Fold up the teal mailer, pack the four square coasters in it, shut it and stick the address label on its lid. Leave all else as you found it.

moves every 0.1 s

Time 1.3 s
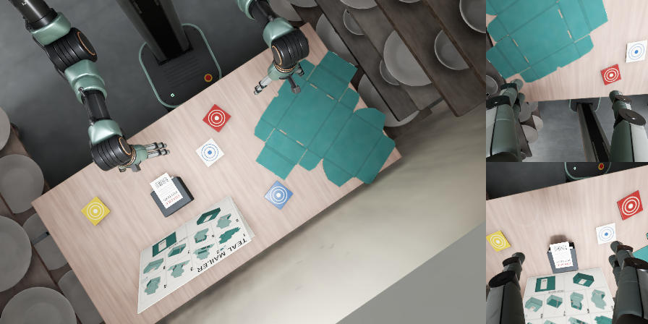C587 R424740263500600500590500543126t500425646i512574647m488574647e388697333 L531734323500600500410500457126t500575645i512426647m488426647e497701391

R499499501t500501500i500499500m500499500 L499499501
R491503508500501500500t500509500i500491500m500491500 L497502504500508499500
R479508520500502500500t500512500i500488500m500488500 L493506507500521498500
R470513529500504500500t500511500i500489500m500489500 L489509511499531498500
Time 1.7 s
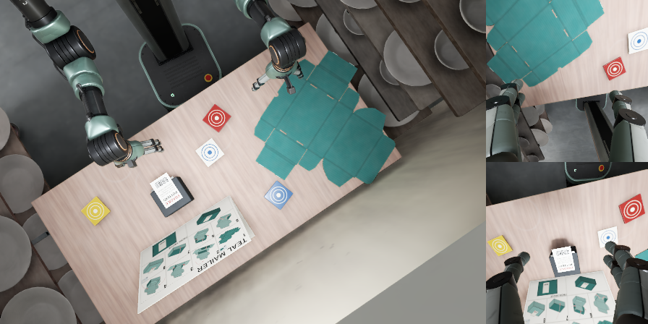C587 R419742267500600500591500541112t500435646i512563647m488563647e386700336 L529736324501600500403501475126t500575645i512426647m488426647e495702392

R467513531500504500500t500502501i500499500m500499500 L487509512499534498500
R467513531500504500500t500511502i500492502m500492502 L487509512499533497500
R468514529500504500500t500499499i500498499m500498499 L489510511500533497500
R469514528500504500500t500500498i500498499m500498499 L490510510500533497500
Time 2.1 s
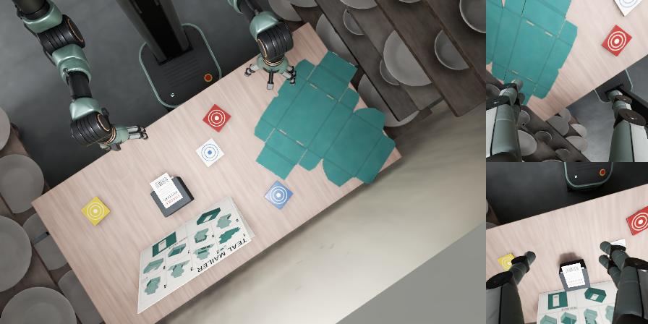C587 R407747278500600500593500536100t500442647i512558648m488558648e374709348 L525740328504600498401505516126t500575645i512426647m488426647e490707398

R468515529500504500500t500501500i500499500m500499500 L490510510500534498500
R469514530500504500500t500517501i500488501m500488501 L489510511499534498500
R469513530501503500500t500501500i500501500m500501500 L489510512499533497500
R469513530501503500500t500496499 L489510512500533497500
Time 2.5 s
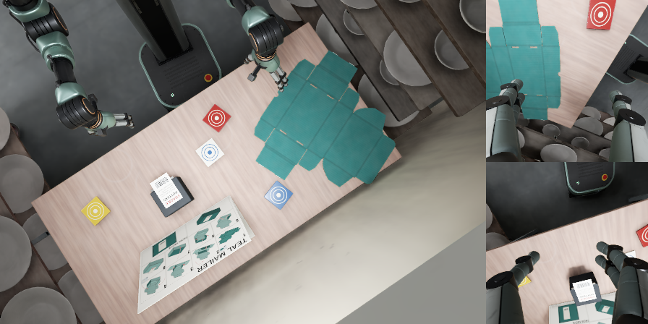C587 R393754292500600500595500531092t500446647i512554648m488554648e360713360 L521745333506600494424509565126t500575645i512426647m488426647e485710404

R468514530500504500500 L489510511500533497500
R469514529500504500500t500496499i500503499m500503499 L489510510500533498500
R468514529500504500500 L489510511500534498500
R469514529500504500500 L490510511499534498500
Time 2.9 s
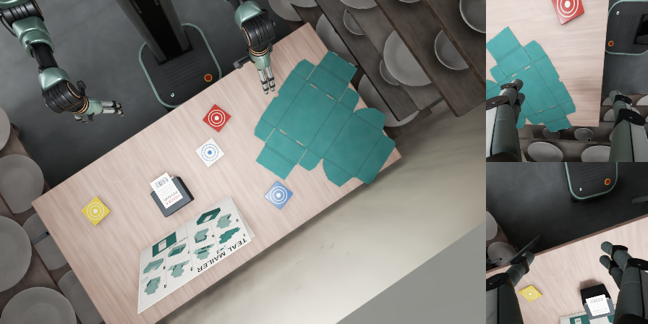C587 R380760303500600500597500525102t500440646i512559647m488559647e342712371 L516749337506599491462511592126t500575645i512426647m488426647e481712411

R469514530500504500500 L490510511499533497500
R468514531501504500500 L490510512500534497500
R469513529500504500500 L490509511500533498500
R469514529500504500500 L490510511499533498500
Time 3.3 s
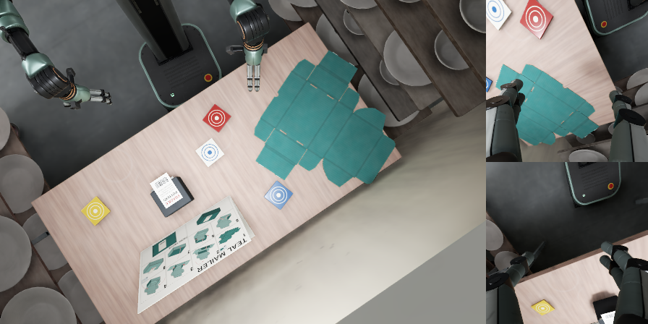C587 R369765314500600500598500520103t500440646i512559647m488559647e324704380 L513753341505599488504512599126t500575645i512426647m488426647e477714418

R470514529500503500500 L490510511499533497500
R469513530500503500500 L490510511500533497500
R469513530500504500500 L490510511500534498500
R469513529500504500500 L490510511499533498500
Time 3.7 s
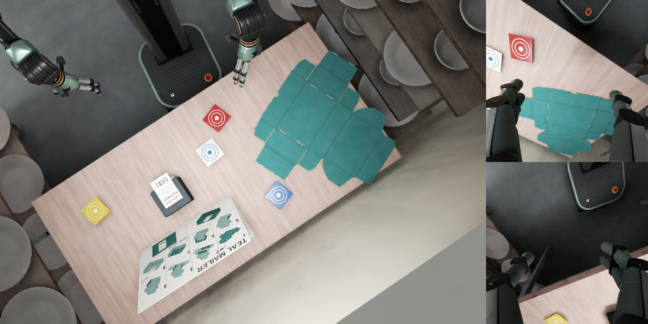C587 R355772328500600500599500514103t500440646i512559647m488559647e307692385 L508758345501599485555512583126t500575645i512426647m488426647e474715424

R469514529500504500500 L490510511499533497500
R477510522500503500500 L493507508500525498500
R489504512 L497503504
L500501502500503500500
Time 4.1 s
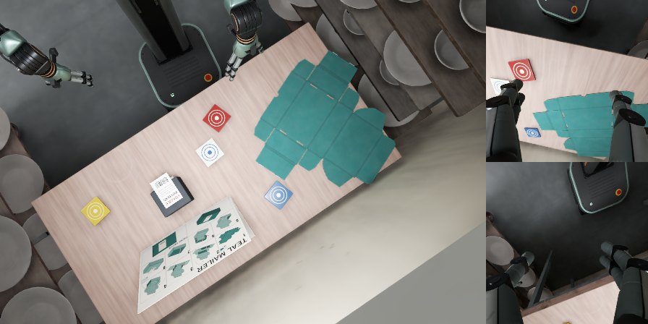C587 R347776335500600500599500511103t500440646i512559647m488559647e299682387 L505760348500599485576510564126t500575645i512426647m488426647e473715428

R501499500
hold
B503501503
B511503510
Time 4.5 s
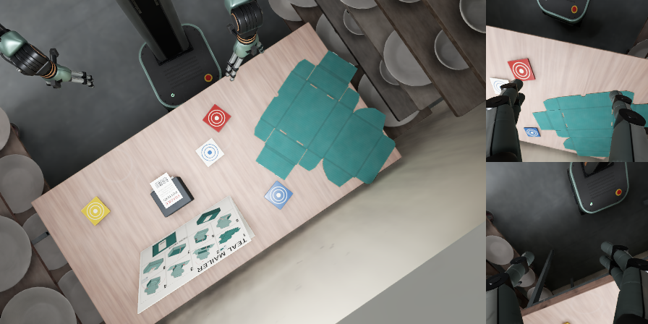C587 R348776334500600500599500512103t500440646i512559647m488559647e299681387 L506760348500599485575510565126t500575645i512426647m488426647e473715428

B522507521
B533511532
B543516542
B551519550
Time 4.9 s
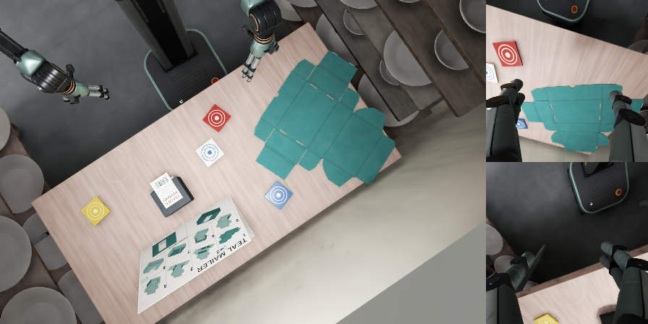C587 R366776318500600500598500521103t500440646i512559647m488559647e311682369 L523760347501599485569510572126t500575645i512426647m488426647e481715424

B557521556
B563523562
B566525565
B565525564
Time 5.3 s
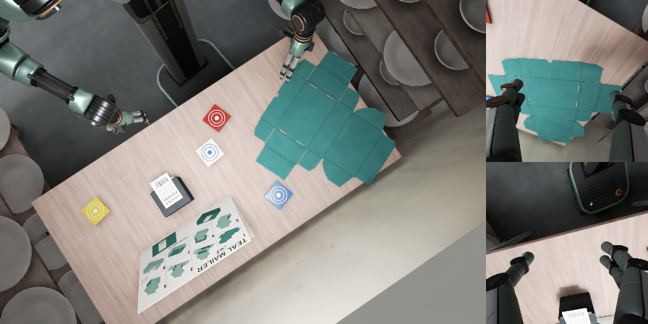C587 R405776293500600500592500538103t500440646i512559647m488559647e340682335 L554761349504599485555510583126t500575645i512426647m488426647e498715418

B565525565
B560523560
B557522558
B551519551
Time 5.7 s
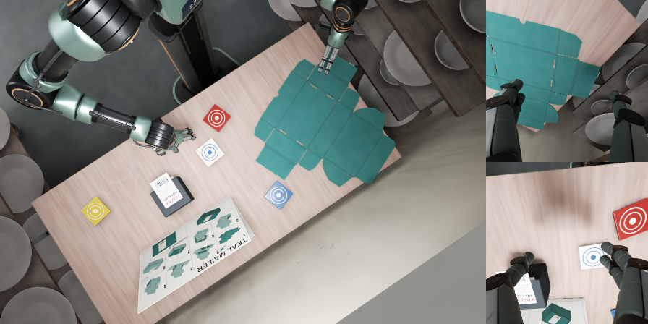C587 R442776278500600500585500552103t500440646i512559647m488559647e376682306 L581761356506599486541510590126t500575645i512426647m488426647e517715416

B542515542
B533511532
B522507521
B511503511
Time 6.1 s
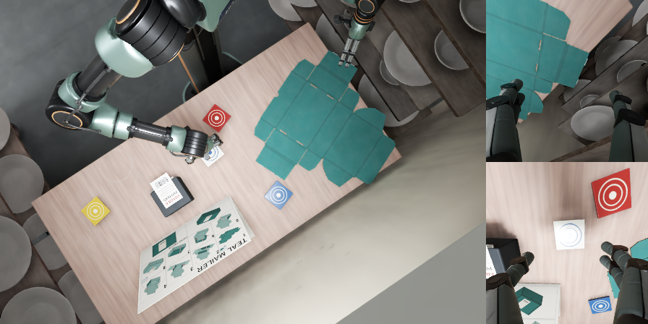C587 R468776271500600500580500560103t500440646i512559647m488559647e398681292 L598761363507599487532511594126t500575645i512426647m488426647e527715416

hold
hold
hold
hold
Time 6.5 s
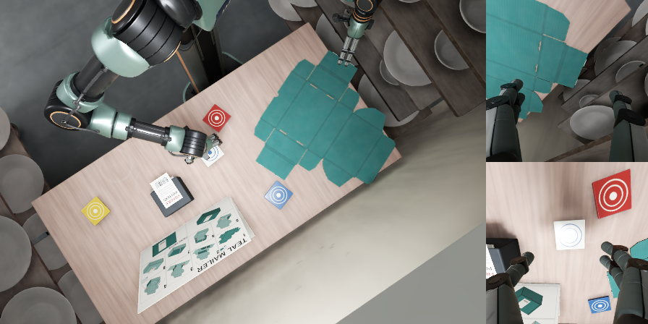C587 R467776272500600500579500561103t500440646i512559647m488559647e399681292 L596760364508599487532510594126t500575645i512426647m488426647e528715416

hold
hold
hold
hold
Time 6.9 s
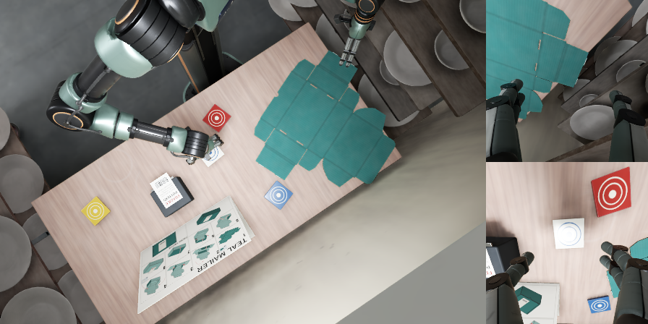C587 R468776271500600500579500561103t500440646i512559647m488559647e400682292 L598761363507599487532510594126t500575645i512426647m488426647e528715416

hold
R499500501 L499500501
R500506501e500507500 L500506501e500507500
R500514501e500515500 L500515501e500516500
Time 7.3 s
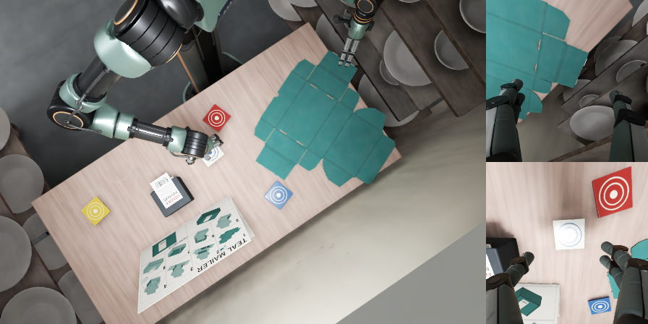C587 R468778271500600500579500561103t500440646i512559647m488559647e400683292 L597763364508599487532510594126t500575645i512426647m488426647e528715416

R500521501e500522500 L500521501e500522500
R500521500e500522499 L500521501e500522500
R500518500e500519498 L500518501e500520500
R500510501e499511498 L500510501e500513500
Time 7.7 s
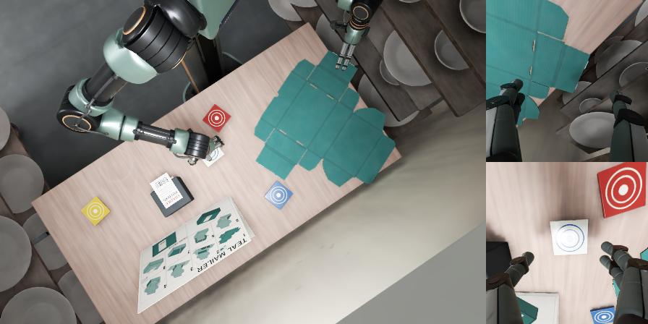C587 R468786271500600500580500561103t500440646i512559647m488559647e400691292 L597771364507599487532510594126t500575645i512426647m488426647e528724416

hold
R499499501
hold
hold
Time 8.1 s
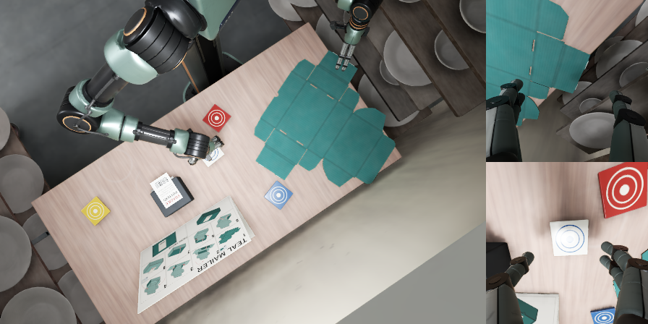C587 R468786271500600500579500561103t500440646i512559647m488559647e399692291 L597771364507599487532510594126t500575645i512426647m488426647e528725416

R501517504
R501533507
R501539507
R501532504500499500500t500507500i500496500m500496500
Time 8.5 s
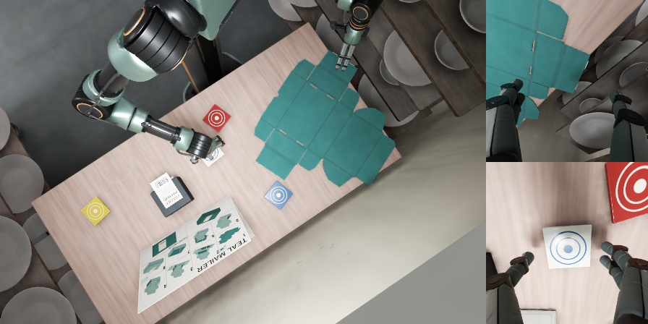C587 R468799273500600500579500561102t500440646i512559647m488559647e404701302 L597771364507599487532510594126t500575645i512426647m488426647e528725416

R501524501t500514500i500488500m500488500
R500517500i500488500m500488500 L499500500
R499509500t500507500i500488500m500488500
Rt500495500i500499500m500499500
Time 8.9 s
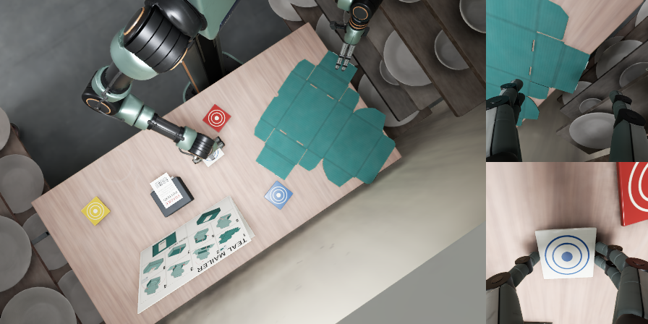C587 R469804273500600500579500561083t500450645i512550646m488550646e408706306 L597771364507599487532510594126t500575645i512426647m488426647e528725416

Rt500500501i500496501m500496501
Rt500508501i500492501m500491501
Rt500514500i500488500m500488500
Rm500488500
Rt500517499i500483499m500483499
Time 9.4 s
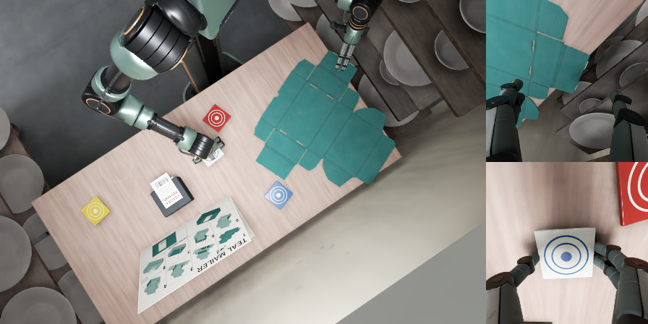C587 R469804273501600500579499561080t500450646i512547646m488547646e408705306 L597771364507599487532510594126t500575645i512426647m488426647e528725416

Rt500517499
hold
Rt500518499
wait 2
R498491500
R498479500
R501467505500499500500
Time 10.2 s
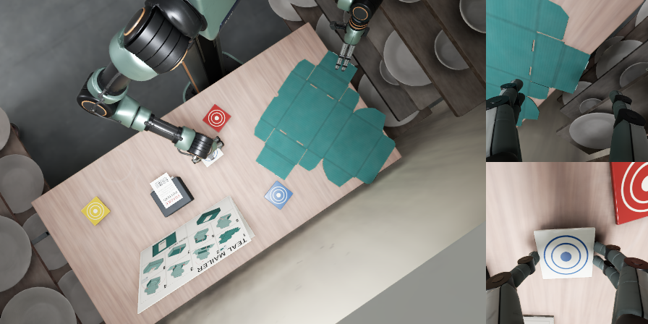C587 R468799273500600500579500561080t500450646i512546646m488546647e406703304 L597771364507599487532510594126t500575645i512426647m488426647e528726416

R502464513500497500500
R505475530500494500500
R507490545499491500500
R510501554500489500500
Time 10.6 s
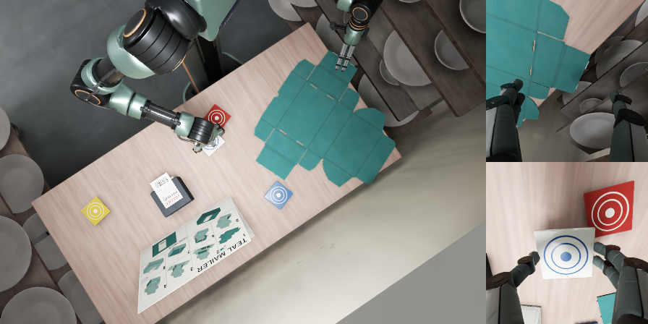C587 R471791286500600500573500569080t500450646i512546646m488546647e403701312 L597771363507599487532510594126t500575645i512426647m488426647e528725416

R511504557500488500500
R510507554500489500500
R508510546500491500500
R505516529500494500500
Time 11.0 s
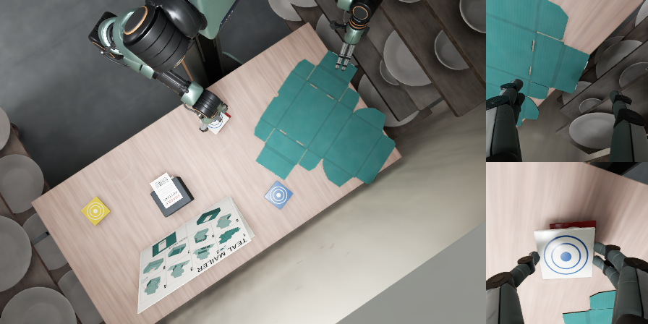C587 R474794305500600500563500578080t500450646i512546646m488546647e414703344 L597771364507599487532510594126t500575645i512426647m488426647e528725416

R502520513
R500519502
R499514499t500513499i500488499m500488499
R499507499500500500500t500505500i500496500m500496500
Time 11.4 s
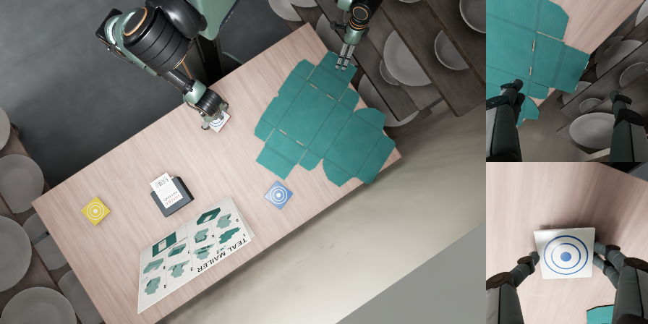C587 R475802308500600500561500579080t500449646i512546646m488546646e418705348 L597771364507599487532510594126t500575645i512426647m488426647e528725416

R500502500t500499500i500501500m500501500
Rt500498500i500502500m500502500
Rt500497500i500504500m500504500
Rt500497500i500505500m500505500
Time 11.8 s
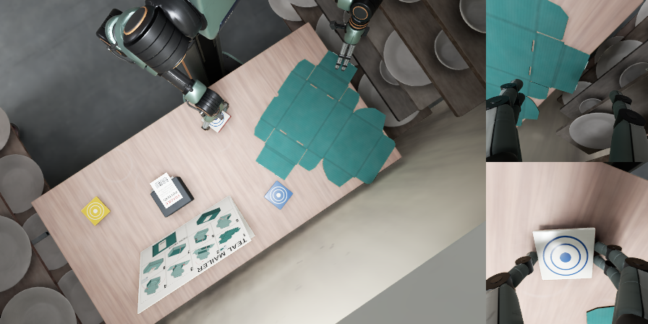C587 R475802308500600500561500579086t500446646i512549646m488549646e418705348 L597771364507599487532510594126t500575645i512426647m488426647e528725416

Rt500492500i500510500m500510500
Rt500494500
Rt500497500
Ri500502500m500502500
hold
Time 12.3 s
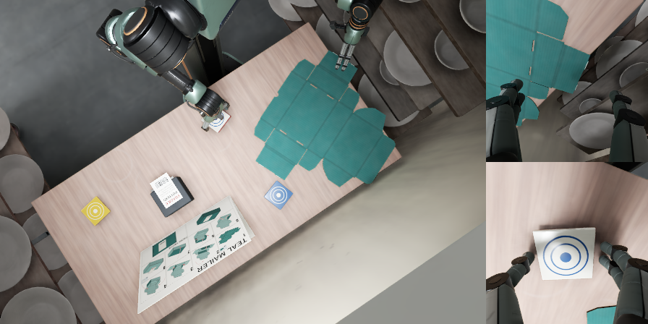C587 R475802308500600500561500579100t500441646i512558646m488558647e418705347 L597771364507599487532510594126t500575645i512426647m488426647e528725416

hold
hold
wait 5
R500483500
R501467498500501500500t500498500i500501500m500501500
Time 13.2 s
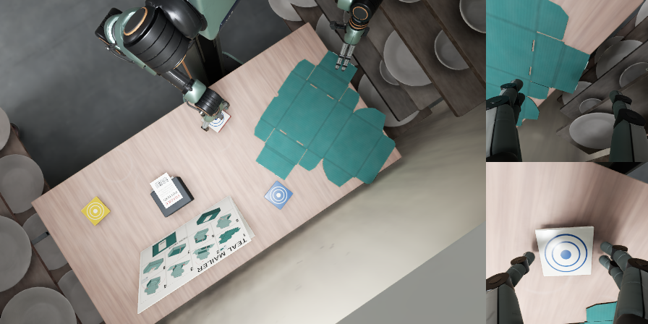C587 R475800308500600500561500579100t500441646i512558646m488558647e417704348 L597771364507599487532510594126t500575645i512426647m488426647e528725416

R508465490500506500500
R516476480500512500500t500499500 L499499501
R526487467500518500500
R533494458500523500500
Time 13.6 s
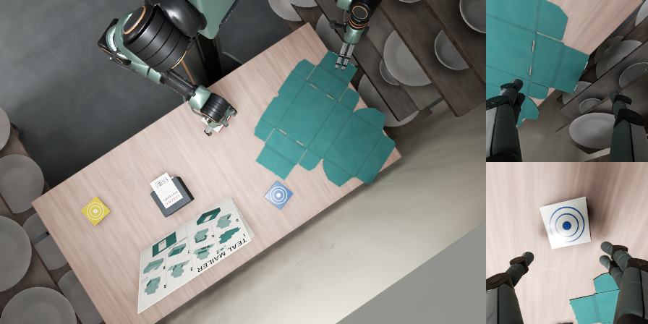C587 R483789298500600500575500566102t500440646i512559647m488559647e418707342 L597771364507599486532511594126t500575645i512426647m488426647e528725416

R536498455501524500500
R535498456501524500500
R535497456500525500500 L499499501
R534497457499525500500
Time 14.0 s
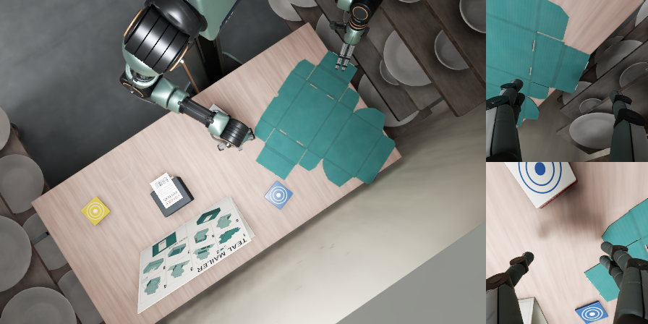C587 R498788279500600500593500535102t500440646i512559647m488559647e428718321 L597771364507599487532510594126t500575645i512426647m488426647e528725416

R535497457500525500500
R536497455500525500500 L499499501
R535497455500525500500
R535497456499525500500
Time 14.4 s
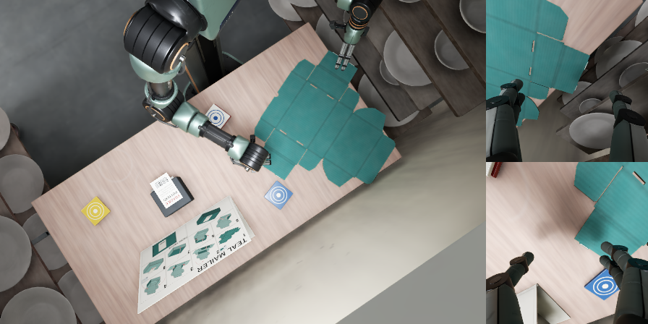C587 R512788260499600501600501500102t500440646i512559647m488559647e443723305 L597771364507599487532510594126t500575645i512426647m488426647e528725416

R535497456499525500500
R535497456499525499500 L498499501
R535497456500525499500
R534497457500524500500
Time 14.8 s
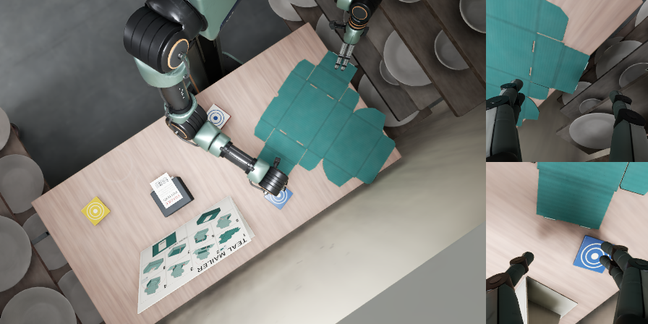C587 R527787242500600501594500465102t500440646i512559647m488559647e461722291 L597771364507599487532510594126t500575645i512426647m488426647e527725416

R536496456499525500500 L499499501
R533497459499523500500
R520497475499515499500
R507498491
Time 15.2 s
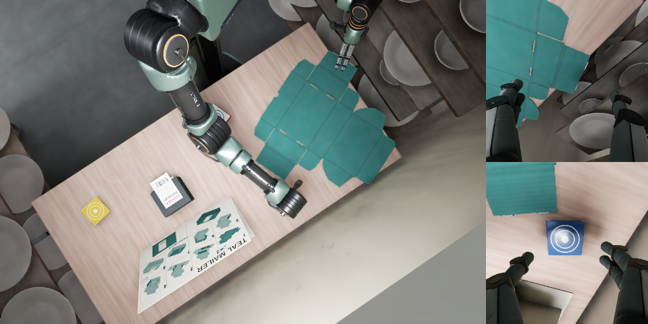C587 R538786228500600500581500441102t500440646i512559647m488559647e478715279 L597771364507599487532510594126t500575645i512426647m488426647e527725416

hold
hold
hold
hold
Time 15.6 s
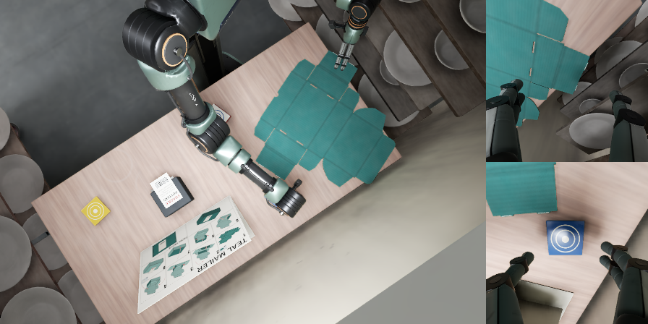C587 R538786228500600500581500442102t500440646i512559647m488559647e478715280 L596771364507599487532510594126t500575645i512426647m488426647e527725416

R499517504500503500500
R498533508500505500500
R497539508501504500500 L499499501
R499531503500502500500t500505500i500496500m500496500
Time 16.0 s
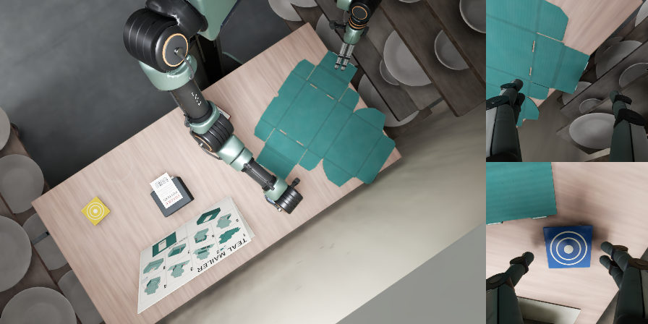C587 R537798230500600501578500438102t500440646i512559647m488559647e480715281 L597771364507599487532510594126t500575645i512426647m488426647e527725416

R500523501t500513500i500488500m500488500
R499518501i500488500m500488500
R499508500i500488500m500488500
R498503501t500499500i500499500m500499500
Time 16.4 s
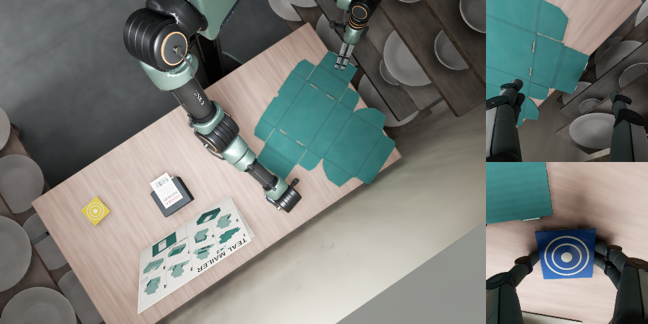C587 R538804230500600500578500437083t500449646i512549646m488549646e484714280 L597771364507599487532510594126t500575645i512426647m488426647e527725416

Rt500500501i500496501m500496501
Rt500507501i500491501m500491501
Rt500514500i500488500m500488500
hold
Rt500518499i500485499m500485499
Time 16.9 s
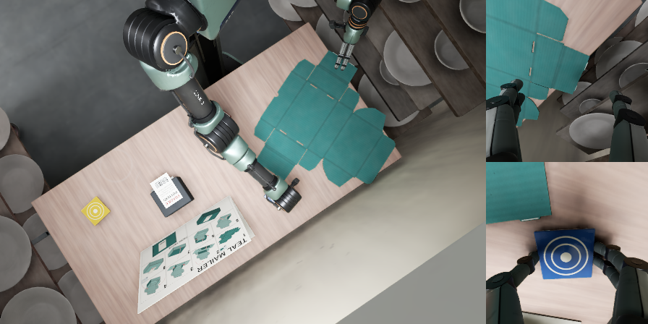C587 R538804230501600499578499437080t500450646i512547647m488547647e484714280 L597771364507599487532510594126t500575645i512426647m488426647e527725416

Rt500518499i500484499m500484499
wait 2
R497492502
R496480503
R496466503500498500500
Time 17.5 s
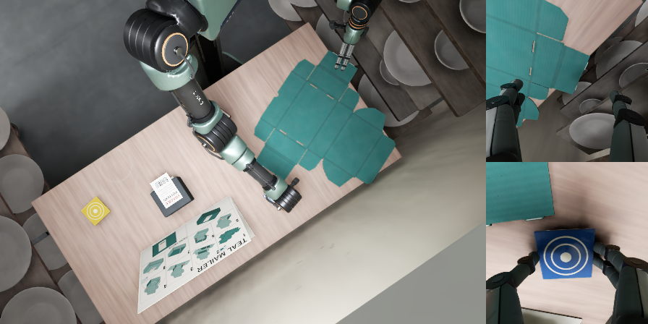C587 R538801230500600500578500437080t500450646i512546647m488546647e482715281 L597771364507599487532510594126t500575645i512426647m488426647e527725416

R492462508500495500500
R484472520500489500500
R475487532500483500500
R468496540500477500500
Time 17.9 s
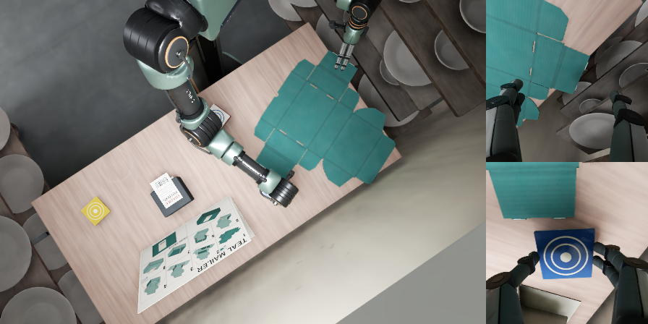C587 R532790237500600500586500449080t500450646i512546647m488546647e469720286 L597771364507599487532510594126t500575645i512426647m488426647e527725416

R466498542500475500500
R465500543501475501500
R465500543501475501500
R464500544500474500500
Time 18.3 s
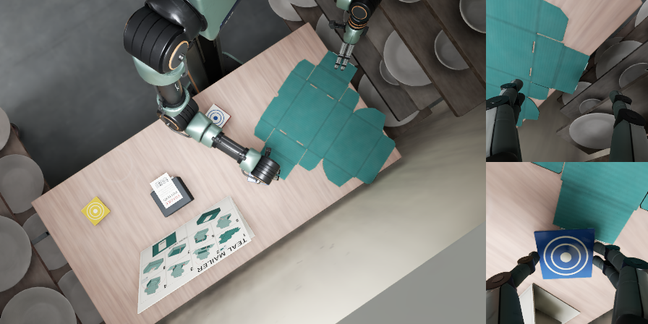C587 R517790255500600500599500483080t500450646i512546647m488546647e452724299 L597771364507599487532510594126t500575645i512426647m488426647e527725416

R465500543500475500500
R464500544500475500500
R466500543500475500500
R465500543501475500500
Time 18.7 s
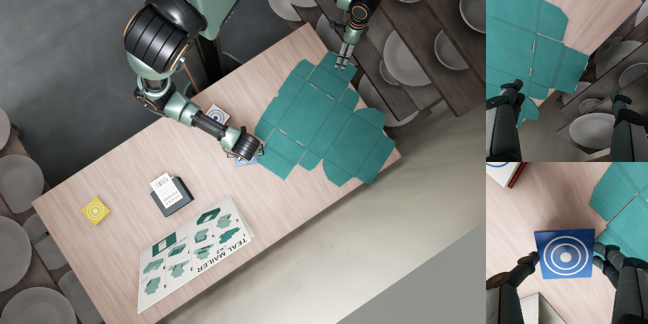C587 R505790270500600500599500515080t500450646i512546647m488546647e436722314 L597771364507599487532510594126t500575645i512426647m488426647e527725416

R465500542501475501500
R464500543500475501500
R465500544500474500500
R466500543500475500500
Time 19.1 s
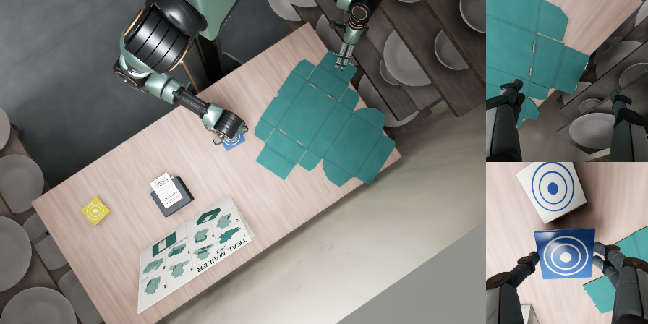C587 R489791290500600500585500553080t500450646i512546647m488546647e423714331 L597771364507599487532510594126t500575645i512426647m488426647e527725416

R465500543500475500500
R468503539500478500500
R474507531500482500500
R485514519500489500500
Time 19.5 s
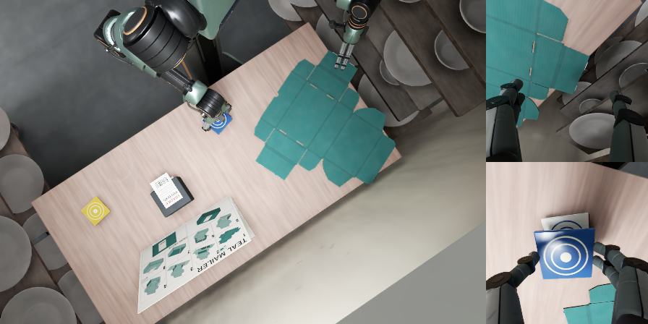C587 R476792306500600500564500577080t500450646i512546647m488546647e416703348 L597771364507599487532510594126t500575645i512426647m488426647e527725416

R494518508500495500500
R499517500
R500513499t500514499i500489499m500489499
R500507499t500505500i500496500m500496500
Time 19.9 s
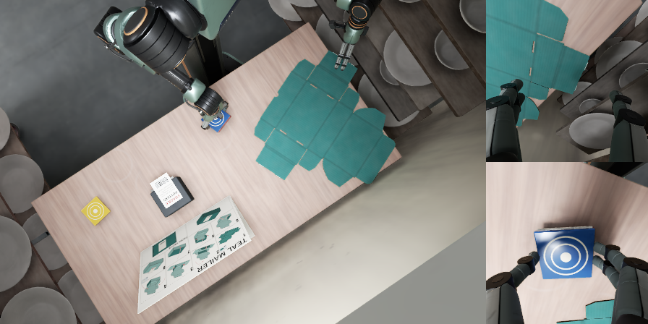C587 R475798308500600500561500579080t500450646i512546647m488546647e417704348 L597771364507599487532510594126t500575645i512426647m488426647e527725416

Rt500499500i500501500m500501500
R499501501t500498500i500503500m500503500
Rt500497500i500503500m500503500
Rt500496500i500504500m500504500
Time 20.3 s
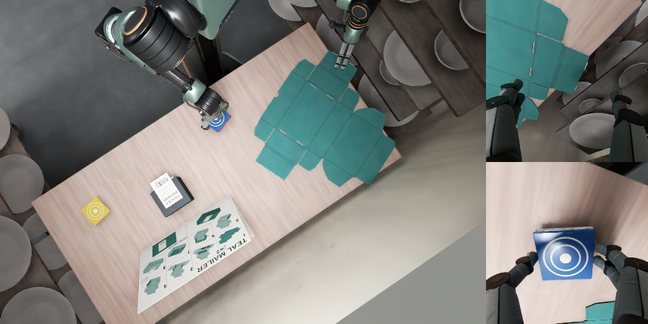C587 R475800308500600500561500579085t500447646i512549646m488549646e417704348 L597771364507599487532510594126t500575645i512426647m488426647e527725416

Rt500492500i500510500m500510500
Rt500495500
Ri500506500m500506500
hold
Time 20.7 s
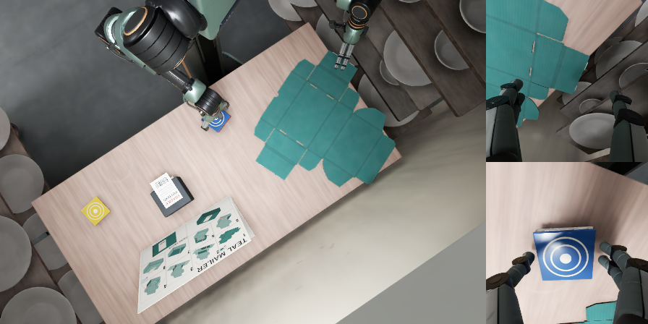C587 R475800308500600500561500579100t500441646i512558647m488558647e417704348 L597771364507599487532510594126t500575645i512426647m488426647e527725416

hold
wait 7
Lt500502499i500498499m500498499
Lt500509495i500491496m500491496
Lt500518488i500481489m500481489
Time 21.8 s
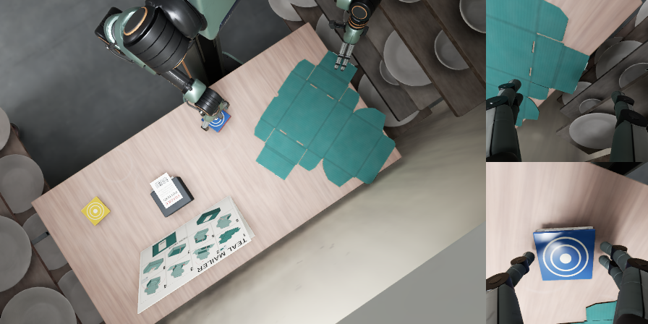C587 R475800308500600500561500579100t500441646i512558647m488558647e417704348 L597771364507599487532510594126t500580643i512421644m488421644e527725416

Lt500523483i500476485m500476485
Lt500520485i500480486m500480486
Lt500511490
hold
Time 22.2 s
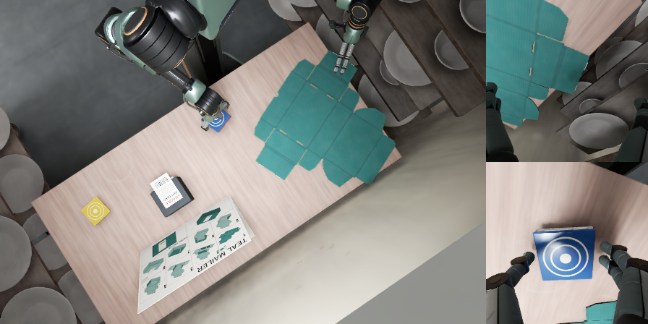C587 R475800308500600500561500579100t500441646i512558647m488558647e417704348 L597771364507599487532510594126t500601627i512400631m488400631e527725416

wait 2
Rt500499500i500501500m500501500
Rt500495501i500505501m500505501
Rt500491501i500511501m500511501
Rt500487500i500512500m500512500
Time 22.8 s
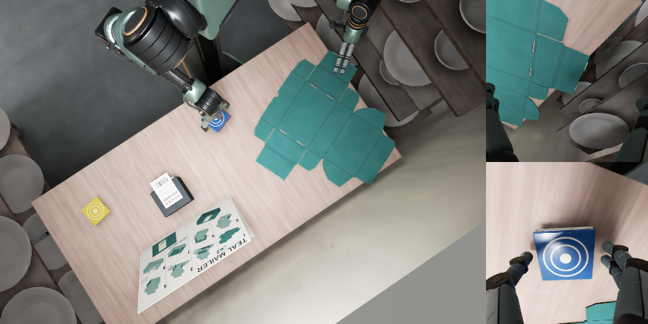C587 R475800308500600500561500579111t500436646i512564647m488564647e417704348 L597771364507599487532510594126t500602626i512398629m488398629e527725416

Rt500492500i500510499m500510499
Rt500493499m500506499
hold
Ri500501500
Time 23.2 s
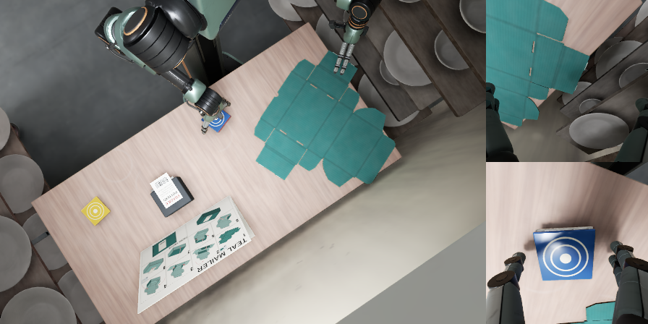C587 R475800308500600500561500579126t500425646i512573646m488574646e417704348 L597771364507599487532510594126t500602626i512398629m488398629e527725416

hold
R500494500t500509500i500491500m500491500 L499503505500493500500t500492507i500509505m500509505
R500484500t500512500i500488500m500487500 L498510514500482502500t500498502i500501501m500501501
R500477500t500511500i500489500m500488500 L497515522501472503500t500491507i500506505m500506505
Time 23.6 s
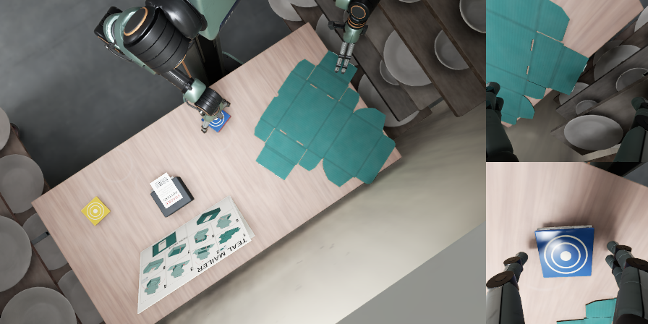C587 R475797308500600500561500579117t500432646i512566647m488566647e417703349 L596773366508599487521511597126t500598629i512403632m488403632e527725418

R500476500t500508500i500496500m500496500 L497517525501469503500t500495504i500505502m500505502
R505480500501499499500t500507500i500491500m500491500 L497516524501469503500i500504502m500504502
R511485498502498499500t500506500i500489500m500488500 L497517523501469503500t500497503i500502500m500502500
R521493495503498498500t500506500i500489500m500489500 L498517522501469503500t500499501i500499499m500499499
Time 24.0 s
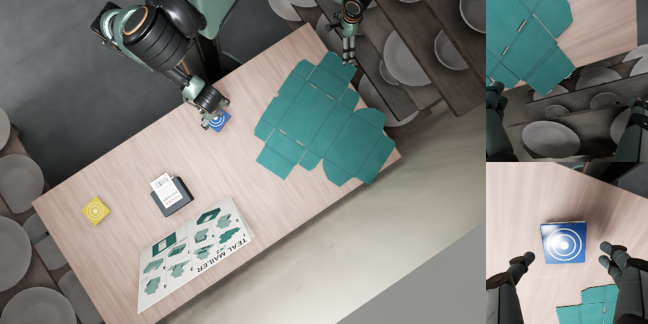C587 R477789308501600501560499580096t500442646i512555647m488555647e416702350 L595780376508599493477509597126t500593633i512406634m488406634e526724426

R529500493504497497500t500507499i500489499m500489499 L498517523501468503500t500491505i500508504m500508504
R533504492505496497500t500507499i500489495m500488494 L498516523501469504500t500499501i500503502m500503502
R535506492506496497500t500507499i500488491m500488490 L497517523501469504500t500494504i500505503m500505503
R535506492506496497500t500507499i500486485m500487485 L497517523501469503500t500487507i500510505m500510505
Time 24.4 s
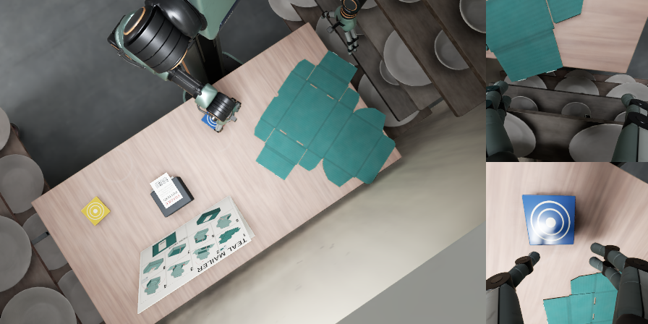C587 R490790305505600508556491583073t500450645i512541642m488539641e425711345 L595787386505600497437505578126t500589636i512411636m488411636e527723434

R535506492505496496500t500508496i500488488m500489489 L497516523501468503500t500502499i500499500m500499500
R534506492505496496500t500509492i500496493m500496493 L497516524501468503500i500497499m500497499
R533506492505496497500t500510489i500497498m500497498 L497516523501469503500
R527504493504497497500t500512488i500498500m500498500 L498513518500476502500
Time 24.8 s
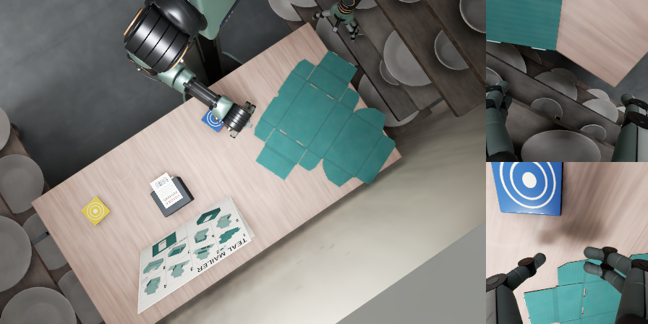C587 R503792302508599514551483584054t500460640i512530631m488530630e436718337 L594793394502600500412502548126t500588637i512411637m488411637e529721440

R514501496502498498500t500509494i500499499m500499500 L499506509500487501500
R503500499t500501503i500496499m500496499
Rt500496502i500499500m500499500 L498499500
Rt500500497
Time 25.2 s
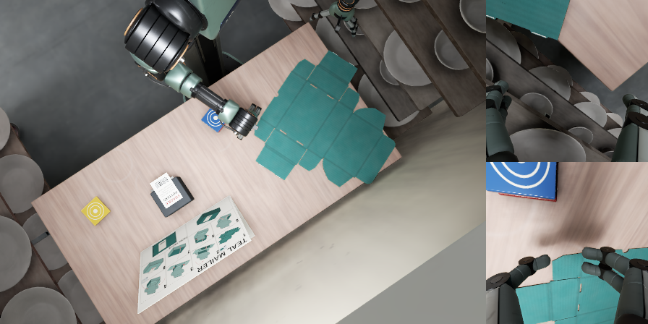C587 R509793301510598517549480585043t500468634i512528630m488528630e439720335 L594796398500600500405500532126t500590636i512410637m488410637e530720442

Rt500503495
hold
R498499501t500500499i500499500m500499500 L499499500
Rt500502500i500500499m500501500
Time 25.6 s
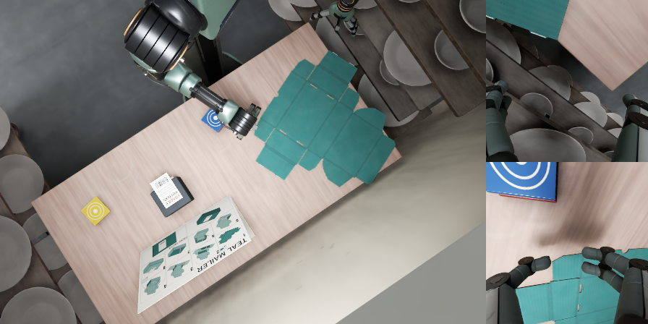C587 R508793301510598517549480585041t500469630i512527631m488527630e438720335 L593796398500600500405500532126t500590636i512410637m488410637e529720442

Ri500501500m500501500
Ri500501500
hold
B500499499
B501495489
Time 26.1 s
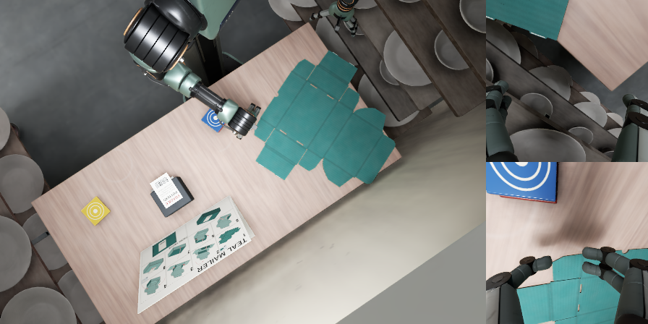C587 R508793301510598517549480585040t500471630i512528630m488528630e438720335 L593796398500600500405500533126t500590636i512410637m488410637e529720442

B503488472
Rm500499500 B505480455
B506474444
B506473444
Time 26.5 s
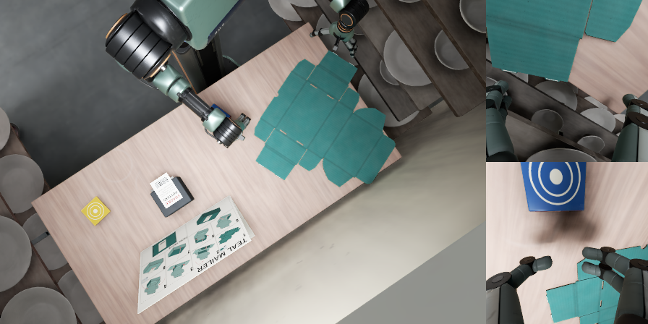C587 R495793290512598515559480578040t500471630i512528630m488528630e431720333 L592796375500600500410500545126t500590636i512410637m488410637e534720429

B505478453
B504487471
hold
hold
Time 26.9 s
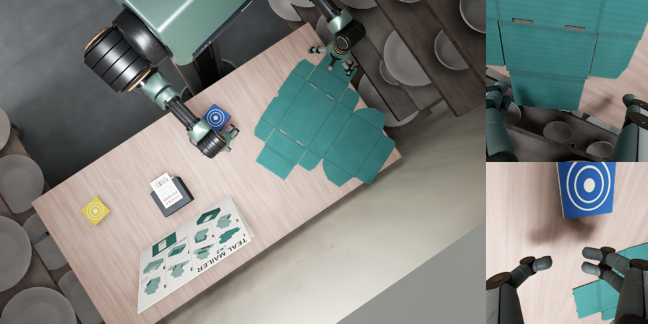C587 R486793283514598515565480573040t500471630i512528630m488527630e425719331 L590795361501600500414500551126t500590636i512410637m488410637e537720417

hold
hold
hold
hold
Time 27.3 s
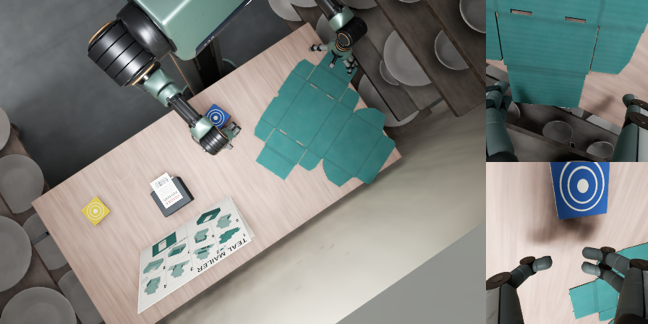C587 R488793285513598515565480574040t500471630i512528630m488527630e426720332 L591796362500600500414500551126t500590636i512410637m488410637e537720418

hold
hold
L500499501
hold
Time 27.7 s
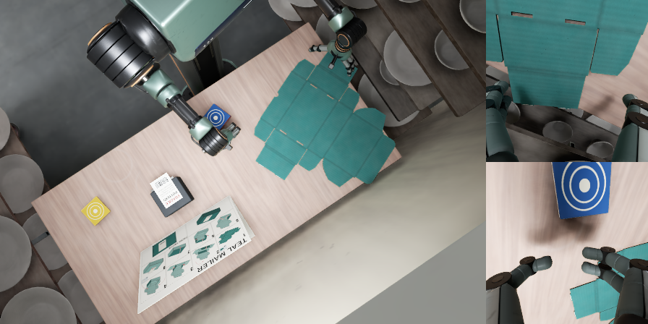C587 R487793284513598515565480574040t500471630i512528630m488527630e426720331 L590796362500600500414500551126t500590636i512410637m488410637e537720418

L500500500
L504505495
L509511489
L513514486
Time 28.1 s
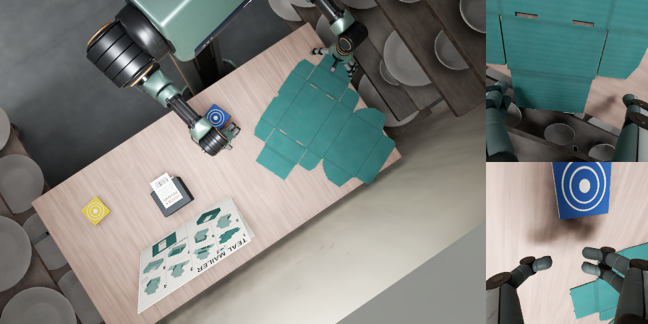C587 R487793284513598515565480574040t500471630i512528630m488527630e426720332 L593799359500600500414500551126t500590636i512410637m488410637e538721415

L513514487i500502501m500502501
L511514489t500499501
L508513492
L504511496
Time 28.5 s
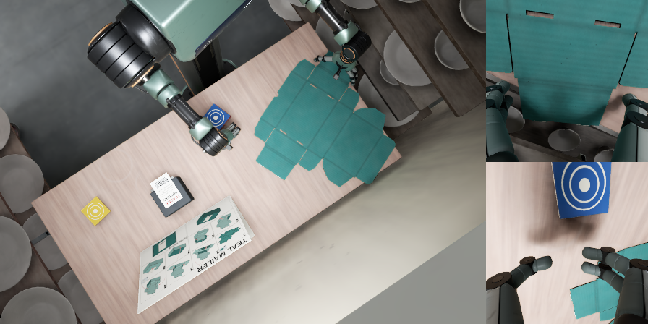C587 R487793284513598515565480574040t500471630i512528630m488527630e426720332 L598805355500600500414500551126t500590636i512412638m488412638e541723407

L501509498t500496502i500503502m500503502
Lt500494504i500505503m500505503
L498500499i500505503m500505503
L498499499i500505503m500504503
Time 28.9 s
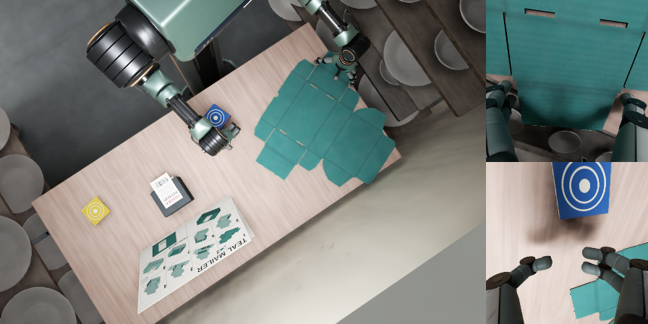C587 R487793284513598515565480574040t500471630i512528630m488527630e426719332 L597806354500600500414500551126t500587638i512414639m488416640e541723405

L498499498t500494504i500504503m500503503
L498499497i500504503m500503502
Lt500495503i500503502
L498499498500499500500t500483507i500513506m500513505
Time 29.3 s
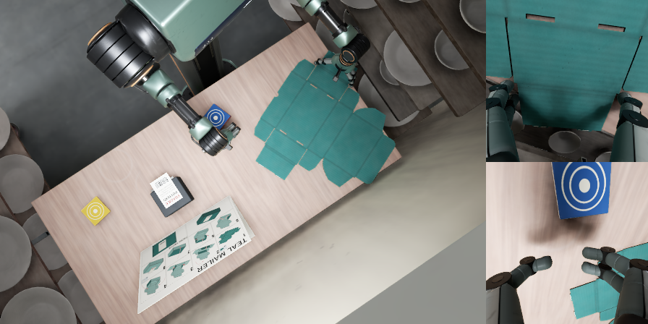C587 R487793284513598515565480574040t500471630i512528630m488527630e426720332 L597806354500600500414500551126t500585640i512416641m488419643e541723404

L496499497t500478509i500517507m500516506
L489499493500502500500t500485506i500512505m500510504
L481501489500504500500t500491504i500505502m500507503
L475502485499505500500t500497501i500501500m500504502
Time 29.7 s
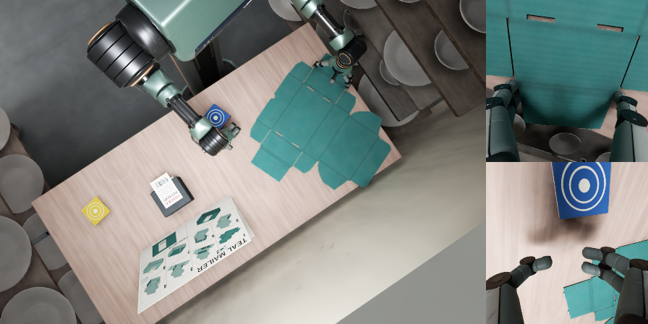C587 R487793284513598515565480574040t500471630i512528630m488527630e426720332 L594805351500600500415500553126t500579643i512421643m488422644e538724403

L472502484500506500500t500499501i500499500m500503501
L472502484500506500500
L473501485500506500500t500495502i500503502m500506503
L474501485500506500500t500496502m500505503
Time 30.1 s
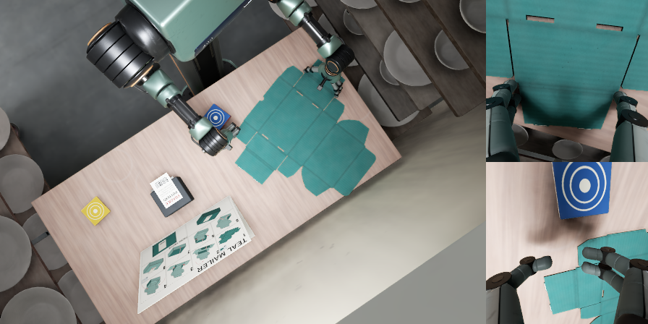C587 R487793284513598515565480574040t500471630i512528630m488527630e426720332 L584805344500600500419500559126t500580643i512419643m488421644e529725398

L473502485500507500500t500497501i500503501
L473502485500507500500t500498501i500502501m500504502
L474502485500506500500t500499500i500501500m500503501
L481502490m500501500
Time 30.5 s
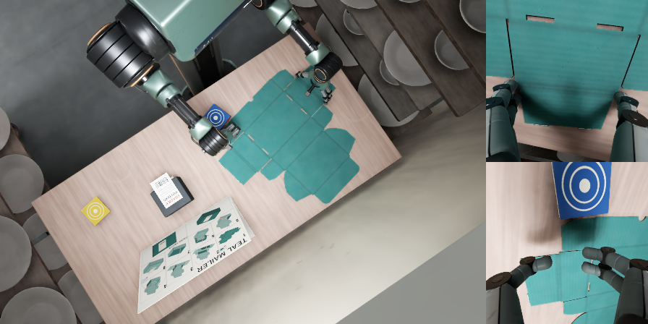C587 R487793284513598515565480574040t500471630i512528630m488527630e426720332 L573805337501600500426500567126t500581642i512419643m488421644e520725393

Lt500501500i500499500m500499500
Lt500502499i500498499m500498499
Lt500503498i500497498m500497498
Lt500504497i500496497m500496497
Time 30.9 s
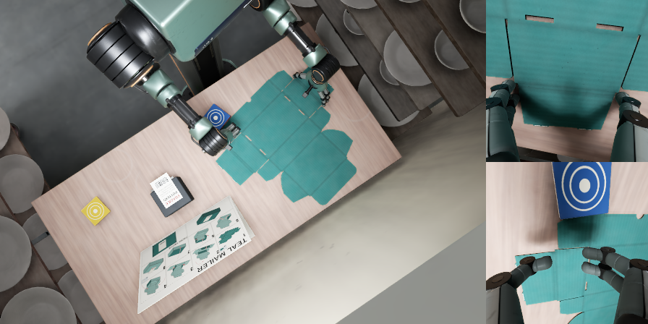C587 R487793284513598515565480574040t500471630i512528630m488527630e426720332 L572806337500600500426500567126t500583641i512417641m488418642e518725391

Lt500505497i500496497m500494496
Li500498498m500495496
Lt500503498i500499500
Lt500500499i500501501m500500499
L500498501t500499501m500501501
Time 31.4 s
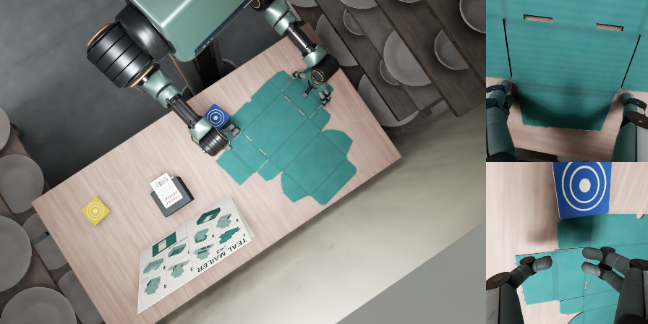C587 R487793284513598515565480574040t500471630i512528630m488527630e426720332 L571806337500600500426500567126t500587638i512414639m488414639e518725392

L501491502500501500500t500499501
L503483504
L504475505
L503472505
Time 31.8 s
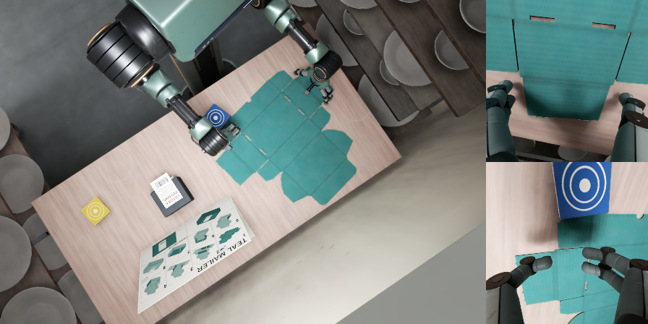C587 R487793284513598515565480574040t500471630i512528630m488527630e426720332 L573800338500600500426500568126t500586639i512415640m488414640e518725393

L501479503
hold
hold
hold
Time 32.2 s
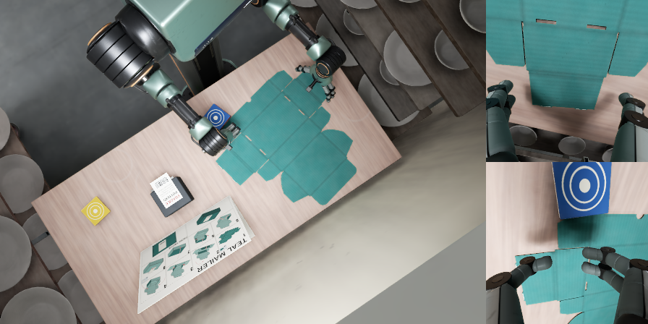C587 R487793284513598515565480574040t500471630i512528630m488527630e426720332 L573795339500600500426500568126t500586639i512415640m488415640e517725394

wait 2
Lt500498501i500501501m500502501
Lt500495503i500505503m500505503
Lt500492505i500509505m500509505
Lt500491506i500510506m500510506
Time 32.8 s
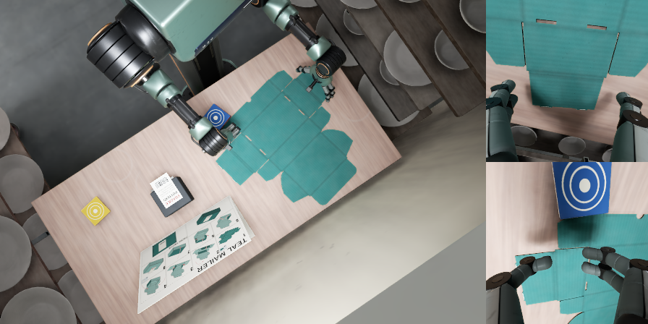C587 R487793284513598515565480574040t500471630i512528630m488527630e426720332 L573795339500600500426500568126t500582641i512419643m488419642e517725394

Lt500493504
Li500504502
hold
hold
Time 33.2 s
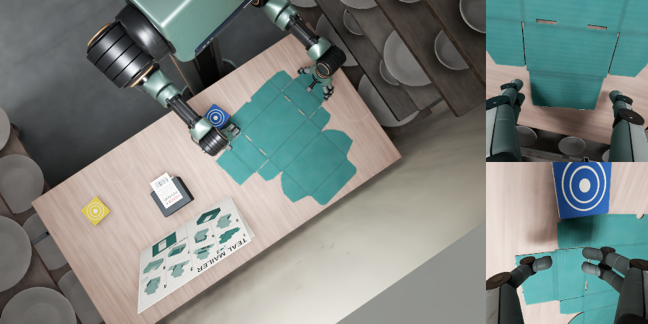C587 R487793284513598515565480574040t500471630i512528630m488527630e426720332 L573795339500600500426500568126t500575645i512426647m488426646e517725394

R498501502 L493500505498513500500t500497500i500503500m500504500
R497502503500501500500 L485501508496526500500t500488500i500512500m500512500
R497503504 L481501510495531500500i500512500m500512500
R496503504500502500500 L481501510495532500500t500490500i500511500m500511500
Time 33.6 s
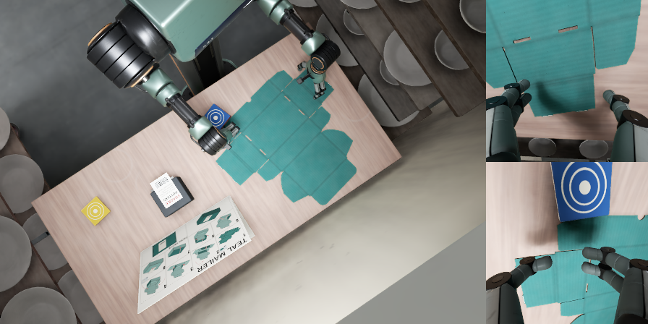C587 R487794285513598515565480573040t500471630i512528630m488527630e425719332 L568795341499600496449503586112t500565646i512436647m488436647e513724399

R496503504 L482501510496532500500t500493500i500511500m500511500
R497502504500501500500 L483502510496532500500t500494500i500511500m500511500
R497503504500501500500 L482502510495532500500t500494500i500511500m500511500
R497503503 L482502510495532500500t500494500i500511499m500511499
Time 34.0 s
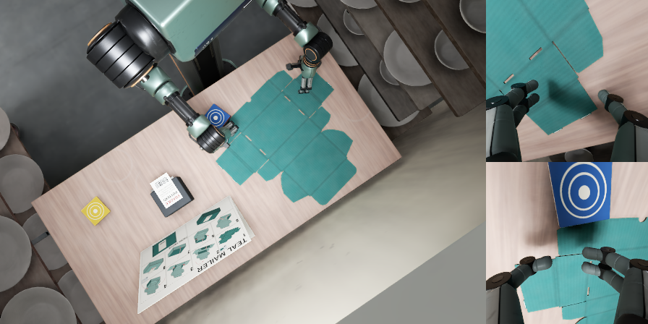C587 R485795286513598515567480571040t500471630i512528630m488527630e424718333 L560796346496599490497510599089t500556646i512450647m488450647e508722406

R497503503500501500500 L482501510496532499500t500493500i500511494m500512494
R497502503500502500500 L482501509496532499500t500492499i500512489m500512489
R497503504 L482501509495532500500t500491499i500513485m500512485
R497503503 L483502509495532500500t500491495i500511489m500511489
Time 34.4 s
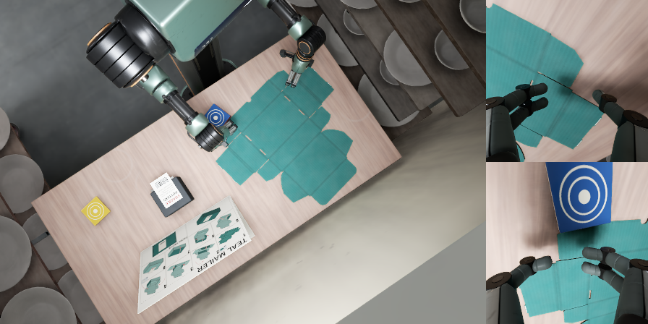C587 R484797288514598514568480570040t500471630i512528630m488527630e423718334 L553797349491599486542517589063t500547645i512467634m488467634e504719411

R497503504500501500500 L483502510496532500500t500491492i500504494m500503494
R497502503 L484502509496530500500t500490489i500503498m500503498
R498501502500501500500 L489501505497519500500t500488488m500502500
L496500502499508500500t500490494m500502500
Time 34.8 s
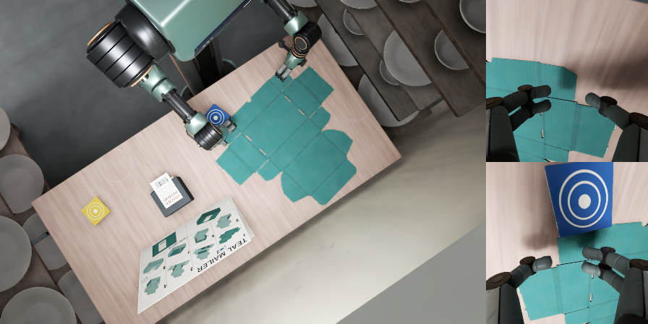C587 R483798289514598514569480569040t500471630i512528630m488527630e422717335 L547798352486598485569520569044t500533632i512471630m488471631e502717414

R500500500 Lt500494502i500507498m500507498
Lt500504502i500501500m500501500
Lt500501497
Lt500500495
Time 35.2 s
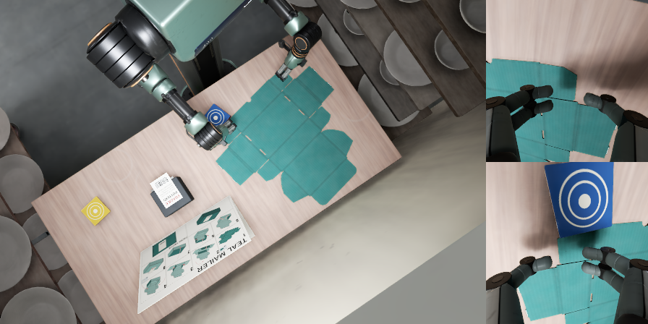C587 R483798289514598514569480569040t500471630i512528630m488527630e422717335 L547798352486598486570520569041t500531630i512473630m488473630e502717414

Lt500497497
R501499500 Lt500500499i500501500m500501500
Lt500498500i500499500m500499500
Lt500499500
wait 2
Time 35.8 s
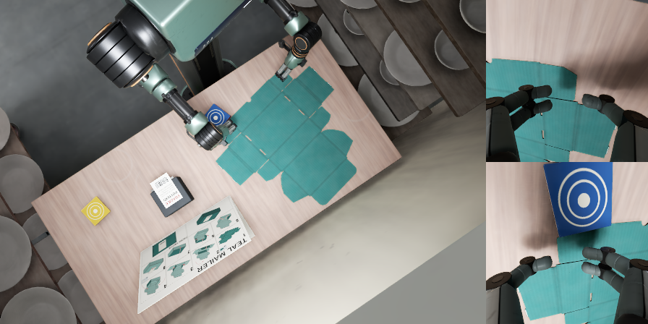C587 R484798289514598514569480569040t500471630i512528630m488527630e423717335 L547798352486598486569520569040t500529630i512472630m488472630e502717414

R499506500 L499506500
R499512501 L499512500
R500516501 L499516500
R501515501 L499515499
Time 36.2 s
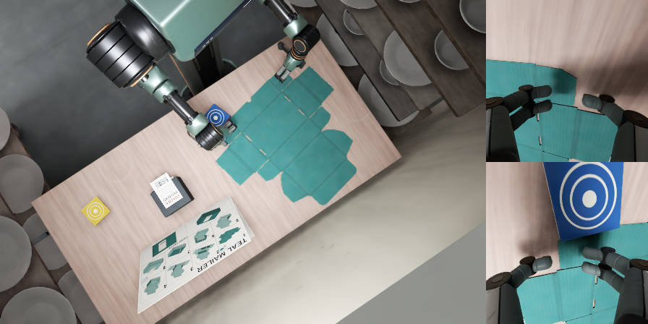C587 R483803289514598514569480569040t500471630i512528630m488527630e423718334 L547803352486598486569520569040t500529630i512472630m488472630e503718413

R500515501 L499515500
R501514501 L499514499
R503509503 L497508497
R506502506 L494502494
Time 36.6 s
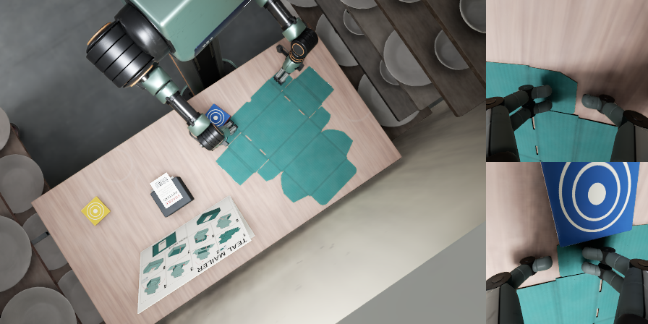C587 R484807289514598514569480569039t500472629i512528630m488527630e425719333 L547807352486598486570520569040t500529629i512472630m488472630e503719411

R507501509 L491501492
R508501510 L491501492
R508501510t500499501 L491501492
R508501510501500499500 L491500491t500498501
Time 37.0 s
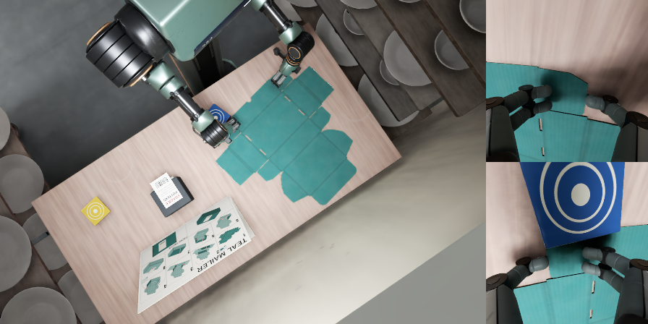C587 R487806292513598513569482570045t500465630i512528630m488527630e428718337 L544807349487598487570519569045t500534629i512472630m488472630e500718408

R508496509503500497500t500505500 L491496492497500503500t500495501
R507490508505500495500t500508500 L492490493495500505500t500492500
R507484508507500494500t500513498 L492484493494500507500t500487498
R507480508508501493500t500509498 L492480492493500508500t500491498
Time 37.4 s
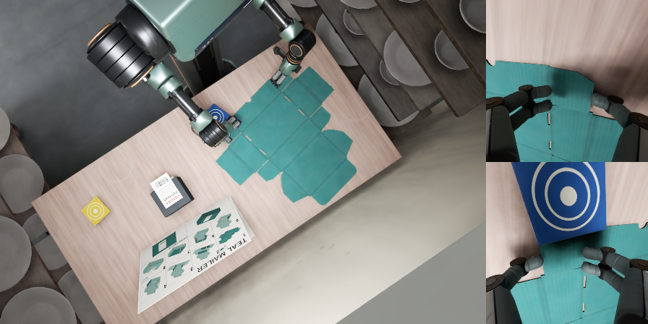C587 R488802294518597518568475569054t500457633i512528630m488527630e427718337 L542802347482597482569525568053t500542633i512472630m488472630e499718409

R510477511510501491500t500513496i500497499m500497499 L489477490491500510500t500488496i500503499m500503499
R512478514511500489500t500515496i500496499m500496499 L486478487489499511500t500485496i500504499m500504499
R515481517513500488500t500516497i500498500m500498500 L483481484488499513500t500485497i500502500m500502500
R518486520514500487500i500499500m500499500 L481486482487500514500m500501500
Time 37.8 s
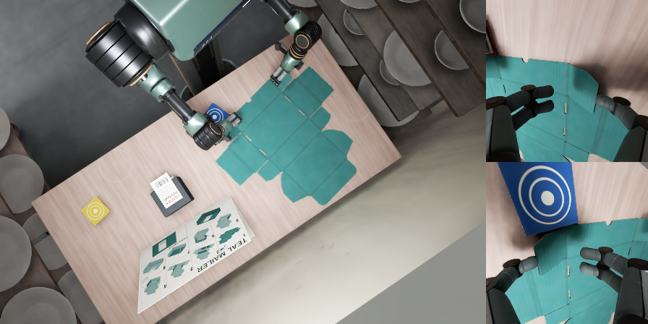C587 R491792297529591528564459565057t500451630i512525630m488525630e422717335 L539792344471591471565541564056t500548630i512475630m488475630e502717414

R522493524516501486500 L477494478485500515500
R525502527517501485500t500519500i500498500m500499500 L474503475485500516500t500483500i500502500m500502500
R523512525516500486500t500508504m500498499 L477512478486500516500
R521511519514500487500t500503502i500496499m500496499 L484509479487500513500t500497502i500504500m500504500
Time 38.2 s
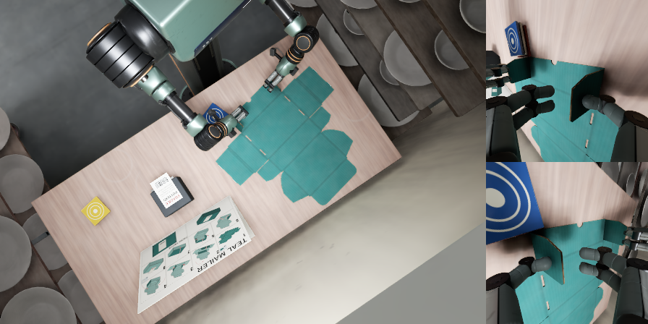C587 R499792305543580542556440556037t500471628i512524630m488524630e422718333 L531792336457580457556561556036t500529628i512476630m488476630e504718414

R516510516511500489500i500498500m500497500 L485510485489500510500t500498501i500502500m500502500
R512511514508500492500i500498500m500497500 L485511487492500508500t500498501i500502500m500502500
R510513512505500494500t500503500i500497500m500497500 L487512490494500506500t500497500i500503500m500503500
R507510508t500504500i500496500m500497500 L492510493t500496499i500504499m500504499
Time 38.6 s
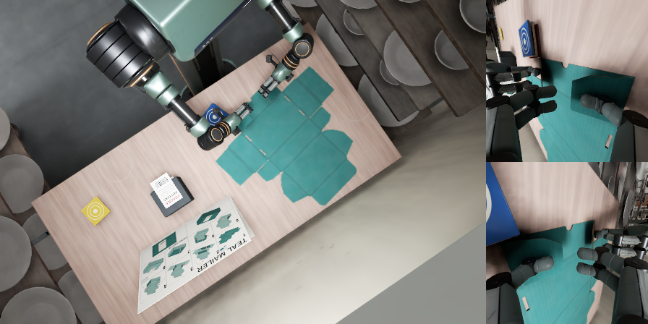C587 R506797311552568551548427548029t500474628i512521630m488520629e425720331 L525797330448568448548574548030t500526628i512479630m488479630e506720410

R500499500497500500500t500504500i500496500m500496500 L501499500500500497500t500495499i500504499m500504499
R492488493492500502500t500505499i500496499m500496499 L507488508502500492500t500495499i500504499m500504499
R489485491488501501500t500505499i500496499m500495499 L509485512501499488500t500496499i500504499m500504499
R488488492486501498500t500505499i500495499m500495499 L508489512498499486500t500496499i500504499m500504499
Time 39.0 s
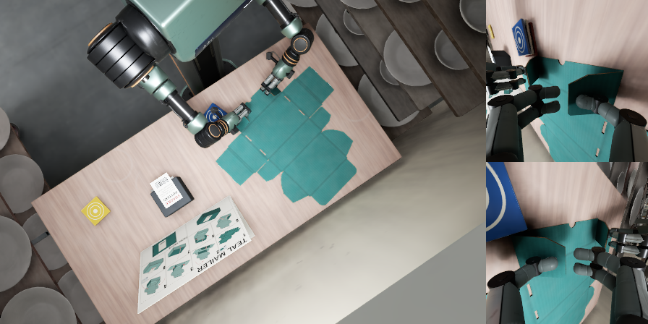C587 R503794308552574543549433556019t500480627i512516629m488515629e423718334 L528794333457574448556567549020t500520627i512484629m488484629e503718413

R489492492484501495500t500504499i500495499 L507492510496499484500t500496499i500505499m500505499
R490494492484501494500t500505499 L508494510494499484500t500495499
R491496492485501494500t500499502i500504502m500505502 L507496509494498485500t500500503i500497502m500496502
R492498493485502493500t500498503 L507498508493498485500
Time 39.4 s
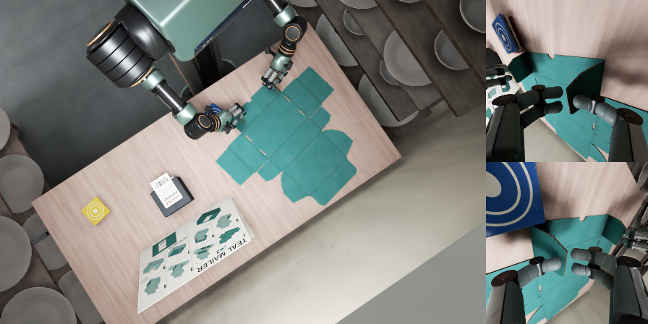C587 R499792305557577527545442568012t500484627i512513629m488513629e416713341 L531792336472577442568558545013t500517627i512487628m488487628e496713421

R493500494486502492500 L506499507493498486500
R493501494486502492500m500502501 L506500507492498485500
R493501494486502492500 L506501507492498485500
R493501494487502493500 L506502507493498486500
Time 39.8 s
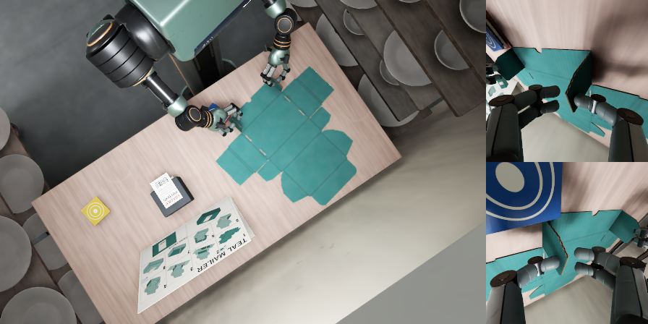C587 R496792302567573508541453578020t500481630i512517630m488518630e411708345 L534792339492573433579546541019t500518630i512483630m488482630e492708426

R495501496491502495500 L504501505496498491500
hold
hold
hold
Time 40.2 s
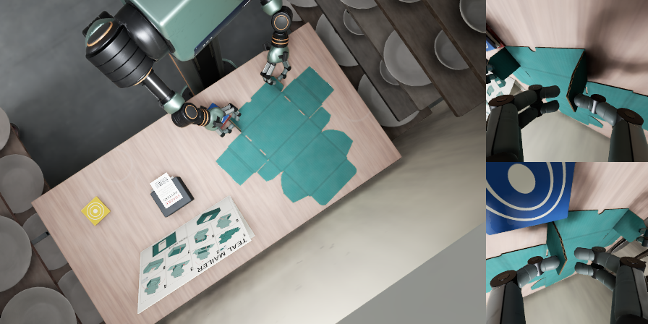C587 R495792301570572503541457580020t500481630i512518630m488518630e409706347 L535792340497572431581543541019t500519630i512483630m488482630e490706427

hold
R502502496496503497500t500501500 L505502498496497496500t500499500
R504504492491506493500t500503499i500499500m500498500 L509504497493494491500t500497499i500501500m500501500
R504506490488508492500t500505498i500497499m500497499 L510506497492492488500t500495498i500503499m500503499
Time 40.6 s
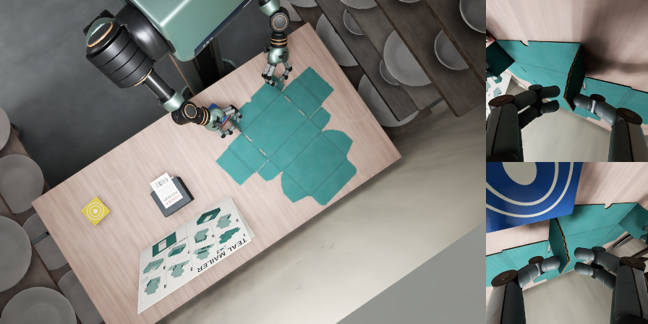C587 R496793299573568496542459581019t500482629i512517630m488518630e409706347 L537793339503569427581540542018t500518629i512483630m488482630e490706427

R503506490488508492500t500507497i500495498m500495498 L510506497492492488500t500493497i500505498m500505498
R503505493491507494500t500503500i500496500m500495500 L508506497494494491500t500497501i500504501m500504501
R503504496494504496500t500502502i500496501 L505504497497496494500t500498501i500504501m500504501
Rt500501502i500497501m500497501 L502502498t500499502i500503501m500503501
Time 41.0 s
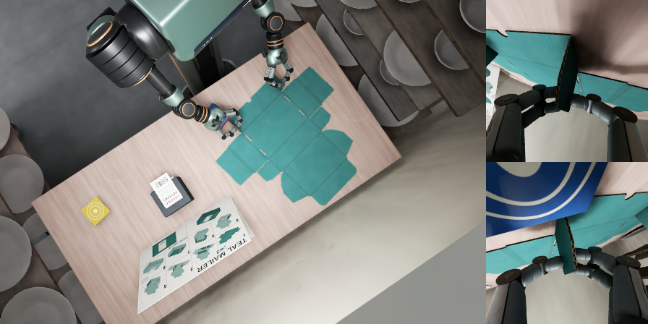C587 R498795296578560480546467582008t500487629i512512630m488512630e412706349 L540795338519560423582533546008t500512629i512488630m488487630e488706425

R501501499t500502501i500496501m500496501 Lt500497500i500505500m500505500
Rt500504500i500495500m500495500 Lt500497500i500505500m500505500
Rt500504500i500495500m500495500 Lt500496500i500505500m500505500
Rt500502500i500495500m500495500 Lt500501500i500499500m500505500
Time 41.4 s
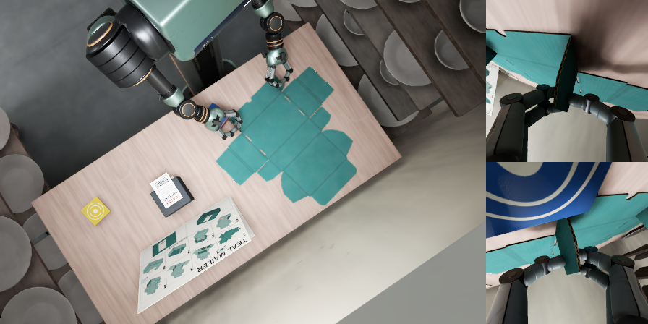C587 R498795296578560480546467582002t500489630i512509631m488509631e412706349 L540795338519560423582533546002t500510630i512491631m488491631e488706424

R501499500501500501500t500503497i500497498m500497498 L500500499t500497498i500503498m500503498
R504500498504500504500t500509493i500493495m500493495 L502500496503500504500t500491493i500508495m500507495
R506500495508500508500t500515489i500489492m500489492 L505500494507500509500t500485490i500512493m500510493
R507499493511500510500 L507500493511500511500t500485490m500511493
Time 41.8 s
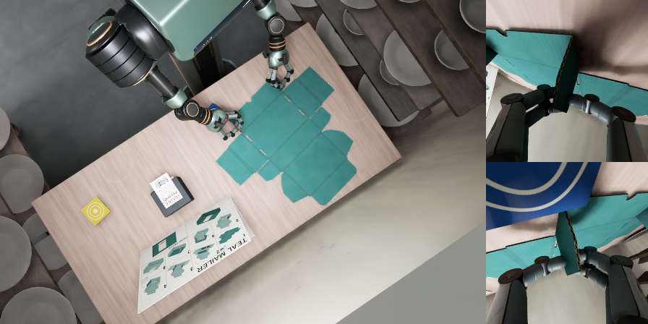C587 R499795295574565483548465581001t500490629i512507630m488508630e413706349 L541795337516565425580535548001t500510629i512492630m488492630e488707424

R507499493513500512500t500515490i500488493m500488493 L507500493512501512500i500512493m500512493
R507500494513500513500 L506500493513500513500
R508500494513500514500 L507501492513500514500
R508501493514500513500 L507501492513500514500
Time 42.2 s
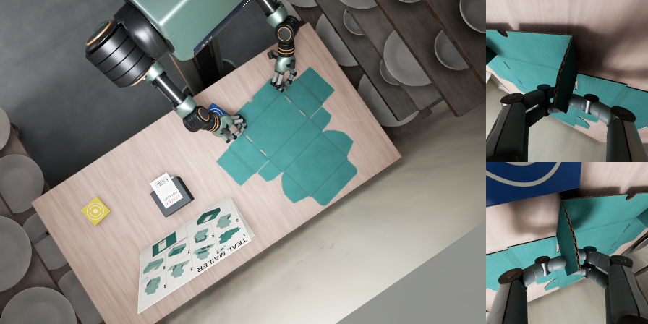C587 R501795293560580497556461573000t500490629i512507630m488507630e417710346 L544795335502580440573539556000t500510628i512492630m488492630e491710419

R508502493514500513500 L507502492513500514500
R508503493514500513500 L507503492513500514500
R509504493514500514500 L507504491513500514500
R509505493514500514500 L507505491513500514500
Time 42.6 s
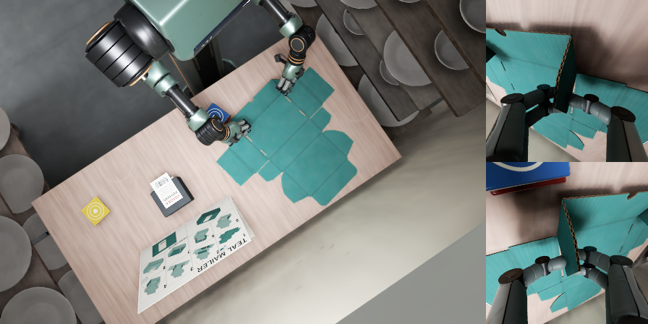C587 R503795290544589512564459565000t500490628i512507630m488507630e425717338 L546795332488589456565541564000t500509628i512492630m488492630e499717412

R510507493514500514500 L508506490514500515500
R510508492514500513500 L508508490514501514500
R510510492514500513500 L508509490513500514500
R509511493514500513500 L507510491513500513500
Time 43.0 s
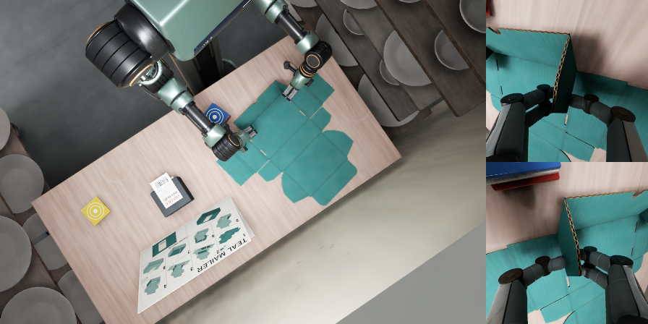C587 R506797287527592529572461557000t500491628i512508630m488508630e436723326 L549797329471592474557539572000t500509628i512492630m488492630e511723400

R509512494513500513500 L507511492513500513500
R508513495513500513500 L506512492513500513500
R507513495513500513500 L505513493512500513500
R506514496513500513500t500513493i500488493 L505513494512501513500
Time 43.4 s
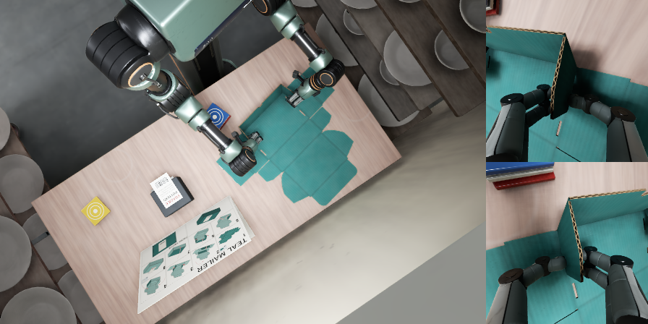C587 R509801284511590543579466551000t500491627i512508630m488508631e448725312 L552801327457590489551534579000t500509628i512492630m488492631e524725388

R505514497512500513500 L504513495512501513500
R504511498509500509500m500487491 L503510496509500510500t500487492i500512494m500512491
R502506500505500504500
hold
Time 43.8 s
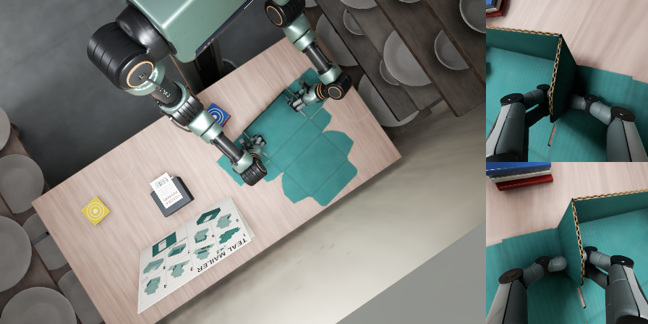C587 R510804283499584554584471547000t500491627i512508630m488508631e457724302 L553805325445584502547529583000t500509628i512492630m488492631e535724378

hold
R498499503t500509496i500491495m500490494 L497498501t500491495i500509496m500509494
R499497503t500503499i500497499m500497499 L497496501t500497499i500503499m500503498
R500495502t500499500i500501500m500501500 L499494499t500501500i500499500m500499500
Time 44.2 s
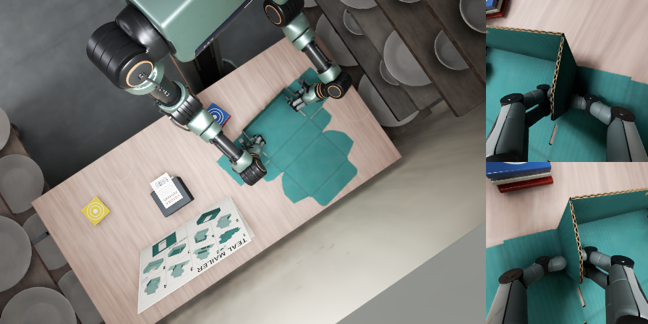C587 R510803283499584554584471547001t500490628i512508630m488508632e457724302 L553804326446584501548529583001t500510628i512492630m488492631e534724378

R502493499t500498500i500502500m500502500 L502491497t500502500i500498500m500498500
R507490492t500497500i500503500m500504500 L509488492t500504500i500497500m500496500
R512487485t500495500i500505500m500506500 L517485487t500505500i500495500m500494500
R515483479499499499500t500487502i500513500m500514499 L523482483499500498500t500513501i500487500m500486500
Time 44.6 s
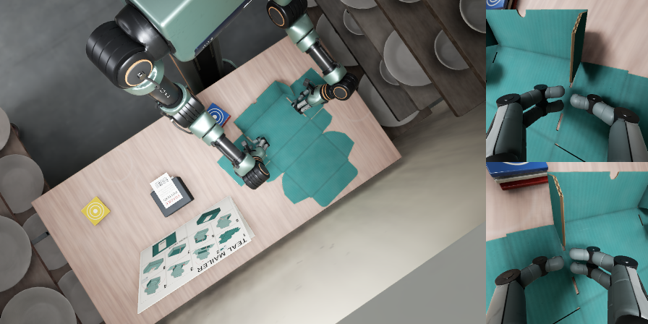C587 R514799279500584554583470547009t500486628i512512630m488513631e459724300 L558798321446584500547530583010t500514628i512488630m488487631e537724377

R518479476497498498500t500484502i500516500m500516499 L528477482499501496500t500515501i500484500m500484499
R520472472495497497500 L532471481498501494500
R522465468492496496500i500508500 L537465478496501492500t500507500i500492500
R524462464491496495500 L539463477495502490500t500503500m500497500
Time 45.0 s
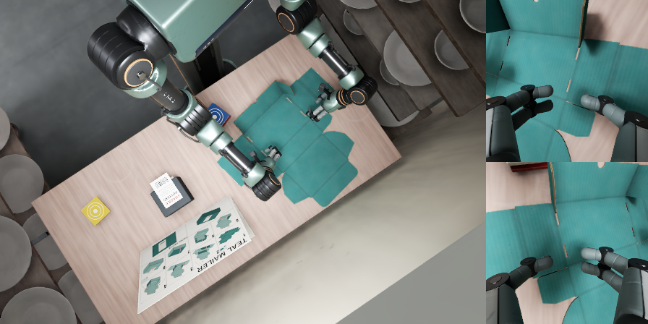C587 R521789268501588548580471552037t500472630i512526630m488527631e464722294 L570788314452588498551529581037t500528629i512474631m488474630e543722371

R525461463490495494500 L541461476495502490500
R524463463490495495500 L539463476496502490500
R525461463490495495500 L541462475496502490500
R525462464491496495500 L540463476496501490500
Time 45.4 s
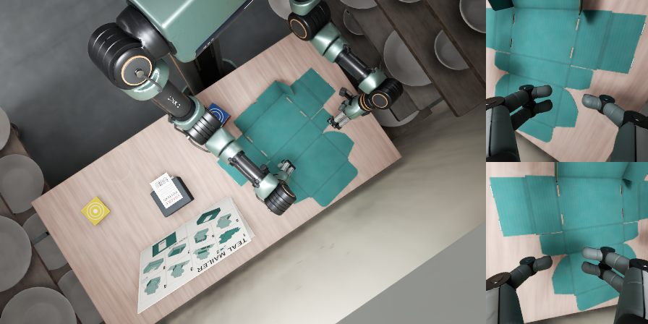C587 R533772250505594534574473562039t500471630i512528630m488527631e471718287 L589771302467594493558526577040t500529629i512472631m488473631e552717364

R524461463490496495500 L541462476496501490500
R523462464490496495500 L540462477496502490500
R524462464490495495500 L540462477495502490500
R524462463490495495500 L540462477495501490500
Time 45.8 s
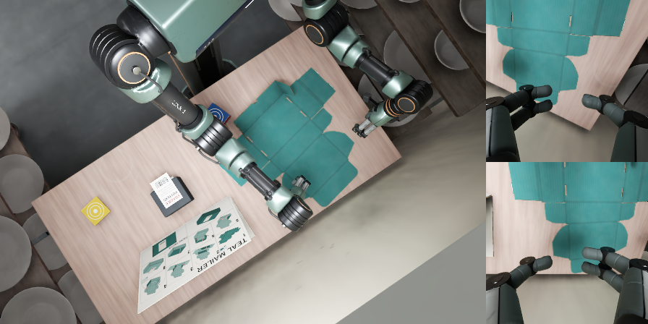C587 R543756234510597521568478570039t500471630i512528630m488527631e479711278 L607756292480597488563523575040t500529629i512472631m488473631e561710356

R522465466491496495500 L536466479496501491500
R514477479 L523477486498501494500
R504491493498499499500
L499498501
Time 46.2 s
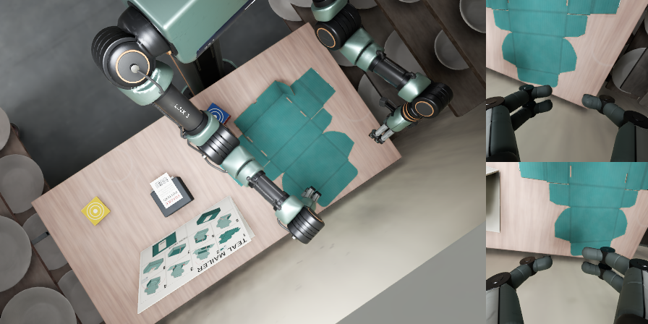C587 R549749226513598515565480574039t500471630i512528630m488527631e484705272 L615749286486598485565520574040t500529629i512472631m488473631e567703351

hold
hold
hold
R499500501
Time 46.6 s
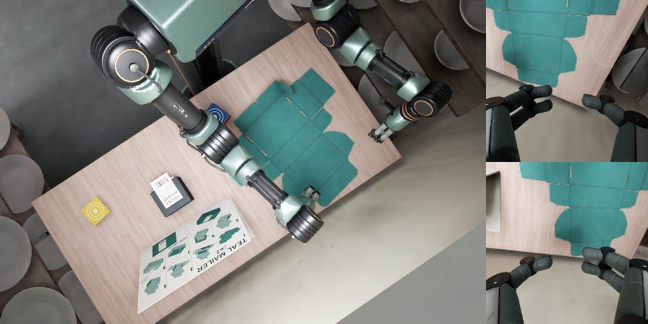C587 R548749226513598515565480574039t500471630i512528630m488527631e484705272 L615749287486598485565520574040t500529629i512472631m488473631e567703351

L498499501
hold
hold
L499499501
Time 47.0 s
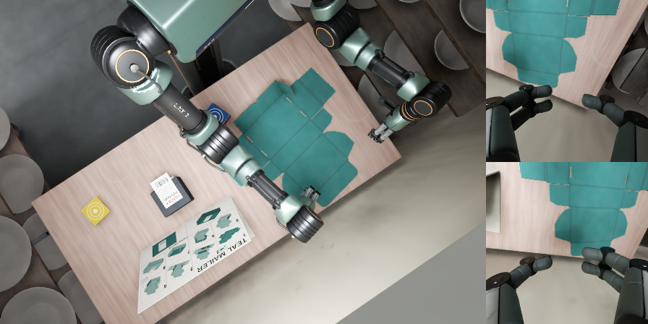C587 R548749226513598515565480574039t500471630i512528630m488527631e484705272 L615749287486598485565520574040t500529629i512472631m488473631e567704352

hold
B496501499
B486502496
B471505493
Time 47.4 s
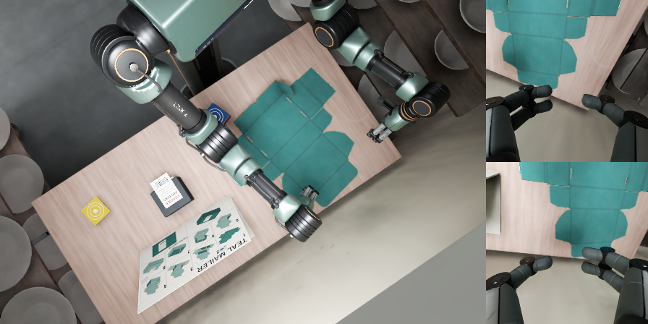C587 R547749227513598515565480573039t500471630i512528630m488527631e482705274 L614749287486598486565520573040t500529629i512472631m488473631e566704353

B456508489
L494495506499500499500 B445511487
B441511486
B441511486
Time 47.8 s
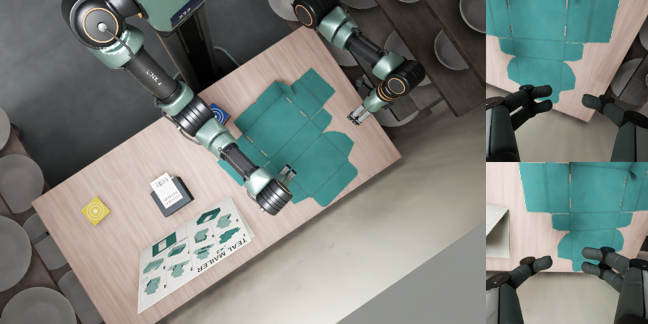C587 R527748246514598514568480571039t500471630i512528630m488527631e467706291 L596748303486598485568520571040t500529629i512472631m488473631e553705367

B448510487
B460508490
B475505493
hold
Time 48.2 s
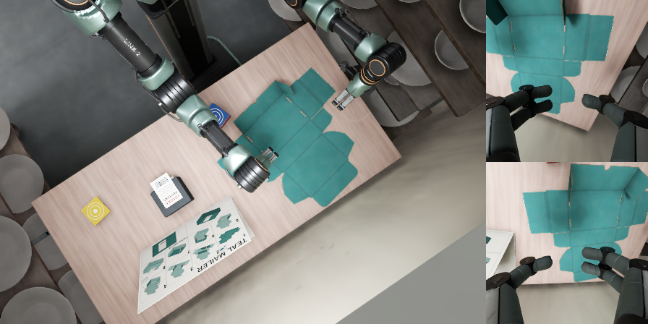C587 R516748257514598514570480569039t500471630i512528630m488527631e456705306 L586748313486598486570520569040t500529629i512472631m488473631e544703379

L501501498
hold
hold
hold
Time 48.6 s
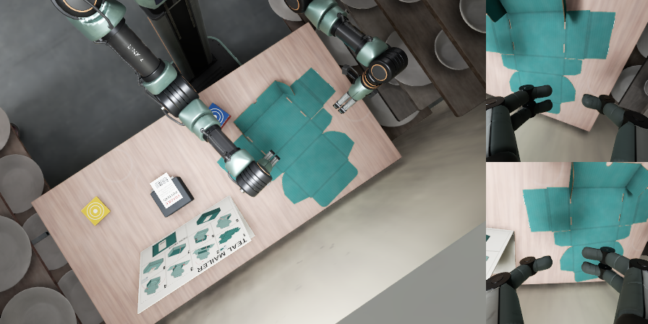C587 R517749255514598515570480569039t500471630i512528630m488527631e456705306 L588749310485598486570520569040t500529629i512472631m488473631e544704379

hold
hold
hold
hold
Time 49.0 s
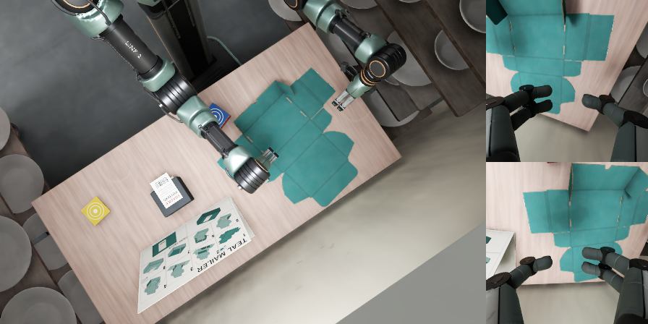C587 R516748256514598514570480569039t500471630i512528630m488527631e456705306 L587749312486598486570520569040t500529629i512472631m488473631e544704380

hold
hold
R498500502 L498500502
R498504502e501504499 L498504502e501504499
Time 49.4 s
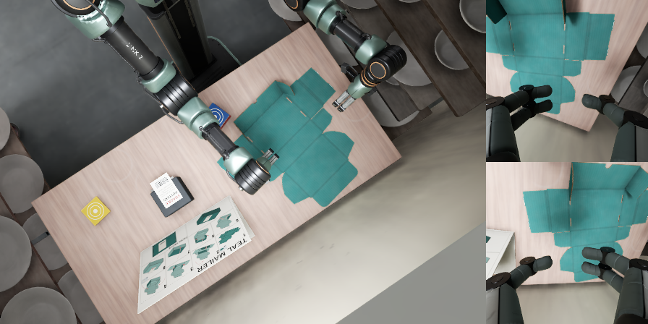C587 R516749256514598514570480569039t500471630i512528630m488527631e455706306 L587749312486598486570520569040t500529629i512472631m488473631e544704380

R499510501e501510498 L499510502e501510498
R499516501e502516498 L499516501e502516498
R500521500e501519498 L500521500e501519498
R500526501e501521499 L500526500e501521499
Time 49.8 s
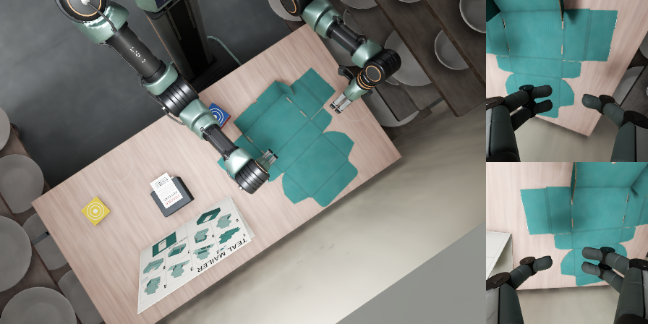C587 R517757256514598514570480569039t500471630i512528630m488527631e456712306 L587757312486598486570520569040t500529629i512472631m488473631e544710380

R499525501e501521499 L499525501e501521499
R498523502e500521499 L498523501e501520499
R498520501e501520498 L499520501e501520498
R499519501e501520498 L499519501e501520498
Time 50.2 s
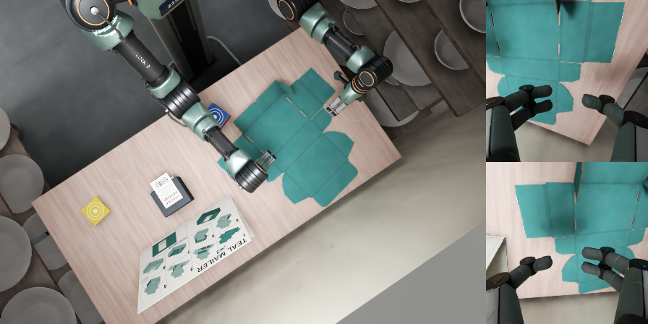C587 R516767256514598514570480569039t500471630i512528630m488527631e455721307 L587767312486598486570520569040t500529629i512472631m488473631e544720380

R500520500e502520498 L499520501e502520498
R500521501e501520498 L499521501e501520499
R499522501e501520499 L499522501e501520499
R499520501e501520499 L499520501e501520498
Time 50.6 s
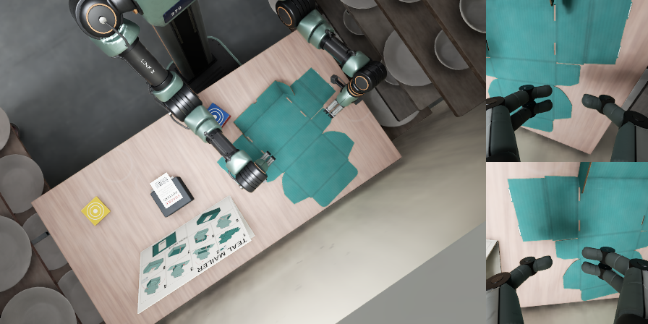C587 R516776256514598514570480569039t500471630i512528630m488527631e455730307 L587777312486598486570520569040t500529629i512472631m488473631e544729380

R499519501e501520498 L499519501e502519498
R499519500e501520498 L499519500e502519498
R499520501e501520498 L499520500e502519498
R499521501e501520498 L499521501e501520499
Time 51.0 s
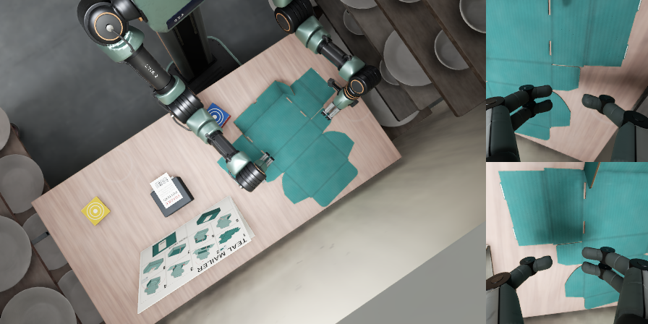C587 R516785256514598514570480569039t500471630i512528630m488527631e455739306 L587785311486598486570520569040t500529629i512472631m488473631e544737380

R499521501e501520499 L500521501e501520499
R499519501e501519498 L500519501e502519499
R499519501e501519498 L499519501e501519499
R499519501e501519498 L499519501e501520499
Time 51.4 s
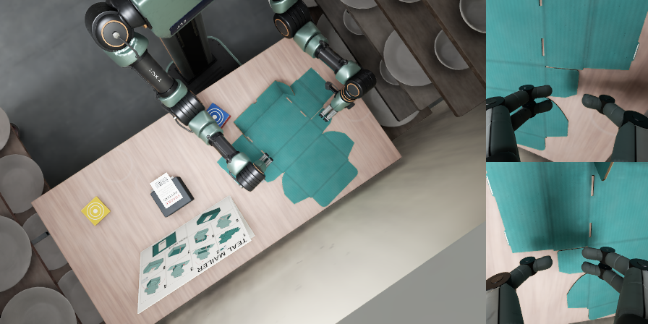C587 R516794256514598514570480569039t500471630i512528630m488527631e455748306 L587794312486598486570520569040t500529629i512472631m488473631e544746380

R500516501e502519498 L499516501e501519498
R500511500e502516498 L499510501e502516498
L499504501
R499500501
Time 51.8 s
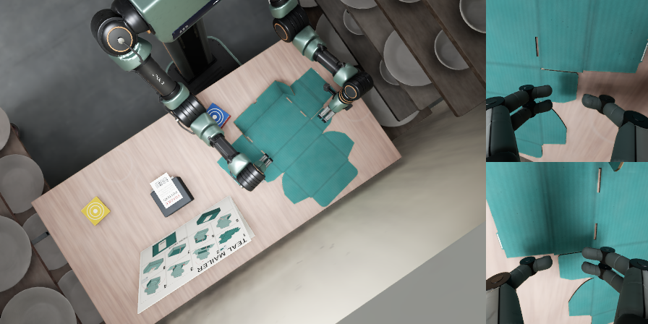C587 R517798256514598514570480569039t500471630i512528630m488527631e456755306 L587798312486598486570520569040t500529629i512472631m488473631e544753380

hold
L499500501
hold
R500500500
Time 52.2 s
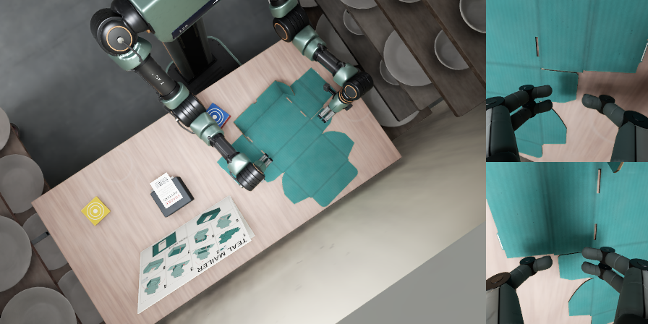C587 R517798256514598514570480569039t500471630i512528630m488527631e456754306 L587798312486598486570520569040t500529629i512472631m488473631e544753380

R509500490 L501503499
R520501479 L503507498
R520504478 L503510498
R513509486 L502511499
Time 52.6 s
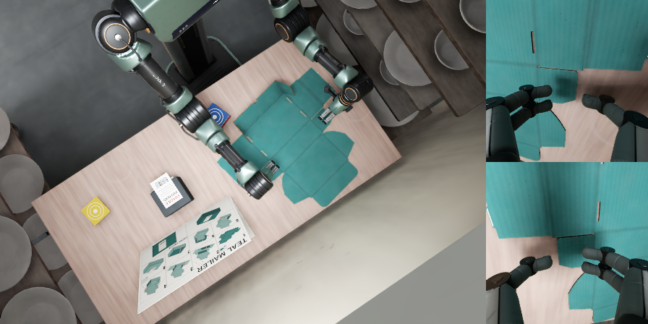C587 R523800249514598515570480569039t500471630i512528630m488527631e461746300 L588801311485598486570520569040t500529629i512472631m488473631e545752379

R505512495 L500511500
R502513499 L498510501
R500514501 L498511501
R500515501 L498511500
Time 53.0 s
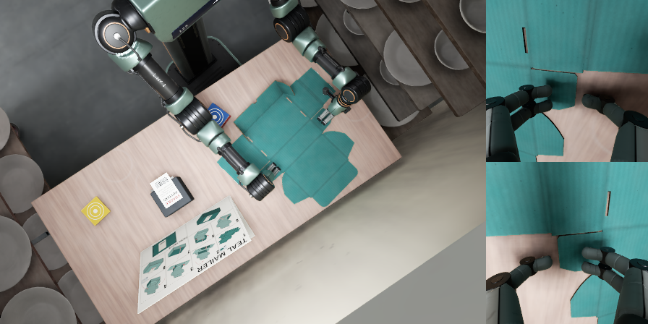C587 R525805248514598514570480569039t500471630i512528630m488527631e462743298 L588806310486598486570520569040t500529629i512472631m488473631e544752379

R502511504 L496508498
R505504507 L494503495
R507502510t500499500 L491502493t500500501
R507502510 L491501493
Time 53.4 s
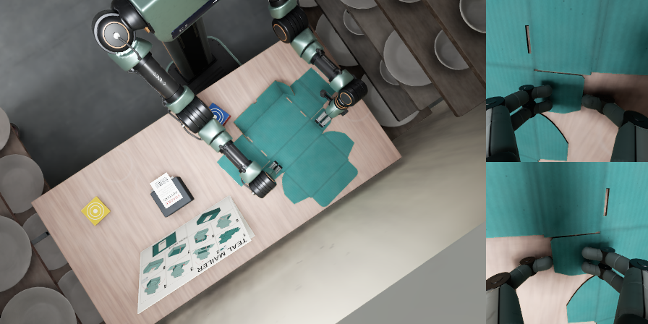C587 R527807250514598514570481569039t500471629i512528630m488527631e463743299 L586807308486598486570519569040t500529628i512472631m488473631e543752378

R507502510t500499501 L491501493
R508502511 L490501491
R508497511502500498500 L489497491498500503500t500497501
R507492510505500496500t500506500 L490492492496501505500t500494500
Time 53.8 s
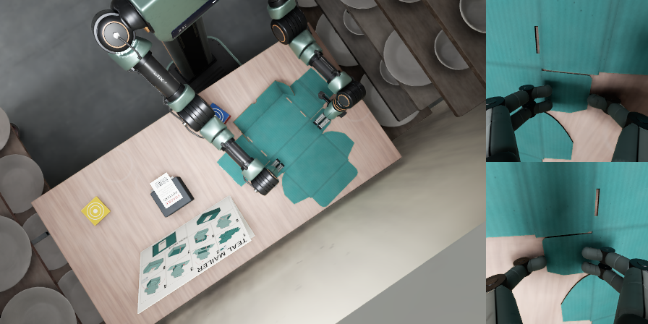C587 R528806251514598513570481569047t500463631i512528630m488527631e464743300 L585806307487598486570519569047t500537631i512472631m488473631e542751376

R507486510507500494500t500510499 L491486493494501506500t500490499
R508480510507500493500t500507499i500498500m500498500 L490480493493500507500t500493499i500502500m500502500
R509476514509499491500t500510497m500498499 L487475491491500509500t500490497i500502499m500502499
R512475516511499489500t500516495i500494498m500494498 L485475488489501511500t500484495i500506498m500506498
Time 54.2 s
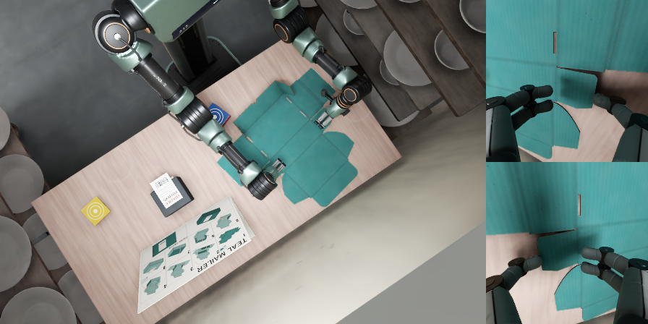C587 R530798253523595522568468566054t500456633i512526630m488526630e463744299 L583798305478595478567532567054t500545633i512474630m488474630e544752378

R515480519512499488500i500496498 L483480485488501512500t500483496i500503499m500503499
R519485522513500487500t500515498i500499500m500499500 L479484481487501513500t500485497i500501500m500501500
R522495525515500487500t500511500i500502501m500502501 L475493478486501515500m500499501
R521505524516500487500t500505503i500499501m500499501 L476504478487500516500t500493501i500501500m500501500
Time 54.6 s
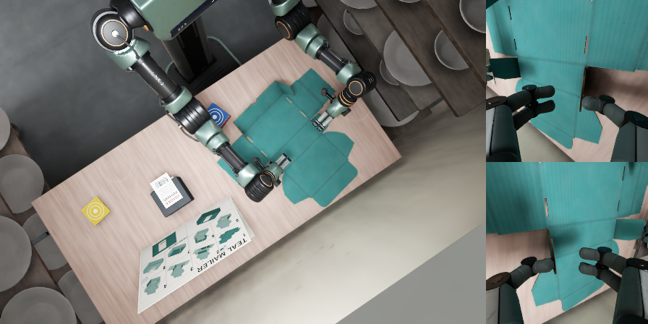C587 R537790260537585536561448560034t500473626i512524630m488524630e462743297 L576790298463585463561552559034t500527625i512476630m488476630e546751379

R518512521514500488500i500497500 L479511481488500514500t500499504i500502500m500502500
R517507519512500487500t500502501m500497500 L481508482487500512500i500503500m500503500
R513507519510500489500i500497500m500497500 L482507487489500510500t500498501
R511509517508500491500t500503500i500497500m500497500 L484510489492500508500t500497500i500503500m500503500
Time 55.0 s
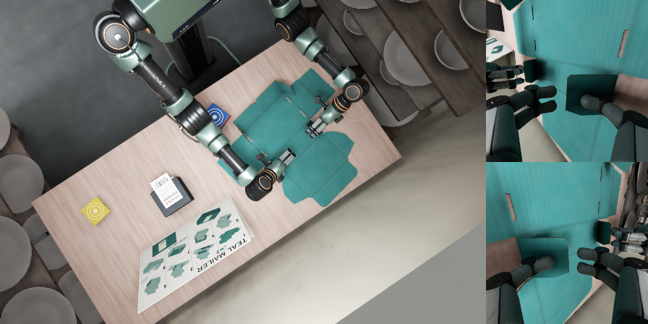C587 R544795267550571549551430550030t500474629i512521630m488521630e461744298 L568795291450572451551570550031t500527628i512479629m488479630e545752380

R510511513505500494500t500504500i500497500m500497500 L487512490494500506500t500496500i500503500m500503500
R508512509503500497500t500504499i500496499m500496499 L491512492t500496500i500504500m500504500
R501501502499500501500t500504499i500496499m500496499 L499500500502500499500t500496499i500504499m500504499
R492487493494500505500t500504499i500496499m500496499 L508485509508500495500t500496499i500504499m500504499
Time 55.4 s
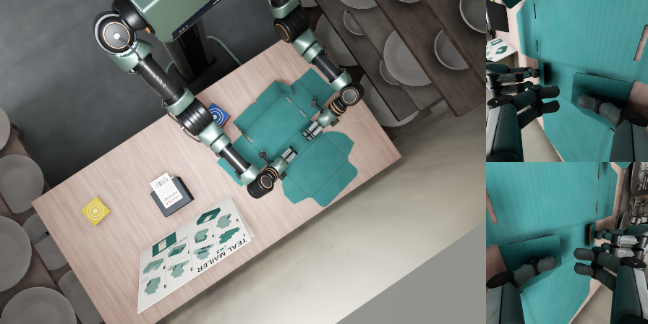C587 R547797269551570550550428549021t500478628i512517629m488516629e463742297 L567797289448570451550571550022t500522628i512483629m488483629e544752379

R484481487491500508500t500504499i500496499m500496499 L515480516514500495500t500496499i500504499m500504499
R481483485490500510500t500505499i500496499 L517484518517501497500t500495499i500504499m500504499
R481490483490500511500t500501502i500503502m500503502 L518491517518502499500t500495499
R481496482490500510500 L517497517518502500500t500500502i500496502m500496502
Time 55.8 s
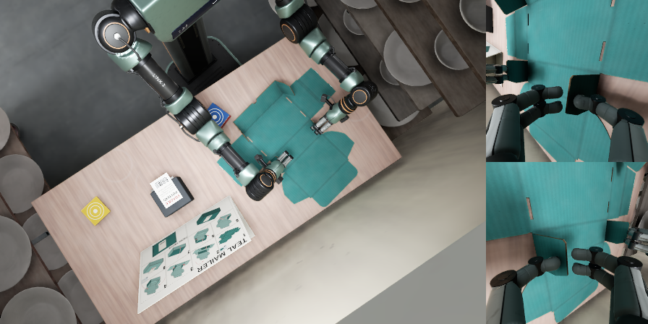C587 R539792262541582540559443558016t500482628i512515629m488515629e461744298 L574792296451582470553556564013t500517627i512487628m488487628e549745375

R486499487493500507500 L511500512513501501500
L504499507i500496502
L499499503502500500500t500501501
R499498502
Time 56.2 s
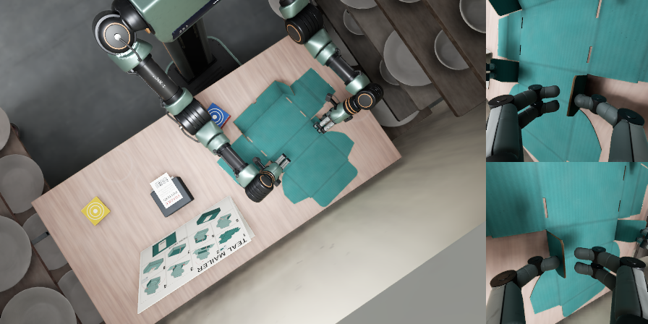C587 R537792260537586536561449560020t500481629i512518631m488518631e461744298 L576792299450583477553550568019t500519629i512483630m488482630e552740372

hold
hold
hold
L499498501
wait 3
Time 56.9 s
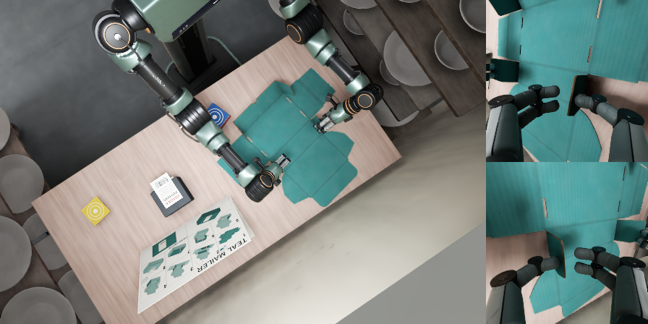C587 R537792260537586536561449560020t500481629i512518631m488518631e461744298 L576792299450584477553550568020t500519629i512482630m488482630e552739372

R498486500t500494500i500506500m500507500 L498503505505502500500t500498500m500501500
R496473501t500496500i500504500m500504500 L497507509510504499500t500496499i500502499m500503499
R490468512501501497500t500489501i500511500m500511500 L496507508510504499500t500495500i500505500m500505500
R484473526503501495500t500486505i500517509m500517509 L496505505507502500500t500496500
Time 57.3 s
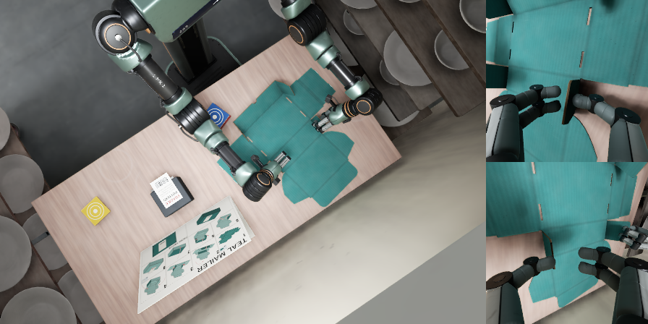C587 R534783262539585536561447559035t500473630i512525631m488525631e460746299 L576795301450586489556542571013t500515629i512485630m488485630e553735368

R481481540506501493500t500483513i500519515m500519515 L497501503503501500500t500497501i500504501m500504501
R485489546508501491500t500477514i500521513m500521513 Lt500497500i500505500m500505500
R492502548510500490500t500483510 Lt500497500i500505500m500505500
R500512547512499489500i500508502m500508502 Lt500496500i500505500m500505500
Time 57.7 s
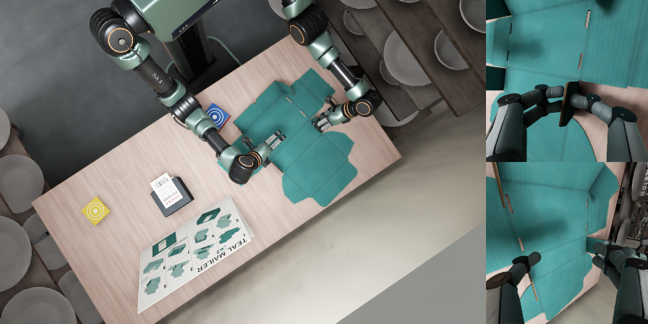C587 R530779278548576543555436553079t500451644i512547646m488547646e451759310 L575795301450586491557541571005t500512629i512490630m488490631e554732367

R506520545513498489500i500504501m500504501 Lt500496500i500505500m500505500
R508524541512497491500 Lt500501500i500502500m500502500
R507526530 Lt500495496i500504497m500505497
R505525516501499500500 Lt500490492i500509494m500509494
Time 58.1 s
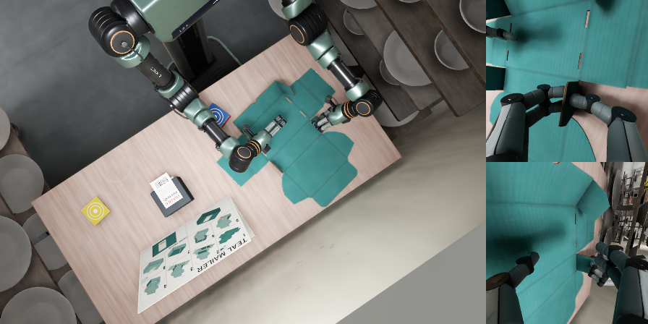C587 R533790295555563555545422544086t500448645i512551646m488551647e448765321 L575795301450586491557541572001t500511629i512493630m488493631e554732367

R503520507 Lt500485489i500511492m500511492
R501514503498500501500 Lt500486490i500509494
R500510502498500501500 Lt500486491i500509496m500510495
R500511503t500497500 L498498502500500499500i500510495
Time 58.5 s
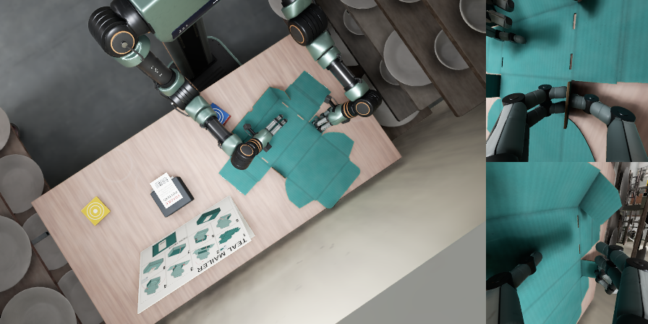C587 R534795296554565553546424546081t500453645i512551646m488551647e449765323 L575796301450586491557541572000t500510629i512494629m488494629e554732367

R501509503500500501500t500494500 L498498502497500497500t500486490
Rt500490500 L496498503494500494500m500510494
Rt500488501 L494498505492500493500
Rt500486501 L493498506491500492500
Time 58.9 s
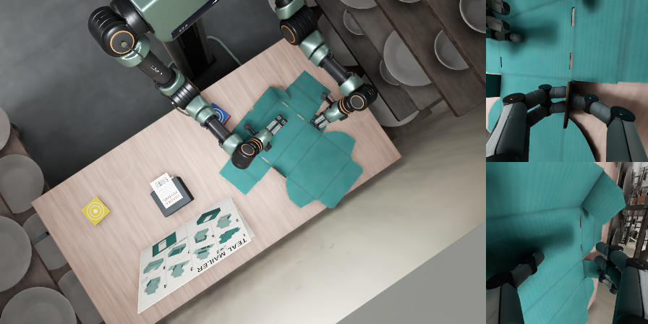C587 R534796296553566552547425547078t500456645i512551646m488551647e449765324 L575796302457589485560541569000t500510629i512494630m488494630e549743372

Rt500484500 L492498507489500490500
R500506502t500483500 L491498507487501488500
Rt500481500 L491499507487501488500
Rt500480499 L491499507487500488500
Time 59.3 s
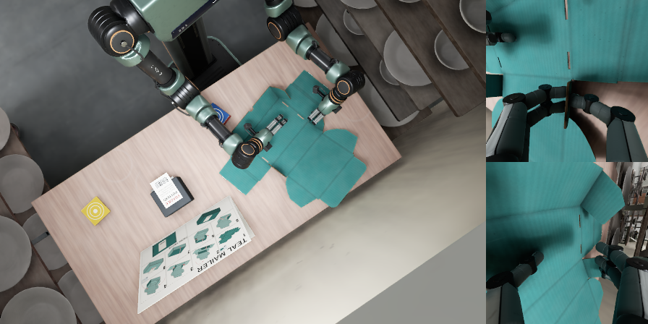C587 R534795296553566553547425547079t500455646i512551646m488551647e449765324 L573795305473591468568541561000t500510629i512494630m488495630e539757382

Rt500479499 L490500507488500489500
Rt500478498 L490501508488501488500
Rt500477498 L489502509488501488500
Rt500476497 L487503511489501490500
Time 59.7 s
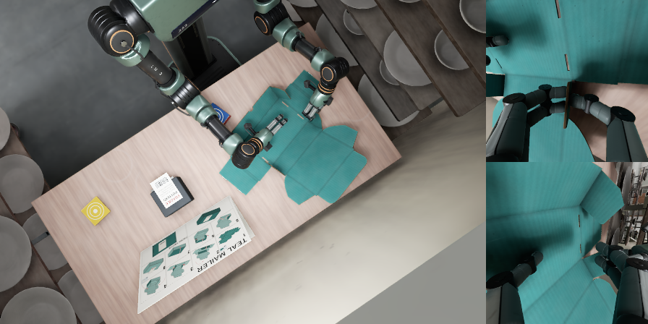C587 R534795296553566553547425547080t500454646i512551646m488551647e450765324 L570795308489587453575539554000t500510629i512494630m488494630e528766391

Rt500475497 L487505512492501491500
Rt500474496 L487508511494502493500
Rt500473496 L487510511495502494500
Rt500472496 L488513511495501494500
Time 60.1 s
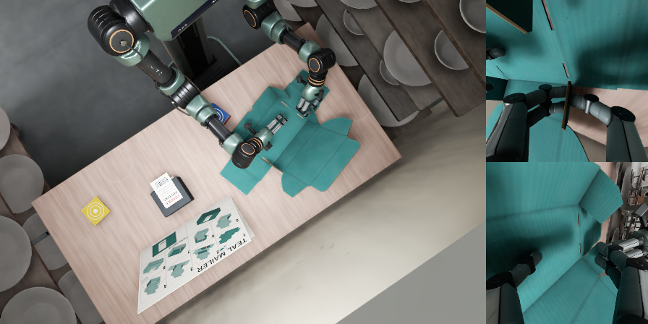C587 R534795297553566553547425546082t500453646i512551646m488551647e450765324 L566796311498583445580535549000t500510629i512494631m488494629e519771400

Rt500472496 L488515511496500494500
Rt500471495 L489516510496500494500
Rt500471495 L490517510495500494500
Rt500471494 L495511506499500499500
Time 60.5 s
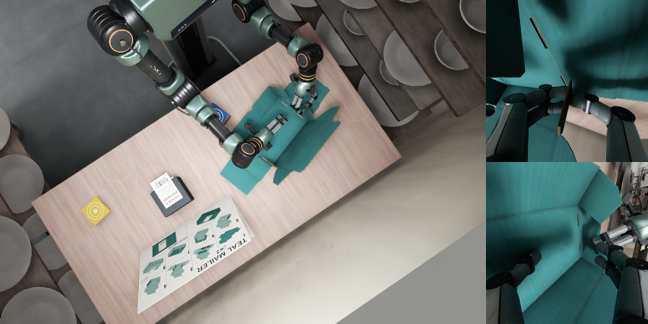C587 R535795297554566553547425546083t500452646i512551646m488551647e450765324 L563801315506578438583530546000t500510629i512494631m488492629e509773407

Rt500470494 L500501500504500505500i500511492m500512495
Rt500469494 L506491494506500509500
L509489492507500510500
L510489490506499510500
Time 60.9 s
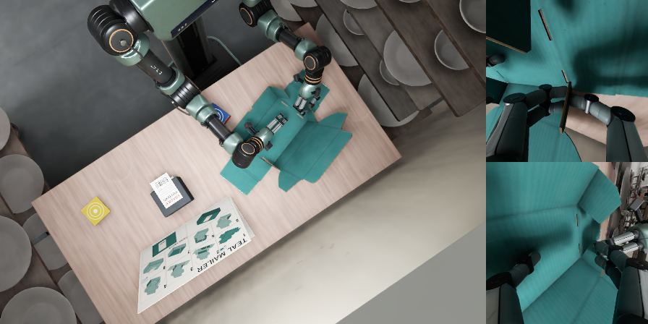C587 R535794297554566553547425546084t500450646i512551646m488551647e450765324 L565797313497584446580535549000t500510629i512494630m488493631e515772402

Rt500469493 L511490488506499509500
R498511499t500469493 L508492490504499506500
hold
Rt500469493
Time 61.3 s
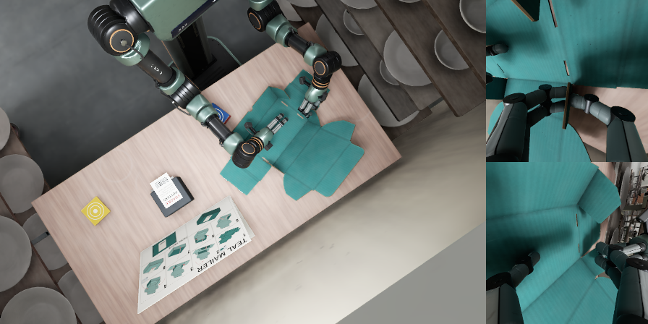C587 R535794297554566553547425546085t500450645i512551646m488551647e450765324 L567795310492586450577537552000t500510629i512494630m488494631e523769396

hold
Lt500487491i500509494m500510493
L500497499t500494496i500505497m500505497
Rt500470493 L500496498t500501500i500501500m500499500
L500495499t500502500i500499500m500498500
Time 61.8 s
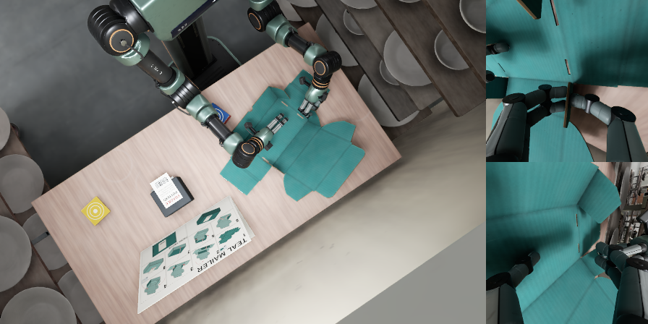C587 R535794297554566553547425546085t500449645i512551646m488551647e450765324 L567794310492586449577538552000t500511630i512494630m488494632e523769396

L500494500t500503499i500497500m500496500
L501488502t500503499i500496499m500495500
L504478503t500510501i500489500m500489500
Rt500471493 L509473507t500516500i500482500m500482499
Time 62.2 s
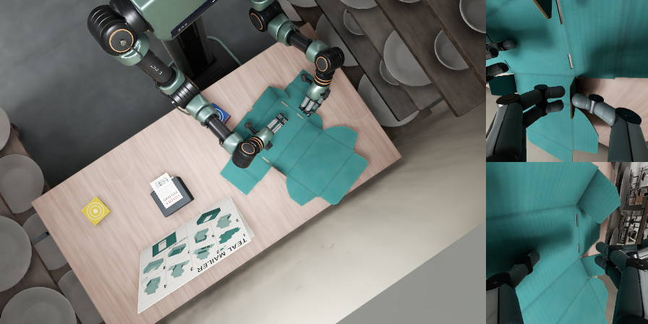C587 R535794297554566553547425546085t500449645i512551646m488551647e450765324 L568787311492586449577538552015t500518630i512487630m488486631e524768395

L513474512t500507501i500489501m500490500
Rt500471494 L518481517502496506500t500502499m500495499
L522488519505490513500t500506500i500491500m500492500
L519495514507488517500t500513505i500483509m500484508
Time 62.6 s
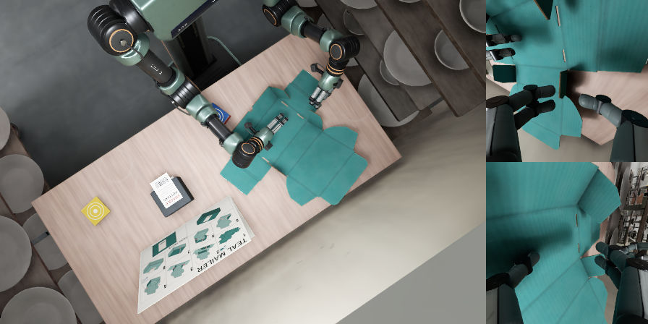C587 R535794297554566553547425546085t500449645i512551646m488551647e450765324 L576780318487587452567543560035t500527630i512474631m488474631e536766399

Rt500472494 L511499506506488517500t500516511i500485510m500485510
L504500500506488517500t500512510
Rt500472495 L501501498507487517500i500495505m500494505
Rt500472495 L501501497508485519500
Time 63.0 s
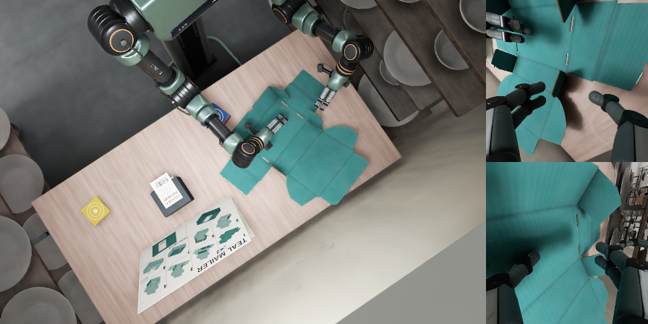C587 R535794297554566553547425546085t500449645i512551646m488551647e450765324 L577780319474586456544551574064t500541641i512460642m488460642e545762399

L501502497508484522500
Rt500472495 L501502497508482524500
L501503496509482524500
L500503496509482524500t500500501
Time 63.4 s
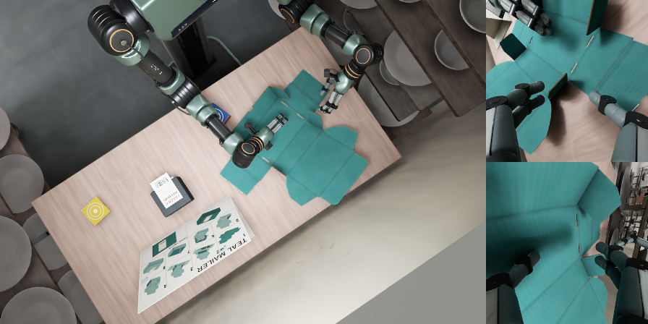C587 R535794297554566553547425546085t500449645i512551646m488551647e450765324 L578781318458581458510550586066t500542641i512459643m488459643e550758397

Rt500473495 L500503496509482524500
L500503497509481524500
L500502496509481524500
Rt500473496 L499503496509481525500
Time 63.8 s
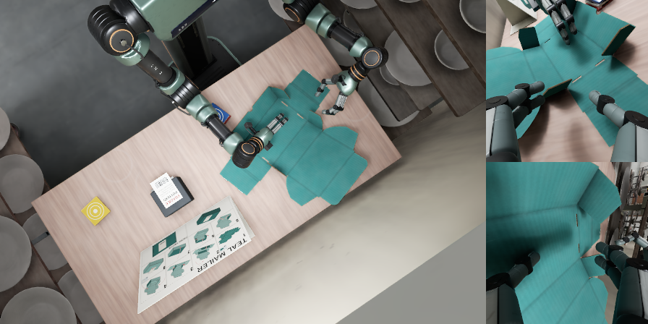C587 R535794297554566553547425546085t500450645i512551646m488551647e450765324 L577782316442567454467533589066t500542642i512459643m488459643e554755397

L499503496509482525500
L499504497509482524500
L500503497509482524500
L500504497509482525500
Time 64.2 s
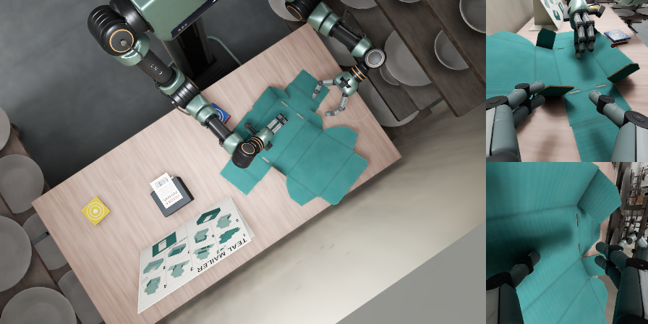C587 R535794297554566553547425546084t500450645i512551646m488551647e450765324 L577783315434552446439504579066t500542642i512459643m488459643e556755399

Rt500473495 L499504497509482525500
L498504497509481524500
L498503497509481524500
L498503497509481525500
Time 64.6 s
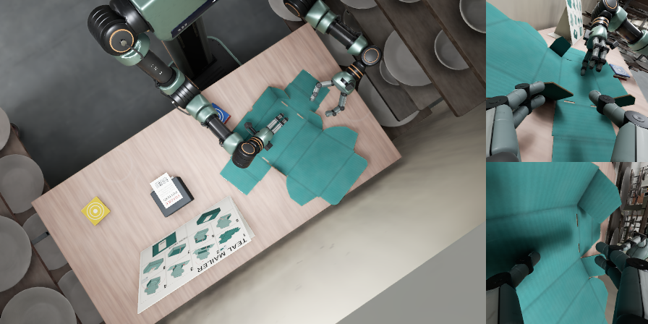C587 R535794297554566553547425546084t500450645i512551646m488551647e450765324 L576784314434537434424471559066t500542642i512459643m488459643e554757403

L499503496509481525500
L498503496509482525500
L498503497509482524500
L498502498507487517500
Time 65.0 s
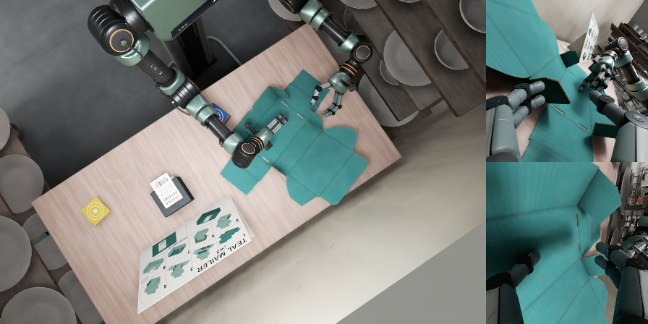C587 R535794297554566553547425546084t500450645i512551646m488551647e450765324 L576785313443525422428439533066t500542642i512459643m488459643e550761409

L499501499503494508500
hold
Rt500474495
hold
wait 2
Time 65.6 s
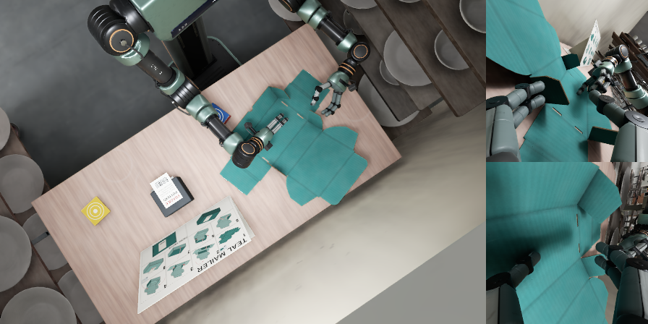C587 R535794297554566553547425546084t500450645i512551646m488551647e450765324 L576785313444523421430436531066t500542642i512459643m488459643e549762410

L501501497
hold
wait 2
Lt500501500i500499500
Lt500510501i500490501m500491501
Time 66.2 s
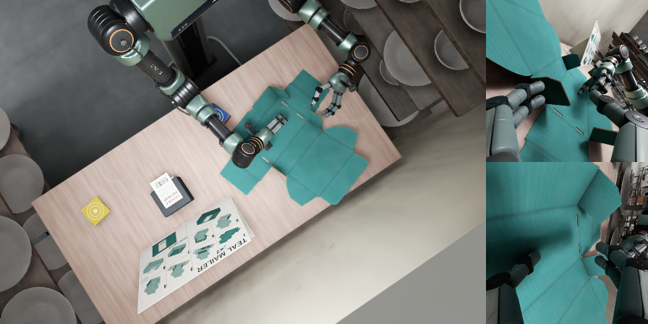C587 R535794297554566553547425546084t500450645i512551646m488551647e450765324 L576785312444523421430436531066t500542642i512459643m488459643e549762410

Rt500473495 Lt500531500i500473501m500470501
Lt500548491i500451492m500454494
Lt500546485i500451486m500454488
Lt500531484i500468486m500466484
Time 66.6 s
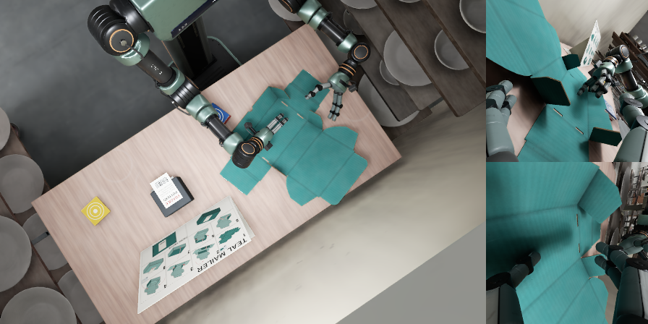C587 R535794297554566553547425546084t500450645i512551646m488551647e450765324 L576785312444523421430436531126t500586637i512415639m488416640e549762410

Lt500516490i500483490
Lt500509493
Lt500505495i500496497
Lt500502497
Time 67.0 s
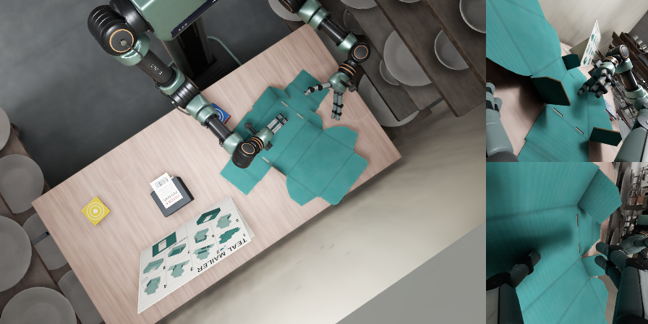C587 R535794297554566553547425546084t500450645i512551646m488551647e450765324 L576785312444523421430436531126t500601627i512398629m488401631e549762410

L499501497500499500500m500497498
L492502488500496501500
L484504477499493501500
L480504472499491502500
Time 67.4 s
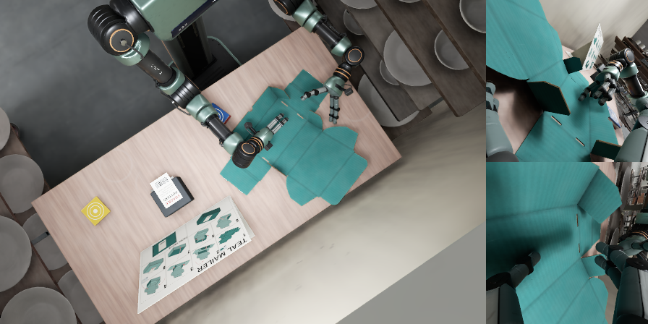C587 R535794297553566553547425546084t500450645i512551646m488551647e450765324 L573786308448522418429435528126t500602625i512398629m488398629e546764409

L480504472499491502500
L484502477
L486501482
L488500486
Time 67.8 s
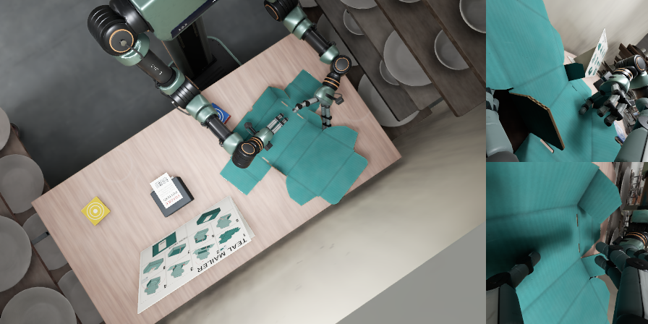C587 R535794297554566553547425546084t500450645i512551646m488551647e450765324 L566787298454521414428434522126t500602625i512398629m488398629e538767405

L488500488500501499500
L488500494500505498500
L488499501500510496500
L489498510500515494500
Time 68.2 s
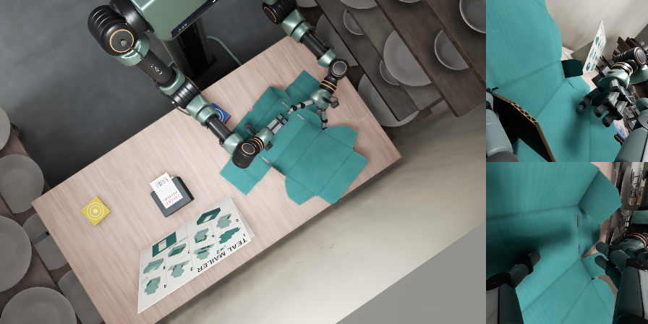C587 R535794297554566553547425547084t500450645i512551646m488551647e450765324 L561787297448523417428437528126t500602625i512398628m488398629e536767402

L491498516500519492500
L492499518500520491500
L493501517498519491500
L495503517497519491500
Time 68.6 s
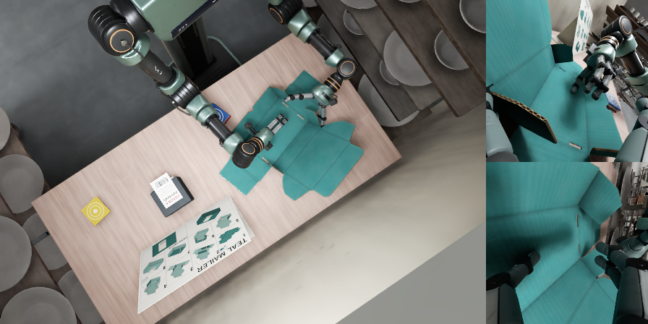C587 R535794297554566552547425547084t500450645i512551646m488551647e450765324 L558787304433529432430447547126t500602625i512397628m488398629e541764400

L496504517496519490500
L496504517496518490500
L495505516495517490500
Rt500474495 L494508514493513490500
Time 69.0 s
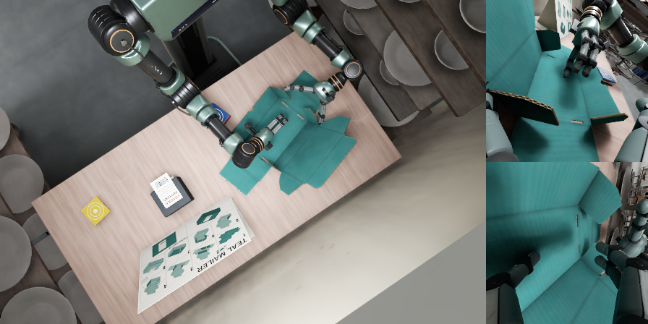C587 R535794297554566552547425547084t500450645i512551646m488551647e450765324 L557789311423536447436461566126t500602625i512397628m488398629e545762398

L493511511490509490500
L491515509487505489500
L490518507484502489500
L489519506483500489500
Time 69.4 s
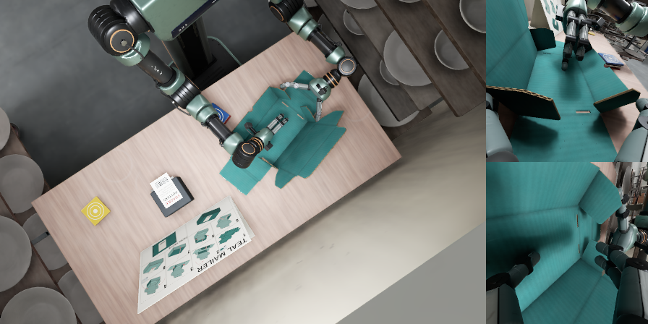C587 R535794297554566552547425547084t500450645i512551646m488551647e450765324 L555794314426537444435481573126t500602625i512397628m488398629e542765403

L490519506483500489500
L490519507483500489500
L490518506484500490500i500501501
L492512505490501494500
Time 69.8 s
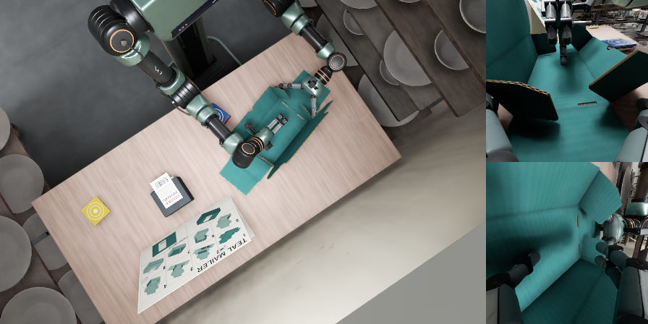C587 R535794297554566552547425547084t500450645i512551646m488551647e450765324 L552802317433532433433512573126t500602625i512396627m488398629e536769410

L496506502
Li500503502
Li500504503
hold
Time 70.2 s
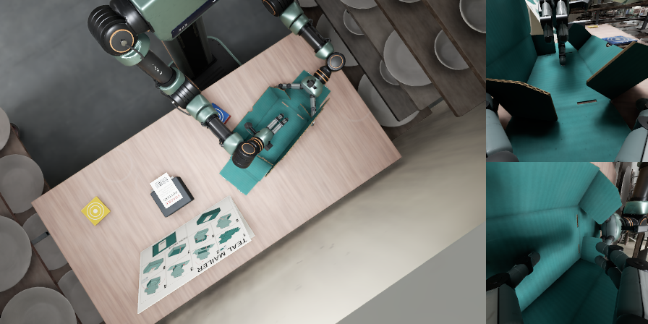C587 R535794297554566553547425547084t500450645i512551646m488551647e450765324 L552802317433532433433514573126t500602625i512397628m488398629e536769411

L497502499499499501500
L495503496497497502500
Rt500474496 L494503495497496503500
L494503495498495503500
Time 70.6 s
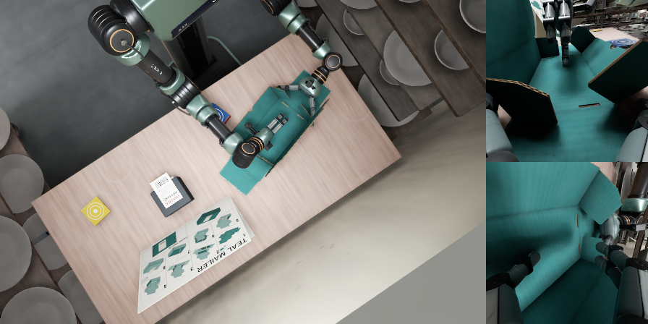C587 R535794297554566552547425547084t500450645i512551646m488551647e450765324 L551803315436527428429515569126t500602625i512397628m488398629e534770412

L494501496500495502500
Rt500475496 L494499496502496502500
L495497497504497502500
L497495497506498501500
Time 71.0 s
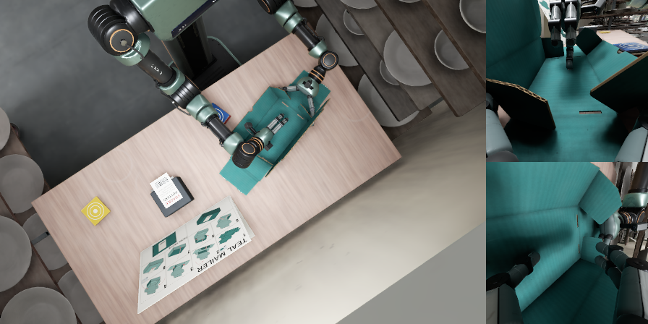C587 R535794297554566552547425547084t500450645i512551646m488551647e450765324 L550802314441528425424511564126t500602625i512398628m488398629e531771414

L497495497507499501500
L498494496507499500500i500502502
L499493496507500500500
L500493496507500499500
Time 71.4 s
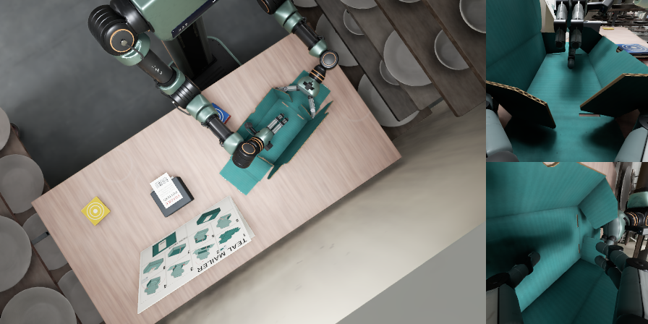C587 R535794297554566552547425547084t500450645i512551646m488551647e450765324 L550800313442535426423505563126t500602625i512396628m488398629e530771414

L499494496
L498496497502501499500i500504503
L498497497
Rt500475497
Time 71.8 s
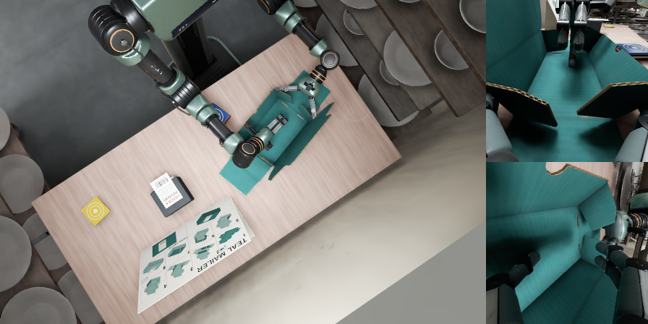C587 R535794297554566552547425547084t500450645i512551646m488551647e450765324 L551800313442537427423504563126t500602625i512398629m488398629e531771413

Lt500499501
L497497498500501500500
L498496498500501502500t500495504i500504503m500503503
Rt500475496 L500495498499501503500i500503503
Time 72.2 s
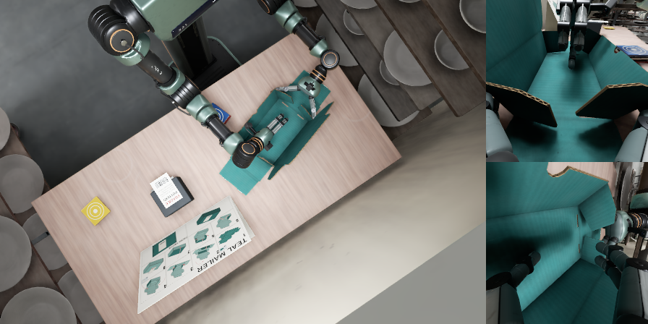C587 R535794297553566552547425547084t500450646i512551646m488551647e450765324 L551799313442536427422502563126t500601626i512399629m488399630e531771413

L501495499499501504500
L501495499499501504500i500504503m500502501
L502495500499500505500
Rt500475495 L503495501499500505500
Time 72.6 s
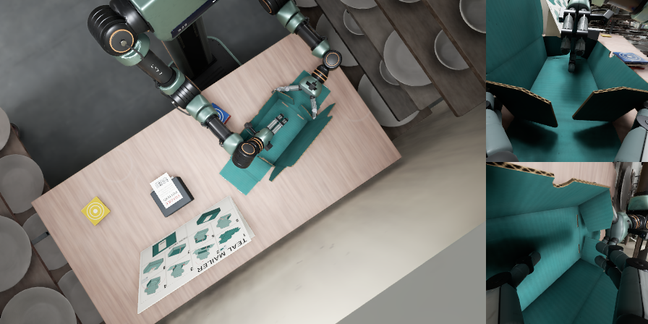C587 R535794297554566552547425547084t500450646i512551646m488551647e450765324 L551798313439530427423498563126t500600628i512400630m488402632e532770413

L503496501499500505500i500504504m500501501
L503497501499500504500t500497503i500505504m500502502
L503497501499499504500i500506504m500503502
L502497501500499505500
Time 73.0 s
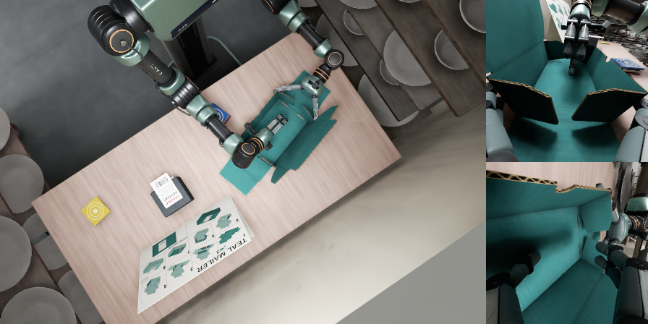C587 R535794297554566552547425547084t500450645i512551646m488551647e450765324 L553796314438526426423495563126t500599628i512401632m488403633e534770413

L500498500t500496502m500502501
L499499498t500495504i500505503m500503502
L498499497t500494504m500503502
Rt500474496 L497499496t500494504i500506504m500504502
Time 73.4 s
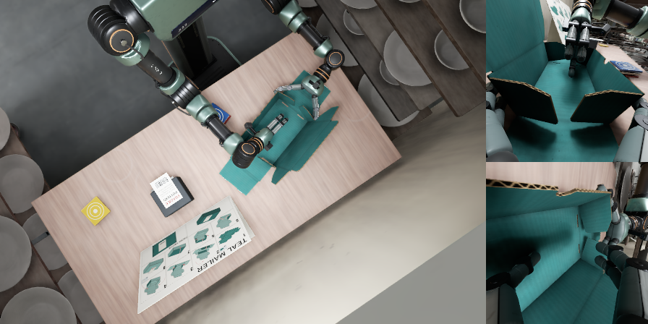C587 R535794297554566552547425547084t500450645i512551646m488551647e450765324 L553796314438524426423493563126t500597630i512403632m488406635e534770413

L496499496t500493505i500507505m500504502
L496499495m500504502
L496499495500500500500i500508505m500505503
Lt500493505i500509506m500507504
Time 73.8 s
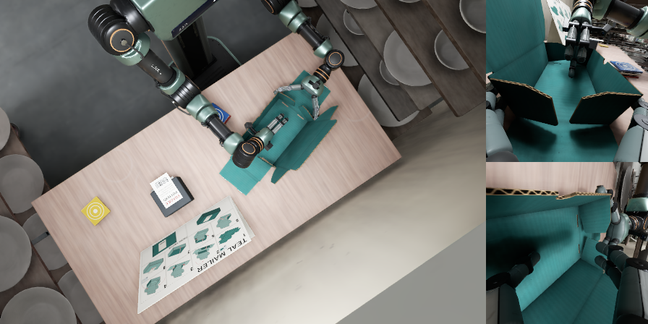C587 R535794297553566552547425547085t500450645i512551646m488551647e450765324 L553796314438524426422493563126t500596631i512404632m488408635e534770413

Lt500492505i500510506m500508505
L496500496t500491506m500509505
L496501496t500490507i500510506m500511506
L496503496t500490507i500510506m500512506
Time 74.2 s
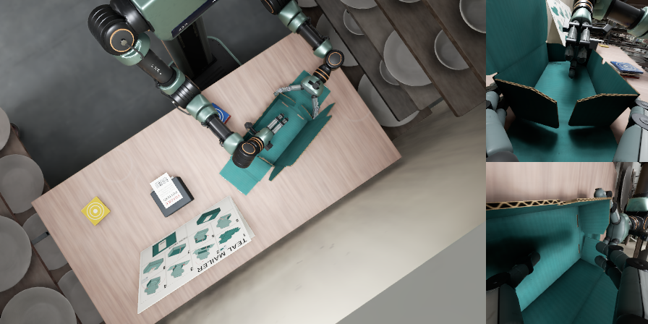C587 R535794297553566552547425547085t500450645i512551646m488551647e450765324 L552796313438524425422493562126t500592634i512408635m488411637e534770413

Lt500490506i500510505m500514506
Lt500489506i500511505m500516507
Lt500489506i500510505m500516507
Lm500516507
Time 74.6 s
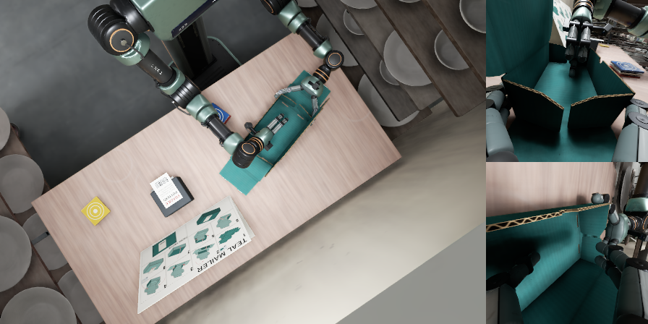C587 R535794297554566552547425547085t500450645i512551646m488551647e450765324 L552796313438524425422493562126t500586637i512417639m488416639e534770412

Li500505503m500516507
Lt500492504m500517507
R497509500
R497502500t500475495 Li500503502m500518508
R496494497t500492499i500494500m500494500
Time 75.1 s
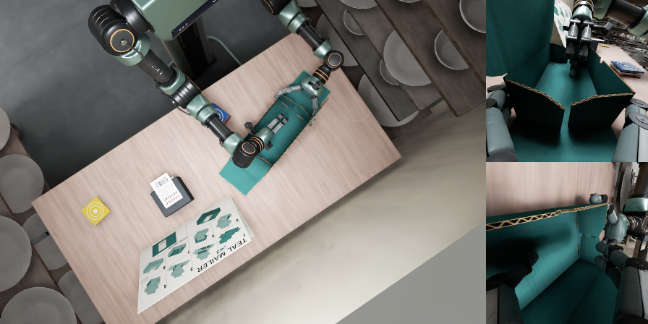C587 R535793297553566553547425547089t500445645i512551646m488551647e450765324 L552796313438524425422493562126t500587637i512418640m488418640e534770412

R492486491502498498500t500508497i500488493m500488493 Lm500518507
R488477483503497497500t500514497i500488492m500488492 Lt500491505m500519507
R486470478504495496500t500515495i500486485m500487485 Lm500519507
R484470473504495497500t500510494i500488489m500488489 L500502501
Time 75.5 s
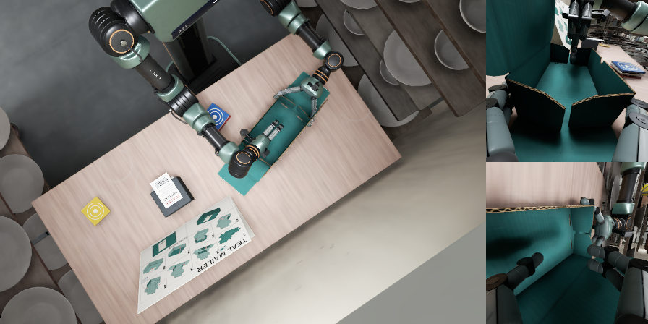C587 R530784290553562558542422546060t500457641i512534635m488534635e448764316 L552796312438524425422494563126t500587637i512418641m488418641e533770412

R484476472502496498500t500511490i500496493m500496493 L506502500501502501500m500520507
R484484472t500512490i500497498m500496498 L512501500501503500500
R485491472499501500500t500509494m500499499 L516501499501504500500
R485496472499503502500t500504503i500494498m500494498 L516502499500504501500
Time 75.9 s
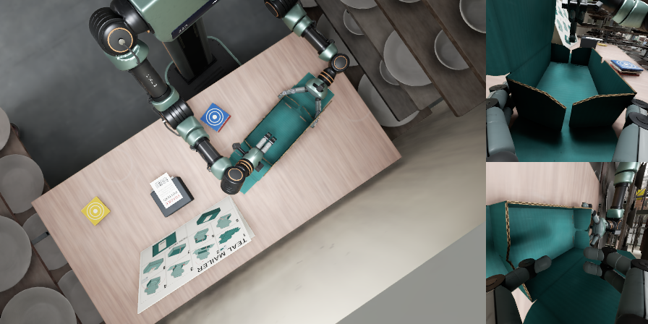C587 R524778278553561559541421546042t500470631i512529631m488529631e444759305 L557796311435524428425494566126t500588636i512419641m488419641e538768409

R484498472498504502500t500493506i500498500m500498500 L516501498500503501500
R484500473497504503500t500497499 L515501499501503500500
R485502473496504504500t500500495 L515501499501503500500
R487503475494504505500t500504495 L515501499501503500500
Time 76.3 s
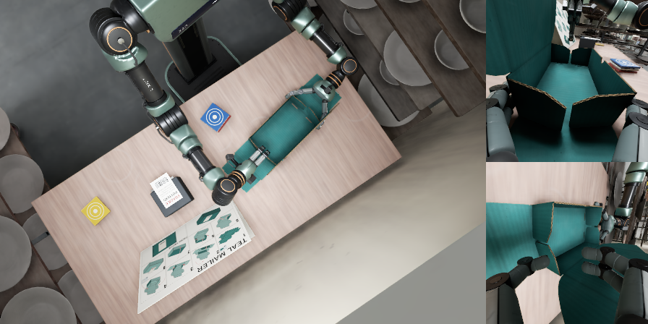C587 R518779266553566553547425547043t500468631i512528631m488528631e440756298 L563796310431524431428494569126t500588636i512419641m488419641e545763403

R489507481493503507500 L516502498501503500500i500500499m500519507
R491510487491502508500t500500499i500498499m500498499 L514502499501502500500
R493512491490501510500t500502500i500501500m500500499 L509501500
R495514495489500511500i500501500m500501500 Li500509504m500515506
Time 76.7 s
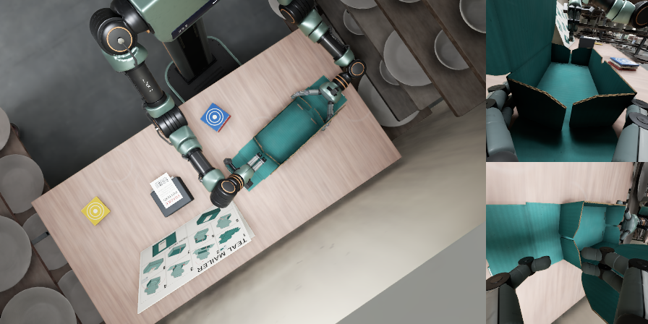C587 R514784260545579543557438554040t500470630i512527630m488527630e440756297 L567796310430524433430494571126t500589636i512419640m488420642e550758398

R497516497488500512500m500501501
R497517498488500512500
R496517498488500513500
R496515498489500512500
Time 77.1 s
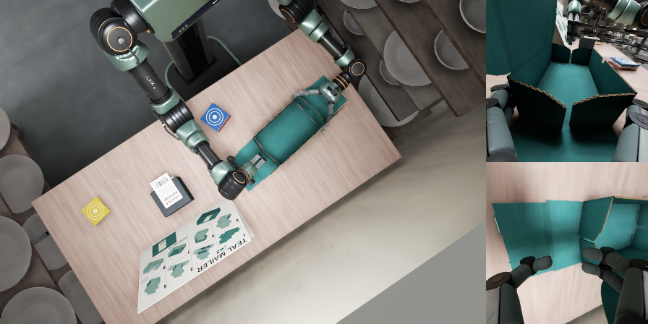C587 R512791259530591529566459563040t500471630i512528631m488528631e445757301 L568796310430524433430494571126t500589636i512421642m488420642e550758398

R498509499493500507500
hold
Li500508504m500514505
hold
R498501502
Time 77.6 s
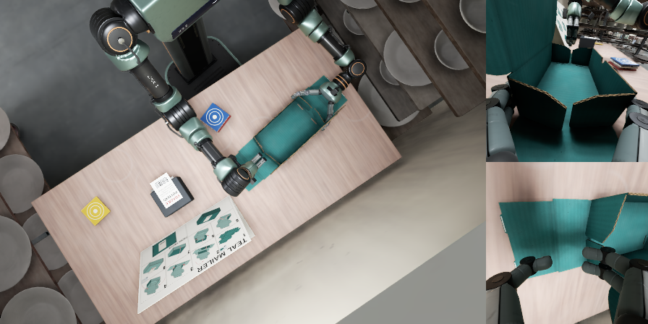C587 R512793258526593525568464564040t500471630i512528631m488528631e447757303 L568796310430524433430494571126t500589636i512421642m488420642e550758398

R495508504499502501500 Li500510504m500513505
R494516506
R499522508499502501500 Li500511505
R504522508
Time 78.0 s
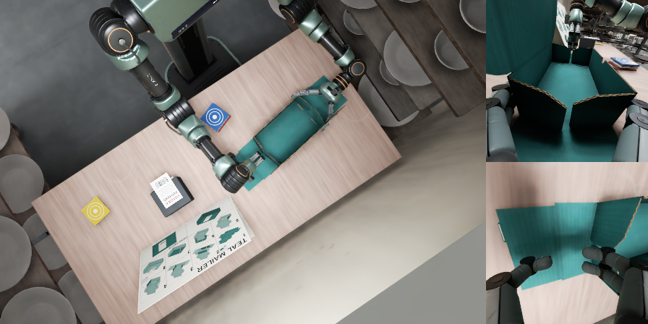C587 R511797260526594523569465563040t500471630i512528631m488528631e446760306 L568796310430524433430494571126t500589636i512422642m488420642e550758398

R508514509 Li500512505
R509505509
R510500510 Li500514505
R506498507
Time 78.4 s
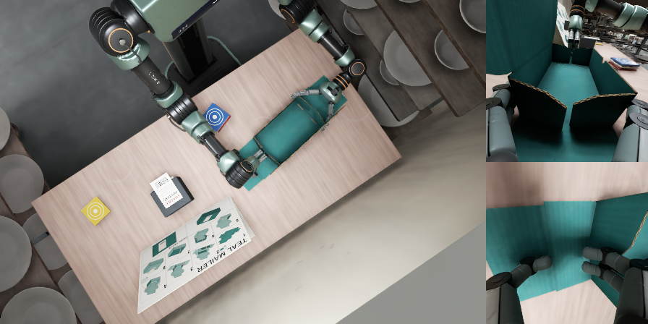C587 R514803263525594523570466563040t500471630i512528630m488528631e448760310 L568796310430524433430494571126t500589636i512422643m488420642e550758398

R495495497499500501500
R483492485497500503500t500501499i500500501m500500499 Lm500511504
R472490474495500505500t500504498i500497499m500496499
R466491470495500506500t500508497i500493498m500493498
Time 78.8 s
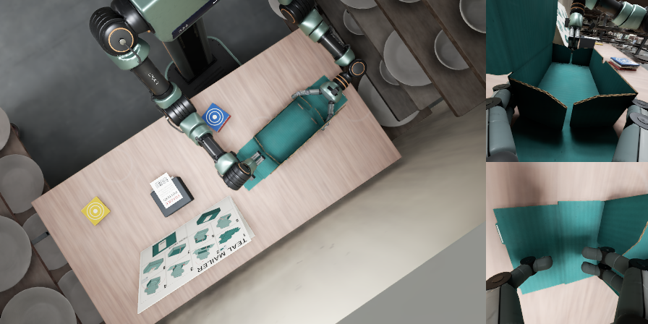C587 R509800259522596519571471564037t500472629i512527631m488526630e446760307 L568796310430524433430494571126t500590636i512422643m488420642e550758398

R463492467493500507500t500500501i500499500m500500501
R466497470493500507500t500503499i500497499m500498499
R480510482t500498501i500501501m500502501
R494521496
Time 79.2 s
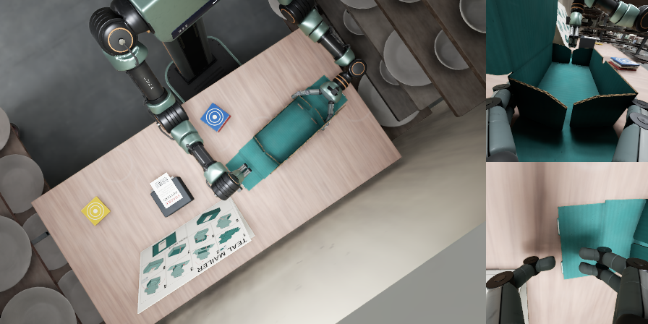C587 R496800247514598512573482566031t500476628i512524630m488524630e440759301 L568796310430524433430494571126t500590635i512422643m488420642e550758398

R501523502501500500500m500501501
R503517504
R505509505
R507503508
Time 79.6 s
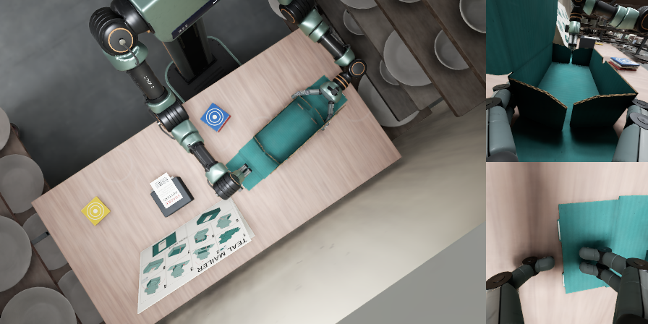C587 R497807248514598513573481566033t500475628i512524630m488525631e440760303 L568796310430524433430494571126t500590635i512422643m488420642e550758398

R508502509
R508501510t500499502 L498502501501501501500
R508499510501500499500
R509496510502500498500 Li500512504m500510503
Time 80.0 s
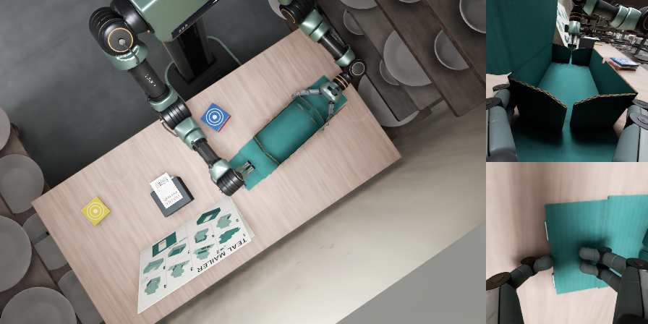C587 R500807250514598512573482566036t500471630i512524630m488525631e443760305 L568796310430524433430494571126t500590635i512422643m488420642e551758397

R510492510504500496500t500503501
R510487511506499494500t500506500
R510483511506499493500t500510498 L497501499
R511481511506500493500t500513496
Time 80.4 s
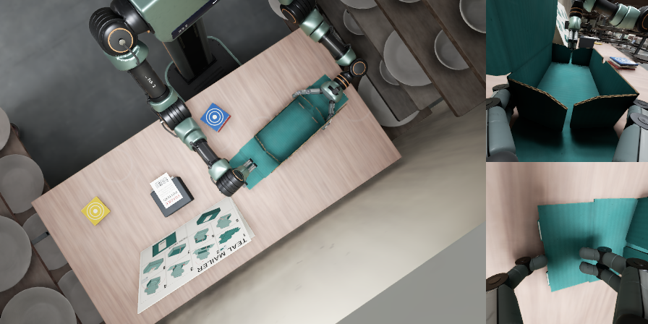C587 R503802253519597517572474565044t500464634i512524630m488525631e442760304 L569796310429524433430493571126t500590635i512423643m488421641e551758398

R512481512507500493500t500516494
R513482513507499493500t500519493
R513483514507499493500t500521492 L493501496t500484509i500516506m500513506
R511488511506499494500t500521493 Lt500476512i500509504m500511505
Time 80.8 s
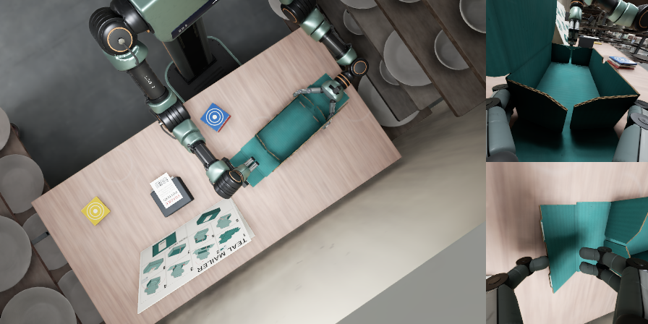C587 R506794255526594523570465563037t500470628i512524630m488525631e442758302 L569796311429524434431493572126t500590635i512423643m488420641e552757398

R501501502503500497500t500517495
R488511491499500501500t500507500
R480517485497500504500t500501503 Lt500479510i500512505m500513506
R481520485495500506500t500496505
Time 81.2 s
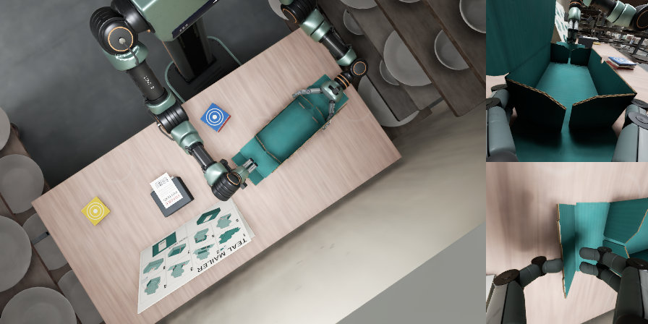C587 R503796253526594523570465563021t500487623i512524630m488525631e440758300 L568796311429524434431493572126t500588637i512420642m488418641e552757397

R484523487492500508500t500494505
R488523490491500509500t500491504 Lt500481509i500515506m500516507
R495521497494500507500t500491503
R500515502497500504500
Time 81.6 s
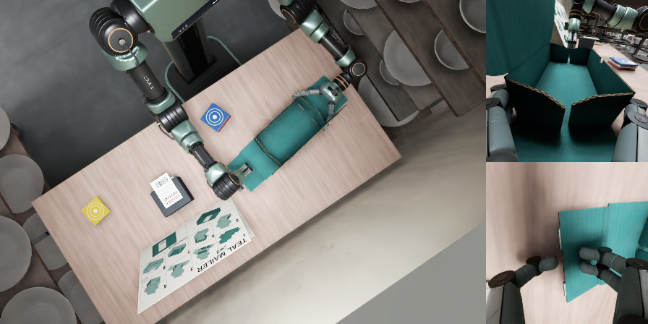C587 R498804248516598514573478565028t500479628i512524630m488525631e440759302 L568796310429524434431493572126t500587637i512419642m488417641e551758397

R505508506
R508502509t500498500i500501500m500501500 Lt500482508i500516506m500517506
R511500511501500498500t500498501
R512497512503500496500t500496501i500503500m500503500
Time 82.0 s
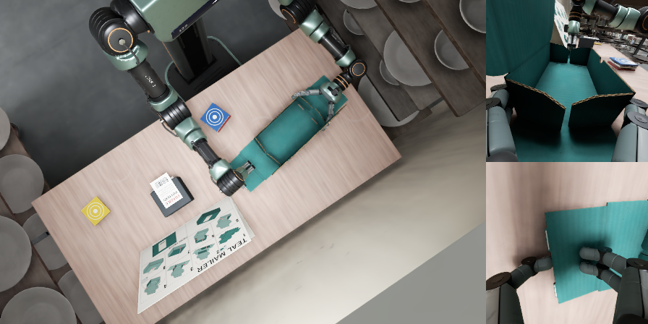C587 R501807251514598513573481566036t500472629i512525630m488525631e443760305 L568796310429524434431493572126t500587637i512420642m488418641e551758397

R514494513506500494500t500498501
R513492511507500493500t500495501i500504500m500504500
R512493508506500493500t500497500
R510495506505500494500 Lt500483508i500516506
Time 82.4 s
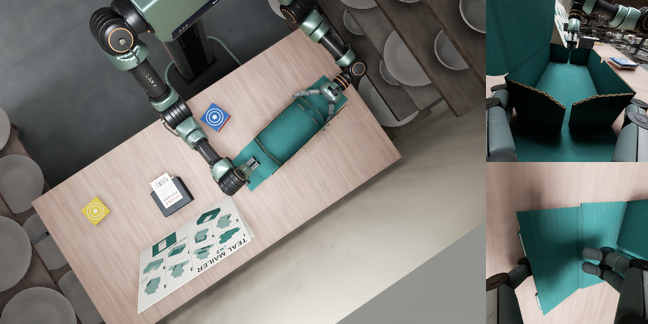C587 R507805255523595521571469564043t500468630i512528631m488529631e443760305 L568796310429524434431493572126t500588637i512420642m488418641e551758397

hold
Rt500501500i500501500
hold
hold
R508496500504499495500t500498500i500503500m500503500
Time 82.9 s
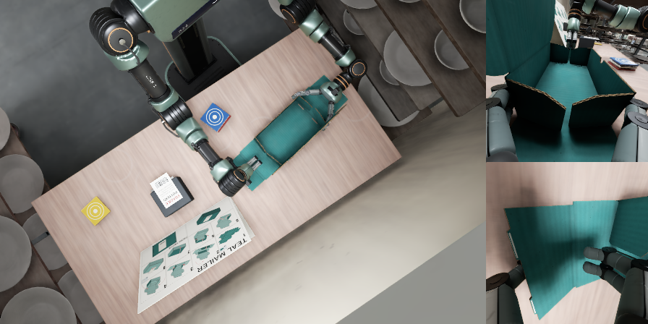C587 R508804256526594523570466563044t500468630i512530631m488529631e443759304 L568796310429524434430493572126t500588637i512420642m488418641e551758397

R516493499509499491500t500498501i500504502m500504502
R516490498511499488500t500496503i500505504m500505504 Lt500484508i500517507m500517507
R512490500511500488500t500497503i500504505m500505505
R510491501510500489500t500494507i500504505m500504505
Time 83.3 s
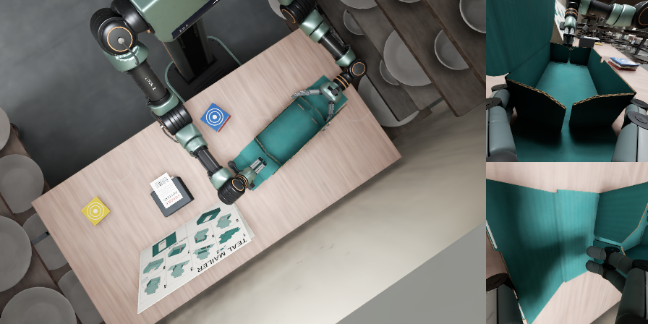C587 R514801256538585535563448558054t500464633i512535634m488535634e444756299 L568796310429524433430493571126t500588637i512420642m488419641e551758397

R510491502509500489500t500496504i500503504m500503504
R511492502509500490500t500494506i500504506m500504506
R511492502509500491500t500500501i500502503m500502503
R511491502508500492500t500502503i500504506m500504506 Lt500484508i500517506
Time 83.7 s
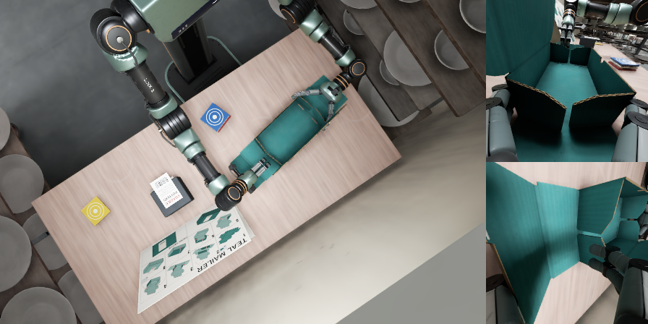C587 R519798256549574546555433550069t500454639i512540640m488540640e444752295 L568796310430524433430493571126t500589637i512420643m488419642e551758398

R512490502506500492500t500509499i500502503m500502503
R513489502505500493500t500508503i500504505m500504505
R515488502505499494500t500511502i500502503m500502503
R514486502505499495500t500504504i500505502m500505502
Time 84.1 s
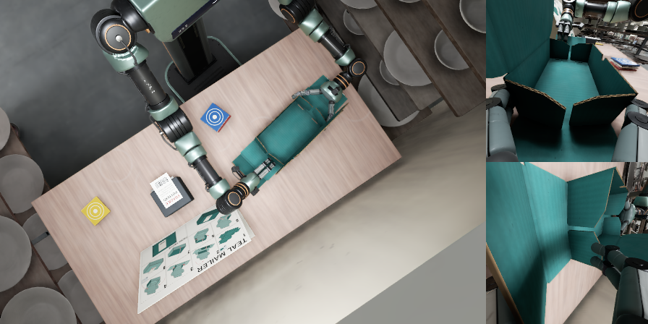C587 R524794256556565551548424544068t500459642i512544645m488544646e446749292 L568796310430524433430493571126t500589636i512420642m488418642e551758398

R511483500505500494500t500503503i500502501m500502501
R509481499505500494500t500496504i500505501m500505501 Lt500484508i500519507
R510480500506500493500t500498502i500501500m500501500
R510479504508500491500t500493502i500504500m500504500
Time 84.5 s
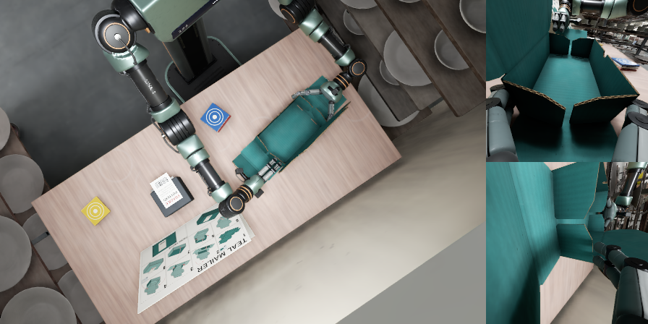C587 R528787256561556556541417538076t500456646i512548647m488548647e449744289 L568796310430524433430493571126t500590636i512419642m488418642e551758398

R509477508511500489500t500493501
R504480513511500488500t500494500
R501484518512500488500t500499500
R498490523512499488500 Lm500515506
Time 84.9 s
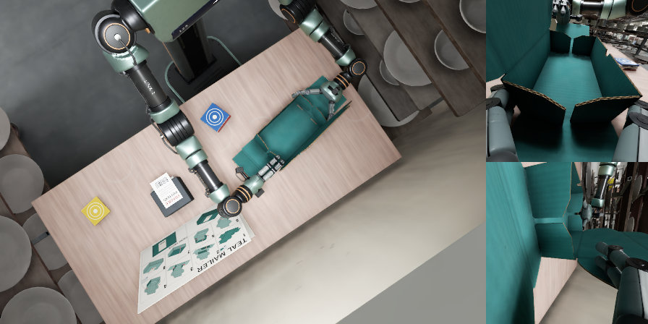C587 R530779259569537562528407525094t500440645i512551646m488551647e447746289 L569796310430524433430493571126t500592634i512420642m488419642e551758398

R498492524511499488500t500509501
R499496519508499491500t500513502 Li500517506m500512504
Rt500515502 Li500514505
R501499505503500498500t500514501
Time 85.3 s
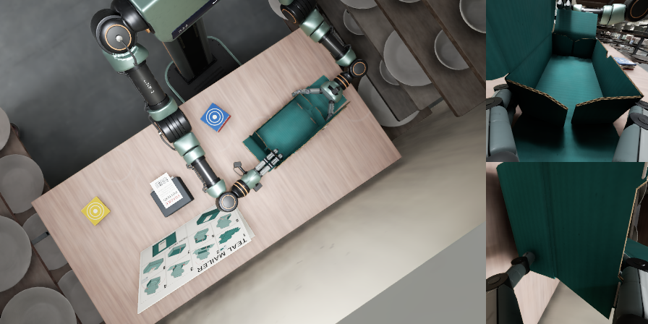C587 R530776265571524566517403517092t500442645i512551646m488551647e444750292 L568796311429524434431493572126t500593633i512423643m488422643e551757397

Rt500514501
R500499504t500507500i500497500m500498500
Rt500508500i500494500m500495500 Lt500479511i500513505m500509504
Rt500507500
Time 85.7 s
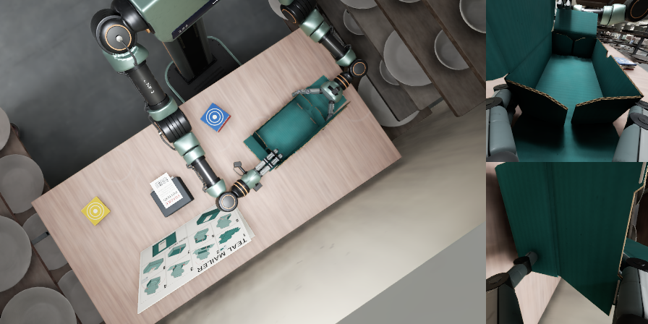C587 R530776265572523566517403516087t500446645i512549646m488550646e444750292 L568796310429524434431493572126t500593634i512423643m488421643e551758397

Ri500498500m500497500
Ri500497500m500497500
R499500503t500505501i500498501 L498501499501499500500
R497501504500500500500t500499501i500505501m500505501 L497501499502499498500
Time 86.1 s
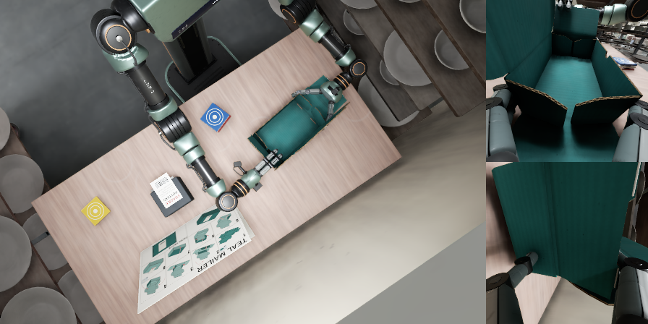C587 R530776265572523566517403516083t500446645i512546647m488546646e444750292 L568796310429524434431493572126t500592634i512422643m488420643e551758397

R494503505500501501500t500490501i500514501m500514501 L497501498504499497500
R493504505t500486500i500521500m500522500 L497501498505499496500t500479511i500515505
R492504505500500501500t500489500i500517499 L497501499504499496500
R493504505t500492499 L498501500504499496500
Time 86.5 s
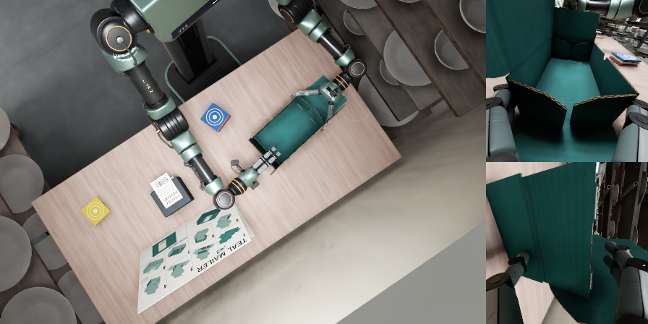C587 R527777266572524565518403516116t500432645i512565647m488565647e442753294 L567797309431531435430494571126t500590636i512422643m488420643e550759398

R494504505499500501500t500493499 L498501500504499496500
R494505506t500495499 L498502500504499496500
R494504506i500501500 L498502499504499496500t500488507i500510504m500507503
R493505507t500501500 Lt500497502i500502501m500502501
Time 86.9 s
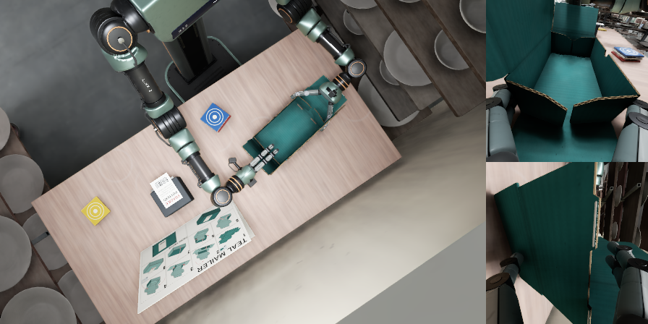C587 R525780268572526565519403517126t500424644i512568647m488568647e439755296 L567797309433539437430494571126t500591635i512422643m488420643e549760399

R495504505500500500500 Lt500501499i500499500m500499499
R497502504t500504501 L498502500t500502498i500498500m500497498
Rt500504501 Lt500502497i500497500m500496497
Rt500505502 Lt500504497i500496499m500494496
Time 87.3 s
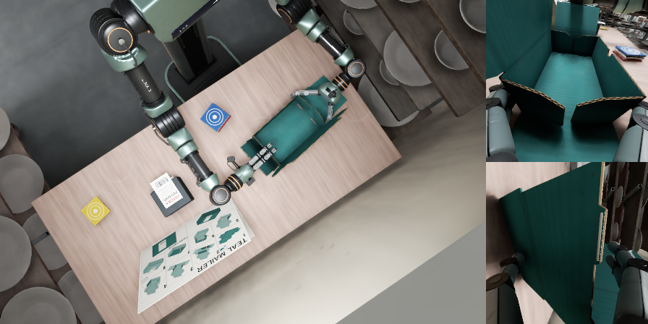C587 R524781269572526565519403518125t500426644i512569647m488568647e437757297 L567797309433539437429494571126t500595631i512415640m488416640e548760399

Rt500505502 Lt500504497i500492494m500494496
Rt500505502 Lt500503498i500492493m500495497
Lt500501499i500494494
R499499501t500504501 Lt500497502i500507503m500501500
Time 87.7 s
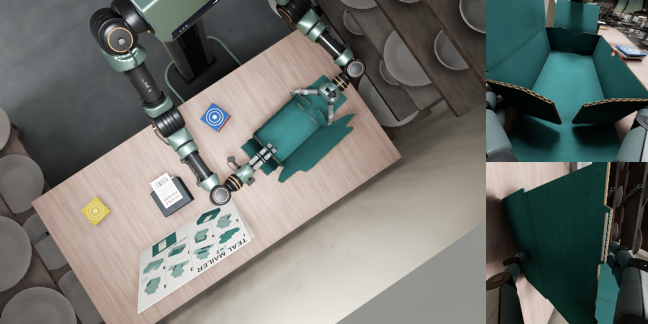C587 R524781269572526565519403518122t500429645i512569647m488568647e437757297 L567798309433539437429493571126t500601627i512406634m488411637e548760399

R499499501 Lt500491507i500516510m500506504
Rt500503501 L498497501t500485510i500521511m500511505
R499498502 L497497502t500482511i500521510m500514506
Lt500486508i500514507m500510504
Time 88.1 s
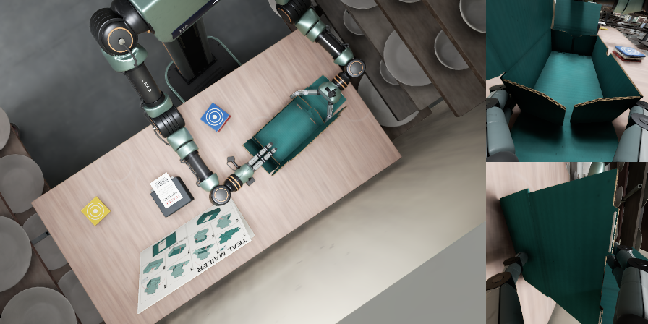C587 R524781269572526565519403518122t500430646i512569647m488568647e437757297 L567797310433539437429493570126t500590634i512421642m488420641e548761400

Lt500493504i500506503m500506503
Lt500493505i500505504m500507504
Lt500496504i500504503m500505504
Rt500503501 Lt500498501i500503501m500503501
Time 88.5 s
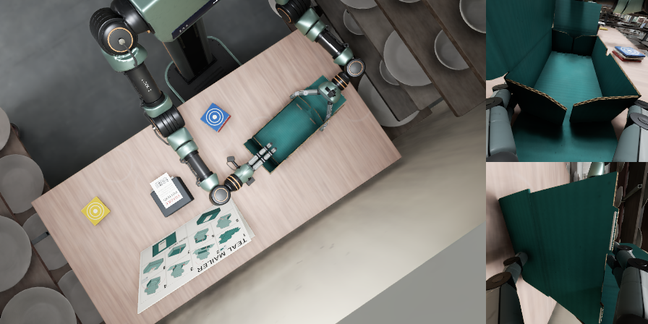C587 R524781269572526565519403518122t500430646i512569647m488568647e437757298 L567797310433539437429493570126t500591635i512420643m488419642e548761400

Lt500499499i500501499m500500499
Lt500501499i500499499m500499498
Lt500501499i500499499
hold
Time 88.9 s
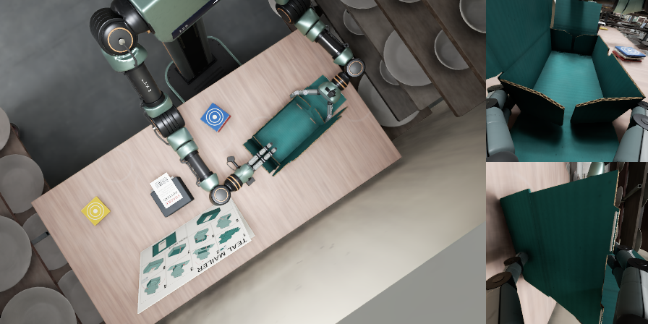C587 R524781269572526565519403517121t500431646i512569647m488568647e437757298 L567797310433539437429494570126t500594632i512416640m488417640e547761400

Lt500498501
L499499500
Lt500497502i500504502
Lt500496502i500505502
Li500506503
Rt500502500i500499500m500499500 Li500506503
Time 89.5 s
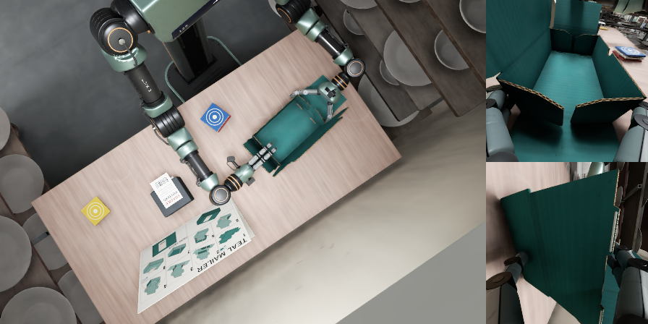C587 R524781269572526565519403517121t500431646i512569647m488568647e437757298 L567797310433539437429494570126t500593632i512416640m488417640e548761400

R498498502501500499500t500503501i500498501 Lt500496503
R496497504502500497500t500506501i500495501m500495501 Lt500496503i500507504m500502501
R494496506503500496500m500496501
R494496506504500496500i500496501 Lt500495503i500507503
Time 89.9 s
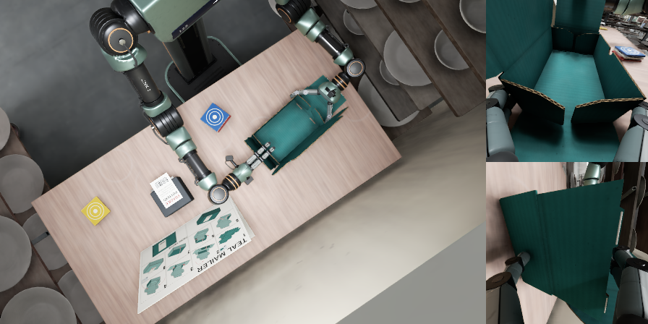C587 R522780271573522565516402515114t500434646i512565647m488564648e436758298 L567797310433539437430494571126t500593632i512418641m488418640e548761400

R494496506504500496500t500506502i500497501m500497501 Lm500501500
R495497506504500495500t500506502i500496501m500496501 Lm500499500
R494497506505500495500t500507501i500496500 Lt500494504i500505502
R493498505506500494500t500508501i500496500m500496500
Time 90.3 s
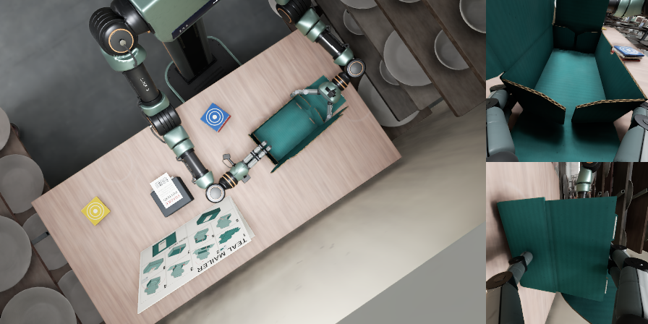C587 R520779272574515566511401510108t500437647i512561648m488561648e433759300 L567797310433539437430494571126t500593632i512420641m488418640e548761399

R493498505506500494500t500508501i500496500m500495500 Lt500493505
R494498505506500494500t500509500i500495500m500494500 Li500504502
R495498505505499495500t500510500i500494500m500494500
Rt500512500i500493500m500494500 Lt500492505
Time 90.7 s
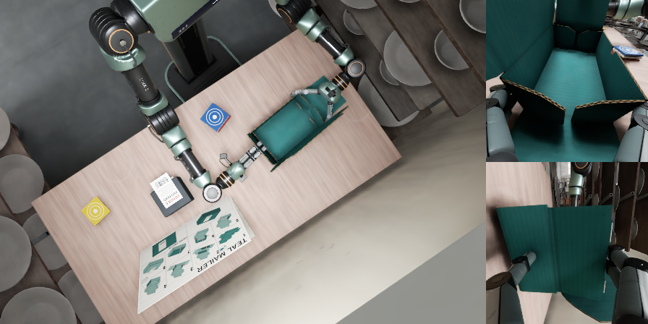C587 R517778273574505567503400503095t500443647i512555648m488555648e432760300 L567797310432539438430494572126t500593632i512419641m488417640e548760399

R500499503t500512500i500492500m500493500 Lt500492505i500504502
Rt500513500i500492500m500492500 Lt500492505
Rt500513500i500491500m500491500
Rt500509499i500494499m500494499
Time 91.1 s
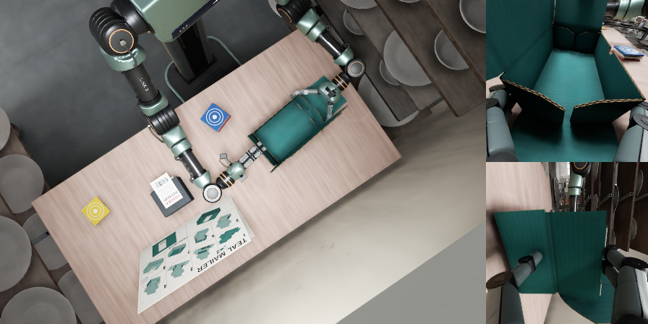C587 R518778273574504567503400503076t500453647i512547648m488546648e432760300 L567797310432539437430494571126t500591633i512419641m488417640e548760399

Rt500505499
Lt500494504
R500499502m500499499
R498499500502502497500t500496501i500504500m500504500 L498499499500500500500
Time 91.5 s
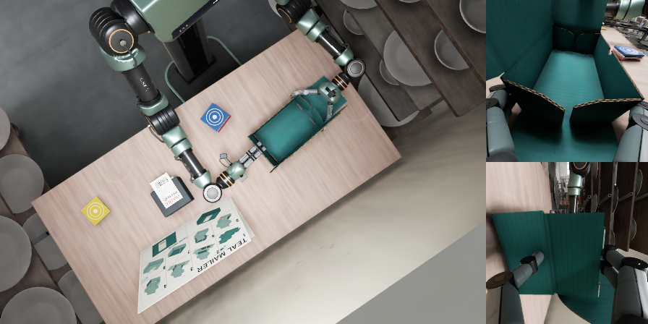C587 R518778273574504567503400502072t500455646i512544647m488544647e432760300 L567797310432539437430494571126t500590634i512419641m488417640e548760399

R496499499504503495500t500487501i500513500m500514500
R495500499505503495500t500480500i500518500m500520500 L497499498500501500500t500495503
R495501498505502494500t500484499i500516499 L497500498t500496502m500501500
R496503498505501494500t500486498m500509499 L497499498500501500500
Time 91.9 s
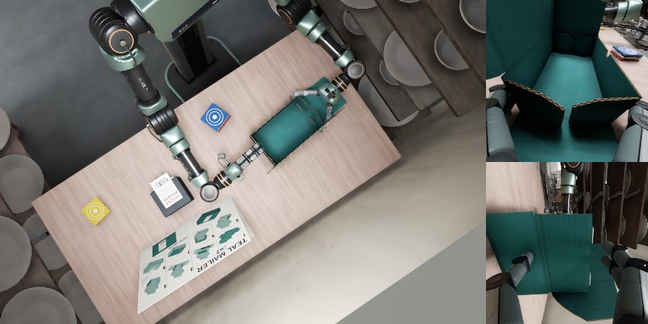C587 R516779272576494564495400496109t500437646i512562647m488563647e431761300 L566797309431539438431493572126t500589635i512419641m488417640e548760398

R497502498505501494500t500490497 Lt500497502
R498501500t500492498 L498499499500501500500t500498501
R499500501501500498500
Rt500498499 Lt500499501
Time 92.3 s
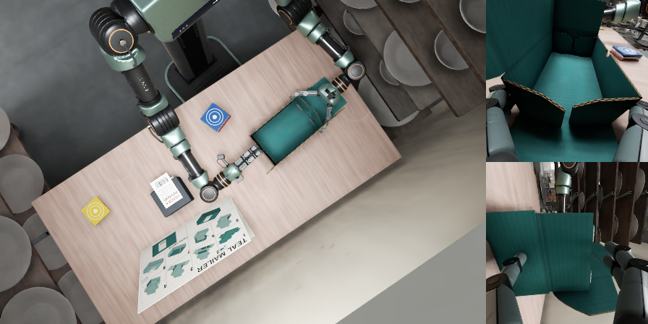C587 R515779271576488564491401493119t500428644i512564646m488565647e432760299 L566797309431539439432493573126t500589634i512419641m488417640e548759397

Lm500502500
R500499502t500506501i500498500m500498500 Lt500501499i500503501m500500499
R500500502t500510503i500495501m500496501 Lt500501499
R500500501500501500500t500517504i500490502m500491502 Lm500499499
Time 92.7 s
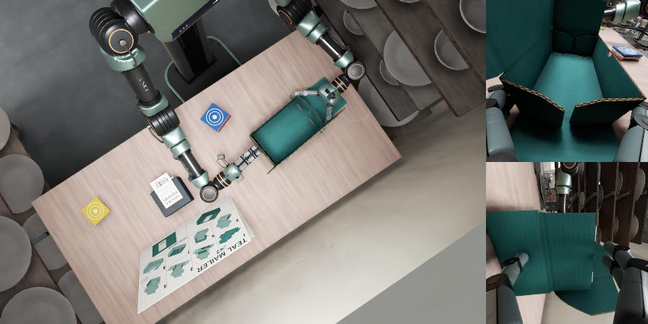C587 R515780272576488564491401493112t500433645i512561647m488562647e432760299 L566797309431539439432493573126t500593632i512418640m488417639e548759397

R500500501t500526504i500483502m500484502 Li500503501
R500500502t500526502i500482502m500482502 Lt500499500
R500501502t500526499i500481500m500481500
R500501502500500500500t500519498i500486499m500485499
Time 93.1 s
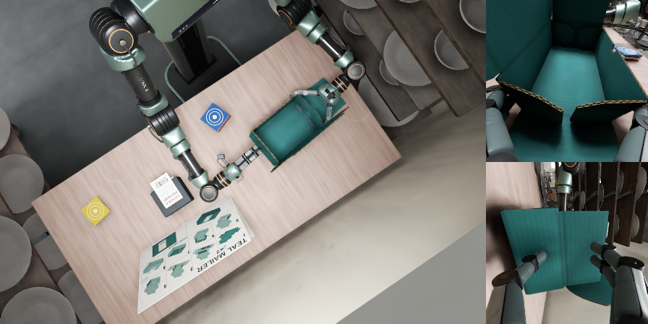C587 R515780272577489563491401493068t500459648i512543649m488544649e432760300 L566797309431539439432493573126t500594631i512417639m488416638e548759397

Rt500508497i500494498m500493498
R500500501t500478498i500514498m500513498 Lt500498502
R500500501500500500500t500471498
R500500501t500477498i500509499m500509499
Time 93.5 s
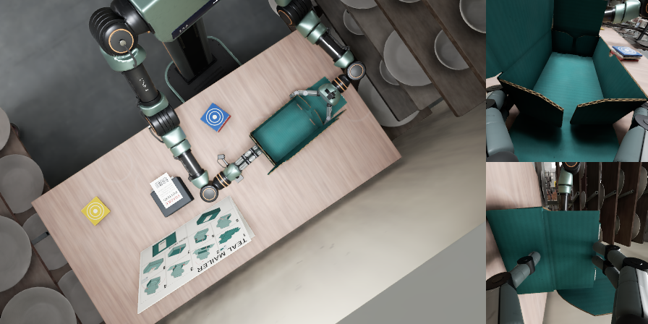C587 R515781271577489563492401493086t500446645i512549647m488549647e432760299 L566797309431539439432493573126t500594631i512417639m488416638e548759397

R500500502499500501500t500487498i500503500m500503500
R500501503497500503500t500501500
R501501503496500504500t500512501i500496500m500497500
R501500503496500505500t500521501i500491500m500491500 Lt500496503
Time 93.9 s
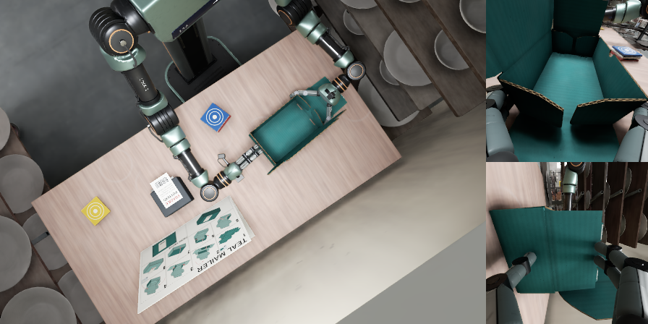C587 R516782272577494563495400496089t500443645i512549647m488550647e431760300 L566797309431539439432493573126t500594631i512417639m488416638e548759397

R502499503496500505500t500529499i500483499m500483499
R504500504495500506500t500534495i500475498m500475498 Li500504503
R505502505493500509500i500475497m500476497 Lm500500501
R505505507491500513500t500518495i500473496m500474496 Li500505503
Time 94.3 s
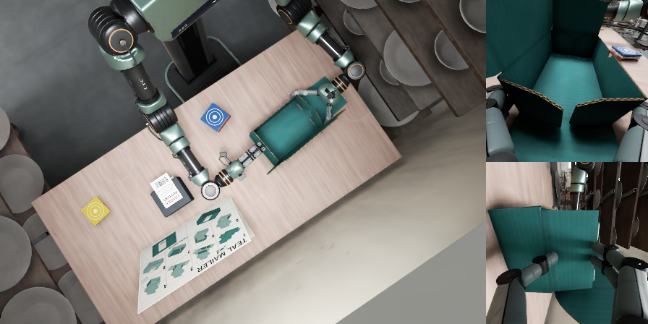C587 R517780273577505564503400504050t500478642i512545647m488544647e430761302 L566797309431539439432494573126t500593632i512416640m488416638e548759397

R505509507489500515500t500506496i500475495
R504510506489500514500t500498499i500478496m500478496 Li500506503
R501511504493500510500t500493502i500480497m500480497 Li500507503
R499511502497500506500t500491504i500481497m500481497
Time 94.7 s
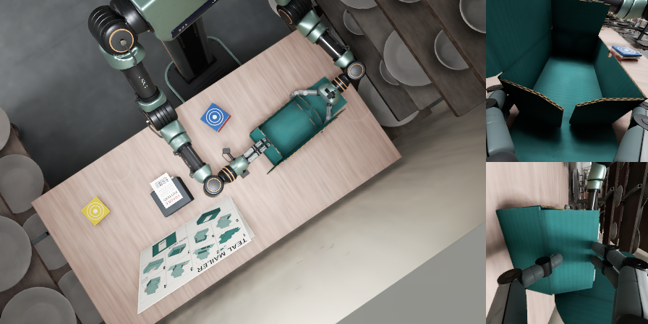C587 R520780275575526561519403517043t500485637i512545647m488545647e430763304 L566797309431539439432494573126t500593632i512417640m488416639e548759397

Rt500490504m500482497
Rt500489505i500482497m500482498
R497510501t500488505m500483498
R496506500501501500500t500483507i500487499m500487499
R495502499503501498500t500475508i500495500m500496500
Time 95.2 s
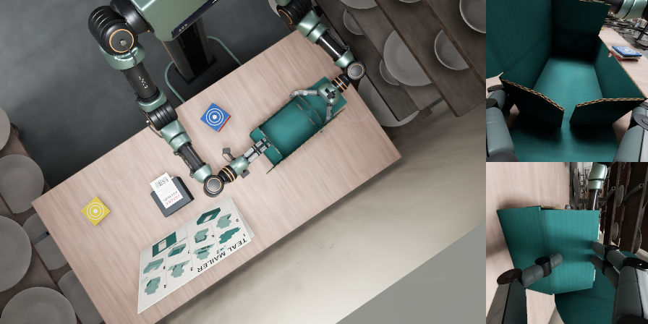C587 R520780275575526561519403517045t500483638i512545647m488545647e430763304 L566797309431539439432493573126t500593632i512418640m488416639e548759397

R494499499504500497500t500469508i500501500m500502500 Li500505502
R496497500504500496500t500473505i500502500m500503500 Lt500497501
R496498500504500496500t500471503i500504500
R496501500504501496500t500470501
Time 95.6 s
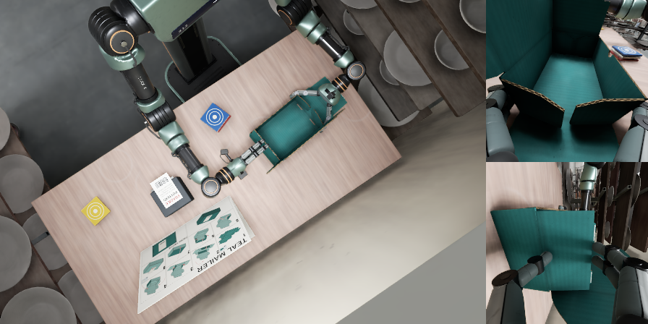C587 R518778274576519562515402513060t500469644i512546647m488546647e428763303 L566797309431539439432493573126t500593632i512418640m488416639e548759397

R496504500504500496500t500469500i500501500 Li500504502
R496506500505500496500t500468498
R496507499505500495500t500466497 Lt500499502i500504502
R496508499505500496500t500465497
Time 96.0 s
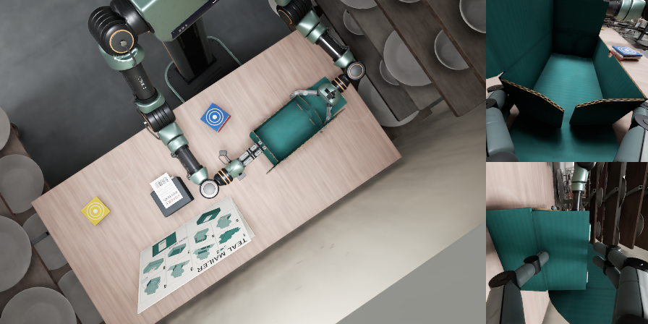C587 R517777274578508563506400506068t500462645i512547647m488548647e428763303 L566797309431539439432494573126t500592632i512418640m488416639e548759397

R497509500503500498500t500464496
Rt500473496 Lt500498501
Rt500499500i500499500m500499500 Lt500498501i500503502
Rt500523504i500493500m500494500
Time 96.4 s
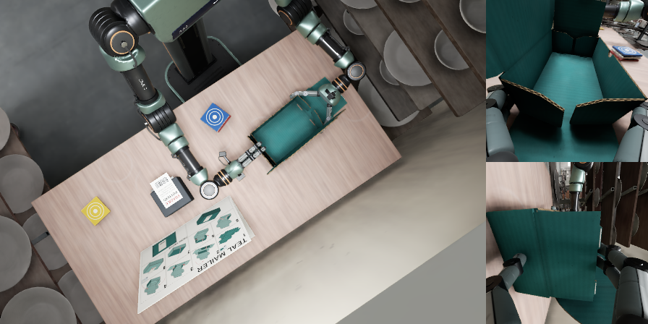C587 R517779273578505563504400503101t500429642i512547647m488548647e428763303 L566797308431539439432493573126t500593632i512418640m488416639e548759397

Rt500534503i500487499m500488499
Rt500537500i500483499m500483499
Rt500525499i500488499m500488499
Rt500511499i500494500m500495500 Li500505502
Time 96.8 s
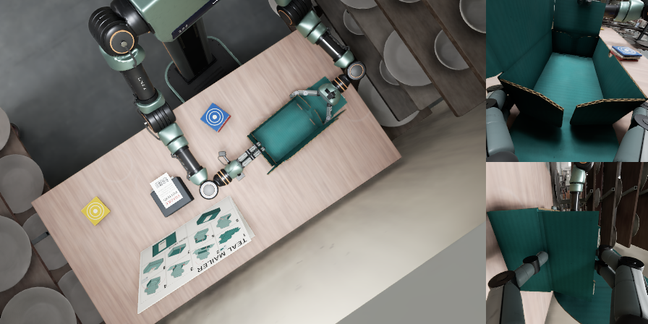C587 R517779273578506563504400503052t500465645i512534646m488534646e428763303 L566797309431539439432493573126t500594632i512417640m488416639e548759397

Rt500501500i500499499m500500499
Rt500497500i500502496m500502497 Lt500497502
Ri500501498m500502498
Rt500500501i500500501m500500501
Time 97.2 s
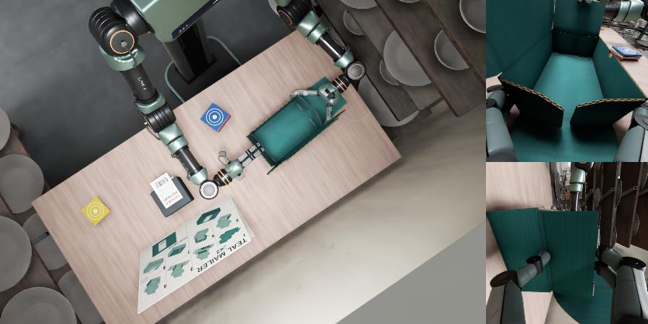C587 R517779273578505563504400503052t500465645i512533643m488534644e428762303 L566797309431539439432493573126t500594632i512417640m488416639e548759397

Rt500500501i500500504m500500503
Rt500498501i500502503m500501503
Rt500496501i500503502m500503502
Rt500491501i500507501m500507501
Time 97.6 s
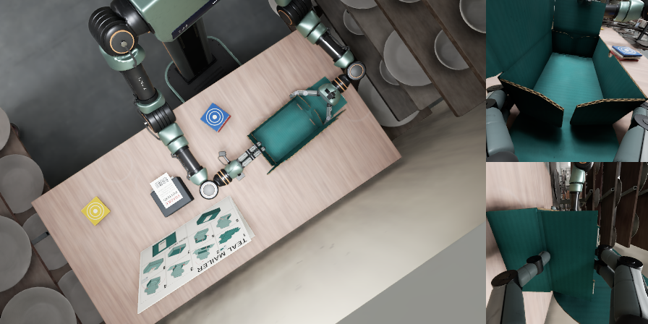C587 R517779273578505563504400503053t500465645i512536647m488536647e428762303 L566797309431539439432493573126t500594632i512417640m488416639e548759397

Rt500478501i500518501m500517501
Rt500472499i500518500m500518500
Rt500467497i500514499m500514499
Rt500465495i500508498m500508498 Lt500497502
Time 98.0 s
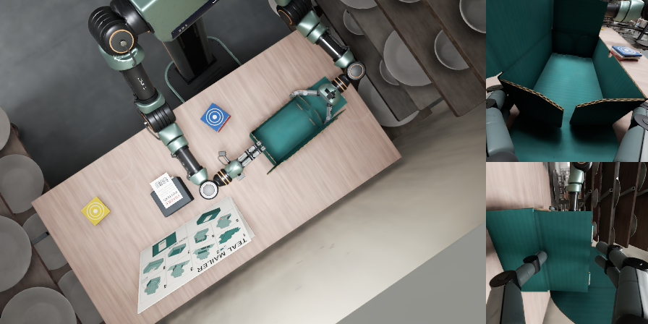C587 R517777274578504563503400503078t500459646i512554648m488554648e428762302 L566797309431539439432493573126t500593632i512417640m488416639e548759397

Rt500463494i500504499m500504499
Rt500463493
Rt500462492i500501500
Rt500462491i500501500m500501500
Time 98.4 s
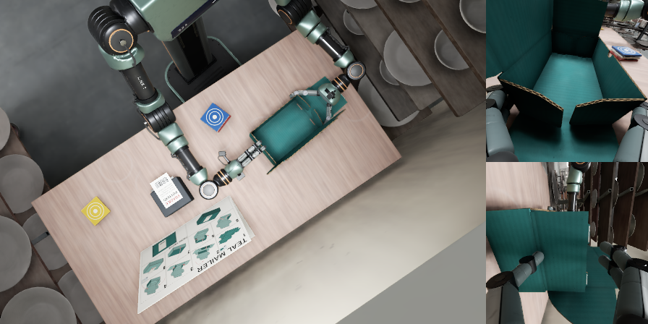C587 R517776274578504563503400503086t500455646i512557647m488557647e429762302 L565797309431539439432493573126t500593632i512417640m488416639e548759397

Rt500461490
Rt500460490
Rt500460490
Rt500460490 Lm500500499
Lt500498501i500505503
Lm500501500
hold
Li500506503m500500501
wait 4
Lt500499501
Li500507503
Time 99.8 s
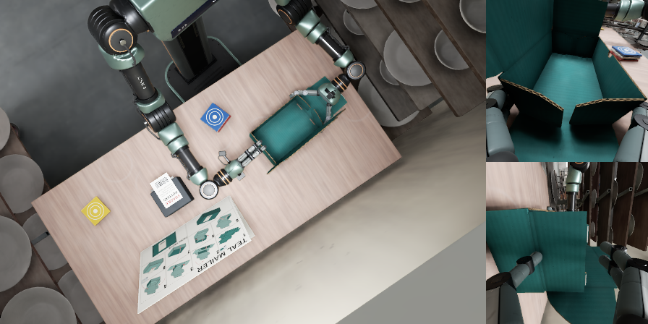C587 R517776274578503563502400502088t500453645i512558647m488558647e429762302 L565797309431539439432494573126t500593632i512417640m488416639e548759397

hold
hold
Li500506502
hold
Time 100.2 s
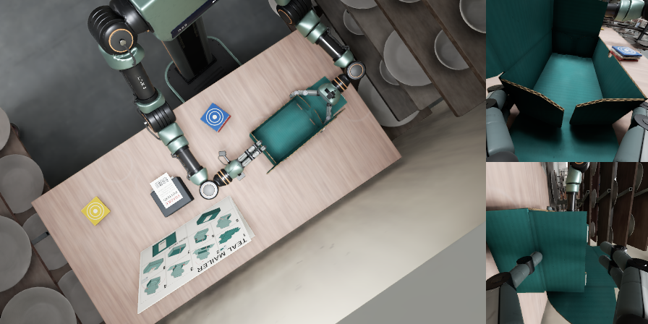C587 R517776274578503563502400502088t500453645i512558647m488558647e429762302 L566797309431539439432493573126t500593632i512418640m488416639e548759397

hold
hold
hold
Li500504502
hold
hold
hold
Li500504503
hold
Li500504503
Li500504502
hold
Rt500460490 Lt500498501
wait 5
R498509501t500460489 Lt500499501
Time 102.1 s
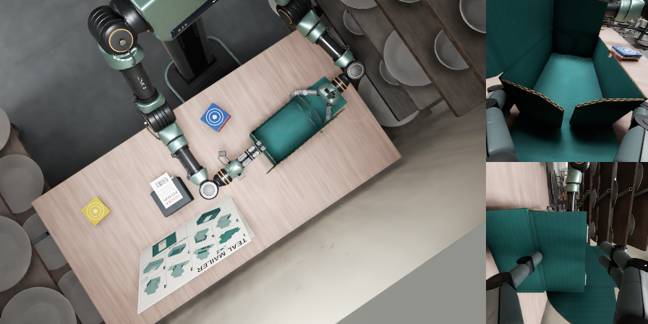C587 R517776274578503563502400502088t500453645i512558647m488558647e429762302 L565797309431539439432494573126t500593632i512417640m488416639e548759397

R498503501498501503500
R498497501497500504500
R498494502497500505500 Li500504501
R499491502497500505500t500468491
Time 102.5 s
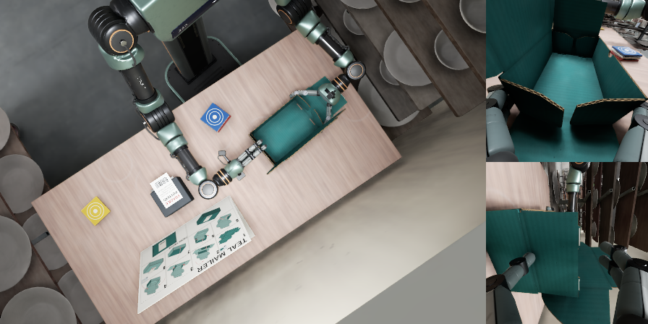C587 R517772274577507563505400505101t500440643i512558647m488558647e427763303 L566797309431539439432493573126t500594631i512417640m488416639e548759397

R500489503496501505500t500474493
R501487504496500505500t500481494
R502481504496500504500t500499500
R503482505496500505500t500520507
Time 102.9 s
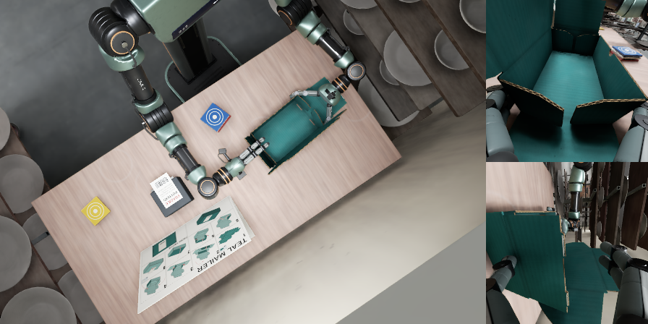C587 R518767274577516562513401510124t500417637i512558647m488558647e426763303 L566797308431539439432493573126t500594631i512418640m488416639e548759397

R505487507496500505500t500529508i500497500m500497500
R508491509496500505500t500532508i500492501m500492501
R511496510496500505500t500532503i500485501m500485501 Lt500497502i500503502
R511500510496500505500t500525501i500486501m500486501
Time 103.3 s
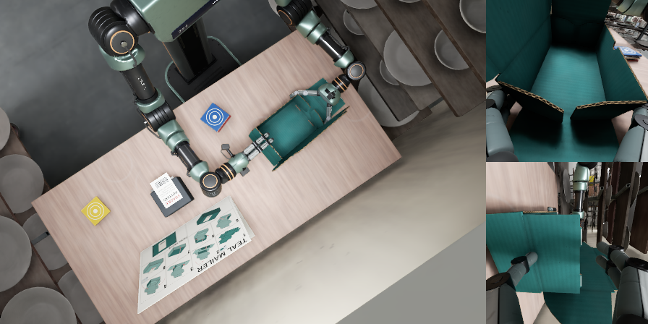C587 R521764277575526560520403516084t500449646i512551647m488551648e428763304 L566797309431539439432493573126t500594631i512417639m488416639e548759397

R511503510496500504500t500527497i500482499m500482499
R512507511497500504500t500488500i500507499m500507499 L497499499
R513509512497500503500t500481500i500510499m500511499 Li500505503
R511509512498499502500t500481500i500511499 Li500506504
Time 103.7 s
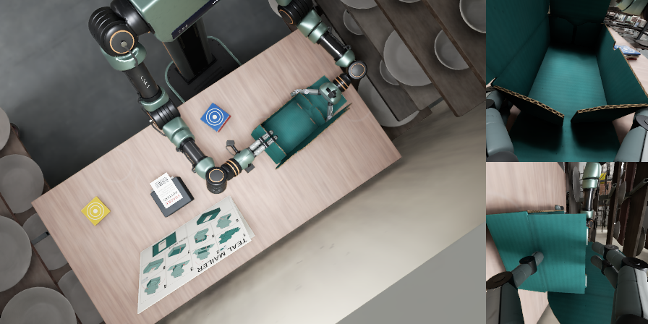C587 R524766280573536558528407522084t500447645i512548647m488548647e433764306 L567797310430539440433493574126t500595630i512415638m488416639e549759397

R506507507t500493499i500504499m500504499 Lt500494504i500507504
R498505501502500498500 Li500508505
R490503494503500496500t500508502i500499500m500499500 Lt500493505i500509505
R486503491504500494500t500510502 Li500509505
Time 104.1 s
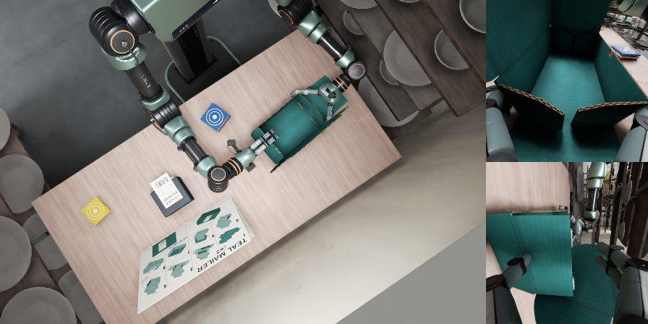C587 R523769279572537559529407523098t500437644i512552646m488552646e432764306 L566797309430538440433493574126t500594631i512416640m488416639e549759397

R485506490505500494500t500511502 Li500509504
R487510491505500494500t500509501
R490512493504500495500t500507501 Li500506502
R494514496504500495500 Li500504501
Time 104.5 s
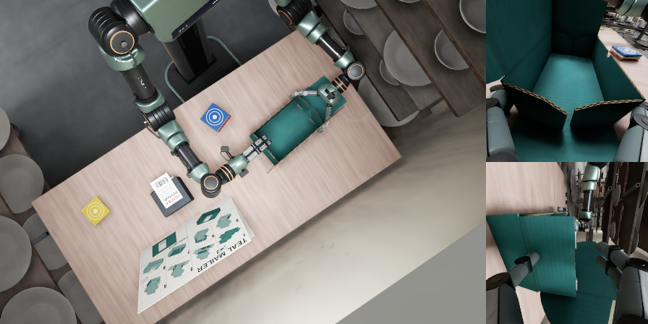C587 R519772275575527561521404517086t500449646i512552647m488552647e427763304 L565797309431539439432493573126t500592633i512420641m488416639e548759397

R497515499503501496500 Lt500497502
R499513501 Li500503501
R500507501501500499500t500499500 Lt500498502i500502501
R500502501 Li500501501
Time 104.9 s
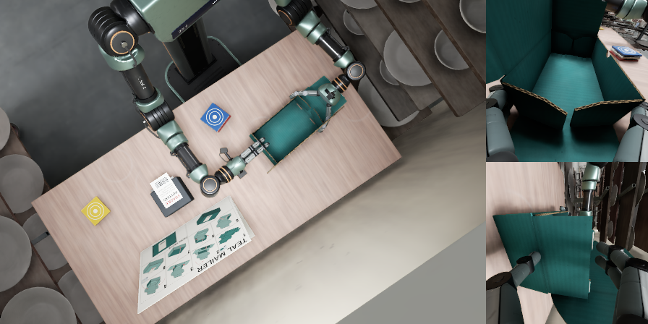C587 R518777275576523561518403514085t500450646i512552647m488552647e427764304 L565797309431539439432493573126t500592633i512420641m488416639e548759397

Rt500498499 Lt500498501
Rt500498499 Lt500498501i500501501
Rt500497499
Li500502501
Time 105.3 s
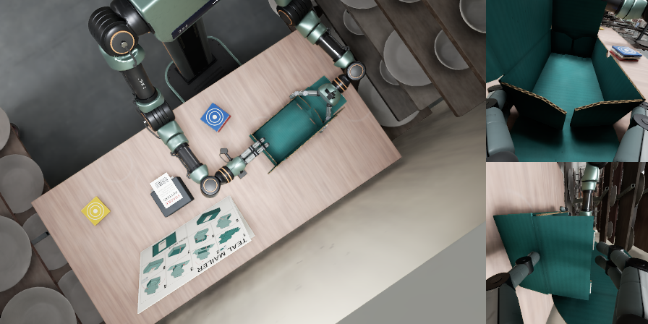C587 R518777275576522561517403514087t500448645i512552647m488552647e427764304 L566797309431539439432493573126t500592633i512418640m488416639e548759397

R500499501t500498500 Lt500499501
hold
Li500502501
Lt500499501
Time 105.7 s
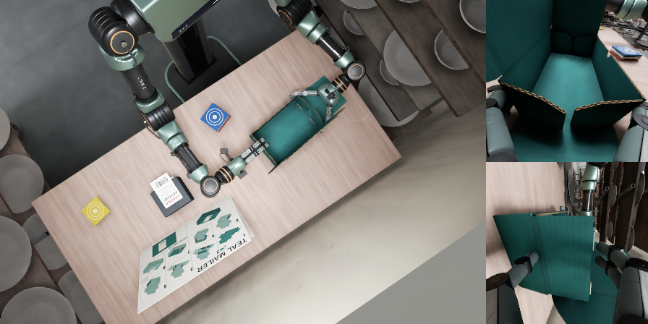C587 R518777275576522561518403514088t500447645i512552647m488552647e427763304 L566797309431539439432493573126t500593632i512417640m488416639e548759397

Rt500500501
Ri500499500 Lt500499500i500501500m500499499
R498500500503499496500t500501501 Lt500500499i500500499m500498499
R496501499507498491500t500501500m500499500
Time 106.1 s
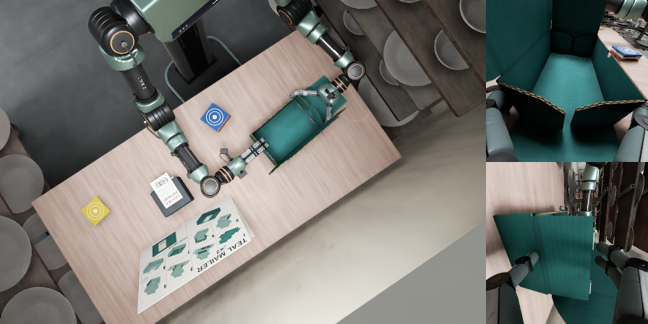C587 R518777275576520562516402513088t500447646i512552646m488552647e427763304 L566797309431539439432493573126t500594631i512416639m488415638e548759397

R495503498510498488500t500504500i500497500m500497500 Lt500500499i500501500
R496503497511499487500t500502500m500498500
R497506498508500491500t500503500i500497500m500497500
R499510500t500509500i500493500m500493500 Lt500499501
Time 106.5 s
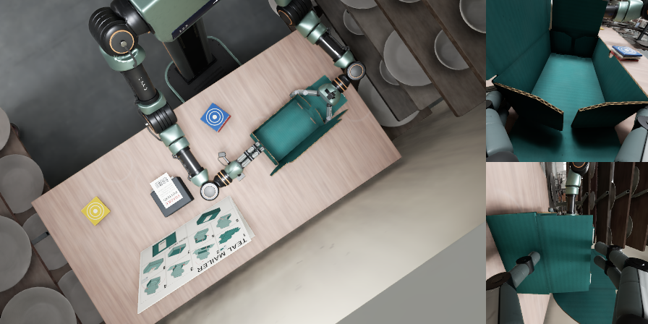C587 R516779273576500564500400500083t500450646i512549646m488550647e430762302 L566797309431539439432493573126t500595629i512414637m488414638e548759397

R499512502501500499500t500517499i500487500m500487500
R500513502t500522497i500482499m500482499 Lt500499502i500503502
R500511502500500500500t500513498i500484499m500488499
Rt500498501i500489500m500492500 Lt500498502
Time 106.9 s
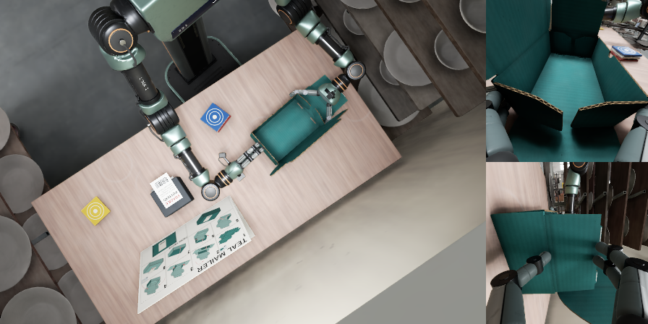C587 R517782273576497564497400498064t500469644i512551647m488548647e432760301 L565797309431539439432493573126t500597629i512413637m488414638e548759397

Rt500487502i500492500m500495500 Li500505503
Rt500486502i500492500m500495500 Lt500497502
Rt500492500i500490500 Li500505503
Rt500500499i500486500m500490500 Lt500497503i500505503
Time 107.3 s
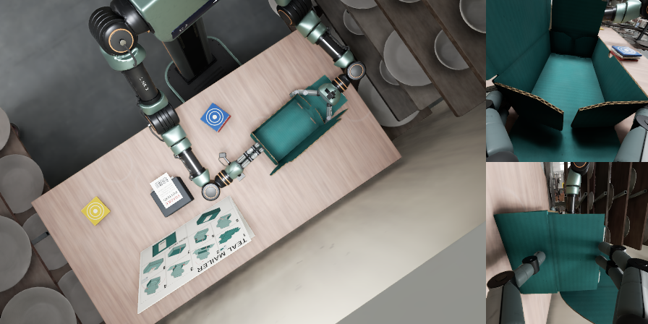C587 R517783274576497564498400498080t500457646i512555646m488553646e432760301 L566797309431539439432493573126t500596629i512414638m488414638e548759397

R499502502m500489500 Lt500497503
R499498502t500499500i500489500m500492500 Li500505503
R498493501t500493501i500494501m500497501 Lt500496503i500505503
R498489501t500490500i500498500m500501500 Li500505503
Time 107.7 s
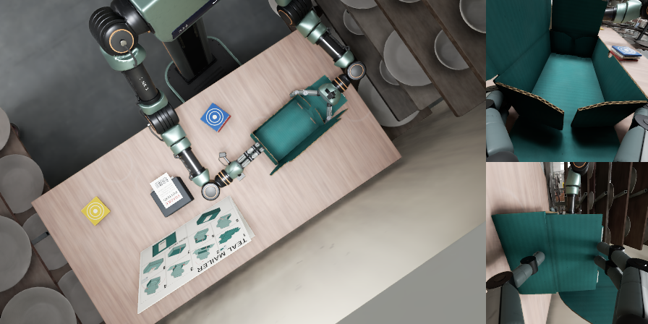C587 R517782274577498564499400498078t500456645i512551646m488549647e431761301 L566797309431539439432493573126t500596630i512415638m488414638e548759397

R498488501501500499500t500491500
R497492500505500494500t500493500m500502500 Lt500496502
R496497498507500491500t500496500i500501500
hold
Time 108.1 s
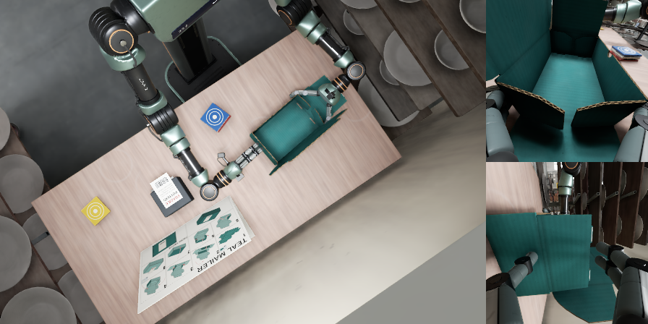C587 R515779273576490564492401493090t500445645i512551646m488552647e431761301 L566797309431539439432493573126t500594631i512415639m488414638e548759397

R499499500t500504500i500498500m500499500
R500502502500500499500t500509500i500495500m500496500 Lt500498501
R500505503t500515500i500491500m500492500 Li500504502
R500506502t500522499i500485500m500485500 Lt500499501
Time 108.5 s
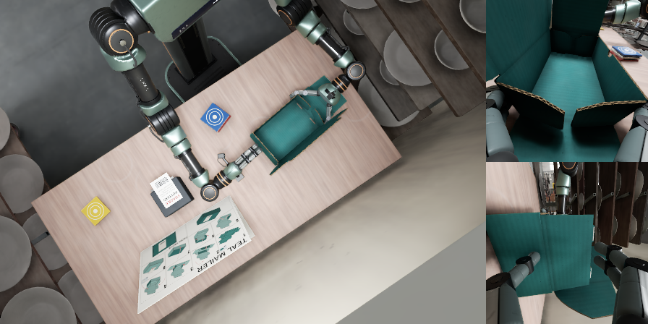C587 R515780273576487564490401492079t500452645i512547646m488548647e432760300 L566797309431539439432493573126t500594631i512415639m488414638e548759397

R500506502t500520499i500486500m500486500
R501505502t500520497i500484499m500485499 Lt500499501i500504501
R502504503499500501500t500489499i500505499m500504498
R502503504498500503500t500482499 Li500503501
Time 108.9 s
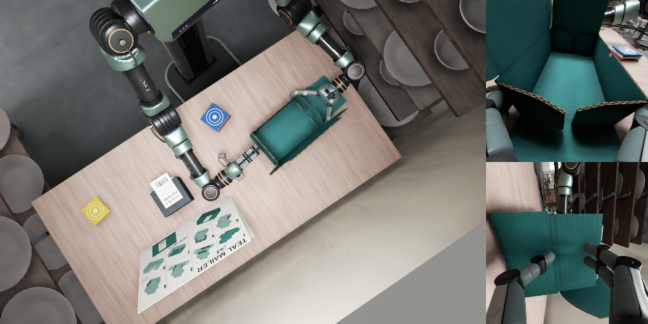C587 R516782273576487564490401492043t500473644i512532646m488533646e434759299 L566797309431539439432493573126t500595630i512416639m488414638e548759397

R502503504498500503500t500478499m500509499
Rt500485499 Lt500499501i500502501
Rm500502500
Li500502501
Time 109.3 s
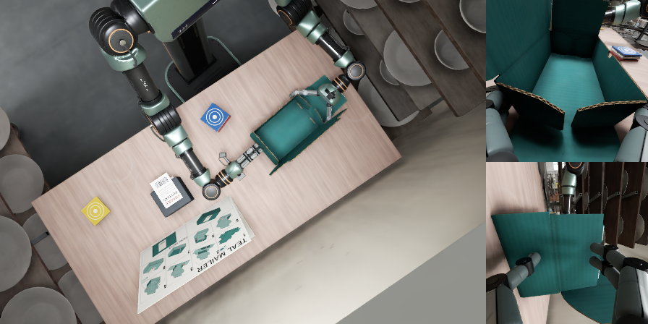C587 R517784274576491564493400494075t500451643i512542645m488542645e434760300 L566797309431539439432493573126t500595630i512416639m488414638e548759397

Rt500498501
R500499502498500502500t500505500i500499499m500499499 Li500502502
R503498504493500507500t500507500
R505497506489500512500t500507501i500499500m500499500 Li500502502
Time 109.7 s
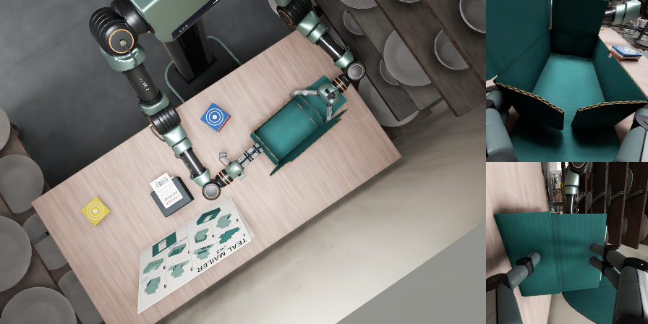C587 R517784274576497564497400498073t500451643i512542645m488542644e432761301 L566797309431539439432493573126t500596630i512415638m488414638e548759397

R505497508487500515500t500510500i500497500m500497500 Lt500498502
R505498508488500515500t500515499i500492499m500492499
R505499508487500515500t500521496i500486498m500486498
R505500508487500515500t500526493i500481496m500481496 Lt500497502i500504502
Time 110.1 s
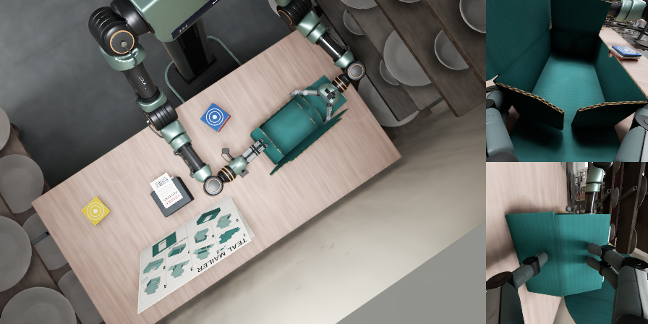C587 R519784277574525562519403516053t500465642i512535644m488535644e430764305 L566797309431539439432493573126t500596630i512414638m488414638e548759397

R506501508487500515500t500522492i500483495m500484495
R506502509488500514500 Lt500496502
R505504509488500514500t500507496i500494497m500495497
R505506509487499515500t500504497
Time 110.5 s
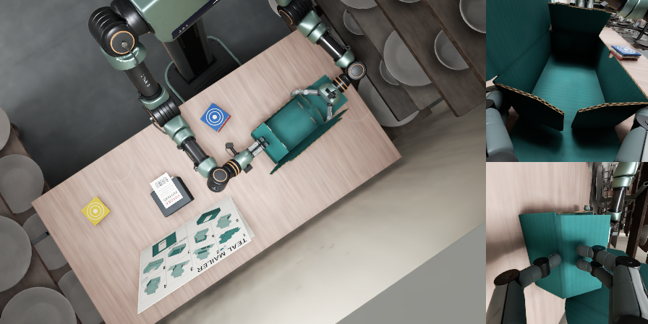C587 R521786279566551555539414533021t500483636i512521639m488520639e432765309 L566797309430539439432493573126t500596629i512414638m488414638e549759397

R505509508487499515500t500504495i500494487m500495487 Lt500496503i500505502
R505511508488500515500t500499493i500497488m500498488
R504513508488500515500t500501490i500494490m500496491
R503516507488499515500t500500494i500498498m500500498
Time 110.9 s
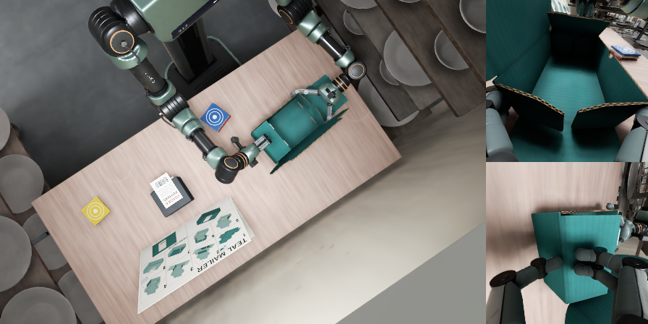C587 R522789280553573543555431547016t500485627i512518626m488517626e441765314 L566797309430539440433493573126t500596629i512415638m488414638e549759397

R501520506488499516500t500492504i500503504m500503504
R500520505489500515500t500480513i500501503m500500503
R500514505494500509500 Lt500496504i500504503
Rt500488506i500500501m500499501 Li500504503
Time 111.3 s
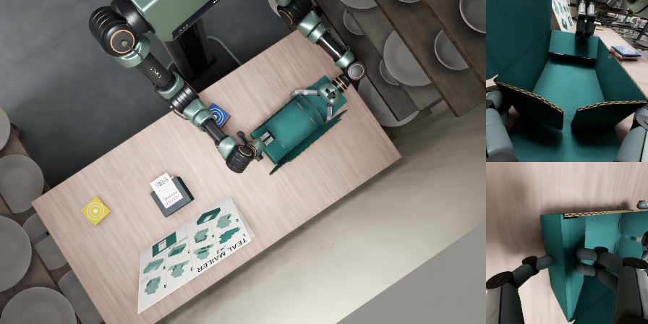C587 R523795281539586532566450555034t500469635i512520629m488520629e449765320 L566797309430538439432493573126t500594631i512415638m488414638e548759397

hold
R497502501500499500500t500501497i500509501m500509501
R498502501t500505494i500510501m500511501 Lt500498501
Rt500505494m500511501
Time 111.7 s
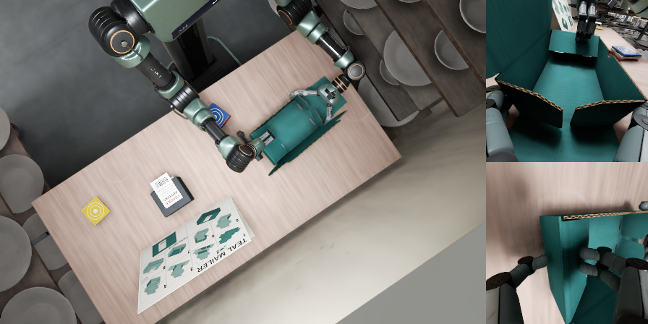C587 R522795281539587532566450556040t500466635i512524630m488524630e448765320 L566797309431539439432493573126t500594631i512415639m488414638e548759397

Ri500505501
Rt500502497i500502500m500501500
Rm500497500
Ri500499500 Lt500499501i500504502
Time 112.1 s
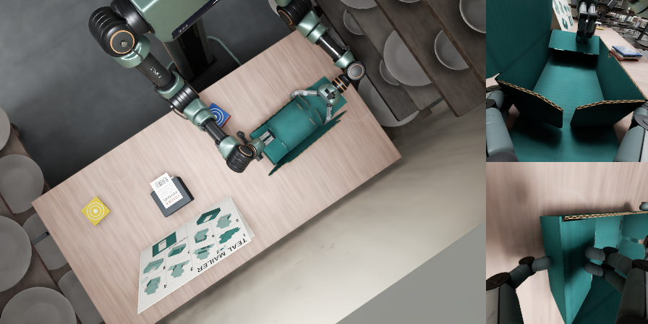C587 R522796281538587532566450556044t500470630i512531631m488531631e448765320 L566797309431539439432493573126t500594631i512415639m488414638e548759397

Lt500499500
Rt500502500i500497500m500496500 Li500504501
Lt500499500
Rm500496499
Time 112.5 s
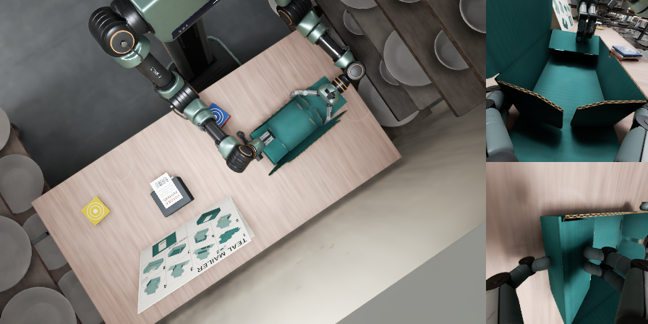C587 R522796281538587532566450556042t500470629i512530631m488530631e448765320 L566797309431539439432493573126t500595630i512416639m488414638e548760397

Ri500498500
Rm500496499 Lt500499501
R499502501499500502500t500504499i500497499m500496499
R499509500496501505500m500497499
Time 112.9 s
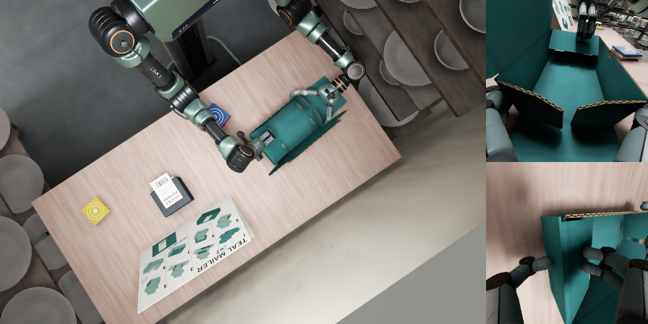C587 R522796281537587532567451556040t500471629i512528631m488528631e449765321 L566797309431539439432493573126t500595630i512416639m488414638e548760397

R499515500493501508500i500497499m500497499 Lt500499501i500502501
R498519500492500509500
R497518500493500508500m500497500
R496513499t500502500i500497500
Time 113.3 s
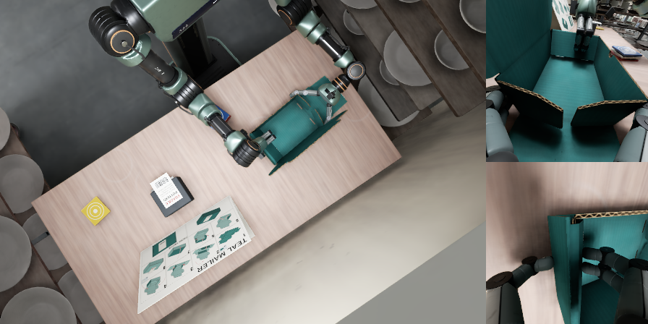C587 R522802281529593524571463560036t500474628i512527630m488527630e453764325 L566797309431539439432493573126t500595630i512416638m488414638e548759397

R496506498m500497499
Rt500503499i500496499m500496499 Li500501502
R498500499501500499500t500503499i500496499m500496499
R498500499502500497500t500503499i500496499m500495499
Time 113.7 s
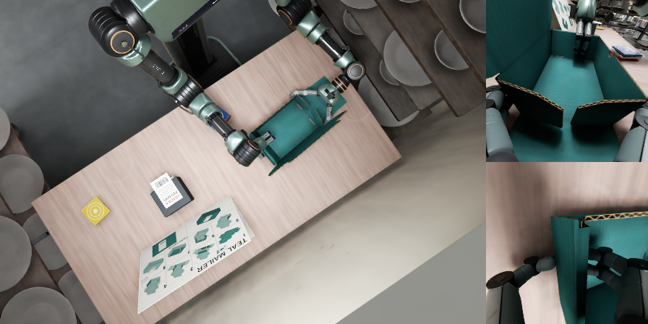C587 R521804280527594522572465560030t500477628i512524629m488524629e452764325 L566797309431539439432493573126t500595630i512415639m488414638e548759397

R497499499504500495500t500503499i500496499m500495499 Li500502501
R497498499505500495500t500504499i500495499m500495499
R497498499505500494500t500505499i500495499m500495499
R498497499505500494500t500505499i500495499m500495499
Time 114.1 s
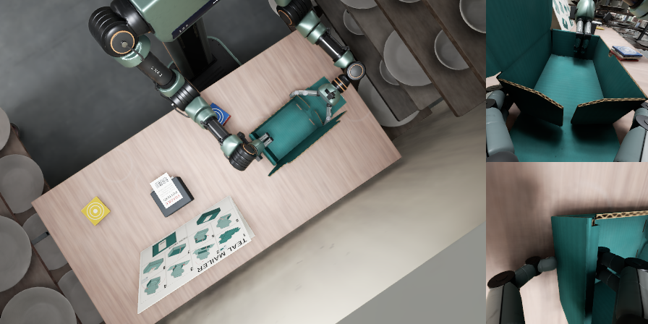C587 R521804280533590528569457558026t500479627i512522630m488522630e448765322 L566797308431539439432493573126t500595630i512415639m488414638e548760397

R498497499505500494500t500506499i500494498m500494498
R498496499504500494500t500506498i500493497m500492497 Li500502500
R498496500505500494500t500507498i500491496m500491496
R498496500505500494500 Li500501500
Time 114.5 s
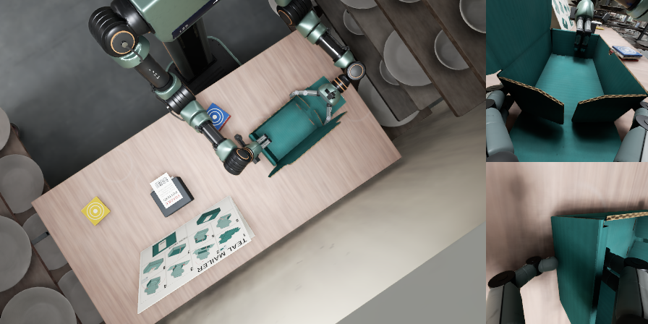C587 R520803279539586532566449555026t500480627i512522631m488522631e445766319 L566797309431539439432493573126t500595630i512416639m488414638e548760397

R499496500504500494500t500508498i500490496m500490495
Rt500510496m500490495 Li500499500
R499498501501500498500
Ri500490495m500489495 Li500499499
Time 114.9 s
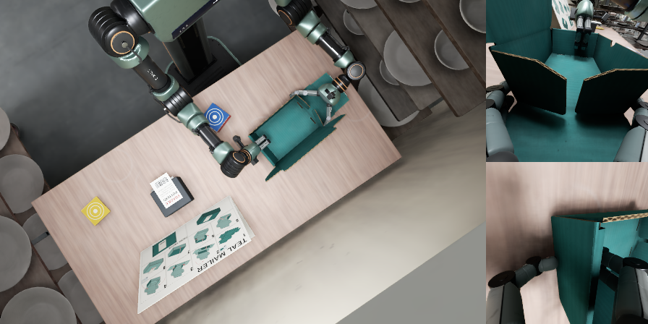C587 R520803279544582536564443552025t500480628i512521631m488521631e443766318 L566797309431539439432493573126t500595630i512416639m488414638e548759397

hold
Rt500511495i500489494m500488494 L498497500500500499500m500500499
L498492499502500497500i500499500
Rt500512494i500488494 L497488499503500496500
L497487499504500495500t500501500
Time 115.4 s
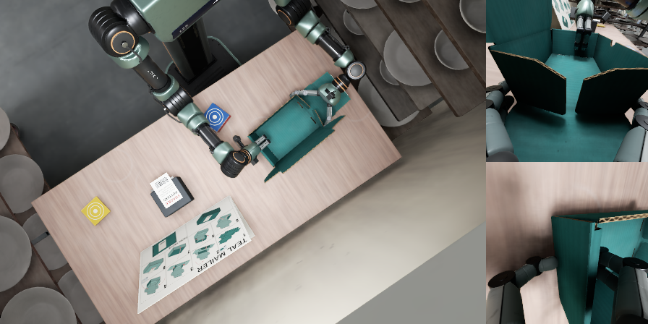C587 R520803279544582536564443552024t500479628i512521630m488520631e443766318 L565795308432543440432494573126t500595630i512415638m488414637e547760398

R499499500499500501500t500508496i500493497m500493496 L496487499504500495500t500501500
R500500501496500505500t500501500i500499500m500499500 L497487498504500495500t500500501
R500501501493500508500t500499500i500502501m500502501 L497489499503500496500t500499500
R500502502492500510500t500497500i500504501m500504501 L498493500t500500499i500493496m500494498
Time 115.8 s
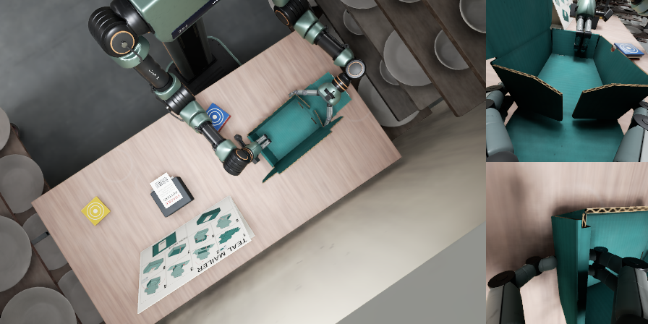C587 R520803279538587532567450555024t500479629i512520630m488520631e445766320 L564790307435550443432495573126t500596631i512415638m488414637e546761398

R500502502491500510500t500498499 Li500492496
R500503502491500511500i500502500
R499503502492500509500t500506498i500495498m500495498
R498502501t500513496i500489496m500488496
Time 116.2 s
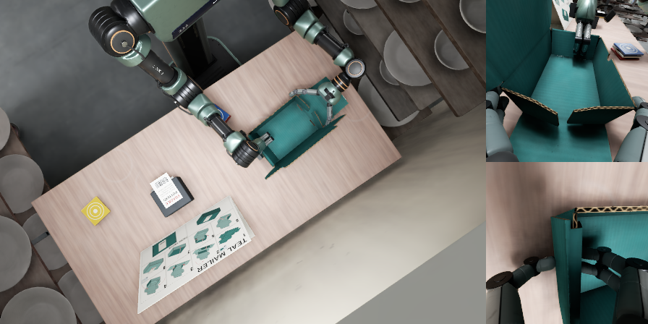C587 R520804280525594521573467560029t500477628i512523630m488523631e452764325 L564790308435551443432495573126t500596629i512407634m488408635e546761398

R497501500t500518492i500484493m500484493
R497500498500500500500t500516492 Lt500500501
R496501498 Li500501500
R496501498m500487494
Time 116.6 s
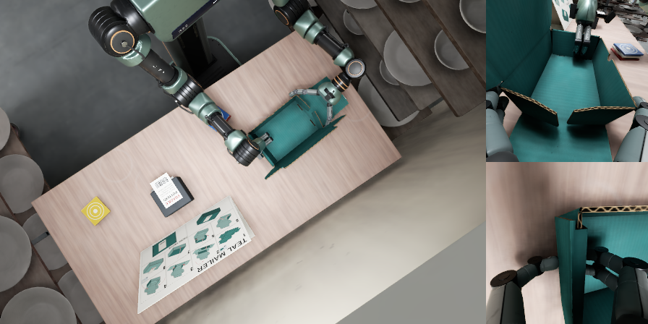C587 R519805279524595519574469560021t500482628i512520629m488519630e452764325 L564790308435551443432495573126t500596630i512407634m488408635e546761398

R496501498
R497502498
R497502499
hold
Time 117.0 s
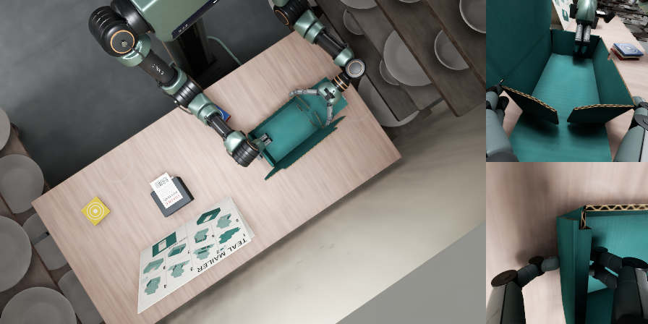C587 R519805278524595519574469560019t500483628i512519629m488519629e452765325 L564790308435551443432495573126t500596630i512407634m488408635e546761398

Lt500499500
hold
hold
L498501500498501503500
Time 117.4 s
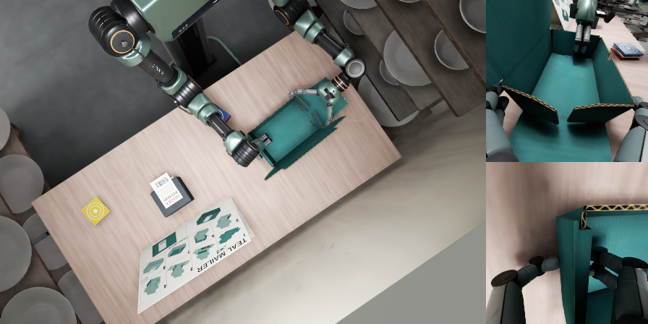C587 R518805278524595519574469560019t500483628i512519629m488519629e452765325 L564790308435551443432495573126t500596630i512408634m488408635e546761398

L498502500495502507500
L498504500494503508500
L497504500494503508500i500500501
L496504499494503508500
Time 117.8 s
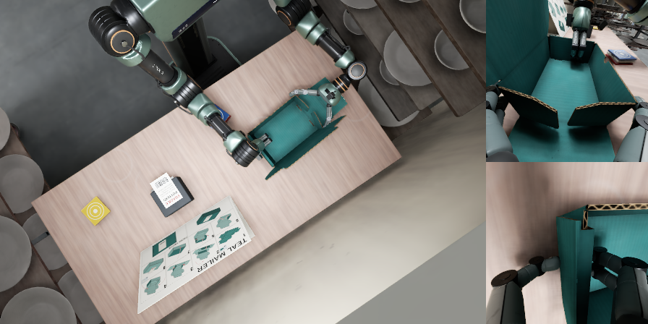C587 R518805278524595519574469560018t500483628i512518628m488518629e451765325 L563791307429539442435493576126t500596630i512407634m488408635e548759396

Rt500515492i500487496m500487495 L496503499494503508500
L497501500i500502502
Li500503502
L498500501500500500500t500501500i500504502
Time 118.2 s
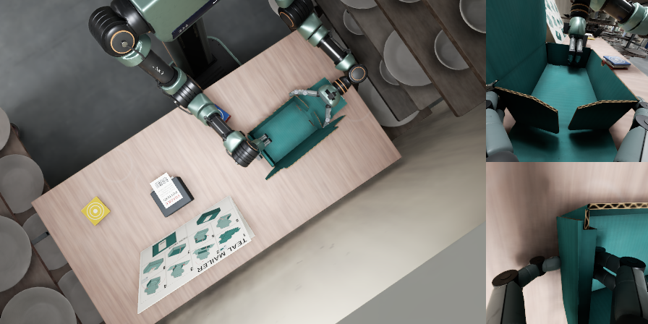C587 R518805278524595519574470561015t500484628i512517629m488516629e451765325 L563792307425530442437493577126t500596630i512405634m488408635e549758394

Lt500500501i500502501m500501501
Lt500498502m500502501
Lm500503501
Li500503502
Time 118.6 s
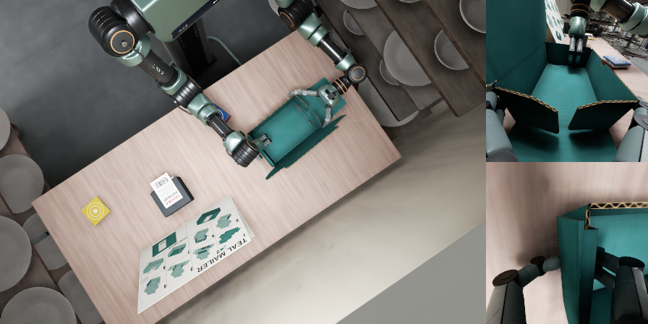C587 R518805278524595519574470561014t500485628i512516629m488516629e451765325 L563792307425530441437493577126t500596630i512405633m488408635e549758394

Lt500496503i500505503m500504502
hold
Lt500495504i500506504m500504503
Lt500495504m500505503
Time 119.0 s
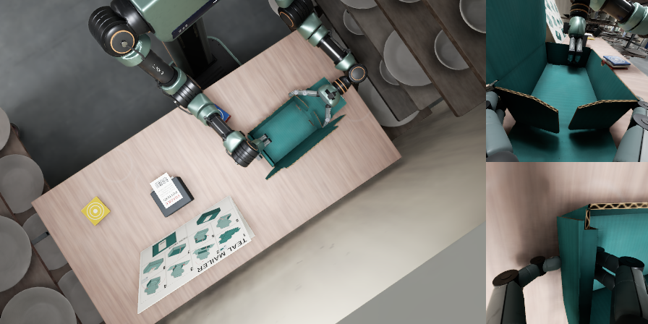C587 R518805278524595519574470561014t500485628i512516629m488515629e451765325 L563792307425530442437493577126t500595631i512407634m488409636e549758394

Lt500494504i500507504m500506503
R500500502 Lm500506503
R501499502501502500500 Lt500494504
R501498503501503499500t500516490i500489496m500488496 L499501500499500501500t500493505i500506504m500506504
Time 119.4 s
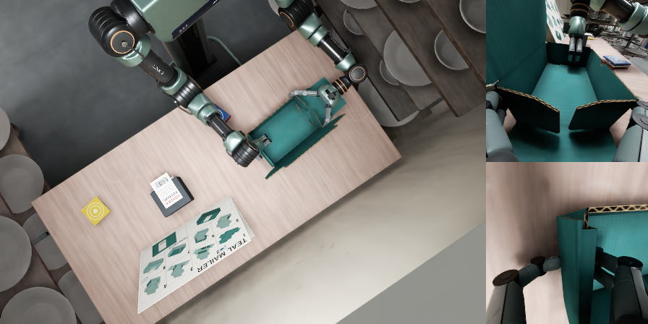C587 R518805278523595519575470559012t500485628i512514628m488514628e451765325 L563792307425530442437493577126t500594632i512409635m488411636e549758394

R501498503502502497500 L499505501498500502500t500492505i500506504
R500498502504500494500t500517489 L499508501498500503500t500492505i500507504m500507504
R500497500506500493500t500517489i500491497m500490496 L499509500497500503500t500491505i500508504m500509505
R500496500507500492500 L498507500498500503500t500492505i500508504m500510505
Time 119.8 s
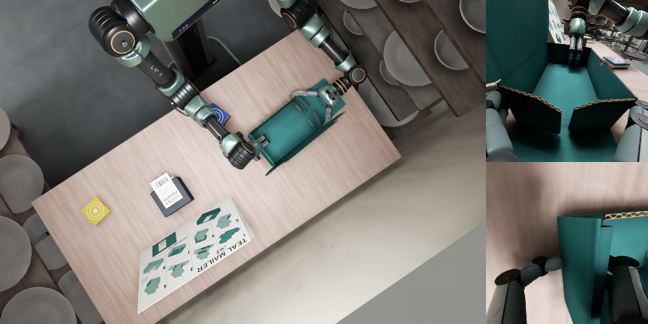C587 R518805278530593524573462557008t500487628i512512629m488512630e449766323 L564795308423525441437494578126t500590634i512413637m488413638e551756392

R500495500507500491500 Lt500492505
R500495500507500491500t500516489i500489494m500488493 Lt500492505i500506503m500509504
R500495500506500491500 L497502500500500500500t500491505i500506503m500510505
R500496500506501492500 L497502500t500490505i500507503m500511505
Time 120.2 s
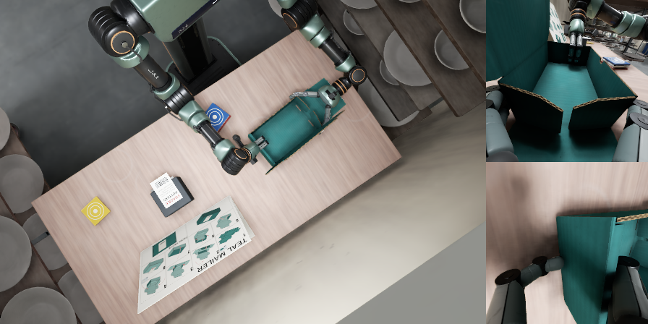C587 R518804278540586531568450554009t500487628i512514631m488513632e444766320 L564796308423524440437493578126t500589635i512415638m488415639e552755392

R499496500506501492500 Lt500490506i500507504
R500496500505500494500i500487492m500486491 Lt500490506i500507504m500512506
R500496500503500496500 Lt500489506i500507504m500512506
Lt500487506i500509504m500514506
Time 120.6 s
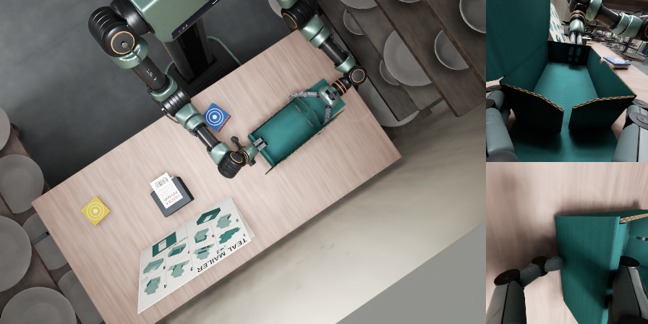C587 R518803278543583534566445551010t500487627i512514632m488514632e441767318 L564796308423524440437493578126t500588636i512416639m488416639e552755392

Lt500486507i500510505m500515507
Lt500485507m500516507
Lt500485507i500509504m500517507
Rt500516491i500486491m500486490 Lt500493504i500504502m500508504
Lt500501500i500500499m500500499
Lt500502499i500498499m500498499
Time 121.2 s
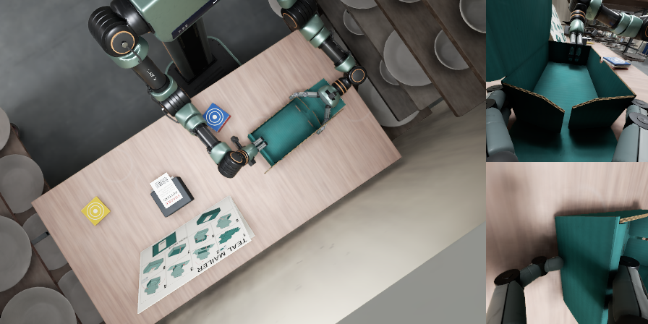C587 R517803278543584534566445551010t500487627i512514632m488514632e441767318 L564796308423524440437494578126t500588636i512418640m488416640e551755392

Lt500502498i500497498m500497498
Lt500503497i500496498m500497498
Lt500503497i500497499m500497498
Li500497499
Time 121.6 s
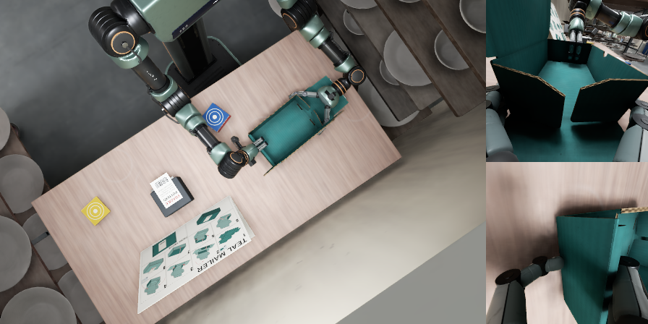C587 R518802278544583535565444551009t500488628i512514631m488514632e441767317 L563796308423524440437493578126t500592633i512412637m488411637e551755392

Lm500498499
Lt500499500m500499499
Lt500498502
R499500501499500501500t500514492i500486491m500485490 Li500501501
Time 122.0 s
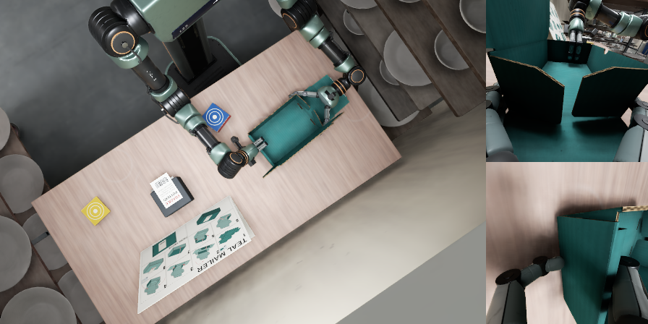C587 R518803278544583535565444551009t500488628i512514631m488514632e440767317 L563796308423524441438493578126t500592633i512411636m488410636e551755392

R499501501497500503500 Lt500499501
R500501501495500505500 Li500501500
R500501501494500507500 Lm500500501
R500501501494500507500
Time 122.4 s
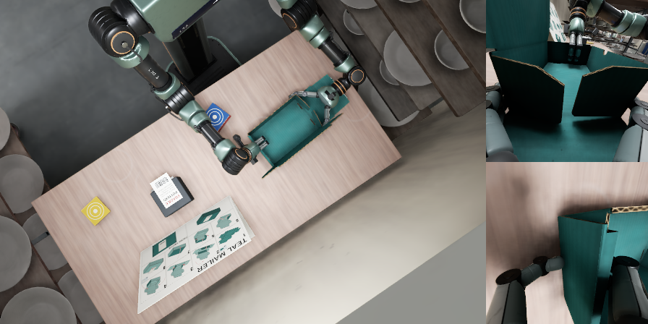C587 R518804278536589529570454554007t500488628i512512630m488512631e444766320 L563796308423524441438493578126t500591633i512412637m488410636e551755392

R500501501494500507500 Lm500501501
R500500501494500506500
R499500501495500505500
R499500501496500504500i500489494m500488492
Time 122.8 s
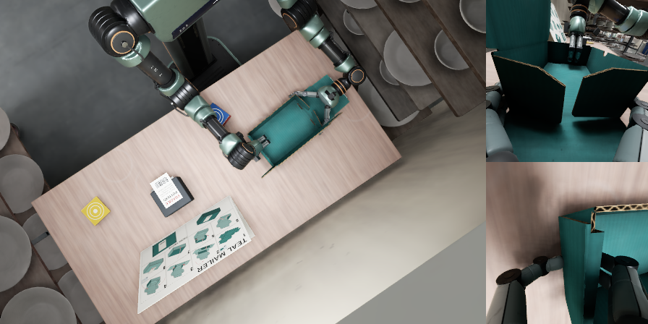C587 R518805278528593522574464558006t500488628i512511629m488511630e449766323 L563796308423524440438493578126t500591633i512412636m488410636e551755392

hold
Lm500501500
Lt500499501
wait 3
R499500499
hold
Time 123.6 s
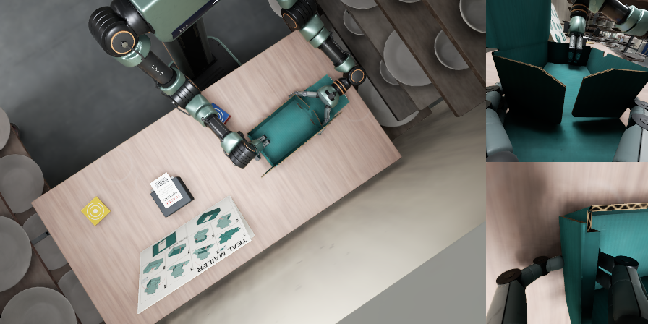C587 R518805278527594520574466558006t500488629i512511629m488511629e450765324 L563796308423524441438493578126t500591633i512412636m488411636e551755392

hold
hold
R499499501499500502500t500514490i500490495m500489493
R499499501497500504500 Lt500498500
R500499501497500504500t500516489i500488494m500487493 Lm500499500
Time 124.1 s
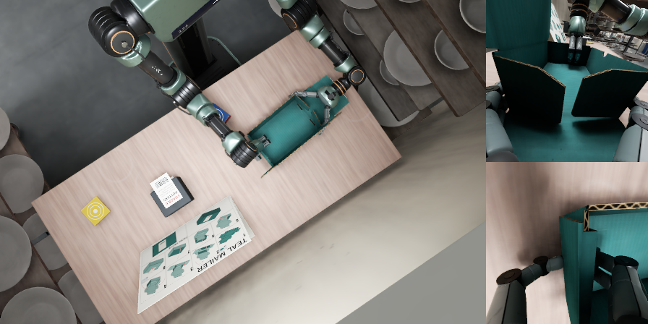C587 R518805278524595518575470559006t500488629i512511629m488511629e451765325 L563796308423524441438493578126t500591634i512412636m488411636e551755392

R500499501498500503500
R499499501499500501500
Lt500500501
Lm500501501
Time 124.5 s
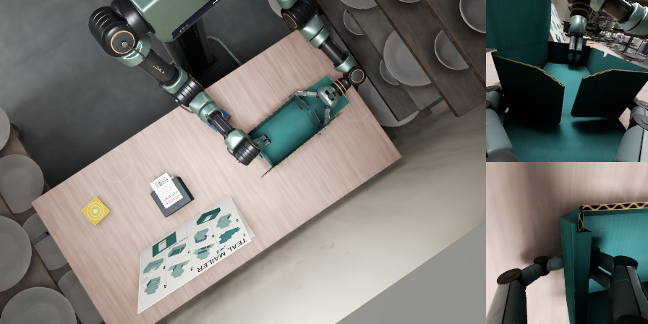C587 R518805278521596516576473560005t500489629i512511629m488511629e452764326 L563796308423524440438493578126t500590633i512412636m488410636e551755392

Lt500501501
L499498501
L499495501
R499500501t500513492i500491497m500491496 L498491502t500499500m500502500
Rt500505497i500497499m500497499 L498489502
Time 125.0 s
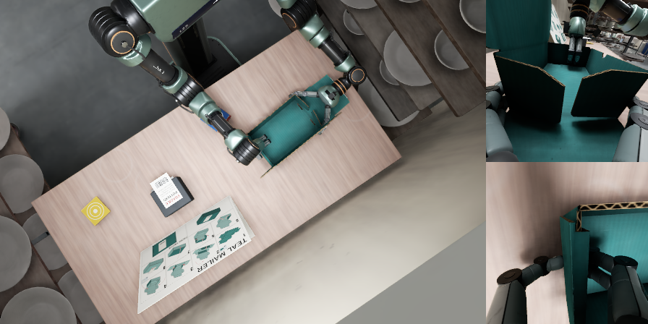C587 R518805278521596516576473560005t500489629i512510629m488510629e452765326 L563795308423524441438493578126t500591634i512412636m488411636e551756393

R499499501501500498500t500499500i500501500m500501500 L498490501
R499499500502500498500t500498500i500502500m500502500
R499499499502500498500t500496500i500503500m500503500 L499499500m500500501
R499499500502500498500t500496500i500504500m500504500 L499504500i500501501
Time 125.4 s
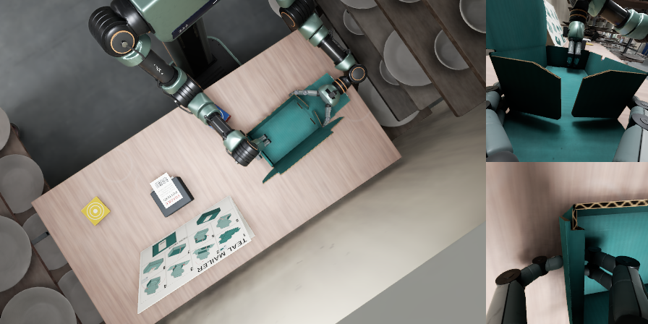C587 R518805278523596518575471559009t500487629i512512629m488512630e451765325 L563793308423524440437493578126t500591633i512411636m488412636e550757394

R498499500502500498500t500487501i500514500m500513500 L499508501
R498494501503500497500t500481501i500521504m500520503 L499509501m500499500
R498488501503500495500t500481505i500519506m500519506 L499508501i500502502m500500499
R498482502503500495500 L498507500
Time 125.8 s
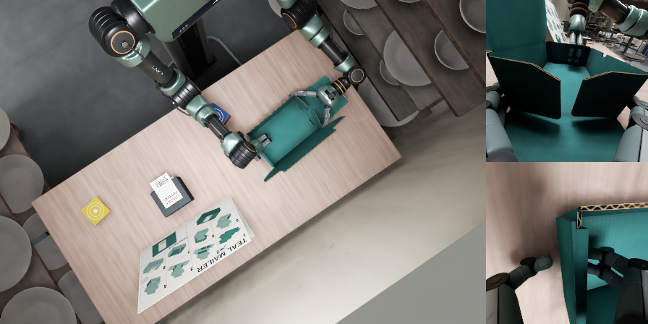C587 R518803278527594522574465558045t500469631i512531633m488530633e449765324 L563797308423524440437493578126t500591633i512410636m488411636e551755392

R497479501504500495500 L498505500
R497476500504500496500 L499502501
R494474497503500496500 Li500503501
R491476495503500496500t500501499 L499499501
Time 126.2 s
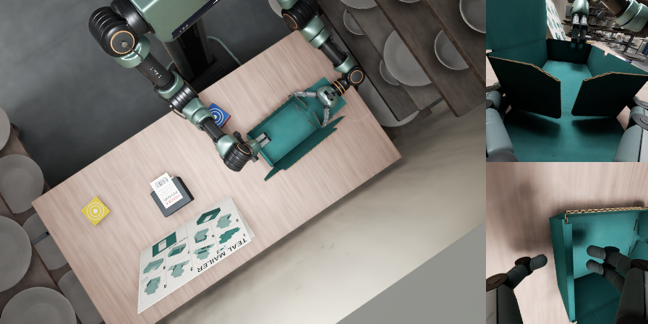C587 R516793278533591526571458556055t500463635i512535635m488535636e447765320 L563799308423524440437493578126t500591633i512411637m488411636e552754391

R489480493503500496500t500500499
R487489491504500496500
R488496491503500496500 Lt500498501
R492500494
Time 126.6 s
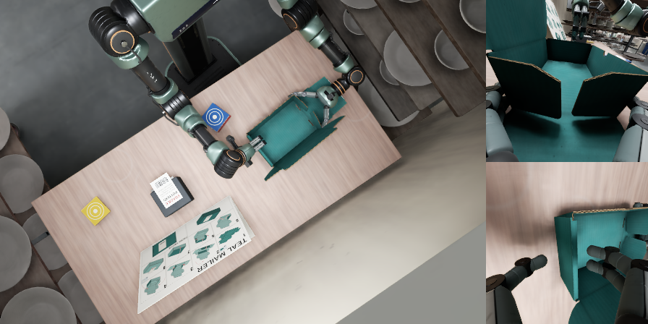C587 R512788275538587530569452554055t500463634i512535635m488535636e441765314 L563799308423524440437493578126t500591633i512412637m488411636e552754391

hold
Rt500500501
hold
R499499501 Li500502502
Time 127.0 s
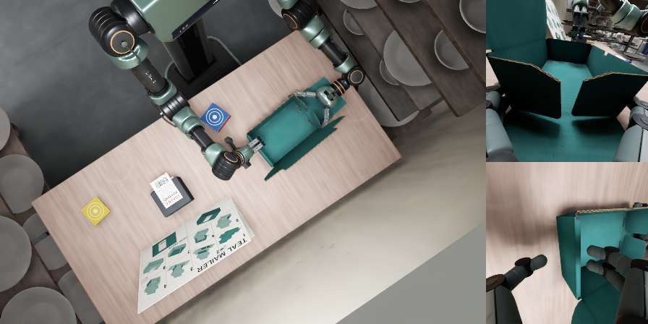C587 R511788274539587530568451554055t500463635i512535635m488535636e440765313 L563799308423524441438493578126t500591633i512411636m488411636e552754391

hold
R498500501 L499500501
R496501501500500501500 L499502501499500499500
R495502501499500501500 L500504502
R494502501499500501500 L500505502498500499500i500503501
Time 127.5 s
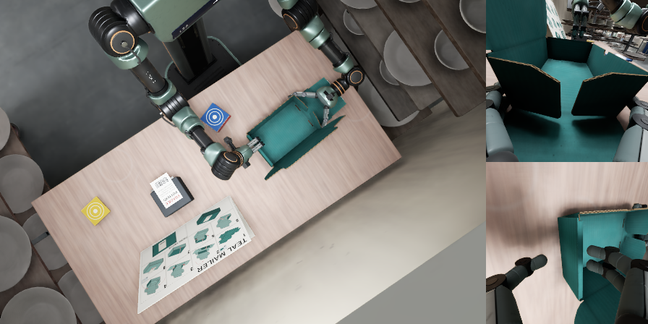C587 R511789274538587530569452554055t500463635i512535635m488535636e439765314 L563800308423524440437494578126t500591633i512411637m488411636e552754391

R495501502499500501500 L500503501i500504501
R497500501 L499501501499500499500
L499499501
hold
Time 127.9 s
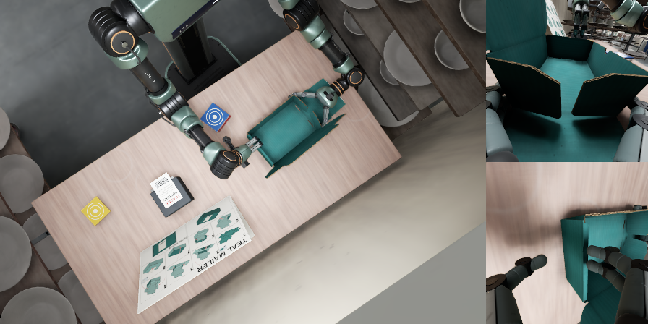C587 R509790274537588529569453555055t500463635i512535635m488535636e439766314 L563801308424524440437495578126t500591633i512412636m488411636e553753390

hold
R501504501 Lt500498502i500502502
R502509501
R502512502
R502514503
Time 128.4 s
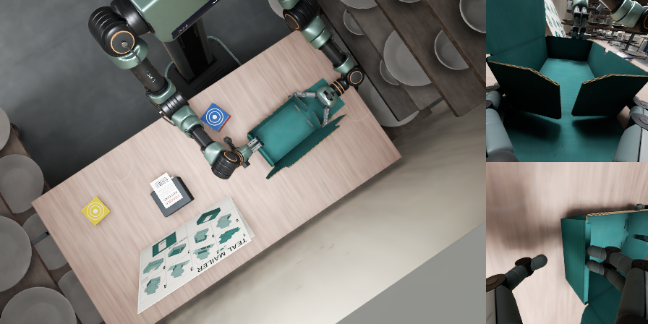C587 R510792274538588529569452555056t500463635i512536635m488536635e439766315 L564801309424524440437495578126t500591634i512411636m488411636e553753390

R502521503
R503525504i500499502 Lt500498501
R502524503i500499504
R501523503m500498505 Lt500499500i500505503
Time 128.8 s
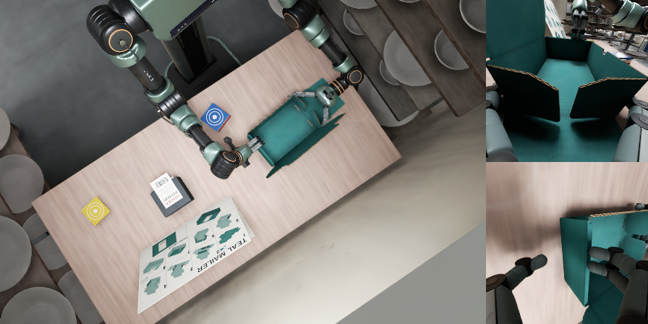C587 R511793275541586530567449555058t500463635i512538631m488538632e438766315 L563801309424524440437495578126t500590635i512410636m488411636e553752389

Ri500497507 Lm500500501
Rm500497506 Li500506503
R501520503i500496508m500497507 Lt500501498i500503502m500497499
R500509502i500496508m500496507 Lt500509493i500494497m500489494
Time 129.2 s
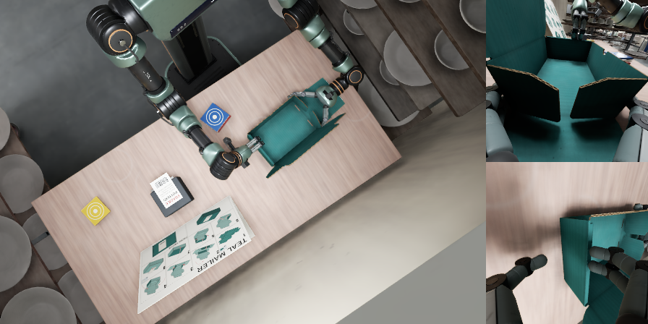C587 R511793275542586531566448555058t500463635i512538632m488538633e438766314 L563801309424524440437496578126t500590634i512410636m488410636e553752389

R499497502 Lt500512491i500490495m500489493
R500486502i500496506m500496505 Lt500510493i500489493m500491494
R501476503499500503500t500498502i500502508m500502508 L501498502t500505497
R502467503501500498500t500493510i500505510m500506510 L506491508
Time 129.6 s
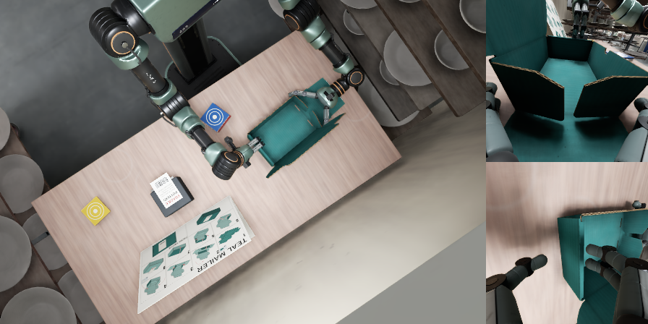C587 R511788275538587530569451554056t500463636i512536641m488535641e440765313 L564801308424524440437495578126t500601626i512399630m488399629e553753390

R503464503504500495500i500509506m500509506 L512484514
R504465503506500493500 L519480520501500500500
R505469503506500492500i500503499 L524479523
R503481502504500495500 L528479526501500501500
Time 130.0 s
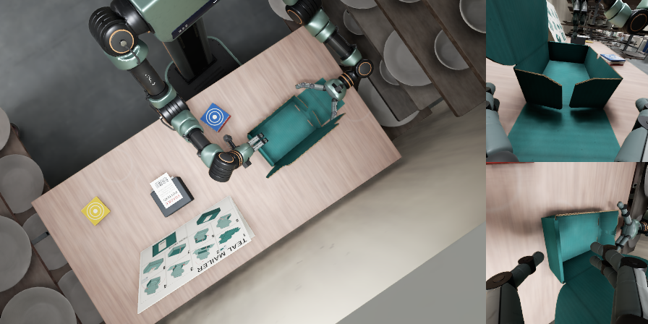C587 R513774276546581536564442550071t500456645i512544647m488544647e440763308 L571794315424524440437495578126t500602626i512399629m488398629e556753395

R501492501502500498500t500499500 L528479526501500501500
L517485518501500501500
L505493508
hold
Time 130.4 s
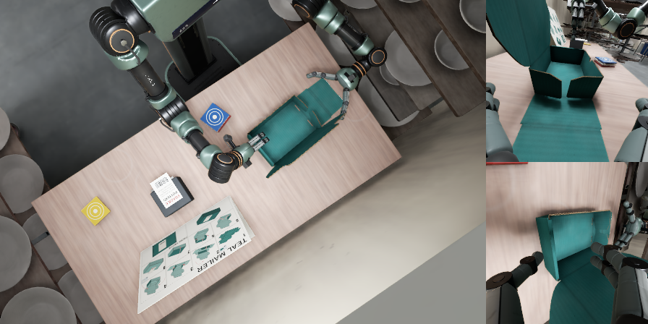C587 R514772276547580537563440549072t500455645i512544647m488544647e440762308 L580789322423524440437493578126t500602626i512398629m488398629e560751399

L498499500
hold
Lt500496504i500503503m500503503
Lt500488510i500512509m500512509
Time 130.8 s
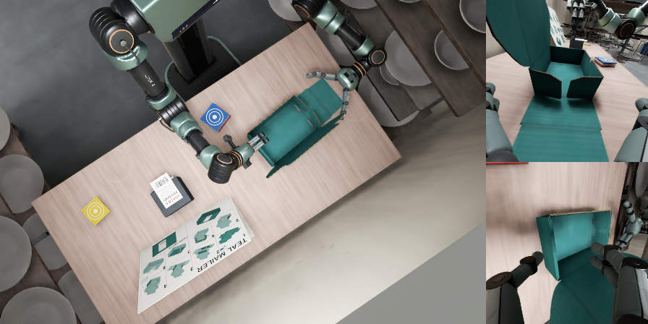C587 R514772276547580537563440549072t500455645i512544647m488544647e440762307 L579789322423524440437493578126t500601626i512399629m488399629e561751399

Lt500479516i500522515m500522515
Lt500478516i500524515m500524515
Lt500484511
Lt500491505
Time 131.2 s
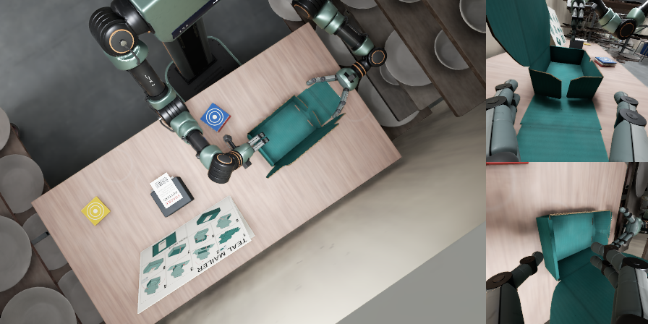C587 R514772276547580537563440549072t500455645i512544647m488544647e440762307 L579789322423524440437493578126t500581642i512420644m488420644e561751399

hold
hold
R505500503 L500499502495507490500t500496500i500505500m500505500
R511500506 L502499502489514480500t500488500i500513500m500513500
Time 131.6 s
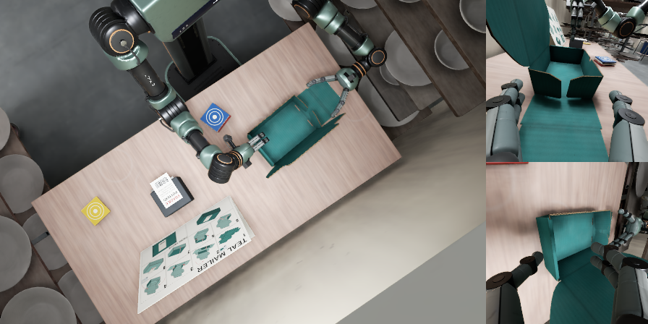C587 R514772276547580537563440549072t500455645i512544647m488544647e441762308 L579789322423524441438494578126t500575645i512426647m488426647e561750398

R515500507 L504498502486517475500
R515501507501499500500 L503499503487517476500t500490499i500510499m500510499
R515501508 L503498503487517475500t500493499i500510499m500510499
R514500508 L502498503487517476500t500494500i500511500m500511500
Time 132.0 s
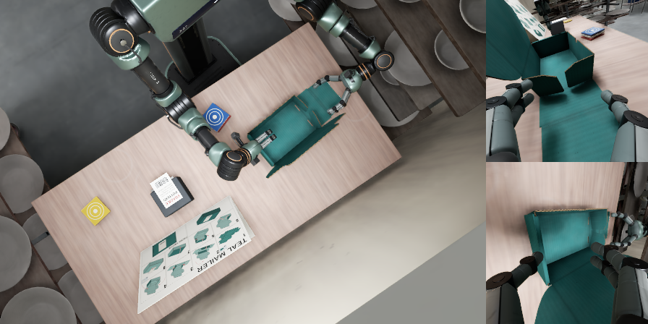C587 R521773279546580539563440549072t500455645i512544647m488544647e447761311 L581789323422543455466531589102t500561645i512442647m488442647e563747395

R514499507 L502498504487517476500t500494500i500512500m500512500
R514499506500499499500 L502499504487517475500t500494500i500512498m500512498
R513499505 L502499503488516476500t500492500i500512494m500512494
R513499505500499500500 L501499503488515477500t500492500i500513488m500513488
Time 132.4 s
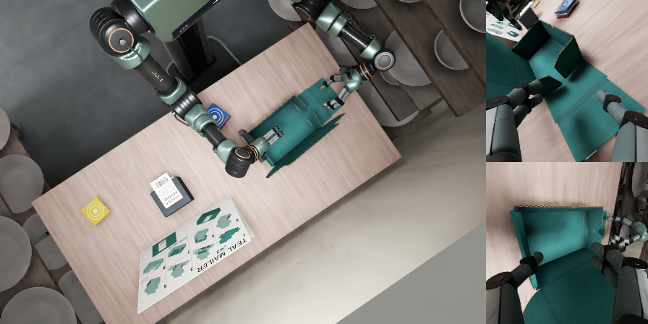C587 R527773281547579539562439550072t500455645i512544647m488544647e452760313 L583790325430561463502553585079t500553645i512457644m488457644e561749396

R513498505 L502499503489515478500t500491499i500512486m500512486
R513498505500499500500 L502500504490515479500t500491495i500511490m500511490
R514497503500498500500 L502499503492513481500t500491492i500509495m500509495
R515496502500498500500 L502500503492512482500t500490488i500503498m500503498
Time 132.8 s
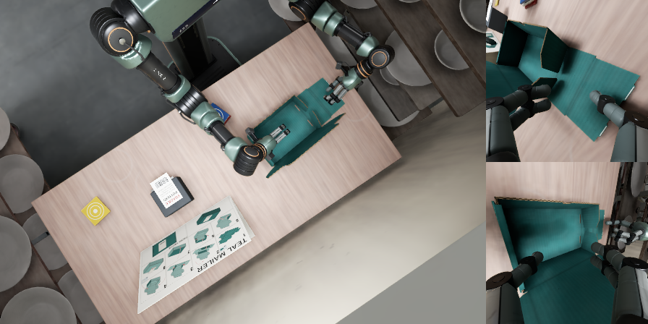C587 R533773283545579540561439551072t500455645i512544647m488544647e457758314 L585790326444575466535559572053t500541641i512472631m488472631e558753398

R516494501499498500500 L503501503494511483500t500488488i500504499m500504499
R515494501499498500500 L504501503495510483500t500490492i500502500m500502500
R515492500499497500500 L509505504499510477500t500493496
R514492499499497500500 L514509505504510472500t500499502i500501500m500501500
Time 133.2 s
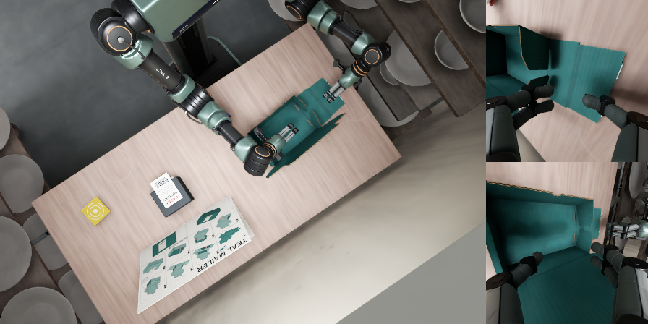C587 R540771283544580541559440554072t500455645i512544647m488544647e463753313 L588792327461586468561551561037t500529629i512475631m488475630e554757401

R514491498498497500500 L520513504514503474500t500499502i500506498m500506498
R513492499499497500500 L521514503520495481500t500499500i500501500m500501500
R508495499499498500500 L514510502515493489500t500497498
hold
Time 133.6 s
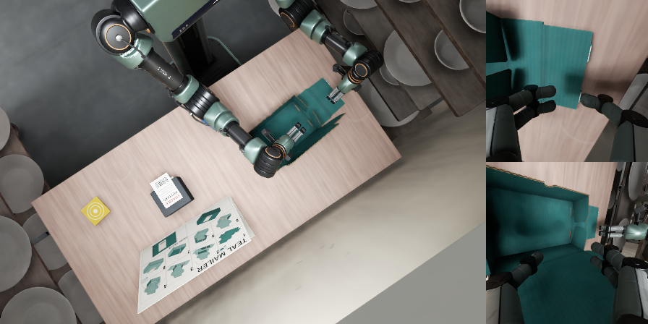C587 R545768282542581542557441557072t500455645i512544647m488544647e468748311 L596798329487598487571519568033t500527630i512477630m488477630e550757393

L500499501501499499500
Lt500499500i500499500m500499500
hold
B499501499
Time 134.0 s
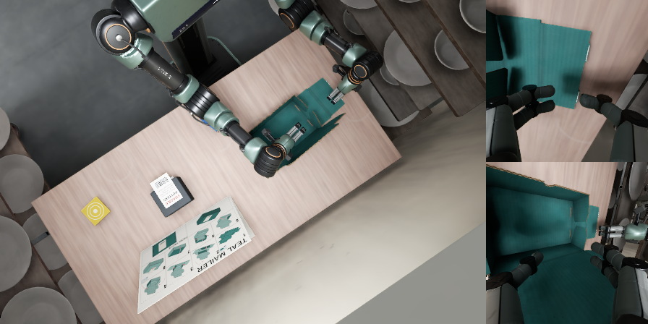C587 R545768283542581541557441557072t500455645i512544647m488544647e468748311 L596798329488598487570518569033t500526629i512476630m488476630e549757393

B494508493
L499499501 B486521483
L499498503500500500500 B478534473
B474539470
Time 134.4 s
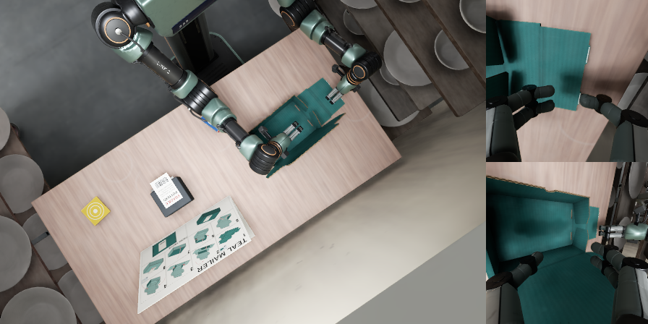C587 R542768286544581540560441554072t500455645i512544647m488544647e466748319 L595798330487599489573517566033t500526630i512476630m488476630e551757397

B475535472
B483524480
B493510491
hold
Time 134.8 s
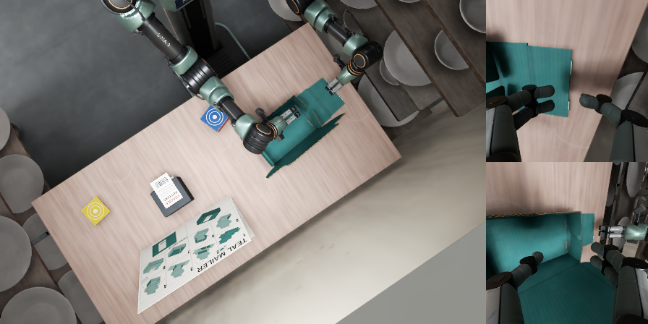C587 R540767296546581536563442551072t500455645i512544647m488544647e465748331 L596797337486598488577518562033t500526630i512476630m488476630e555757403

hold
hold
hold
hold
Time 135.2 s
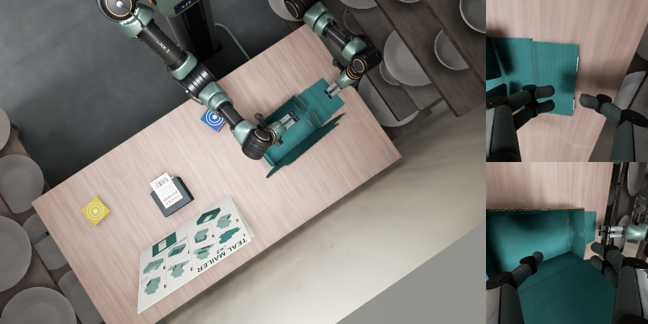C587 R539768293546581537563441551072t500455645i512544647m488544647e465748330 L595798335486598489577517562033t500526630i512476630m488476630e555757403

hold
hold
hold
hold
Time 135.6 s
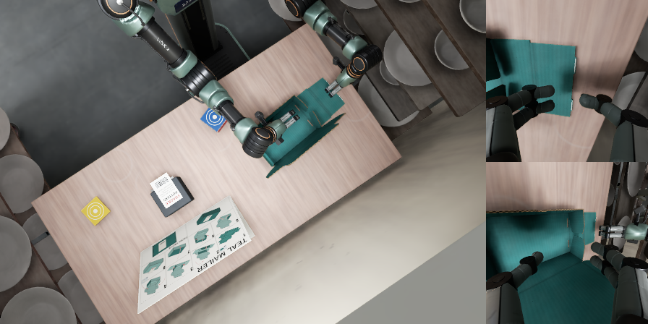C587 R540768294546581537563441551072t500455645i512544647m488544647e465748330 L595798335486598489577517562033t500526630i512476630m488476630e555757403

R499522500 L499499500
R499544499 L499500500
R497549498499500501500 L499507499
R496539497 L498513499
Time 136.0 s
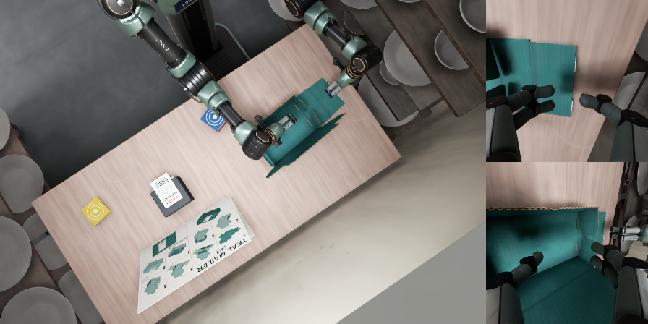C587 R539782293545581537563442551073t500455645i512544647m488544647e463751332 L595799335486598489577517562033t500526630i512476630m488476630e555757403

R497532498498501501500 L498514499
R497529499498501502500 L498510500499500500500
R498523500 L499507500
R498518500 L499508501
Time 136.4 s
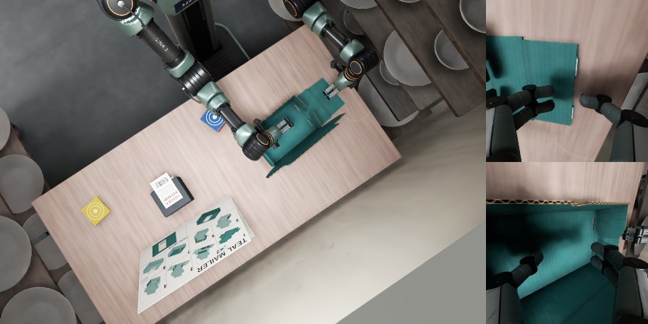C587 R539793293544583535565444552073t500455645i512544647m488544647e461753333 L595804334486598489577518562033t500526630i512476630m488476630e554758403

R498514500 L498508500
R499511500 L497508499500500501500
R499508501 L495505497
Rt500496501 L493501494
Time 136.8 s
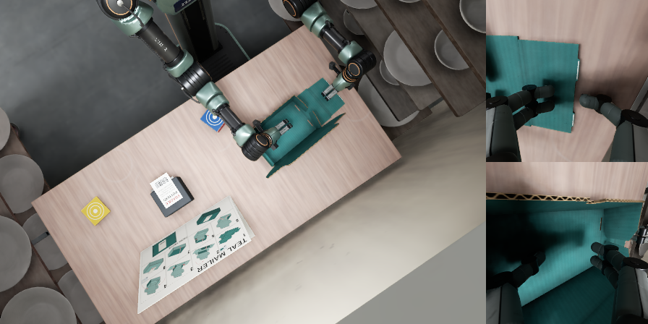C587 R538798292543583534565445552068t500459644i512544647m488544647e461753332 L594807334485598488577519562033t500525629i512476630m488476630e553757403

L491501492
Rt500493502 L491500492
Rt500492502 L490499492499500501500
Rt500491502 L489497491498500502500
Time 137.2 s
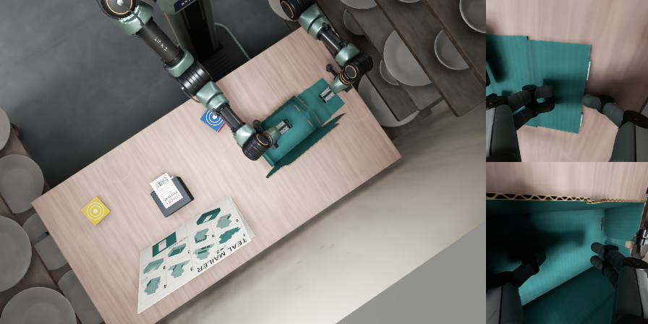C587 R538798292543584534565446552069t500459645i512544647m488544647e461753332 L591807332486598489576518562038t500530630i512476630m488476630e551758401

Rt500491501 L488492490496500504500t500494499
Rt500491501 L487487489495501506500t500491498
R500507503t500491501 L486482489494501507500t500487496
L487481490494500507500t500484495
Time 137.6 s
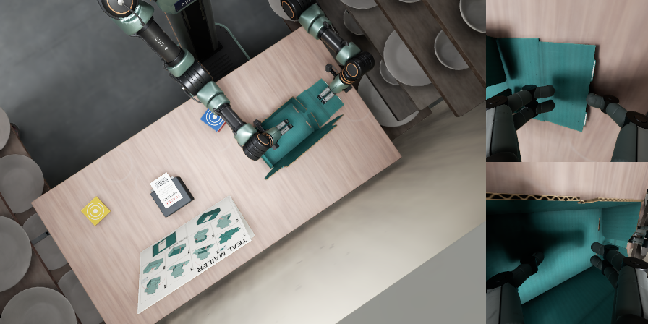C587 R538797292542584533566446553072t500456645i512544647m488544647e461752332 L588802329480597483575526561042t500535632i512476630m488476630e552757401

Rt500492501 L487482490495500507500t500483495
L487482490495501507500t500484495
L487483490495501507500
L489486492495500506500t500490497
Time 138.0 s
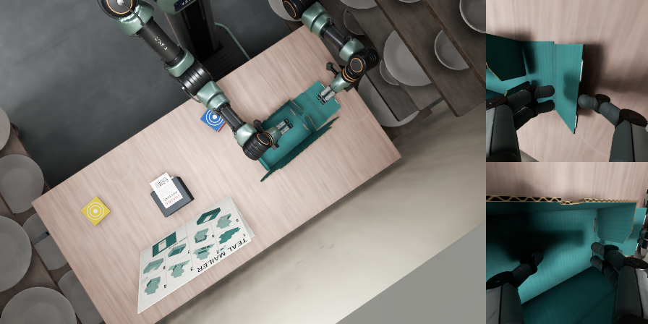C587 R538797292543584533566446553073t500455646i512544647m488544647e461752332 L584795326472593477573536558029t500522627i512476630m488476630e553757401

L499495500498500503500
Rt500492500 L511506510502500499500t500498500
L519512516504500496500t500506503
L520516516505500493500t500509503
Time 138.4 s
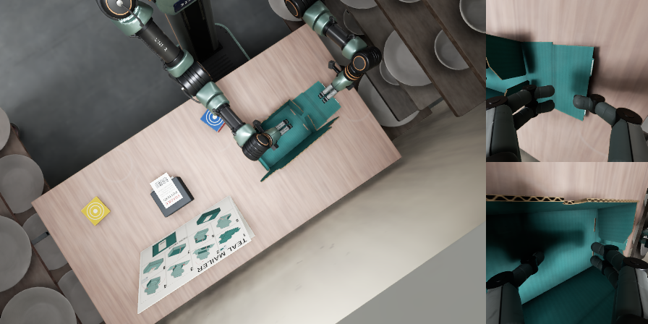C587 R538797291543584533566446553071t500456646i512544647m488544647e461752332 L587796329472594478573535559025t500518627i512476630m488476630e555756403

Rt500490500 L517520514507500491500
L512523510508500490500
L505522505506500492500t500502501
L499518500503500496500
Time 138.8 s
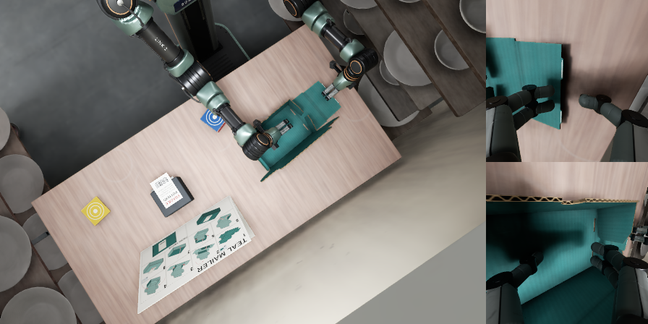C587 R538797292543584533566446553072t500455645i512544647m488544647e461752332 L593805334484598487576521561032t500525629i512476630m488476630e553758403

L495509495501500498500
L491503492t500501500i500499500m500499500
L488499490499500501500
L488497490498500503500t500503500i500497500m500497500
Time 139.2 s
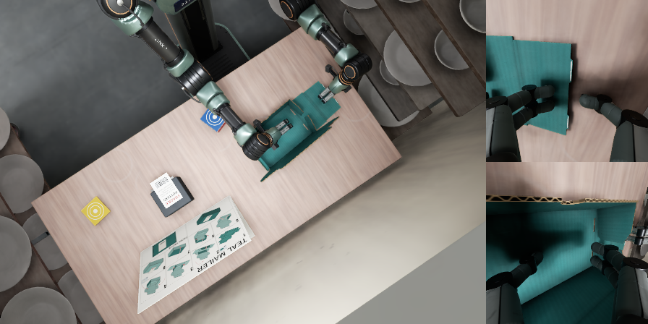C587 R538797292543584533565446553073t500455645i512544647m488544647e461752332 L590807331485598487576520561034t500526629i512475630m488475630e551758401

L488493489496500506500t500503500
L489491489494500507500t500504500i500496500m500496500
L491493489494500507500
L492496488495500506500t500501500
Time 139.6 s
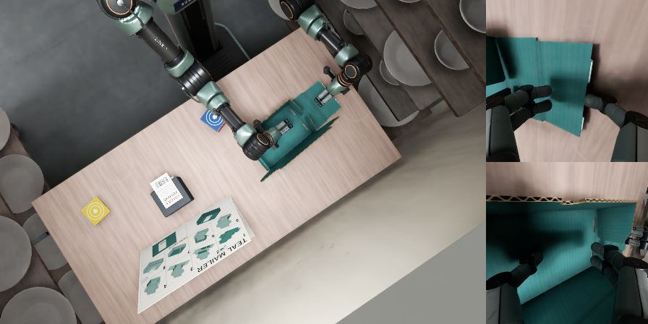C587 R538797292543584533566446553073t500454645i512544647m488544647e461752332 L586804327477596481574530560044t500533630i512472630m488471630e551758401

Rt500492501 L493498490497500504500
Rt500493501 Li500499500
Rt500494501 Lt500493499
Rt500494501 Lt500491499
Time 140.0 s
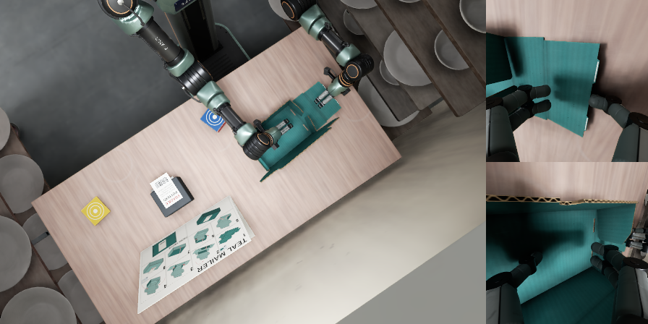C587 R538797292542584533566446553074t500454645i512544647m488544647e461752332 L585804326474594479573533560050t500537630i512470630m488471630e552757400

Rt500495501 L496500496t500494500i500504500m500503500
L500501500501501499500t500491499i500503499m500503499
R499507504t500495501 L504502505503501496500t500485497i500508497m500508497
R500500504t500495501 L508503508504501495500t500480493i500512495m500512495
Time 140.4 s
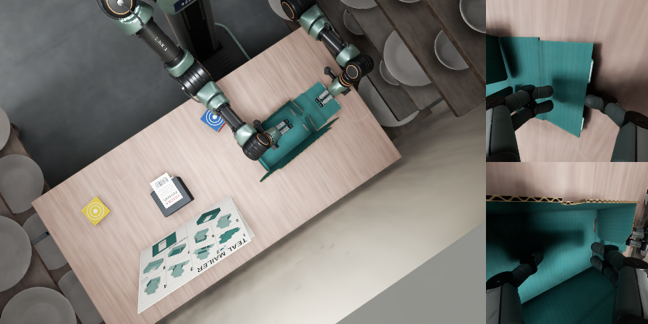C587 R538797291543584533566446553073t500455646i512544647m488544647e461752332 L587804327477596482575529560036t500529628i512476629m488476629e552757400

R499492503 L509503509504501494500t500484494
R493491498 L508504509505500494500t500491498i500507499m500507499
R487494492t500500499 L505504508505500494500t500506504i500494504m500494504
R487501492t500504499 L502502504t500508506i500492505
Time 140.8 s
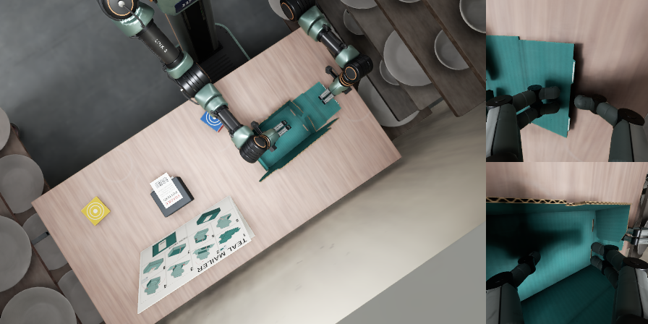C587 R535795290543583534565445552077t500451646i512544647m488544647e460753331 L590806330485598488577520561023t500521627i512481628m488481628e551758400

R491507495
R496511498t500503500 Lt500503501
R498511500 Li500498501
R499510501 L499500501
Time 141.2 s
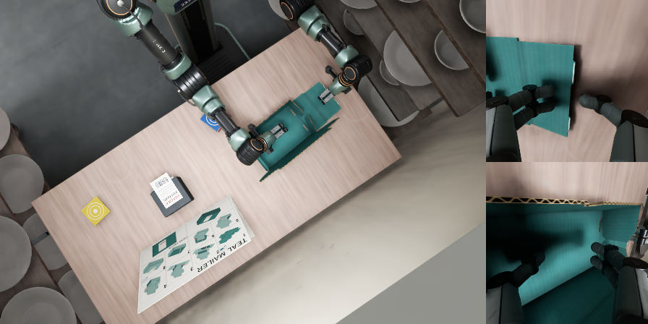C587 R533798288544583534565445552069t500458645i512544647m488544647e458753330 L590806330485598488577519561032t500525629i512476631m488476630e551757400

Li500499500
Rt500494501
Rt500492501
Rt500491501
Rt500490501
Rt500489501 L501500500
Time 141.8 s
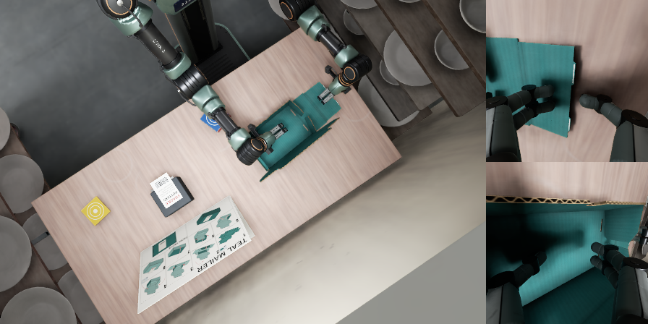C587 R533798288543584534565446552068t500460645i512544647m488544647e458753330 L590806330485598488577519561033t500526629i512475631m488476630e551757400

Rt500488501 L502501500
Rt500487501 Li500501500
Rt500487501
R501507503t500486501
Rt500485501
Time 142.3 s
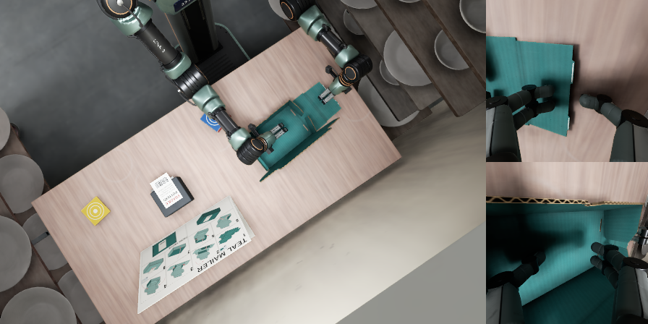C587 R534798288543584534565446552069t500458645i512544647m488544647e458753330 L590807330485598488577519561033t500526629i512475631m488476630e551757400

Rt500485500 L499500498t500502500i500498499m500497500
Rt500485500 L497498496499500501500i500497499
Rt500485500 L494496494498501502500t500504501i500495500m500495501
Rt500485500 L493496493i500497500m500497500
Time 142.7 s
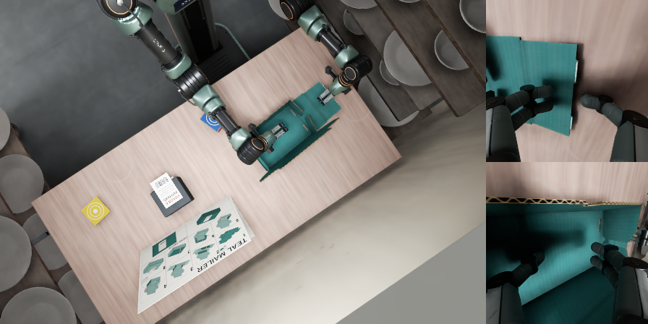C587 R534797288543584534565446552070t500457645i512544647m488544647e458753330 L589806329484598487577521561038t500528629i512473630m488473630e551757400

Rt500484500 L492496493499500501500t500503500i500497500m500497500
L492496493
L494494494i500499500
Rt500483499 L495490496
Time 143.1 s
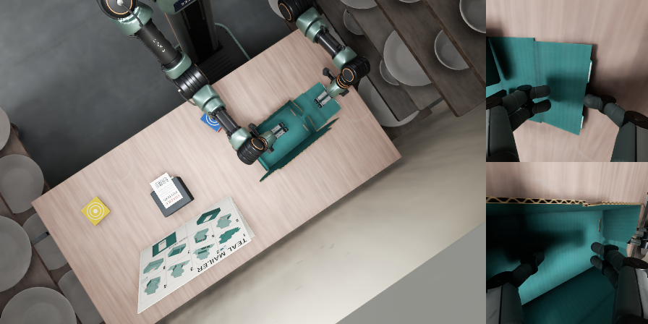C587 R534797289543584534565446552071t500456646i512544647m488544647e459753330 L586804327483598486577522560044t500531629i512470630m488470631e549757398

L495486496
L495484496
L494482494
L491480492
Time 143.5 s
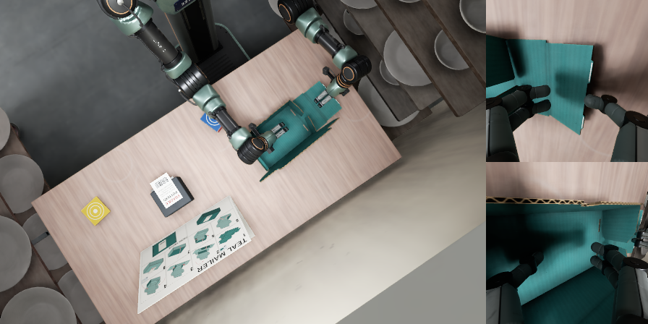C587 R534797289543584534565446552072t500455645i512544647m488544647e459753330 L585799326483597486576522560045t500532630i512470630m488470631e549756397

L488479490t500498500
Rt500485500 L486480488
L483483486t500497500
Rt500486500 L480486484
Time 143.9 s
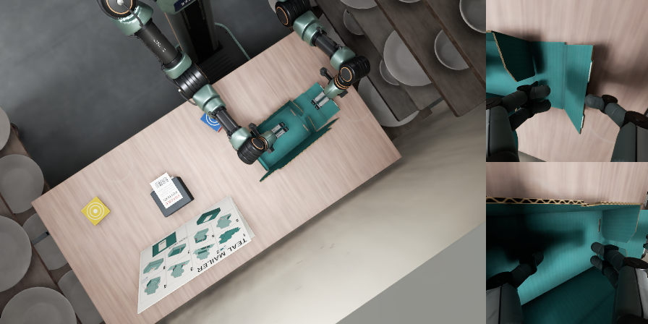C587 R534797289543584534565446552072t500455645i512544647m488544647e459753330 L579790321483598486577522560045t500533630i512470630m488470631e546755392

L479491483
L478495482t500497499
L478499482
L478502482
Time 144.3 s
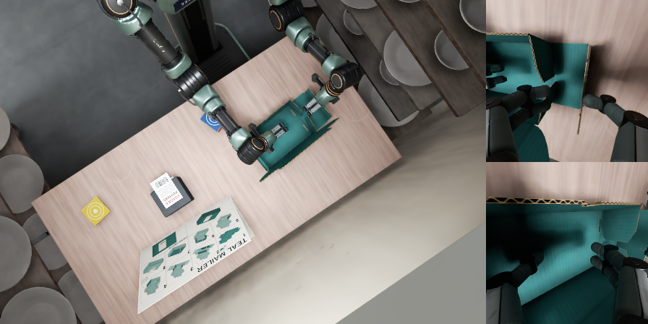C587 R534797289543584534565445552072t500456645i512544647m488544647e459753330 L571787315483597486577522560043t500530629i512470630m488470631e540753387

L479506483t500498500
Rt500486500 L482509485
L491508493
L509505507499500501500t500499500
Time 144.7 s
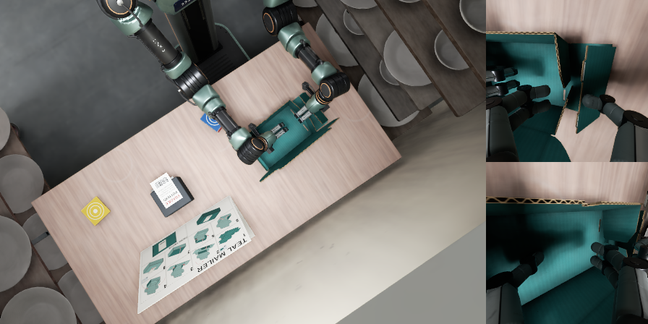C587 R534797289543584534565445552071t500456645i512544647m488544647e459753330 L564790309483597486577522560042t500530629i512470630m488470631e535752384

L524503519499500502500
L531503524498500503500t500500501
L530503524498500503500t500501500
L531503524498500503500t500501500
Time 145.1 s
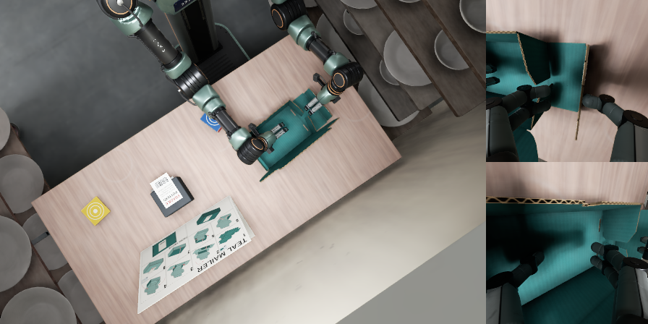C587 R534797289543584534565445552071t500456645i512544647m488544647e458753330 L575791318480596484576526560042t500529630i512470630m488470631e544755391

L528505521497500504500t500501500
L525510519496500505500t500501500
L519511515497500504500
L509507508498500502500
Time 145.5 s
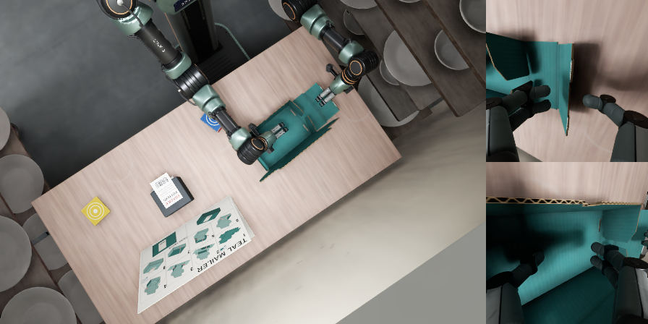C587 R534797289543584534565445552071t500456645i512544647m488544647e458753330 L585794326474594479574533558043t500531629i512470630m488470631e553756399

hold
L499500499
hold
Rt500486499
hold
L499499499
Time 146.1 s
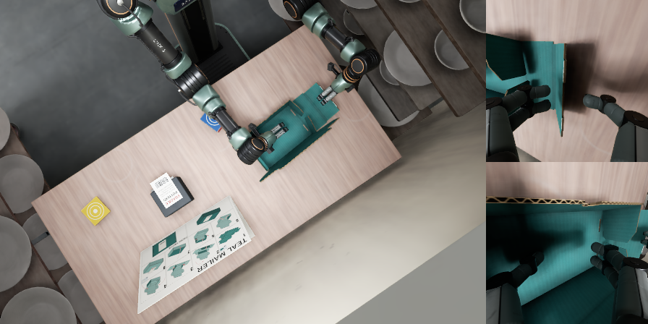C587 R534797289543584534565445552071t500456645i512544647m488544647e459753330 L586795326474594478574534558043t500531629i512470630m488470631e554756400

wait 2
Rt500486501 L500500499
hold
L499500499500500501500t500503501i500497501m500497501
L497502498497500504500
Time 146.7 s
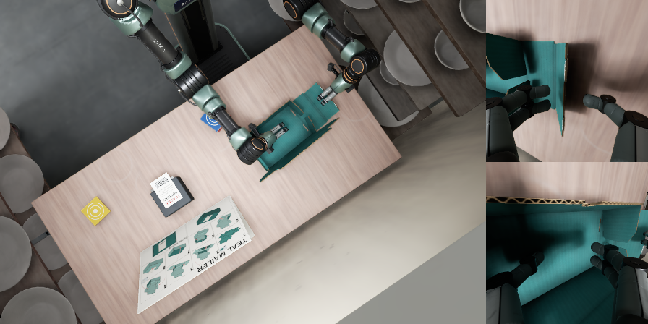C587 R534797289543584534565445552071t500456645i512544647m488544647e458753330 L585795326473594478574535558044t500531630i512470630m488470631e554756400

L496504496493500508500
Rt500486500 L495506496491500511500t500503503i500497503m500497503
L495506496491500512500i500496505m500496505
L493505495492500511500t500504505i500496506m500495506
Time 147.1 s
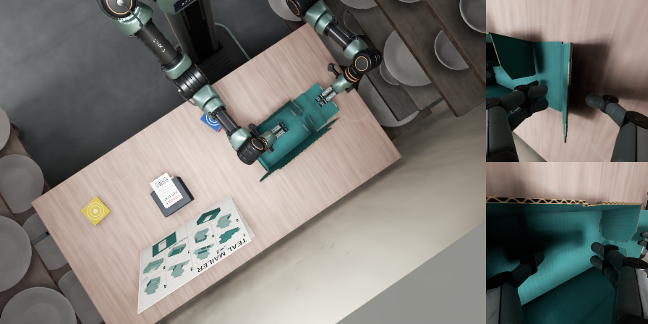C587 R534797289543584534565445552071t500456645i512544647m488544647e458753330 L583796324461587469568550553053t500535632i512465634m488465634e556756403

L491505493492500510500t500502503i500498503m500498503
L489504491492500509500t500504506i500496505m500496505
L488504490493500508500t500501502i500499502m500499502
L487502489495500506500t500505506i500496506m500496506
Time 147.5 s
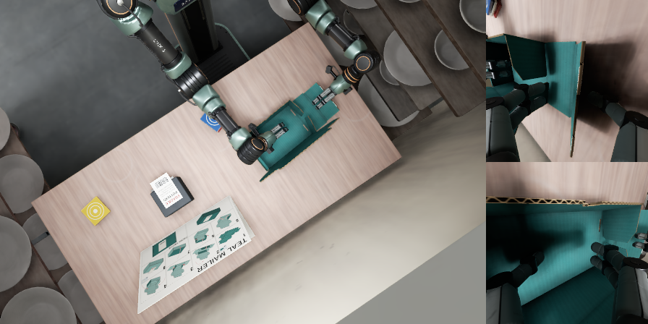C587 R534797289543584534565445552071t500456645i512544647m488544647e458753330 L579798321450577460560564547061t500539638i512461639m488461640e557756404

L487499489497500504500t500502502i500499502m500499502
L488494491498500503500t500503505i500496505m500497505
L491489493498500502500t500501501i500499502m500499502
L493483494498500502500t500502504i500497504m500497504
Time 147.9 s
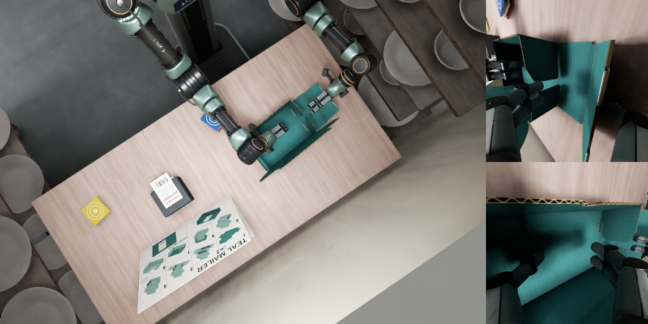C587 R534797289543584534565445552071t500456645i512544647m488544647e459753330 L575797318446573458557568545068t500543642i512458643m488458644e555757403

L493478494498500503500t500501503
L492475493498500503500t500503503i500497502m500497502
L489473491498500503500t500502502i500498501m500498501
L486474489498500503500i500498500m500498500
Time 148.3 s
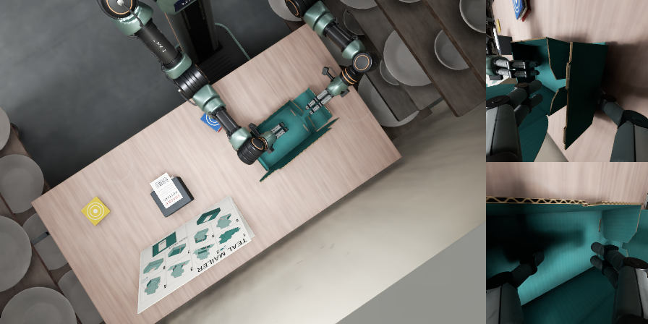C587 R534797289543584534565446552071t500456645i512544647m488544647e459753330 L571786315444570455555572543080t500551646i512454646m488454647e555756402

L484475486497500503500t500500501i500497500m500497500
Rt500486501 L481478484497500503500t500498501
L479481483498500503500t500498500i500496500m500496500
L478486482498500503500
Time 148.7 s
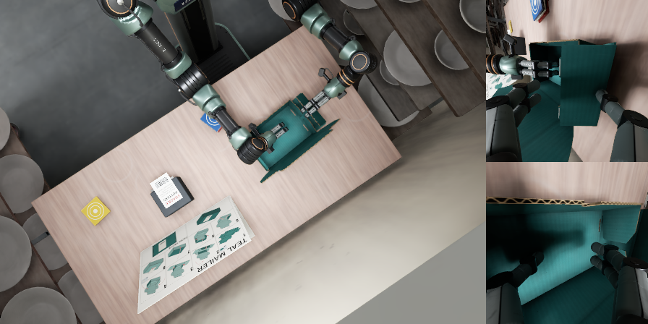C587 R534797289543584533565446553072t500456646i512544647m488544647e459753330 L565777310442567453552574541085t500554646i512451646m488451647e552756399

Rt500487500 L480492484t500498500i500497500m500497500
L497502497499500502500
L517512513t500502500i500498500m500498500
L529523523
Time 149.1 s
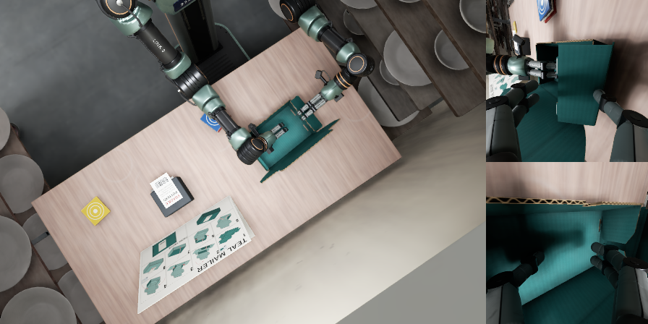C587 R534797288543584534565445552071t500457646i512544647m488544647e459753330 L564776309441565453551576540084t500550646i512449647m488449647e552756398

L529530523t500506500i500497500m500497500
L517531513499500502500
L503528503498500503500t500505499i500497500m500497500
L493511496496500505500t500502499
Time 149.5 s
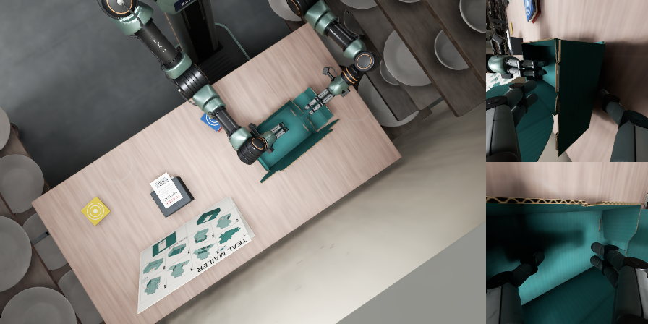C587 R534797288543584534566446552071t500456646i512544647m488544647e458753330 L571787315439563452549578539093t500556646i512446647m488446647e556756404

L488494493494500507500
L487482492492500509500
Rt500486499 L486478493492500510500t500498500i500501500m500501500
L486480494492500510500
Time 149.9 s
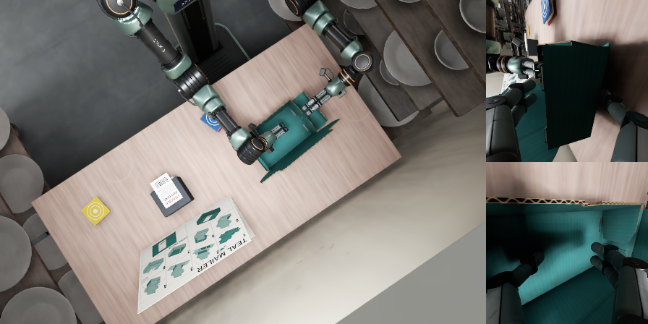C587 R534797288543584534565446552071t500456645i512544647m488544647e459753330 L566782312432550446539587531095t500557645i512445647m488445647e555757404

L486484493493500509500t500497501i500503500m500503500
L486490493495500507500t500493501i500503500
L486494492497500505500t500491501i500504500m500503500
L489497494498500503500i500504500m500503500
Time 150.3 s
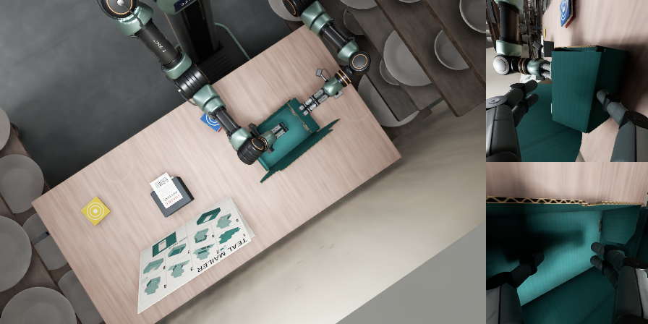C587 R534797289543584534565445552071t500456645i512544647m488544647e459753330 L560777309428539443530592524089t500554646i512448647m488448647e553759404

Lt500493500m500503500
Lt500494500i500504500m500504500
Rt500487501 Lt500502500i500498500m500499500
Li500499500m500501500
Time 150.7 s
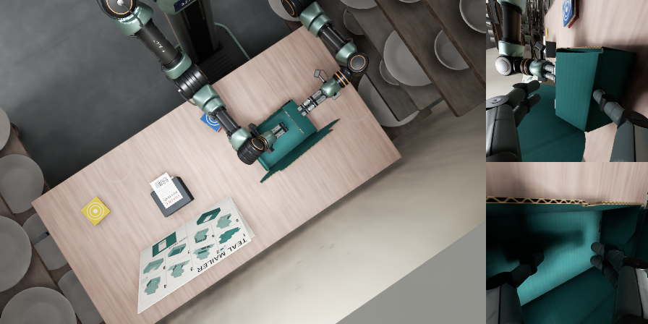C587 R534797289543584534565445552071t500456645i512544647m488544647e459753330 L559777309428538442529593523083t500550646i512451647m488450647e552759404

R499508501502500498500 L500503499501500499500t500501500i500499500
R498508501503500496500 L500507499502501498500t500497500i500503500m500503500
R498507500504500495500 L499509498502501498500t500494500i500504500m500503500
R498507500505500496500 L498509498502500497500t500487500i500510500m500509500
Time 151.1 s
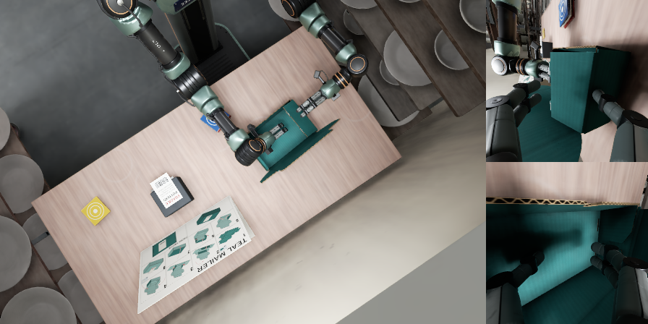C587 R533797288546581536564442551071t500456645i512544647m488544647e457753330 L559779308428541444532591525077t500547646i512453647m488453647e552758403

R498507500504500496500 L497509498502500497500t500479498i500517499m500516499
R498507501504500496500 L496508499502500497500t500475496i500520498m500520498
Rt500486500 L496507498503500497500t500480496i500516497m500516498
R499508502502499497500 L494505497503500496500t500488497i500507498m500507498
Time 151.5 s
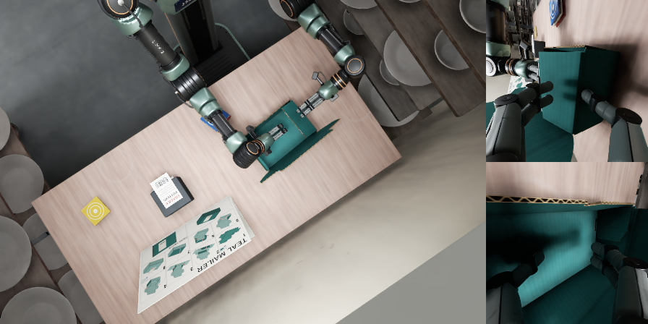C587 R533797288548579538562439549071t500456645i512544647m488544647e456754328 L559783309431547445537588529040t500530644i512473644m488473645e551759403

L492503495504500495500t500486495i500506497m500506497
L491504495504500495500t500489496i500503498m500503498
L491504495504500495500t500488495i500504497m500504497
L491505495505500494500t500495498i500498499m500499499
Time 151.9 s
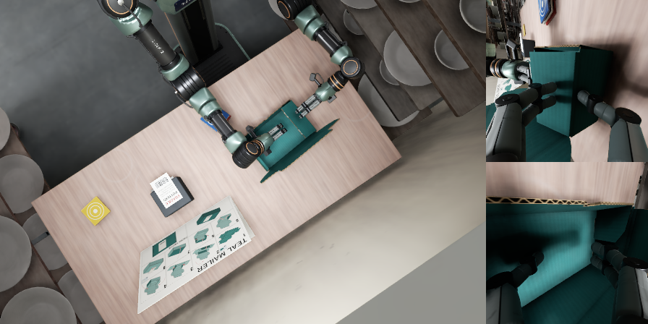C587 R533797288548579538562439549072t500456645i512544647m488544647e456754328 L558786308436557448545582535029t500524640i512478641m488477642e548759402

L491506495506500493500t500502501i500494501m500494501
L491507495507501492500t500508502i500490502m500490502
L490509496508501492500t500512503i500489502m500489502
L492510496508500491500t500512502i500490501m500490501
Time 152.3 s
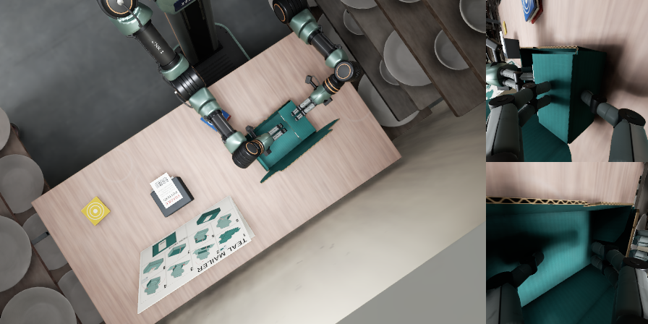C587 R533797288549579538561438550072t500456645i512544647m488544647e456754328 L556788308442568454554574542044t500529641i512469643m488468643e545759398

R500509502502500499500 L494512497509500490500t500508502
L495514498510500488500t500503500i500497499m500497499
L497516498511500487500
R500508502t500487500 L497517499511500486500
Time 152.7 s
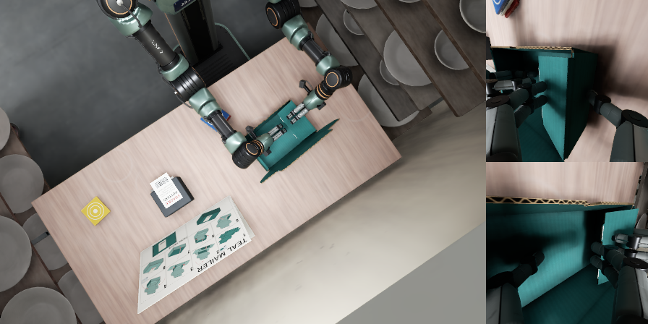C587 R533797288549579538562438549071t500456645i512544647m488544647e456753328 L555794307457583466566555551057t500536642i512462642m488462643e538759393

L499517500510500487500
L500518502509500488500i500501500m500501500
L501519502509500489500
L502519502508500491500
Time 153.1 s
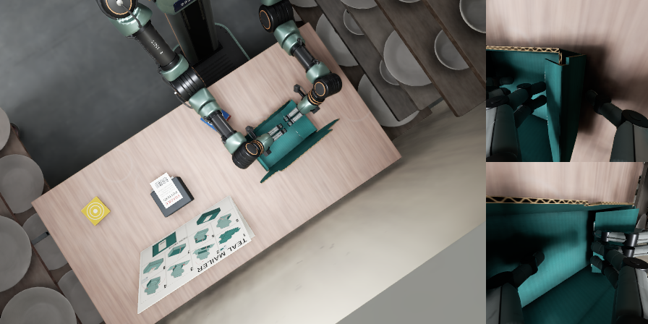C587 R533797288549579538562438549071t500457645i512544647m488544647e456753328 L555801308470592476573539557057t500536642i512462642m488462643e532758389

L502513501505500493500t500500499i500502499
Rt500486501 L502511501503500496500
L502509501m500502499
Lt500504501i500502499m500502499
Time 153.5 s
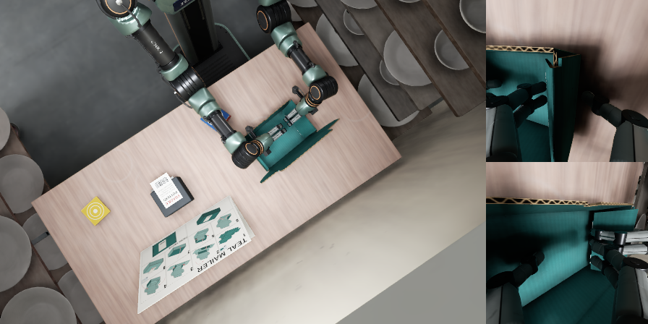C587 R533797288549579538561438549071t500456646i512544647m488544647e456753328 L556803309477595481575530559050t500530639i512463641m488463642e530757388

Rt500486500 L502506501499500502500t500504501i500503499m500503499
L501506501498500503500t500503501i500503499m500503499
L501505500497500504500t500503501i500504499m500504499
Rt500486499 L501504500496500506500t500502501m500504498
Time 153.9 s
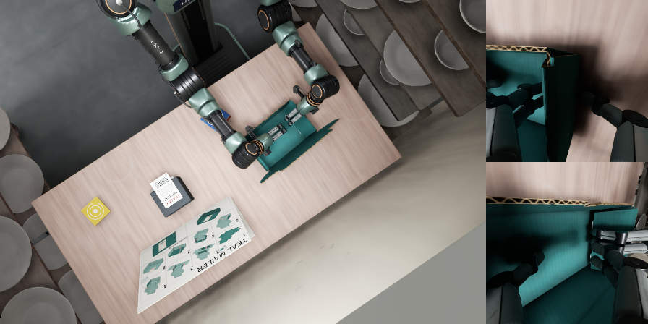C587 R533797288549579538561438549071t500456646i512544647m488544647e456753328 L556804309474594479574533558047t500529637i512464641m488465642e531757388

L501503500494500508500i500505498m500504498
L502502501493500508500t500501501m500504499
L502502502494500508500t500500501i500505498m500504498
L502501502494500508500t500499500i500505498m500504498
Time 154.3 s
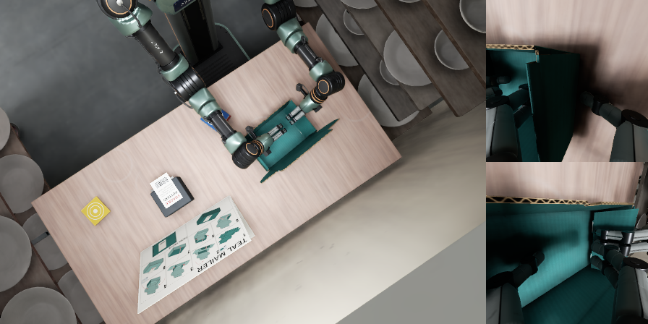C587 R533797288549579538561438549071t500457645i512544647m488544647e456753328 L557803309465590472571545555042t500527636i512467639m488467640e535759392

L501500501495500507500i500505498m500505498
Rt500485500 L501499501495500507500t500499499i500505498m500505498
L502498501495500507500t500499499i500505498m500505498
L503498502495500506500t500498498i500505497
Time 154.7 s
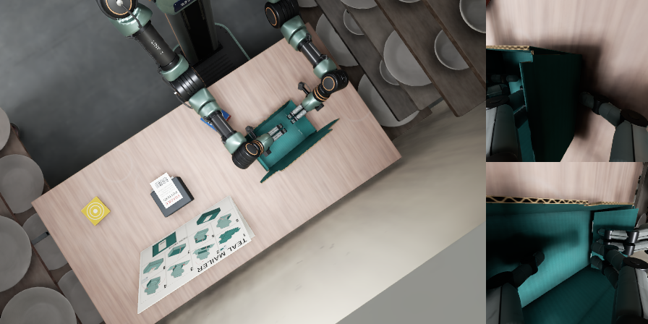C587 R533797288549579538561438549071t500457645i512544647m488544647e456753328 L556803309457584467566554552039t500525635i512469638m488470638e538760394

L503498502496500504500t500498498i500506497m500505497
Lt500498498i500506497m500506497
Lt500496497i500515491m500513491
Lt500489490i500517489m500516488
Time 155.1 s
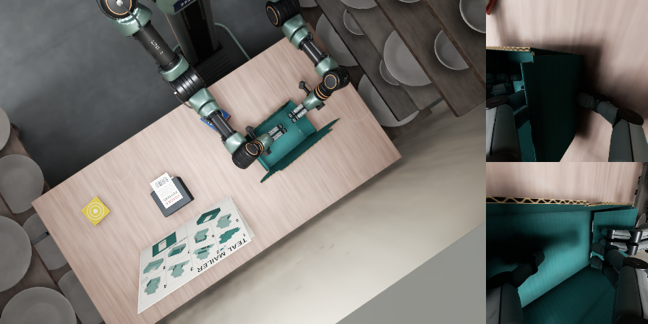C587 R533797288549578538561438549070t500457645i512544647m488544647e456753328 L556803309456583465565556551030t500521631i512474634m488474635e539760396

Rt500484500 Li500515490
Lt500488493i500515492m500514492
Lt500491497m500513494
Rt500482500
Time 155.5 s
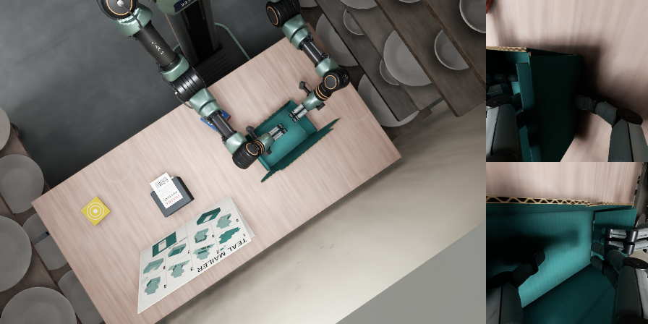C587 R533797288549578538561438549070t500458645i512544647m488544647e456754328 L557803309456583466565556551021t500517626i512479631m488479631e539760396

Lt500492498m500512494
Rt500482499
Lt500491497i500513493m500512493
Rt500482499
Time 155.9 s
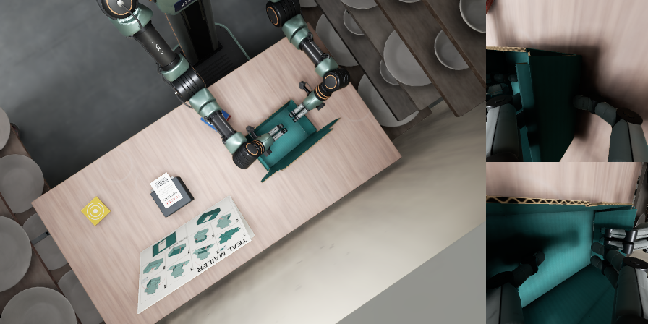C587 R534797288549578538561438549070t500457645i512544647m488544647e456754328 L557803309456583466565556551019t500516626i512480631m488480631e539760396

Lt500489496i500515492m500515492
hold
Lt500488496i500516492m500515492
Rt500481499
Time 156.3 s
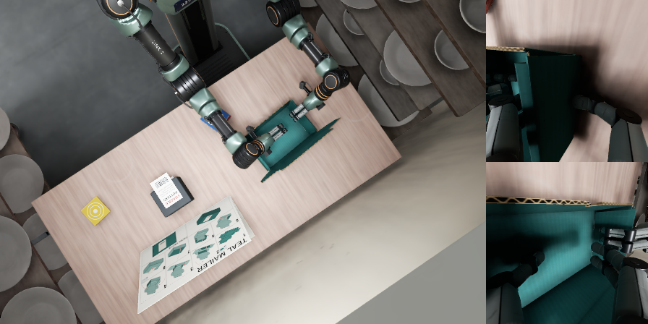C587 R534797288549578538561438549070t500457645i512544647m488544647e456754328 L557803310456583466565556551017t500515626i512482631m488482631e539760396

hold
hold
L500496500497500503500
L500495500495500506500
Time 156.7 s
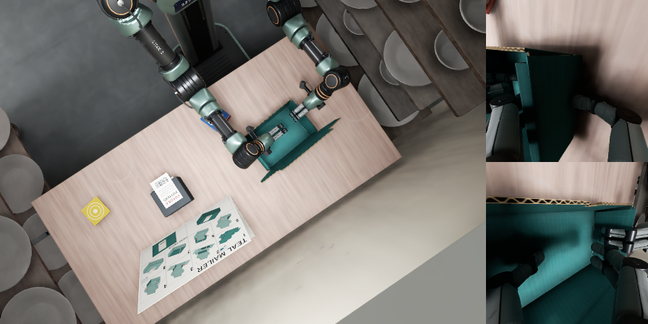C587 R534797288549578538561438549070t500457645i512544647m488544647e456754328 L557803310455581464564558551016t500515627i512482632m488482632e539760396

L501495500494500507500
L501494500494500507500
Rt500481499 L500495501495500506500i500515489
L500495501496500505500
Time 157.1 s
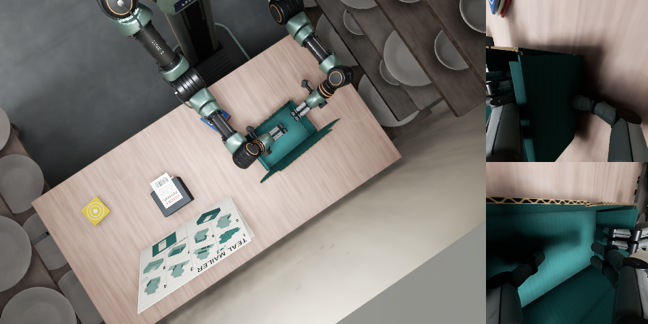C587 R533796288549578538561438549070t500457645i512544647m488544647e456753328 L557802309448575459559566547016t500515626i512482633m488482633e542761398

hold
Rt500480499 Lt500490498m500515490
hold
hold
Rt500479499 L500499500501500498500
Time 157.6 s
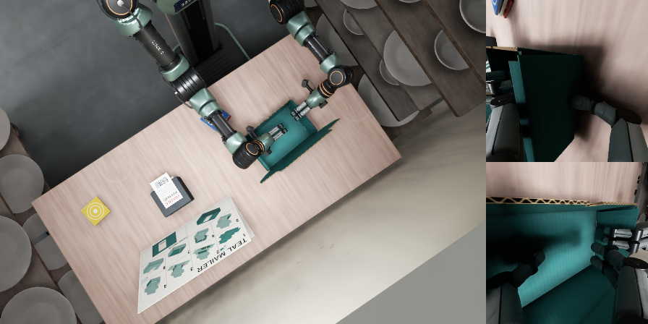C587 R533796288549578538561438549070t500458645i512544647m488544647e456753328 L557802309448575459558566547016t500515626i512482633m488482633e542761399

L500500500504500494500
L500501500507500491500
L500502500508500489500
L500502501509500489500
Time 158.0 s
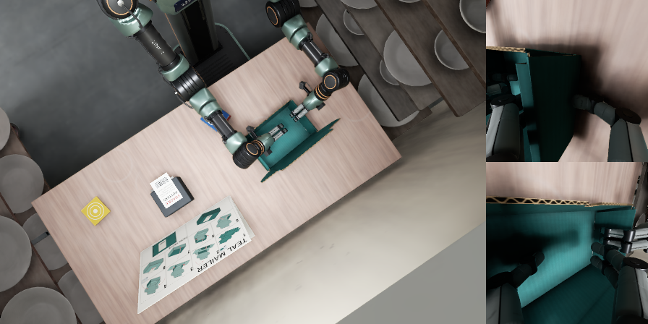C587 R534797288549578538561438549071t500456645i512544647m488544647e456753328 L557803309459585467567552553014t500514627i512484631m488484631e538760396

L500503501509500489500
Rt500480500 L500504501509500490500
L500504501508500491500t500488496i500515491m500514492
L500505501506500493500
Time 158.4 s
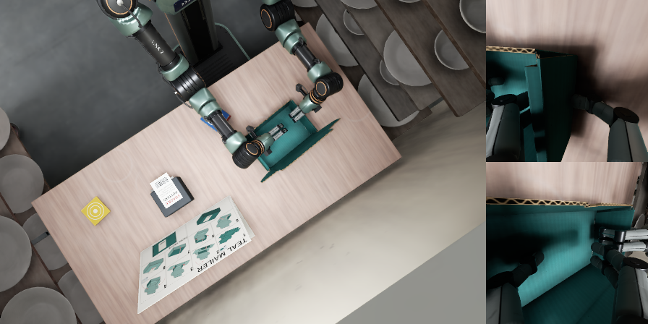C587 R534796288549578538561437549071t500456645i512544647m488544647e456753328 L558804310471593476573537558010t500513627i512486629m488486629e533758391

L499505501504500496500
L499505500502500498500
Rt500481499
hold
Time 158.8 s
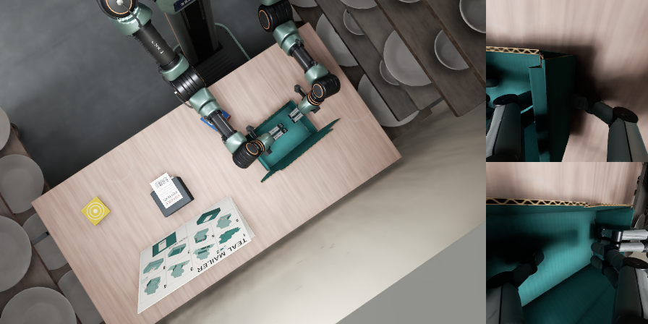C587 R534796288549578538561438549072t500456646i512544647m488544647e456753328 L558804310477595480575531559007t500512627i512487628m488487629e532758389

Rt500482499 Lt500489495i500512494m500511495
Lt500492497i500509496m500508497
Rt500482498 Lt500497499i500503499m500503499
L499504501500500502500t500501500i500499500m500499500
L499504501499500502500t500502500i500498500m500498500
Rt500482499 L500503501499500502500t500504500i500497499m500497499
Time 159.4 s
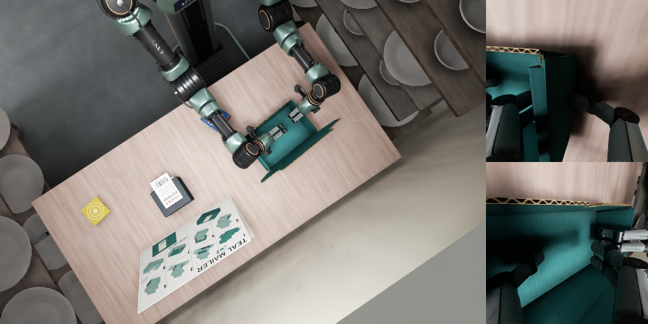C587 R534797288549578538561438549071t500457645i512544647m488544647e456753328 L558804310475595479574532559012t500514627i512485629m488485629e532758389

L500502501499500502500t500505501i500497500m500497500
R498506502 L500499501t500514501i500487500m500487500
R498500502 L500494502499500502500t500519505i500479506m500479506
R499491502 L500489502498500502500t500517506i500478506m500477506
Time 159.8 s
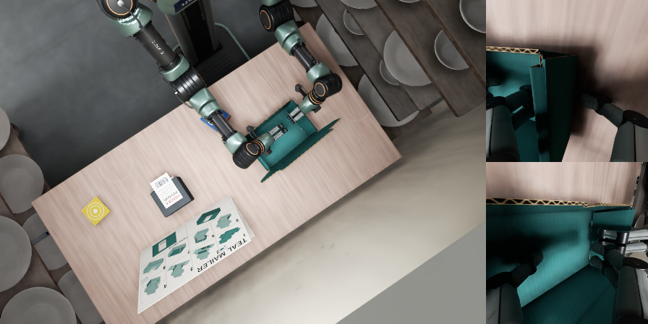C587 R534796288549578539561437549075t500452645i512544647m488544647e456754328 L558803310473594478573535558043t500529631i512469632m488469633e532758390

R498479502 L499483502498500502500i500481506m500480506
R497469502t500491499 L498478503498500503500t500505502i500486504m500487503
R497461503t500507501 L501474504498500503500t500502501i500492503m500500501
R495460502t500513501 L504475506497501503500i500499502m500507500
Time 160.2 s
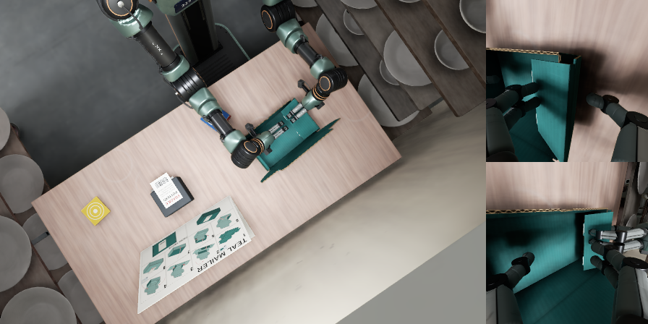C587 R533783288549578539561437548084t500444645i512544647m488544647e456753328 L558794311470592475572539557066t500536634i512452638m488455637e534759391

R489463497t500513501 L507478507497501504500i500509499m500510499
R481469490 L509483509497500504500i500512498m500508500
R471477482500500501500t500504500 L510491509497500504500m500504500
R466483478499500501500 L510499509498500503500t500500501i500504501m500502500
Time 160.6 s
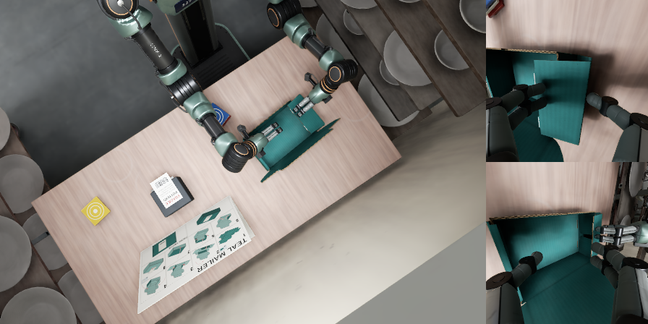C587 R524772283549578538562438549073t500454645i512544647m488544647e453752324 L562789314464589472570545555056t500537635i512463636m488464636e539759393

R475490484 L506501507499500502500t500497501i500504501m500503500
L502500503499500501500t500494500i500505500m500505499
L500500502t500494499i500506500m500505499
Li500504499
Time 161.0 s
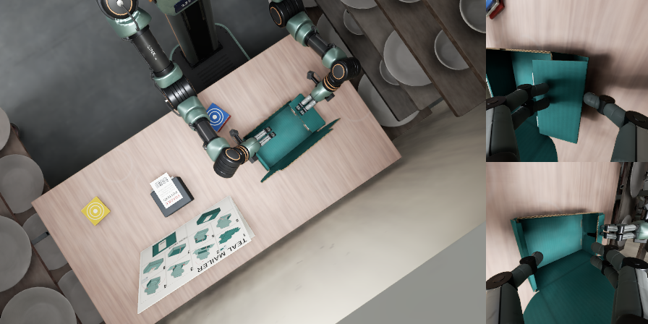C587 R520770280549579538562438549073t500454645i512544647m488544647e449752320 L563789315463588471569547555047t500532635i512467637m488468636e541759396

Lt500499499i500501499m500501499
hold
Lt500501499i500499499m500499499
R499499501 L498499501t500502500m500498500
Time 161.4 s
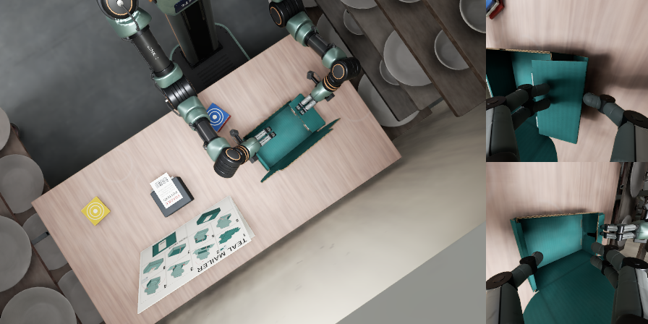C587 R520771280549579538562438549073t500454645i512544647m488544647e449752320 L563789315463588471569547555047t500532634i512468636m488469635e541759396

Lt500503500i500498499m500497500
hold
Lt500504501i500497500m500497501
hold
hold
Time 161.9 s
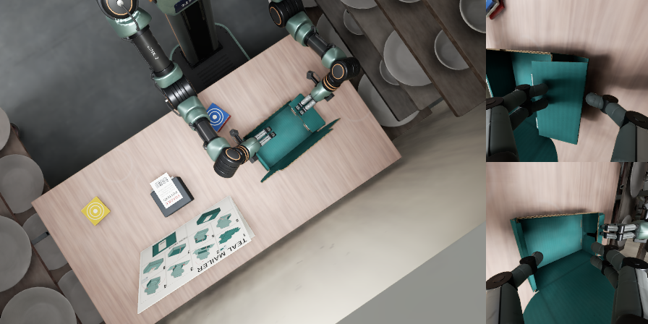C587 R520770280549579538562438549073t500454645i512544647m488544647e449752320 L563789315463588471569547555054t500536635i512465635m488465635e541759396

hold
Lm500499500 B500499501
R499499501500501500500 B500497503
R498499502 L500499500500501500500 B500496504
R497499502500501500500 B500495506
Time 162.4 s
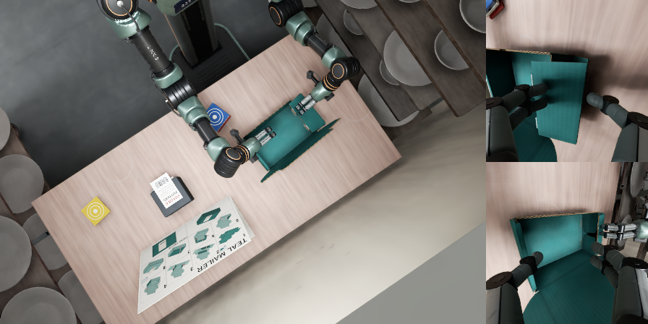C587 R520770281549579538562438549073t500454645i512544647m488544647e449752320 L563789315463588471569547555055t500537635i512465635m488465636e541759396

R498499502500501500500 L500499500500502500500 B501493507
R498499502500502500500 L500499500500502500500 B501491508
R498500502500502500500 L500499499500502500500 B501490509
R497500502500502500500 L499499499500502500500 B500490511
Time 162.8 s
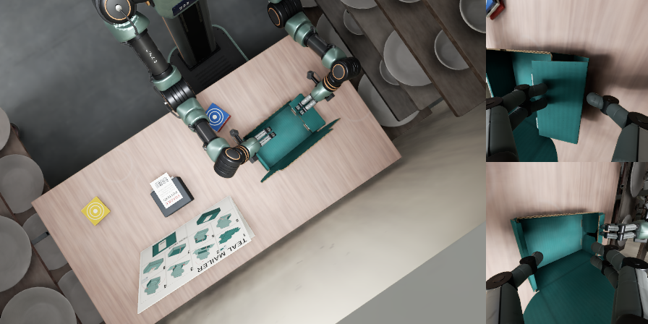C587 R520771280548579538562438549073t500454645i512544647m488544647e447753318 L563789315463588471569547555055t500537635i512465635m488464635e539758394

R497499503500502500500 L500499499500502500500 B500489512
R497499504500503500500 L501499499500503499500 B501488512
R497499504500503500500 L501499499500503499500 B501487513
R496499503500503500500 L500499498500503500500 B501486515
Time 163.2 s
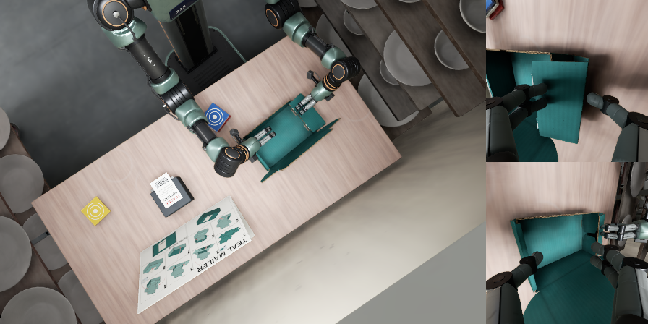C587 R520771281548579538562438549073t500454645i512544647m488544647e446755317 L563789315463588471570547554055t500537635i512465635m488464635e537757393

R496499503500503500500 L500499498500503500500 B501485516
R496499504500503500500 L500499499500503500500 B501483517
R496499504500503500500 L500499498500503500500 B501483517
R496499503500504500500 L500499498500503500500 B501483517
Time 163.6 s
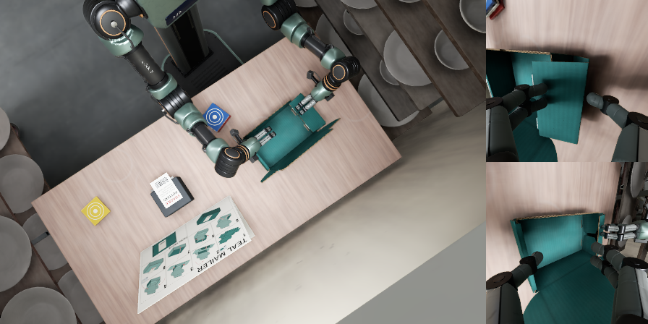C587 R520771281548579538562439549073t500454645i512544647m488544647e443757314 L563789315463588471569547555055t500537635i512465635m488464635e534756391

R496499503500504500500 L500499498500504500500 B501483517
R497500504500503500500 L501499499500504500500 B501482518
R496499505500503500500 L501499498500504500500 B501482519
R495499504500504500500 L501499498500503500500 B501483518
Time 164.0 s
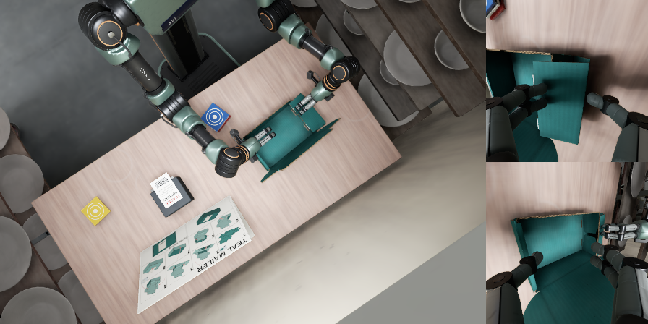C587 R520771281548579538562439549073t500454645i512544647m488544647e441759310 L563789315463588471569547555055t500537635i512465635m488464635e531754389

R496499504500504500500 L501499498500503500500 B501482518
R496499504500503500500 L501499499500503499500 B502482518
R496499503500503500500 L500499498500504499500 B502483518
R496500503500504500500 L500499498500504500500 B501483518
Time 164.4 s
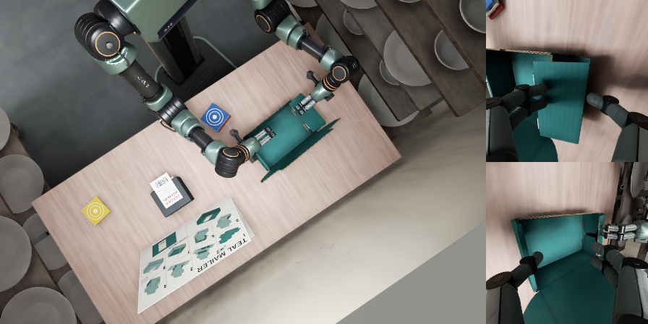C587 R520771280548579538562439549073t500454645i512544647m488544647e439761306 L563789315464589471570546555055t500537635i512465635m488464635e528752387

R497499504500504500500 L501499498500503500500 B501484517
R497498505500503499500 L501499499499503500500 B501484516
R497498504500503499500 L500499499500503500500 B501485515
R497500503500503500500 L501499499500503500500 B500486514
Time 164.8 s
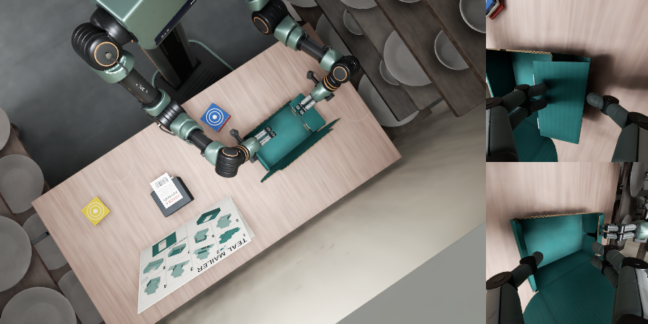C587 R520771281549579538562438549073t500454645i512544647m488544647e437762303 L563789315463588471569547555055t500537635i512465635m488464635e525750384

R496499503500503500500 L500499499500503500500 B501487514
R497499503500502500500 L500499499 B501487513
R497499503500502500500 L500499499500502500500 B501488512
R498500502500502500500 L500499499500502500500 B500489510
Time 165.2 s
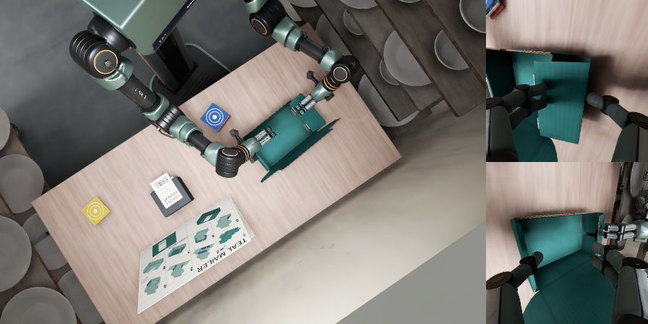C587 R520771280549579538562438549073t500454645i512544647m488544647e436763301 L563789315463588471569547555055t500537635i512465635m488464635e523748382

R497499503500502500500 L500499500500502499500 B500491509
L500499500500502499500 B501492508
R498499503500501500500 B501494507
R499500502500501500500 L500499500500501500500 B500495506
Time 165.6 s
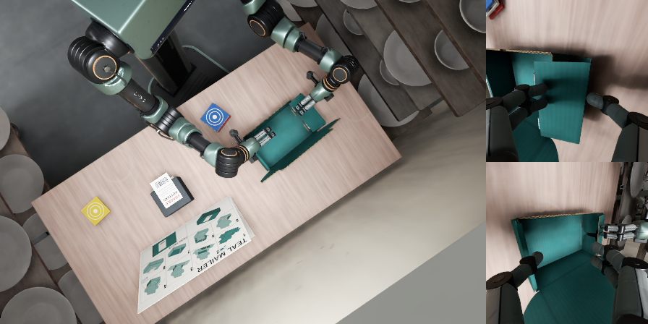C587 R519770280549579538562438549073t500454645i512544647m488544647e435764299 L563789315464589471570547555055t500537635i512465635m488464635e522747381

B500496504
B500497503
hold
hold
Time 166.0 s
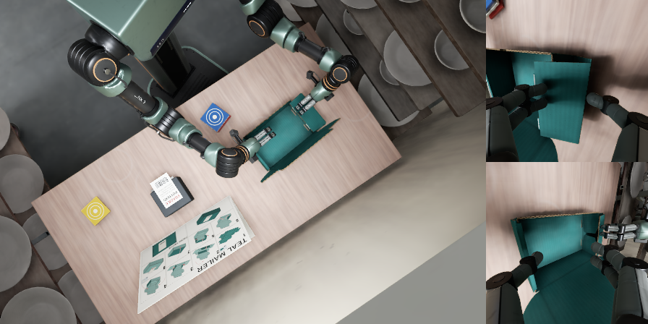C587 R520771280548579538561438549073t500454645i512544647m488544647e435764298 L563789315464589471569547555055t500537635i512465635m488464635e521747381

hold
R519505512 L500500501497500503500
R536513521501500499500 L501501501495500506500
R537521522 L502502502494500508500
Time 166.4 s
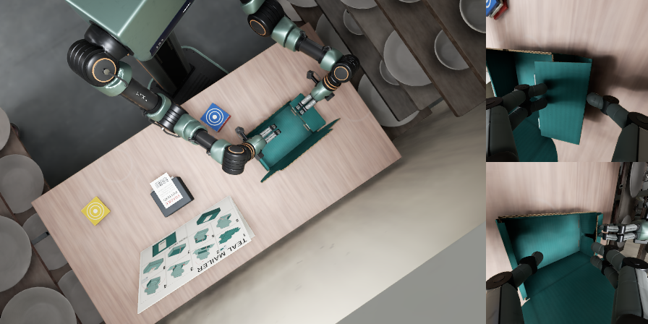C587 R527773284549578539561438549073t500454645i512544647m488544647e441763304 L563789315460586468567551554055t500537635i512465635m488464635e523746382

R526529515 L502503501493500509500t500499499i500500499m500501499
R512536507 L500502499493500508500
R503539502 L497501498493500508500
R500535501 L495501497493500508500
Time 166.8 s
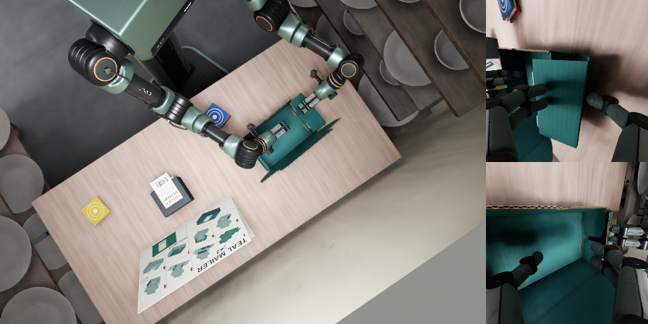C587 R534785288549578539561437549073t500454645i512544647m488544647e443764309 L564790315451578461561562549054t500536634i512465635m488465635e527744384

R500529500 L495500497494499508500i500501500
R500524500 L493496495494500507500t500500499
R499517500 L489491493496500505500t500499498i500502498m500501498
R498509501 L486489490t500497500i500502500m500502500
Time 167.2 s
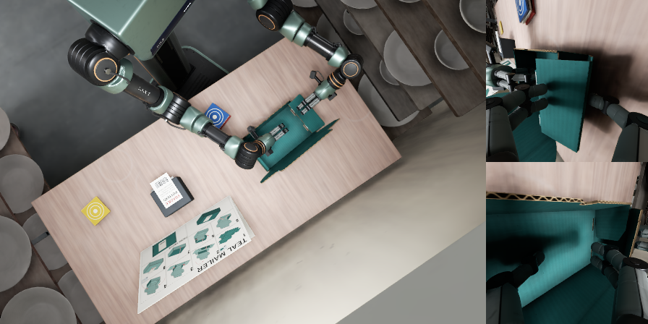C587 R534797288549578539561438549069t500458645i512544647m488544647e441765310 L561789312443568455553573543053t500536633i512466634m488466634e528743384

Rt500496501 L485493489t500493499i500505499m500505499
R500506502t500493501 L487500490502500497500t500489498i500507499m500508499
Rt500492501 L490506492504500494500t500492499i500505499m500505499
Rt500490501 L494511495507500491500t500498499i500501499m500501499
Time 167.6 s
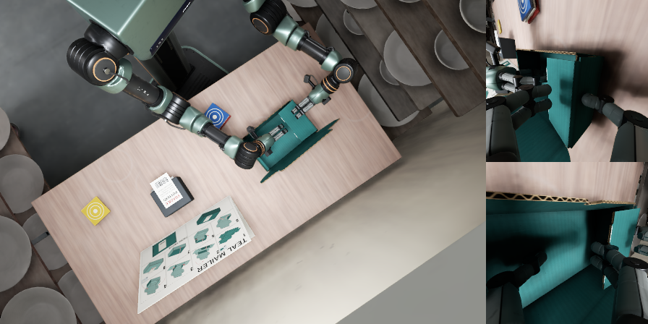C587 R534797288549579538561438549067t500461645i512544647m488544647e441765310 L555789309446572456556570545039t500528631i512472633m488472633e524746382

Rt500489501 L497514498510500488500t500495497i500508496m500508496
Rt500488501 L498516499511500487500t500501498i500501498m500500498
Rt500487501 L498517499511500486500t500499499i500502499m500502499
Rt500486501 L500517500510500488500
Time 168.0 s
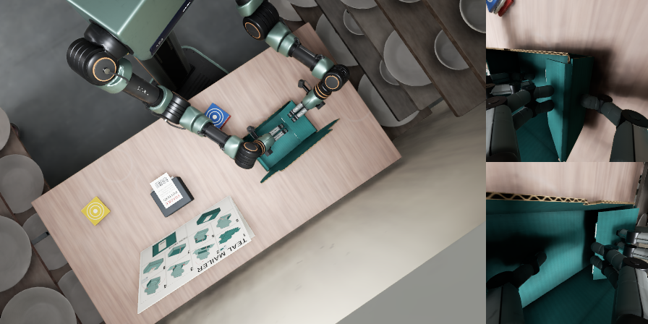C587 R534797288549579538561438549068t500460645i512544647m488544647e441765310 L555795308460586468567552553036t500527629i512474631m488474631e517748378

Rt500485501 L501517501509500489500t500501500m500503500
Rt500485501 L501519501509500490500t500497499i500503499m500503499
Rt500484501 L502519502508500491500
Rt500484501 L502513501506500493500t500496499i500504499m500504499
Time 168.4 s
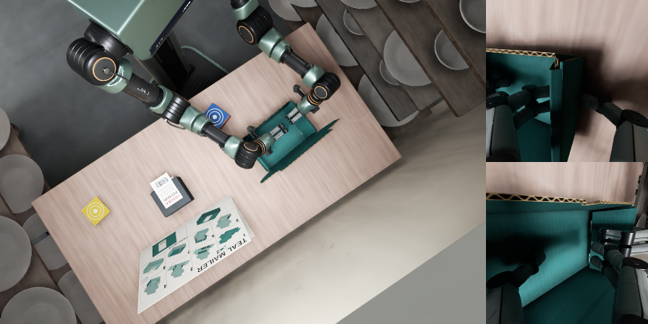C587 R534797288549578538561438549069t500458645i512544647m488544647e441765310 L555803309473594479573535559032t500525629i512476630m488476630e513749375

Rt500483500 L503507502504500495500t500496499i500504499m500504499
Rt500482500 L502503502502500497500i500504499m500504499
L502502502502500498500t500496499i500504499m500504499
Rt500481499 Lt500496499i500504499m500504499
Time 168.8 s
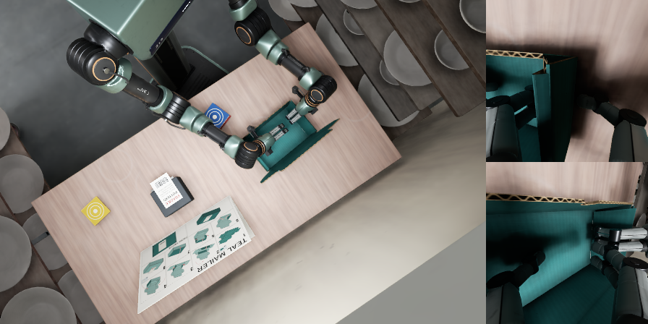C587 R534797288549578538561438549070t500458646i512544647m488544647e441765310 L556805310478596483575528560025t500521628i512479629m488480629e512749374

Lt500496499i500505499m500505499
Rt500481499 L501500501t500496499i500505499m500505499
Rt500481499 Lt500496499i500505499m500505499
Lt500496499i500506499m500506499
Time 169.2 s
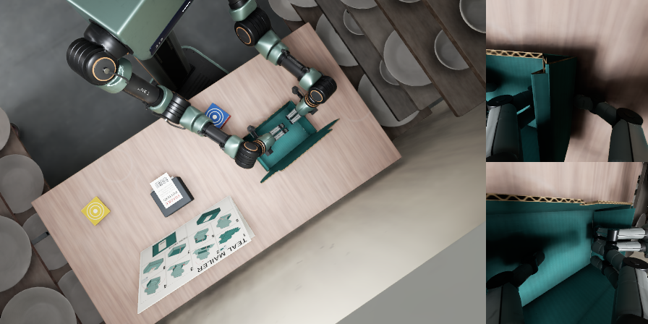C587 R535797288549578538561438549070t500457646i512544647m488544647e441765310 L556805310478596483575528560017t500516627i512483629m488483629e511749374

Lt500496499i500506499m500506499
Lt500495499i500507498m500507498
Lt500495498i500507498m500507498
Rt500481498 Lt500494497i500507497m500507497
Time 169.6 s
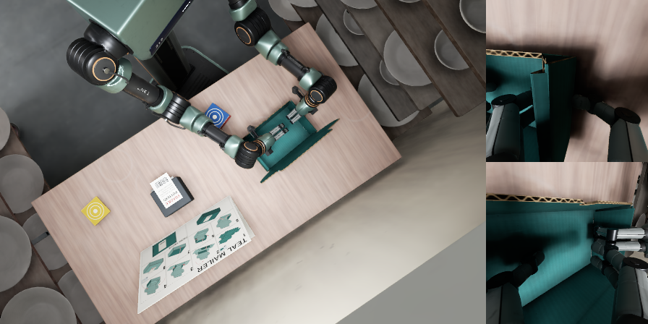C587 R535797288549578538561438549071t500457646i512544647m488544647e441765310 L557805310478596483575527560011t500514627i512486629m488486629e511749374

Lt500493497i500508497m500508497
Lt500492497i500508497m500508497
Li500509497m500509497
Lt500491496i500510496m500509496
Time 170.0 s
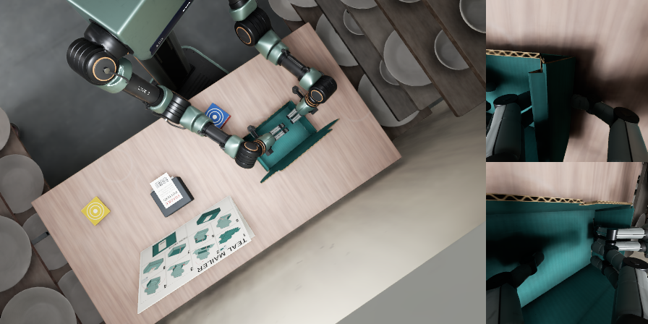C587 R535797288549578538561438549071t500456645i512544647m488544647e442765310 L557805310479596483575527560008t500512627i512487630m488487630e512749374

Lt500490495m500510495
L500501500i500511495m500511495
Rt500482500 Lt500489494
hold
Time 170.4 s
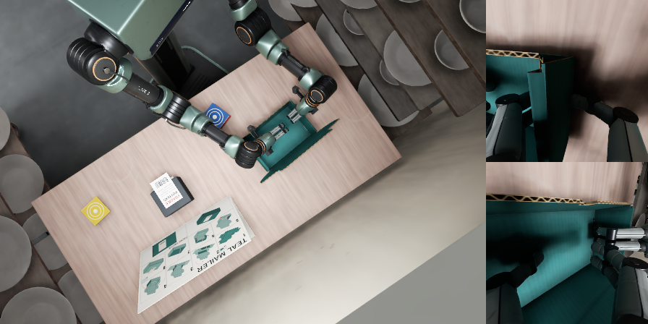C587 R535797288549578538561438549071t500456645i512544647m488544647e442765310 L557805310479596483575527560006t500512627i512488630m488488630e512749374

Lt500488494i500511494m500511494
Rt500483500
L500499500496500504500
L501496500493500508500t500487492i500513493m500513493
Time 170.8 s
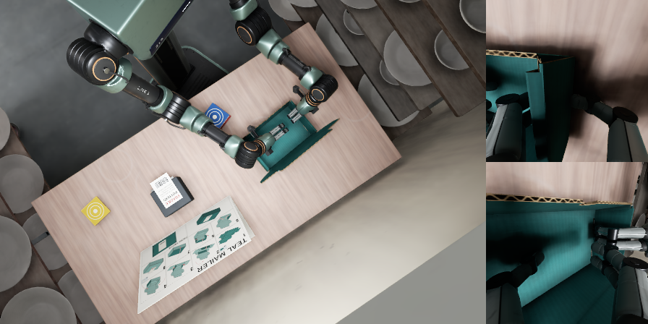C587 R535797288549578538561438549071t500456645i512544647m488544647e441765310 L557805310476595480574531559006t500511628i512488630m488488630e512749375

L501495501491500511500
L501493501490500512500
L501491500490500512500t500486490i500515490m500515490
L501490500490500511500
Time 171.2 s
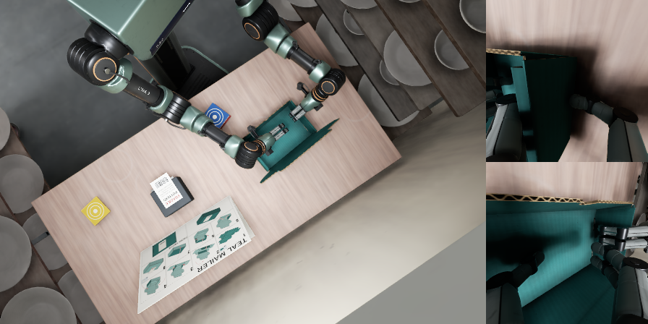C587 R535796288549578538561438549070t500457645i512544647m488544647e441765310 L557804310461587470568549555008t500512628i512487633m488487632e518748378

L500493500495500505500
L500497499502500496500
L500498498507500490500
L499501499509500488500t500486491i500516488m500516488
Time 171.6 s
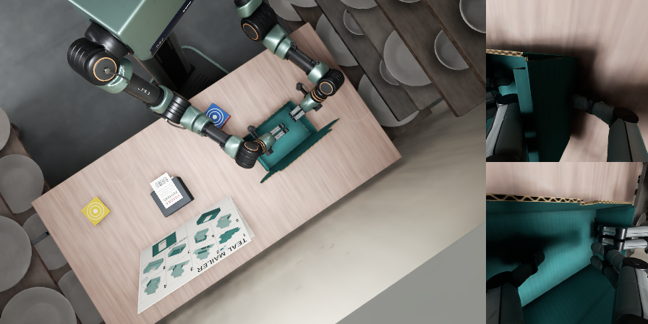C587 R535797288549579538561438549070t500457645i512544647m488544647e441765310 L557804310467591474571542557007t500512628i512488632m488488632e516749378

L500502499510500488500
L500503499511500487500
L500503500508500491500t500486492i500514491m500514491
Rt500482499
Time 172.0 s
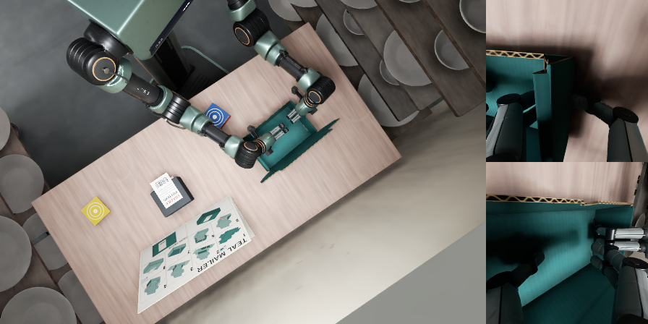C587 R535797288549578538561438549071t500457645i512544647m488544647e441765310 L557805310482597486576523561006t500512628i512489630m488489630e510749373

hold
hold
R503501499502500498500t500494499i500493491m500494492
R509494497503500495500t500503493i500488484m500488485
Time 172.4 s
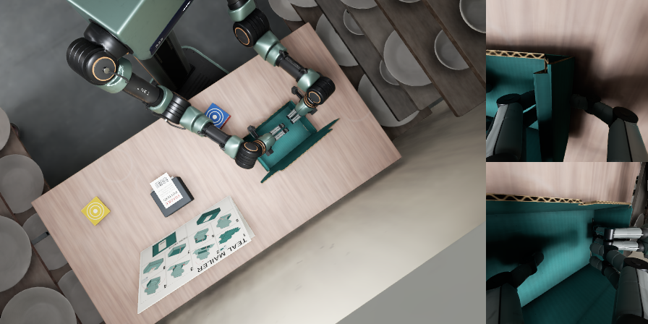C587 R535796288550577539560437548068t500455645i512539642m488540643e442764310 L557805310482597486576523561005t500512628i512489630m488489630e510749373

R518486497503500493500t500506491i500489486m500489485
R524479498503499492500t500512488i500492492m500491491
R526478501503500493500t500512490i500497498m500497497
R526481502502500493500i500497499m500497499 Lt500486491i500511494m500511494
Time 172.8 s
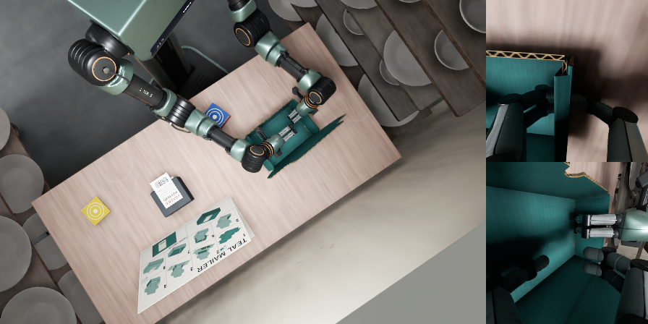C587 R546789287557570542554429546044t500468631i512529631m488530631e446761306 L558805310482597486576523561004t500512628i512490629m488490629e510749373

R526486505502500494500t500502502i500497499m500500499
R526492507503500495500t500493505i500499500m500498500
R526498510503500495500t500500499m500499500
R525501511503500496500t500503496
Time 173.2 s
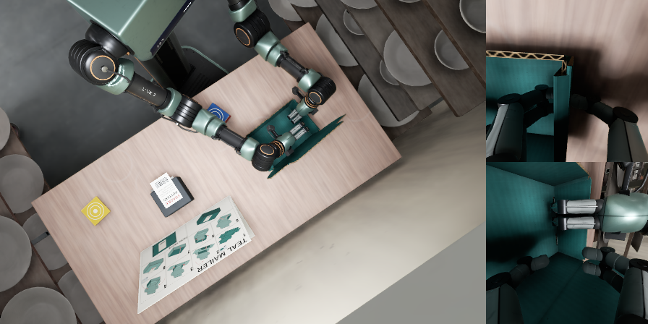C587 R557787290562564545548424543044t500467632i512528631m488528631e452757305 L558805310482597486576523561004t500512628i512490629m488490629e510749373

R524502513502500497500
R522503514501500498500t500499499i500499499m500499499
R522505517t500501500m500499500
R519504516499500500500t500501500m500499500
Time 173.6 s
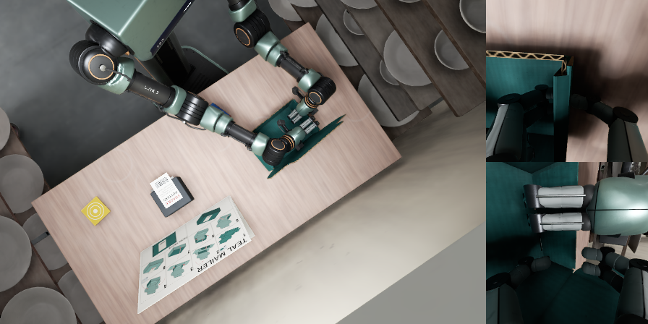C587 R567789296563562546546422542041t500470630i512527630m488527630e458752306 L558805310482597485576523561004t500512628i512490629m488490629e510749373

R511502510499500501500m500501500
R503500504i500501500m500501500 Lt500485490
hold
hold
hold
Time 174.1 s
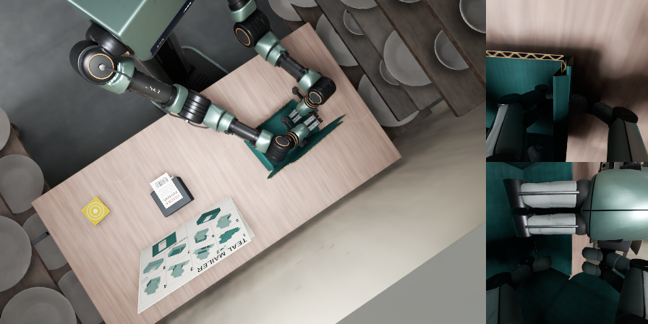C587 R569789298563563546547423543040t500471630i512528630m488528631e461750307 L558805310482597485576523561004t500512628i512490629m488490629e510749373

R502503502499500501500t500498500i500503501m500502500
R505506503497500503500
R505508503497500503500m500502500
R503510502498500502500t500502500i500499500m500499500
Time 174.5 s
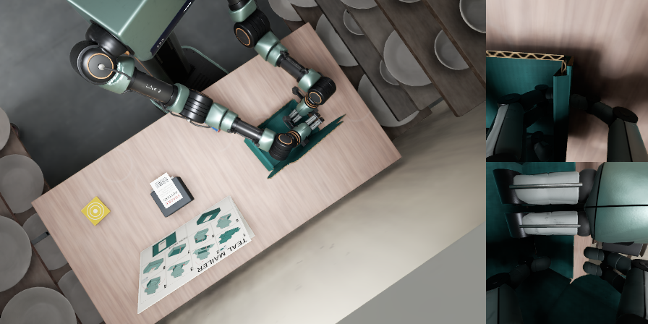C587 R570791298561566544549425544044t500469630i512530631m488530631e463748307 L558805310482597485576523561004t500512628i512490629m488490629e510749373

R500511501t500504499i500497499m500497500
R498510499t500502500i500497500m500498500
R496508499t500502499i500498499
R496506498501500499500t500503500i500496500m500497500
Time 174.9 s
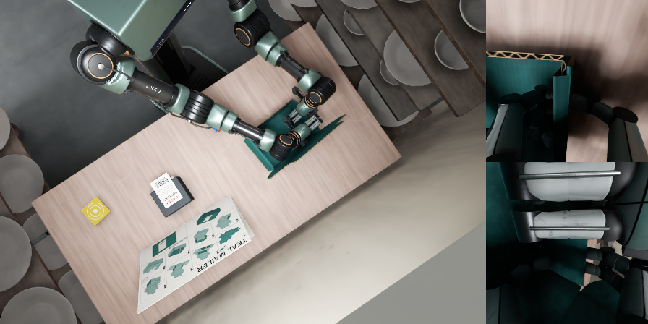C587 R570796298560567544550426545039t500472629i512528631m488528631e463747306 L558805310482597485576523561004t500511628i512490629m488490629e510749373

R497505499t500501500i500499500m500498500
R497506499t500502499i500497499m500497499
R498506500t500503498i500496498m500496498 Lt500485489i500511495
R498506500t500504498m500496498
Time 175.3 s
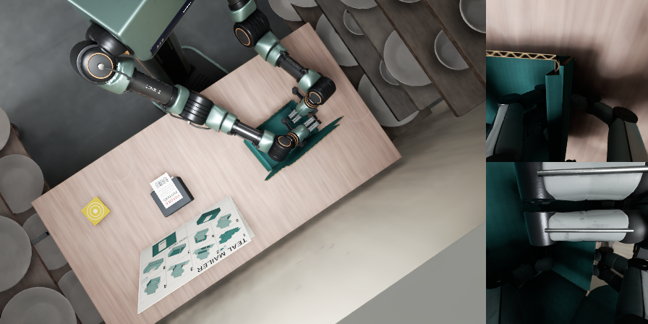C587 R570798298561566544549425544033t500475628i512525630m488525630e463747306 L558805310482597486576523561005t500511628i512490630m488490630e510749373

R499504500t500504499i500495499m500495499
R499502501t500503500
Rt500503500i500497500m500496500
Ri500497500m500496500
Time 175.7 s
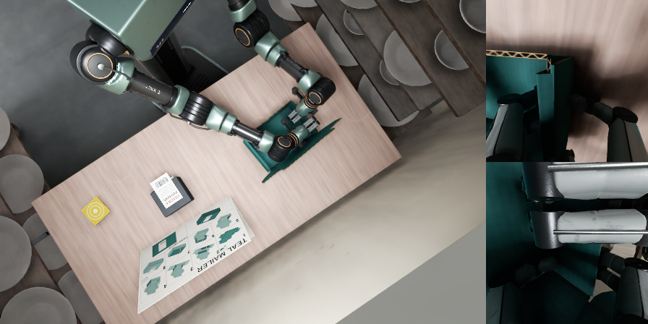C587 R570799298561566544549425545024t500480627i512521629m488521629e463747305 L558805310482597486576523561005t500511628i512489630m488489630e510749373

Rt500503500i500496500
Rt500503500m500496499
Rt500503500i500496499m500496499
Rt500503500i500496499m500495499
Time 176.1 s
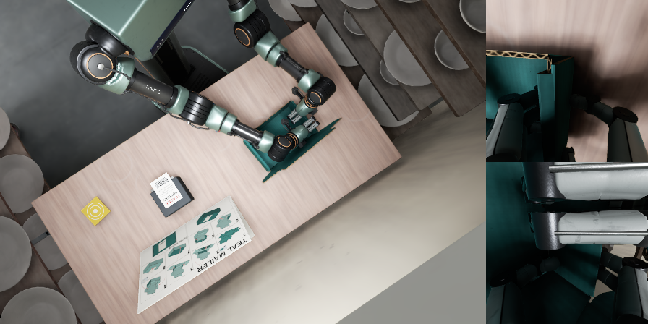C587 R570799298561566544549425544021t500482627i512520630m488519630e463747305 L558805310482597486576523561005t500511628i512489630m488489630e510749373

Ri500495499
Rt500504499
Rm500495498
Rt500505499i500495498
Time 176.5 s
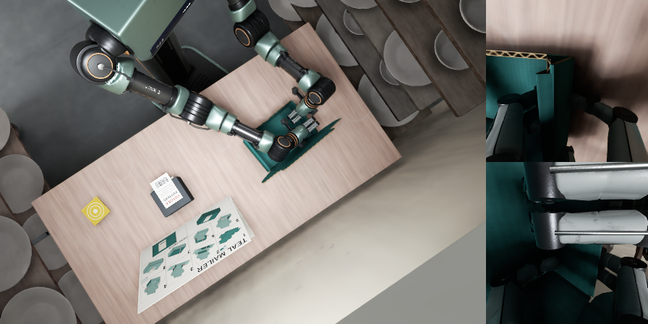C587 R569799298560566544549425545020t500482627i512519630m488519630e463747305 L558805310482597486576523561005t500511628i512489630m488489630e510749373

hold
hold
L499501502t500492495i500507497m500506497
L499500502499500501500t500500501i500501500m500501500
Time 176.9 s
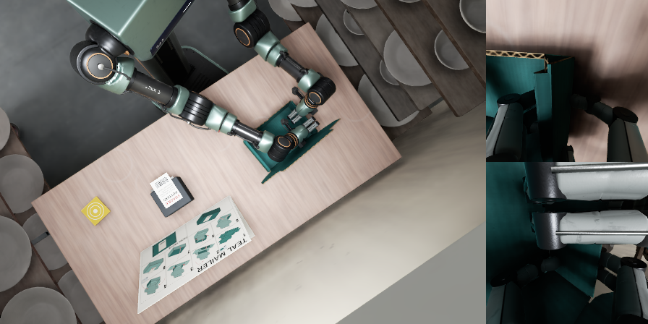C587 R569799298560566544549425545019t500482628i512518630m488519630e463747305 L558805310482597486576523561005t500511628i512489631m488489630e510749373

L499498502498500503500t500502500i500499500m500499500
L499497502497500504500t500503500i500498500m500498500
L500496502496500505500t500504499i500496499m500496499
L500494501495500505500t500508500i500492499m500492499
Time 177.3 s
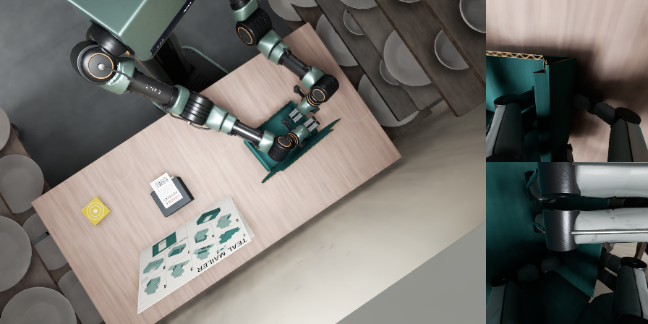C587 R570799298560566544549425545019t500482628i512518630m488519630e463747305 L558804310477595482574530560013t500515628i512486631m488486630e512749375

L499492499495500506500t500515502i500485500m500485500
L499490498495500506500t500519505i500480505m500480505
L500487500495500506500t500516505
L500483501495500505500t500509504m500490504
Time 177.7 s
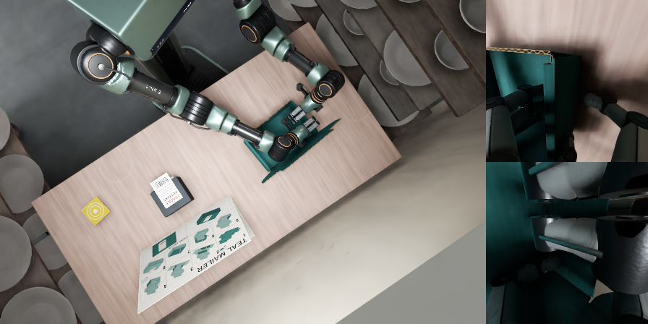C587 R570799298560566544549425545019t500482628i512518630m488519630e463747305 L558800309469592475571540558051t500535633i512467635m488467635e515748376

L500479502496500505500t500504502
L501478502497500504500
L502477502497500503500t500500499
L502478503498500502500t500500499
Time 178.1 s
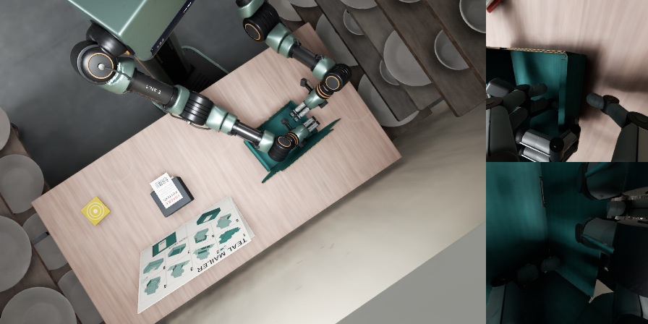C587 R570799298560566544549425545019t500482628i512518630m488519630e463747305 L558791310464589471569546556055t500537634i512465635m488464635e518747378

L505484506t500500501
L508492509t500500501
L510499510
L510503510
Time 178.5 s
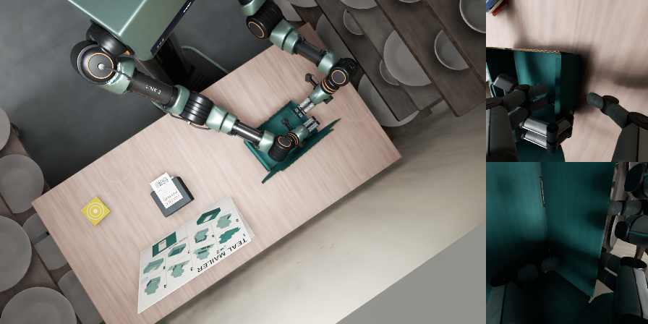C587 R570799298560566544549425545019t500482628i512518630m488519630e463747305 L562788313464588471569547556055t500537635i512465635m488464635e521746379

L506503507
L502500503
L499499500
hold
hold
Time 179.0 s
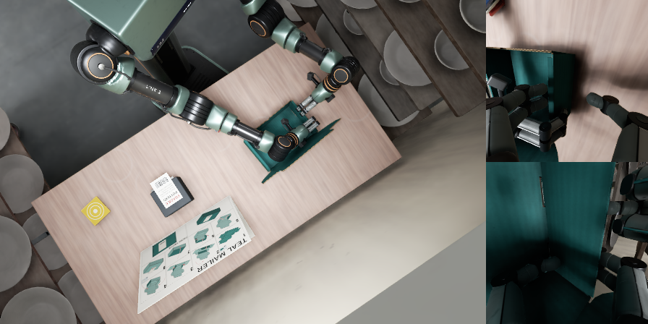C587 R570800298560566544549425545019t500482628i512518630m488519630e463747305 L564789314464588471569547556055t500537634i512465635m488464635e522746380

L499502501
L499506502
L499509502
L499511501
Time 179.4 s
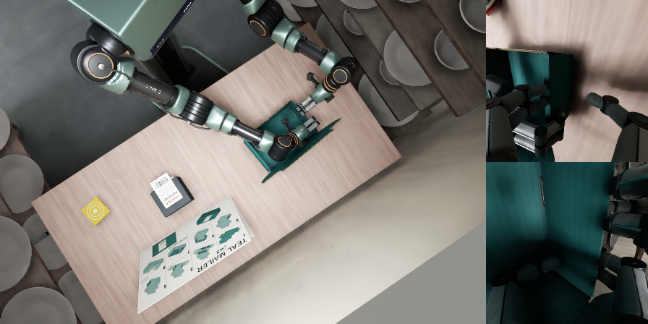C587 R570799298560566544549425545019t500482628i512518630m488519630e463747305 L564791314464588470569547555056t500537634i512464635m488464635e522746380

L498513500
L497518499501500500500
L496522499i500502502m500502501
L496525499i500503503m500503502
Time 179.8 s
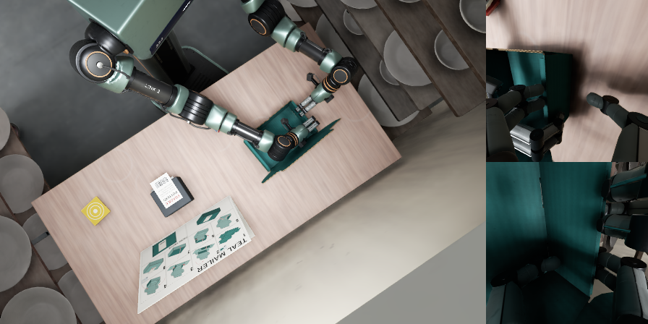C587 R569799298561566544549425545019t500482628i512518630m488519630e463747305 L564793314462587468569549553059t500537635i512461633m488461633e523745381

Li500504504m500505503
L496521500i500506505
Lm500507504
Li500508506m500508504
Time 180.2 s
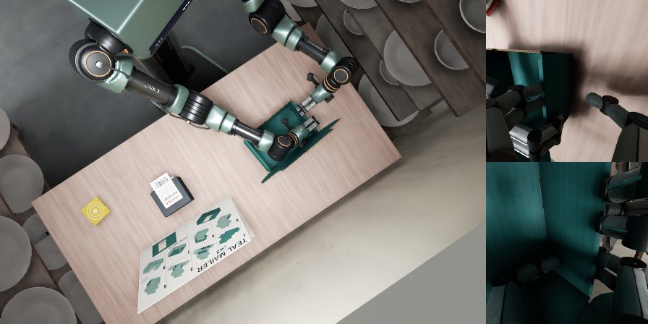C587 R569799298561566544549425545019t500482628i512518630m488519630e463746305 L564793314462586467569550553060t500536635i512460633m488460633e523745381

Rt500504499i500496498m500496499 L496519499i500509506m500509504
R500499500t500501500i500499500m500499500 L496509500i500510506m500510504
R501498500t500499500i500501500m500501500 L496499500i500510505m500510504
Rt500497500i500502500m500502500 L497499500i500510503m500510502
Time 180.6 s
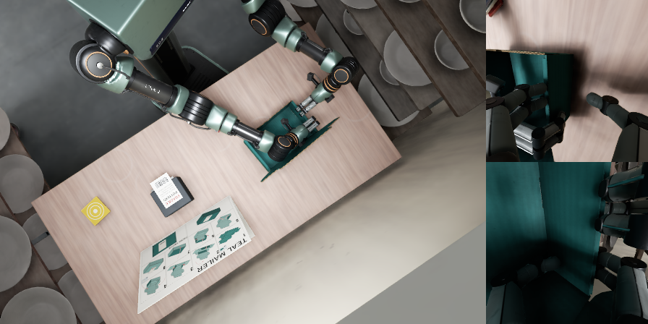C587 R570799298560566544549425544021t500482628i512519631m488519631e463747305 L563792314462587469568549554054t500536635i512465638m488465638e523745381

R500497500t500496500i500503499m500504499
R499496501t500495500i500505499m500505499
R499495501t500492502i500509500m500507500 L498502501i500504500m500504499
R499487501501500499500t500493501i500507500 L500492502i500503500
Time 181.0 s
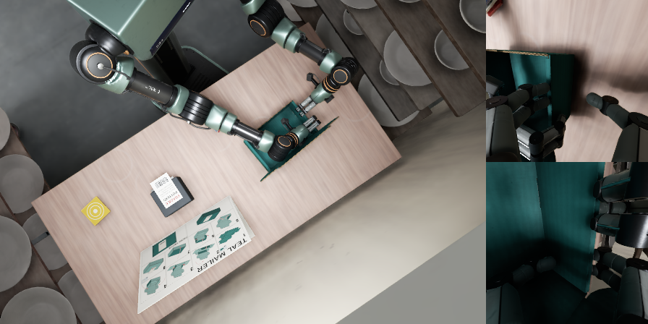C587 R570798298561566544549425544034t500475629i512526630m488525631e463747305 L563791314463588470569548555052t500536634i512468638m488468638e522746380

R498478500i500504500 L503480504i500502499m500502498
R493474499501500499500i500501500 L511471510i500499498m500499498
R486475497501500498500 L515471515i500496498m500496499
R476481494 L511481512i500495498m500495499
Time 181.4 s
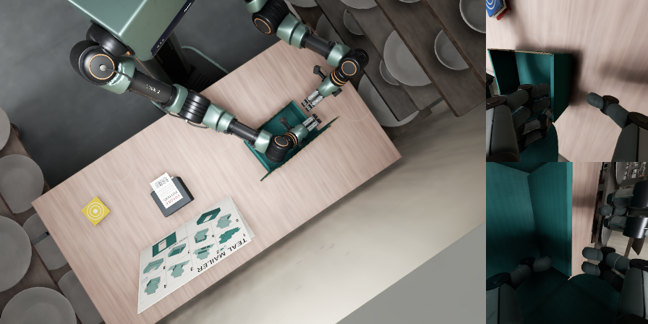C587 R566788297562564545547423543039t500472629i512528630m488527631e460751307 L568781318464588471569547555052t500537634i512467636m488467636e525744381

R468484490 L504492505i500496499m500496500
R462484487499500502500
R459481488497500504500
R458479489496500505500
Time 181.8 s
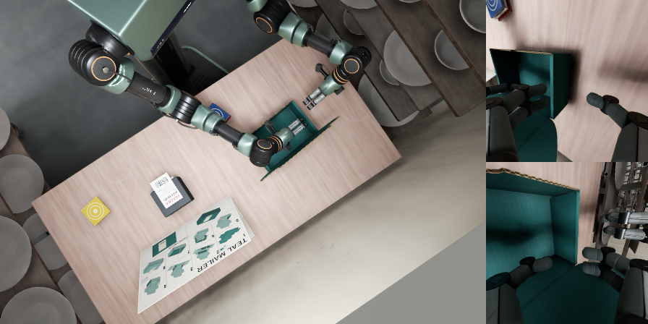C587 R551781292560567543550426545039t500471629i512528630m488527631e451759309 L569780318463588471569547555055t500537635i512464635m488464636e527743382

R461480491496500505500
R475487494
hold
hold
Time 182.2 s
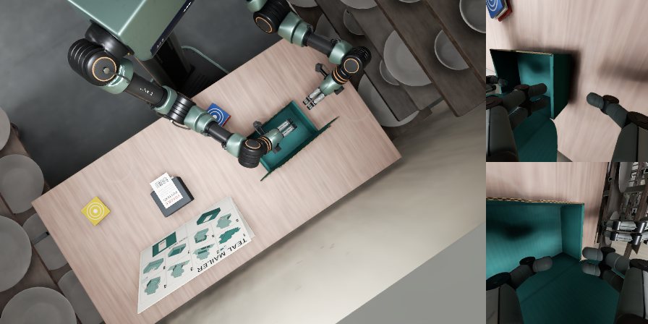C587 R542777290558570541553429547039t500471629i512528630m488527631e446762309 L569780318463588471569547555055t500537635i512464635m488464636e527743382

hold
R499499501
hold
hold
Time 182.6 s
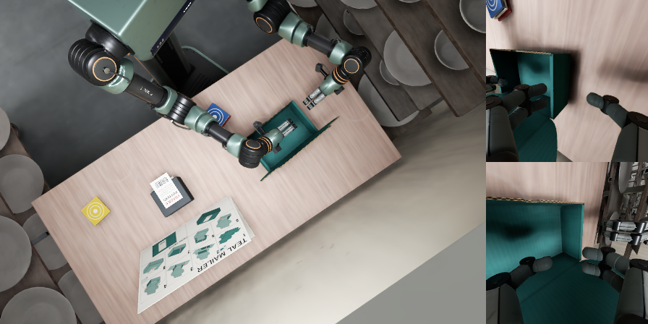C587 R542777290558570541553429547039t500471629i512528630m488527631e446762309 L569780318463588471569547555055t500537635i512464635m488464636e527743382

L498499501
hold
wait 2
R499498501 L499497501
R499493501e502493499 L499493501e502492499
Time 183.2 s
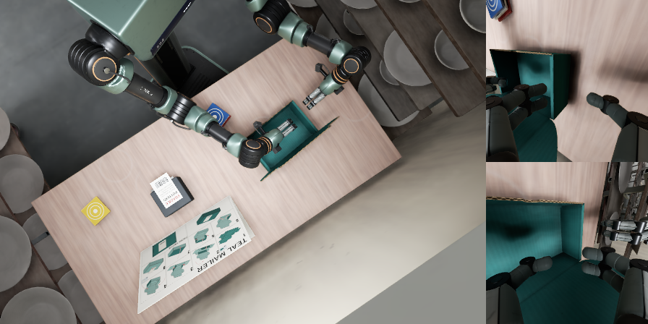C587 R542777290558570541553429547039t500471629i512528630m488527631e446762309 L569780319463588471569547555055t500537635i512464635m488464636e526743382

R499487500e502486499 L499486501e502485499
R499480500e502479498 L499480500e501479499
R499475500e502477498 L498475501e502476499
R499472501e503475498 L498472500e502475499
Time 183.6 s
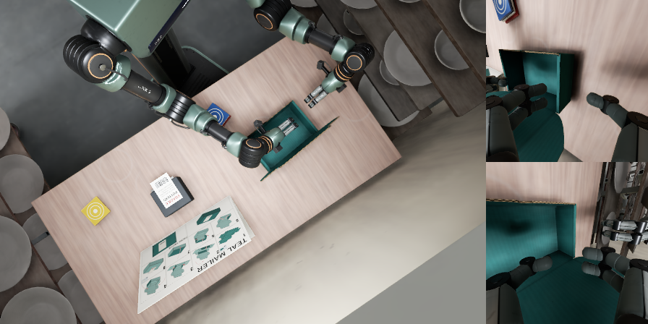C587 R542770290558570541553429547039t500471629i512528630m488527631e447755309 L569773319463588471569547555055t500537635i512464635m488464636e527736382

R499473501e503476499 L499473500e502475499
R499475501e502477499 L499475500e502475499
R499478500e502477499 L499478501e502476500
R499478500e501477499 L499478501e501476500
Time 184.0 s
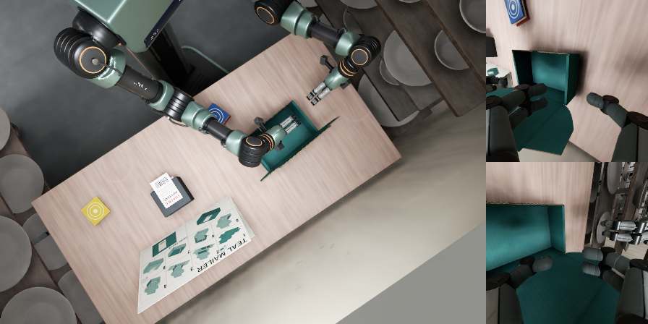C587 R542760290558570541553429547039t500471629i512528630m488527631e447745309 L569764318463588471569547555055t500537635i512464635m488464636e527727382

R499478500e501477499 L499478501e501476500
R499478501e501477499 L499477501e501476499
R499476501e502476499 L499476501e502475499
R499477501e501477499 L499477501e501476499
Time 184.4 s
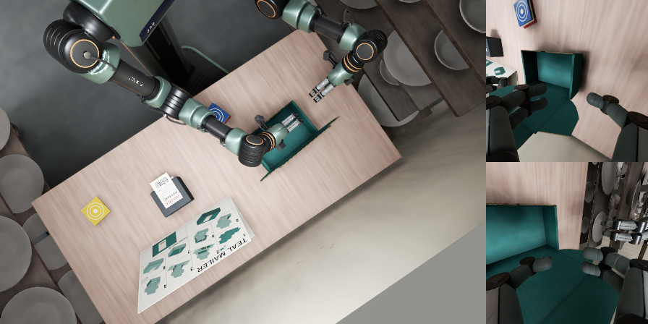C587 R542750290558570541553429547039t500471629i512528630m488527631e447736309 L569753319463588471569547555055t500537635i512464635m488464636e527718382

R499477500e501477499 L498477501e501476499
R498478500e501477499 L498478500e501476499
R498478500e501477499 L498477500e501476499
R499479501e501477499 L499479500e501476499
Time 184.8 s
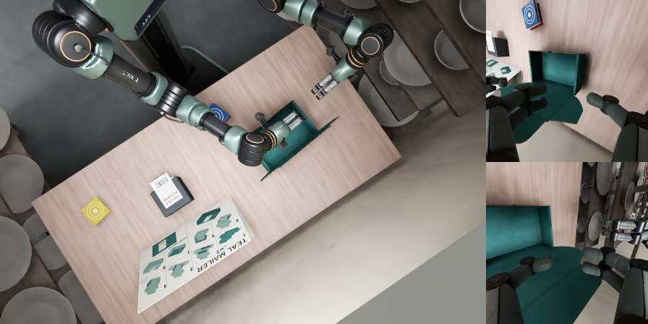C587 R542741290558570541553429547039t500471629i512528630m488527631e447727309 L569745319463588471569547555055t500537635i512464635m488464636e527709382

R499484501e500478499 L499483501e501477500
R499491501e500486499 L499491501e501485500
hold
hold
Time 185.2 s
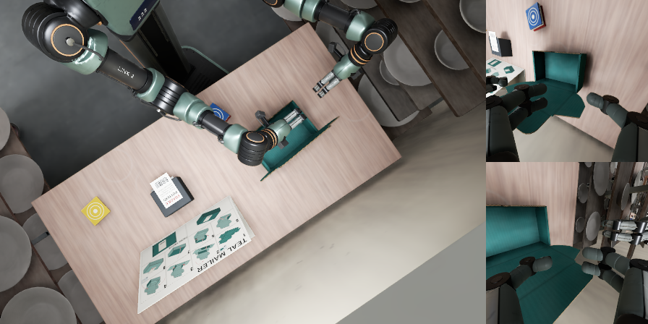C587 R542737290558570541553429547039t500471629i512528630m488527631e446721309 L569740319463588471569547555055t500537635i512464635m488464636e526703382

R499498500
hold
hold
L498498501t500502502i500498502m500498502
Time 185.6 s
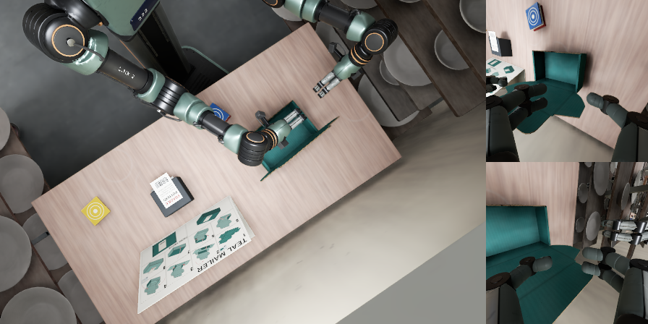C587 R542737290558570541553429547039t500471629i512528630m488527631e446722309 L569740319463588471569547555055t500537635i512464635m488464636e526703382

Lt500510507i500490507m500490507
Lt500524511i500476511m500476511
Lt500532509i500472510m500472509
Lt500527504i500477505m500477505
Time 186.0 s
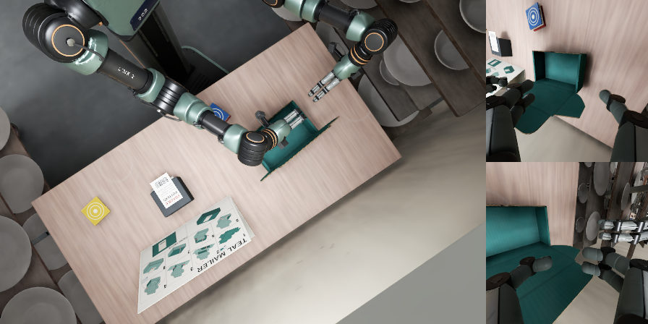C587 R542737290558570541553429547039t500471629i512528630m488527631e446722309 L569740319463588471569547555110t500565646i512437647m488438647e526703382

Li500488501m500488501
Lt500506499i500492499m500492499
hold
hold
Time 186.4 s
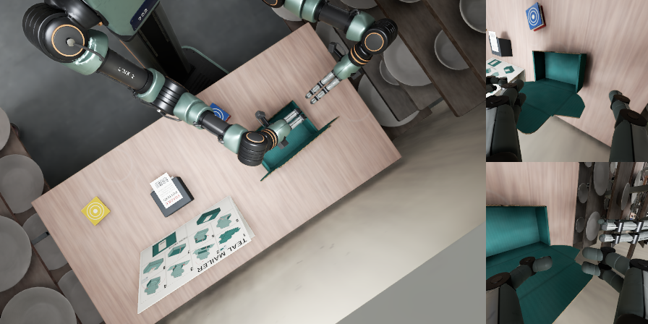C587 R542737290558570541553429547039t500471629i512528630m488527631e446722309 L569740319463588471569547555126t500575646i512427647m488427647e526703382

Rt500498503i500501502m500502502
Rt500490510i500511510m500512510
Rt500477516i500528516m500528516
Rt500463514i500535514m500535514
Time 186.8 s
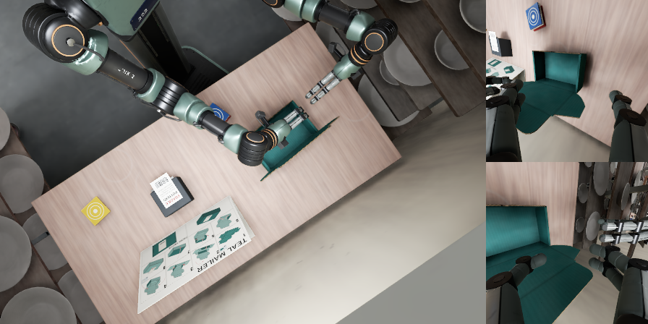C587 R542737290558570541553429547075t500456643i512547644m488547644e446722309 L569740319463588471569547555126t500575645i512426647m488427647e526703382

Rt500465507i500529507m500529507
Ri500516501m500516501
Rt500490498i500510499m500510498
Rm500506499
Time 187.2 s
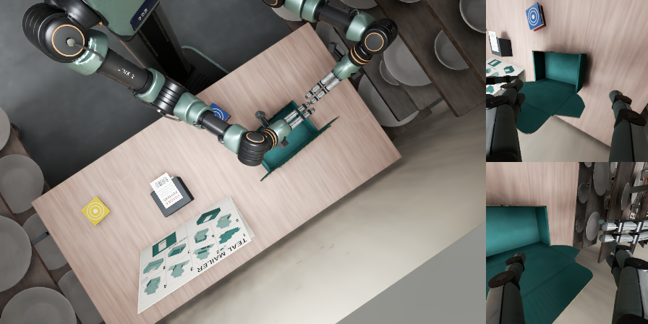C587 R542737290558570541553429547126t500426646i512572647m488571647e446722309 L569740319463588471569547555126t500575645i512426647m488427647e526703382

Rm500504499
R488504501498500502500t500505500i500495500m500496500 L496503506500498498500t500491500i500509500m500509500
R469513501495499506500i500490500m500489500 L491510516502494495500t500488500i500512500m500512500
R453520501493499509500t500505500i500496500m500496500 L487516524503491492500t500489500i500511500m500511500
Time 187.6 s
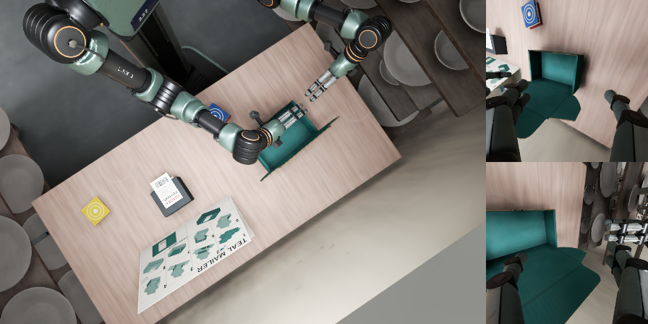C587 R535741290554575539556434550119t500430646i512566647m488566647e444724310 L567743322469590471568543560112t500565646i512436647m488437647e524708384

R446522501492499510500t500504500i500496500m500497500 L485517527503490491500t500491500i500511500m500511500
R446522501492499510500i500498500m500498500 L485517527503490491500t500493500i500511500m500511500
R448523500493499510500t500503500 L486518526504489491500t500494500i500511500m500511500
R450523500493499510500t500501500m500499500 L487518525504490492500t500494500i500511500m500511500
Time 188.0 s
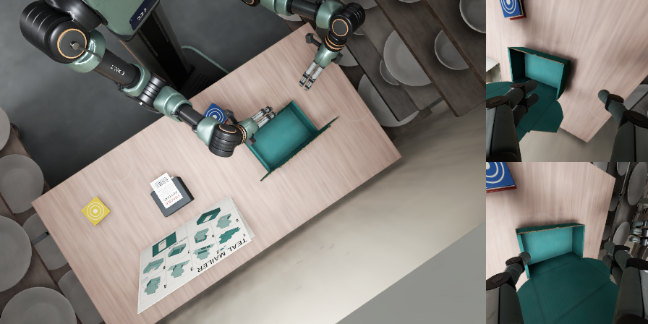C587 R513751290542585530564448557112t500434646i512564647m488564647e431730316 L562751333486595471563531571091t500557646i512449647m488449647e511721393

R450523500493498510500t500510502i500492501m500493501 L486518526504491493500t500494500i500511500m500511500
R450522501493498510500t500501500i500499500m500499500 L485516526504491494500t500493500i500511500m500511500
R450522501492499510500t500509501i500493501m500493501 L485515526504491495500t500492500i500511500m500511500
R448523501492499510500t500496498i500503499m500503499 L485515526504491496500t500491500i500512500m500512500
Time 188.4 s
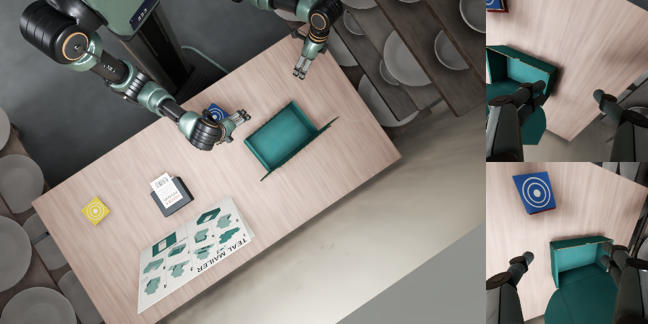C587 R495759290531592523568462562104t500439647i512560648m488560648e417734322 L557757343496597475556523579073t500550646i512460647m488460647e499729401

R448523501492499510500t500496499 L485514526503492497500t500491500i500512500m500512500
R450523501493499510500 L485513526503493497500t500491500i500512500m500512500
R449524500492499510500 L484514527504493498500t500491500i500507500m500506500
R449523500492499510500 L483513527504492499500t500489500i500506500m500506500
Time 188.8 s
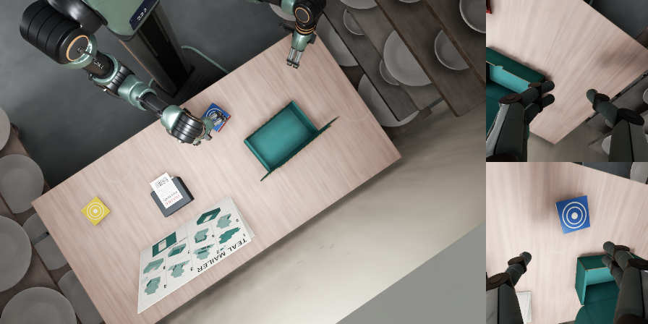C587 R471771290516598512572481567110t500435646i512562647m488563647e402734328 L551764355503598480547516587047t500538646i512474647m488473647e489733410

R449523501492499510500i500501500 L483513526504492499500t500488500i500504500m500504500
R449523501493499510500 L484513526504493499500t500488500
R449523501493499510500 L484513527504493499500t500492498i500508498m500507498
R461518501494499508500 L487509521502494499500t500496500i500501500m500501500
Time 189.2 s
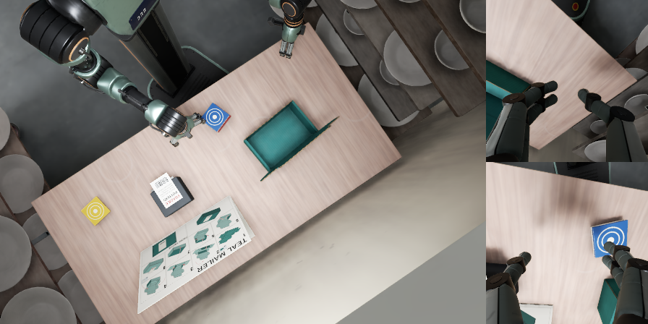C587 R452779290503600503572495569111t500435646i512563647m488563647e385731333 L545769365506599485539512592031t500526646i512478647m488478647e481734419

R479509501 L493505511t500498500
L498501503
hold
L500499500501500500500
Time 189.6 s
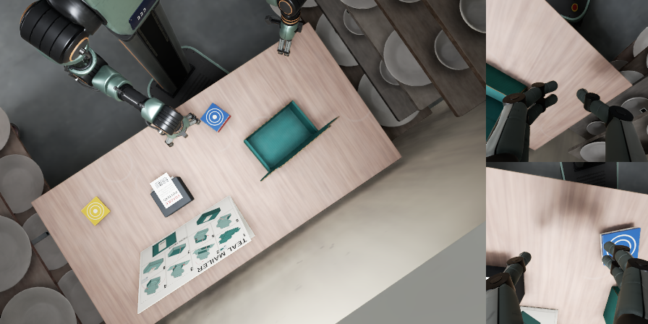C587 R447782290499600500572500570111t500435646i512563647m488563647e382730335 L544770367507599486536511593029t500524646i512478647m488478647e478734422

hold
hold
L499499500
B501503505
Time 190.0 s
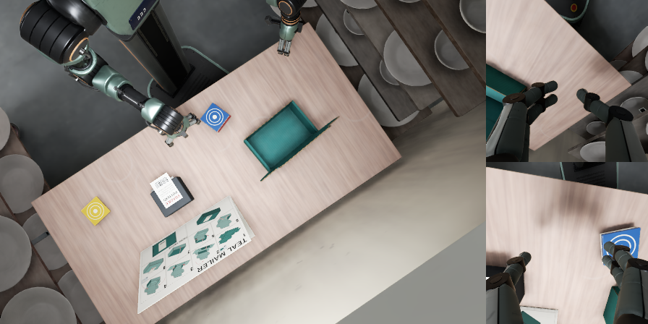C587 R447782290499600500572500569111t500435646i512563647m488563647e382730335 L544770367507599486536510593029t500524646i512478647m488478647e478734421

B503510519
B506520538
B508528551
B509531554
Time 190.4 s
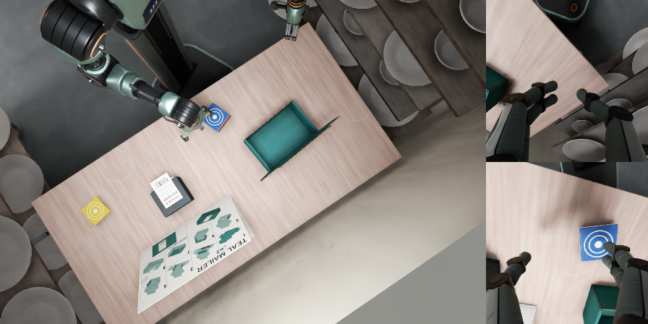C587 R460782296500600501565500576111t500435646i512563647m488563647e392730335 L549770381509599488527510596029t500524646i512478647m488478647e480734430

B508526547
B505516530
R495500497
hold
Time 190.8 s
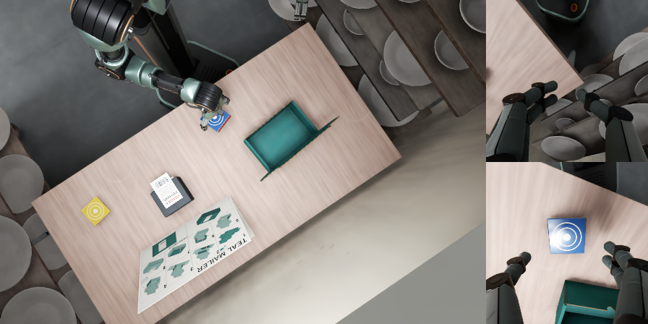C587 R475781306499600500558501581111t500435646i512563647m488563647e403730337 L556771400509599487518511598029t500524646i512478647m488478647e482734440

hold
R499500499
hold
hold
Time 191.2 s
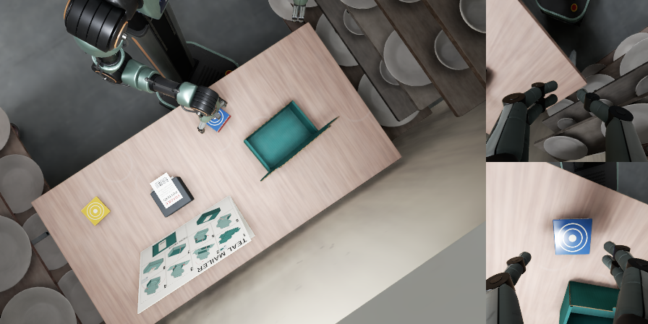C587 R474782304500600500558500581111t500435646i512563647m488563647e402730337 L555770398510599488518510598029t500524646i512478647m488478647e481734439

hold
hold
hold
hold
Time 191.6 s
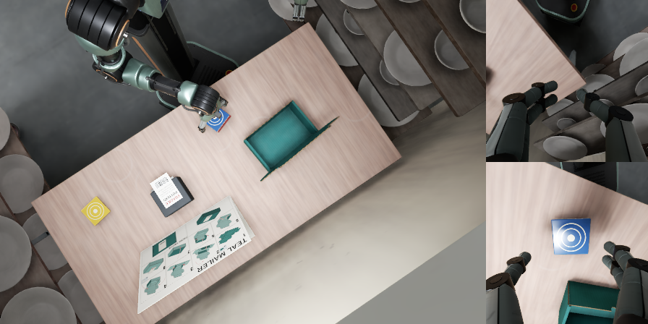C587 R474782305499600500558500581111t500435646i512563647m488563647e402730337 L555770398509599488518510598029t500524646i512478647m488478647e482734439

R498517505500501500500t500504500i500497500m500497500
R497533510500502500500i500498500m500498500
R496539509500502500500t500509501i500494501m500494501
R497534504t500500501i500499500m500499500
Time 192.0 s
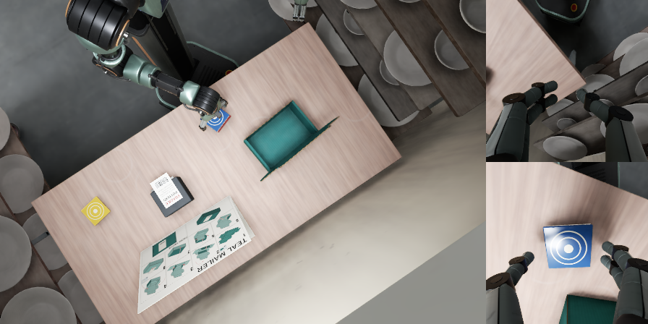C587 R474794308499600500560500580102t500441646i512560647m488560647e402730341 L556770398509599488518510598029t500524646i512478647m488478647e482734439

R498528501t500506501i500494501m500494501
R499522500t500499499i500498499m500498499
R499517500t500508499i500490500m500490500
R499514500t500508499i500490500m500490500
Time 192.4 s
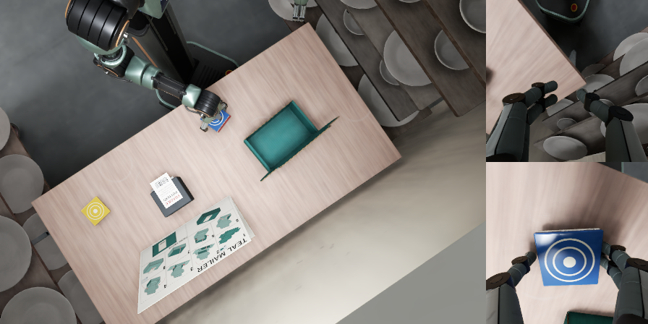C587 R474803308500600501560500580093t500445646i512555647m488554647e403730341 L556770398509599488518510598029t500524646i512478647m488478647e482734439

R499507501t500509500i500501500m500501500
Rt500507500i500503500m500503500
Rt500499500i500499500m500499500
Rt500501500i500493500m500493500
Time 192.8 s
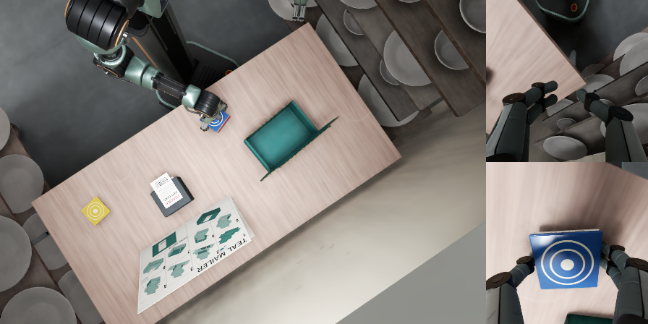C587 R473804308500600500560500580087t500450646i512554647m488554647e403730341 L555770398509599488518510598029t500524646i512478647m488478647e482734439

Rt500507500i500488500m500488500
Rt500513500i500485500m500485500
Ri500488500m500487500
Rt500516499i500485500m500485500
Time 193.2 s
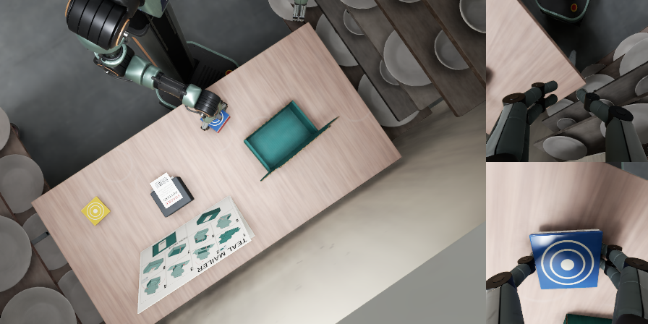C587 R474804308500600500560500580081t500452646i512549647m488549646e403730341 L556770399509599488518510598029t500524646i512478647m488478647e482734439

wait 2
Rt500516499i500484500m500484500
hold
R498500499
R498490499
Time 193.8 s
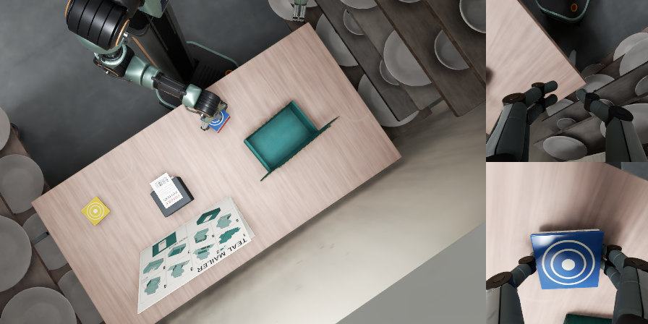C587 R474804308500600501560499580080t500452646i512549647m488549647e403730341 L556770398509599488518510598029t500524646i512478647m488478647e482734439

R498478499
R503465498499501500500
R509459497499502500500i500487499m500486499
R523464492500504500500
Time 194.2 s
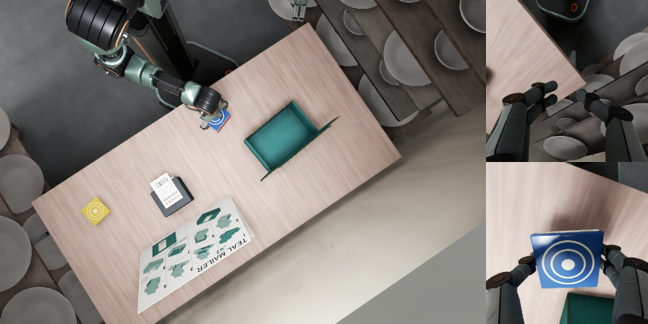C587 R476790307500600500561500579080t500451646i512548647m488548647e403730341 L555770398509599488518510598029t500524646i512478647m488478647e482734439

R535475487501507501500
R545482483501508501500
R548485482500508501500
R549486482500508501500
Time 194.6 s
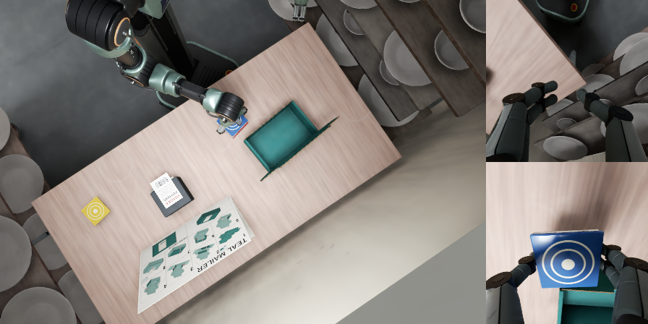C587 R495784299498600501570501571080t500451646i512548647m488548647e421734335 L556770398509599488518510598029t500524646i512478647m488478647e482734439

R548487483500508501500
R548489485500506500500
R552490485499505499500
R553493486499504499500
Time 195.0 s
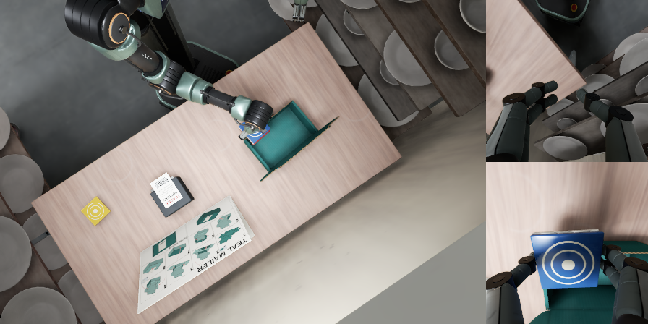C587 R515780293497600501576502565080t500451646i512548647m488548647e443733327 L556770398509599488518510598029t500524646i512478647m488478647e481734439

R554495487499503498500
R554497488
R550497489499501498500
R531497493
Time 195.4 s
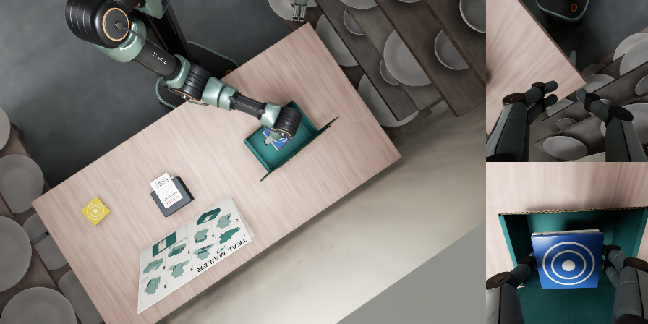C587 R537780287499600500577501563080t500451646i512548647m488548647e463725320 L556770398509599488518510598029t500524646i512478647m488478647e481734439

R510497498
R498498501500500499500
hold
hold
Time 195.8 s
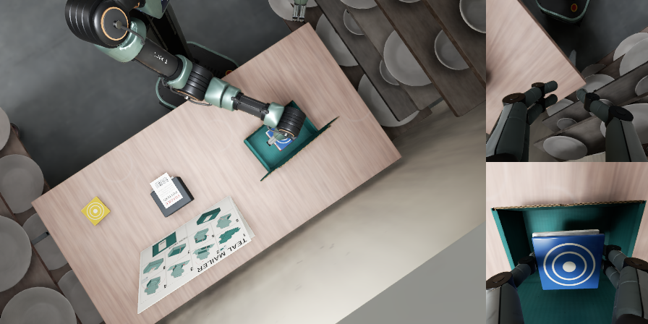C587 R538779287500600500577500563080t500451646i512548647m488548647e465724320 L555770398509599488518510598029t500524646i512478647m488478647e481734439

hold
hold
R502514498
R503530496500501499500
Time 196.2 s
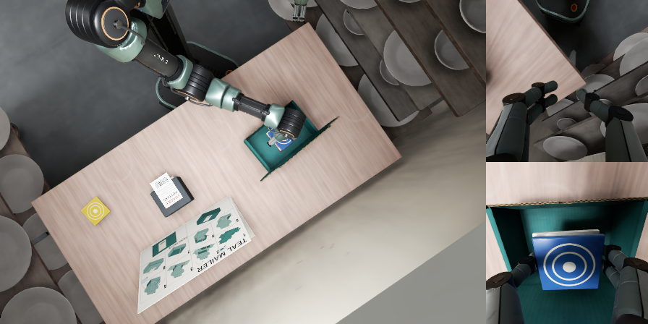C587 R539781287500600500577500563080t500451646i512548647m488548647e465724319 L556770398509599488518510598029t500524646i512478647m488478647e481734439

R502537496
R503534497
R502530498
R501526499
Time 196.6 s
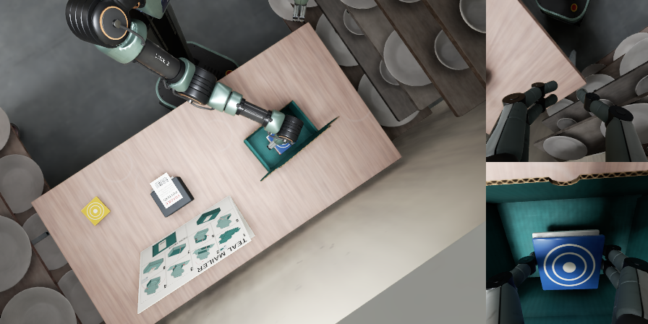C587 R540798285500600500578500563080t500451646i512548647m488548647e468722316 L556770398509599488518510598029t500524646i512478647m488478647e481734439

R500518499
R499514500t500513499i500490500m500490500
Rt500504500i500497500m500497500
R498501501t500499500i500501500m500501500
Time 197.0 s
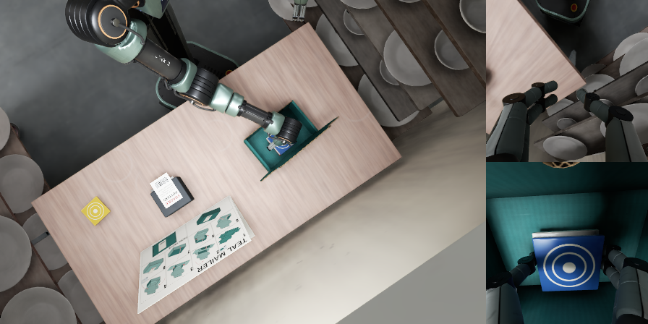C587 R540803285501600500578499563081t500450646i512548647m488548647e470720315 L555770398509599488518510598029t500524646i512478647m488478647e481734439

R498501501t500498500i500502500m500503500
R499501501500500501500t500497500i500503500m500503500
Rt500496500i500505500m500505500
Rt500493500i500509500m500510500
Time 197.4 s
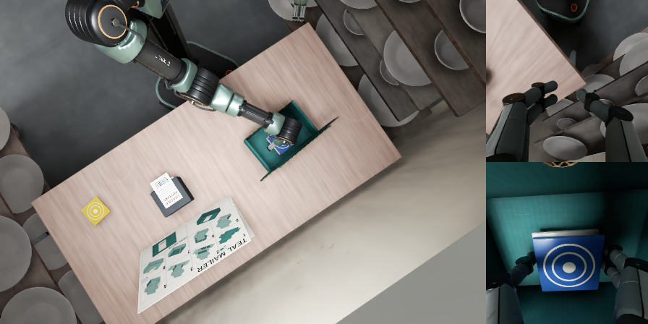C587 R540803285500600500578500563088t500446646i512551647m488550647e470720315 L555770398509599488518510598029t500524646i512478647m488478647e481734439

R498501501t500495500i500510500m500511500
Ri500508500m500510500
Ri500502500m500508500
Ri500498500m500506499
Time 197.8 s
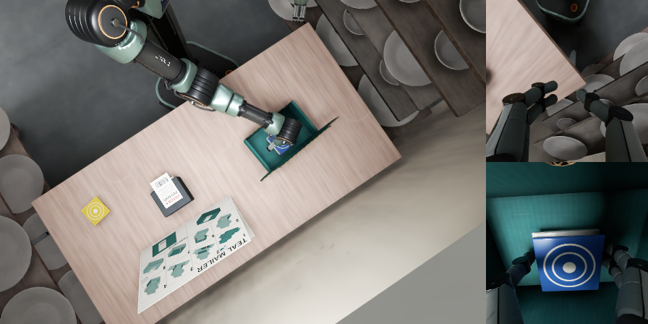C587 R540803285500600500578499563101t500442646i512559647m488560647e470720315 L556770398509599488518510598029t500524646i512478647m488478647e481734439

hold
Rm500500499
Rt500503500m500498500
Rt500508501i500494501m500494502
Rt500514500i500490501m500490502
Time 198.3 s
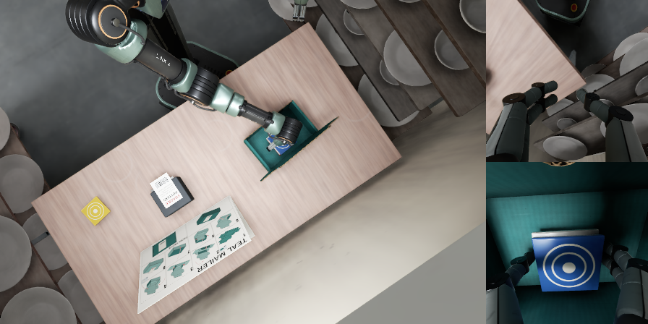C587 R540803285500600500578500563100t500443646i512559646m488560646e470720315 L556770398509599488518510598029t500524646i512478647m488478647e481734439

Rt500516501i500488502m500489502
Rt500512500i500491501
Rt500506500i500495500
Rt500501500i500499500m500499500
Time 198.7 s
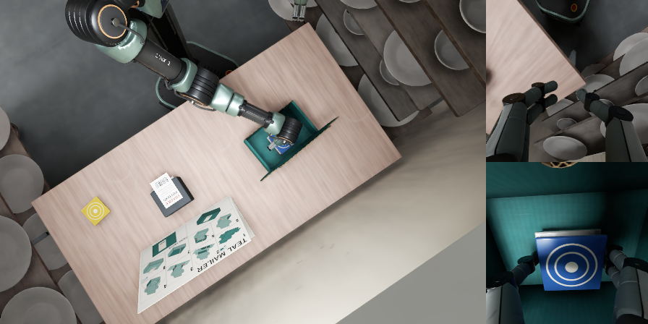C587 R540803285500600500578500563083t500453646i512552647m488554648e470720315 L555770398509599488518510598029t500524646i512478647m488478647e481734439

Rt500493499i500504499m500505499
R497499501
R498488501
R499474501t500494500i500503500m500501499
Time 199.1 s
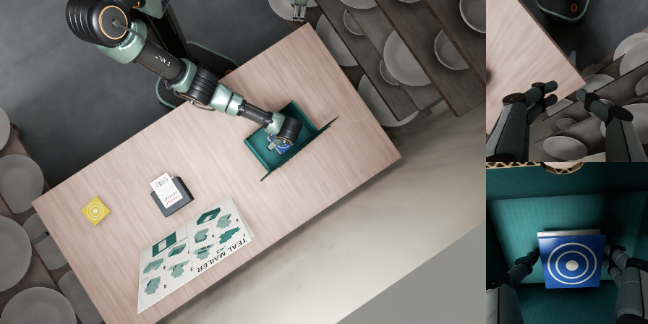C587 R540800285500600500578500563093t500446645i512555647m488558647e469721315 L556770398509599488518510598029t500524646i512478647m488478647e481734439

R498463502
R494459503t500495500i500503500m500501500
R488460500t500496500i500503500m500502500
R481464494500499500500
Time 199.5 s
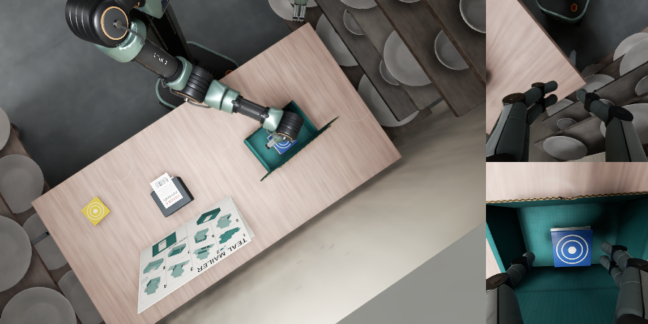C587 R537784285500600500578500563101t500441646i512559647m488559647e465724318 L556770398509599488518510598029t500524646i512478647m488478647e481734439

R471476479
R462487466501499501500
R457493459501498501500
R456493458501498501500
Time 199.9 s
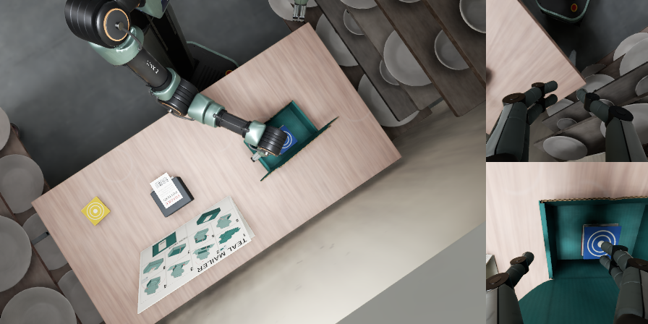C587 R522779272500600501576500565103t500440646i512559647m488559647e453727309 L556770398509599488518510598029t500524646i512478647m488478647e481734439

R458493460
R458493460501499501500
R456494460501498500500
R455494461500496500500
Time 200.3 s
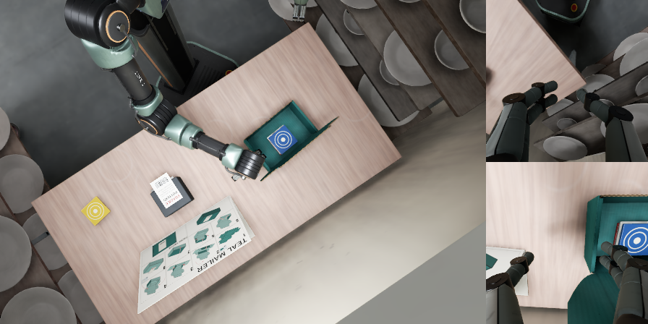C587 R507777257499600502575499566103t500440646i512559647m488559647e437725294 L556770398509599488518510598029t500524646i512478647m488478647e481734439

R454495463500495500500
R454496466500494500500
R452497467500493500500
R451498469500491500500
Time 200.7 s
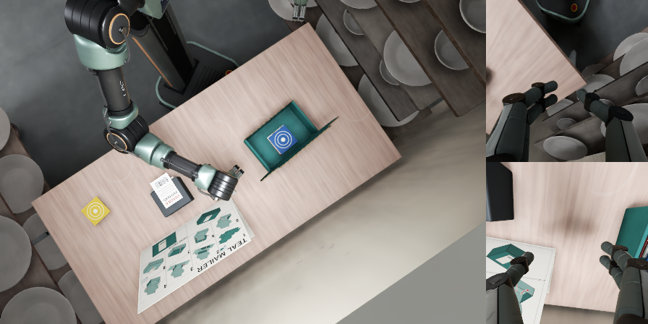C587 R485775241499600502568499573103t500440646i512559647m488559647e419717281 L555770398509599488518510598029t500524646i512478647m488478647e481734439

R450499471500490500500
R449499471499489500500
R449499471499489499500
R448499471499489499500
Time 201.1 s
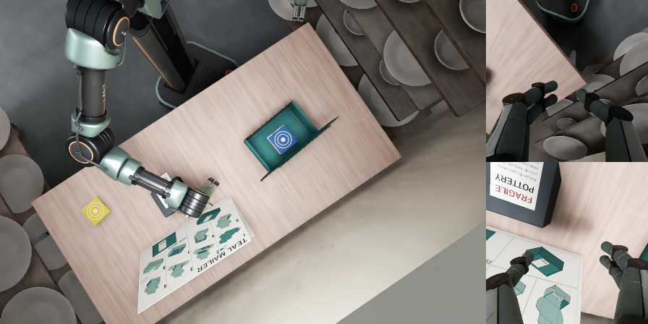C587 R464775229500600501556500583103t500440646i512559647m488559647e401701271 L555770398509599488518510598029t500524646i512478647m488478647e481734439

R448500471500489500500
R448500472500489500500
R449499472500490500500
R453498474499490500500
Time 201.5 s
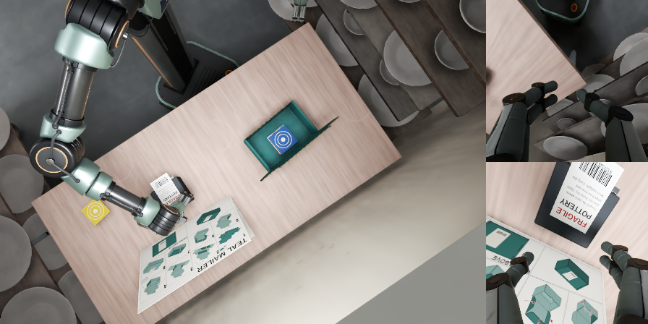C587 R443776217499600501543500590103t500440646i512559647m488559647e392681264 L555770398509599488518510598029t500524646i512478647m488478647e482734439

R470498483
R487498494
R498499501500500500500
hold
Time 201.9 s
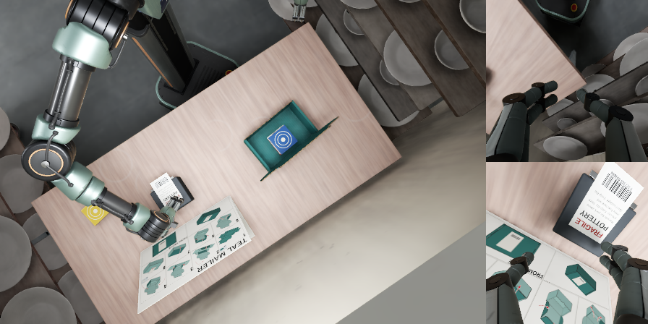C587 R438776213500600500539500592103t500440646i512559647m488559647e391674261 L555770398509599488518510598029t500524646i512478647m488478647e482734439

hold
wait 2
R500498503
hold
R500497503
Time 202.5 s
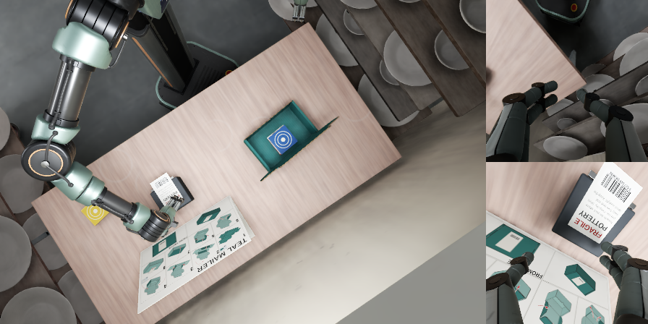C587 R438776214500600500539500592103t500440646i512559647m488559647e391674261 L555770398509599488518510598029t500524646i512478647m488478647e482734439

hold
hold
hold
B500499496
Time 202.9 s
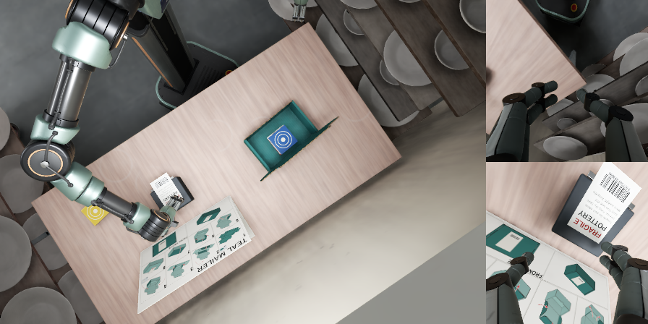C587 R438775214500600500539500592103t500440646i512559647m488559647e391673261 L555770398509599488518510598029t500524646i512478647m488478647e482734439

B499495485
B497489468
R498500500 B494484451
B493480439
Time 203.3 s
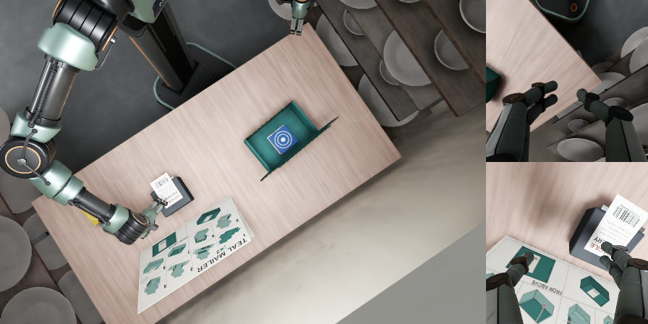C587 R417775212499600500549500587103t500440646i512559647m488559647e378673262 L553771383508599487528510595029t500524646i512478647m488478647e482734433

B492477430
B492476429
B492477430
B493480437
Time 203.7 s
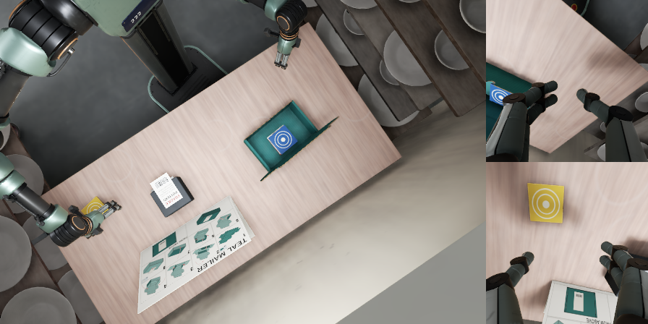C587 R373776212500600500565500576103t500440646i512559647m488559647e346673270 L540770352505599486547510588029t500524646i512478647m488478647e482734416

B494483447
B496488462
B498494480
hold
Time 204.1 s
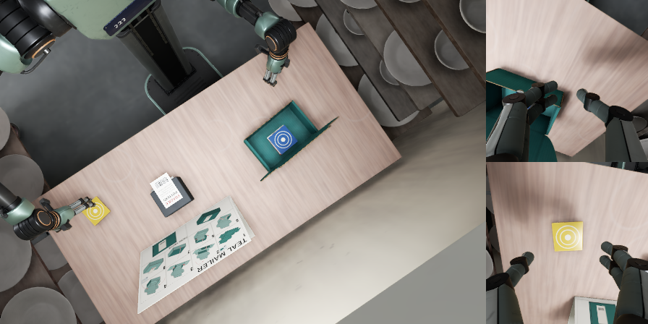C587 R353776215500600500572500569103t500440646i512559647m488559647e328673277 L533770339504599485555510583029t500524646i512478647m488478647e481734406

hold
hold
hold
hold
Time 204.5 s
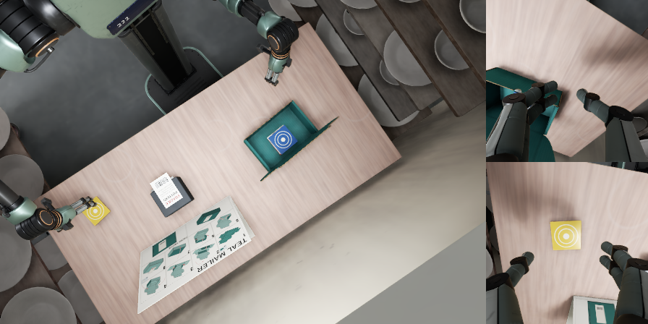C587 R354775216500600500572500570103t500440646i512559647m488559647e329673277 L534770340504599485555510583029t500524646i512478647m488478647e481734407

hold
hold
hold
hold
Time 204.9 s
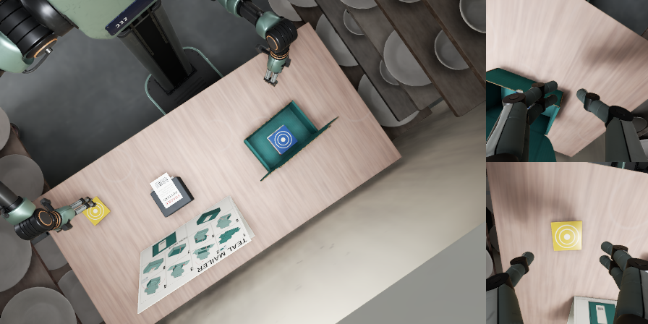C587 R354776216500600500572500569103t500440646i512559647m488559647e329674277 L533770340504599485555510583029t500524646i512478647m488478647e481734406

hold
R499515501
R499533500499501500500
R501544501
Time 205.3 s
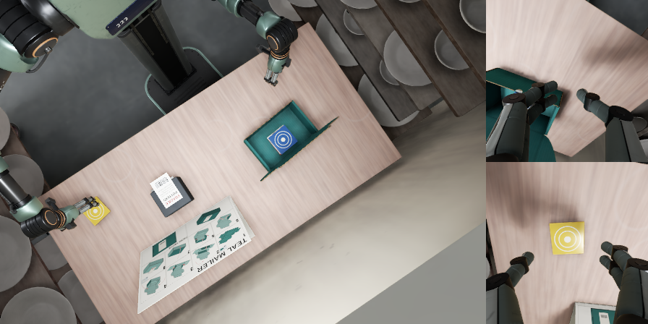C587 R353784215500600500573500569103t500440646i512559647m488559647e330685281 L533770340504599485555510583029t500524646i512478647m488478647e481734406

R501543500500501500500
R501539501
R502533502t500501500m500499500
R501526502t500511500i500491500m500491500
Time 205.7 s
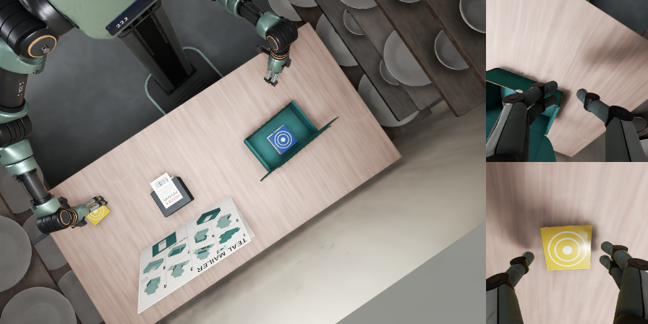C587 R354800215500600501573499568101t500440646i512559647m488558647e341703284 L533770340504599485555510583029t500524646i512478647m488478647e481734406

R500518502t500513500i500488500m500488500
R499511502i500489500m500488500
Ri500488500m500489500
Rt500496500i500498500m500498500
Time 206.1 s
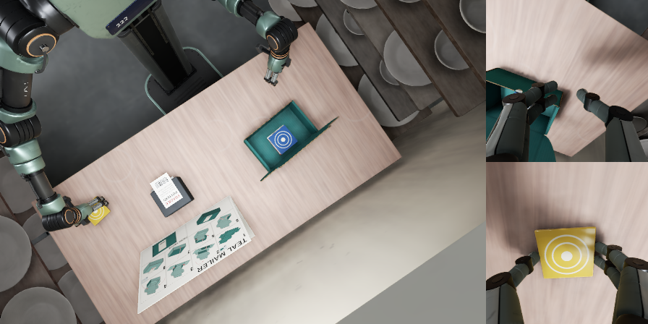C587 R354804215500600500573500569082t500449646i512549647m488548646e345706284 L533770340504599485555510583029t500524646i512478647m488478647e481734406

Rt500503501i500494501m500494501
Rt500512500i500491500m500490500
Rt500515500i500490500
Rt500518499i500485499m500484499
hold
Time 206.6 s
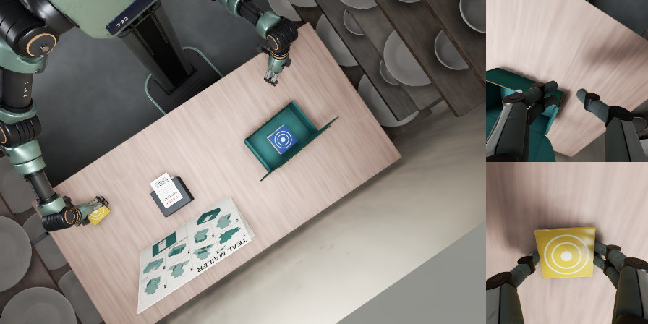C587 R354804216500600501573499569080t500450646i512547647m488547646e346707284 L533770340504599485555510583029t500524646i512478647m488478647e481734406

Ri500484499m500483499
Ri500485499
Rm500484499
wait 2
R499493500
R499482500
R501467501499500500500
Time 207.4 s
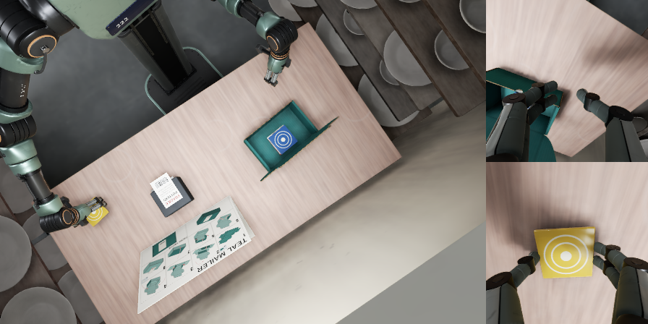C587 R354800215500600500573500568080t500450646i512547646m488547646e343705285 L533770340504599485555510583029t500524646i512478647m488478647e481734406

R504455504
R513451508
R525455513
R538466516501501500500
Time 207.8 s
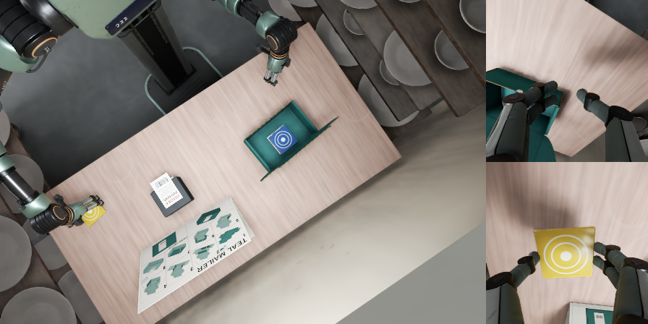C587 R361782219500600499573501569080t500450646i512547646m488547646e331688283 L533770340504599485555510583029t500524646i512478647m488478647e481734406

R548478516501502500500
R554489515500504499500
R559494515500504499500
R560497514500504500500
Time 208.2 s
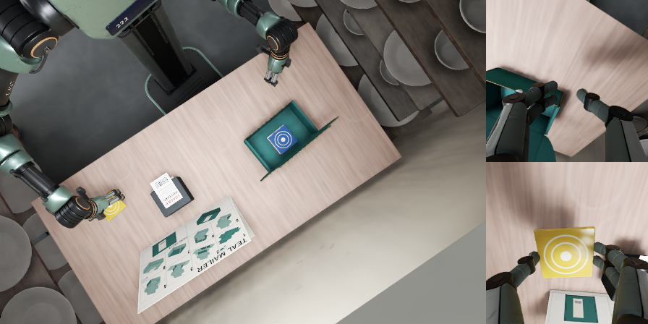C587 R383778224500600500576500565080t500450646i512547646m488547646e334694284 L533770340504599485555510583029t500524646i512478647m488478647e481734406

R562498514500504500500
R561498514500504500500
R562499515500505500500
R561499515500505500500
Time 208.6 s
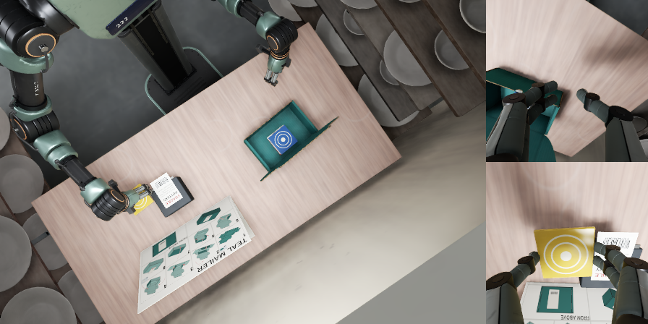C587 R409778229500600500580500560080t500450646i512547646m488547646e353715289 L533770340504599485555510583029t500524646i512478647m488478647e481734406

R562498515500504500500
R562498515500504499500
R562498515500504499500
R559499515499504500500
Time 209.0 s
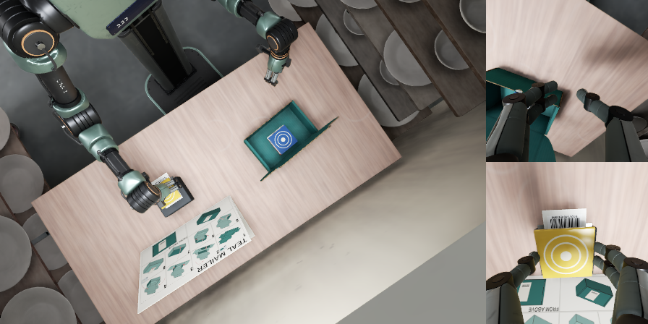C587 R434778235500600500584500555080t500450646i512547646m488547646e379727294 L533770340504599485555510583029t500524646i512478647m488478647e481734406

R561498515499504500500
R560498515500504500500
R560498514500504500500
R561498514500505500500
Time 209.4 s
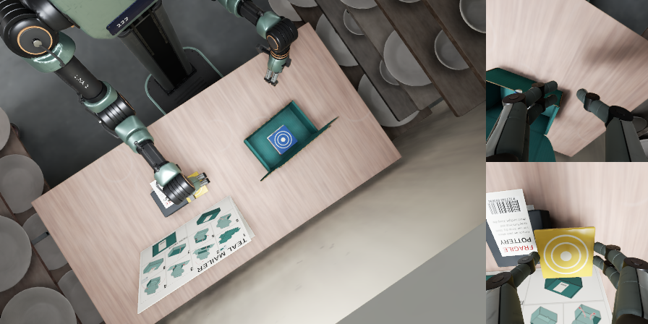C587 R460777240500600500587500550080t500450646i512547646m488547646e405728299 L533770340504599485555510583029t500524646i512478647m488478647e481734406

R560498514500505500500
R560498514500504499500
R559498514499504499500
R545498511
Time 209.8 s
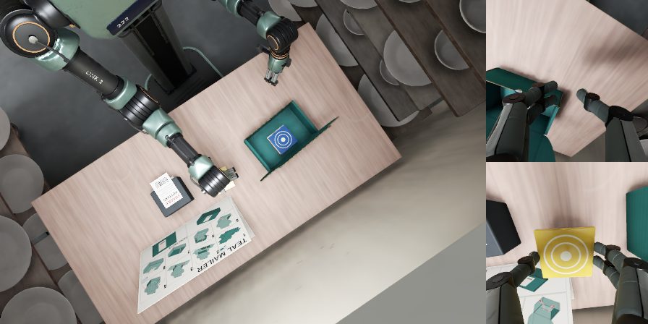C587 R484777245500600500590500544080t500450646i512547646m488547646e425721301 L534770340504599485555510583029t500524646i512478647m488478647e481734406

R521498506
R503499502500501500500
hold
hold
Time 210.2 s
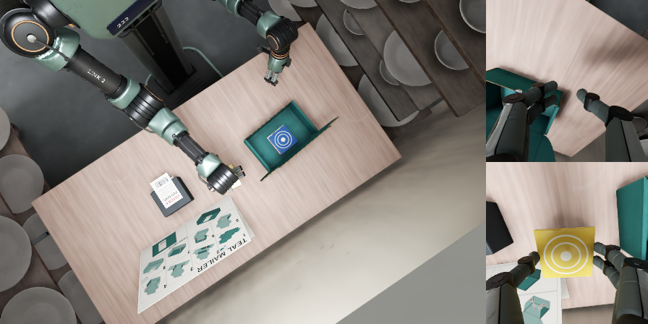C587 R487777246499600500590501543080t500450646i512547646m488547646e430718301 L534770340504599485555510583029t500524646i512478647m488478647e481734407

hold
R499499500
hold
R498499499
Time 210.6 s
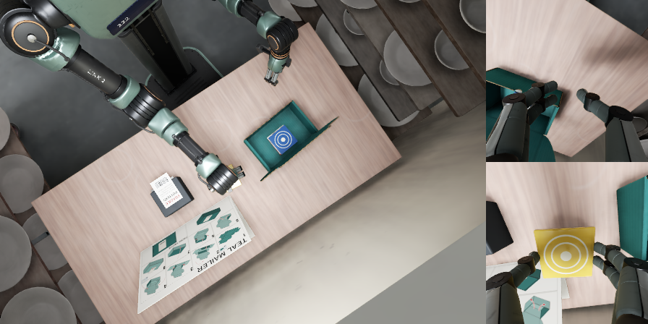C587 R487777246500600500590500543080t500450646i512547646m488547646e429719301 L534770340504599485555510583029t500524646i512478647m488478647e481734407

R498499499
R498499499
hold
hold
hold
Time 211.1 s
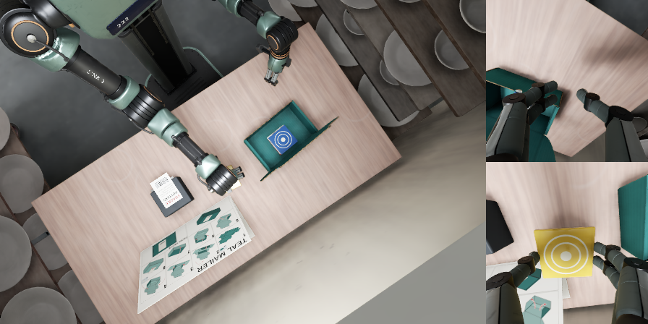C587 R487777245500600500590500543080t500450646i512547646m488547646e429718301 L534770340504599485555510583029t500524646i512478647m488478647e481734407

B500508508
B500522522
B500539538
B500551550
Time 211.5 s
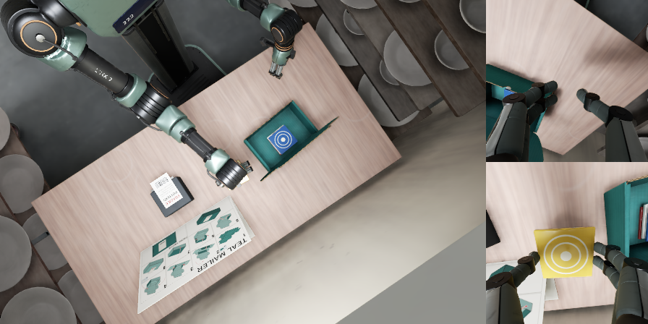C587 R494778250500600501588499547080t500450646i512547646m488547646e439718306 L537770346505599486552509585029t500524646i512478647m488478647e485734415

B500557556
B500555553
B500545544
B499530531
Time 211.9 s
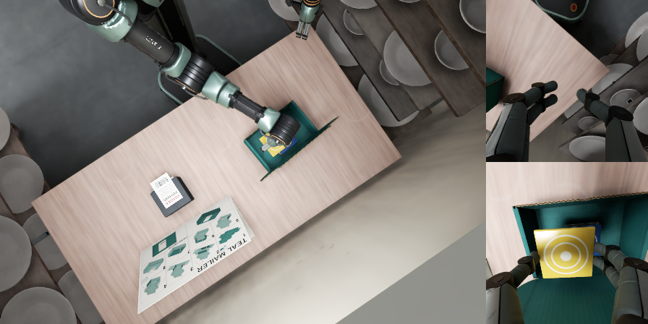C587 R532777281499600499580501560080t500450646i512547646m488547646e466719325 L560771383506599486538511592029t500524646i512478647m488478647e495734439

B499513515
hold
hold
hold
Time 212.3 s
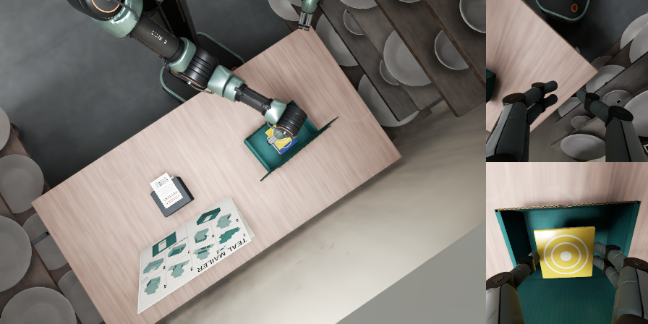C587 R538777287500600500578500563080t500450646i512547646m488547646e470719328 L562770390507599487535510593029t500524646i512478647m488478647e495734442

hold
hold
hold
hold
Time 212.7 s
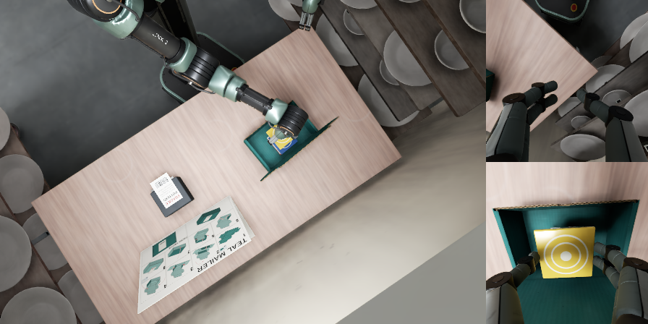C587 R539777288500600500578500563080t500450646i512547646m488547646e470718328 L563770391507599486535510593029t500524646i512478647m488478647e496734443

hold
hold
hold
R501516497
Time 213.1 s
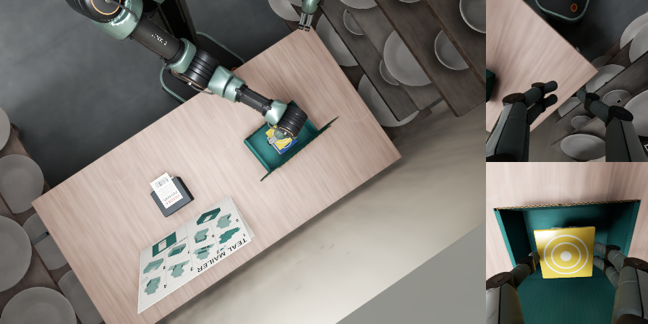C587 R538777287500600500578500563080t500450646i512547646m488547646e470718328 L562770390507599487535510593029t500524646i512478647m488478647e496734443

R502533494
R502539494
R502531495
R500522498
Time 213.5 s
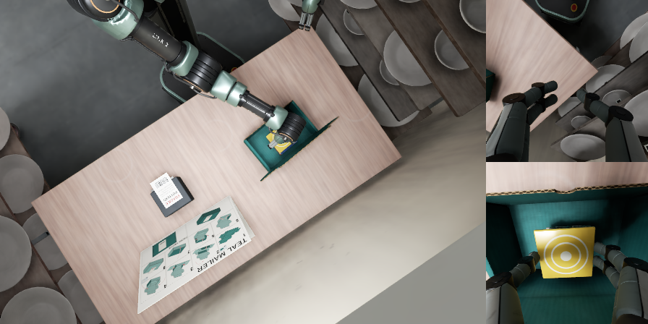C587 R540792285499600500578500563080t500450646i512547646m488547646e472715324 L563770390507599487535510593029t500524646i512478647m488478647e496734443

R499515500500500499500t500513499i500489500m500489500
R499507501t500505500i500496500m500496500
Rt500499500i500501500m500501500
Rt500498500i500502500m500502500
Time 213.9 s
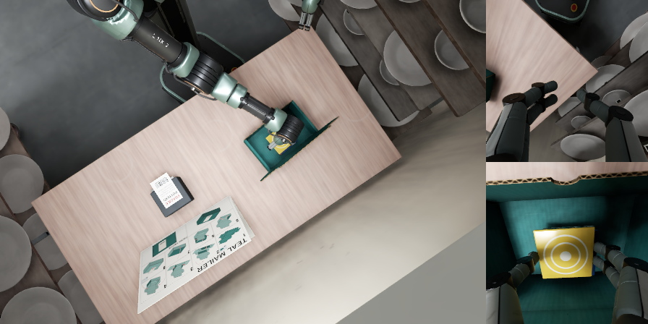C587 R540796285500600500578500563082t500448646i512547646m488547646e473714322 L562770390507599486535510593029t500524646i512478647m488478647e496734443

Rt500497500i500504500m500504500
Rt500496500i500504500m500504500
Rt500493500i500508500m500508500
Rt500496500
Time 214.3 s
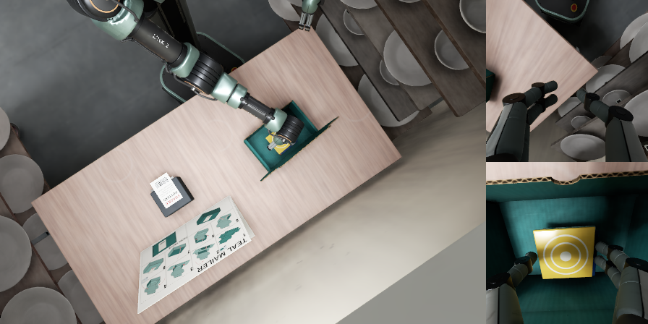C587 R540796285500600500578500563091t500444646i512552647m488552647e473714323 L563770390507599487535510593029t500524646i512478647m488478647e496734443

hold
hold
hold
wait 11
R499483502 L499493491495498509500
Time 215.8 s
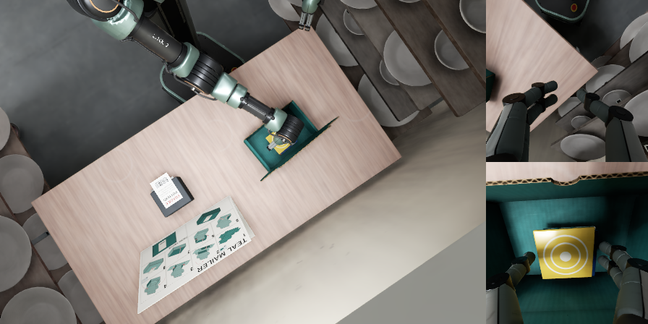C587 R540796285500600500578500563098t500442646i512556647m488556647e473714323 L562770390507599487535510593029t500524646i512478647m488478647e496734443

R497468503501501500500t500505500i500496500m500496500 L499487481491495518500
R493458506504503500500t500513500i500488500m500488500 L501484476489494523500
R487460507509507500500i500488500m500488500 L500485477489494523500
R483464504516512499500i500488500m500488500 L500484477489494523500
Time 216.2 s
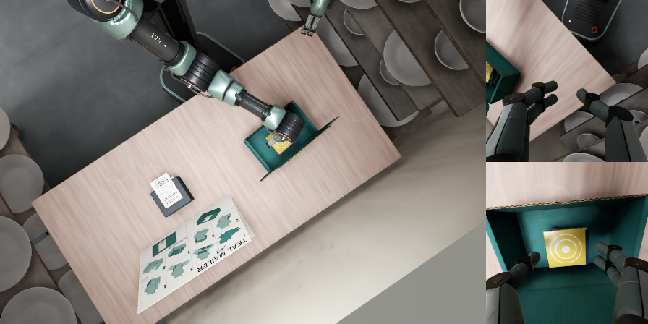C587 R538782287501600506581496559079t500452646i512547646m488547647e469718325 L562765381481594473522531593029t500524646i512478647m488478647e511732443

R480471500521517499500t500504500i500488500m500488500 L499483476489493523500
R479475497525519499500t500503500i500488500m500488500 L499483475490492524500
R480476497526520499500t500505500i500488500m500488500 L499484476492492524500
R480476498526520499500t500507500i500488500m500488500 L500485477494492523500
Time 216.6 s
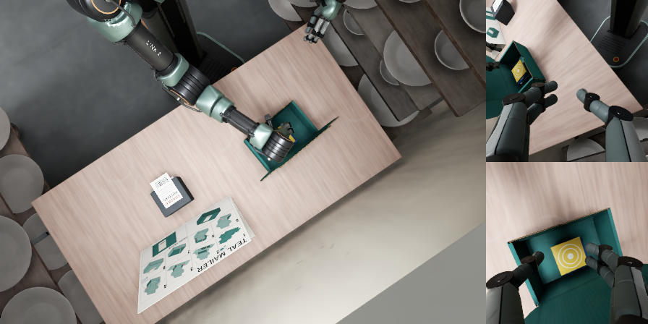C587 R530770287508593536592479533061t500457646i512534647m488534647e461719314 L561758371455579458499546589029t500524646i512478647m488478647e523729440

R479476499526520499500t500511500i500489500m500488500 L501485479495491523500
R479477499525520499500t500512500i500495500m500495500 L501486480497491522500
R480477499525520498500t500512500i500495500m500496500 L501486481498491522500
R480476500526520498500t500502499i500498500 L501486481500490522500
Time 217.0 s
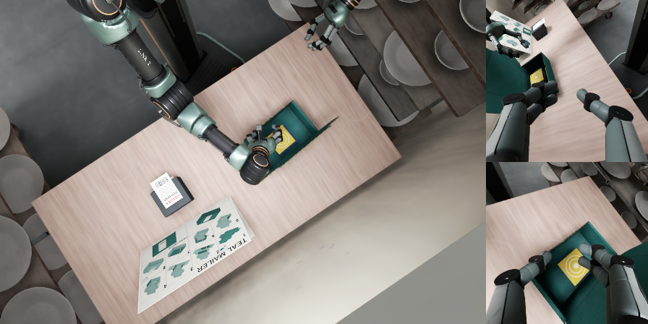C587 R523761287524575561596472496038t500470646i512525647m488525647e448719304 L562752362438560448472545585029t500524646i512478647m488478647e530725435

R480476500526520498500t500506498i500493499m500493499 L501486481501490522500
R479477501526520498500t500502500i500499500m500499500 L501486481502490523500
R479477501526520498500t500509499i500496499m500496499 L501486481503490523500
R480477502526520498500t500501501i500502501m500502501 L502487483504490523500
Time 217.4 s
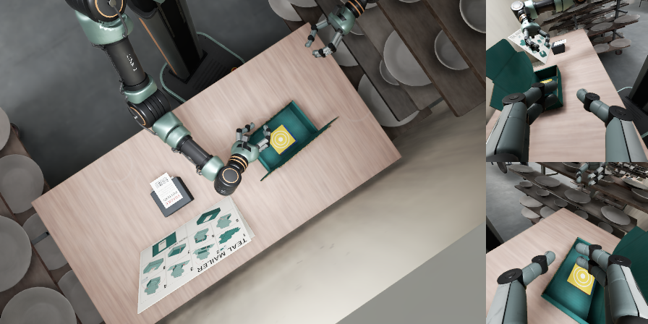C587 R515751288545550574589478460029t500474645i512521646m488521646e431720300 L562746354430540440448529580029t500524646i512478647m488478647e535722429

R480477502526520498500t500502500i500499500m500499500 L502486483504489523500
R480477502526520498500i500502501m500502501 L502486482504489523500
R481478502524518498500m500501500 L501487483503490521500
R488486502516512499500 L501491490502494514500
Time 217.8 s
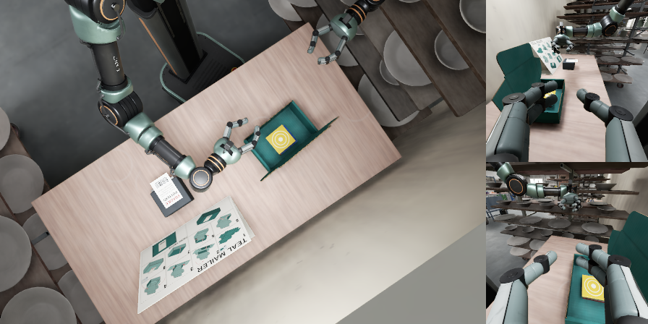C587 R507741288567522571574496432029t500476645i512522647m488522647e410719300 L563741346430520432431504572029t500524646i512478647m488478647e536720426

R496494502i500501500m500501500 L500496497
hold
hold
hold
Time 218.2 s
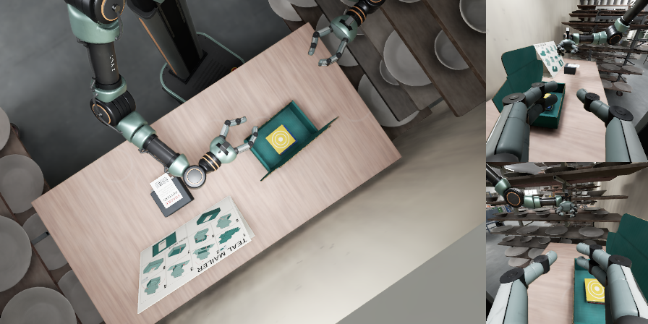C587 R507740288570518569571500429029t500476645i512522647m488522647e407719301 L563740344430518431430501571029t500524646i512478647m488478647e536720425

hold
R498499502
R498499502 L499499503
hold
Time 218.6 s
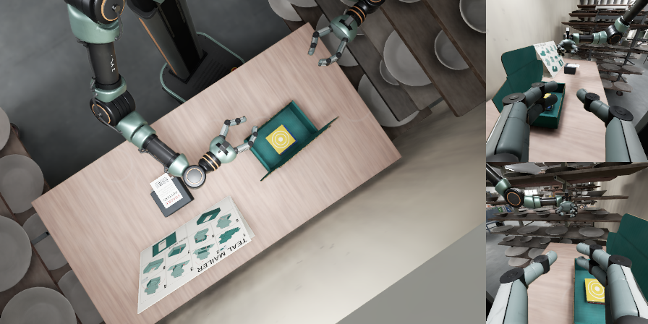C587 R506740288570518570571499429029t500476645i512522647m488522647e407719301 L563740345430518431430501571029t500524646i512478647m488478647e536720426

hold
hold
hold
B503499499
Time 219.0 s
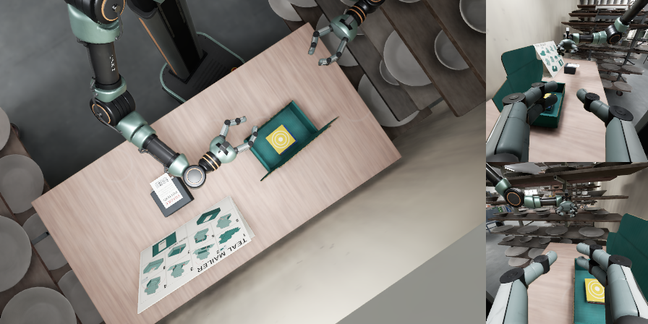C587 R506740288570518570571499429029t500476645i512522647m488522647e407719301 L564740345430518431430501571029t500524646i512478647m488478647e536720426

B513496495
B527491490
B540487486
B550483483
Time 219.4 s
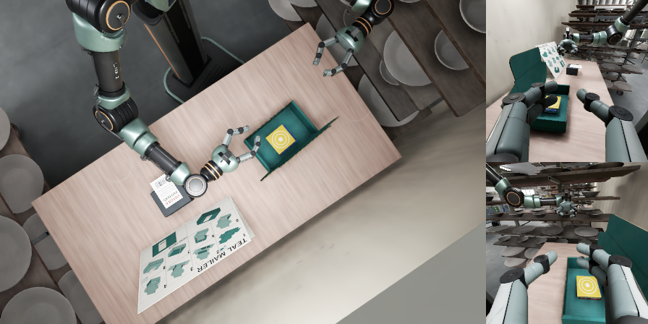C587 R509739280571518568569499428029t500476645i512522647m488522647e411719294 L567739336429518432431501573029t500524646i512478647m488478647e543720416

B556481480
B557480479
B553482481
B545485484
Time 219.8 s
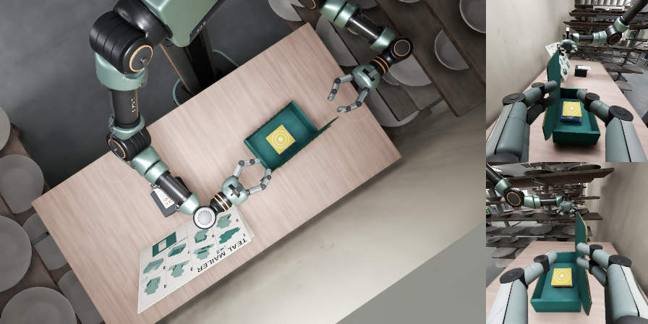C587 R517740255575518564565500424029t500476645i512523647m488522647e418719276 L578740307425518437436500577029t500524646i512478647m488478647e557720390

B533489487
B520493492
hold
hold
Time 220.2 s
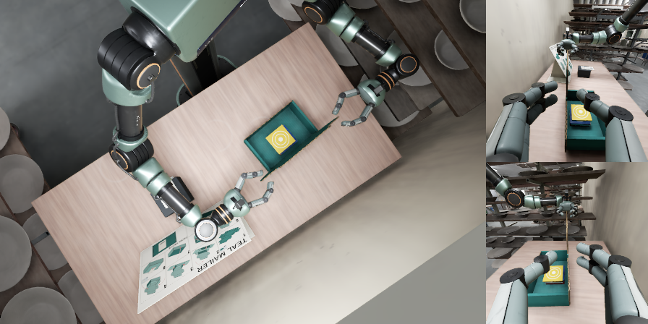C587 R519740245576518562563500422029t500476645i512523647m488522647e420719269 L581740295423518439438501578029t500524646i512478647m488478647e562720380

hold
hold
hold
hold
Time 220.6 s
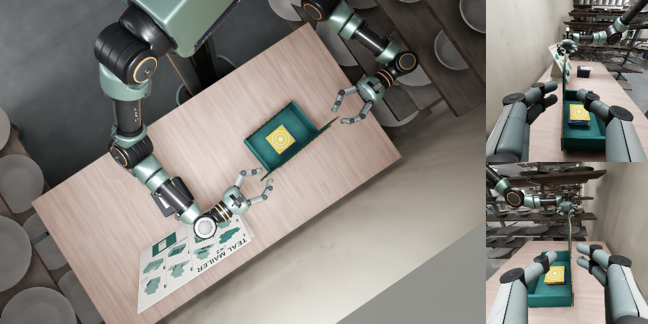C587 R518740247577518562563499422029t500476645i512523647m488522647e421719269 L581740297423518438437501578029t500524646i512478647m488478647e562720380

hold
hold
hold
hold
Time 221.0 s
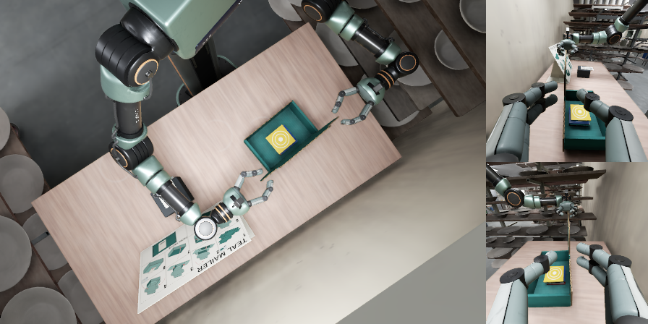C587 R518740246577518562563499422029t500476645i512523647m488522647e421719269 L581740296423518438438501578029t500524646i512478647m488478647e562720380

R512499512t500502500i500497500m500497500 L491499497t500497500i500503500m500503500
R523499522t500504500i500494500m500495500 L484499491500499500500t500494500i500506500m500506500
R525498523t500504500m500495500 L482499488
R520498519t500504501i500494500m500495500 L483499489t500494500i500506500m500506500
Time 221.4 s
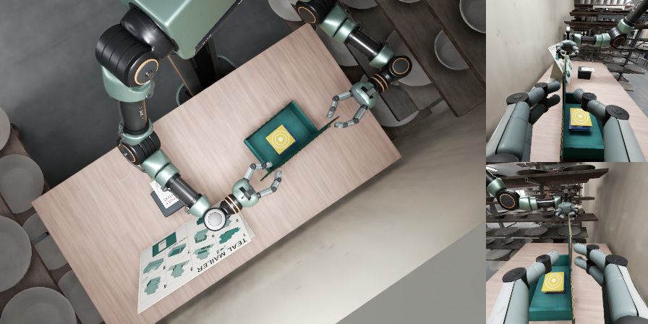C587 R526740252576518562563499422022t500479645i512518647m488519647e425723273 L576740293424518438437501578020t500519646i512482647m488482647e558722379

R515499515t500504501i500494500m500495500 L486498491t500494500i500506500m500506500
R512499512t500505500i500494500m500495500 L488499493t500494500i500506500m500506500
R510499510t500506500i500494500m500495500 L490499493t500494500i500506500m500506500
R510499509t500506500i500494500m500495500 L490499493t500494500i500506500m500506500
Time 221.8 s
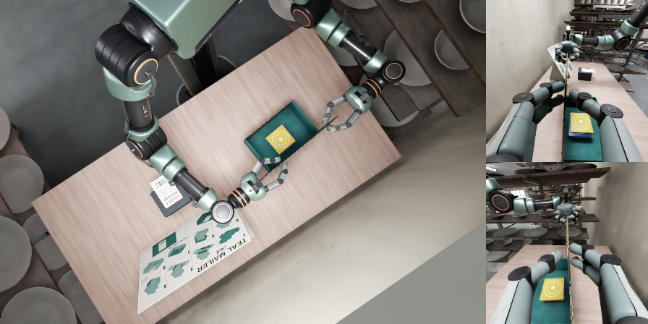C587 R531740257576518562563499422011t500485646i512512647m488513647e429726277 L571740289424518438437501578007t500512646i512488647m488488647e555723377

R506499506t500506500i500494500m500495500 L494499496t500494500i500506500m500506500
Rt500506500i500494500m500494500 Lt500497499i500504499m500503499
Rt500506500i500498500m500494500 L499499501t500495498i500504498m500504498
R499500501499500499500t500503499i500497498m500498499 L498499501499500500500t500490495i500507496m500507496
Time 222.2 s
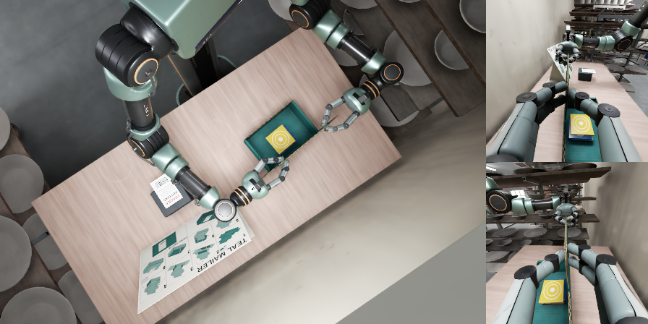C587 R533740258577518562563499422000t500491647i512508648m488508648e431726278 L570740288424518438437501578000t500509646i512492647m488492647e554724376

R497500504494500495500t500507496i500493496m500495497 L497500504494500495500t500487493i500509495m500510495
R495500507488500490500t500511493i500489494m500492495 L495500506488500490500m500509496
R493501508485500487500t500512493i500488495m500491496 L494501508485500487500i500510496m500510496
R493501507484500487500t500512494 L494501508484500487500m500509496
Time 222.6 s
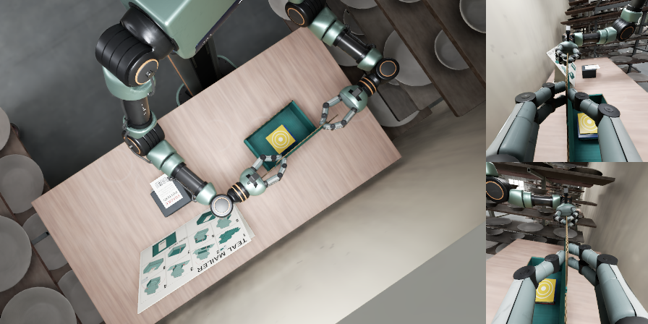C587 R532740261579517559561478424000t500492645i512508647m488506646e427726280 L568740290426517435438522576000t500508645i512492646m488493646e551726379

R494502507484500487500 L495502508484500487500
R494503506484500487500i500487495m500493497 L496503507484500487500
R494504505484500487500m500494497 L496504506484500487500
R495505506484500488500 L496505506485500487500
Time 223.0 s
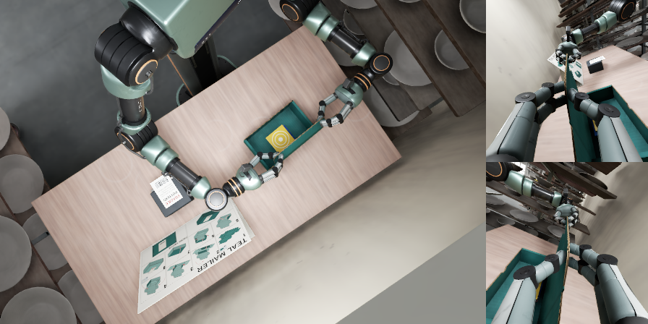C587 R530741263582515555555451432000t500492645i512509648m488506646e422726283 L566741293429515431445549567000t500508645i512491647m488494646e547728384

R495506505484500487500 L496506506485500487500i500513494m500507497
R495507505483500487500i500485493 L496507506484500487500
R496508504484500488500 L497508505484500487500
R496508504484500488500 L497508505485500486500
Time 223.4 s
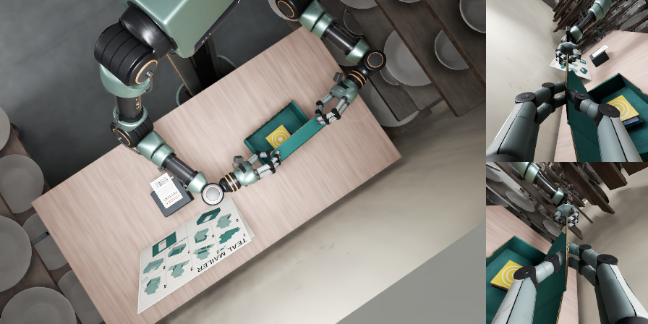C587 R528743265584512552544428446000t500492645i512508647m488506646e419727286 L564743295431511428456572553000t500508645i512491647m488493646e544730387

R496508504484500487500 L497507505485500487500
R496508504483500487500 L497508505484500487500
R496508503484500487500 L497508504484500487500
R496509503484500488500 L498508504485500487500
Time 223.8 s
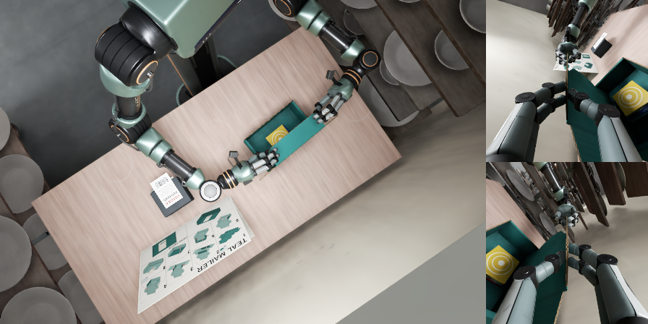C587 R527746267586508550528411465000t500492645i512508647m488507646e418727289 L563746296433507426471589535000t500508645i512492646m488493646e542731390

R497509503484500487500 L498508504485500487500
R497509502484500487500 L498508503485500487500
R498509501484500487500 L499509502484500486500
R498509501484500487500 L499509502484500486500
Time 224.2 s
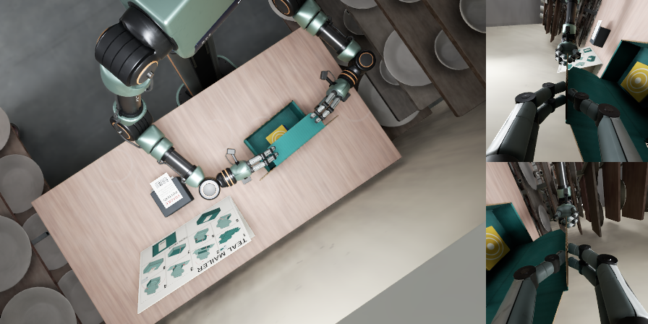C587 R526749267587503549511402486000t500492645i512507647m488507646e418728291 L563749297434503425489598514000t500507645i512492646m488493646e541731391

R498509500484500487500 L499508502484500487500
R499509500484500488500 L500508501485500488500
R499508500484500488500 L500508501485500487500
R500508499484500487500 L501507500484500487500i500511496
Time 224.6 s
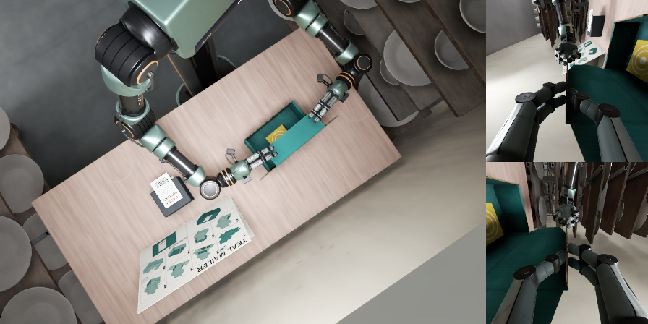C587 R526752268587499549496400506000t500492645i512507647m488507646e420729292 L562752297434499425504600494000t500508645i512492646m488493646e542731390

R500508499484500487500 L501507500484500487500
R500508498485500487500 L501507499485500487500
R501508498484500487500 L501507499485500487500
R501507498486500489500t500508497i500490496m500494498 L502506499486500489500t500491496i500508496m500507497
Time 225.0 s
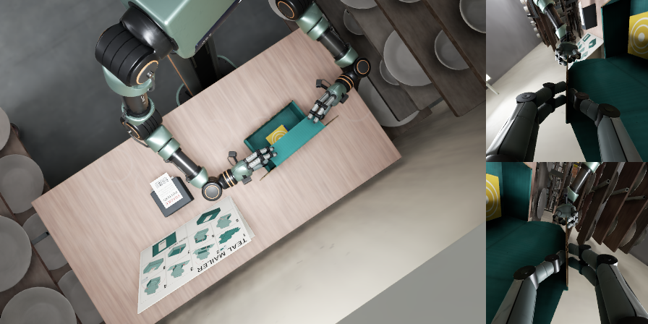C587 R527756267587493550475408530000t500492645i512507647m488507646e425730292 L563756296433493426524592470000t500508645i512492647m488493646e544730387

R499502499496501497500t500503499i500496499m500498499 L500501500496500497500t500497499i500503499m500502499
R498496501508500507500t500499500i500501500m500501500 L499495502508500506500t500501500i500499500m500499500
R497492502514500512500t500498500i500502500m500502500 L498492504514500511500t500502500i500498500m500498500
R497491502515500513500t500497499i500503499m500503499 L498491504515500512500t500503500i500496500m500497500
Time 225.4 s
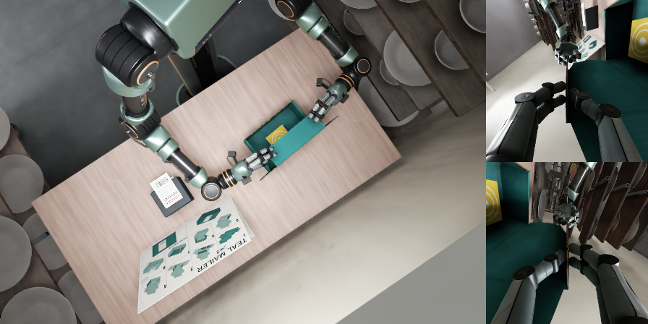C587 R526754267587495549484404521003t500490645i512511648m488510647e424730292 L563754297434495425516596479002t500510645i512490647m488491647e544730388

R497491501515500513500t500495499i500503499m500504499 L500492504516500512500t500504500i500496500m500496500
R497491499515500512500t500488500i500512499m500512500 L502492503515500512500t500511500i500488499m500489500
R496492498515500512500i500512499 L503492503514500512500t500510500i500488499m500490500
R495492497515500512500i500511499m500508501 L504492504514500512500t500508500i500489499
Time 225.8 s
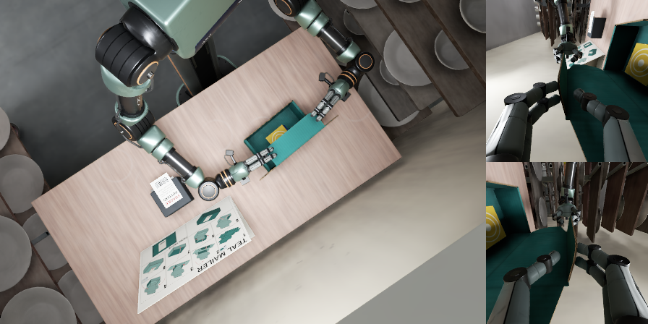C587 R525751266588501548501400499025t500480645i512522647m488520646e419728291 L564751298434500425499600501023t500520645i512478647m488481647e542731390

R494491496515500512500i500506498m500503500 L505491506515500512500
R492491495515500512500i500502499 L507491507515500513500i500500499
R490491492515500512500i500497500 L511491509515500513500i500504500m500499500
R487491488515500512500i500496501 L515491510515500513500
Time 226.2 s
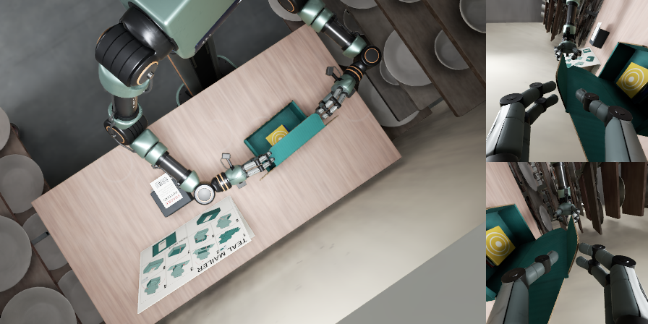C587 R521748263587505549518404478028t500478645i512525646m488521646e415726288 L568748301434505425482596522027t500522645i512477646m488479647e545731393

R486491486515500512500i500496501 L517491511515500512500
R486492487514500512500 L516492511514500512500
R492495492509500507500 L509495507508500507500
R496497497 L503497504503500503500
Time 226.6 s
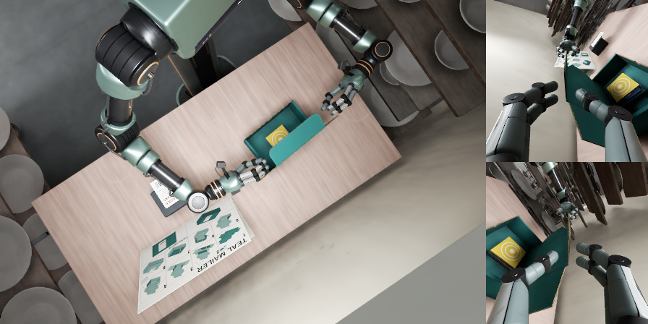C587 R517746258586509550531413462027t500478645i512522647m488521646e410721282 L573746304433508426470588537026t500522645i512478646m488479647e550729395

hold
hold
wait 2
R500500501 L500500500
hold
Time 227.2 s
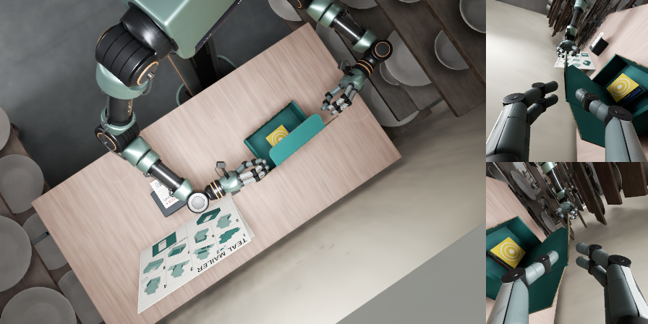C587 R517746258586508550530412463026t500478645i512522647m488521646e410721282 L573746304433508426469588537026t500522645i512478646m488479647e550729395

L500500500
hold
hold
hold
R499501495507502510500 L505501501511498505500
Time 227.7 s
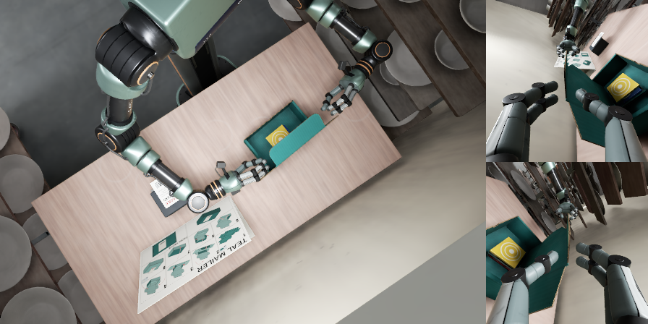C587 R517746258586508550530412463026t500478645i512522647m488521646e410722282 L573746304433508426469588537026t500522645i512478646m488479647e550729395

R498503489514504521500 L511503501523496509500
R497504486517505526500 L515504500528495511500
R497505486516505526500 L515504500528495512500
R497505486517505525500 L514505500529495512500
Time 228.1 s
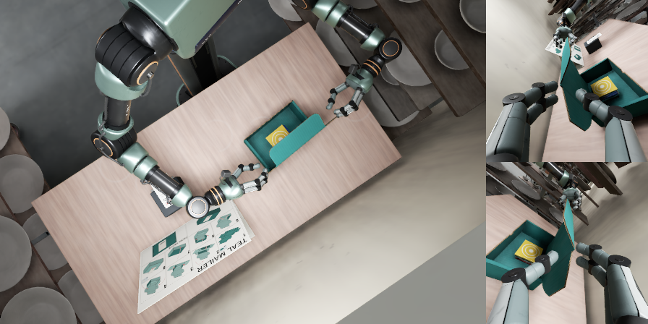C587 R516749252583528549555440441027t500478645i512522647m488521646e409719277 L579749303435527429453560565026t500522645i512478646m488479647e553727394

R498504486517505525500 L514505500529495511500
R498505486517505525500 L514505500528495511500
R498505486517505526500 L515504500528494512500
R498505486517506526500 L514505500528494512500
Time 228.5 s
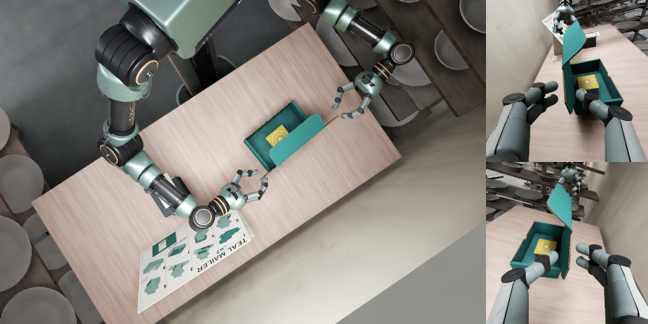C587 R515751246573544552565479427027t500478645i512522647m488521646e414718271 L586751303434543438441521578026t500522645i512479646m488479647e559724388

R498504487515505524500 L513504500526495511500
R499502492510503515500 L508502500517497507500
R499500498504501506500
hold
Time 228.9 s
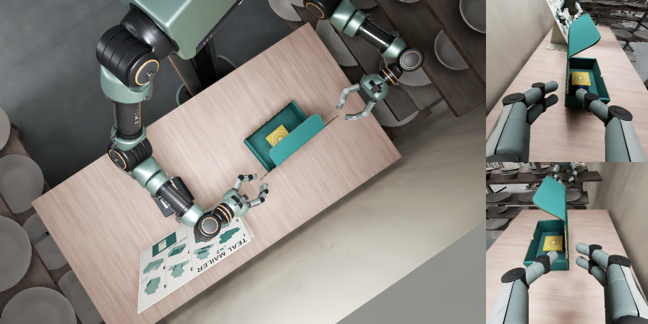C587 R515753243567550555564500423027t500478645i512522647m488521646e420718268 L589753303433550446437500578026t500522645i512479646m488479647e564720382

hold
hold
hold
R506504506t500504500i500495500m500496500 L494504495t500495500i500504500m500505500
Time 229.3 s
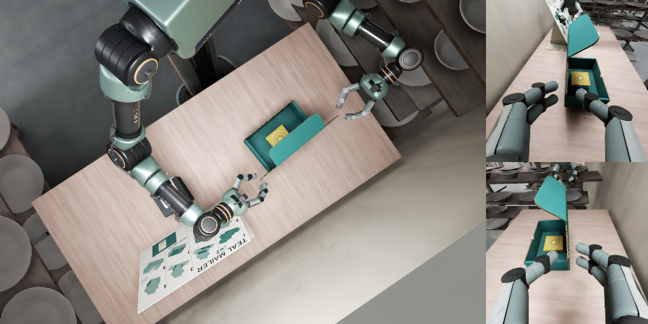C587 R514753243567550555564500423026t500478645i512521647m488521646e420718268 L588753303433550445437500578026t500522645i512479646m488479647e564720382

R511509512500501500500 L487509490500501500500
R512509514t500504500i500495500m500496500 L485510489t500495500i500504500m500505500
R509507511t500504500i500495500m500496500 L488507492t500495500i500504500m500505500
R507505508t500504500i500495500m500496500 L491505495t500495500i500504500m500505500
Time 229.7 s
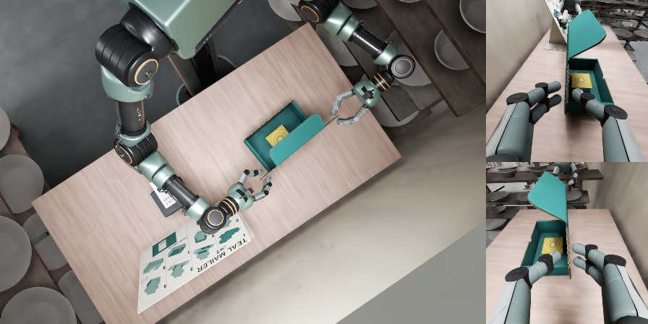C587 R519757247567550555563500422016t500483645i512515647m488516646e423722272 L583757299432550446438500578014t500515645i512483646m488485647e560721379

R507504507t500504500i500495500m500496500 L492504496t500495500i500504500m500505500
R504502504t500504500i500495500m500496500 L495502498t500495500i500504500m500505500
Rt500504500i500495500m500496500 Lt500495500i500504500m500505500
Rt500504500i500495499m500496500 Lt500495500i500504500m500506500
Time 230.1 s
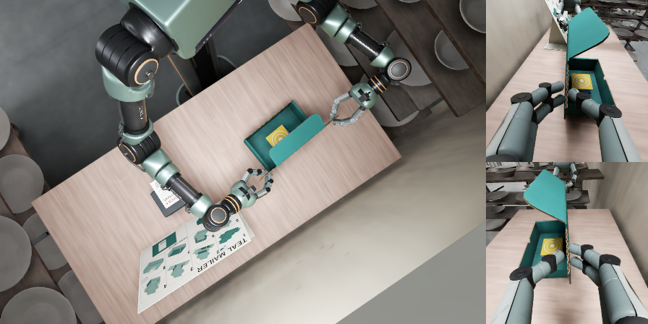C587 R521758249567550555563500422006t500488645i512510647m488512646e425723273 L582758297432550446438500578003t500510646i512488646m488491647e559722378

R499499501500501500500t500504500i500494499m500495500 L499499501500499500500t500495500i500505500m500506500
R497499504500507500500t500504500i500499499m500495500 L497499503500493500500t500501500i500505500m500501499
R495499507500513500500t500504500m500495500 L495499505500486500500t500501499i500505500
R494499509500516500500t500501500i500499500m500499500 L492499507500483500500t500498499i500502500m500503499
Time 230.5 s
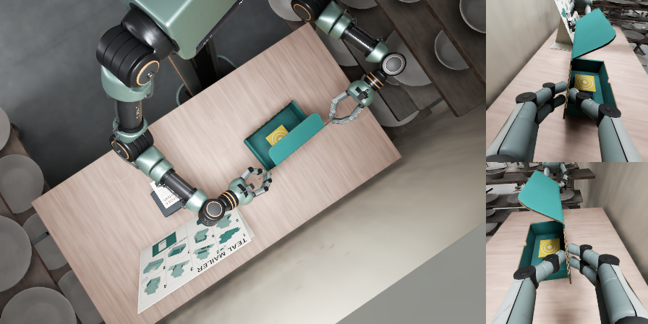C587 R520758250573550546553500415000t500491646i512509646m488509647e420722275 L581758298440550438428500570001t500510646i512493647m488491647e555725383

R494499510500518500500t500504498i500494499m500496498 L491499508500483500500t500492497i500501499m500507498
R496499509500517500500t500509495i500491497m500491495 L492499506500484500500t500487495i500504497m500511496
R497499509501517500500t500511494i500490496m500488494 L493499505500483501500t500485493i500508496m500514494
R498499509501517500500i500492496 L492499504500483502500t500487494m500515494
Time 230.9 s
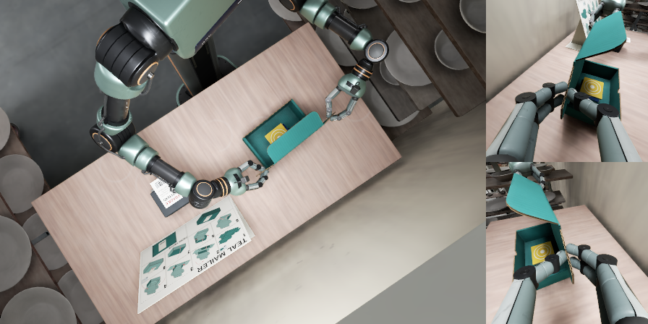C587 R518758252582550527531501405000t500493644i512506646m488509647e407720282 L579758300456551426414499551000t500507645i512493646m488490648e545731394

R498499511502518500500i500491496m500488495 L490499505500482502500
R499499512503517500500 L489499504500483503500
R500499513503516500500t500510496 L489499503500483504500m500516493
R502498513504517499500 L488499501500484505500
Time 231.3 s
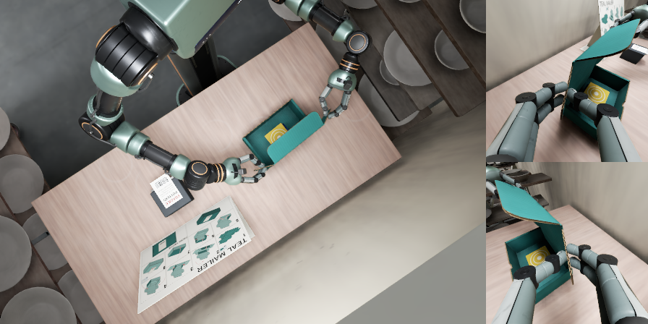C587 R518758256586550509507504400000t500493644i512507646m488509646e400719290 L575758302473550418404496528000t500506645i512493646m488491648e534734403

R503499513506517499500 L487499500500484506500
R503499514507516498500 L486500500499484507500
R503500515507514498500 L486501500499485508500
R502501516508514496500 L484502501498486510500
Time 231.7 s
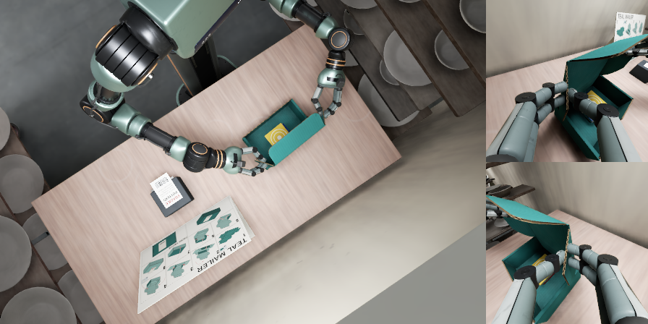C587 R518758260588548493485514402000t500492645i512508646m488508646e399721303 L571758302488548413401486506000t500507645i512492646m488492647e520734406

R501503517509512495500 L483503502496488510500i500509496m500514495
R500506520508510493500i500489495m500491496 L481506504494490509500
R498508521505508491500 L481509506492492507500
R494512522502504491500 L482512510492495504500
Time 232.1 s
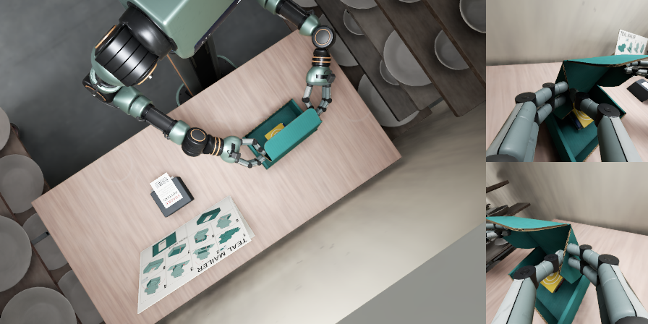C587 R518759266591540485474524407001t500490646i512508646m488509646e401722319 L565759304495540409403476495000t500509646i512493645m488492647e508733410

R493515521500501493500 L484515512493499501500t500485493i500507498m500513495
R492518519498499495500t500514493i500489497 L485518512493501499500
R493519517497498495500 L487519511494502498500
R493521515496497496500 L489521511495502498500
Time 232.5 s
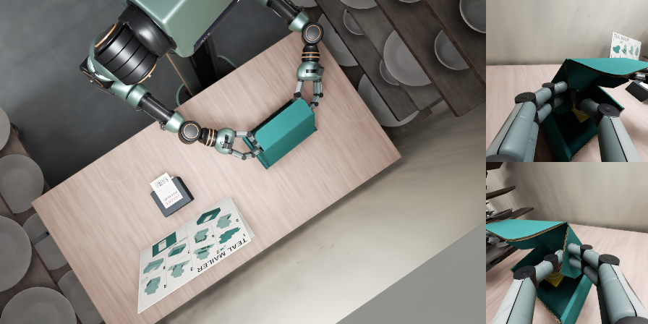C587 R513765274594530481474522406003t500490646i512509647m488510647e400719329 L559765310498530405402478496002t500510647i512492646m488490648e503731416

R494522514496497496500 L489522510495502497500
R495523512496498496500 L491523508496501497500
R496524511497498496500 L492524507496501497500
R496524509496498497500 L493524506496502497500
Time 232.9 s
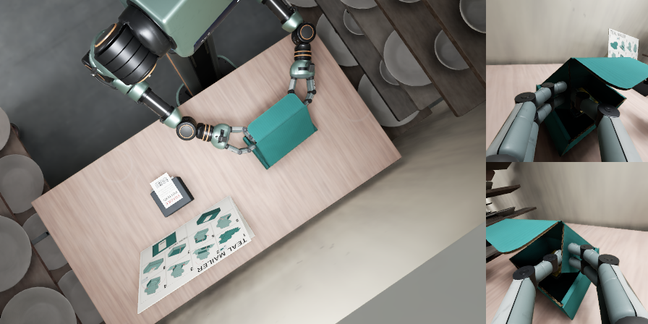C587 R510773278595523480475517405004t500489647i512510647m488510647e401719334 L555773315499523403401483497003t500510647i512492646m488490648e501729420

R497524508496498497500 L494524505496502497500
R498524506496498496500 L495524504496502497500
R498523505496498496500t500512494i500490496m500492497 L496523503496501497500t500487494i500506497m500512495
R499516503t500504498i500497499m500497499 L497516501t500496498i500502499m500504498
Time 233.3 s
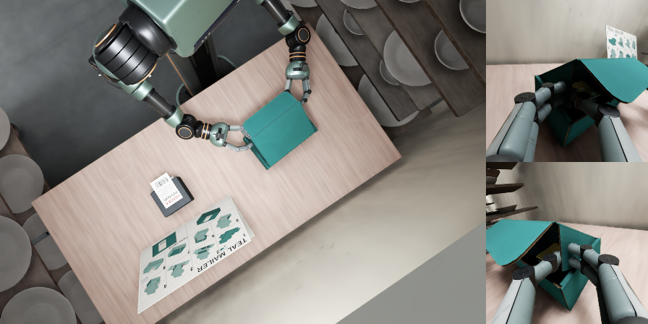C587 R508781281596518478476513404005t500488647i512509647m488510646e405721334 L553781317500517402401488498003t500511647i512491646m488490648e502730419

Rt500499500i500501500m500501500 Lt500501500i500499500m500499500
R502502500500498500500t500498500i500503500m500503500 L500502499500502500500t500502500i500498501m500498500
Rt500498499i500504500m500504500 Lt500503500i500496501m500496500
Rt500497499i500505500m500505500 Lt500504500i500495501m500496500
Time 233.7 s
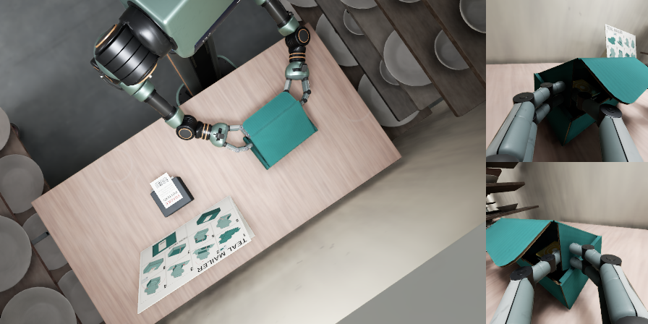C587 R508783281596517479477512403009t500485647i512512647m488512646e406722333 L553782317499517401401488499008t500513647i512490647m488488648e503730419

Rt500491499i500512500m500512500 Lt500511499i500486500m500489499
Ri500510499m500510500 Lt500509499
Rt500495499i500506499m500506500 Li500492500m500494499
Rt500499500i500502500m500501500 Lt500501499i500499500
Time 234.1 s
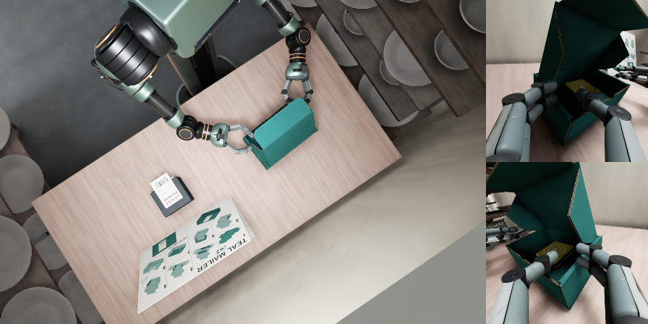C587 R508783281596517480478512403027t500477645i512522646m488522646e406722333 L553783317499517401401488499028t500523646i512477647m488478647e503730418

hold
Ri500499500
R498499500i500499500 L500499501
R491498502 L499498509
R482496504 L499497518
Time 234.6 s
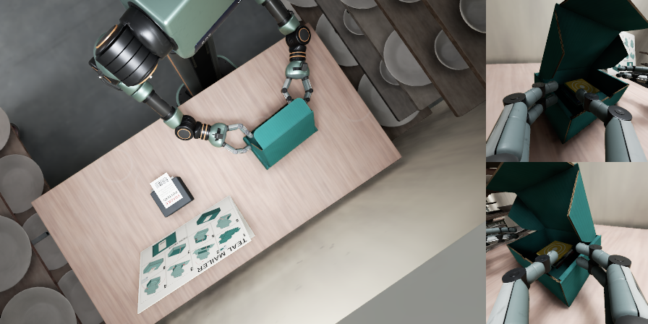C587 R506782281596517480478512403027t500478646i512521646m488521646e405721333 L553782319499517401401488499027t500522646i512479647m488478647e503730420

R477495506 L499496524
R477495505 L499496523
R486497503 L500497514
hold
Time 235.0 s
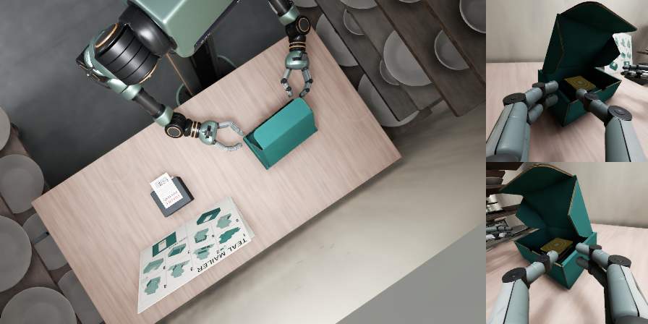C587 R498781283596517480478512403027t500478646i512521646m488521646e398717333 L553781326499517401401488499027t500522646i512479647m488478647e503728427

L501499500
hold
R500500500
hold
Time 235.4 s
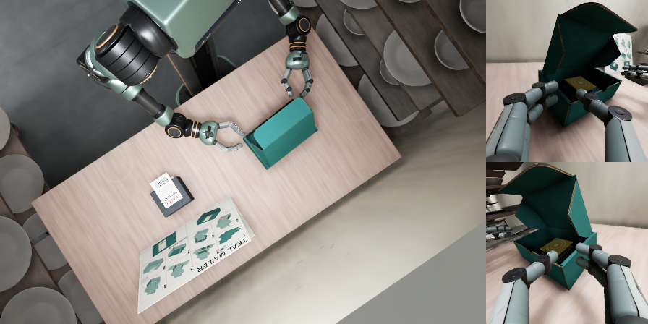C587 R499781283596517480478512403027t500478646i512521646m488521646e398717333 L553781326499517401401488499027t500522646i512479647m488478647e504728427

R501489494501498500500t500492500i500508500m500508500 L501500499501504500500t500508500i500492500m500493500
R505471483504493501500t500483500i500517500m500517500 L506500497503512499500t500517500i500484500m500484500
R509457474506489502500t500479499i500522500m500522500 L510499495505518498500t500524500i500477500m500477500
R510454472506489502500i500516500m500516500 L511500493506519498500t500526500i500473500m500473500
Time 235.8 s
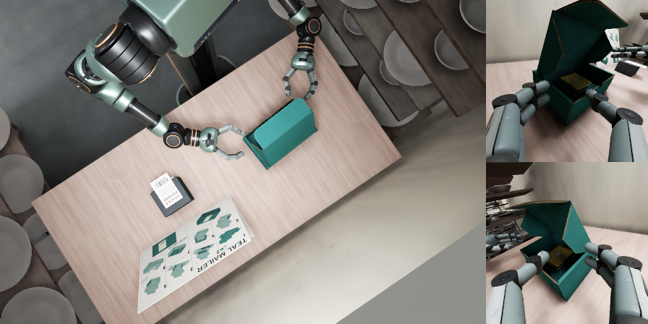C587 R501769276598520491488517402061t500460646i512538647m488538647e392715324 L555781325482521404402489516063t500541646i512461647m488461647e511729426

R511455473507488503500t500491500 L511500493507520498500t500526499i500472499m500472499
R512459477507486504500 L510499493506520498500t500521500i500477500m500476499
R515465482507484505500 L509499494506519497500t500514500i500484499
R519473487507482506500 L509500493505518497500t500510500
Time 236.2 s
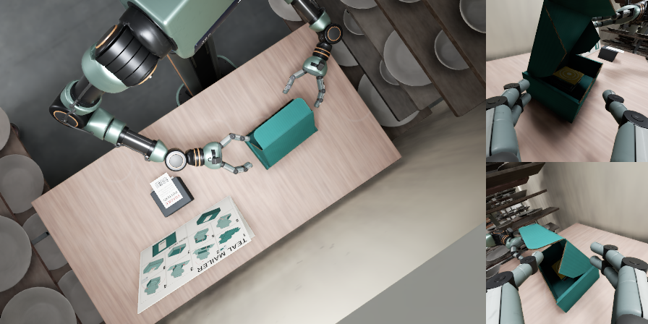C587 R506753268596526514507527404072t500454646i512543647m488543647e385709298 L558781322458530414409491541115t500566646i512434647m488434647e525732419

R521481492507480508500 L509500494505517497500
R523488497507477510500 L509500493504516497500i500499500
R524494501507476512500 L511503491504517496500t500499500
R526499504506475513500 L513507486504520493500
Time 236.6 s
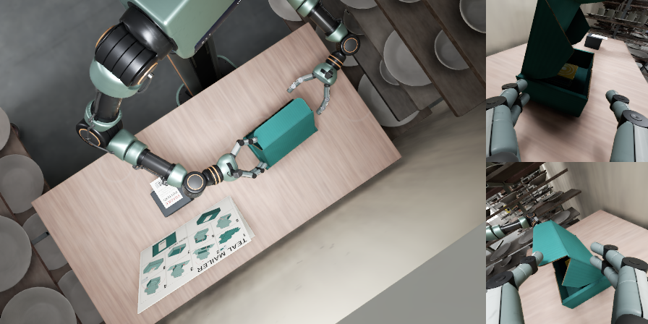C587 R516750267581536546532539414072t500454646i512543647m488543647e400716284 L562783319440538429422492561119t500569646i512432647m488433647e536733408

R527502506506474514500 L515510481503521491500
R528502507507473514500 L516512478501520490500
R524500507506476512500 L513510481500516491500
R512499506503486506500 L506505491
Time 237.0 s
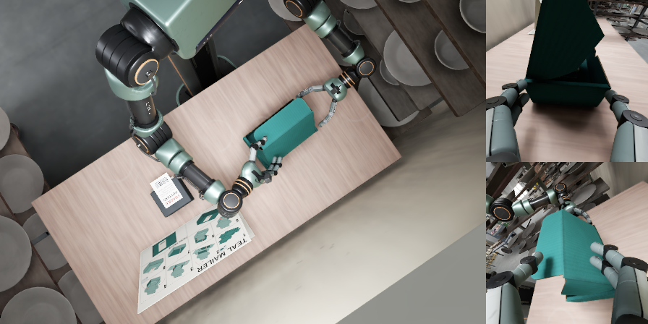C587 R526751269554542573551553432072t500454646i512543647m488543647e433728281 L568787311430546446439499579118t500568646i512432647m488433647e550728388

R501498504500495502500 L500501499500502498500
hold
hold
hold
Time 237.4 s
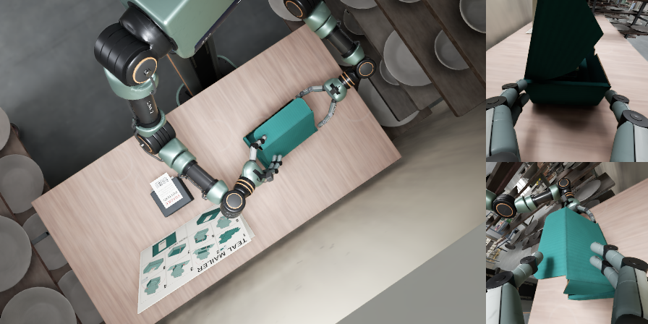C587 R525750270552543574552553433072t500454646i512543647m488543647e436728281 L567787312430547446439500579118t500568646i512432647m488433647e550728386

hold
R502500499 L502500499
R501500500 L501499500
hold
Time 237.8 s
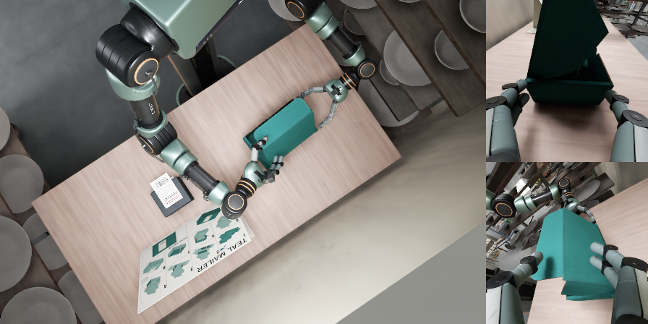C587 R526751269552543574552553433072t500454646i512543647m488543647e436728281 L568788311430547446439500579118t500568646i512432647m488433647e551727386

hold
L499499501
hold
Lt500504498i500496499m500495499
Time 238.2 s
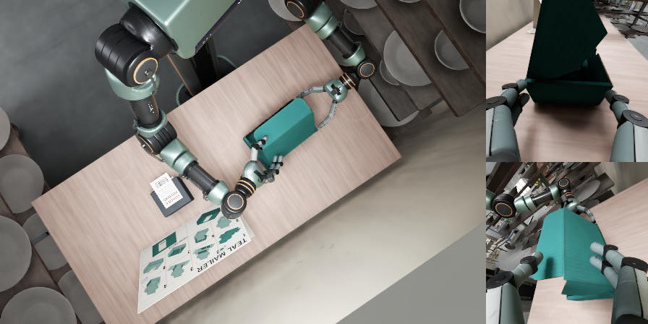C587 R526751270553543574552553433072t500454646i512543647m488543647e436728281 L568788311430547446439500579118t500568646i512432647m488433647e551727386

Lt500515494i500485495m500485495
Lt500526486i500474488m500473488
Lt500526484i500471484m500471484
Lt500520486i500479486m500478486
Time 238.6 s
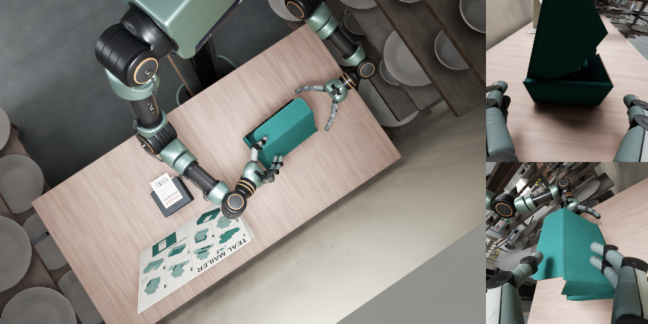C587 R526751270553542574552553433072t500454646i512543647m488543647e436728281 L568788311430547446439500579126t500591635i512409637m488409637e551727386

Lt500511491
hold
Lm500499499
Rt500502500i500499500m500499500 Lt500498502i500503502m500503502
R501501504t500503500i500498500m500497500 L493503497t500489509i500511507m500512507
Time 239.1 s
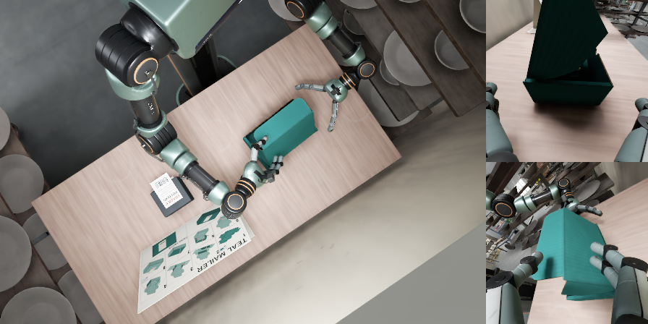C587 R526751270553542574552553433072t500455646i512543647m488543647e436728281 L568788311430547446439500579126t500601626i512400630m488399629e551727386

R504503508501500501500t500501500i500499500m500499500 L486508492t500497502i500503502m500502501
R506504511502500502500 L484510490t500498502i500501501m500501500
R506504510502499502500m500501500 L488507492t500496504i500503502m500504503
R504503507 L491505494t500496504i500504502m500505503
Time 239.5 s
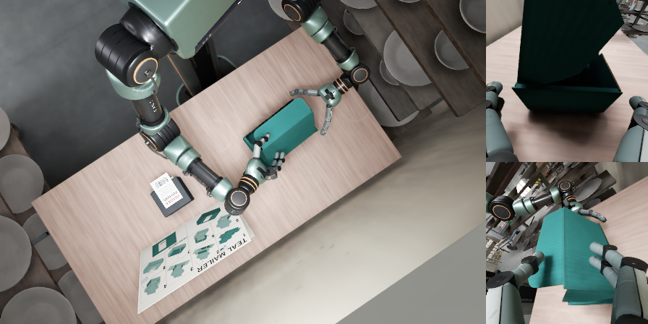C587 R528753273551542575551555434069t500456646i512542647m488542647e439730283 L563791307430547446439500579126t500596631i512405634m488404633e548728383

L491505494t500494505m500505503
L490505494i500503501m500503501
Rt500502500i500498500m500497500 L490505494t500495503i500505503m500503502
R499500502m500498500 L493503495i500503501m500503502
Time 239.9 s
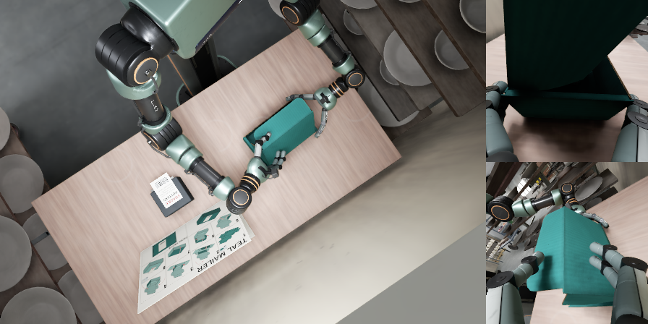C587 R529753274551542575551556434069t500456646i512542647m488542647e440730284 L560794305430547446439500579126t500591635i512410636m488410636e547728381

R498502503t500511499i500492500m500492500 L496501498t500494504i500504503m500505503
R497503503500500499500t500501500i500499500m500499500
R497503503t500511498i500491499m500491499
R498502502t500498500i500501500m500501500 Lt500495503i500505503
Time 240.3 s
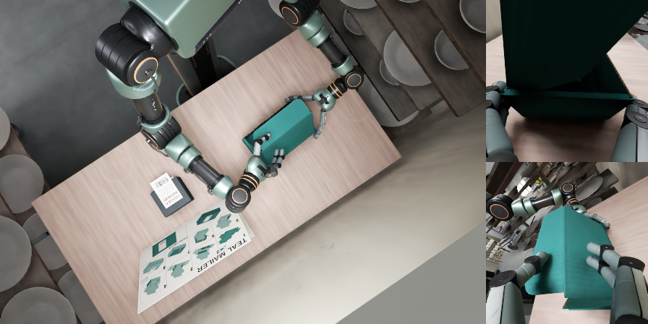C587 R528754275551542575551555434058t500462645i512537647m488537646e439730285 L559794304430547446439500579126t500590636i512409636m488413638e547728381

R499501501499500500500i500501500 L498500500500499500500i500506503m500501500
hold
R499499501
hold
hold
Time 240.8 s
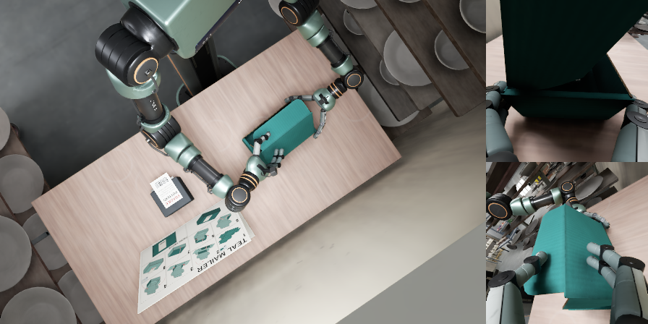C587 R528755275551542575551555434061t500461645i512538647m488538647e439730285 L559794304430547446439500579126t500589636i512411636m488413638e546728381

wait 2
Rt500502500i500499500m500498500
R497501503497500497500t500504500i500497500m500497500
R495504506493500494500t500501500i500499500m500498500
R493506508490500492500
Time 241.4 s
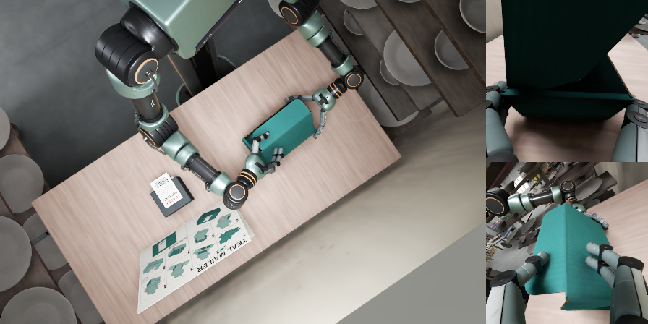C587 R527756276553544572554548431057t500463645i512537647m488536647e437730286 L559794304430547446439500579126t500589636i512411636m488413638e546728381

R492507509489500491500t500499500
R493508509489500491500
R492509509489500492500
R492510509489500492500 Lt500496502m500502501
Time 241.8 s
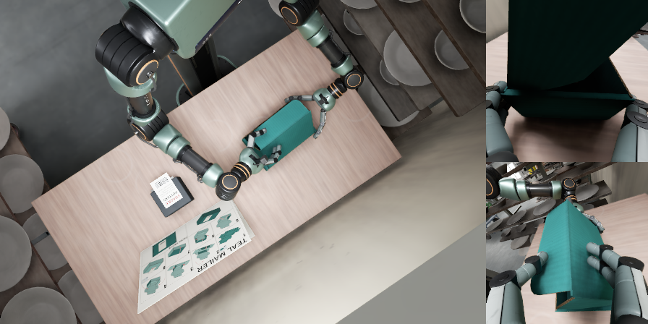C587 R525758279560548564559528424059t500462645i512537647m488540646e430731291 L559794304430547446439500579126t500589636i512411636m488413638e546728381

R491511510490500493500i500497500m500499500
R492510509490500492500t500508499i500494499m500493500
R493510509490500492500t500519496i500486497m500485498 Li500502501m500500501
R493512508490500492500t500527493i500481496m500475496
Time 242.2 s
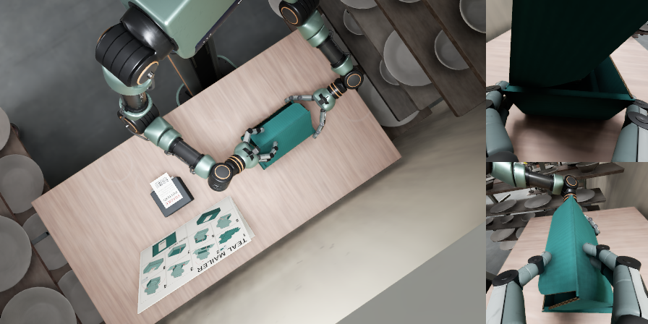C587 R523761281566549556561508421047t500471644i512530645m488541646e422730297 L559794304430547446439500579126t500589636i512412637m488414638e547728381

R493513508490500493500t500519495i500485497m500477497
R493513508490499494500t500506499i500494499m500485499
R494514508491499494500t500499500i500499500m500493500 Lt500495503i500501501
R497511506491500493500m500500501
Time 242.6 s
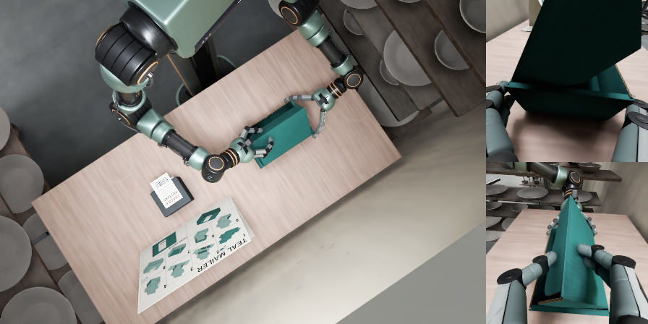C587 R521765284571550549561490422035t500476643i512523644m488531645e417730302 L559794304430547446439500579126t500588637i512413638m488414639e547728381

R498510504491500492500t500502499i500503500m500504500
R499510502490500492500i500502500m500504500 Lt500497502i500502501
R499509502489500492500 Lt500497502i500505503m500502501
R499509502489500492500 L499500500t500496502i500506503m500503501
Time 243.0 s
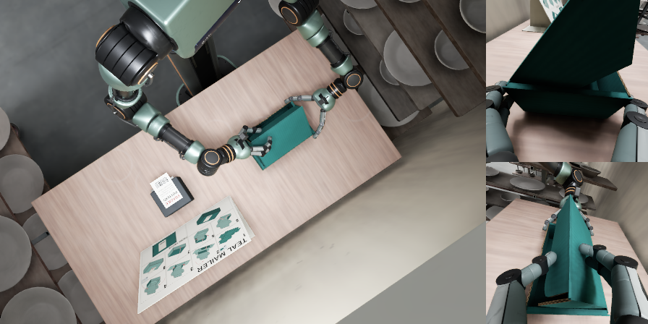C587 R520768285577548542559472425037t500476643i512526644m488536645e413729307 L559794304430547446438500579126t500587638i512412637m488414639e546728381

R498508503490500492500t500495503i500502502m500501501 Lt500496503i500507504m500504502
R498509502489501492500t500501502i500499502m500496501 Lt500495503i500507504m500504502
R498509502489501491500t500510498i500492499m500490499 Lt500494503i500508504m500505502
R498510503489500491500t500520493i500486496m500483497 Lt500493504i500509505m500506503
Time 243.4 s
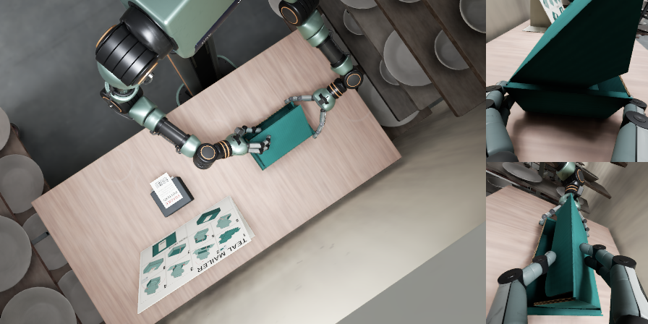C587 R520772285582545535555454430036t500476644i512526646m488533646e411728312 L559794304430547446438500579126t500586638i512413638m488415639e547728381

R498511503489500491500t500516495i500488497m500487498 Lt500492504i500510505m500507503
R497512504489500492500t500511497 Li500510505
R495513504490500492500t500503500i500495500m500495500 Lt500491505m500508504
R494515505492500493500t500501500i500499500m500499500 Lt500490505i500511506
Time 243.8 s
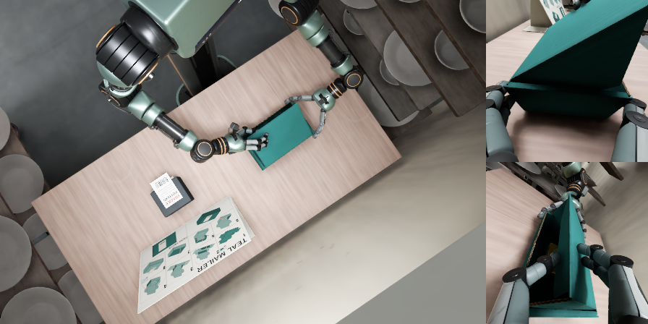C587 R519776287587539529548438438026t500482643i512522645m488529646e409727317 L559794304430547445438500579126t500586638i512413638m488415639e546728381

R494516506495500495500t500500499i500500499m500501500 Li500512506m500509504
R493513504502499499500t500499499i500501499m500501499 Lt500489505i500513506m500510504
R493509502508498502500t500498499i500502499m500501499 Lt500488506i500514507m500511505
R492506501513497504500t500498500i500502500m500501500
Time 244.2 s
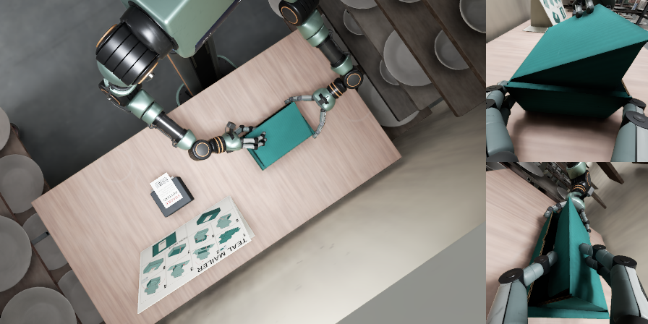C587 R517780289587537532549440437037t500477643i512526645m488536646e410727317 L559794304431547445438500579126t500585639i512413638m488416639e546728381

R491505501515496505500i500502500 Lt500487506i500515507m500512505
R490505502517496507500t500487501i500511501m500506500
R491507502518497508500t500484501i500511501m500505500 Lt500485507i500517507m500514506
R492508503517499509500t500483501m500504500
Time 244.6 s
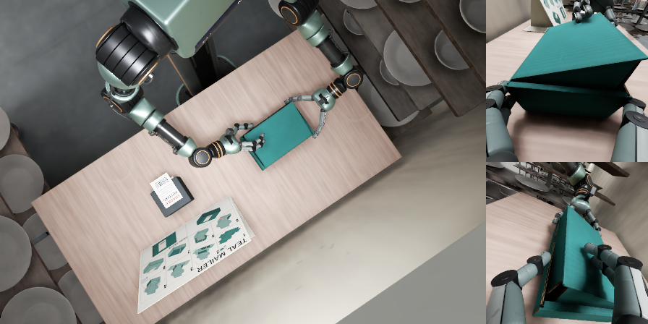C587 R514782290583535543555457429055t500467645i512534646m488544646e411728312 L559794304431547445438500579126t500585639i512414639m488416640e546728381

R493509504515500510500t500493501 Lt500484507i500518507m500515506
R495510504512500510500t500499500
R496510503509500507500t500502500m500497500 Lt500482508i500519508m500517507
R497508502506500505500t500502500m500495500
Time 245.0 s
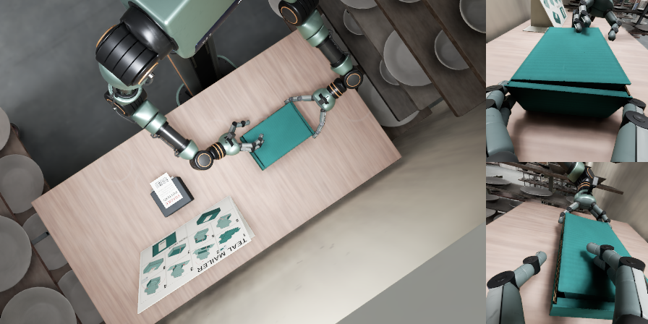C587 R512785291579536550560476423066t500460645i512537646m488550646e413729310 L559794304431547445438500579126t500585639i512414639m488416640e546728381

Rm500493500 Lt500480508i500520508m500518507
R498503501502500502500m500491501
Rm500490500 Lt500478508i500522508m500520507
Rm500489500
Rm500488500
Rm500487500
R497504502m500486500
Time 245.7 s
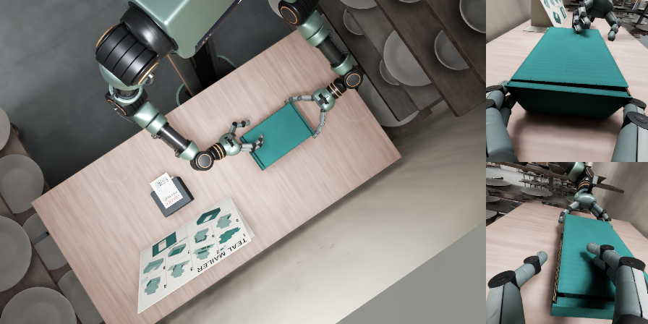C587 R512785291578536550560477423065t500461645i512537646m488549646e414729310 L559794304431547445438500578126t500585639i512415639m488417640e546728381

R497505502m500485500
R497507502m500484500
R497507502m500483500
R497506502m500482500
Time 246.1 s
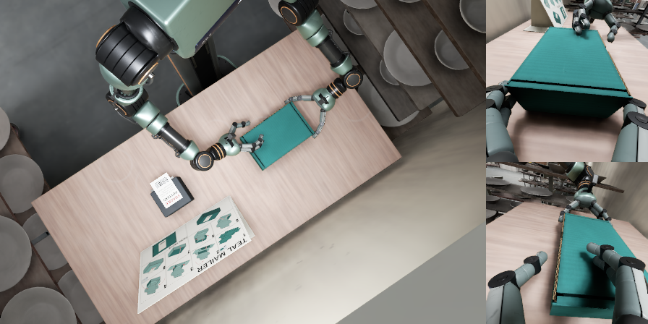C587 R512786291579536550560477423065t500461645i512537646m488548647e414729310 L559794304431547445438500578126t500585638i512415639m488417640e546728381

Rm500482499
R498504502m500483499
hold
R497503502 Lt500483508i500519508m500517507
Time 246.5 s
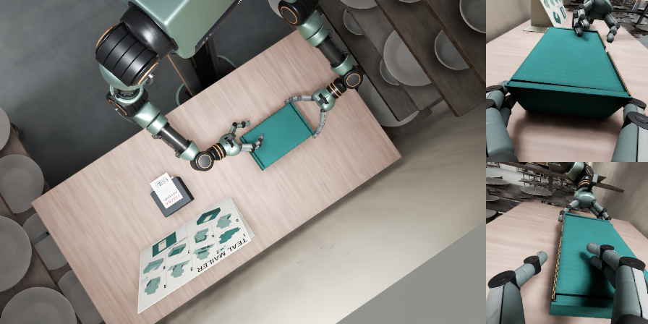C587 R512787291579536550559477423062t500461645i512537646m488544647e414729310 L559794304431547445438500578126t500585638i512415639m488417640e546728381

R495494502m500485499 L499499501t500493504i500508504m500507503
R493483500t500502500i500498500m500488499 Lt500500499i500499500m500499500
R491475493499500500500t500511500i500489500m500493499 L500499502t500501499i500498499m500498499
R488475486494500497500t500512500i500488500m500492500 L501498502t500503498i500497498m500497498
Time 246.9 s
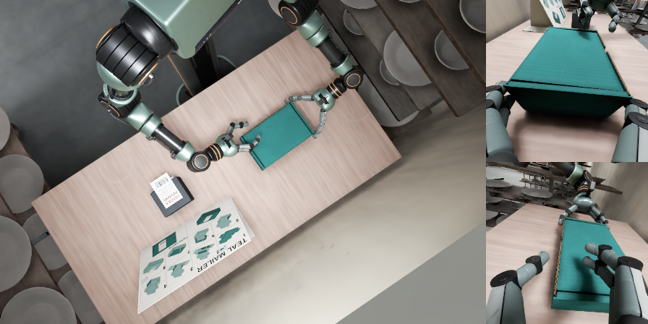C587 R510781290578537550560478423052t500464645i512535646m488531646e409727309 L559794304431547445438500579126t500586637i512412637m488415639e546728381

R482482477489501494500t500512500i500488500m500490500 L503497503t500504497i500497498m500496497
R476488469484501492500t500502500i500499500m500499501 L505495505t500510492i500489493m500489493
R472492462480502490500t500509498i500493499m500493499 L511491510t500510493i500491495m500489494
R470494459478502489500t500504500i500496500m500497500 L517486514t500501500i500503502m500502502
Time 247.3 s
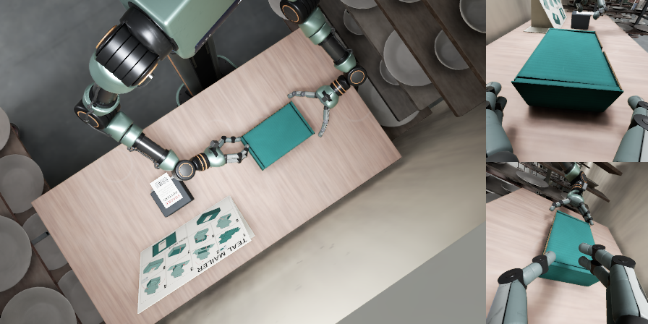C587 R499775275584539539554452431031t500476645i512524646m488523646e397719299 L562792307430547446439500579126t500596630i512403632m488404633e547728383

R470495459478502489500t500509498i500493499m500493499 L521484511500498500500t500491508i500512508m500511507
R469495458477502489500t500499501i500500501m500500501 L523482504500496500500t500489509m500510506
R470495458477502489500t500504499i500497499m500497499 L523480489500491500500t500488508i500511507m500509505
R470495458478502489500t500497502i500501501m500501501 L523478474500487501500t500487508i500513508m500512508
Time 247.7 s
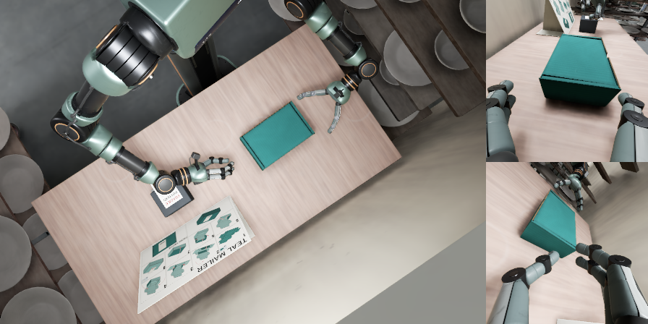C587 R487773257590536525544426450023t500480644i512520646m488520646e387707288 L572784305436547440432500573126t500584640i512417641m488416641e551727386

R470495458477502489500t500498501 L523478463500483500500t500496502i500503501m500503502
R470496458477502488500i500501501 L523479457500480499500t500501500i500501501
R471495458477502488500 L523481455500479498500t500498501i500504502m500505502
R470495458477502488500 L524482455499478497500t500497502i500503502m500505503
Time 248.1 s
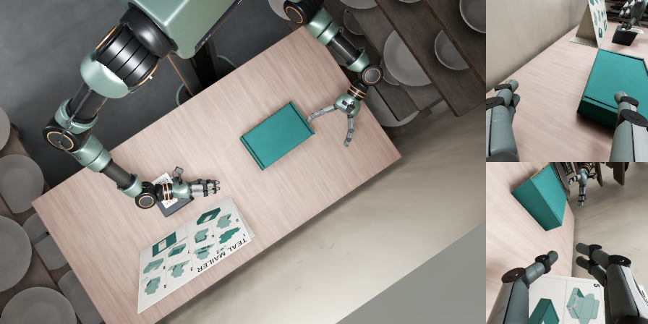C587 R474771239595527512529407476027t500478646i512522647m488521647e385702281 L582776287455548425414501552126t500580643i512422644m488422644e550727381

R471495458477502489500 L524484455499478496500t500495503i500504503m500504503
R472495460478502490500 L523485457499478495500t500498501i500501500m500501500
R481496473484501493500 L517489470499484496500t500487504i500510503m500509503
R491498489492501496500 Lt500499501i500502501m500502501
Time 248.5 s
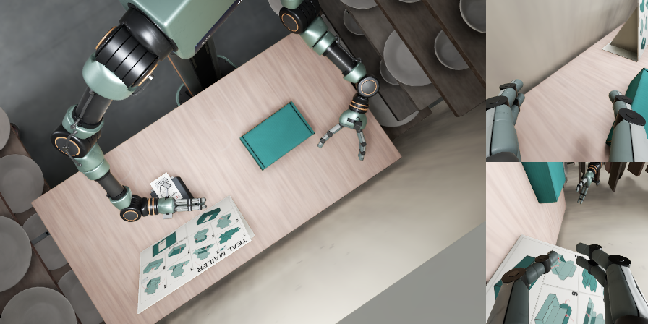C587 R465770225598518505518402501027t500478646i512521647m488521647e390704277 L591771271478549416404506528126t500572646i512428647m488428647e547726374

L502499500t500501500
hold
hold
hold
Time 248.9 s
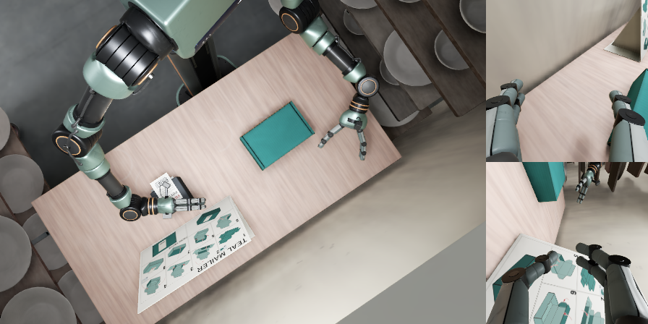C587 R465770225598517504517402501027t500478646i512521647m488521647e390704277 L591771271478549415404506528126t500575646i512426647m488426647e546726374

L498499501
R499499502 L498499502
L498499503
hold
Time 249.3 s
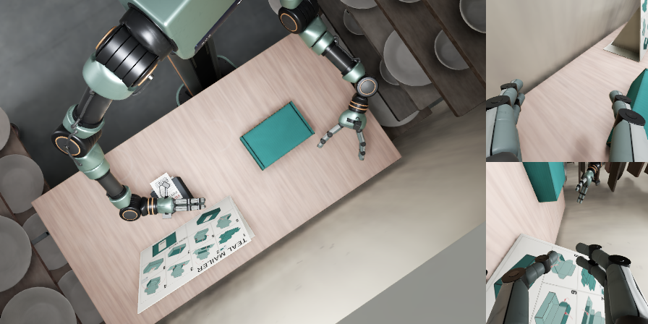C587 R464770225598517504517402501027t500478646i512521647m488521647e390704278 L590771272478549415404506528126t500575645i512426647m488426647e546726374

hold
hold
B498500498
B491499487
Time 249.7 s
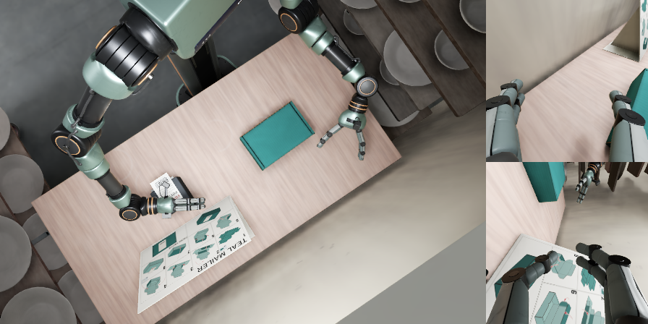C587 R464770225598517504517402501027t500478646i512521647m488521647e390704278 L590771271478549416404506529126t500575645i512426647m488426647e546726374

B479498469
B466497451
B458497441
B457497439
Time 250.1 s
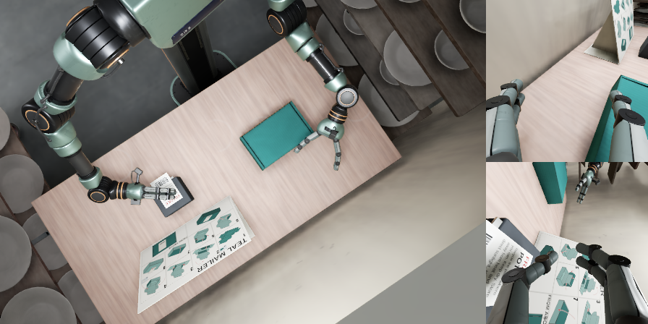C587 R432770236598517490517401499027t500478646i512521647m488521647e370704295 L564771264466549419409506542126t500575645i512426647m488426647e536726373

L499499502500499500500 B460498443
L504501500 B470498457
B484499477
hold
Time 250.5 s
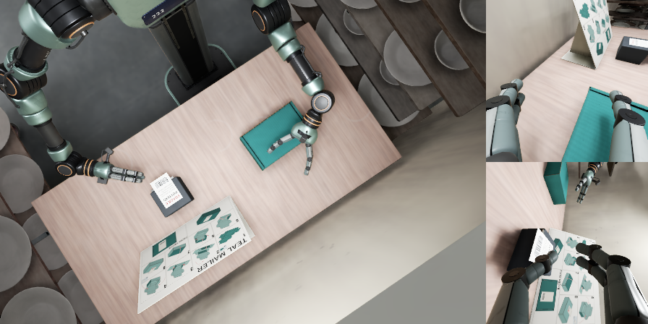C587 R410769249596517480517401497027t500478646i512521647m488521647e351704316 L543770262459549423414507550126t500575645i512426647m488426647e526726372

hold
hold
hold
hold
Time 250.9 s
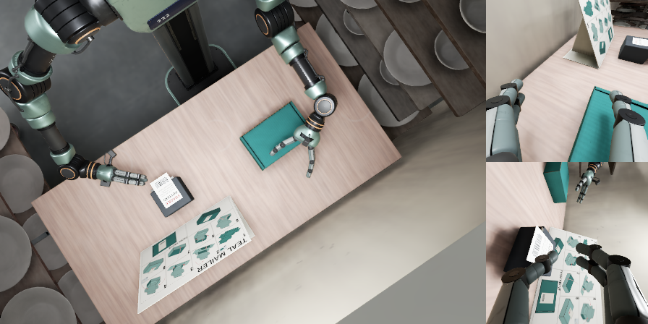C587 R412770246596517480517402497027t500478646i512521647m488521647e352704316 L545772260459549423414506550126t500575645i512426647m488426647e527726371

hold
hold
hold
R502499500
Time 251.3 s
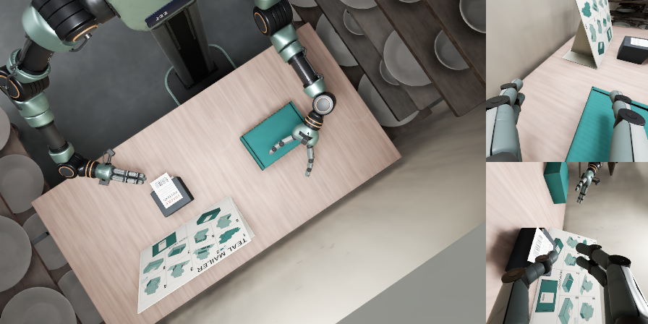C587 R411770247596517480517402497027t500478646i512521647m488521647e352704316 L545771261459549423414506550126t500575645i512426647m488426647e526726372

hold
R500502502
R499515502
R500529501
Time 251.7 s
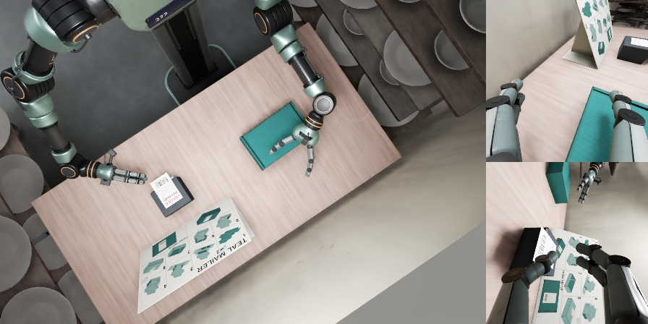C587 R411774247596517480517401497027t500478646i512521647m488521647e354707316 L545771261459549423414506550126t500575645i512426647m488426647e526726372

R501536501500501500500
R504534501t500505500i500495500m500495500
R508525500t500502499i500498499m500498499
R511513499t500503499i500498499m500498499
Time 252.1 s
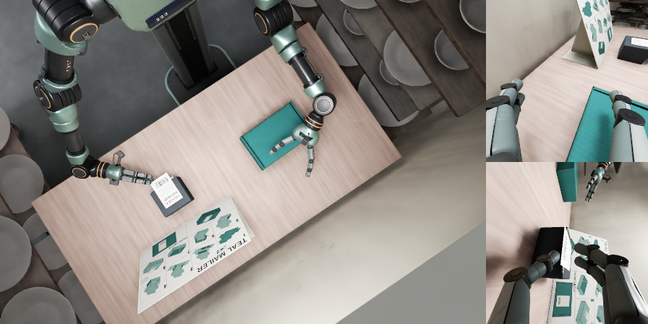C587 R413787247596517479516401497021t500480645i512519646m488519646e368717312 L545771261459549423414506550126t500575645i512426647m488426647e526726372

R512505499t500501500i500499500m500499500
R514502499t500502500i500498500m500498500
R514500498t500502501i500497501m500497501
R512501498t500504500i500496500m500496500
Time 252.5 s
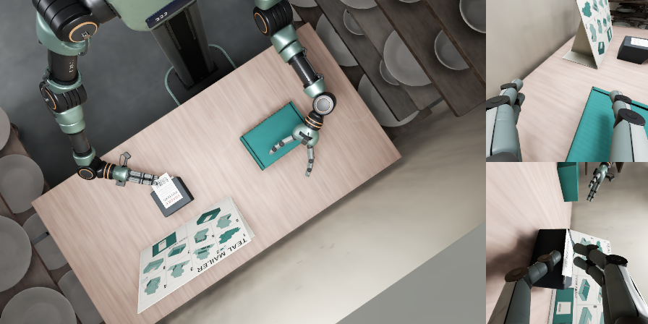C587 R419788246596517479517401497017t500482645i512517647m488517647e371719311 L545771261459549423414506550126t500575645i512426647m488426647e526726372

R510501499t500504500i500495500m500495500
R508501500t500501500i500498500m500498500
R505499501t500502500i500498500m500498500
hold
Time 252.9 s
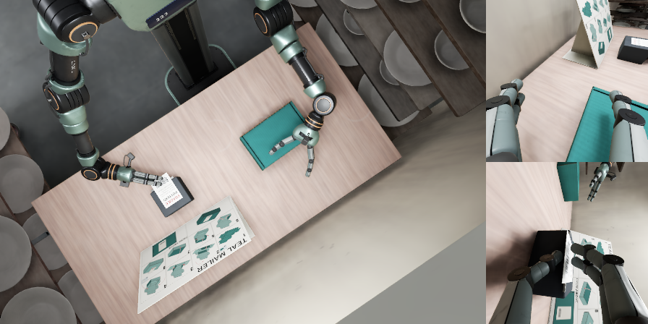C587 R422789245596517479517401497011t500485645i512513647m488513647e373720311 L545771261459549423414506550126t500575645i512426647m488426647e526726372

Rm500498499
Ri500499500
R500499501t500501500i500498500
Rt500504500i500495500m500496500
Rt500504500m500497501
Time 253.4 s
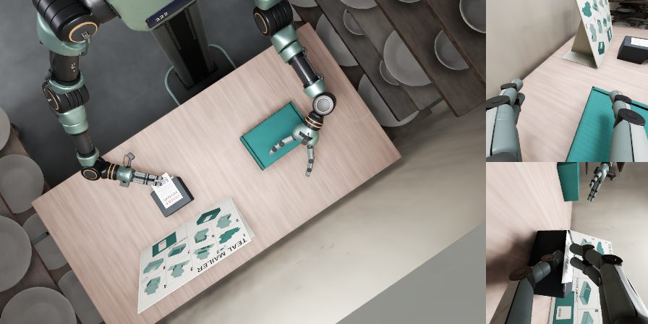C587 R421789245596517479517402497008t500487645i512512647m488512646e373720311 L545771261459549423414506550126t500575645i512426647m488426647e526726372

Rt500504500i500495500m500497501
Rt500504500i500495500m500496500
Rt500504500m500495500
Rt500501499i500499499m500499499
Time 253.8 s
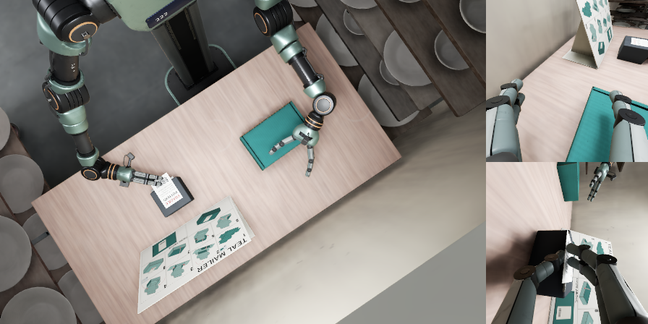C587 R421789245596517479517401497000t500491646i512507647m488507647e373720311 L545771261459549423414506550126t500575645i512426647m488426647e526726372

Rt500501499
Ri500499499
Rt500503499i500497499m500498500
hold
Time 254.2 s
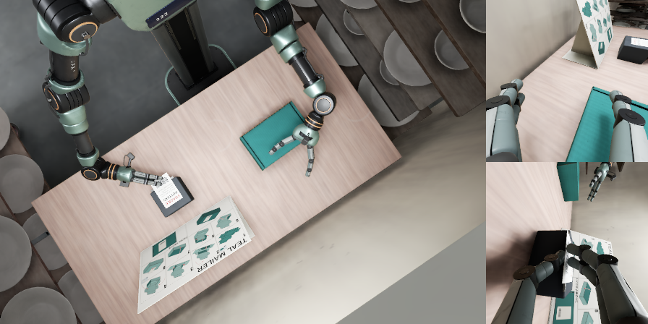C587 R421789245596517479517401497000t500491645i512507647m488508646e373720311 L545771261459549423414506550126t500575645i512426647m488426647e526726372

R500498501501500501500
R500493500503500502500
R500488500505500503500
R500484500505500504500
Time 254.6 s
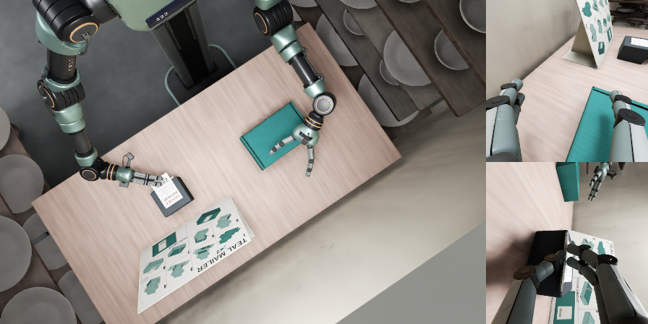C587 R421787245596520480519402493000t500491645i512507647m488506646e369718313 L545771261459549423414506550126t500575645i512426647m488426647e526726372

R500482501505500503500
R500477502503500502500
R500473502
R500470501
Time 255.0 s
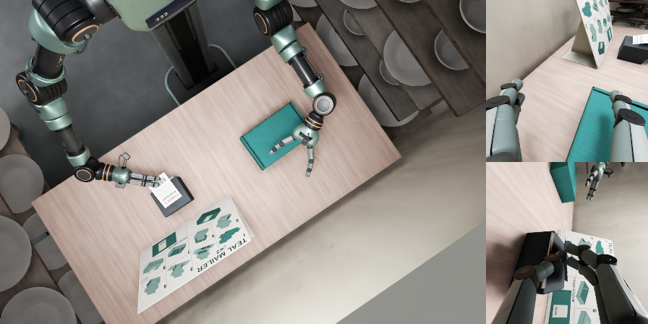C587 R421778245595525481523403488000t500492645i512506647m488507647e359711316 L545771261459549423414506550126t500575645i512426647m488426647e526726372

R500472501500500500500
R501483502
R501493502
hold
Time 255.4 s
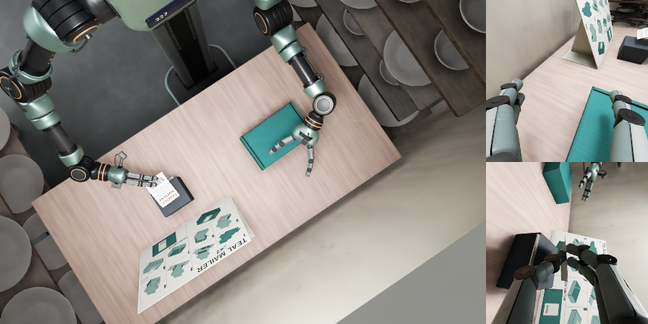C587 R422771245595525481523403488000t500492645i512506647m488507647e353705316 L545771261459549423414506550126t500575645i512426647m488426647e526726372

hold
R522498510
R544497519
R557496525501500500500i500499500 L501499502
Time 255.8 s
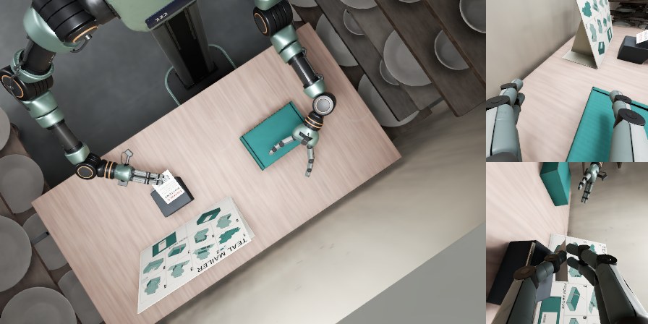C587 R430771248595524481522403488000t500492645i512506647m488507647e354707319 L545771261459549423414506550126t500575645i512426647m488426647e526726372

R556497525
R556497524501501501500 L502499502
R555497524
R554496523
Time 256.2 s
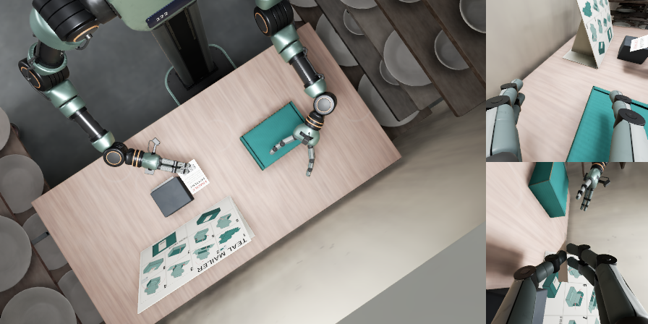C587 R451770256595525480523404486000t500492645i512507647m488507647e361716328 L545771261459549423414506550126t500575645i512426647m488426647e527726372

R554497523
R555497523500500501500
R555497524 L501499502
R554497524501500501500
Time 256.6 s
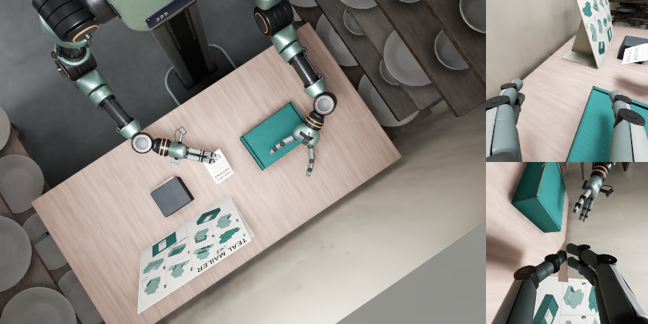C587 R476769266594526480523404486000t500492645i512507647m488507647e377727339 L545771261459549423414506550126t500575645i512426647m488426647e527726372

R554498524 L501498502
R553497523 L501498501
R550498522500500501500
R533498515
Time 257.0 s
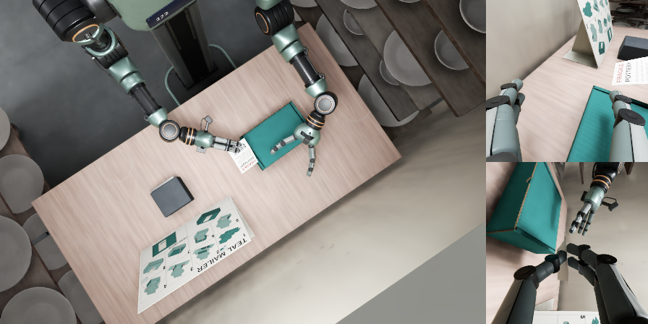C587 R499768275594526479524404485000t500492645i512507647m488507647e400732351 L546771262459549423414506550126t500575645i512426647m488426647e527726372

R512499507
hold
hold
hold
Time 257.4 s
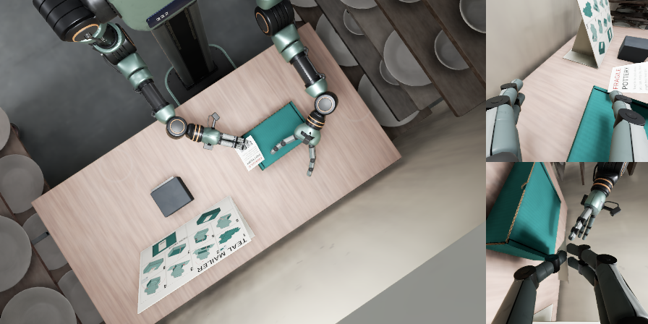C587 R502768277594527479524404485000t500492645i512507647m488507647e403732353 L546771262459549423414506550126t500575645i512426647m488426647e527726372

hold
hold
R499500501
hold
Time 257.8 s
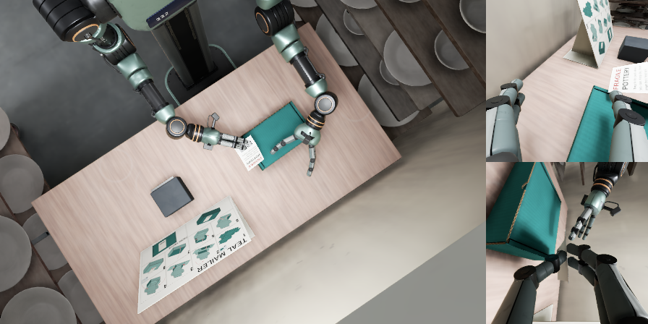C587 R502768277594527480524404485000t500492645i512507647m488507647e403732352 L546771262459549423414506550126t500575645i512426647m488426647e527726372

L499499501
hold
hold
B500504502
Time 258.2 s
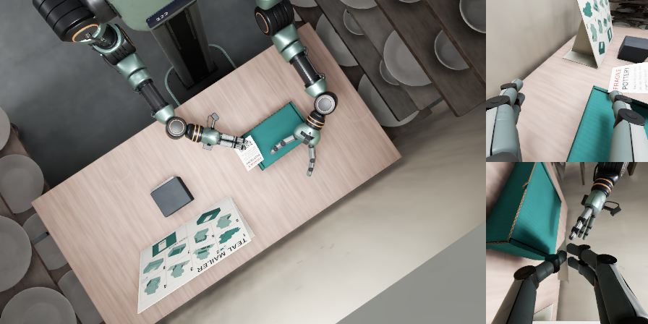C587 R501768277594527480524404485000t500492645i512507647m488507647e403732352 L546771262459549423414506550126t500575645i512426647m488426647e527726372

B499517507
B497533515
B496544519
B496544520
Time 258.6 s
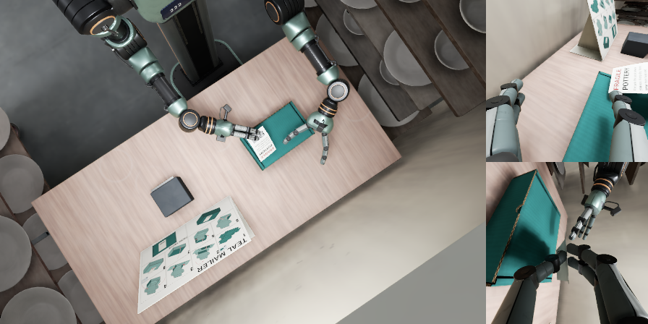C587 R516768287595527484525404486000t500492645i512507647m488507647e413732358 L561771274462549422412506546126t500575645i512426647m488426647e536726382

B498535516
B499519509
hold
hold
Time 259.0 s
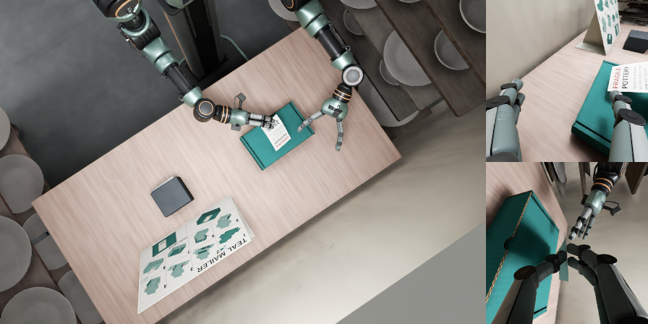C587 R525768294595527485525404486000t500492645i512507647m488507647e421732363 L570771282464549421411506545126t500575645i512426647m488426647e544726390

hold
hold
hold
hold
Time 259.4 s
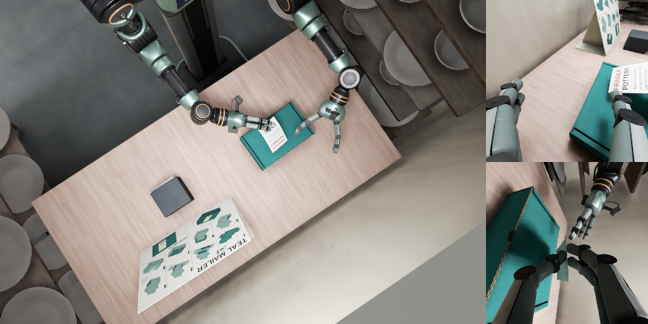C587 R524768293595527486525404486000t500492645i512507647m488507647e420732362 L569771281464549421411506544126t500575645i512426647m488426647e543726390

hold
hold
hold
hold
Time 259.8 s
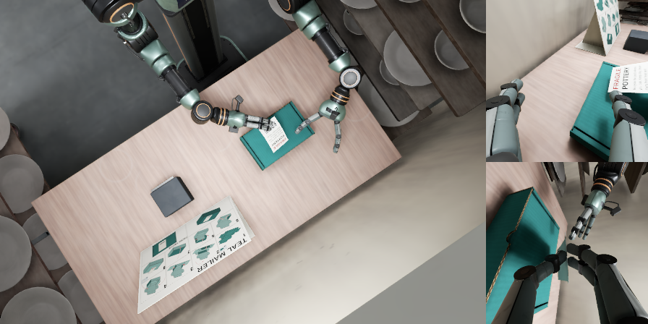C587 R524768293595527486525404486000t500492645i512507647m488507647e421732363 L569771281464549421411506545126t500575645i512426647m488426647e543726390

R503505495502500502500 L492501496
R506511490505500503500 L485504490
R504513491506501504500 L481506487
R500513496506501504500 L481506486500501500500
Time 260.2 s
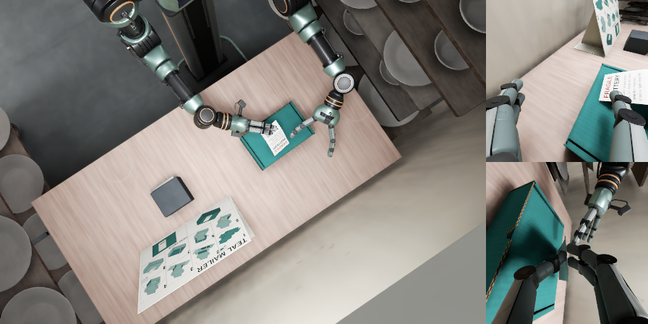C587 R525773290594532487529406480000t500492645i512507647m488507647e423733358 L564773277464549421411506545126t500575645i512426647m488426647e541726387

R498512501506500504500 L481508487
R498511503506500504500 L481508488
R497511504506500505500 L482510489
R498510503505500504500 L483508490
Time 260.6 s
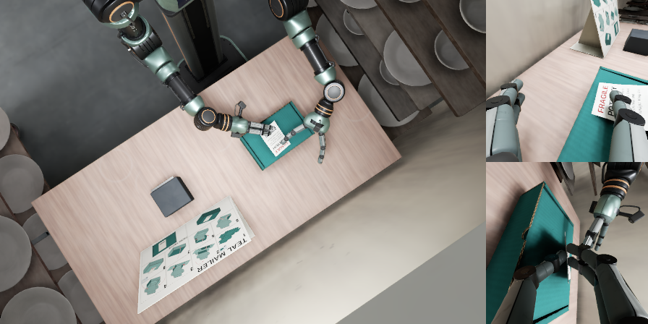C587 R525778291592539490534411472000t500492645i512507647m488507647e423733357 L556777272463549421411506545126t500575645i512426647m488426647e538724383

R498506502503500503500 L489505494
hold
hold
hold
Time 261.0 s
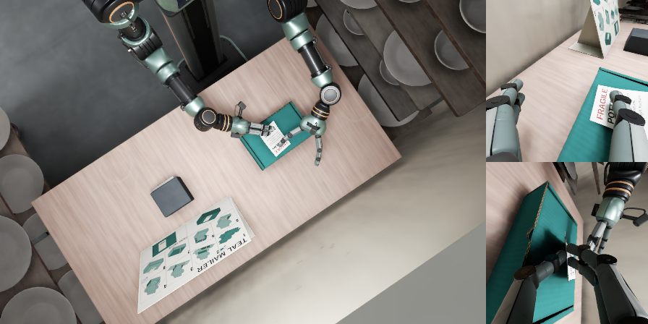C587 R524779291591540491536412470000t500492645i512507647m488507647e424733357 L554778270463549421411506545126t500575645i512426647m488426647e537723381

hold
R500499501
R501498501 L500499501
hold
Rt500501500i500497499m500498499
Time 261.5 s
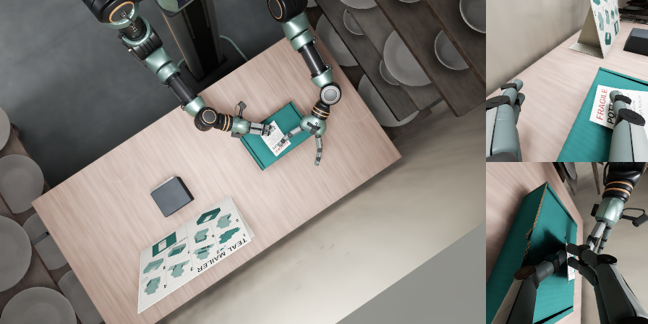C587 R525779291591540491536412470000t500492645i512507647m488507647e424733357 L554778270463549421411506545126t500575645i512426647m488426647e537723381

hold
hold
R500499502500502499500
R501499502500504499500
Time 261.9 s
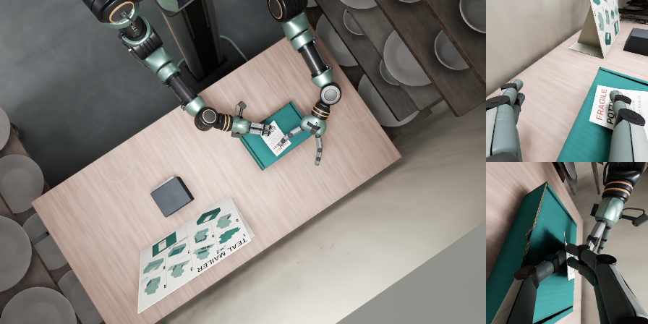C587 R525779291591540490535412470000t500491646i512506647m488506647e424733358 L554778270463549421411506545126t500575645i512426647m488426647e537723381

R501499503500505500500 L500502501
R501499503500505500500 L501506502
R500499502500504500500 L501510502
L500511501
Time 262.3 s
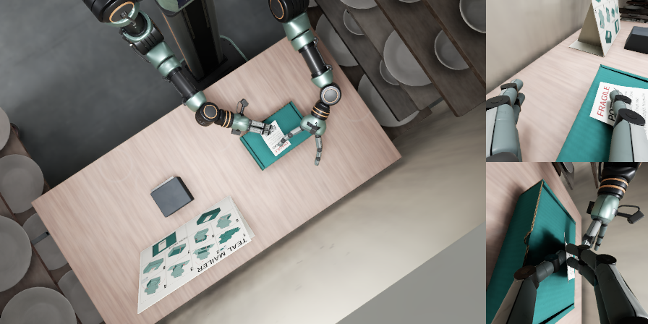C587 R525779292590540484533411467000t500491646i512506647m488506647e425733361 L554781271463549421411506545126t500575645i512426647m488426647e538723380

L499511500
L499511500
L500512501
R500499501 L500510501
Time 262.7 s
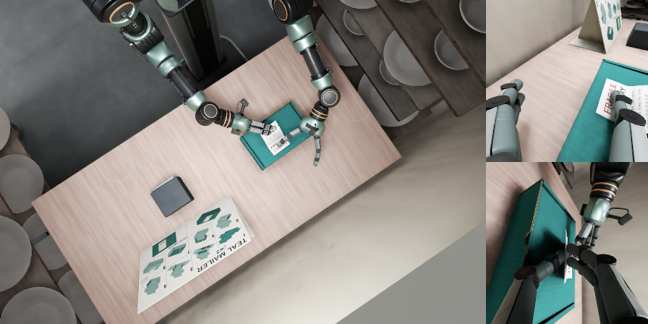C587 R525779292590540484533412467000t500491646i512506647m488506646e425733361 L555785270463548421411505545126t500577645i512426647m488426647e541720378

L499510502t500498501
Lt500497501
L498508503t500496502
hold
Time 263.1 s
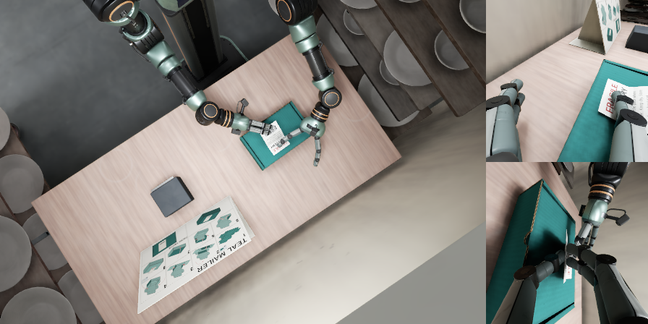C587 R525779292590540484533411467000t500491646i512506647m488505646e425733361 L555786270461548421411502545126t500578644i512426647m488426647e543719376

Ri500499499m500501500 Lt500495502
Rt500501500i500499500m500501500 Lt500495502
R500498500t500499500i500501500 Lt500495502
R500497500t500497500i500502500m500502500 Lt500494502
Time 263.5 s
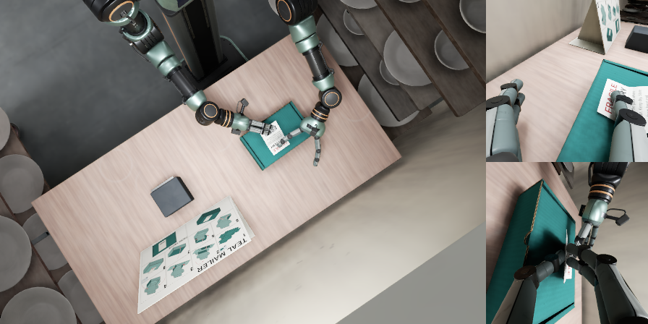C587 R525779292590540484533411467000t500491646i512507647m488506646e425733361 L555786270461548421411502545126t500577645i512426647m488426647e543719376

R500497500t500496500i500504500m500503500
R500497501t500495500i500505500m500505500 Lt500494502
Rt500493499i500508499m500508500 Lt500493503
R498498505t500494499i500506500
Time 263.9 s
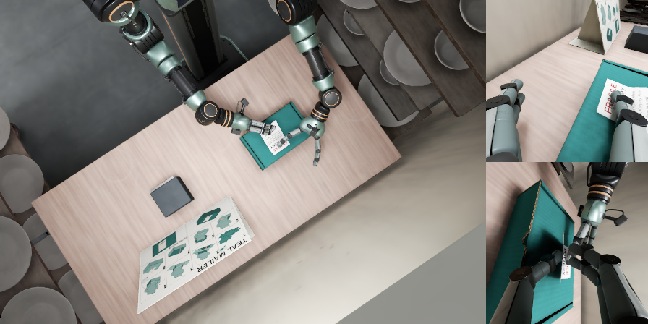C587 R525778292590540484533411467008t500485646i512511647m488510646e425733362 L555786270461548421411502545126t500577645i512426647m488426647e543719376

R495498508t500496499i500504500
R493499511 Lt500492503
R492499512t500502498
R492499513t500504498 Lt500487505
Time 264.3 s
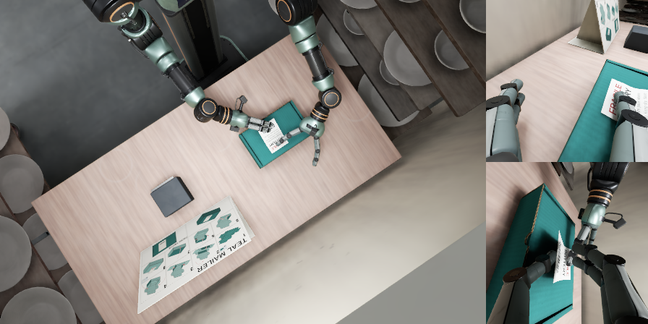C587 R524778295590540483533411468021t500478646i512516647m488515646e424732365 L554786270460548422411501546126t500581643i512426647m488426647e543719376

R492498512 Lt500485506
R492499512t500504499 Lt500485506
R493497511t500505499
R493491510t500504499 Lt500489504
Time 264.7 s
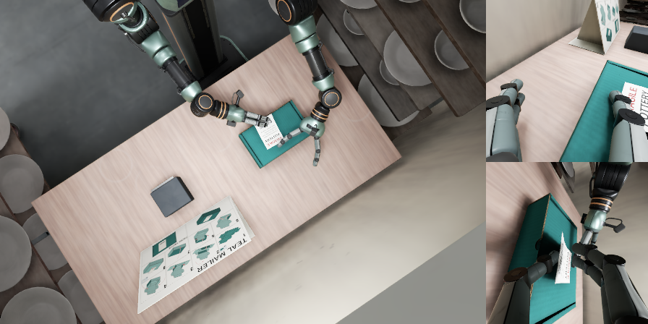C587 R521777300590540484533411467017t500482645i512516647m488515646e421731369 L554786270461548422411501546126t500575646i512426647m488426647e543719376

R495485508t500503499
R497488505
Rt500501500
Lt500491503
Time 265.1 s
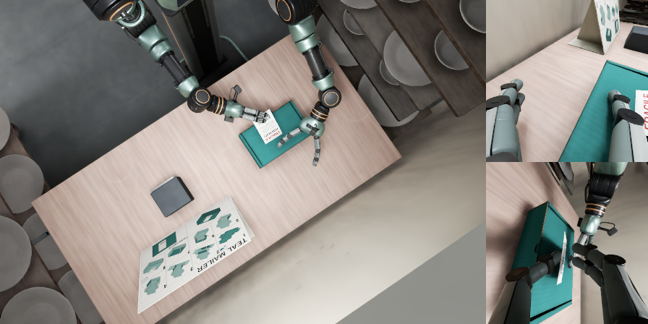C587 R519773302590540484533411467014t500484644i512516647m488515646e420729373 L554786270461548421411502546126t500574646i512426647m488426647e543719376

Rt500499501
hold
hold
R500500499t500499501 Lt500492502
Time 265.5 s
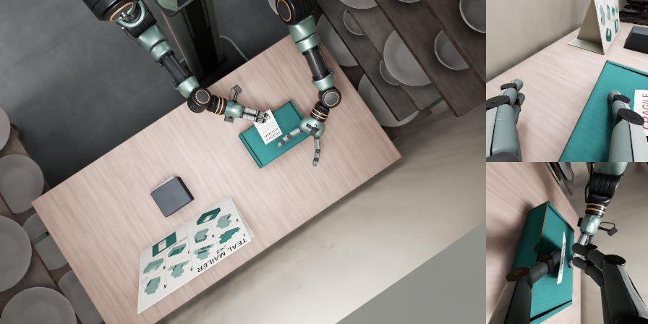C587 R519773302590540484533411467015t500484645i512516647m488515646e420729373 L554786270461548421411502546126t500574646i512426647m488426647e543719376

R501501498
hold
Rt500499500
Lt500492503
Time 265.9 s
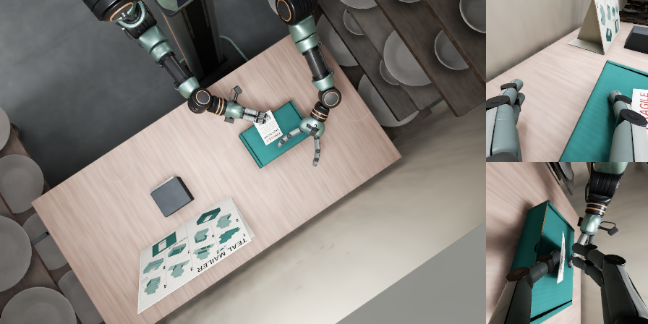C587 R520774302590540484533411467016t500483646i512516647m488515646e420730372 L554786270461548421411502546126t500575645i512426647m488426647e543719376

hold
R500500499501500501500t500495500i500504500m500505501 L500503502
R502501496t500494500 L499495502499501495500t500492503
R503501494502500501500t500492500i500507500m500507501 L498487501498502496500
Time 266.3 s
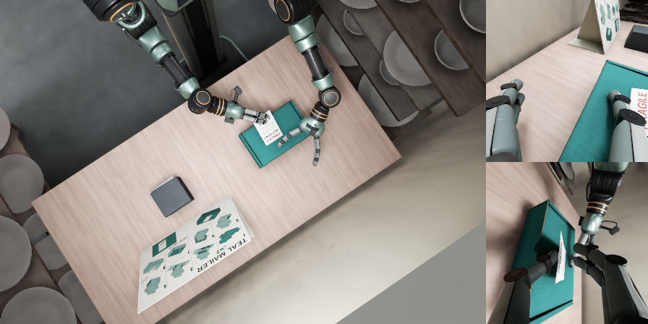C587 R520774301590541484534412467023t500479646i512518647m488518647e421730371 L554785271461549422411503546126t500572647i512426647m488426647e542720377

R504501494502500501500t500494499i500505500m500505500 L497480500498502498500t500496502
R503501495502500502500t500492499i500506500m500506500 L496482500499502499500t500504499
R503501496502500502500 L497489502t500507498
R503501496503500501500t500493500i500506500m500506500 L498496502t500506497
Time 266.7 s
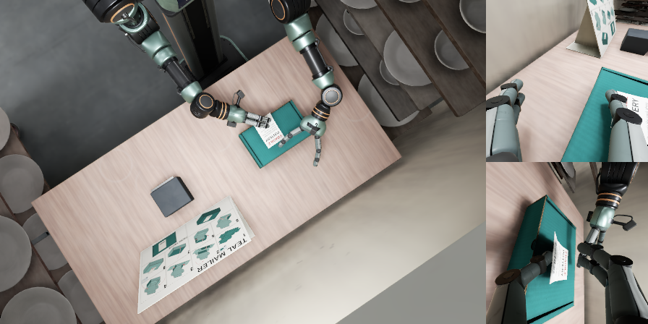C587 R521775298589543485536414464038t500470645i512524647m488525647e422731368 L553779270460548422412505548126t500571647i512426647m488426647e539722380

R504502495503500501500t500495500m500504500 L499500502t500504498
R504502494502500502500t500493500i500506500m500505500
R504502494502500502500t500495500 L499499502
R503502495502500502500t500494500i500505500m500506500
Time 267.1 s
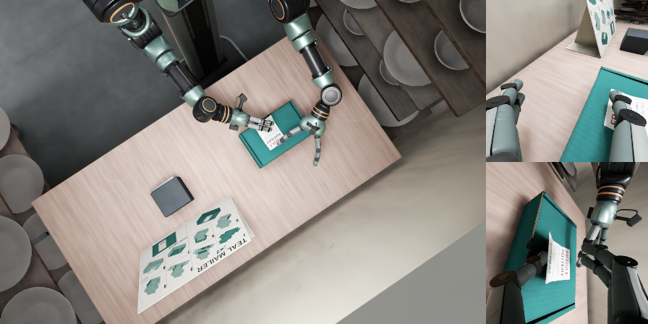C587 R523775296588545487537416461049t500464645i512530647m488529647e424732365 L553779271460548422412505548126t500575645i512426647m488426647e538723380

R503502495502500501500
R504502495502500501500t500496500i500504500m500505500
R504503494502500502500 L499499502
R503502496502500502500
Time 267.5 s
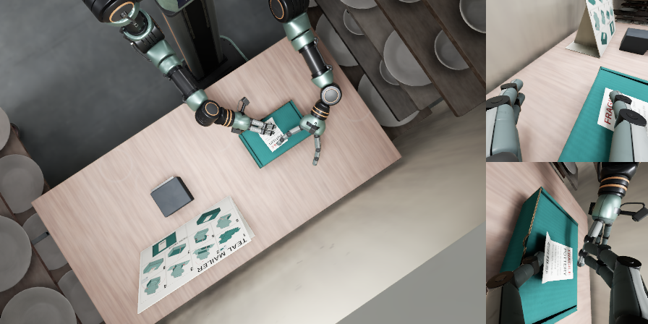C587 R525777294587547488539418458058t500459645i512534647m488535647e426733362 L553779271460548422412505548126t500575645i512426647m488426647e538723381

Rt500501501
R500500500 L499499501
Rt500502501
Rt500502501
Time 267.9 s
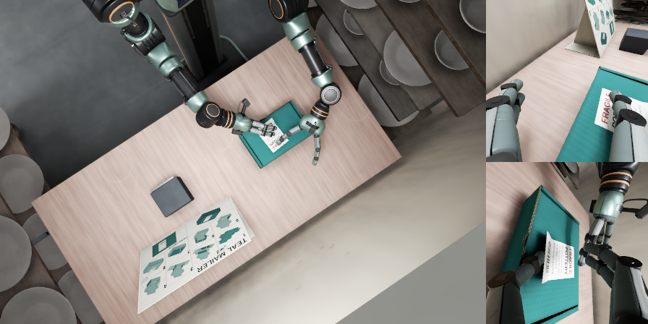C587 R525777293587549489540419457058t500460646i512535647m488536647e426733361 L553779271460548422412505548126t500575645i512426647m488426647e538723381

R501499500500501499500t500502500
R502498499500503499500t500502500
R502498499499504500500 L500501500
R502499498499505500500 L501505500
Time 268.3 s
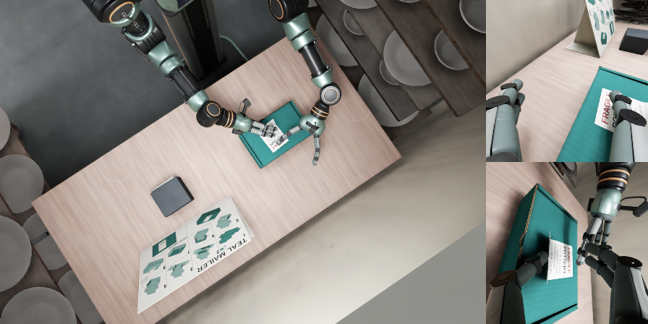C587 R525777292586548486538419456055t500463646i512535647m488536647e427733362 L553779271460548422412505548126t500575645i512426647m488426647e538723381

R502499499500504500500 L501509501
L500513501
Rt500498500 L499516500
L500516500
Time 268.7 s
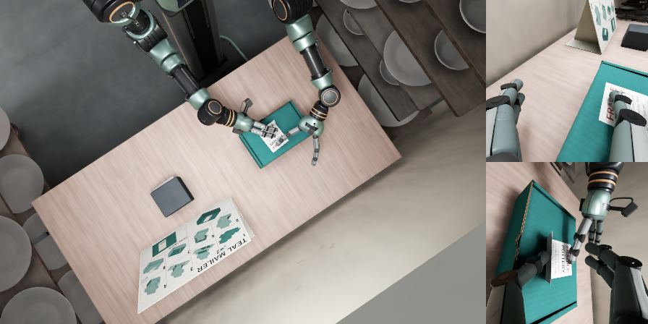C587 R526777291586549483537419455054t500464645i512535647m488536647e428733363 L553785271460548422413505548126t500575645i512426647m488426647e541721378

L500512501500499500500
Rt500498500 Lt500498501
L497504504
L496494506t500496502
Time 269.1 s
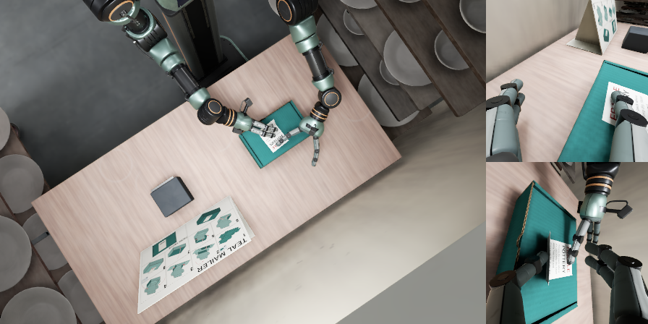C587 R526777292586549483537419455056t500462645i512535647m488536647e428733363 L553786271459547422412502547126t500577645i512426647m488426647e543719376

Rt500501500 L491489513499501497500
L485490522498500499500
L484498523498500500500t500501500
L490506515
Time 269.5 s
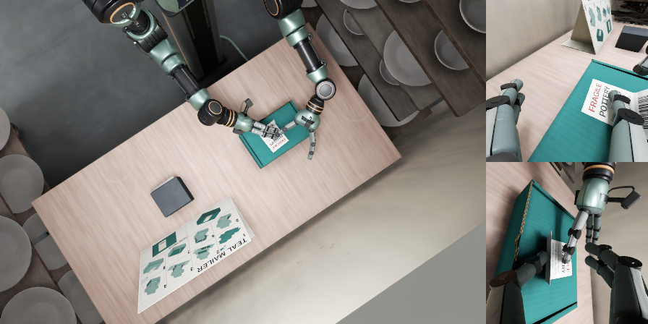C587 R526777291586548483537419455056t500463645i512535647m488536647e428733363 L549783277460547422412503547126t500574646i512426647m488426647e533727387

L497511505
L500514501
R500500499 L500512501
hold
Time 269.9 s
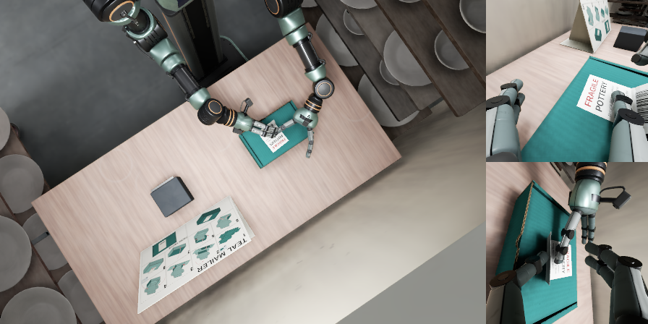C587 R526777292586548483537419455056t500463645i512535647m488536647e428733363 L548786278458545421412502548126t500578645i512426647m488426647e535726386

Lt500496501
hold
Lt500496501
R498499502 Lt500495501
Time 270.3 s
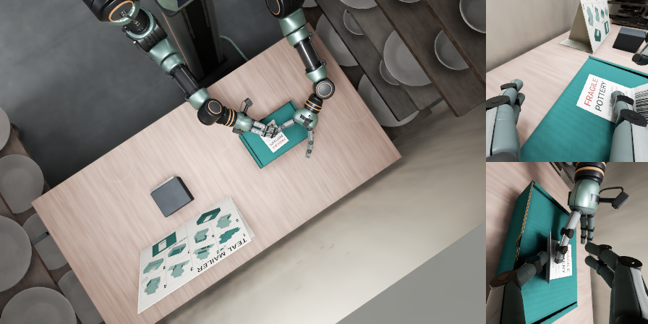C587 R526777292586548483537419455056t500463645i512535647m488536647e428733363 L548787278458545422412500548126t500578644i512426647m488426647e536726385

R495499506 Lt500495502
R493500509 Lt500494502
R493500510 Lt500494503
R492499510 Lt500493503
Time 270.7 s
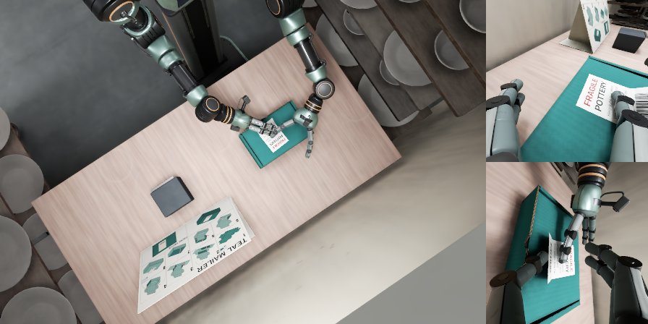C587 R524777295586548483537419455056t500463645i512535647m488536647e426732366 L548787278457545422412500548126t500577644i512426647m488426647e536726385

R492499510
R492499509 Lt500493503
R493500509
R494500507 Lt500492503
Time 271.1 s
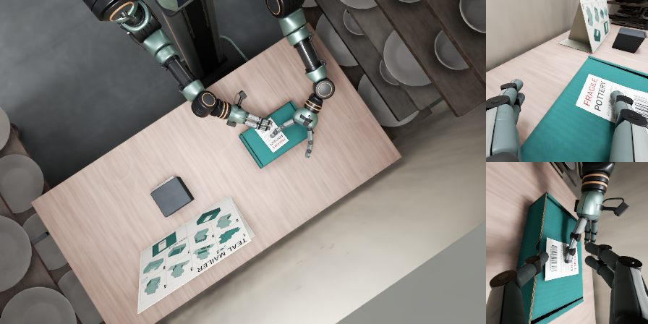C587 R521777299586548483537419455056t500463645i512535647m488536647e424731370 L548787279457545422412500548126t500577645i512426647m488426647e536726385

Lt500492503
hold
hold
R499492500499499500500t500508500i500491500m500491500 L502496503t500492504
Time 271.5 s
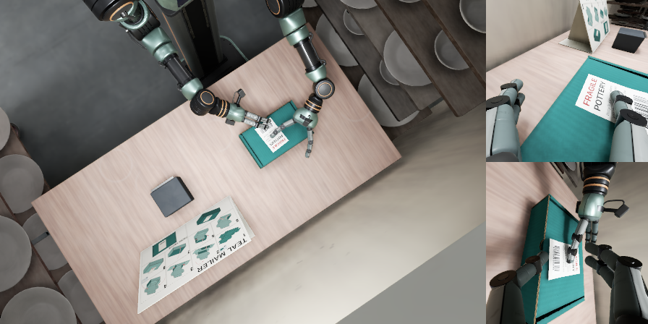C587 R520777300586548483537419455056t500463645i512535647m488536647e423730371 L548787279457545422412500548126t500576645i512426647m488426647e536726385

R500486499498497500500t500512500i500488500m500488500 L505485504
R505488499496493501500t500512500i500488500m500487500 L509474505
R512494499494488501500t500512500i500487500m500487500 L512470508t500502499
R517498498492485501500t500509500i500492500m500492500 L522474516499500498500t500506497
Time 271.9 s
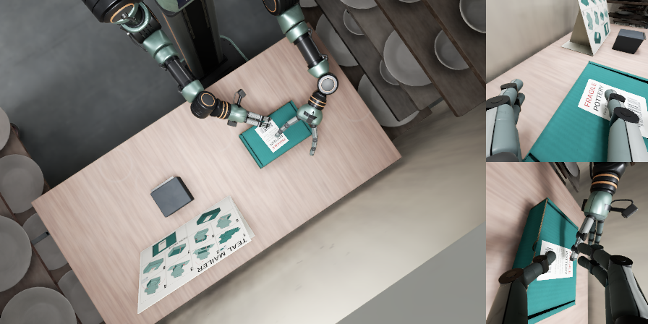C587 R522773299587548489542417463029t500476645i512522647m488522647e424731368 L551778280459547421412503548126t500569648i512426647m488426647e533728390

R519500497492483501500t500502499i500497499m500497499 L532479523
R520501497492483502500t500503500i500496499m500496499 L537481526500500499500
R521501497491483502500i500498499m500497499 L538481527500500499500
R521500497491483501500t500503500i500498500 L538481527500500499500
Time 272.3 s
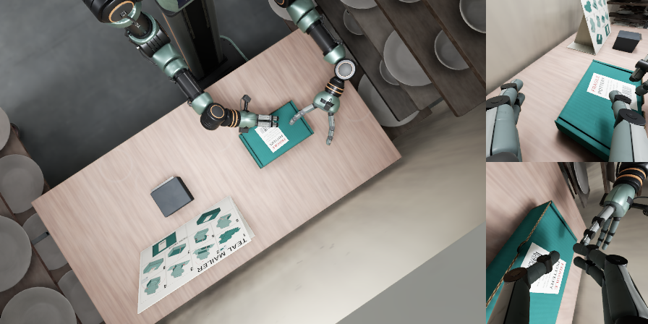C587 R529773298587550502549415481020t500480645i512517646m488517646e431734358 L564771289460547422412505548126t500575646i512426647m488426647e540730398

R519500498492483501500t500502500i500498500m500498500 L537481527501500499500
R519500497492483501500i500499500m500499500 L537481526
R520500496491484502500t500502500 L535482524500500499500
R521501490493487501500t500501500 L523488516
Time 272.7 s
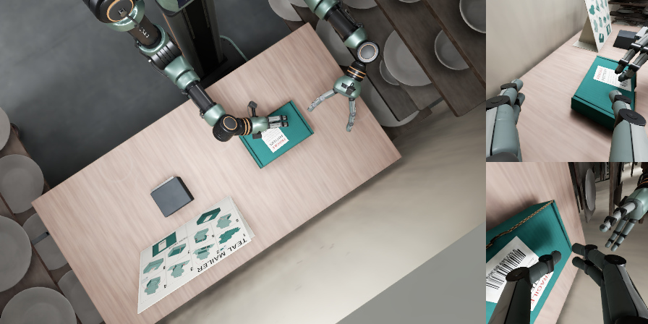C587 R539774296583553518552415507015t500483645i512515646m488515646e441734348 L581763301461549422412506548126t500575646i512426647m488426647e551728406

R521503484496492501500t500502500i500499500m500499500 L508495507
R521505477498496501500
R520506473
R517507475t500499500
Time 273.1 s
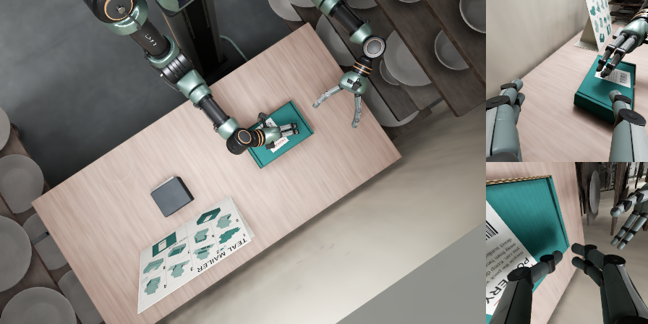C587 R548776288581554522553416514013t500485645i512515646m488514646e450731335 L584762302461549422412506547126t500575646i512426647m488426647e553728407

R513508481t500499500
R508510490
R502511497
R498511502
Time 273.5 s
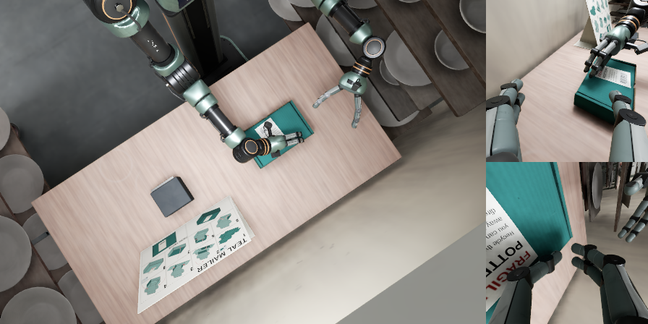C587 R552780282581555522553416514013t500484645i512514646m488514646e454729328 L584762302461549422412506547126t500575646i512426647m488426647e553728407

R496509504
R492506509
R489506514
R487506517
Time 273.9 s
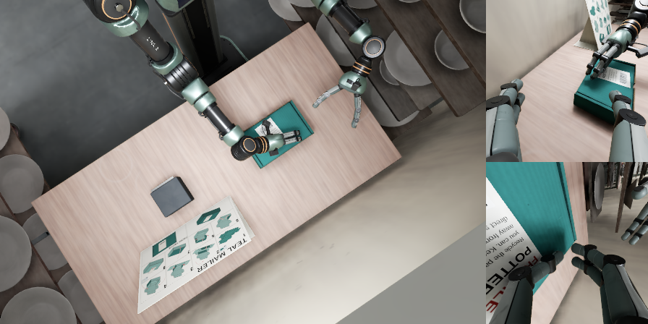C587 R550782284581555522553417515011t500487645i512514646m488514646e452730330 L583762302461549422412506548126t500575646i512426647m488426647e553728407

R486506519501500499500t500497501
R485505519
R485506519t500496501
R485505519t500495501
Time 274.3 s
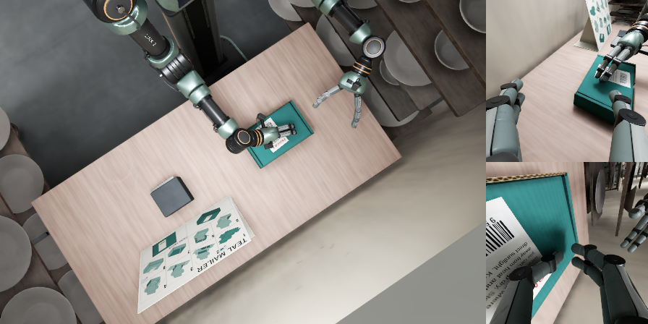C587 R546782290580555521553417516011t500487645i512514646m488514646e448732337 L583762302461549422412506548126t500575646i512426647m488426647e553728407

R485506519
R485506519t500495501
R485506519t500494501
R485506519
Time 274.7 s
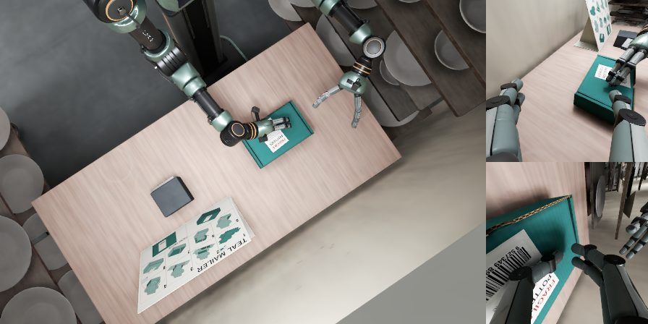C587 R541783297580555521553417516012t500486646i512514646m488514646e444733344 L583762302461549422412506548126t500575646i512426647m488426647e553728407

R486506518
R489506513
R494506508t500494500
hold
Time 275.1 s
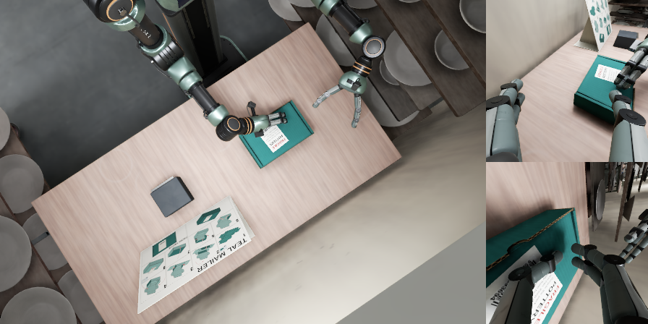C587 R538783300580555521553417516012t500485646i512514646m488514646e441734348 L583762302461549422412506548126t500575646i512426647m488426647e553728407

hold
R496506504
Rt500494501
L498499499
hold
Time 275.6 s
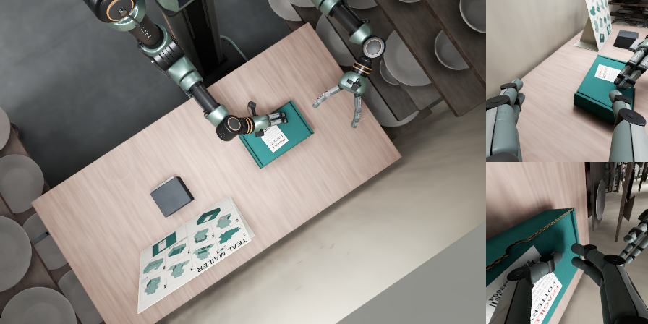C587 R538783300580556521553417516013t500484645i512514646m488514646e441734348 L583762302461549422412506548126t500575646i512426647m488426647e553728407

Rt500494501 L498499499
hold
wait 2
R496493504
R495479503t500490501i500505501m500505501
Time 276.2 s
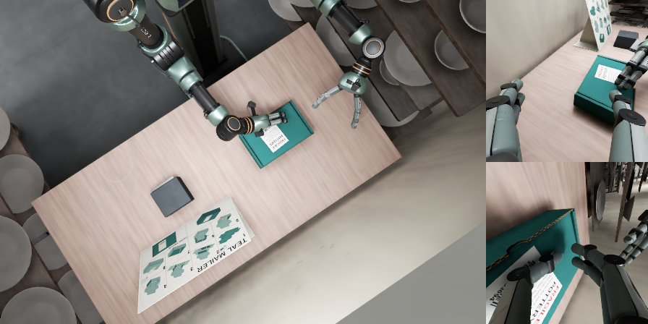C587 R537782301580556522554417516016t500482646i512514646m488514646e441734349 L583762302461549422412506547126t500575646i512426647m488426647e553728407

R492469498t500484500i500513501m500514501
R484470492t500482499i500521500m500521500
R472475483t500479499i500526500m500526500
R461479475t500483500i500522500m500522500
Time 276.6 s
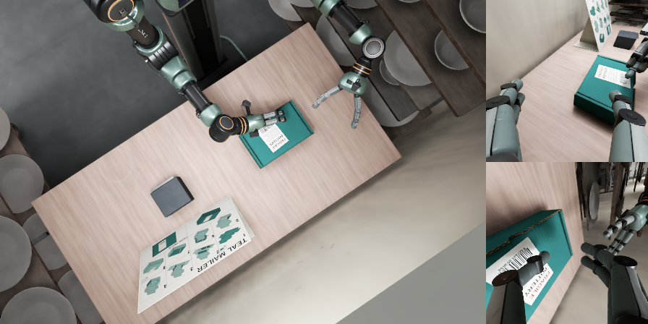C587 R531771298581555522553416514054t500462646i512533647m488533647e435734347 L583762302461549422412506548126t500575646i512426647m488426647e553728407

R456482471t500489500
R455482471
R456482471
R457483473
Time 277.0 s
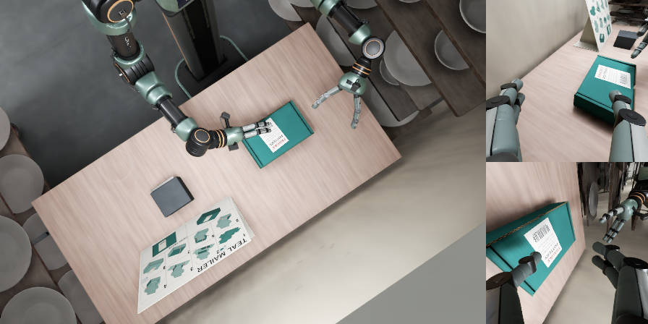C587 R514764286581554522553416514078t500452646i512547647m488547647e415732334 L583762302461549422412506548126t500575646i512426647m488426647e553728407

R456483472
R460484474
R473489483
hold
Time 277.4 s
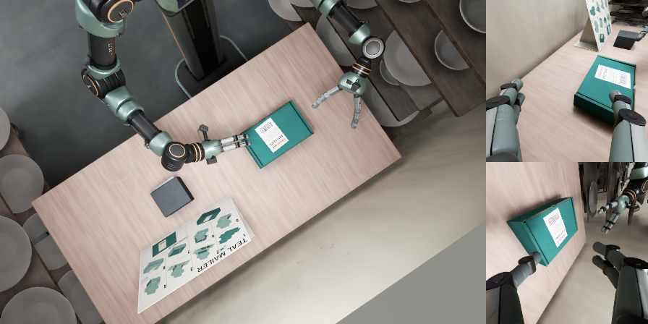C587 R498758275581554522552416514079t500451646i512547647m488547647e397723322 L583762302461549422412506548126t500575646i512426647m488426647e553728407

R500499501
hold
hold
hold
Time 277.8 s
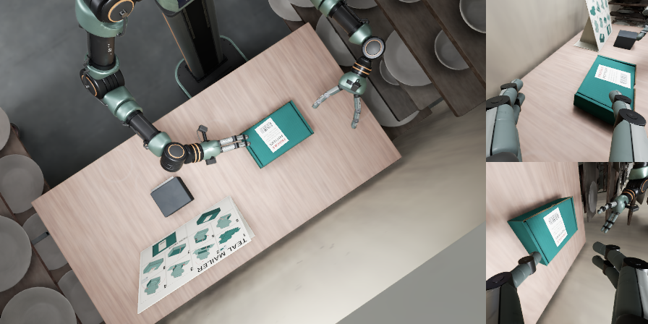C587 R498757276581554522552416514079t500451646i512547647m488547647e397723322 L583762302461549422412506547126t500575646i512426647m488426647e553728407

R498499502
hold
R499499502
hold
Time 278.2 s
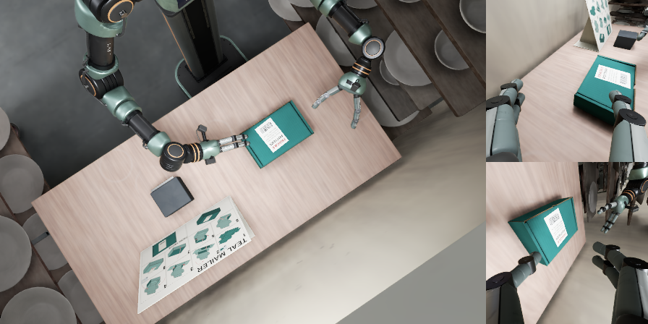C587 R498757276581554522552416514079t500451646i512547647m488547647e397723322 L583762302461549422412506548126t500575646i512426647m488426647e553728407

L500499501
hold
hold
hold
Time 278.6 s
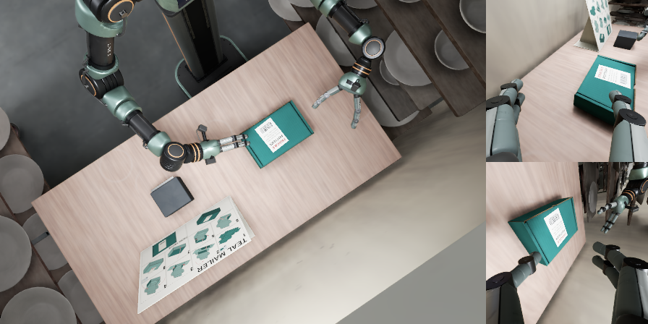C587 R498757276581554522552416514079t500451646i512547647m488547647e397723322 L583762302461549422412506548126t500575646i512426647m488426647e553728407

hold
hold
hold
hold
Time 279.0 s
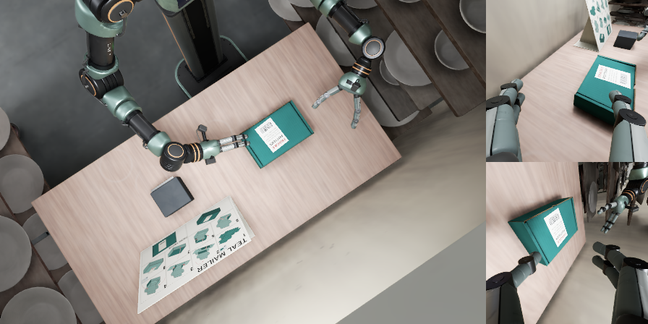C587 R498757276581554522552416514079t500451646i512547647m488547647e397723322 L583762302461549422412506548126t500575646i512426647m488426647e553728407

done
